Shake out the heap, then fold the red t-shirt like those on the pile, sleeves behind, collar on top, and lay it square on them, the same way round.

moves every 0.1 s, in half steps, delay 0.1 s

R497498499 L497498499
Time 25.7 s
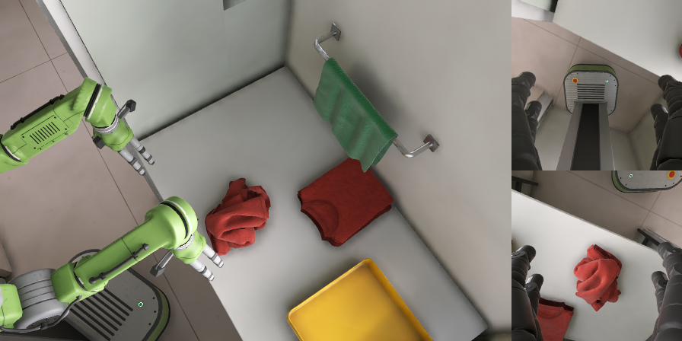C567 R465757303500600500416500555126t518426647i518574647m482574647r482426647e399719270 L416762370500600500584500445126t518574647i518426647m482426647r482574647e347716338

hold
Re504514502 Le501498502
hold
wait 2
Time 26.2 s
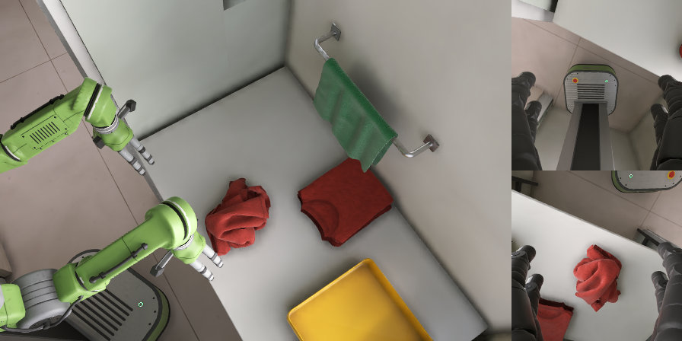C567 R465757303500600500416500555126t518426647i518574647m482574647r482426647e399721271 L416762370500600500584500445126t518574647i518426647m482426647r482574647e347715338

hold
hold
B505497495
B514493485
B525487474
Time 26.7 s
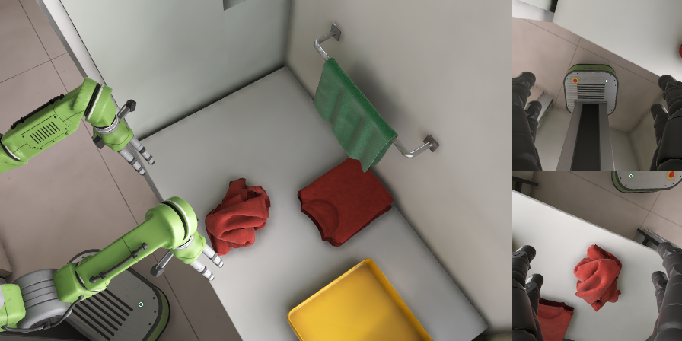C567 R465756302500600500417500555126t518426647i518574647m482574647r482426647e402721271 L417762370500600500583500445126t518574647i518426647m482426647r482574647e350715340

B535482464
B543478456
B548475449
B552472445
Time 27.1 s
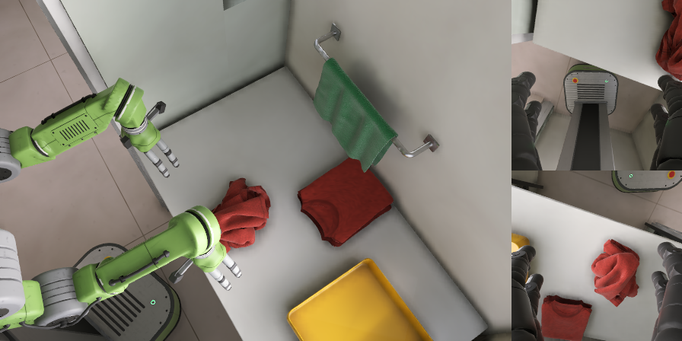C567 R485757296500600500425500566126t518426647i518574647m482574647r482426647e417721273 L446762370500600500575500434126t518574647i518426647m482426647r482574647e374715347

B554470443
B553470443
B550472446
B547475450
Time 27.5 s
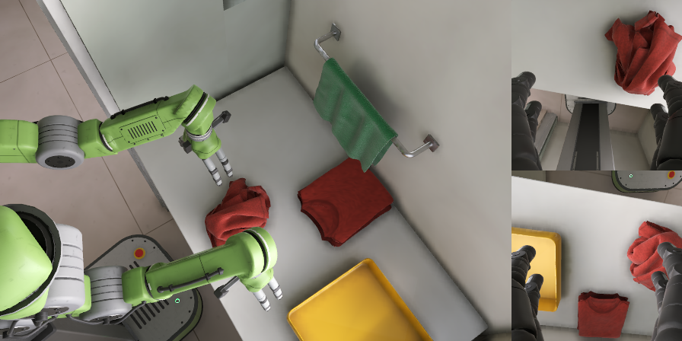C567 R506757286500600500435500576126t518426647i518574647m482574647r482426647e437720272 L478762364500600500565500424126t518574647i518426647m482426647r482574647e407715353

B541479457
B533483465
B523488476
B512493487
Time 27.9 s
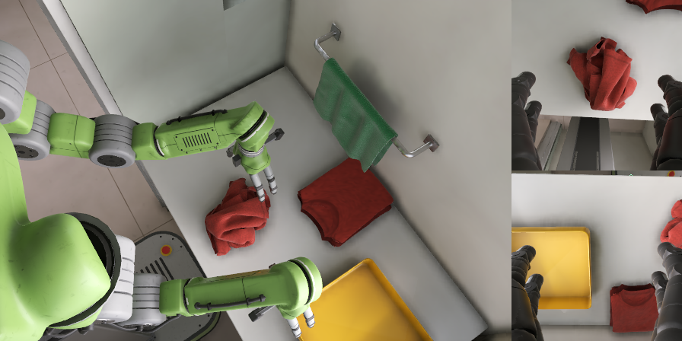C567 R524757274500600500445500583126t518426647i518574647m482574647r482426647e450720270 L505763355499600500555500417126t518574647i518426647m482426647r482574647e428715353

hold
L490496499
hold
hold
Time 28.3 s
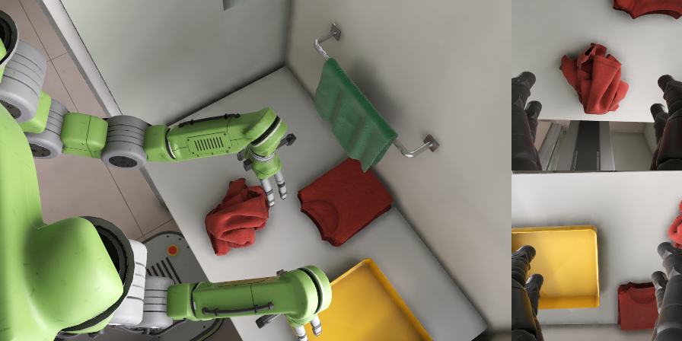C567 R523757273500600500445500584126t518426647i518574647m482574647r482426647e450720270 L505762354500600500555500416126t518574647i518426647m482426647r482574647e430715353

hold
hold
hold
hold
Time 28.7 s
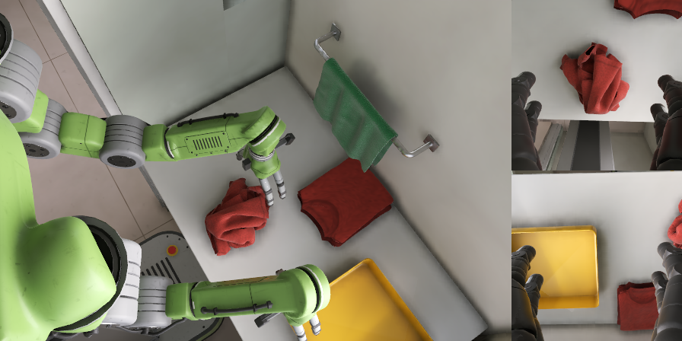C567 R524757274500600500445500584126t518426647i518574647m482574647r482426647e451720270 L506763355500600500555500416126t518574647i518426647m482426647r482574647e431715353

hold
hold
hold
R499502498498500501500
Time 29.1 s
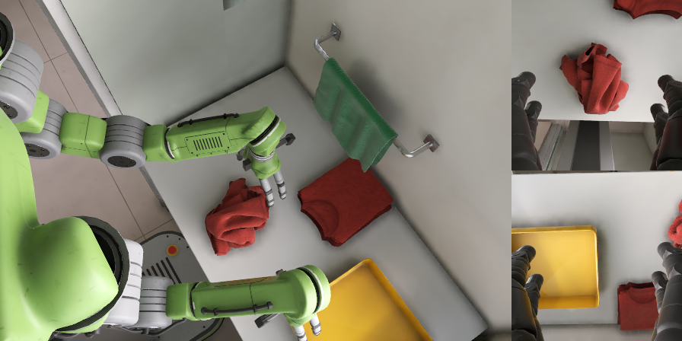C567 R523757273500600500445500584126t518426647i518574647m482574647r482426647e451720270 L506762354500600500555500416126t518574647i518426647m482426647r482574647e430715353

R500506493494498502500
R499510484488496501500
R497516473481492501500
R494522466475490502500
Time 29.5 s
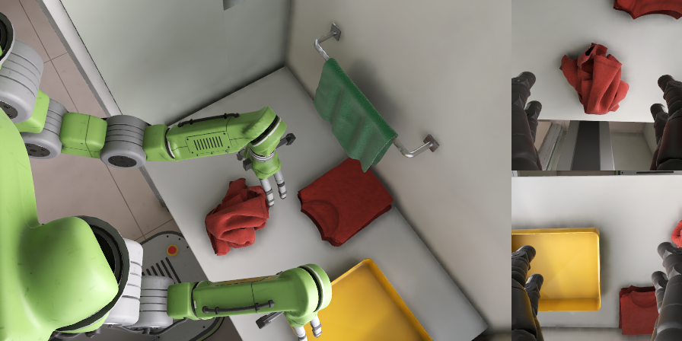C567 R524759271499600494444504583126t518426647i518574647m482574647r482426647e451721270 L506762355500600500555500416126t518574647i518426647m482426647r482574647e430715353

R495524456471488503500
R497524449464484504500
R502522441457480504500
R505518435448476505500
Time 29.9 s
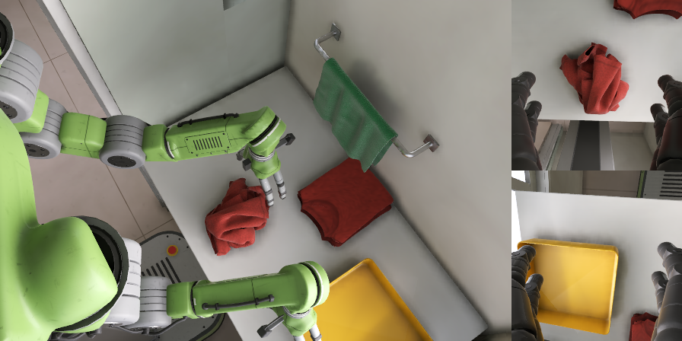C567 R523764260498596472435520573126t518426647i518574647m482574647r482426647e450723270 L506762354500600500555500416126t518574647i518426647m482426647r482574647e430715353

R508510432444470506500
R513500433438464508500
R523490437435458510500
R534478446428452511500
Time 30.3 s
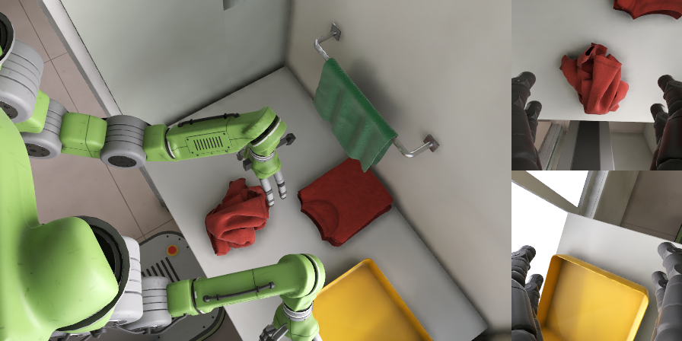C567 R527765245504577436420541544126t518426647i518574647m482574647r482426647e448726270 L506762355500600500555500416126t518574647i518426647m482426647r482574647e430715353

R546468465424446512500
R559460487420440513500
R569454517415432516500
R577456555411426518500
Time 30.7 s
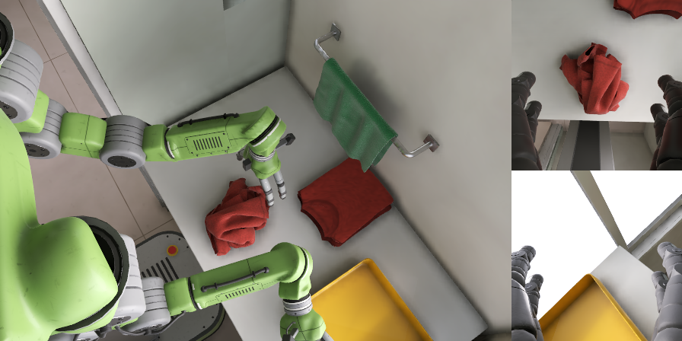C567 R538757239530535411410541486126t518426647i518574647m482574647r482426647e446729269 L506762355500600500555500416126t518574647i518426647m482426647r482574647e430715353

R579466594411420521500
R574484633408414525500
R561510671403410528500
R539542697403408531500
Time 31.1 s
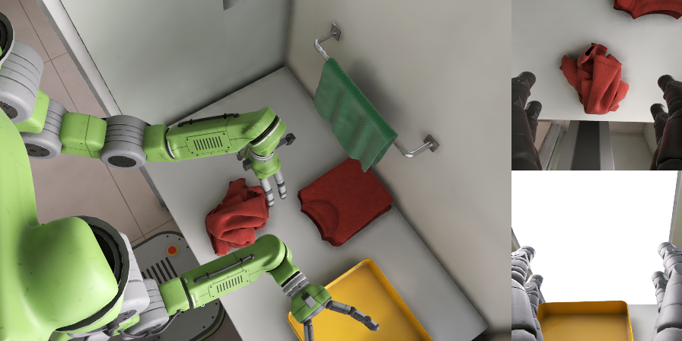C567 R557751266580488441440487421126t518426647i518574647m482574647r482426647e444732268 L506762355500600500555500416126t518574647i518426647m482426647r482574647e430715353

R516574705402410534500
R491600696402414536500
R474616671402422536500e489510491
R466620637403432535500e490510492
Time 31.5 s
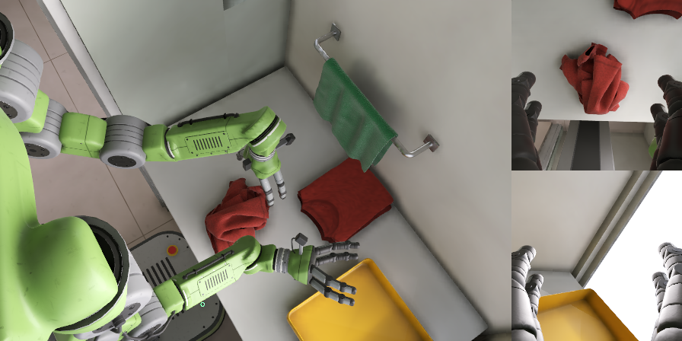C567 R559767304599489498491430429126t518426647i518574647m482574647r482426647e443734266 L506762355500600500555500416126t518574647i518426647m482426647r482574647e430716353

R470610604408440532500e494504499
R478592572412448527500e501498504
R492570549418450521500e506494508
R500546533425450514500e507494510
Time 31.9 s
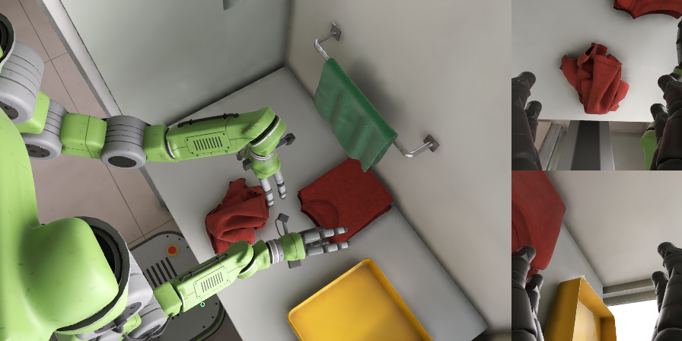C567 R554790324592520534525404489126t518426647i518574647m482574647r482426647e443734267 L506762355500600500555500416126t518574647i518426647m482426647r482574647e430716353

R507524524433450508500e511494512
R506508520440448504500e512494511
R502494521452444500500e517492511
R494494516461442499500e518492509
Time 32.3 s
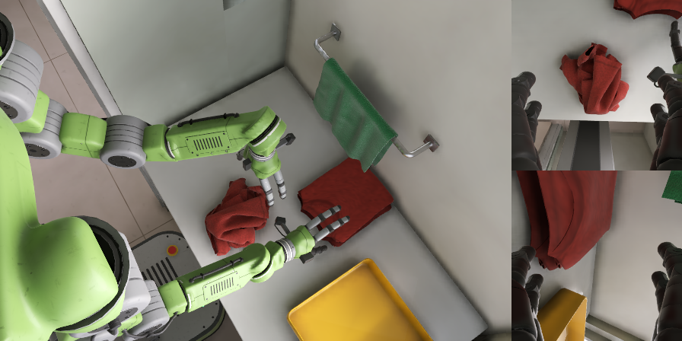C567 R555795330575543549522412543126t518426647i518574647m482574647r482426647e446733269 L506762355500600500555500416126t518574647i518426647m482426647r482574647e430715353

R486490519471442500500e523494509
R479488519481446503500e527492508
R472490516489450509500e530490509
R467490512497454514500
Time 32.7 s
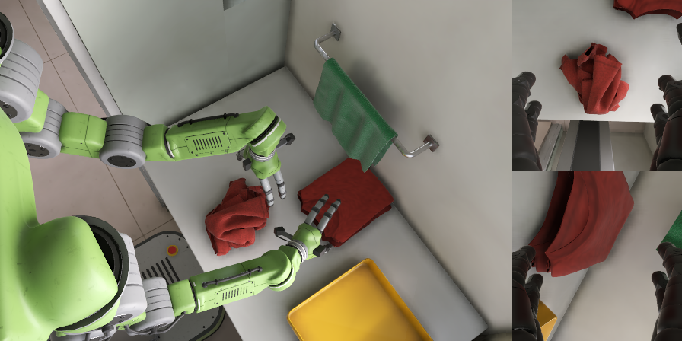C567 R550793334549555567499423564126t518426647i518574647m482574647r482426647e450731271 L506762355500600500555500416126t518574647i518426647m482426647r482574647e430715353

R462492508501458519500
R459492503503464522500
R458490499505468526500
R458488494506470527500
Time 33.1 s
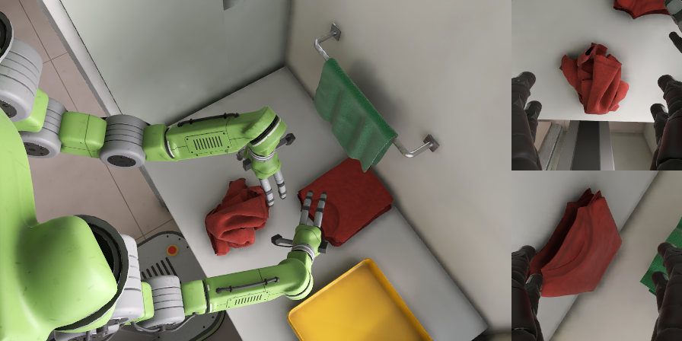C567 R542792335525559577493422562126t518426647i518574647m482574647r482426647e456730272 L506762355500600500555500416126t518574647i518426647m482426647r482574647e430715353

R459488489505472526500
R461486485504474524500
R463486481503476522500
R465486480502478521500
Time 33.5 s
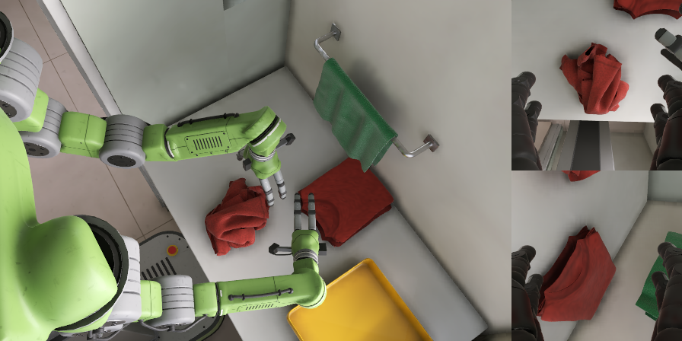C567 R533789332497558581495419558126t518426647i518574647m482574647r482426647e462728272 L506762355500600500555500416126t518574647i518426647m482426647r482574647e430715353

R468486478501478519500
R473488477498480516500
R477488477499482513500
R480488477498484511500
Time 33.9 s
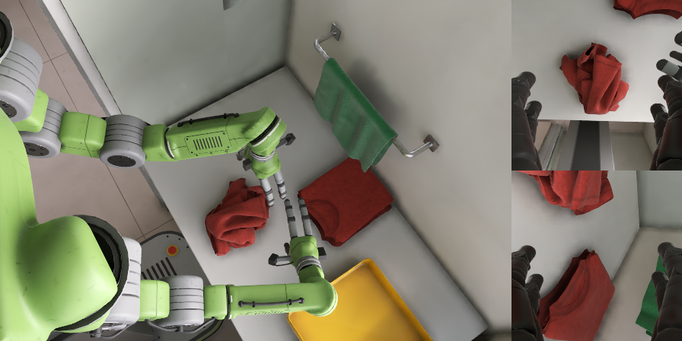C567 R527786327480557580495418557126t518426647i518574647m482574647r482426647e467726271 L506762355500600500555500416126t518574647i518426647m482426647r482574647e430715353

R481490479499486510500
R483492482500488507500
R487494484499492506500
R491494489498494504500
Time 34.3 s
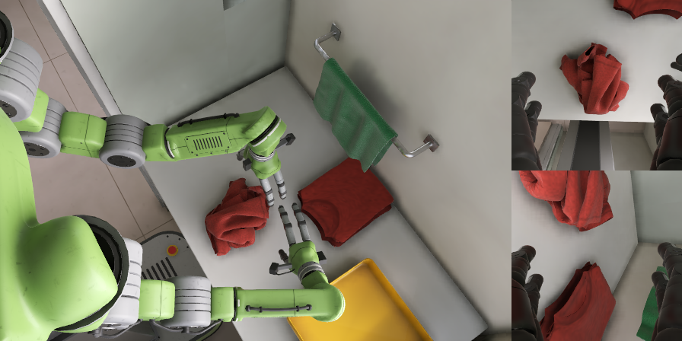C567 R525785323471556578495418557126t518426647i518574647m482574647r482426647e469725271 L506762354500600500555500416126t518574647i518426647m482426647r482574647e430715353

R493496493499494503500
hold
R497498499
hold
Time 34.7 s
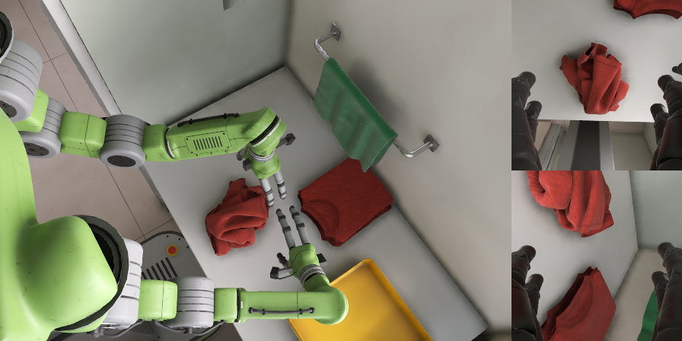C567 R524784322468556577495418557126t518426647i518574647m482574647r482426647e471724271 L506762354500600500555500416126t518574647i518426647m482426647r482574647e430715353

hold
hold
hold
R496498501
hold
R496498501
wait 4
L497502502502502499500
L494508506506504498500
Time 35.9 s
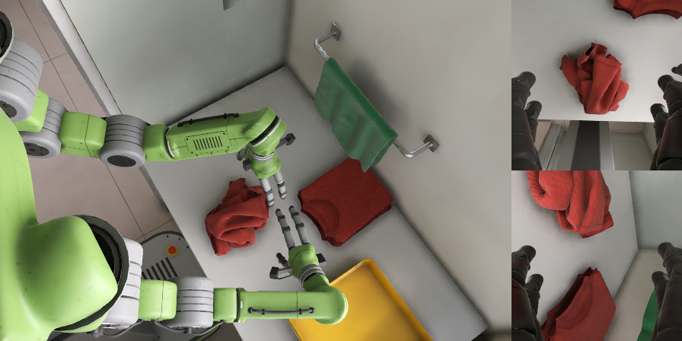C567 R523784322468556577495418557126t518426647i518574647m482574647r482426647e470724271 L506762355500600500555500416126t518574647i518426647m482426647r482574647e430715353

L495514511512508497500
L493518514516510494500
L492522517519512492500
L492526520523516492500
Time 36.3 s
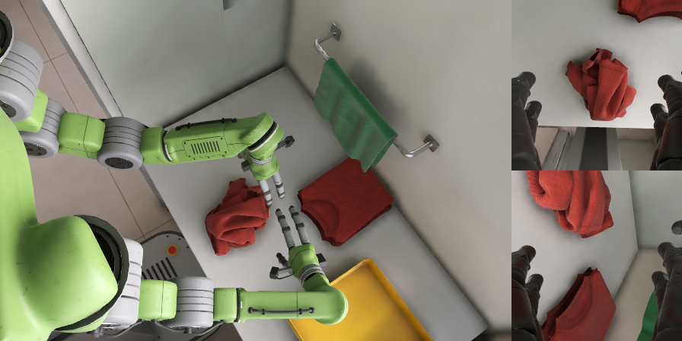C567 R523784322468556577495418557126t518426647i518574647m482574647r482426647e470724271 L505766357503600509550506413126t518574647i518426647m482426647r482574647e427718352

L491526523528520491500
L492524524533524488500
L494522523536528486500
L497518524538532485500
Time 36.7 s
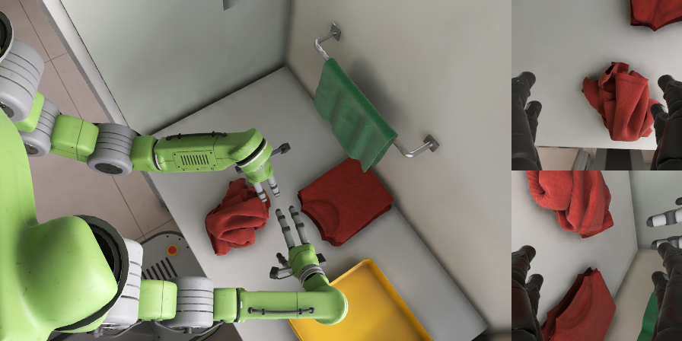C567 R523784322468556577495418557126t518426647i518574647m482574647r482426647e470724271 L505771362512595528537522410126t518574647i518426647m482426647r482574647e419722350

L499512520539538483500
L503504515543542481500
L507492507543546478500
L516478499542548477500
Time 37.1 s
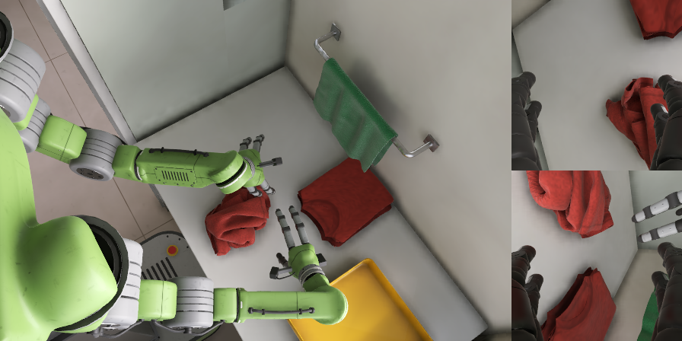C567 R523784322468556577495418557126t518426647i518574647m482574647r482426647e470724271 L506773367534581548516545412126t518574647i518426647m482426647r482574647e407727350

L526462488540552473500
L536446478537554468500
L541432468534554468500
L542418458532554465500
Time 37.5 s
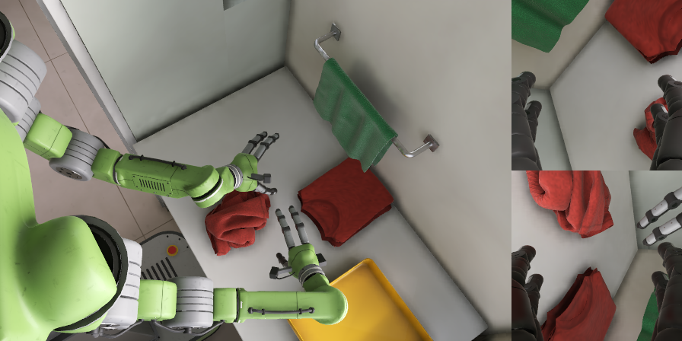C567 R523784322468556577495418557126t518426647i518574647m482574647r482426647e470724271 L513763364565557549496568426126t518574647i518426647m482426647r482574647e397730352

L538408449531556463500
L530400444532554462500
L522394450534550458500
L517394465536544457500
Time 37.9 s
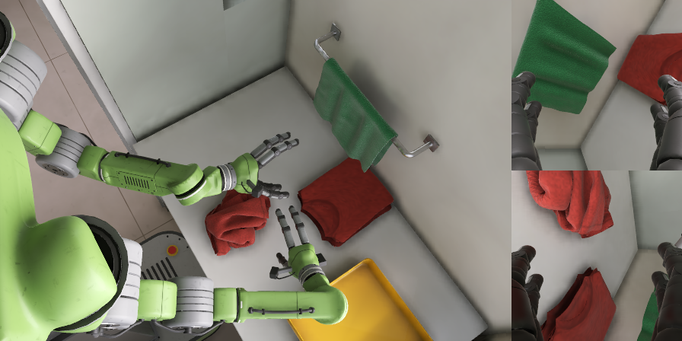C567 R523784322468556577495418557126t518426647i518574647m482574647r482426647e470724271 L523740351594523526492587451126t518574647i518426647m482426647r482574647e389730354

L512404482534536458500
L508416494537532461500
L502436499538532467500
L495454496538534475500
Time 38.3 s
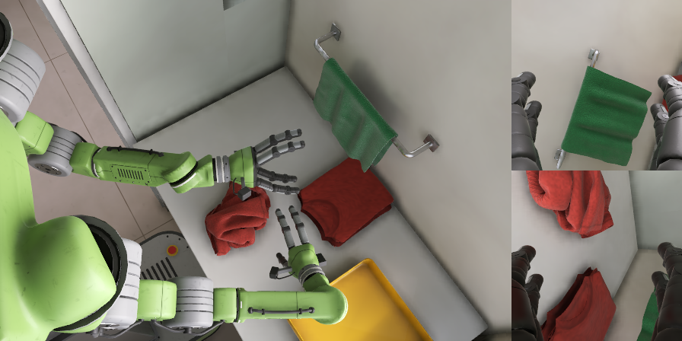C567 R523784322468556577495418557126t518426647i518574647m482574647r482426647e470724271 L525722347600494503506597476126t518574647i518426647m482426647r482574647e386729354

L489474491538534482500e494470492
L480496484538536489500e496496491
L475524481542538501500e496506491
L468540485542536508500
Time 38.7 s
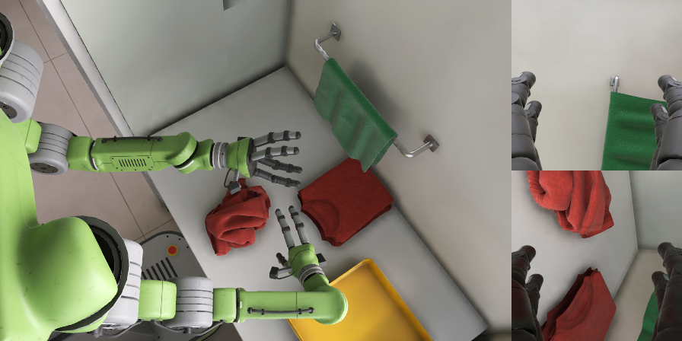C567 R523784322468556577494418557126t518426647i518574647m482574647r482426647e470725271 L522720344597489479511599498126t518574647i518426647m482426647r482574647e384725352

L465556490538534513500
L459570496537534519500
L452580503533532524500
L445586510532528529500
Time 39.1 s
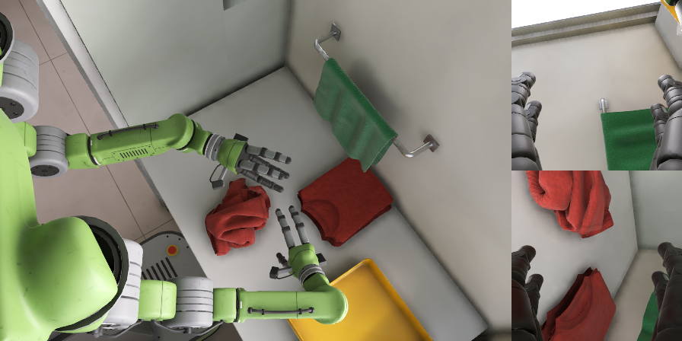C567 R523784322468556577495418557126t518426647i518574647m482574647r482426647e470725271 L515734341589508456502597523126t518574647i518426647m482426647r482574647e384723350

L437590518531526532500e501498490
L432590524529524536500e502500492
L428586529526520536500e502498492
L426580533524518537500e503496493
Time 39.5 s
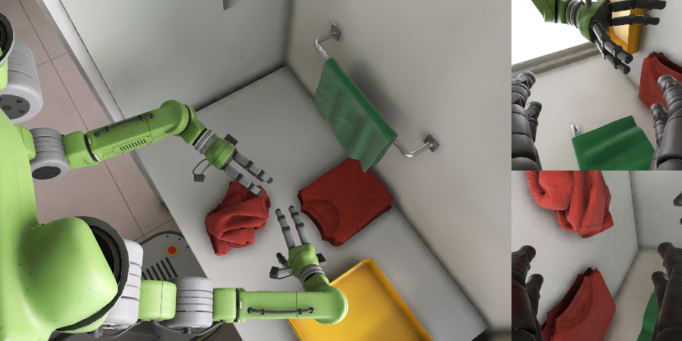C567 R523784322468556577494418557126t518426647i518574647m482574647r482426647e470725271 L501753345575538446486589544126t518574647i518426647m482426647r482574647e383723348

R497498499 L425574535522516536500e503498493
L426566537519514536500e504498495
L427558534516510535500e504498495
L430550532514510532500
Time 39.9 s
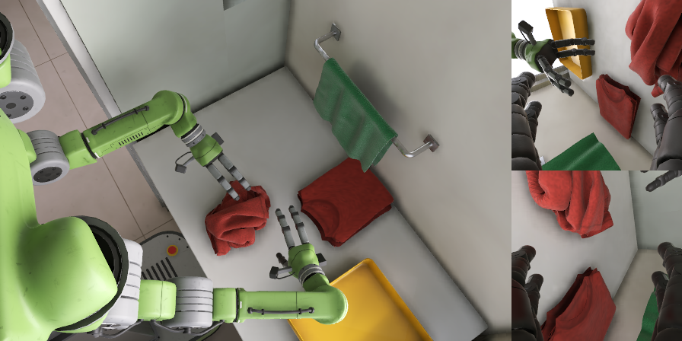C567 R523784322468556577495418557126t518426647i518574647m482574647r482426647e470725271 L485770352556563446470576558126t518574647i518426647m482426647r482574647e384723346

L434540531513508527500
L442532529512508526500
L451524523510506522500
L460520519507504517500
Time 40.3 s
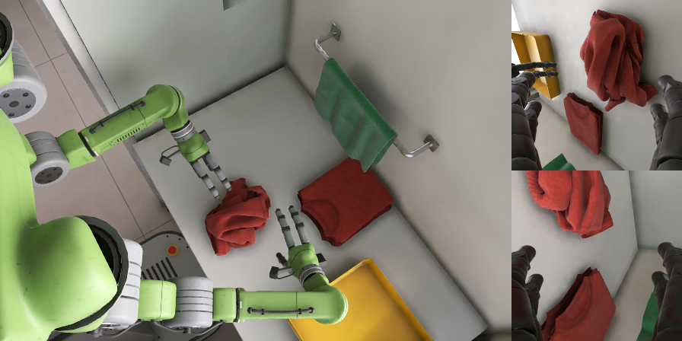C567 R523784322468556577495418557126t518426647i518574647m482574647r482426647e470725271 L471779358539577450459563566126t518574647i518426647m482426647r482574647e384722345

L468514514505502511500
L479508509503502508500
L489502505502502503500
hold
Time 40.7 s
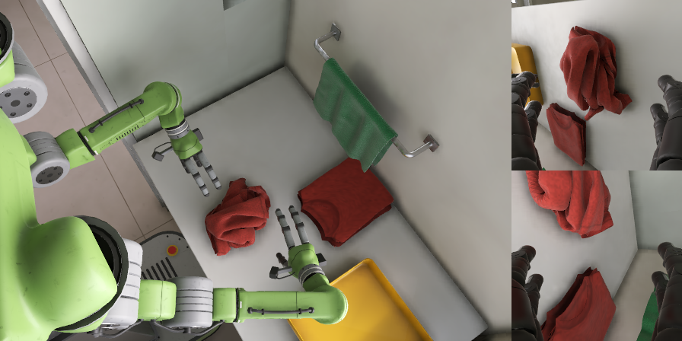C567 R523784322468556577495418557126t518426647i518574647m482574647r482426647e470725271 L465782361532582452455558568126t518574647i518426647m482426647r482574647e384721345

hold
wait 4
L496498498
hold
hold
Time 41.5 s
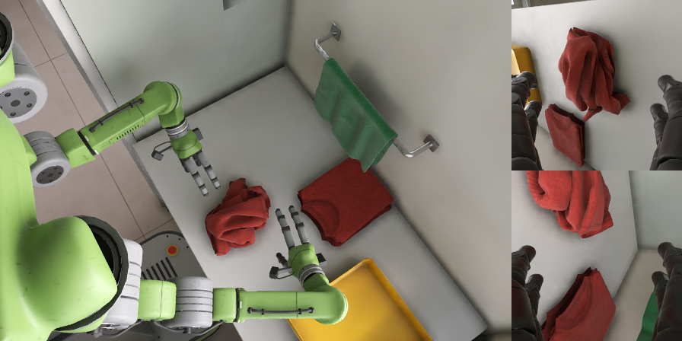C567 R523784322468556577495418557126t518426647i518574647m482574647r482426647e470725271 L465782361532582452455558568126t518574647i518426647m482426647r482574647e384721345

hold
L499506496t500498500i500502500m500502500r500498500
L500512493t500494502i500508503m500508503r500492503
L500514493t500498500i500502500m500502500r500498500
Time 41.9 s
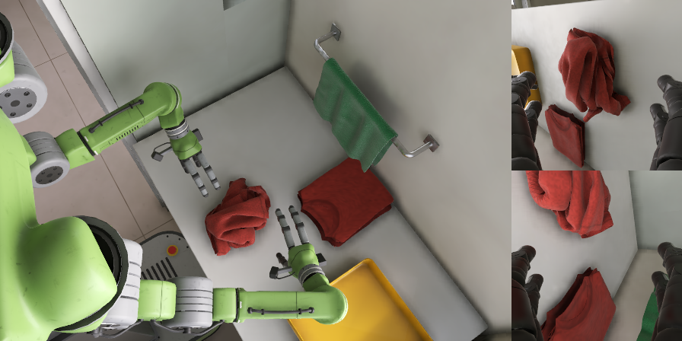C567 R523784322468556577495418557126t518426647i518574647m482574647r482426647e470725271 L465783360532582452455558568126t518572647i518428647m482428647r482572647e384721345

L498514494t500496500i500504500m500504500r500496500
L497516492t500498499
L499516491t500495499i500505499m500505499r500495499
L500514493i500503499m500503499r500497499
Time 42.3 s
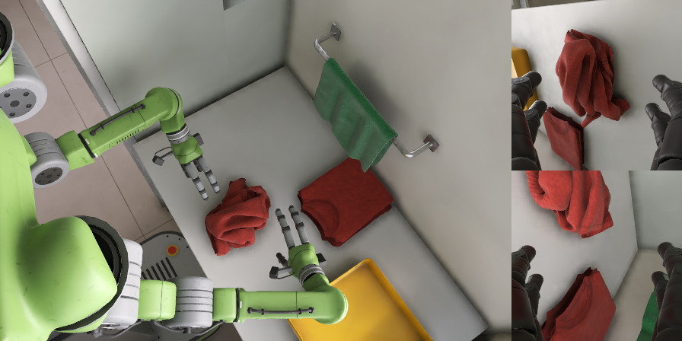C567 R523784322468556577495418557126t518426647i518574647m482574647r482426647e470725271 L465786359532582452455558568118t518567647i518433647m482433647r482567647e383722345

L500514493t500495499i500505499m500505499r500495499
L497514492t500497500i500504500m500504500r500496500
L497514492t500495500i500505500m500505500r500495500
L499514491t500492500i500505500m500505500r500495500
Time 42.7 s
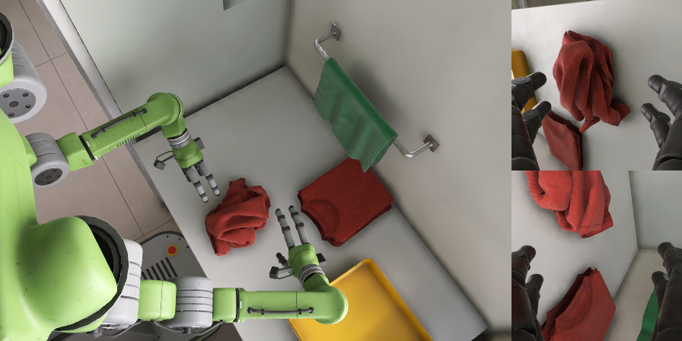C567 R523784322468556577495418557126t518426647i518574647m482574647r482426647e470725271 L465789357532582452455558568107t518562646i518439647m482439647r482561647e383723345

L499514491t500490500i500505500m500505500r500495500
L500514493i500505500m500505500r500495500
L500514493t500493500i500505500m500505500r500495500
L500516493i500505500m500505500r500495500
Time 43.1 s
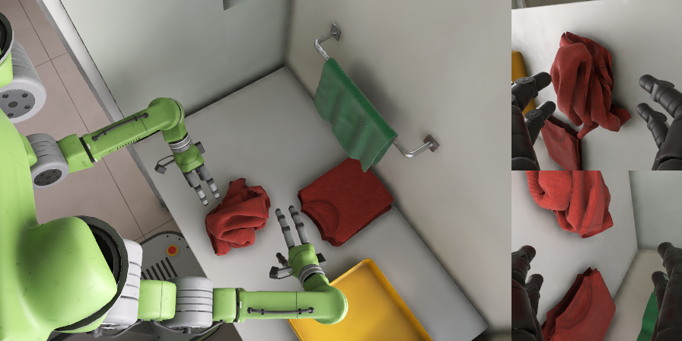C567 R523784322468556577495418557126t518426647i518574647m482574647r482426647e470725271 L466793356532582452455558569091t518552646i518445647m482445647r482555647e383724345

L497516492t500494500i500505500m500505500r500495500
L497514492t500495500i500505500m500505500r500495500
L499514491t500494500i500507500m500507500r500493500
L499514491t500495500
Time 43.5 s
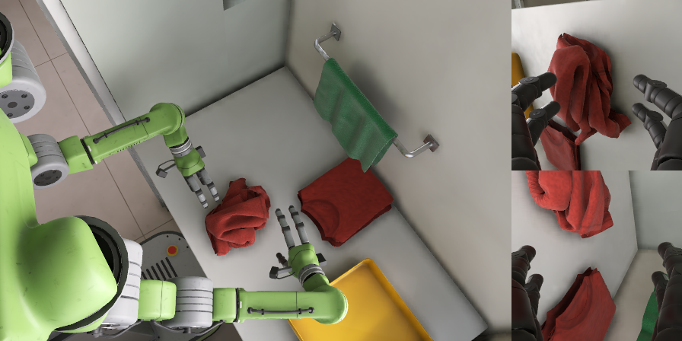C567 R523784322468556577495418557126t518426647i518574647m482574647r482426647e470725271 L466796354532582452455558568078t518545646i518451646m482451646r482549646e382725345

L500514493t500495500i500507500m500507500r500493500
L500514493t500496500i500505500m500505500r500495500
L498514494t500496500i500505500m500505500r500495500
L497514492t500496500i500505500m500505500r500495500
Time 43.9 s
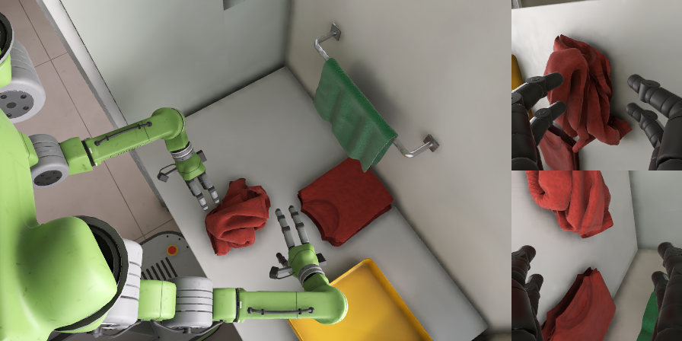C567 R523784322468556577495418557126t518426647i518574647m482574647r482426647e470725271 L466799353532582452455558568066t518540646i518457646m482457646r482543646e382726346

L499514491t500496500i500507500m500507500r500493500
L500514493t500495500i500505500m500505500r500495500
L498516494t500496500i500507500m500507500r500493500
L500516493t500496500
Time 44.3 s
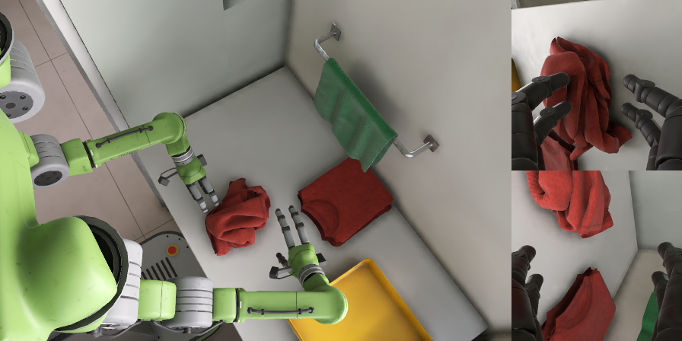C567 R523784322468556577495418557126t518426647i518574647m482574647r482426647e470725271 L466802351532582452455558568054t518534646i518464646m482464646r482536647e382727346

L499514491t500496500i500507500m500507500r500493500
L499514491t500496500
L497514492t500496500i500505500m500505500r500495500
Lt500496500i500505500m500505500r500495500
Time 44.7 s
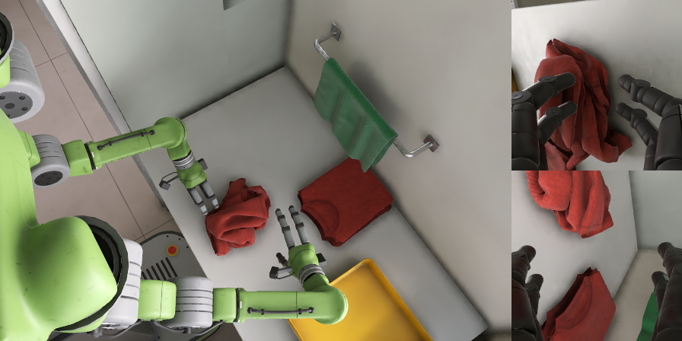C567 R523784322468556577495418557126t518426647i518574647m482574647r482426647e470725271 L466806349532582452455558569043t518530646i518470647m482470647r482530647e382728346

Lt500495499i500508498m500508498r500492498
Lt500488497i500518495m500518495r500482495
Lt500499500i500502500m500502500r500498500
Li500496502m500496502r500504502
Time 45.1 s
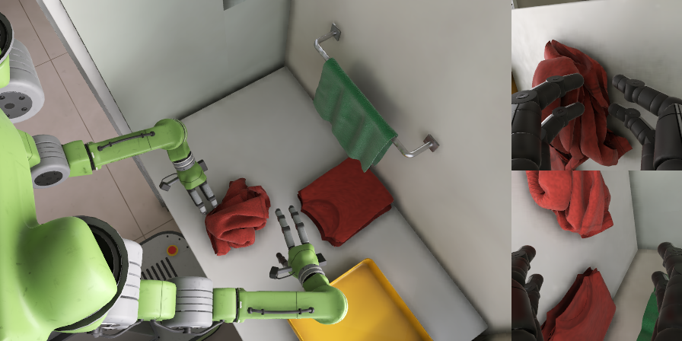C567 R523784322468556577495418557126t518426647i518574647m482574647r482426647e470725271 L466806349532582452455558568025t518522645i518481645m482481645r482519645e382728346

hold
Lt500502501
hold
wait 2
L501508497
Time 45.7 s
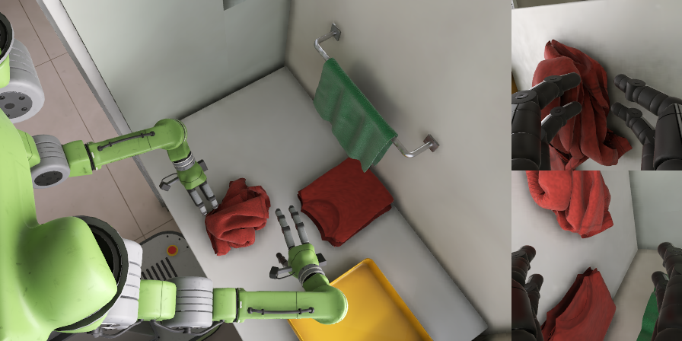C567 R523784322468556577495418557126t518426647i518574647m482574647r482426647e470725271 L466806349532582452455558568035t518526647i518475647m482475647r482525647e382728346

L501516494
L502518492
L500518493
L501516494
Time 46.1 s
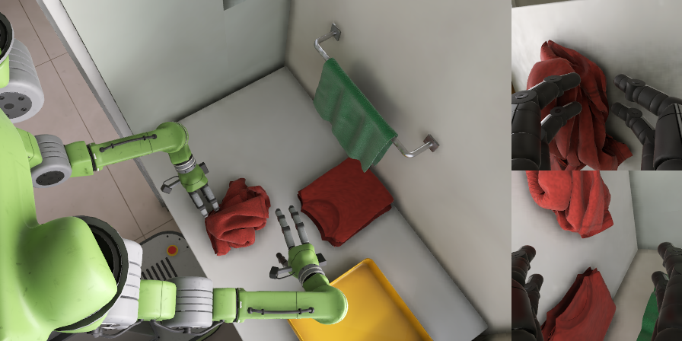C567 R523784322468556577495418557126t518426647i518574647m482574647r482426647e470725271 L467810348532582452455558568035t518526647i518475647m482474647r482525647e383729347

L501514494
L499512496
L499508496t500498500i500502500m500502500r500498500
L501504497t500496499i500506498m500506498r500494498
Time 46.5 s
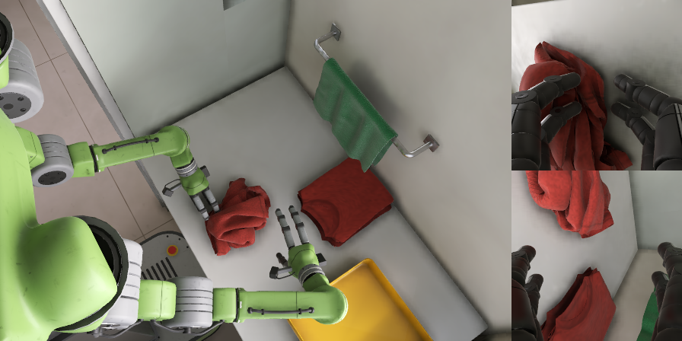C567 R523784322468556577495418557126t518426647i518574647m482574647r482426647e470725271 L468812347532582452455558568034t518525646i518475647m482475647r482525647e384730348

L499504498t500493498i500512497m500512497r500488497
L499504498t500488496i500519494m500519494r500481494
L499504498t500488496i500517494m500517494r500483494
L499504498t500503502i500495503m500495503r500505503
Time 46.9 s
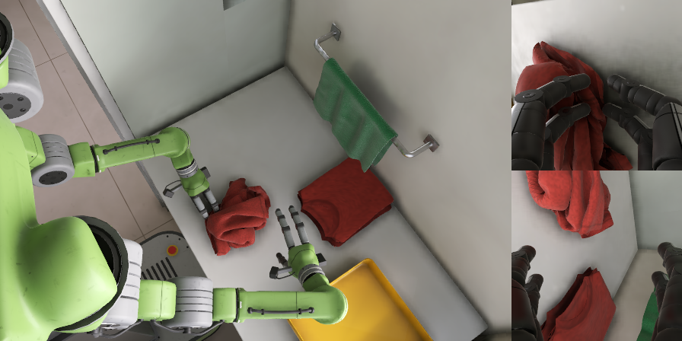C567 R523784322468556577495418557126t518426647i518574647m482574647r482426647e470725271 L468813347532582452455558568006t518513643i518492642m482491642r482508642e384730348

L499502498t500504503i500495504m500495504r500505504
L499502498t500501502i500499502m500500502r500500502
L499502498t500500502i500498502m500498502r500502502
Lt500500501i500501500m500500501r500499500
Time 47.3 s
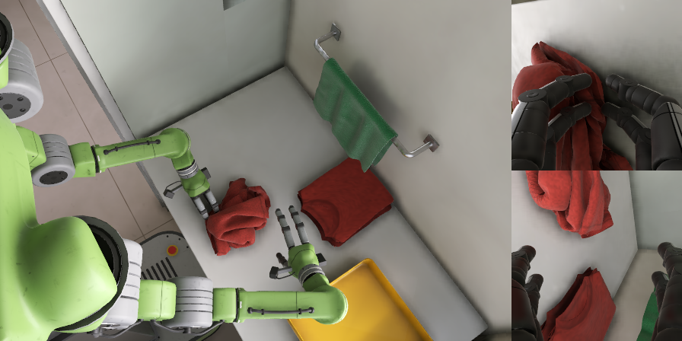C567 R523784322468556577495418557126t518426647i518574647m482574647r482426647e470725271 L468814347532582452455558568011t518515646i518488645m482488645r482512645e384730348

L499502498t500501501i500496501m500496501r500504501
Li500497501r500503501
Lt500500501i500501500m500502499r500499500
L499502498t500497499i500507498m500508498r500492498
Lt500492497i500514495m500514495r500486495
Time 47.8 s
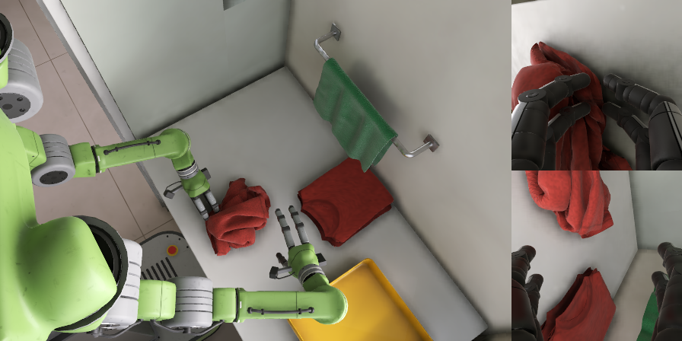C567 R523784322468556577495418557126t518426647i518574647m482574647r482426647e470725271 L468814347532582452455558568010t518513646i518487646m482488645r482513646e384730348

Lt500491496i500515494m500515494r500485494
L500500500500500500500t500503502i500495502m500494502r500506502
Lt500504503i500493504m500494503r500506503
Lt500503502i500497502m500499501r500501501
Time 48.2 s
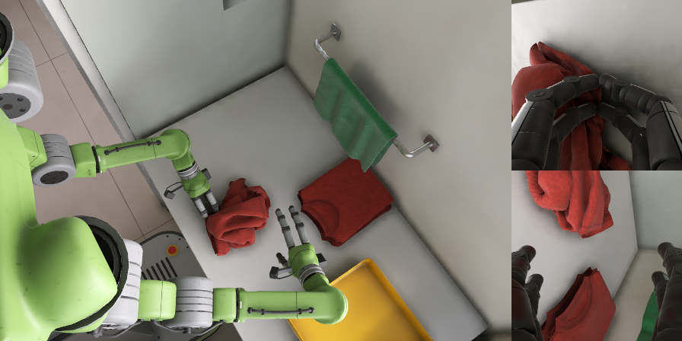C567 R523784322468556577495418557126t518426647i518574647m482574647r482426647e470725271 L468815346532582452455558568004t518511646i518491645m482490645r482510646e385730348

L497500499t500500501i500499501m500499501r500500501
Lt500498500i500503499m500503499r500496499
Lt500493497i500511495m500511495r500489495
L499500498t500488494i500518491m500518491r500482491
Lt500489495i500516492m500517492r500484492
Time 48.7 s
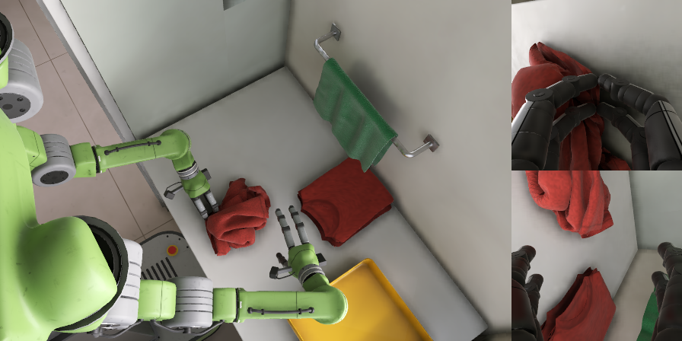C567 R523784322468556577495418557126t518426647i518574647m482574647r482426647e470725271 L468815346532582452455558568000t518507644i518495644m482493644r482507645e385730348

Lt500485492i500522488m500524487r500476487
Lt500500502i500499503m500495502r500505502
hold
Lt500499501i500500502
Lt500496500i500504500
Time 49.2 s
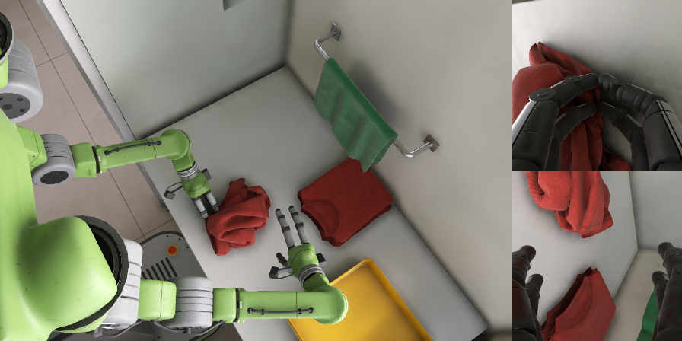C567 R523784322468556577495418557126t518426647i518574647m482574647r482426647e470725271 L468815346532582452455558568000t518508647i518494647m482490646r482510646e385730348

Lt500495500i500505500
Lt500495500i500505500
Lt500493499i500506499
Lt500491496i500512494m500509497r500491497
Lt500482490i500525485m500521490r500479490
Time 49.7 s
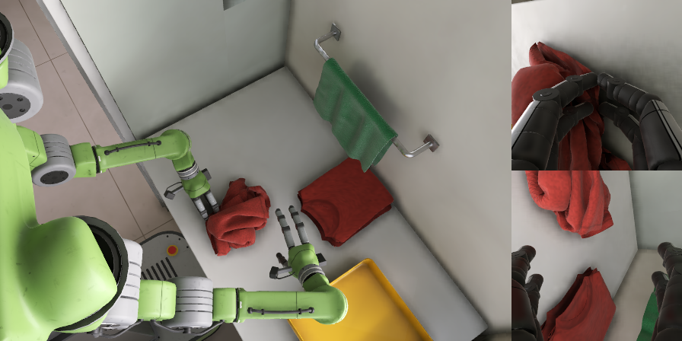C567 R523784322468556577495418557126t518426647i518574647m482574647r482426647e470725271 L468815346532582452455558568000t518506648i518494648m482489646r482510646e385730348

Lt500475484i500536475m500531482r500469481
Lt500474484i500536475m500527483r500472482
Lr500473483
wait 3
L498484501502498499500
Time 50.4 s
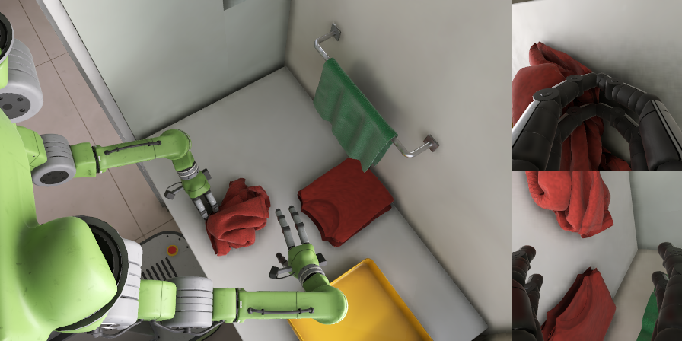C567 R523784322468556577495418557126t518426647i518574647m482574647r482426647e470725271 L468815346532582452455558568000t518504647i518495647m482495644r482505644e385730348

L498470504503496498500
L499462506505496497500
L499462506505498497500
L499462506504498495500
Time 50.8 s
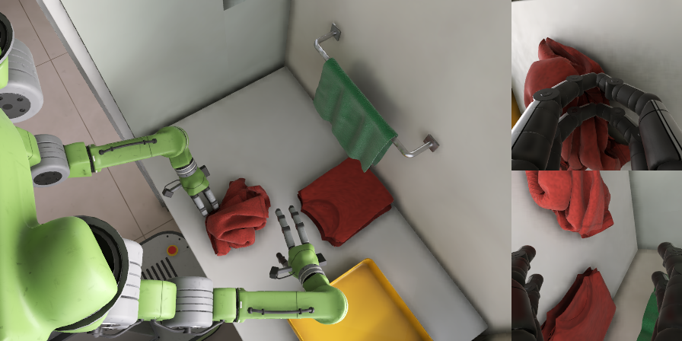C567 R523784322468556577495418557126t518426647i518574647m482574647r482426647e470725271 L468808347534583455455556569000t518504647i518495647m482495644r482505644e381728347

L499464506504496495500
L499464506
L499462506503496498500t500482489i500526483m500519489r500481489
L499462506505496497500t500490493i500516490m500509495r500491495
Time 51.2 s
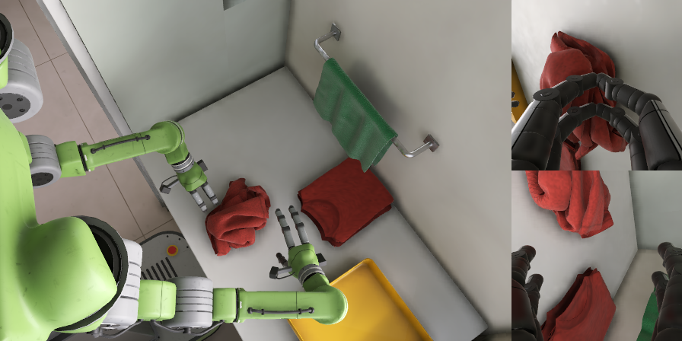C567 R523784322468556577495418557126t518426647i518574647m482574647r482426647e470725271 L468800349537583458454555570000t518505647i518495647m482495644r482505644e377726345

L499464506504496495500t500497497i500505496m500499500r500501500
L499464506504496495500t500498498i500504498m500498501r500502501
L499464506i500504498r500501500
L499476503503498498500t500497498i500504498
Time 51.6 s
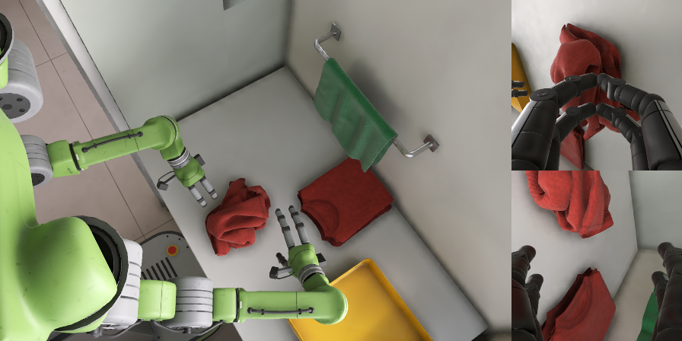C567 R523784322468556577495418557126t518426647i518574647m482574647r482426647e470725271 L469792350541583462454554570000t518506646i518494647m482492645r482507645e374723344

L498492501502500499500t500497498
Lm500501499r500499500
hold
Lt500498499
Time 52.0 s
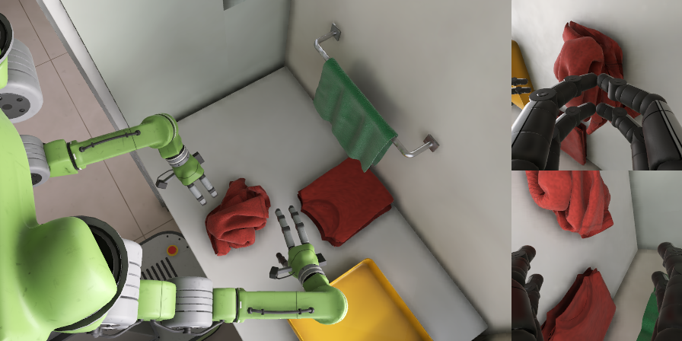C567 R523784322468556577495418557126t518426647i518574647m482574647r482426647e470725271 L469792350541583463454554570000t518507646i518494646m482492645r482507645e374723344

L496504498499500498500t500500499i500501499m500500501r500500501
L493508497498498497500t500505500i500495500m500497501r500503501
L491512497t500509500i500489501m500494502r500507501
L491512497i500491501m500496501r500505501
L491512497499500496500t500508501i500491501m500494501r500507501
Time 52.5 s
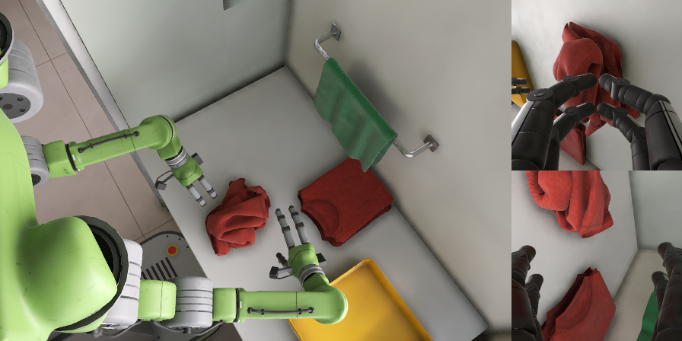C567 R523784322468556577495418557126t518426647i518574647m482574647r482426647e470725271 L468793350542582462454556569009t518513646i518488647m482489646r482511646e373723343

L491510497499498496500i500495500m500495500
L491510497498498497500t500504500i500495500m500494500r500506500
L491510497m500495500
L491512497498498497500t500504500i500496500m500495500r500505500
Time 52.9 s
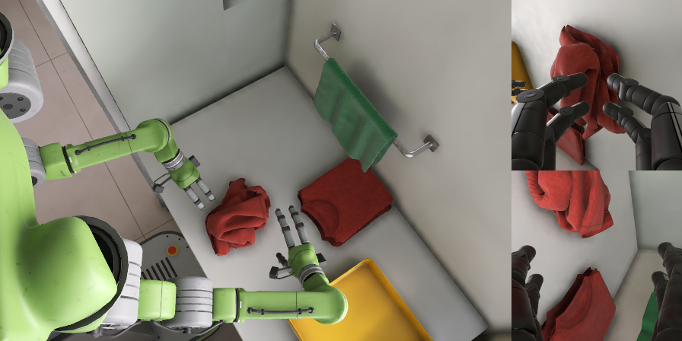C567 R523784322468556577495418557126t518426647i518574647m482574647r482426647e470725271 L466796349545581462455557568022t518519646i518481647m482483646r482517647e371724342

L491512497499498496500m500496500r500504500
L491512497t500504500i500496500m500495500r500505500
L492510498499500498500r500504500
L492510498498498497500t500504500i500496500m500495500r500506500
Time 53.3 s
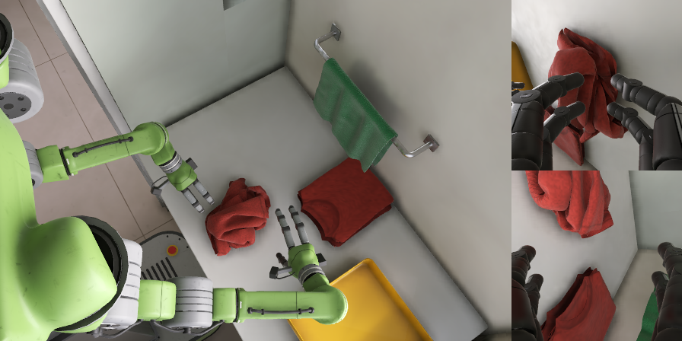C567 R523784322468556577494418557126t518426647i518574647m482574647r482426647e470725271 L465798349547580462456558568030t518523646i518477647m482478647r482522647e370724341

L491512497t500502500m500497500r500504500
L491512497499498496500t500505500i500495499m500495500r500505500
L491510497t500502500i500497499m500497500r500503500
L491510497498498497500t500505500i500494500m500494500r500505500
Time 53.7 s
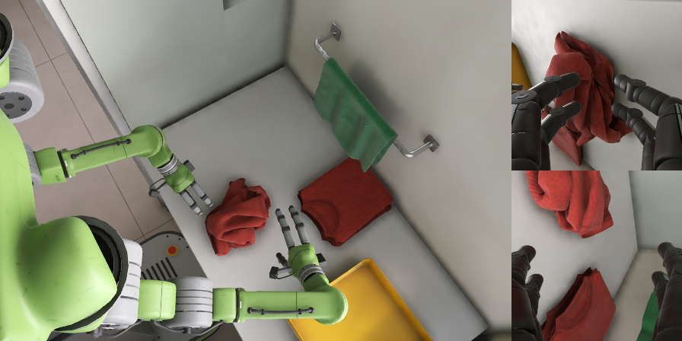C567 R523784322468556577495418557126t518426647i518574647m482574647r482426647e470725271 L463801348549578461456560567039t518528646i518473647m482473647r482527647e368724339

L491512497r500504500
hold
hold
hold
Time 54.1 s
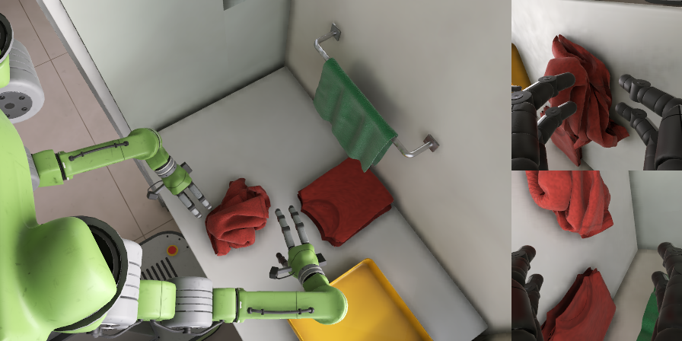C567 R523784322468556577494418557126t518426647i518574647m482574647r482426647e470725271 L462803348550577461456561566047t518531646i518468647m482468647r482531647e368724339

L506510501499502506500
L511520502496504512500
L516524502494504513500
L513522501496502515500
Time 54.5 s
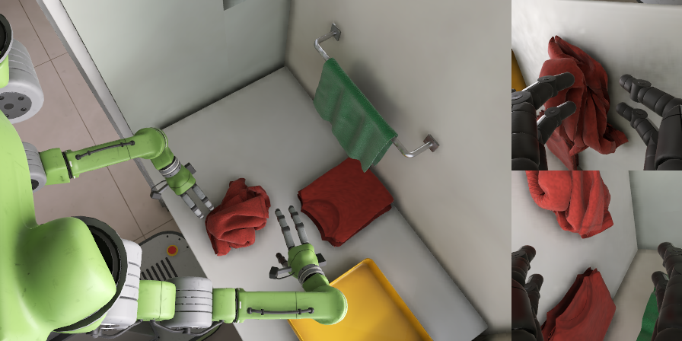C567 R523784322468556577494418557126t518426647i518574647m482574647r482426647e470725271 L464807348543580458453560565047t518532646i518468647m482468647r482532647e373726342

L512518499496504515500
L509514496496504515500
L508512494497502509500
L504510492
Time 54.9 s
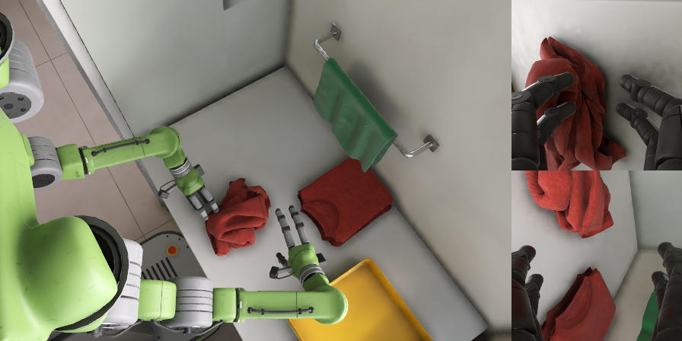C567 R523784322468556577495418557126t518426647i518574647m482574647r482426647e470725271 L467810347536582455449558564047t518532646i518468647m482468647r482532647e379728346

L503508491
L505508489
L506506491
L504506492t500498500i500502500m500502500r500498500
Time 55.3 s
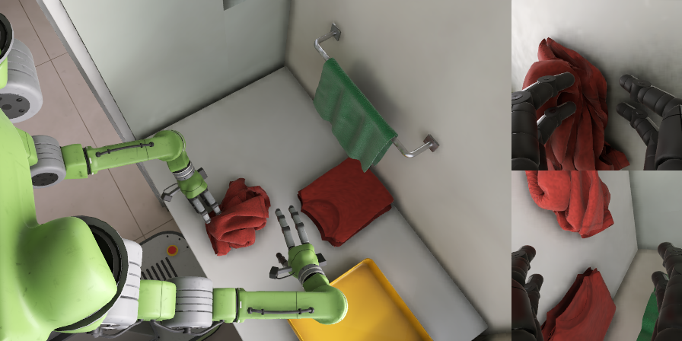C567 R523784322468556577494418557126t518426647i518574647m482574647r482426647e470725271 L468811345536582455449557564047t518531646i518468647m482468647r482532647e380729347

L503506493t500497500i500506499m500505499r500494499
L500506493t500492499i500514497m500514497r500486497
L501506494t500484495i500525492m500525492r500475492
L501506494t500482495i500527491m500527491r500474491
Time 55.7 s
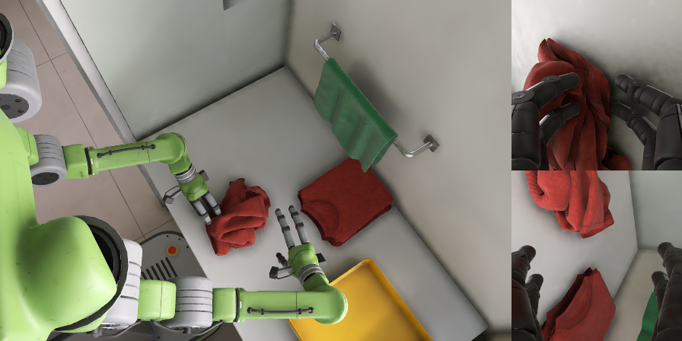C567 R523784322468556577495418557126t518426647i518574647m482574647r482426647e470725271 L469813344535582455449557564016t518518643i518486642m482486642r482514642e380729347

L502504496t500504502i500493503m500493503r500507503
L501502497t500509504i500486506m500486506r500515506
L501502497m500483506r500517506
L499504496t500502502i500495502m500496502r500505502
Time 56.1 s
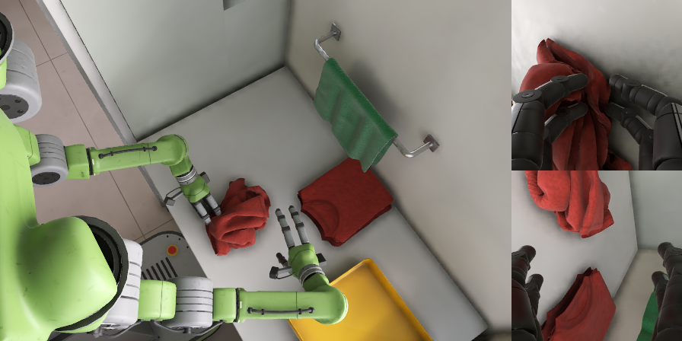C567 R523784322468556577495418557126t518426647i518574647m482574647r482426647e470725271 L469813343536582455449558564026t518521645i518478646m482477646r482521646e381730348

L499506496t500502501i500501500m500501500r500500501
L499508496t500498500i500508498m500509498r500493499
L501508494t500491497i500518494m500518494r500484495
Lt500486495i500525490m500525490r500477490
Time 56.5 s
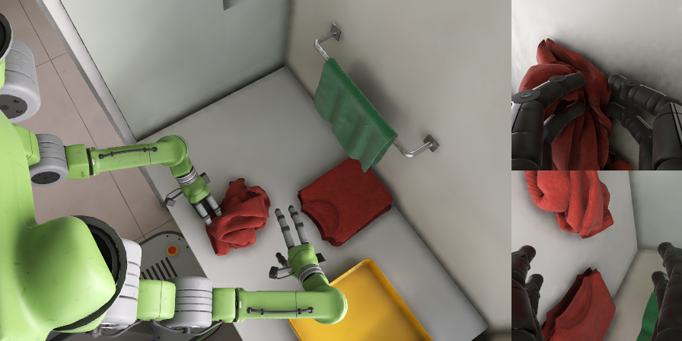C567 R523784322468556577494418557126t518426647i518574647m482574647r482426647e470725271 L469814343535582455449557564016t518516644i518485645m482484645r482515645e381730348

L502504496t500484494i500525489m500525489r500476489
L501502497t500493498i500510497m500512496r500489496
L499502496r500490497
L498502497t500492498i500510496m500514495r500487495
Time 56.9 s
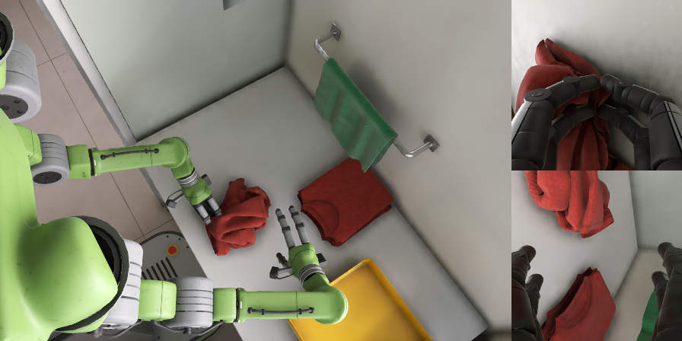C567 R523784322468556577495418557126t518426647i518574647m482574647r482426647e470725271 L470815342536582455449557564000t518510643i518495642m482491643r482508643e382730348

L499502498t500491497i500511495m500515494r500485494
L499502498r500486494
L499502498t500492497i500510496m500513495r500488495
Lt500495498i500507498m500510496r500491497
Lt500494498i500508497m500511496r500490496
L499502498t500492497i500511495m500514494r500487494
Lt500489495i500514493m500518492r500483492
Lt500484492i500521488m500525487r500476487
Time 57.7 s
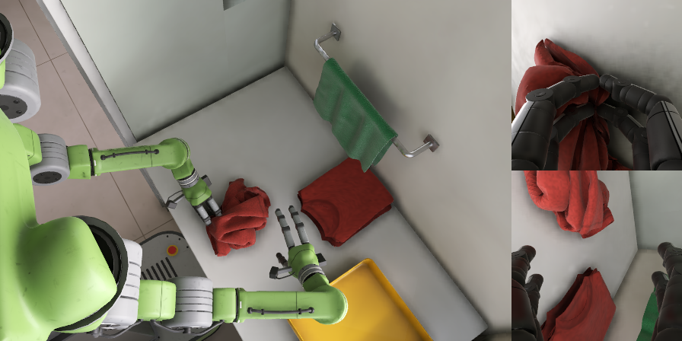C567 R523784322468556577494418557126t518426647i518574647m482574647r482426647e470725271 L470815342536582455449558564000t518509644i518495643m482491644r482508644e382730349

L499502498t500483491i500523486m500526485r500475485
Lt500482491i500524486m500528484r500473485
L499502498r500473484
hold
Lt500483491r500472484
Lm500529483
Li500523486
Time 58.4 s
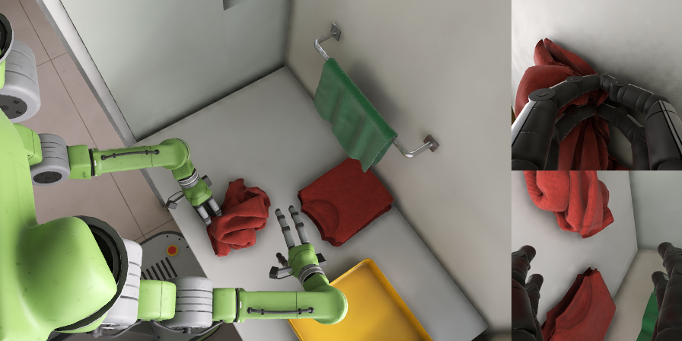C567 R523784322468556577495418557126t518426647i518574647m482574647r482426647e470725271 L470815342536582455450558564000t519507644i518498642m482491644r482507644e382730349

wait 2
L498490501
L498480504
L499472506t500482490
L502468506r500472483
L502466506
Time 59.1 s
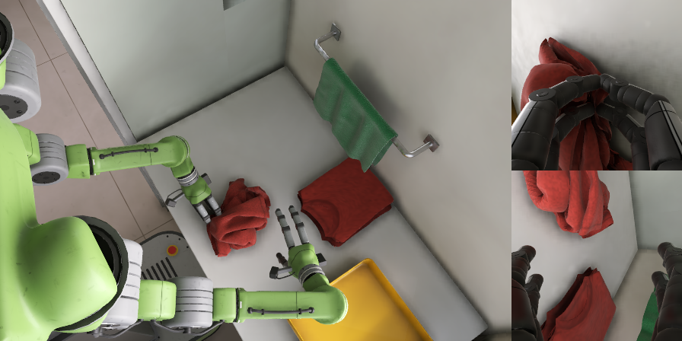C567 R523784322468556577495418557126t518426647i518574647m482574647r482426647e470725271 L470811343536582455449558564000t519507644i518498642m482492645r482507644e381729348

L502464506
L500462507
L503460508
L503458508498494497500
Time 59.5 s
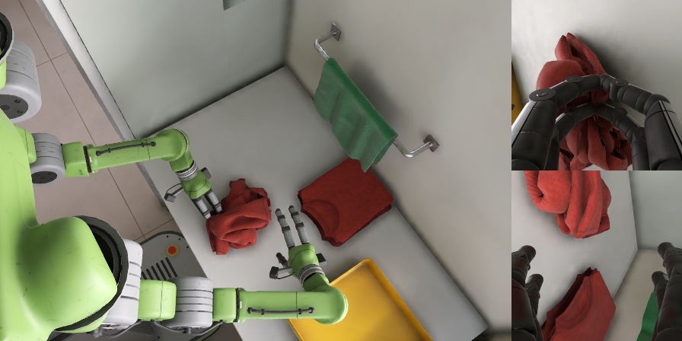C567 R523784322468556577495418557126t518426647i518574647m482574647r482426647e470725271 L471803344536582455449557564000t519507644i518498642m482492645r482507644e380727347

L503454508496486493500
L501450509494484492500
L504446509494484492500
L505442511494484492500
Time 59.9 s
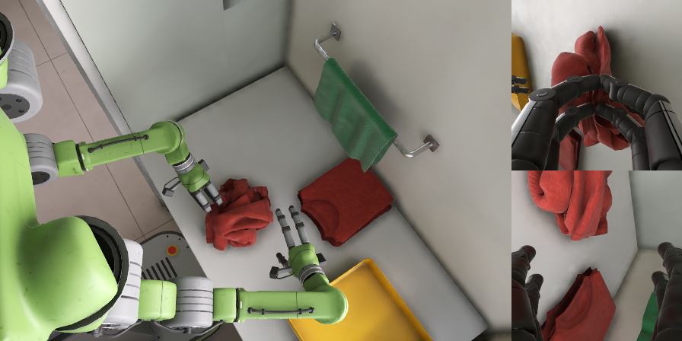C567 R523784322468556577495418557126t518426647i518574647m482574647r482426647e470725271 L472794346543579456446561558000t519507644i518498642m482492645r482507644e375724345

L507440510493484493500e478492486
Re498502501 L508436512493482493500e478502486
L508434512494484492500
L508432512494484492500
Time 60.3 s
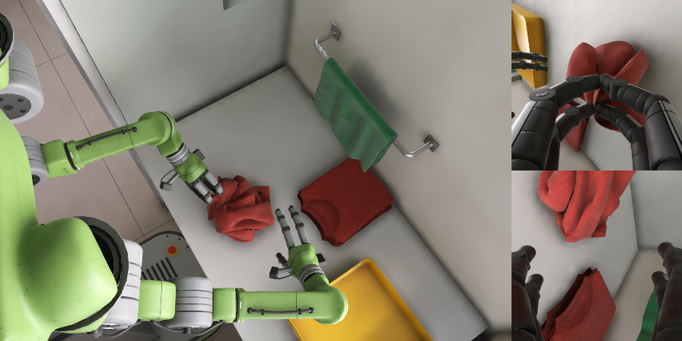C567 R523784322468556577495418557126t518426647i518574647m482574647r482426647e470725271 L474781349553575459443567548000t519507644i518498642m482492645r482507644e371723342

L511432512494484492500t500500502i500497504m500496502r500504502
L511430512493484490500
L511430512493484490500t500499502i500498504r500504502
L511430512494484492500t500496500i500503501
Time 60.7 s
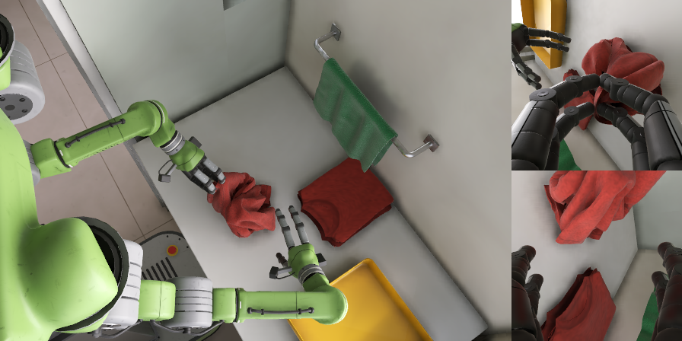C567 R523784322468556577495418557126t518426647i518574647m482574647r482426647e470725271 L477764352563569463442573538000t519509647i518494646m482489646r482510646e369720340

L511428512494482492500t500494499i500505500
L507446510496486493500t500493499
Lt500493499i500505499
Lt500495498i500506497m500505499r500496499
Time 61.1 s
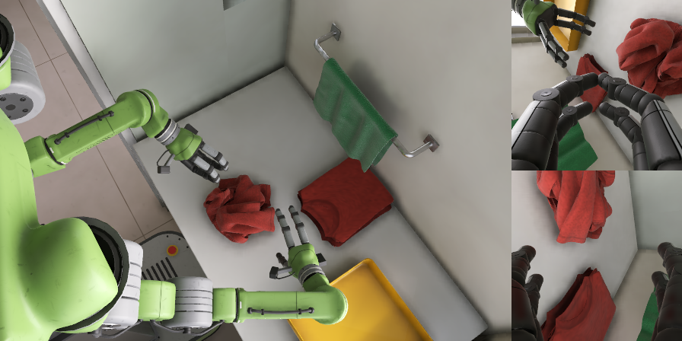C567 R523784322468556577495418557126t518426647i518574647m482574647r482426647e470725271 L479753354569565468442576530000t519507648i518494648m482488647r482511647e367718339

Lt500494497i500507496m500507498r500493498
L498498501
Lt500495497
hold
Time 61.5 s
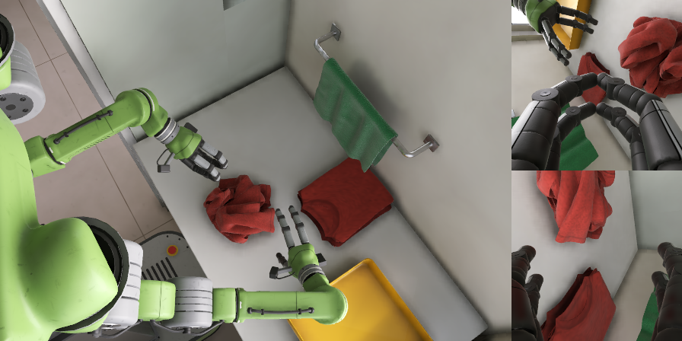C567 R523784322468556577495418557126t518426647i518574647m482574647r482426647e470725271 L479753354569565467442576530000t519506647i518494647m482493645r482506645e367718339

Li500506497
hold
L497508499502504503500t500497498i500504498r500499500
Re500498500 L496518501508508509500t500500499i500501499m500501501e513516508
Re500496500 L495524503511512512500t500508499i500492499m500495501r500506501e518526512
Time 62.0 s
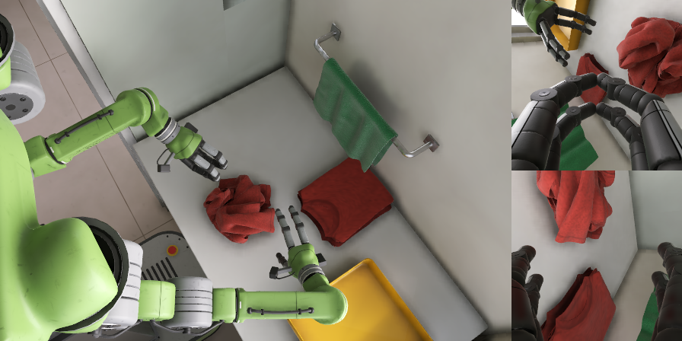C567 R523784322468556577494418557126t518426647i518574647m482574647r482426647e470725271 L478755354566568467441574534000t519507647i518494647m482493646r482507646e369719339

L493524504511512512500t500504500i500496500m500499501r500501501
L494524502511512512500t500507500i500492500m500495500r500506501
L494526502511512512500t500502500i500497500m500498500r500503500
L494528502512514514500t500507500i500492500m500492500r500508500
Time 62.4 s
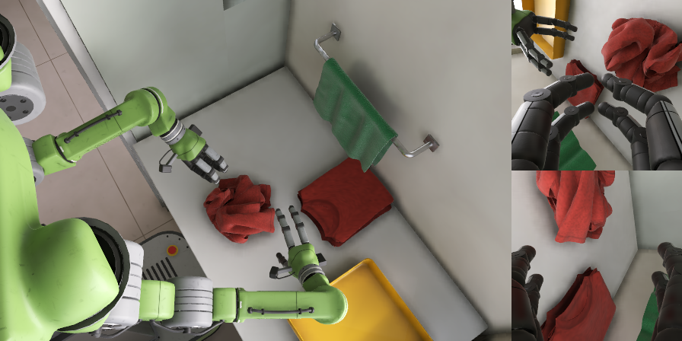C567 R523784322468556577495418557126t518426647i518574647m482574647r482426647e470724271 L477761354557576467438565544010t519514647i518487647m482489646r482511647e372722342

L495526503512514514500t500501500i500498500m500497500r500503500
L496528501511512512500t500506500i500494500m500493500r500507500
L496528501511512512500t500501500i500499500m500498500r500502500
L496530501511512512500t500506500i500494500m500493500r500507500
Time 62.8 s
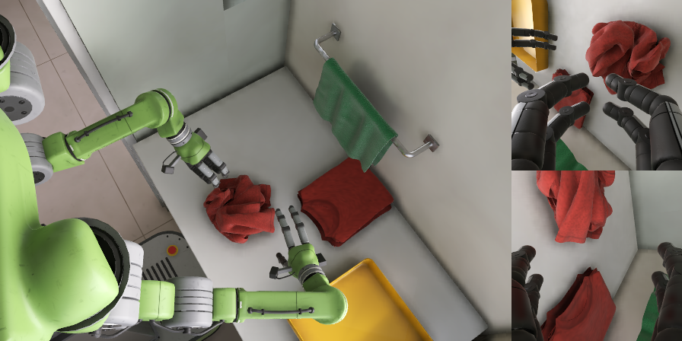C567 R523784322468556577495418557126t518426647i518574647m482574647r482426647e470724271 L476767355546583468438555555020t519519647i518482646m482483646r482517647e376723345

L497528502511512512500t500501500i500499500m500498500r500502500
L496530501511512512500t500506500i500493500m500493500r500507500
L496530501512514514500t500501500i500498500m500498500r500502500
L496530501512514514500t500506500i500493500m500493500r500507500
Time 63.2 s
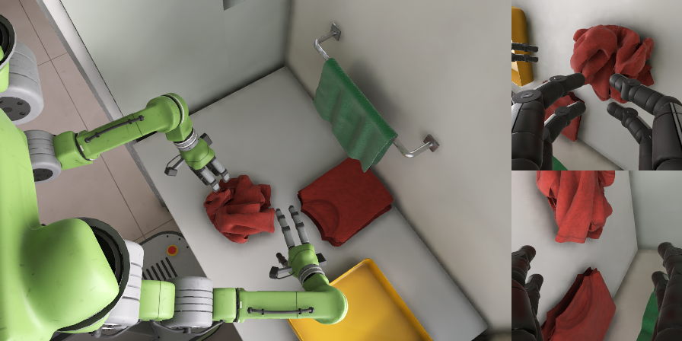C567 R523784322468556577495418557126t518426647i518574647m482574647r482426647e470724271 L475774355535589471438545565029t519523647i518478647m482478646r482522647e381724348

L497528499511512512500t500501500i500499500m500499500r500501500
L497530499511512512500t500506500i500494500m500494500r500506500
L497530499511512512500t500501500i500499500m500499500r500501500
L497532499511512512500t500506500i500493500m500493500r500507500
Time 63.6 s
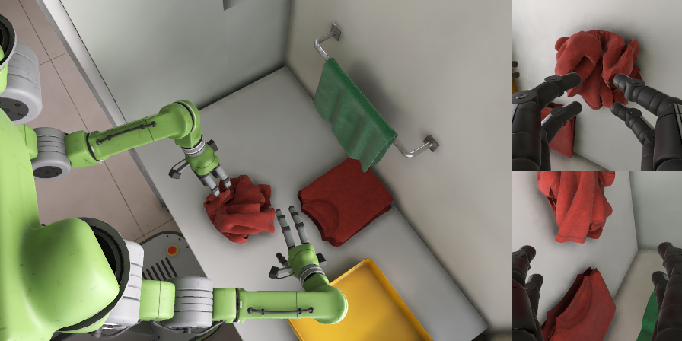C567 R523784322468556577495418557126t518426647i518574647m482574647r482426647e470724271 L475781355524594476441534573038t519527647i518473647m482473647r482527647e385725350

L499532498511512512500t500501500i500499500m500499500r500501500
L498532501511514512500t500506500i500494500m500494500r500506500
L498532501511512512500t500509500i500491500m500491500r500509500
L497532499508508509500
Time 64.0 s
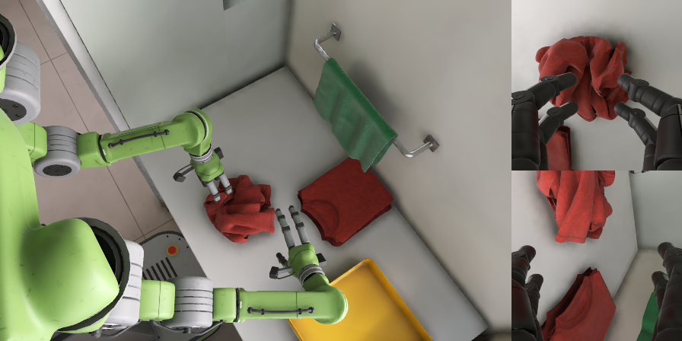C567 R523784322468556577495418557126t518426647i518574647m482574647r482426647e470724271 L475788356513597481445523580049t519533647i518468647m482468647r482532647e391726352

L498532497505504504500t500505500
L497534499
L497534499
L497536499
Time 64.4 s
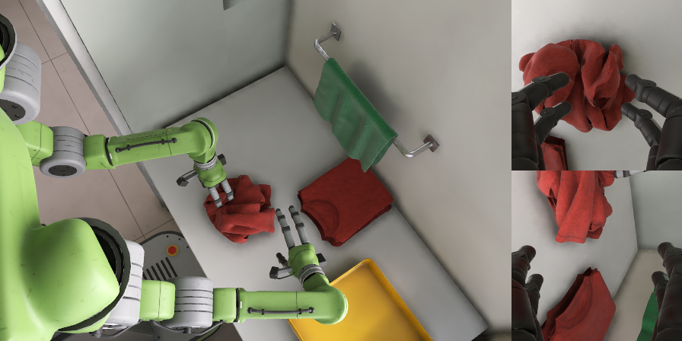C567 R523784322468556577494418557126t518426647i518574647m482574647r482426647e470724271 L475796355511598483446521582059t519538647i518462647m482462647r482538647e392728352

L497536499
L500536500
L500536500
L497526499
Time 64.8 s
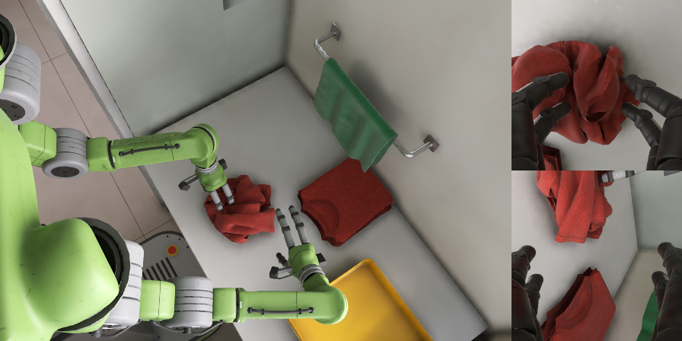C567 R523784322468556577495418557126t518426647i518574647m482574647r482426647e470724271 L475803355511598483446521582059t519538647i518462647m482462647r482538647e393730352

L497510499
hold
hold
hold
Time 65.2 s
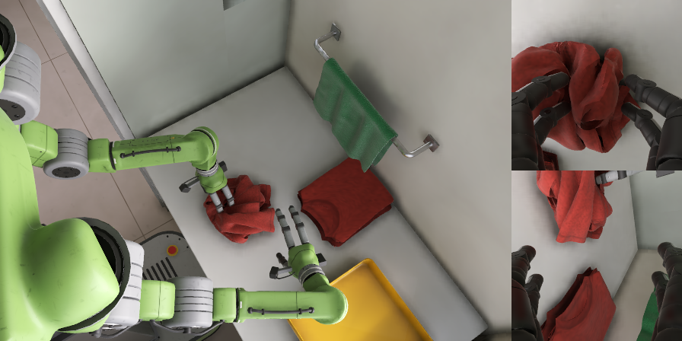C567 R523784322468556577495418557126t518426647i518574647m482574647r482426647e470724271 L475805355511598483446521582059t519538647i518462647m482462647r482538647e393731352

Lt500499500i500501500m500501500r500499500
Lt500497500i500504500m500504500r500496500
L499500498t500499500i500501500m500501500r500499500
Lt500497499i500504499m500504499r500496499
Lt500499500i500501500m500501500r500499500
Lr500499500
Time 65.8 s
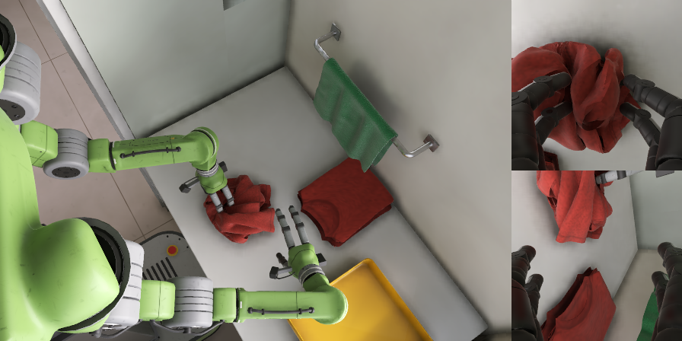C567 R523784322468556577495418557126t518426647i518574647m482574647r482426647e470724271 L475805355511598483446521582053t519535647i518466647m482466646r482534647e393731352

Lt500498500i500503500m500503500r500497500
Lt500499500i500501500m500501500r500499500
Lt500499500i500502500m500502500r500498500
Lt500491499i500513498m500513498r500487498
Lt500497500i500503500m500503500r500497500
Lt500493498i500510498m500510498r500490498
L499500498t500485496i500520494m500520494r500480494
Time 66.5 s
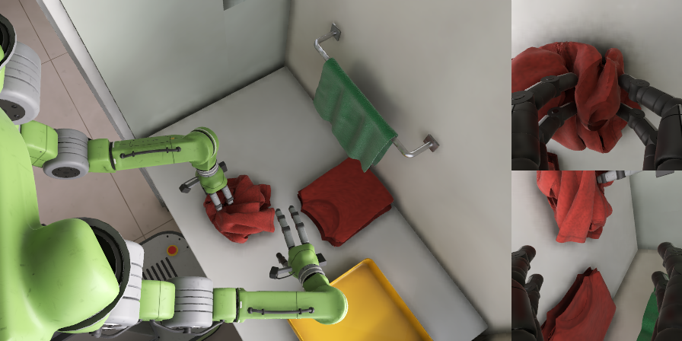C567 R523784322468556577495418557126t518426647i518574647m482574647r482426647e470724271 L475805355511598483446521582039t519529646i518473646m482473646r482527646e393731352

Lt500481494i500526491m500526491r500474491
Lt500483495i500522492m500522492r500478492
Lt500492499i500510498m500510498r500490498
Lt500499501i500501501m500505500r500496500
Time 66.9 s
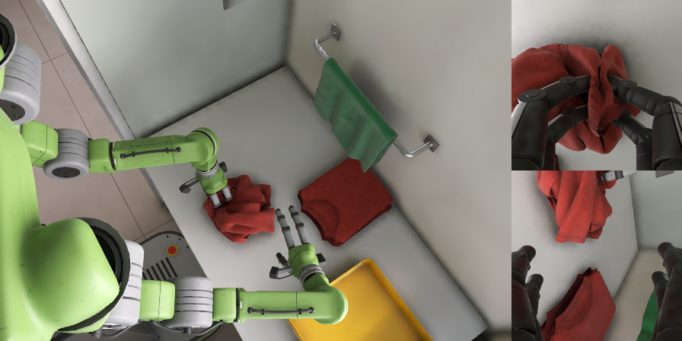C567 R523784322468556577495418557126t518426647i518574647m482574647r482426647e470724271 L475805355511598483446521582000t519511642i518495640m482491642r482509641e393731352

Lt500505503i500492504m500496503r500504503
Lt500510504i500484506m500488504r500512504
Lt500511504i500483506m500486504r500514504
hold
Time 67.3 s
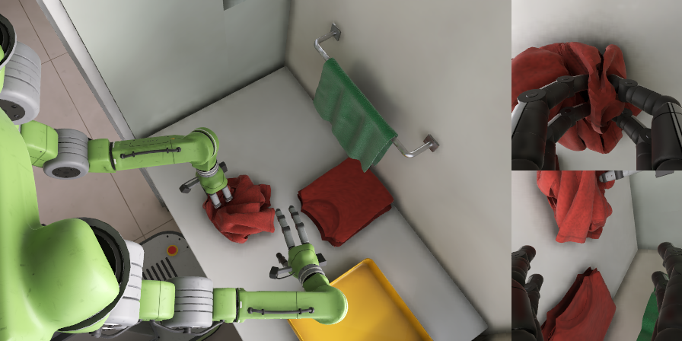C567 R523784322468556577495418557126t518426647i518574647m482574647r482426647e470724271 L475805355511598483446521582021t519520646i518482645m482482645r482517645e393731352

Lm500495501
hold
Lt500499500i500501500m500501500r500500501
Lt500497499i500505499m500504499r500496499
Lt500491497i500513496m500512496r500488496
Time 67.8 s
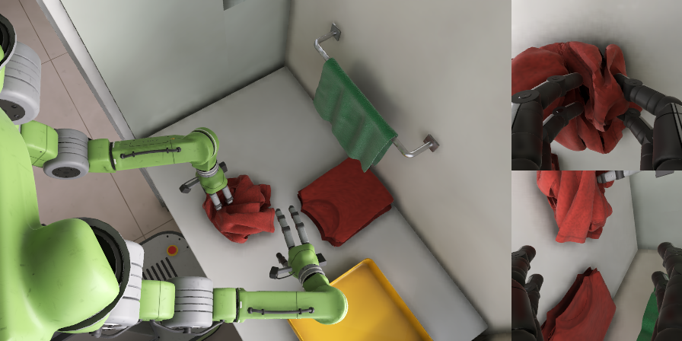C567 R523784322468556577495418557126t518426647i518574647m482574647r482426647e470724271 L475805355511598483446521582027t519522647i518479647m482478646r482522647e393731352

Lt500486495i500519493m500519493r500481493
Li500516494
L499500498t500489497i500515495m500514495r500486495
Li500508497m500510497r500490497
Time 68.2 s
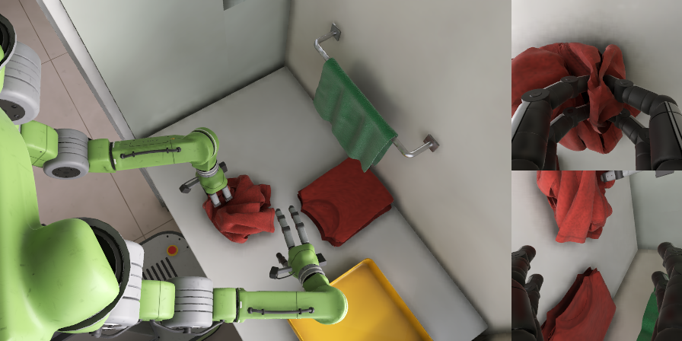C567 R523784322468556577495418557126t518426647i518574647m482574647r482426647e470724271 L475805355511598483446521582000t519510643i518494642m482491642r482509642e393731352

Lt500493498i500509496m500511496r500489496
L498500501t500492497i500511496m500512496r500488496
Lt500488495i500515493m500517493r500483493
hold
Li500516492m500518492r500482492
Lt500483491i500523487m500525486r500475486
Lt500482491i500524486m500526485
Lr500474485
Li500524486
Lt500482490i500525486m500526485
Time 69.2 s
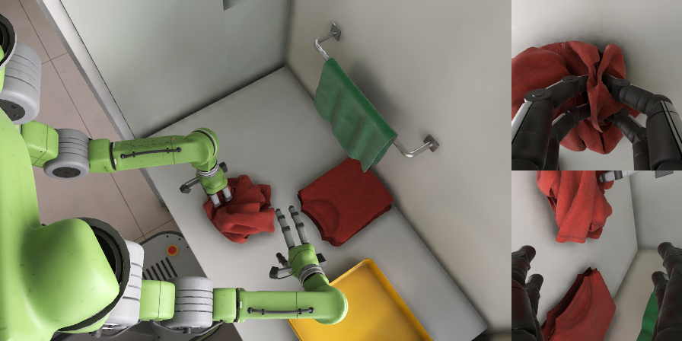C567 R523784322468556577495418557126t518426647i518574647m482574647r482426647e470724271 L475805355511598483446521582000t519509644i518494643m482492644r482508644e393731352

hold
hold
Lt500481490
hold
hold
hold
Li500525485
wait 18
L497498499
L499490498
L499482498
L500478500
L498476501
L500474500
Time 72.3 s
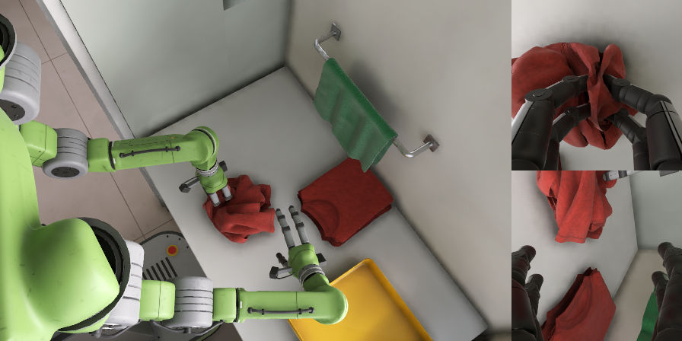C567 R523784322468556577495418557126t518426647i518574647m482574647r482426647e470724271 L475802355511598483446521582000t519509644i518494643m482492644r482508644e393730352

L500476500
L500474500
L500472500
L500472500
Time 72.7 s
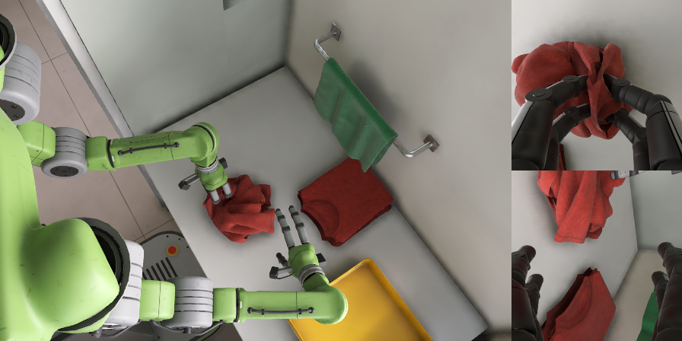C567 R523784322468556577495418557126t518426647i518574647m482574647r482426647e470724271 L476796355511598483446521582000t519509644i518494643m482492644r482508644e393728352

L501472502
L500472500
L500470500
L500470500496496498500
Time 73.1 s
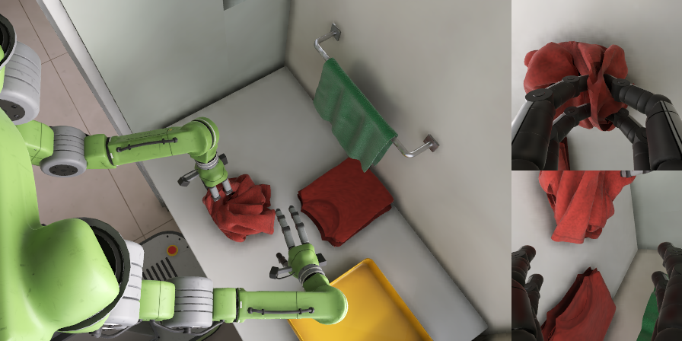C567 R523784322468556577495418557126t518426647i518574647m482574647r482426647e470724271 L476790355511598483446521582000t519509644i518494643m482492644r482508644e393727352

L501468502493490493500
L499466503492488491500
L499464503493486490500
L501464502494488492500
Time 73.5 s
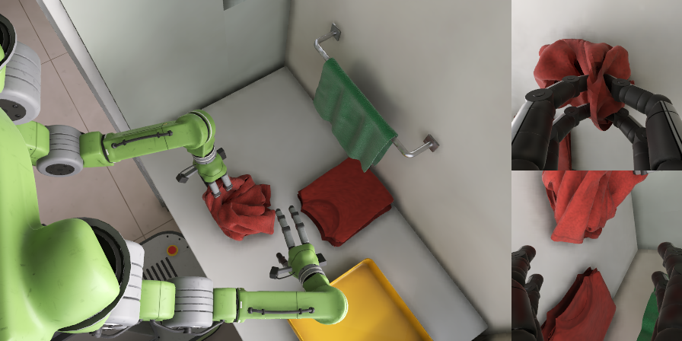C567 R523784322468556577495418557126t518426647i518574647m482574647r482426647e470724271 L477784355517596479442527577000t519509644i518494643m482492644r482508644e390725352

L503464501493488493500m500527485
L504464502492488491500r500474485
L502462503492488491500
L502460503492486491500
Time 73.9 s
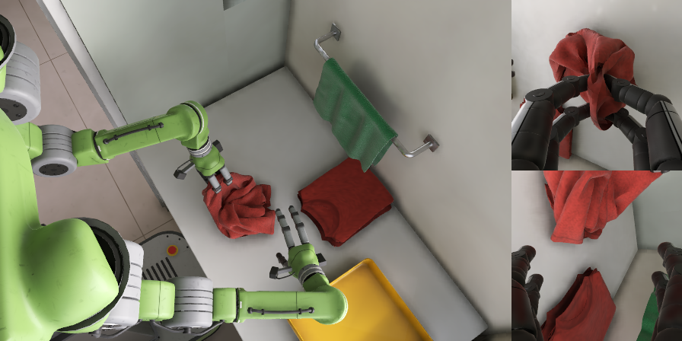C567 R523784322468556577495418557126t518426647i518574647m482574647r482426647e470724271 L478776356525594477438534570000t519509644i518494643m482492644r482508644e387723351

L501460502492486491500m500527484
L501458502494488492500
L502458503494488492500
L504458502492488491500
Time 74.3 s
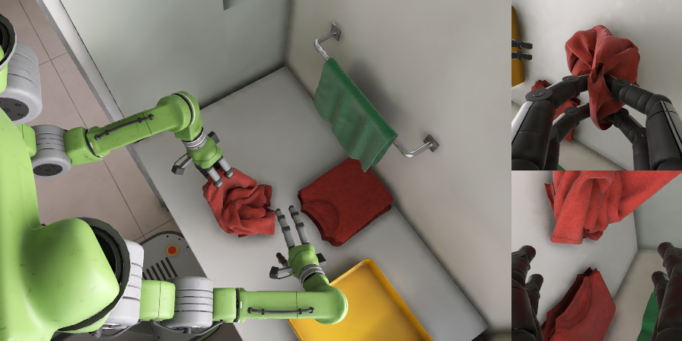C567 R523784322468556577495418557126t518426647i518574647m482574647r482426647e470724271 L479768356533591475434541562000t519509644i518494643m482492644r482508644e385722350

L504458502492488491500
L504458502492488491500e492500496
Re498502501 L503456505493486490500e495508496
Re500498500 L502456503494486492500e495508496
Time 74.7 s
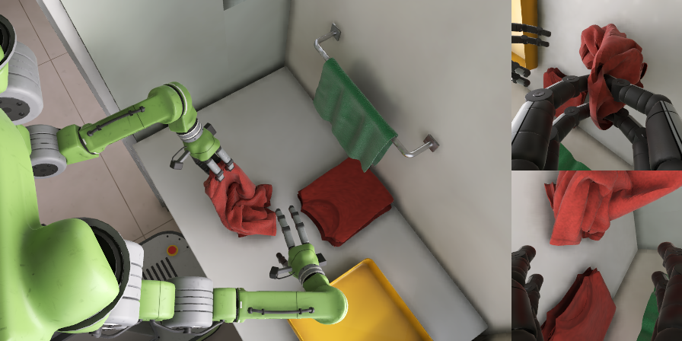C567 R523784322468556577495418557126t518426647i518574647m482574647r482426647e470725271 L480758357543586473431550552000t519509644i518494643m482492644r482508644e383721349

Re500494500 L504456502493488493500e498504497
L504456502492488491500
L505458504492488491500
L504456502493488490500
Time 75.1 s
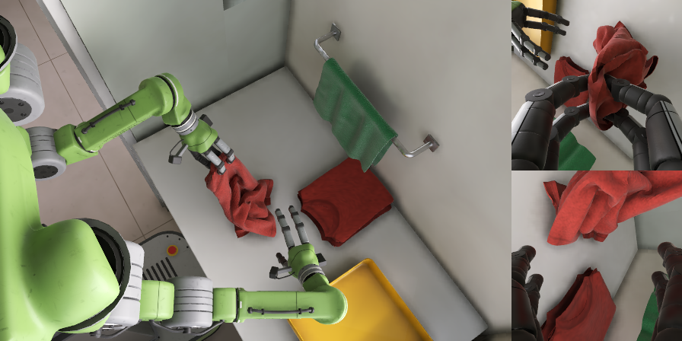C567 R523784322468556577495418557126t518426647i518574647m482574647r482426647e470724271 L482750357549583473430556544000t519509644i518494643m482492644r482508644e382721348

L504456502493488490500
L502456503492488491500
L503456505492488491500
L503458505492486491500
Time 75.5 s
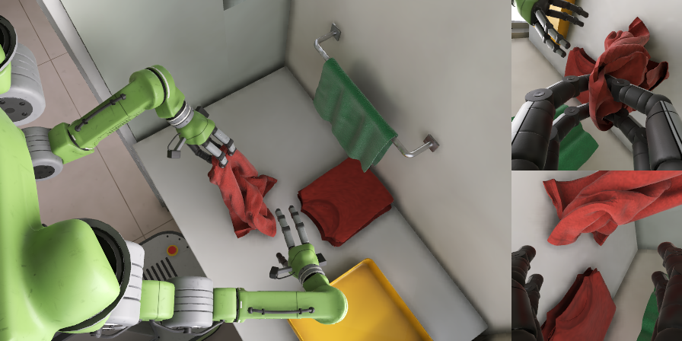C567 R523784322468556577495418557126t518426647i518574647m482574647r482426647e470724271 L483741358557578474430562535000t519509644i518494644m482492644r482508644e381720347

L502458503494488492500
L502458503496490491500
L504458502496492491500
L502458503496492491500
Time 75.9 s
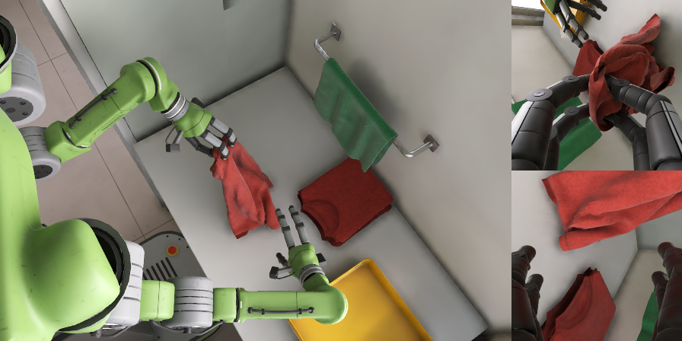C567 R523784322468556577495418557126t518426647i518574647m482574647r482426647e470724271 L484732359564573476432568527000t518509644i518494644m482492644r482508644e381718347

L502458503498494489500
L503458505498494489500
L503458505498494489500
L503458505498492489500
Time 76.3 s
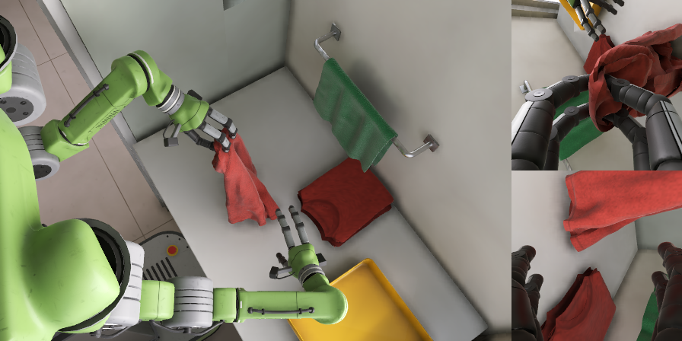C567 R523784322468556577495418557126t518426647i518574647m482574647r482426647e470724271 L486722360570568478436574522000t518509644i518494644m482492644r482508644e381718346

L502458503498492489500
L501458504498494489500
L502458506499494491500
L502456506499494491500
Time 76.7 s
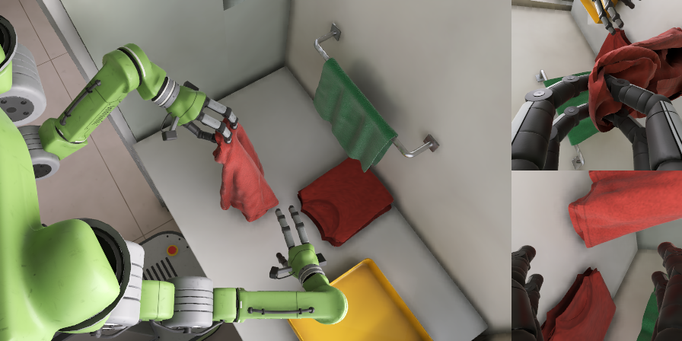C567 R523784322468556577495418557126t518426647i518574647m482574647r482426647e470724271 L487714361575563480440578518000t518509644i518494644m482491644r482508643e381717346

L502456506498492489500
L503458508498492489500
L503458508498494489500
L503458508498494489500
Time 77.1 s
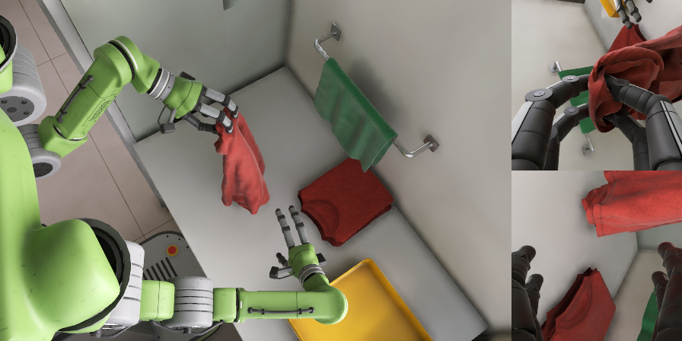C567 R523784322468556577495418557126t518426647i518574647m482574647r482426647e470724271 L488705363580557484444582514000t518509644i518494644m482491644r482508643e382716347

L502458506498492489500
L502456506498492489500
L502456506498494489500
L501456509498494489500
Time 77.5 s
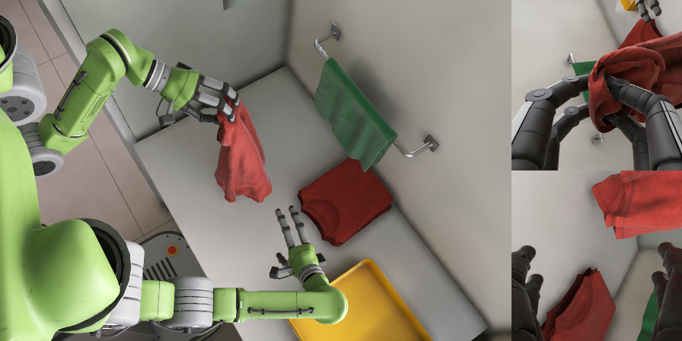C567 R523784322468556577495418557126t518426647i518574647m482574647r482426647e470724271 L489697365585551487450586510000t518509644i518493644m482491645r482508643e384715348

L501456509498492489500
L503456508499492491500
L502458506499494491500
L500456507498494489500
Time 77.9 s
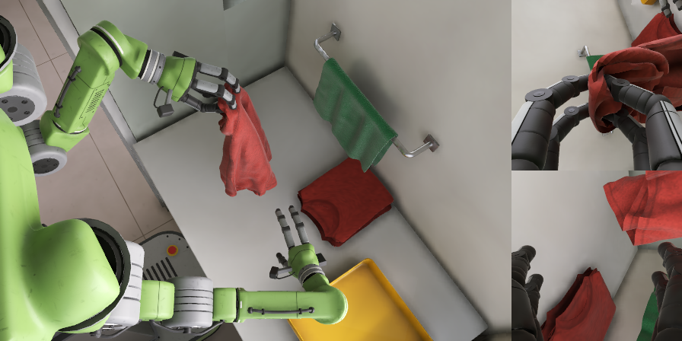C567 R523784322468556577495418557126t518426647i518574647m482574647r482426647e470724271 L490687366589546490455589507000t518509644i518493644m482491645r482508643e386714349

L501456509498492489500
L503456508498492489500
L503456508498494489500
L501456509498494489500
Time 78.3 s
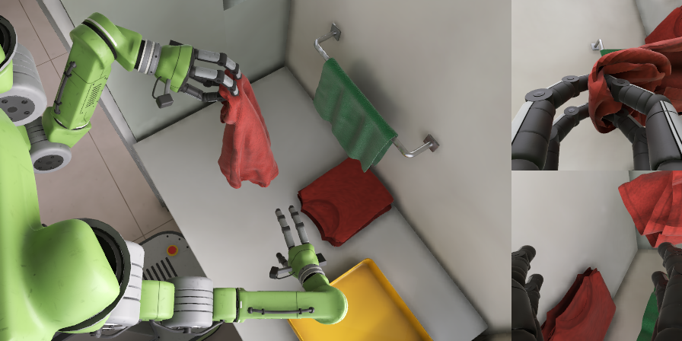C567 R523784322468556577495418557126t518426647i518574647m482574647r482426647e470724271 L491677369592538495462592503000t518509644i518493644m482491645r482508643e389712350

L501458509498494489500i500526484
L499474506
hold
L497498499
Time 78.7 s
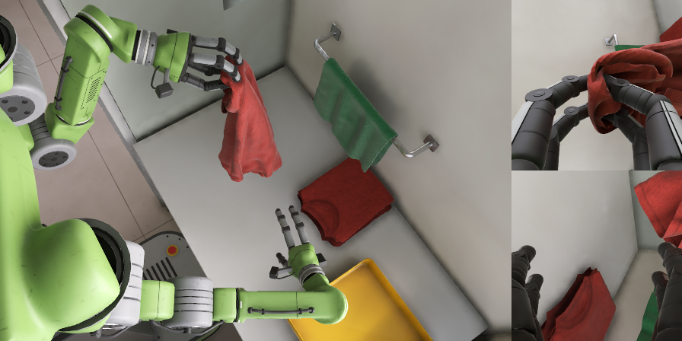C567 R523784322468556577495418557126t518426647i518574647m482574647r482426647e470724271 L492672370594534497466594501000t518509644i518493644m482491645r482508643e391711351

hold
hold
hold
hold
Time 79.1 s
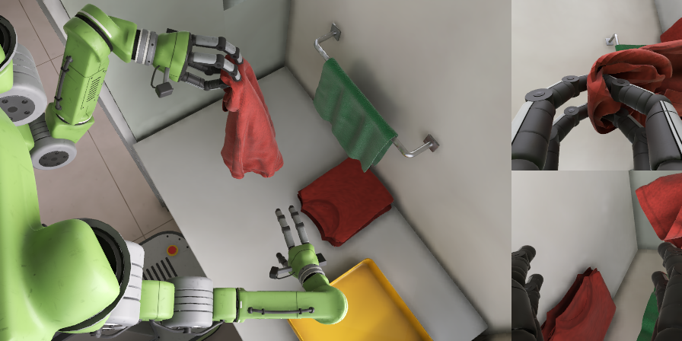C567 R523784322468556577495418557126t518426647i518574647m482574647r482426647e470724271 L492672370594534497466594501000t518509644i518493644m482491645r482508643e391711351

hold
hold
hold
hold
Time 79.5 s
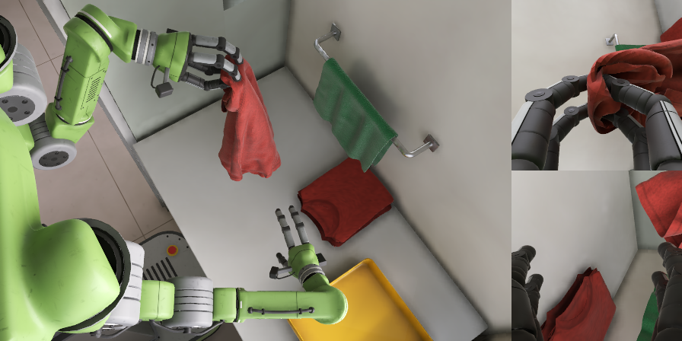C567 R523784322468556577495418557126t518426647i518574647m482574647r482426647e470724271 L492672370594534497466594501000t518509644i518493644m482491645r482508643e391711351

hold
hold
hold
hold
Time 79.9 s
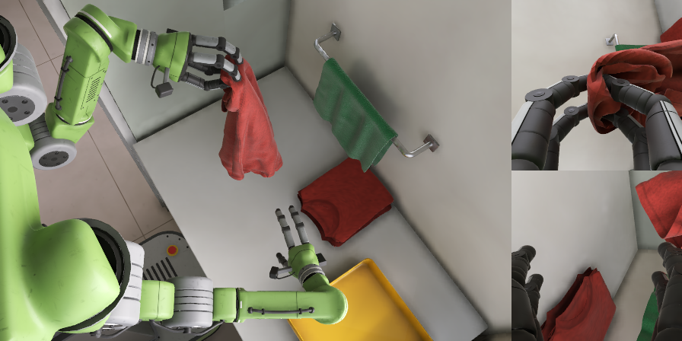C567 R523784322468556577495418557126t518426647i518574647m482574647r482426647e470724271 L492672370594534497466594501000t518509644i518493644m482491645r482508643e391711351

hold
hold
hold
R493482490502508506500t500501501i500498501m500498501r500502501e500498500 L497528499e496526498
R491464479502516511500t500505502i500492503m500492503r500508503 L497558499
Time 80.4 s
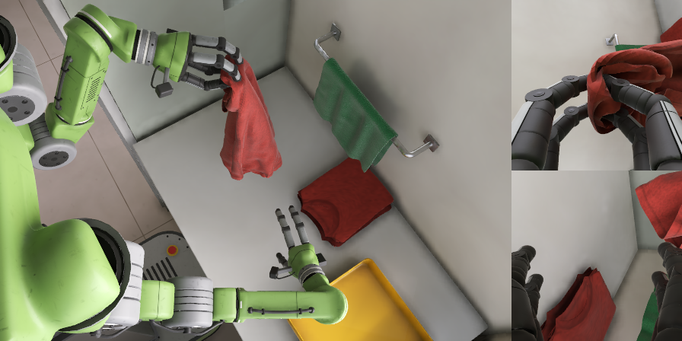C567 R523783321469555577497418557126t518426647i518574647m482574647r482426647e470724271 L492674370594534497466594501000t518509644i518493644m482491645r482508643e391713351

R488456474502520513500t500502500i500498500m500498500r500502500 L494580499
R486456476503520515500t500504501i500495502m500495502r500505502 L494582499
R486458478503520515500t500511503i500484504m500484504r500516504 L494556499
R487458480504520514500t500502499i500499499m500499499r500501499 L497506499
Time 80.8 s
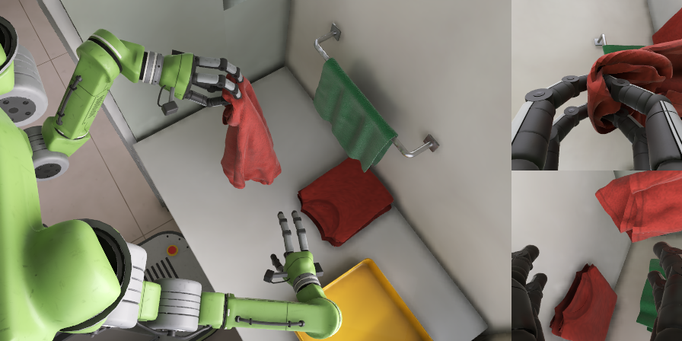C567 R521773316476551583515418555111t518435650i518562650m482562650r482438650e463721269 L492689370594534497466594501000t518509644i518493644m482491645r482508643e383721347

R490460481504518514500t500501500i500497500m500497500r500503500 L500408500
R491466482503516512500t500494497i500510496m500510496r500490496 L503322501e650438574
R494476487502512511500t500501499i500500499m500500499r500500499 L498324501
R497488495t500511501i500486502m500487502r500513502e488514501 L497402502
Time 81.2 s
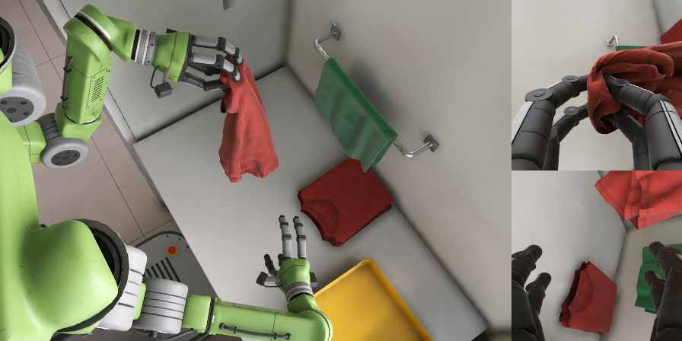C567 R519767313482548586527419551119t518432647i518567648m482567648r482433648e457717269 L492662370594534496466594501000t518509644i518493644m482491645r482508643e403711357

Rt500499500i500502499m500502499r500498499 L496474501
Rt500496499
R496492498501502502500t500494498i500509497m500508497r500492497
R492480491502510506500t500499499i500503498
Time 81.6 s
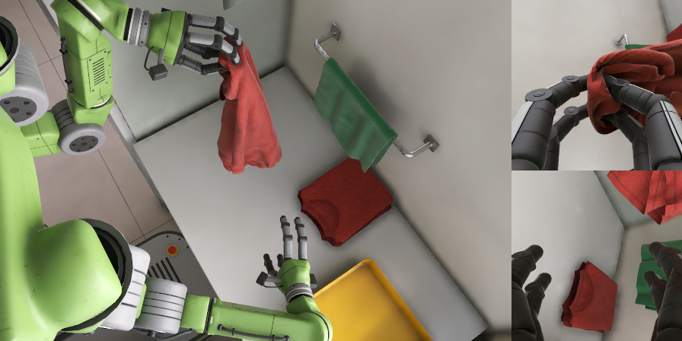C567 R519766313482547586529419551118t518432647i518567647m482567647r482433647e456719269 L492659370594534497466594501000t518509644i518493644m482491645r482508643e406709359

R497498499500500500500
hold
hold
L500498500
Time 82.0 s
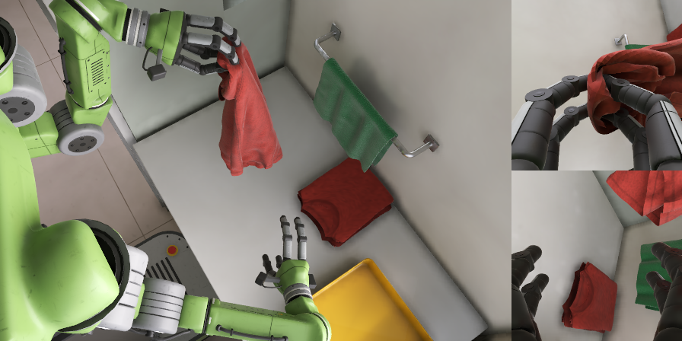C567 R519766313482547586529419551118t518433647i518567646m482567647r482433647e456719269 L492659370594534497466594501000t518509644i518493644m482491645r482508643e406709359

L497498499
hold
hold
hold
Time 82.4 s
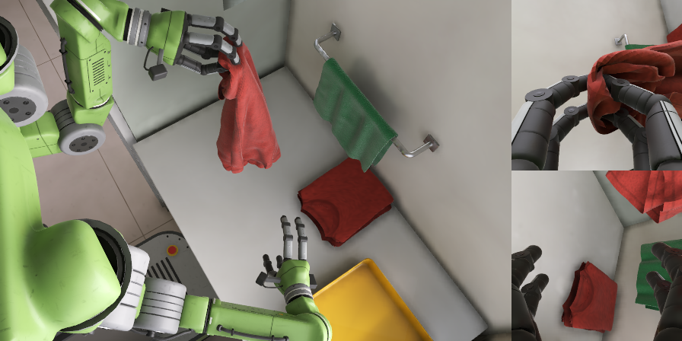C567 R519766313482547586529419551118t518433647i518567646m482567647r482433647e456719269 L492659370594534497466594501000t518509644i518493644m482491645r482508643e406709359

hold
hold
hold
hold
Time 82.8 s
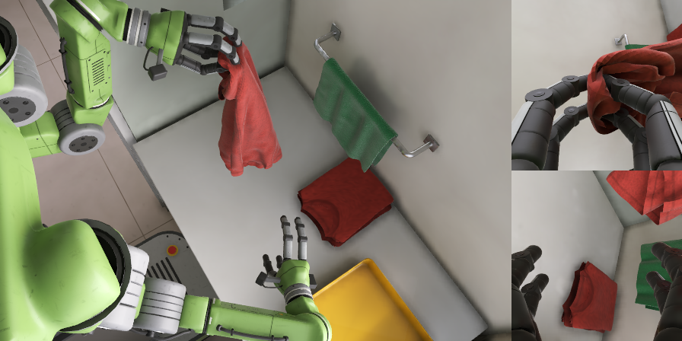C567 R519766313482547586529419551118t518433647i518567646m482567647r482433647e456719269 L492659370594534497466594501000t518509644i518493644m482491645r482508643e406709359

hold
hold
hold
hold
hold
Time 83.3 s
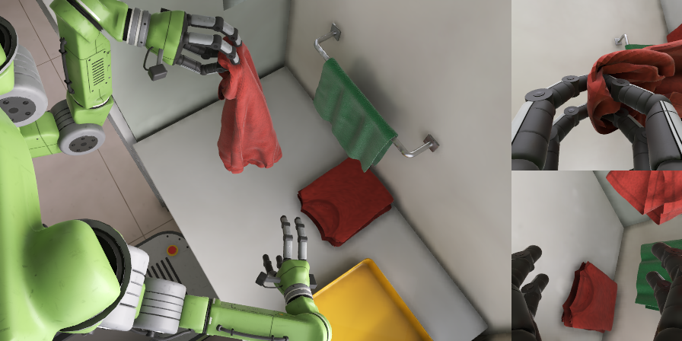C567 R519766313482547586529419551118t518433647i518567646m482567647r482433647e456719269 L492659370594534497466594501000t518509644i518493644m482491645r482508643e406709359

hold
hold
hold
hold
hold
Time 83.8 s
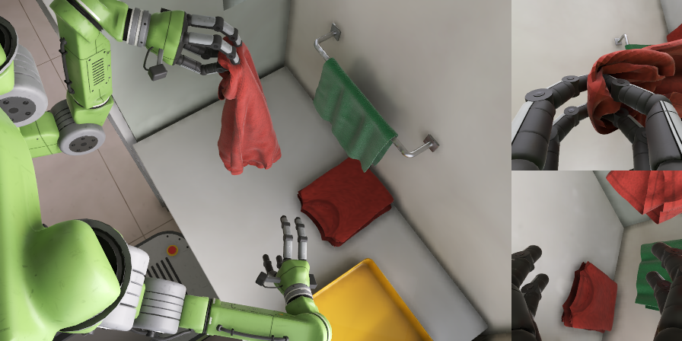C567 R519766313482547586529419551118t518433647i518567646m482567647r482433647e456719269 L492659370594534497466594501000t518509644i518493644m482491645r482508643e406709359

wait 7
Re497514499
Rt500503500i500498500m500499500r500501500e496524501 Le500500500
R501488504501506504500t500508500i500493500m500493500r500507500 L508502519500498500500e510502508
R501474509504514509500t500513500i500488500m500488500r500512500 L521504546501494497500e526506521
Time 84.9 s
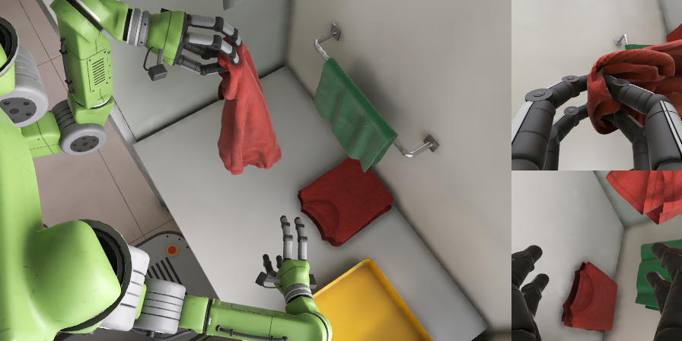C567 R520765313482547586530419550112t518436647i518564647m482565647r482435647e455722269 L492659371594534497466594501000t518509644i518493644m482491645r482508643e407709359

R499476510503514508500i500488500m500488500r500512500e488496501 L521506546501494497500e530512523
R499488506t500507500i500488500m500488500r500512500 L508502523e516506513
Ri500495500m500490500r500510500
R498490501502504503500t500504500i500495500m500495500r500505500 L502506511499496498500
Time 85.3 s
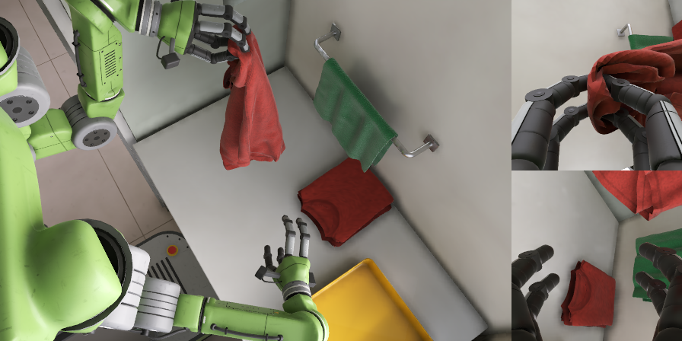C567 R520762314486546588536420547087t518447647i518551646m482549647r482451647e453722269 L496660378594533500467594500000t518509644i518493644m482491645r482508643e411710363

R496498498500500500500t500506500i500496500m500496500r500504500 L495498496500500500500
Rt500498500i500495500m500496500r500504500
Rt500499500i500492500m500492500r500508500
Rt500501500i500493500
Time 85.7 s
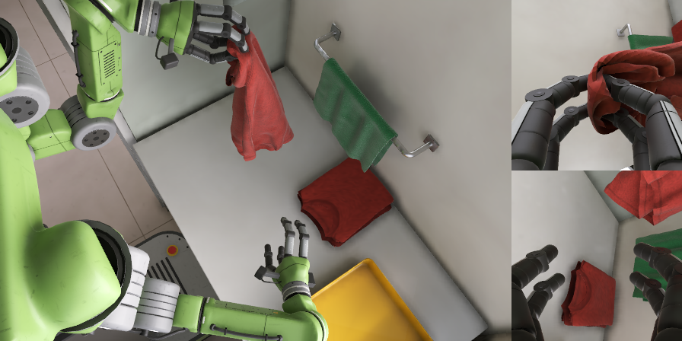C567 R520762314486546588536420547080t518448647i518544646m482543647r482457647e453722269 L495660377594534499466594501000t518509644i518493644m482491645r482508643e411710363

Rt500504500
Rt500504500i500503500m500504500r500496500
Rt500503500 L497498499
Rm500505500r500495500
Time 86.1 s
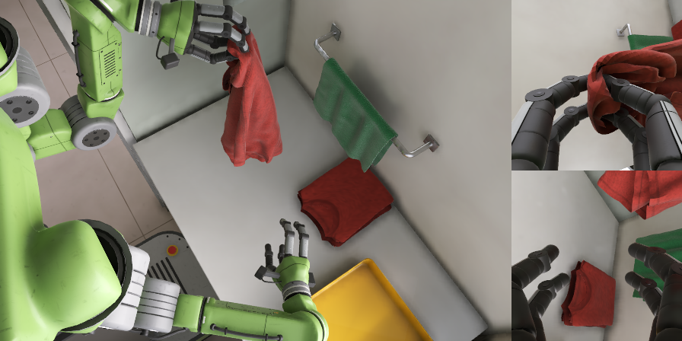C567 R520762314486546588536420547076t518453647i518544647m482544647r482456647e453722269 L495660377594534499466594500000t518509644i518493644m482491645r482508643e411710363

hold
hold
Ri500501500
hold
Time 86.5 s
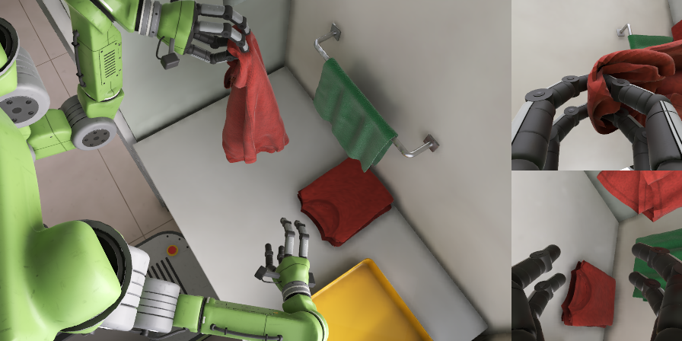C567 R520762314486546588536420547076t518454647i518546646m482546647r482454647e453722269 L495660377594534499466594500000t518509644i518493644m482491645r482508643e411710363

hold
hold
hold
hold
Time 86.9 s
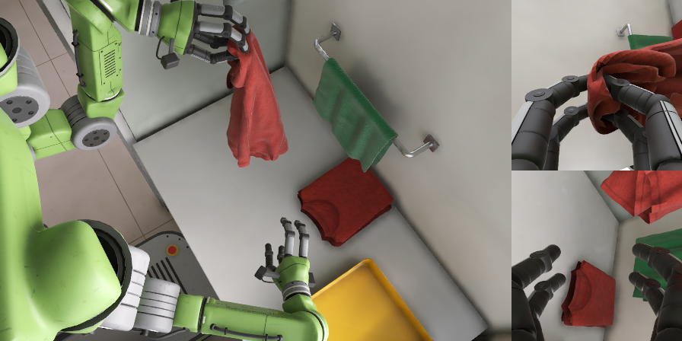C567 R520762314486546588536420547077t518454647i518546646m482546647r482454647e453722269 L495660377594534499466594500000t518509644i518493644m482491645r482508643e411710363

hold
hold
hold
hold
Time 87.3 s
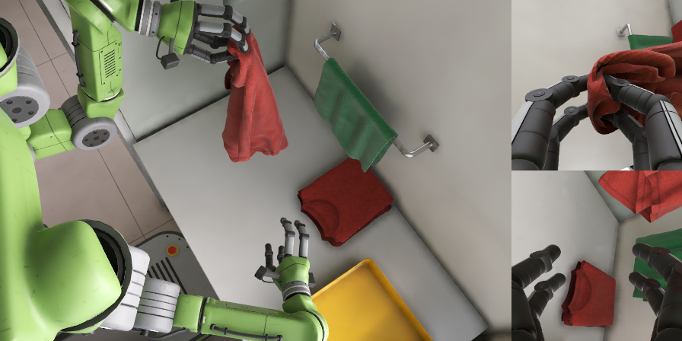C567 R520762314486546588536420547077t518454647i518546646m482546647r482454647e453722269 L495660377594534499466594500000t518509644i518493644m482491645r482508643e411710363

hold
hold
R504498531502514506500 L501508504501498497500
R509496561503528512500 L503516512501496497500
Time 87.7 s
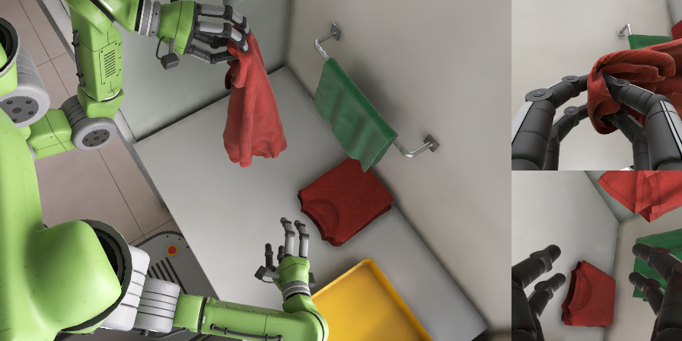C567 R521762316488545588539420546077t518454647i518546646m482546647r482454647e452722270 L496661378594533500467594500000t518509644i518493644m482491645r482508643e411711363

R511492574506534516500 L505520518
R500498500500502500500 L497498499500500500500
L497500499
hold
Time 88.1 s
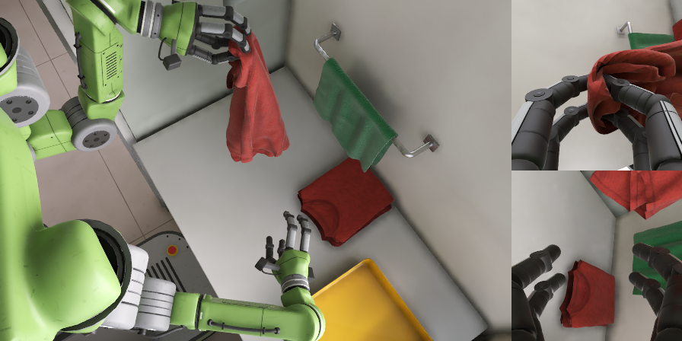C567 R521762318490545589541421545077t518454647i518546646m482546647r482454647e451722270 L496662378594533500467594500000t518509644i518493644m482491645r482508643e411711363

hold
hold
hold
hold
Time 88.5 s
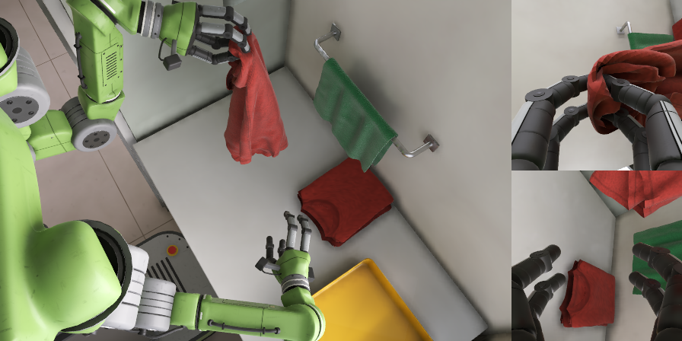C567 R521762318490545589541421545077t518454647i518546646m482546647r482454647e451722270 L496662378594533500467594500000t518509644i518493644m482491645r482508643e411712363

hold
hold
hold
hold
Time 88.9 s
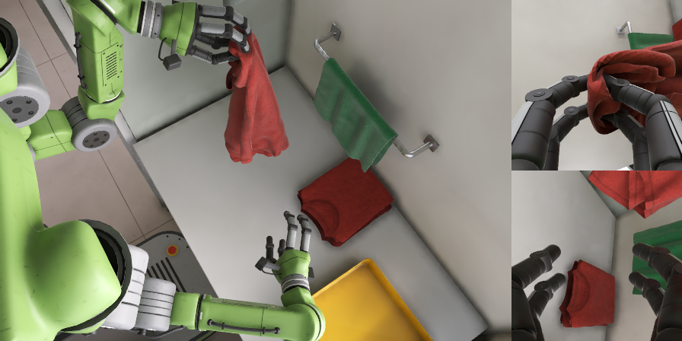C567 R521762318490545589541421545077t518454647i518546646m482546647r482454647e451722270 L496662378594533500467594500000t518509644i518493644m482491645r482508643e411712363

hold
hold
hold
hold
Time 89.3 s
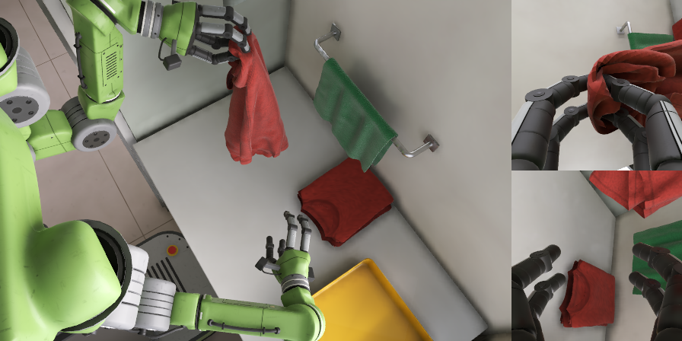C567 R521762318490545589541421545077t518454647i518546646m482546647r482454647e451722270 L496662378594533500467594500000t518509644i518493644m482491645r482508643e411712363

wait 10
Re498540501
hold
hold
hold
hold
hold
hold
R512504511
R527508523
R534506530
R530506531
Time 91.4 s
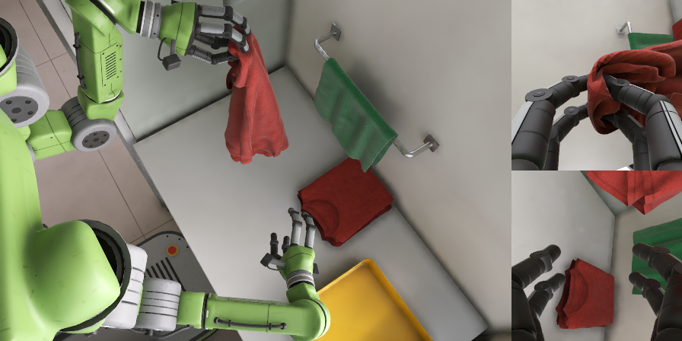C567 R526763322490545589541421545077t518454647i518546646m482546647r482454647e456723270 L496662378594533500467594500000t518509644i518493644m482491645r482508643e411712362

R525504531
R521502532
R519498533
R513496534500502500500
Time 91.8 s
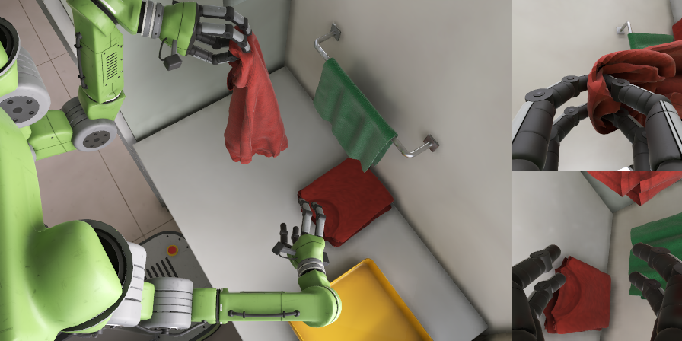C567 R531764329490545589541421545077t518454647i518546646m482546647r482454647e461724270 L496662378594533500467594500000t518509644i518493644m482491645r482508643e411712362

R507492539502510506500
R501486545504518514500
R493476558507522517500
R487466567506522520500
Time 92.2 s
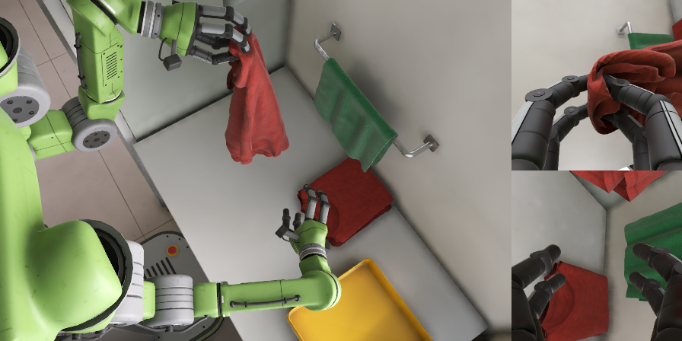C567 R532761339495542590552424538077t518454647i518546646m482546647r482454647e459724272 L496662378594533500467594500000t518509644i518493644m482491645r482508643e411712362

R480456568506522520500
R480450564508522519500
R480448554507522517500
R480446539508522519500
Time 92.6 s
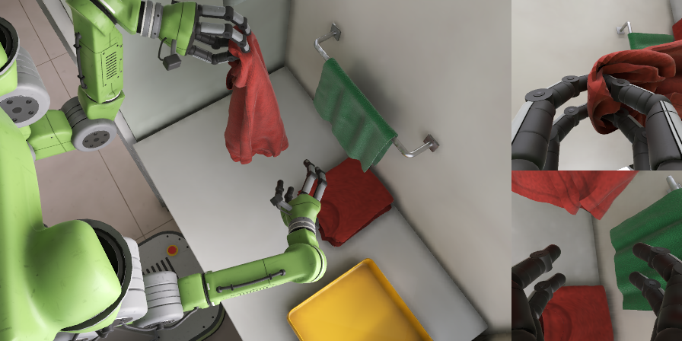C567 R529752353504539592568431526077t518454647i518546646m482546647r482454647e453723271 L496662378594533500467594500000t518509644i518493644m482491645r482508643e411712362

R481444522510522522500
R482442509512522526500
R497500499500500500500
R497502499 L499500498
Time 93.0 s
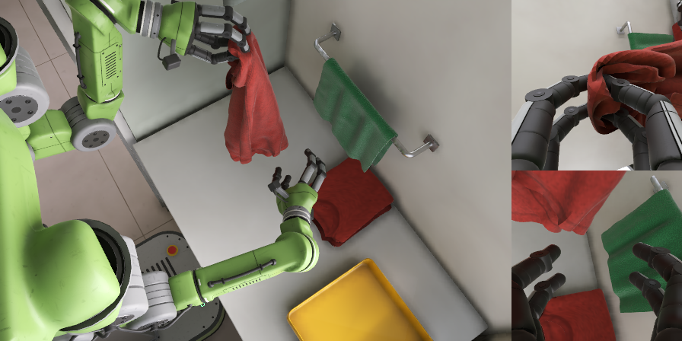C567 R528748355507538592571433522077t518454647i518546646m482546647r482454647e451722271 L496662378594533500467594500000t518508644i518493644m482491645r482508643e411711362

hold
hold
hold
R497498499
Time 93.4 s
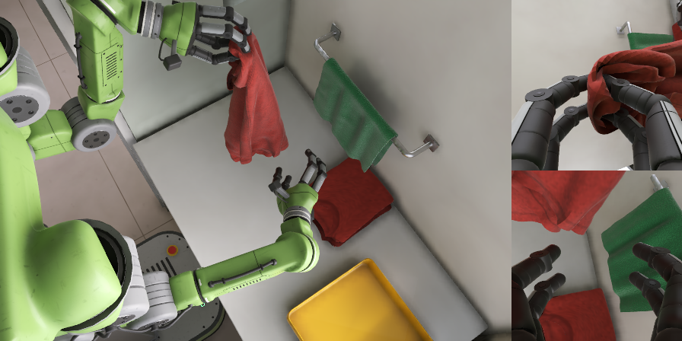C567 R528748355507538592571433522077t518454647i518546646m482546647r482454647e451722271 L496662378594533500467594500000t518508644i518493644m482491645r482508643e410712362

hold
R499498498
hold
R497498499
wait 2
R518510505e500498500 L488516493499500503500e495512496
R541520511 L480536487500500507500
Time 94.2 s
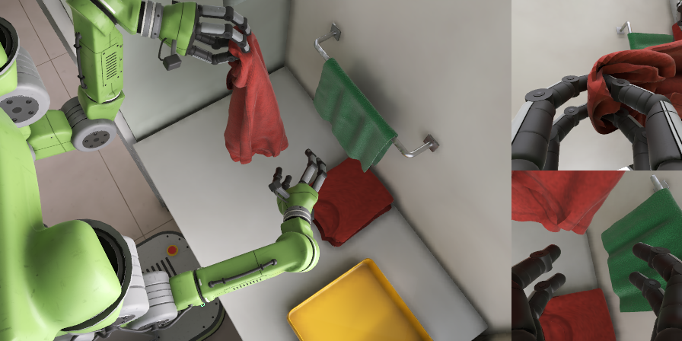C567 R529748355507538592571433522077t518454647i518546646m482546647r482454647e452722271 L496662378594533500467594500000t518508644i518493644m482491645r482508643e410712362

R554520510 L477546484501500509500
R553518503 L477546484501500509500
R543516496 L477548484498500508500
R531512489497502499500 L477548484498500508500
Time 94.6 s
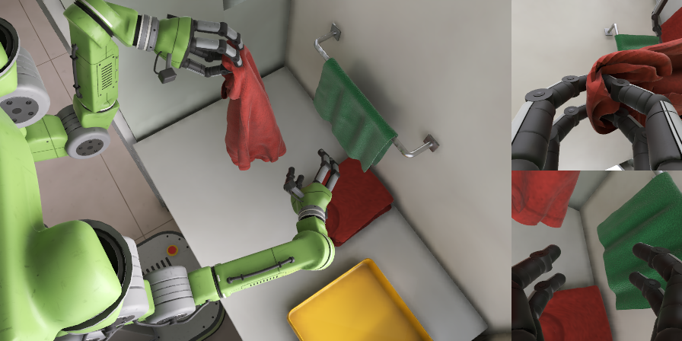C567 R540753357507538592571433522077t518454647i518546646m482546647r482454647e463722275 L491672375592539501461592500000t518508644i518493644m482491645r482508643e404718358

R521506481491506497500 L477546484499500510500
R517502475482508495500 L478548486501500509500
R516500470478510496500 L480550487501500509500
R518500469475510495500 L482552488499500510500
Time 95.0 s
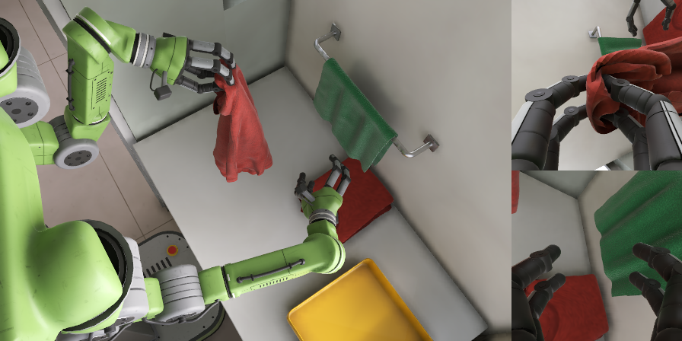C567 R545755351512547588571434526077t518454647i518546646m482546647r482454647e464721275 L487684372589545501455589500000t518509644i518493644m482491645r482508643e396722354

R518500466475510495500 L485552488499500510500
R519502463477510494500 L487552487498500508500
R521500460477510494500 L487552487498500508500
R522500457477510494500 L486552490501502509500
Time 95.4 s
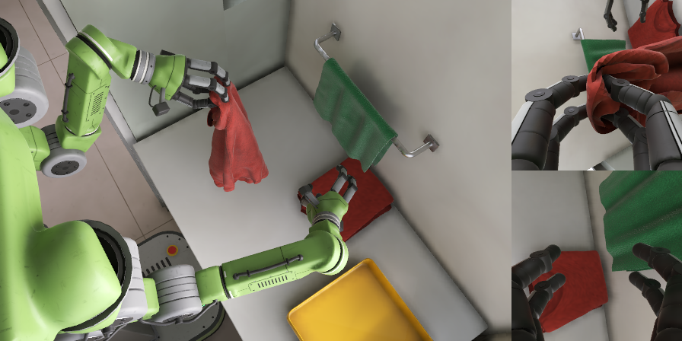C567 R550755345519559579570436531077t518454647i518546646m482546647r482454647e463719274 L484693370587550501450587500000t518509644i518493644m482491645r482508643e389726350

R522500454478510496500 L489554488501508509500
R523500451476510497500 L491556487501514509500
R523500448475510495500 L496556483500518507500
R524500446477510494500 L498558479502520506500
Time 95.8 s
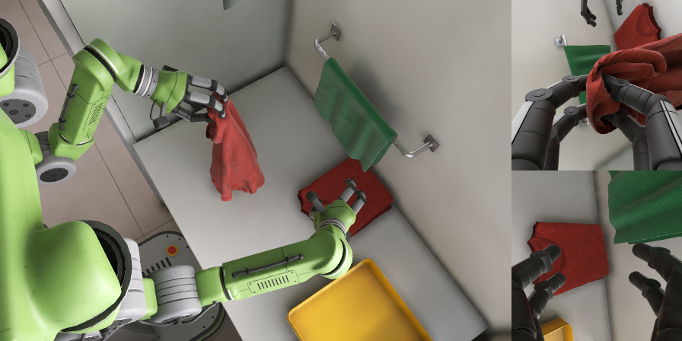C567 R556756333527571565570439537077t518454647i518546646m482546647r482454647e464717274 L483707367583556494445583505000t518509644i518493644m482491645r482508643e384728347

R523498441477510494500 L502560474502520506500
R524498438477510494500 L503560472503518508500
R523498434475510495500 L505560468502518506500
R522498432476510497500 L507560467502518506500r500474485
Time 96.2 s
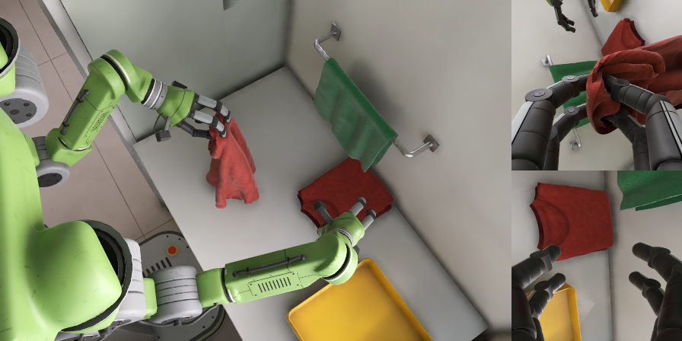C567 R561756322534578552571442541077t518454647i518546646m482546647r482454647e465716273 L484718362579559485442581513000t518509644i518493644m482491645r482508643e380731346

R523500430478510496500 L510562467500520507500
R523500427477510494500 L511562466500520507500
R522500421475510495500 L513562465502518506500
R521498424478510496500 L514560467502518506500
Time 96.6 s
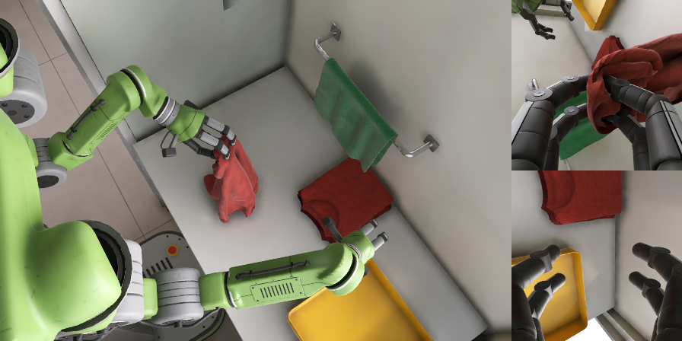C567 R566757307539584536572447546077t518454647i518546646m482546647r482454647e466715272 L486731354573563475441578521000t518509644i518493644m482491645r482508644e379733347

R512498449486506497500 L515560468503518508500
L516556470502518506500
L516558470501516504500
L517558472501512502500
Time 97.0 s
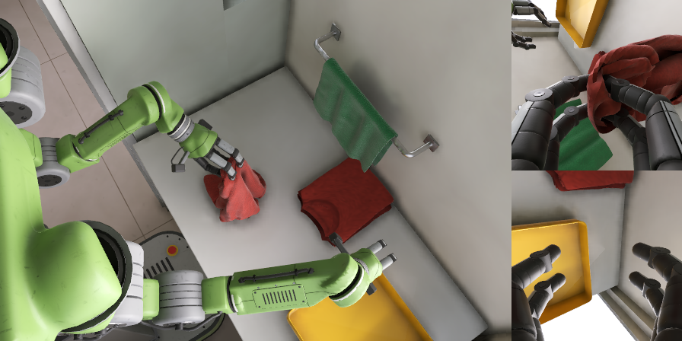C567 R569757298542586528572450547077t518454647i518546646m482546647r482454647e467715272 L490744348567567467440574530000t519509644i518493644m482491645r482508644e381735349

L519560471501510502500
R497498499 L521560470501510502500
L522560468501510502500
L524560467501510502500
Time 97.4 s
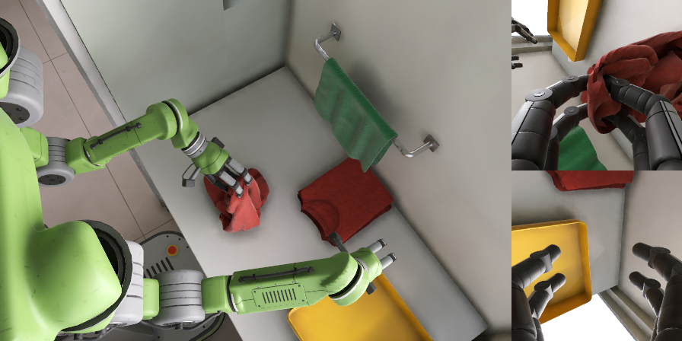C567 R569757298542586528572450547077t518454647i518546646m482546647r482454647e467715272 L495759340562568462442573536000t519509644i518493644m482491645r482508644e384737351

L524558467501510502500
L525558469501510502500
L527558468500510500500
L527556468500510500500
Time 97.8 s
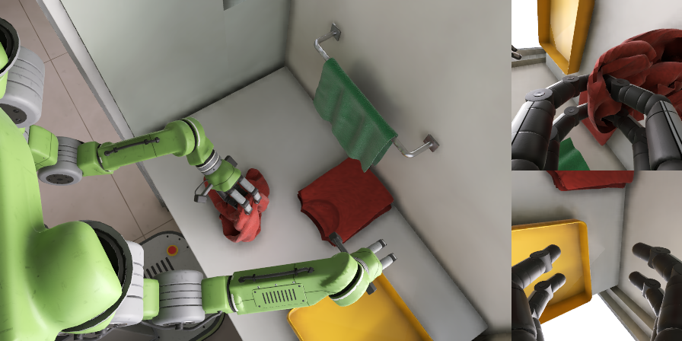C567 R569757298542586528572450547077t518454647i518546646m482546647r482454647e467715272 L501770334559569458443572540000t519509644i518493644m482491645r482508644e389740352

L525554469503510501500
L525552469503510501500
L525548469501510502500
L524546472501510502500
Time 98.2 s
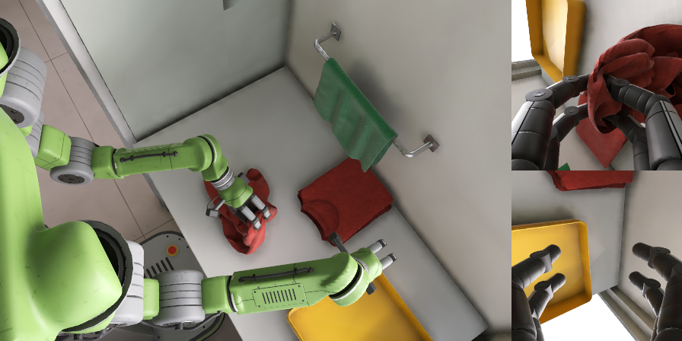C567 R569757298542586528572450547077t518454647i518546646m482546647r482454647e467715272 L507782327555570454446571545000t519509644i518493644m482491645r482508644e396741353

L524544472501508502500
L524544472
L523542473503504501500
L521540474503504501500
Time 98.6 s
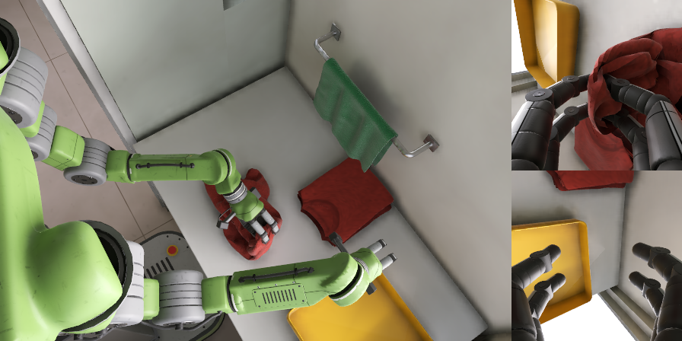C567 R569757298542586528572450547077t518454647i518546646m482546647r482454647e467715272 L512792321551571452447570548000t519509644i518493644m482491645r482508644e404742352

L524536475501504502500
L524538475501504502500
L524536475
L522534476503504501500
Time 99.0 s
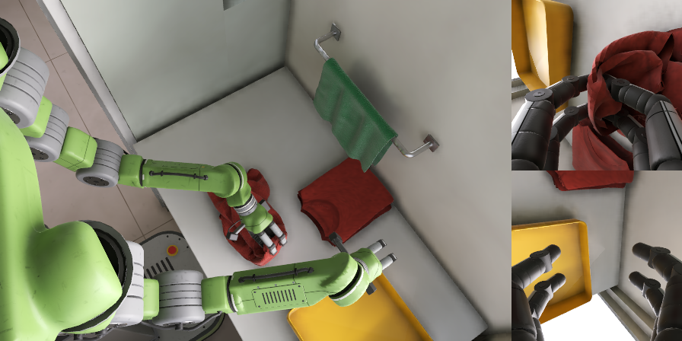C567 R569757298542586528572450547077t518454647i518546646m482546647r482454647e467715272 L518800316549573452448569551000t519509644i518493644m482491644r482508644e412742351

L522532476
L523532477501504502500
L523530477501504502500
L522526478503504501500
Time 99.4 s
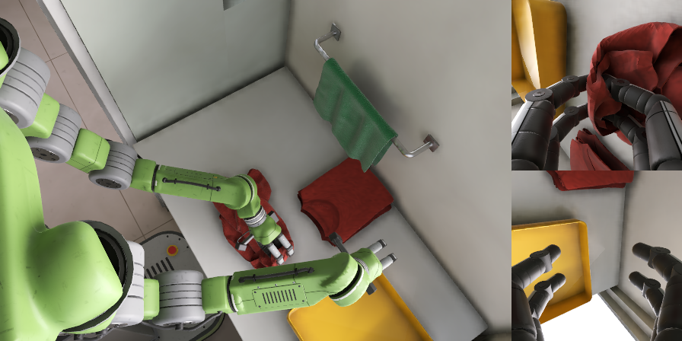C567 R569757298542586528572450547077t518454647i518546646m482546647r482454647e467715272 L523807311547574451449568553000t519509644i518493644m482491644r482508644e421740350

L513516487
hold
L497498502500500500500
hold
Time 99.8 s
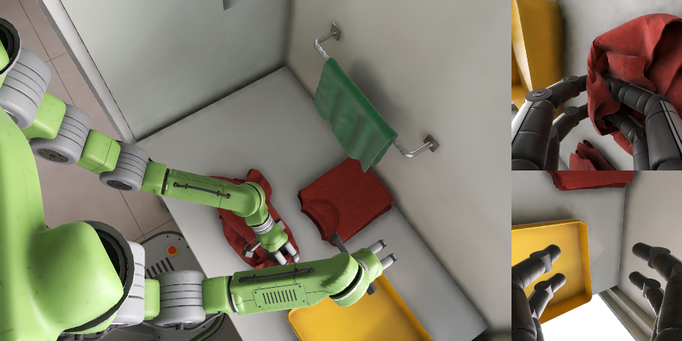C567 R569757298542586528572450547077t518454647i518546646m482546647r482454647e467715272 L526810308546574451449567554000t519509644i518494644m482491644r482508644e424739349

hold
hold
hold
L499498498503500501500t500485493i500521489m500523488r500479489
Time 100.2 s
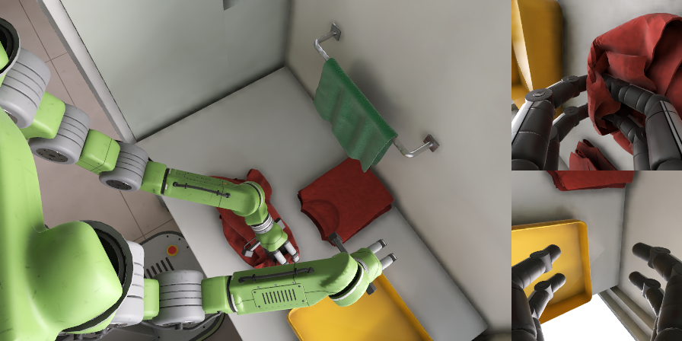C567 R569757298542586528572450547077t518454647i518546646m482546647r482454647e467715272 L526810309546574451449567554000t519509644i518494644m482491644r482508644e424739349

L497496499504500502500t500487494i500519491m500520490r500481491
L497496499505500504500t500491496i500513494m500514493r500487494
L498496501505500504500t500500499i500501500m500502499r500498500
L498494501505500504500t500509501i500488502m500491501r500510502
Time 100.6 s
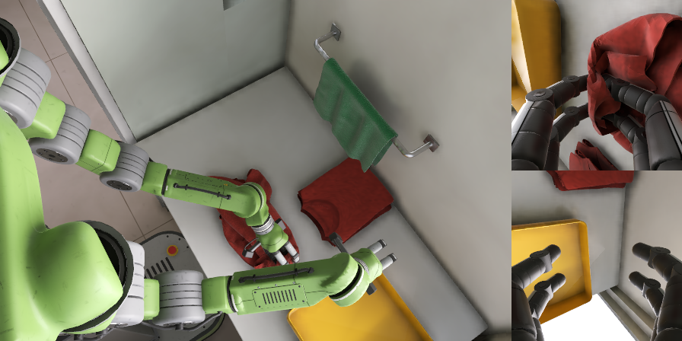C567 R569757298542586528572450547077t518454647i518546646m482546647r482454647e467715272 L526810308544577454448564556000t519509645i518493644m482491645r482508644e425739348

L497492502503500505500t500507502i500490503m500493502r500508503
L497490502503500505500t500512502i500485502m500487502r500514502
L497490502505500504500t500504501i500494501m500494501r500506501
L496490501505500504500t500507500i500492500m500492500r500508500
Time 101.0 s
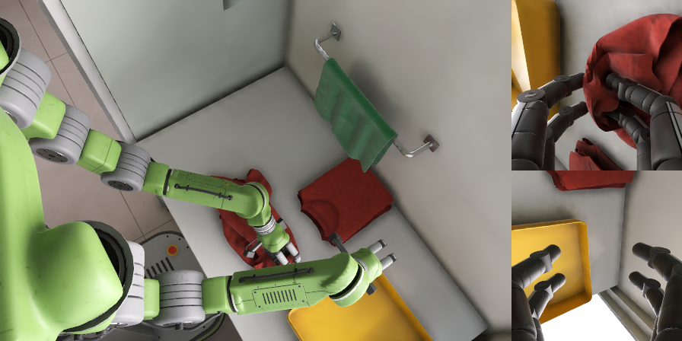C567 R569757298542586528572450547077t518454647i518546646m482546647r482454647e467715272 L526809309542580456445561558024t519520647i518480647m482480647r482520647e426738348

L496490501505500504500t500502500i500498500m500498500r500502500
L498488501505500504500t500507500i500493500m500493500r500507500
L497488502505500504500t500502500i500498500m500498500r500502500
L493484504505500504500t500507500i500493500m500493500r500507500
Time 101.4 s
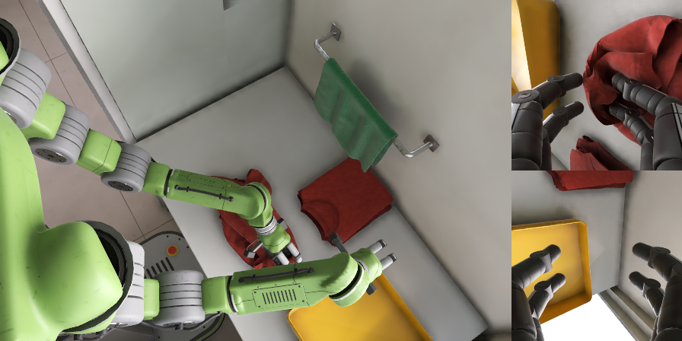C567 R569757298542586528572450547077t518454647i518546646m482546647r482454647e467715272 L525807309539582459444557560034t519525647i518475647m482475647r482525647e426737347

L490480507505500504500t500502500i500498500m500498500r500502500
L488470511503500505500t500507500i500493500m500493500r500507500
L484462513503500505500t500502500i500498500m500498500r500502500
L481456518505500504500t500506500i500493500m500493500r500507500
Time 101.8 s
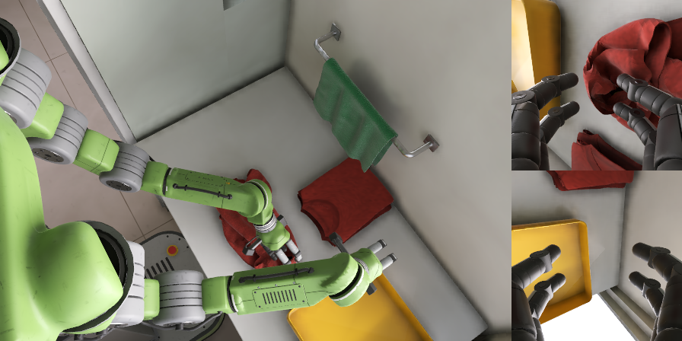C567 R569757298542586528572450547077t518454647i518546646m482546647r482454647e467715272 L523800312536585462442553562045t519531647i518470647m482470647r482530647e424737348

L478454522505500504500t500502500i500497500m500498500r500502500
L478454524503500505500t500505500i500494500m500494500r500506500
L477454527503500505500t500502500i500498500m500498500r500502500
L476456528505500504500t500504500i500495500m500495500r500505500
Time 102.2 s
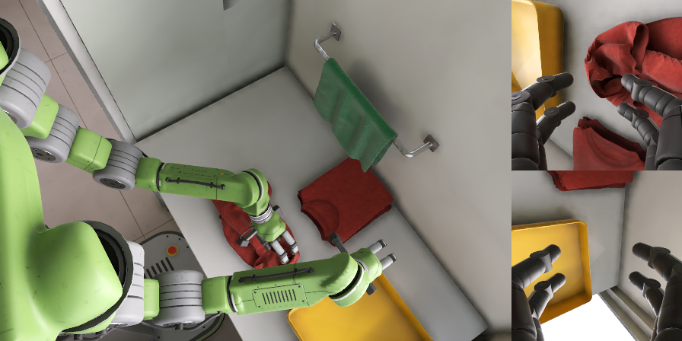C567 R569757298542586528572450547077t518454647i518546646m482546647r482454647e467715272 L519792316534587464440550563054t519535647i518465647m482466647r482535647e420737349

L476460528505500504500
L472464530503500505500
L472468533503500505500
L468470535503498505500
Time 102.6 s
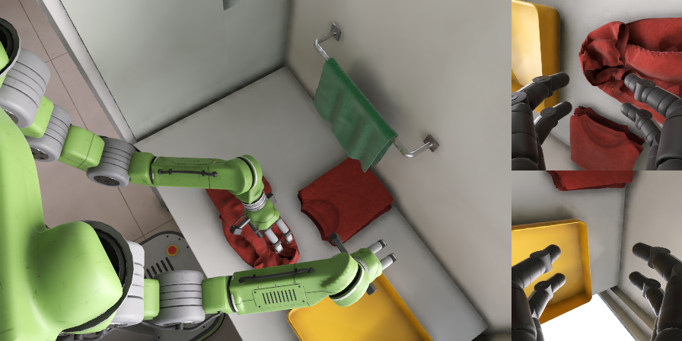C567 R569757298542586528572450547077t518454647i518546646m482546647r482454647e467715272 L513784322532589467439546564059t519537647i518462647m482463647r482538647e417736351

L468470538503498505500
L464470543505498504500
L463472546505498504500
L461472550503496505500
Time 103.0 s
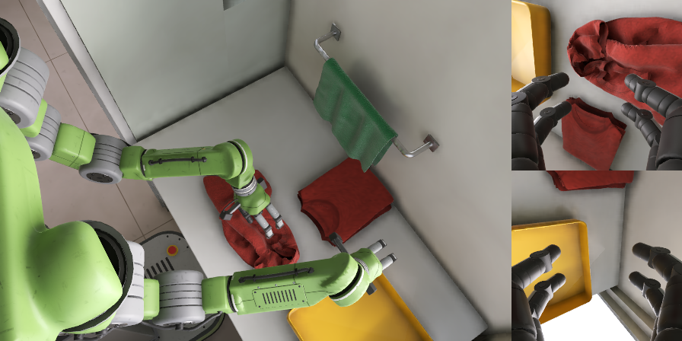C567 R569757298542586528572450547077t518454647i518546646m482546647r482454647e467715272 L505777332530591470436542564059t519537647i518462647m482463647r482538647e411735352

L459472554503498505500
L455474556503498505500
L453476560505498504500
L451476564505498504500
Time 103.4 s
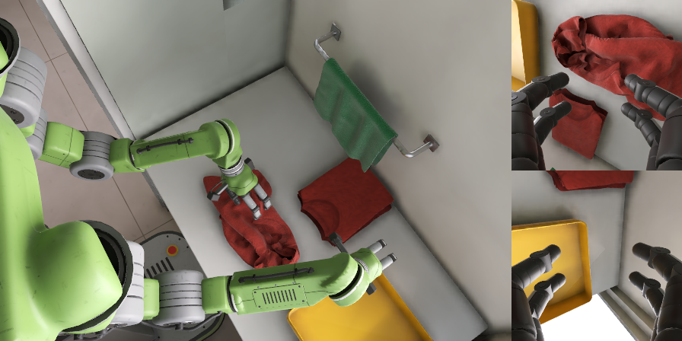C567 R569757298542586528572450547077t518454647i518546646m482546647r482454647e467715272 L496772344528592473434539564059t519537647i518462647m482463647r482538647e405734354

L449478565503498505500
L447478569503496505500
L447478571503496505500
L444480575505498504500
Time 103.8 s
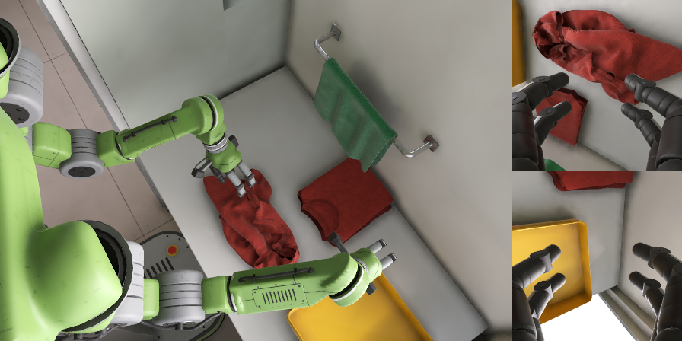C567 R569757298542586528572450547077t518454647i518546646m482546647r482454647e467715272 L487768357526593476432536563059t519537647i518462647m482463647r482538647e399733354

L443482576506498506500
L440482580
L443484576503498505500
L463492549
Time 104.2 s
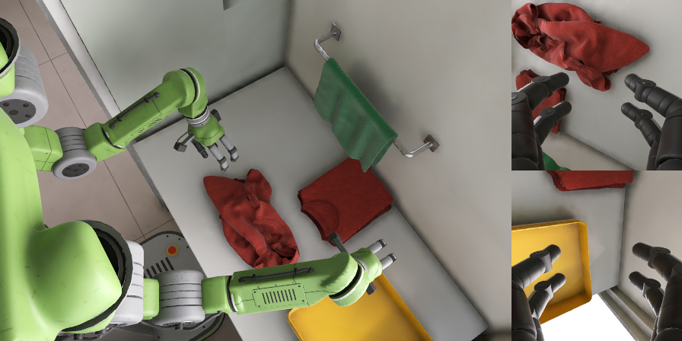C567 R569757298542586528572450547077t518454647i518546646m482546647r482454647e467715272 L474764375524595479430532563059t519537647i518462647m482463647r482538647e395730353

hold
L497500502
hold
L501500497501498502500i500501500r500499500
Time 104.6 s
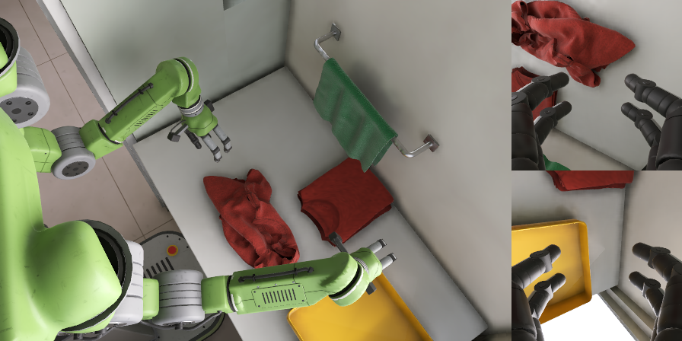C567 R569757298542586528572450547077t518454647i518546646m482546647r482454647e467715272 L473764376523595479429532563059t519537647i518462647m482463647r482538647e395730353

L514508488502486503500
L531514477502474506500t500499500m500501500
L539518472502470506500
L539520472502468506500
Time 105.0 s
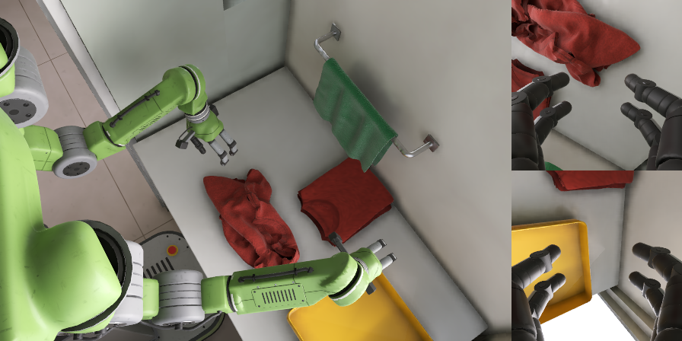C567 R569757298542586528572450547077t518454647i518546646m482546647r482454647e467715272 L478767372522596483420528553058t519537647i518463647m482463647r482537647e397730354

L536522474502468506500t500496499i500507499m500506499r500494499
L534522475500468507500t500498500i500502500m500502500r500498500
L532520476499468506500t500496499i500505499m500505499r500495499
L531522477501468504500t500500501i500499500m500499500r500501500
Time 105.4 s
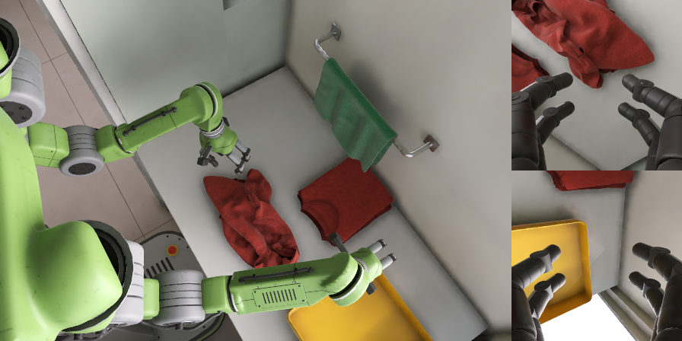C567 R569757298542586528572450547077t518454647i518546646m482546647r482454647e467715272 L487772366520597489407522530051t519533646i518467646m482467646r482533646e402730355

L529524478502468506500
L527524480502468506500i500499501m500499501r500501501
L526524481502468506500
L522526483502468506500t500499499
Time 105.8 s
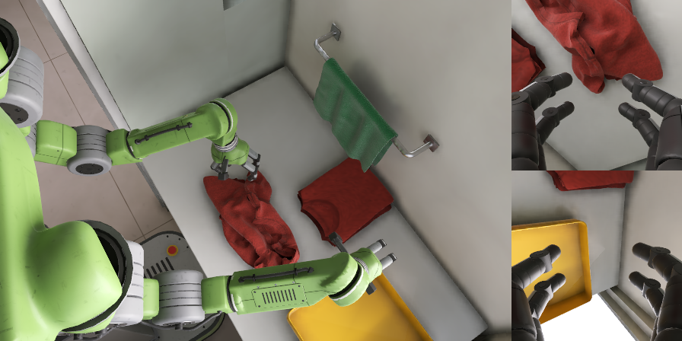C567 R569757298542586528572450547077t518454647i518546646m482546647r482454647e467715272 L493777363517598494402517510053t519534647i518466647m482466647r482535647e407730355

L522526486502468506500i500501500m500501500r500499500
L520526487502468506500
L516526487502470506500t500496500i500507499m500506499r500494499
L514528488502468506500t500498501i500502500m500502500r500498500
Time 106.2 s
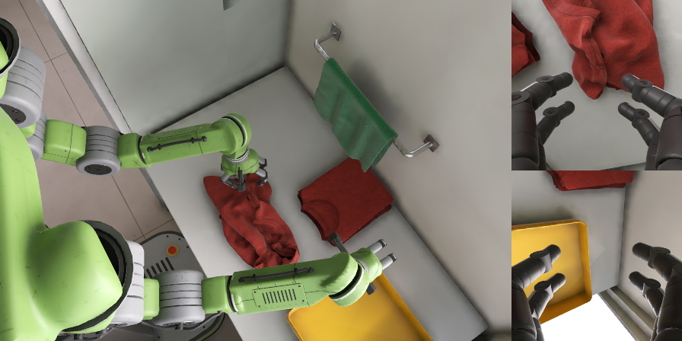C567 R569757298542586528572450547077t518454647i518546646m482546647r482454647e467715272 L497784360511599499402511485047t519532646i518469647m482469646r482532646e413730354

L511528491500468507500t500497500i500506499m500505499r500494499
L510528493500468507500t500499500i500501500m500501500r500499500
L507528496502468506500t499500500i500499500m500500501r500501500
L504528495501472504500t500501500m500499500r500502500
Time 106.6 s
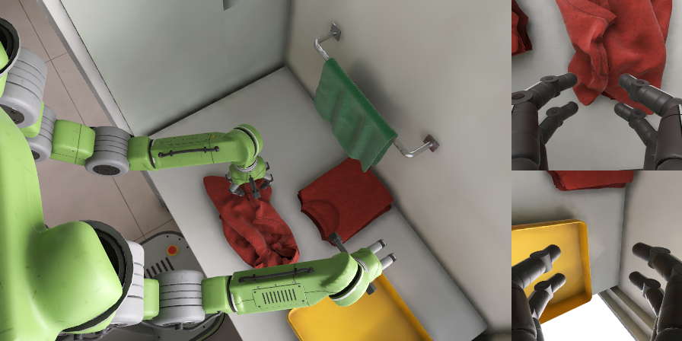C567 R569757298542586528572450547077t518454647i518546646m482546647r482454647e467715272 L500790359506600502408506462044t518530647i518470647m482470647r482530646e418729354

L501530497499482503500m500499500
L500530500
L497534499
L499532498
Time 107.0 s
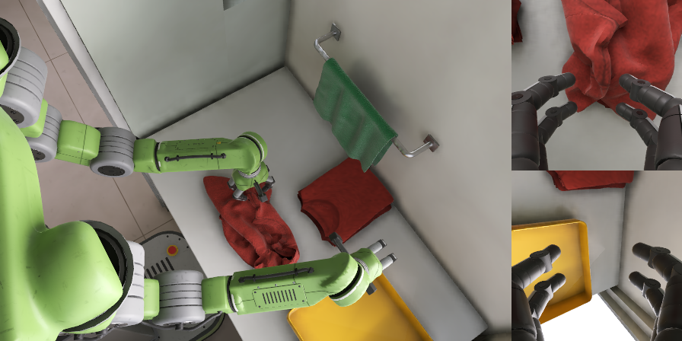C567 R569757298542586528572450547077t518454647i518546646m482546647r482454647e467715272 L500796358504600502410505457046t519531647i518469647m482469646r482531646e420730354

L497536499
L500536500
L500536500
L497534499
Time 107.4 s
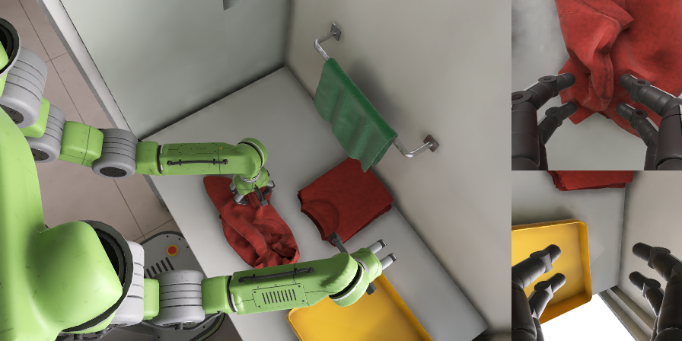C567 R569757298542586528572450547077t518454647i518546646m482546647r482454647e467715272 L500804358504600502410505457046t519531647i518469647m482469646r482531646e421732354

L497520499
L498506501
hold
hold
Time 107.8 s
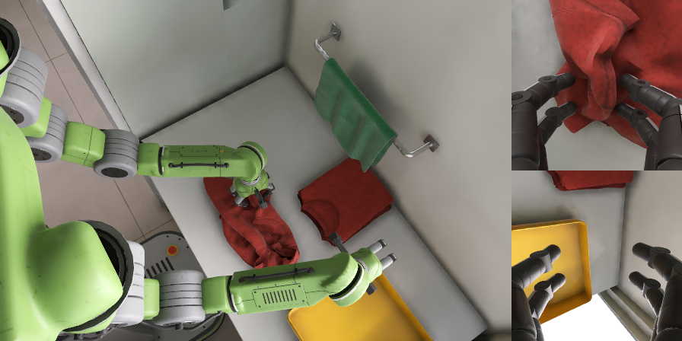C567 R569757298542586528572450547077t518454647i518546646m482546647r482454647e467715272 L500807358505600502410505458046t519531647i518469647m482469646r482531646e421732354

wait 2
L496498501t500499500i500502500m500501500r500499500
L494498499t500492499i500512498m500511498r500489498
L494498499t500483495i500524493m500524493r500476493
L494498499t500475491i500534486m500535486r500466487
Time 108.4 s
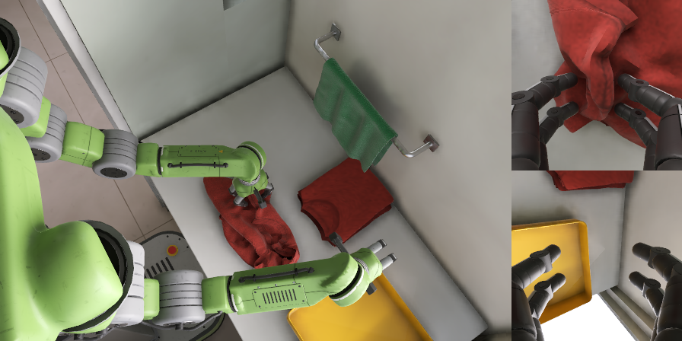C567 R569757298542586528572450547077t518454647i518546646m482546647r482454647e467715272 L500807358505600502410505458028t519524645i518479645m482479645r482522644e420732354

L494498499t500478492i500529487m500530487r500471488
L496498498t500487496i500516494m500516494r500484494
L496498498t500494500i500507500m500509499r500491499
Lt500495500i500505500m500508499r500492499
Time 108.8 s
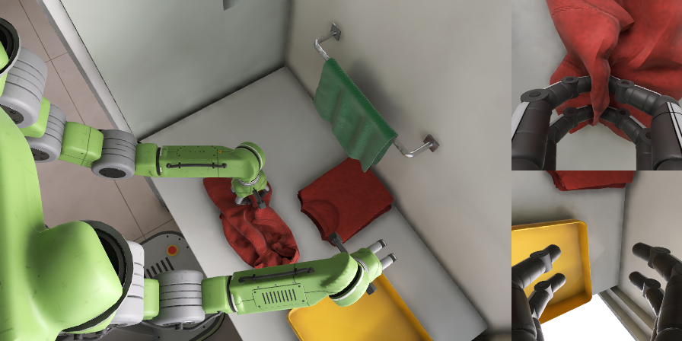C567 R569757298542586528572450547077t518454647i518546646m482546647r482454647e467715272 L499807357505600502410505458001t519511642i518495640m482492641r482508641e420733354

L496498501r500493499
L494496499t500493498i500506498r500491497
Li500506499m500508498r500492498
Lt500495499i500505499m500507498r500493498
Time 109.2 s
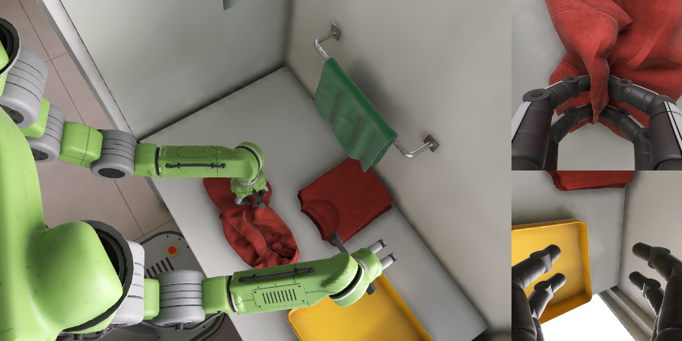C567 R569757298542586528572450547077t518454647i518546646m482546647r482454647e467715272 L499806357505600502410505458001t519511644i518494642m482492643r482508643e419733353

Lt500496499i500503500m500505499r500495499
Lt500491497i500510496m500512495r500488495
L496500501
Lt500484493i500519491m500521489r500480490
Lt500482491i500522488m500524487r500476487
L497498499
Lt500481490i500524486m500526485r500475486
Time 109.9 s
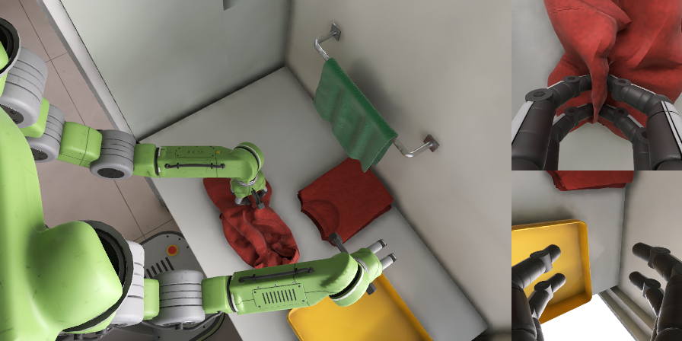C567 R569757298542586528572450547077t518454647i518546646m482546647r482454647e467715272 L498806357505600502410505458000t519510645i518495643m482492644r482508644e419733353

Lt500480490m500527485r500474486
Lt500480489r500474485
hold
Li500525486m500528484
hold
hold
Lr500473485
hold
hold
hold
Lr500473484
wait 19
L498486501
L498474501
L498468501
L497468502
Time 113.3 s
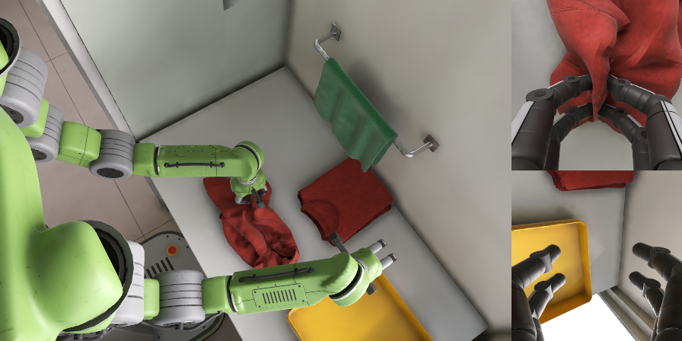C567 R569757298542586528572450547077t518454647i518546646m482546647r482454647e467715272 L498803357505600502410505458000t519510645i518495643m482492644r482508644e418732353

L497468502
L499466503
L499466503
L498466504
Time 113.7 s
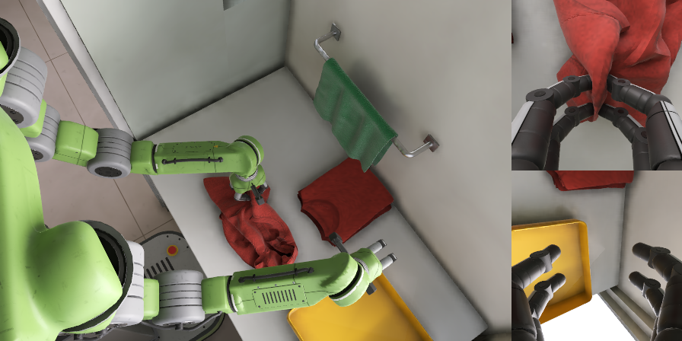C567 R569757298542586528572450547077t518454647i518546646m482546647r482454647e467715272 L499796358505600502410505458000t519510645i518495643m482492644r482508644e418730354

L498464504
L498462504502500499500
L498462504504500495500
L496460505503500491500
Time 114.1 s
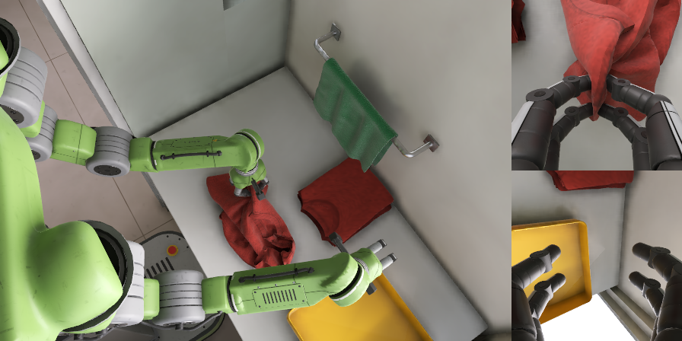C567 R569757298542586528572450547077t518454647i518546646m482546647r482454647e467715272 L499789358506600503410506458000t519510645i518495643m482492644r482508644e417728353

L496460505504500488500
L497458507507500488500
L497458507507500488500i500525485
L497458507506500487500
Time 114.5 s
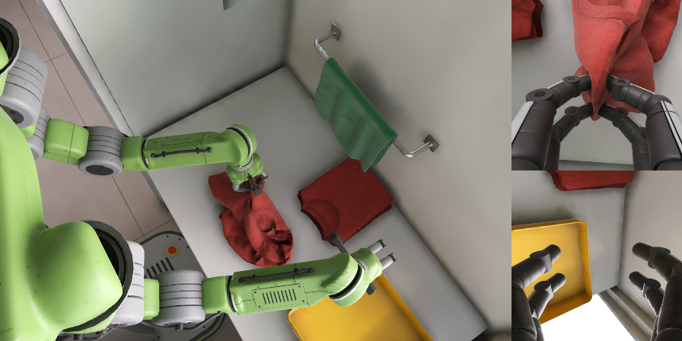C567 R569757298542586528572450547077t518454647i518546646m482546647r482454647e467715272 L499780360514599507411516458000t519510645i518495643m482492644r482508644e412728353

L497456507506500487500
L497454509507500488500
L497452509507500488500
L497454509506500487500
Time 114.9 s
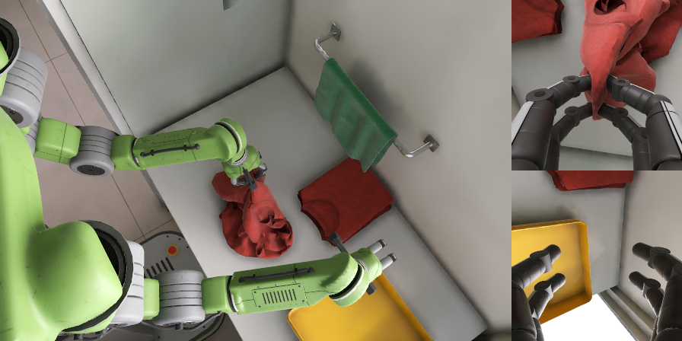C567 R569757298542586528572450547077t518454647i518546646m482546647r482454647e467715272 L499771361523597511412525459000t519510645i518495643m482492645r482508644e408727353

L498454511506500487500
L498452511506500487500
L498452511507500488500
L496452512507500488500
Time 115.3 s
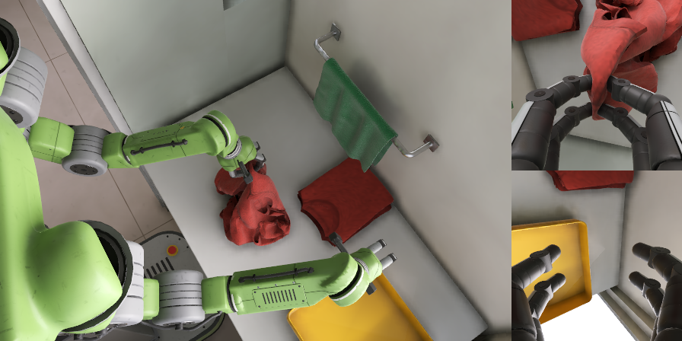C567 R569757298542586528572450547077t518454647i518546646m482546647r482454647e467715272 L499761364532593515415535460000t519510645i518495643m482492645r482508644e405726353

L497452514506500487500
L499450513506500487500
L496452512507500488500
L496450512506500487500
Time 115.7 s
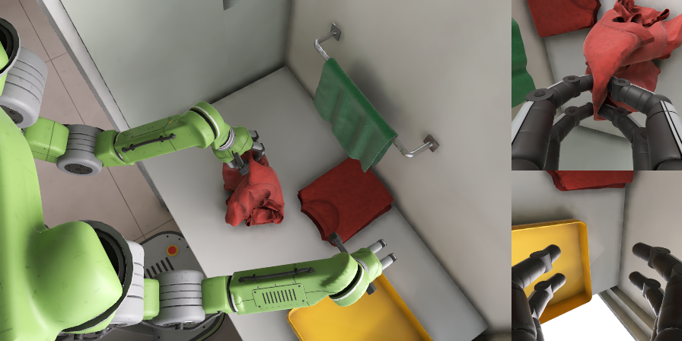C567 R569757298542586528572450547077t518454647i518546646m482546647r482454647e467715272 L499751366540590519419544462000t519510645i518495643m482492645r482508644e403726353

L496452512506500487500
L499452513506498487500
L499452513506498487500
L498452511506500487500
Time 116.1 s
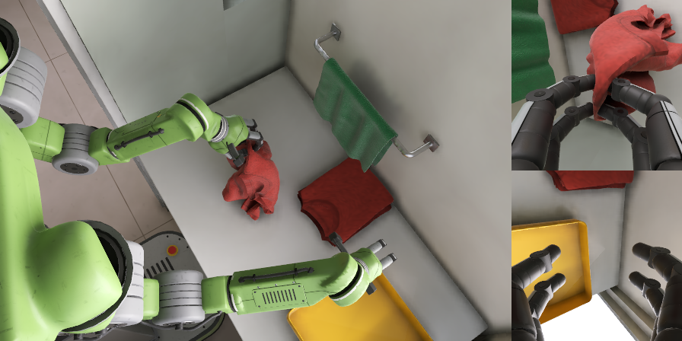C567 R569757298542586528572450547077t518454647i518546646m482546647r482454647e467715272 L499741369548585523424553464000t519510645i518495643m482492645r482508644e401725353

L498452511507500488500
L498454511508500487500
L498454511506500487500
L496454512506500487500
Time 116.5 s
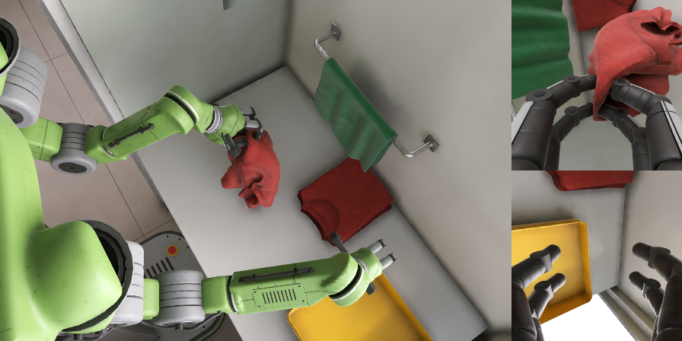C567 R569757298542586528572450547077t518454647i518546646m482546647r482454647e467715272 L499731372556579526429562467000t519510645i518494643m482492645r482507644e400724353

L496454512507500488500
L498454511507500488500
L498454511504500488500
L498454511504500488500
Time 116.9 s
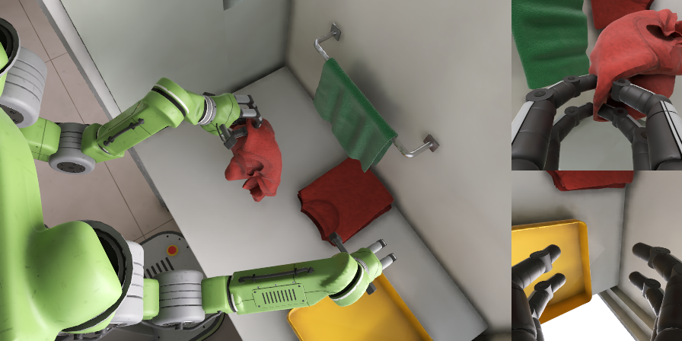C567 R569757298542586528572450547077t518454647i518546646m482546647r482454647e467715272 L499722374562573529434569469000t519510645i518494643m482492645r482507644e400724353

L498454511506500487500
L498452511507500488500
L498454511507498488500
L499454513506498487500
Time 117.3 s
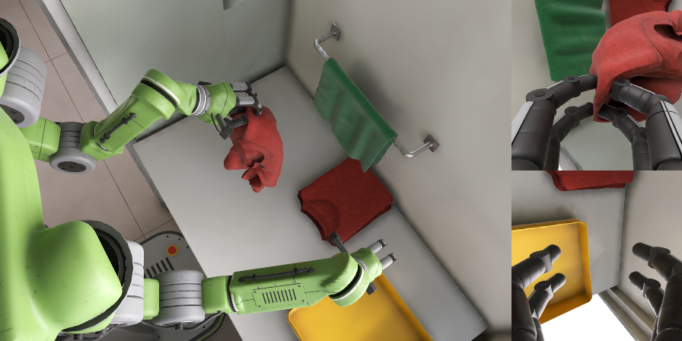C567 R569757298542586528572450547077t518454647i518546646m482546647r482454647e467715272 L500712377568566532440575472000t519510645i518494643m482492645r482507644e401723353

L499454513506500487500
L498454511506500487500
L496454512507500488500
L496454512507500488500
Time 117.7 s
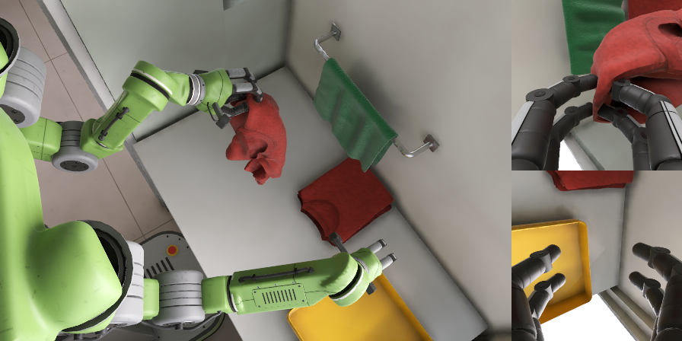C567 R569757298542586528572450547077t518454647i518546646m482546647r482454647e467715272 L500703379573558535447581475000t519510645i518494643m482492645r482507644e402723353

L499454513504500488500
L499454513504500488500
L499454513506500487500
L498454511507500488500
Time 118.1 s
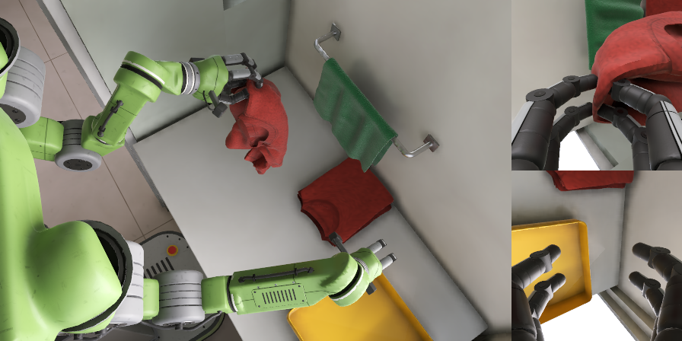C567 R569757298542586528572450547077t518454647i518546646m482546647r482454647e467715272 L500693382578551537454586478000t519510645i518494643m482492645r482507644e404721354

L498454511507500488500
L497454514506500487500
L497454514506500487500
L497454514506500487500
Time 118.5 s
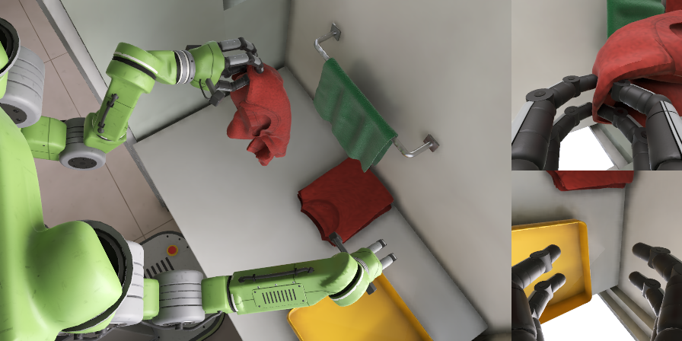C567 R569757298542586528572450547077t518454647i518546646m482546647r482454647e467715272 L501682385582542539462591482000t519510645i518494643m482492645r482507644e407720355

L499454513506500487500
L498456511505500489500
L497472507503500493500
hold
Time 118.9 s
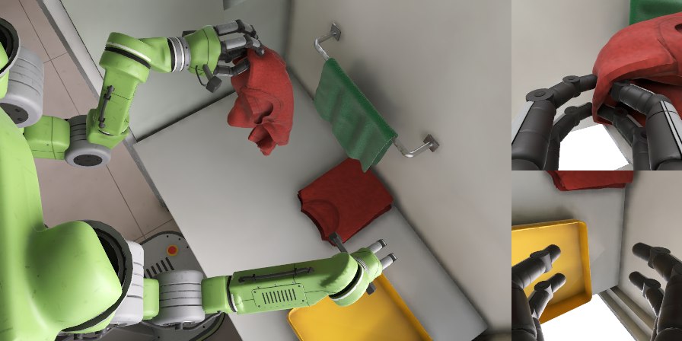C567 R569757298542586528572450547077t518454647i518546646m482546647r482454647e467715272 L501674388585535540469594485000t519509645i518494643m482492645r482507644e409719355

hold
hold
hold
hold
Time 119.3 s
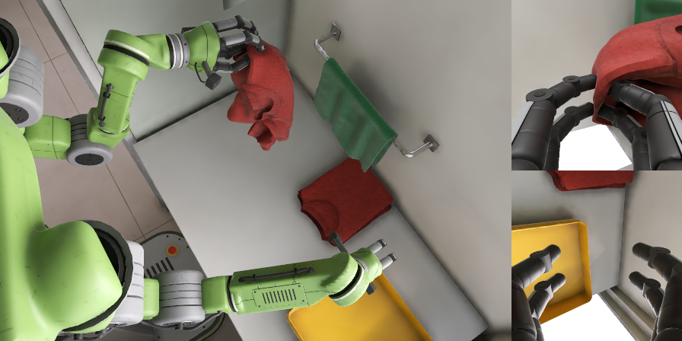C567 R569757298542586528572450547077t518454647i518546646m482546647r482454647e467715272 L501674388585534540469594485000t519509645i518494643m482492645r482507644e409719355

hold
hold
hold
Le518514502
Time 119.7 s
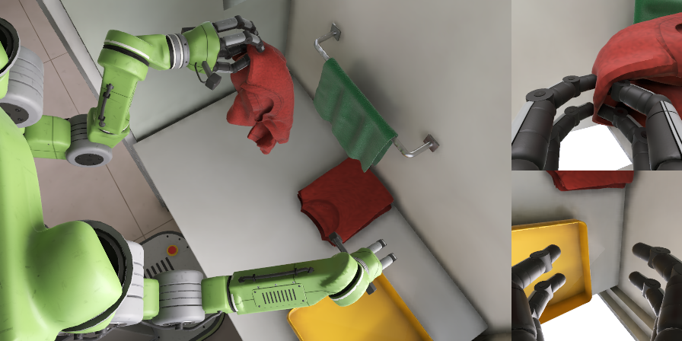C567 R569757298542586528572450547077t518454647i518546646m482546647r482454647e467715272 L501674388585534540469594485000t519510645i518494643m482492645r482507644e409719355

hold
hold
L496500501
hold
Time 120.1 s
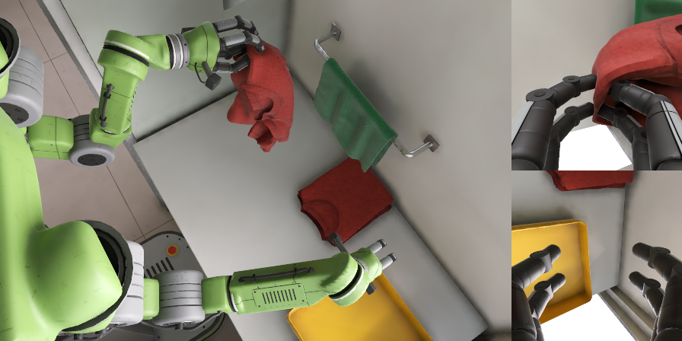C567 R569757298542586528572450547077t518454647i518546646m482546647r482454647e467715272 L501674388585534540469594485000t519510645i518494643m482492645r482507644e410720356

hold
hold
L497498499
hold
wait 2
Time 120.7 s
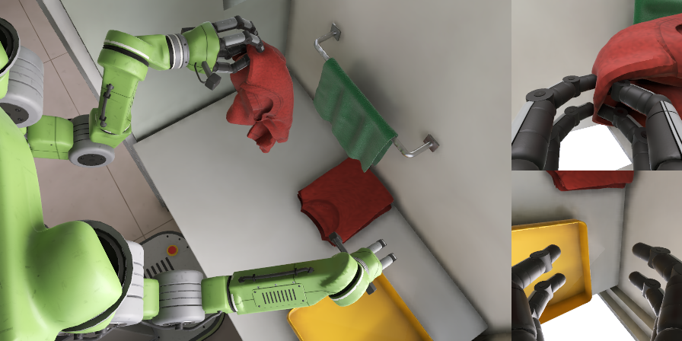C567 R569757298542586528572450547077t518454647i518546646m482546647r482454647e467715272 L501674388585534540469594485000t519510645i518494643m482492645r482507644e410720356

hold
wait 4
B494502500
B481505500
B466508501
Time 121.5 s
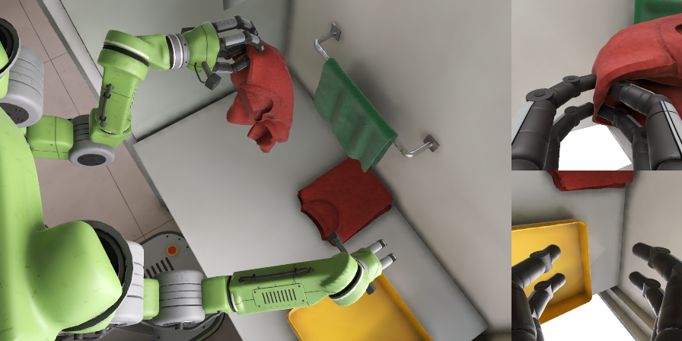C567 R567758297541587528573450547077t518454647i518546646m482546647r482454647e464715271 L500675387585535540468594485000t519510645i518494643m482492645r482507644e407720355

B454511501
B446514501
B443515501
B446513501
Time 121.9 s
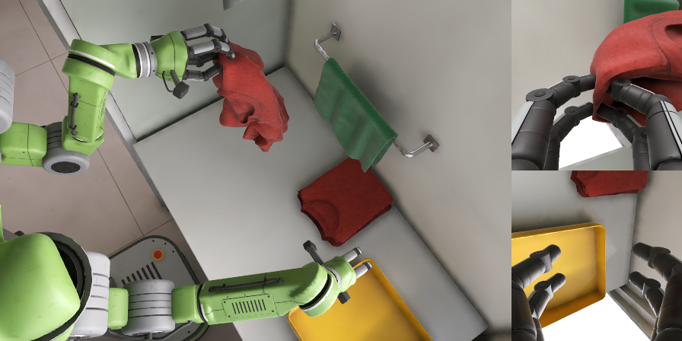C567 R544756289542586528572449547077t518454647i518546646m482546647r482454647e442715264 L475673379585534540470594486000t519510645i518494643m482492645r482507644e386720347

B454511501
R513508506498500501500 B466509501
B481505500
hold
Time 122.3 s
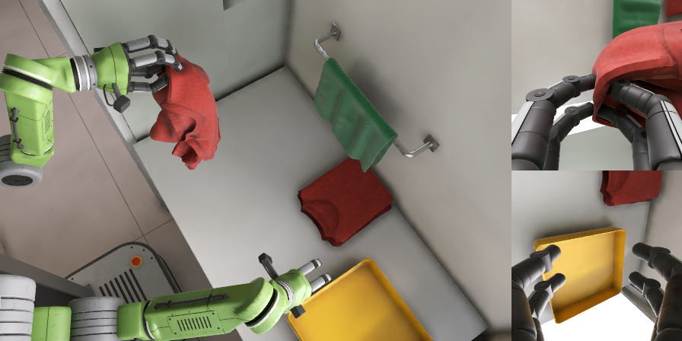C567 R530756285542586528572449548077t518454647i518546646m482546647r482454647e429715259 L460673374585534540470594486000t519510645i518494643m482492645r482507644e372720343

hold
hold
hold
hold
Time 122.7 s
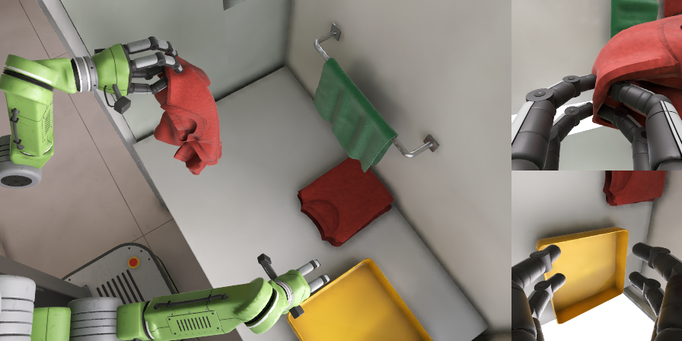C567 R532757286542587527572450548077t518454647i518546646m482546647r482454647e429715259 L463675375585535540469594485000t519510645i518494643m482492645r482507644e372720342

hold
hold
hold
hold
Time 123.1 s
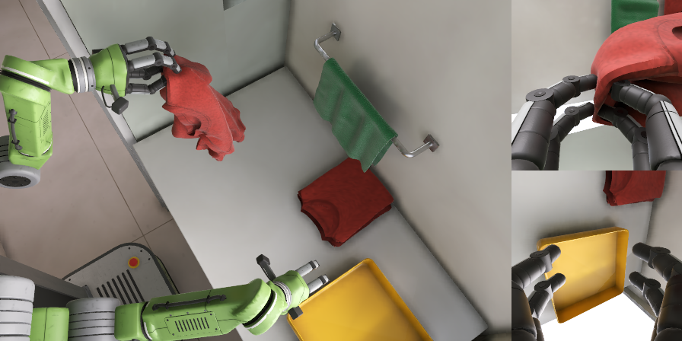C567 R530756285542586528572450548077t518454647i518546646m482546647r482454647e429715259 L461674375585534540469594485000t519510645i518494643m482492645r482507644e372720342

hold
hold
hold
hold
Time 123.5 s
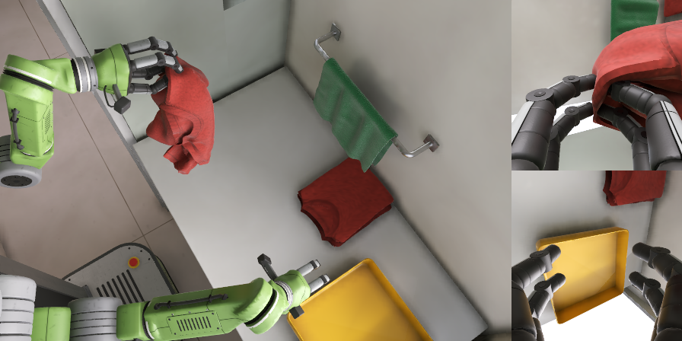C567 R531757285542587528572450548077t518454647i518546646m482546647r482454647e429715259 L462674375585534540469594485000t519510645i518494643m482492645r482507644e372720342

hold
hold
hold
hold
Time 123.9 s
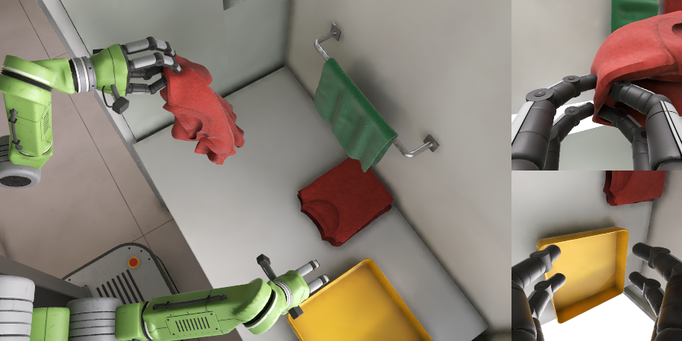C567 R531757285542587528572450548077t518454647i518546646m482546647r482454647e429715259 L462674375585534540469594485000t519510645i518494643m482492645r482507644e372720342

hold
hold
hold
hold
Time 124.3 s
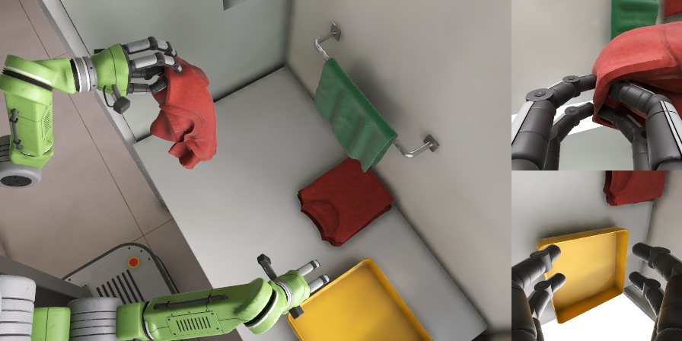C567 R531757285542587528572450548077t518454647i518546646m482546647r482454647e429715259 L462674375585534540469594485000t519509645i518494643m482492645r482507644e372720342

hold
hold
L535512498
L570526497
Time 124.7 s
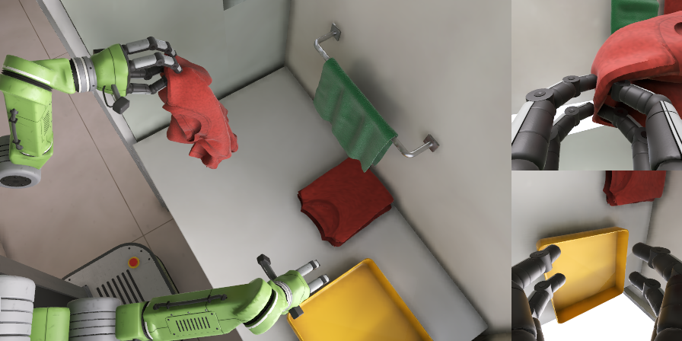C567 R531757285542587528572450548077t518454647i518546646m482546647r482454647e429715259 L463674375585534540469594485000t519509645i518494643m482492645r482507644e373720342

L578526494
L564516496
L543506496
L525494498
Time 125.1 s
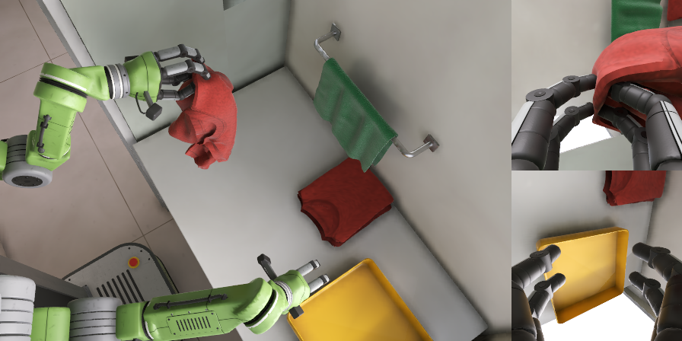C567 R531757285542587527572450548077t518454647i518546646m482546647r482454647e429715259 L478679374585535540469594485000t519509645i518494643m482492645r482507644e380720343

L509450499
L499412498
L494428499
L496492501
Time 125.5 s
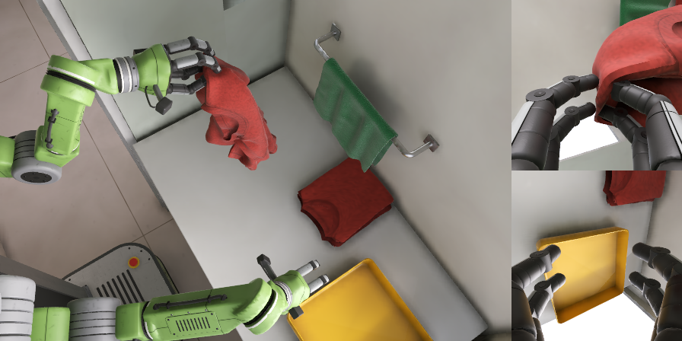C567 R531757285542587528572450548077t518454647i518546646m482546647r482454647e429715259 L480667374585534540469594485000t519509645i518494643m482492645r482507644e388712344

L501622502
L498720501
L491678501
L489550502
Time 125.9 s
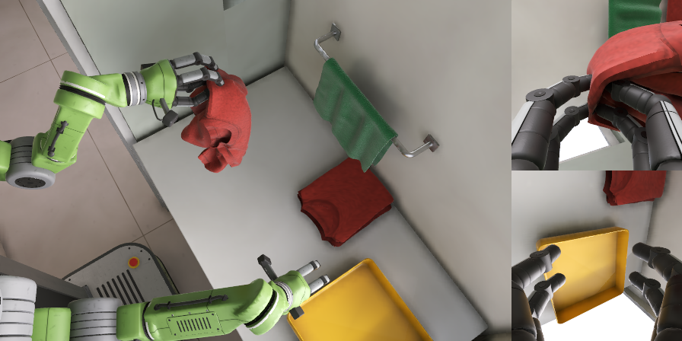C567 R531757285542587528572450548077t518454647i518546646m482546647r482454647e429715259 L481696374585535540468594485000t519510645i518494643m482492645r482507644e370728341

L498382501
L502280499e636390518
Re500502500 L498318497
L496448498
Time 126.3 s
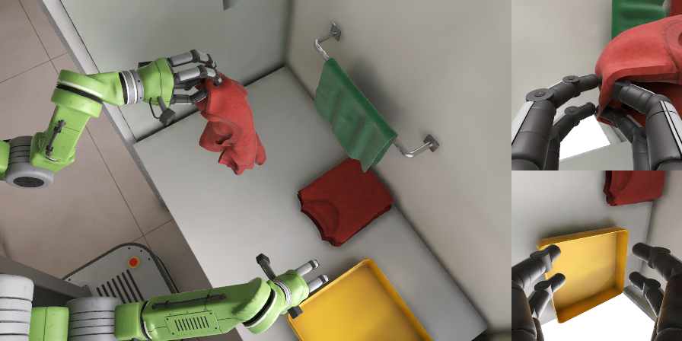C567 R531756285542587527572450548077t518454647i518546646m482546647r482454647e429714259 L481669374585533540470594486000t519509645i518494643m482492645r482507644e388713344

L497620499
L494716502
L488680503
L489550502
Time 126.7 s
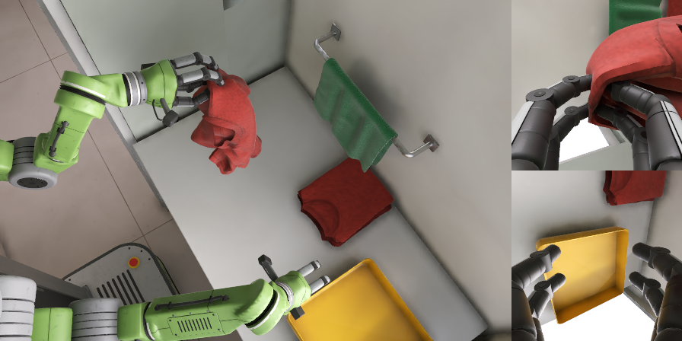C567 R531757285542587528572450548077t518454647i518546646m482546647r482454647e429716259 L481696374585535540468594485000t519510645i518494643m482492645r482507644e371728341

L499384498
L503282498
L499318496
L496448498
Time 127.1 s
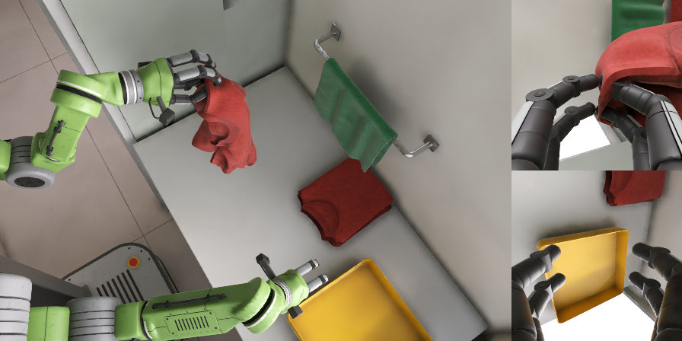C567 R531757285542587527572450548077t518454647i518546646m482546647r482454647e429715259 L481670374585533540470594486000t519510645i518494643m482492645r482507644e388713344

L497616499
L492720503
L487678502
L489552502
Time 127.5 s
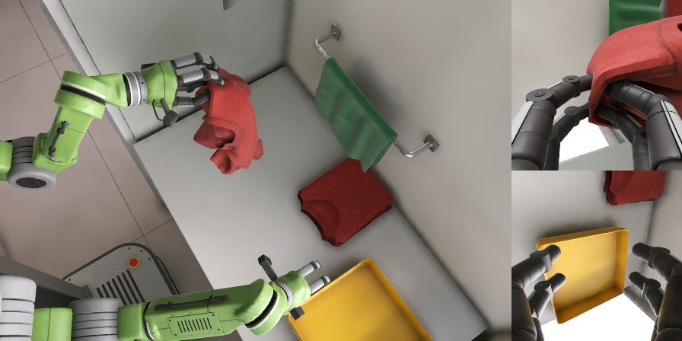C567 R530757285542587528572450548077t518454647i518546646m482546647r482454647e429716259 L480698374585534540469594485000t519510645i518494643m482492645r482507644e370728341

L502382499
L504282499
L498318497
L493448497
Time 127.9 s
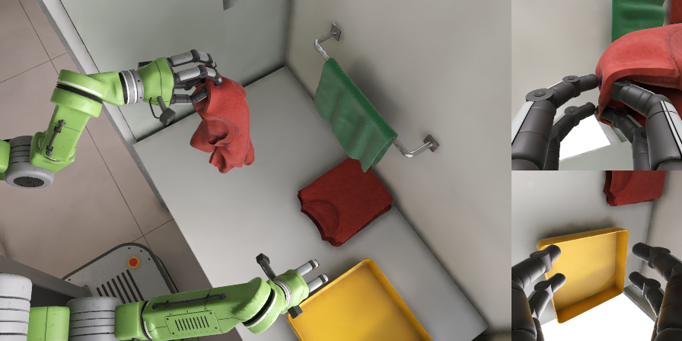C567 R531757285542587527572450548077t518454647i518546646m482546647r482454647e429715259 L481668374585534540470594485000t519509645i518494643m482491645r482507644e388712344

L494616499e441572494
L494720502
Re500492500 L491680504
L491556501
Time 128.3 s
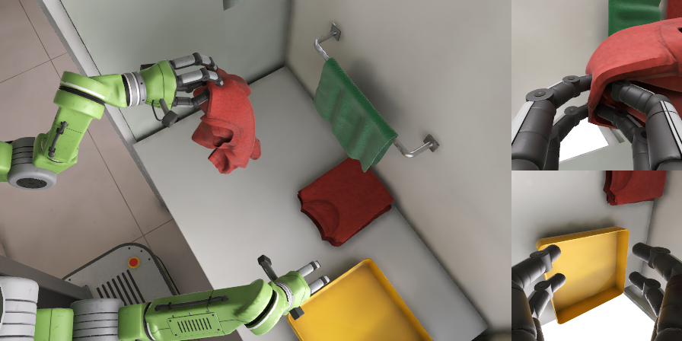C567 R531757285542587528572450548077t518454647i518546646m482546647r482454647e429716259 L481696374585535540468594485000t519510645i518494643m482492645r482507644e371728341

L499434498e539474505
L501368497e587446512
Re500504500 L501388497
L497456499
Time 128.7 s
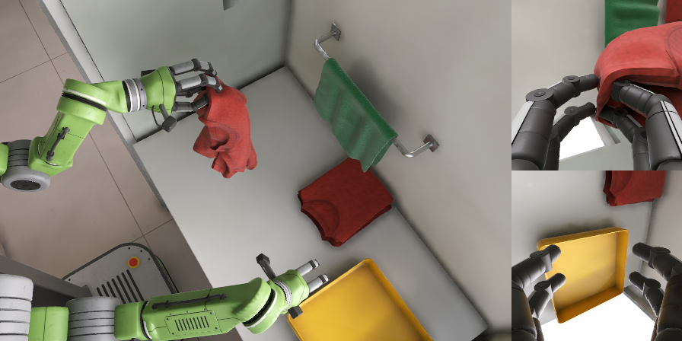C567 R531757285542587527572450548077t518454647i518546646m482546647r482454647e429715259 L480681374585533540470594485000t519510645i518494643m482491645r482507644e382720343

hold
hold
hold
hold
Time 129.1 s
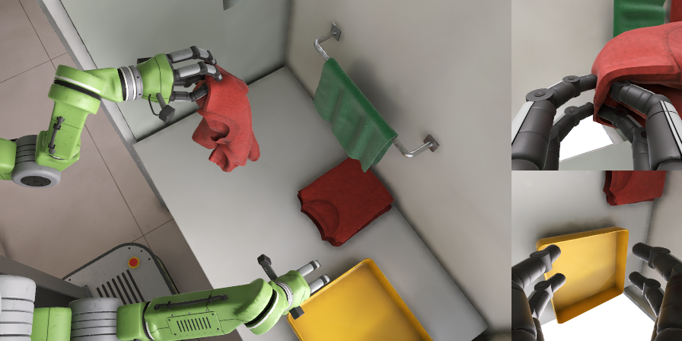C567 R531757285542587528572450548077t518454647i518546646m482546647r482454647e429715259 L480679374585534540469594485000t519510645i518494643m482491645r482507644e382720343

hold
hold
hold
hold
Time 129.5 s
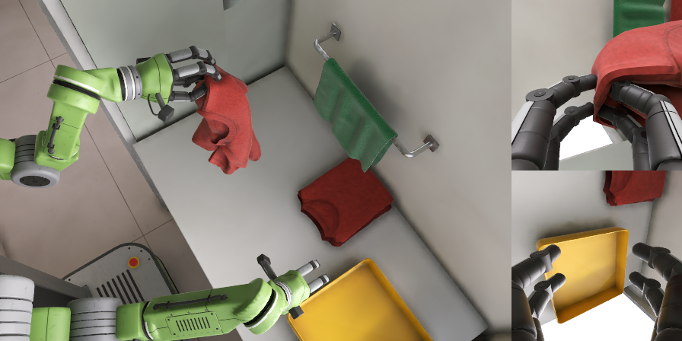C567 R531757285542587528572450548077t518454647i518546646m482546647r482454647e429715259 L481679374585534540469594485000t519510645i518494643m482491645r482507644e382720343

hold
hold
hold
L497498499
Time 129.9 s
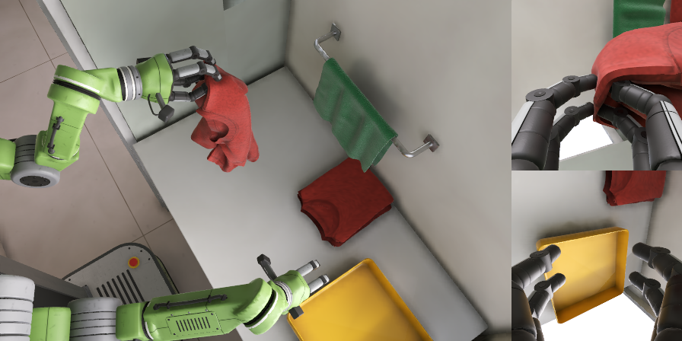C567 R531757285542587528572450548077t518454647i518546646m482546647r482454647e429715259 L480679374585534540469594485000t519510645i518494643m482491645r482507644e382720343

hold
hold
hold
hold
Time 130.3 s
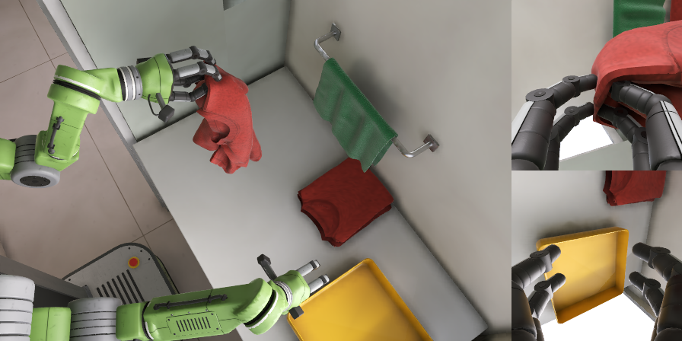C567 R531757285542587528572450548077t518454647i518546646m482546647r482454647e429715259 L481679374585534540469594485000t519510645i518494643m482491645r482507644e382720343

hold
hold
hold
hold
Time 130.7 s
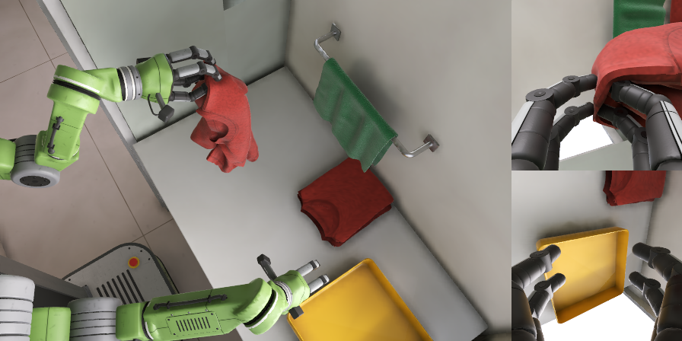C567 R531757285542587528572450548077t518454647i518546646m482546647r482454647e429715259 L480679374585534540469594485000t519510645i518494643m482491645r482507644e382720343

hold
hold
hold
hold
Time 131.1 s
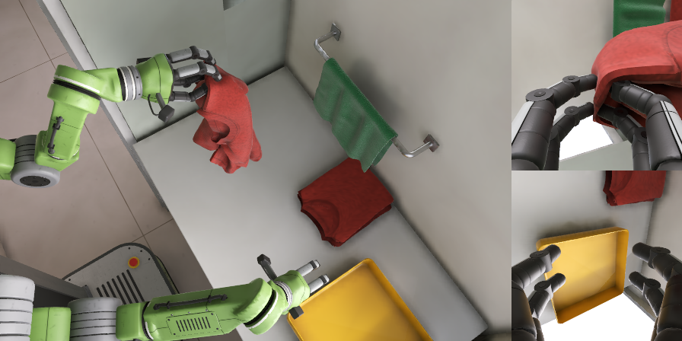C567 R531757285542587528572450548077t518454647i518546646m482546647r482454647e429715259 L480679374585534540469594485000t519510645i518494643m482491645r482507644e382720343

hold
hold
hold
hold
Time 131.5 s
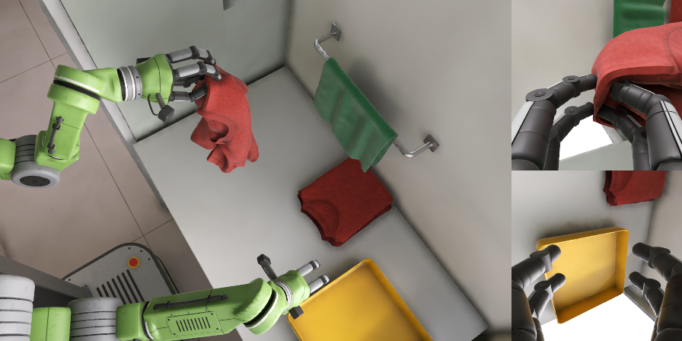C567 R531757285542587528572450548077t518454647i518546646m482546647r482454647e429715259 L480679374585534540469594485000t519510645i518494643m482491645r482507644e382720343

hold
hold
hold
hold
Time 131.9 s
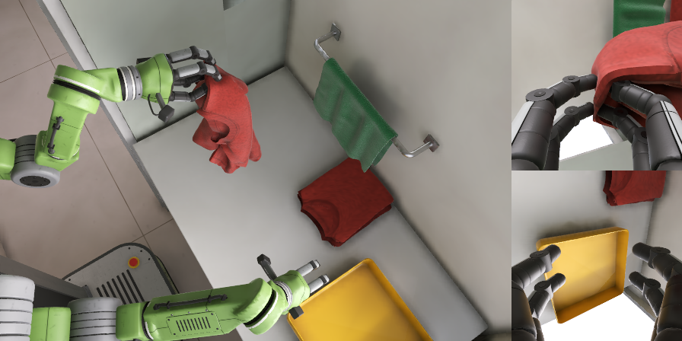C567 R531757285542587528572450548077t518454647i518546646m482546647r482454647e429715259 L480679374585534540469594485000t519510645i518494643m482491645r482507644e382720343

Re503508501
Re507528500 Lr500474485e498494501
hold
hold
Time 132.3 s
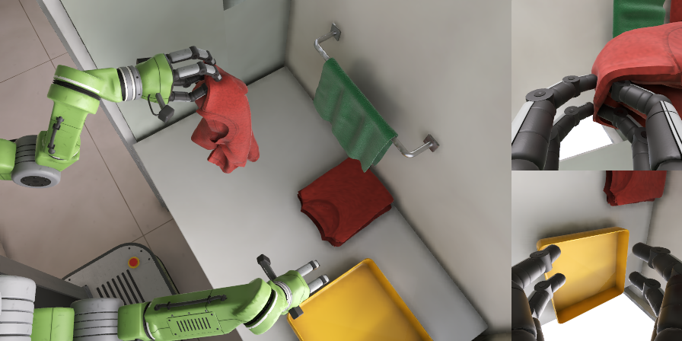C567 R531757285542587528572450548077t518454647i518546646m482546647r482454647e429719259 L480679374585534540469594485000t519510645i518494643m482491645r482507644e383720343

hold
hold
hold
hold
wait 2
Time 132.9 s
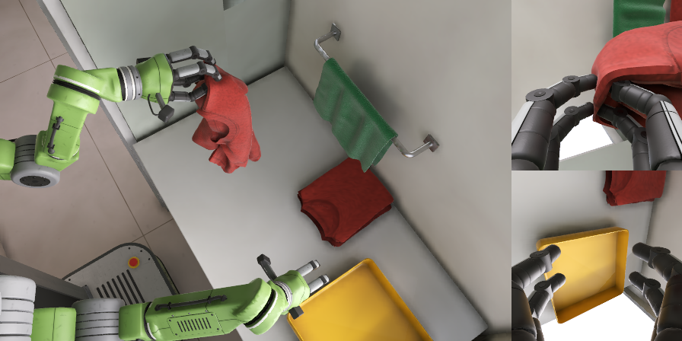C567 R531757285542587528572450548077t518454647i518546646m482546647r482454647e430719259 L480679374585534540469594485000t519509645i518494644m482491645r482507644e383720343

hold
hold
R496502527505512504500t500504500i500496500m500496500r500504500 L503498501
R493506555510522508500t500505500i500492500m500492500r500508500 L510498501
R490508569512526511500t500501500i500498500m500498500r500502500 L514498500
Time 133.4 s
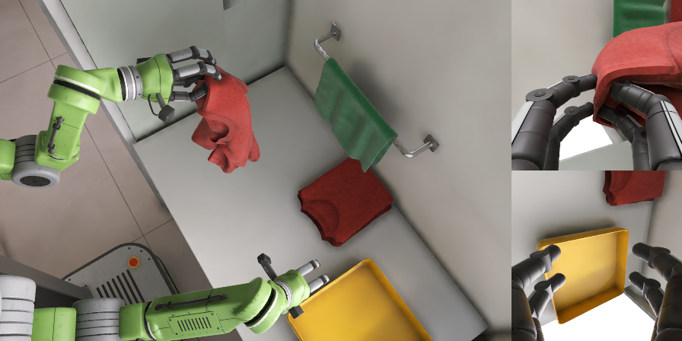C567 R530758290541587527577451540071t518457647i518543646m482543647r482457647e430719260 L482679374585534540469594485000t519509645i518494644m482491645r482507644e383720343

R489508567512526511500t500502500i500496500m500496500r500504500 L513500501
R484506563512528511500t500508499i500490499m500490499r500510499 L512500499
R478506560512528511500t500502500i500499500m500499500r500501500 L512498499
R474502558514528510500 L512498499
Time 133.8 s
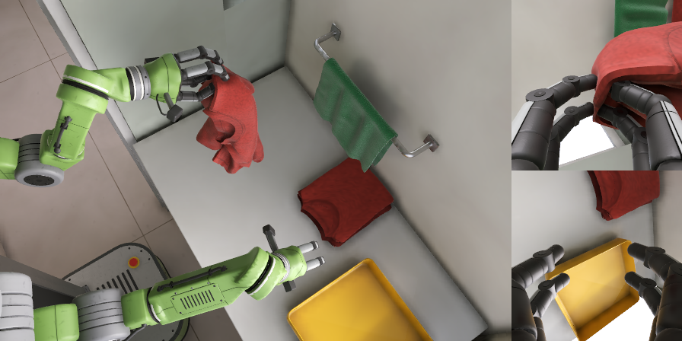C567 R528759304539588527587455520058t518462646i518536646m482536646r482464646e430718264 L485680374585534540469594485000t519509645i518494644m482491645r482507644e386719343

R470502556514526510500t500499500i500503500m500503500r500497500 L512496499
R463498556514524507500i500501500m500501500r500499500 L512498499
R458498556516522506500t500502500i500498500m500499500r500501500 L513498498
R453498555518522505500t500504500i500494500m500494500r500506500 L513498498
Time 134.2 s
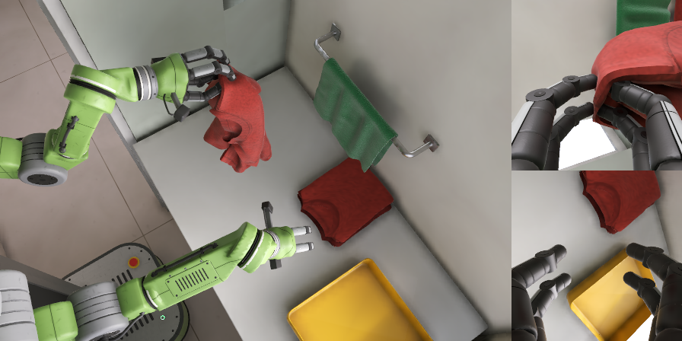C567 R522760314539588528591459501063t518461646i518539646m482539646r482461646e427717265 L488679374585534540469594485000t519509645i518494644m482491645r482507644e388718343

R450498555518522505500t500502500i500498500m500498500r500502500 L512498499
R447496554519522504500t500503500i500496500m500495500r500505500 L512500499m500529482
R449496550519522504500t500501500i500499500m500499500r500501500 L512498499
R453496541518522505500t500501500 L513498498
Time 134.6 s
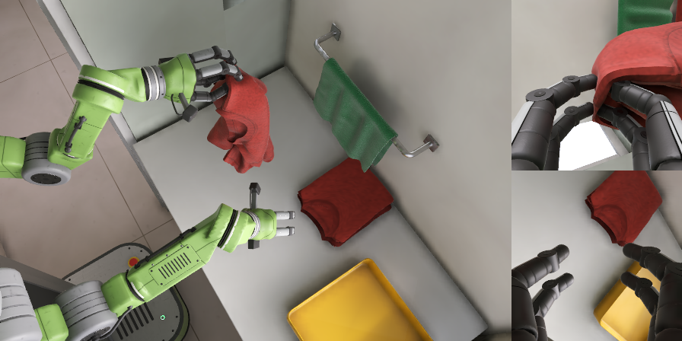C567 R510759327542585533591464478055t518464647i518535646m482535647r482465647e421718264 L492679375585534540469594485000t519509645i518494644m482491645r482507644e390718343

R457496536518522505500t500501500i500499500m500499500r500501500 L513498498
R461494528523518502500i500500501m500501500r500499500 L514498500
R466494520525512498500i500500501 L513500501
R465492516527510497500i500501500 L512498499
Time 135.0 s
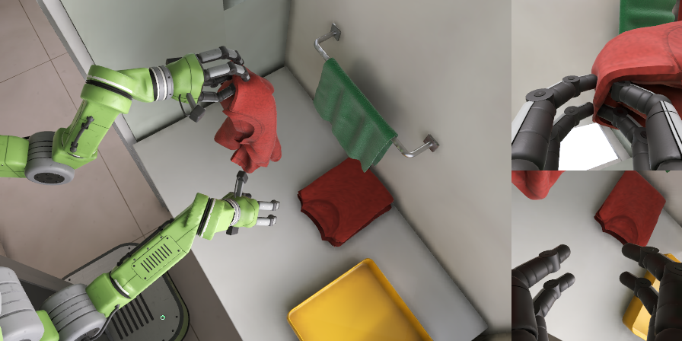C567 R503758333544581539588470463054t518465647i518535647m482535647r482465647e415719260 L495679375585534540469594485000t519509645i518494644m482491645r482507644e392717343

R464490514528510498500t500501500i500498499m500499500r500501500 L512498499
R464486512528510498500i500499499m500499500r500501500 L513498498
R464484512528510498500 L512496499
R466482510527510497500 L513498498
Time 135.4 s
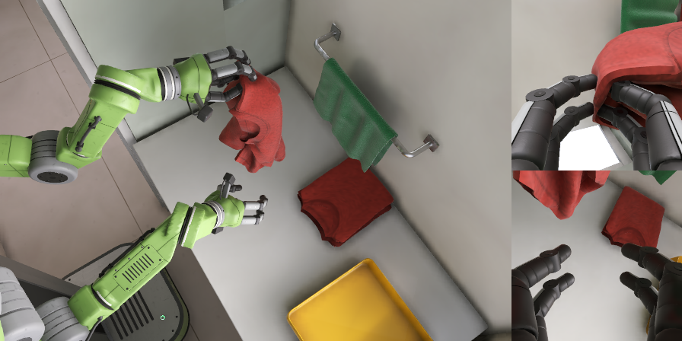C567 R496756336549572550584477451053t518465647i518534646m482535647r482465647e407720254 L498679375585534540469594485000t519509645i518494644m482491645r482507644e395716344

R467482508527510497500t500501500i500499500m500499500r500501500 L514498500
R466480506527510497500 L514498500
R465476502527510497500i500500501 L512498499
R466474499528510498500i500499500m500499500r500501500 L512498499
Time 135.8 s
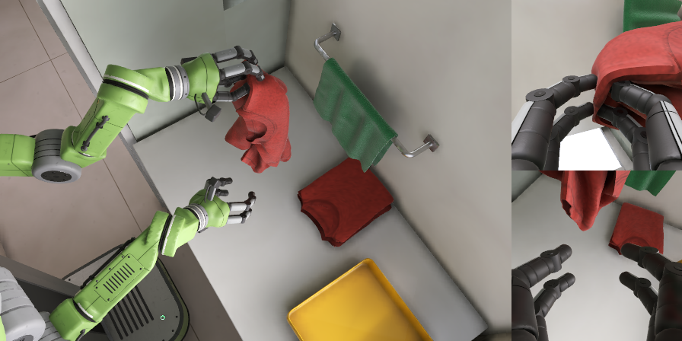C567 R490751338554560559580486441051t518466647i518534646m482534647r482466647e400720247 L502679375585534540469594485000t519509645i518494644m482491645r482507644e397715344

R468474495528510498500t500501500 L510498501
R470474494527510497500i500499500 L506500501
R472474490527510497500 L500498500
R481482493518506498500
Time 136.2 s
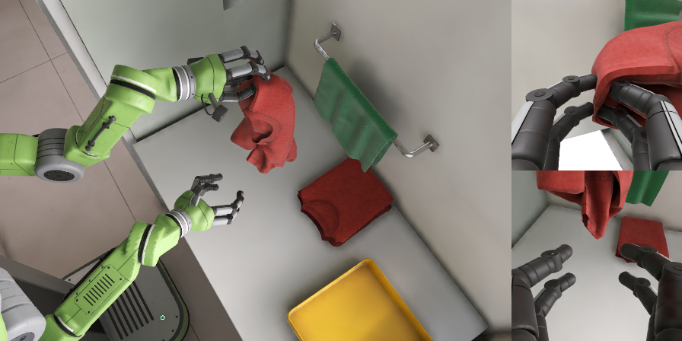C567 R483745337560546565574499433050t518467647i518533647m482534647r482466647e394719239 L504679375585534540469594485000t519509645i518494644m482491645r482507643e398714344

hold
hold
hold
R497500499
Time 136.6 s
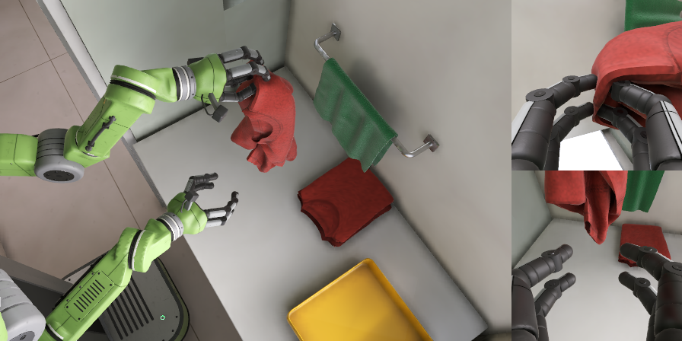C567 R483744337561544566574500432050t518467647i518533647m482534647r482466647e393719238 L504679375585534540469594485000t519509645i518494644m482491645r482507643e398714344

hold
L496496498
hold
hold
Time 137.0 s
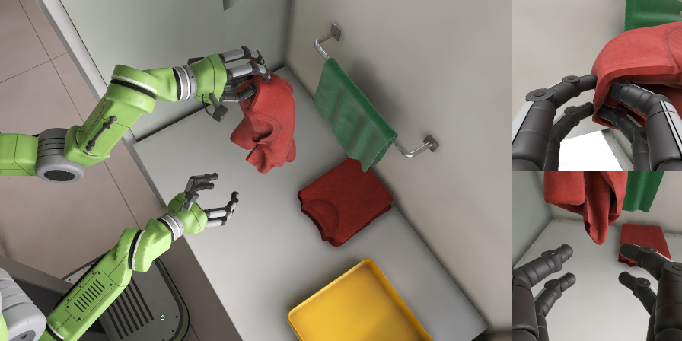C567 R482744337561544566574500432050t518467647i518533647m482534647r482466647e393719237 L504679375585534540469594485000t519509645i518494644m482491645r482507643e398714344

L496498501
hold
hold
hold
hold
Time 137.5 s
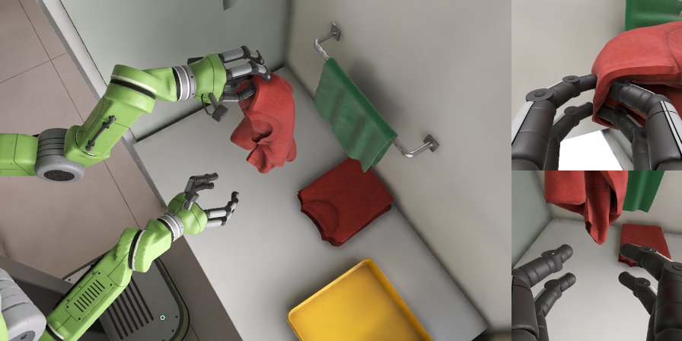C567 R482744337561544566574500432050t518467647i518533647m482534647r482466647e393719237 L504679375585534540469594485000t519509645i518494644m482491645r482507643e398714344

hold
hold
hold
L497498499
hold
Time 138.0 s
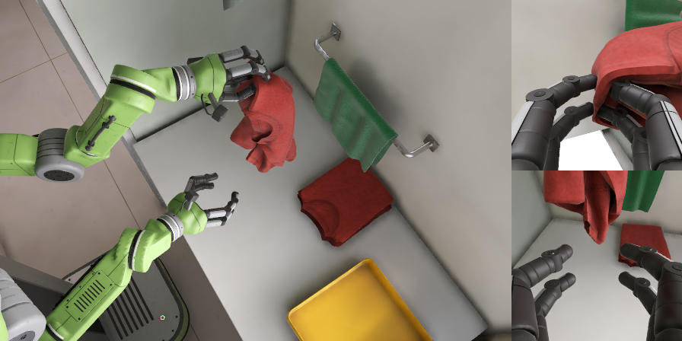C567 R482744337561544566574500432050t518467647i518533647m482534647r482466647e393719237 L504679375585534540469594485000t519509645i518494644m482491645r482507643e398714344

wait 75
R513496506502498499500t500501500i500499500m500498500r500502500
R529494512503496498500t500504499i500495499m500495499r500505499
R538490513502494496500t500502500i500498500m500498500r500502500
R537490512502494496500t500504499i500494499m500494499r500506499
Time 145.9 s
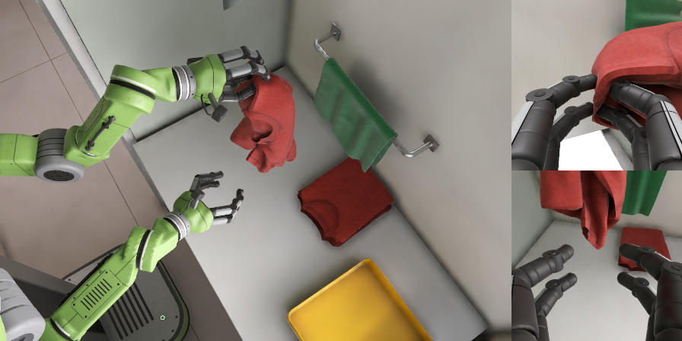C567 R489743339559542569576500435044t518470646i518530646m482531646r482469646e395721242 L504679375585534540469594485000t519509645i518494644m482491645r482507643e398714344

R537490512505494497500t500510498i500486497m500486497r500514497
R537492512505494497500t500503500i500497500m500497500r500503500
R535490513503494498500t500504500i500495500m500495500r500505500
R535490513502492496500t500498502i500504502m500503502r500497502
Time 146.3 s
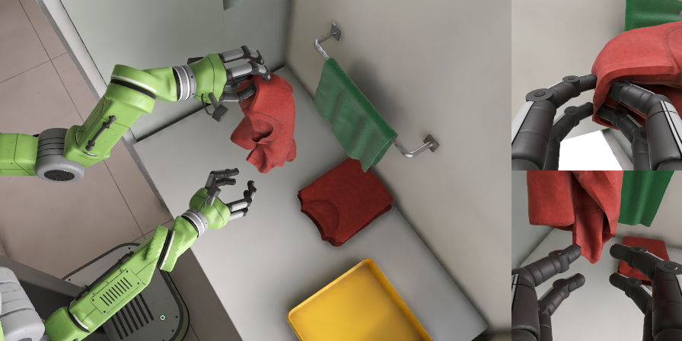C567 R496742342557539572578500438032t518475646i518523646m482524646r482476646e400724248 L504679375585534540469594485000t519509645i518494644m482491645r482507643e398714344

R537490512504492495500t500501500i500497500m500497500r500503500
R537492512505494497500t500501501i500501501m500501501r500499501
R535492513503494498500t500503499i500496499m500496499r500504499
R534490511503494498500t500501500i500501500m500501500r500499500
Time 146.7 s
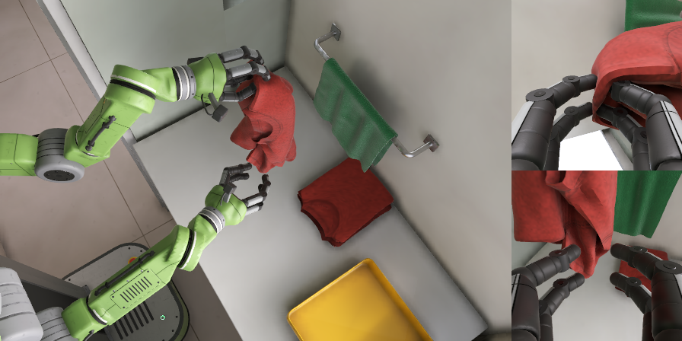C567 R504740345554536576581500442030t518476646i518523646m482523646r482477646e406726254 L504679375585534540469594485000t519509645i518494644m482491645r482507643e398714344

R521492506i500501500m500501500r500499500
Rt500499501m500502501r500498501
R497498499
hold
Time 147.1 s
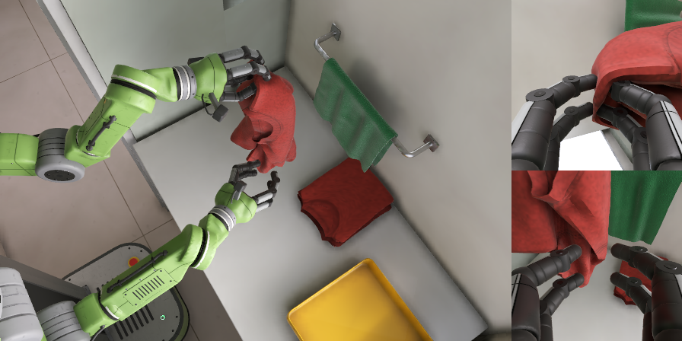C567 R507739346553535577582500443031t518476647i518523646m482524647r482476647e408726256 L504679375585534540469594485000t519509645i518494644m482491645r482507643e398714344

hold
hold
hold
hold
hold
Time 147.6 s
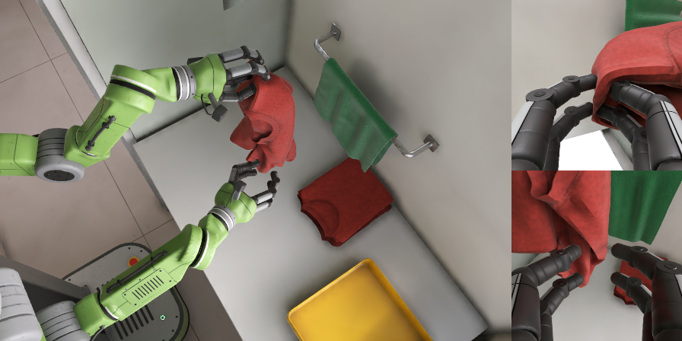C567 R507739346553535577582500443031t518476647i518524646m482524647r482476647e408726256 L504679375585534540469594485000t519509645i518494644m482491645r482507643e398714344

hold
hold
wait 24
R500502507499500488500
R504504514500498478500
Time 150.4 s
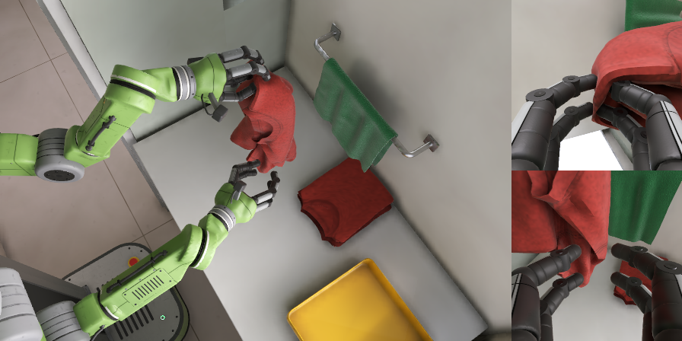C567 R507740347555532577582496443031t518476647i518524646m482524647r482476647e408727256 L504679375585534540469594485000t519509645i518494644m482491645r482507643e398714344

R508504516502498474500
R511504517502498474500
R513504516501498473500
R512504514501498476500
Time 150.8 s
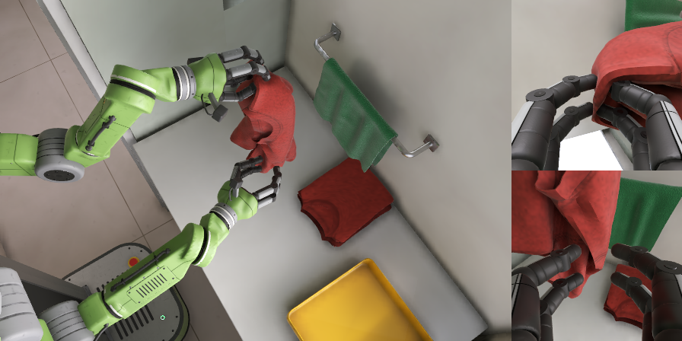C567 R510740350558522578581483444031t518476647i518524646m482524647r482476647e410731256 L504679375585534540469594485000t519509645i518494644m482491645r482507643e398714344

R513502513502498484500
R515500512
R518500512
R518502512
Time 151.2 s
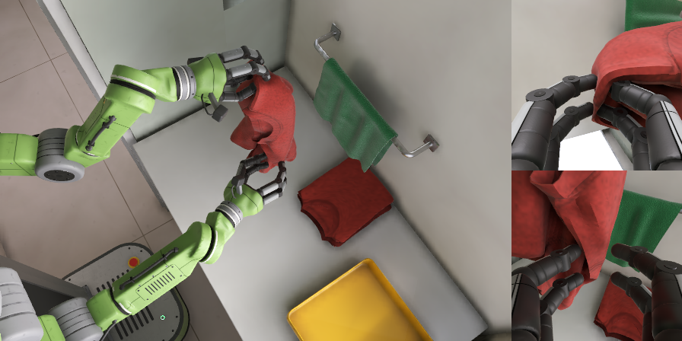C567 R513741352559517579581478445031t518476647i518524646m482524647r482476647e413733259 L504679375585534540469594485000t519509645i518494644m482491645r482507643e398714344

R518500512
R518500512
R519498514
R519498514
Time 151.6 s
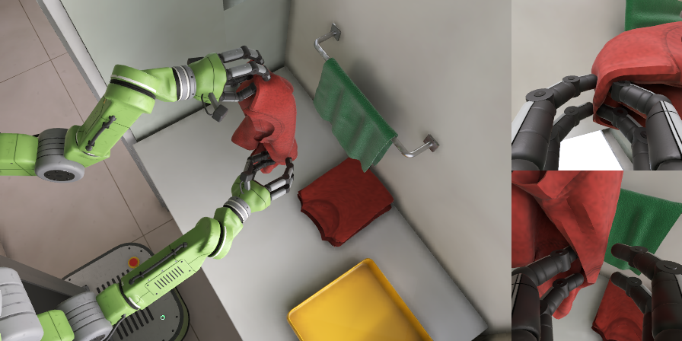C567 R518741355559517579581478445031t518476647i518524646m482524647r482476647e417733262 L504679375585534540469594485000t519509645i518494644m482491645r482507643e398714344

R510500508
hold
R497498499
hold
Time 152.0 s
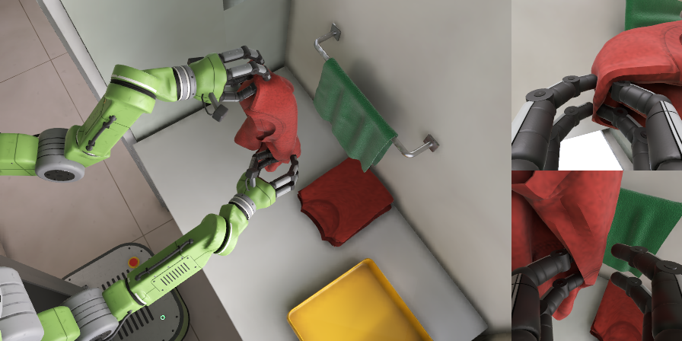C567 R519741356559517579581478445031t518476647i518524646m482524647r482476647e419733263 L504679375585534540469594485000t519509645i518494644m482491645r482507643e398714344

hold
hold
hold
hold
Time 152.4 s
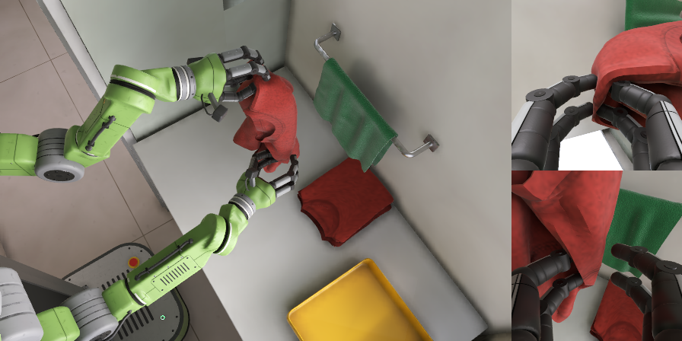C567 R519741357559517579581478445031t518476647i518524646m482524647r482476647e419733263 L504679375585534540469594485000t519509645i518494644m482491645r482507644e398714344

hold
hold
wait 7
R498498501t500502499m500499499r500501499
R499498503t500507498i500493498m500491497r500509497
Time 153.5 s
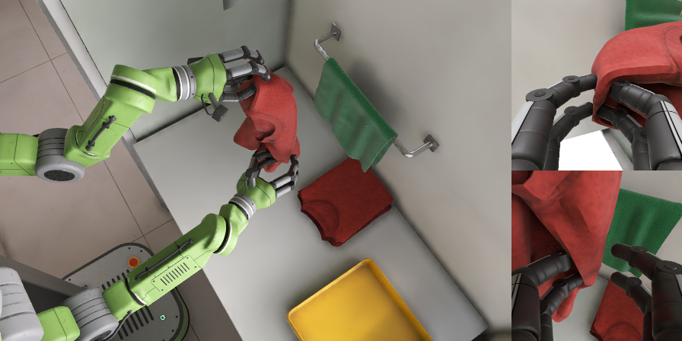C567 R520741357559517579581478445031t518476647i518524646m482524647r482476647e419733263 L504679375585534540469594485000t519509645i518494644m482491645r482507644e398714344

R499498506t500514495i500481494m500480493r500520493
R499498506t500520492i500471488m500471488r500529488
R499498506t500520492i500472487m500472487r500528487
R499498506t500515494i500480490m500479490r500521490
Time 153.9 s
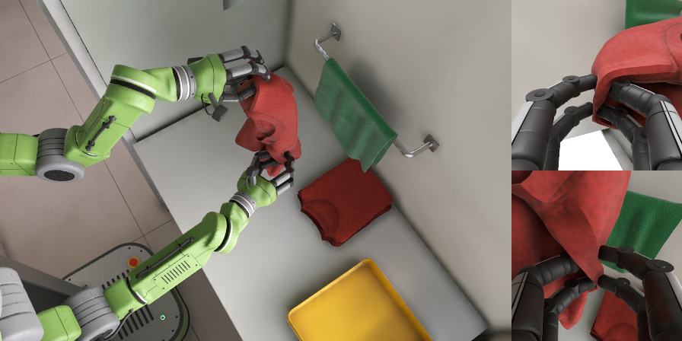C567 R520741358559517579581478445000t518491642i518507641m482508641r482492641e420733264 L504679375585534540469594485000t519509645i518494644m482491645r482507644e398714344

R498498504i500482492m500480491r500520491
R498498504t500514494i500480491m500479490r500521490
Rt500516493i500479489m500477488r500523488
R498498501
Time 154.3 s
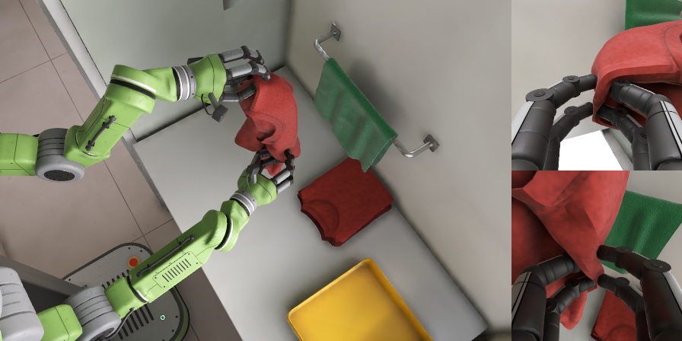C567 R520741359559517579581478445000t518491644i518507643m482508643r482492643e420733264 L504679375585534540469594485000t519509645i518494644m482491645r482507644e398714344

R498498501t500515493i500480490m500478489r500522489
Rt500517491i500477487m500476487r500524487
Rm500475486r500525486
R498498501t500518491i500476487
hold
Rr500526486
Ri500475486m500474486
hold
Rt500519490r500526485
Rm500473485
hold
Rm500473484r500527484
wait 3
R497486492490500492500 L488500503
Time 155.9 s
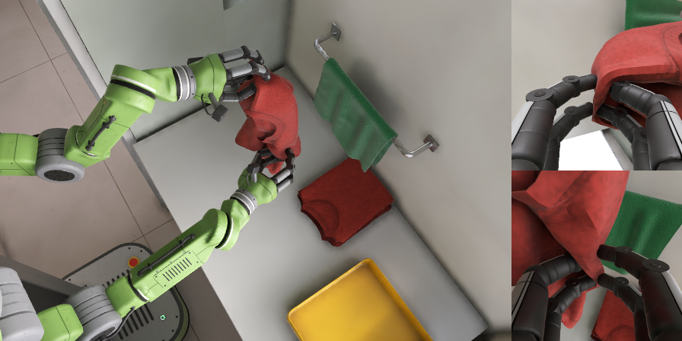C567 R520741359559517579581478445000t518492645i518507643m482508644r482492644e421732264 L504679375585534540469594485000t519509645i518494644m482491645r482507644e398714344

R497476485483500485500 L478500510
R497470481481500482500 L473502513
R496470479480500480500 L473502513
R497468481478500481500 L473502513
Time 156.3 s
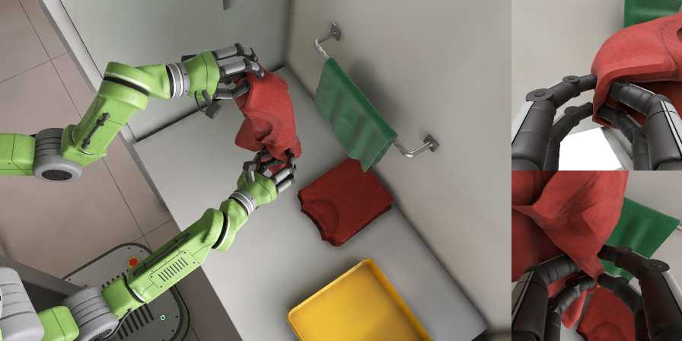C567 R520736355561520577577462449000t518492645i518507643m482508644r482492644e419731263 L500680377585534540469594485000t519509645i518494644m482491645r482507644e395716345

R497468481479502483500 L474502515
R495468482479502483500 L476502514500498500500
R493466483479500483500 L477502513
R494464484479500483500 L474502512
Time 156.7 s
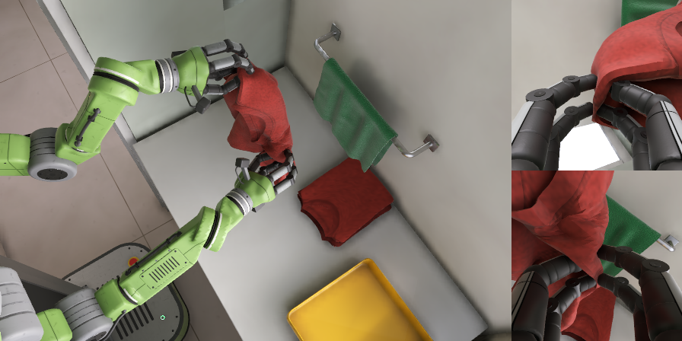C567 R520730352564524573571445456000t519492645i518507643m482508644r482492644e417729262 L495680380585534541469594485000t519509645i518494644m482491645r482507644e392717345

R492466484478500481500 L473502513
R491464487480500480500 L473502513
R489464488481500482500 L474502512
R489462488480498484500 L476502514500498500500
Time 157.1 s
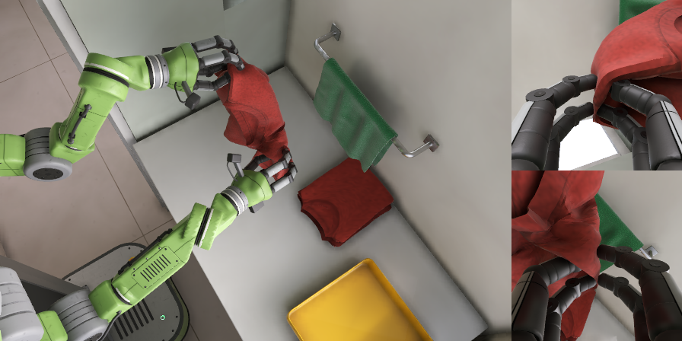C567 R519723349568525569562430465000t519492645i518507644m482508644r482492644e416727261 L490681383585534541469594485000t519509645i518494644m482491645r482507644e388719346

R487460487478496486500 L476502514
R487460487478496486500 L474502512
R488458489481496486500 L474500512
R487458487481496486500 L474502512
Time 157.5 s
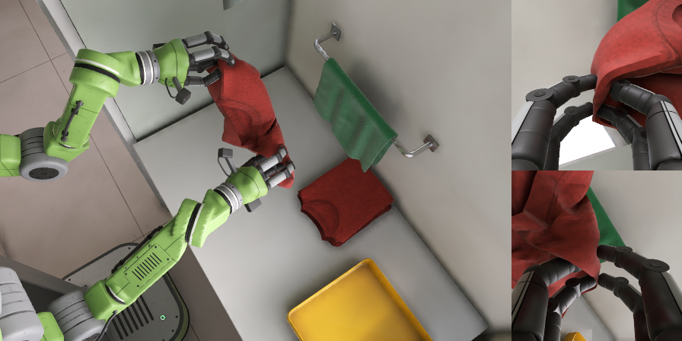C567 R516715346569528567555419478000t519492645i518507643m482508644r482492644e416725261 L485682386584534542469594485000t519509645i518494644m482491645r482507644e385720347

R487456487481496486500 L476502514500498500500
R485456488481496486500 L474504512
R485454488480496487500 L474500512
R484454487480496487500 L474502512
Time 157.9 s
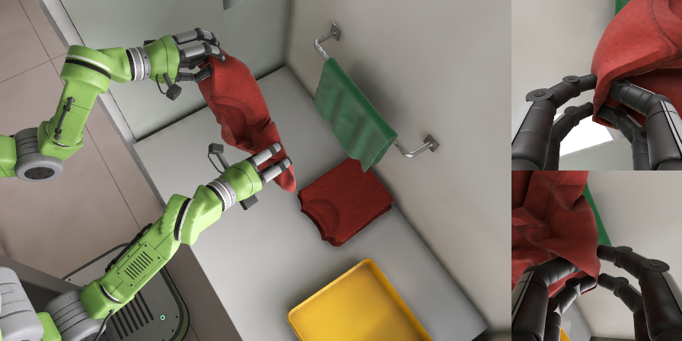C567 R514706343570531565547412491000t519492645i518507643m482508644r482492644e416723261 L480683388584534542469594485000t519509645i518494644m482491645r482507644e381721347

R484452487481496486500 L476500514
R484452487480496484500 L474502512
R484450487478496486500 L474502512500498500500
R482448488480496487500 L474502512
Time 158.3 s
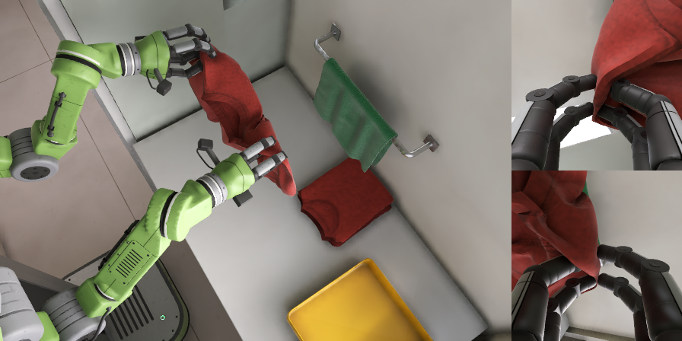C567 R511696341571533562537407506000t519492645i518507643m482507644r482492644e417720262 L475683391584534542469594485000t519509645i518494644m482491645r482507644e378722348

R481448489481496486500 L476502514
R481448489481496486500 L476502514
R482450488481496486500 L476502511
R487468492487498492500 L483500507
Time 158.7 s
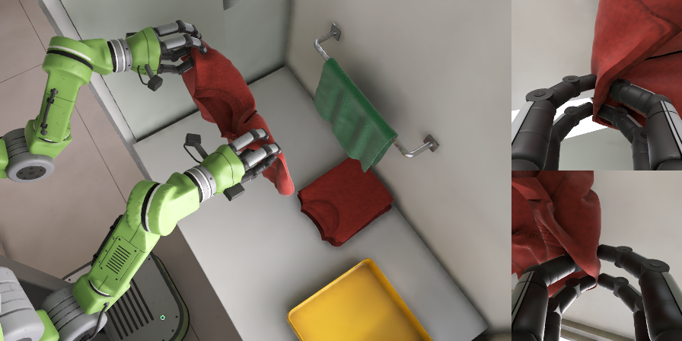C567 R508686338573534560528406520000t519492645i518507643m482507644r482492644e418716264 L471684394584534543469594484000t519509645i518494644m482491645r482507644e374723348

R495488496
hold
hold
hold
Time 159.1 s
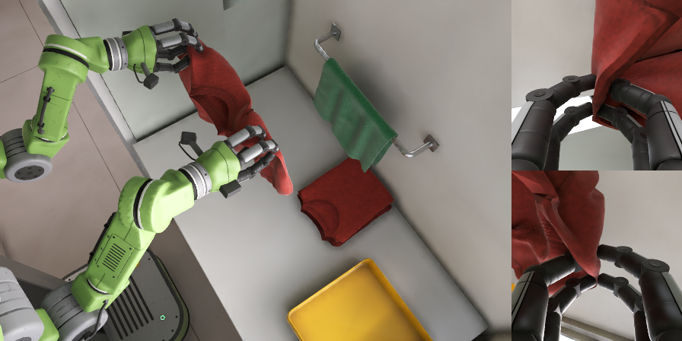C567 R507684338573534559527406522000t519492645i518507643m482507644r482492644e419715264 L470684395584534543469594484000t519509645i518494644m482491645r482507644e374723348

hold
R496498498
L499500498
R496498498
hold
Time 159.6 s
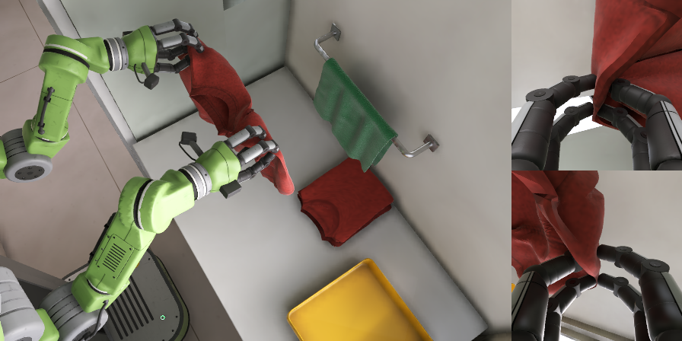C567 R507684338573534559527406522000t519492645i518507643m482507644r482492644e418715264 L470684394584534543469594484000t519509645i518494644m482491645r482507644e374723348

hold
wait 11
R497496509 L504518502491498494500
R494494521500498500500 L510538508482496488500
R495494525 L512550511477496487500
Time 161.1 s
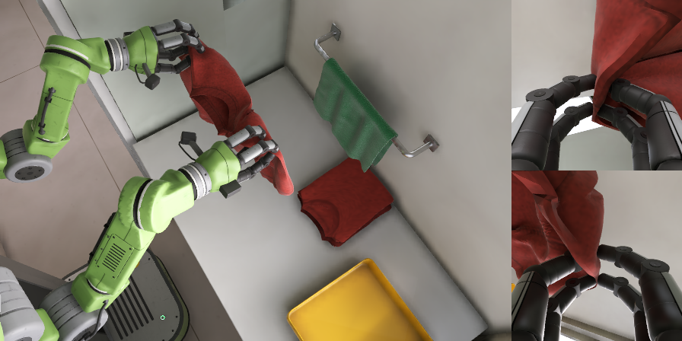C567 R507684339573534559527406522000t519492645i518507643m482507644r482492644e419715265 L471687395584534542472594480000t519509645i518494644m482491645r482507644e372725347

R495492525 L514548510477496487500
R495492525 L514546510478496486500
R493492526 L513544508478496486500
R495494525 L510544508478496486500
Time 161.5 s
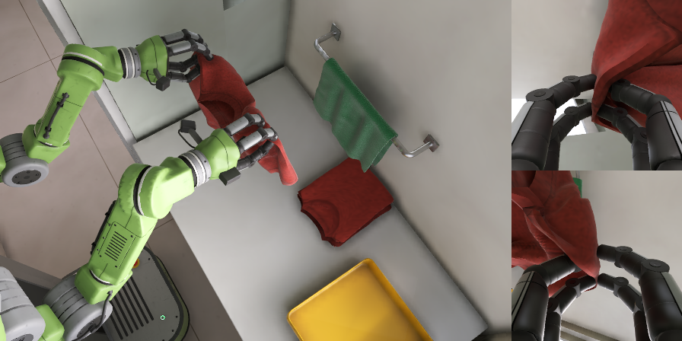C567 R506683345572534560527406522000t519492645i518507643m482507644r482492644e421714268 L475697397586532539482592464000t519509645i518494644m482491645r482507644e369728346

R495492525 L510544508477496487500
R494492523500498500500 L511544509477496487500
R494494523 L513540508478494486500
R495494525 L512540507478494486500
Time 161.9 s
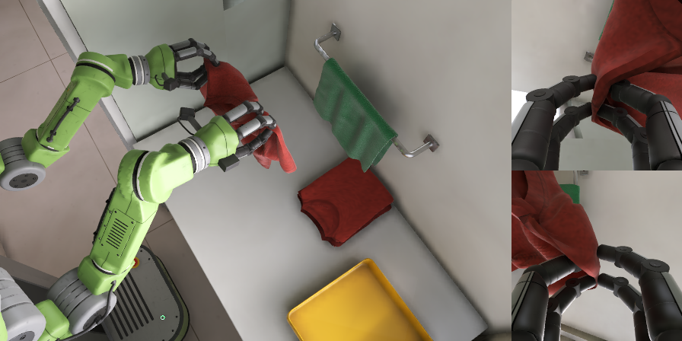C567 R506682350572535560527406522000t519492645i518507643m482507644r482492644e423713271 L477706399588530537492586449000t519509645i518494644m482491645r482507643e366731345

R495494525 L511540505478496486500
R495494525 L509540506478496486500
R495494525502498499500 L509536506478496486500
R495492525 L508538504478496488500
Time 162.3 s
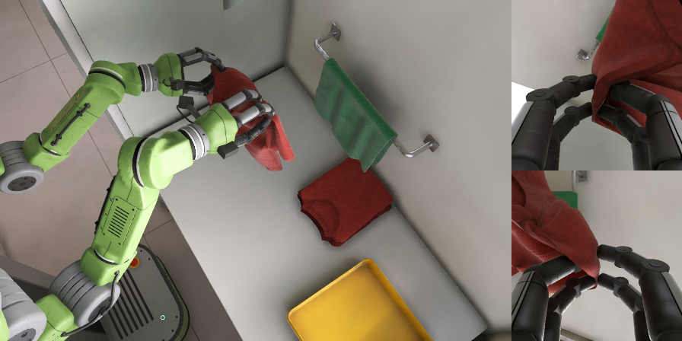C567 R505681357572534561526406522000t519492645i518507643m482507644r482492644e424711274 L480716401590526535504575434000t519509645i518494644m482491645r482507643e364733344

R494492523 L509536503476498489500
R494492523 L510534501476498489500
R495494525 L512532499477498491500
R495494525500498500500 L512532497477498491500
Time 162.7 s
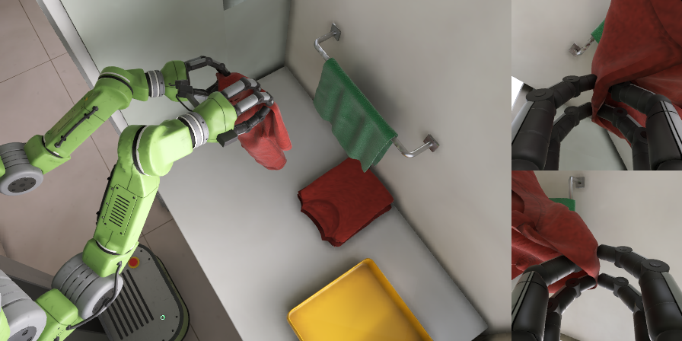C567 R504680362572534561526406522000t519492645i518507643m482507644r482492644e425710278 L483723402591525533509564424000t519509645i518494644m482491645r482507643e364735344

R494494523 L514532496479498490500
R494494523 L514534493479498490500
R495492525 L513532491477498491500
R495492525 L515530490477498491500
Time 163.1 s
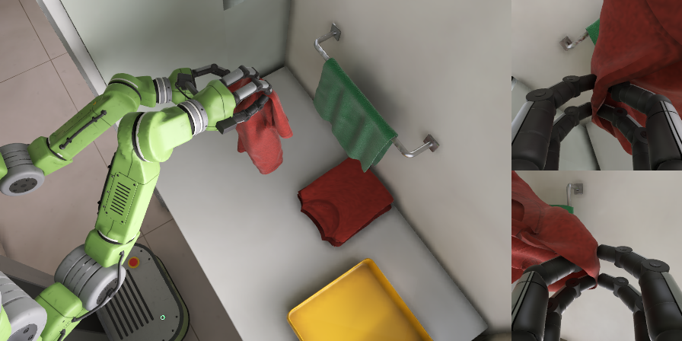C567 R504679367571534561526406522000t519492645i518507643m482507644r482492644e427708282 L486730401592524530515551415000t519509645i518494643m482491645r482507643e364736344

R494494523 L515530490476498489500
R494492523 L516528487476498489500
R495492525500498500500 L514528486479500490500
R495492525 L514526486479498490500
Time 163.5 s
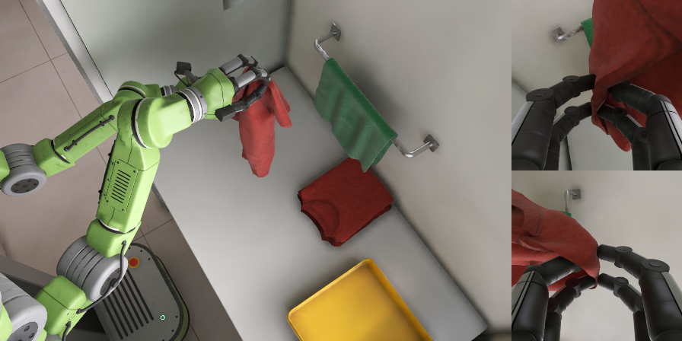C567 R503677373571534562526406522000t519492645i518507643m482507644r482492644e428706285 L490737399594522527519532407000t519509645i518494643m482491645r482507643e365737344

R496494522 L513526487480498492500
R496496512 L508516490487500494500
L504504495493500497500
hold
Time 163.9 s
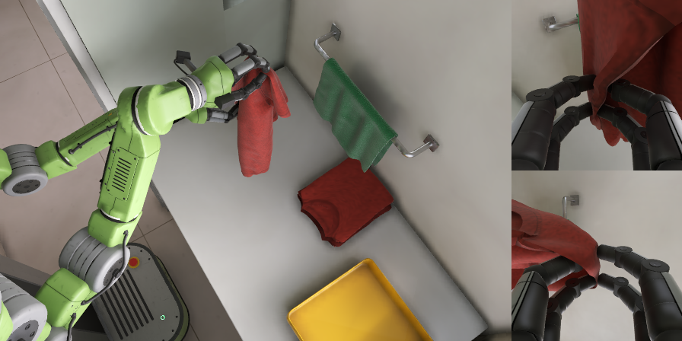C567 R502677377571535562526406523000t519492645i518507643m482507644r482492644e428705288 L492741397594521526521522405000t518509645i518494643m482491645r482507643e365737344

L498496497
hold
hold
hold
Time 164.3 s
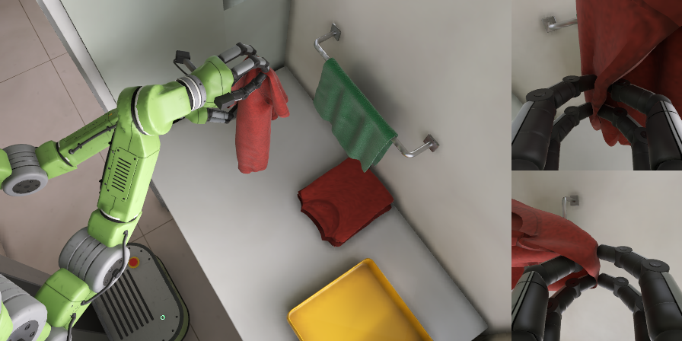C567 R502677377571534562526406523000t519492645i518507643m482507644r482492644e428705287 L492740397594521526521522405000t518509645i518494643m482491645r482507643e365737344

R501498497
Re507514507
hold
R498498497
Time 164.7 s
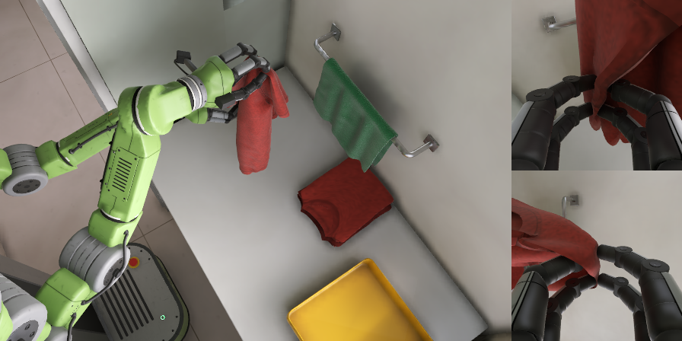C567 R503677377571534562526406523000t519492645i518507643m482507644r482492644e429706288 L492741397594521526521522405000t518509645i518494643m482491645r482507643e365737344

hold
hold
hold
hold
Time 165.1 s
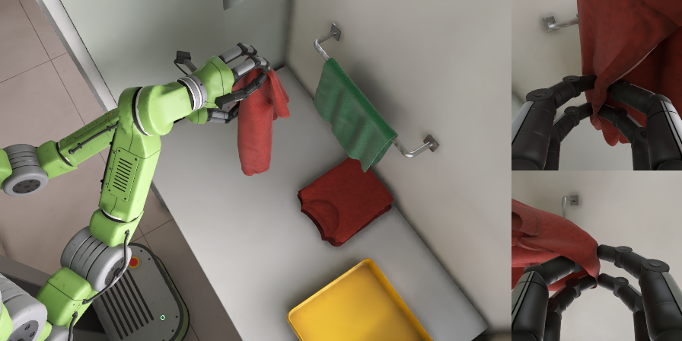C567 R503677377571534562526406523000t519492645i518507643m482507644r482492644e429706288 L492740397594521526521522405000t518509645i518494643m482491645r482507643e365737344

hold
hold
hold
hold
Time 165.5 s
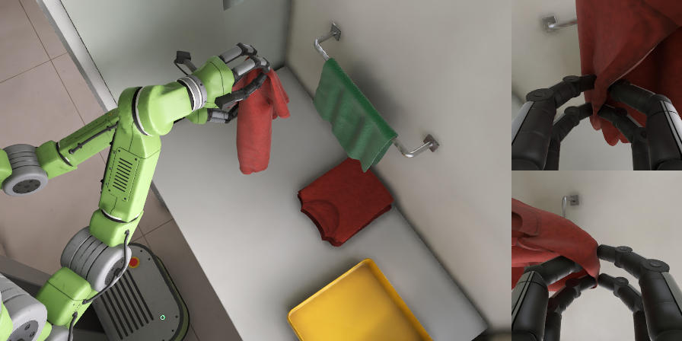C567 R503677377571534562526406523000t519492645i518507643m482507644r482492644e429706288 L492741397594521526521522405000t518509645i518494643m482491645r482507643e365737344

hold
hold
hold
hold
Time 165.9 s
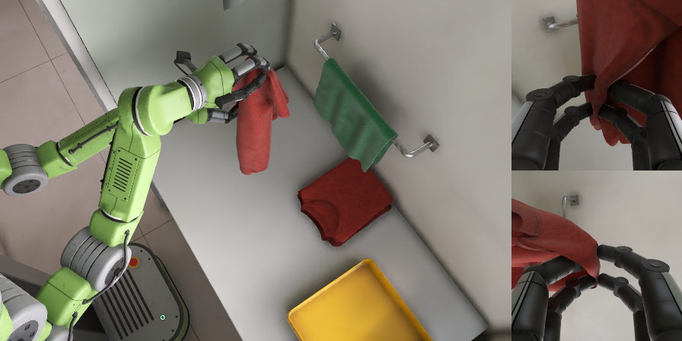C567 R503677377571534562526406523000t519492645i518507643m482507644r482492644e429706288 L492740397594521526521522405000t518509645i518494643m482491645r482507643e365737344

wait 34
L501500497t500482491i500522487m500526485r500477487
L504500495t500483492i500521489m500524487r500479489
L503500493t500488495i500515493m500518491r500485493
L503500493t500498499i500501500m500505498r500498500
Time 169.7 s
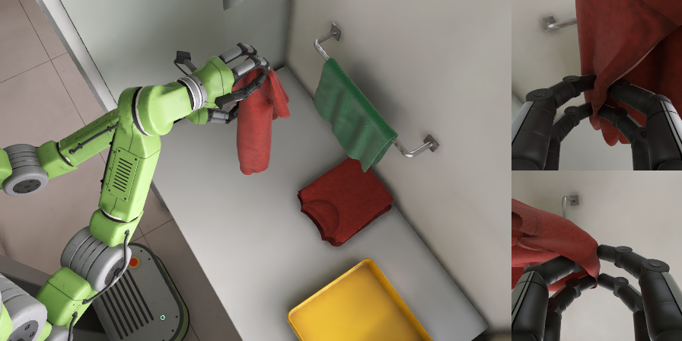C567 R503677377571534562526406523000t519492645i518507643m482507644r482492644e429706288 L493741397594521526521521405000t518509645i518494644m482491645r482507644e366737345

L503500493t500505501i500492503m500495501r500507503
Lt500505501i500491503m500494501r500508503
L502498496t500508501i500487502m500490501r500512502
L502498496t500504501i500494501m500495501r500506501
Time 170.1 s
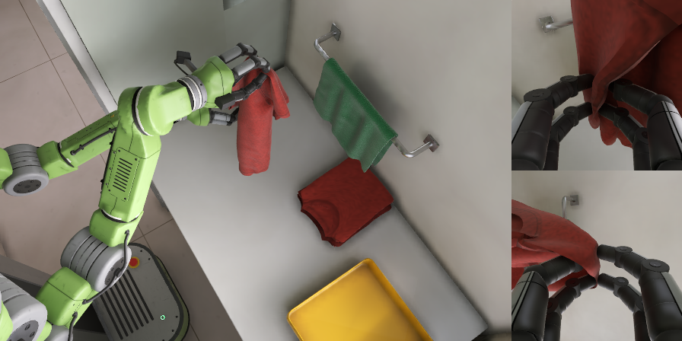C567 R503677377571534562526406523000t519492645i518507643m482507644r482492644e429706288 L494741396594521526521522405010t518514646i518487646m482487646r482513646e366737345

Lt500505500i500494500m500494500r500506500
L499500496t500502500i500498500m500497500r500502500
Lt500504500i500496500m500495500r500504500
Li500497500
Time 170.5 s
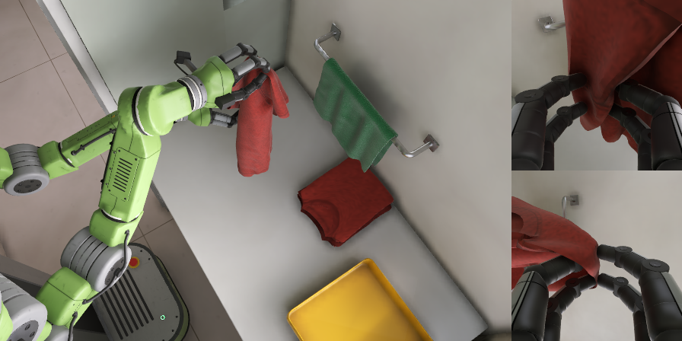C567 R503677377571534562526406523000t519492645i518507643m482507644r482492644e429706288 L494741396594521526521522405022t518519647i518481647m482481646r482519647e366737345

hold
L499498498
hold
hold
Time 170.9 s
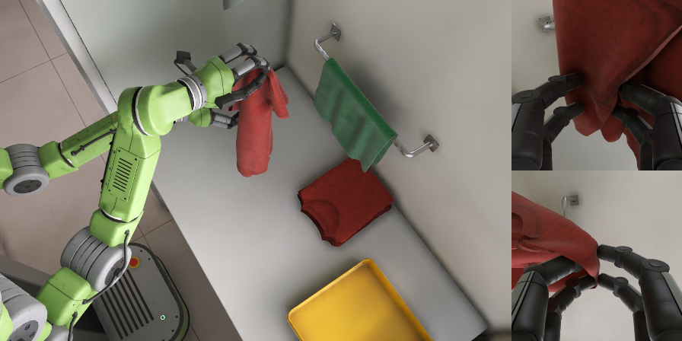C567 R503677377571534562526406523000t519492645i518507643m482507644r482492644e429706288 L494741395594521526521522405027t518522647i518478647m482478647r482522647e366737345

hold
hold
hold
hold
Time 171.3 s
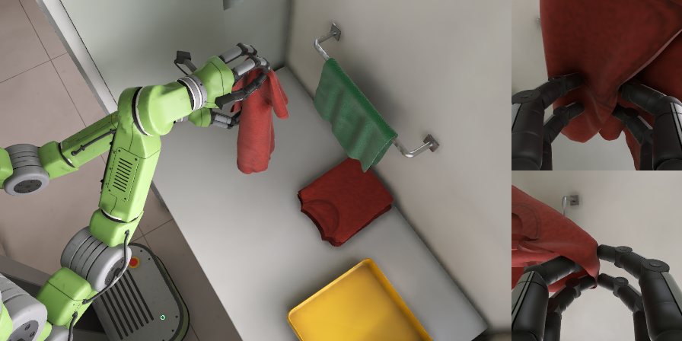C567 R503677377571534562526406523000t519492645i518507643m482507644r482492644e429706288 L494741395594521526521522405027t518522647i518478647m482478647r482522647e366737345

hold
hold
hold
hold
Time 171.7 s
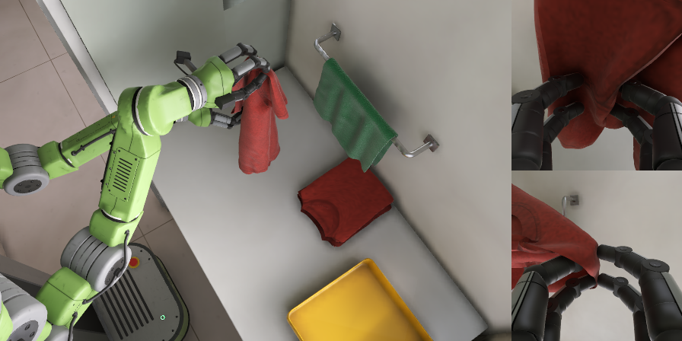C567 R503677377571534562526406523000t519492645i518507643m482507644r482492644e429706288 L494741395594521526521522405027t518522647i518478647m482478647r482522647e366737345

hold
hold
hold
hold
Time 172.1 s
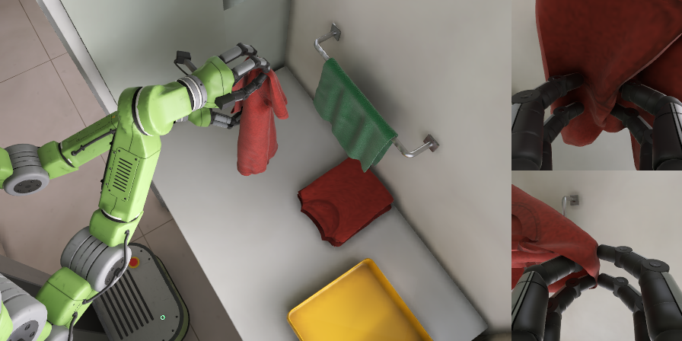C567 R503677377571534562526406523000t519492645i518507643m482507644r482492644e429706288 L494741395594521526521522405027t518522647i518478647m482478647r482522647e366737345

hold
hold
hold
hold
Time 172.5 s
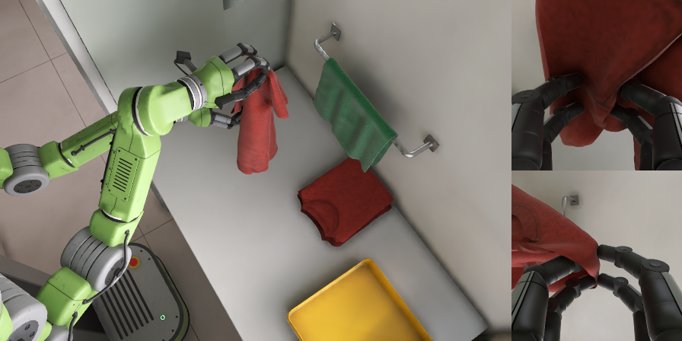C567 R503677377571534562526406523000t519492645i518507643m482507644r482492644e429706288 L494741395594521526521522405027t518522647i518478647m482478647r482522647e366737345

hold
hold
hold
hold
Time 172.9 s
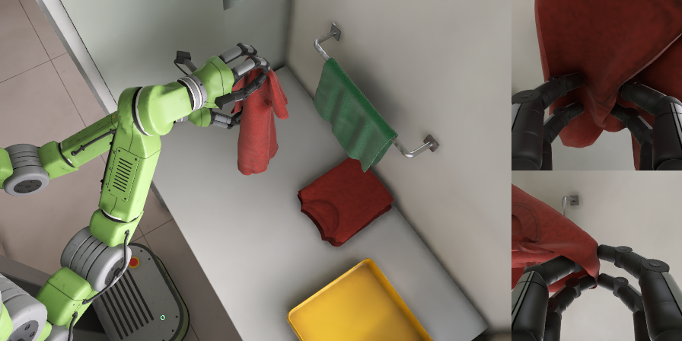C567 R503677377571534562526406523000t519492645i518507643m482507644r482492644e429706288 L494741395594521526521522405027t518522647i518478647m482478647r482522647e366737345

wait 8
L501498497t500498500i500502500m500502500r500498500
L503498498t500496499i500506499m500505499r500494499
Lt500489496i500515495m500515495r500485495
L502498499t500483493i500524490m500524490r500476490
L501498497t500480491i500528486m500528486r500472486
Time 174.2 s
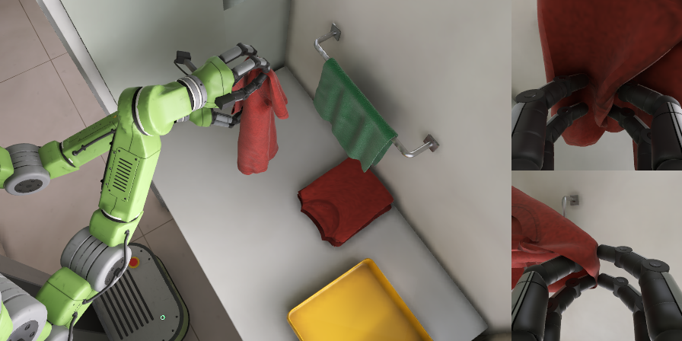C567 R503677377571534562526406523000t519492645i518507643m482507644r482492644e429706288 L495741396594521526521521405003t518511643i518492643m482491642r482508643e367737345

L501498497t500484493i500521489m500522489r500478489
L501498497t500487494i500518491m500520490r500480490
L502498499t500487495i500517492m500519492r500481491
Lt500488495i500517492m500518492r500482491
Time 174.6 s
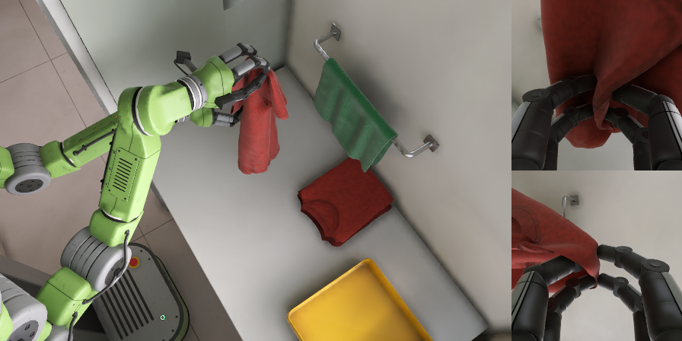C567 R503677377571534562526406523000t519492645i518507643m482507644r482492644e429706288 L496741395594521526521521405000t518509643i518493642m482492643r482508643e367737345

Lt500490496i500515493m500516493r500484493
Lt500489495i500516492m500517492r500483492
Lt500488495
L501498497t500486493i500520490m500521489r500479489
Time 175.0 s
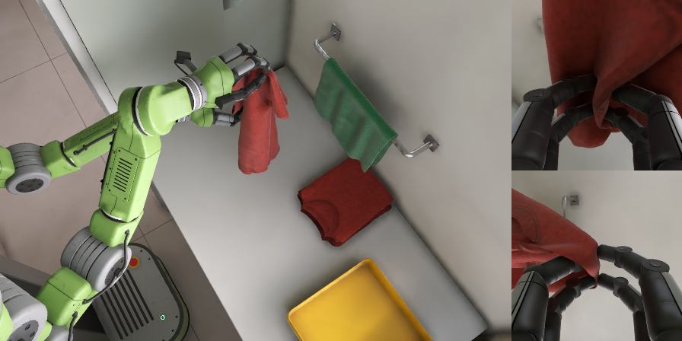C567 R503677377571534562526406523000t519492645i518507643m482507644r482492644e429706288 L496741395594521526521521405000t518509644i518493643m482492643r482508644e368737345

Lt500483491i500524487m500524486r500475486
Lt500482491i500525486m500525486r500474485
hold
hold
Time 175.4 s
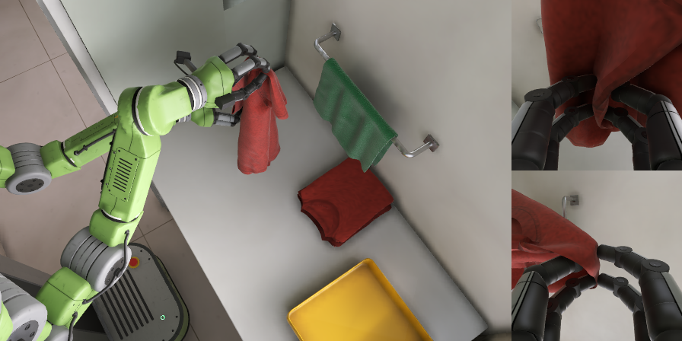C567 R503677377571534562526406523000t519492645i518507643m482507644r482492644e429706288 L496741395594521526521521405000t518509645i518493644m482492644r482507644e368737345

Li500525485m500526485r500474485
Lt500481490
hold
hold
Li500526485
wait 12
Lr500473485
hold
hold
Lm500527485
hold
hold
Lr500473484
hold
R498500489 L493488504509500503500
R498500479 L483472511520502508500
R500500471 L477462515525502509500
R499500469 L477460515525502509500
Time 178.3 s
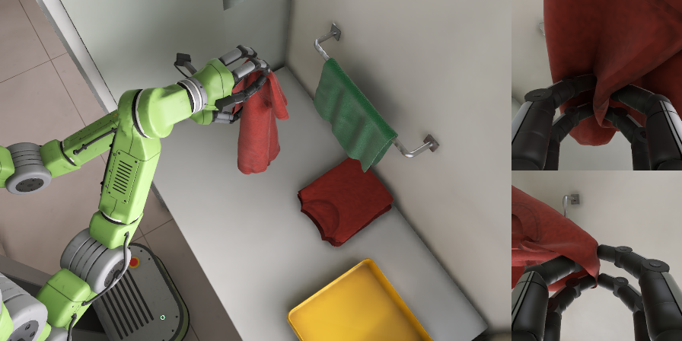C567 R503677374571534562526406522000t519492645i518507643m482507644r482492644e428707286 L494737397594522527519531407000t519509645i518493644m482492644r482507644e367736345

R499502469 L477460515527502511500
R499502469498502501500 L476460514527502511500
R502502470 L476460511527502511500
R500502471 L476458511527502511500
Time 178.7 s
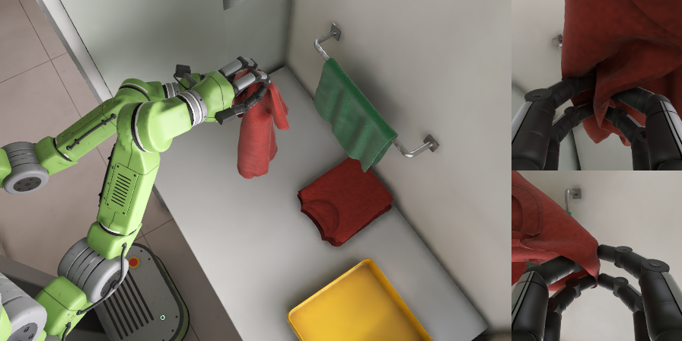C567 R503678368571535561526406523000t519492645i518507643m482507644r482492644e427708282 L489730400592524530515549414000t519509645i518493644m482492644r482507644e366735345

R500502471 L478460510527502511500
R499502469 L480460506527502511500
R499502469500502500500 L479458502527502511500
R500502471 L480458499527502511500
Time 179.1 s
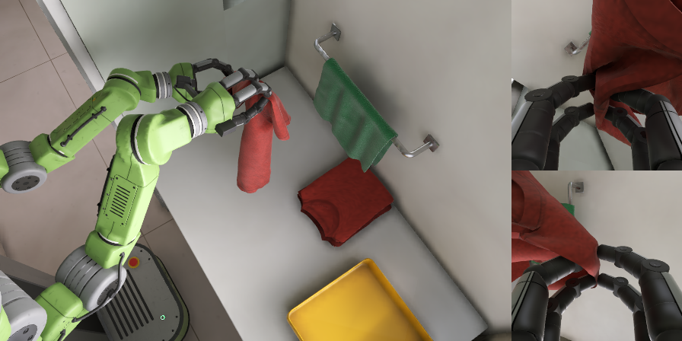C567 R503679362571535561527406523000t519492645i518507643m482507644r482492644e426710278 L485721403591526533509566425000t519509645i518493644m482492644r482507644e366734345

R502500470 L482458498524504511500
R500502471498500501500 L483458497522504512500
R500502471 L482456495520504513500
R500502471 L482458495520504513500
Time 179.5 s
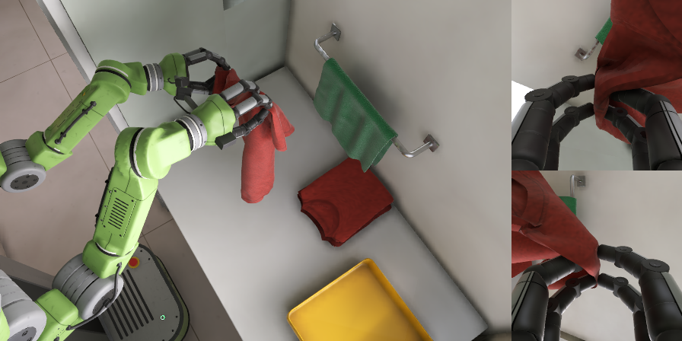C567 R504679357571536560527407523000t519492645i518507643m482507644r482492644e425711275 L481713402589528535501578438000t519509645i518493644m482492644r482507644e366732345

R499502469500502500500 L481456493518504512500
R499502469 L481458493518504512500
R500502471 L480456492519504514500
R500502471 L478458493520504513500
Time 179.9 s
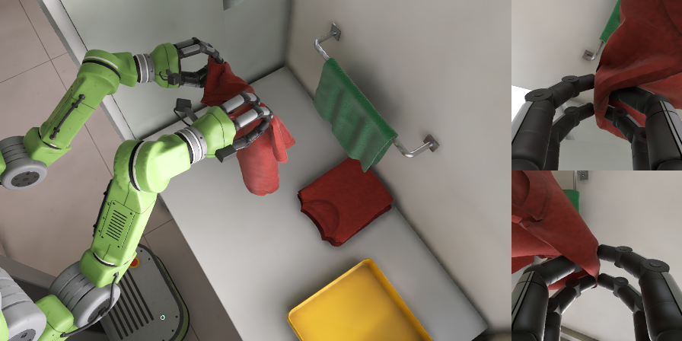C567 R504680351572536560527407523000t519492645i518507643m482507644r482492644e423712272 L477705401588531537491585449000t519509645i518493644m482492644r482507644e368729346

R500502471498502501500 L477456491520504513500
R499502469 L479456490519504514500
R499502469 L480456487519504514500
R500502471 L478456488518504512500
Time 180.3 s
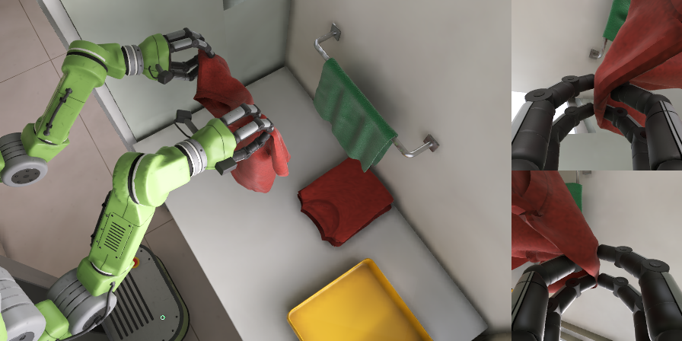C567 R505681345572537559528407524000t519492645i518507643m482507644r482492644e422713269 L473696400586534539481590462000t519509645i518493644m482492644r482507644e370726347

R500502471 L478454488519504511500
R500502471 L477454487520504513500
R500502471499502503500 L477454487519504514500
R500502471 L477456487518504512500
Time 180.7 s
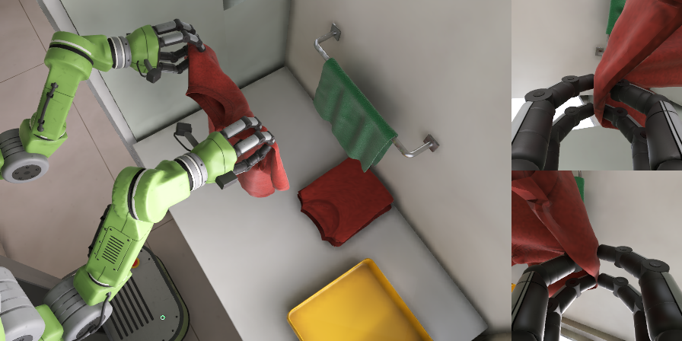C567 R505681339572537559528407524000t519492645i518507643m482507644r482492644e420714266 L469687397584536541472593475000t519509645i518493644m482492644r482507644e372722348

R498500479 L483468489513502508500
R498500489 L491486494
L496496498501500502500
hold
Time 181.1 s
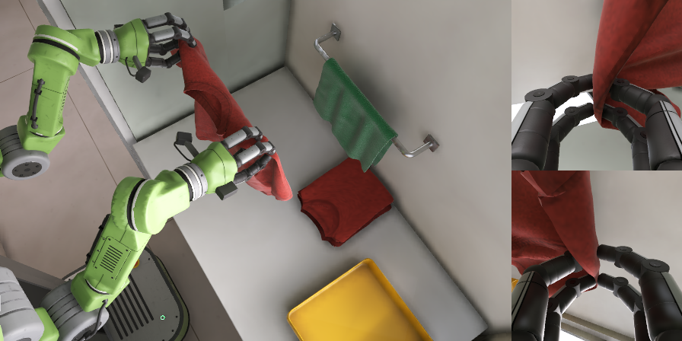C567 R505682336572538558529407524000t519492645i518507643m482507644r482492644e419714265 L466682396582538543467593483000t519509645i518493644m482492644r482507644e374720348

hold
hold
hold
hold
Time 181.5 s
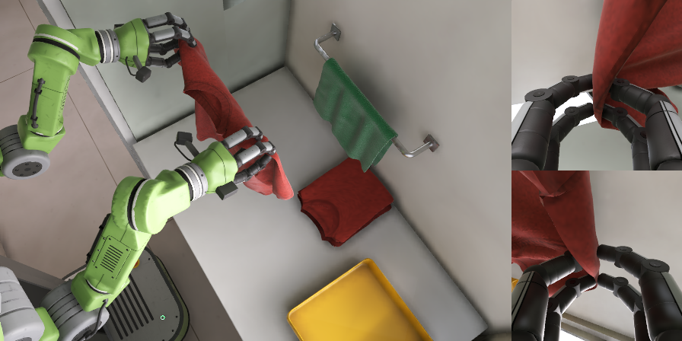C567 R505682336572538558530407524000t519492645i518507643m482507644r482492644e419714265 L466682396582538542467593482000t519509645i518493644m482492644r482507644e374720348

hold
hold
hold
hold
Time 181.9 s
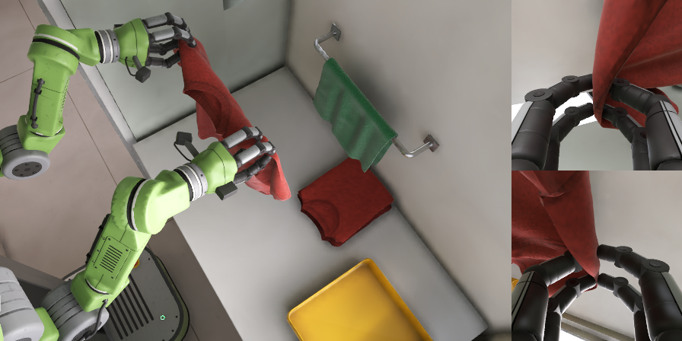C567 R505682336572538558529407524000t519492645i518507643m482507644r482492644e419714265 L466682396582538542467593482000t519509645i518493644m482492644r482507644e374720348

hold
hold
hold
hold
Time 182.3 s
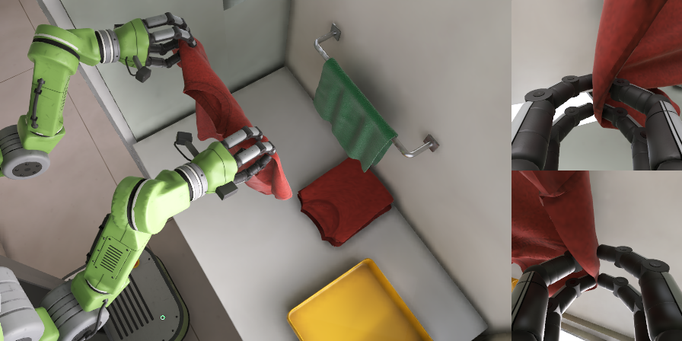C567 R505682336572538558529407524000t519492645i518507643m482507644r482492644e419714265 L466682396582538542467593482000t519509645i518493644m482492644r482507644e374720348

hold
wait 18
R499504496500506500500 L498506501500494500500
R502512492500512500500 L497512502500488500500
R503512491498516501500 L496512501501484502500
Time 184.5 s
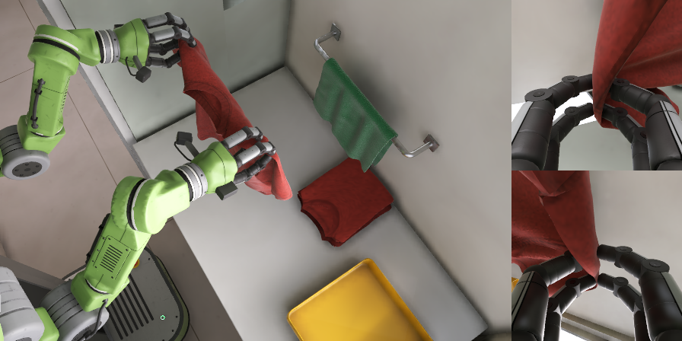C567 R506683335573538556530407523000t519492645i518507643m482507644r482492644e419714265 L466683396581538545467593481000t519509645i518493644m482492644r482507644e373721348

R502508492498516501500 L496506501499484503500
R499502496498516501500 L497502499498484501500
R501494497500516500500 L497492499500484500500
R499460498500510500500 L497460499m500527484
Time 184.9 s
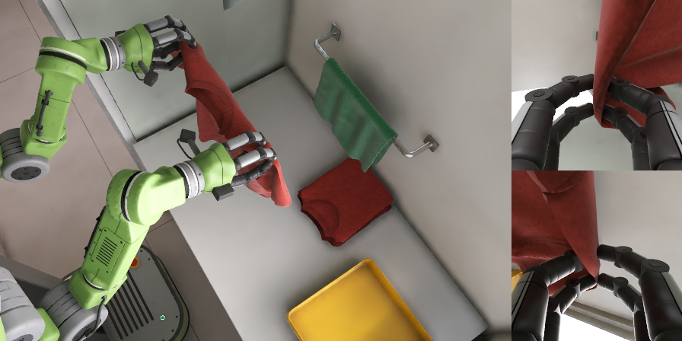C567 R507684334579539547534408520000t519492645i518507643m482507644r482492644e419714266 L466684397575539553468592477000t519509645i518493644m482492644r482507644e375720346

R497430499 L497430499500496500500
R496442498 L497444499
R496494498 L498494497
R499604498 L499604498
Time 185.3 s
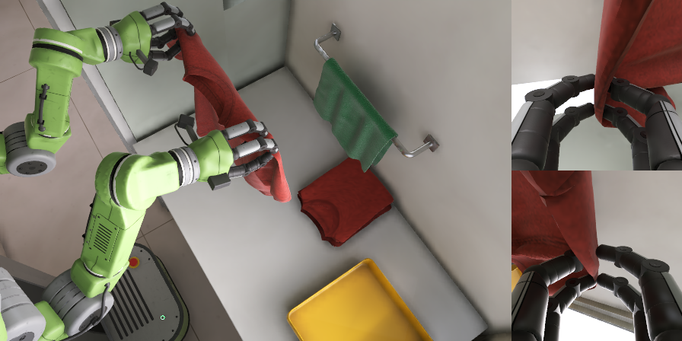C567 R507675334580539545534408519000t519492645i518507643m482507644r482492644e422709269 L466675397573539556469592476000t519509645i518493644m482492644r482507644e380715348

R499686498 L497686499
R495650496i500474485 L493650497
R495542496 L493542497
R500406500 L499406498
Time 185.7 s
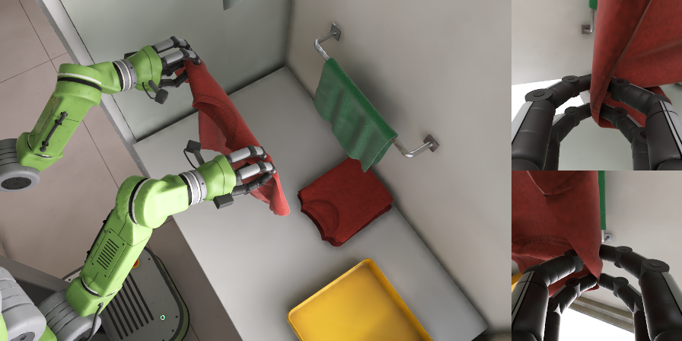C567 R507701334580539545534408519000t519492645i518507643m482507644r482492644e413721260 L465701397573539556469592476000t519509645i518493644m482492644r482507644e365727343

R501318502 L501318502
R499346498 L500346500
R498444497 L497444499
R497586499 L498586497
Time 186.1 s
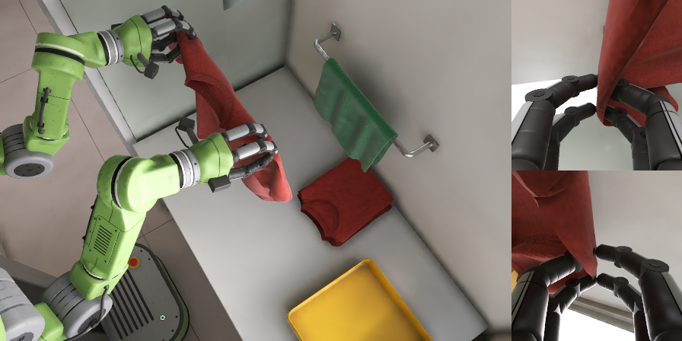C567 R507675334580539545534408519000t519492645i518507644m482507644r482492644e422709270 L466675397573539556469592476000t519509645i518493644m482492644r482507644e380715348

R493682497 L493682497
R491658494 L491658497
R494554494 L493554497
R500414500 L500414500
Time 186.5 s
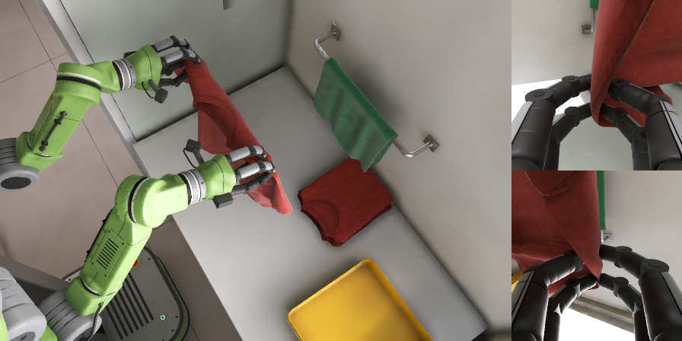C567 R506701334580539545534408519000t519492645i518507644m482507644r482492644e413721260 L465701397573539556469592476000t519509645i518493644m482492644r482507644e365727342

R504320502 L504320502
R502342499 L500342500
R499444498 L497442499
R496584498 L498586497
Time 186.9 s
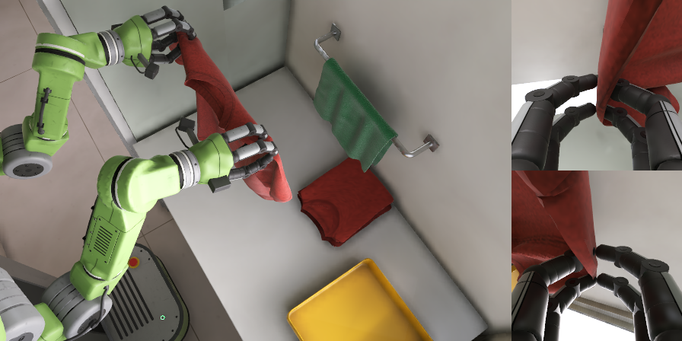C567 R507675334580539545534408519000t519492645i518507644m482507644r482492644e422709270 L466675397573539556469592476000t519509645i518493644m482492644r482507644e379714348

R493682497 L493682497
R491656494 L491658497
L492562498
R500466500 L499466498
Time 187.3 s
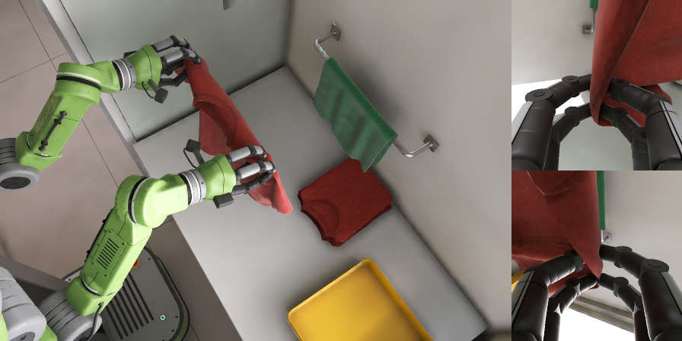C567 R506701333580539545534408519000t519492645i518507644m482507644r482492644e413721260 L465701397573539556469592476000t519508645i518493644m482492644r482507644e365727342

R504416502 L503418501
R502410499 L503410501
R499436498 L498436501
R496466498 L496466498
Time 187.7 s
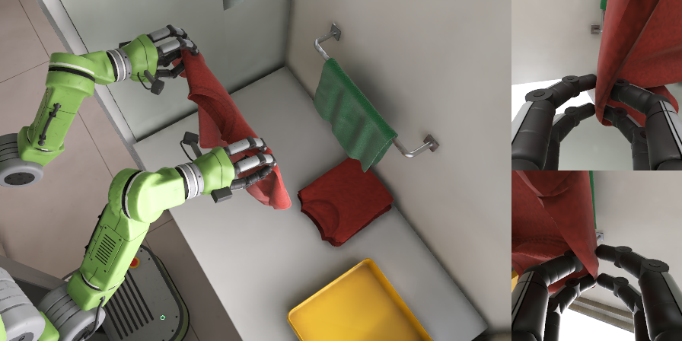C567 R507687334580539545534408519000t519492645i518507644m482507644r482492644e418715265 L466687397573539556469592476000t519508645i518493644m482492644r482507644e373720345

R493484497 L493484497
hold
L496498498
hold
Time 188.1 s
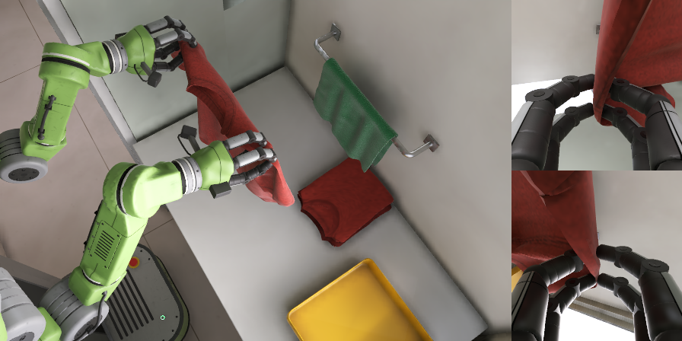C567 R506684334580539545534408519000t519492645i518507644m482507644r482492644e419714266 L465684397573539556469592476000t519508645i518493644m482492644r482507644e374720346

hold
hold
hold
hold
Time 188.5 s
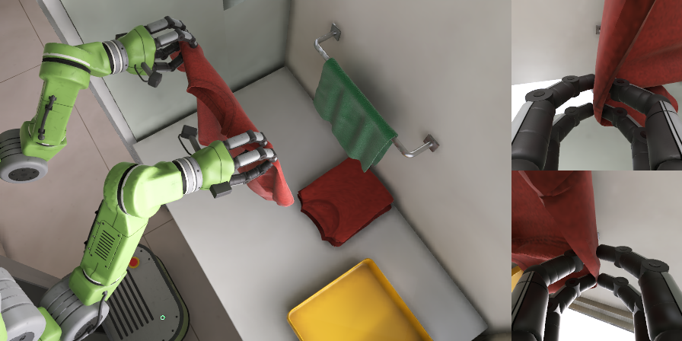C567 R507684334580539545534408519000t519492645i518507644m482507644r482492644e419714266 L466684397573539556469592476000t519508645i518494644m482492644r482507644e374720346

hold
hold
R497498499
hold
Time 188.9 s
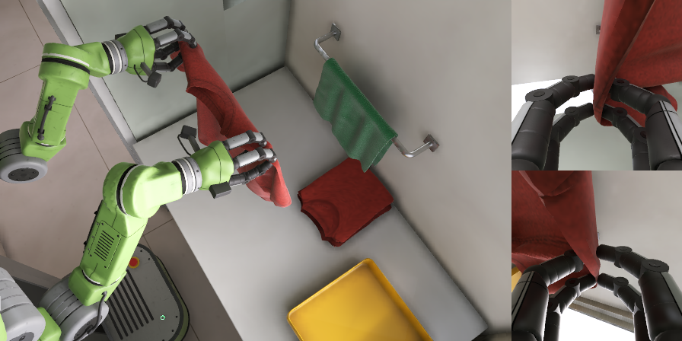C567 R507684334580539545534408519000t519492645i518507644m482507644r482492644e419714266 L466684397573539556469592476000t519508645i518494644m482492644r482507644e374720346

hold
hold
hold
hold
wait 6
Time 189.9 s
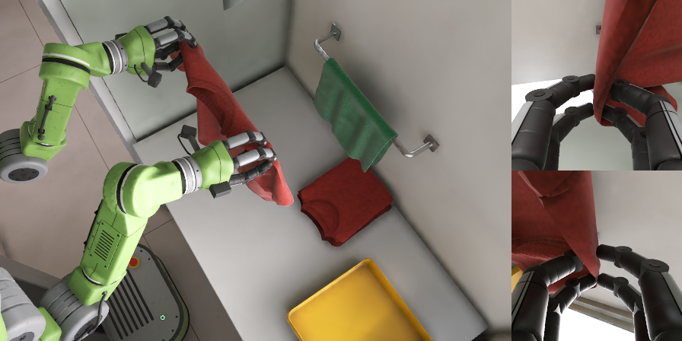C567 R507684334580539545534408519000t519492645i518507644m482507644r482492644e419714266 L466684397573539556469592476000t519508645i518494644m482492644r482507644e374720346

B497501500
B486503500
B470505500
B456507501
B448509501
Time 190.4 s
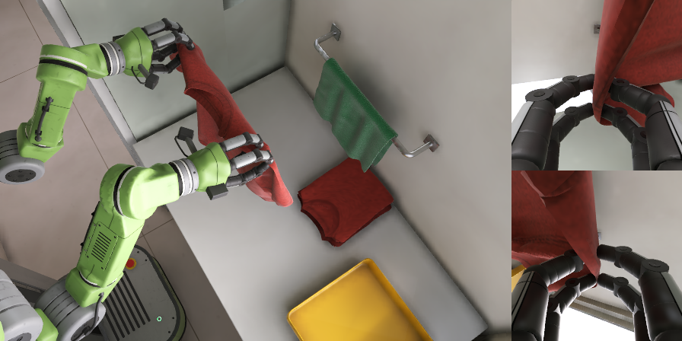C567 R502686332580540545535408520000t519492645i518507644m482507644r482492644e408714261 L461685395573540556468592476000t519508645i518494644m482492644r482507644e363720341

B447510501
B453508500
B466506500
B483503500
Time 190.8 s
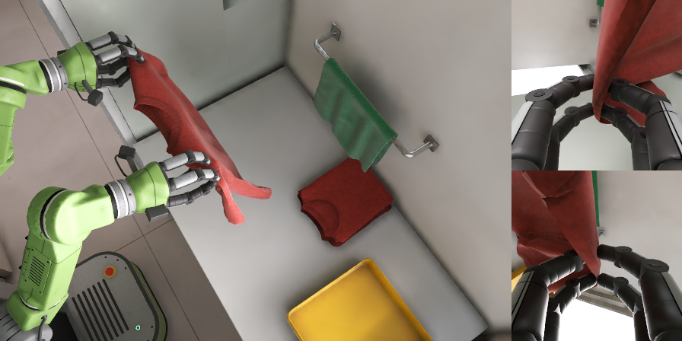C567 R477683321581538545533408519000t519492645i518507644m482507644r482492644e391714254 L435683384574538556470592477000t519508645i518494644m482492644r482507644e346720334

hold
hold
hold
hold
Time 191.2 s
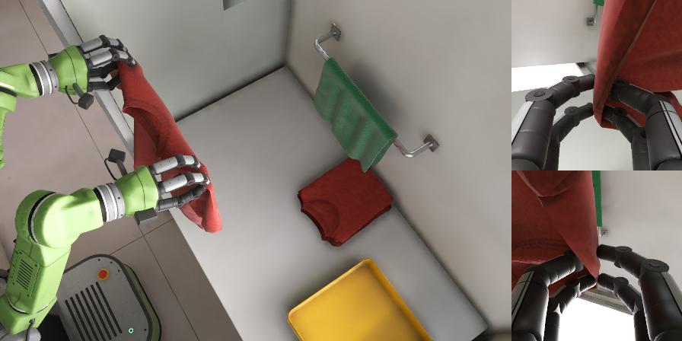C567 R480685323580540545535408520000t519492645i518507644m482507644r482492644e390714254 L438685386573540556468592476000t519508645i518494644m482492644r482507644e345720333

hold
hold
hold
hold
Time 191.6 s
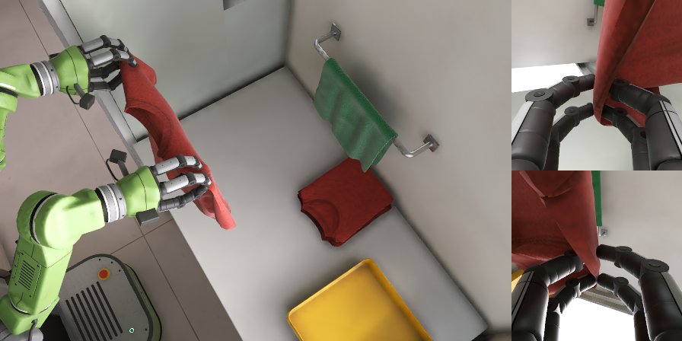C567 R476684321580539545534408519000t519492645i518507644m482507644r482492644e390714253 L435684384573539556469592476000t519508645i518494644m482492644r482507644e345720333

hold
hold
hold
hold
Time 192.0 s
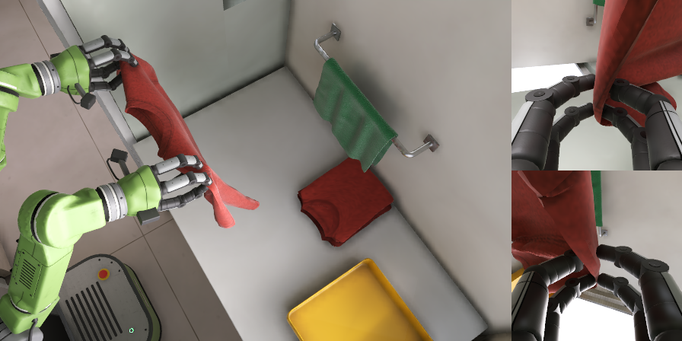C567 R478685322580539545534408519000t519492645i518507644m482507644r482492644e390714254 L437685385573539556469592476000t519508645i518494644m482492644r482507644e345720333

hold
hold
hold
hold
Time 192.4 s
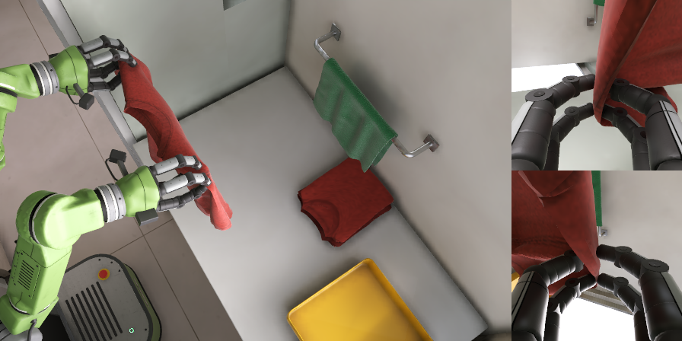C567 R477684322580539545534408519000t519492645i518507644m482507644r482492644e390714254 L436684384573539556469592476000t519508645i518494644m482492644r482507644e345720333

hold
hold
hold
hold
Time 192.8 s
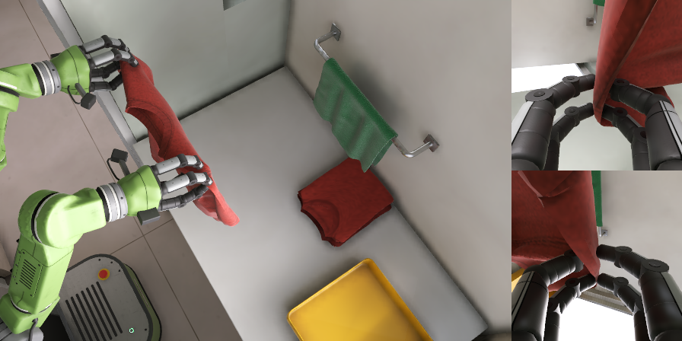C567 R478684322580539545534408519000t519492645i518507644m482507644r482492644e390714254 L437684385573539556469592476000t519508645i518494644m482492644r482507644e345720333

hold
hold
hold
hold
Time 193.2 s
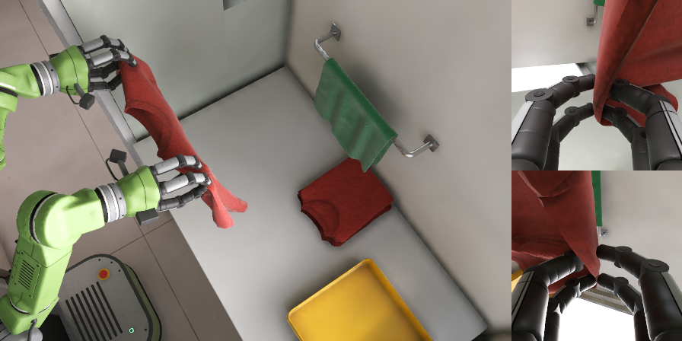C567 R478684322580539545534408519000t519492645i518507644m482507644r482492644e390714254 L436684384573539556469592476000t519508645i518494644m482492644r482507644e345720333

hold
hold
hold
hold
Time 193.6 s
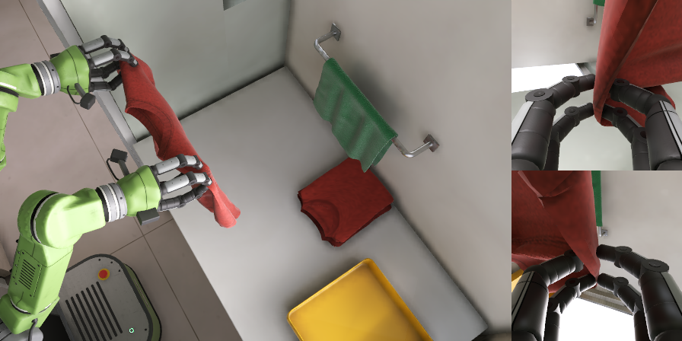C567 R478684322580539545534408519000t519492645i518507644m482507644r482492644e390714254 L436684385573539556469592476000t519508645i518494644m482492644r482507644e345720333

hold
hold
hold
hold
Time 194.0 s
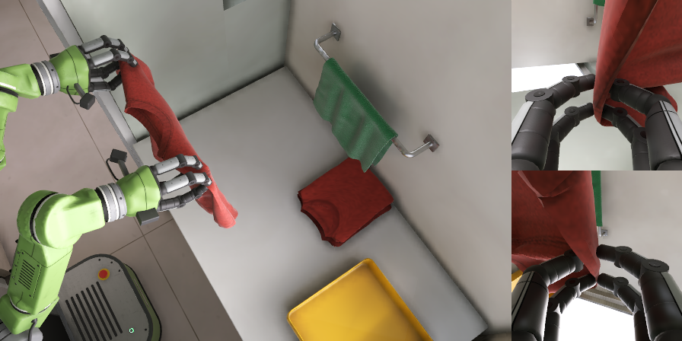C567 R478684322580539545534408519000t519492645i518507644m482507644r482492644e390714254 L436684385573539556469592476000t519508645i518494644m482492644r482507644e345720333

hold
hold
hold
hold
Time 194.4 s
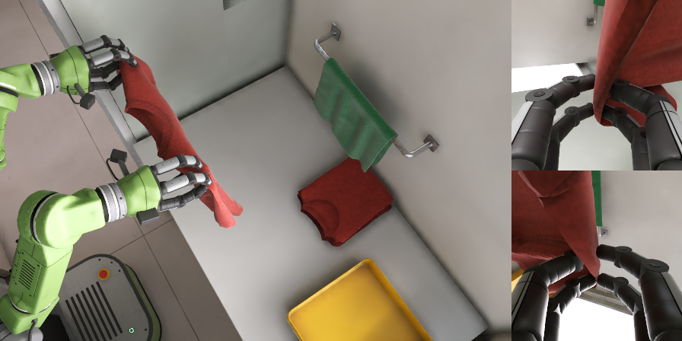C567 R478684322580539545534408519000t519492645i518507644m482507644r482492644e390714254 L436684385573539556469592476000t519508645i518494644m482492644r482507644e345720333

hold
hold
hold
hold
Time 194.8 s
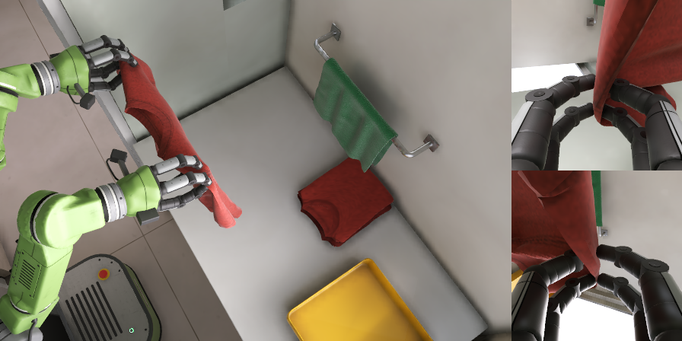C567 R478684322580539545534408519000t519492645i518507644m482507644r482492644e390714254 L436684385573539556469592476000t519508645i518494644m482492644r482507644e345720333

hold
hold
hold
hold
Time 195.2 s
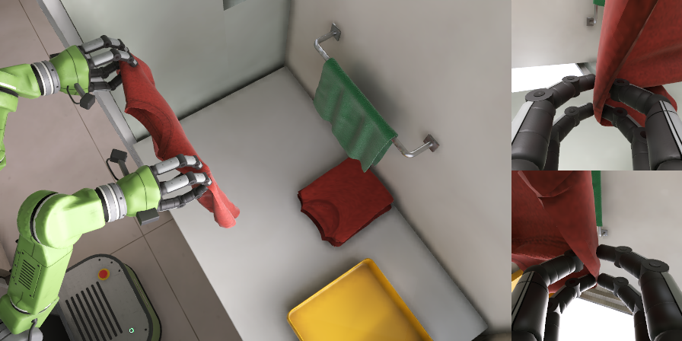C567 R478684322580539545534408519000t519492645i518507644m482507644r482492644e390714254 L436684385573539556469592476000t519509645i518494644m482492644r482507644e345720333

hold
hold
hold
hold
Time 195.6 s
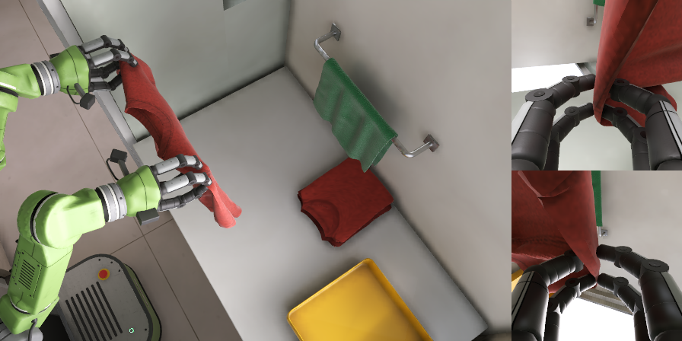C567 R478684322580539545534408519000t519492645i518507644m482507644r482492644e390714254 L436684385573539556469592476000t519509645i518494644m482492644r482507644e345720333

hold
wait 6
R479500490498500504500e497504499 L479500490498500504500
R459502482496500508500e493506497 L459502482496500508500
R448504477495500511500e491506497 L448504477492500510500
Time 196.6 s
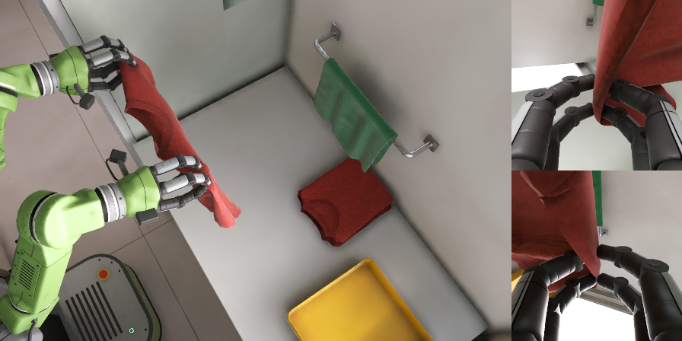C567 R475685321579541545536409520000t519492645i518507644m482507644r482492644e389715253 L434685383572541556467591475000t519509645i518494644m482492644r482507644e343720332

R448504477495500511500 L450504478492500510500
R451508480493500512500r500528484 L451508480492500510500
R455512482493500512500 L455514482492500510500
R457516483493500512500t500520489 L457516483492500510500
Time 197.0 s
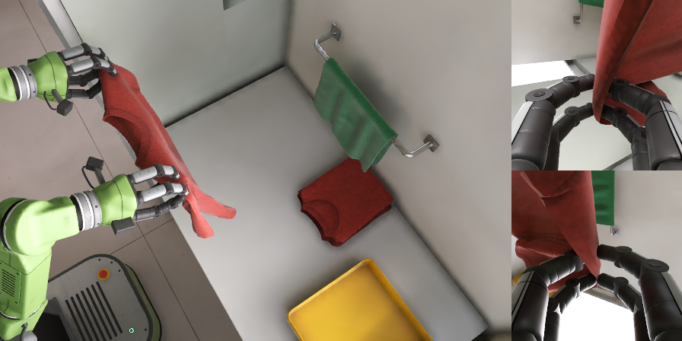C567 R465686316576549543542413524000t519492645i518507643m482507644r482492644e386715250 L424686379570548553461588471000t519509645i518494644m482492644r482507644e337718330

R459518482493500512500 L459516482492500510500
R459520482493502512500 L459520482492500510500
R460520483493502512500 L462520482492500510500
R462520482495500511500 L463520484493500512500
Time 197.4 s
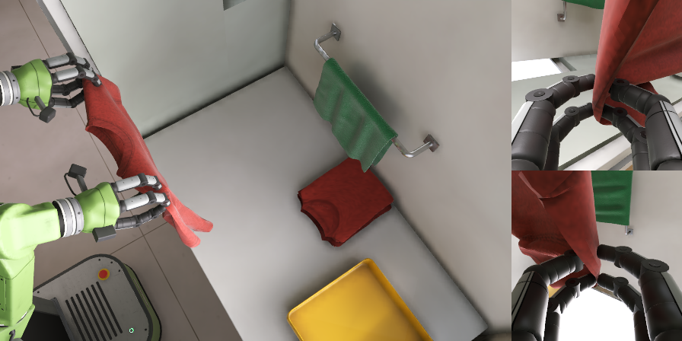C567 R456691312572557540550418528000t519492645i518507643m482507644r482492644e382714246 L415691375566557550455582466000t519508645i518494644m482492644r482507644e331718328

R463522484495500511500 L463522484492500513500
R463526484492500513500 L461524485491500511500
R463528484490500514500 L461528485491500511500
R463532484493500514500 L464534485490500514500
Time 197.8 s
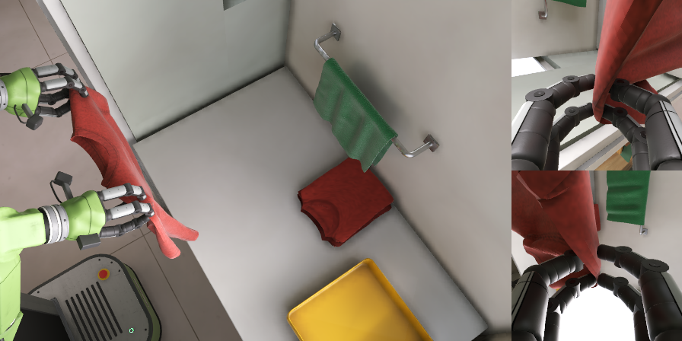C567 R448697309566565537557424532000t519492645i518507643m482507644r482492645e379713241 L407697371561565546449576461000t519508645i518494644m482492644r482507644e324717326

R464538485493500514500 L467538486490500514500
R472542490493500514500 L472542490490500514500
R481544493493500514500 L478544493490500514500
R490546499493500512500 L487548499492500510500
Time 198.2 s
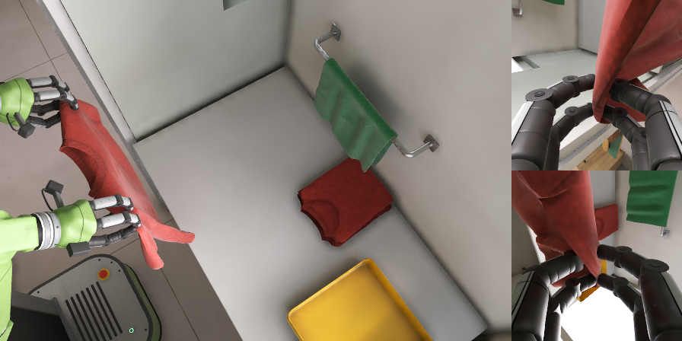C567 R442704306561572534563430535000t519491645i518507643m482507644r482492645e377712236 L401704369555572542442569456000t519508645i518494644m482492644r482507644e318716323

R497550502496500508500r500528483 L495550503496500508500
R498552504497500507500 L499552506496500505500
R498554504496500505500 L498554504496500505500
R497556502496500505500 L497558502496500505500
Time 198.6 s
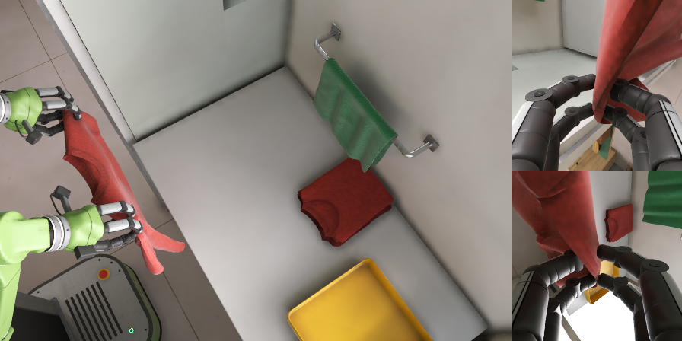C567 R441715307556576531567436537000t519491645i518507643m482507644r482492645e375714234 L400715370552576539439565454000t519508645i518494644m482492644r482507644e315719321

R497560502499500506500 L497560502496500505500
R498564501499500506500 L497562502496500505500
R498566501498500504500 L498564501498500504500
R497568502496500505500 L498568501498500504500
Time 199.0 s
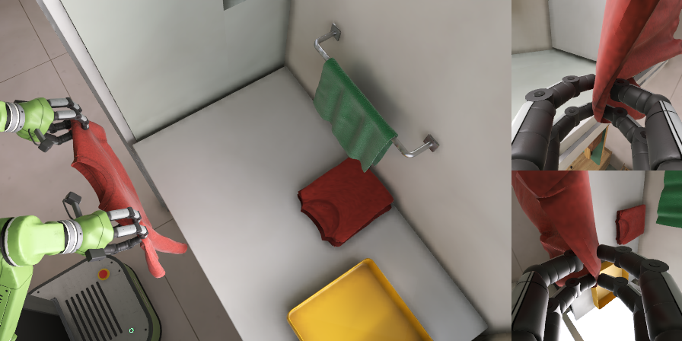C567 R441730307553579530569439538000t519491645i518507643m482507644r482492645e374718231 L400730370548579537437561452000t519508645i518494644m482492644r482507644e311722319

R498566501 L498566501498500504500
R498540501499498503500 L498542501
L500516500498500501500
R499500498e515560526 Le518538509
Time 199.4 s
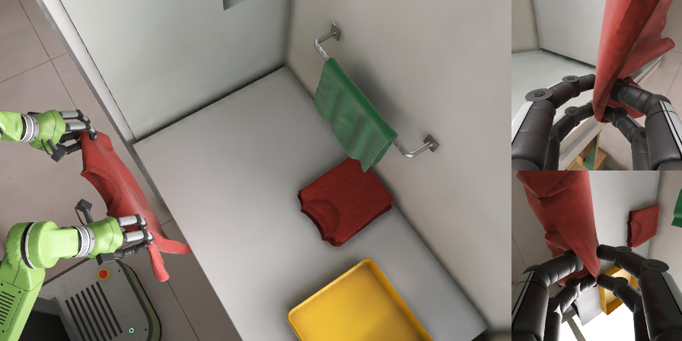C567 R441739308551581529570441540000t519491645i518507643m482507644r482492645e372720229 L399739370547581536435559451000t519508645i518494644m482492644r482507644e309724318

hold
Re515538523 Le514530507
hold
hold
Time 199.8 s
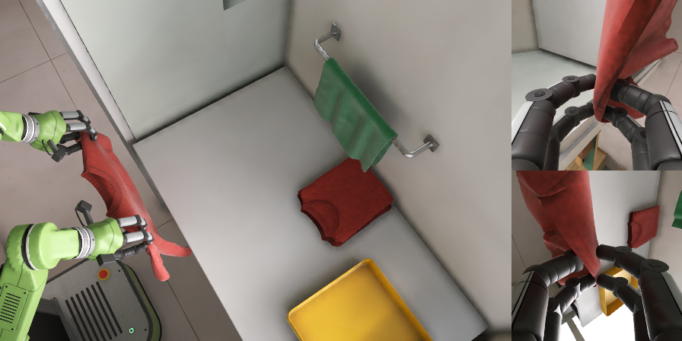C567 R441739308551581529570441540000t519491645i518507643m482507644r482492645e375728233 L400739370547581536436559451000t519508645i518494644m482492644r482507644e311729319

hold
hold
hold
R500502500e503508505 L497502499
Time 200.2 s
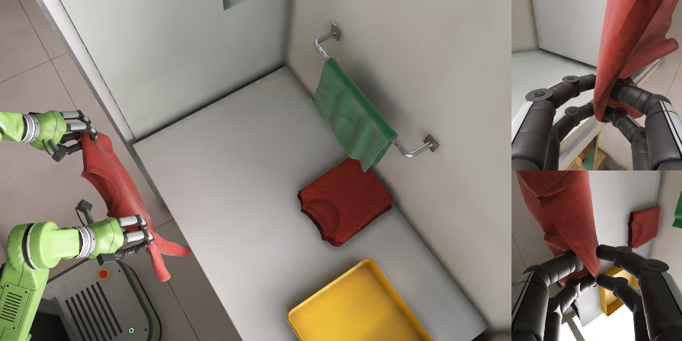C567 R440739308551581529570441540000t519491645i518507643m482507644r482492645e375728233 L399739370547581535435559451000t519508645i518494644m482492644r482507644e311729319

R500510500e502518503 L497510499
R500524500e501528502 L500524500e500526500
R499538498e501540502 L500538500e500538500
R499550498e501552502 L500552500e500552500
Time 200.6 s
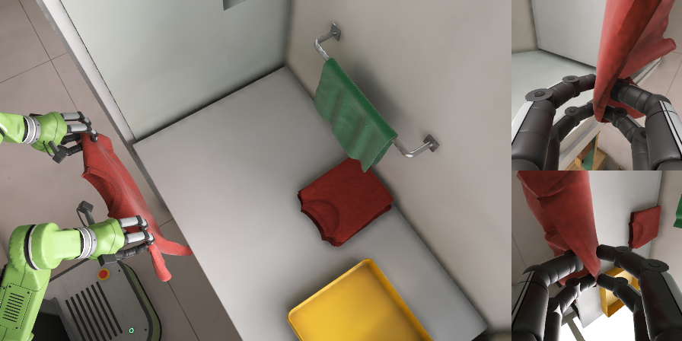C567 R441743308551581529570441540000t519491645i518507643m482507644r482492645e375734233 L399743370547581535435559451000t519508645i518494644m482492644r482507644e311734319

R499560498e499554498 L499560498e497556499
R500562500e497552495 L500560500e494554499
R500556500e498548497 L499554498e496550498
R499548498e500548500 L497548499e499548498
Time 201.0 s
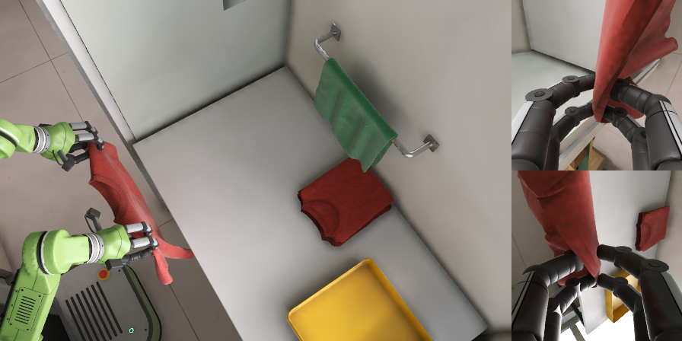C567 R441755308551581529570441540000t519491645i518507643m482507643r482492645e374745233 L399755370547581535435559451000t519508645i518494644m482492644r482507644e311745319

R499544498e501546502 L499544498e500546500
R497542499e501544502 L500542500e501544502
R498542501e501542502 L500542500e500544500
R500536500e502542503 L498538501e503542501
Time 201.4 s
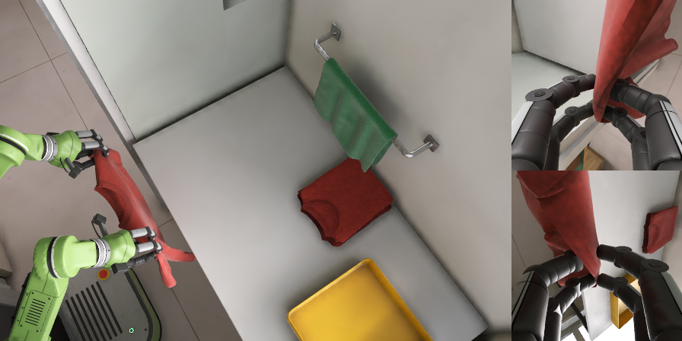C567 R440765308551581529570441540000t519491645i518507643m482507643r482492645e374754233 L399765370547581535435559451000t519508645i518494644m482492644r482507644e311754319

R499524498e504536507 L498524501e504536502
R499510498 L499510498e504520502
hold
hold
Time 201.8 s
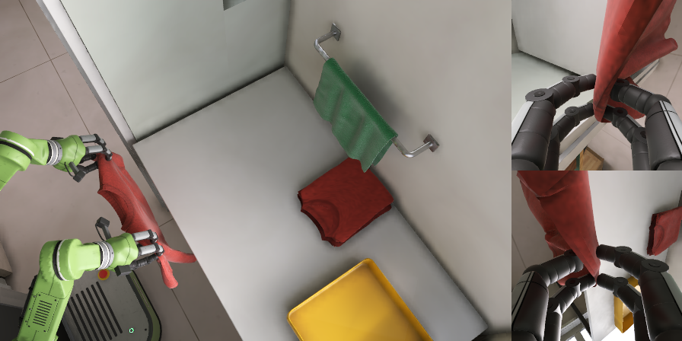C567 R440769308551581529570441540000t519491645i518507643m482507643r482492645e375759233 L399769370547581535435559451000t519508645i518494644m482492644r482507644e312759319

hold
hold
hold
hold
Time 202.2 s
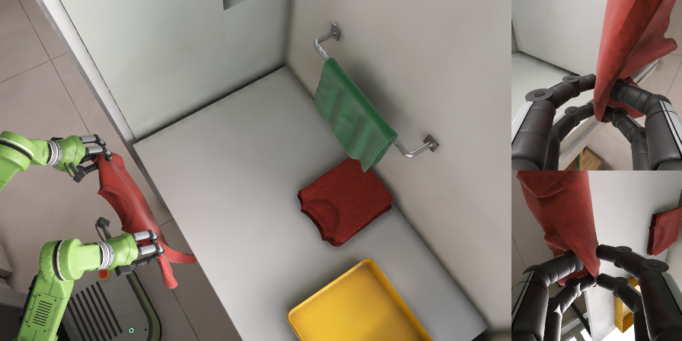C567 R440769308551581529570441540000t519491645i518507643m482507643r482492645e375759233 L399769370547581535435559451000t519508645i518494644m482492644r482507644e311759319

hold
hold
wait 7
R510510508499500503500 L510510508498500501500
R522520514498500504500 L520520516498500504500
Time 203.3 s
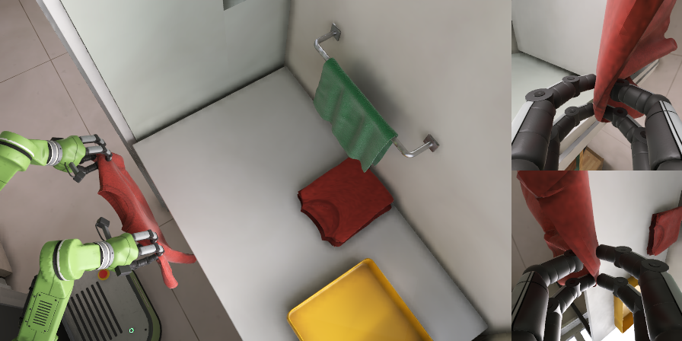C567 R441770308551581529571442540000t519491645i518507643m482507643r482492645e375759234 L400770371546581535435558451000t519508645i518494644m482492644r482507644e312759319

R527526518496500505500 L527524518496500505500
R527526518496500505500 L528526517496500505500
R525526517499500506500 L527528518498500504500
R525526517499500506500 L525528517498500504500
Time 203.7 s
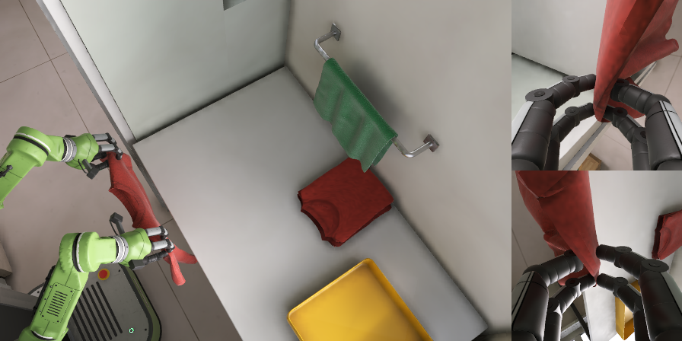C567 R447777313547584527573446541000t519491645i518507643m482507643r482492645e378760240 L406777375543584533433554449000t519508645i518494644m482492644r482507644e319760323

R525528517498500504500 L525526517498500504500
R525528517498500504500 L527526518497500502500
R528528517498502504500 L527528518495500503500
R527528518496500505500 L527528518496500505500
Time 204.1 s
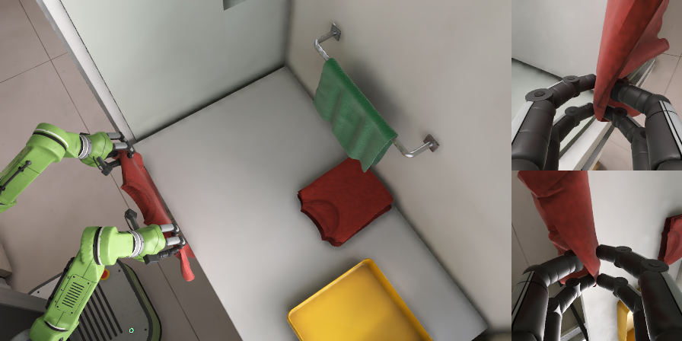C567 R453782316545586525575449542000t519491645i518506643m482507643r482492645e382761245 L411782379541586531432551448000t519508645i518494644m482492644r482507644e325762326

R527530518496500508500 L527530518496500508500
R527532518497500509500m500474485 L527532518496500508500
R527534518497500509500 L527534518494500509500
R528534517495500511500 L527536518494500509500
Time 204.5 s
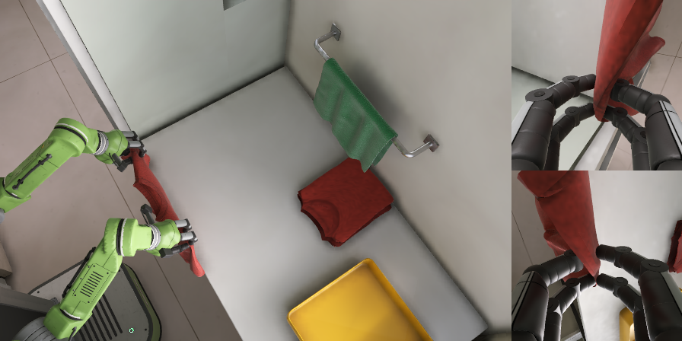C567 R458789320539589522578455543000t519491645i518506643m482506643r482492645e388761252 L417789383536589527429545446000t519508645i518494644m482493644r482507644e333762330

R529534519495500511500 L528534520493500507500
R529532522494500509500 L528532520493500507500
R529528519494500509500 L530526521492500510500
R529520519495500511500 L530520521492500510500
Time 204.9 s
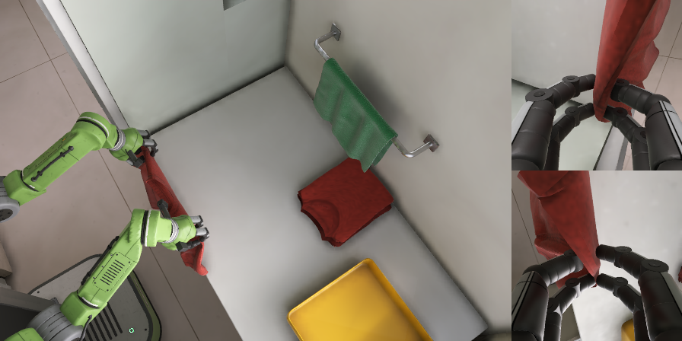C567 R465797324532593517581463545000t519491645i518506643m482506643r482492645e395760259 L423796387529593522426537444000t519508645i518494644m482493644r482507644e342761336

R530514521497500509500 L530514521494500509500
R530510521497500509500 L530512521494500509500
R530508521495500511500 L530508521494500509500
R532506522494500509500 L530506521493500507500
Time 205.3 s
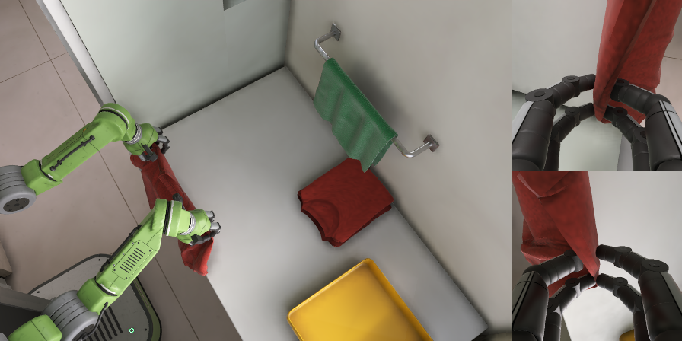C567 R471800329525596514584472546000t519491645i518506643m482506643r482492645e403757266 L430800392523596518424529442000t519508645i518494644m482493644r482507644e352758342

R533506521494500509500 L532506522493500507500
R533506521497500509500 L532506522494500509500
R533504521497500509500 L534502523494500509500
R534502523497500509500 L534502523494500509500
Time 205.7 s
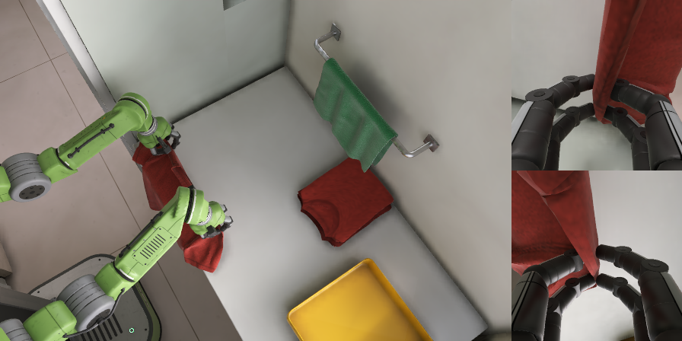C567 R478801334518598510586479547000t519491645i518506643m482506643r482491645e412752274 L437801397516598512422520441000t519508645i518494644m482493644r482507644e362753349

R534500523494500509500 L534500523494500509500
R530500521496500508500 L532500519494500506500
R519498514499500506500 L520498513498500504500
hold
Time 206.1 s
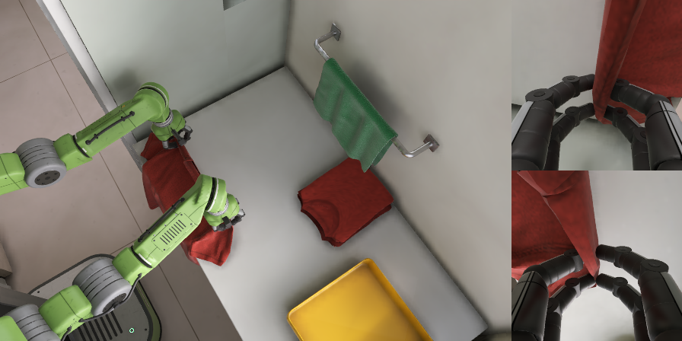C567 R484802338512599506587487548000t519491645i518506643m482506643r482491645e420746281 L443802401511599508421514440000t519508645i518494644m482493644r482507645e371747354

hold
hold
hold
hold
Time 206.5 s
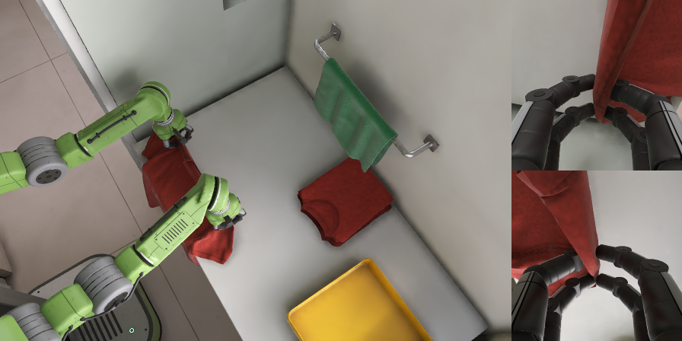C567 R484802338512599507587486548000t519491645i518506643m482506643r482491645e420746281 L443802401511599509421514440000t519508645i518494644m482493644r482507645e371747354

R502500499
R502500499
L499498498
hold
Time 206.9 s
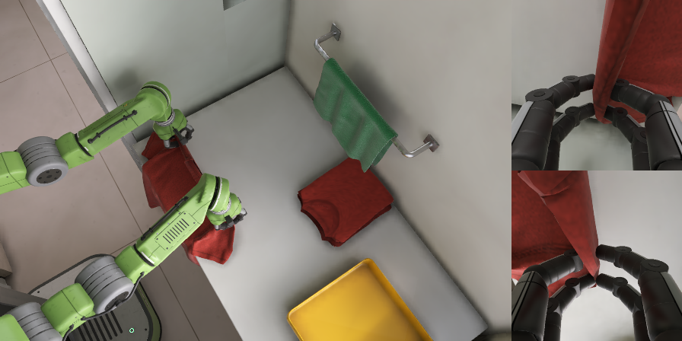C567 R485802338512599507587486548000t519491645i518506643m482506643r482491645e421746281 L443802401511599509421514440000t519508645i518494644m482493644r482507645e371747354

hold
hold
hold
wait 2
B503500500
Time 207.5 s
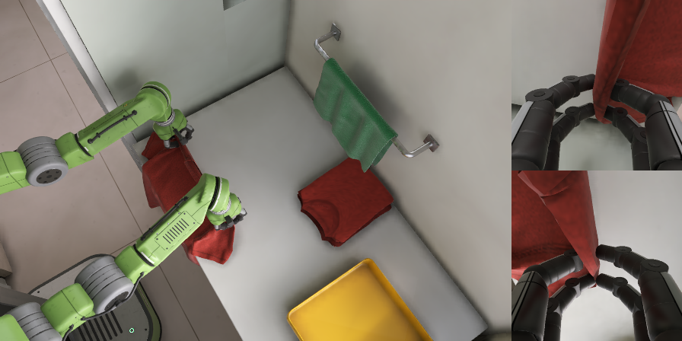C567 R485802338512599507587486548000t519491645i518506643m482506643r482491645e421746281 L443802401511599509421514440000t519508645i518494644m482493644r482507645e371747354

B510500500
B519500500
B528500500
R506504501498500501500 L504504502498500501500 B536500501
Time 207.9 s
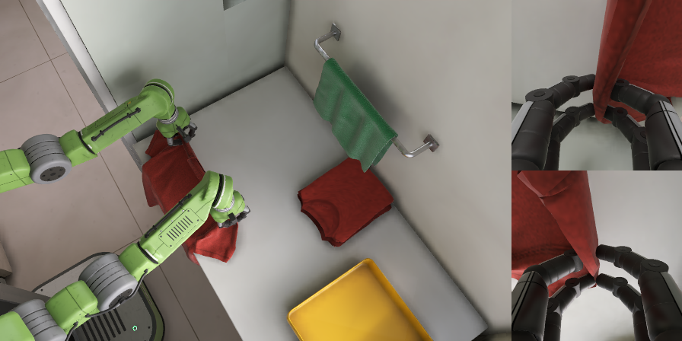C567 R490801342512599507587486548000t519491645i518506643m482506643r482491645e427746285 L449801405511599509421514440000t519508645i518494644m482493644r482507645e377747358

B543500501
B547499501
B550499500
R496496498 L498496497 B552499500
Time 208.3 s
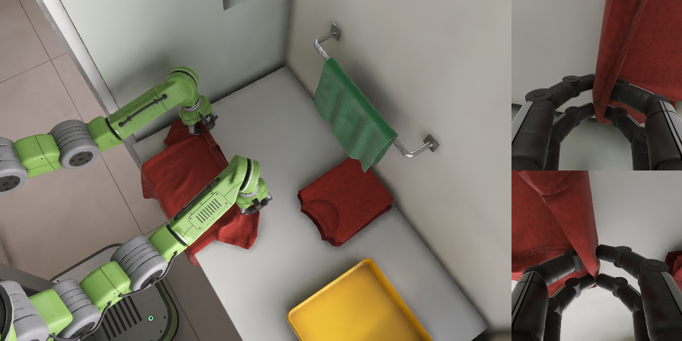C567 R507802353512599506587487548000t519491645i518506643m482506643r482491645e443746296 L465802416511599508421514440000t519508645i518494644m482493644r482507645e393747369

B552500500
B551500501
B548500501
B543500501
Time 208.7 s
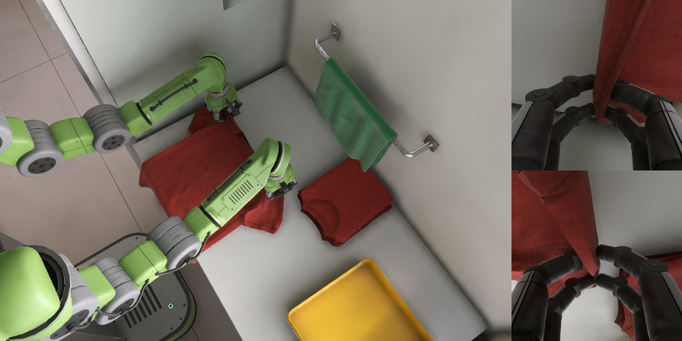C567 R524802365512599506587487548000t519491645i518506643m482506643r482491645e460746308 L483802428511599508422514440000t519508645i518494644m482493644r482507645e411747381

B537500500
B529499500
B521499500
B512500500
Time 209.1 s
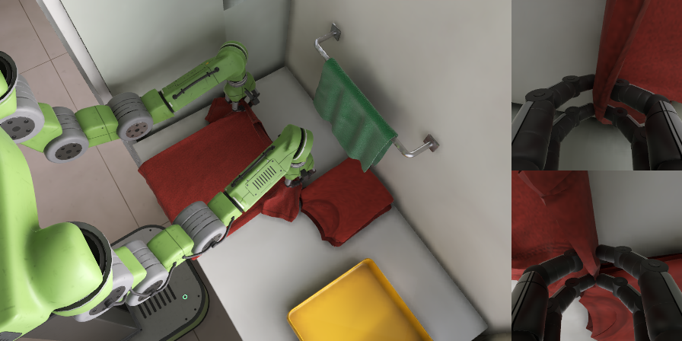C567 R535802372512599506587487548000t519491645i518506643m482506643r482491645e471746314 L494802435511599508422513439000t519508645i518494644m482493644r482507645e421747387

hold
hold
hold
hold
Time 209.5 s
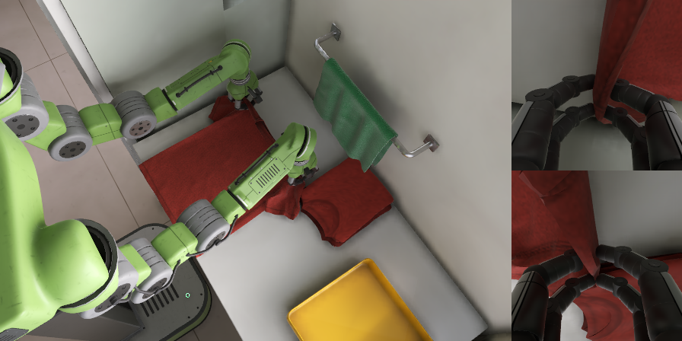C567 R535801372512599507587486548000t519491645i518506643m482506643r482491645e472746315 L494801435511599509422514440000t519508645i518494644m482493644r482507645e422747388

hold
hold
hold
hold
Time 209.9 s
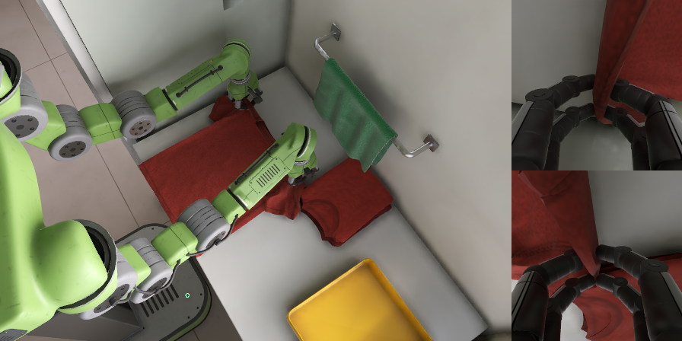C567 R536802373512599506587487548000t519491645i518506643m482506643r482491645e472746315 L494802435511599508422514440000t519508645i518494644m482493644r482507645e422747388

R496496498
hold
hold
hold
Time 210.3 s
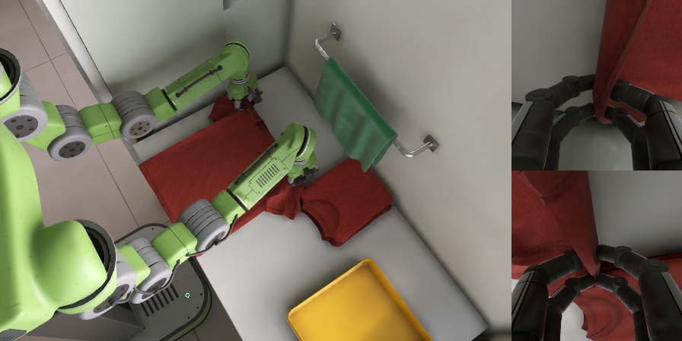C567 R535802372512599507587487548000t519491645i518506643m482506643r482491645e472746315 L494802435511599508422514440000t519508645i518494644m482493644r482507645e422747388

hold
hold
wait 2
R500504500498498504500 L500502500498502504500
R503508501496498508500 L503508501496502508500
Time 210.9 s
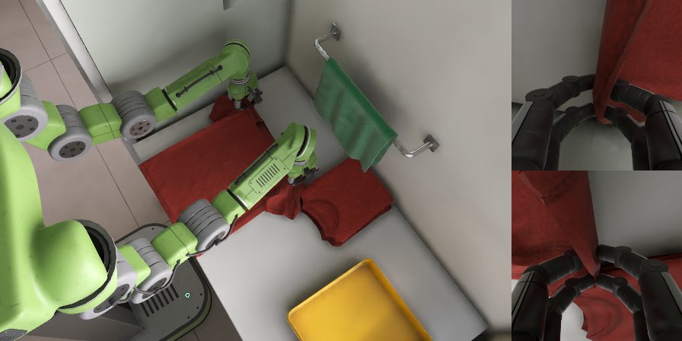C567 R536802373512599506587487548000t519491645i518506643m482506643r482491645e473745316 L494802435511599508421513440000t519508645i518494644m482493644r482507645e423746389

R505510504496498508500 L505512504494504509500
R505510504496496508500 L505512504494504509500
R504510502496496508500 L504510502493504507500
R503508501494496509500 L503508501494504506500
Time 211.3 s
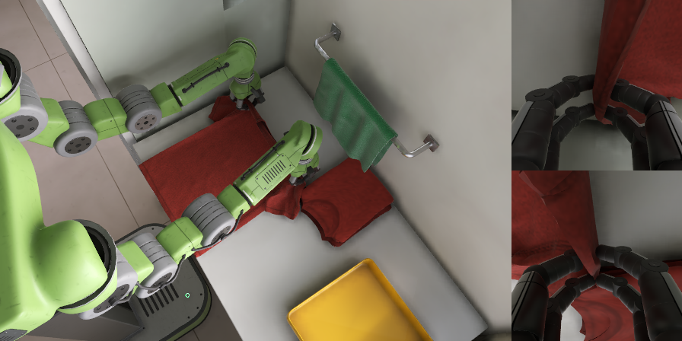C567 R537805374505600502586495551000t519491645i518506643m482506643r482491645e477742319 L496805436504600503419505442000t519508645i518494644m482493644r482508645e428742392

R502510499494498509500 L501508502496504508500
R503508501497498509500 L502508503494502509500t500481490i500526485
R504510502497496509500 L504510502494502509500
R504510502496496508500 L504510502496504508500r500472483
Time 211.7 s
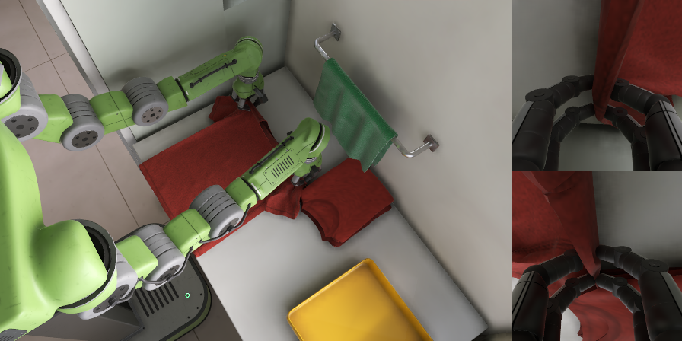C567 R537807374499600499585502553000t519491645i518506643m482506643r482491645e482737323 L496807437498600499418498443000t519508645i518494644m482493644r482508645e433738396

R501510502496496508500 L504510502496504508500i500526484
R501508502496496508500 L504508502494504506500t500480489
R502504499 L500502500496502505500
hold
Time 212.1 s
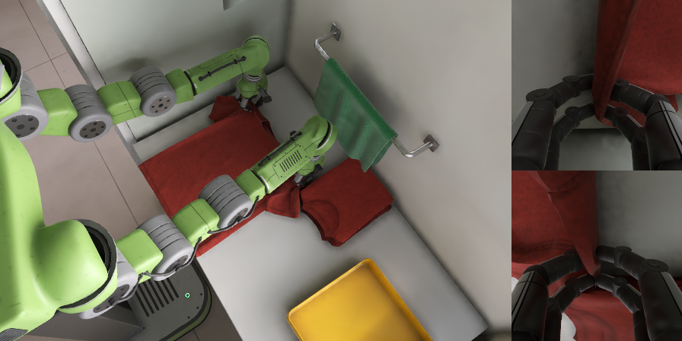C567 R538809375493600495583509555000t519491645i518506643m482506643r482491645e486731327 L497810437493600495417491446000t519508645i518494644m482493644r482508645e438732399

hold
hold
hold
R496498498
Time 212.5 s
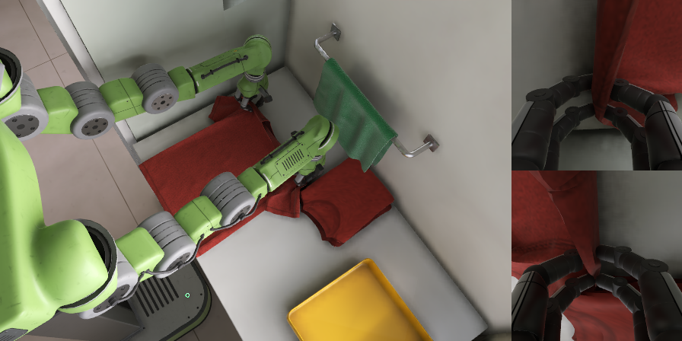C567 R538809374493600495583509555000t519491645i518506643m482506643r482491645e486732326 L497809437492600495417491445000t519508645i518494644m482493644r482508645e438732399

R495496496 L496498498
L495496496
hold
hold
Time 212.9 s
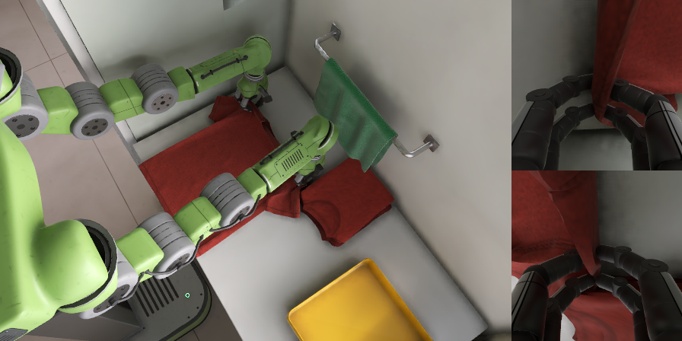C567 R538809374493600495583508555000t519491645i518506643m482506643r482491645e486732326 L497809437492600495417491445000t519508645i518494644m482493644r482508645e437733398

hold
hold
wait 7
R497496499502500499500t500518491i500478488m500477488r500526485 L499496498501500497500t500483491i500523487m500524487r500475486
R498494501502500496500t500516492i500480490m500480490r500524487 L500494500504500495500t500485492i500520489m500521489r500478488
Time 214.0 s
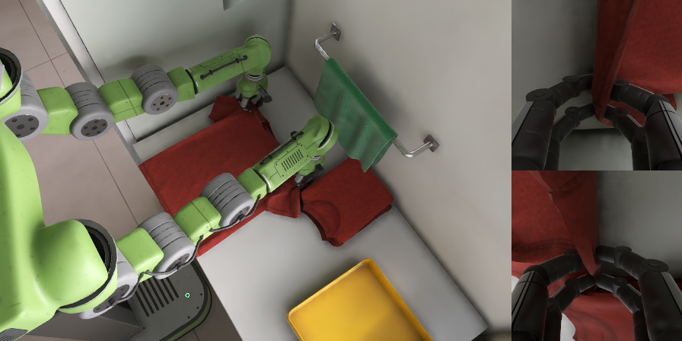C567 R538809375493600496583508555000t519491645i518506643m482506643r482491645e486732326 L497809437493600495417492445000t519508645i518494644m482493644r482508645e437733398

R500494500504500495500t500512495i500486494m500486494r500518492 L500494500504500495500t500489495i500514493m500515493r500484492
R500494500504500495500t500502499i500499500m500499500r500505498 L500494500504500495500t500499499i500502499m500502499r500497498
R501496502504500495500t500494501i500509503m500509503r500494501 L503494501503500493500t500507501i500491502m500492502r500507501
R503496505503500493500 L504496502504500492500t500507502i500491503m500492503r500507502
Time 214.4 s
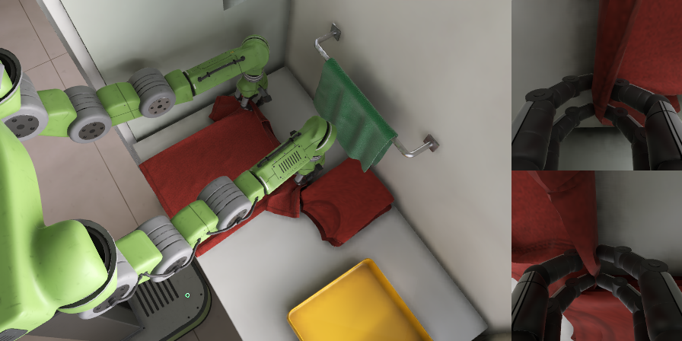C567 R539808375497600498583504555002t519490646i518508644m482508644r482491646e484734325 L498808438497600498416496445002t519510645i518492644m482492644r482509645e435736397

R503496505503500493500t500489501i500514503m500514503r500488501 L507496503t500511502i500486503m500487503r500513502
R504494507506500494500t500496501i500505501m500505501r500495501 L505496504504500495500t500504501i500494501m500494501r500506501
R505496504506500494500t500494500i500507500m500507500r500493500 L508494504506500494500t500506500i500493500m500493500r500507500
R505496504503500493500t500498500i500502500m500502500r500498500 L505496504506500494500t500501500i500498500m500498500r500502500
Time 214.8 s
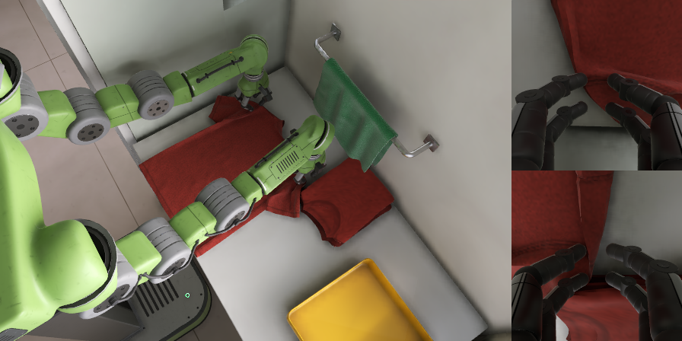C567 R541808377502600501584498555023t519481647i518519647m482519647r482481647e483736324 L500808439501600502416502445023t519520647i518481647m482480646r482520646e434737396

R507496507504500492500t500495500i500506500m500506500r500494500 L508494504504500492500t500505500i500495500m500495500r500505500
R508496509504500492500t500498500i500502500m500503500r500498500 L509496506504500492500t500502500i500498500m500498500r500502500
R511498509504500492500t500495500i500505500m500505500r500495500 L513498508504500492500t500505500i500495500m500495500r500505500
R515496512506500491500t500498500i500502500m500502500r500498500 L517496511506500491500t500502500i500498500m500498500r500502500
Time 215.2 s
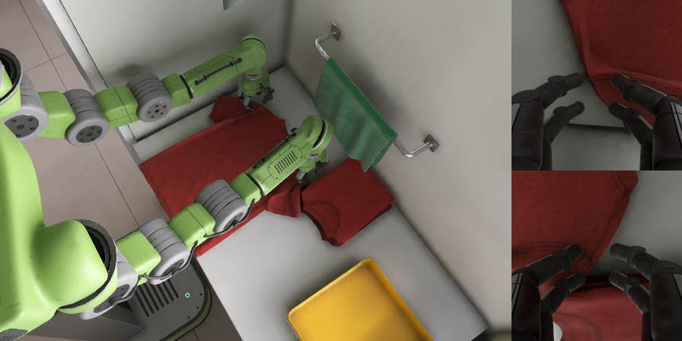C567 R543808379506600504583493555029t519477647i518523647m482523647r482477647e482737324 L502807441506600504417507445030t519523647i518477647m482477647r482523647e433738396

R518496512506500491500t500496500i500505500m500505500r500495500 L519496511506500491500t500504500i500495500m500495500r500505500
R518496512506500491500t500498500i500502500m500502500r500498500 L518498509504500492500t500502500i500498500m500498500r500502500
R515496512506500491500t500496500i500505500m500505500r500495500 L517496511506500491500t500504500i500495500m500495500r500504500
R512496511506500491500t500498500i500502500m500502500r500498500 L512496511506500491500t500502500i500498500m500498500r500502500
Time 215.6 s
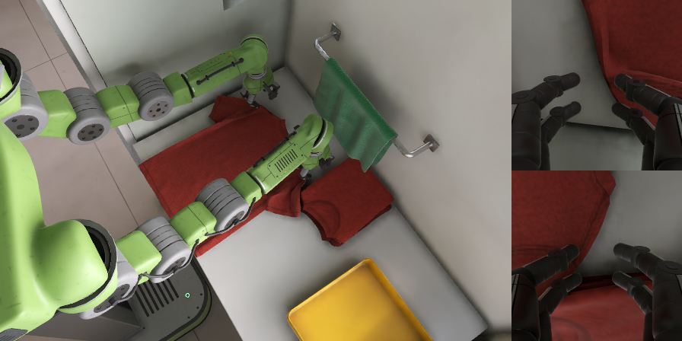C567 R547807382512599508583485554037t519473647i518527647m482527647r482473647e483737325 L507807444512599508417514446037t519527647i518473647m482473647r482527647e434738397

R507496507506500491500t500496500i500504500m500504500r500496500 L508496504506500491500t500504500i500496500m500496500r500504500
R502494503504500492500i500503500r500497500 L504492502506500491500m500497500
R500488500504500495500 L500486500
R497476499504500495500 L499478498502500496500
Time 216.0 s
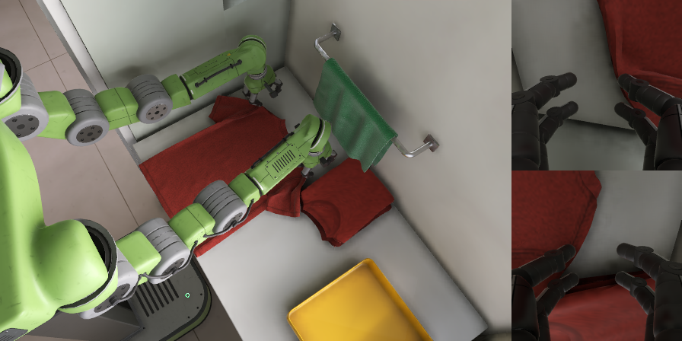C567 R548806384517598511582480554045t519469647i518530647m482530647r482470647e481739324 L508806445517598512418520446045t519530647i518470647m482470647r482530647e433740395

R496466498 L498464497502500496500r500501500
R495456496501500497500 L494458494502500496500
R495450496502500496500 L494450494
R491452494 L493452493501500497500
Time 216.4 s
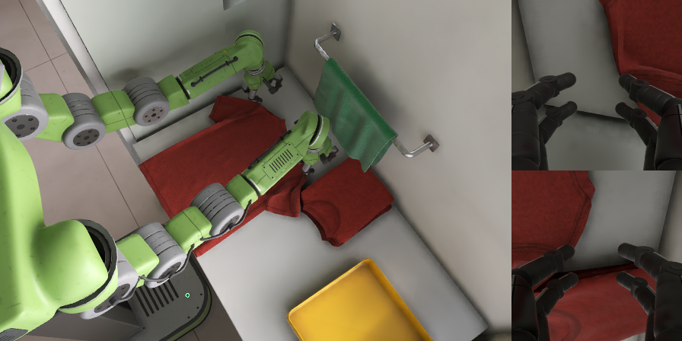C567 R548798384520597513581477553045t519469647i518531647m482530647r482469647e479739322 L508798445519597513419523447045t519531647i518470647m482469647r482531647e431740394

R488454493502500499500 L489454491
R484456491502500499500 L485456488502500499500
R479458483 L480456484502500499500
R471456478501500497500 L472456480502500499500
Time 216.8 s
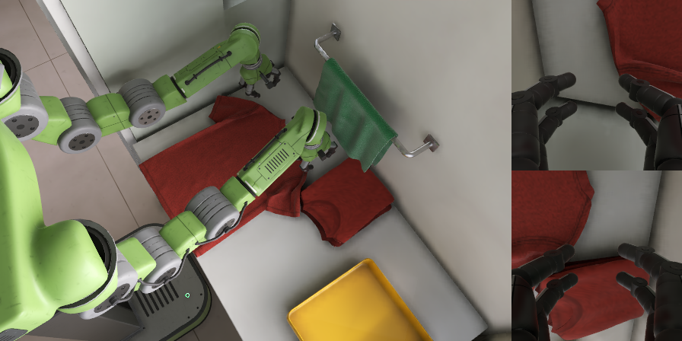C567 R545788381521597514581475553046t519469647i518531647m482531647r482469647e476740320 L505787442521597514419526447045t519531647i518470647m482469647r482531647e428740392

R466456474 L466458474
R462458472 L461458471502500499500
R457458468500500500500 L457458468
R457460468502500499500 L457460468499500498500
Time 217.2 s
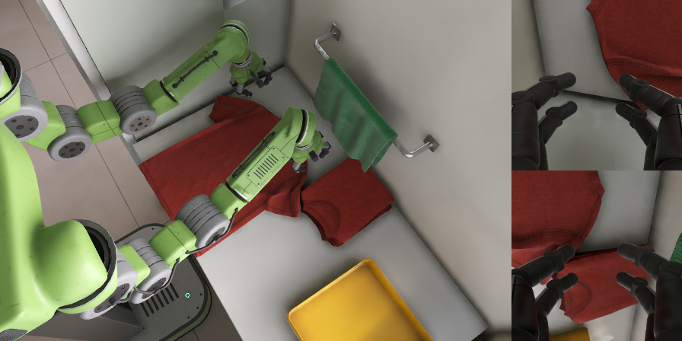C567 R538780376523596515580473553046t519469647i518531647m482531647r482469647e470742315 L498780437523596516420527447045t519531647i518470647m482469647r482531647e421742388

R471474478 L471474478
hold
L500500500
hold
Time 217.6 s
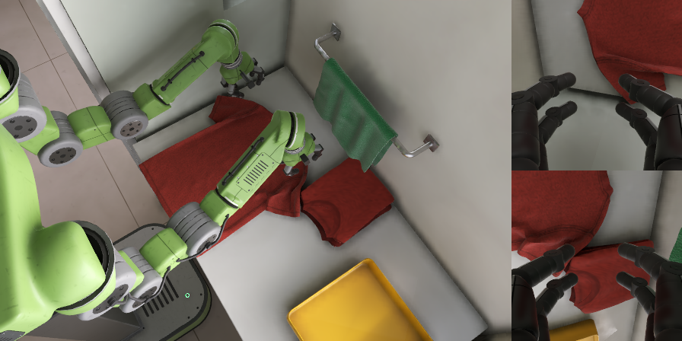C567 R534777374523596515580472553046t519469647i518531647m482531647r482469647e468742313 L495777434523596515420527447045t519531647i518470647m482469647r482531647e419743386

hold
hold
R490502478497496499500m500501500 L478500481504514502500t500501500i500499500e489516491
R488508460496490501500t500499500i500501500r500499500 L462504465504530507500m500499500r500501500e475524481
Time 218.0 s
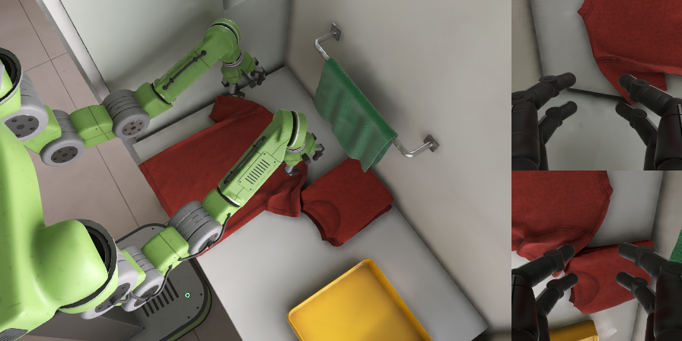C567 R534777372523596515580473554046t519469647i518531647m482531647r482469647e467743312 L494777434523596515418527450045t519531647i518469647m482469647r482531647e418744385

R486512449494486502500 L455508458504538507500e467524476
R488510450495486503500m500501500 L460506457504538507500i500499500e470518477
R487514451494488502500 L460510457504536509500e470518477
R488514453494488502500t500499500i500501500m500501500r500499500 L461510456504536509500t500501500m500499500r500501500e473516477
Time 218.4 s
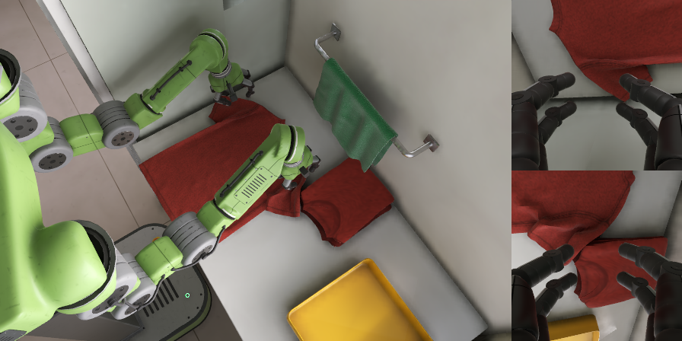C567 R531780362520597513574476562047t519468647i518532647m482532647r482468647e464746306 L485779425522597513406524475047t519532647i518468647m482468647r482532647e411748380

R488514453492488503500e489516476 L463510455504536509500e472514476
R488514453492486503500m500501500e490516478 L464510452503538508500i500499500e472512476
R487514451494486502500e487514477 L465510451503538508500e472512476
R487512451494488502500t500499500i500501500m500501500r500499500e486512476 L466510453504536509500t500501500m500499500r500501500e472512476
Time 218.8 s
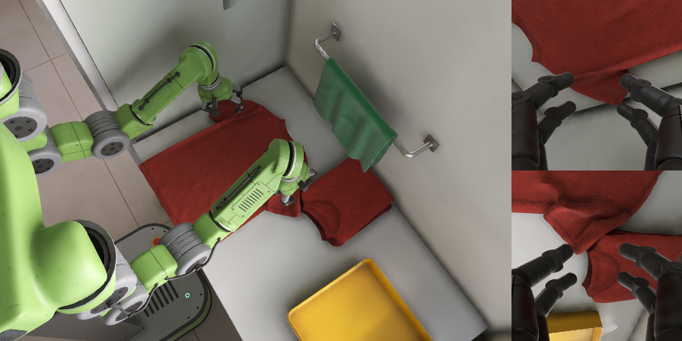C567 R529783352518598511568480570048t519468647i518532647m482532647r482468647e461750301 L478781415519598510402519501048t519532647i518468647m482468647r482532647e404752375

R487512451495488503500e487512477 L467510450504536509500e473512477
R488512453494488502500m500501500r500499500e487510477 L467510450504536509500i500499500
R486514454494486502500e486510478 L470510451503536508500
R487512451492486503500t500499500i500501500m500501500r500499500e486510478 L471512449503536508500m500499500r500501500
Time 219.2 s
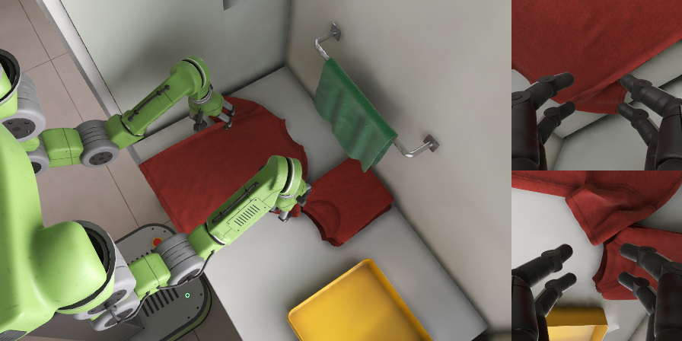C567 R527786343516598509562483577050t519467647i518533647m482533647r482467647e458752296 L471783405516598509405513527050t519533647i518467647m482467647r482533647e398754369

R487512451492488503500e487510480 L471512449503536508500
R488512453494488502500i500501500m500501500r500499500e484510479 L471510449506538508500t500501500i500499500
R486514454494486502500e484510479 L473510448506538508500
R486512454494486502500t500499500i500501500m500501500r500499500e486512483 L476512449503536508500e472496483
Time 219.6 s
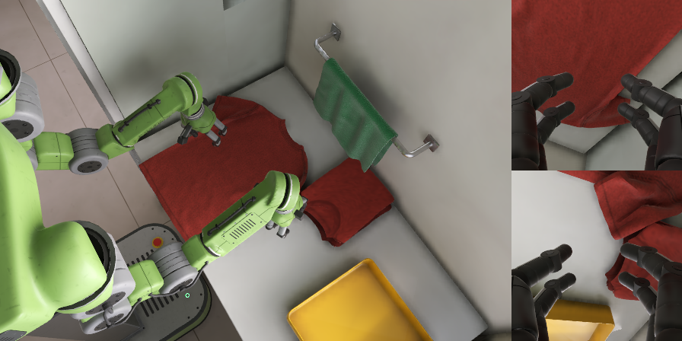C567 R524788332514599506554487583051t519466647i518534647m482534647r482466647e454754291 L465785394513599509415507552051t519534647i518467647m482467647r482534647e391756365

R488512453494488502500 L476512449502536506500
R488514453494488502500 L475512447502536503500i500499500m500499500r500501500
R485514452492488503500 L476512446502538503500
R485512452492486503500t500499500i500501500m500501500r500499500 L480512444502538503500
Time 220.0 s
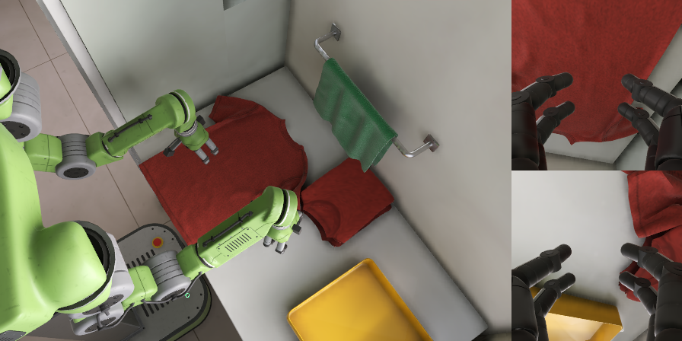C567 R522791322512599503546492588053t519465647i518534647m482534647r482466647e450757287 L461788383512599508432503573052t519534647i518466647m482466647r482534647e384757362

R488512453494486502500 L481512443502536503500
R487514451494488502500i500501500 L482512440502536503500t500501500
R488512453494488502500i500501500m500501500r500499500 L484512439502538503500
R486512454494488502500t500499500i500501500m500501500 L484514436502538503500
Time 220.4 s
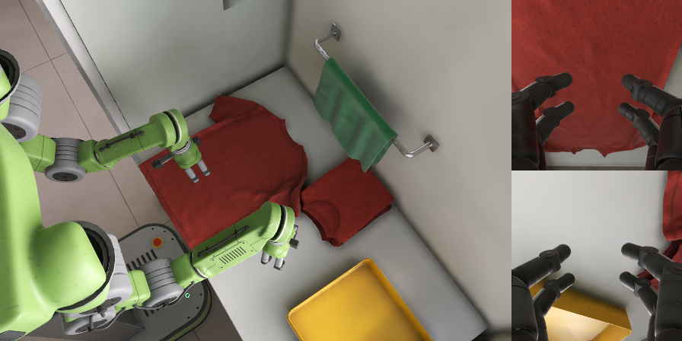C567 R520794312511599500537496593054t519465647i518535647m482535647r482465647e446759284 L457791370512599507454499589053t519534647i518466647m482466647r482534647e379758360

R486512454494488502500i500501500r500499500 L489512436501536502500
R486512457494488502500 L489514433501536502500t500501500i500499500m500499500r500501500
R491508472496492501500 L489512433502538503500
R495502489 L489512433502538503500
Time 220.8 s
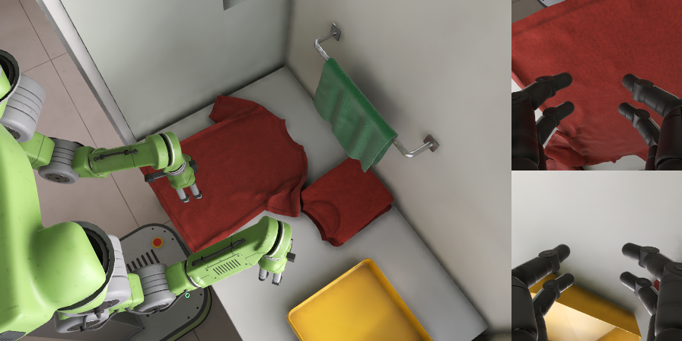C567 R517797304510599497530500595055t519464647i518535647m482535647r482465647e443760282 L455794356512599506479496598054t519535647i518465647m482465647r482535647e377760360

L494512432502538503500
L494514430501538502500i500499500m500499500r500501500
L496514428501538502500e512512497
Re501500502 L496514428502536503500e519514492
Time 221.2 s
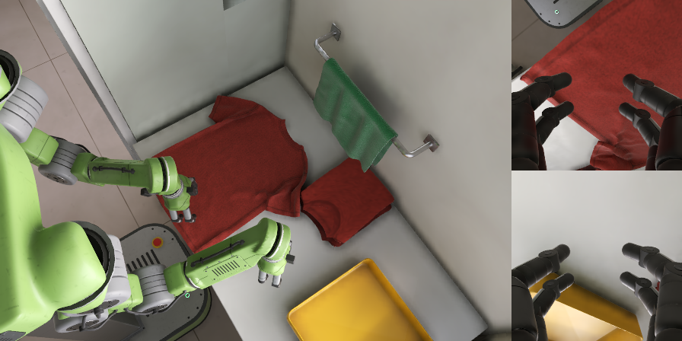C567 R517797304510599497530500595055t519464647i518535647m482535647r482465647e443760282 L455797342511599505507494600054t519535647i518465647m482465647r482535647e379761360

L497512427502536503500
L498512432501534502500
L497506456500522500500
L496502483
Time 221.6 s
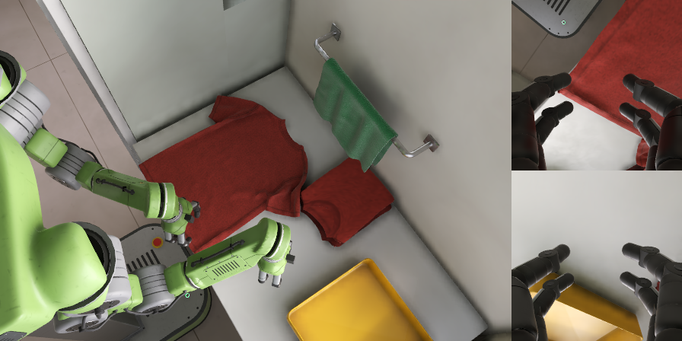C567 R517797304510599497530500595055t519464647i518535647m482535647r482465647e443760282 L455799329511599505529492595055t519535647i518465647m482465647r482535647e383763358

L497498499498502501500
hold
L498500501
hold
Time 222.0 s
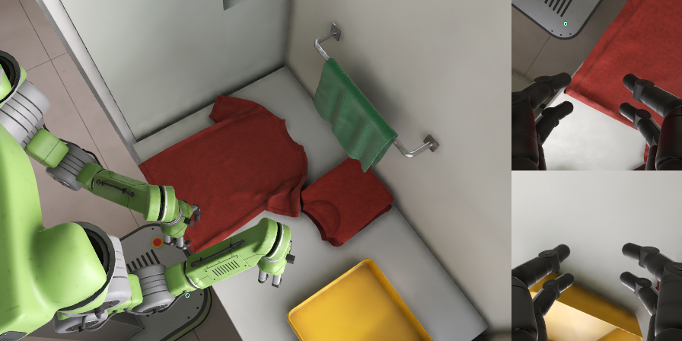C567 R517797304510599497530500595055t519464647i518535647m482535647r482465647e443760282 L454799329510599504530493595055t519535647i518465647m482465647r482535647e383763358

hold
R500500500 L498500501
L499500503
hold
R498498501
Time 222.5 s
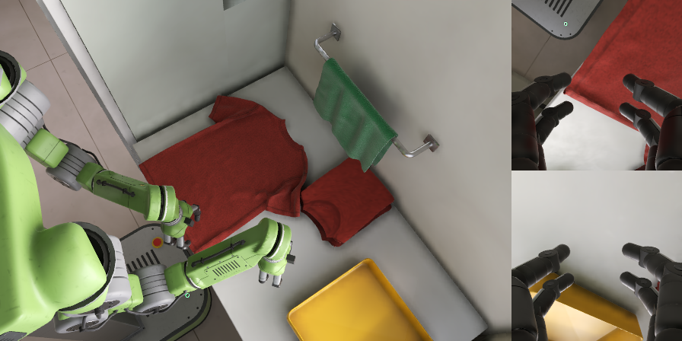C567 R518797304510599497530500595055t519464647i518535647m482535647r482465647e443760282 L455799329510599504530493595055t519535647i518465647m482465647r482535647e383763358

hold
hold
B500499502
B499495509
B497489520
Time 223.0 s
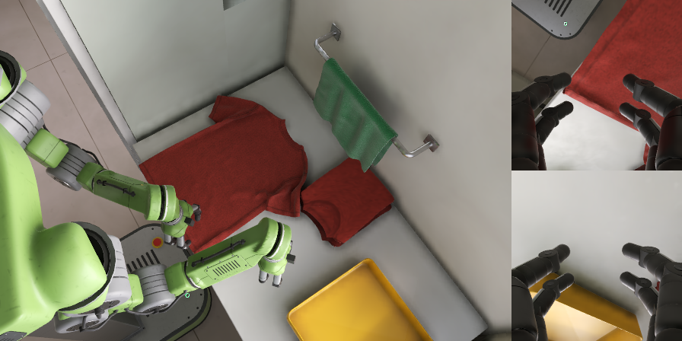C567 R518797305510599497530500596055t519464647i518535647m482535647r482465647e444760282 L455799329510599504529493595055t519535647i518465647m482465647r482535647e383763357

B496483531
B496477541
B495472551
B494468559
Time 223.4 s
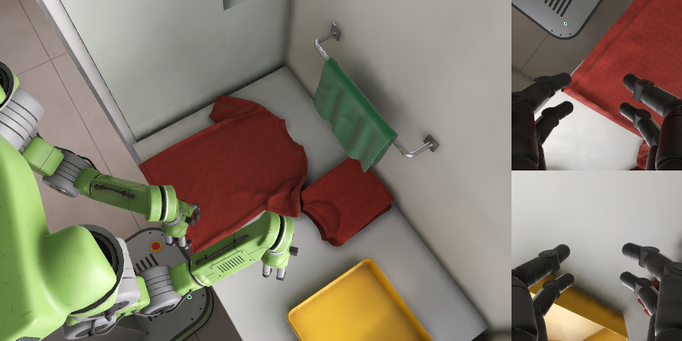C567 R520796310511599498520500598055t519464647i518535647m482535647r482465647e450760280 L455799328510599505520493598055t519535647i518465647m482465647r482535647e381763348

B493464566
B493460572
B493457578
B493455581
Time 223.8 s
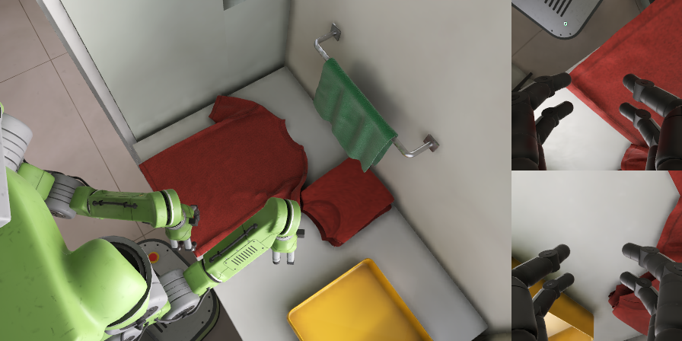C567 R525797323511599500498500600055t519464647i518535647m482535647r482465647e462760278 L457799326509599507497493600055t519535647i518465647m482465647r482535647e380763331

B493454583
B493454583
B493455582
R498500501 B493456580
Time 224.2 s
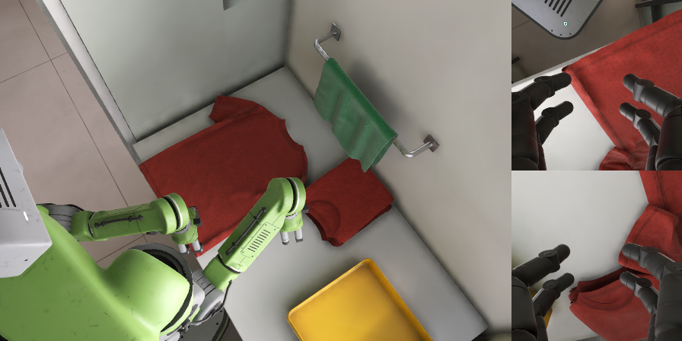C567 R526797336510599502477500597055t519464647i518535647m482535647r482465647e476760279 L460799325507599509477493597055t519535647i518465647m482465647r482535647e384763311

L498500501 B494459576
B494461571
B494465563
B494469555
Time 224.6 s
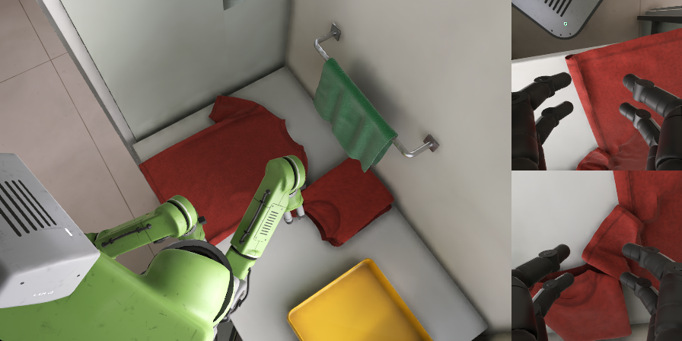C567 R525797350509599505456500590055t519464647i518535647m482535647r482465647e487760283 L462799325505599510456493590055t519535647i518465647m482465647r482535647e391763295

B495474547
B496480538
B497486528
B498491516
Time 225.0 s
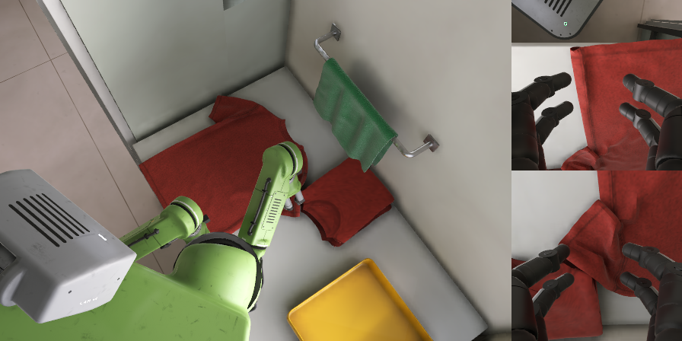C567 R523797358509599506445500584055t519464647i518535647m482535647r482465647e493760286 L464799325503599511445493583055t519535647i518465647m482465647r482535647e396763287

hold
hold
hold
hold
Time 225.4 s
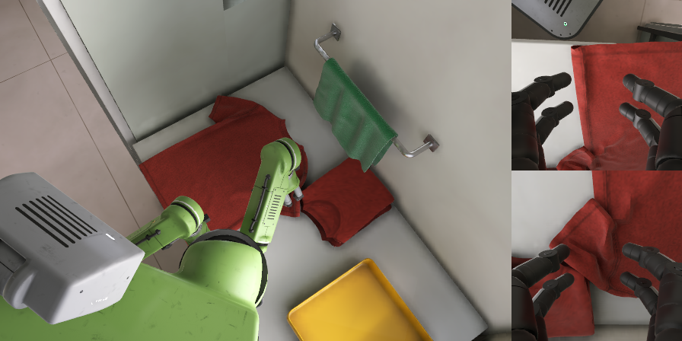C567 R522797359509599506444500583055t519464647i518535647m482535647r482465647e494760286 L464799325503599511444493582055t519535647i518465647m482465647r482535647e397763286

hold
R507510493498500501500t500501500 L501510494498500501500i500501500m500501500r500499500
R513522487498500504500i500499500m500499500r500501500 L503522491496500501500t500499500
R513528484498502504500t500504499i500494499m500494499r500506499 L503526491496500501500t500495499i500506499m500506499r500494499
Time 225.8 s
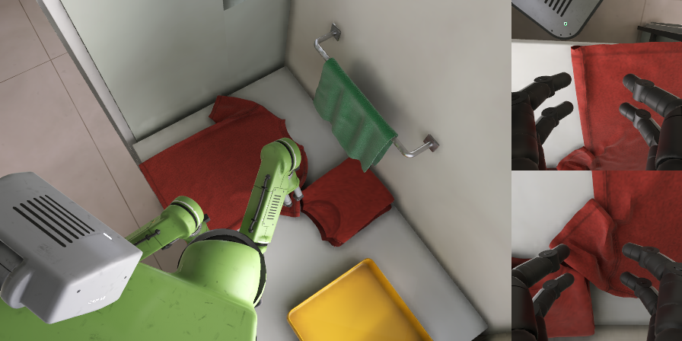C567 R523798358508600505444500583055t519464647i518535647m482535647r482465647e494761286 L464801324503599510444493582055t519535647i518465647m482465647r482535647e397763286

R513526487498502504500t500502500i500498500m500498500r500502500 L503524491496500501500t500498500i500502500m500502500r500498500
R511526488498500504500t500503499i500495499m500495499r500505499 L503522491496502501500t500496499i500505499m500505499r500495499
R511524488498500504500t500500501i500500501m500500501r500500501 L502522492496502501500t500499500i500501500m500501500r500500501
R509522489498500504500i500501500m500501500 L500522493497500502500t500499500i500500501m500500501
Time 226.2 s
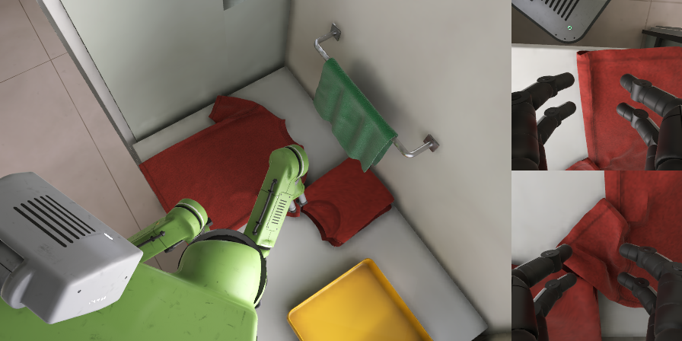C567 R526804355505600503444500583048t519467646i518531646m482531646r482468646e494763285 L465806322502600506445496583047t519532646i518469646m482469646r482531646e397765286

R508520490498502504500i500500501m500500501r500500501 L500520493496500501500i500500501m500499501
R506520491t500501500m500500499 L501518494494502502500m500500501r500499500
R504518492498502504500i500499500m500499500r500501500 L501516494t500499501i500502500m500502500r500498500
R504518495t500502500 L501514494496500501500t500497500i500506499m500506499r500494499
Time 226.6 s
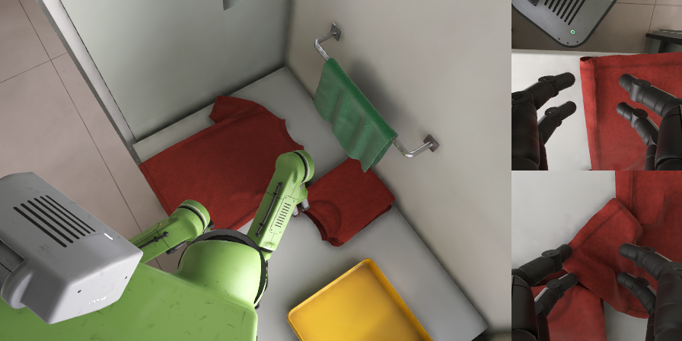C567 R528809354502600502445500584048t519467647i518532647m482532646r482470647e495764285 L466810321501600502445498584046t519531646i518469647m482468647r482532647e398765287

R503518498498500504500r500498500 L501514497496500501500t500499500i500501500m500501500r500499500
R503518498 L500514500
R503518498r500495501 L500512500i500498500
R503520498 L502512499m500499500
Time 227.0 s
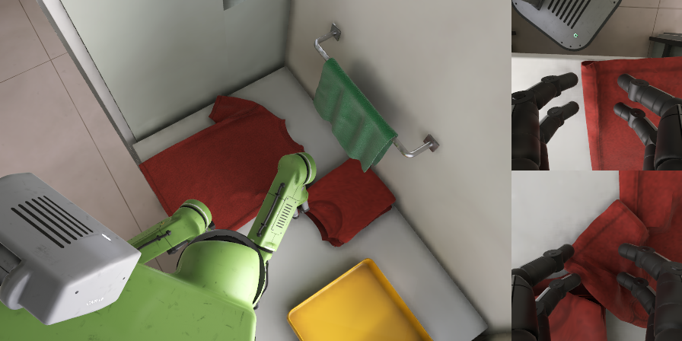C567 R528812353500600500446500584046t519469647i518531647m482531647r482474645e495764285 L465813321500600500445500584043t519530647i518471647m482470647r482530647e398766287

R502520499r500492502 L502512499
R502518499r500491503 L502508499
R503518498r500490503 L503504501
Rr500489503 L500504500
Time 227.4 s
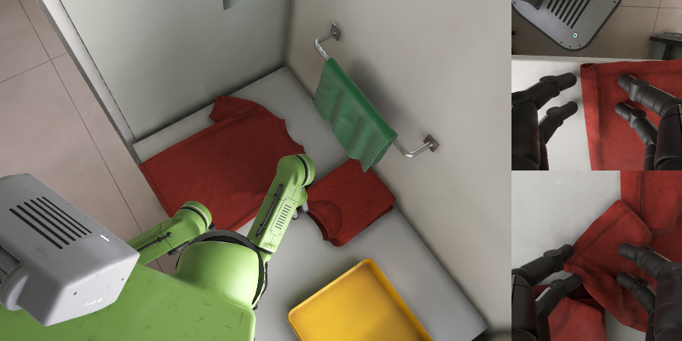C567 R528814353501600500446500584046t519469647i518531647m482531647r482473646e495765285 L465815321501600501445500584044t519530647i518470647m482470647r482530647e398767287

Rr500490502 L500504500498500501500
Rt500503499i500497499m500497499r500501500 Lt500498499i500503499m500504499r500497499
Rt500506498i500492498m500492498r500509498 Lt500494499i500509498m500510498r500491498
Rt500510497i500487497m500487497r500515496 Lt500490498i500515496m500515496r500485497
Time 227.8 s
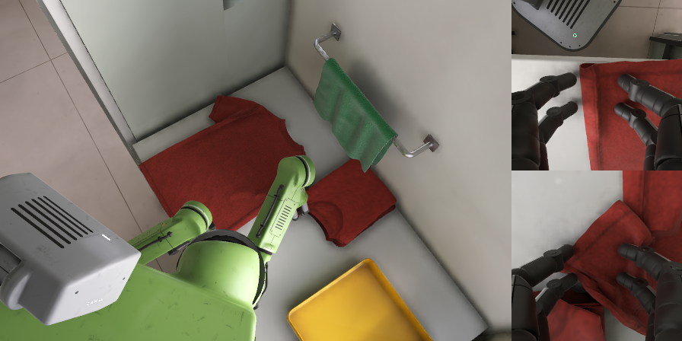C567 R528815353501600500446500584044t519470647i518530646m482530646r482470647e495765285 L465815321500600500445500584042t519529646i518471646m482472646r482529646e398767287

Rt500509498i500488498m500488498r500514497 Lt500490498i500515496m500514496r500485497
Rt500505500i500493500m500494500r500509499 Lt500493499i500508499m500508499r500491499
R498500501i500498501r500503501 Lt500497500i500502501m500502501r500498500
Ri500501501m500501501r500500501 Lt500499501i500498502m500499502r500501502
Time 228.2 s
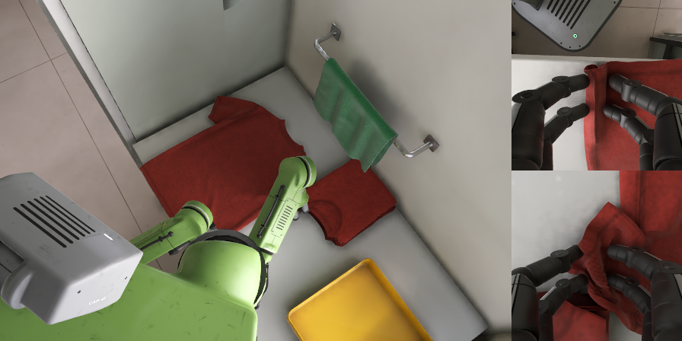C567 R529815353500600500446500584023t519480645i518518644m482519644r482483644e495765285 L466816321500600500445500584017t519519644i518486643m482486643r482515643e398767287

Rt500499501i500502501r500499501 Lt500501501m500497501r500503501
Rt500497501i500504501m500504501r500496501 Lt500503502i500495502m500494502r500506502
Rt500495502i500507502m500507502r500492502 Lt500506502i500491502m500491502r500509502
Rt500494501i500508502m500508502r500491502 Lt500507502i500490502m500491502r500509502
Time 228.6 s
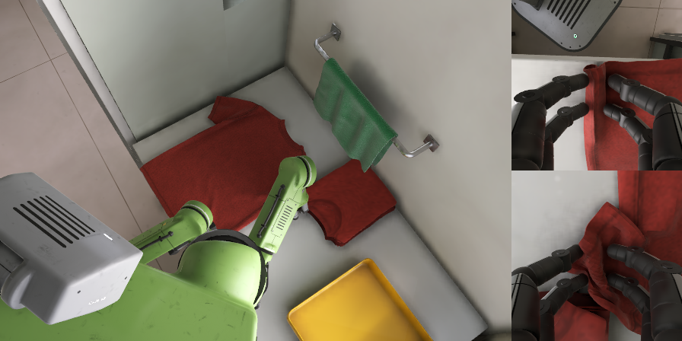C567 R528815353500600500445500584028t519477646i518521646m482521645r482481645e495765285 L466815321500600500445500584023t519520646i518481646m482480646r482519645e398766287

Ri500507501m500507501r500491502 Lt500508501i500493501r500509502
Ri500506501m500506501r500492502 Lm500496500r500508501
Ri500505500r500492501 Lt500506501m500498500r500507501
Ri500504500 Lr500506501
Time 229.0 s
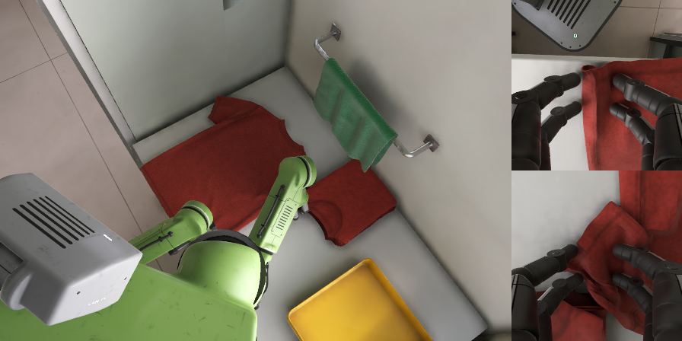C567 R528815353500600501445499584039t519473647i518527647m482528647r482475646e495765285 L466815321500600500445500584036t519526646i518474647m482474647r482526646e398766287

Rt500503499i500497499m500497499r500502500 Lt500499500i500504499m500504499r500498500
Rt500507498i500489498m500490498r500510498 L497504502t500493498i500510497m500511497r500490498
Rt500511497i500482496m500483496r500517496 Lt500488497i500517495m500517495r500483496
Rt500512496i500481494m500482494r500519494 Lt500487496i500517494m500517494r500482494
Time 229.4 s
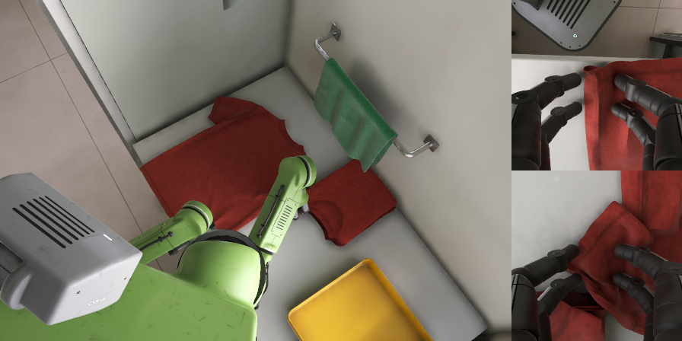C567 R528815353500600500445500584029t519477645i518523645m482523646r482478645e495765285 L465815321500600500445500584028t519523646i518480645m482480645r482522645e398767287

Rt500509498i500487496m500487496r500513496 Lt500488497i500515495m500514495r500484495
Rt500501501i500500501m500500501r500500501 L497500499t500494499i500506499m500506499r500493499
Rt500497502i500505503m500504503r500496503 L497498502t500498501i500501501m500501501r500498501
R497498499t500495502i500508504m500507503r500493503 Lt500503502i500494503m500496503r500504502
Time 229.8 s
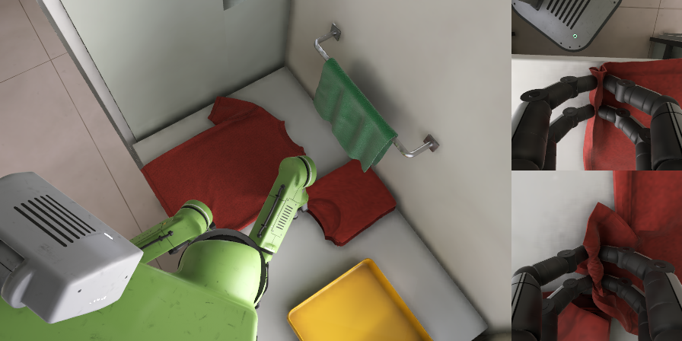C567 R528816353500600500445500584008t519486644i518510642m482512643r482490643e495765285 L465816321500600500445500584003t519512643i518493641m482491642r482509642e398767287

Rt500496502i500507503m500506503r500492503 L497500502t500506503i500490504m500492504r500508503
Ri500506503m500506503r500493503 Lt500506503i500489505m500491504r500510504
R500500500t500498501i500502501m500502501r500497501 L497500502i500494503m500495503r500506503
Rt500504499i500493498m500493498r500507498 Lm500498501
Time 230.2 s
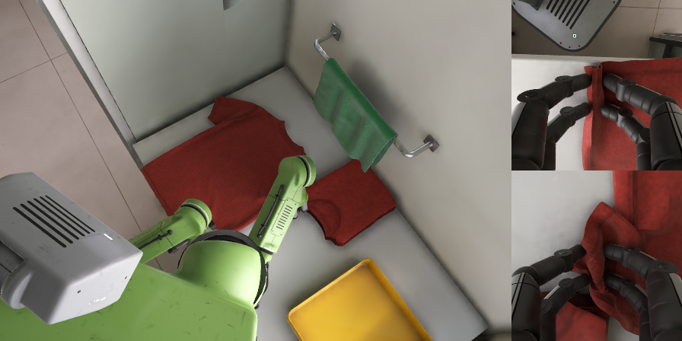C567 R528815354500600500445500584020t519481646i518517646m482517646r482483646e495765285 L465815322500600500445500584016t519516646i518484646m482484646r482515645e398766287

R498502501t500512496i500482493m500483493r500518493 L497502502t500499500i500503499m500503499r500499500
Rt500519492i500473487m500474487r500527487 L495502503t500493498i500511496m500512496r500490497
Rt500513495i500482492m500482492r500518492 Lt500486495i500520492m500521491r500481492
Rt500504499i500495499m500492498r500508498 L496502501t500481491i500527486m500527486r500473486
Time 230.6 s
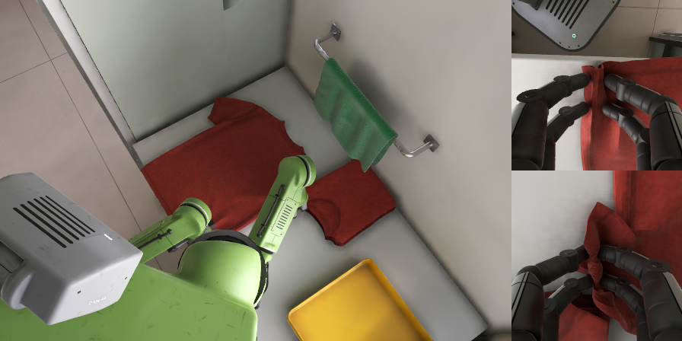C567 R528816354500600500445500584001t519489644i518506642m482509643r482492643e495765285 L464815323500600500445500584007t519512645i518489644m482489645r482511645e398767287

Rt500503499i500496499m500493498r500507498 Lt500486494i500519491m500520490r500480490
Rt500503499i500496499m500493498r500507498 Lt500489496i500515494m500516493r500484493
Rt500504499i500494498m500492497r500508497
Rt500505499m500491497r500509497 L498500501t500489495i500515493
Rt500506498i500493497m500490496r500510496 Lt500486493i500519490m500520490r500480490
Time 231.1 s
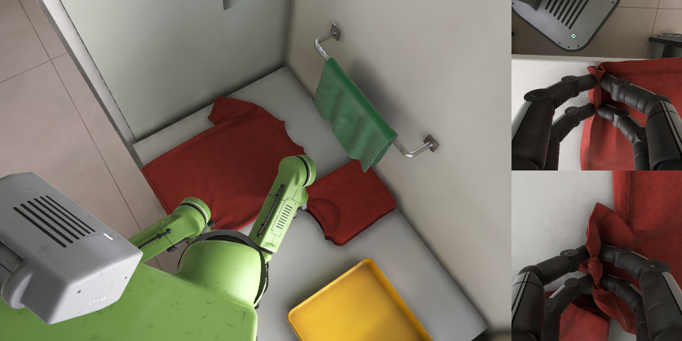C567 R528815354500600500445500584002t519488644i518506643m482509644r482491644e495765285 L464815323500600500445500584000t519509645i518493644m482492644r482508644e398767287

Rt500507498i500492497m500489496r500511496 Lt500485492i500520489m500521489r500479489
Ri500491497 Lt500483491i500523487m500524487r500476487
Lt500481490i500525486m500527485r500473485
Rt500507497i500490496m500488495r500512495 L498502501i500526485m500527484r500473484
Rt500508497 Lt500480489
R498500501
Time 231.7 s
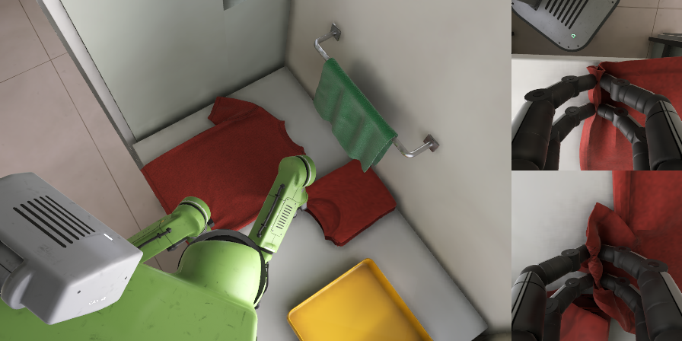C567 R528815354500600500445500584001t519489645i518506644m482509645r482492645e495765285 L464815323500600500445500584000t519509645i518493644m482492644r482508644e398767287

hold
Rm500487495 L497502499
hold
Ri500490496r500513495
R499500498t500509496i500488495m500486494r500515494
Rt500512495i500485493m500482492r500518492
Rt500514493i500481490m500479489r500521489
Rt500517492i500478488m500476487r500524487
Rt500519491i500475486m500473485r500527485
Rt500521488i500473483m500470482r500530482
hold
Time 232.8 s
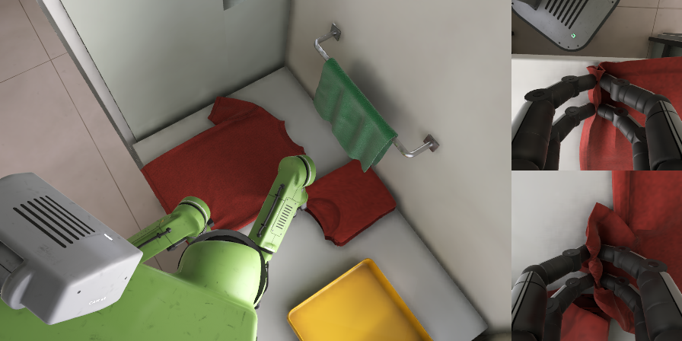C567 R528815354500600500445500584000t519490645i518506644m482509645r482492645e495765285 L464815323500600500445500584000t519509645i518493644m482492644r482508644e398767287

hold
Rt500521489
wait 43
R497488502496500498500 L497496499496500498500
R493476504495500496500 L497490502492500496500
R490470507495500496500t500518491i500476487m500473486r500527485 L497488502490500492500
R488470508495500496500m500474486r500526485 L497488502490500492500
R488472511493500497500r500527485 L495488503490500492500
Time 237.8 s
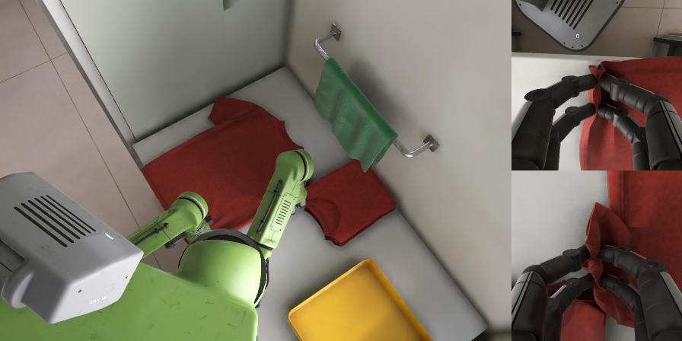C567 R527811355502600497445504584001t519489646i518506644m482509645r482492645e495763288 L464814324504600494445507583000t519509645i518493644m482492644r482508644e397766287

R489474512493500497500t500519490i500475486m500473485r500528484 L495488503488500493500
R488478515492500496500i500475485m500472484 L496490505487500492500m500528484
R485480517491500494500t500520490i500474485r500529483 L494492506487500492500
R483480521491500494500t500520489i500474484m500471483r500530482 L493492507487500492500
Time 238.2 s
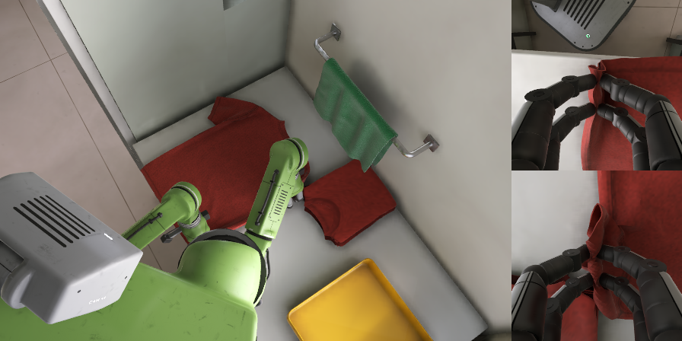C567 R525806358505600492445510583000t519489646i518506644m482508645r482491645e496759293 L463812325510599486446517582000t519509645i518493644m482493644r482508644e397765288

R481482525491500494500t500521489i500473484 L491492508484500491500r500472484
R480484528491500494500i500473483m500470482r500531481e500468536 L491492511484500491500e502498506
R478484529491500494500e500478522 L489492512486500490500m500528483e504500509
R476486533491500494500 L490494514487500492500
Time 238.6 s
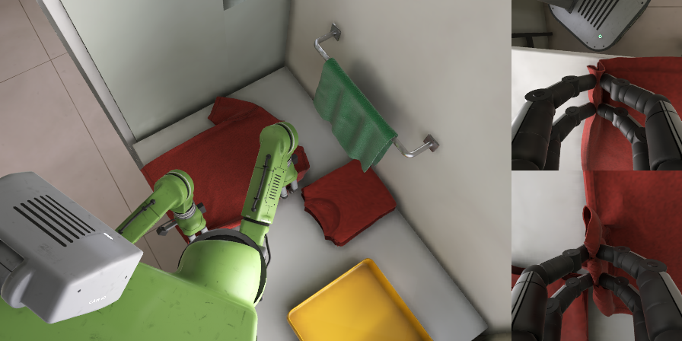C567 R521803363510598485446518582000t519489646i518506644m482508645r482491645e496754300 L462810327516596475448529580000t519509645i518493644m482492645r482508644e397764289

R476490533489500495500 L489496512487500492500i500526485
R486490522492500496500 L494496509
Re499474506 L497498502
L499498498500500500500
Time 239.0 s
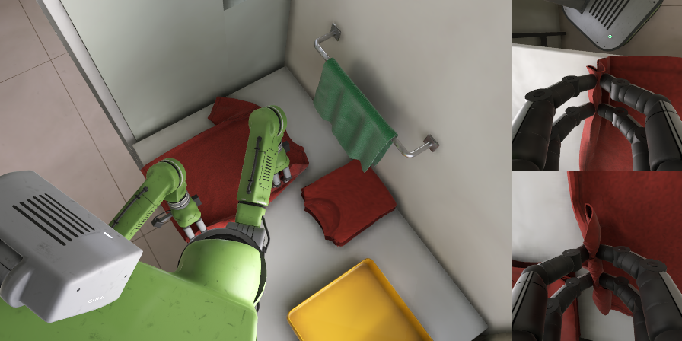C567 R517801369513597479447525581000t519489646i518506644m482508645r482491646e496750306 L460809329520593469449537578000t519509645i518494644m482492645r482508644e398764291

Re499486496 Le501502502
hold
hold
hold
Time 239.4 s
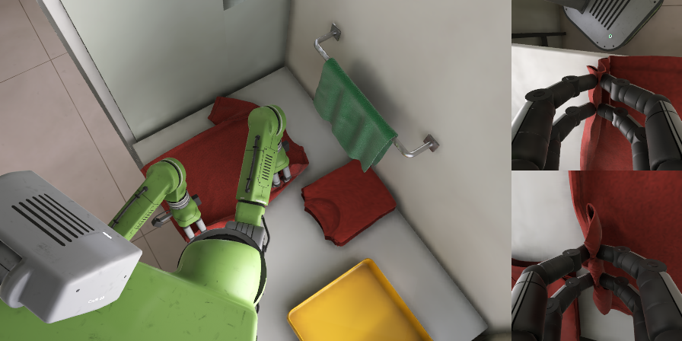C567 R517801368513597479447524581000t519489646i518506644m482508645r482491646e496748306 L460809329520593469449537578000t519509645i518494644m482492645r482508644e398764291

hold
hold
hold
hold
hold
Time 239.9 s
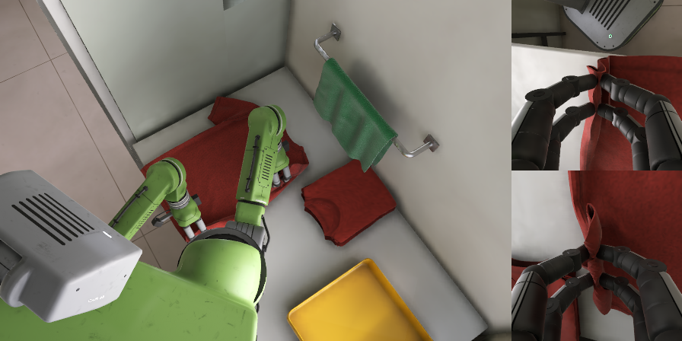C567 R517801369513597480447524581000t519489646i518506644m482508645r482491646e495749306 L460809329520593469449537578000t519509645i518494644m482492645r482508644e398764291

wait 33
R490500514496500498500 L495500503495500496500
R480502528492500496500 L491500508490500492500
R476504535490500492500 L489500512486500490500
R476504535490500492500 L489500512486500490500
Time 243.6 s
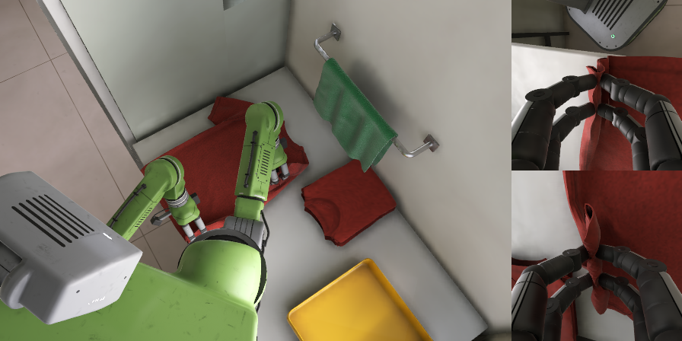C567 R514801373516595475448530580000t519489646i518505644m482508645r482491646e495746313 L459809330525590463451544575000t519509645i518494644m482492645r482508644e398764292

R479504533491500494500 L489502509487500492500
R481506529491500494500t500521488 L491502508488500493500
R482506527491500494500i500473484 L491500508487500492500
R483508525491500494500 L489500509487500492500
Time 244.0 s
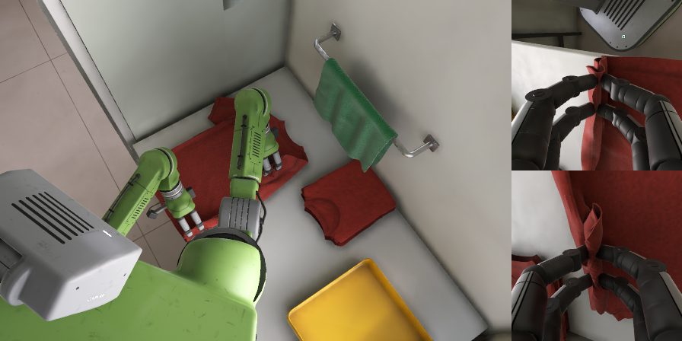C567 R511803379520593468449537578000t519489646i518505644m482508645r482491646e493743323 L458809332529585456453552571000t519509645i518494644m482492645r482508644e399763295

R482510524491500494500 L489502509487500492500
R484512523491498494500 L491504508487500492500
R486514522491498494500 L491506508488500493500
R484518520490500492500 L493508507488500493500
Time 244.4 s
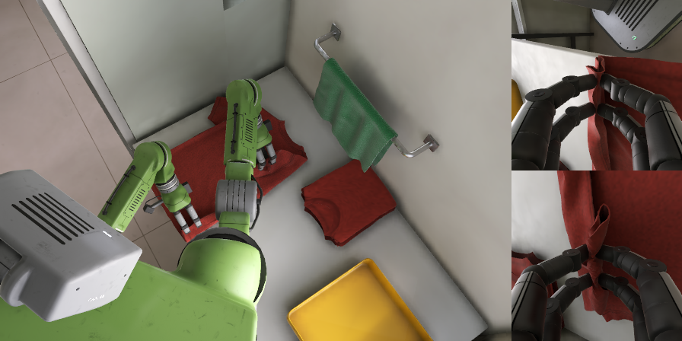C567 R508805384524589462451545574000t519489646i518505644m482508645r482491646e491740333 L456810334534579448457562566000t519509645i518494644m482492645r482508644e399762298

R486520519490500492500 L493510507488500493500
R489518517493500493500 L493510507490500492500
R494512509 L495506503494500494500
hold
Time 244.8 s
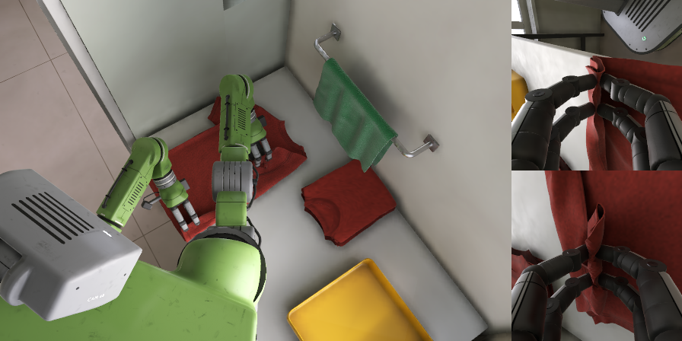C567 R505810389529585455454553571000t519489646i518505644m482508645r482491646e489737341 L455812336538572442460569560000t519509645i518493644m482492645r482508644e400762301

R499498496500500500500
R499496496500500500500 L501498497
hold
hold
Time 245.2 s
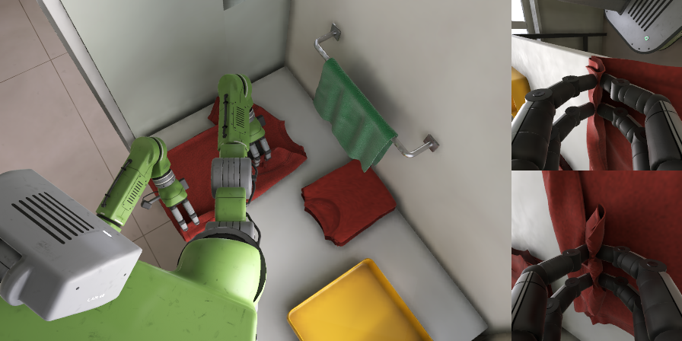C567 R505809388529585456454553571000t519489646i518505644m482508645r482491646e489737341 L455812336538572442461569560000t519509645i518493644m482492645r482508644e400762301

hold
hold
hold
hold
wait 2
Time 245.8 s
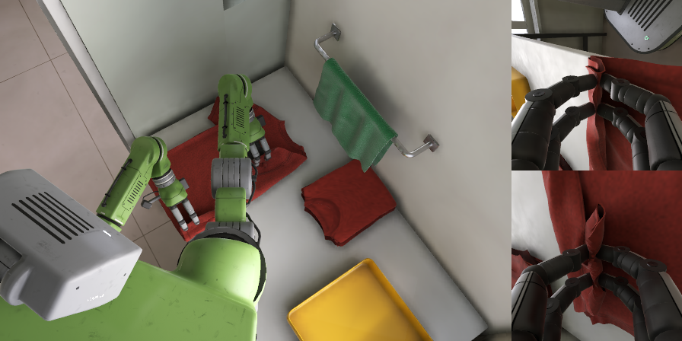C567 R505810388529585456454553571000t519489646i518505644m482508645r482491646e489737341 L455812336538572442461569560000t519509645i518493644m482492645r482508644e400762301

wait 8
R495502503 L497500502
R489504509503500501500 L494500506
R488504511504500502500 L492500510
R488502511 L492498510
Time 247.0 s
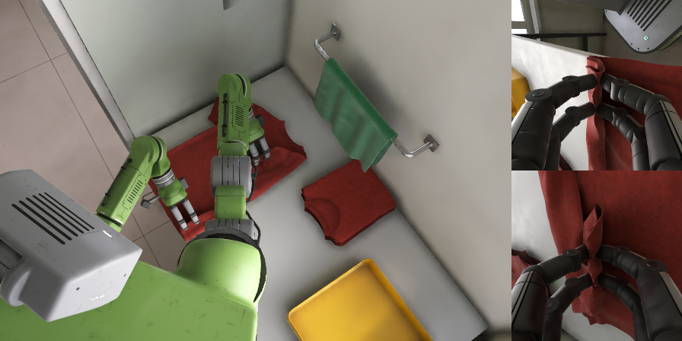C567 R504810390529585456454552572000t519489646i518505644m482508645r482491646e488736343 L454812337538572442461569560000t519509645i518493644m482492645r482507644e400762302

R489502509504500502500 L493498507
R493500507t500519490i500476486m500474485r500529483 L494498506t500482491i500524487m500526485r500475486
R493500504504500502500t500516492i500481490m500479489r500524487 L495498503t500485493i500520490m500522488r500479489
R494496506t500514494i500483492m500481491r500522489 L497498502501500502500t500486493i500518490m500520489r500481490
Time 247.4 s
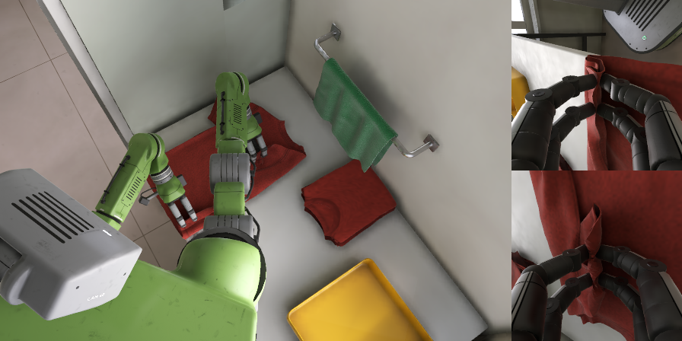C567 R502811392527586458453550573000t519489646i518505644m482508645r482491646e488736344 L453812339538572442461569560000t519509645i518493644m482492645r482507644e400761304

R495496503t500510495i500489495m500487494r500516492 L497498502502500503500t500490496i500513494m500515493r500486494
R497494502503500501500t500503499i500500499m500498499r500504498 L496496505t500499499i500501499m500503498r500498499
R497496502t500496500i500509502m500507501r500495500 L496494505503500501500t500506501i500492502m500494501r500507502
R497494502501500502500t500497501m500507502 L497494502504500502500i500492502m500493501r500507502
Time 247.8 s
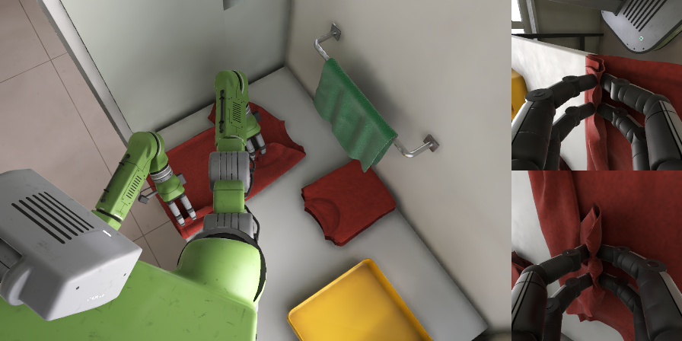C567 R501811394527587459452549573002t519489646i518507644m482509645r482490646e487735344 L452811340537573443460568561001t519510645i518493644m482491645r482508645e400761304

R497494502502500503500t500491501i500513503m500512502r500490501 L497494502t500509501i500488502m500489501r500512502
R497494499t500496501i500506502m500505501r500495501 L497494502504500502500t500504501i500494501m500494501r500506501
R497496499503500501500t500494500i500507500m500507500r500493500 Lt500505500i500494500m500494500r500506500
R497496499503500501500t500499500i500502500m500501500r500498500 L498496501503500501500i500497500m500497500
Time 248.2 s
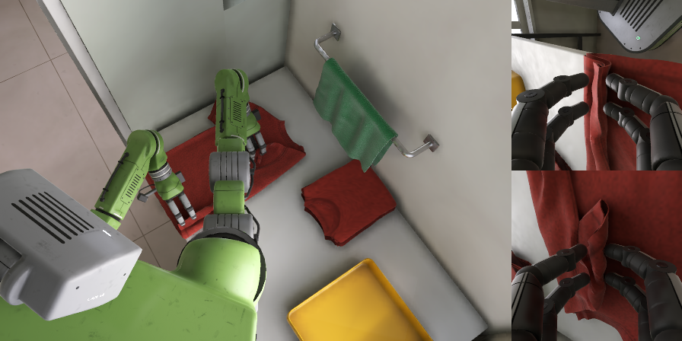C567 R501810394525588460452547574020t519482647i518518647m482518647r482483647e487735344 L451810341536575445459566563020t519518647i518482646m482482646r482518647e400761304

R499496498t500495500i500506500m500506500r500494500 L498496501503500501500t500505500i500495500m500495500r500505500
R499496498503500501500t500496500m500504500 L499496498504500502500
Ri500504500 Le502476503
L499498498
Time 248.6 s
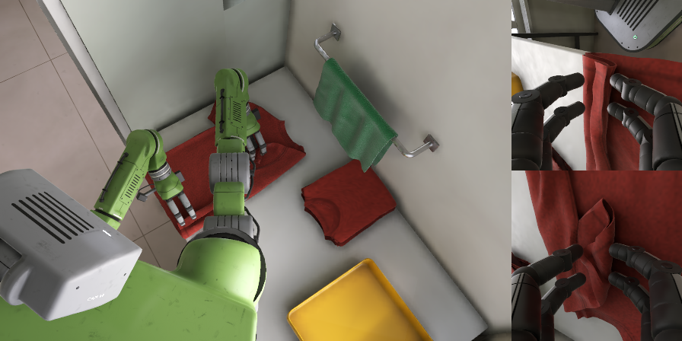C567 R500810395525589462452546575030t519477647i518523647m482523647r482477647e487736343 L451810341536577447458564564029t519523647i518478646m482478646r482522647e400760303

hold
R501498497
hold
hold
R504494492506500506500t500498500i500501500m500502500r500498500 L505496497510500508500t500501500i500499500m500499500r500501500
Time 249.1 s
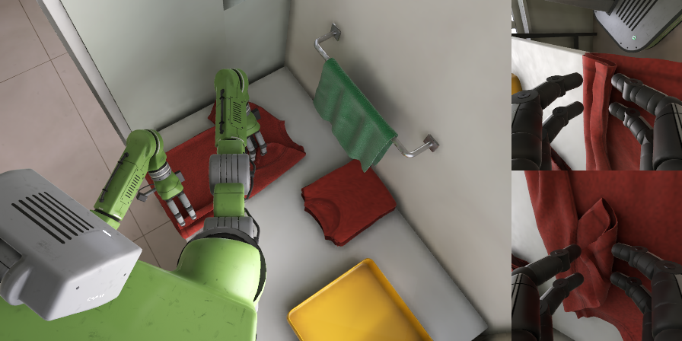C567 R500810395525589462452546575032t519476647i518524647m482524647r482476647e488736343 L451810342535577447458564564030t519523647i518477646m482477646r482523647e400760303

R507492486515500512500i500502500 L511494495522500514500t500503500i500497500m500497500r500503500
R511492481520500513500t500497500m500503500r500497500 L513492494527500516500
R512492482519500511500i500502500 L513494494528500517500
R510494486518500512500t500498500i500502500m500502500r500498500 L511496495527500518500t500502500i500498500m500498500r500502500
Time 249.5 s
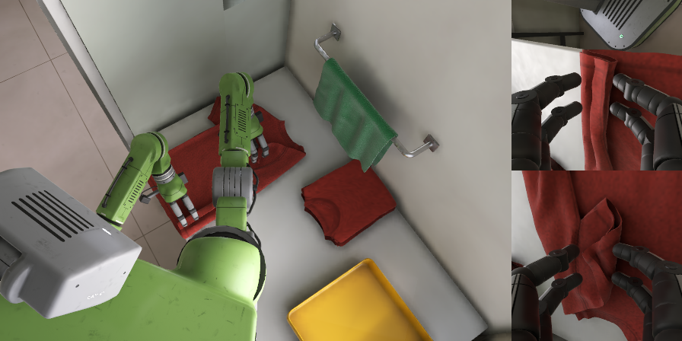C567 R502809393518594472449534579036t519474647i518526647m482526647r482474647e491743332 L453809341528587459452550572035t519526647i518475646m482475646r482525647e400761298

R508498490518500512500i500502500m500502500r500498500 L511498498525500517500t500503500i500497500m500497500r500503500
R506504491517500511500t500498500i500503500m500503500r500498500 L510502501527500516500t500502500
R504506492517500511500 L511506498528500517500t500502500i500498500m500497500
R504508492518500512500t500497500i500503500m500503500r500497500 L509510496527500518500i500498500r500502500
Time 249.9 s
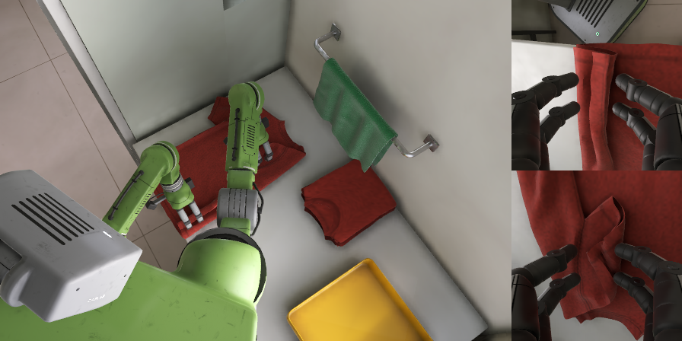C567 R503809391510598484446519582040t519472647i518528647m482529647r482472647e493748323 L455810342516596476447528580040t519528647i518472646m482472647r482528647e400764295

R503510491518500512500m500501500r500498500e508534461 L509512496525500517500t500502500i500498500m500498500r500502500
R504512492517500511500t500497500i500503500m500502500r500497500e506526479 L508512497527500516500i500498500e500498486
R501510494516500509500e505526468 L505510497525500517500
R498504501512500507500 L501502502517502511500
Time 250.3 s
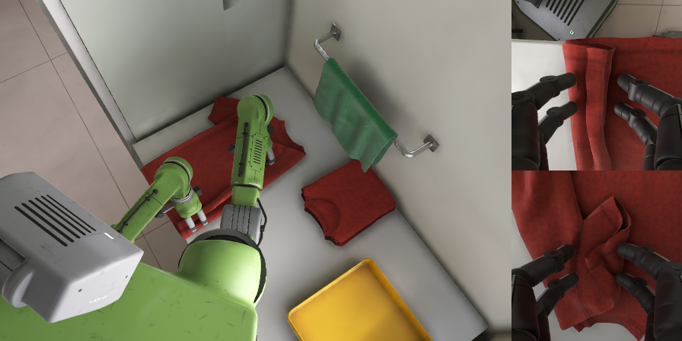C567 R504811391502600496445504584046t519469647i518531647m482531647r482469647e495753315 L457812342503600495445506583044t519530647i518470647m482470647r482530647e400764292

R494508502505500504500 L495504503508500504500
R490498514504500502500 L492500510
R486500519 L488502515503500501500
R482500524503500501500 L484500520
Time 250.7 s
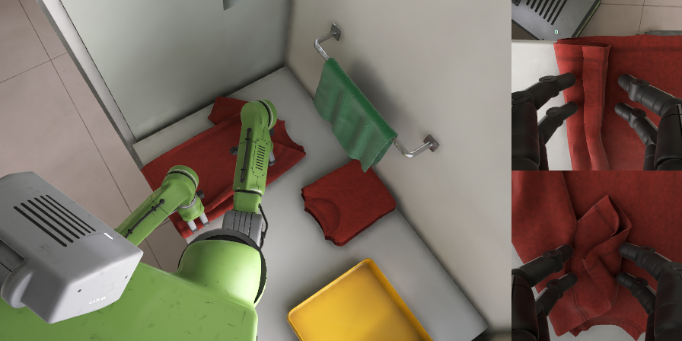C567 R503812392499600501445499584048t519468647i518532647m482531647r482468647e495754316 L456813344499600501445499584044t519530647i518470647m482470647r482530647e400765292

R479500526 L482500524
R477500530503500501500 L479500526501500502500
R474498534 L480500528
R474498534503500501500 L477500530504500502500
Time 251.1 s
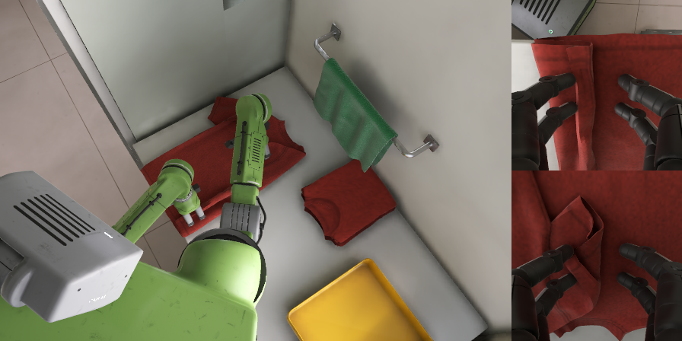C567 R498813399499600502445498584048t519468647i518532647m482531647r482468647e493752321 L452813349499600502445498584044t519530647i518470647m482470647r482530647e401765293

R474498534 L478500532
R473498532503500501500 L478500532
R475498531504500502500 L478498532503500501500
R478498529 L477498530
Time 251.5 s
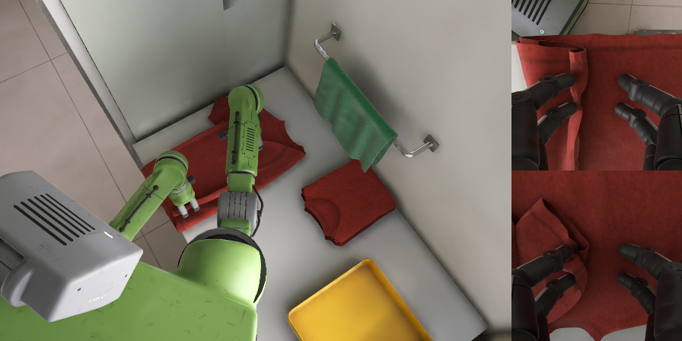C567 R493813406498600503445496584048t519468647i518532647m482531647r482468647e492749327 L447813356498600503445497584045t519530647i518469647m482470647r482530647e401766295

R481498525m500501500r500499500 L477498527t500501500m500499500r500501500
R480494520 L476498525
R479492516500500500500t500499500i500501500m500502500 L476494525i500499500
R479486516499500498500 L474488522500500500500r500501500
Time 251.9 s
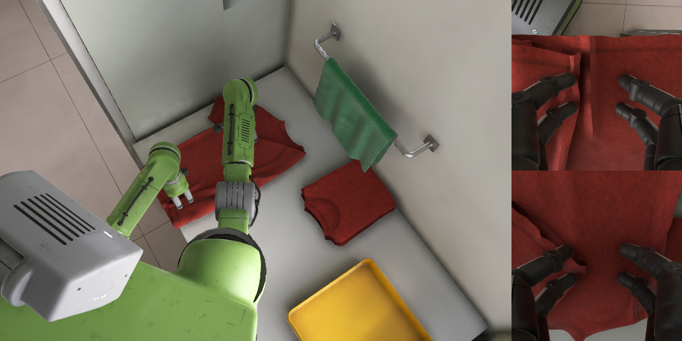C567 R489812411498600504445496584048t519468647i518532647m482532647r482468647e490747332 L442813362498600504445496584045t519531647i518469647m482469647r482531647e401765298

R480482513r500499500 L470484520497500499500t500501500m500499500r500501500
R479476512499500498500t500499500 L465480516i500499500
R477472508497500499500i500501500m500501500r500498500 L462478515499500498500t500501500m500499500r500501500
R477468508497500499500r500499500 L461474517499500498500m500499500r500501500
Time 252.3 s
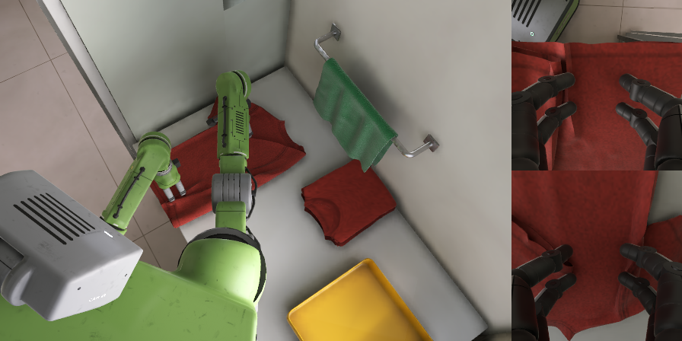C567 R485809414499600502445497584050t519467647i518533647m482533647r482467647e488743336 L436810366499600502445497584047t519532647i518468646m482468647r482531647e400764299

R476468507t500499500i500502500m500501500r500499500 L459472515497500499500t500501500i500499500m500499500r500502500
R474466505499500498500 L459472515497500499500m500499500r500501500
R479468504496500498500 L461474514i500499500
R487478502 L476482507
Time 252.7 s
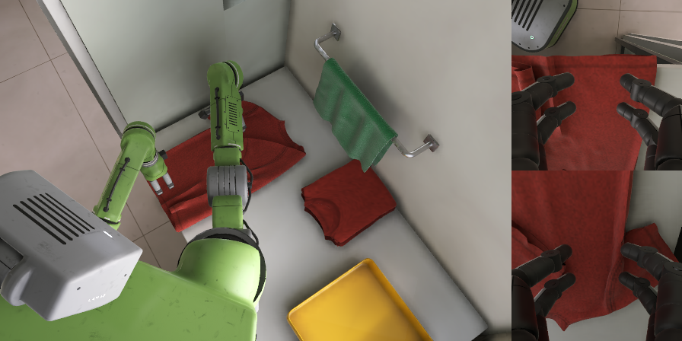C567 R480802416500600501445499584052t519466647i518534647m482534647r482466647e485738339 L428804370500600501446500584049t519532647i518468646m482468647r482533647e399762301

R494490499 L491492501
hold
hold
hold
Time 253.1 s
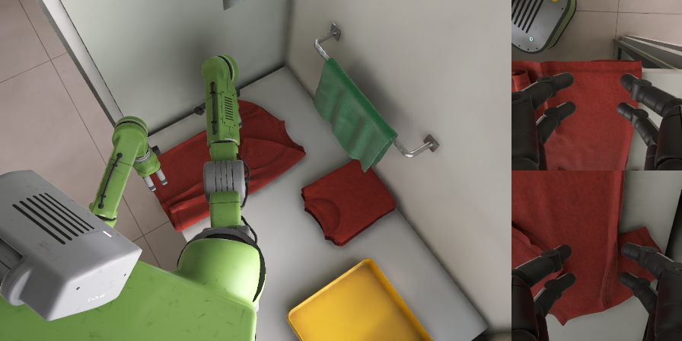C567 R478800416500600500445500584052t519466647i518535647m482534647r482466647e485737339 L425803371500600500446499584049t519533647i518467646m482467647r482533647e399761301

hold
B503500500
B513499500
B524499500
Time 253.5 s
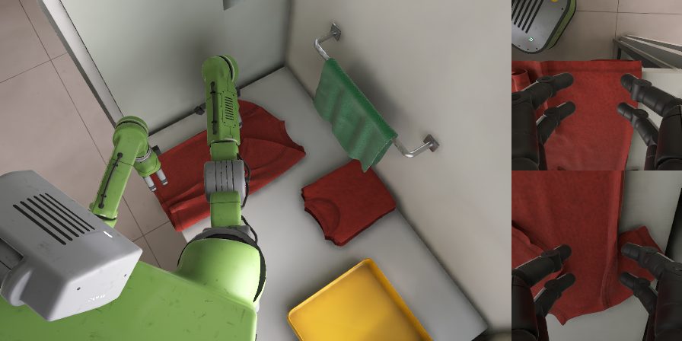C567 R478800417500600500445500584052t519466647i518535647m482534647r482466647e485737341 L426802372500600501446499584049t519533647i518467646m482467647r482533647e399761303

R502504506500500500500 B528499500
L500504507497500499500 B522499500
B511499500
hold
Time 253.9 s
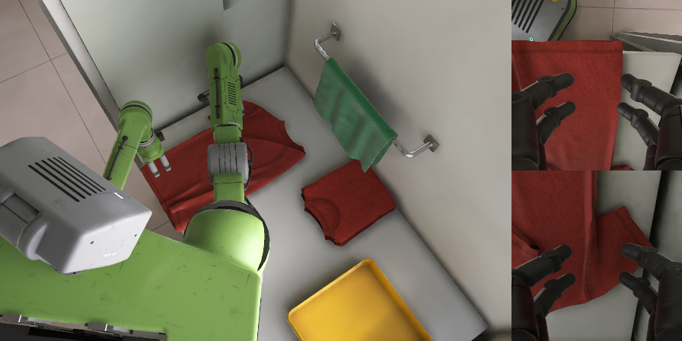C567 R480802429500600499445501584052t519466647i518535647m482534647r482466647e486737350 L427804383500600499445501584049t519533647i518467646m482467647r482533647e400761312

hold
hold
hold
hold
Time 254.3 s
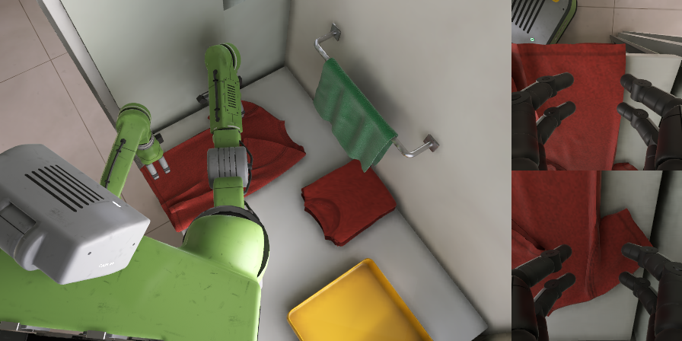C567 R480800426500600500445500584052t519466647i518535647m482534647r482466647e486737350 L427803380500600500446500584049t519533647i518467646m482467647r482533647e400761311

hold
hold
hold
R499494491
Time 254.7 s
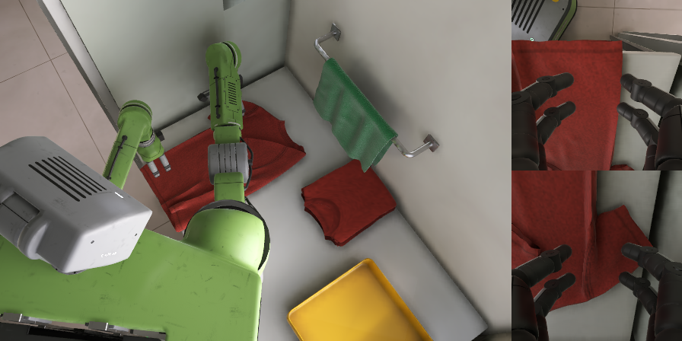C567 R480801427500600500445500584052t519466647i518535647m482534647r482466647e486737350 L427803381500600500446500584049t519533647i518467646m482467647r482533647e400761312

R499496496t500501500i500499500m500499500r500501500 Lt500499500r500499500
R499506506i500498500 L497506502t500497499i500504499m500504499r500496499
R498518516501500502500i500499500 L490516507t500493498i500509498m500509498r500491498
R495526518t500502499i500497499m500497499r500503499 L488522508t500499500i500501500m500501500r500499500
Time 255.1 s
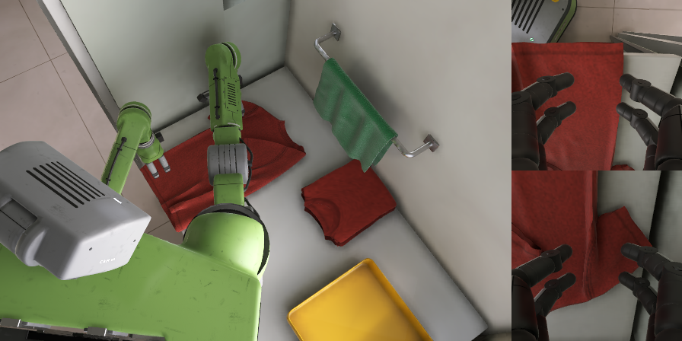C567 R480802428500600500445500584051t519467647i518534647m482533647r482467647e486737351 L426804382500600500446500584043t519529646i518471646m482471646r482529646e400762312

R495524518503500501500t500506498i500492498m500492498r500508498 L489522505t500495499i500507499m500507499r500492499
R494520513t500503500i500497500m500497500r500503500 L489520502t500500501i500500501m500500501r500500501
R498518511504500502500t500504499i500494499m500494499r500506499 L489518502t500496499i500506499m500506499r500494499
R497520509504500502500t500509498i500487497m500487497r500513497 L491518504t500491498i500513497m500513497r500487496
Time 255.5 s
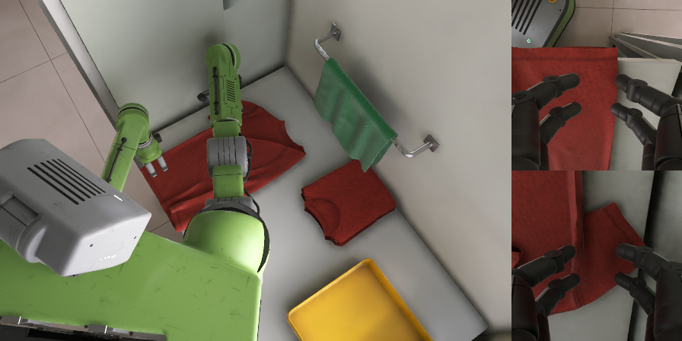C567 R478807432499600501445498584042t519471646i518529646m482528646r482472646e486736355 L424809383500600500446500584036t519527646i518474646m482474646r482525646e399764312

R498518508t500501500i500498500m500498500r500502500 L493516504t500500501i500501500m500501500r500498500
R497516507503500501500t500505500i500492499m500492499r500508499 L495514503t500495500i500507499m500507499r500492499
R499514506504500502500t500498502i500505502m500505502r500495502 L497512499t500502502i500495503m500495503r500506503
R498514501 L499510498t500497500i500504500m500504500r500497500
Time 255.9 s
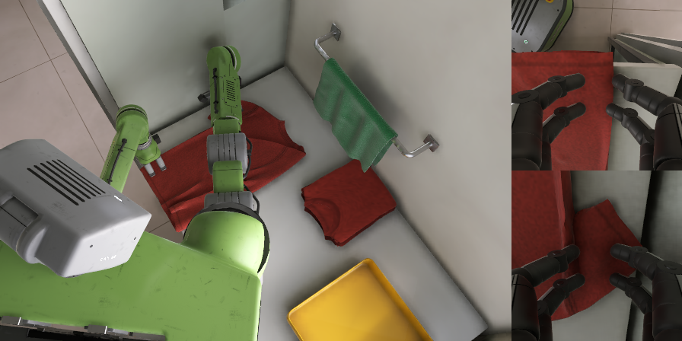C567 R478811434498600503445496584029t519476646i518521645m482521645r482479645e486735356 L422812384500600500445500584025t519522646i518481645m482481645r482518645e399765312

R499512498 L499510498t500502501i500496502m500495502r500506502
R501514497 L499510498i500497501r500504501
R499512498 L501510497m500496501
R499510498 L501506497
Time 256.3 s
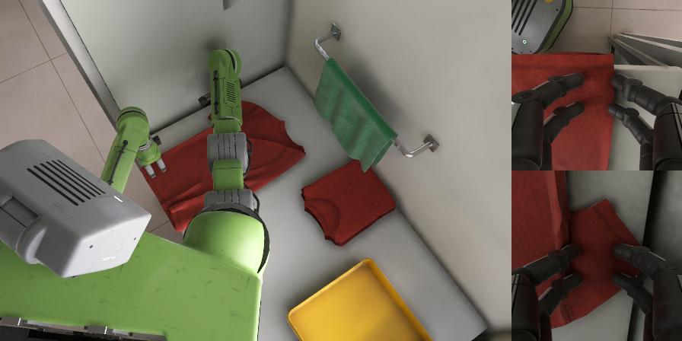C567 R478815435497600503445496584035t519475647i518526646m482525646r482475646e486735357 L422815384500600500446500584030t519523647i518477647m482477647r482523647e399766311

R499504498 L501504497t500499500i500501500m500501500r500499500
R501504497499500498500t500502500i500497500m500497500r500503500 Lt500497499i500504499m500504499r500496499
Rt500507498i500491498m500490498r500510498 Lt500494498i500509497m500509497r500491497
R501502497t500514496i500480494m500480494r500520494 Lt500489497i500515495m500515495r500485495
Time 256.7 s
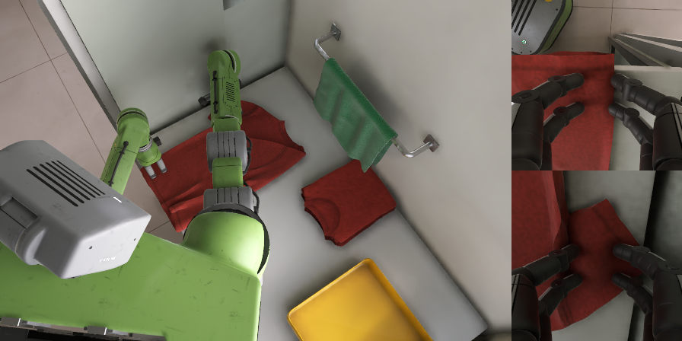C567 R478815435498600503445497584031t519477646i518523646m482523646r482477646e485734358 L422815384500600500446500584024t519520646i518481646m482481646r482520646e399766311

Rt500521492i500471488m500471488r500529488 L500502500t500488496i500518494m500518494r500482494
R501500494t500520492i500474488m500474488r500526488 Lt500486495i500520492m500520492r500480492
Rt500511497i500486495m500486495r500514495 Lt500491497i500513496m500513496r500487496
Rt500507499i500492498m500490497r500510497 Lt500494499i500508498m500509497r500490497
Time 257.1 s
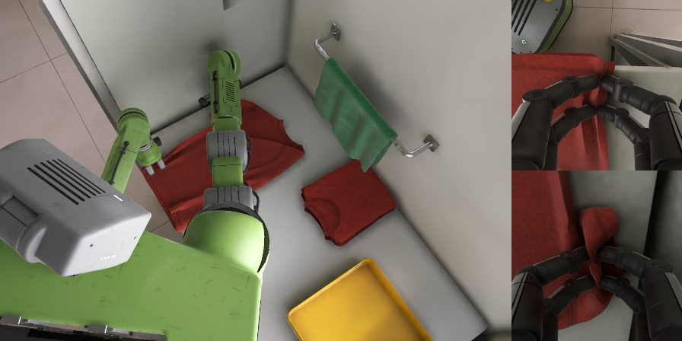C567 R478816434498600502445497584001t519490642i518507641m482508642r482492641e485735357 L422816384500600500445500584000t519511643i518494642m482493642r482508642e399766311

Rt500504500i500495500m500493499r500507499 Lt500495499i500505499m500506498r500493498
R502498496t500506498i500493498m500492497r500509497 Li500506498m500507497r500492497
R502498496499500498500t500504499i500495499m500494499r500506499 Lt500495499i500504499m500505499r500494499
Rt500506498i500494498m500492497r500508497 Lt500493498i500507497m500508497r500491497
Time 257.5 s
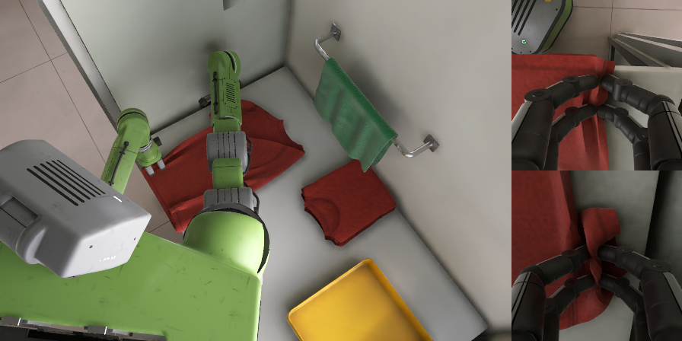C567 R478815434498600502445497584002t519490644i518508643m482508643r482492643e485735357 L422816384500600500446500584001t519511644i518494643m482492643r482508644e399766311

R501498494 Li500508497m500509497
Rt500511496i500486494m500484493r500516493 Lt500488495i500515493m500516493r500484492
Lt500489495i500514494r500485493
Rt500517491i500477488m500476487r500524487 Lt500483492i500522489m500523488r500477488
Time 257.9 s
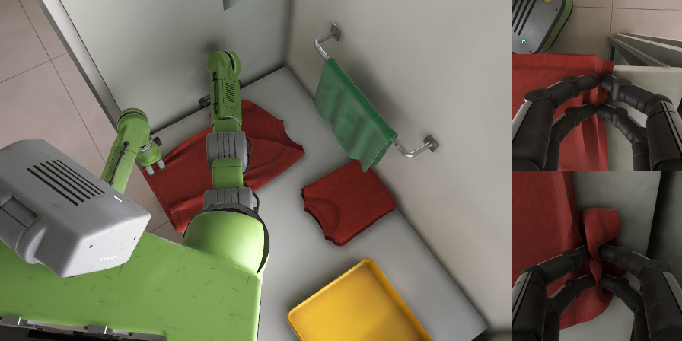C567 R478815434499600502445498584001t519491645i518507643m482508644r482492644e485735357 L422815384500600500446500584000t519510645i518494643m482493644r482508644e399766311

Rt500518491i500476487m500475486r500526486 Li500522488m500523487r500476487
R501498494t500519490i500475486m500473485r500527485 Lt500481490i500525486m500526485r500474485
Lt500480489i500526485m500527484r500473484
Rt500520489i500474485m500473484r500527484
hold
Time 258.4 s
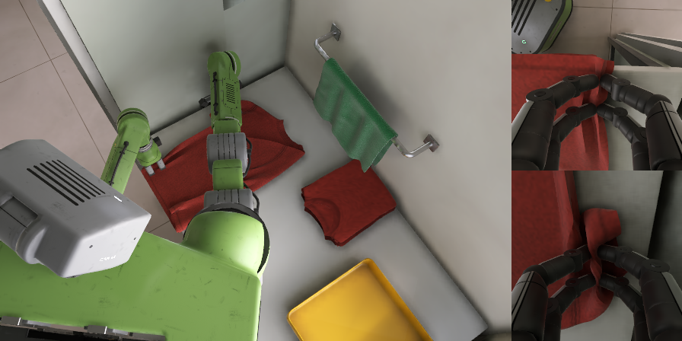C567 R478815433499600502445498584000t519491645i518507644m482508644r482492644e486736357 L422815384500600500446500584000t519510645i518494644m482493644r482507644e399766311

hold
Lt500479489i500526484
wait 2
Lr500475485
L499498498
L501490497
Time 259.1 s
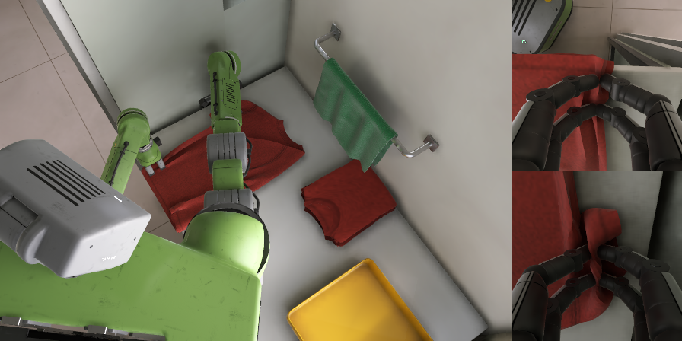C567 R478815433499600502445498584000t519491645i518507643m482508644r482492644e486736357 L422815384500600500446500584000t519510645i518494644m482495644r482505643e399766311

L503484498
L503482498
L503486498t500482491i500523487m500522487r500478488
L503492498t500486494i500517492m500516492r500484492
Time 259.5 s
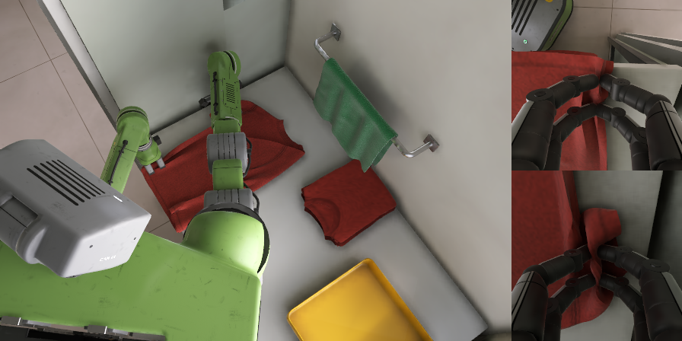C567 R478815433499600502445498584000t519491645i518507643m482508644r482492644e486736357 L423812383500600500445500584000t519510645i518494644m482495644r482505643e399765311

L503496498t500488495i500515494m500513494r500487494
L503496498t500492496i500509496m500508496r500492496
Lt500500499i500499500m500498500r500502501
L502498499t500507501i500489502m500489502r500511503
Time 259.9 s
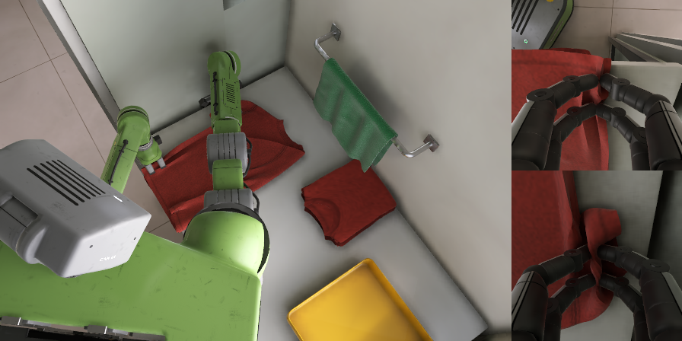C567 R478815433499600502445498584000t519491645i518507643m482508644r482492644e486736357 L423812383500600500446500584001t519510646i518494644m482494644r482506644e399765312

L503498498t500505501i500491502m500492502r500509502
Lt500510501i500487502m500488502r500512502
Lt500503500i500495501m500495501r500505501
L501498497t500507500i500492500m500492500r500508500
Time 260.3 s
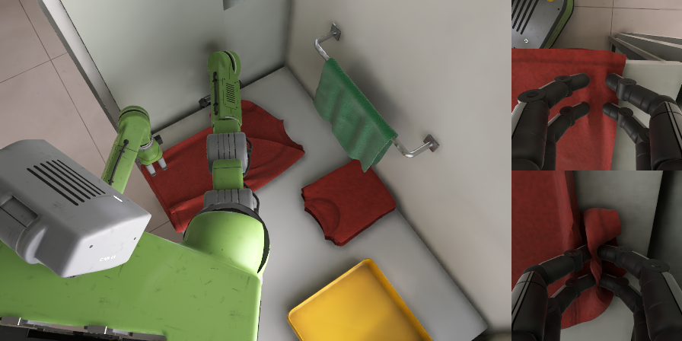C567 R478815433499600502445498584000t519491645i518507643m482508644r482492644e486736357 L424812383500600500446500584021t519519647i518482647m482482647r482517647e399765312

Lt500505500m500494500r500506500
L501498497i500495500
Lr500503500
hold
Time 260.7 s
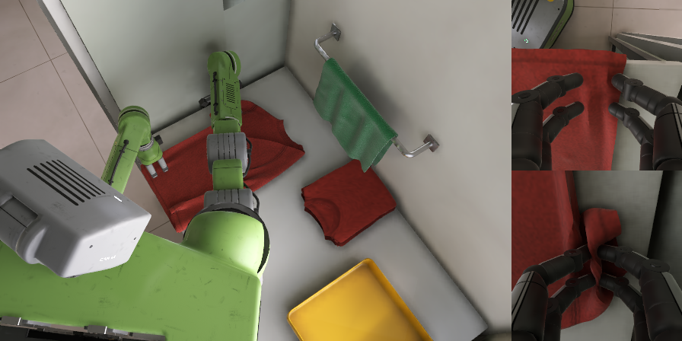C567 R478815433499600502445498584000t519491645i518507643m482508644r482492644e486736357 L424812383500600500446500584031t519524647i518477647m482477647r482523647e399765312

Lt500503500i500497500m500497500r500504500
Li500496500m500496500
L502498499i500497500m500497500
hold
Lt500503500i500497500m500497500r500503500
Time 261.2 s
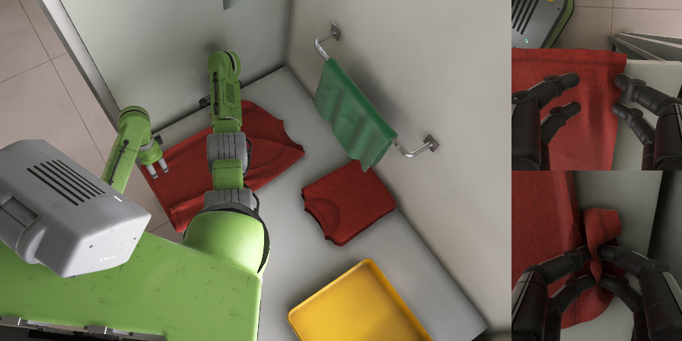C567 R478815433499600502445498584000t519491645i518507643m482508644r482492644e486736357 L424812383500600500446500584037t519526647i518473647m482473647r482527647e399765312

L501500497t500504500i500497500m500497500r500503500
Li500497500m500497500r500503500
hold
hold
L501502497
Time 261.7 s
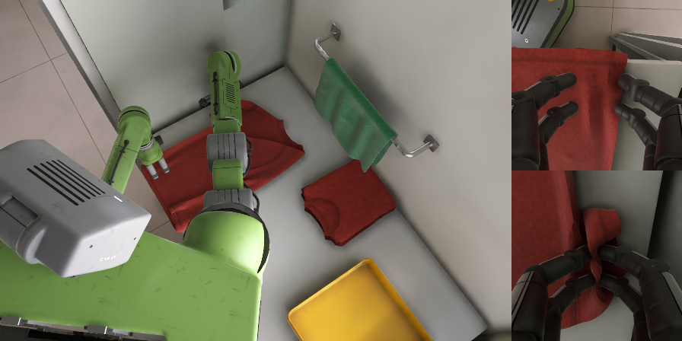C567 R478815433499600502445498584000t519491645i518507643m482508644r482492644e486736357 L424812383500600500446500584044t519530647i518470647m482470647r482530647e399765312

L501508497
L499512498
L500514500
L500512500
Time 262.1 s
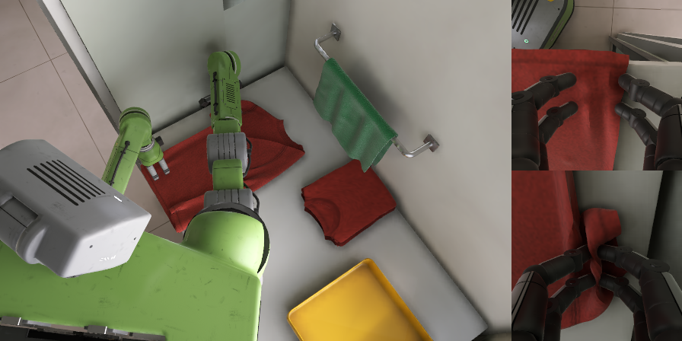C567 R478815433499600502445498584000t519491645i518507643m482508644r482492644e486736357 L424814383500600500445500584044t519530647i518470647m482470647r482530647e399766311

L501510497
hold
hold
Lr500499500
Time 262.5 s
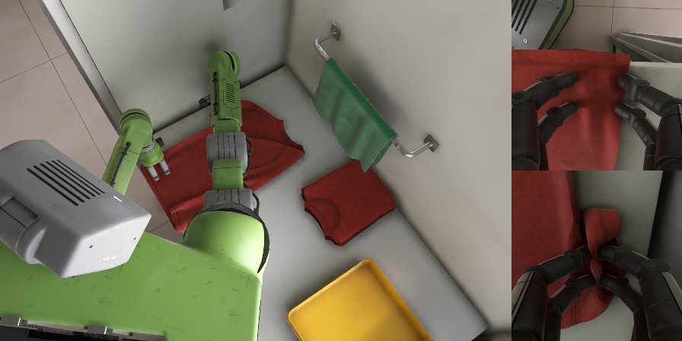C567 R478815433499600502445498584000t519491645i518507643m482508644r482492644e486736357 L424815383500600500446500584044t519530647i518470646m482471646r482530647e399766311

Lt500495499i500507499m500507499r500493499
Lt500491498i500513497m500513497r500486497
Lt500488497i500517495m500517495r500483495
Lt500489498i500515496m500515496r500485496
Lt500494499i500507499m500507499r500493499
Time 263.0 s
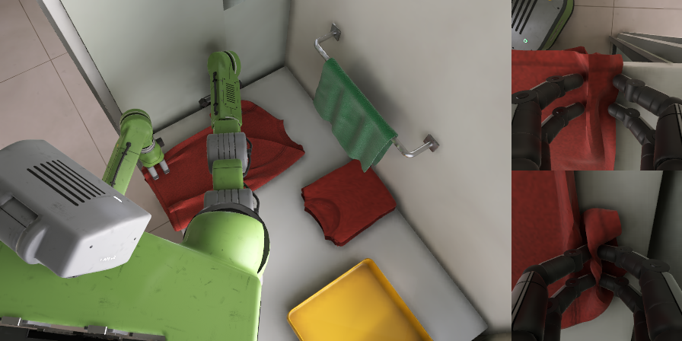C567 R478815433499600502445498584000t519491645i518507643m482508644r482492644e486736357 L424816383500600500445500584017t519519644i518485642m482486642r482514643e399766311

Lt500498501i500501502m500501502r500500502
L501498497t500501501i500497502m500497502r500503502
Lt500504501i500493502m500493502r500507502
L502500496t500507502i500490503m500490503r500510503
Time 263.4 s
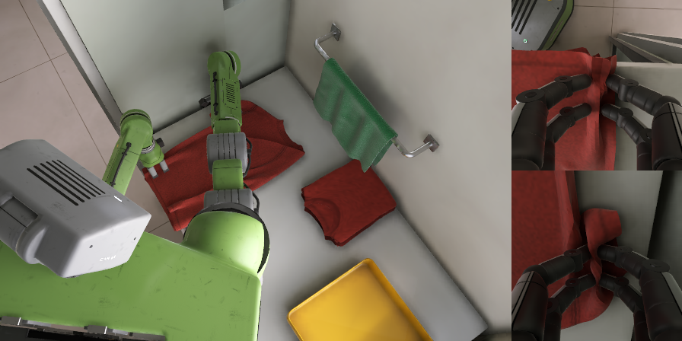C567 R478815433499600502445498584000t519491645i518507643m482508644r482492644e486736357 L424815383500600500446500584017t519518645i518485644m482485644r482515644e399766311

L501500497t500507502i500490503m500490503r500510503
Li500493502m500492502r500508502
Lt500500501i500496501m500496501
Lt500499500m500497501
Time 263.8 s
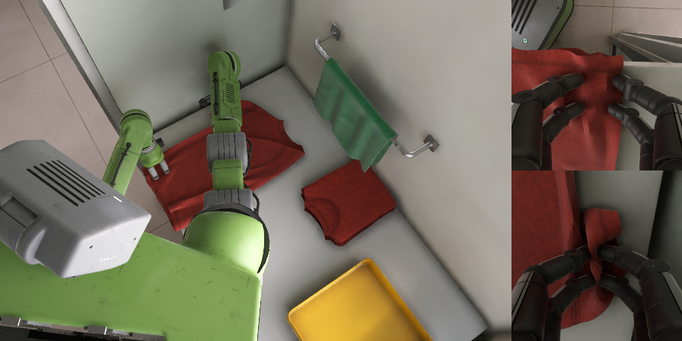C567 R478815433499600502445498584000t519491645i518507643m482508644r482492644e486736357 L425815383500600500446500584030t519524647i518477646m482477646r482523646e399766311

L499502496
L501502494t500496499i500503500m500503500r500497500
Lt500491498i500511497m500511497r500488497
L501502494t500485494i500521492m500521492r500478492
L502502496t500480491i500528487m500528487r500471487
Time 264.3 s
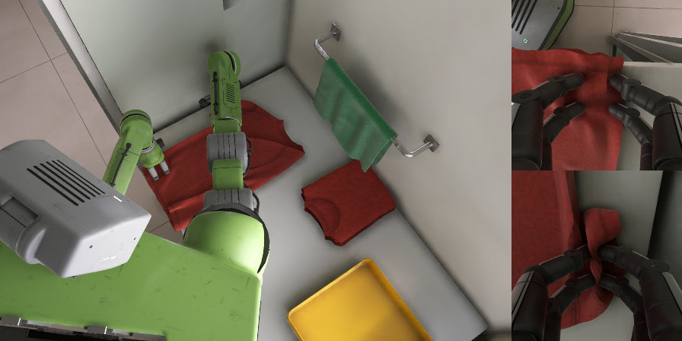C567 R478815433499600502445498584000t519491645i518507643m482508644r482492644e486736357 L425815382500600500446500584018t519517646i518483645m482483645r482517645e399766310

L502500496t500484493i500522490m500523490r500477490
L502498496t500491497i500512496m500514495r500487495
L502498496t500490497i500513495m500515494r500486494
L502500496
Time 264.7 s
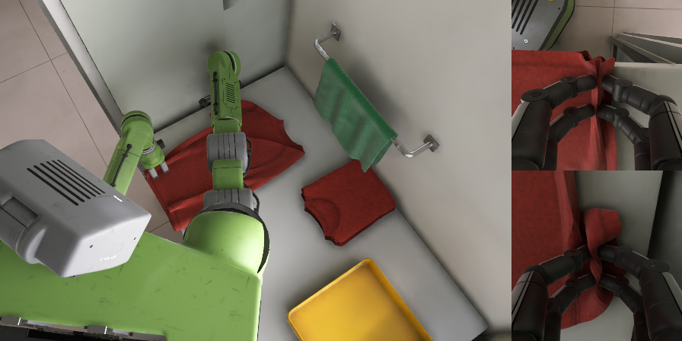C567 R478815433499600502445498584000t519491645i518507643m482508644r482492644e486736357 L425815382500600500446500584001t519510643i518493642m482492643r482508643e399766310

Lt500491497i500511496m500512495r500487495
L501500497t500489496i500514494m500514494r500485494
L502498496t500490496i500513494r500486494
L501500494t500484493i500520490m500521490r500479490
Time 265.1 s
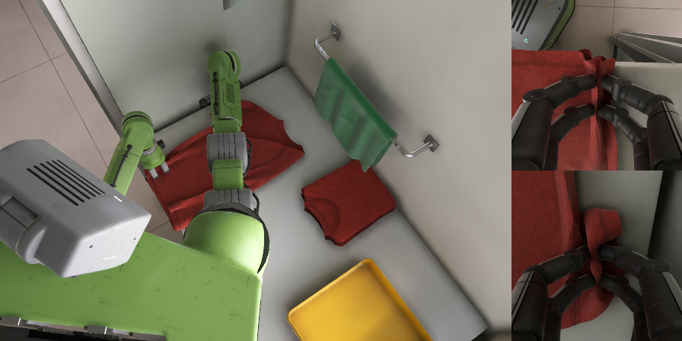C567 R478815433499600502445498584000t519491645i518507643m482508644r482492644e486736357 L425815381500600500445500584001t519510644i518493643m482492643r482508643e399766310

hold
L501500497t500485493i500519490m500520490r500480490
L501500497t500486494i500518491m500519491r500481491
Lt500483491i500523488m500523487r500477488
Lt500482491i500524487m500524487r500476487
L501500497t500481490i500526486m500526485r500474486
Lt500480489i500526485m500527484r500474485
hold
Lr500474485
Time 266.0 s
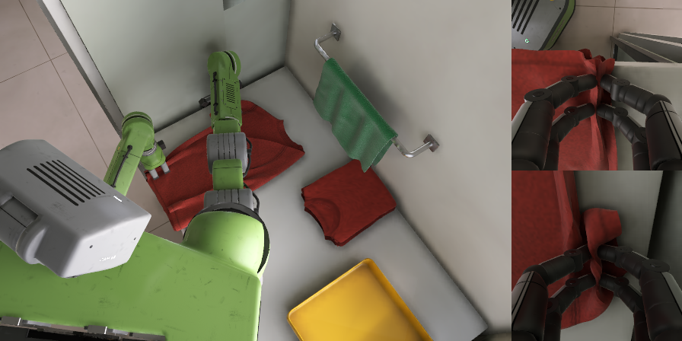C567 R478815433499600502445498584000t519491645i518507643m482508644r482492644e486736357 L426815381500600500446500584001t519509645i518493644m482492644r482507644e399766310

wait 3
R501486494501500502500 L501496497504500502500
R503474491504500502500 L499490496509500506500
R506466487505500504500 L501488494512500507500
R505468482505500504500 L501486494512500507500
R508470483505500504500 L501488494512500507500
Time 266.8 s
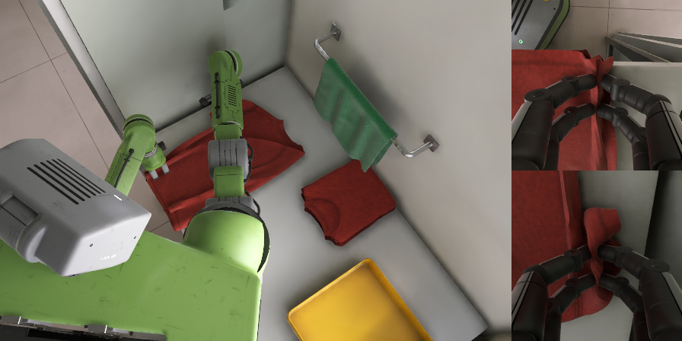C567 R479810432497600505445494584000t519491645i518507644m482508644r482492644e487739351 L426814381496600506446493584001t519509645i518493644m482492644r482507644e398767307

R509476482505500504500 L502488496512500507500
R511478481507500503500 L502490496512500507500
R512478478508500504500 L503490493513500508500
R516478473509500506500 L503492491513500508500
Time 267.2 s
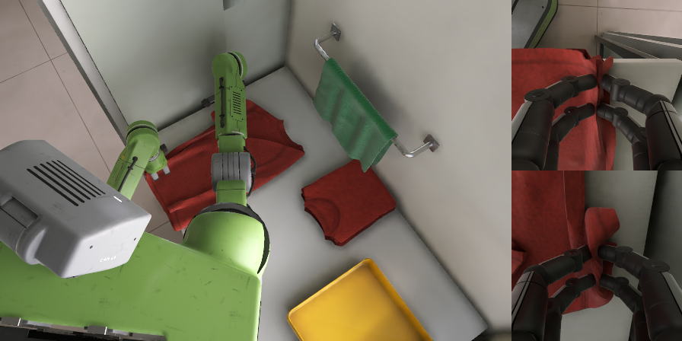C567 R482805428494599510446488583000t519491645i518508644m482508644r482492644e489744344 L426811380490598515446482583000t519509645i518493644m482492644r482508644e398767303

R516480470509500506500 L505492489513500508500
R519482468509500506500 L505492489513498508500
R523484466507500507500 L506492487513500508500
R522486461506500506500 L506492487512500507500
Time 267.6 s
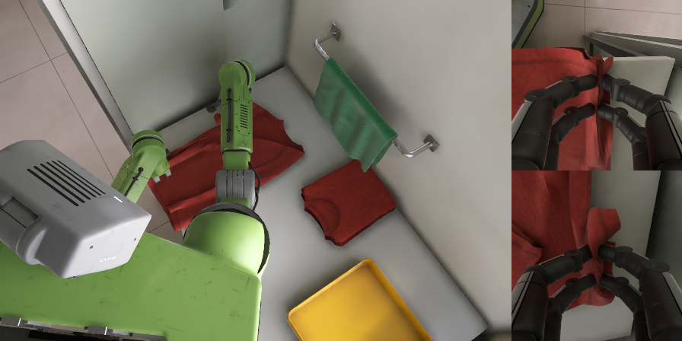C567 R485801423490598517446481582000t519491645i518508644m482508644r482492644e492749334 L427810379485596523447473580000t519510645i518493643m482492644r482508644e397768300

R523488463508500504500 L507492488512500507500
R515492476
R505498489
L499500498
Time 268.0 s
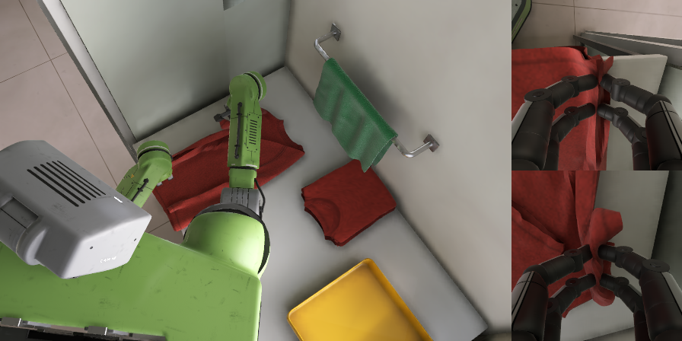C567 R489799417487597521447476581000t519491645i518508644m482508644r482492644e493751328 L428809377481594529449466579000t519510645i518493643m482492644r482508644e396768298

hold
hold
hold
hold
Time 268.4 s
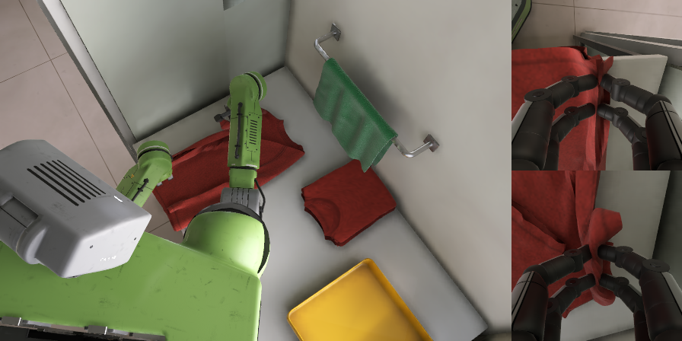C567 R489799417487597520447476581000t519491645i518508644m482508644r482492644e493751328 L428809377482594528448466579000t519510645i518493643m482492644r482508644e396768298

hold
R509500484505500504500 L503500493505500504500
R519502471509500506500 L505500489512500507500
R523504463510500508500 L507500486516500509500
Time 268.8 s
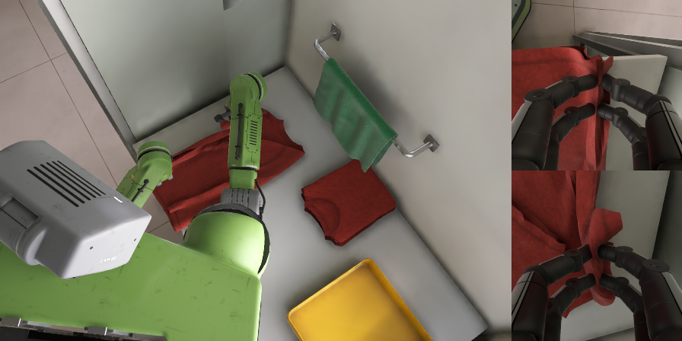C567 R490800415486596522447474581000t519491645i518508644m482508644r482492644e494753324 L428809377480593530449463578000t519510645i518493643m482492644r482508644e395769297

R523504463510500508500m500472484 L507500486514500510500r500473484
R520506465511500505500 L506502487513500508500
R518508469511500505500 L506502487513500508500
R517510472509500506500 L504502488513500508500
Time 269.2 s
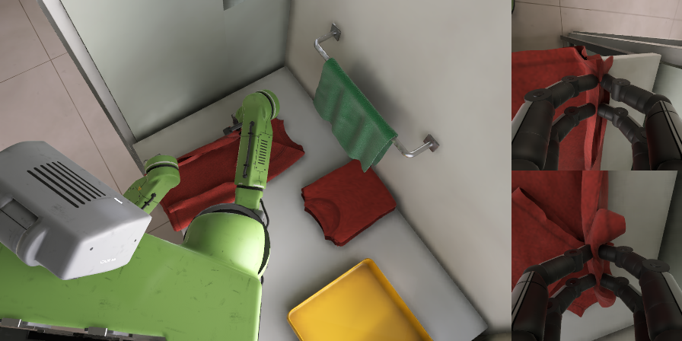C567 R495801408481593530449464578000t519492645i518508644m482508645r482492644e496758314 L430809374473587540452452573000t519510645i518493643m482492644r482508644e393770294

R516510473509500506500 L505502489513500508500
R517512475509500506500 L507502488512500507500
R515514476509500506500 L506502487512500507500
R513516477509500506500i500473484m500472483 L504504488511500505500
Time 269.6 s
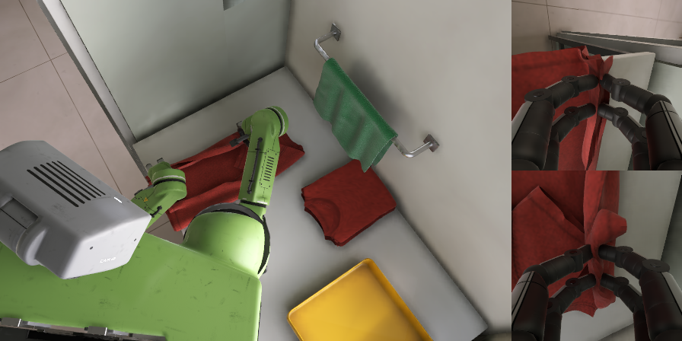C567 R498803403477591535450458576000t519492645i518508644m482508645r482492644e496761306 L431809372469583547455444569000t519510645i518493643m482492644r482508644e392770293

R513518480508500504500 L504506488511500505500
R511520481508500504500 L505506489509500506500
R511520483508500504500 L505506489509500506500m500527485
R507514488507500503500 L503504493
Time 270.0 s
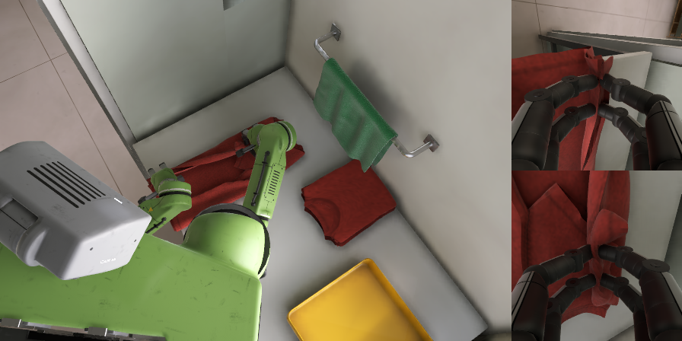C567 R501807399473588540452452573000t519492645i518508644m482508645r482492644e496763300 L432811370466578552457437565000t519510645i518493643m482492644r482508644e391771293

L499502496
hold
hold
hold
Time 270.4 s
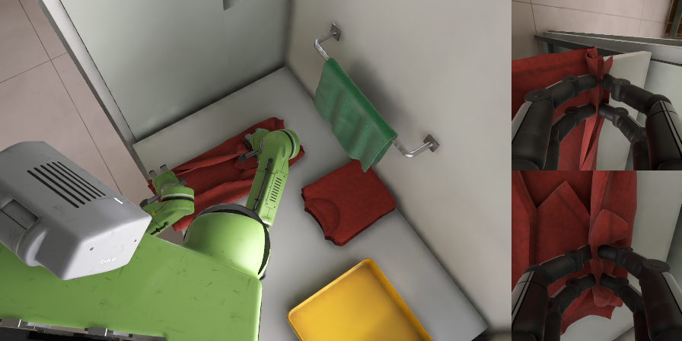C567 R501808399473586542453450572000t519492645i518508644m482508645r482492644e496764299 L432811370465577554458436564000t519510645i518494643m482492644r482508644e391771293

hold
R487486513496500498500 L498498501
R478474529493500497500 L497498502
R477470534492500496500 L495498503
R481476532491500494500 L495498503
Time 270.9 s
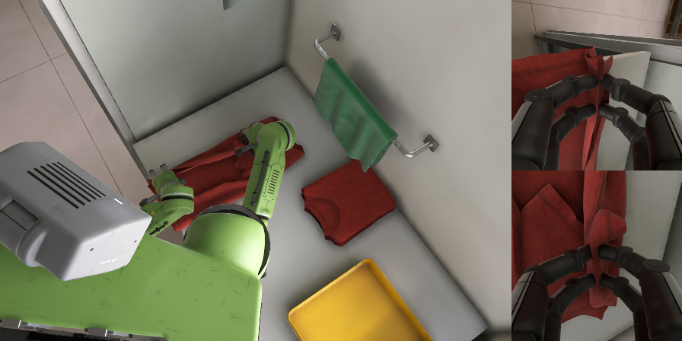C567 R498805404474589539452454574000t519492645i518508644m482508645r482492644e496762305 L431811370465577554458436564000t519510645i518494643m482492644r482508644e391771293

R482480527491500494500 L497498502
R484484520492500496500 L498498501
R487488513494500494500 L497498499
R492492510494500494500 L497500499
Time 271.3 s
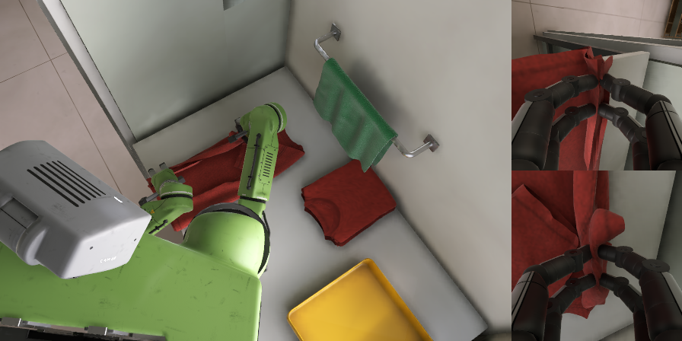C567 R495802408478592534450460577000t519492645i518508644m482508645r482492644e496759312 L431811371465577554458436564000t519510645i518494643m482492644r482508644e391771293

R497496502499500498500e499504510 Le500498500
R499502498505500504500
R501510494509500506500
R503514493509500506500
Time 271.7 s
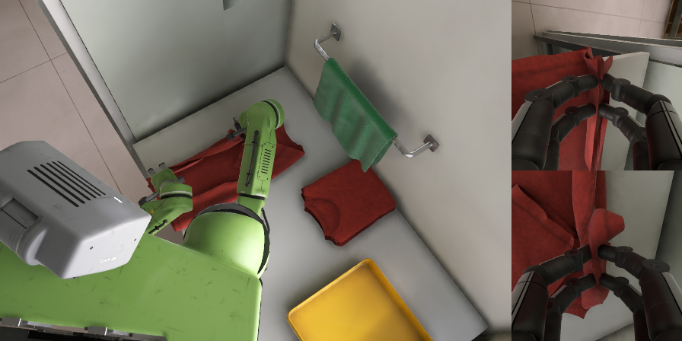C567 R495802409477591535450458576000t519492645i518508644m482508645r482492644e496760312 L431811371465577554458436564000t519510645i518494643m482492644r482508644e391770293

R504516492508500504500 L501500497
R505522489508500504500 L501502497
R509528484509500506500 L501502497
R509528482509500506500 L501502497
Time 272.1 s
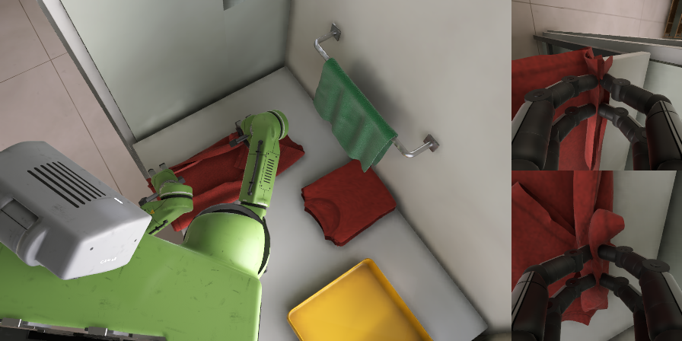C567 R496808407473587541452451573000t519492645i518508644m482508645r482492644e496763307 L431812371465577554458436564000t519510645i518494643m482492644r482508644e391770293

R506520487
R503506493503500501500
hold
hold
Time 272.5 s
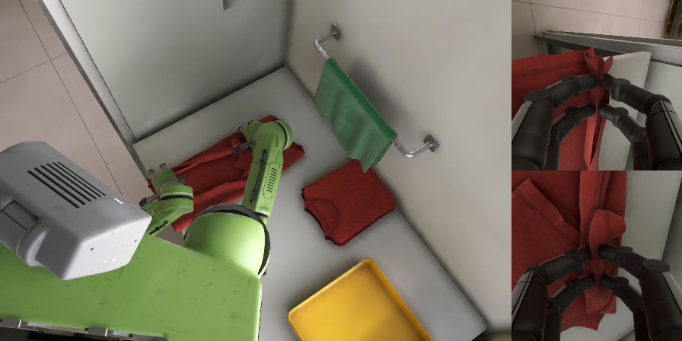C567 R497810405472586542453450572000t519492645i518508644m482508645r482492644e496764305 L431812371465577554458436564000t519510645i518494643m482492644r482508644e391770293

hold
hold
R501496494499500498500t500518491i500475486m500474485r500525486 L501496494t500481490i500524487m500525486r500474485
R503496491t500516492i500477488m500476487r500523488 L503494491t500482491i500522489m500523488r500476487
R503494491499500498500t500511494i500483492m500483491r500517492 L505494489t500487494i500516493m500517492r500482491
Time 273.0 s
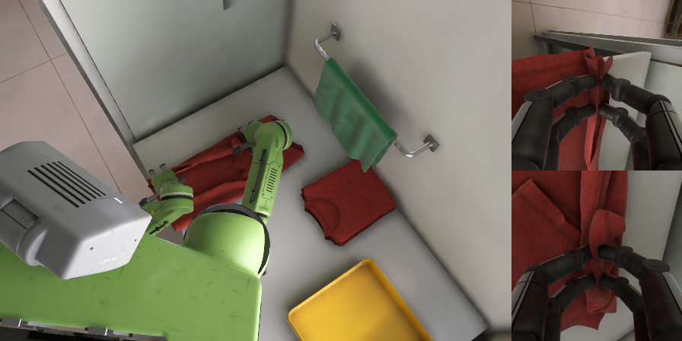C567 R498809404473587541452451573000t519492645i518508644m482508645r482492644e496764304 L432811370465577554458436564000t519510646i518494643m482493644r482508644e391770293

R503496491497500499500t500501499i500496499m500496498r500503499 L505494489t500497498i500502499m500503499r500496498
R504494492t500493501i500507502m500506501r500493502 L503494491t500504501i500492503m500493503r500506502
R504496492499500498500t500493502m500507502r500492503 L503496491t500505501i500491503m500492503r500507502
R503496493499500498500t500490502i500512502m500512502r500487502 L503496493t500508501i500487503m500488502r500512502
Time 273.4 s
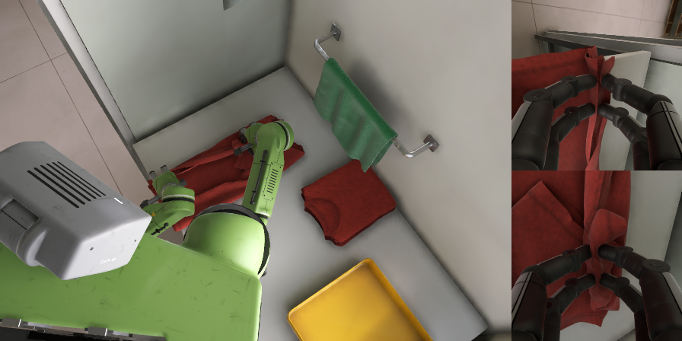C567 R499809403474588540452452573012t519485646i518513646m482513646r482487646e496764304 L433810368465577554458436564011t519514647i518487646m482487646r482513646e391770293

R503496493497500499500t500496501i500506501m500506501r500494501 L503496493t500504500i500494501m500495501r500505501
R501496494497500499500t500494500i500507500m500507500r500494500 Lt500505500i500494500m500494500r500506500
R502498496498500497500t500498500i500502500m500502500r500498500 L502498496t500502500i500498500m500498500r500502500
R501498497t500495500i500505500m500505500r500495500 L501498497t500505500i500495500m500495500r500505500
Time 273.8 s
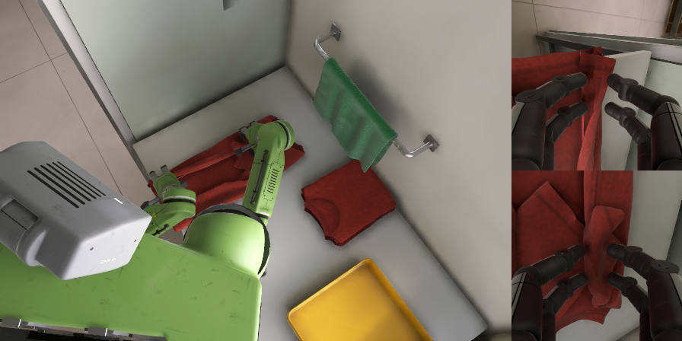C567 R499808402475589539451454574024t519480647i518520646m482520647r482480647e496763304 L433810368465577554458436564023t519519647i518481647m482481647r482519646e391770293

R499498498499500498500i500504500e500498500 Le501508502
R499498498e499500503 Le500506500
hold
L501498497
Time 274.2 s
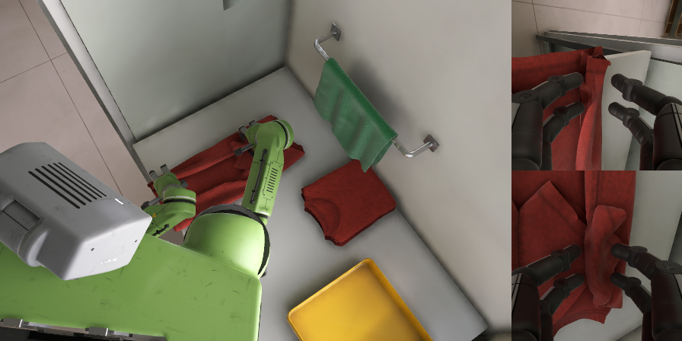C567 R499808402475589539451454574031t519476647i518524646m482523647r482477647e496763304 L433810368465577554458436564030t519523647i518477647m482478647r482522647e391771293

hold
hold
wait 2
R496490498489500495500t500499500i500501500m500501500r500499500 L499492496491500494500
R492482498481500489500t500498500i500502500m500502500r500498500 L500486493480500487500
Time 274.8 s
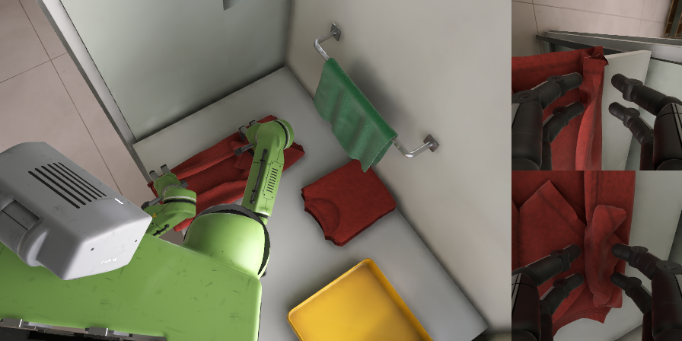C567 R499808402476590536451457576032t519476647i518524646m482524647r482476647e496763305 L434809367466578552457438566030t519523647i518477647m482477647r482523647e391770293

R491478501477500484500t500498500r500498500 L501482494475500483500
R492482503477500484500t500498500i500502500m500502500r500498500 L501482497473500482500
R492484506477500484500t500498500i500502500m500502500r500498500 L498482497472500483500
R489490505476500485500t500498500i500502500m500502500r500498500 L498484497473500484500
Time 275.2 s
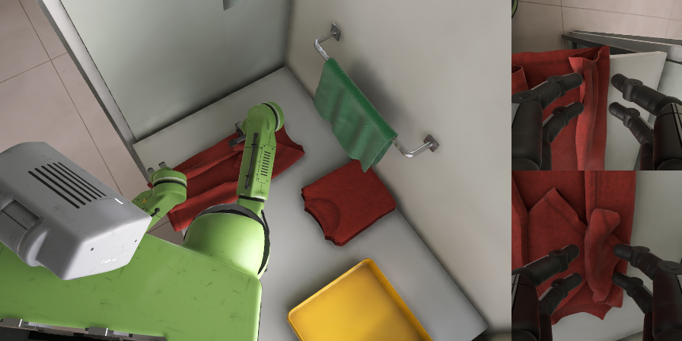C567 R498804402487597521447475581036t519474647i518526646m482526647r482474647e495758314 L434806366477591536450458576030t519523647i518477647m482477647r482523647e393768294

R488494508476500485500t500498500i500502500m500502500r500498500 L499486498475500483500
R486496512475500483500t500498500i500502500m500502500r500498500 L497486499476500485500t500501500i500499500m500499500r500501500
R484498515472500483500t500498500i500502500m500502500r500498500 L496486501482506488500
R480498520472500483500t500498500i500502500m500502500r500498500 L494486502490510492500t500502500i500498500m500498500r500502500
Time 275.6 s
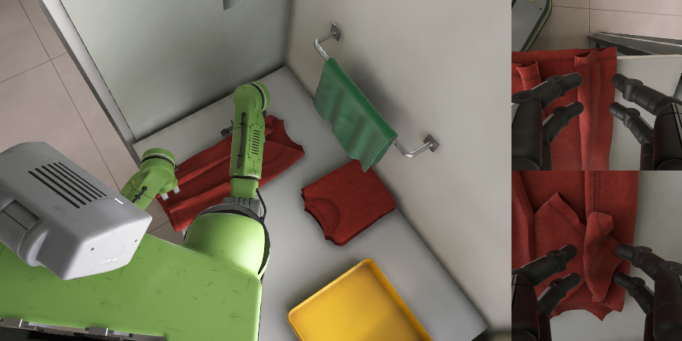C567 R495804404498600502445497584041t519471647i518528647m482528647r482472647e493751327 L434804366487597521448476582031t519524647i518476647m482477647r482523647e395766296

R480498520473500482500t500498500i500502500m500503500r500497500 L492488503492512496500
R480498520473500482500t500498500i500502500 L489488505493514497500t500502500i500498500m500498500r500502500
R484500515473500482500t500498500i500503500m500503500r500497500 L487488506495514496500r500502500
R486502512476500485500i500502500 L486488507495514496500t500502500i500498500m500498500r500502500
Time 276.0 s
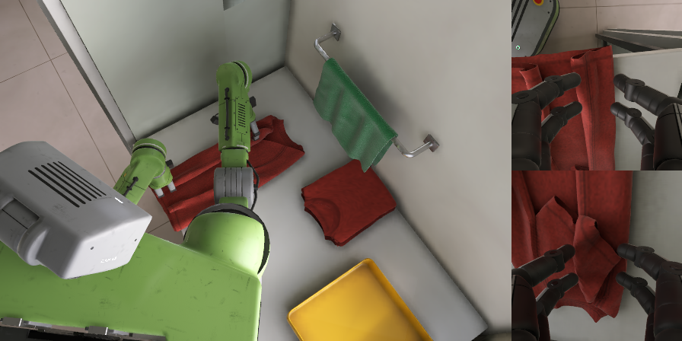C567 R492804408512598482447522582046t519469647i518531647m482531647r482469647e489741342 L432801367493598517456482588035t519526647i518474647m482475647r482525647e395765297

R492508506483500489500m500501500 L484490508495514496500r500502500
R494512502491498494500 L485490510493514497500t500502500i500498500m500498500r500502500
R497518499494500494500 L486490512493514497500
R499516498495500496500 L486490512495514496500t500502500i500498500m500498500r500502500
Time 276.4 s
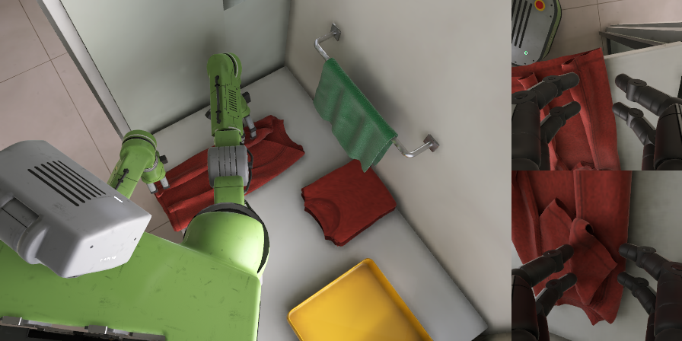C567 R490807409518594472448533579047t519468647i518532647m482532647r482468647e486737350 L429799369497599513465487593039t519528647i518473647m482473647r482527647e395764298

R502510496 L485492510495514496500
R503504491 L485492510495514496500t500502500i500498500m500497500r500502500
R509500484 L488494511493514497500
R515498476 L491494511495512496500
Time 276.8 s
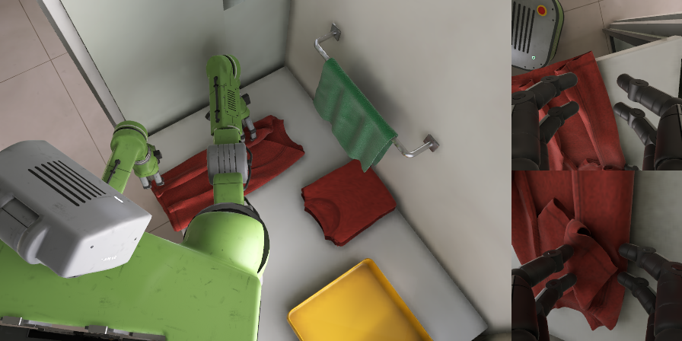C567 R491809408519594471448534579047t519468647i518532647m482532647r482468647e486738349 L426798372501600509474492596043t519530647i518471647m482470647r482529647e396763300

R519498468 L494494509499512498500
R522498464 L494496506502512499500
R524498460 L493498504503512501500
R526498459 L494496506504512499500
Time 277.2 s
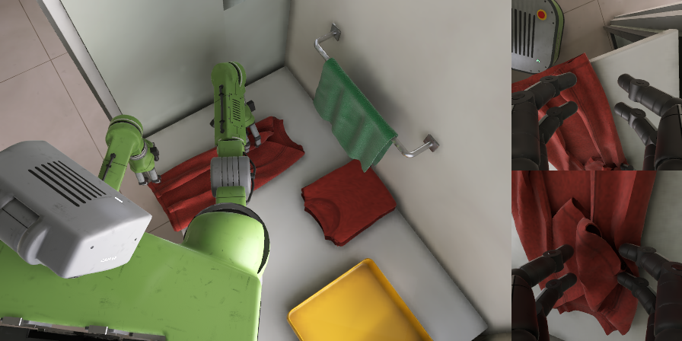C567 R496808401518594472448534579048t519468647i518532647m482532647r482468647e488742342 L425797374503600508483492598043t519530647i518470647m482470647r482530647e396763302

R528500455 L494496506504512499500
R527500453e511524459 L494498506503512498500e501502502
R528500452 L496498508503512498500
R530500454 L494496506504512499500
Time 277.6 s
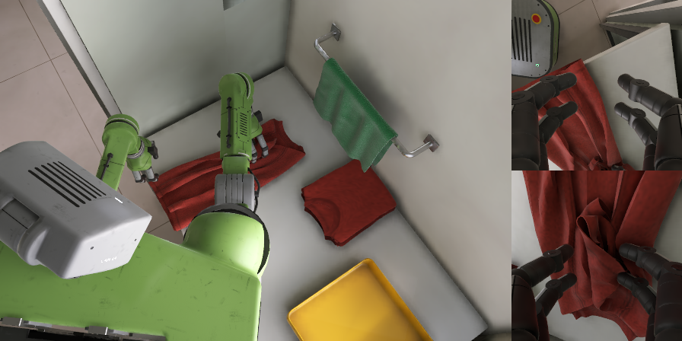C567 R503808391518594472448533579048t519468647i518532647m482532647r482468647e491746332 L424797376505599511492490599043t519530647i518470647m482470647r482530647e396764302

R527498458 L494496506504512499500
R524498460 L496498505504512499500
R522500464 L497498507504512499500
R518500469 L497498507504512499500
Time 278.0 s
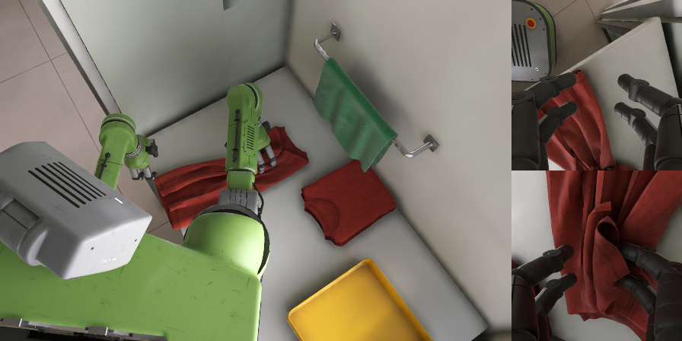C567 R507808384518594472448533579048t519468647i518532647m482532647r482468647e493749324 L423797377506599513500487599043t519530647i518470647m482470647r482530647e396765302

R515500476 L496498505503512498500
R511498481500500500500 L496498505503512498500
R506494484505494504500 L499498506504512499500
R503488486510490508500 L499498506503512501500
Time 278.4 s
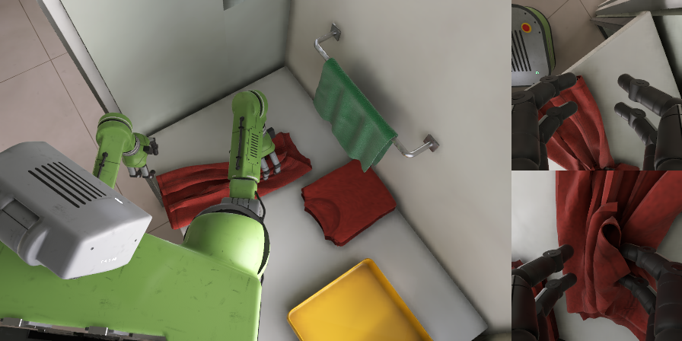C567 R509808380518595473447532578048t519468647i518532647m482532647r482468647e494750320 L422797379508599515509485598043t519530647i518470647m482470647r482530647e396766302

R501482487511488509500 L499498506503514498500
R499476488509488511500 L501498504503512498500
R498472489511488512500
R496470491509488511500
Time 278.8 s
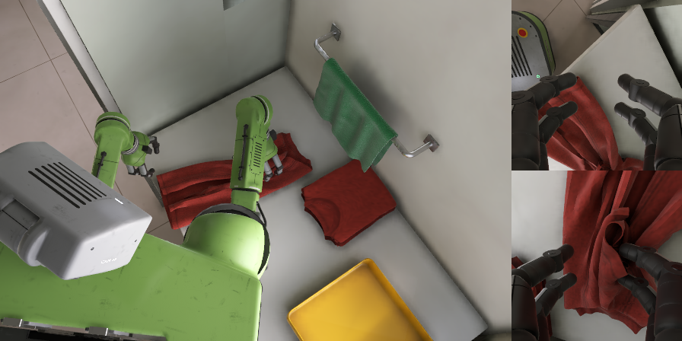C567 R509804378512598483438521575048t519468647i518532647m482532647r482468647e494751313 L423796380510598516516483597043t519530647i518470647m482470647r482530647e396767303

R496480493507492507500 L499500498
hold
hold
hold
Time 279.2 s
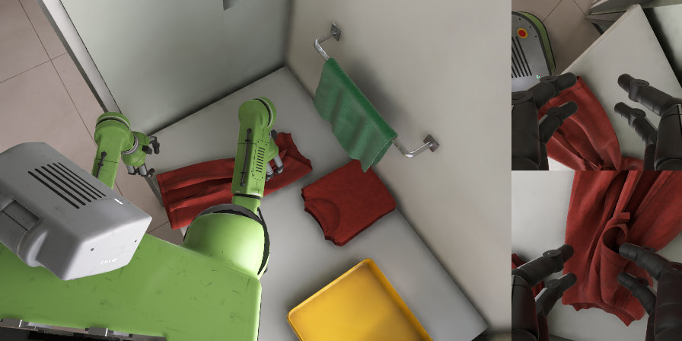C567 R509801378509599486435517574048t519468647i518532647m482532647r482468647e494750310 L423796380510598516516483597043t519530647i518470647m482470647r482530647e396767303

hold
R499496503507506503500
R497494507513512508500
R496496508517514511500
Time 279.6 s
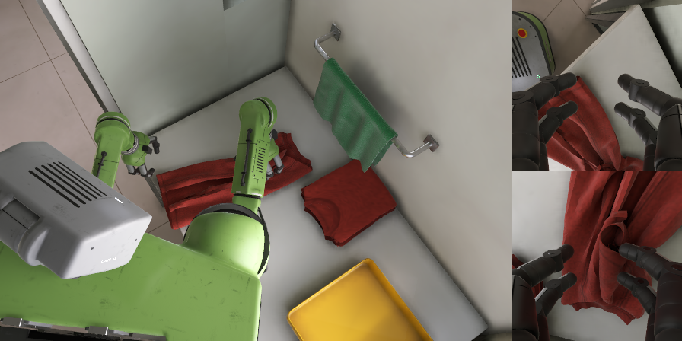C567 R508801379506599490437512577048t519468647i518532647m482532647r482468647e495751309 L423796380510598516516483597043t519530647i518470647m482470647r482530647e396767303

R497496507517512511500
R499498506517512508500
R499498503516512509500 L499498498500502500500
R500502500511508505500
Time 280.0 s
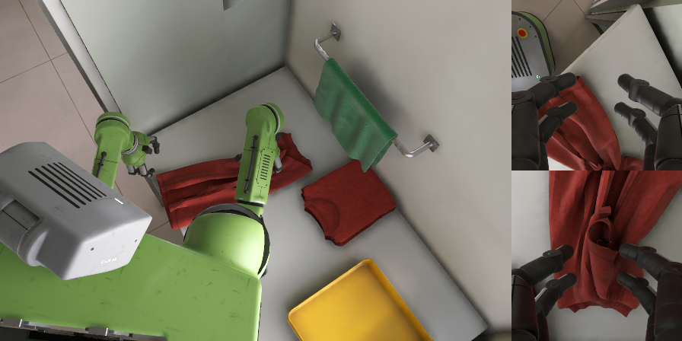C567 R508801380499600501444499583048t519468647i518532647m482532647r482468647e495753305 L423796380510598516517483597043t519530647i518470647m482470647r482530647e396767303

R499508498
R499516498503500501500
R499520498
R501520497501500502500
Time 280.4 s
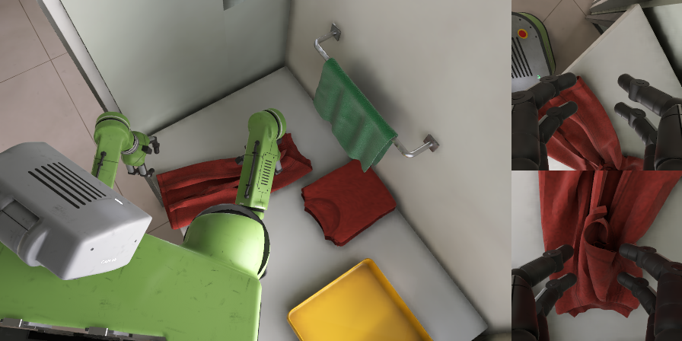C567 R508804381498600504445496583048t519468647i518532647m482532647r482468647e495755304 L422796380510598516517483597043t519530647i518470647m482470647r482530647e396767303

R501520497
R499516498
R499512498
hold
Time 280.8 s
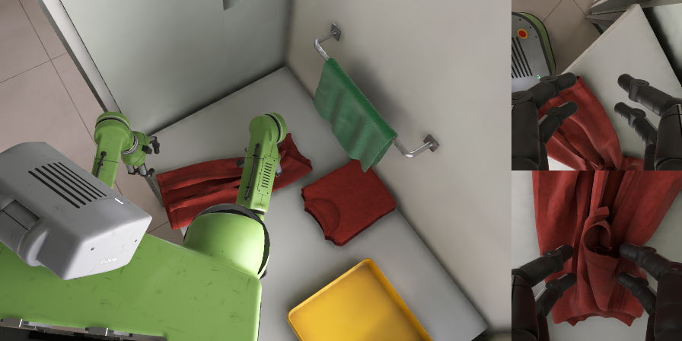C567 R508807380497600504445495583048t519468647i518532647m482532647r482468647e495756303 L423796380510598516517483597043t519530647i518470647m482470647r482530647e396767303

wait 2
Rt500503499i500497499m500497499r500503499
R499500498t500506498i500492498m500491498r500509498
Rt500503500i500496500m500496500r500504500
Rt500505499i500493499m500492499r500508499
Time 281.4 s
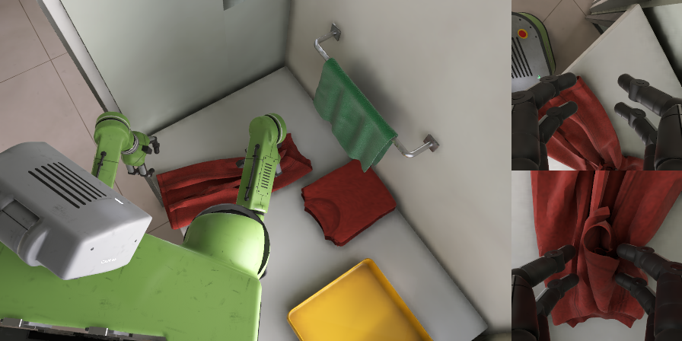C567 R508808380497600504445495583038t519473646i518527645m482526646r482473646e495756303 L423796380510598516517483597043t519530647i518470647m482470647r482530647e396767303

Rt500499501i500501501m500502501r500499501
hold
Rt500500501i500500501m500499500r500501500
Rt500505499i500493499m500492498r500508498
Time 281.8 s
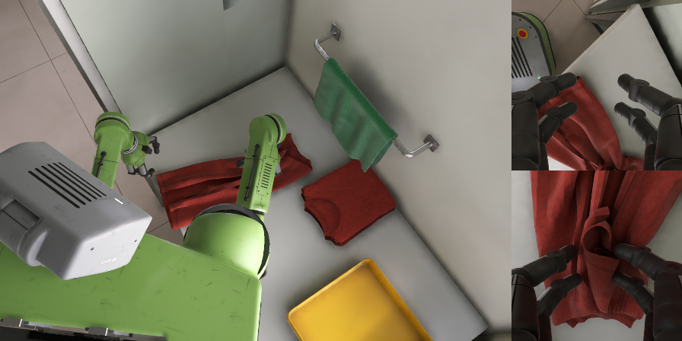C567 R508808381497600504445495583037t519473647i518526646m482526646r482474646e495756303 L423796380510598516517483597043t519530647i518470647m482470647r482530647e396767303

Rt500501500i500500501m500499500r500501500
Rt500506498i500491498m500492498r500508498
Rt500500501i500501500m500502501r500498501
Rt500503500i500494499m500496500r500504500
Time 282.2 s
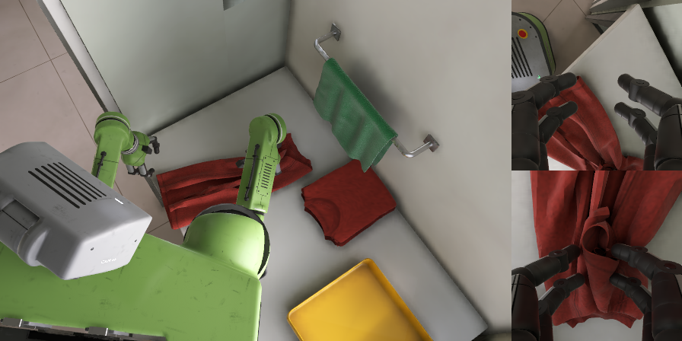C567 R508808381497600504445495583027t519477645i518521645m482520645r482480645e495756303 L423796380510598516517483597043t519530647i518470647m482470647r482530647e396767303

Rt500499501i500501501m500502501r500498501
Rt500502500i500497500m500497500r500503500
Rt500508498i500490497m500490497r500511497
Rt500501500i500499500m500500501r500501500
R500500500t500506498i500492498m500492498r500508498
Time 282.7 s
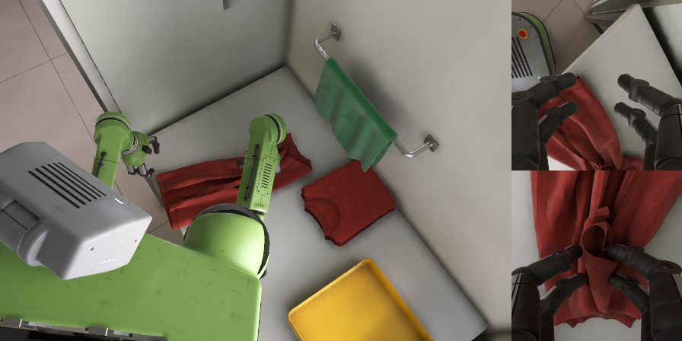C567 R508808381497600504445495583018t519481645i518516645m482516645r482485645e495756303 L423796380510598516517483597043t519530647i518470647m482470647r482530647e396767303

Rt500503499m500496499r500504499
Rt500508498i500490497m500489496r500510497
Rt500509497i500488495m500487495r500512495
Rt500512496i500484493m500483493r500517493
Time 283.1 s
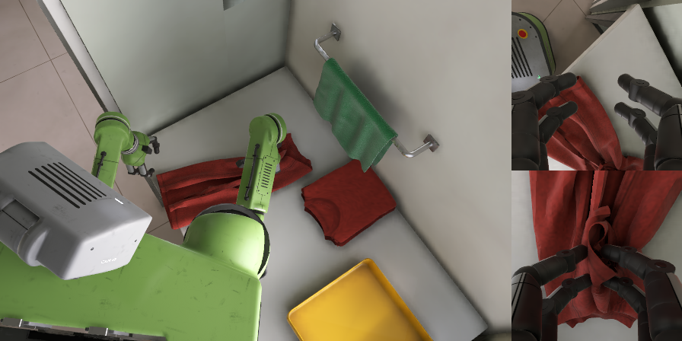C567 R508808381497600504445495583006t519487644i518509643m482510643r482491643e495756303 L423796380510598516517483597043t519530647i518470647m482470647r482530647e396767303

Ri500488496m500487495r500513495
Rt500510496i500487494m500485493r500516493
Rt500510496m500485493
Rt500515493i500481490m500479489r500521489
Rr500522489
Rt500517492i500478488m500475487r500525487
Ri500477486m500475486r500525485
Rt500518491i500476486m500474485r500526485
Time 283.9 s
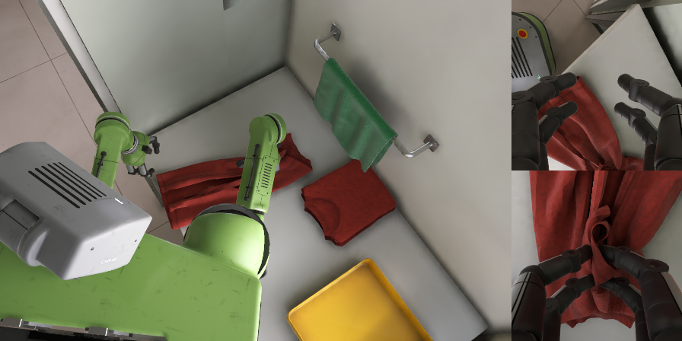C567 R508808381497600504445495583000t518490644i518506643m482508644r482493644e495756303 L423796380510598516517483597043t519530647i518470647m482470647r482530647e396767303

hold
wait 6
R497486502
R494474506
R492468510
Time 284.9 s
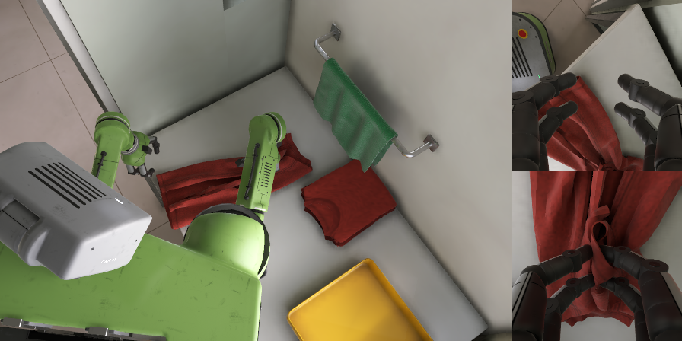C567 R507805382497600504445495583000t518490644i518506643m482508644r482493644e495755304 L423796380510598516517483597043t519530647i518470647m482470647r482530647e396767303

R492470510e501494516 Le500498500
R491472511
R489476512499500498500
R488478515
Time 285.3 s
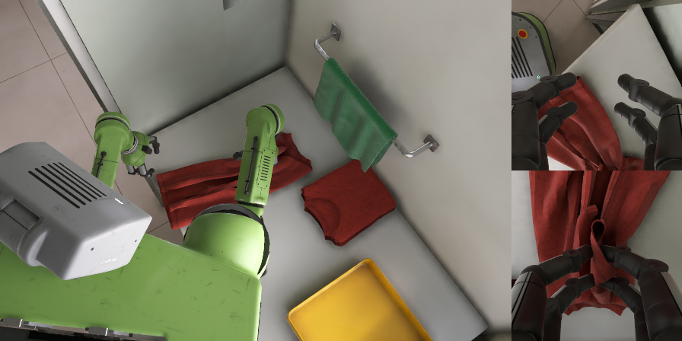C567 R505800384498600504445496583000t518490644i518506643m482508644r482493644e495753307 L423796380510598516517483597043t519530647i518470647m482470647r482530647e396767303

R488482515
R486484519497500499500
R486486522
R485488524497500499500
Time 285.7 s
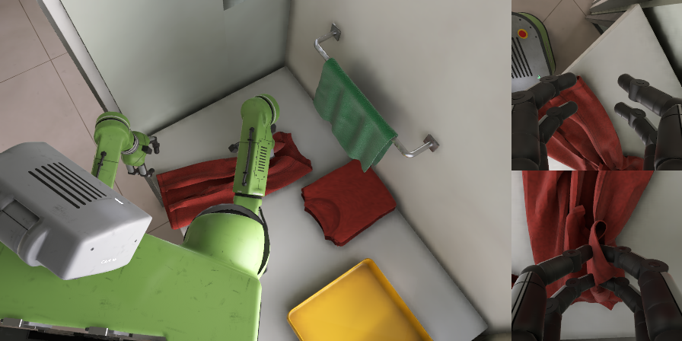C567 R503797388499600502445498584000t518490644i518506643m482508644r482493644e495751312 L422796380510598516517483597043t519530647i518470647m482470647r482530647e396767303

R484488523499500498500
R483488525498500497500
R481490529
R478490532499500498500
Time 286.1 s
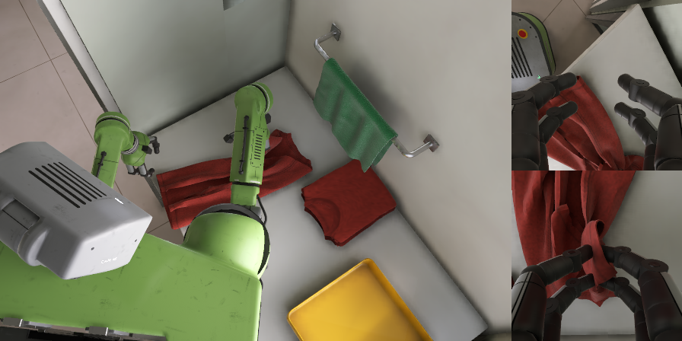C567 R499795394500600500445500584000t518490644i518506643m482508644r482493644e494748319 L423796380510598516517483597043t519530647i518470647m482470647r482530647e396767303

R479490533499500498500
R478492536497500499500
R477492537497500499500
R475492538499500498500m500474485
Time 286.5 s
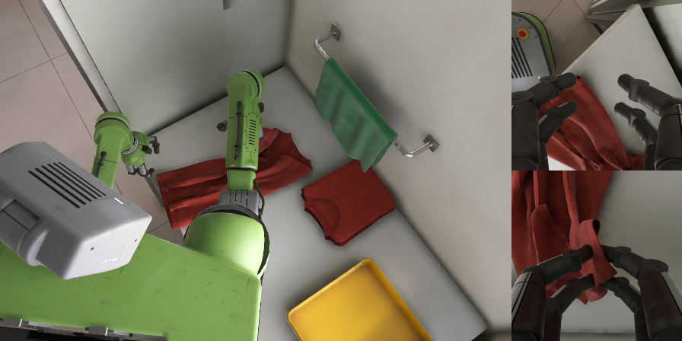C567 R495793402501600498445503583000t518490644i518506643m482508644r482493644e492744327 L422796380510598516517483597043t519530647i518470647m482470647r482530647e396767303

R474494541499500498500
R474496544499500498500
R474496541499500498500
R482496527499500498500
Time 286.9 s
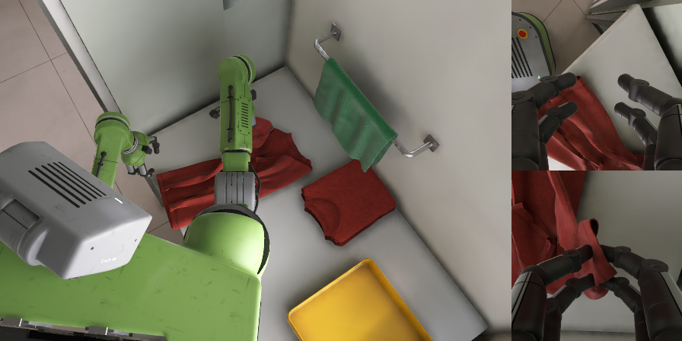C567 R489793411502600496445505583000t518490644i518506643m482508644r482492644e490740337 L422796380510598516517483597043t519530647i518470647m482470647r482530647e396767303

hold
hold
hold
hold
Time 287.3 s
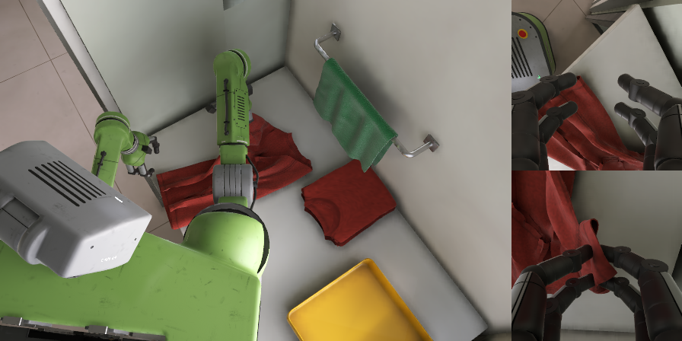C567 R488792412503600495445505583000t518490644i518506643m482508644r482492644e490739338 L422796380510598516517483597043t519530647i518470647m482470647r482530647e396767303

hold
L500500500
hold
R497500502
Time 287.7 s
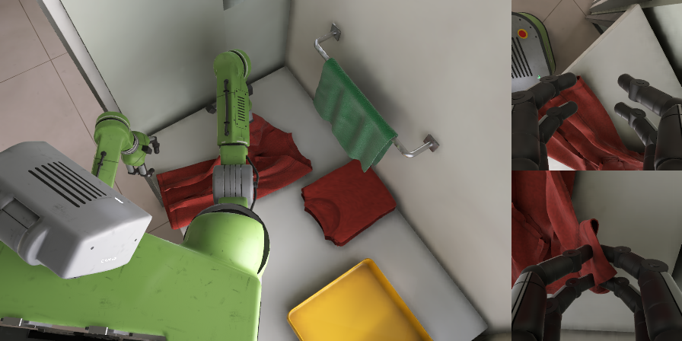C567 R488793412503600496445505583000t518490644i518506643m482508644r482492644e490739338 L422796380510598516517483597043t519530647i518470647m482470647r482530647e396767303

R488500518503500501500
R479502533505500504500
R476504540505500504500
R477506537507500503500
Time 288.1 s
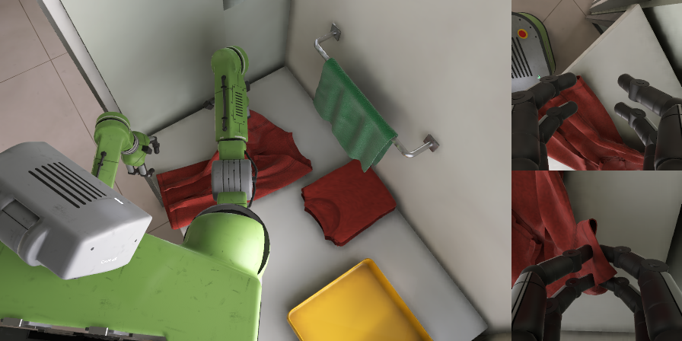C567 R485793418501600497445503584000t518490644i518506643m482508644r482492644e488738343 L423796380510598516517483597043t519530647i518470647m482470647r482530647e396767303

R479508533507500503500
R481508529507500503500
R483508528507500503500
R483510525508500504500
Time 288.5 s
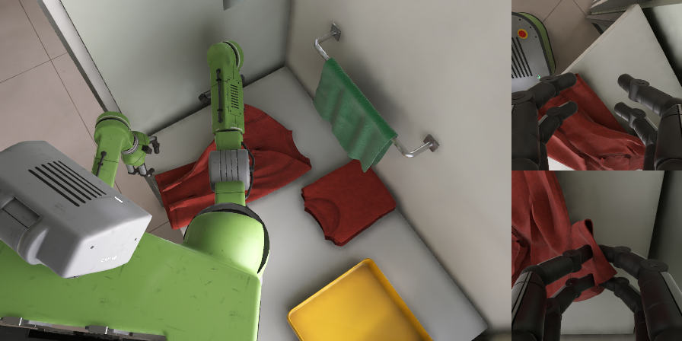C567 R481795425499600501445499584000t518490644i518506643m482508644r482492644e487737347 L422796380510598516517483597043t519530647i518470647m482470647r482530647e396767303

R484512523508500504500
R486514522508500504500
R487516520508500504500
R491520518509500506500
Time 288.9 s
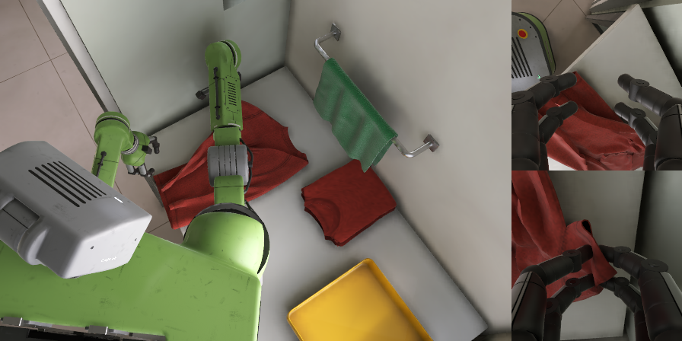C567 R477799430496600506445493583000t518490644i518506643m482508644r482492644e486737350 L422796380510598516517483597043t519530647i518470647m482470647r482530647e396767303

R489520517511500505500
R490522514509500503500
R492524513508500504500i500476486
R495524511506500506500
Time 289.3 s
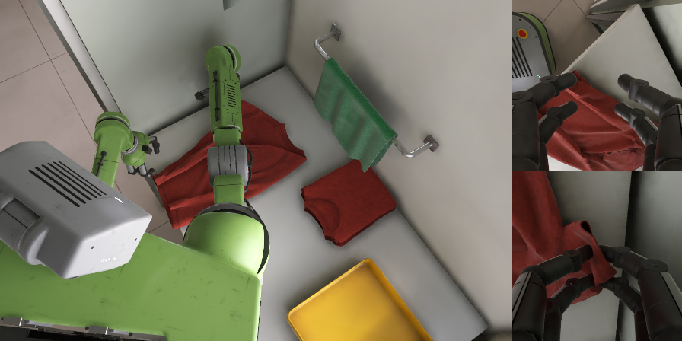C567 R475804434493599511446487583000t518490644i518505643m482508644r482492644e486739350 L422796380510598516517483597043t519530647i518470647m482470647r482530647e396767303

R498514504
R499502498503500501500
Rt500519490
hold
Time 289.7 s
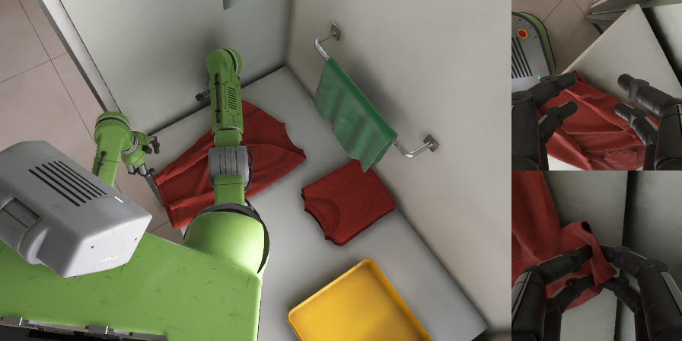C567 R475806435491599513446484582000t518490644i518505643m482508644r482492644e486740350 L423796380510598516517483597043t519530647i518470647m482470647r482530647e396767303

hold
Rm500473485
hold
R504490495
R508478487r500527484
R513470480501500502500
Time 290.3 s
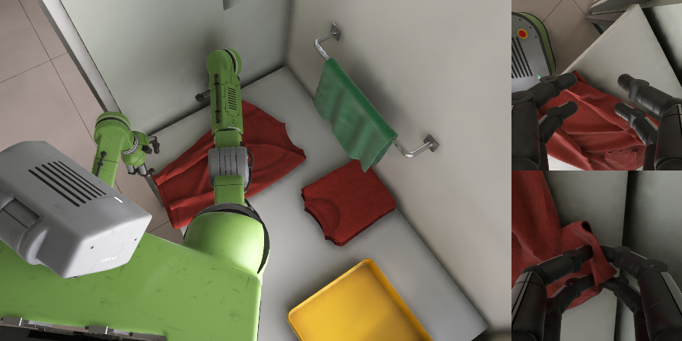C567 R475805435491599513446484582000t518490644i518505643m482508644r482492644e487741349 L422796380510598516517483597043t519530647i518470647m482470647r482530647e396767303

R513470477
R516472477503500501500
R518476476
R520480472501500502500
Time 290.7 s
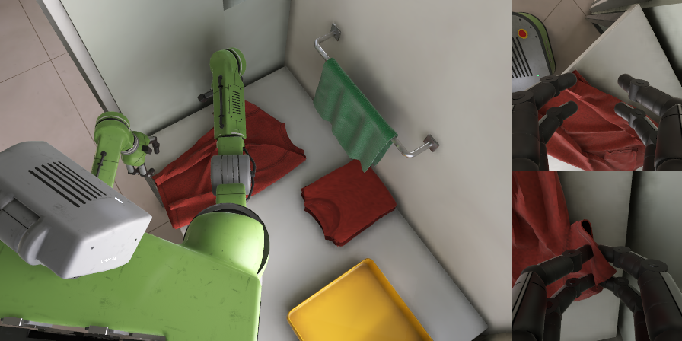C567 R478799430491598515446482582000t518490644i518505643m482508644r482492644e489743343 L422796380510598516517483597043t519530647i518470647m482470647r482530647e396767303

R522482468502500503500
R524482465505500504500
R527482461505500504500
R527484458505500504500
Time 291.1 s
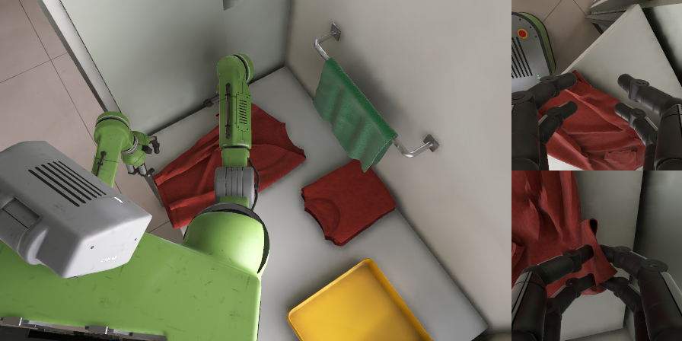C567 R483795424489598518446479582000t518490644i518505643m482508644r482492644e491746335 L422796380510598515517483597043t519530647i518470647m482470647r482530647e396767303

R527488458505500504500
R528490460505500504500
R527492461505500504500
R528498462506500506500
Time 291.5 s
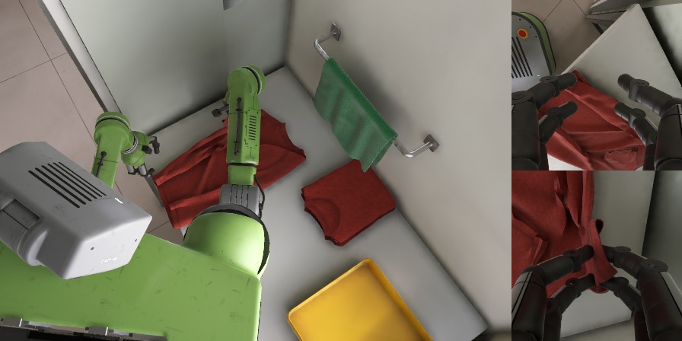C567 R490792415486596523447473580000t518490644i518505643m482508644r482492644e494750326 L423796380510598516517483597043t519530647i518470647m482470647r482530647e396767303

R525502462509500506500
R523506463512500507500
R523510463510500508500
R523514466510500508500
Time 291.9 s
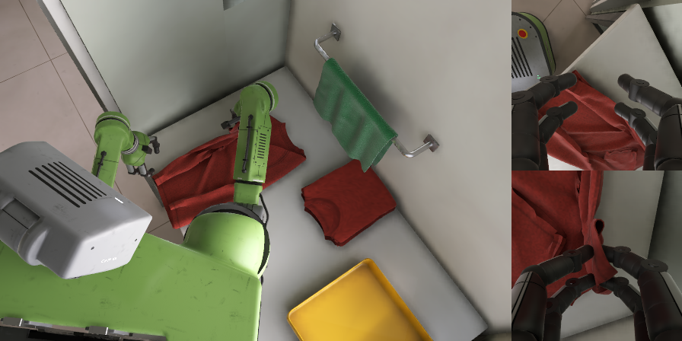C567 R494793409481594529448466578000t518491644i518505643m482508644r482492644e496754315 L423796380510598516517483597043t519530647i518470647m482470647r482530647e396767303

R523516466512500507500
R521518467512500507500
R519520471510500508500
R516522473510500508500i500475485
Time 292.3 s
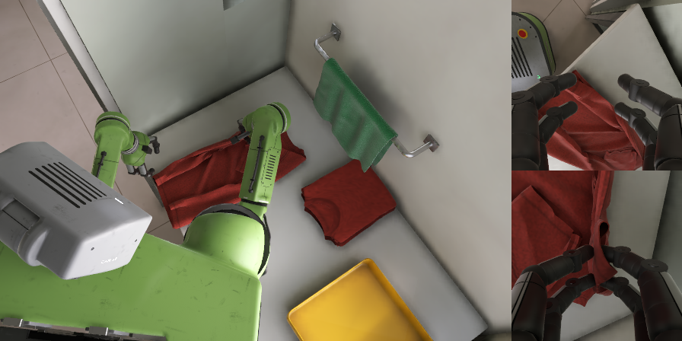C567 R499796402476590536450457575000t518491644i518505643m482508644r482492644e496759305 L423796380510598516517483597043t519530647i518470647m482470647r482530647e396767303

R514522474512500507500
R513524477512500507500
R512528478513500508500
R511530481513500508500
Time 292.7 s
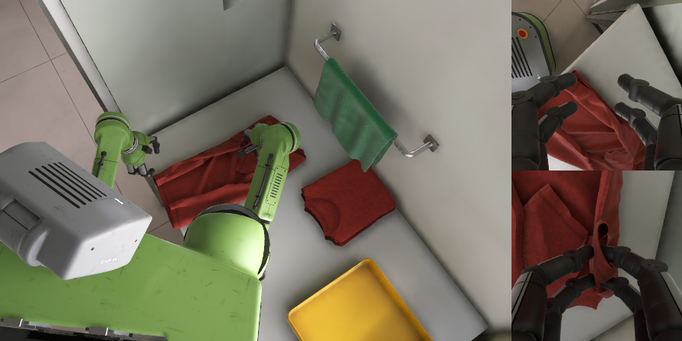C567 R502801398472586543453448571000t518491644i518505643m482508644r482492644e495762298 L423796380510598516517483597043t519530647i518470647m482470647r482530647e396767303

R509534482513500508500
R507526488
R501510494504502502500
hold
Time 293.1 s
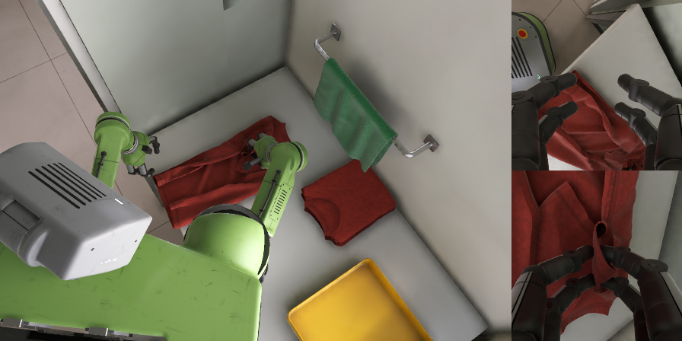C567 R504807395468581549455441568000t518491644i518505643m482508644r482492644e494764293 L423796380510598516517483597043t519530647i518470647m482470647r482530647e396767303

R499498498
hold
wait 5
R502504496504500502500
R503508493508500504500
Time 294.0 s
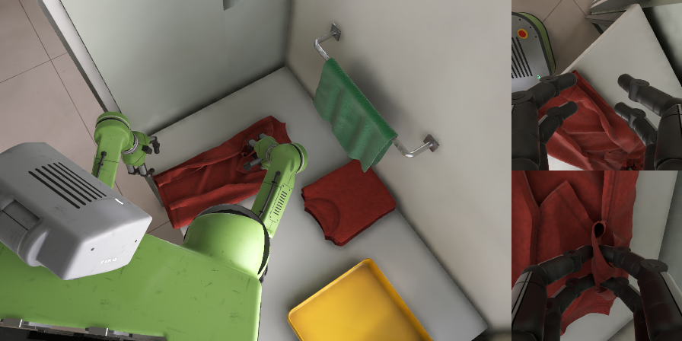C567 R504808395467580550456440567000t518491644i518505643m482508644r482492644e494765293 L423796380510598516517483597043t519530647i518470647m482470647r482530647e396767303

R502510492508500504500
R503508491508500504500t500518491i500476486m500474485r500526485
R503504493t500516492i500478488m500476487r500524487
R503500493i500479489r500523488
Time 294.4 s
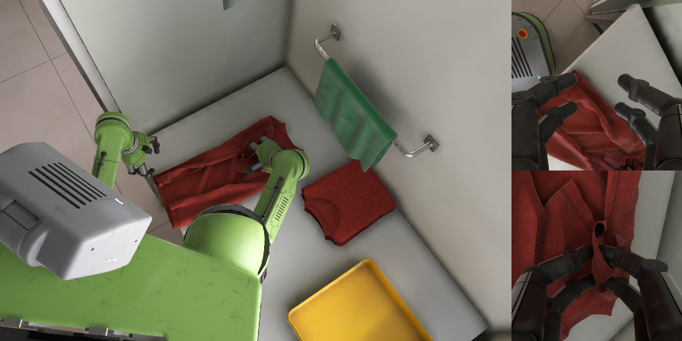C567 R504809394465577554458436564000t518491644i518506643m482508644r482492644e493766290 L423796380510598516517483597043t519530647i518470647m482470647r482530647e396767303

R503498493t500511495i500485493m500483492r500517492
R503496493t500501500i500499500m500496499r500503499
R503494493t500495502i500509503m500506502r500493502
R503494493t500494502i500511503m500508502r500491502
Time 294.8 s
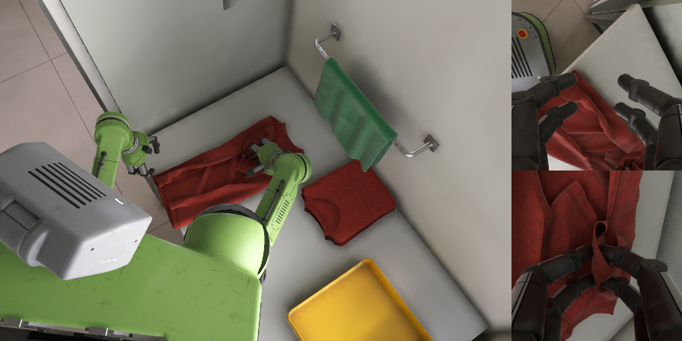C567 R505809393465577554458436564002t518489645i518507644m482509645r482491645e493766290 L423796380510598516517483597043t519530647i518470647m482470647r482530647e396767303

R503494493t500491502i500514503m500511502r500488502
R503494493t500497500i500506501m500505501r500495501
R503494493t500495500i500505500m500506500r500495500
R501496494t500498500i500501500m500502500r500499500
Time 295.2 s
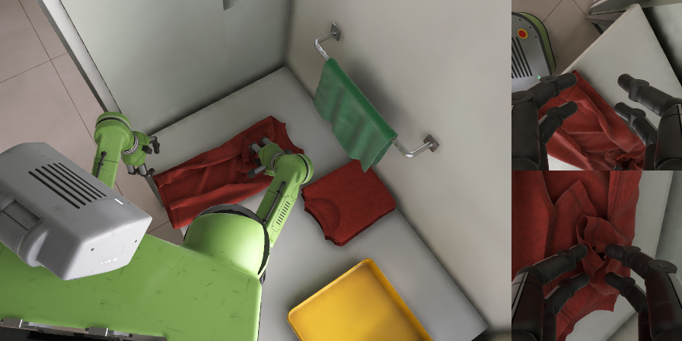C567 R506808392465577554458436564019t518483647i518518647m482517647r482482647e493765289 L423796380510598516517483597043t519530647i518470647m482470647r482530647e396767303

Rt500495500i500505500m500505500r500495500
R501498497
R501498497
hold
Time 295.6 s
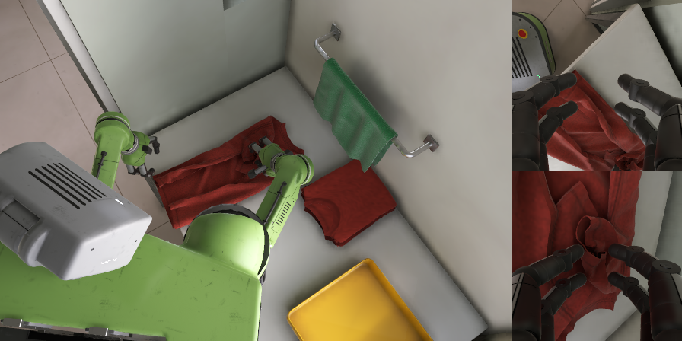C567 R506808391465577554458436564028t518478647i518522647m482522647r482478647e493765289 L423796380510598516517483597043t519530647i518470647m482470647r482530647e396767303

hold
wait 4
R505496489496500498500
R511492481491500494500
R512488478487500492500
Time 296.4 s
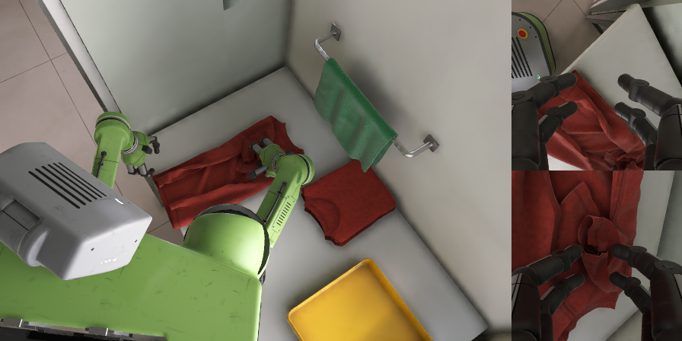C567 R507807389466579551457439566030t518477647i518523647m482523647r482477647e493765289 L423796380510598516517483597043t519530647i518470647m482470647r482530647e396767303

R509484482487500492500
R506484484487498492500
R504484488487498492500t500498500i500502500m500502500r500498500
R500482493487492487500
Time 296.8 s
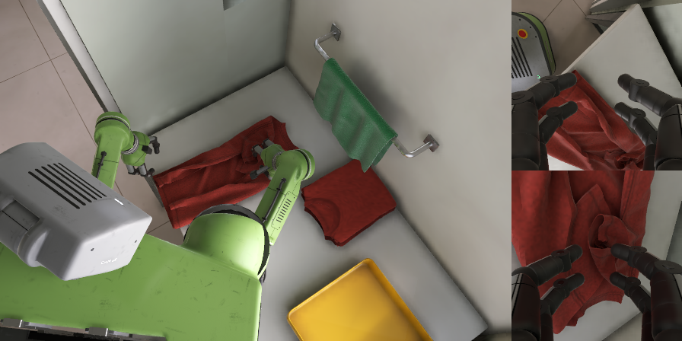C567 R509804386471585544453448571030t518477647i518523647m482523647r482477647e493763290 L423796380510598516517483597043t519530647i518470647m482470647r482530647e396767303

R498478497486484483500t500498500m500502500
R496472498485480481500t500497500i500502500m500503500r500498500
R494472494485480481500i500502500r500498500
R492470496485480481500t500497500i500503500m500503500r500497500
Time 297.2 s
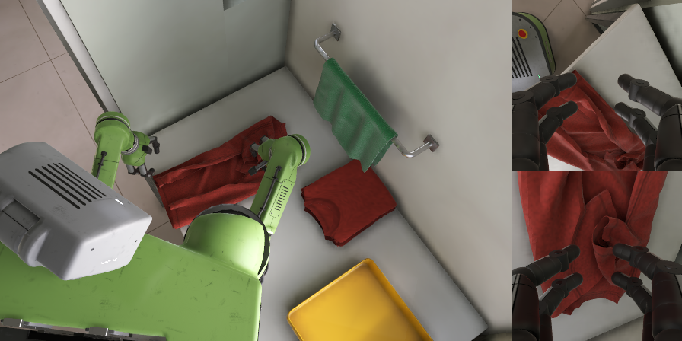C567 R509800385478592532438462569036t518474647i518526647m482526647r482474647e495760295 L423796380510598516517483597043t519530647i518470647m482470647r482530647e396767303

R489474495485480481500
R489478495485480481500t500497500i500504500m500503500r500496500
R488484493486478483500
R488490493491474487500r500498500
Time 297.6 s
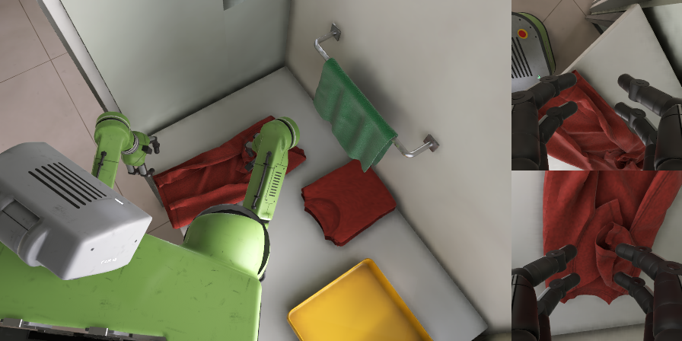C567 R507795384487597520424478562043t518471647i518529647m482529647r482471647e495756300 L423796380510598516517483597043t519530647i518470647m482470647r482530647e396767303

R488496493498468489500
R488498493502466492500
R487498492503464493500
R486498490503464493500
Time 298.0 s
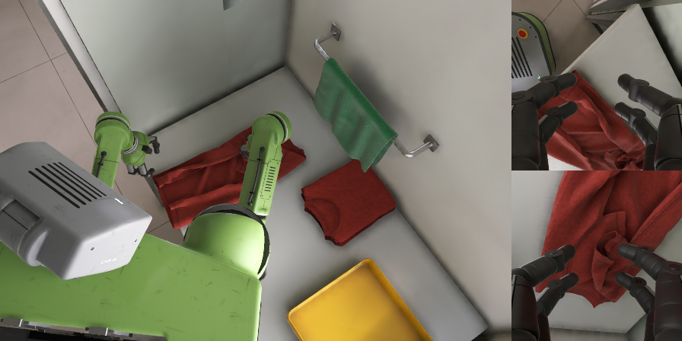C567 R504795383490598517411483542044t518470647i518530647m482529647r482470647e495756300 L423796380510598516517483597043t519530647i518470647m482470647r482530647e396767303

R487498492503466493500
R484496494503466493500
R484496494503466493500
R483498492503464493500
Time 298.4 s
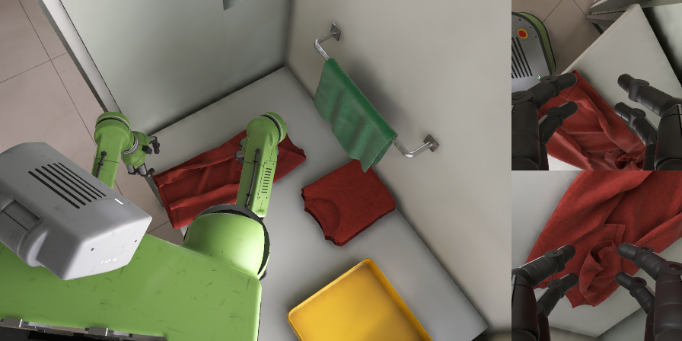C567 R502794381490598516402488518044t518470647i518530647m482529647r482470647e494757299 L423796380510598516517483597043t519530647i518470647m482470647r482530647e396767303

R483498492503464493500
R481498493503466493500
R481498493503466493500
R479498494503466493500
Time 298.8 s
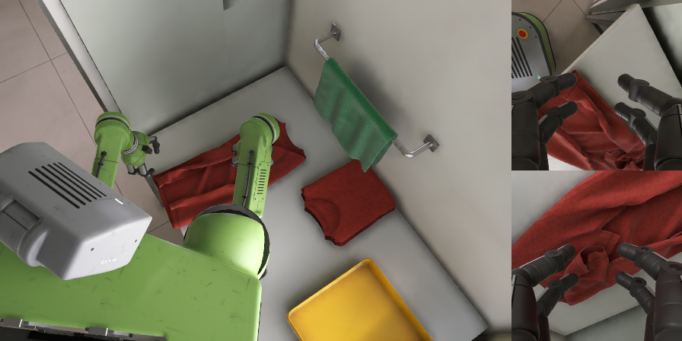C567 R498794380491598516401493492044t518470647i518530647m482529647r482470647e493758298 L423796380510598516517483597043t519530647i518470647m482470647r482530647e396767303

R478498493503466493500
R478498493503466493500
R478498493503464493500
R477498494503464493500
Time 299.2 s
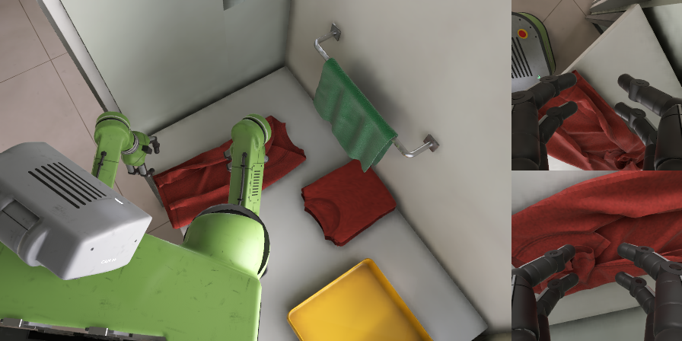C567 R493794379492598516407499464044t518470647i518530647m482529647r482470647e492759297 L423796380510598516517483597043t519530647i518470647m482470647r482530647e396767303

R474498493503464493500
R474498493503466493500
R474498493503466493500
R474498493503466493500
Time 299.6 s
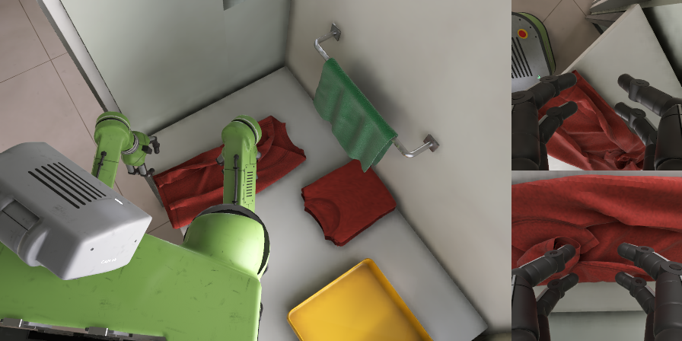C567 R488794378493598516417504444044t518470647i518530647m482529647r482470647e492761296 L423796380510598516517483597043t519530647i518470647m482470647r482530647e396767303

R474500493503466493500
R473500492503466493500
R471498493503466493500
R470498494503464493500
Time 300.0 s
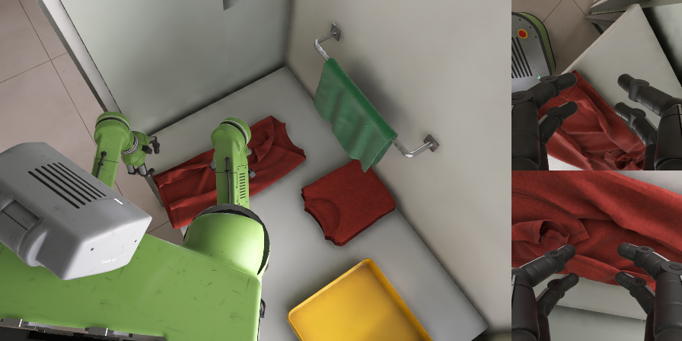C567 R482794377495598517434509426044t518470647i518530647m482529647r482470647e491762295 L423796380510598516517483597043t519530647i518470647m482470647r482530647e396767303

R470498494503464493500
R468498492503466493500
R467500493503466493500
R467500493503466493500
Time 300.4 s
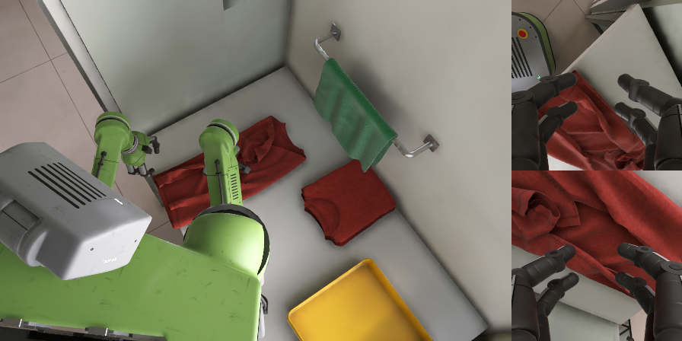C567 R476794376496598517455514412044t518470647i518530647m482529647r482470647e490763295 L423796380510598516517483597043t519530647i518470647m482470647r482530647e396767303

R467498493503466493500
R466498492503464493500
R467500493501466494500
R478500496501480497500
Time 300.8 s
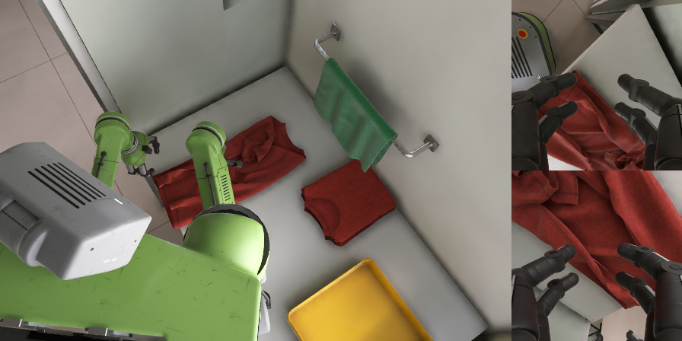C567 R469794374496598518480517404044t518470647i518530647m482529647r482470647e489763295 L422796380510598516517483597043t519530647i518470647m482470647r482530647e396767303

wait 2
R501498497500500500500
R501498497
hold
B501503494
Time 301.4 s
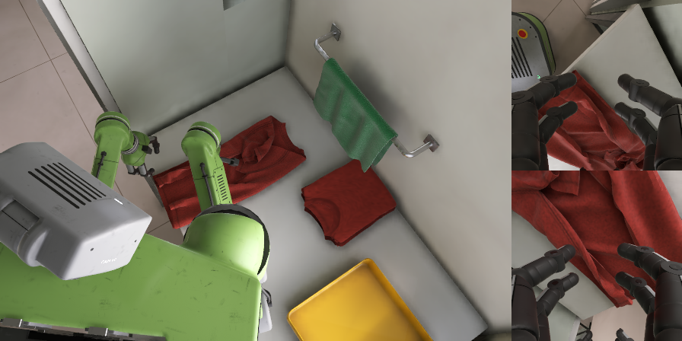C567 R468794374496598518483517403044t518470647i518530647m482529647r482470647e489763295 L423796380510598516517483597043t519530647i518470647m482470647r482530647e396767303

B503508484
B504513472
B506519462
B508524451
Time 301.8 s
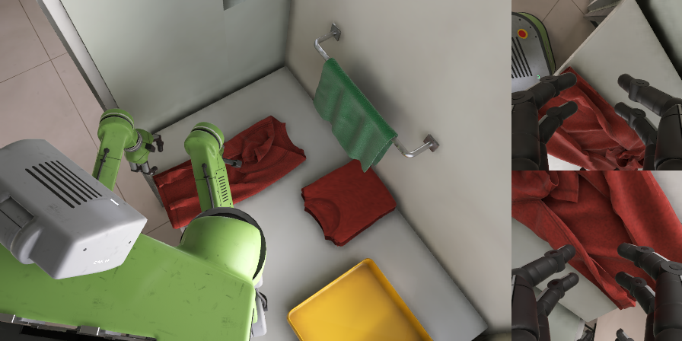C567 R471794374497598518476517405044t518470647i518530647m482529647r482470647e486763294 L426796383511598515524483596043t519530647i518470647m482470647r482530647e393767308

B510528442
B511532433
B512535427
B514537422
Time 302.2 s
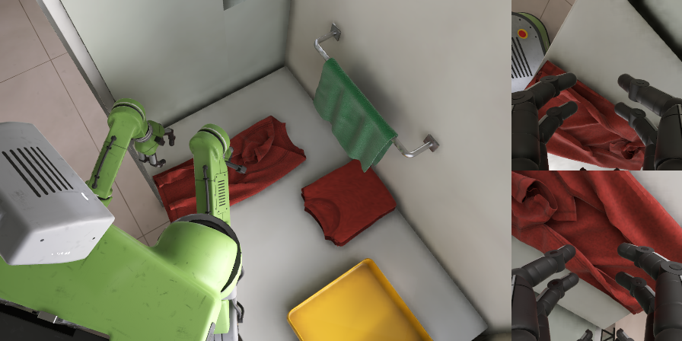C567 R477794372501598518458517411044t518470647i518530647m482529647r482470647e477763291 L435796390514598512541483589043t519530647i518470647m482470647r482530647e389767322

B515538420
B515539418
B514538419
B514538420
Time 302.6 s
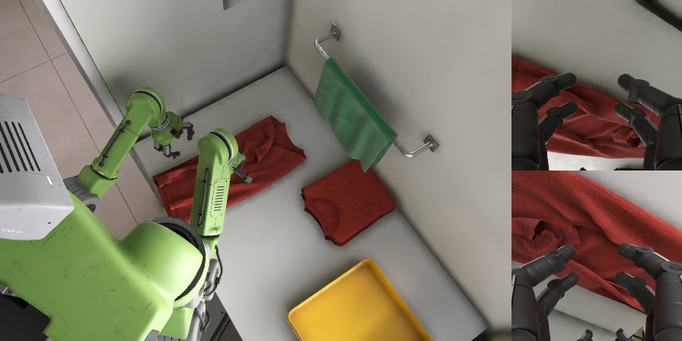C567 R485794369506598517436517425044t518470647i518530647m482529647r482470647e466763290 L449796397517598508563483576043t519530647i518470647m482470647r482530647e387767341

B513536425
B512533431
B510530437
B509526446
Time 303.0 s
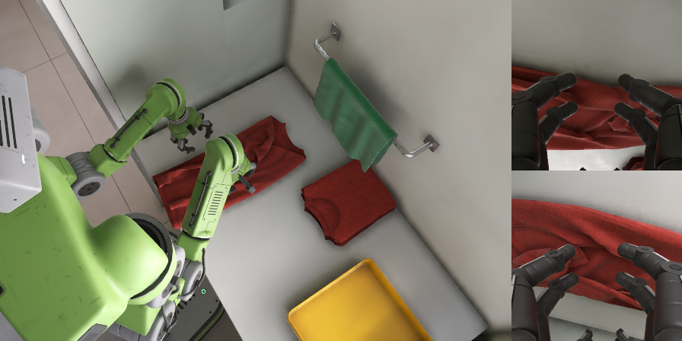C567 R490794365508598516424517437044t518470647i518530647m482529647r482470647e456763291 L459796399518598505576483563043t519530647i518470647m482470647r482530647e389767357

B507521456
B505516466
B503510478
B502505489
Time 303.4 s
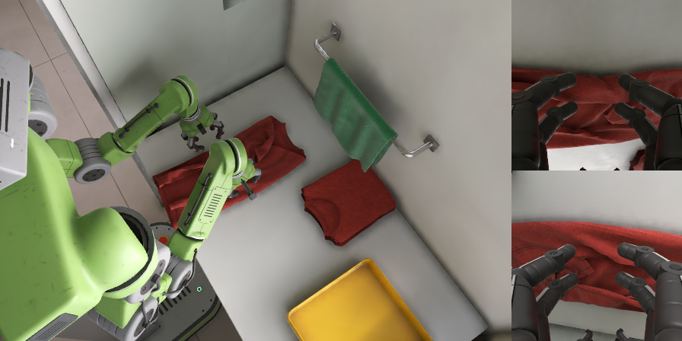C567 R493794362510598515418517445044t518470647i518530647m482529647r482470647e451763292 L466797399518598503582483555043t519530647i518470647m482470647r482530647e392767365

hold
hold
hold
hold
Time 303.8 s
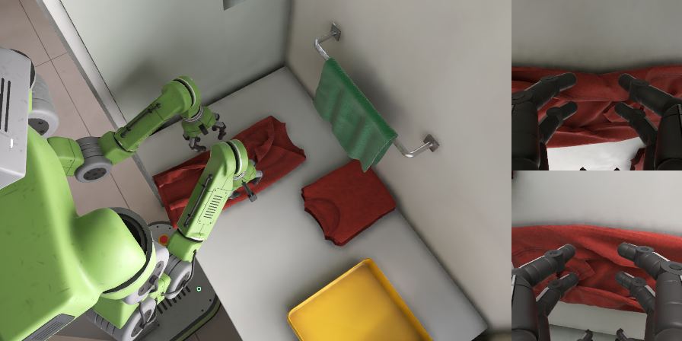C567 R493794362510598515418517446044t518470647i518530647m482529647r482470647e451763292 L466796399518598503582483554043t519530647i518470647m482470647r482530647e392767365

hold
R513502513 L516500509498500501500
R531504525499500503500 L535502517
R540506531498500504500 L546504522499500503500
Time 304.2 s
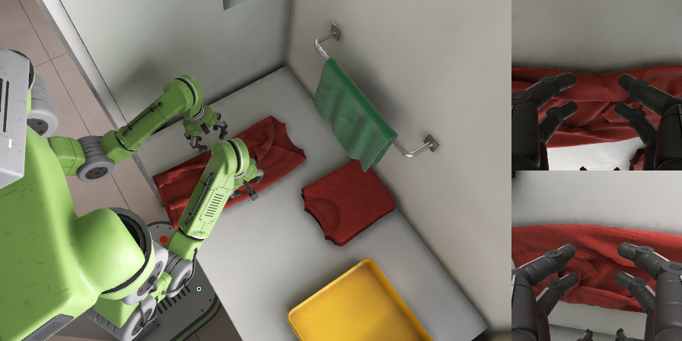C567 R496794365509598515418516446044t518470647i518530647m482529647r482470647e453763295 L470797401518598502582484555044t519530647i518470647m482470647r482530647e396766367

R538506532498500504500 L543504522498500504500
R538506532499500503500 L543502522
R537504531 L540500521498500501500
R536504529499500503500 L540500521498500501500
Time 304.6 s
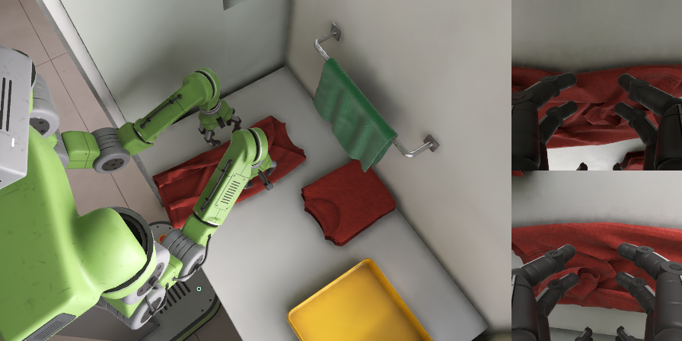C567 R505796372507599513417513446044t518470647i518530647m482529647r482470647e459762304 L479798406515599501583487555044t519530647i518470647m482470647r482530647e406764372

R534504530 L542502520498500501500
R537504533499500503500 L543502522498500501500
R538506532 L543502522498500501500
R539506529499502503500 L543502522498500501500
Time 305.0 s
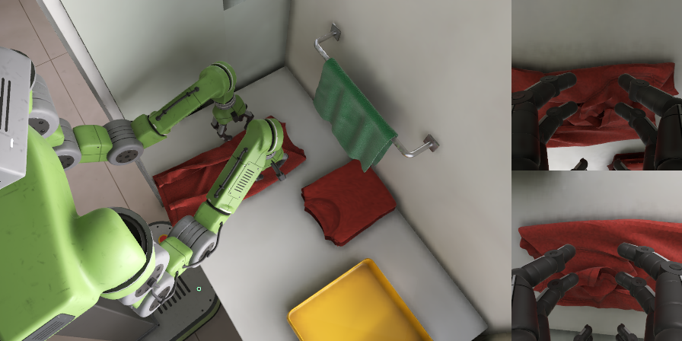C567 R512797379504599512417510445044t518470647i518530647m482529647r482470647e466759312 L488799410513599499583489555044t519530647i518470647m482470647r482530647e415761377

R536504529 L542502520499500503500
R537502531501500502500 L540502521499500503500
R537504531499500503500 L540502521498500501500
R537506531 L542502520498500501500
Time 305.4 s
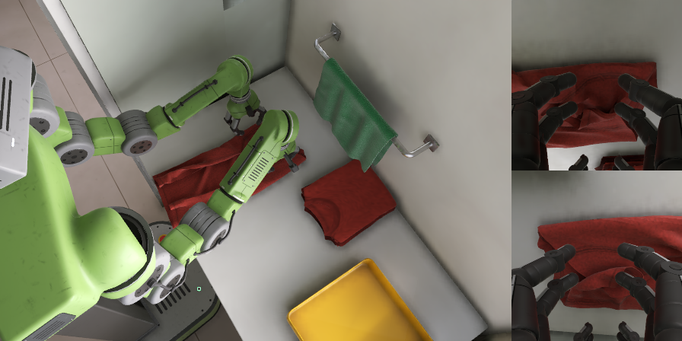C567 R520799385501599511416507446044t518470647i518530647m482529647r482470647e473755319 L497800415511599497583492555044t519530647i518470647m482470647r482530647e424757382

R537506531498500501500 L542502520498500501500
R537504531 L542500520498500501500
R533502528501500502500 L538500521
R519500518 L523498513500500500500
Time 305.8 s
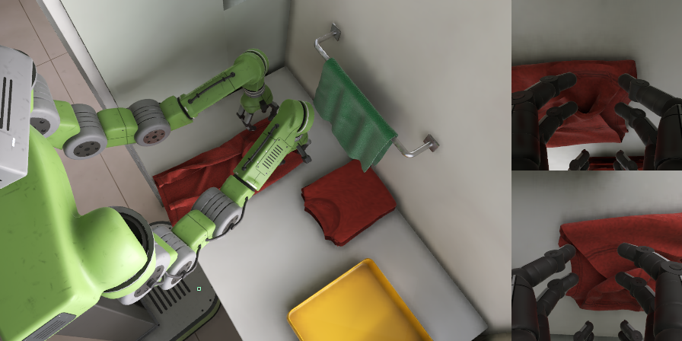C567 R528800392500600510416505445044t518470647i518530647m482529647r482470647e480750326 L506800420509599495583495555044t519530647i518470647m482470647r482530647e433751387

L507498503
hold
hold
hold
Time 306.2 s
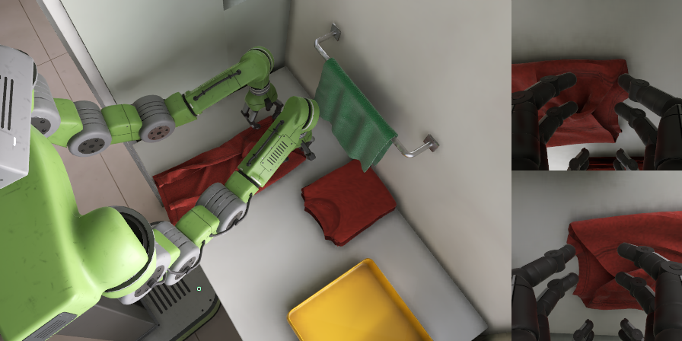C567 R529800393500599510416505446044t518470647i518530647m482529647r482470647e481750327 L507800420509599496583495555044t519530647i518470647m482470647r482530647e434750387

R499500498
R500502500
R502502499
R499500498
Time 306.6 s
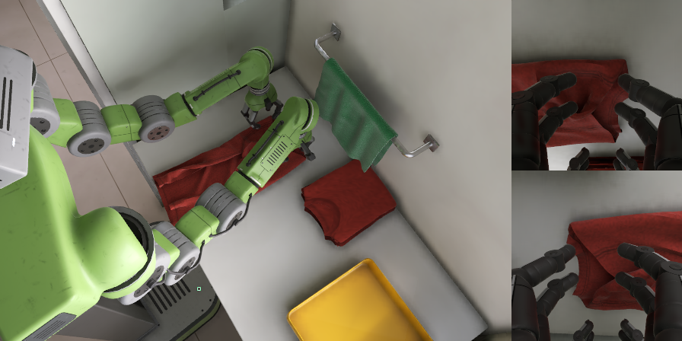C567 R530801393500599510416505446044t518470647i518530647m482529647r482470647e481750327 L507800420509599496583495555044t519530647i518470647m482470647r482530647e434750387

hold
hold
hold
R504508502498500501500t500499500m500501500 L508510504i500499500r500501500
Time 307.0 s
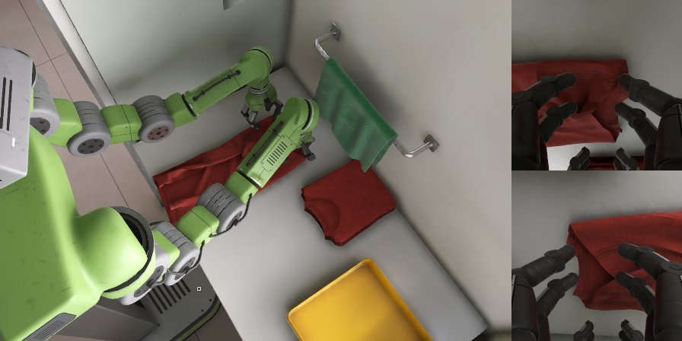C567 R529801393500599511416506446044t518470647i518530647m482529647r482470647e481750327 L507800420509599496583495555044t519530647i518470647m482470647r482530647e434750387

R511518505r500499500 L517520508499500503500t500501500
R513524506498500501500 L521524510
R513524506497500499500t500499500i500501500m500502500 L520522508501500502500i500499500m500499500r500501500
R511520505497500499500r500499500 L514520507501500502500t500501500r500501500
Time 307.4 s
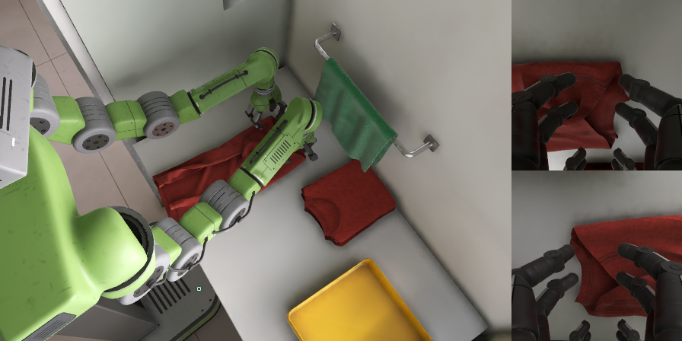C567 R532806394499600508416503446045t518469647i518530647m482530647r482469647e483749329 L512805423507600495584497555045t519531647i518469647m482470647r482530647e438748389

R508516504498500501500t500499500i500502500r500499500 L512518507t500501500i500498500m500498500r500502500
R504516502498500501500 L508516504501500502500t500501500i500499500
R503516501498500501500r500499500 L506516501
R501516502 L504516499501500502500
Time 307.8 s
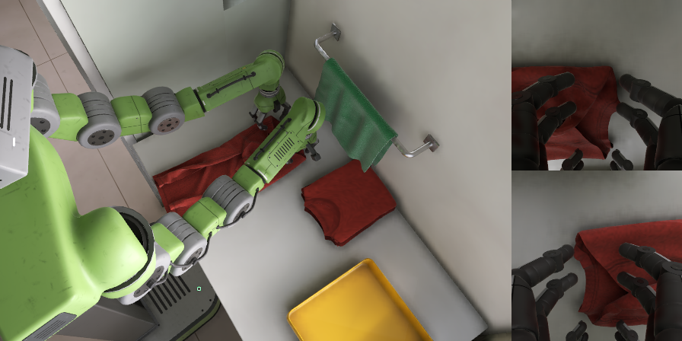C567 R534809395497600507416502445048t518468647i518532647m482532647r482469647e485747332 L514809424505600495584498555047t519532647i518468647m482468647r482532647e441745391

R500516500 L500516500
R500516500499500498500 L499516498
R499516498497500499500 L499516498500500500500
R500512500 L499514498501500502500
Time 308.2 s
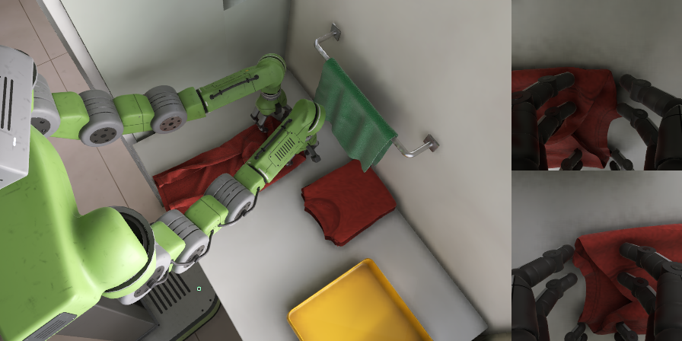C567 R534814396497600505416501445048t518468647i518532647m482532647r482468647e486747333 L514814424504600495584499555047t519532647i518468647m482468647r482532647e443744391

R499512498 L497510499
R499510498498500501500 L497508499501500502500
Ri500499500 L497508499
R499508498 Li500499500
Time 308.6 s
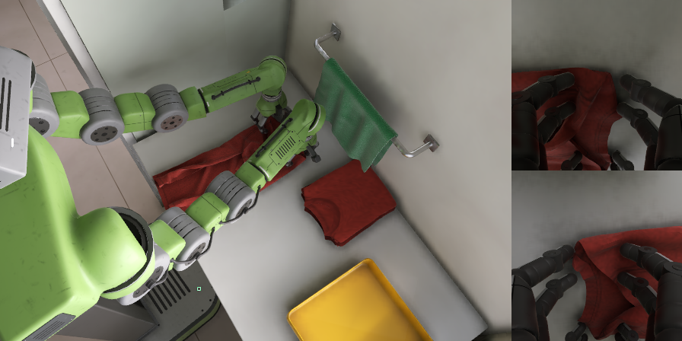C567 R534815396497600504416500445048t518468647i518532646m482532647r482468647e487745334 L514815424503600496584500555047t519532647i518468646m482468647r482532647e444743392

Rm500500499
hold
Rt500501500i500497501m500498500r500502500 Lt500498500i500501501m500502500r500498500
Rt500503499i500496500m500496500r500505499 Lt500496500i500505500m500506499r500494499
Rt500507499i500490499m500490499r500511498 Lt500498500i500502501m500503500r500497500
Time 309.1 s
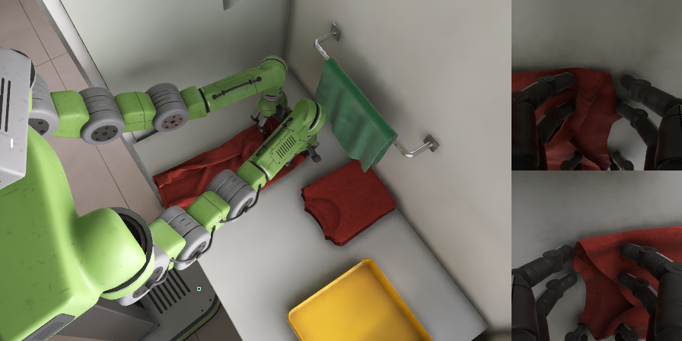C567 R534815396497600504416499445048t518469647i518533646m482531646r482469647e487745334 L514815424503600496584500555047t519531647i518468646m482468647r482532647e444743392

R496506498t500502500i500496500m500498500r500502500 Lt500497499i500504499m500504499r500496499
Rt500504500i500493500m500494499r500506499 Lt500492498i500512498m500511498r500489498
Rt500508498i500488498m500489497r500511497 Lt500499500i500501500m500502500r500498500
R499506498t500507498i500490499m500490498r500510498 L498504497t500502501i500500502m500499501r500502501
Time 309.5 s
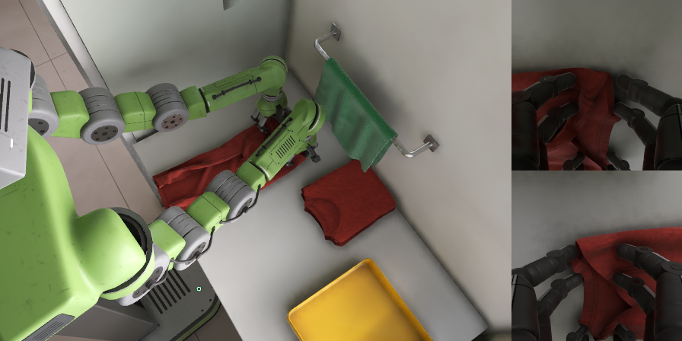C567 R534815396497600504416499445038t518474646i518528645m482525646r482476646e487745334 L514815424503600496584500555034t519525645i518474645m482475646r482524646e444743392

Rt500506499i500491499m500492499r500507499 Lt500502501i500499502m500499501r500501501
Ri500497501m500498501r500501501 Lt500496499i500505500m500506499r500494499
R498502497t500501501i500500501m500501501r500499501 L495504496t500499500i500499501m500499500r500501500
Rt500500501r500498501 Lt500499500i500501500m500502500r500498500
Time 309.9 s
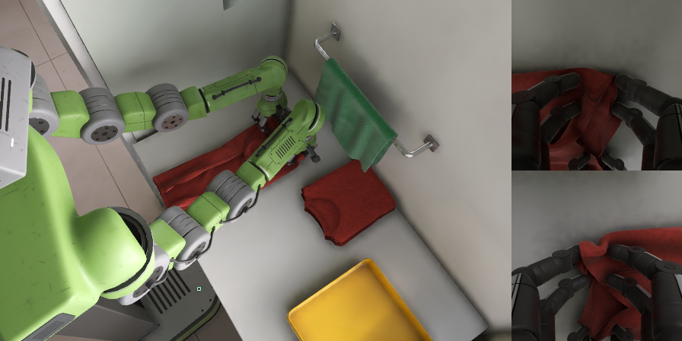C567 R534815396497600504416500445023t518481645i518520644m482517645r482484645e487746334 L514815424503600496584500555032t519524646i518476645m482477646r482523646e444743392

R498504497t500498501i500502501m500504501r500496501 Lt500496499i500507499m500507498r500493498
Rt500496501i500504502m500506502r500493502 L496504498t500491498i500512498m500512497r500487497
R495504496t500495501i500505502m500507502r500493502 Lt500493498i500510498r500489497
Rm500506501r500495501 Li500505499m500505499r500495499
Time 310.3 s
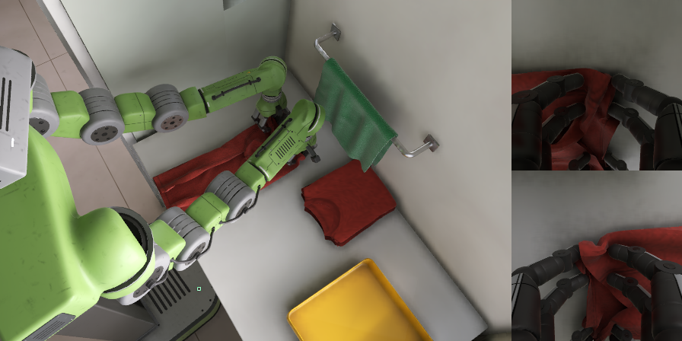C567 R534815396497600504416500445027t518478646i518521645m482520646r482479646e487746333 L514815424503600496584500555020t519519645i518483644m482484644r482516644e443744391

Ri500506502m500505501 Lt500499501i500501501m500501501r500499501
Rt500502500i500503502m500502501r500501500 Lt500500501i500499501m500499501r500501501
Rt500503499i500499501m500496499r500505499 L496500498t500502502i500497502m500496502r500504502
R494506494t500509497i500491498m500488496r500513496 Lt500503501i500495502m500494502r500506502
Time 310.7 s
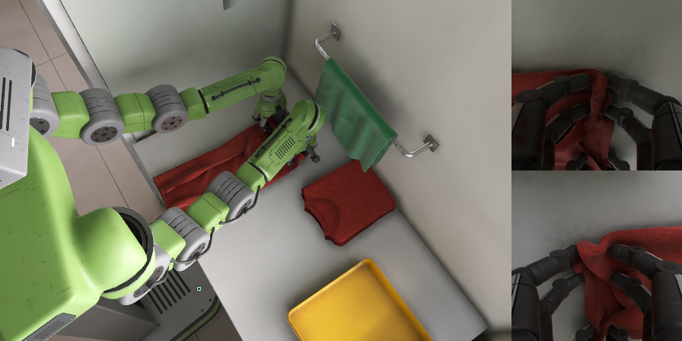C567 R534815396497600504416500445027t518477646i518520645m482521646r482478646e486746333 L514815424503600496584499555018t519519646i518485644m482485645r482516645e443744391

Rt500515495i500482494m500479492r500521492 L495502496t500503501i500494502m500494502r500506501
R495504496t500520492i500473489m500472488r500528487 Lt500500501i500496503m500497502r500502501
R496502498t500516494 L494502494t500498500i500500501m500502500r500496499
R496500498i500484494m500484494r500516494 Lt500492497i500509497m500511496r500487496
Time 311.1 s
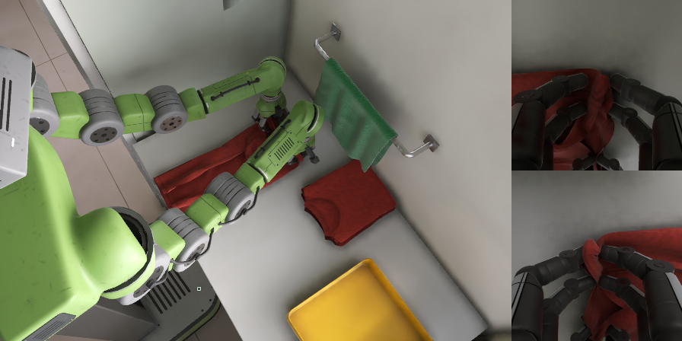C567 R533815395497600504416500445002t518489643i518507641m482508641r482492641e486747333 L514815424503600496584499555020t519520647i518484645m482483646r482519646e443744391

R495500496t500509498i500489496m500487496r500513496 L492504496t500485494i500518493m500520492r500478491
Rt500511496i500486494m500485494r500516494 Lt500481492i500524489m500525488r500474488
R495502496t500511496i500487494 L495500496
R497502495t500509497i500489496m500487495r500513495 Lt500490496i500514494m500517493r500483493
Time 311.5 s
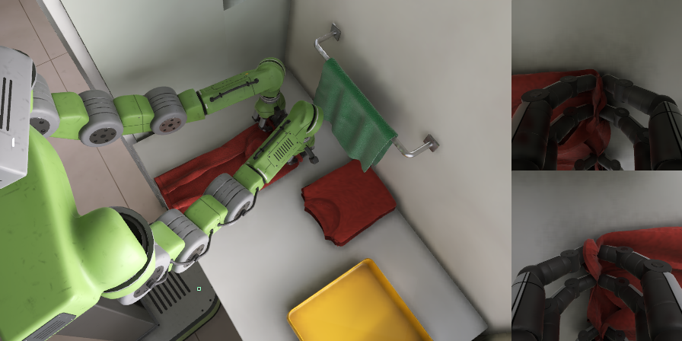C567 R533815395497600505416500445002t518489644i518507642m482508643r482492643e485747332 L513815423503600496584499555002t518510643i518493642m482491643r482508643e442745391

Rt500510496i500487495m500486494r500514494 Lt500488495i500517492m500519491r500481491
R495502496 L496500498
R495502496t500513495i500484493m500482492r500518492 Lt500485493i500520490m500523488r500477488
Rt500515494i500481491m500480490r500521490 L496500498t500483492i500523488m500525486r500475486
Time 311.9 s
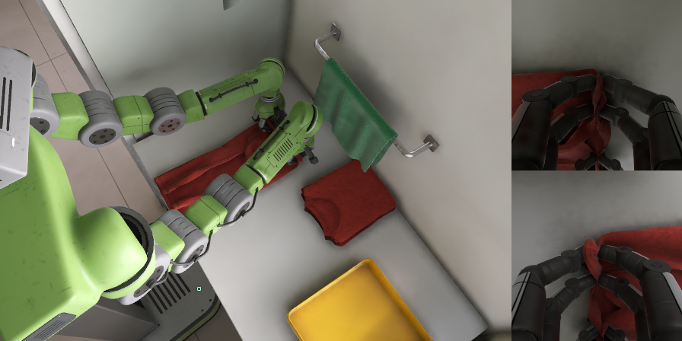C567 R533815395497600505416500445002t518489645i518507643m482508644r482492644e485748332 L513815423503600496584499555002t518510644i518493643m482492644r482508643e442746390

Rt500515493i500481490r500521489 L496500498
R495504496t500519490i500476486m500475485r500526485 Lt500482491i500524487m500526485r500474485
Ri500475486m500474485 L496500498
Rr500527485
R497502495t500520490 Li500524486
hold
Rm500473484r500527484
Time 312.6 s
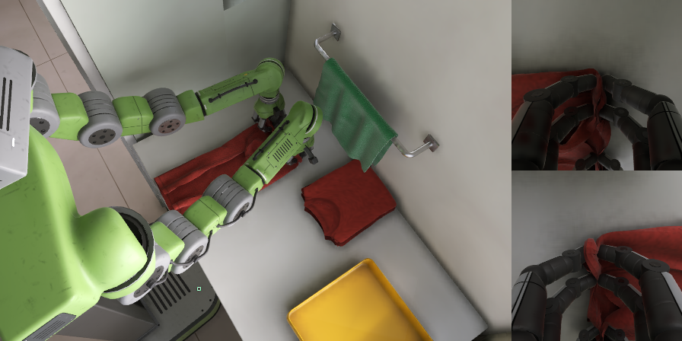C567 R532815395497600505416500445001t518490645i518507643m482508644r482493644e485748332 L512815423503600496584499555001t518510644i518493643m482492644r482508643e441746390

Ri500474485 L496500498
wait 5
R495496496501500497500 L496492498
R494486494502500496500 L495484496502500496500
R493478493504500495500 L493476497503500493500
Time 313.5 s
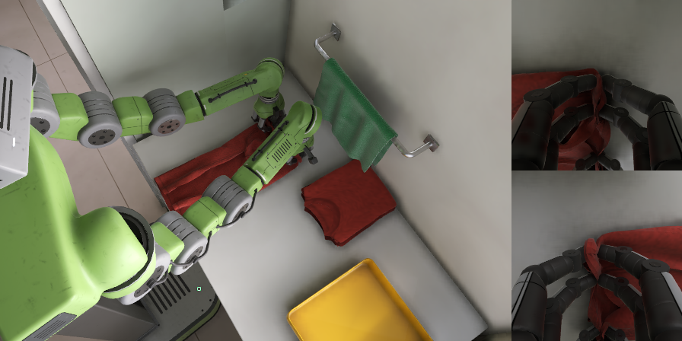C567 R532813394499600506416502445001t518490645i518507643m482508644r482493644e484749331 L512813422505600497584498555001t518510644i518493643m482492644r482508643e440747390

R493474493504500495500 L492472496503500493500
R491472494505500497500 L489470495501500494500
R488472493505500497500 L488472493501500494500
R490470492504500495500 L489470495501500494500
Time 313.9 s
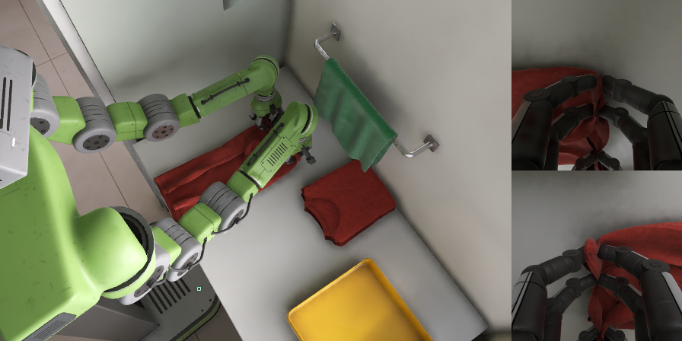C567 R531809393502600509416506446001t518490645i518507643m482508644r482493644e481752327 L511808422509600498583494555001t518510644i518493643m482492644r482508643e436750388

R487470492504500495500 L488470493503500493500
R487468492506502494500 L487468492504498492500
R483466489506502491500 L485466488505498489500
R481462486507500488500 L482460488507500488500
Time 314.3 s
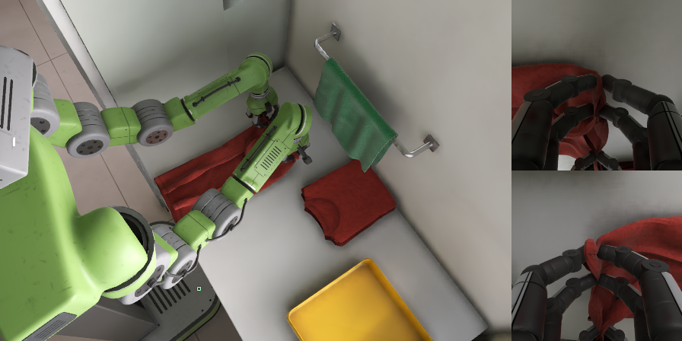C567 R528802392507599513416513447001t518490645i518507643m482508644r482493644e477754324 L509802420515599501582487555001t518510644i518493643m482492644r482508643e431754385

R478460486508500487500 L478460488507500488500
R477458484509502489500r500527484 L477458487507498488500
R475458483508502490500 L476458485507498488500
R473460482508500490500e476516478 L477458484507500488500
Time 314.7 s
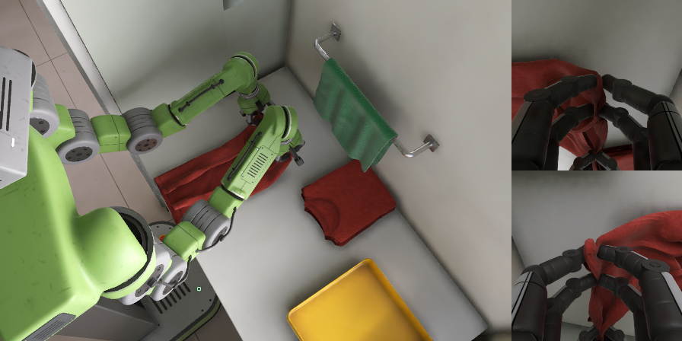C567 R524793389515597519418524449001t518489645i518507643m482507644r482493644e471757318 L504793418524597507580476555001t518511644i518493643m482492644r482508644e424758381

R473460482507500488500e475516476 L475460483507500488500
R472460480507502488500e476514478 L472460483507498488500r500473485
R471460481508502490500t500521489 L472462483507498488500m500526485
R470466479508502490500 L472466483506498487500
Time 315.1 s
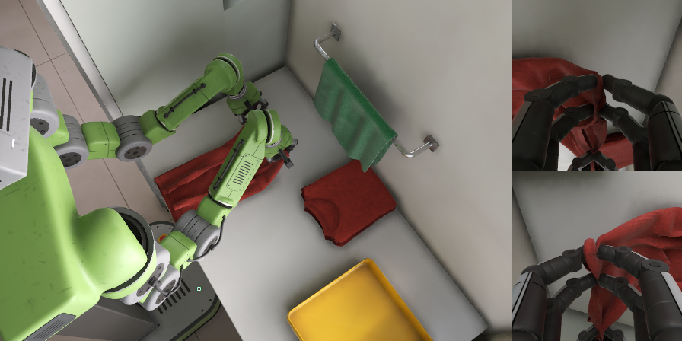C567 R518784384524593526420534451001t518489645i518507643m482507644r482493644e465761312 L498784414533593513577465554001t518511644i518493643m482492644r482508644e417761377

R471468481508502490500m500473484 L471468481506500487500m500527485
R470470479508500490500 L470468479507500488500t500481490
R467468479508500487500 L467468479507498488500
R466470477508502487500 L464470478507498488500m500527484
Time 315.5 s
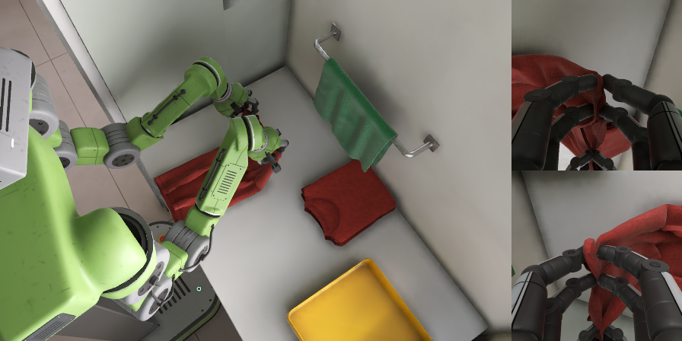C567 R513778381531590531422543454001t518489645i518507643m482507644r482492644e459763306 L493778411541590517573457553001t518511645i518494643m482492644r482508644e408763373

R463472477509502489500 L463472477507498488500i500524487r500473484
R463472474508502490500 L463472477507500488500
R465476476508500490500 L464474478505500489500
R478484486e487504480 L477484487503500493500e480514492
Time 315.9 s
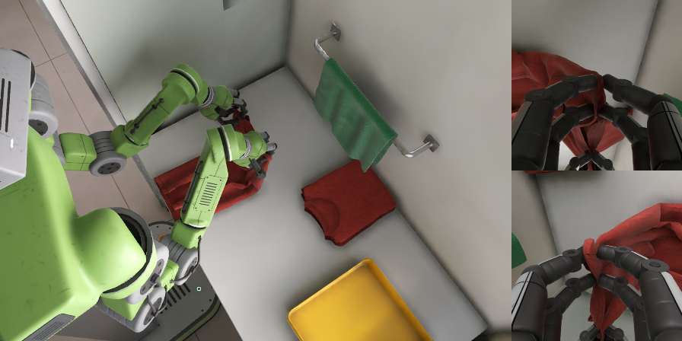C567 R505772376539584537426553458001t518489646i518506643m482507644r482492644e453765298 L485772406549584521568447551001t518511645i518494643m482492644r482508644e399766368

Re497502495 L491494494
R500500500
hold
hold
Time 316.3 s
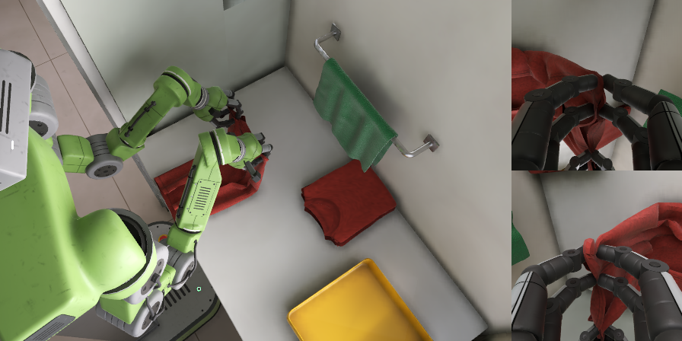C567 R505772376539584537426552458001t518489646i518506643m482507644r482492644e453765297 L485772406549584521568447551001t518511645i518494643m482492644r482508644e399767368

hold
R496496498
R496496498 L498498497
hold
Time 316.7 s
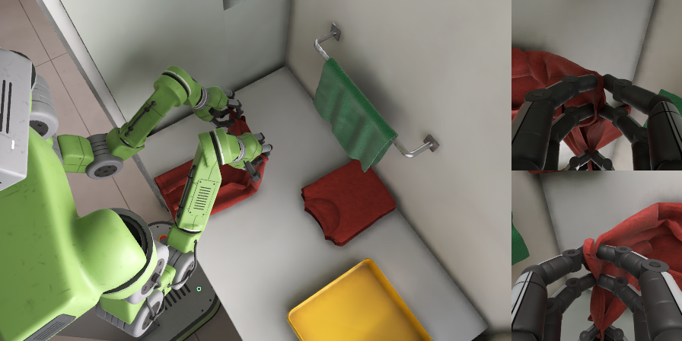C567 R504772375539584537426552458001t518489646i518506643m482507644r482492644e453765297 L485771405549584521568447551001t518511645i518494643m482492644r482508644e399767368

hold
hold
hold
hold
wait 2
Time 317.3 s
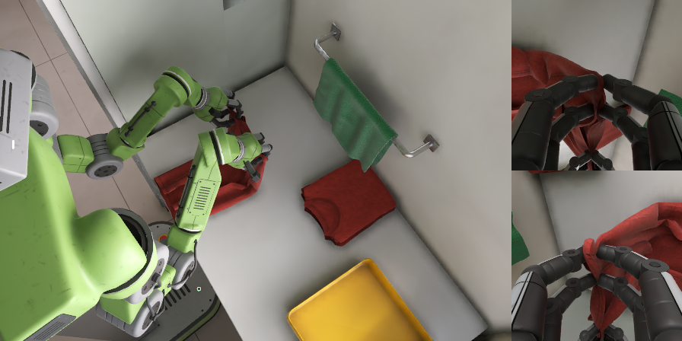C567 R504772376539585537426552458001t518489646i518506643m482507644r482492644e452765297 L485771405549584521568447551001t518511645i518494643m482492644r482508644e399767368

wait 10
B499500500
B491501500
B476504500
B461506500
B450508500
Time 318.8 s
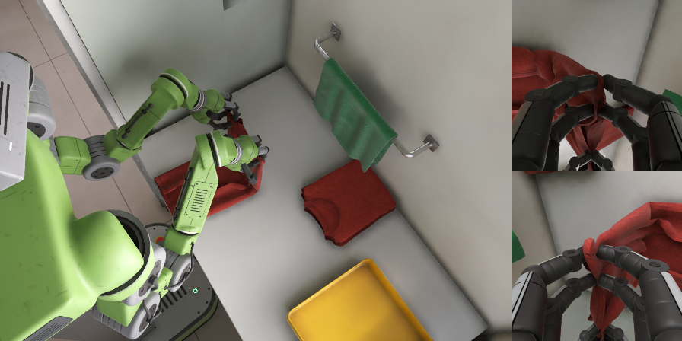C567 R498772372538585536426552458001t518489646i518506643m482507644r482492644e445765293 L479772401549585521569448551001t518511645i518494643m482492644r482508644e391767363

L486492493 B445508500
B448508501
B458507501
B474504500
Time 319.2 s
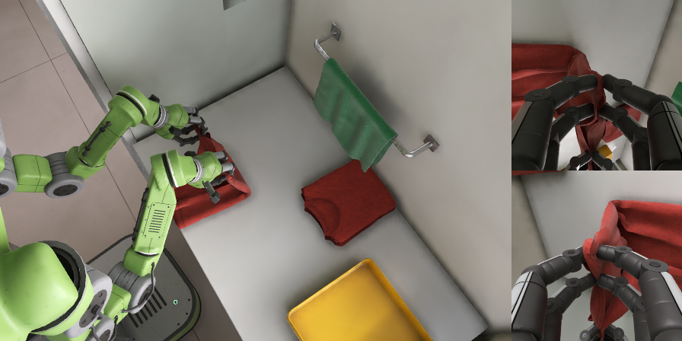C567 R477771360539584537427553458001t518489646i518506643m482507644r482492644e427765283 L457770389550584522568447551001t518511645i518494643m482492644r482508644e373767353

hold
hold
hold
hold
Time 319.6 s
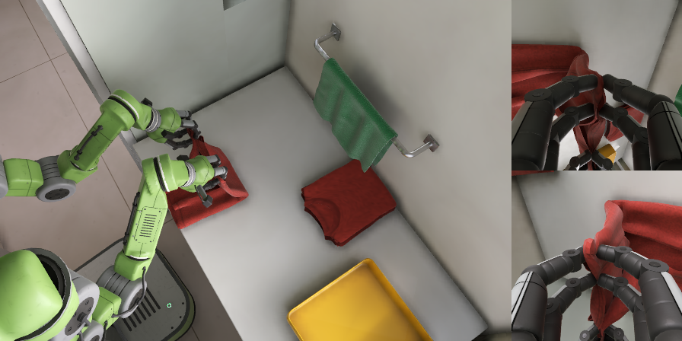C567 R477772360539585536426552458001t518489646i518506643m482507644r482492644e425765281 L458772389549585521568448551001t518511645i518494643m482492644r482508644e371767351

hold
hold
hold
hold
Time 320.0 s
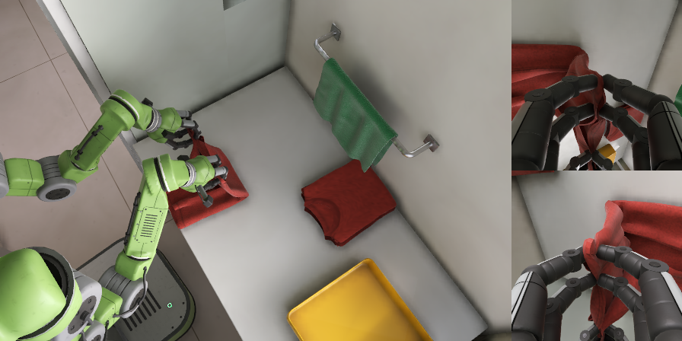C567 R476771359539584537426553458001t518489646i518506643m482507644r482492644e425765281 L456771388549584522568447551001t518511645i518494643m482492644r482508644e371767351

hold
hold
hold
hold
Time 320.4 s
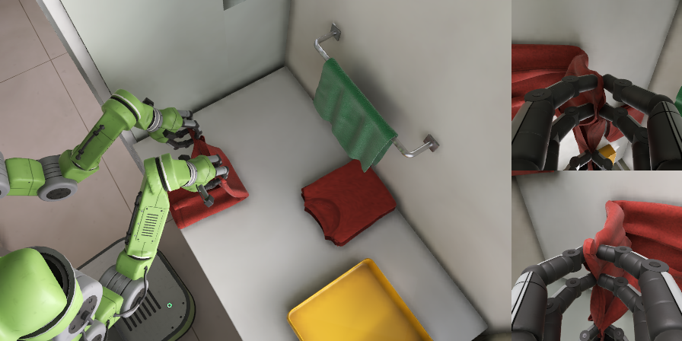C567 R477772359539585537426552458001t518489646i518506643m482507644r482492644e425765281 L457772389549584521568448551001t518511645i518494643m482492644r482508644e371767351

hold
hold
hold
hold
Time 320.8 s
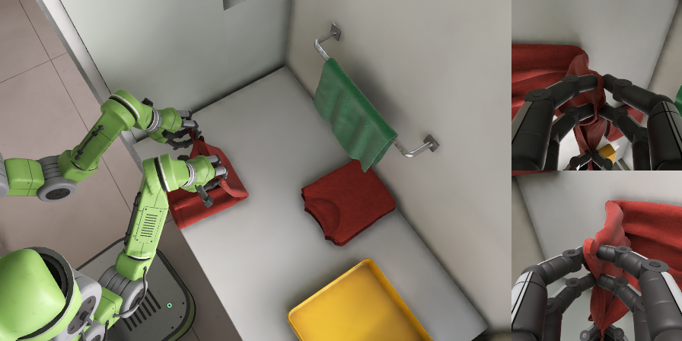C567 R476772359539584537426552458001t518489646i518506643m482507644r482492644e425765281 L457771389549584521568447551001t518511645i518494643m482492644r482508644e371767351

hold
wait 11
R496500498 L496500498
R486506490502500499500 L486506490501500497500
R475512483503500498500 L475512483502500496500
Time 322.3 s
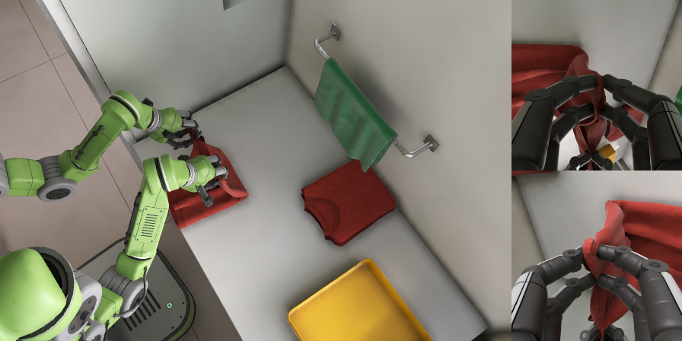C567 R476772359539584537426552458001t518489646i518506643m482507644r482492644e424765280 L457772389549584521568447551001t518511645i518494643m482492644r482508644e370767351

R467518479504502495500 L467518479502498496500
R467520479504502495500 L467518479501498494500
R470520479 L469522482501500494500
R471522481503500498500r500528483 L470524484501500494500
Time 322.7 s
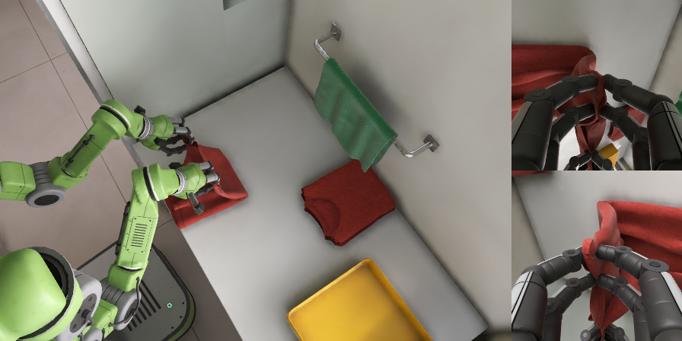C567 R470776355542582539427556460001t518489646i518506643m482507644r482492644e419768271 L450775385552582523566444551001t518511645i518494643m482492644r482508644e360770346

R472526483505500497500 L472524483502500496500
R473526482504500495500 L472526483502498496500
R472528480502502496500 L472528483502498496500
R471530481502502496500 L473530482502500496500
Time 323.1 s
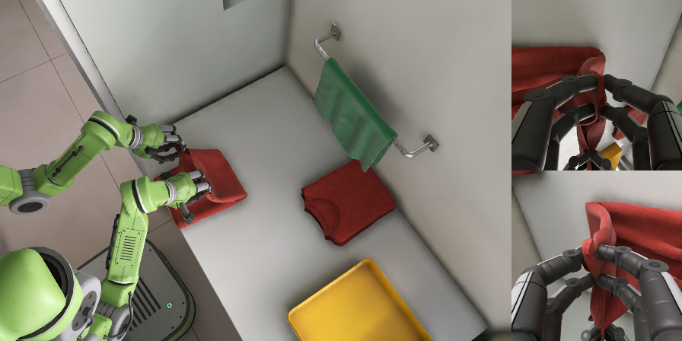C567 R464781352544580541429559461001t518489646i518506643m482507644r482492644e416770262 L445781381554580524564442550001t518511645i518494643m482492644r482508644e349772342

R472532483502500496500 L473532482504500495500
R473534482504500495500 L472534483t500480490
R475536483 L475536483502500496500
R475536483502500496500 L477536484501500494500m500527484
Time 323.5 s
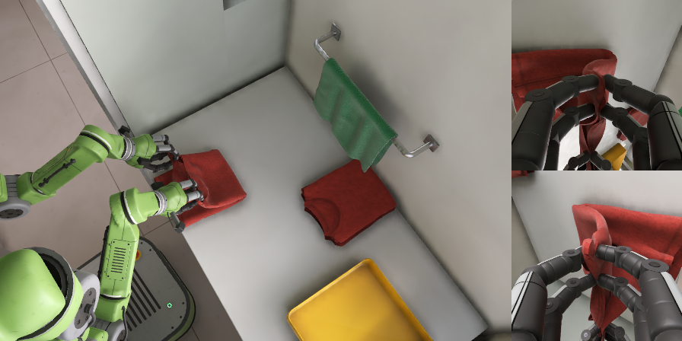C567 R458789348547578542430561463001t518489646i518506643m482507644r482492644e415770252 L439789377557578526562439549001t518511645i518494643m482492644r482508644e337772338

R478536486502500496500 L480536487503500493500i500524486
R482536488504500495500 L481534489
R485534488 L484532491502498496500r500472483
R486532490 L487530492
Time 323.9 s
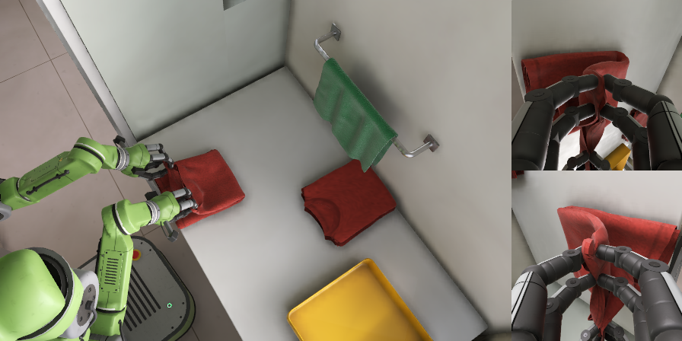C567 R454796345549576543432564465001t518489646i518506643m482507644r482492644e416770244 L435796375559576527560436549001t518511645i518494643m482492644r482508644e328770336

R487530492502500499500 L487530492502500499500
R487530492 L488532493502500499500
R488528493501502497500 L491530494502500496500
R490528492501502497500 L491528494
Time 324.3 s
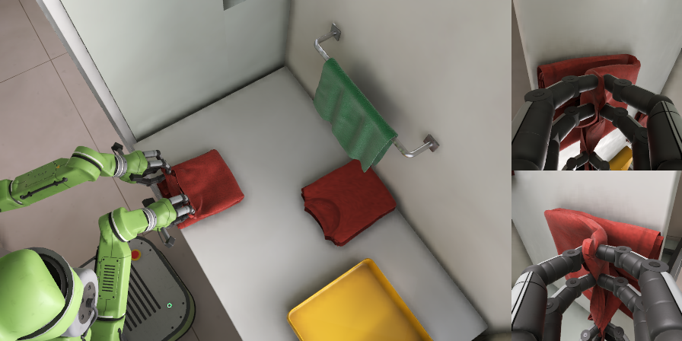C567 R452802343549575544432565465001t518489646i518506643m482507644r482492644e417769240 L433802374560575528559435548001t518511645i518494643m482492644r482508644e322769336

R492528496 L492528496
R494526494502500499500 L495526496502500499500
R496516498 L498516497
hold
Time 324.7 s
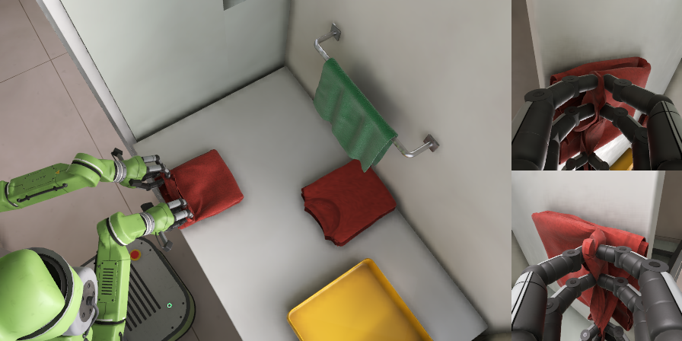C567 R451807342551574544433566466001t518489646i518506643m482507644r482492644e418769238 L432807373561574529558434547001t518511645i518494643m482492644r482508644e320768336

hold
hold
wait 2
R503500501 L502500503
hold
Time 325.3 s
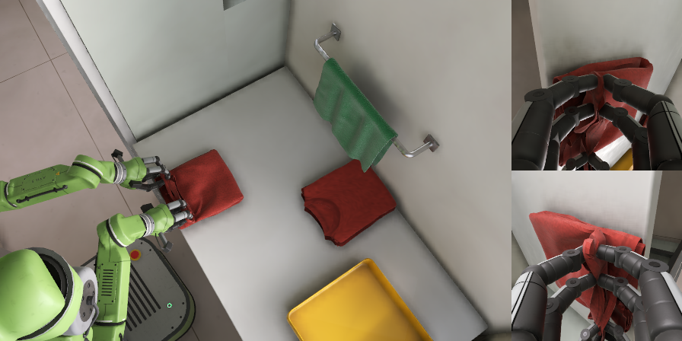C567 R451807343551574544433566466001t518489646i518506643m482507644r482492644e418769238 L432808373561574529558434547001t518511645i518494643m482492644r482508644e320768335

R501502502
hold
R500500500
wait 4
R499502498 L500502500
R496504498 L499504498
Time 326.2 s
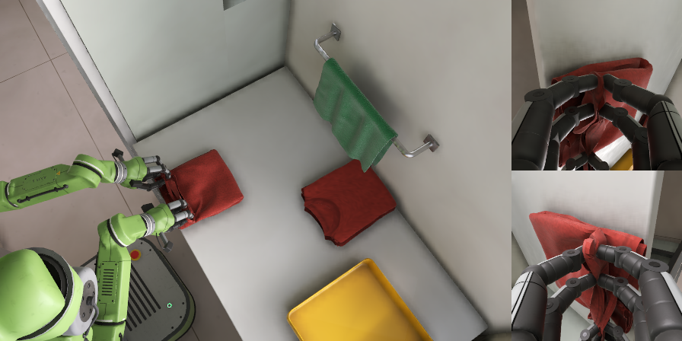C567 R451808343551574544433566466001t518489646i518506643m482507644r482492644e418769239 L432808373561574529558434547001t518511645i518494643m482492644r482508644e320768335

R496504498 L497504499
R496502498t500520489i500477487m500475486r500526485 L497502499i500523487m500527485r500473484
R496500498t500518491i500479489m500478488r500523487 L496500498t500481490i500522488m500525486r500474485
R495498496t500517491i500481490m500479489r500522488 Lt500484492i500518491m500522489r500478488
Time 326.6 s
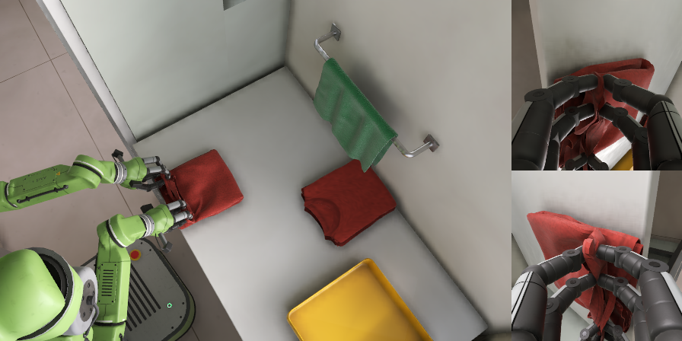C567 R450808342551574544433566466001t518489646i518506643m482507644r482492644e418769238 L432808373561574529558434547001t518511645i518494643m482492644r482508644e319768335

Rt500513494i500486494m500485493r500516492 L498498497t500488495i500513494m500516492r500483492
R496498498t500503498i500499500m500498499r500503498 L496496498t500490496i500511496m500514494r500485494
R495496496t500497501i500508503m500507502r500494502 L496496498t500493497i500507498m500509496r500490496
R495494496t500496501i500509503m500509503r500492502 L496496498t500500499i500498501m500499500r500500499
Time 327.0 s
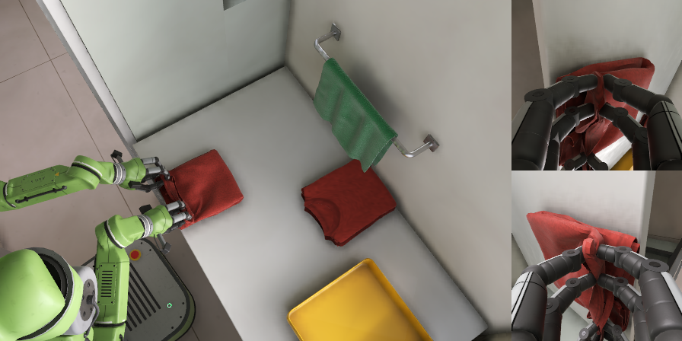C567 R449808342551574544433566466003t518488646i518507644m482508644r482491645e419769237 L431808372561574529558434547002t518511646i518493643m482492645r482508645e318768335

R496496498t501493501i500512503m500512503r500489502 L495496496t500506501i500490503m500492502r500509501
R496496498t501496500i500506501m500506501r500494501 L495494496t500504501r500508502
R496496498t500495500i500506500m500505500r500495500 L496494498t500509502i500487503m500489502r500512502
R496494498t500498500i500502500m500502500r500498500 L496496498t500503501i500495501m500495501r500505501
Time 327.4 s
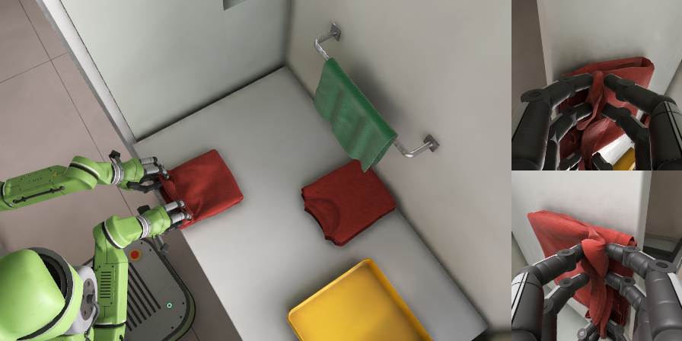C567 R448807341551574544433566466021t519482647i518519647m482518647r482482647e420768237 L430807372561574529558434547017t518517647i518484647m482484647r482516647e317767336

R496496498t500496500i500504500m500505500r500496500 L496498498t500506500i500494500m500493500r500506500
Rt500498500i500502500m500503500 L496498498t500501500i500499500m500498500r500501500
R499498498t500495500i500505500m500505500r500495500 L497498499t500505500i500494500m500494500r500505500
L497498499t500504500m500496500
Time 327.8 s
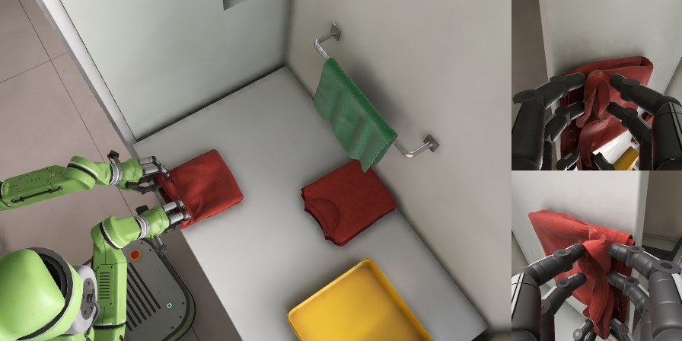C567 R448806341551574544433566466027t519479647i518522647m482522647r482479647e420768237 L429806371561574529558434547026t518521647i518479647m482479647r482521647e317767336

R499498498 Lr500504500
hold
hold
hold
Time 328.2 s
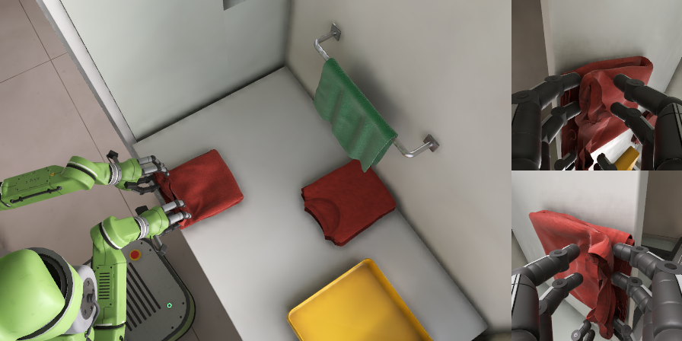C567 R448806340551574544433566466034t519475647i518525647m482525647r482475647e420768237 L429806371561574529558434547034t518525647i518475647m482475647r482525647e316766336

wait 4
R489498495498498504500t500499500i500501500m500501500r500499500 L491498494496500505500t500501500m500499500r500501500
R480498487494498509500t500498500m500502500r500498500 L482498488492500510500t500502500i500499500m500498500r500502500
R476498485492498513500 L478498486492502513500
R478498486490498514500t500498500i500502500m500502500r500498500 L478498486492502513500i500498500r500502500
R480498487492498513500t500499500 L480498487492502513500t500501500
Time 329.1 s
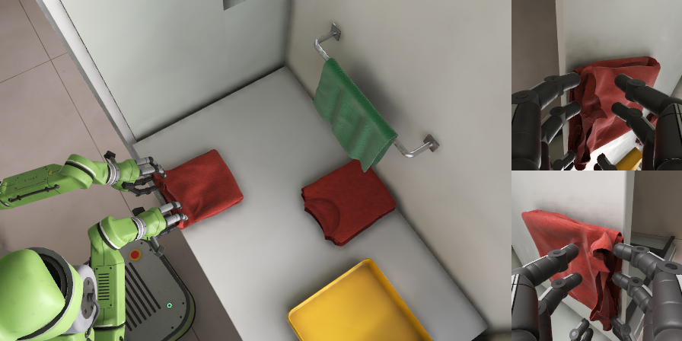C567 R444806338545579541430560463036t519473647i518526647m482526647r482474647e421767236 L426806369556579525563440550037t518527647i518474647m482473647r482527647e316766335

R483498489492498513500t500499500i500502500m500502500r500498500 L483498489492502513500t500501500i500498500m500499500
R486498490492498513500t500499500 L487496492492502513500t500501500r500501500
R488496493491498516500t500498500i500502500r500498500 L487496492492502513500t500502500i500498500m500498500r500502500
R491496494490498514500t500499500 L491496494492502513500
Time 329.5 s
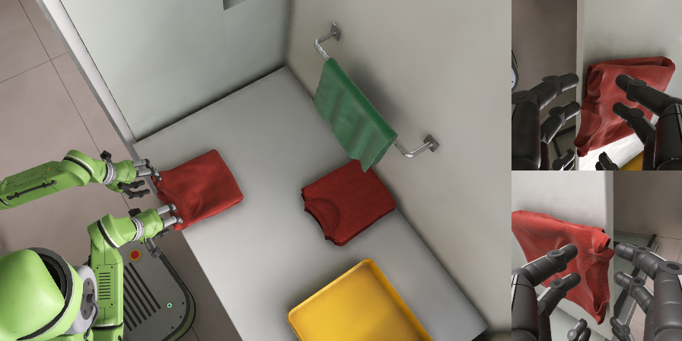C567 R440806335536586537424550457040t519472647i518528647m482528647r482472647e419767237 L422805366548586519569450553040t518528647i518472647m482472647r482528647e318766335

R495494496492498513500t500498500i500502500m500502500r500498500 L493494497492502513500t500502500m500498500
R498486497495500511500 L496486501492502510500i500498500m500498500r500502500
R501476497497500507500t500498500i500502500m500502500r500498500 L494476502494502509500t500502500m500498500
R504466495497500507500t500498500m500502500r500498500 L493468504494500506500t500502500i500498500m500498500r500502500
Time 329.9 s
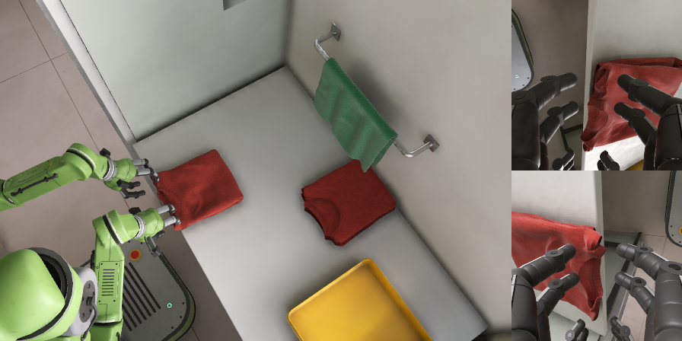C567 R439804335530590533421543455044t519470647i518530647m482530647r482470647e417767239 L420804366542589514572457554043t518530647i518470647m482470647r482530647e323767334

R506462494497498507500t500498500i500502500m500502500r500498500 L494462506496500505500m500498500
R504466492497498507500t500498500i500502500m500503500r500498500 L494464506496500505500t500502500i500497500m500497500r500503500
R504474492497502507500t500498500i500502500r500498500 L496472505493500504500
R506484494499512510500i500502500 L498486504491490504500t500502500
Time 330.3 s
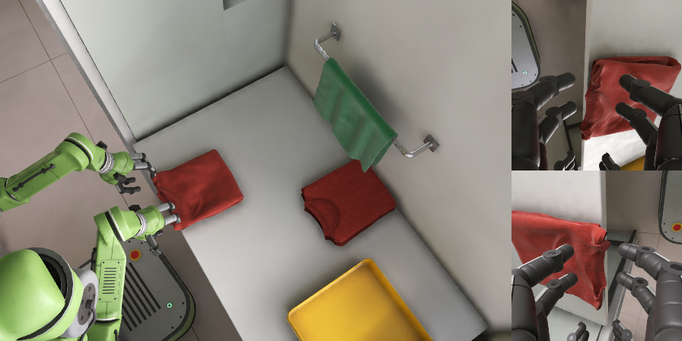C567 R440797333525591532420538454048t519468647i518532647m482532647r482468647e415765242 L419796367539591511574461555048t518532647i518468647m482468647r482532647e328767334

R508494497502522513500t500498500i500502500m500502500r500498500e491504516 L502496503487480506500m500498500r500502500e526504507
R509500499503526515500t500499500 L505500504484474506500
R510500501503528515500t500499500i500502500r500498500 L508500504486472504500t500501500i500498500
R511498502501528516500 L508500504486472504500t500501500
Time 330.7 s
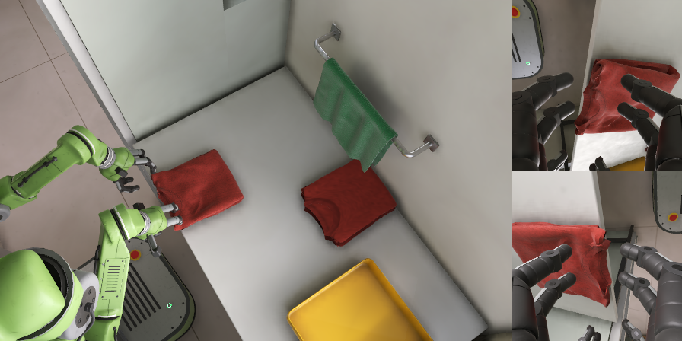C567 R441795333520593529409529470052t519466647i518534647m482534647r482466647e413766244 L420795368535594507564471571051t518533647i518467647m482466647r482534647e333767335

R513500501502526518500t500499500m500501500 L511498505485472503500t500502500m500499500r500501500
R515500504504526517500 L513498508483472504500
R518500505503528515500t500499500i500501500m500502500r500499500 L514500510483472504500i500499500m500498500r500502500
R519498507503528515500t500499500m500501500 L517500511486472504500m500499500
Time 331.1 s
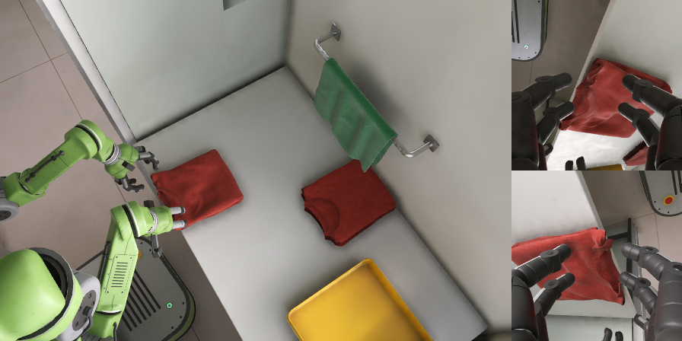C567 R444795333515595528403520486053t519465647i518535647m482535647r482466647e411765249 L422795369531595504551480583054t518535647i518465647m482466647r482534647e339767337

R522498507504528517500t500498500i500502500m500501500r500498500 L518500512486472504500t500501500i500499500m500499500
R523500509503528515500t500499500i500501500m500501500 L520498513486474504500m500499500
R525500509501526516500t500499500i500502500 L522498514485474503500t500501500i500498500r500501500
R527498511503526515500t500499500i500501500m500501500 L523498513485472503500t500501500m500499500
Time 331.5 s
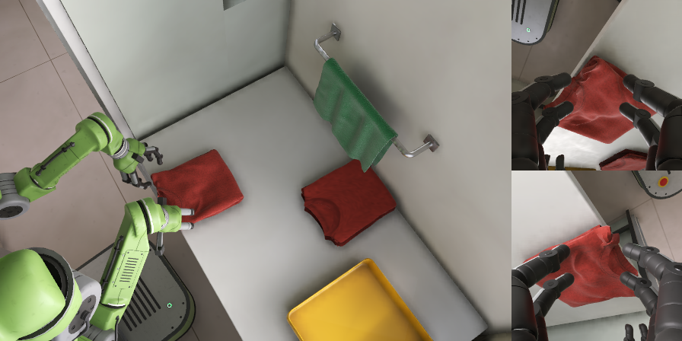C567 R448795335510596527401508506056t519464647i518536647m482536647r482464647e412764255 L426795371528596500534490594055t518536647i518465647m482464647r482536647e346765340

R528498513503528515500i500501500m500502500r500499500 L524500515485472503500t500501500m500498500r500502500
R528500513504528517500t500499500i500501500 L528498517485472503500t500501500
R530500513504528517500t500499500r500498500 L529498519486472504500t500501500i500499500
R534498516503526515500t500499500i500501500 L529498519486474504500t500501500
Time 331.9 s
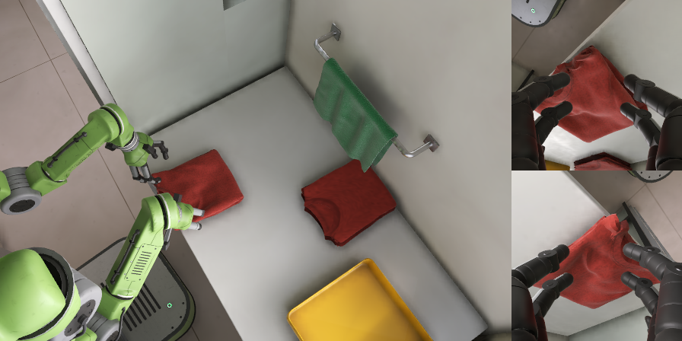C567 R455795338502596528404494528058t519463647i518537647m482537647r482463647e414763261 L432795375526596494512503599058t518537647i518463647m482463647r482537647e354764343

R534500516503526515500t500499500i500502500m500501500 L532500519485474503500t500502500i500498500m500499500r500501500
R535500517503528515500t500499500 L535500520485472503500t500501500
R537498519503528515500t500499500m500502500r500499500 L536498522485472503500t500501500m500498500r500502500e541494526
R538498521503528515500t500499500m500501500 L537498523485472503500t500501500r500501500e543498529
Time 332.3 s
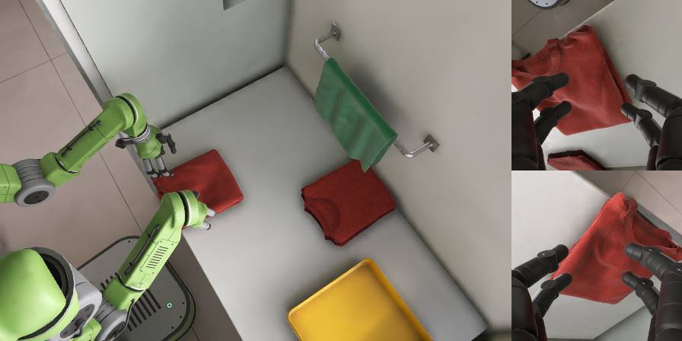C567 R462795341498596529412484544060t519462647i518538647m482538647r482462647e418762268 L438796379525596489494513599060t518538647i518462647m482462647r482538647e362762349

R540498521503528515500t500498500i500501500m500502500r500499500 L538498525486472504500i500499500r500501500e544494531
R542500523503528515500t500499500m500501500r500499500e533500531 L540500524486472504500r500501500e542490527
R542498523504526514500t500499500i500501500r500498500 L542498523485472503500t500501500i500499500m500499500e542486530
R544498523503526515500t500499500i500501500m500501500e518502517 L543498525485472503500r500501500e542486530
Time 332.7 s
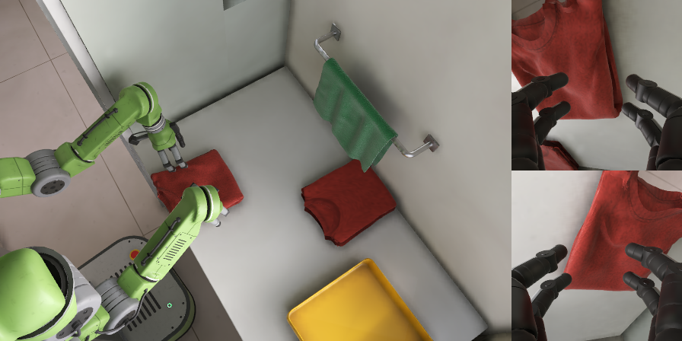C567 R470796346493595531425474560062t519461647i518539647m482539647r482461647e425761275 L447796384525595483474523594062t518539647i518461647m482461647r482539647e371760355

R545498525503528515500i500502500e538492532 L545496528487474502500t500502500i500498500m500499500r500502500
R547500527503528515500t500499500e540492531 L547500527487474502500t500501500m500499500
R543498525503526515500i500501500m500501500 L544498526488474503500r500501500
R527496516503516508500 L527496516492482503500
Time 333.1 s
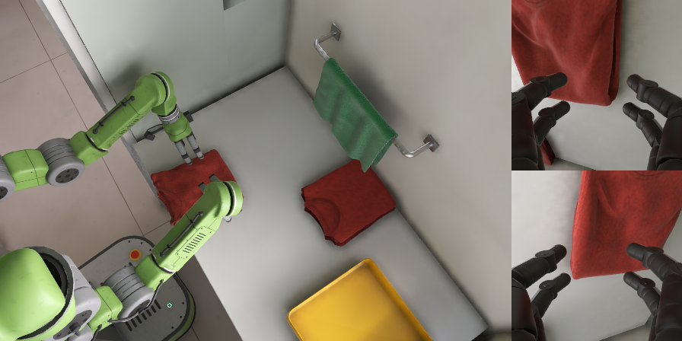C567 R481796353488593536444464574064t519460647i518540647m482540647r482460647e433759281 L458795390526594477454533582065t518540647i518460647m482460647r482540647e380756362

L508498504
hold
hold
R498500497500500500500
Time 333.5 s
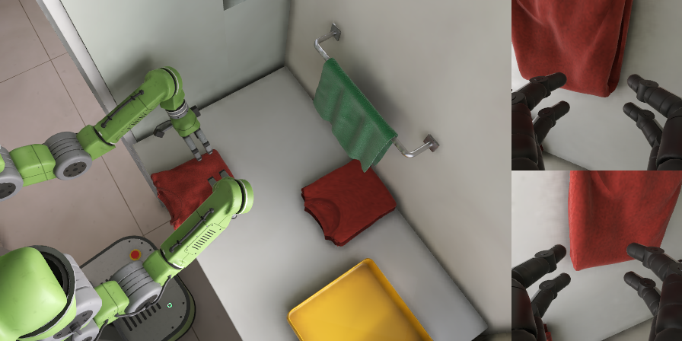C567 R482795354488592537446463575064t519460647i518540647m482540647r482460647e434759282 L459795391526594477451534580065t518540647i518459647m482460647r482540647e381756362

L500500500
R503506501499500503500t500502500i500497500m500497500r500503500 L503506501497500499500t500498500i500503500m500503500r500497500
R505518504501500504500t500506499i500491499m500491499r500509499 L504518499496500501500t500494499i500509499m500509499r500491499
R506526506500500507500t500504500i500496500m500496500r500504500 L504526499492500503500t500499500i500502500m500502500r500498500
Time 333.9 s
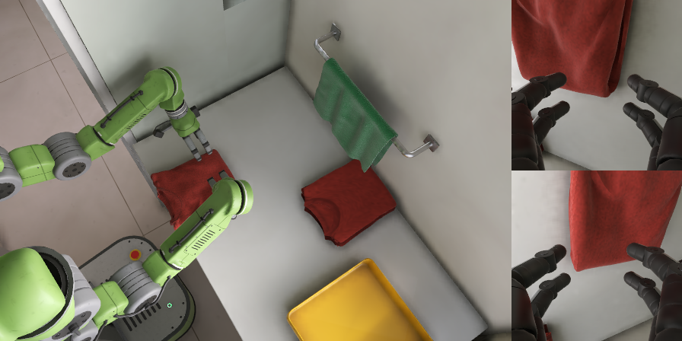C567 R483797354486592536446462575060t519462646i518538647m482537647r482463647e435759282 L459797391526593475451535580060t518538647i518462647m482463647r482538647e382756363

R505528504501500509500t500507500i500490499m500490499r500510499 L504528499492500503500t500494499i500507499m500507499r500493499
R507524503501500509500t500501500i500499500m500499500r500501500 L507524500491500501500t500500501i500499500m500498500r500501500
R506524501500500507500t500503500i500495500m500495500r500505500 L504524499491502501500r500501500
R506522501500500507500t500507499i500490498m500490498r500510498 L504520499492500503500t500500501i500499500m500498500r500501500
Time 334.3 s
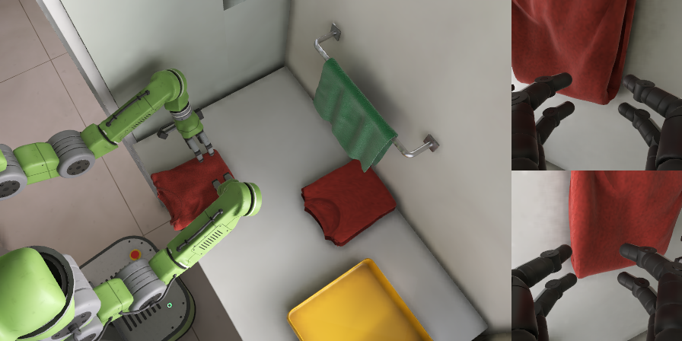C567 R484803355480591536449459575049t519466646i518532646m482532646r482469646e438759284 L461803391524592469451539578055t518536647i518465646m482465646r482535646e384757365

R503520501501500509500t500501500i500498500m500498500r500502500 L502520499492500503500
R501518502502500506500t500500501i500502501m500502501r500497501 L501518497492500503500
R498518501502500503500 L501518497496500501500
R500516500 L501516497
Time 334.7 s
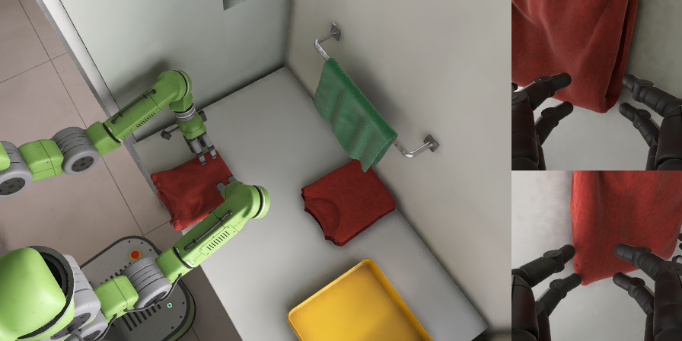C567 R485807355476590537451456575045t519469647i518529646m482529646r482471646e439760285 L462807391523591464450542576054t518535647i518465646m482464646r482535646e386757367

R500516500r500499500 L499516498
R497516499501500502500 L500514500499500498500
R497514499503500501500 L499514498499500498500
R498512501503500501500 L501510497
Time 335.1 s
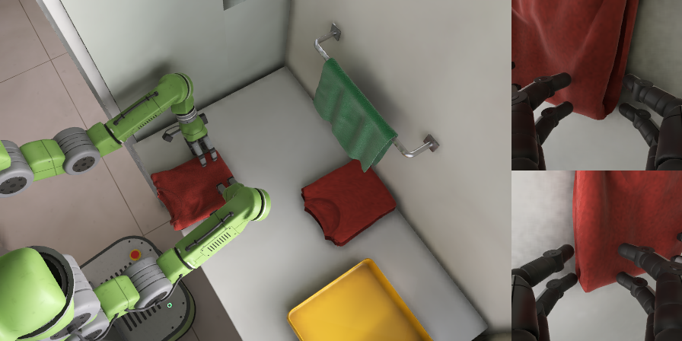C567 R485810356475589538451455574046t519468647i518531647m482531647r482469647e439761285 L462810391523590464450543575054t518535647i518465646m482464646r482535646e386758367

R498510501503500501500 L501508497
Rt500502500i500499500m500499500r500502500 L499506498499500498500t500498499i500501500m500501500r500499500
R496504501t500502500 L498504497t500494498i500507499m500507499r500493499
Ri500498499m500497499 L499502496t500488497i500516497m500516497r500484497
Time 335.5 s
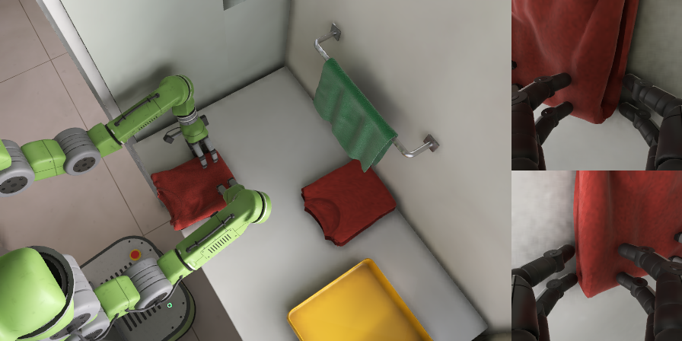C567 R485812356475588539451453574045t519470647i518531647m482531647r482469647e439762284 L462812391524590463451544575052t518533647i518465646m482465646r482535646e385758367

Rt500505499i500492498m500491498r500507498 Lt500481495i500527493m500527493r500474493
R497502502t500510497i500484496m500484496r500515496 L501500497t500476492i500533488m500533488r500468488
R497502502t500516495i500476493m500477493r500524493 L501502497t500483496i500521493m500521493r500479493
R497500502t500523491i500469487m500469487r500531487 Lt500493500i500507500m500507500r500493500
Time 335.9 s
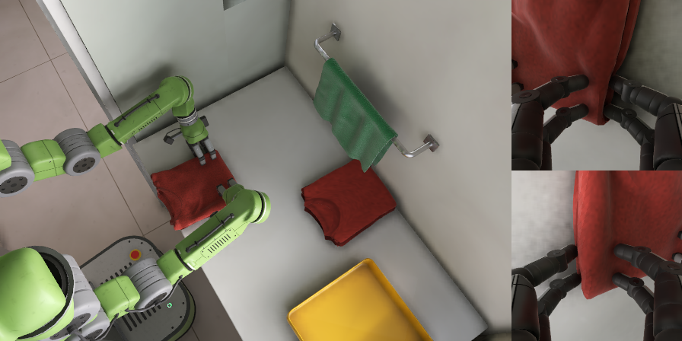C567 R484813356475589539451454574026t519478645i518520644m482520644r482479644e439762285 L462812390524590463451544575003t518512641i518493639m482491639r482509639e385758367

Rt500516495i500479492m500479492r500521492 L501500497t500499503i500499503m500501503r500499503
R497500502t500507500i500492499m500490498r500509498 L499500496t500501502i500499502m500500502r500501502
Rt500502501i500498501m500495500r500504500 L499500496t500505502i500494503m500495503r500506503
R498500501t500501501i500499501m500497500r500503500 L501500494t500508502i500490503m500491503r500510503
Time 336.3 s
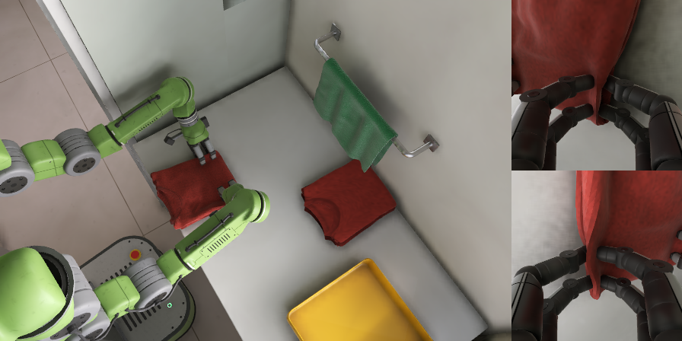C567 R484813357475588539451453574002t519489643i518507642m482509642r482491642e439762285 L463813389524590463451544575006t518512644i518490643m482490643r482510643e385759367

R498500501t500497501i500504502m500502501r500498501 Lt500509503i500489504m500489504r500511504
R497502502t500495503i500508504m500507503r500494503 L502502496t500504502i500494502m500494502r500507503
Rt500494503i500510504m500509504r500492504 Lm500498501r500502501
R496500501t500497501i500503502m500503502r500496502 L499500496m500501500
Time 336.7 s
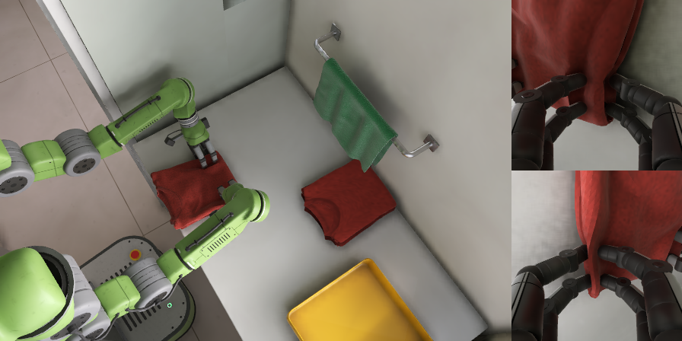C567 R484813357475588539451453574011t519485645i518512645m482512645r482487644e439762285 L463813389524590463451544575023t518520647i518481646m482480647r482519646e386759366

Rt500503499i500494499m500494499r500504499 L499500496t500492497i500511497m500512496r500490497
R498498501t500510497i500485495m500485495r500513495 L501500494t500484494i500522492m500523491r500479492
R498500501t500515494i500479490m500479490r500521491 Lt500477489i500531484m500532483r500469484
Rt500514494i500481490m500480490r500520491 Li500525486m500526486r500474486
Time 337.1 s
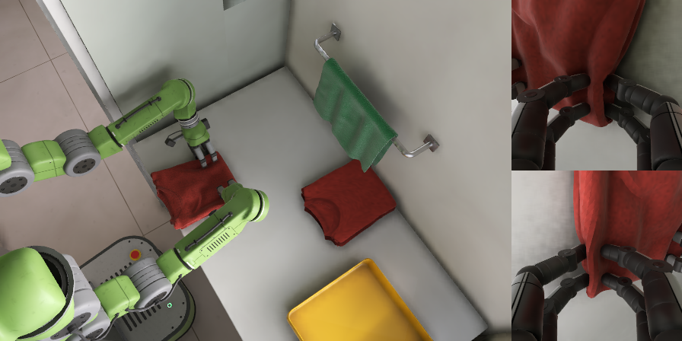C567 R483813358475588539451453574003t519489645i518507644m482509645r482489644e439762285 L464813388524590463451544575005t518512644i518491643m482491643r482510643e386759366

R497500499t500509496i500486494m500485493r500515494 L499500498t500486494i500520490m500521490r500480490
Rt500510496 Lt500485493i500522489m500522488r500478489
Rt500511496i500484493m500483493r500516493 Lt500483492i500524487m500525487r500476488
R498500501t500514494i500481490m500479490r500520490 Lt500482492i500525486m500526486r500475487
Rt500518491i500475485m500474485r500526486 L501500497t500482491r500475486
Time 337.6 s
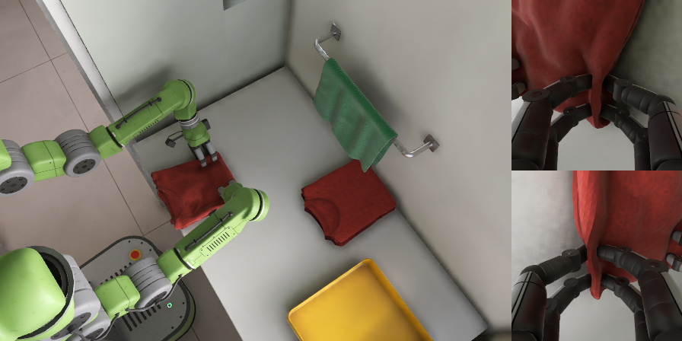C567 R483813358475588539451453574001t519490645i518507644m482508645r482490644e439762285 L464813388524590463451544575003t518511644i518491644m482491644r482509644e386759366

Ri500475486 Li500526486m500527485r500474486
Ri500476486m500475486r500525487 Lt500481491
Rt500518491i500474485m500473485r500526486
Rt500519490i500473484m500472484r500528485 Li500526485
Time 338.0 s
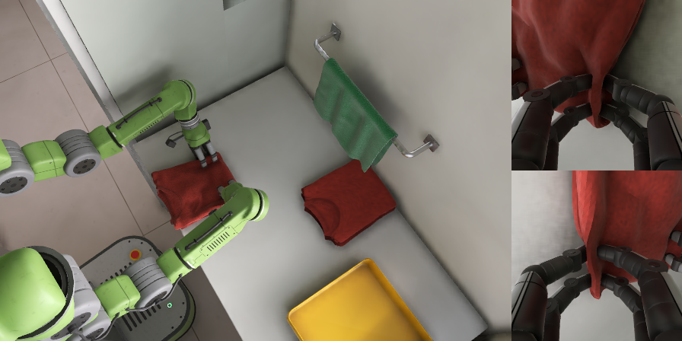C567 R483813358475588539451453574001t519490645i518507644m482508645r482491644e439762285 L464813388524590463451544575003t518510645i518491644m482491644r482509644e386759366

R497500499m500472483r500528484 Lt500481490i500527484m500528484r500473485
Rt500520490m500471483
Rt500520489i500472483
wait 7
L498498497
hold
hold
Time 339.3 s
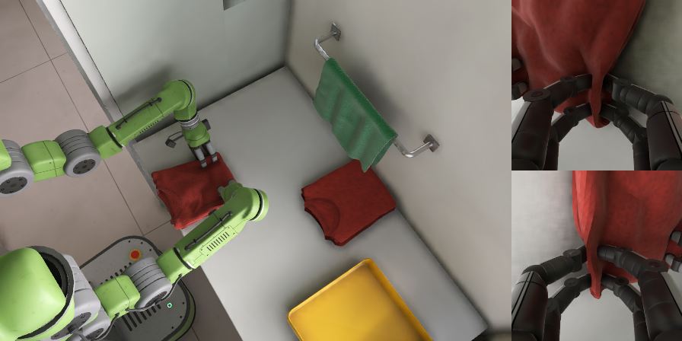C567 R483813358475588539451453574001t519490645i518507644m482508645r482491645e439762285 L464813388524590463451544575003t518510645i518491644m482491644r482509644e386759366

L499500498
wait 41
R497492499504500495500 L496492498504500495500
R496484498508500490500 L495486496508500490500
R495480496508500487500 L493480497508500487500
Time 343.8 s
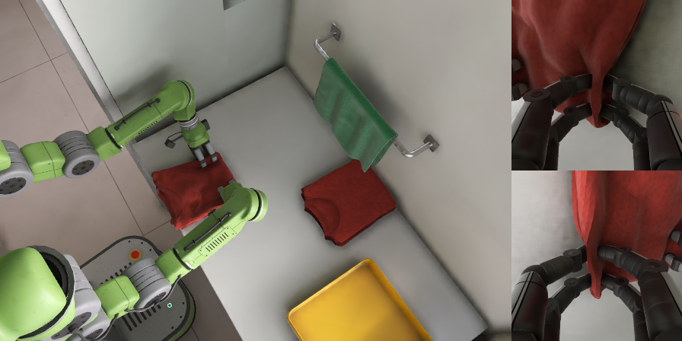C567 R483812358478588541450453573001t519490645i518507644m482508645r482491645e437763283 L464812388527590466452543576003t518510645i518491644m482491644r482509644e383760364

R495478496508500487500 L493478497508500487500
R495478496508500487500 L496478498508500487500
R496478498508500487500 L496478498508500487500
R497476499508500487500 L496476498507500486500
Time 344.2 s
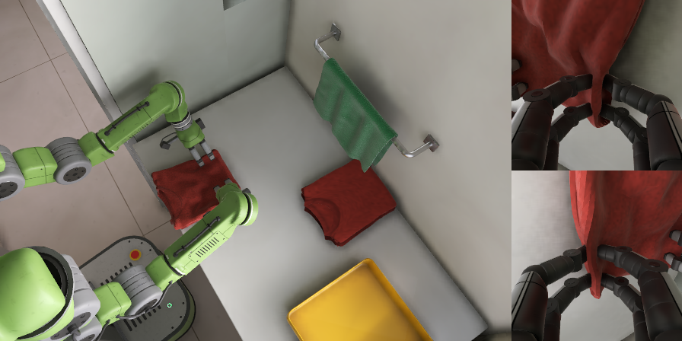C567 R482808358486587546445454570001t519490645i518507644m482508645r482491645e432764280 L463808387535589471456543579003t519510645i518491644m482491644r482509644e378762361

R499474498508500487500 L496474498507500486500
R498474497508500487500 L496474498508500487500
R496472498510500486500 L496474498508500487500
R496472498510500486500 L496472498509500484500
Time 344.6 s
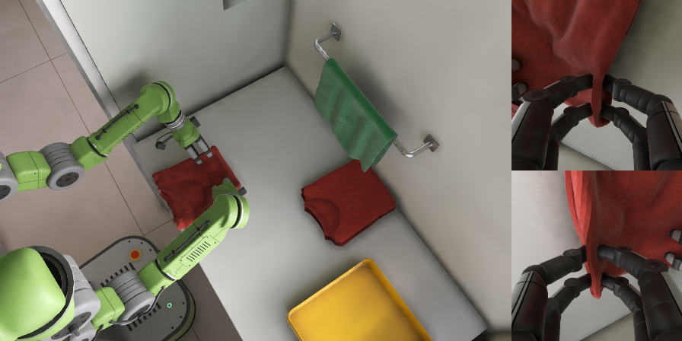C567 R483802357494585552441455567001t519490645i518507644m482508645r482491645e428765277 L463802387544587477460542582003t519510645i518491644m482491644r482509644e374763358

R498470497512500485500 L497470499511500483500
R499466498511500483500 L497468499511500483500
R499466498511500483500 L499464498511502483500
R497464499511500483500 L499462498511500483500
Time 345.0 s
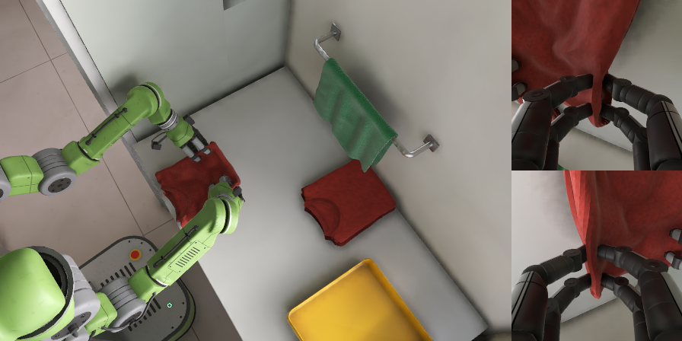C567 R483796357503581558436457564001t519490645i518507644m482508645r482491645e424765273 L463796387554583483465540585003t519510645i518491644m482491644r482509644e369764354

R499462498512500482500 L499462498511500483500
R499460498512500482500 L497462499511500483500
R499460498511500483500 L497460499509500482500
R499460498511500483500 L498460501509500482500
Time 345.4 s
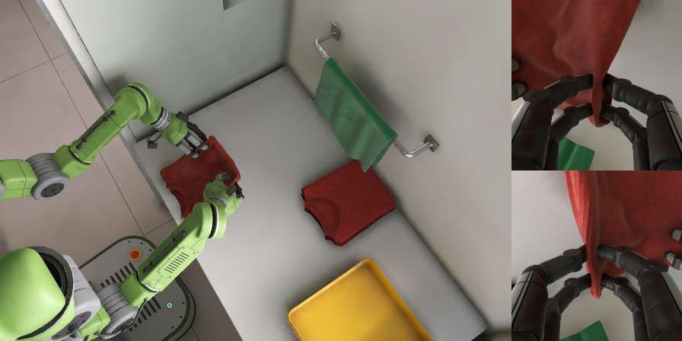C567 R483787357513575565431460561001t519490645i518507644m482508645r482491645e420766269 L463787388563577489470537588003t519510645i518491644m482491644r482509644e365765351

R499460498511500483500 L500462500511500483500
R500460500511500483500 L500462500511502483500
R500462500511500483500 L499460498512502482500
R500462500512500482500 L500460500512500482500
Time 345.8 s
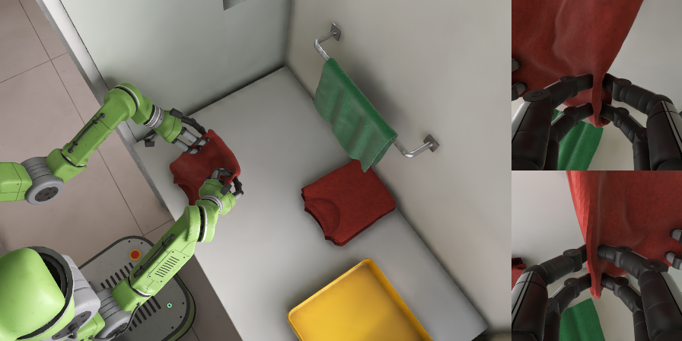C567 R484779358522568570427464558001t519490645i518507644m482508645r482491645e417766267 L463779388572569495475534591003t519510645i518491644m482491644r482509644e361766349

R499462498512500482500 L500462500511500483500
R500464500510500486500 L500464500509500484500
R501464502507500488500 L500464500507500488500
R503464501508500490500 L501464502505500489500
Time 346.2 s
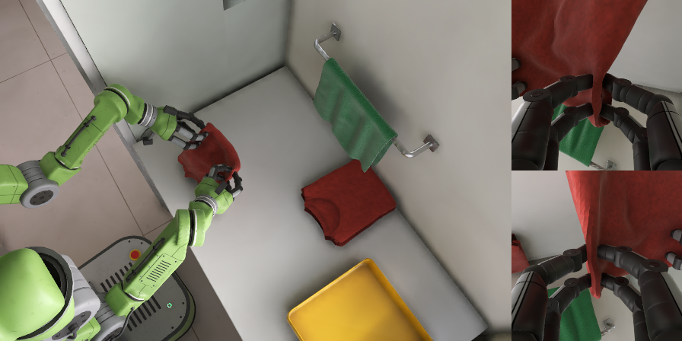C567 R484771358528560574423468555001t519490645i518507644m482508645r482491644e414766265 L464771388579561499477530593003t519510645i518491644m482491644r482509644e359766347

R503464501508500490500 L502464503506500491500
R504466502505500489500 L504464502508500490500
R504466502505500489500 L506464501507500488500
R504464502508500490500 L504466502507500488500
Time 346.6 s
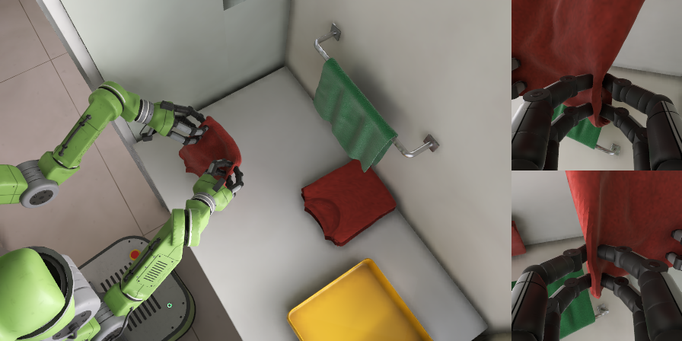C567 R485764359533555577421471554001t519490645i518507644m482508645r482491644e415766265 L465764389583556502479527594003t519510645i518491644m482491644r482509644e359766347

R505464504508500490500 L505466504508500490500
R505466504507500488500 L505466504508500490500
R507466503505500489500 L505466504505500489500
R507466503506500491500 L506466506505500489500
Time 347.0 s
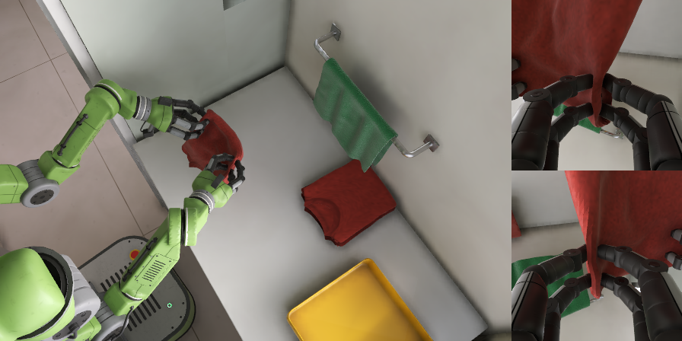C567 R487757360536549579419474553001t519490645i518507644m482508645r482491644e415766265 L466757390587549505481524595003t519510645i518491644m482491644r482509644e360766348

R508466504508500490500 L508466504508500490500
R508468504508500490500 L508468504508500490500
R508470504506500491500 L507470503506500491500
R504480502503500493500 L504480502
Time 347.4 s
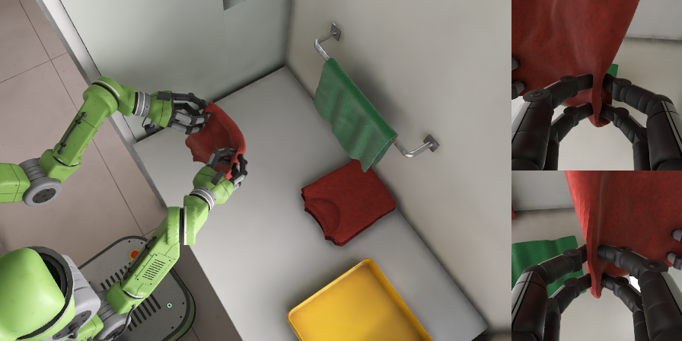C567 R489750361539543582418477552001t519490645i518507644m482508645r482491644e417766267 L468750392590543507482521596003t519510645i518491644m482491644r482509644e361766349

R500490500 L500490500502500496500
hold
hold
hold
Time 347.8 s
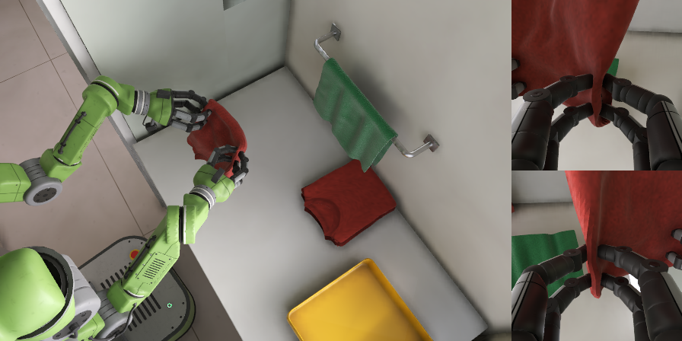C567 R489749361540542582417478552001t519490645i518507644m482508645r482491644e417766267 L469749392590542507483520596003t519510645i518491644m482491644r482509644e361766349

hold
R496500498
hold
hold
hold
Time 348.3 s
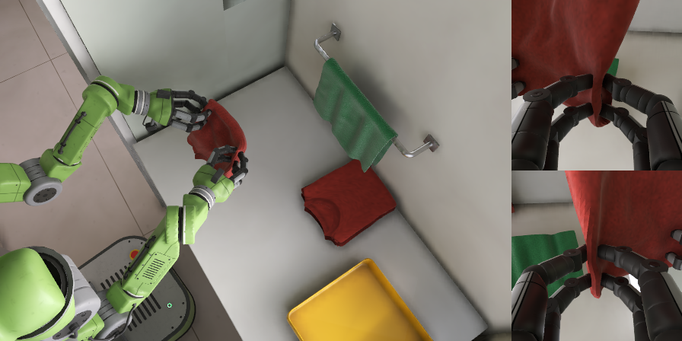C567 R489749361540542582417478552001t519490645i518507644m482508645r482491644e417766267 L469749392590542507483521596003t519510645i518491644m482491644r482509644e361766349

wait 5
B500499500
B502494500
B505484500
B510472500
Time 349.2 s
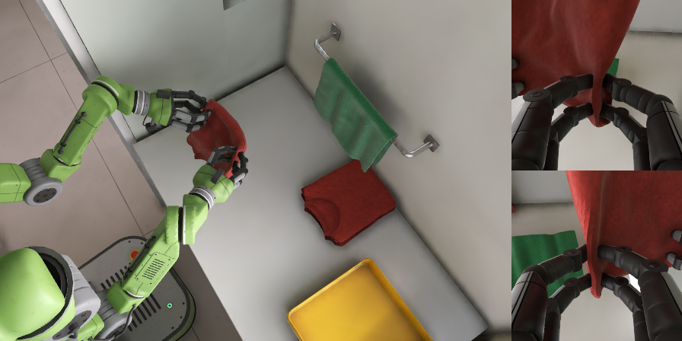C567 R489749361540542582417478552001t519490645i518507644m482508645r482491644e419766265 L469749392591542507483521596003t519510645i518491644m482491644r482509644e363766347

L509500492501502502500 B513460500
L511500491 B516451499
B518444499
B521440499
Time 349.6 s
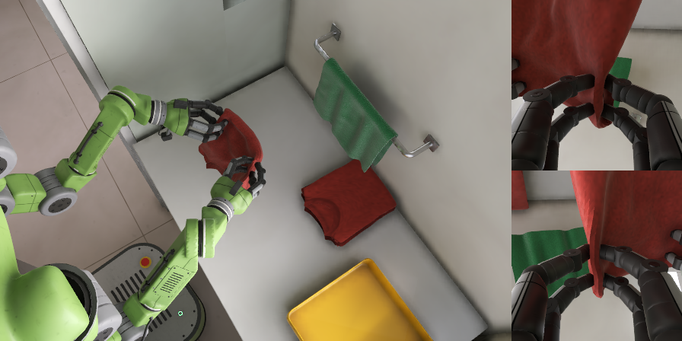C567 R506749350540542581417478552001t519490645i518507644m482508645r482491644e436766254 L485749381590542506484520597003t519510645i518491644m482491644r482509644e381766336

B521437500
B521437500
B521438500
B520441499
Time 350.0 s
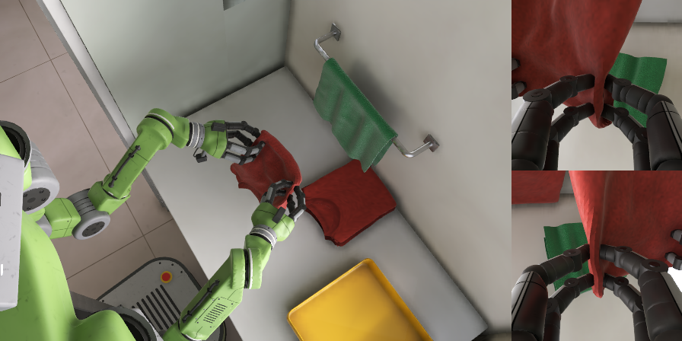C567 R529749335540542582417478552001t519490645i518507644m482508645r482491644e459766239 L509749366590542506483520596003t519510645i518491644m482491644r482509644e404766322

B518446499
B515454500
B512464500
B508475500
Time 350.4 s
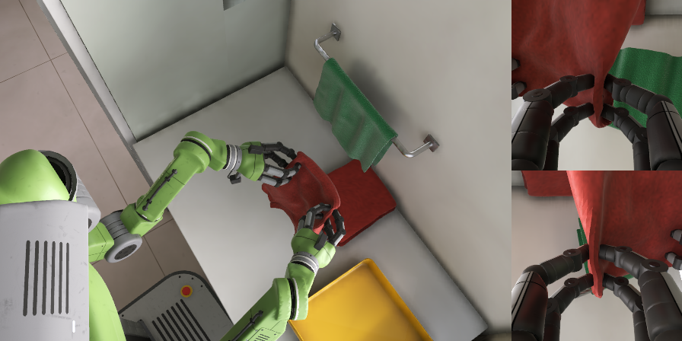C567 R549750322540542582417478552001t519490645i518507644m482508645r482491644e477766228 L529749353590543507483520597003t519510645i518491644m482491644r482509644e422766310

Rm500471482 B505487500
hold
hold
hold
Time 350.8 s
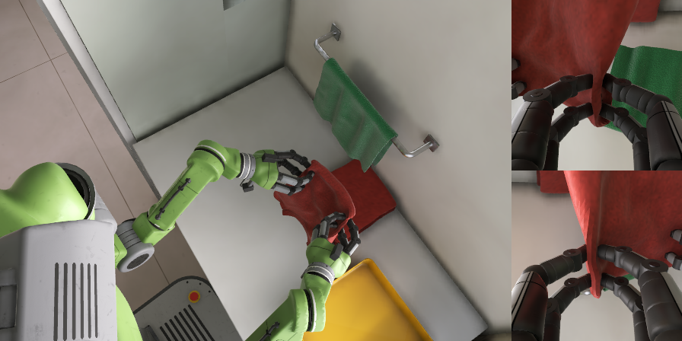C567 R553749320540542582417478552001t519490645i518507644m482508645r482491644e480766226 L532749351590542506484520597003t519510645i518491644m482491644r482509644e425766308

hold
hold
hold
hold
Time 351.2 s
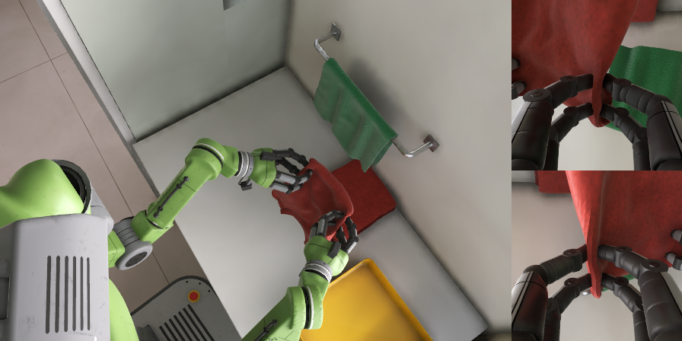C567 R552749320540542581417478552001t519490645i518507644m482508645r482491644e480766226 L532749351590542506484520597003t519510645i518491644m482491644r482509644e425766309

hold
hold
hold
hold
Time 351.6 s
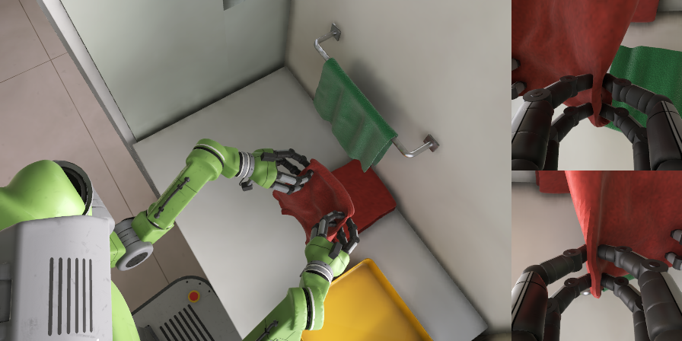C567 R552749320540542581417478552001t519490645i518507644m482508645r482491644e480766226 L532749351590542506484520596003t519510645i518491644m482491644r482509644e425766309

hold
hold
hold
hold
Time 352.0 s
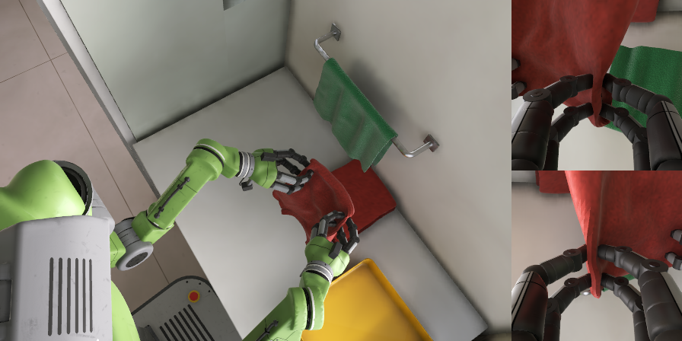C567 R552749320540542581417478552001t519490645i518507644m482508645r482491644e480766226 L532749351590542506484520596003t519510645i518491644m482491644r482509644e425766309

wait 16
R500498500 L500498500
R508502504 L508502504
R518504512500498500500 L516504509
R524508515 L520508513500498500500
R524508515500496500500 L519508514
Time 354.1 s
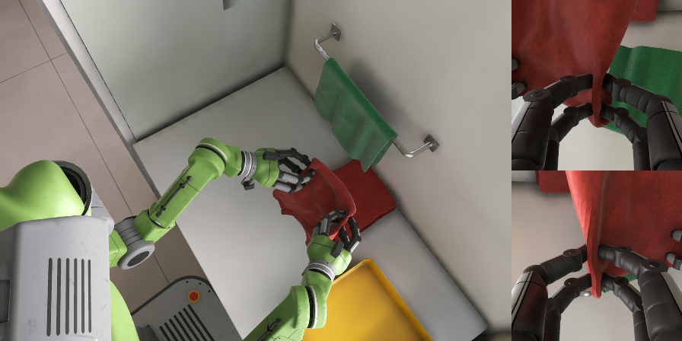C567 R555750322539542582417478551001t519490645i518507644m482508645r482491644e483766229 L535750353590542506484520596003t519510645i518491644m482491644r482509644e427766310

R520510513 L518510512
R519510511502498499500 L515510512
R517512511502498499500 L514514510500498500500
R517512511 L514512510
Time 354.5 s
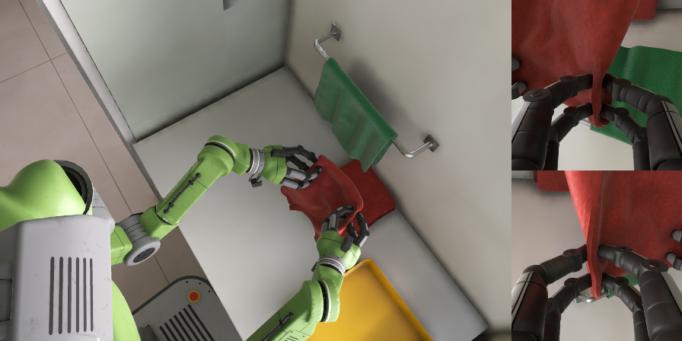C567 R560753325538541583416478550001t519490645i518507644m482508645r482491644e486767231 L539753356590542507483521596003t519510645i518491644m482491644r482509644e429766312

R514516510500498500500 L513514508
R513516508500498500500 L513516508
R512518507500498500500 L510518508500498500500
R512518507500498500500 L509518506
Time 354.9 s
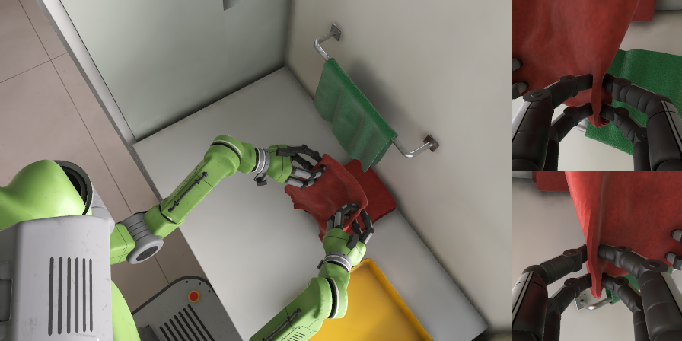C567 R563756328537542583415478548001t519490645i518507644m482508645r482491644e488767233 L542756358590543508482521596003t519510645i518491644m482491644r482509644e431766313

R509522506499498503500 L508522504498500501500
R506526506499498503500 L508526504
R506528506499498503500 L506526506498500501500
R508526504 L506528506498500501500
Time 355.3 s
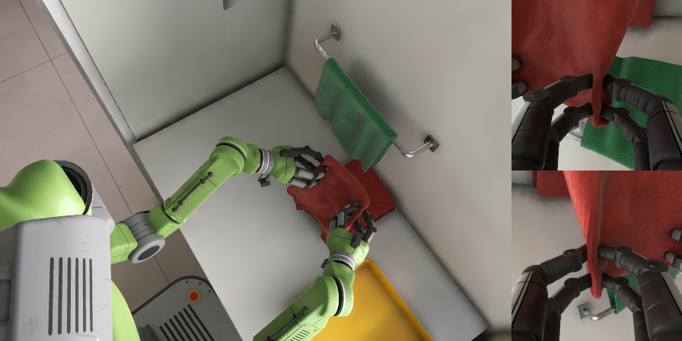C567 R565762329535542584415476547001t519490645i518507644m482508645r482491644e489768234 L544761359590543508481522596003t519510645i518491644m482491644r482509644e431767313

R508526504498498501500 L506528506
R509526506498498501500 L509524506498500501500
R512524507499500503500 L509524506
R512524507499500503500 L510524508498502501500
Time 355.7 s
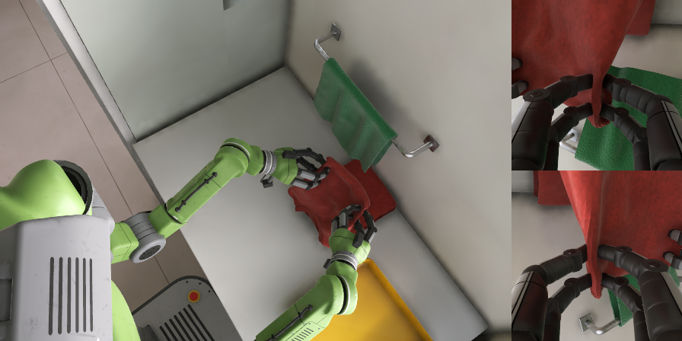C567 R567767331533544584415476546001t519491645i518507644m482508645r482491644e490768235 L546767361589544507481523595003t519510645i518491644m482491644r482509644e432768314

R512524507497500502500 L513522508497502502500
R513522508 L514520510497502502500
R514522510498500501500 L513522508
R516520509499500503500 L513520508498502501500
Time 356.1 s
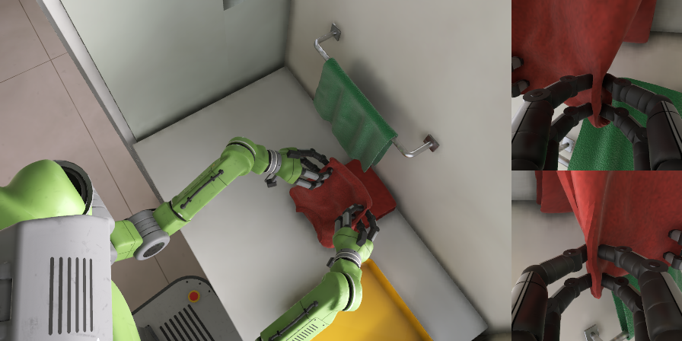C567 R570773333532545583415475547001t519491645i518507644m482508645r482491644e492769236 L549772363589546505482525595003t519510645i518491644m482491644r482509644e435768316

L508512504
R503502501
hold
hold
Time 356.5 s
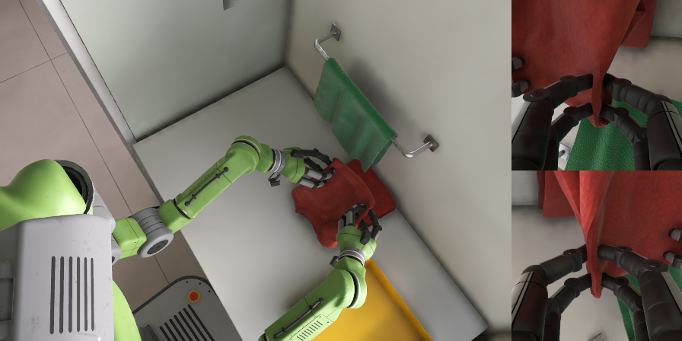C567 R572775334532546583416474547001t519491645i518507644m482508645r482491644e494769237 L551775364589546504483526595003t519510645i518491644m482491644r482509644e436768317

hold
hold
hold
R505512504 L508512504
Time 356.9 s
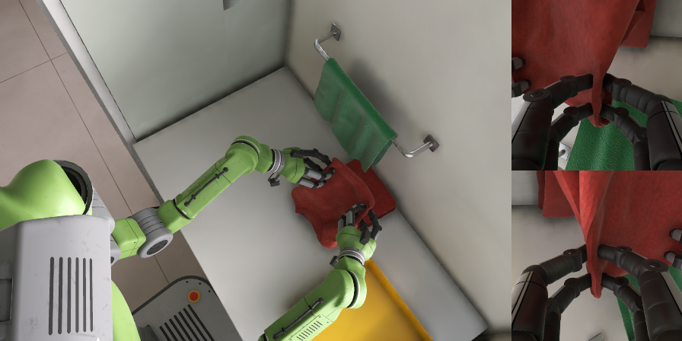C567 R572775334532546583416474547001t519491645i518507644m482508645r482491644e494769237 L551775364589546504482526595003t519510645i518491644m482491644r482509644e436768317

R513524508500498500500 L516526509
R519532511 L518532512500502500500
R520532513 L518530512
R518532512 L519528514
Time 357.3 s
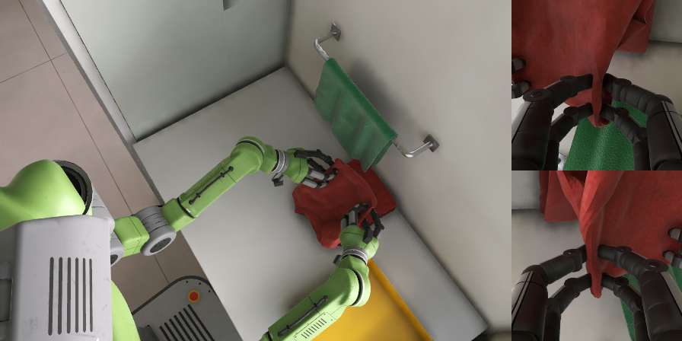C567 R576781336531546583415474546001t519491645i518507644m482508645r482491644e496769239 L554781366589546503483526595003t519510645i518491644m482491644r482509644e438768319

R517528511502498499500 L518530512500502500500
R518526509 L517528511501502497500
R518528509503498498500 L517528511499502496500
R519528511 L518528512501502494500
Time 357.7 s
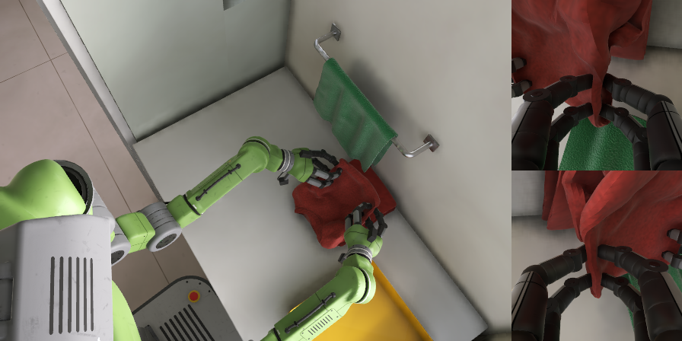C567 R580787339530545584415474545001t519491645i518507644m482508645r482491644e499769241 L558787369589545502485526595003t519510645i518491644m482491644r482509644e441768321

R518528512504500495500 L518526512501502494500
R518524512504500495500 L518524512502502496500
R517522511504498495500 L518522512502502496500
R518518509 L517520511502502496500
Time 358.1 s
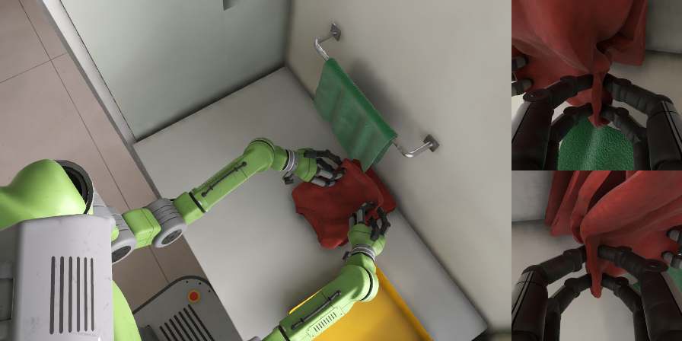C567 R584793342531542586413475543001t519491645i518507644m482508645r482491644e502770243 L563793372591542501487526596003t519510645i518491644m482491644r482508644e445768324

R517518508503500498500 L517518511501502494500
R517516511503500498500 L517516511501502494500
R517516511502498496500 L515514512502502496500
R517514511 L515512512502502496500t499481490
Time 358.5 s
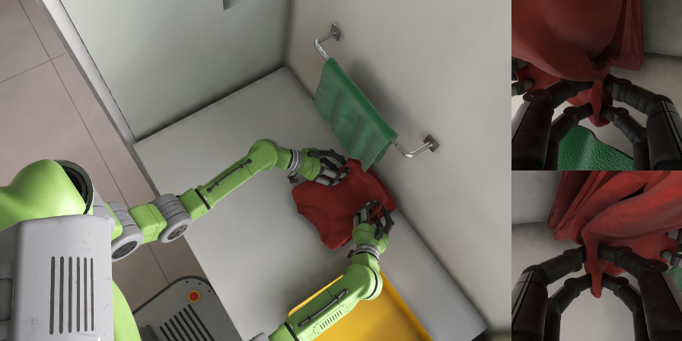C567 R589797345531539587412476542001t519491645i518507644m482508645r482491644e506769245 L567797375592539499490525596003t519510645i518491644m482491644r482508644e448767327

R516512509503500498500 L517512511502502496500
R516508509503500498500 L516512509502502496500
R514508507502500496500 L514508510
R509504506 L507504507
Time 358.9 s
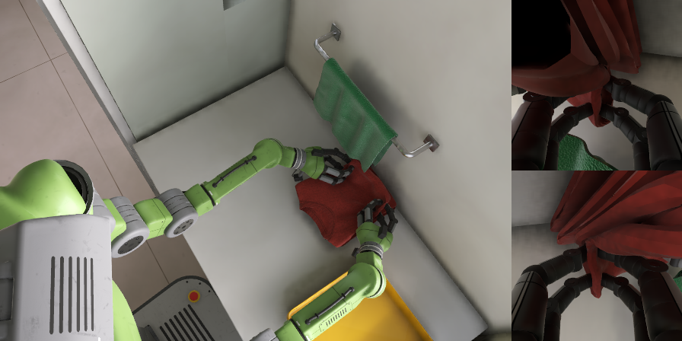C567 R592799347531537587412476541001t519491645i518507644m482508645r482491644e509768247 L570799377593537499492524597003t519510645i518491644m482491644r482508644e452765330

hold
L499500498
hold
hold
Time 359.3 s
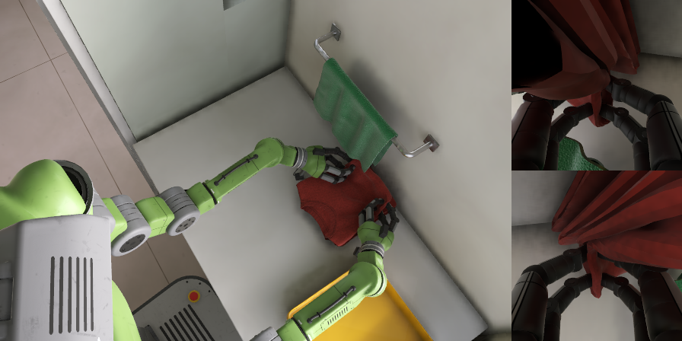C567 R592799347531537587412477541001t519491645i518507644m482508645r482491644e510768248 L570799377593537499492524597003t519510645i518491644m482491644r482508644e452765330

hold
hold
hold
hold
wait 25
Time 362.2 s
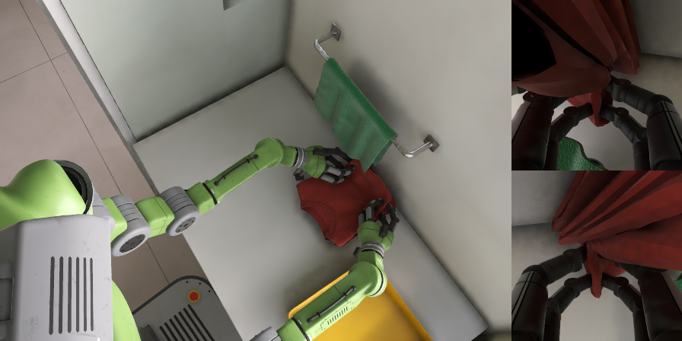C567 R592799347531537587412477541001t519491645i518507644m482508645r482491644e510768248 L570799377593537499492524597003t519510645i518491644m482491644r482508644e452765330

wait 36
R503500501 L503502501499502498500
R505502504499500503500 L507502503499504498500
R508502504 L509502506498504501500
R508502504 L510502508498504501500
R507504503498500501500 L509504506498504501500
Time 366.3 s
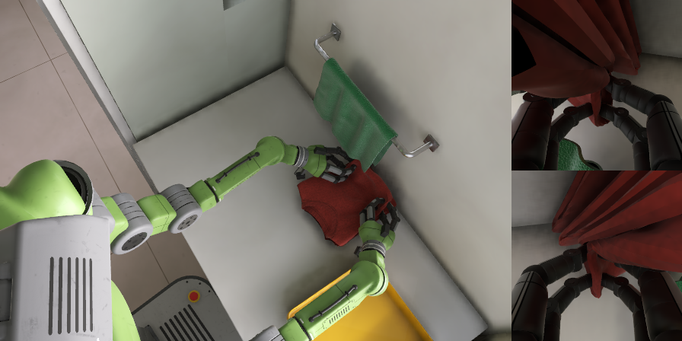C567 R593800348531538587412476542001t519491645i518507644m482508645r482491644e511767249 L572800378593537496494526596003t519510645i518491644m482491645r482508644e455763333

R507504503 L506504506498504501500
R508502504499500503500 L508502504
R508504504 L508504504498502501500
L507502503
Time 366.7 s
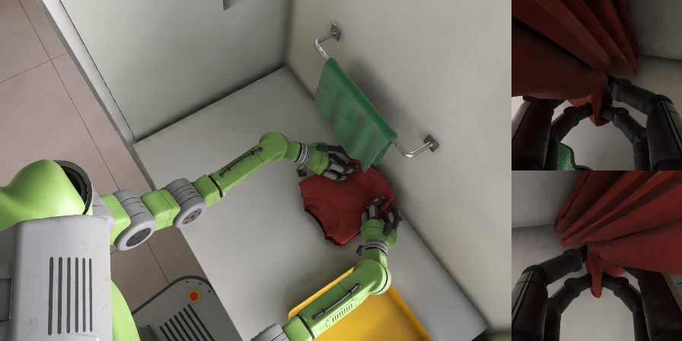C567 R595800349530539587413474542001t519491645i518507644m482508645r482491644e513766250 L573800379592538494496527596003t519510645i518491644m482491645r482508644e457761336

hold
hold
hold
hold
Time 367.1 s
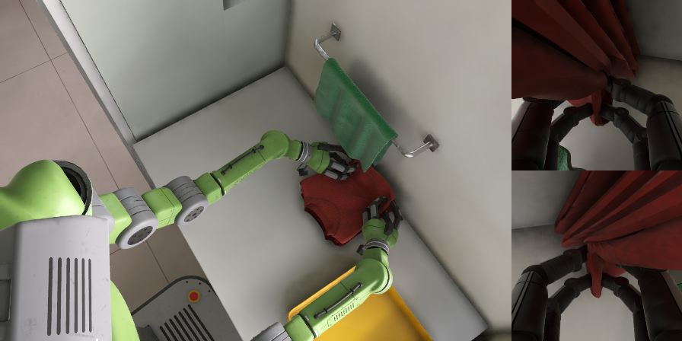C567 R595800349530539587413474542001t519491645i518507644m482508645r482491644e514766250 L574800380592538493496528596003t519510645i518491644m482491645r482508644e458761336

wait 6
L502502499502502499500
hold
hold
hold
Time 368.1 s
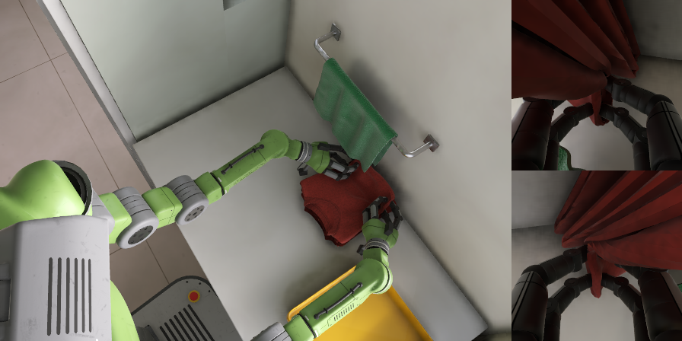C567 R595801349530539587413474542001t519491645i518508644m482508645r482491644e514766250 L574800380592538492497528596003t519511645i518491644m482491645r482508644e458761336

hold
hold
hold
hold
hold
hold
hold
hold
Li500527485
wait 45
R504500502492498510500 L502500499500500500500
R507500503486498522500 L504502499
R509500503482500527500 L506502501500502500500
R508500502482500527500
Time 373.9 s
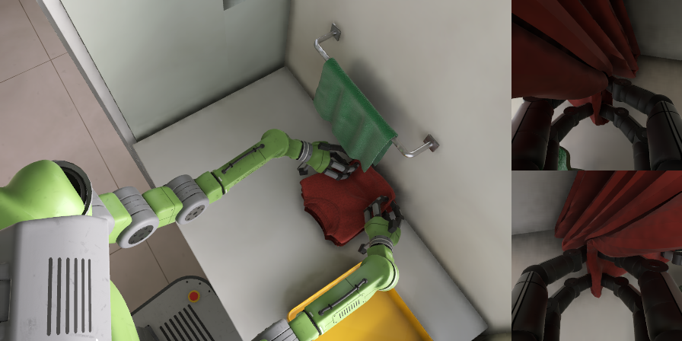C567 R596801349524549584416467544001t519491645i518507644m482508645r482491644e518763253 L574800380592538491497528596003t519511645i518491644m482491645r482508644e459760337

R507500500483500528500 L502502499498502501500
R506498498483500525500t500518490i500474485m500473484r500526485 L502500499i500526486m500527484r500474485
R506498498488500518500t500515492i500478488m500477487r500522488 L502500499500502500500t500482491i500524487m500526486r500476487
R503498498494498509500t500514494i500479490m500479489r500521490 L502500499t500483492i500523488m500525487r500477488
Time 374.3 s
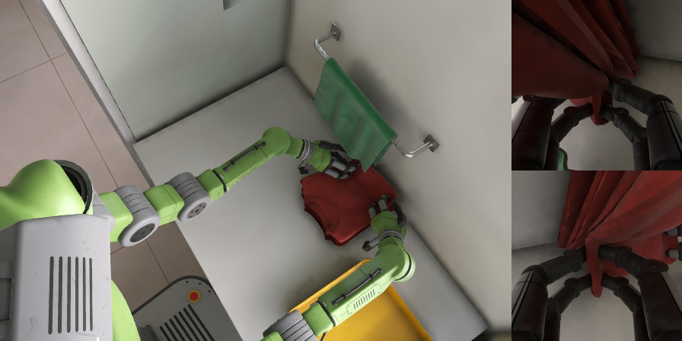C567 R597801349514562577423458548001t519490645i518507644m482508645r482491644e524756257 L575800380591539490498529596003t519511645i518491644m482491645r482509644e459759338

R502498496498498504500t500510495i500485493m500485492r500515493 L502500499t500487494i500517492m500519491r500483492
R502496496499500503500t500501499i500498499m500497498r500503499 L502500499t500498499i500503499m500504498r500497499
R502498499498500504500t500494501i500508501m500507501r500494501 L500500500t500505501i500493502m500494501r500507502
R502498499i500508502r500494502 L500500500t500506501i500492503m500492501r500508502
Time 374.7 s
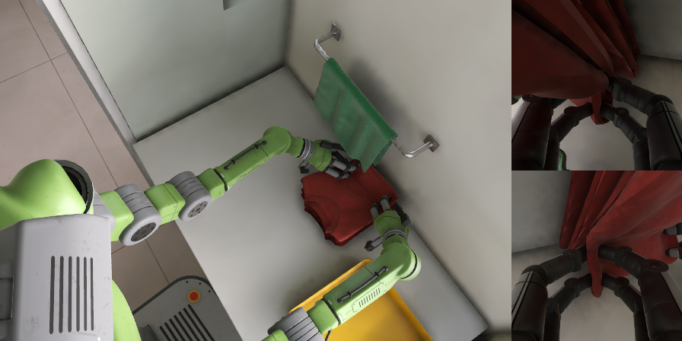C567 R598801349512563577424456548004t519489645i518509645m482510645r482489645e526755258 L575800380591539490498529596006t519512645i518490644m482490645r482510645e460759338

R502496499498500501500t500490502i500513502m500511502r500489502 L501498502t499509502i500488503m500489502r500511502
R501496497499500503500t500495501i500508501m500506501r500494501 L498496501t500505501m500494501r500506501
R501496497498500504500t500490501i500508500m500507500r500493500 L497494502t500506500i500488501m500493500r500507500
R499496496t500493501i500501500m500502500r500498500 Lt500502500i500492501m500498500r500502500
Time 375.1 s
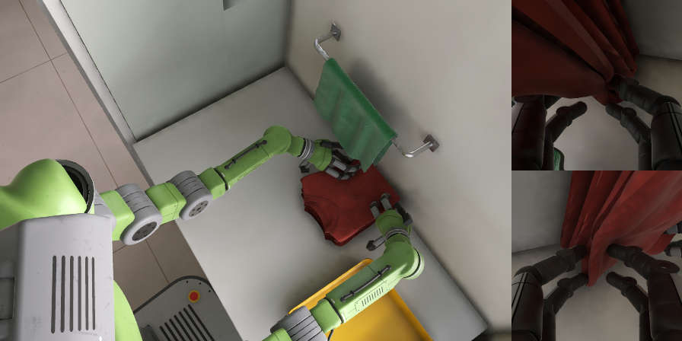C567 R598801349511564576425455549026t519479647i518521647m482520647r482480647e527754258 L575800381592539490498529596028t519521647i518477647m482479646r482521647e460759338

R501496497499498503500t500488501i500505500m500506500r500494500 L498496501t500505500i500493500m500494500r500505500
R501496497499498503500t500497500i500502500m500503500r500497500 L497496502t500502500i500500499m500497500r500503500
R501494497498500504500t500496500i500506500m500507500r500493500 L496496505t500506500i500498499m500494500r500507500
R499496496t500501500i500503500m500504500r500497500 L496496505t500502500i500501500m500498500r500503500
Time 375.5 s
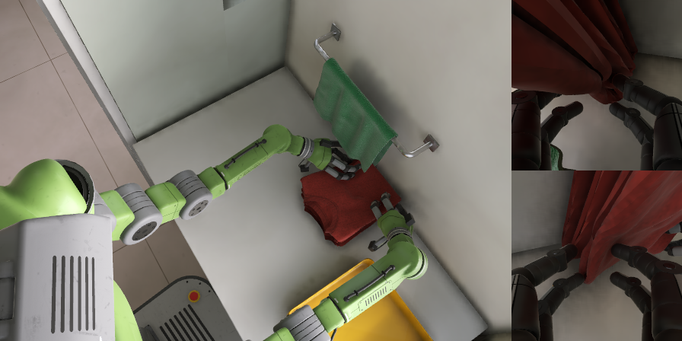C567 R599800348509565575425454548035t519473647i518524647m482524647r482476647e528753258 L575800382592539490498529596035t519524647i518474647m482476647r482524647e460758339

R501494494498500504500t500496500i500507500m500507500r500493500 L495496503t500507500i500495500m500494500r500506500
R501496494 L497494502m500495500
R503494493r500496500 L495494503t500504500r500504500
R502498492 L493496504
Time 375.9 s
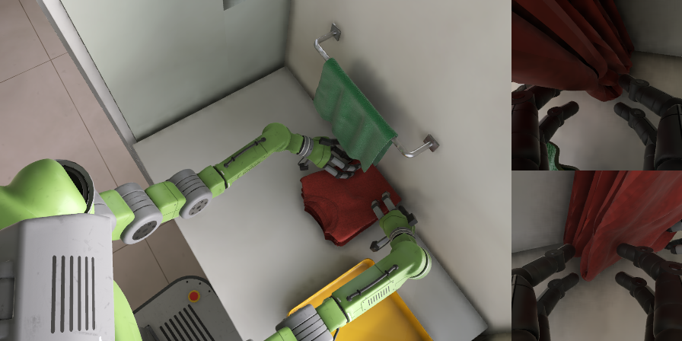C567 R599800347508566575426453549045t519469647i518530647m482530647r482469647e529752259 L574799383592539490498529596045t519531647i518470647m482470647r482530647e460758339

R502496489 L491498508
R506496487 L491496511
R506494484 L489496512
R508494483 L487496513
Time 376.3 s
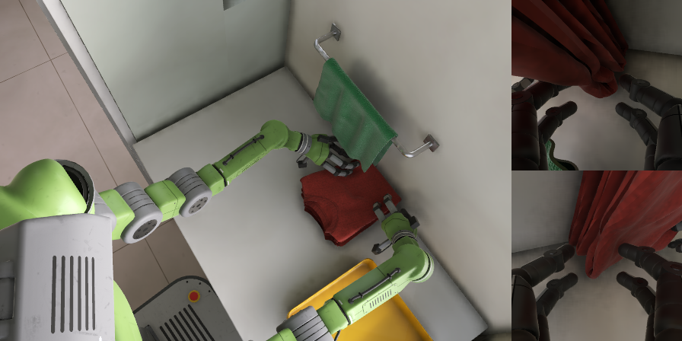C567 R601799345508566575426453549046t519469647i518531647m482531647r482469647e530752257 L573799385592539490498529596046t519531647i518469647m482469647r482531647e459758341

R507496481 L487498516
R508496480 L485496517
R510494479 L485496517
R508494480 L486496519
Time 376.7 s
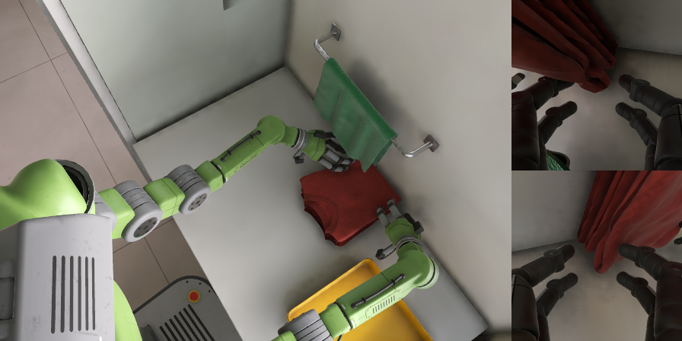C567 R603799341508566575426453549046t519469647i518531647m482531647r482469647e531752256 L570799389592539490498529596046t519531647i518469647m482469647r482531647e458757342

R504496488 L491498511
hold
R499498498
hold
hold
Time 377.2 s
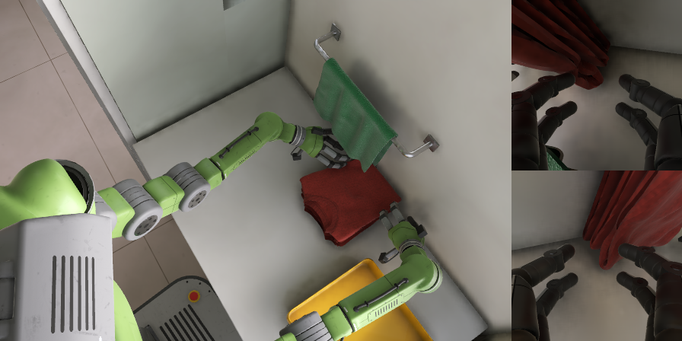C567 R604798339508566575426453549046t519469647i518531647m482531647r482469647e531752255 L569799390592539490498529596046t519531647i518469647m482469647r482531647e458757343

hold
L497496499
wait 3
R501494490 L489498502
R504490481 L479496504
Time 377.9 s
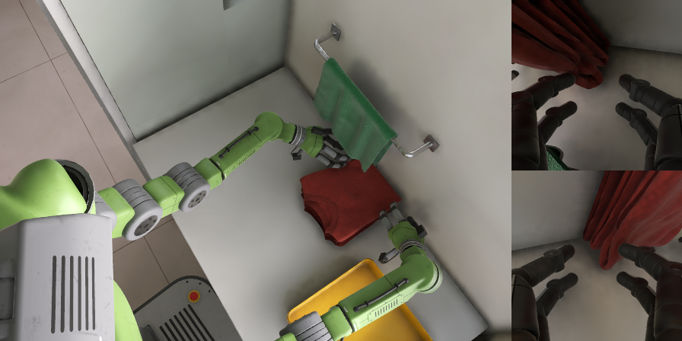C567 R604798339508566575426453549046t519469647i518531647m482531647r482469647e531752255 L569799391592539490498529596046t519531647i518469647m482469647r482531647e458757343

R502486474 L472496504
R497484473 L471496503
R492484477 L471496500
R488482479 L470496498
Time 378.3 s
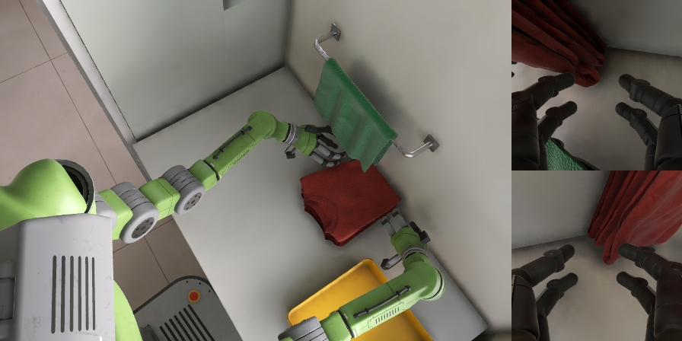C567 R604795334508566575426454549046t519469647i518531647m482531647r482469647e530753252 L563798392592539490498529596046t519531647i518469647m482469647r482531647e454760342

R482482481497500502500 L465496497498500504500
R477478479493502504500 L461494495496498508500
R468476478492504503500 L458492492497498509500
R462474475492504503500 L455492489498498511500
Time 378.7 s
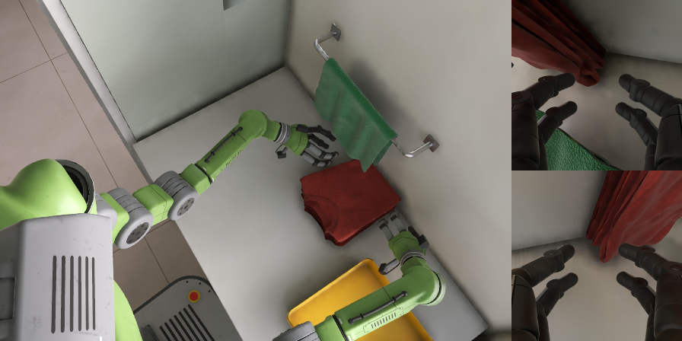C567 R600791330508569572428454552046t519469647i518531647m482531647r482469647e525755250 L555798391590543490496531595046t519531647i518469647m482469647r482531647e448763338

R457472471492504503500 L452490486497498509500
R457472471491504504500 L453490483495498511500
R457474471491504504500 L456490481495498511500
R459474474493504504500t500498500i500502500m500502500r500498500 L458488480495498511500t500502500i500499500m500498500r500502500
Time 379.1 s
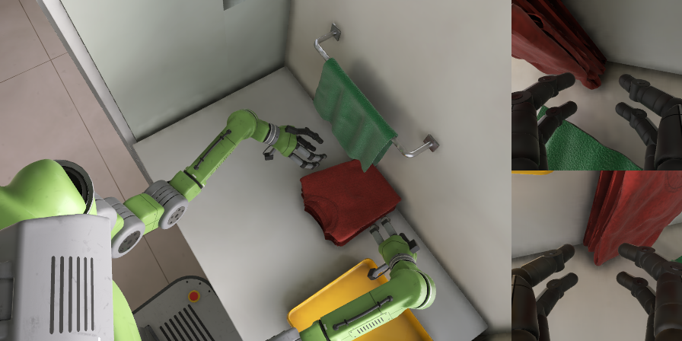C567 R591786323509573567431456557046t519469647i518531647m482531647r482469647e518757247 L546796388586550491491533594046t519531647i518469647m482469647r482531647e443766333

R460476476493502504500 L461488478496496515500
R460476476492502503500r500498500 L464484478495496518500t500502500i500498500m500498500r500502500
R461478478492502503500t500498500i500502500m500502500r500498500 L467480476494496521500t500502500i500497500m500497500r500503500
R461478478492502503500t500498500i500502500m500502500r500498500 L467478476494496521500t500502500
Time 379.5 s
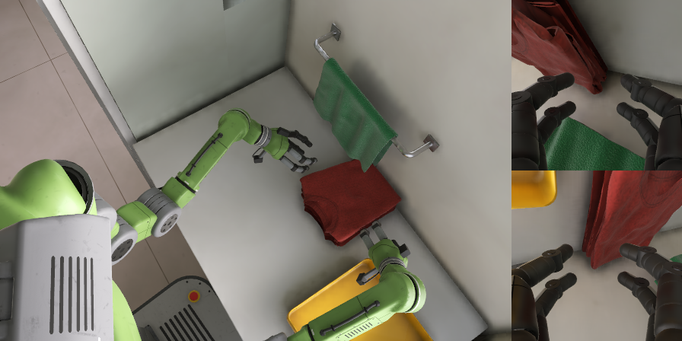C567 R582781318510577563433458562050t519467647i518533647m482533647r482467647e512757244 L537793382579561492483535592051t519533647i518467647m482467647r482533647e439766329

R461478478492500503500t500497500i500503500m500503500r500497500 L467476476494498521500t500503500i500497500m500497500r500503500
R462478479492500503500 L468474478493498522500
R462478479492502503500t500496500i500504500m500504500r500496500 L470470477493496522500t500503500i500496500m500497500r500503500
R461478480492502503500t500498500i500502500m500502500r500498500 L470468477494496521500i500497500
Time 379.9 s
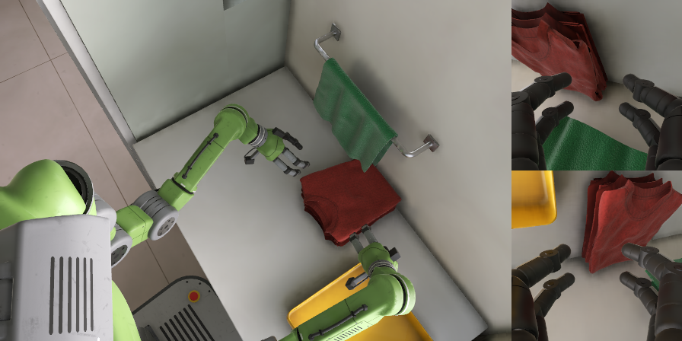C567 R575777314510580559435461565056t519464647i518536647m482536647r482464647e507757242 L531788378571570491476536590056t519536647i518464647m482464647r482536647e438765327

R461478480492502503500t500496500i500504500m500504500r500496500 L469464475494498521500t500504500i500496500m500496500r500504500
R461478480492500503500t500498500 L469462475493498522500t500502500i500498500
R461480480492500503500t500496500i500504500m500504500r500496500 L472462476493496522500t500504500i500496500m500496500r500504500
R460480483493502504500t500498500 L472458476493496522500t500502500
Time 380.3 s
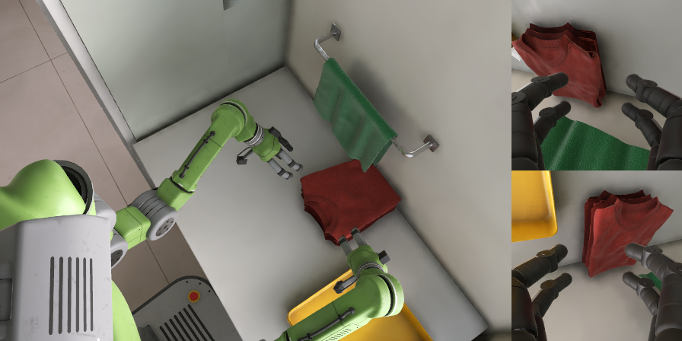C567 R567773309509583554436463567063t519461647i518539647m482539647r482461647e503756240 L524781374560579490468535588062t519539647i518461647m482461647r482539647e439761327

R460480483493502504500t500496500i500504500m500504500r500496500 L473458474493498522500t500504500i500496500m500496500r500504500
R463482484492502503500 L476458478493498519500
R476488489 L485474484494498513500
hold
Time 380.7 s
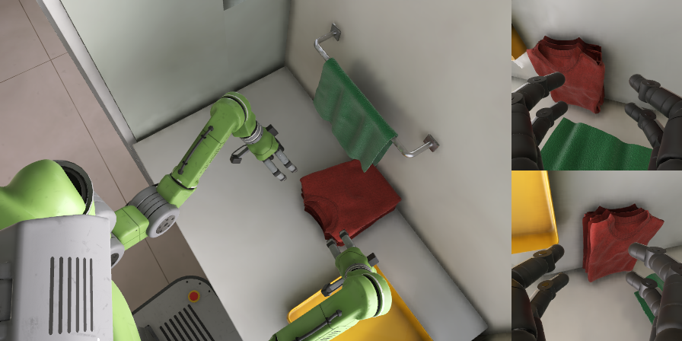C567 R561769306509586551438465570070t519457647i518543647m482543647r482457647e499754239 L519774369550586488461535585069t519543647i518457647m482457647r482543647e441755327

L501498497
hold
hold
hold
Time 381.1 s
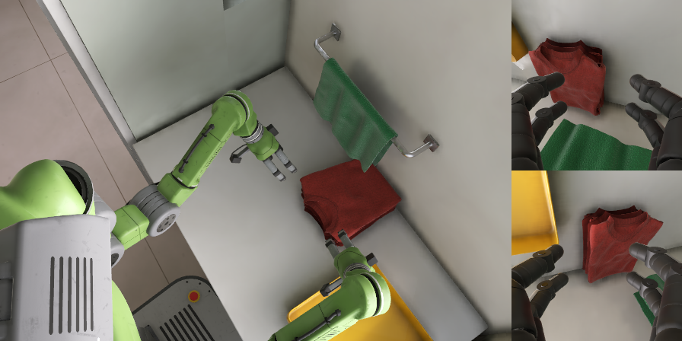C567 R561769307509586550438465570070t519457647i518543647m482543647r482457647e499754239 L519774369549586488461535585070t519543647i518457647m482457647r482543647e441755327

R496498498
hold
hold
hold
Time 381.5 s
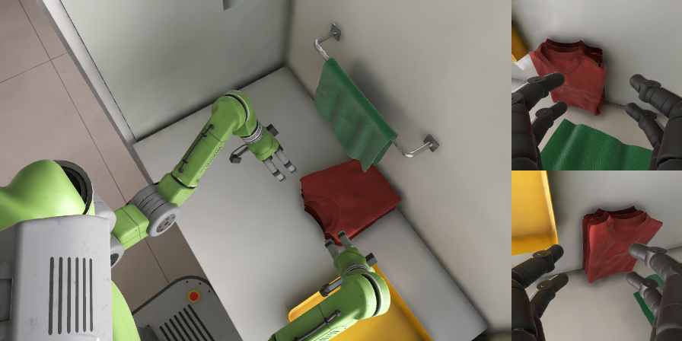C567 R561769306509586550438465570070t519457647i518543647m482543647r482457647e499754239 L519774369549586487461535585070t519543647i518457647m482457647r482543647e441755327

hold
hold
hold
hold
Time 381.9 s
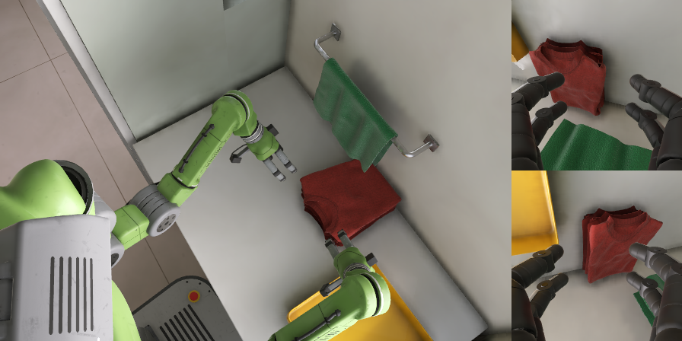C567 R561769306509586550438465570070t519457647i518543647m482543647r482457647e499754239 L519774369549586487461535585070t519543647i518457647m482457647r482543647e441755327

hold
hold
hold
hold
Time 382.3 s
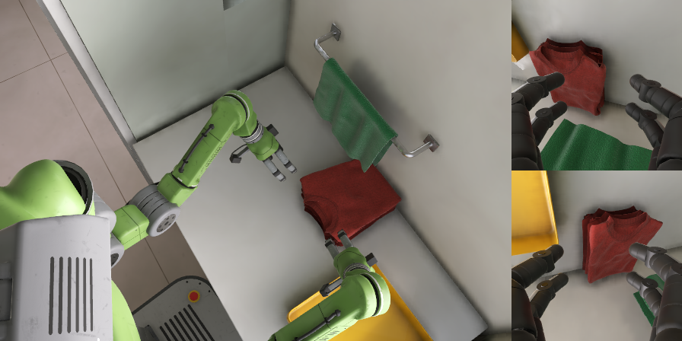C567 R561769306509586550438465570070t519457647i518543647m482543647r482457647e499754239 L519774369549586487461535585070t519543647i518457647m482457647r482543647e441755327

done
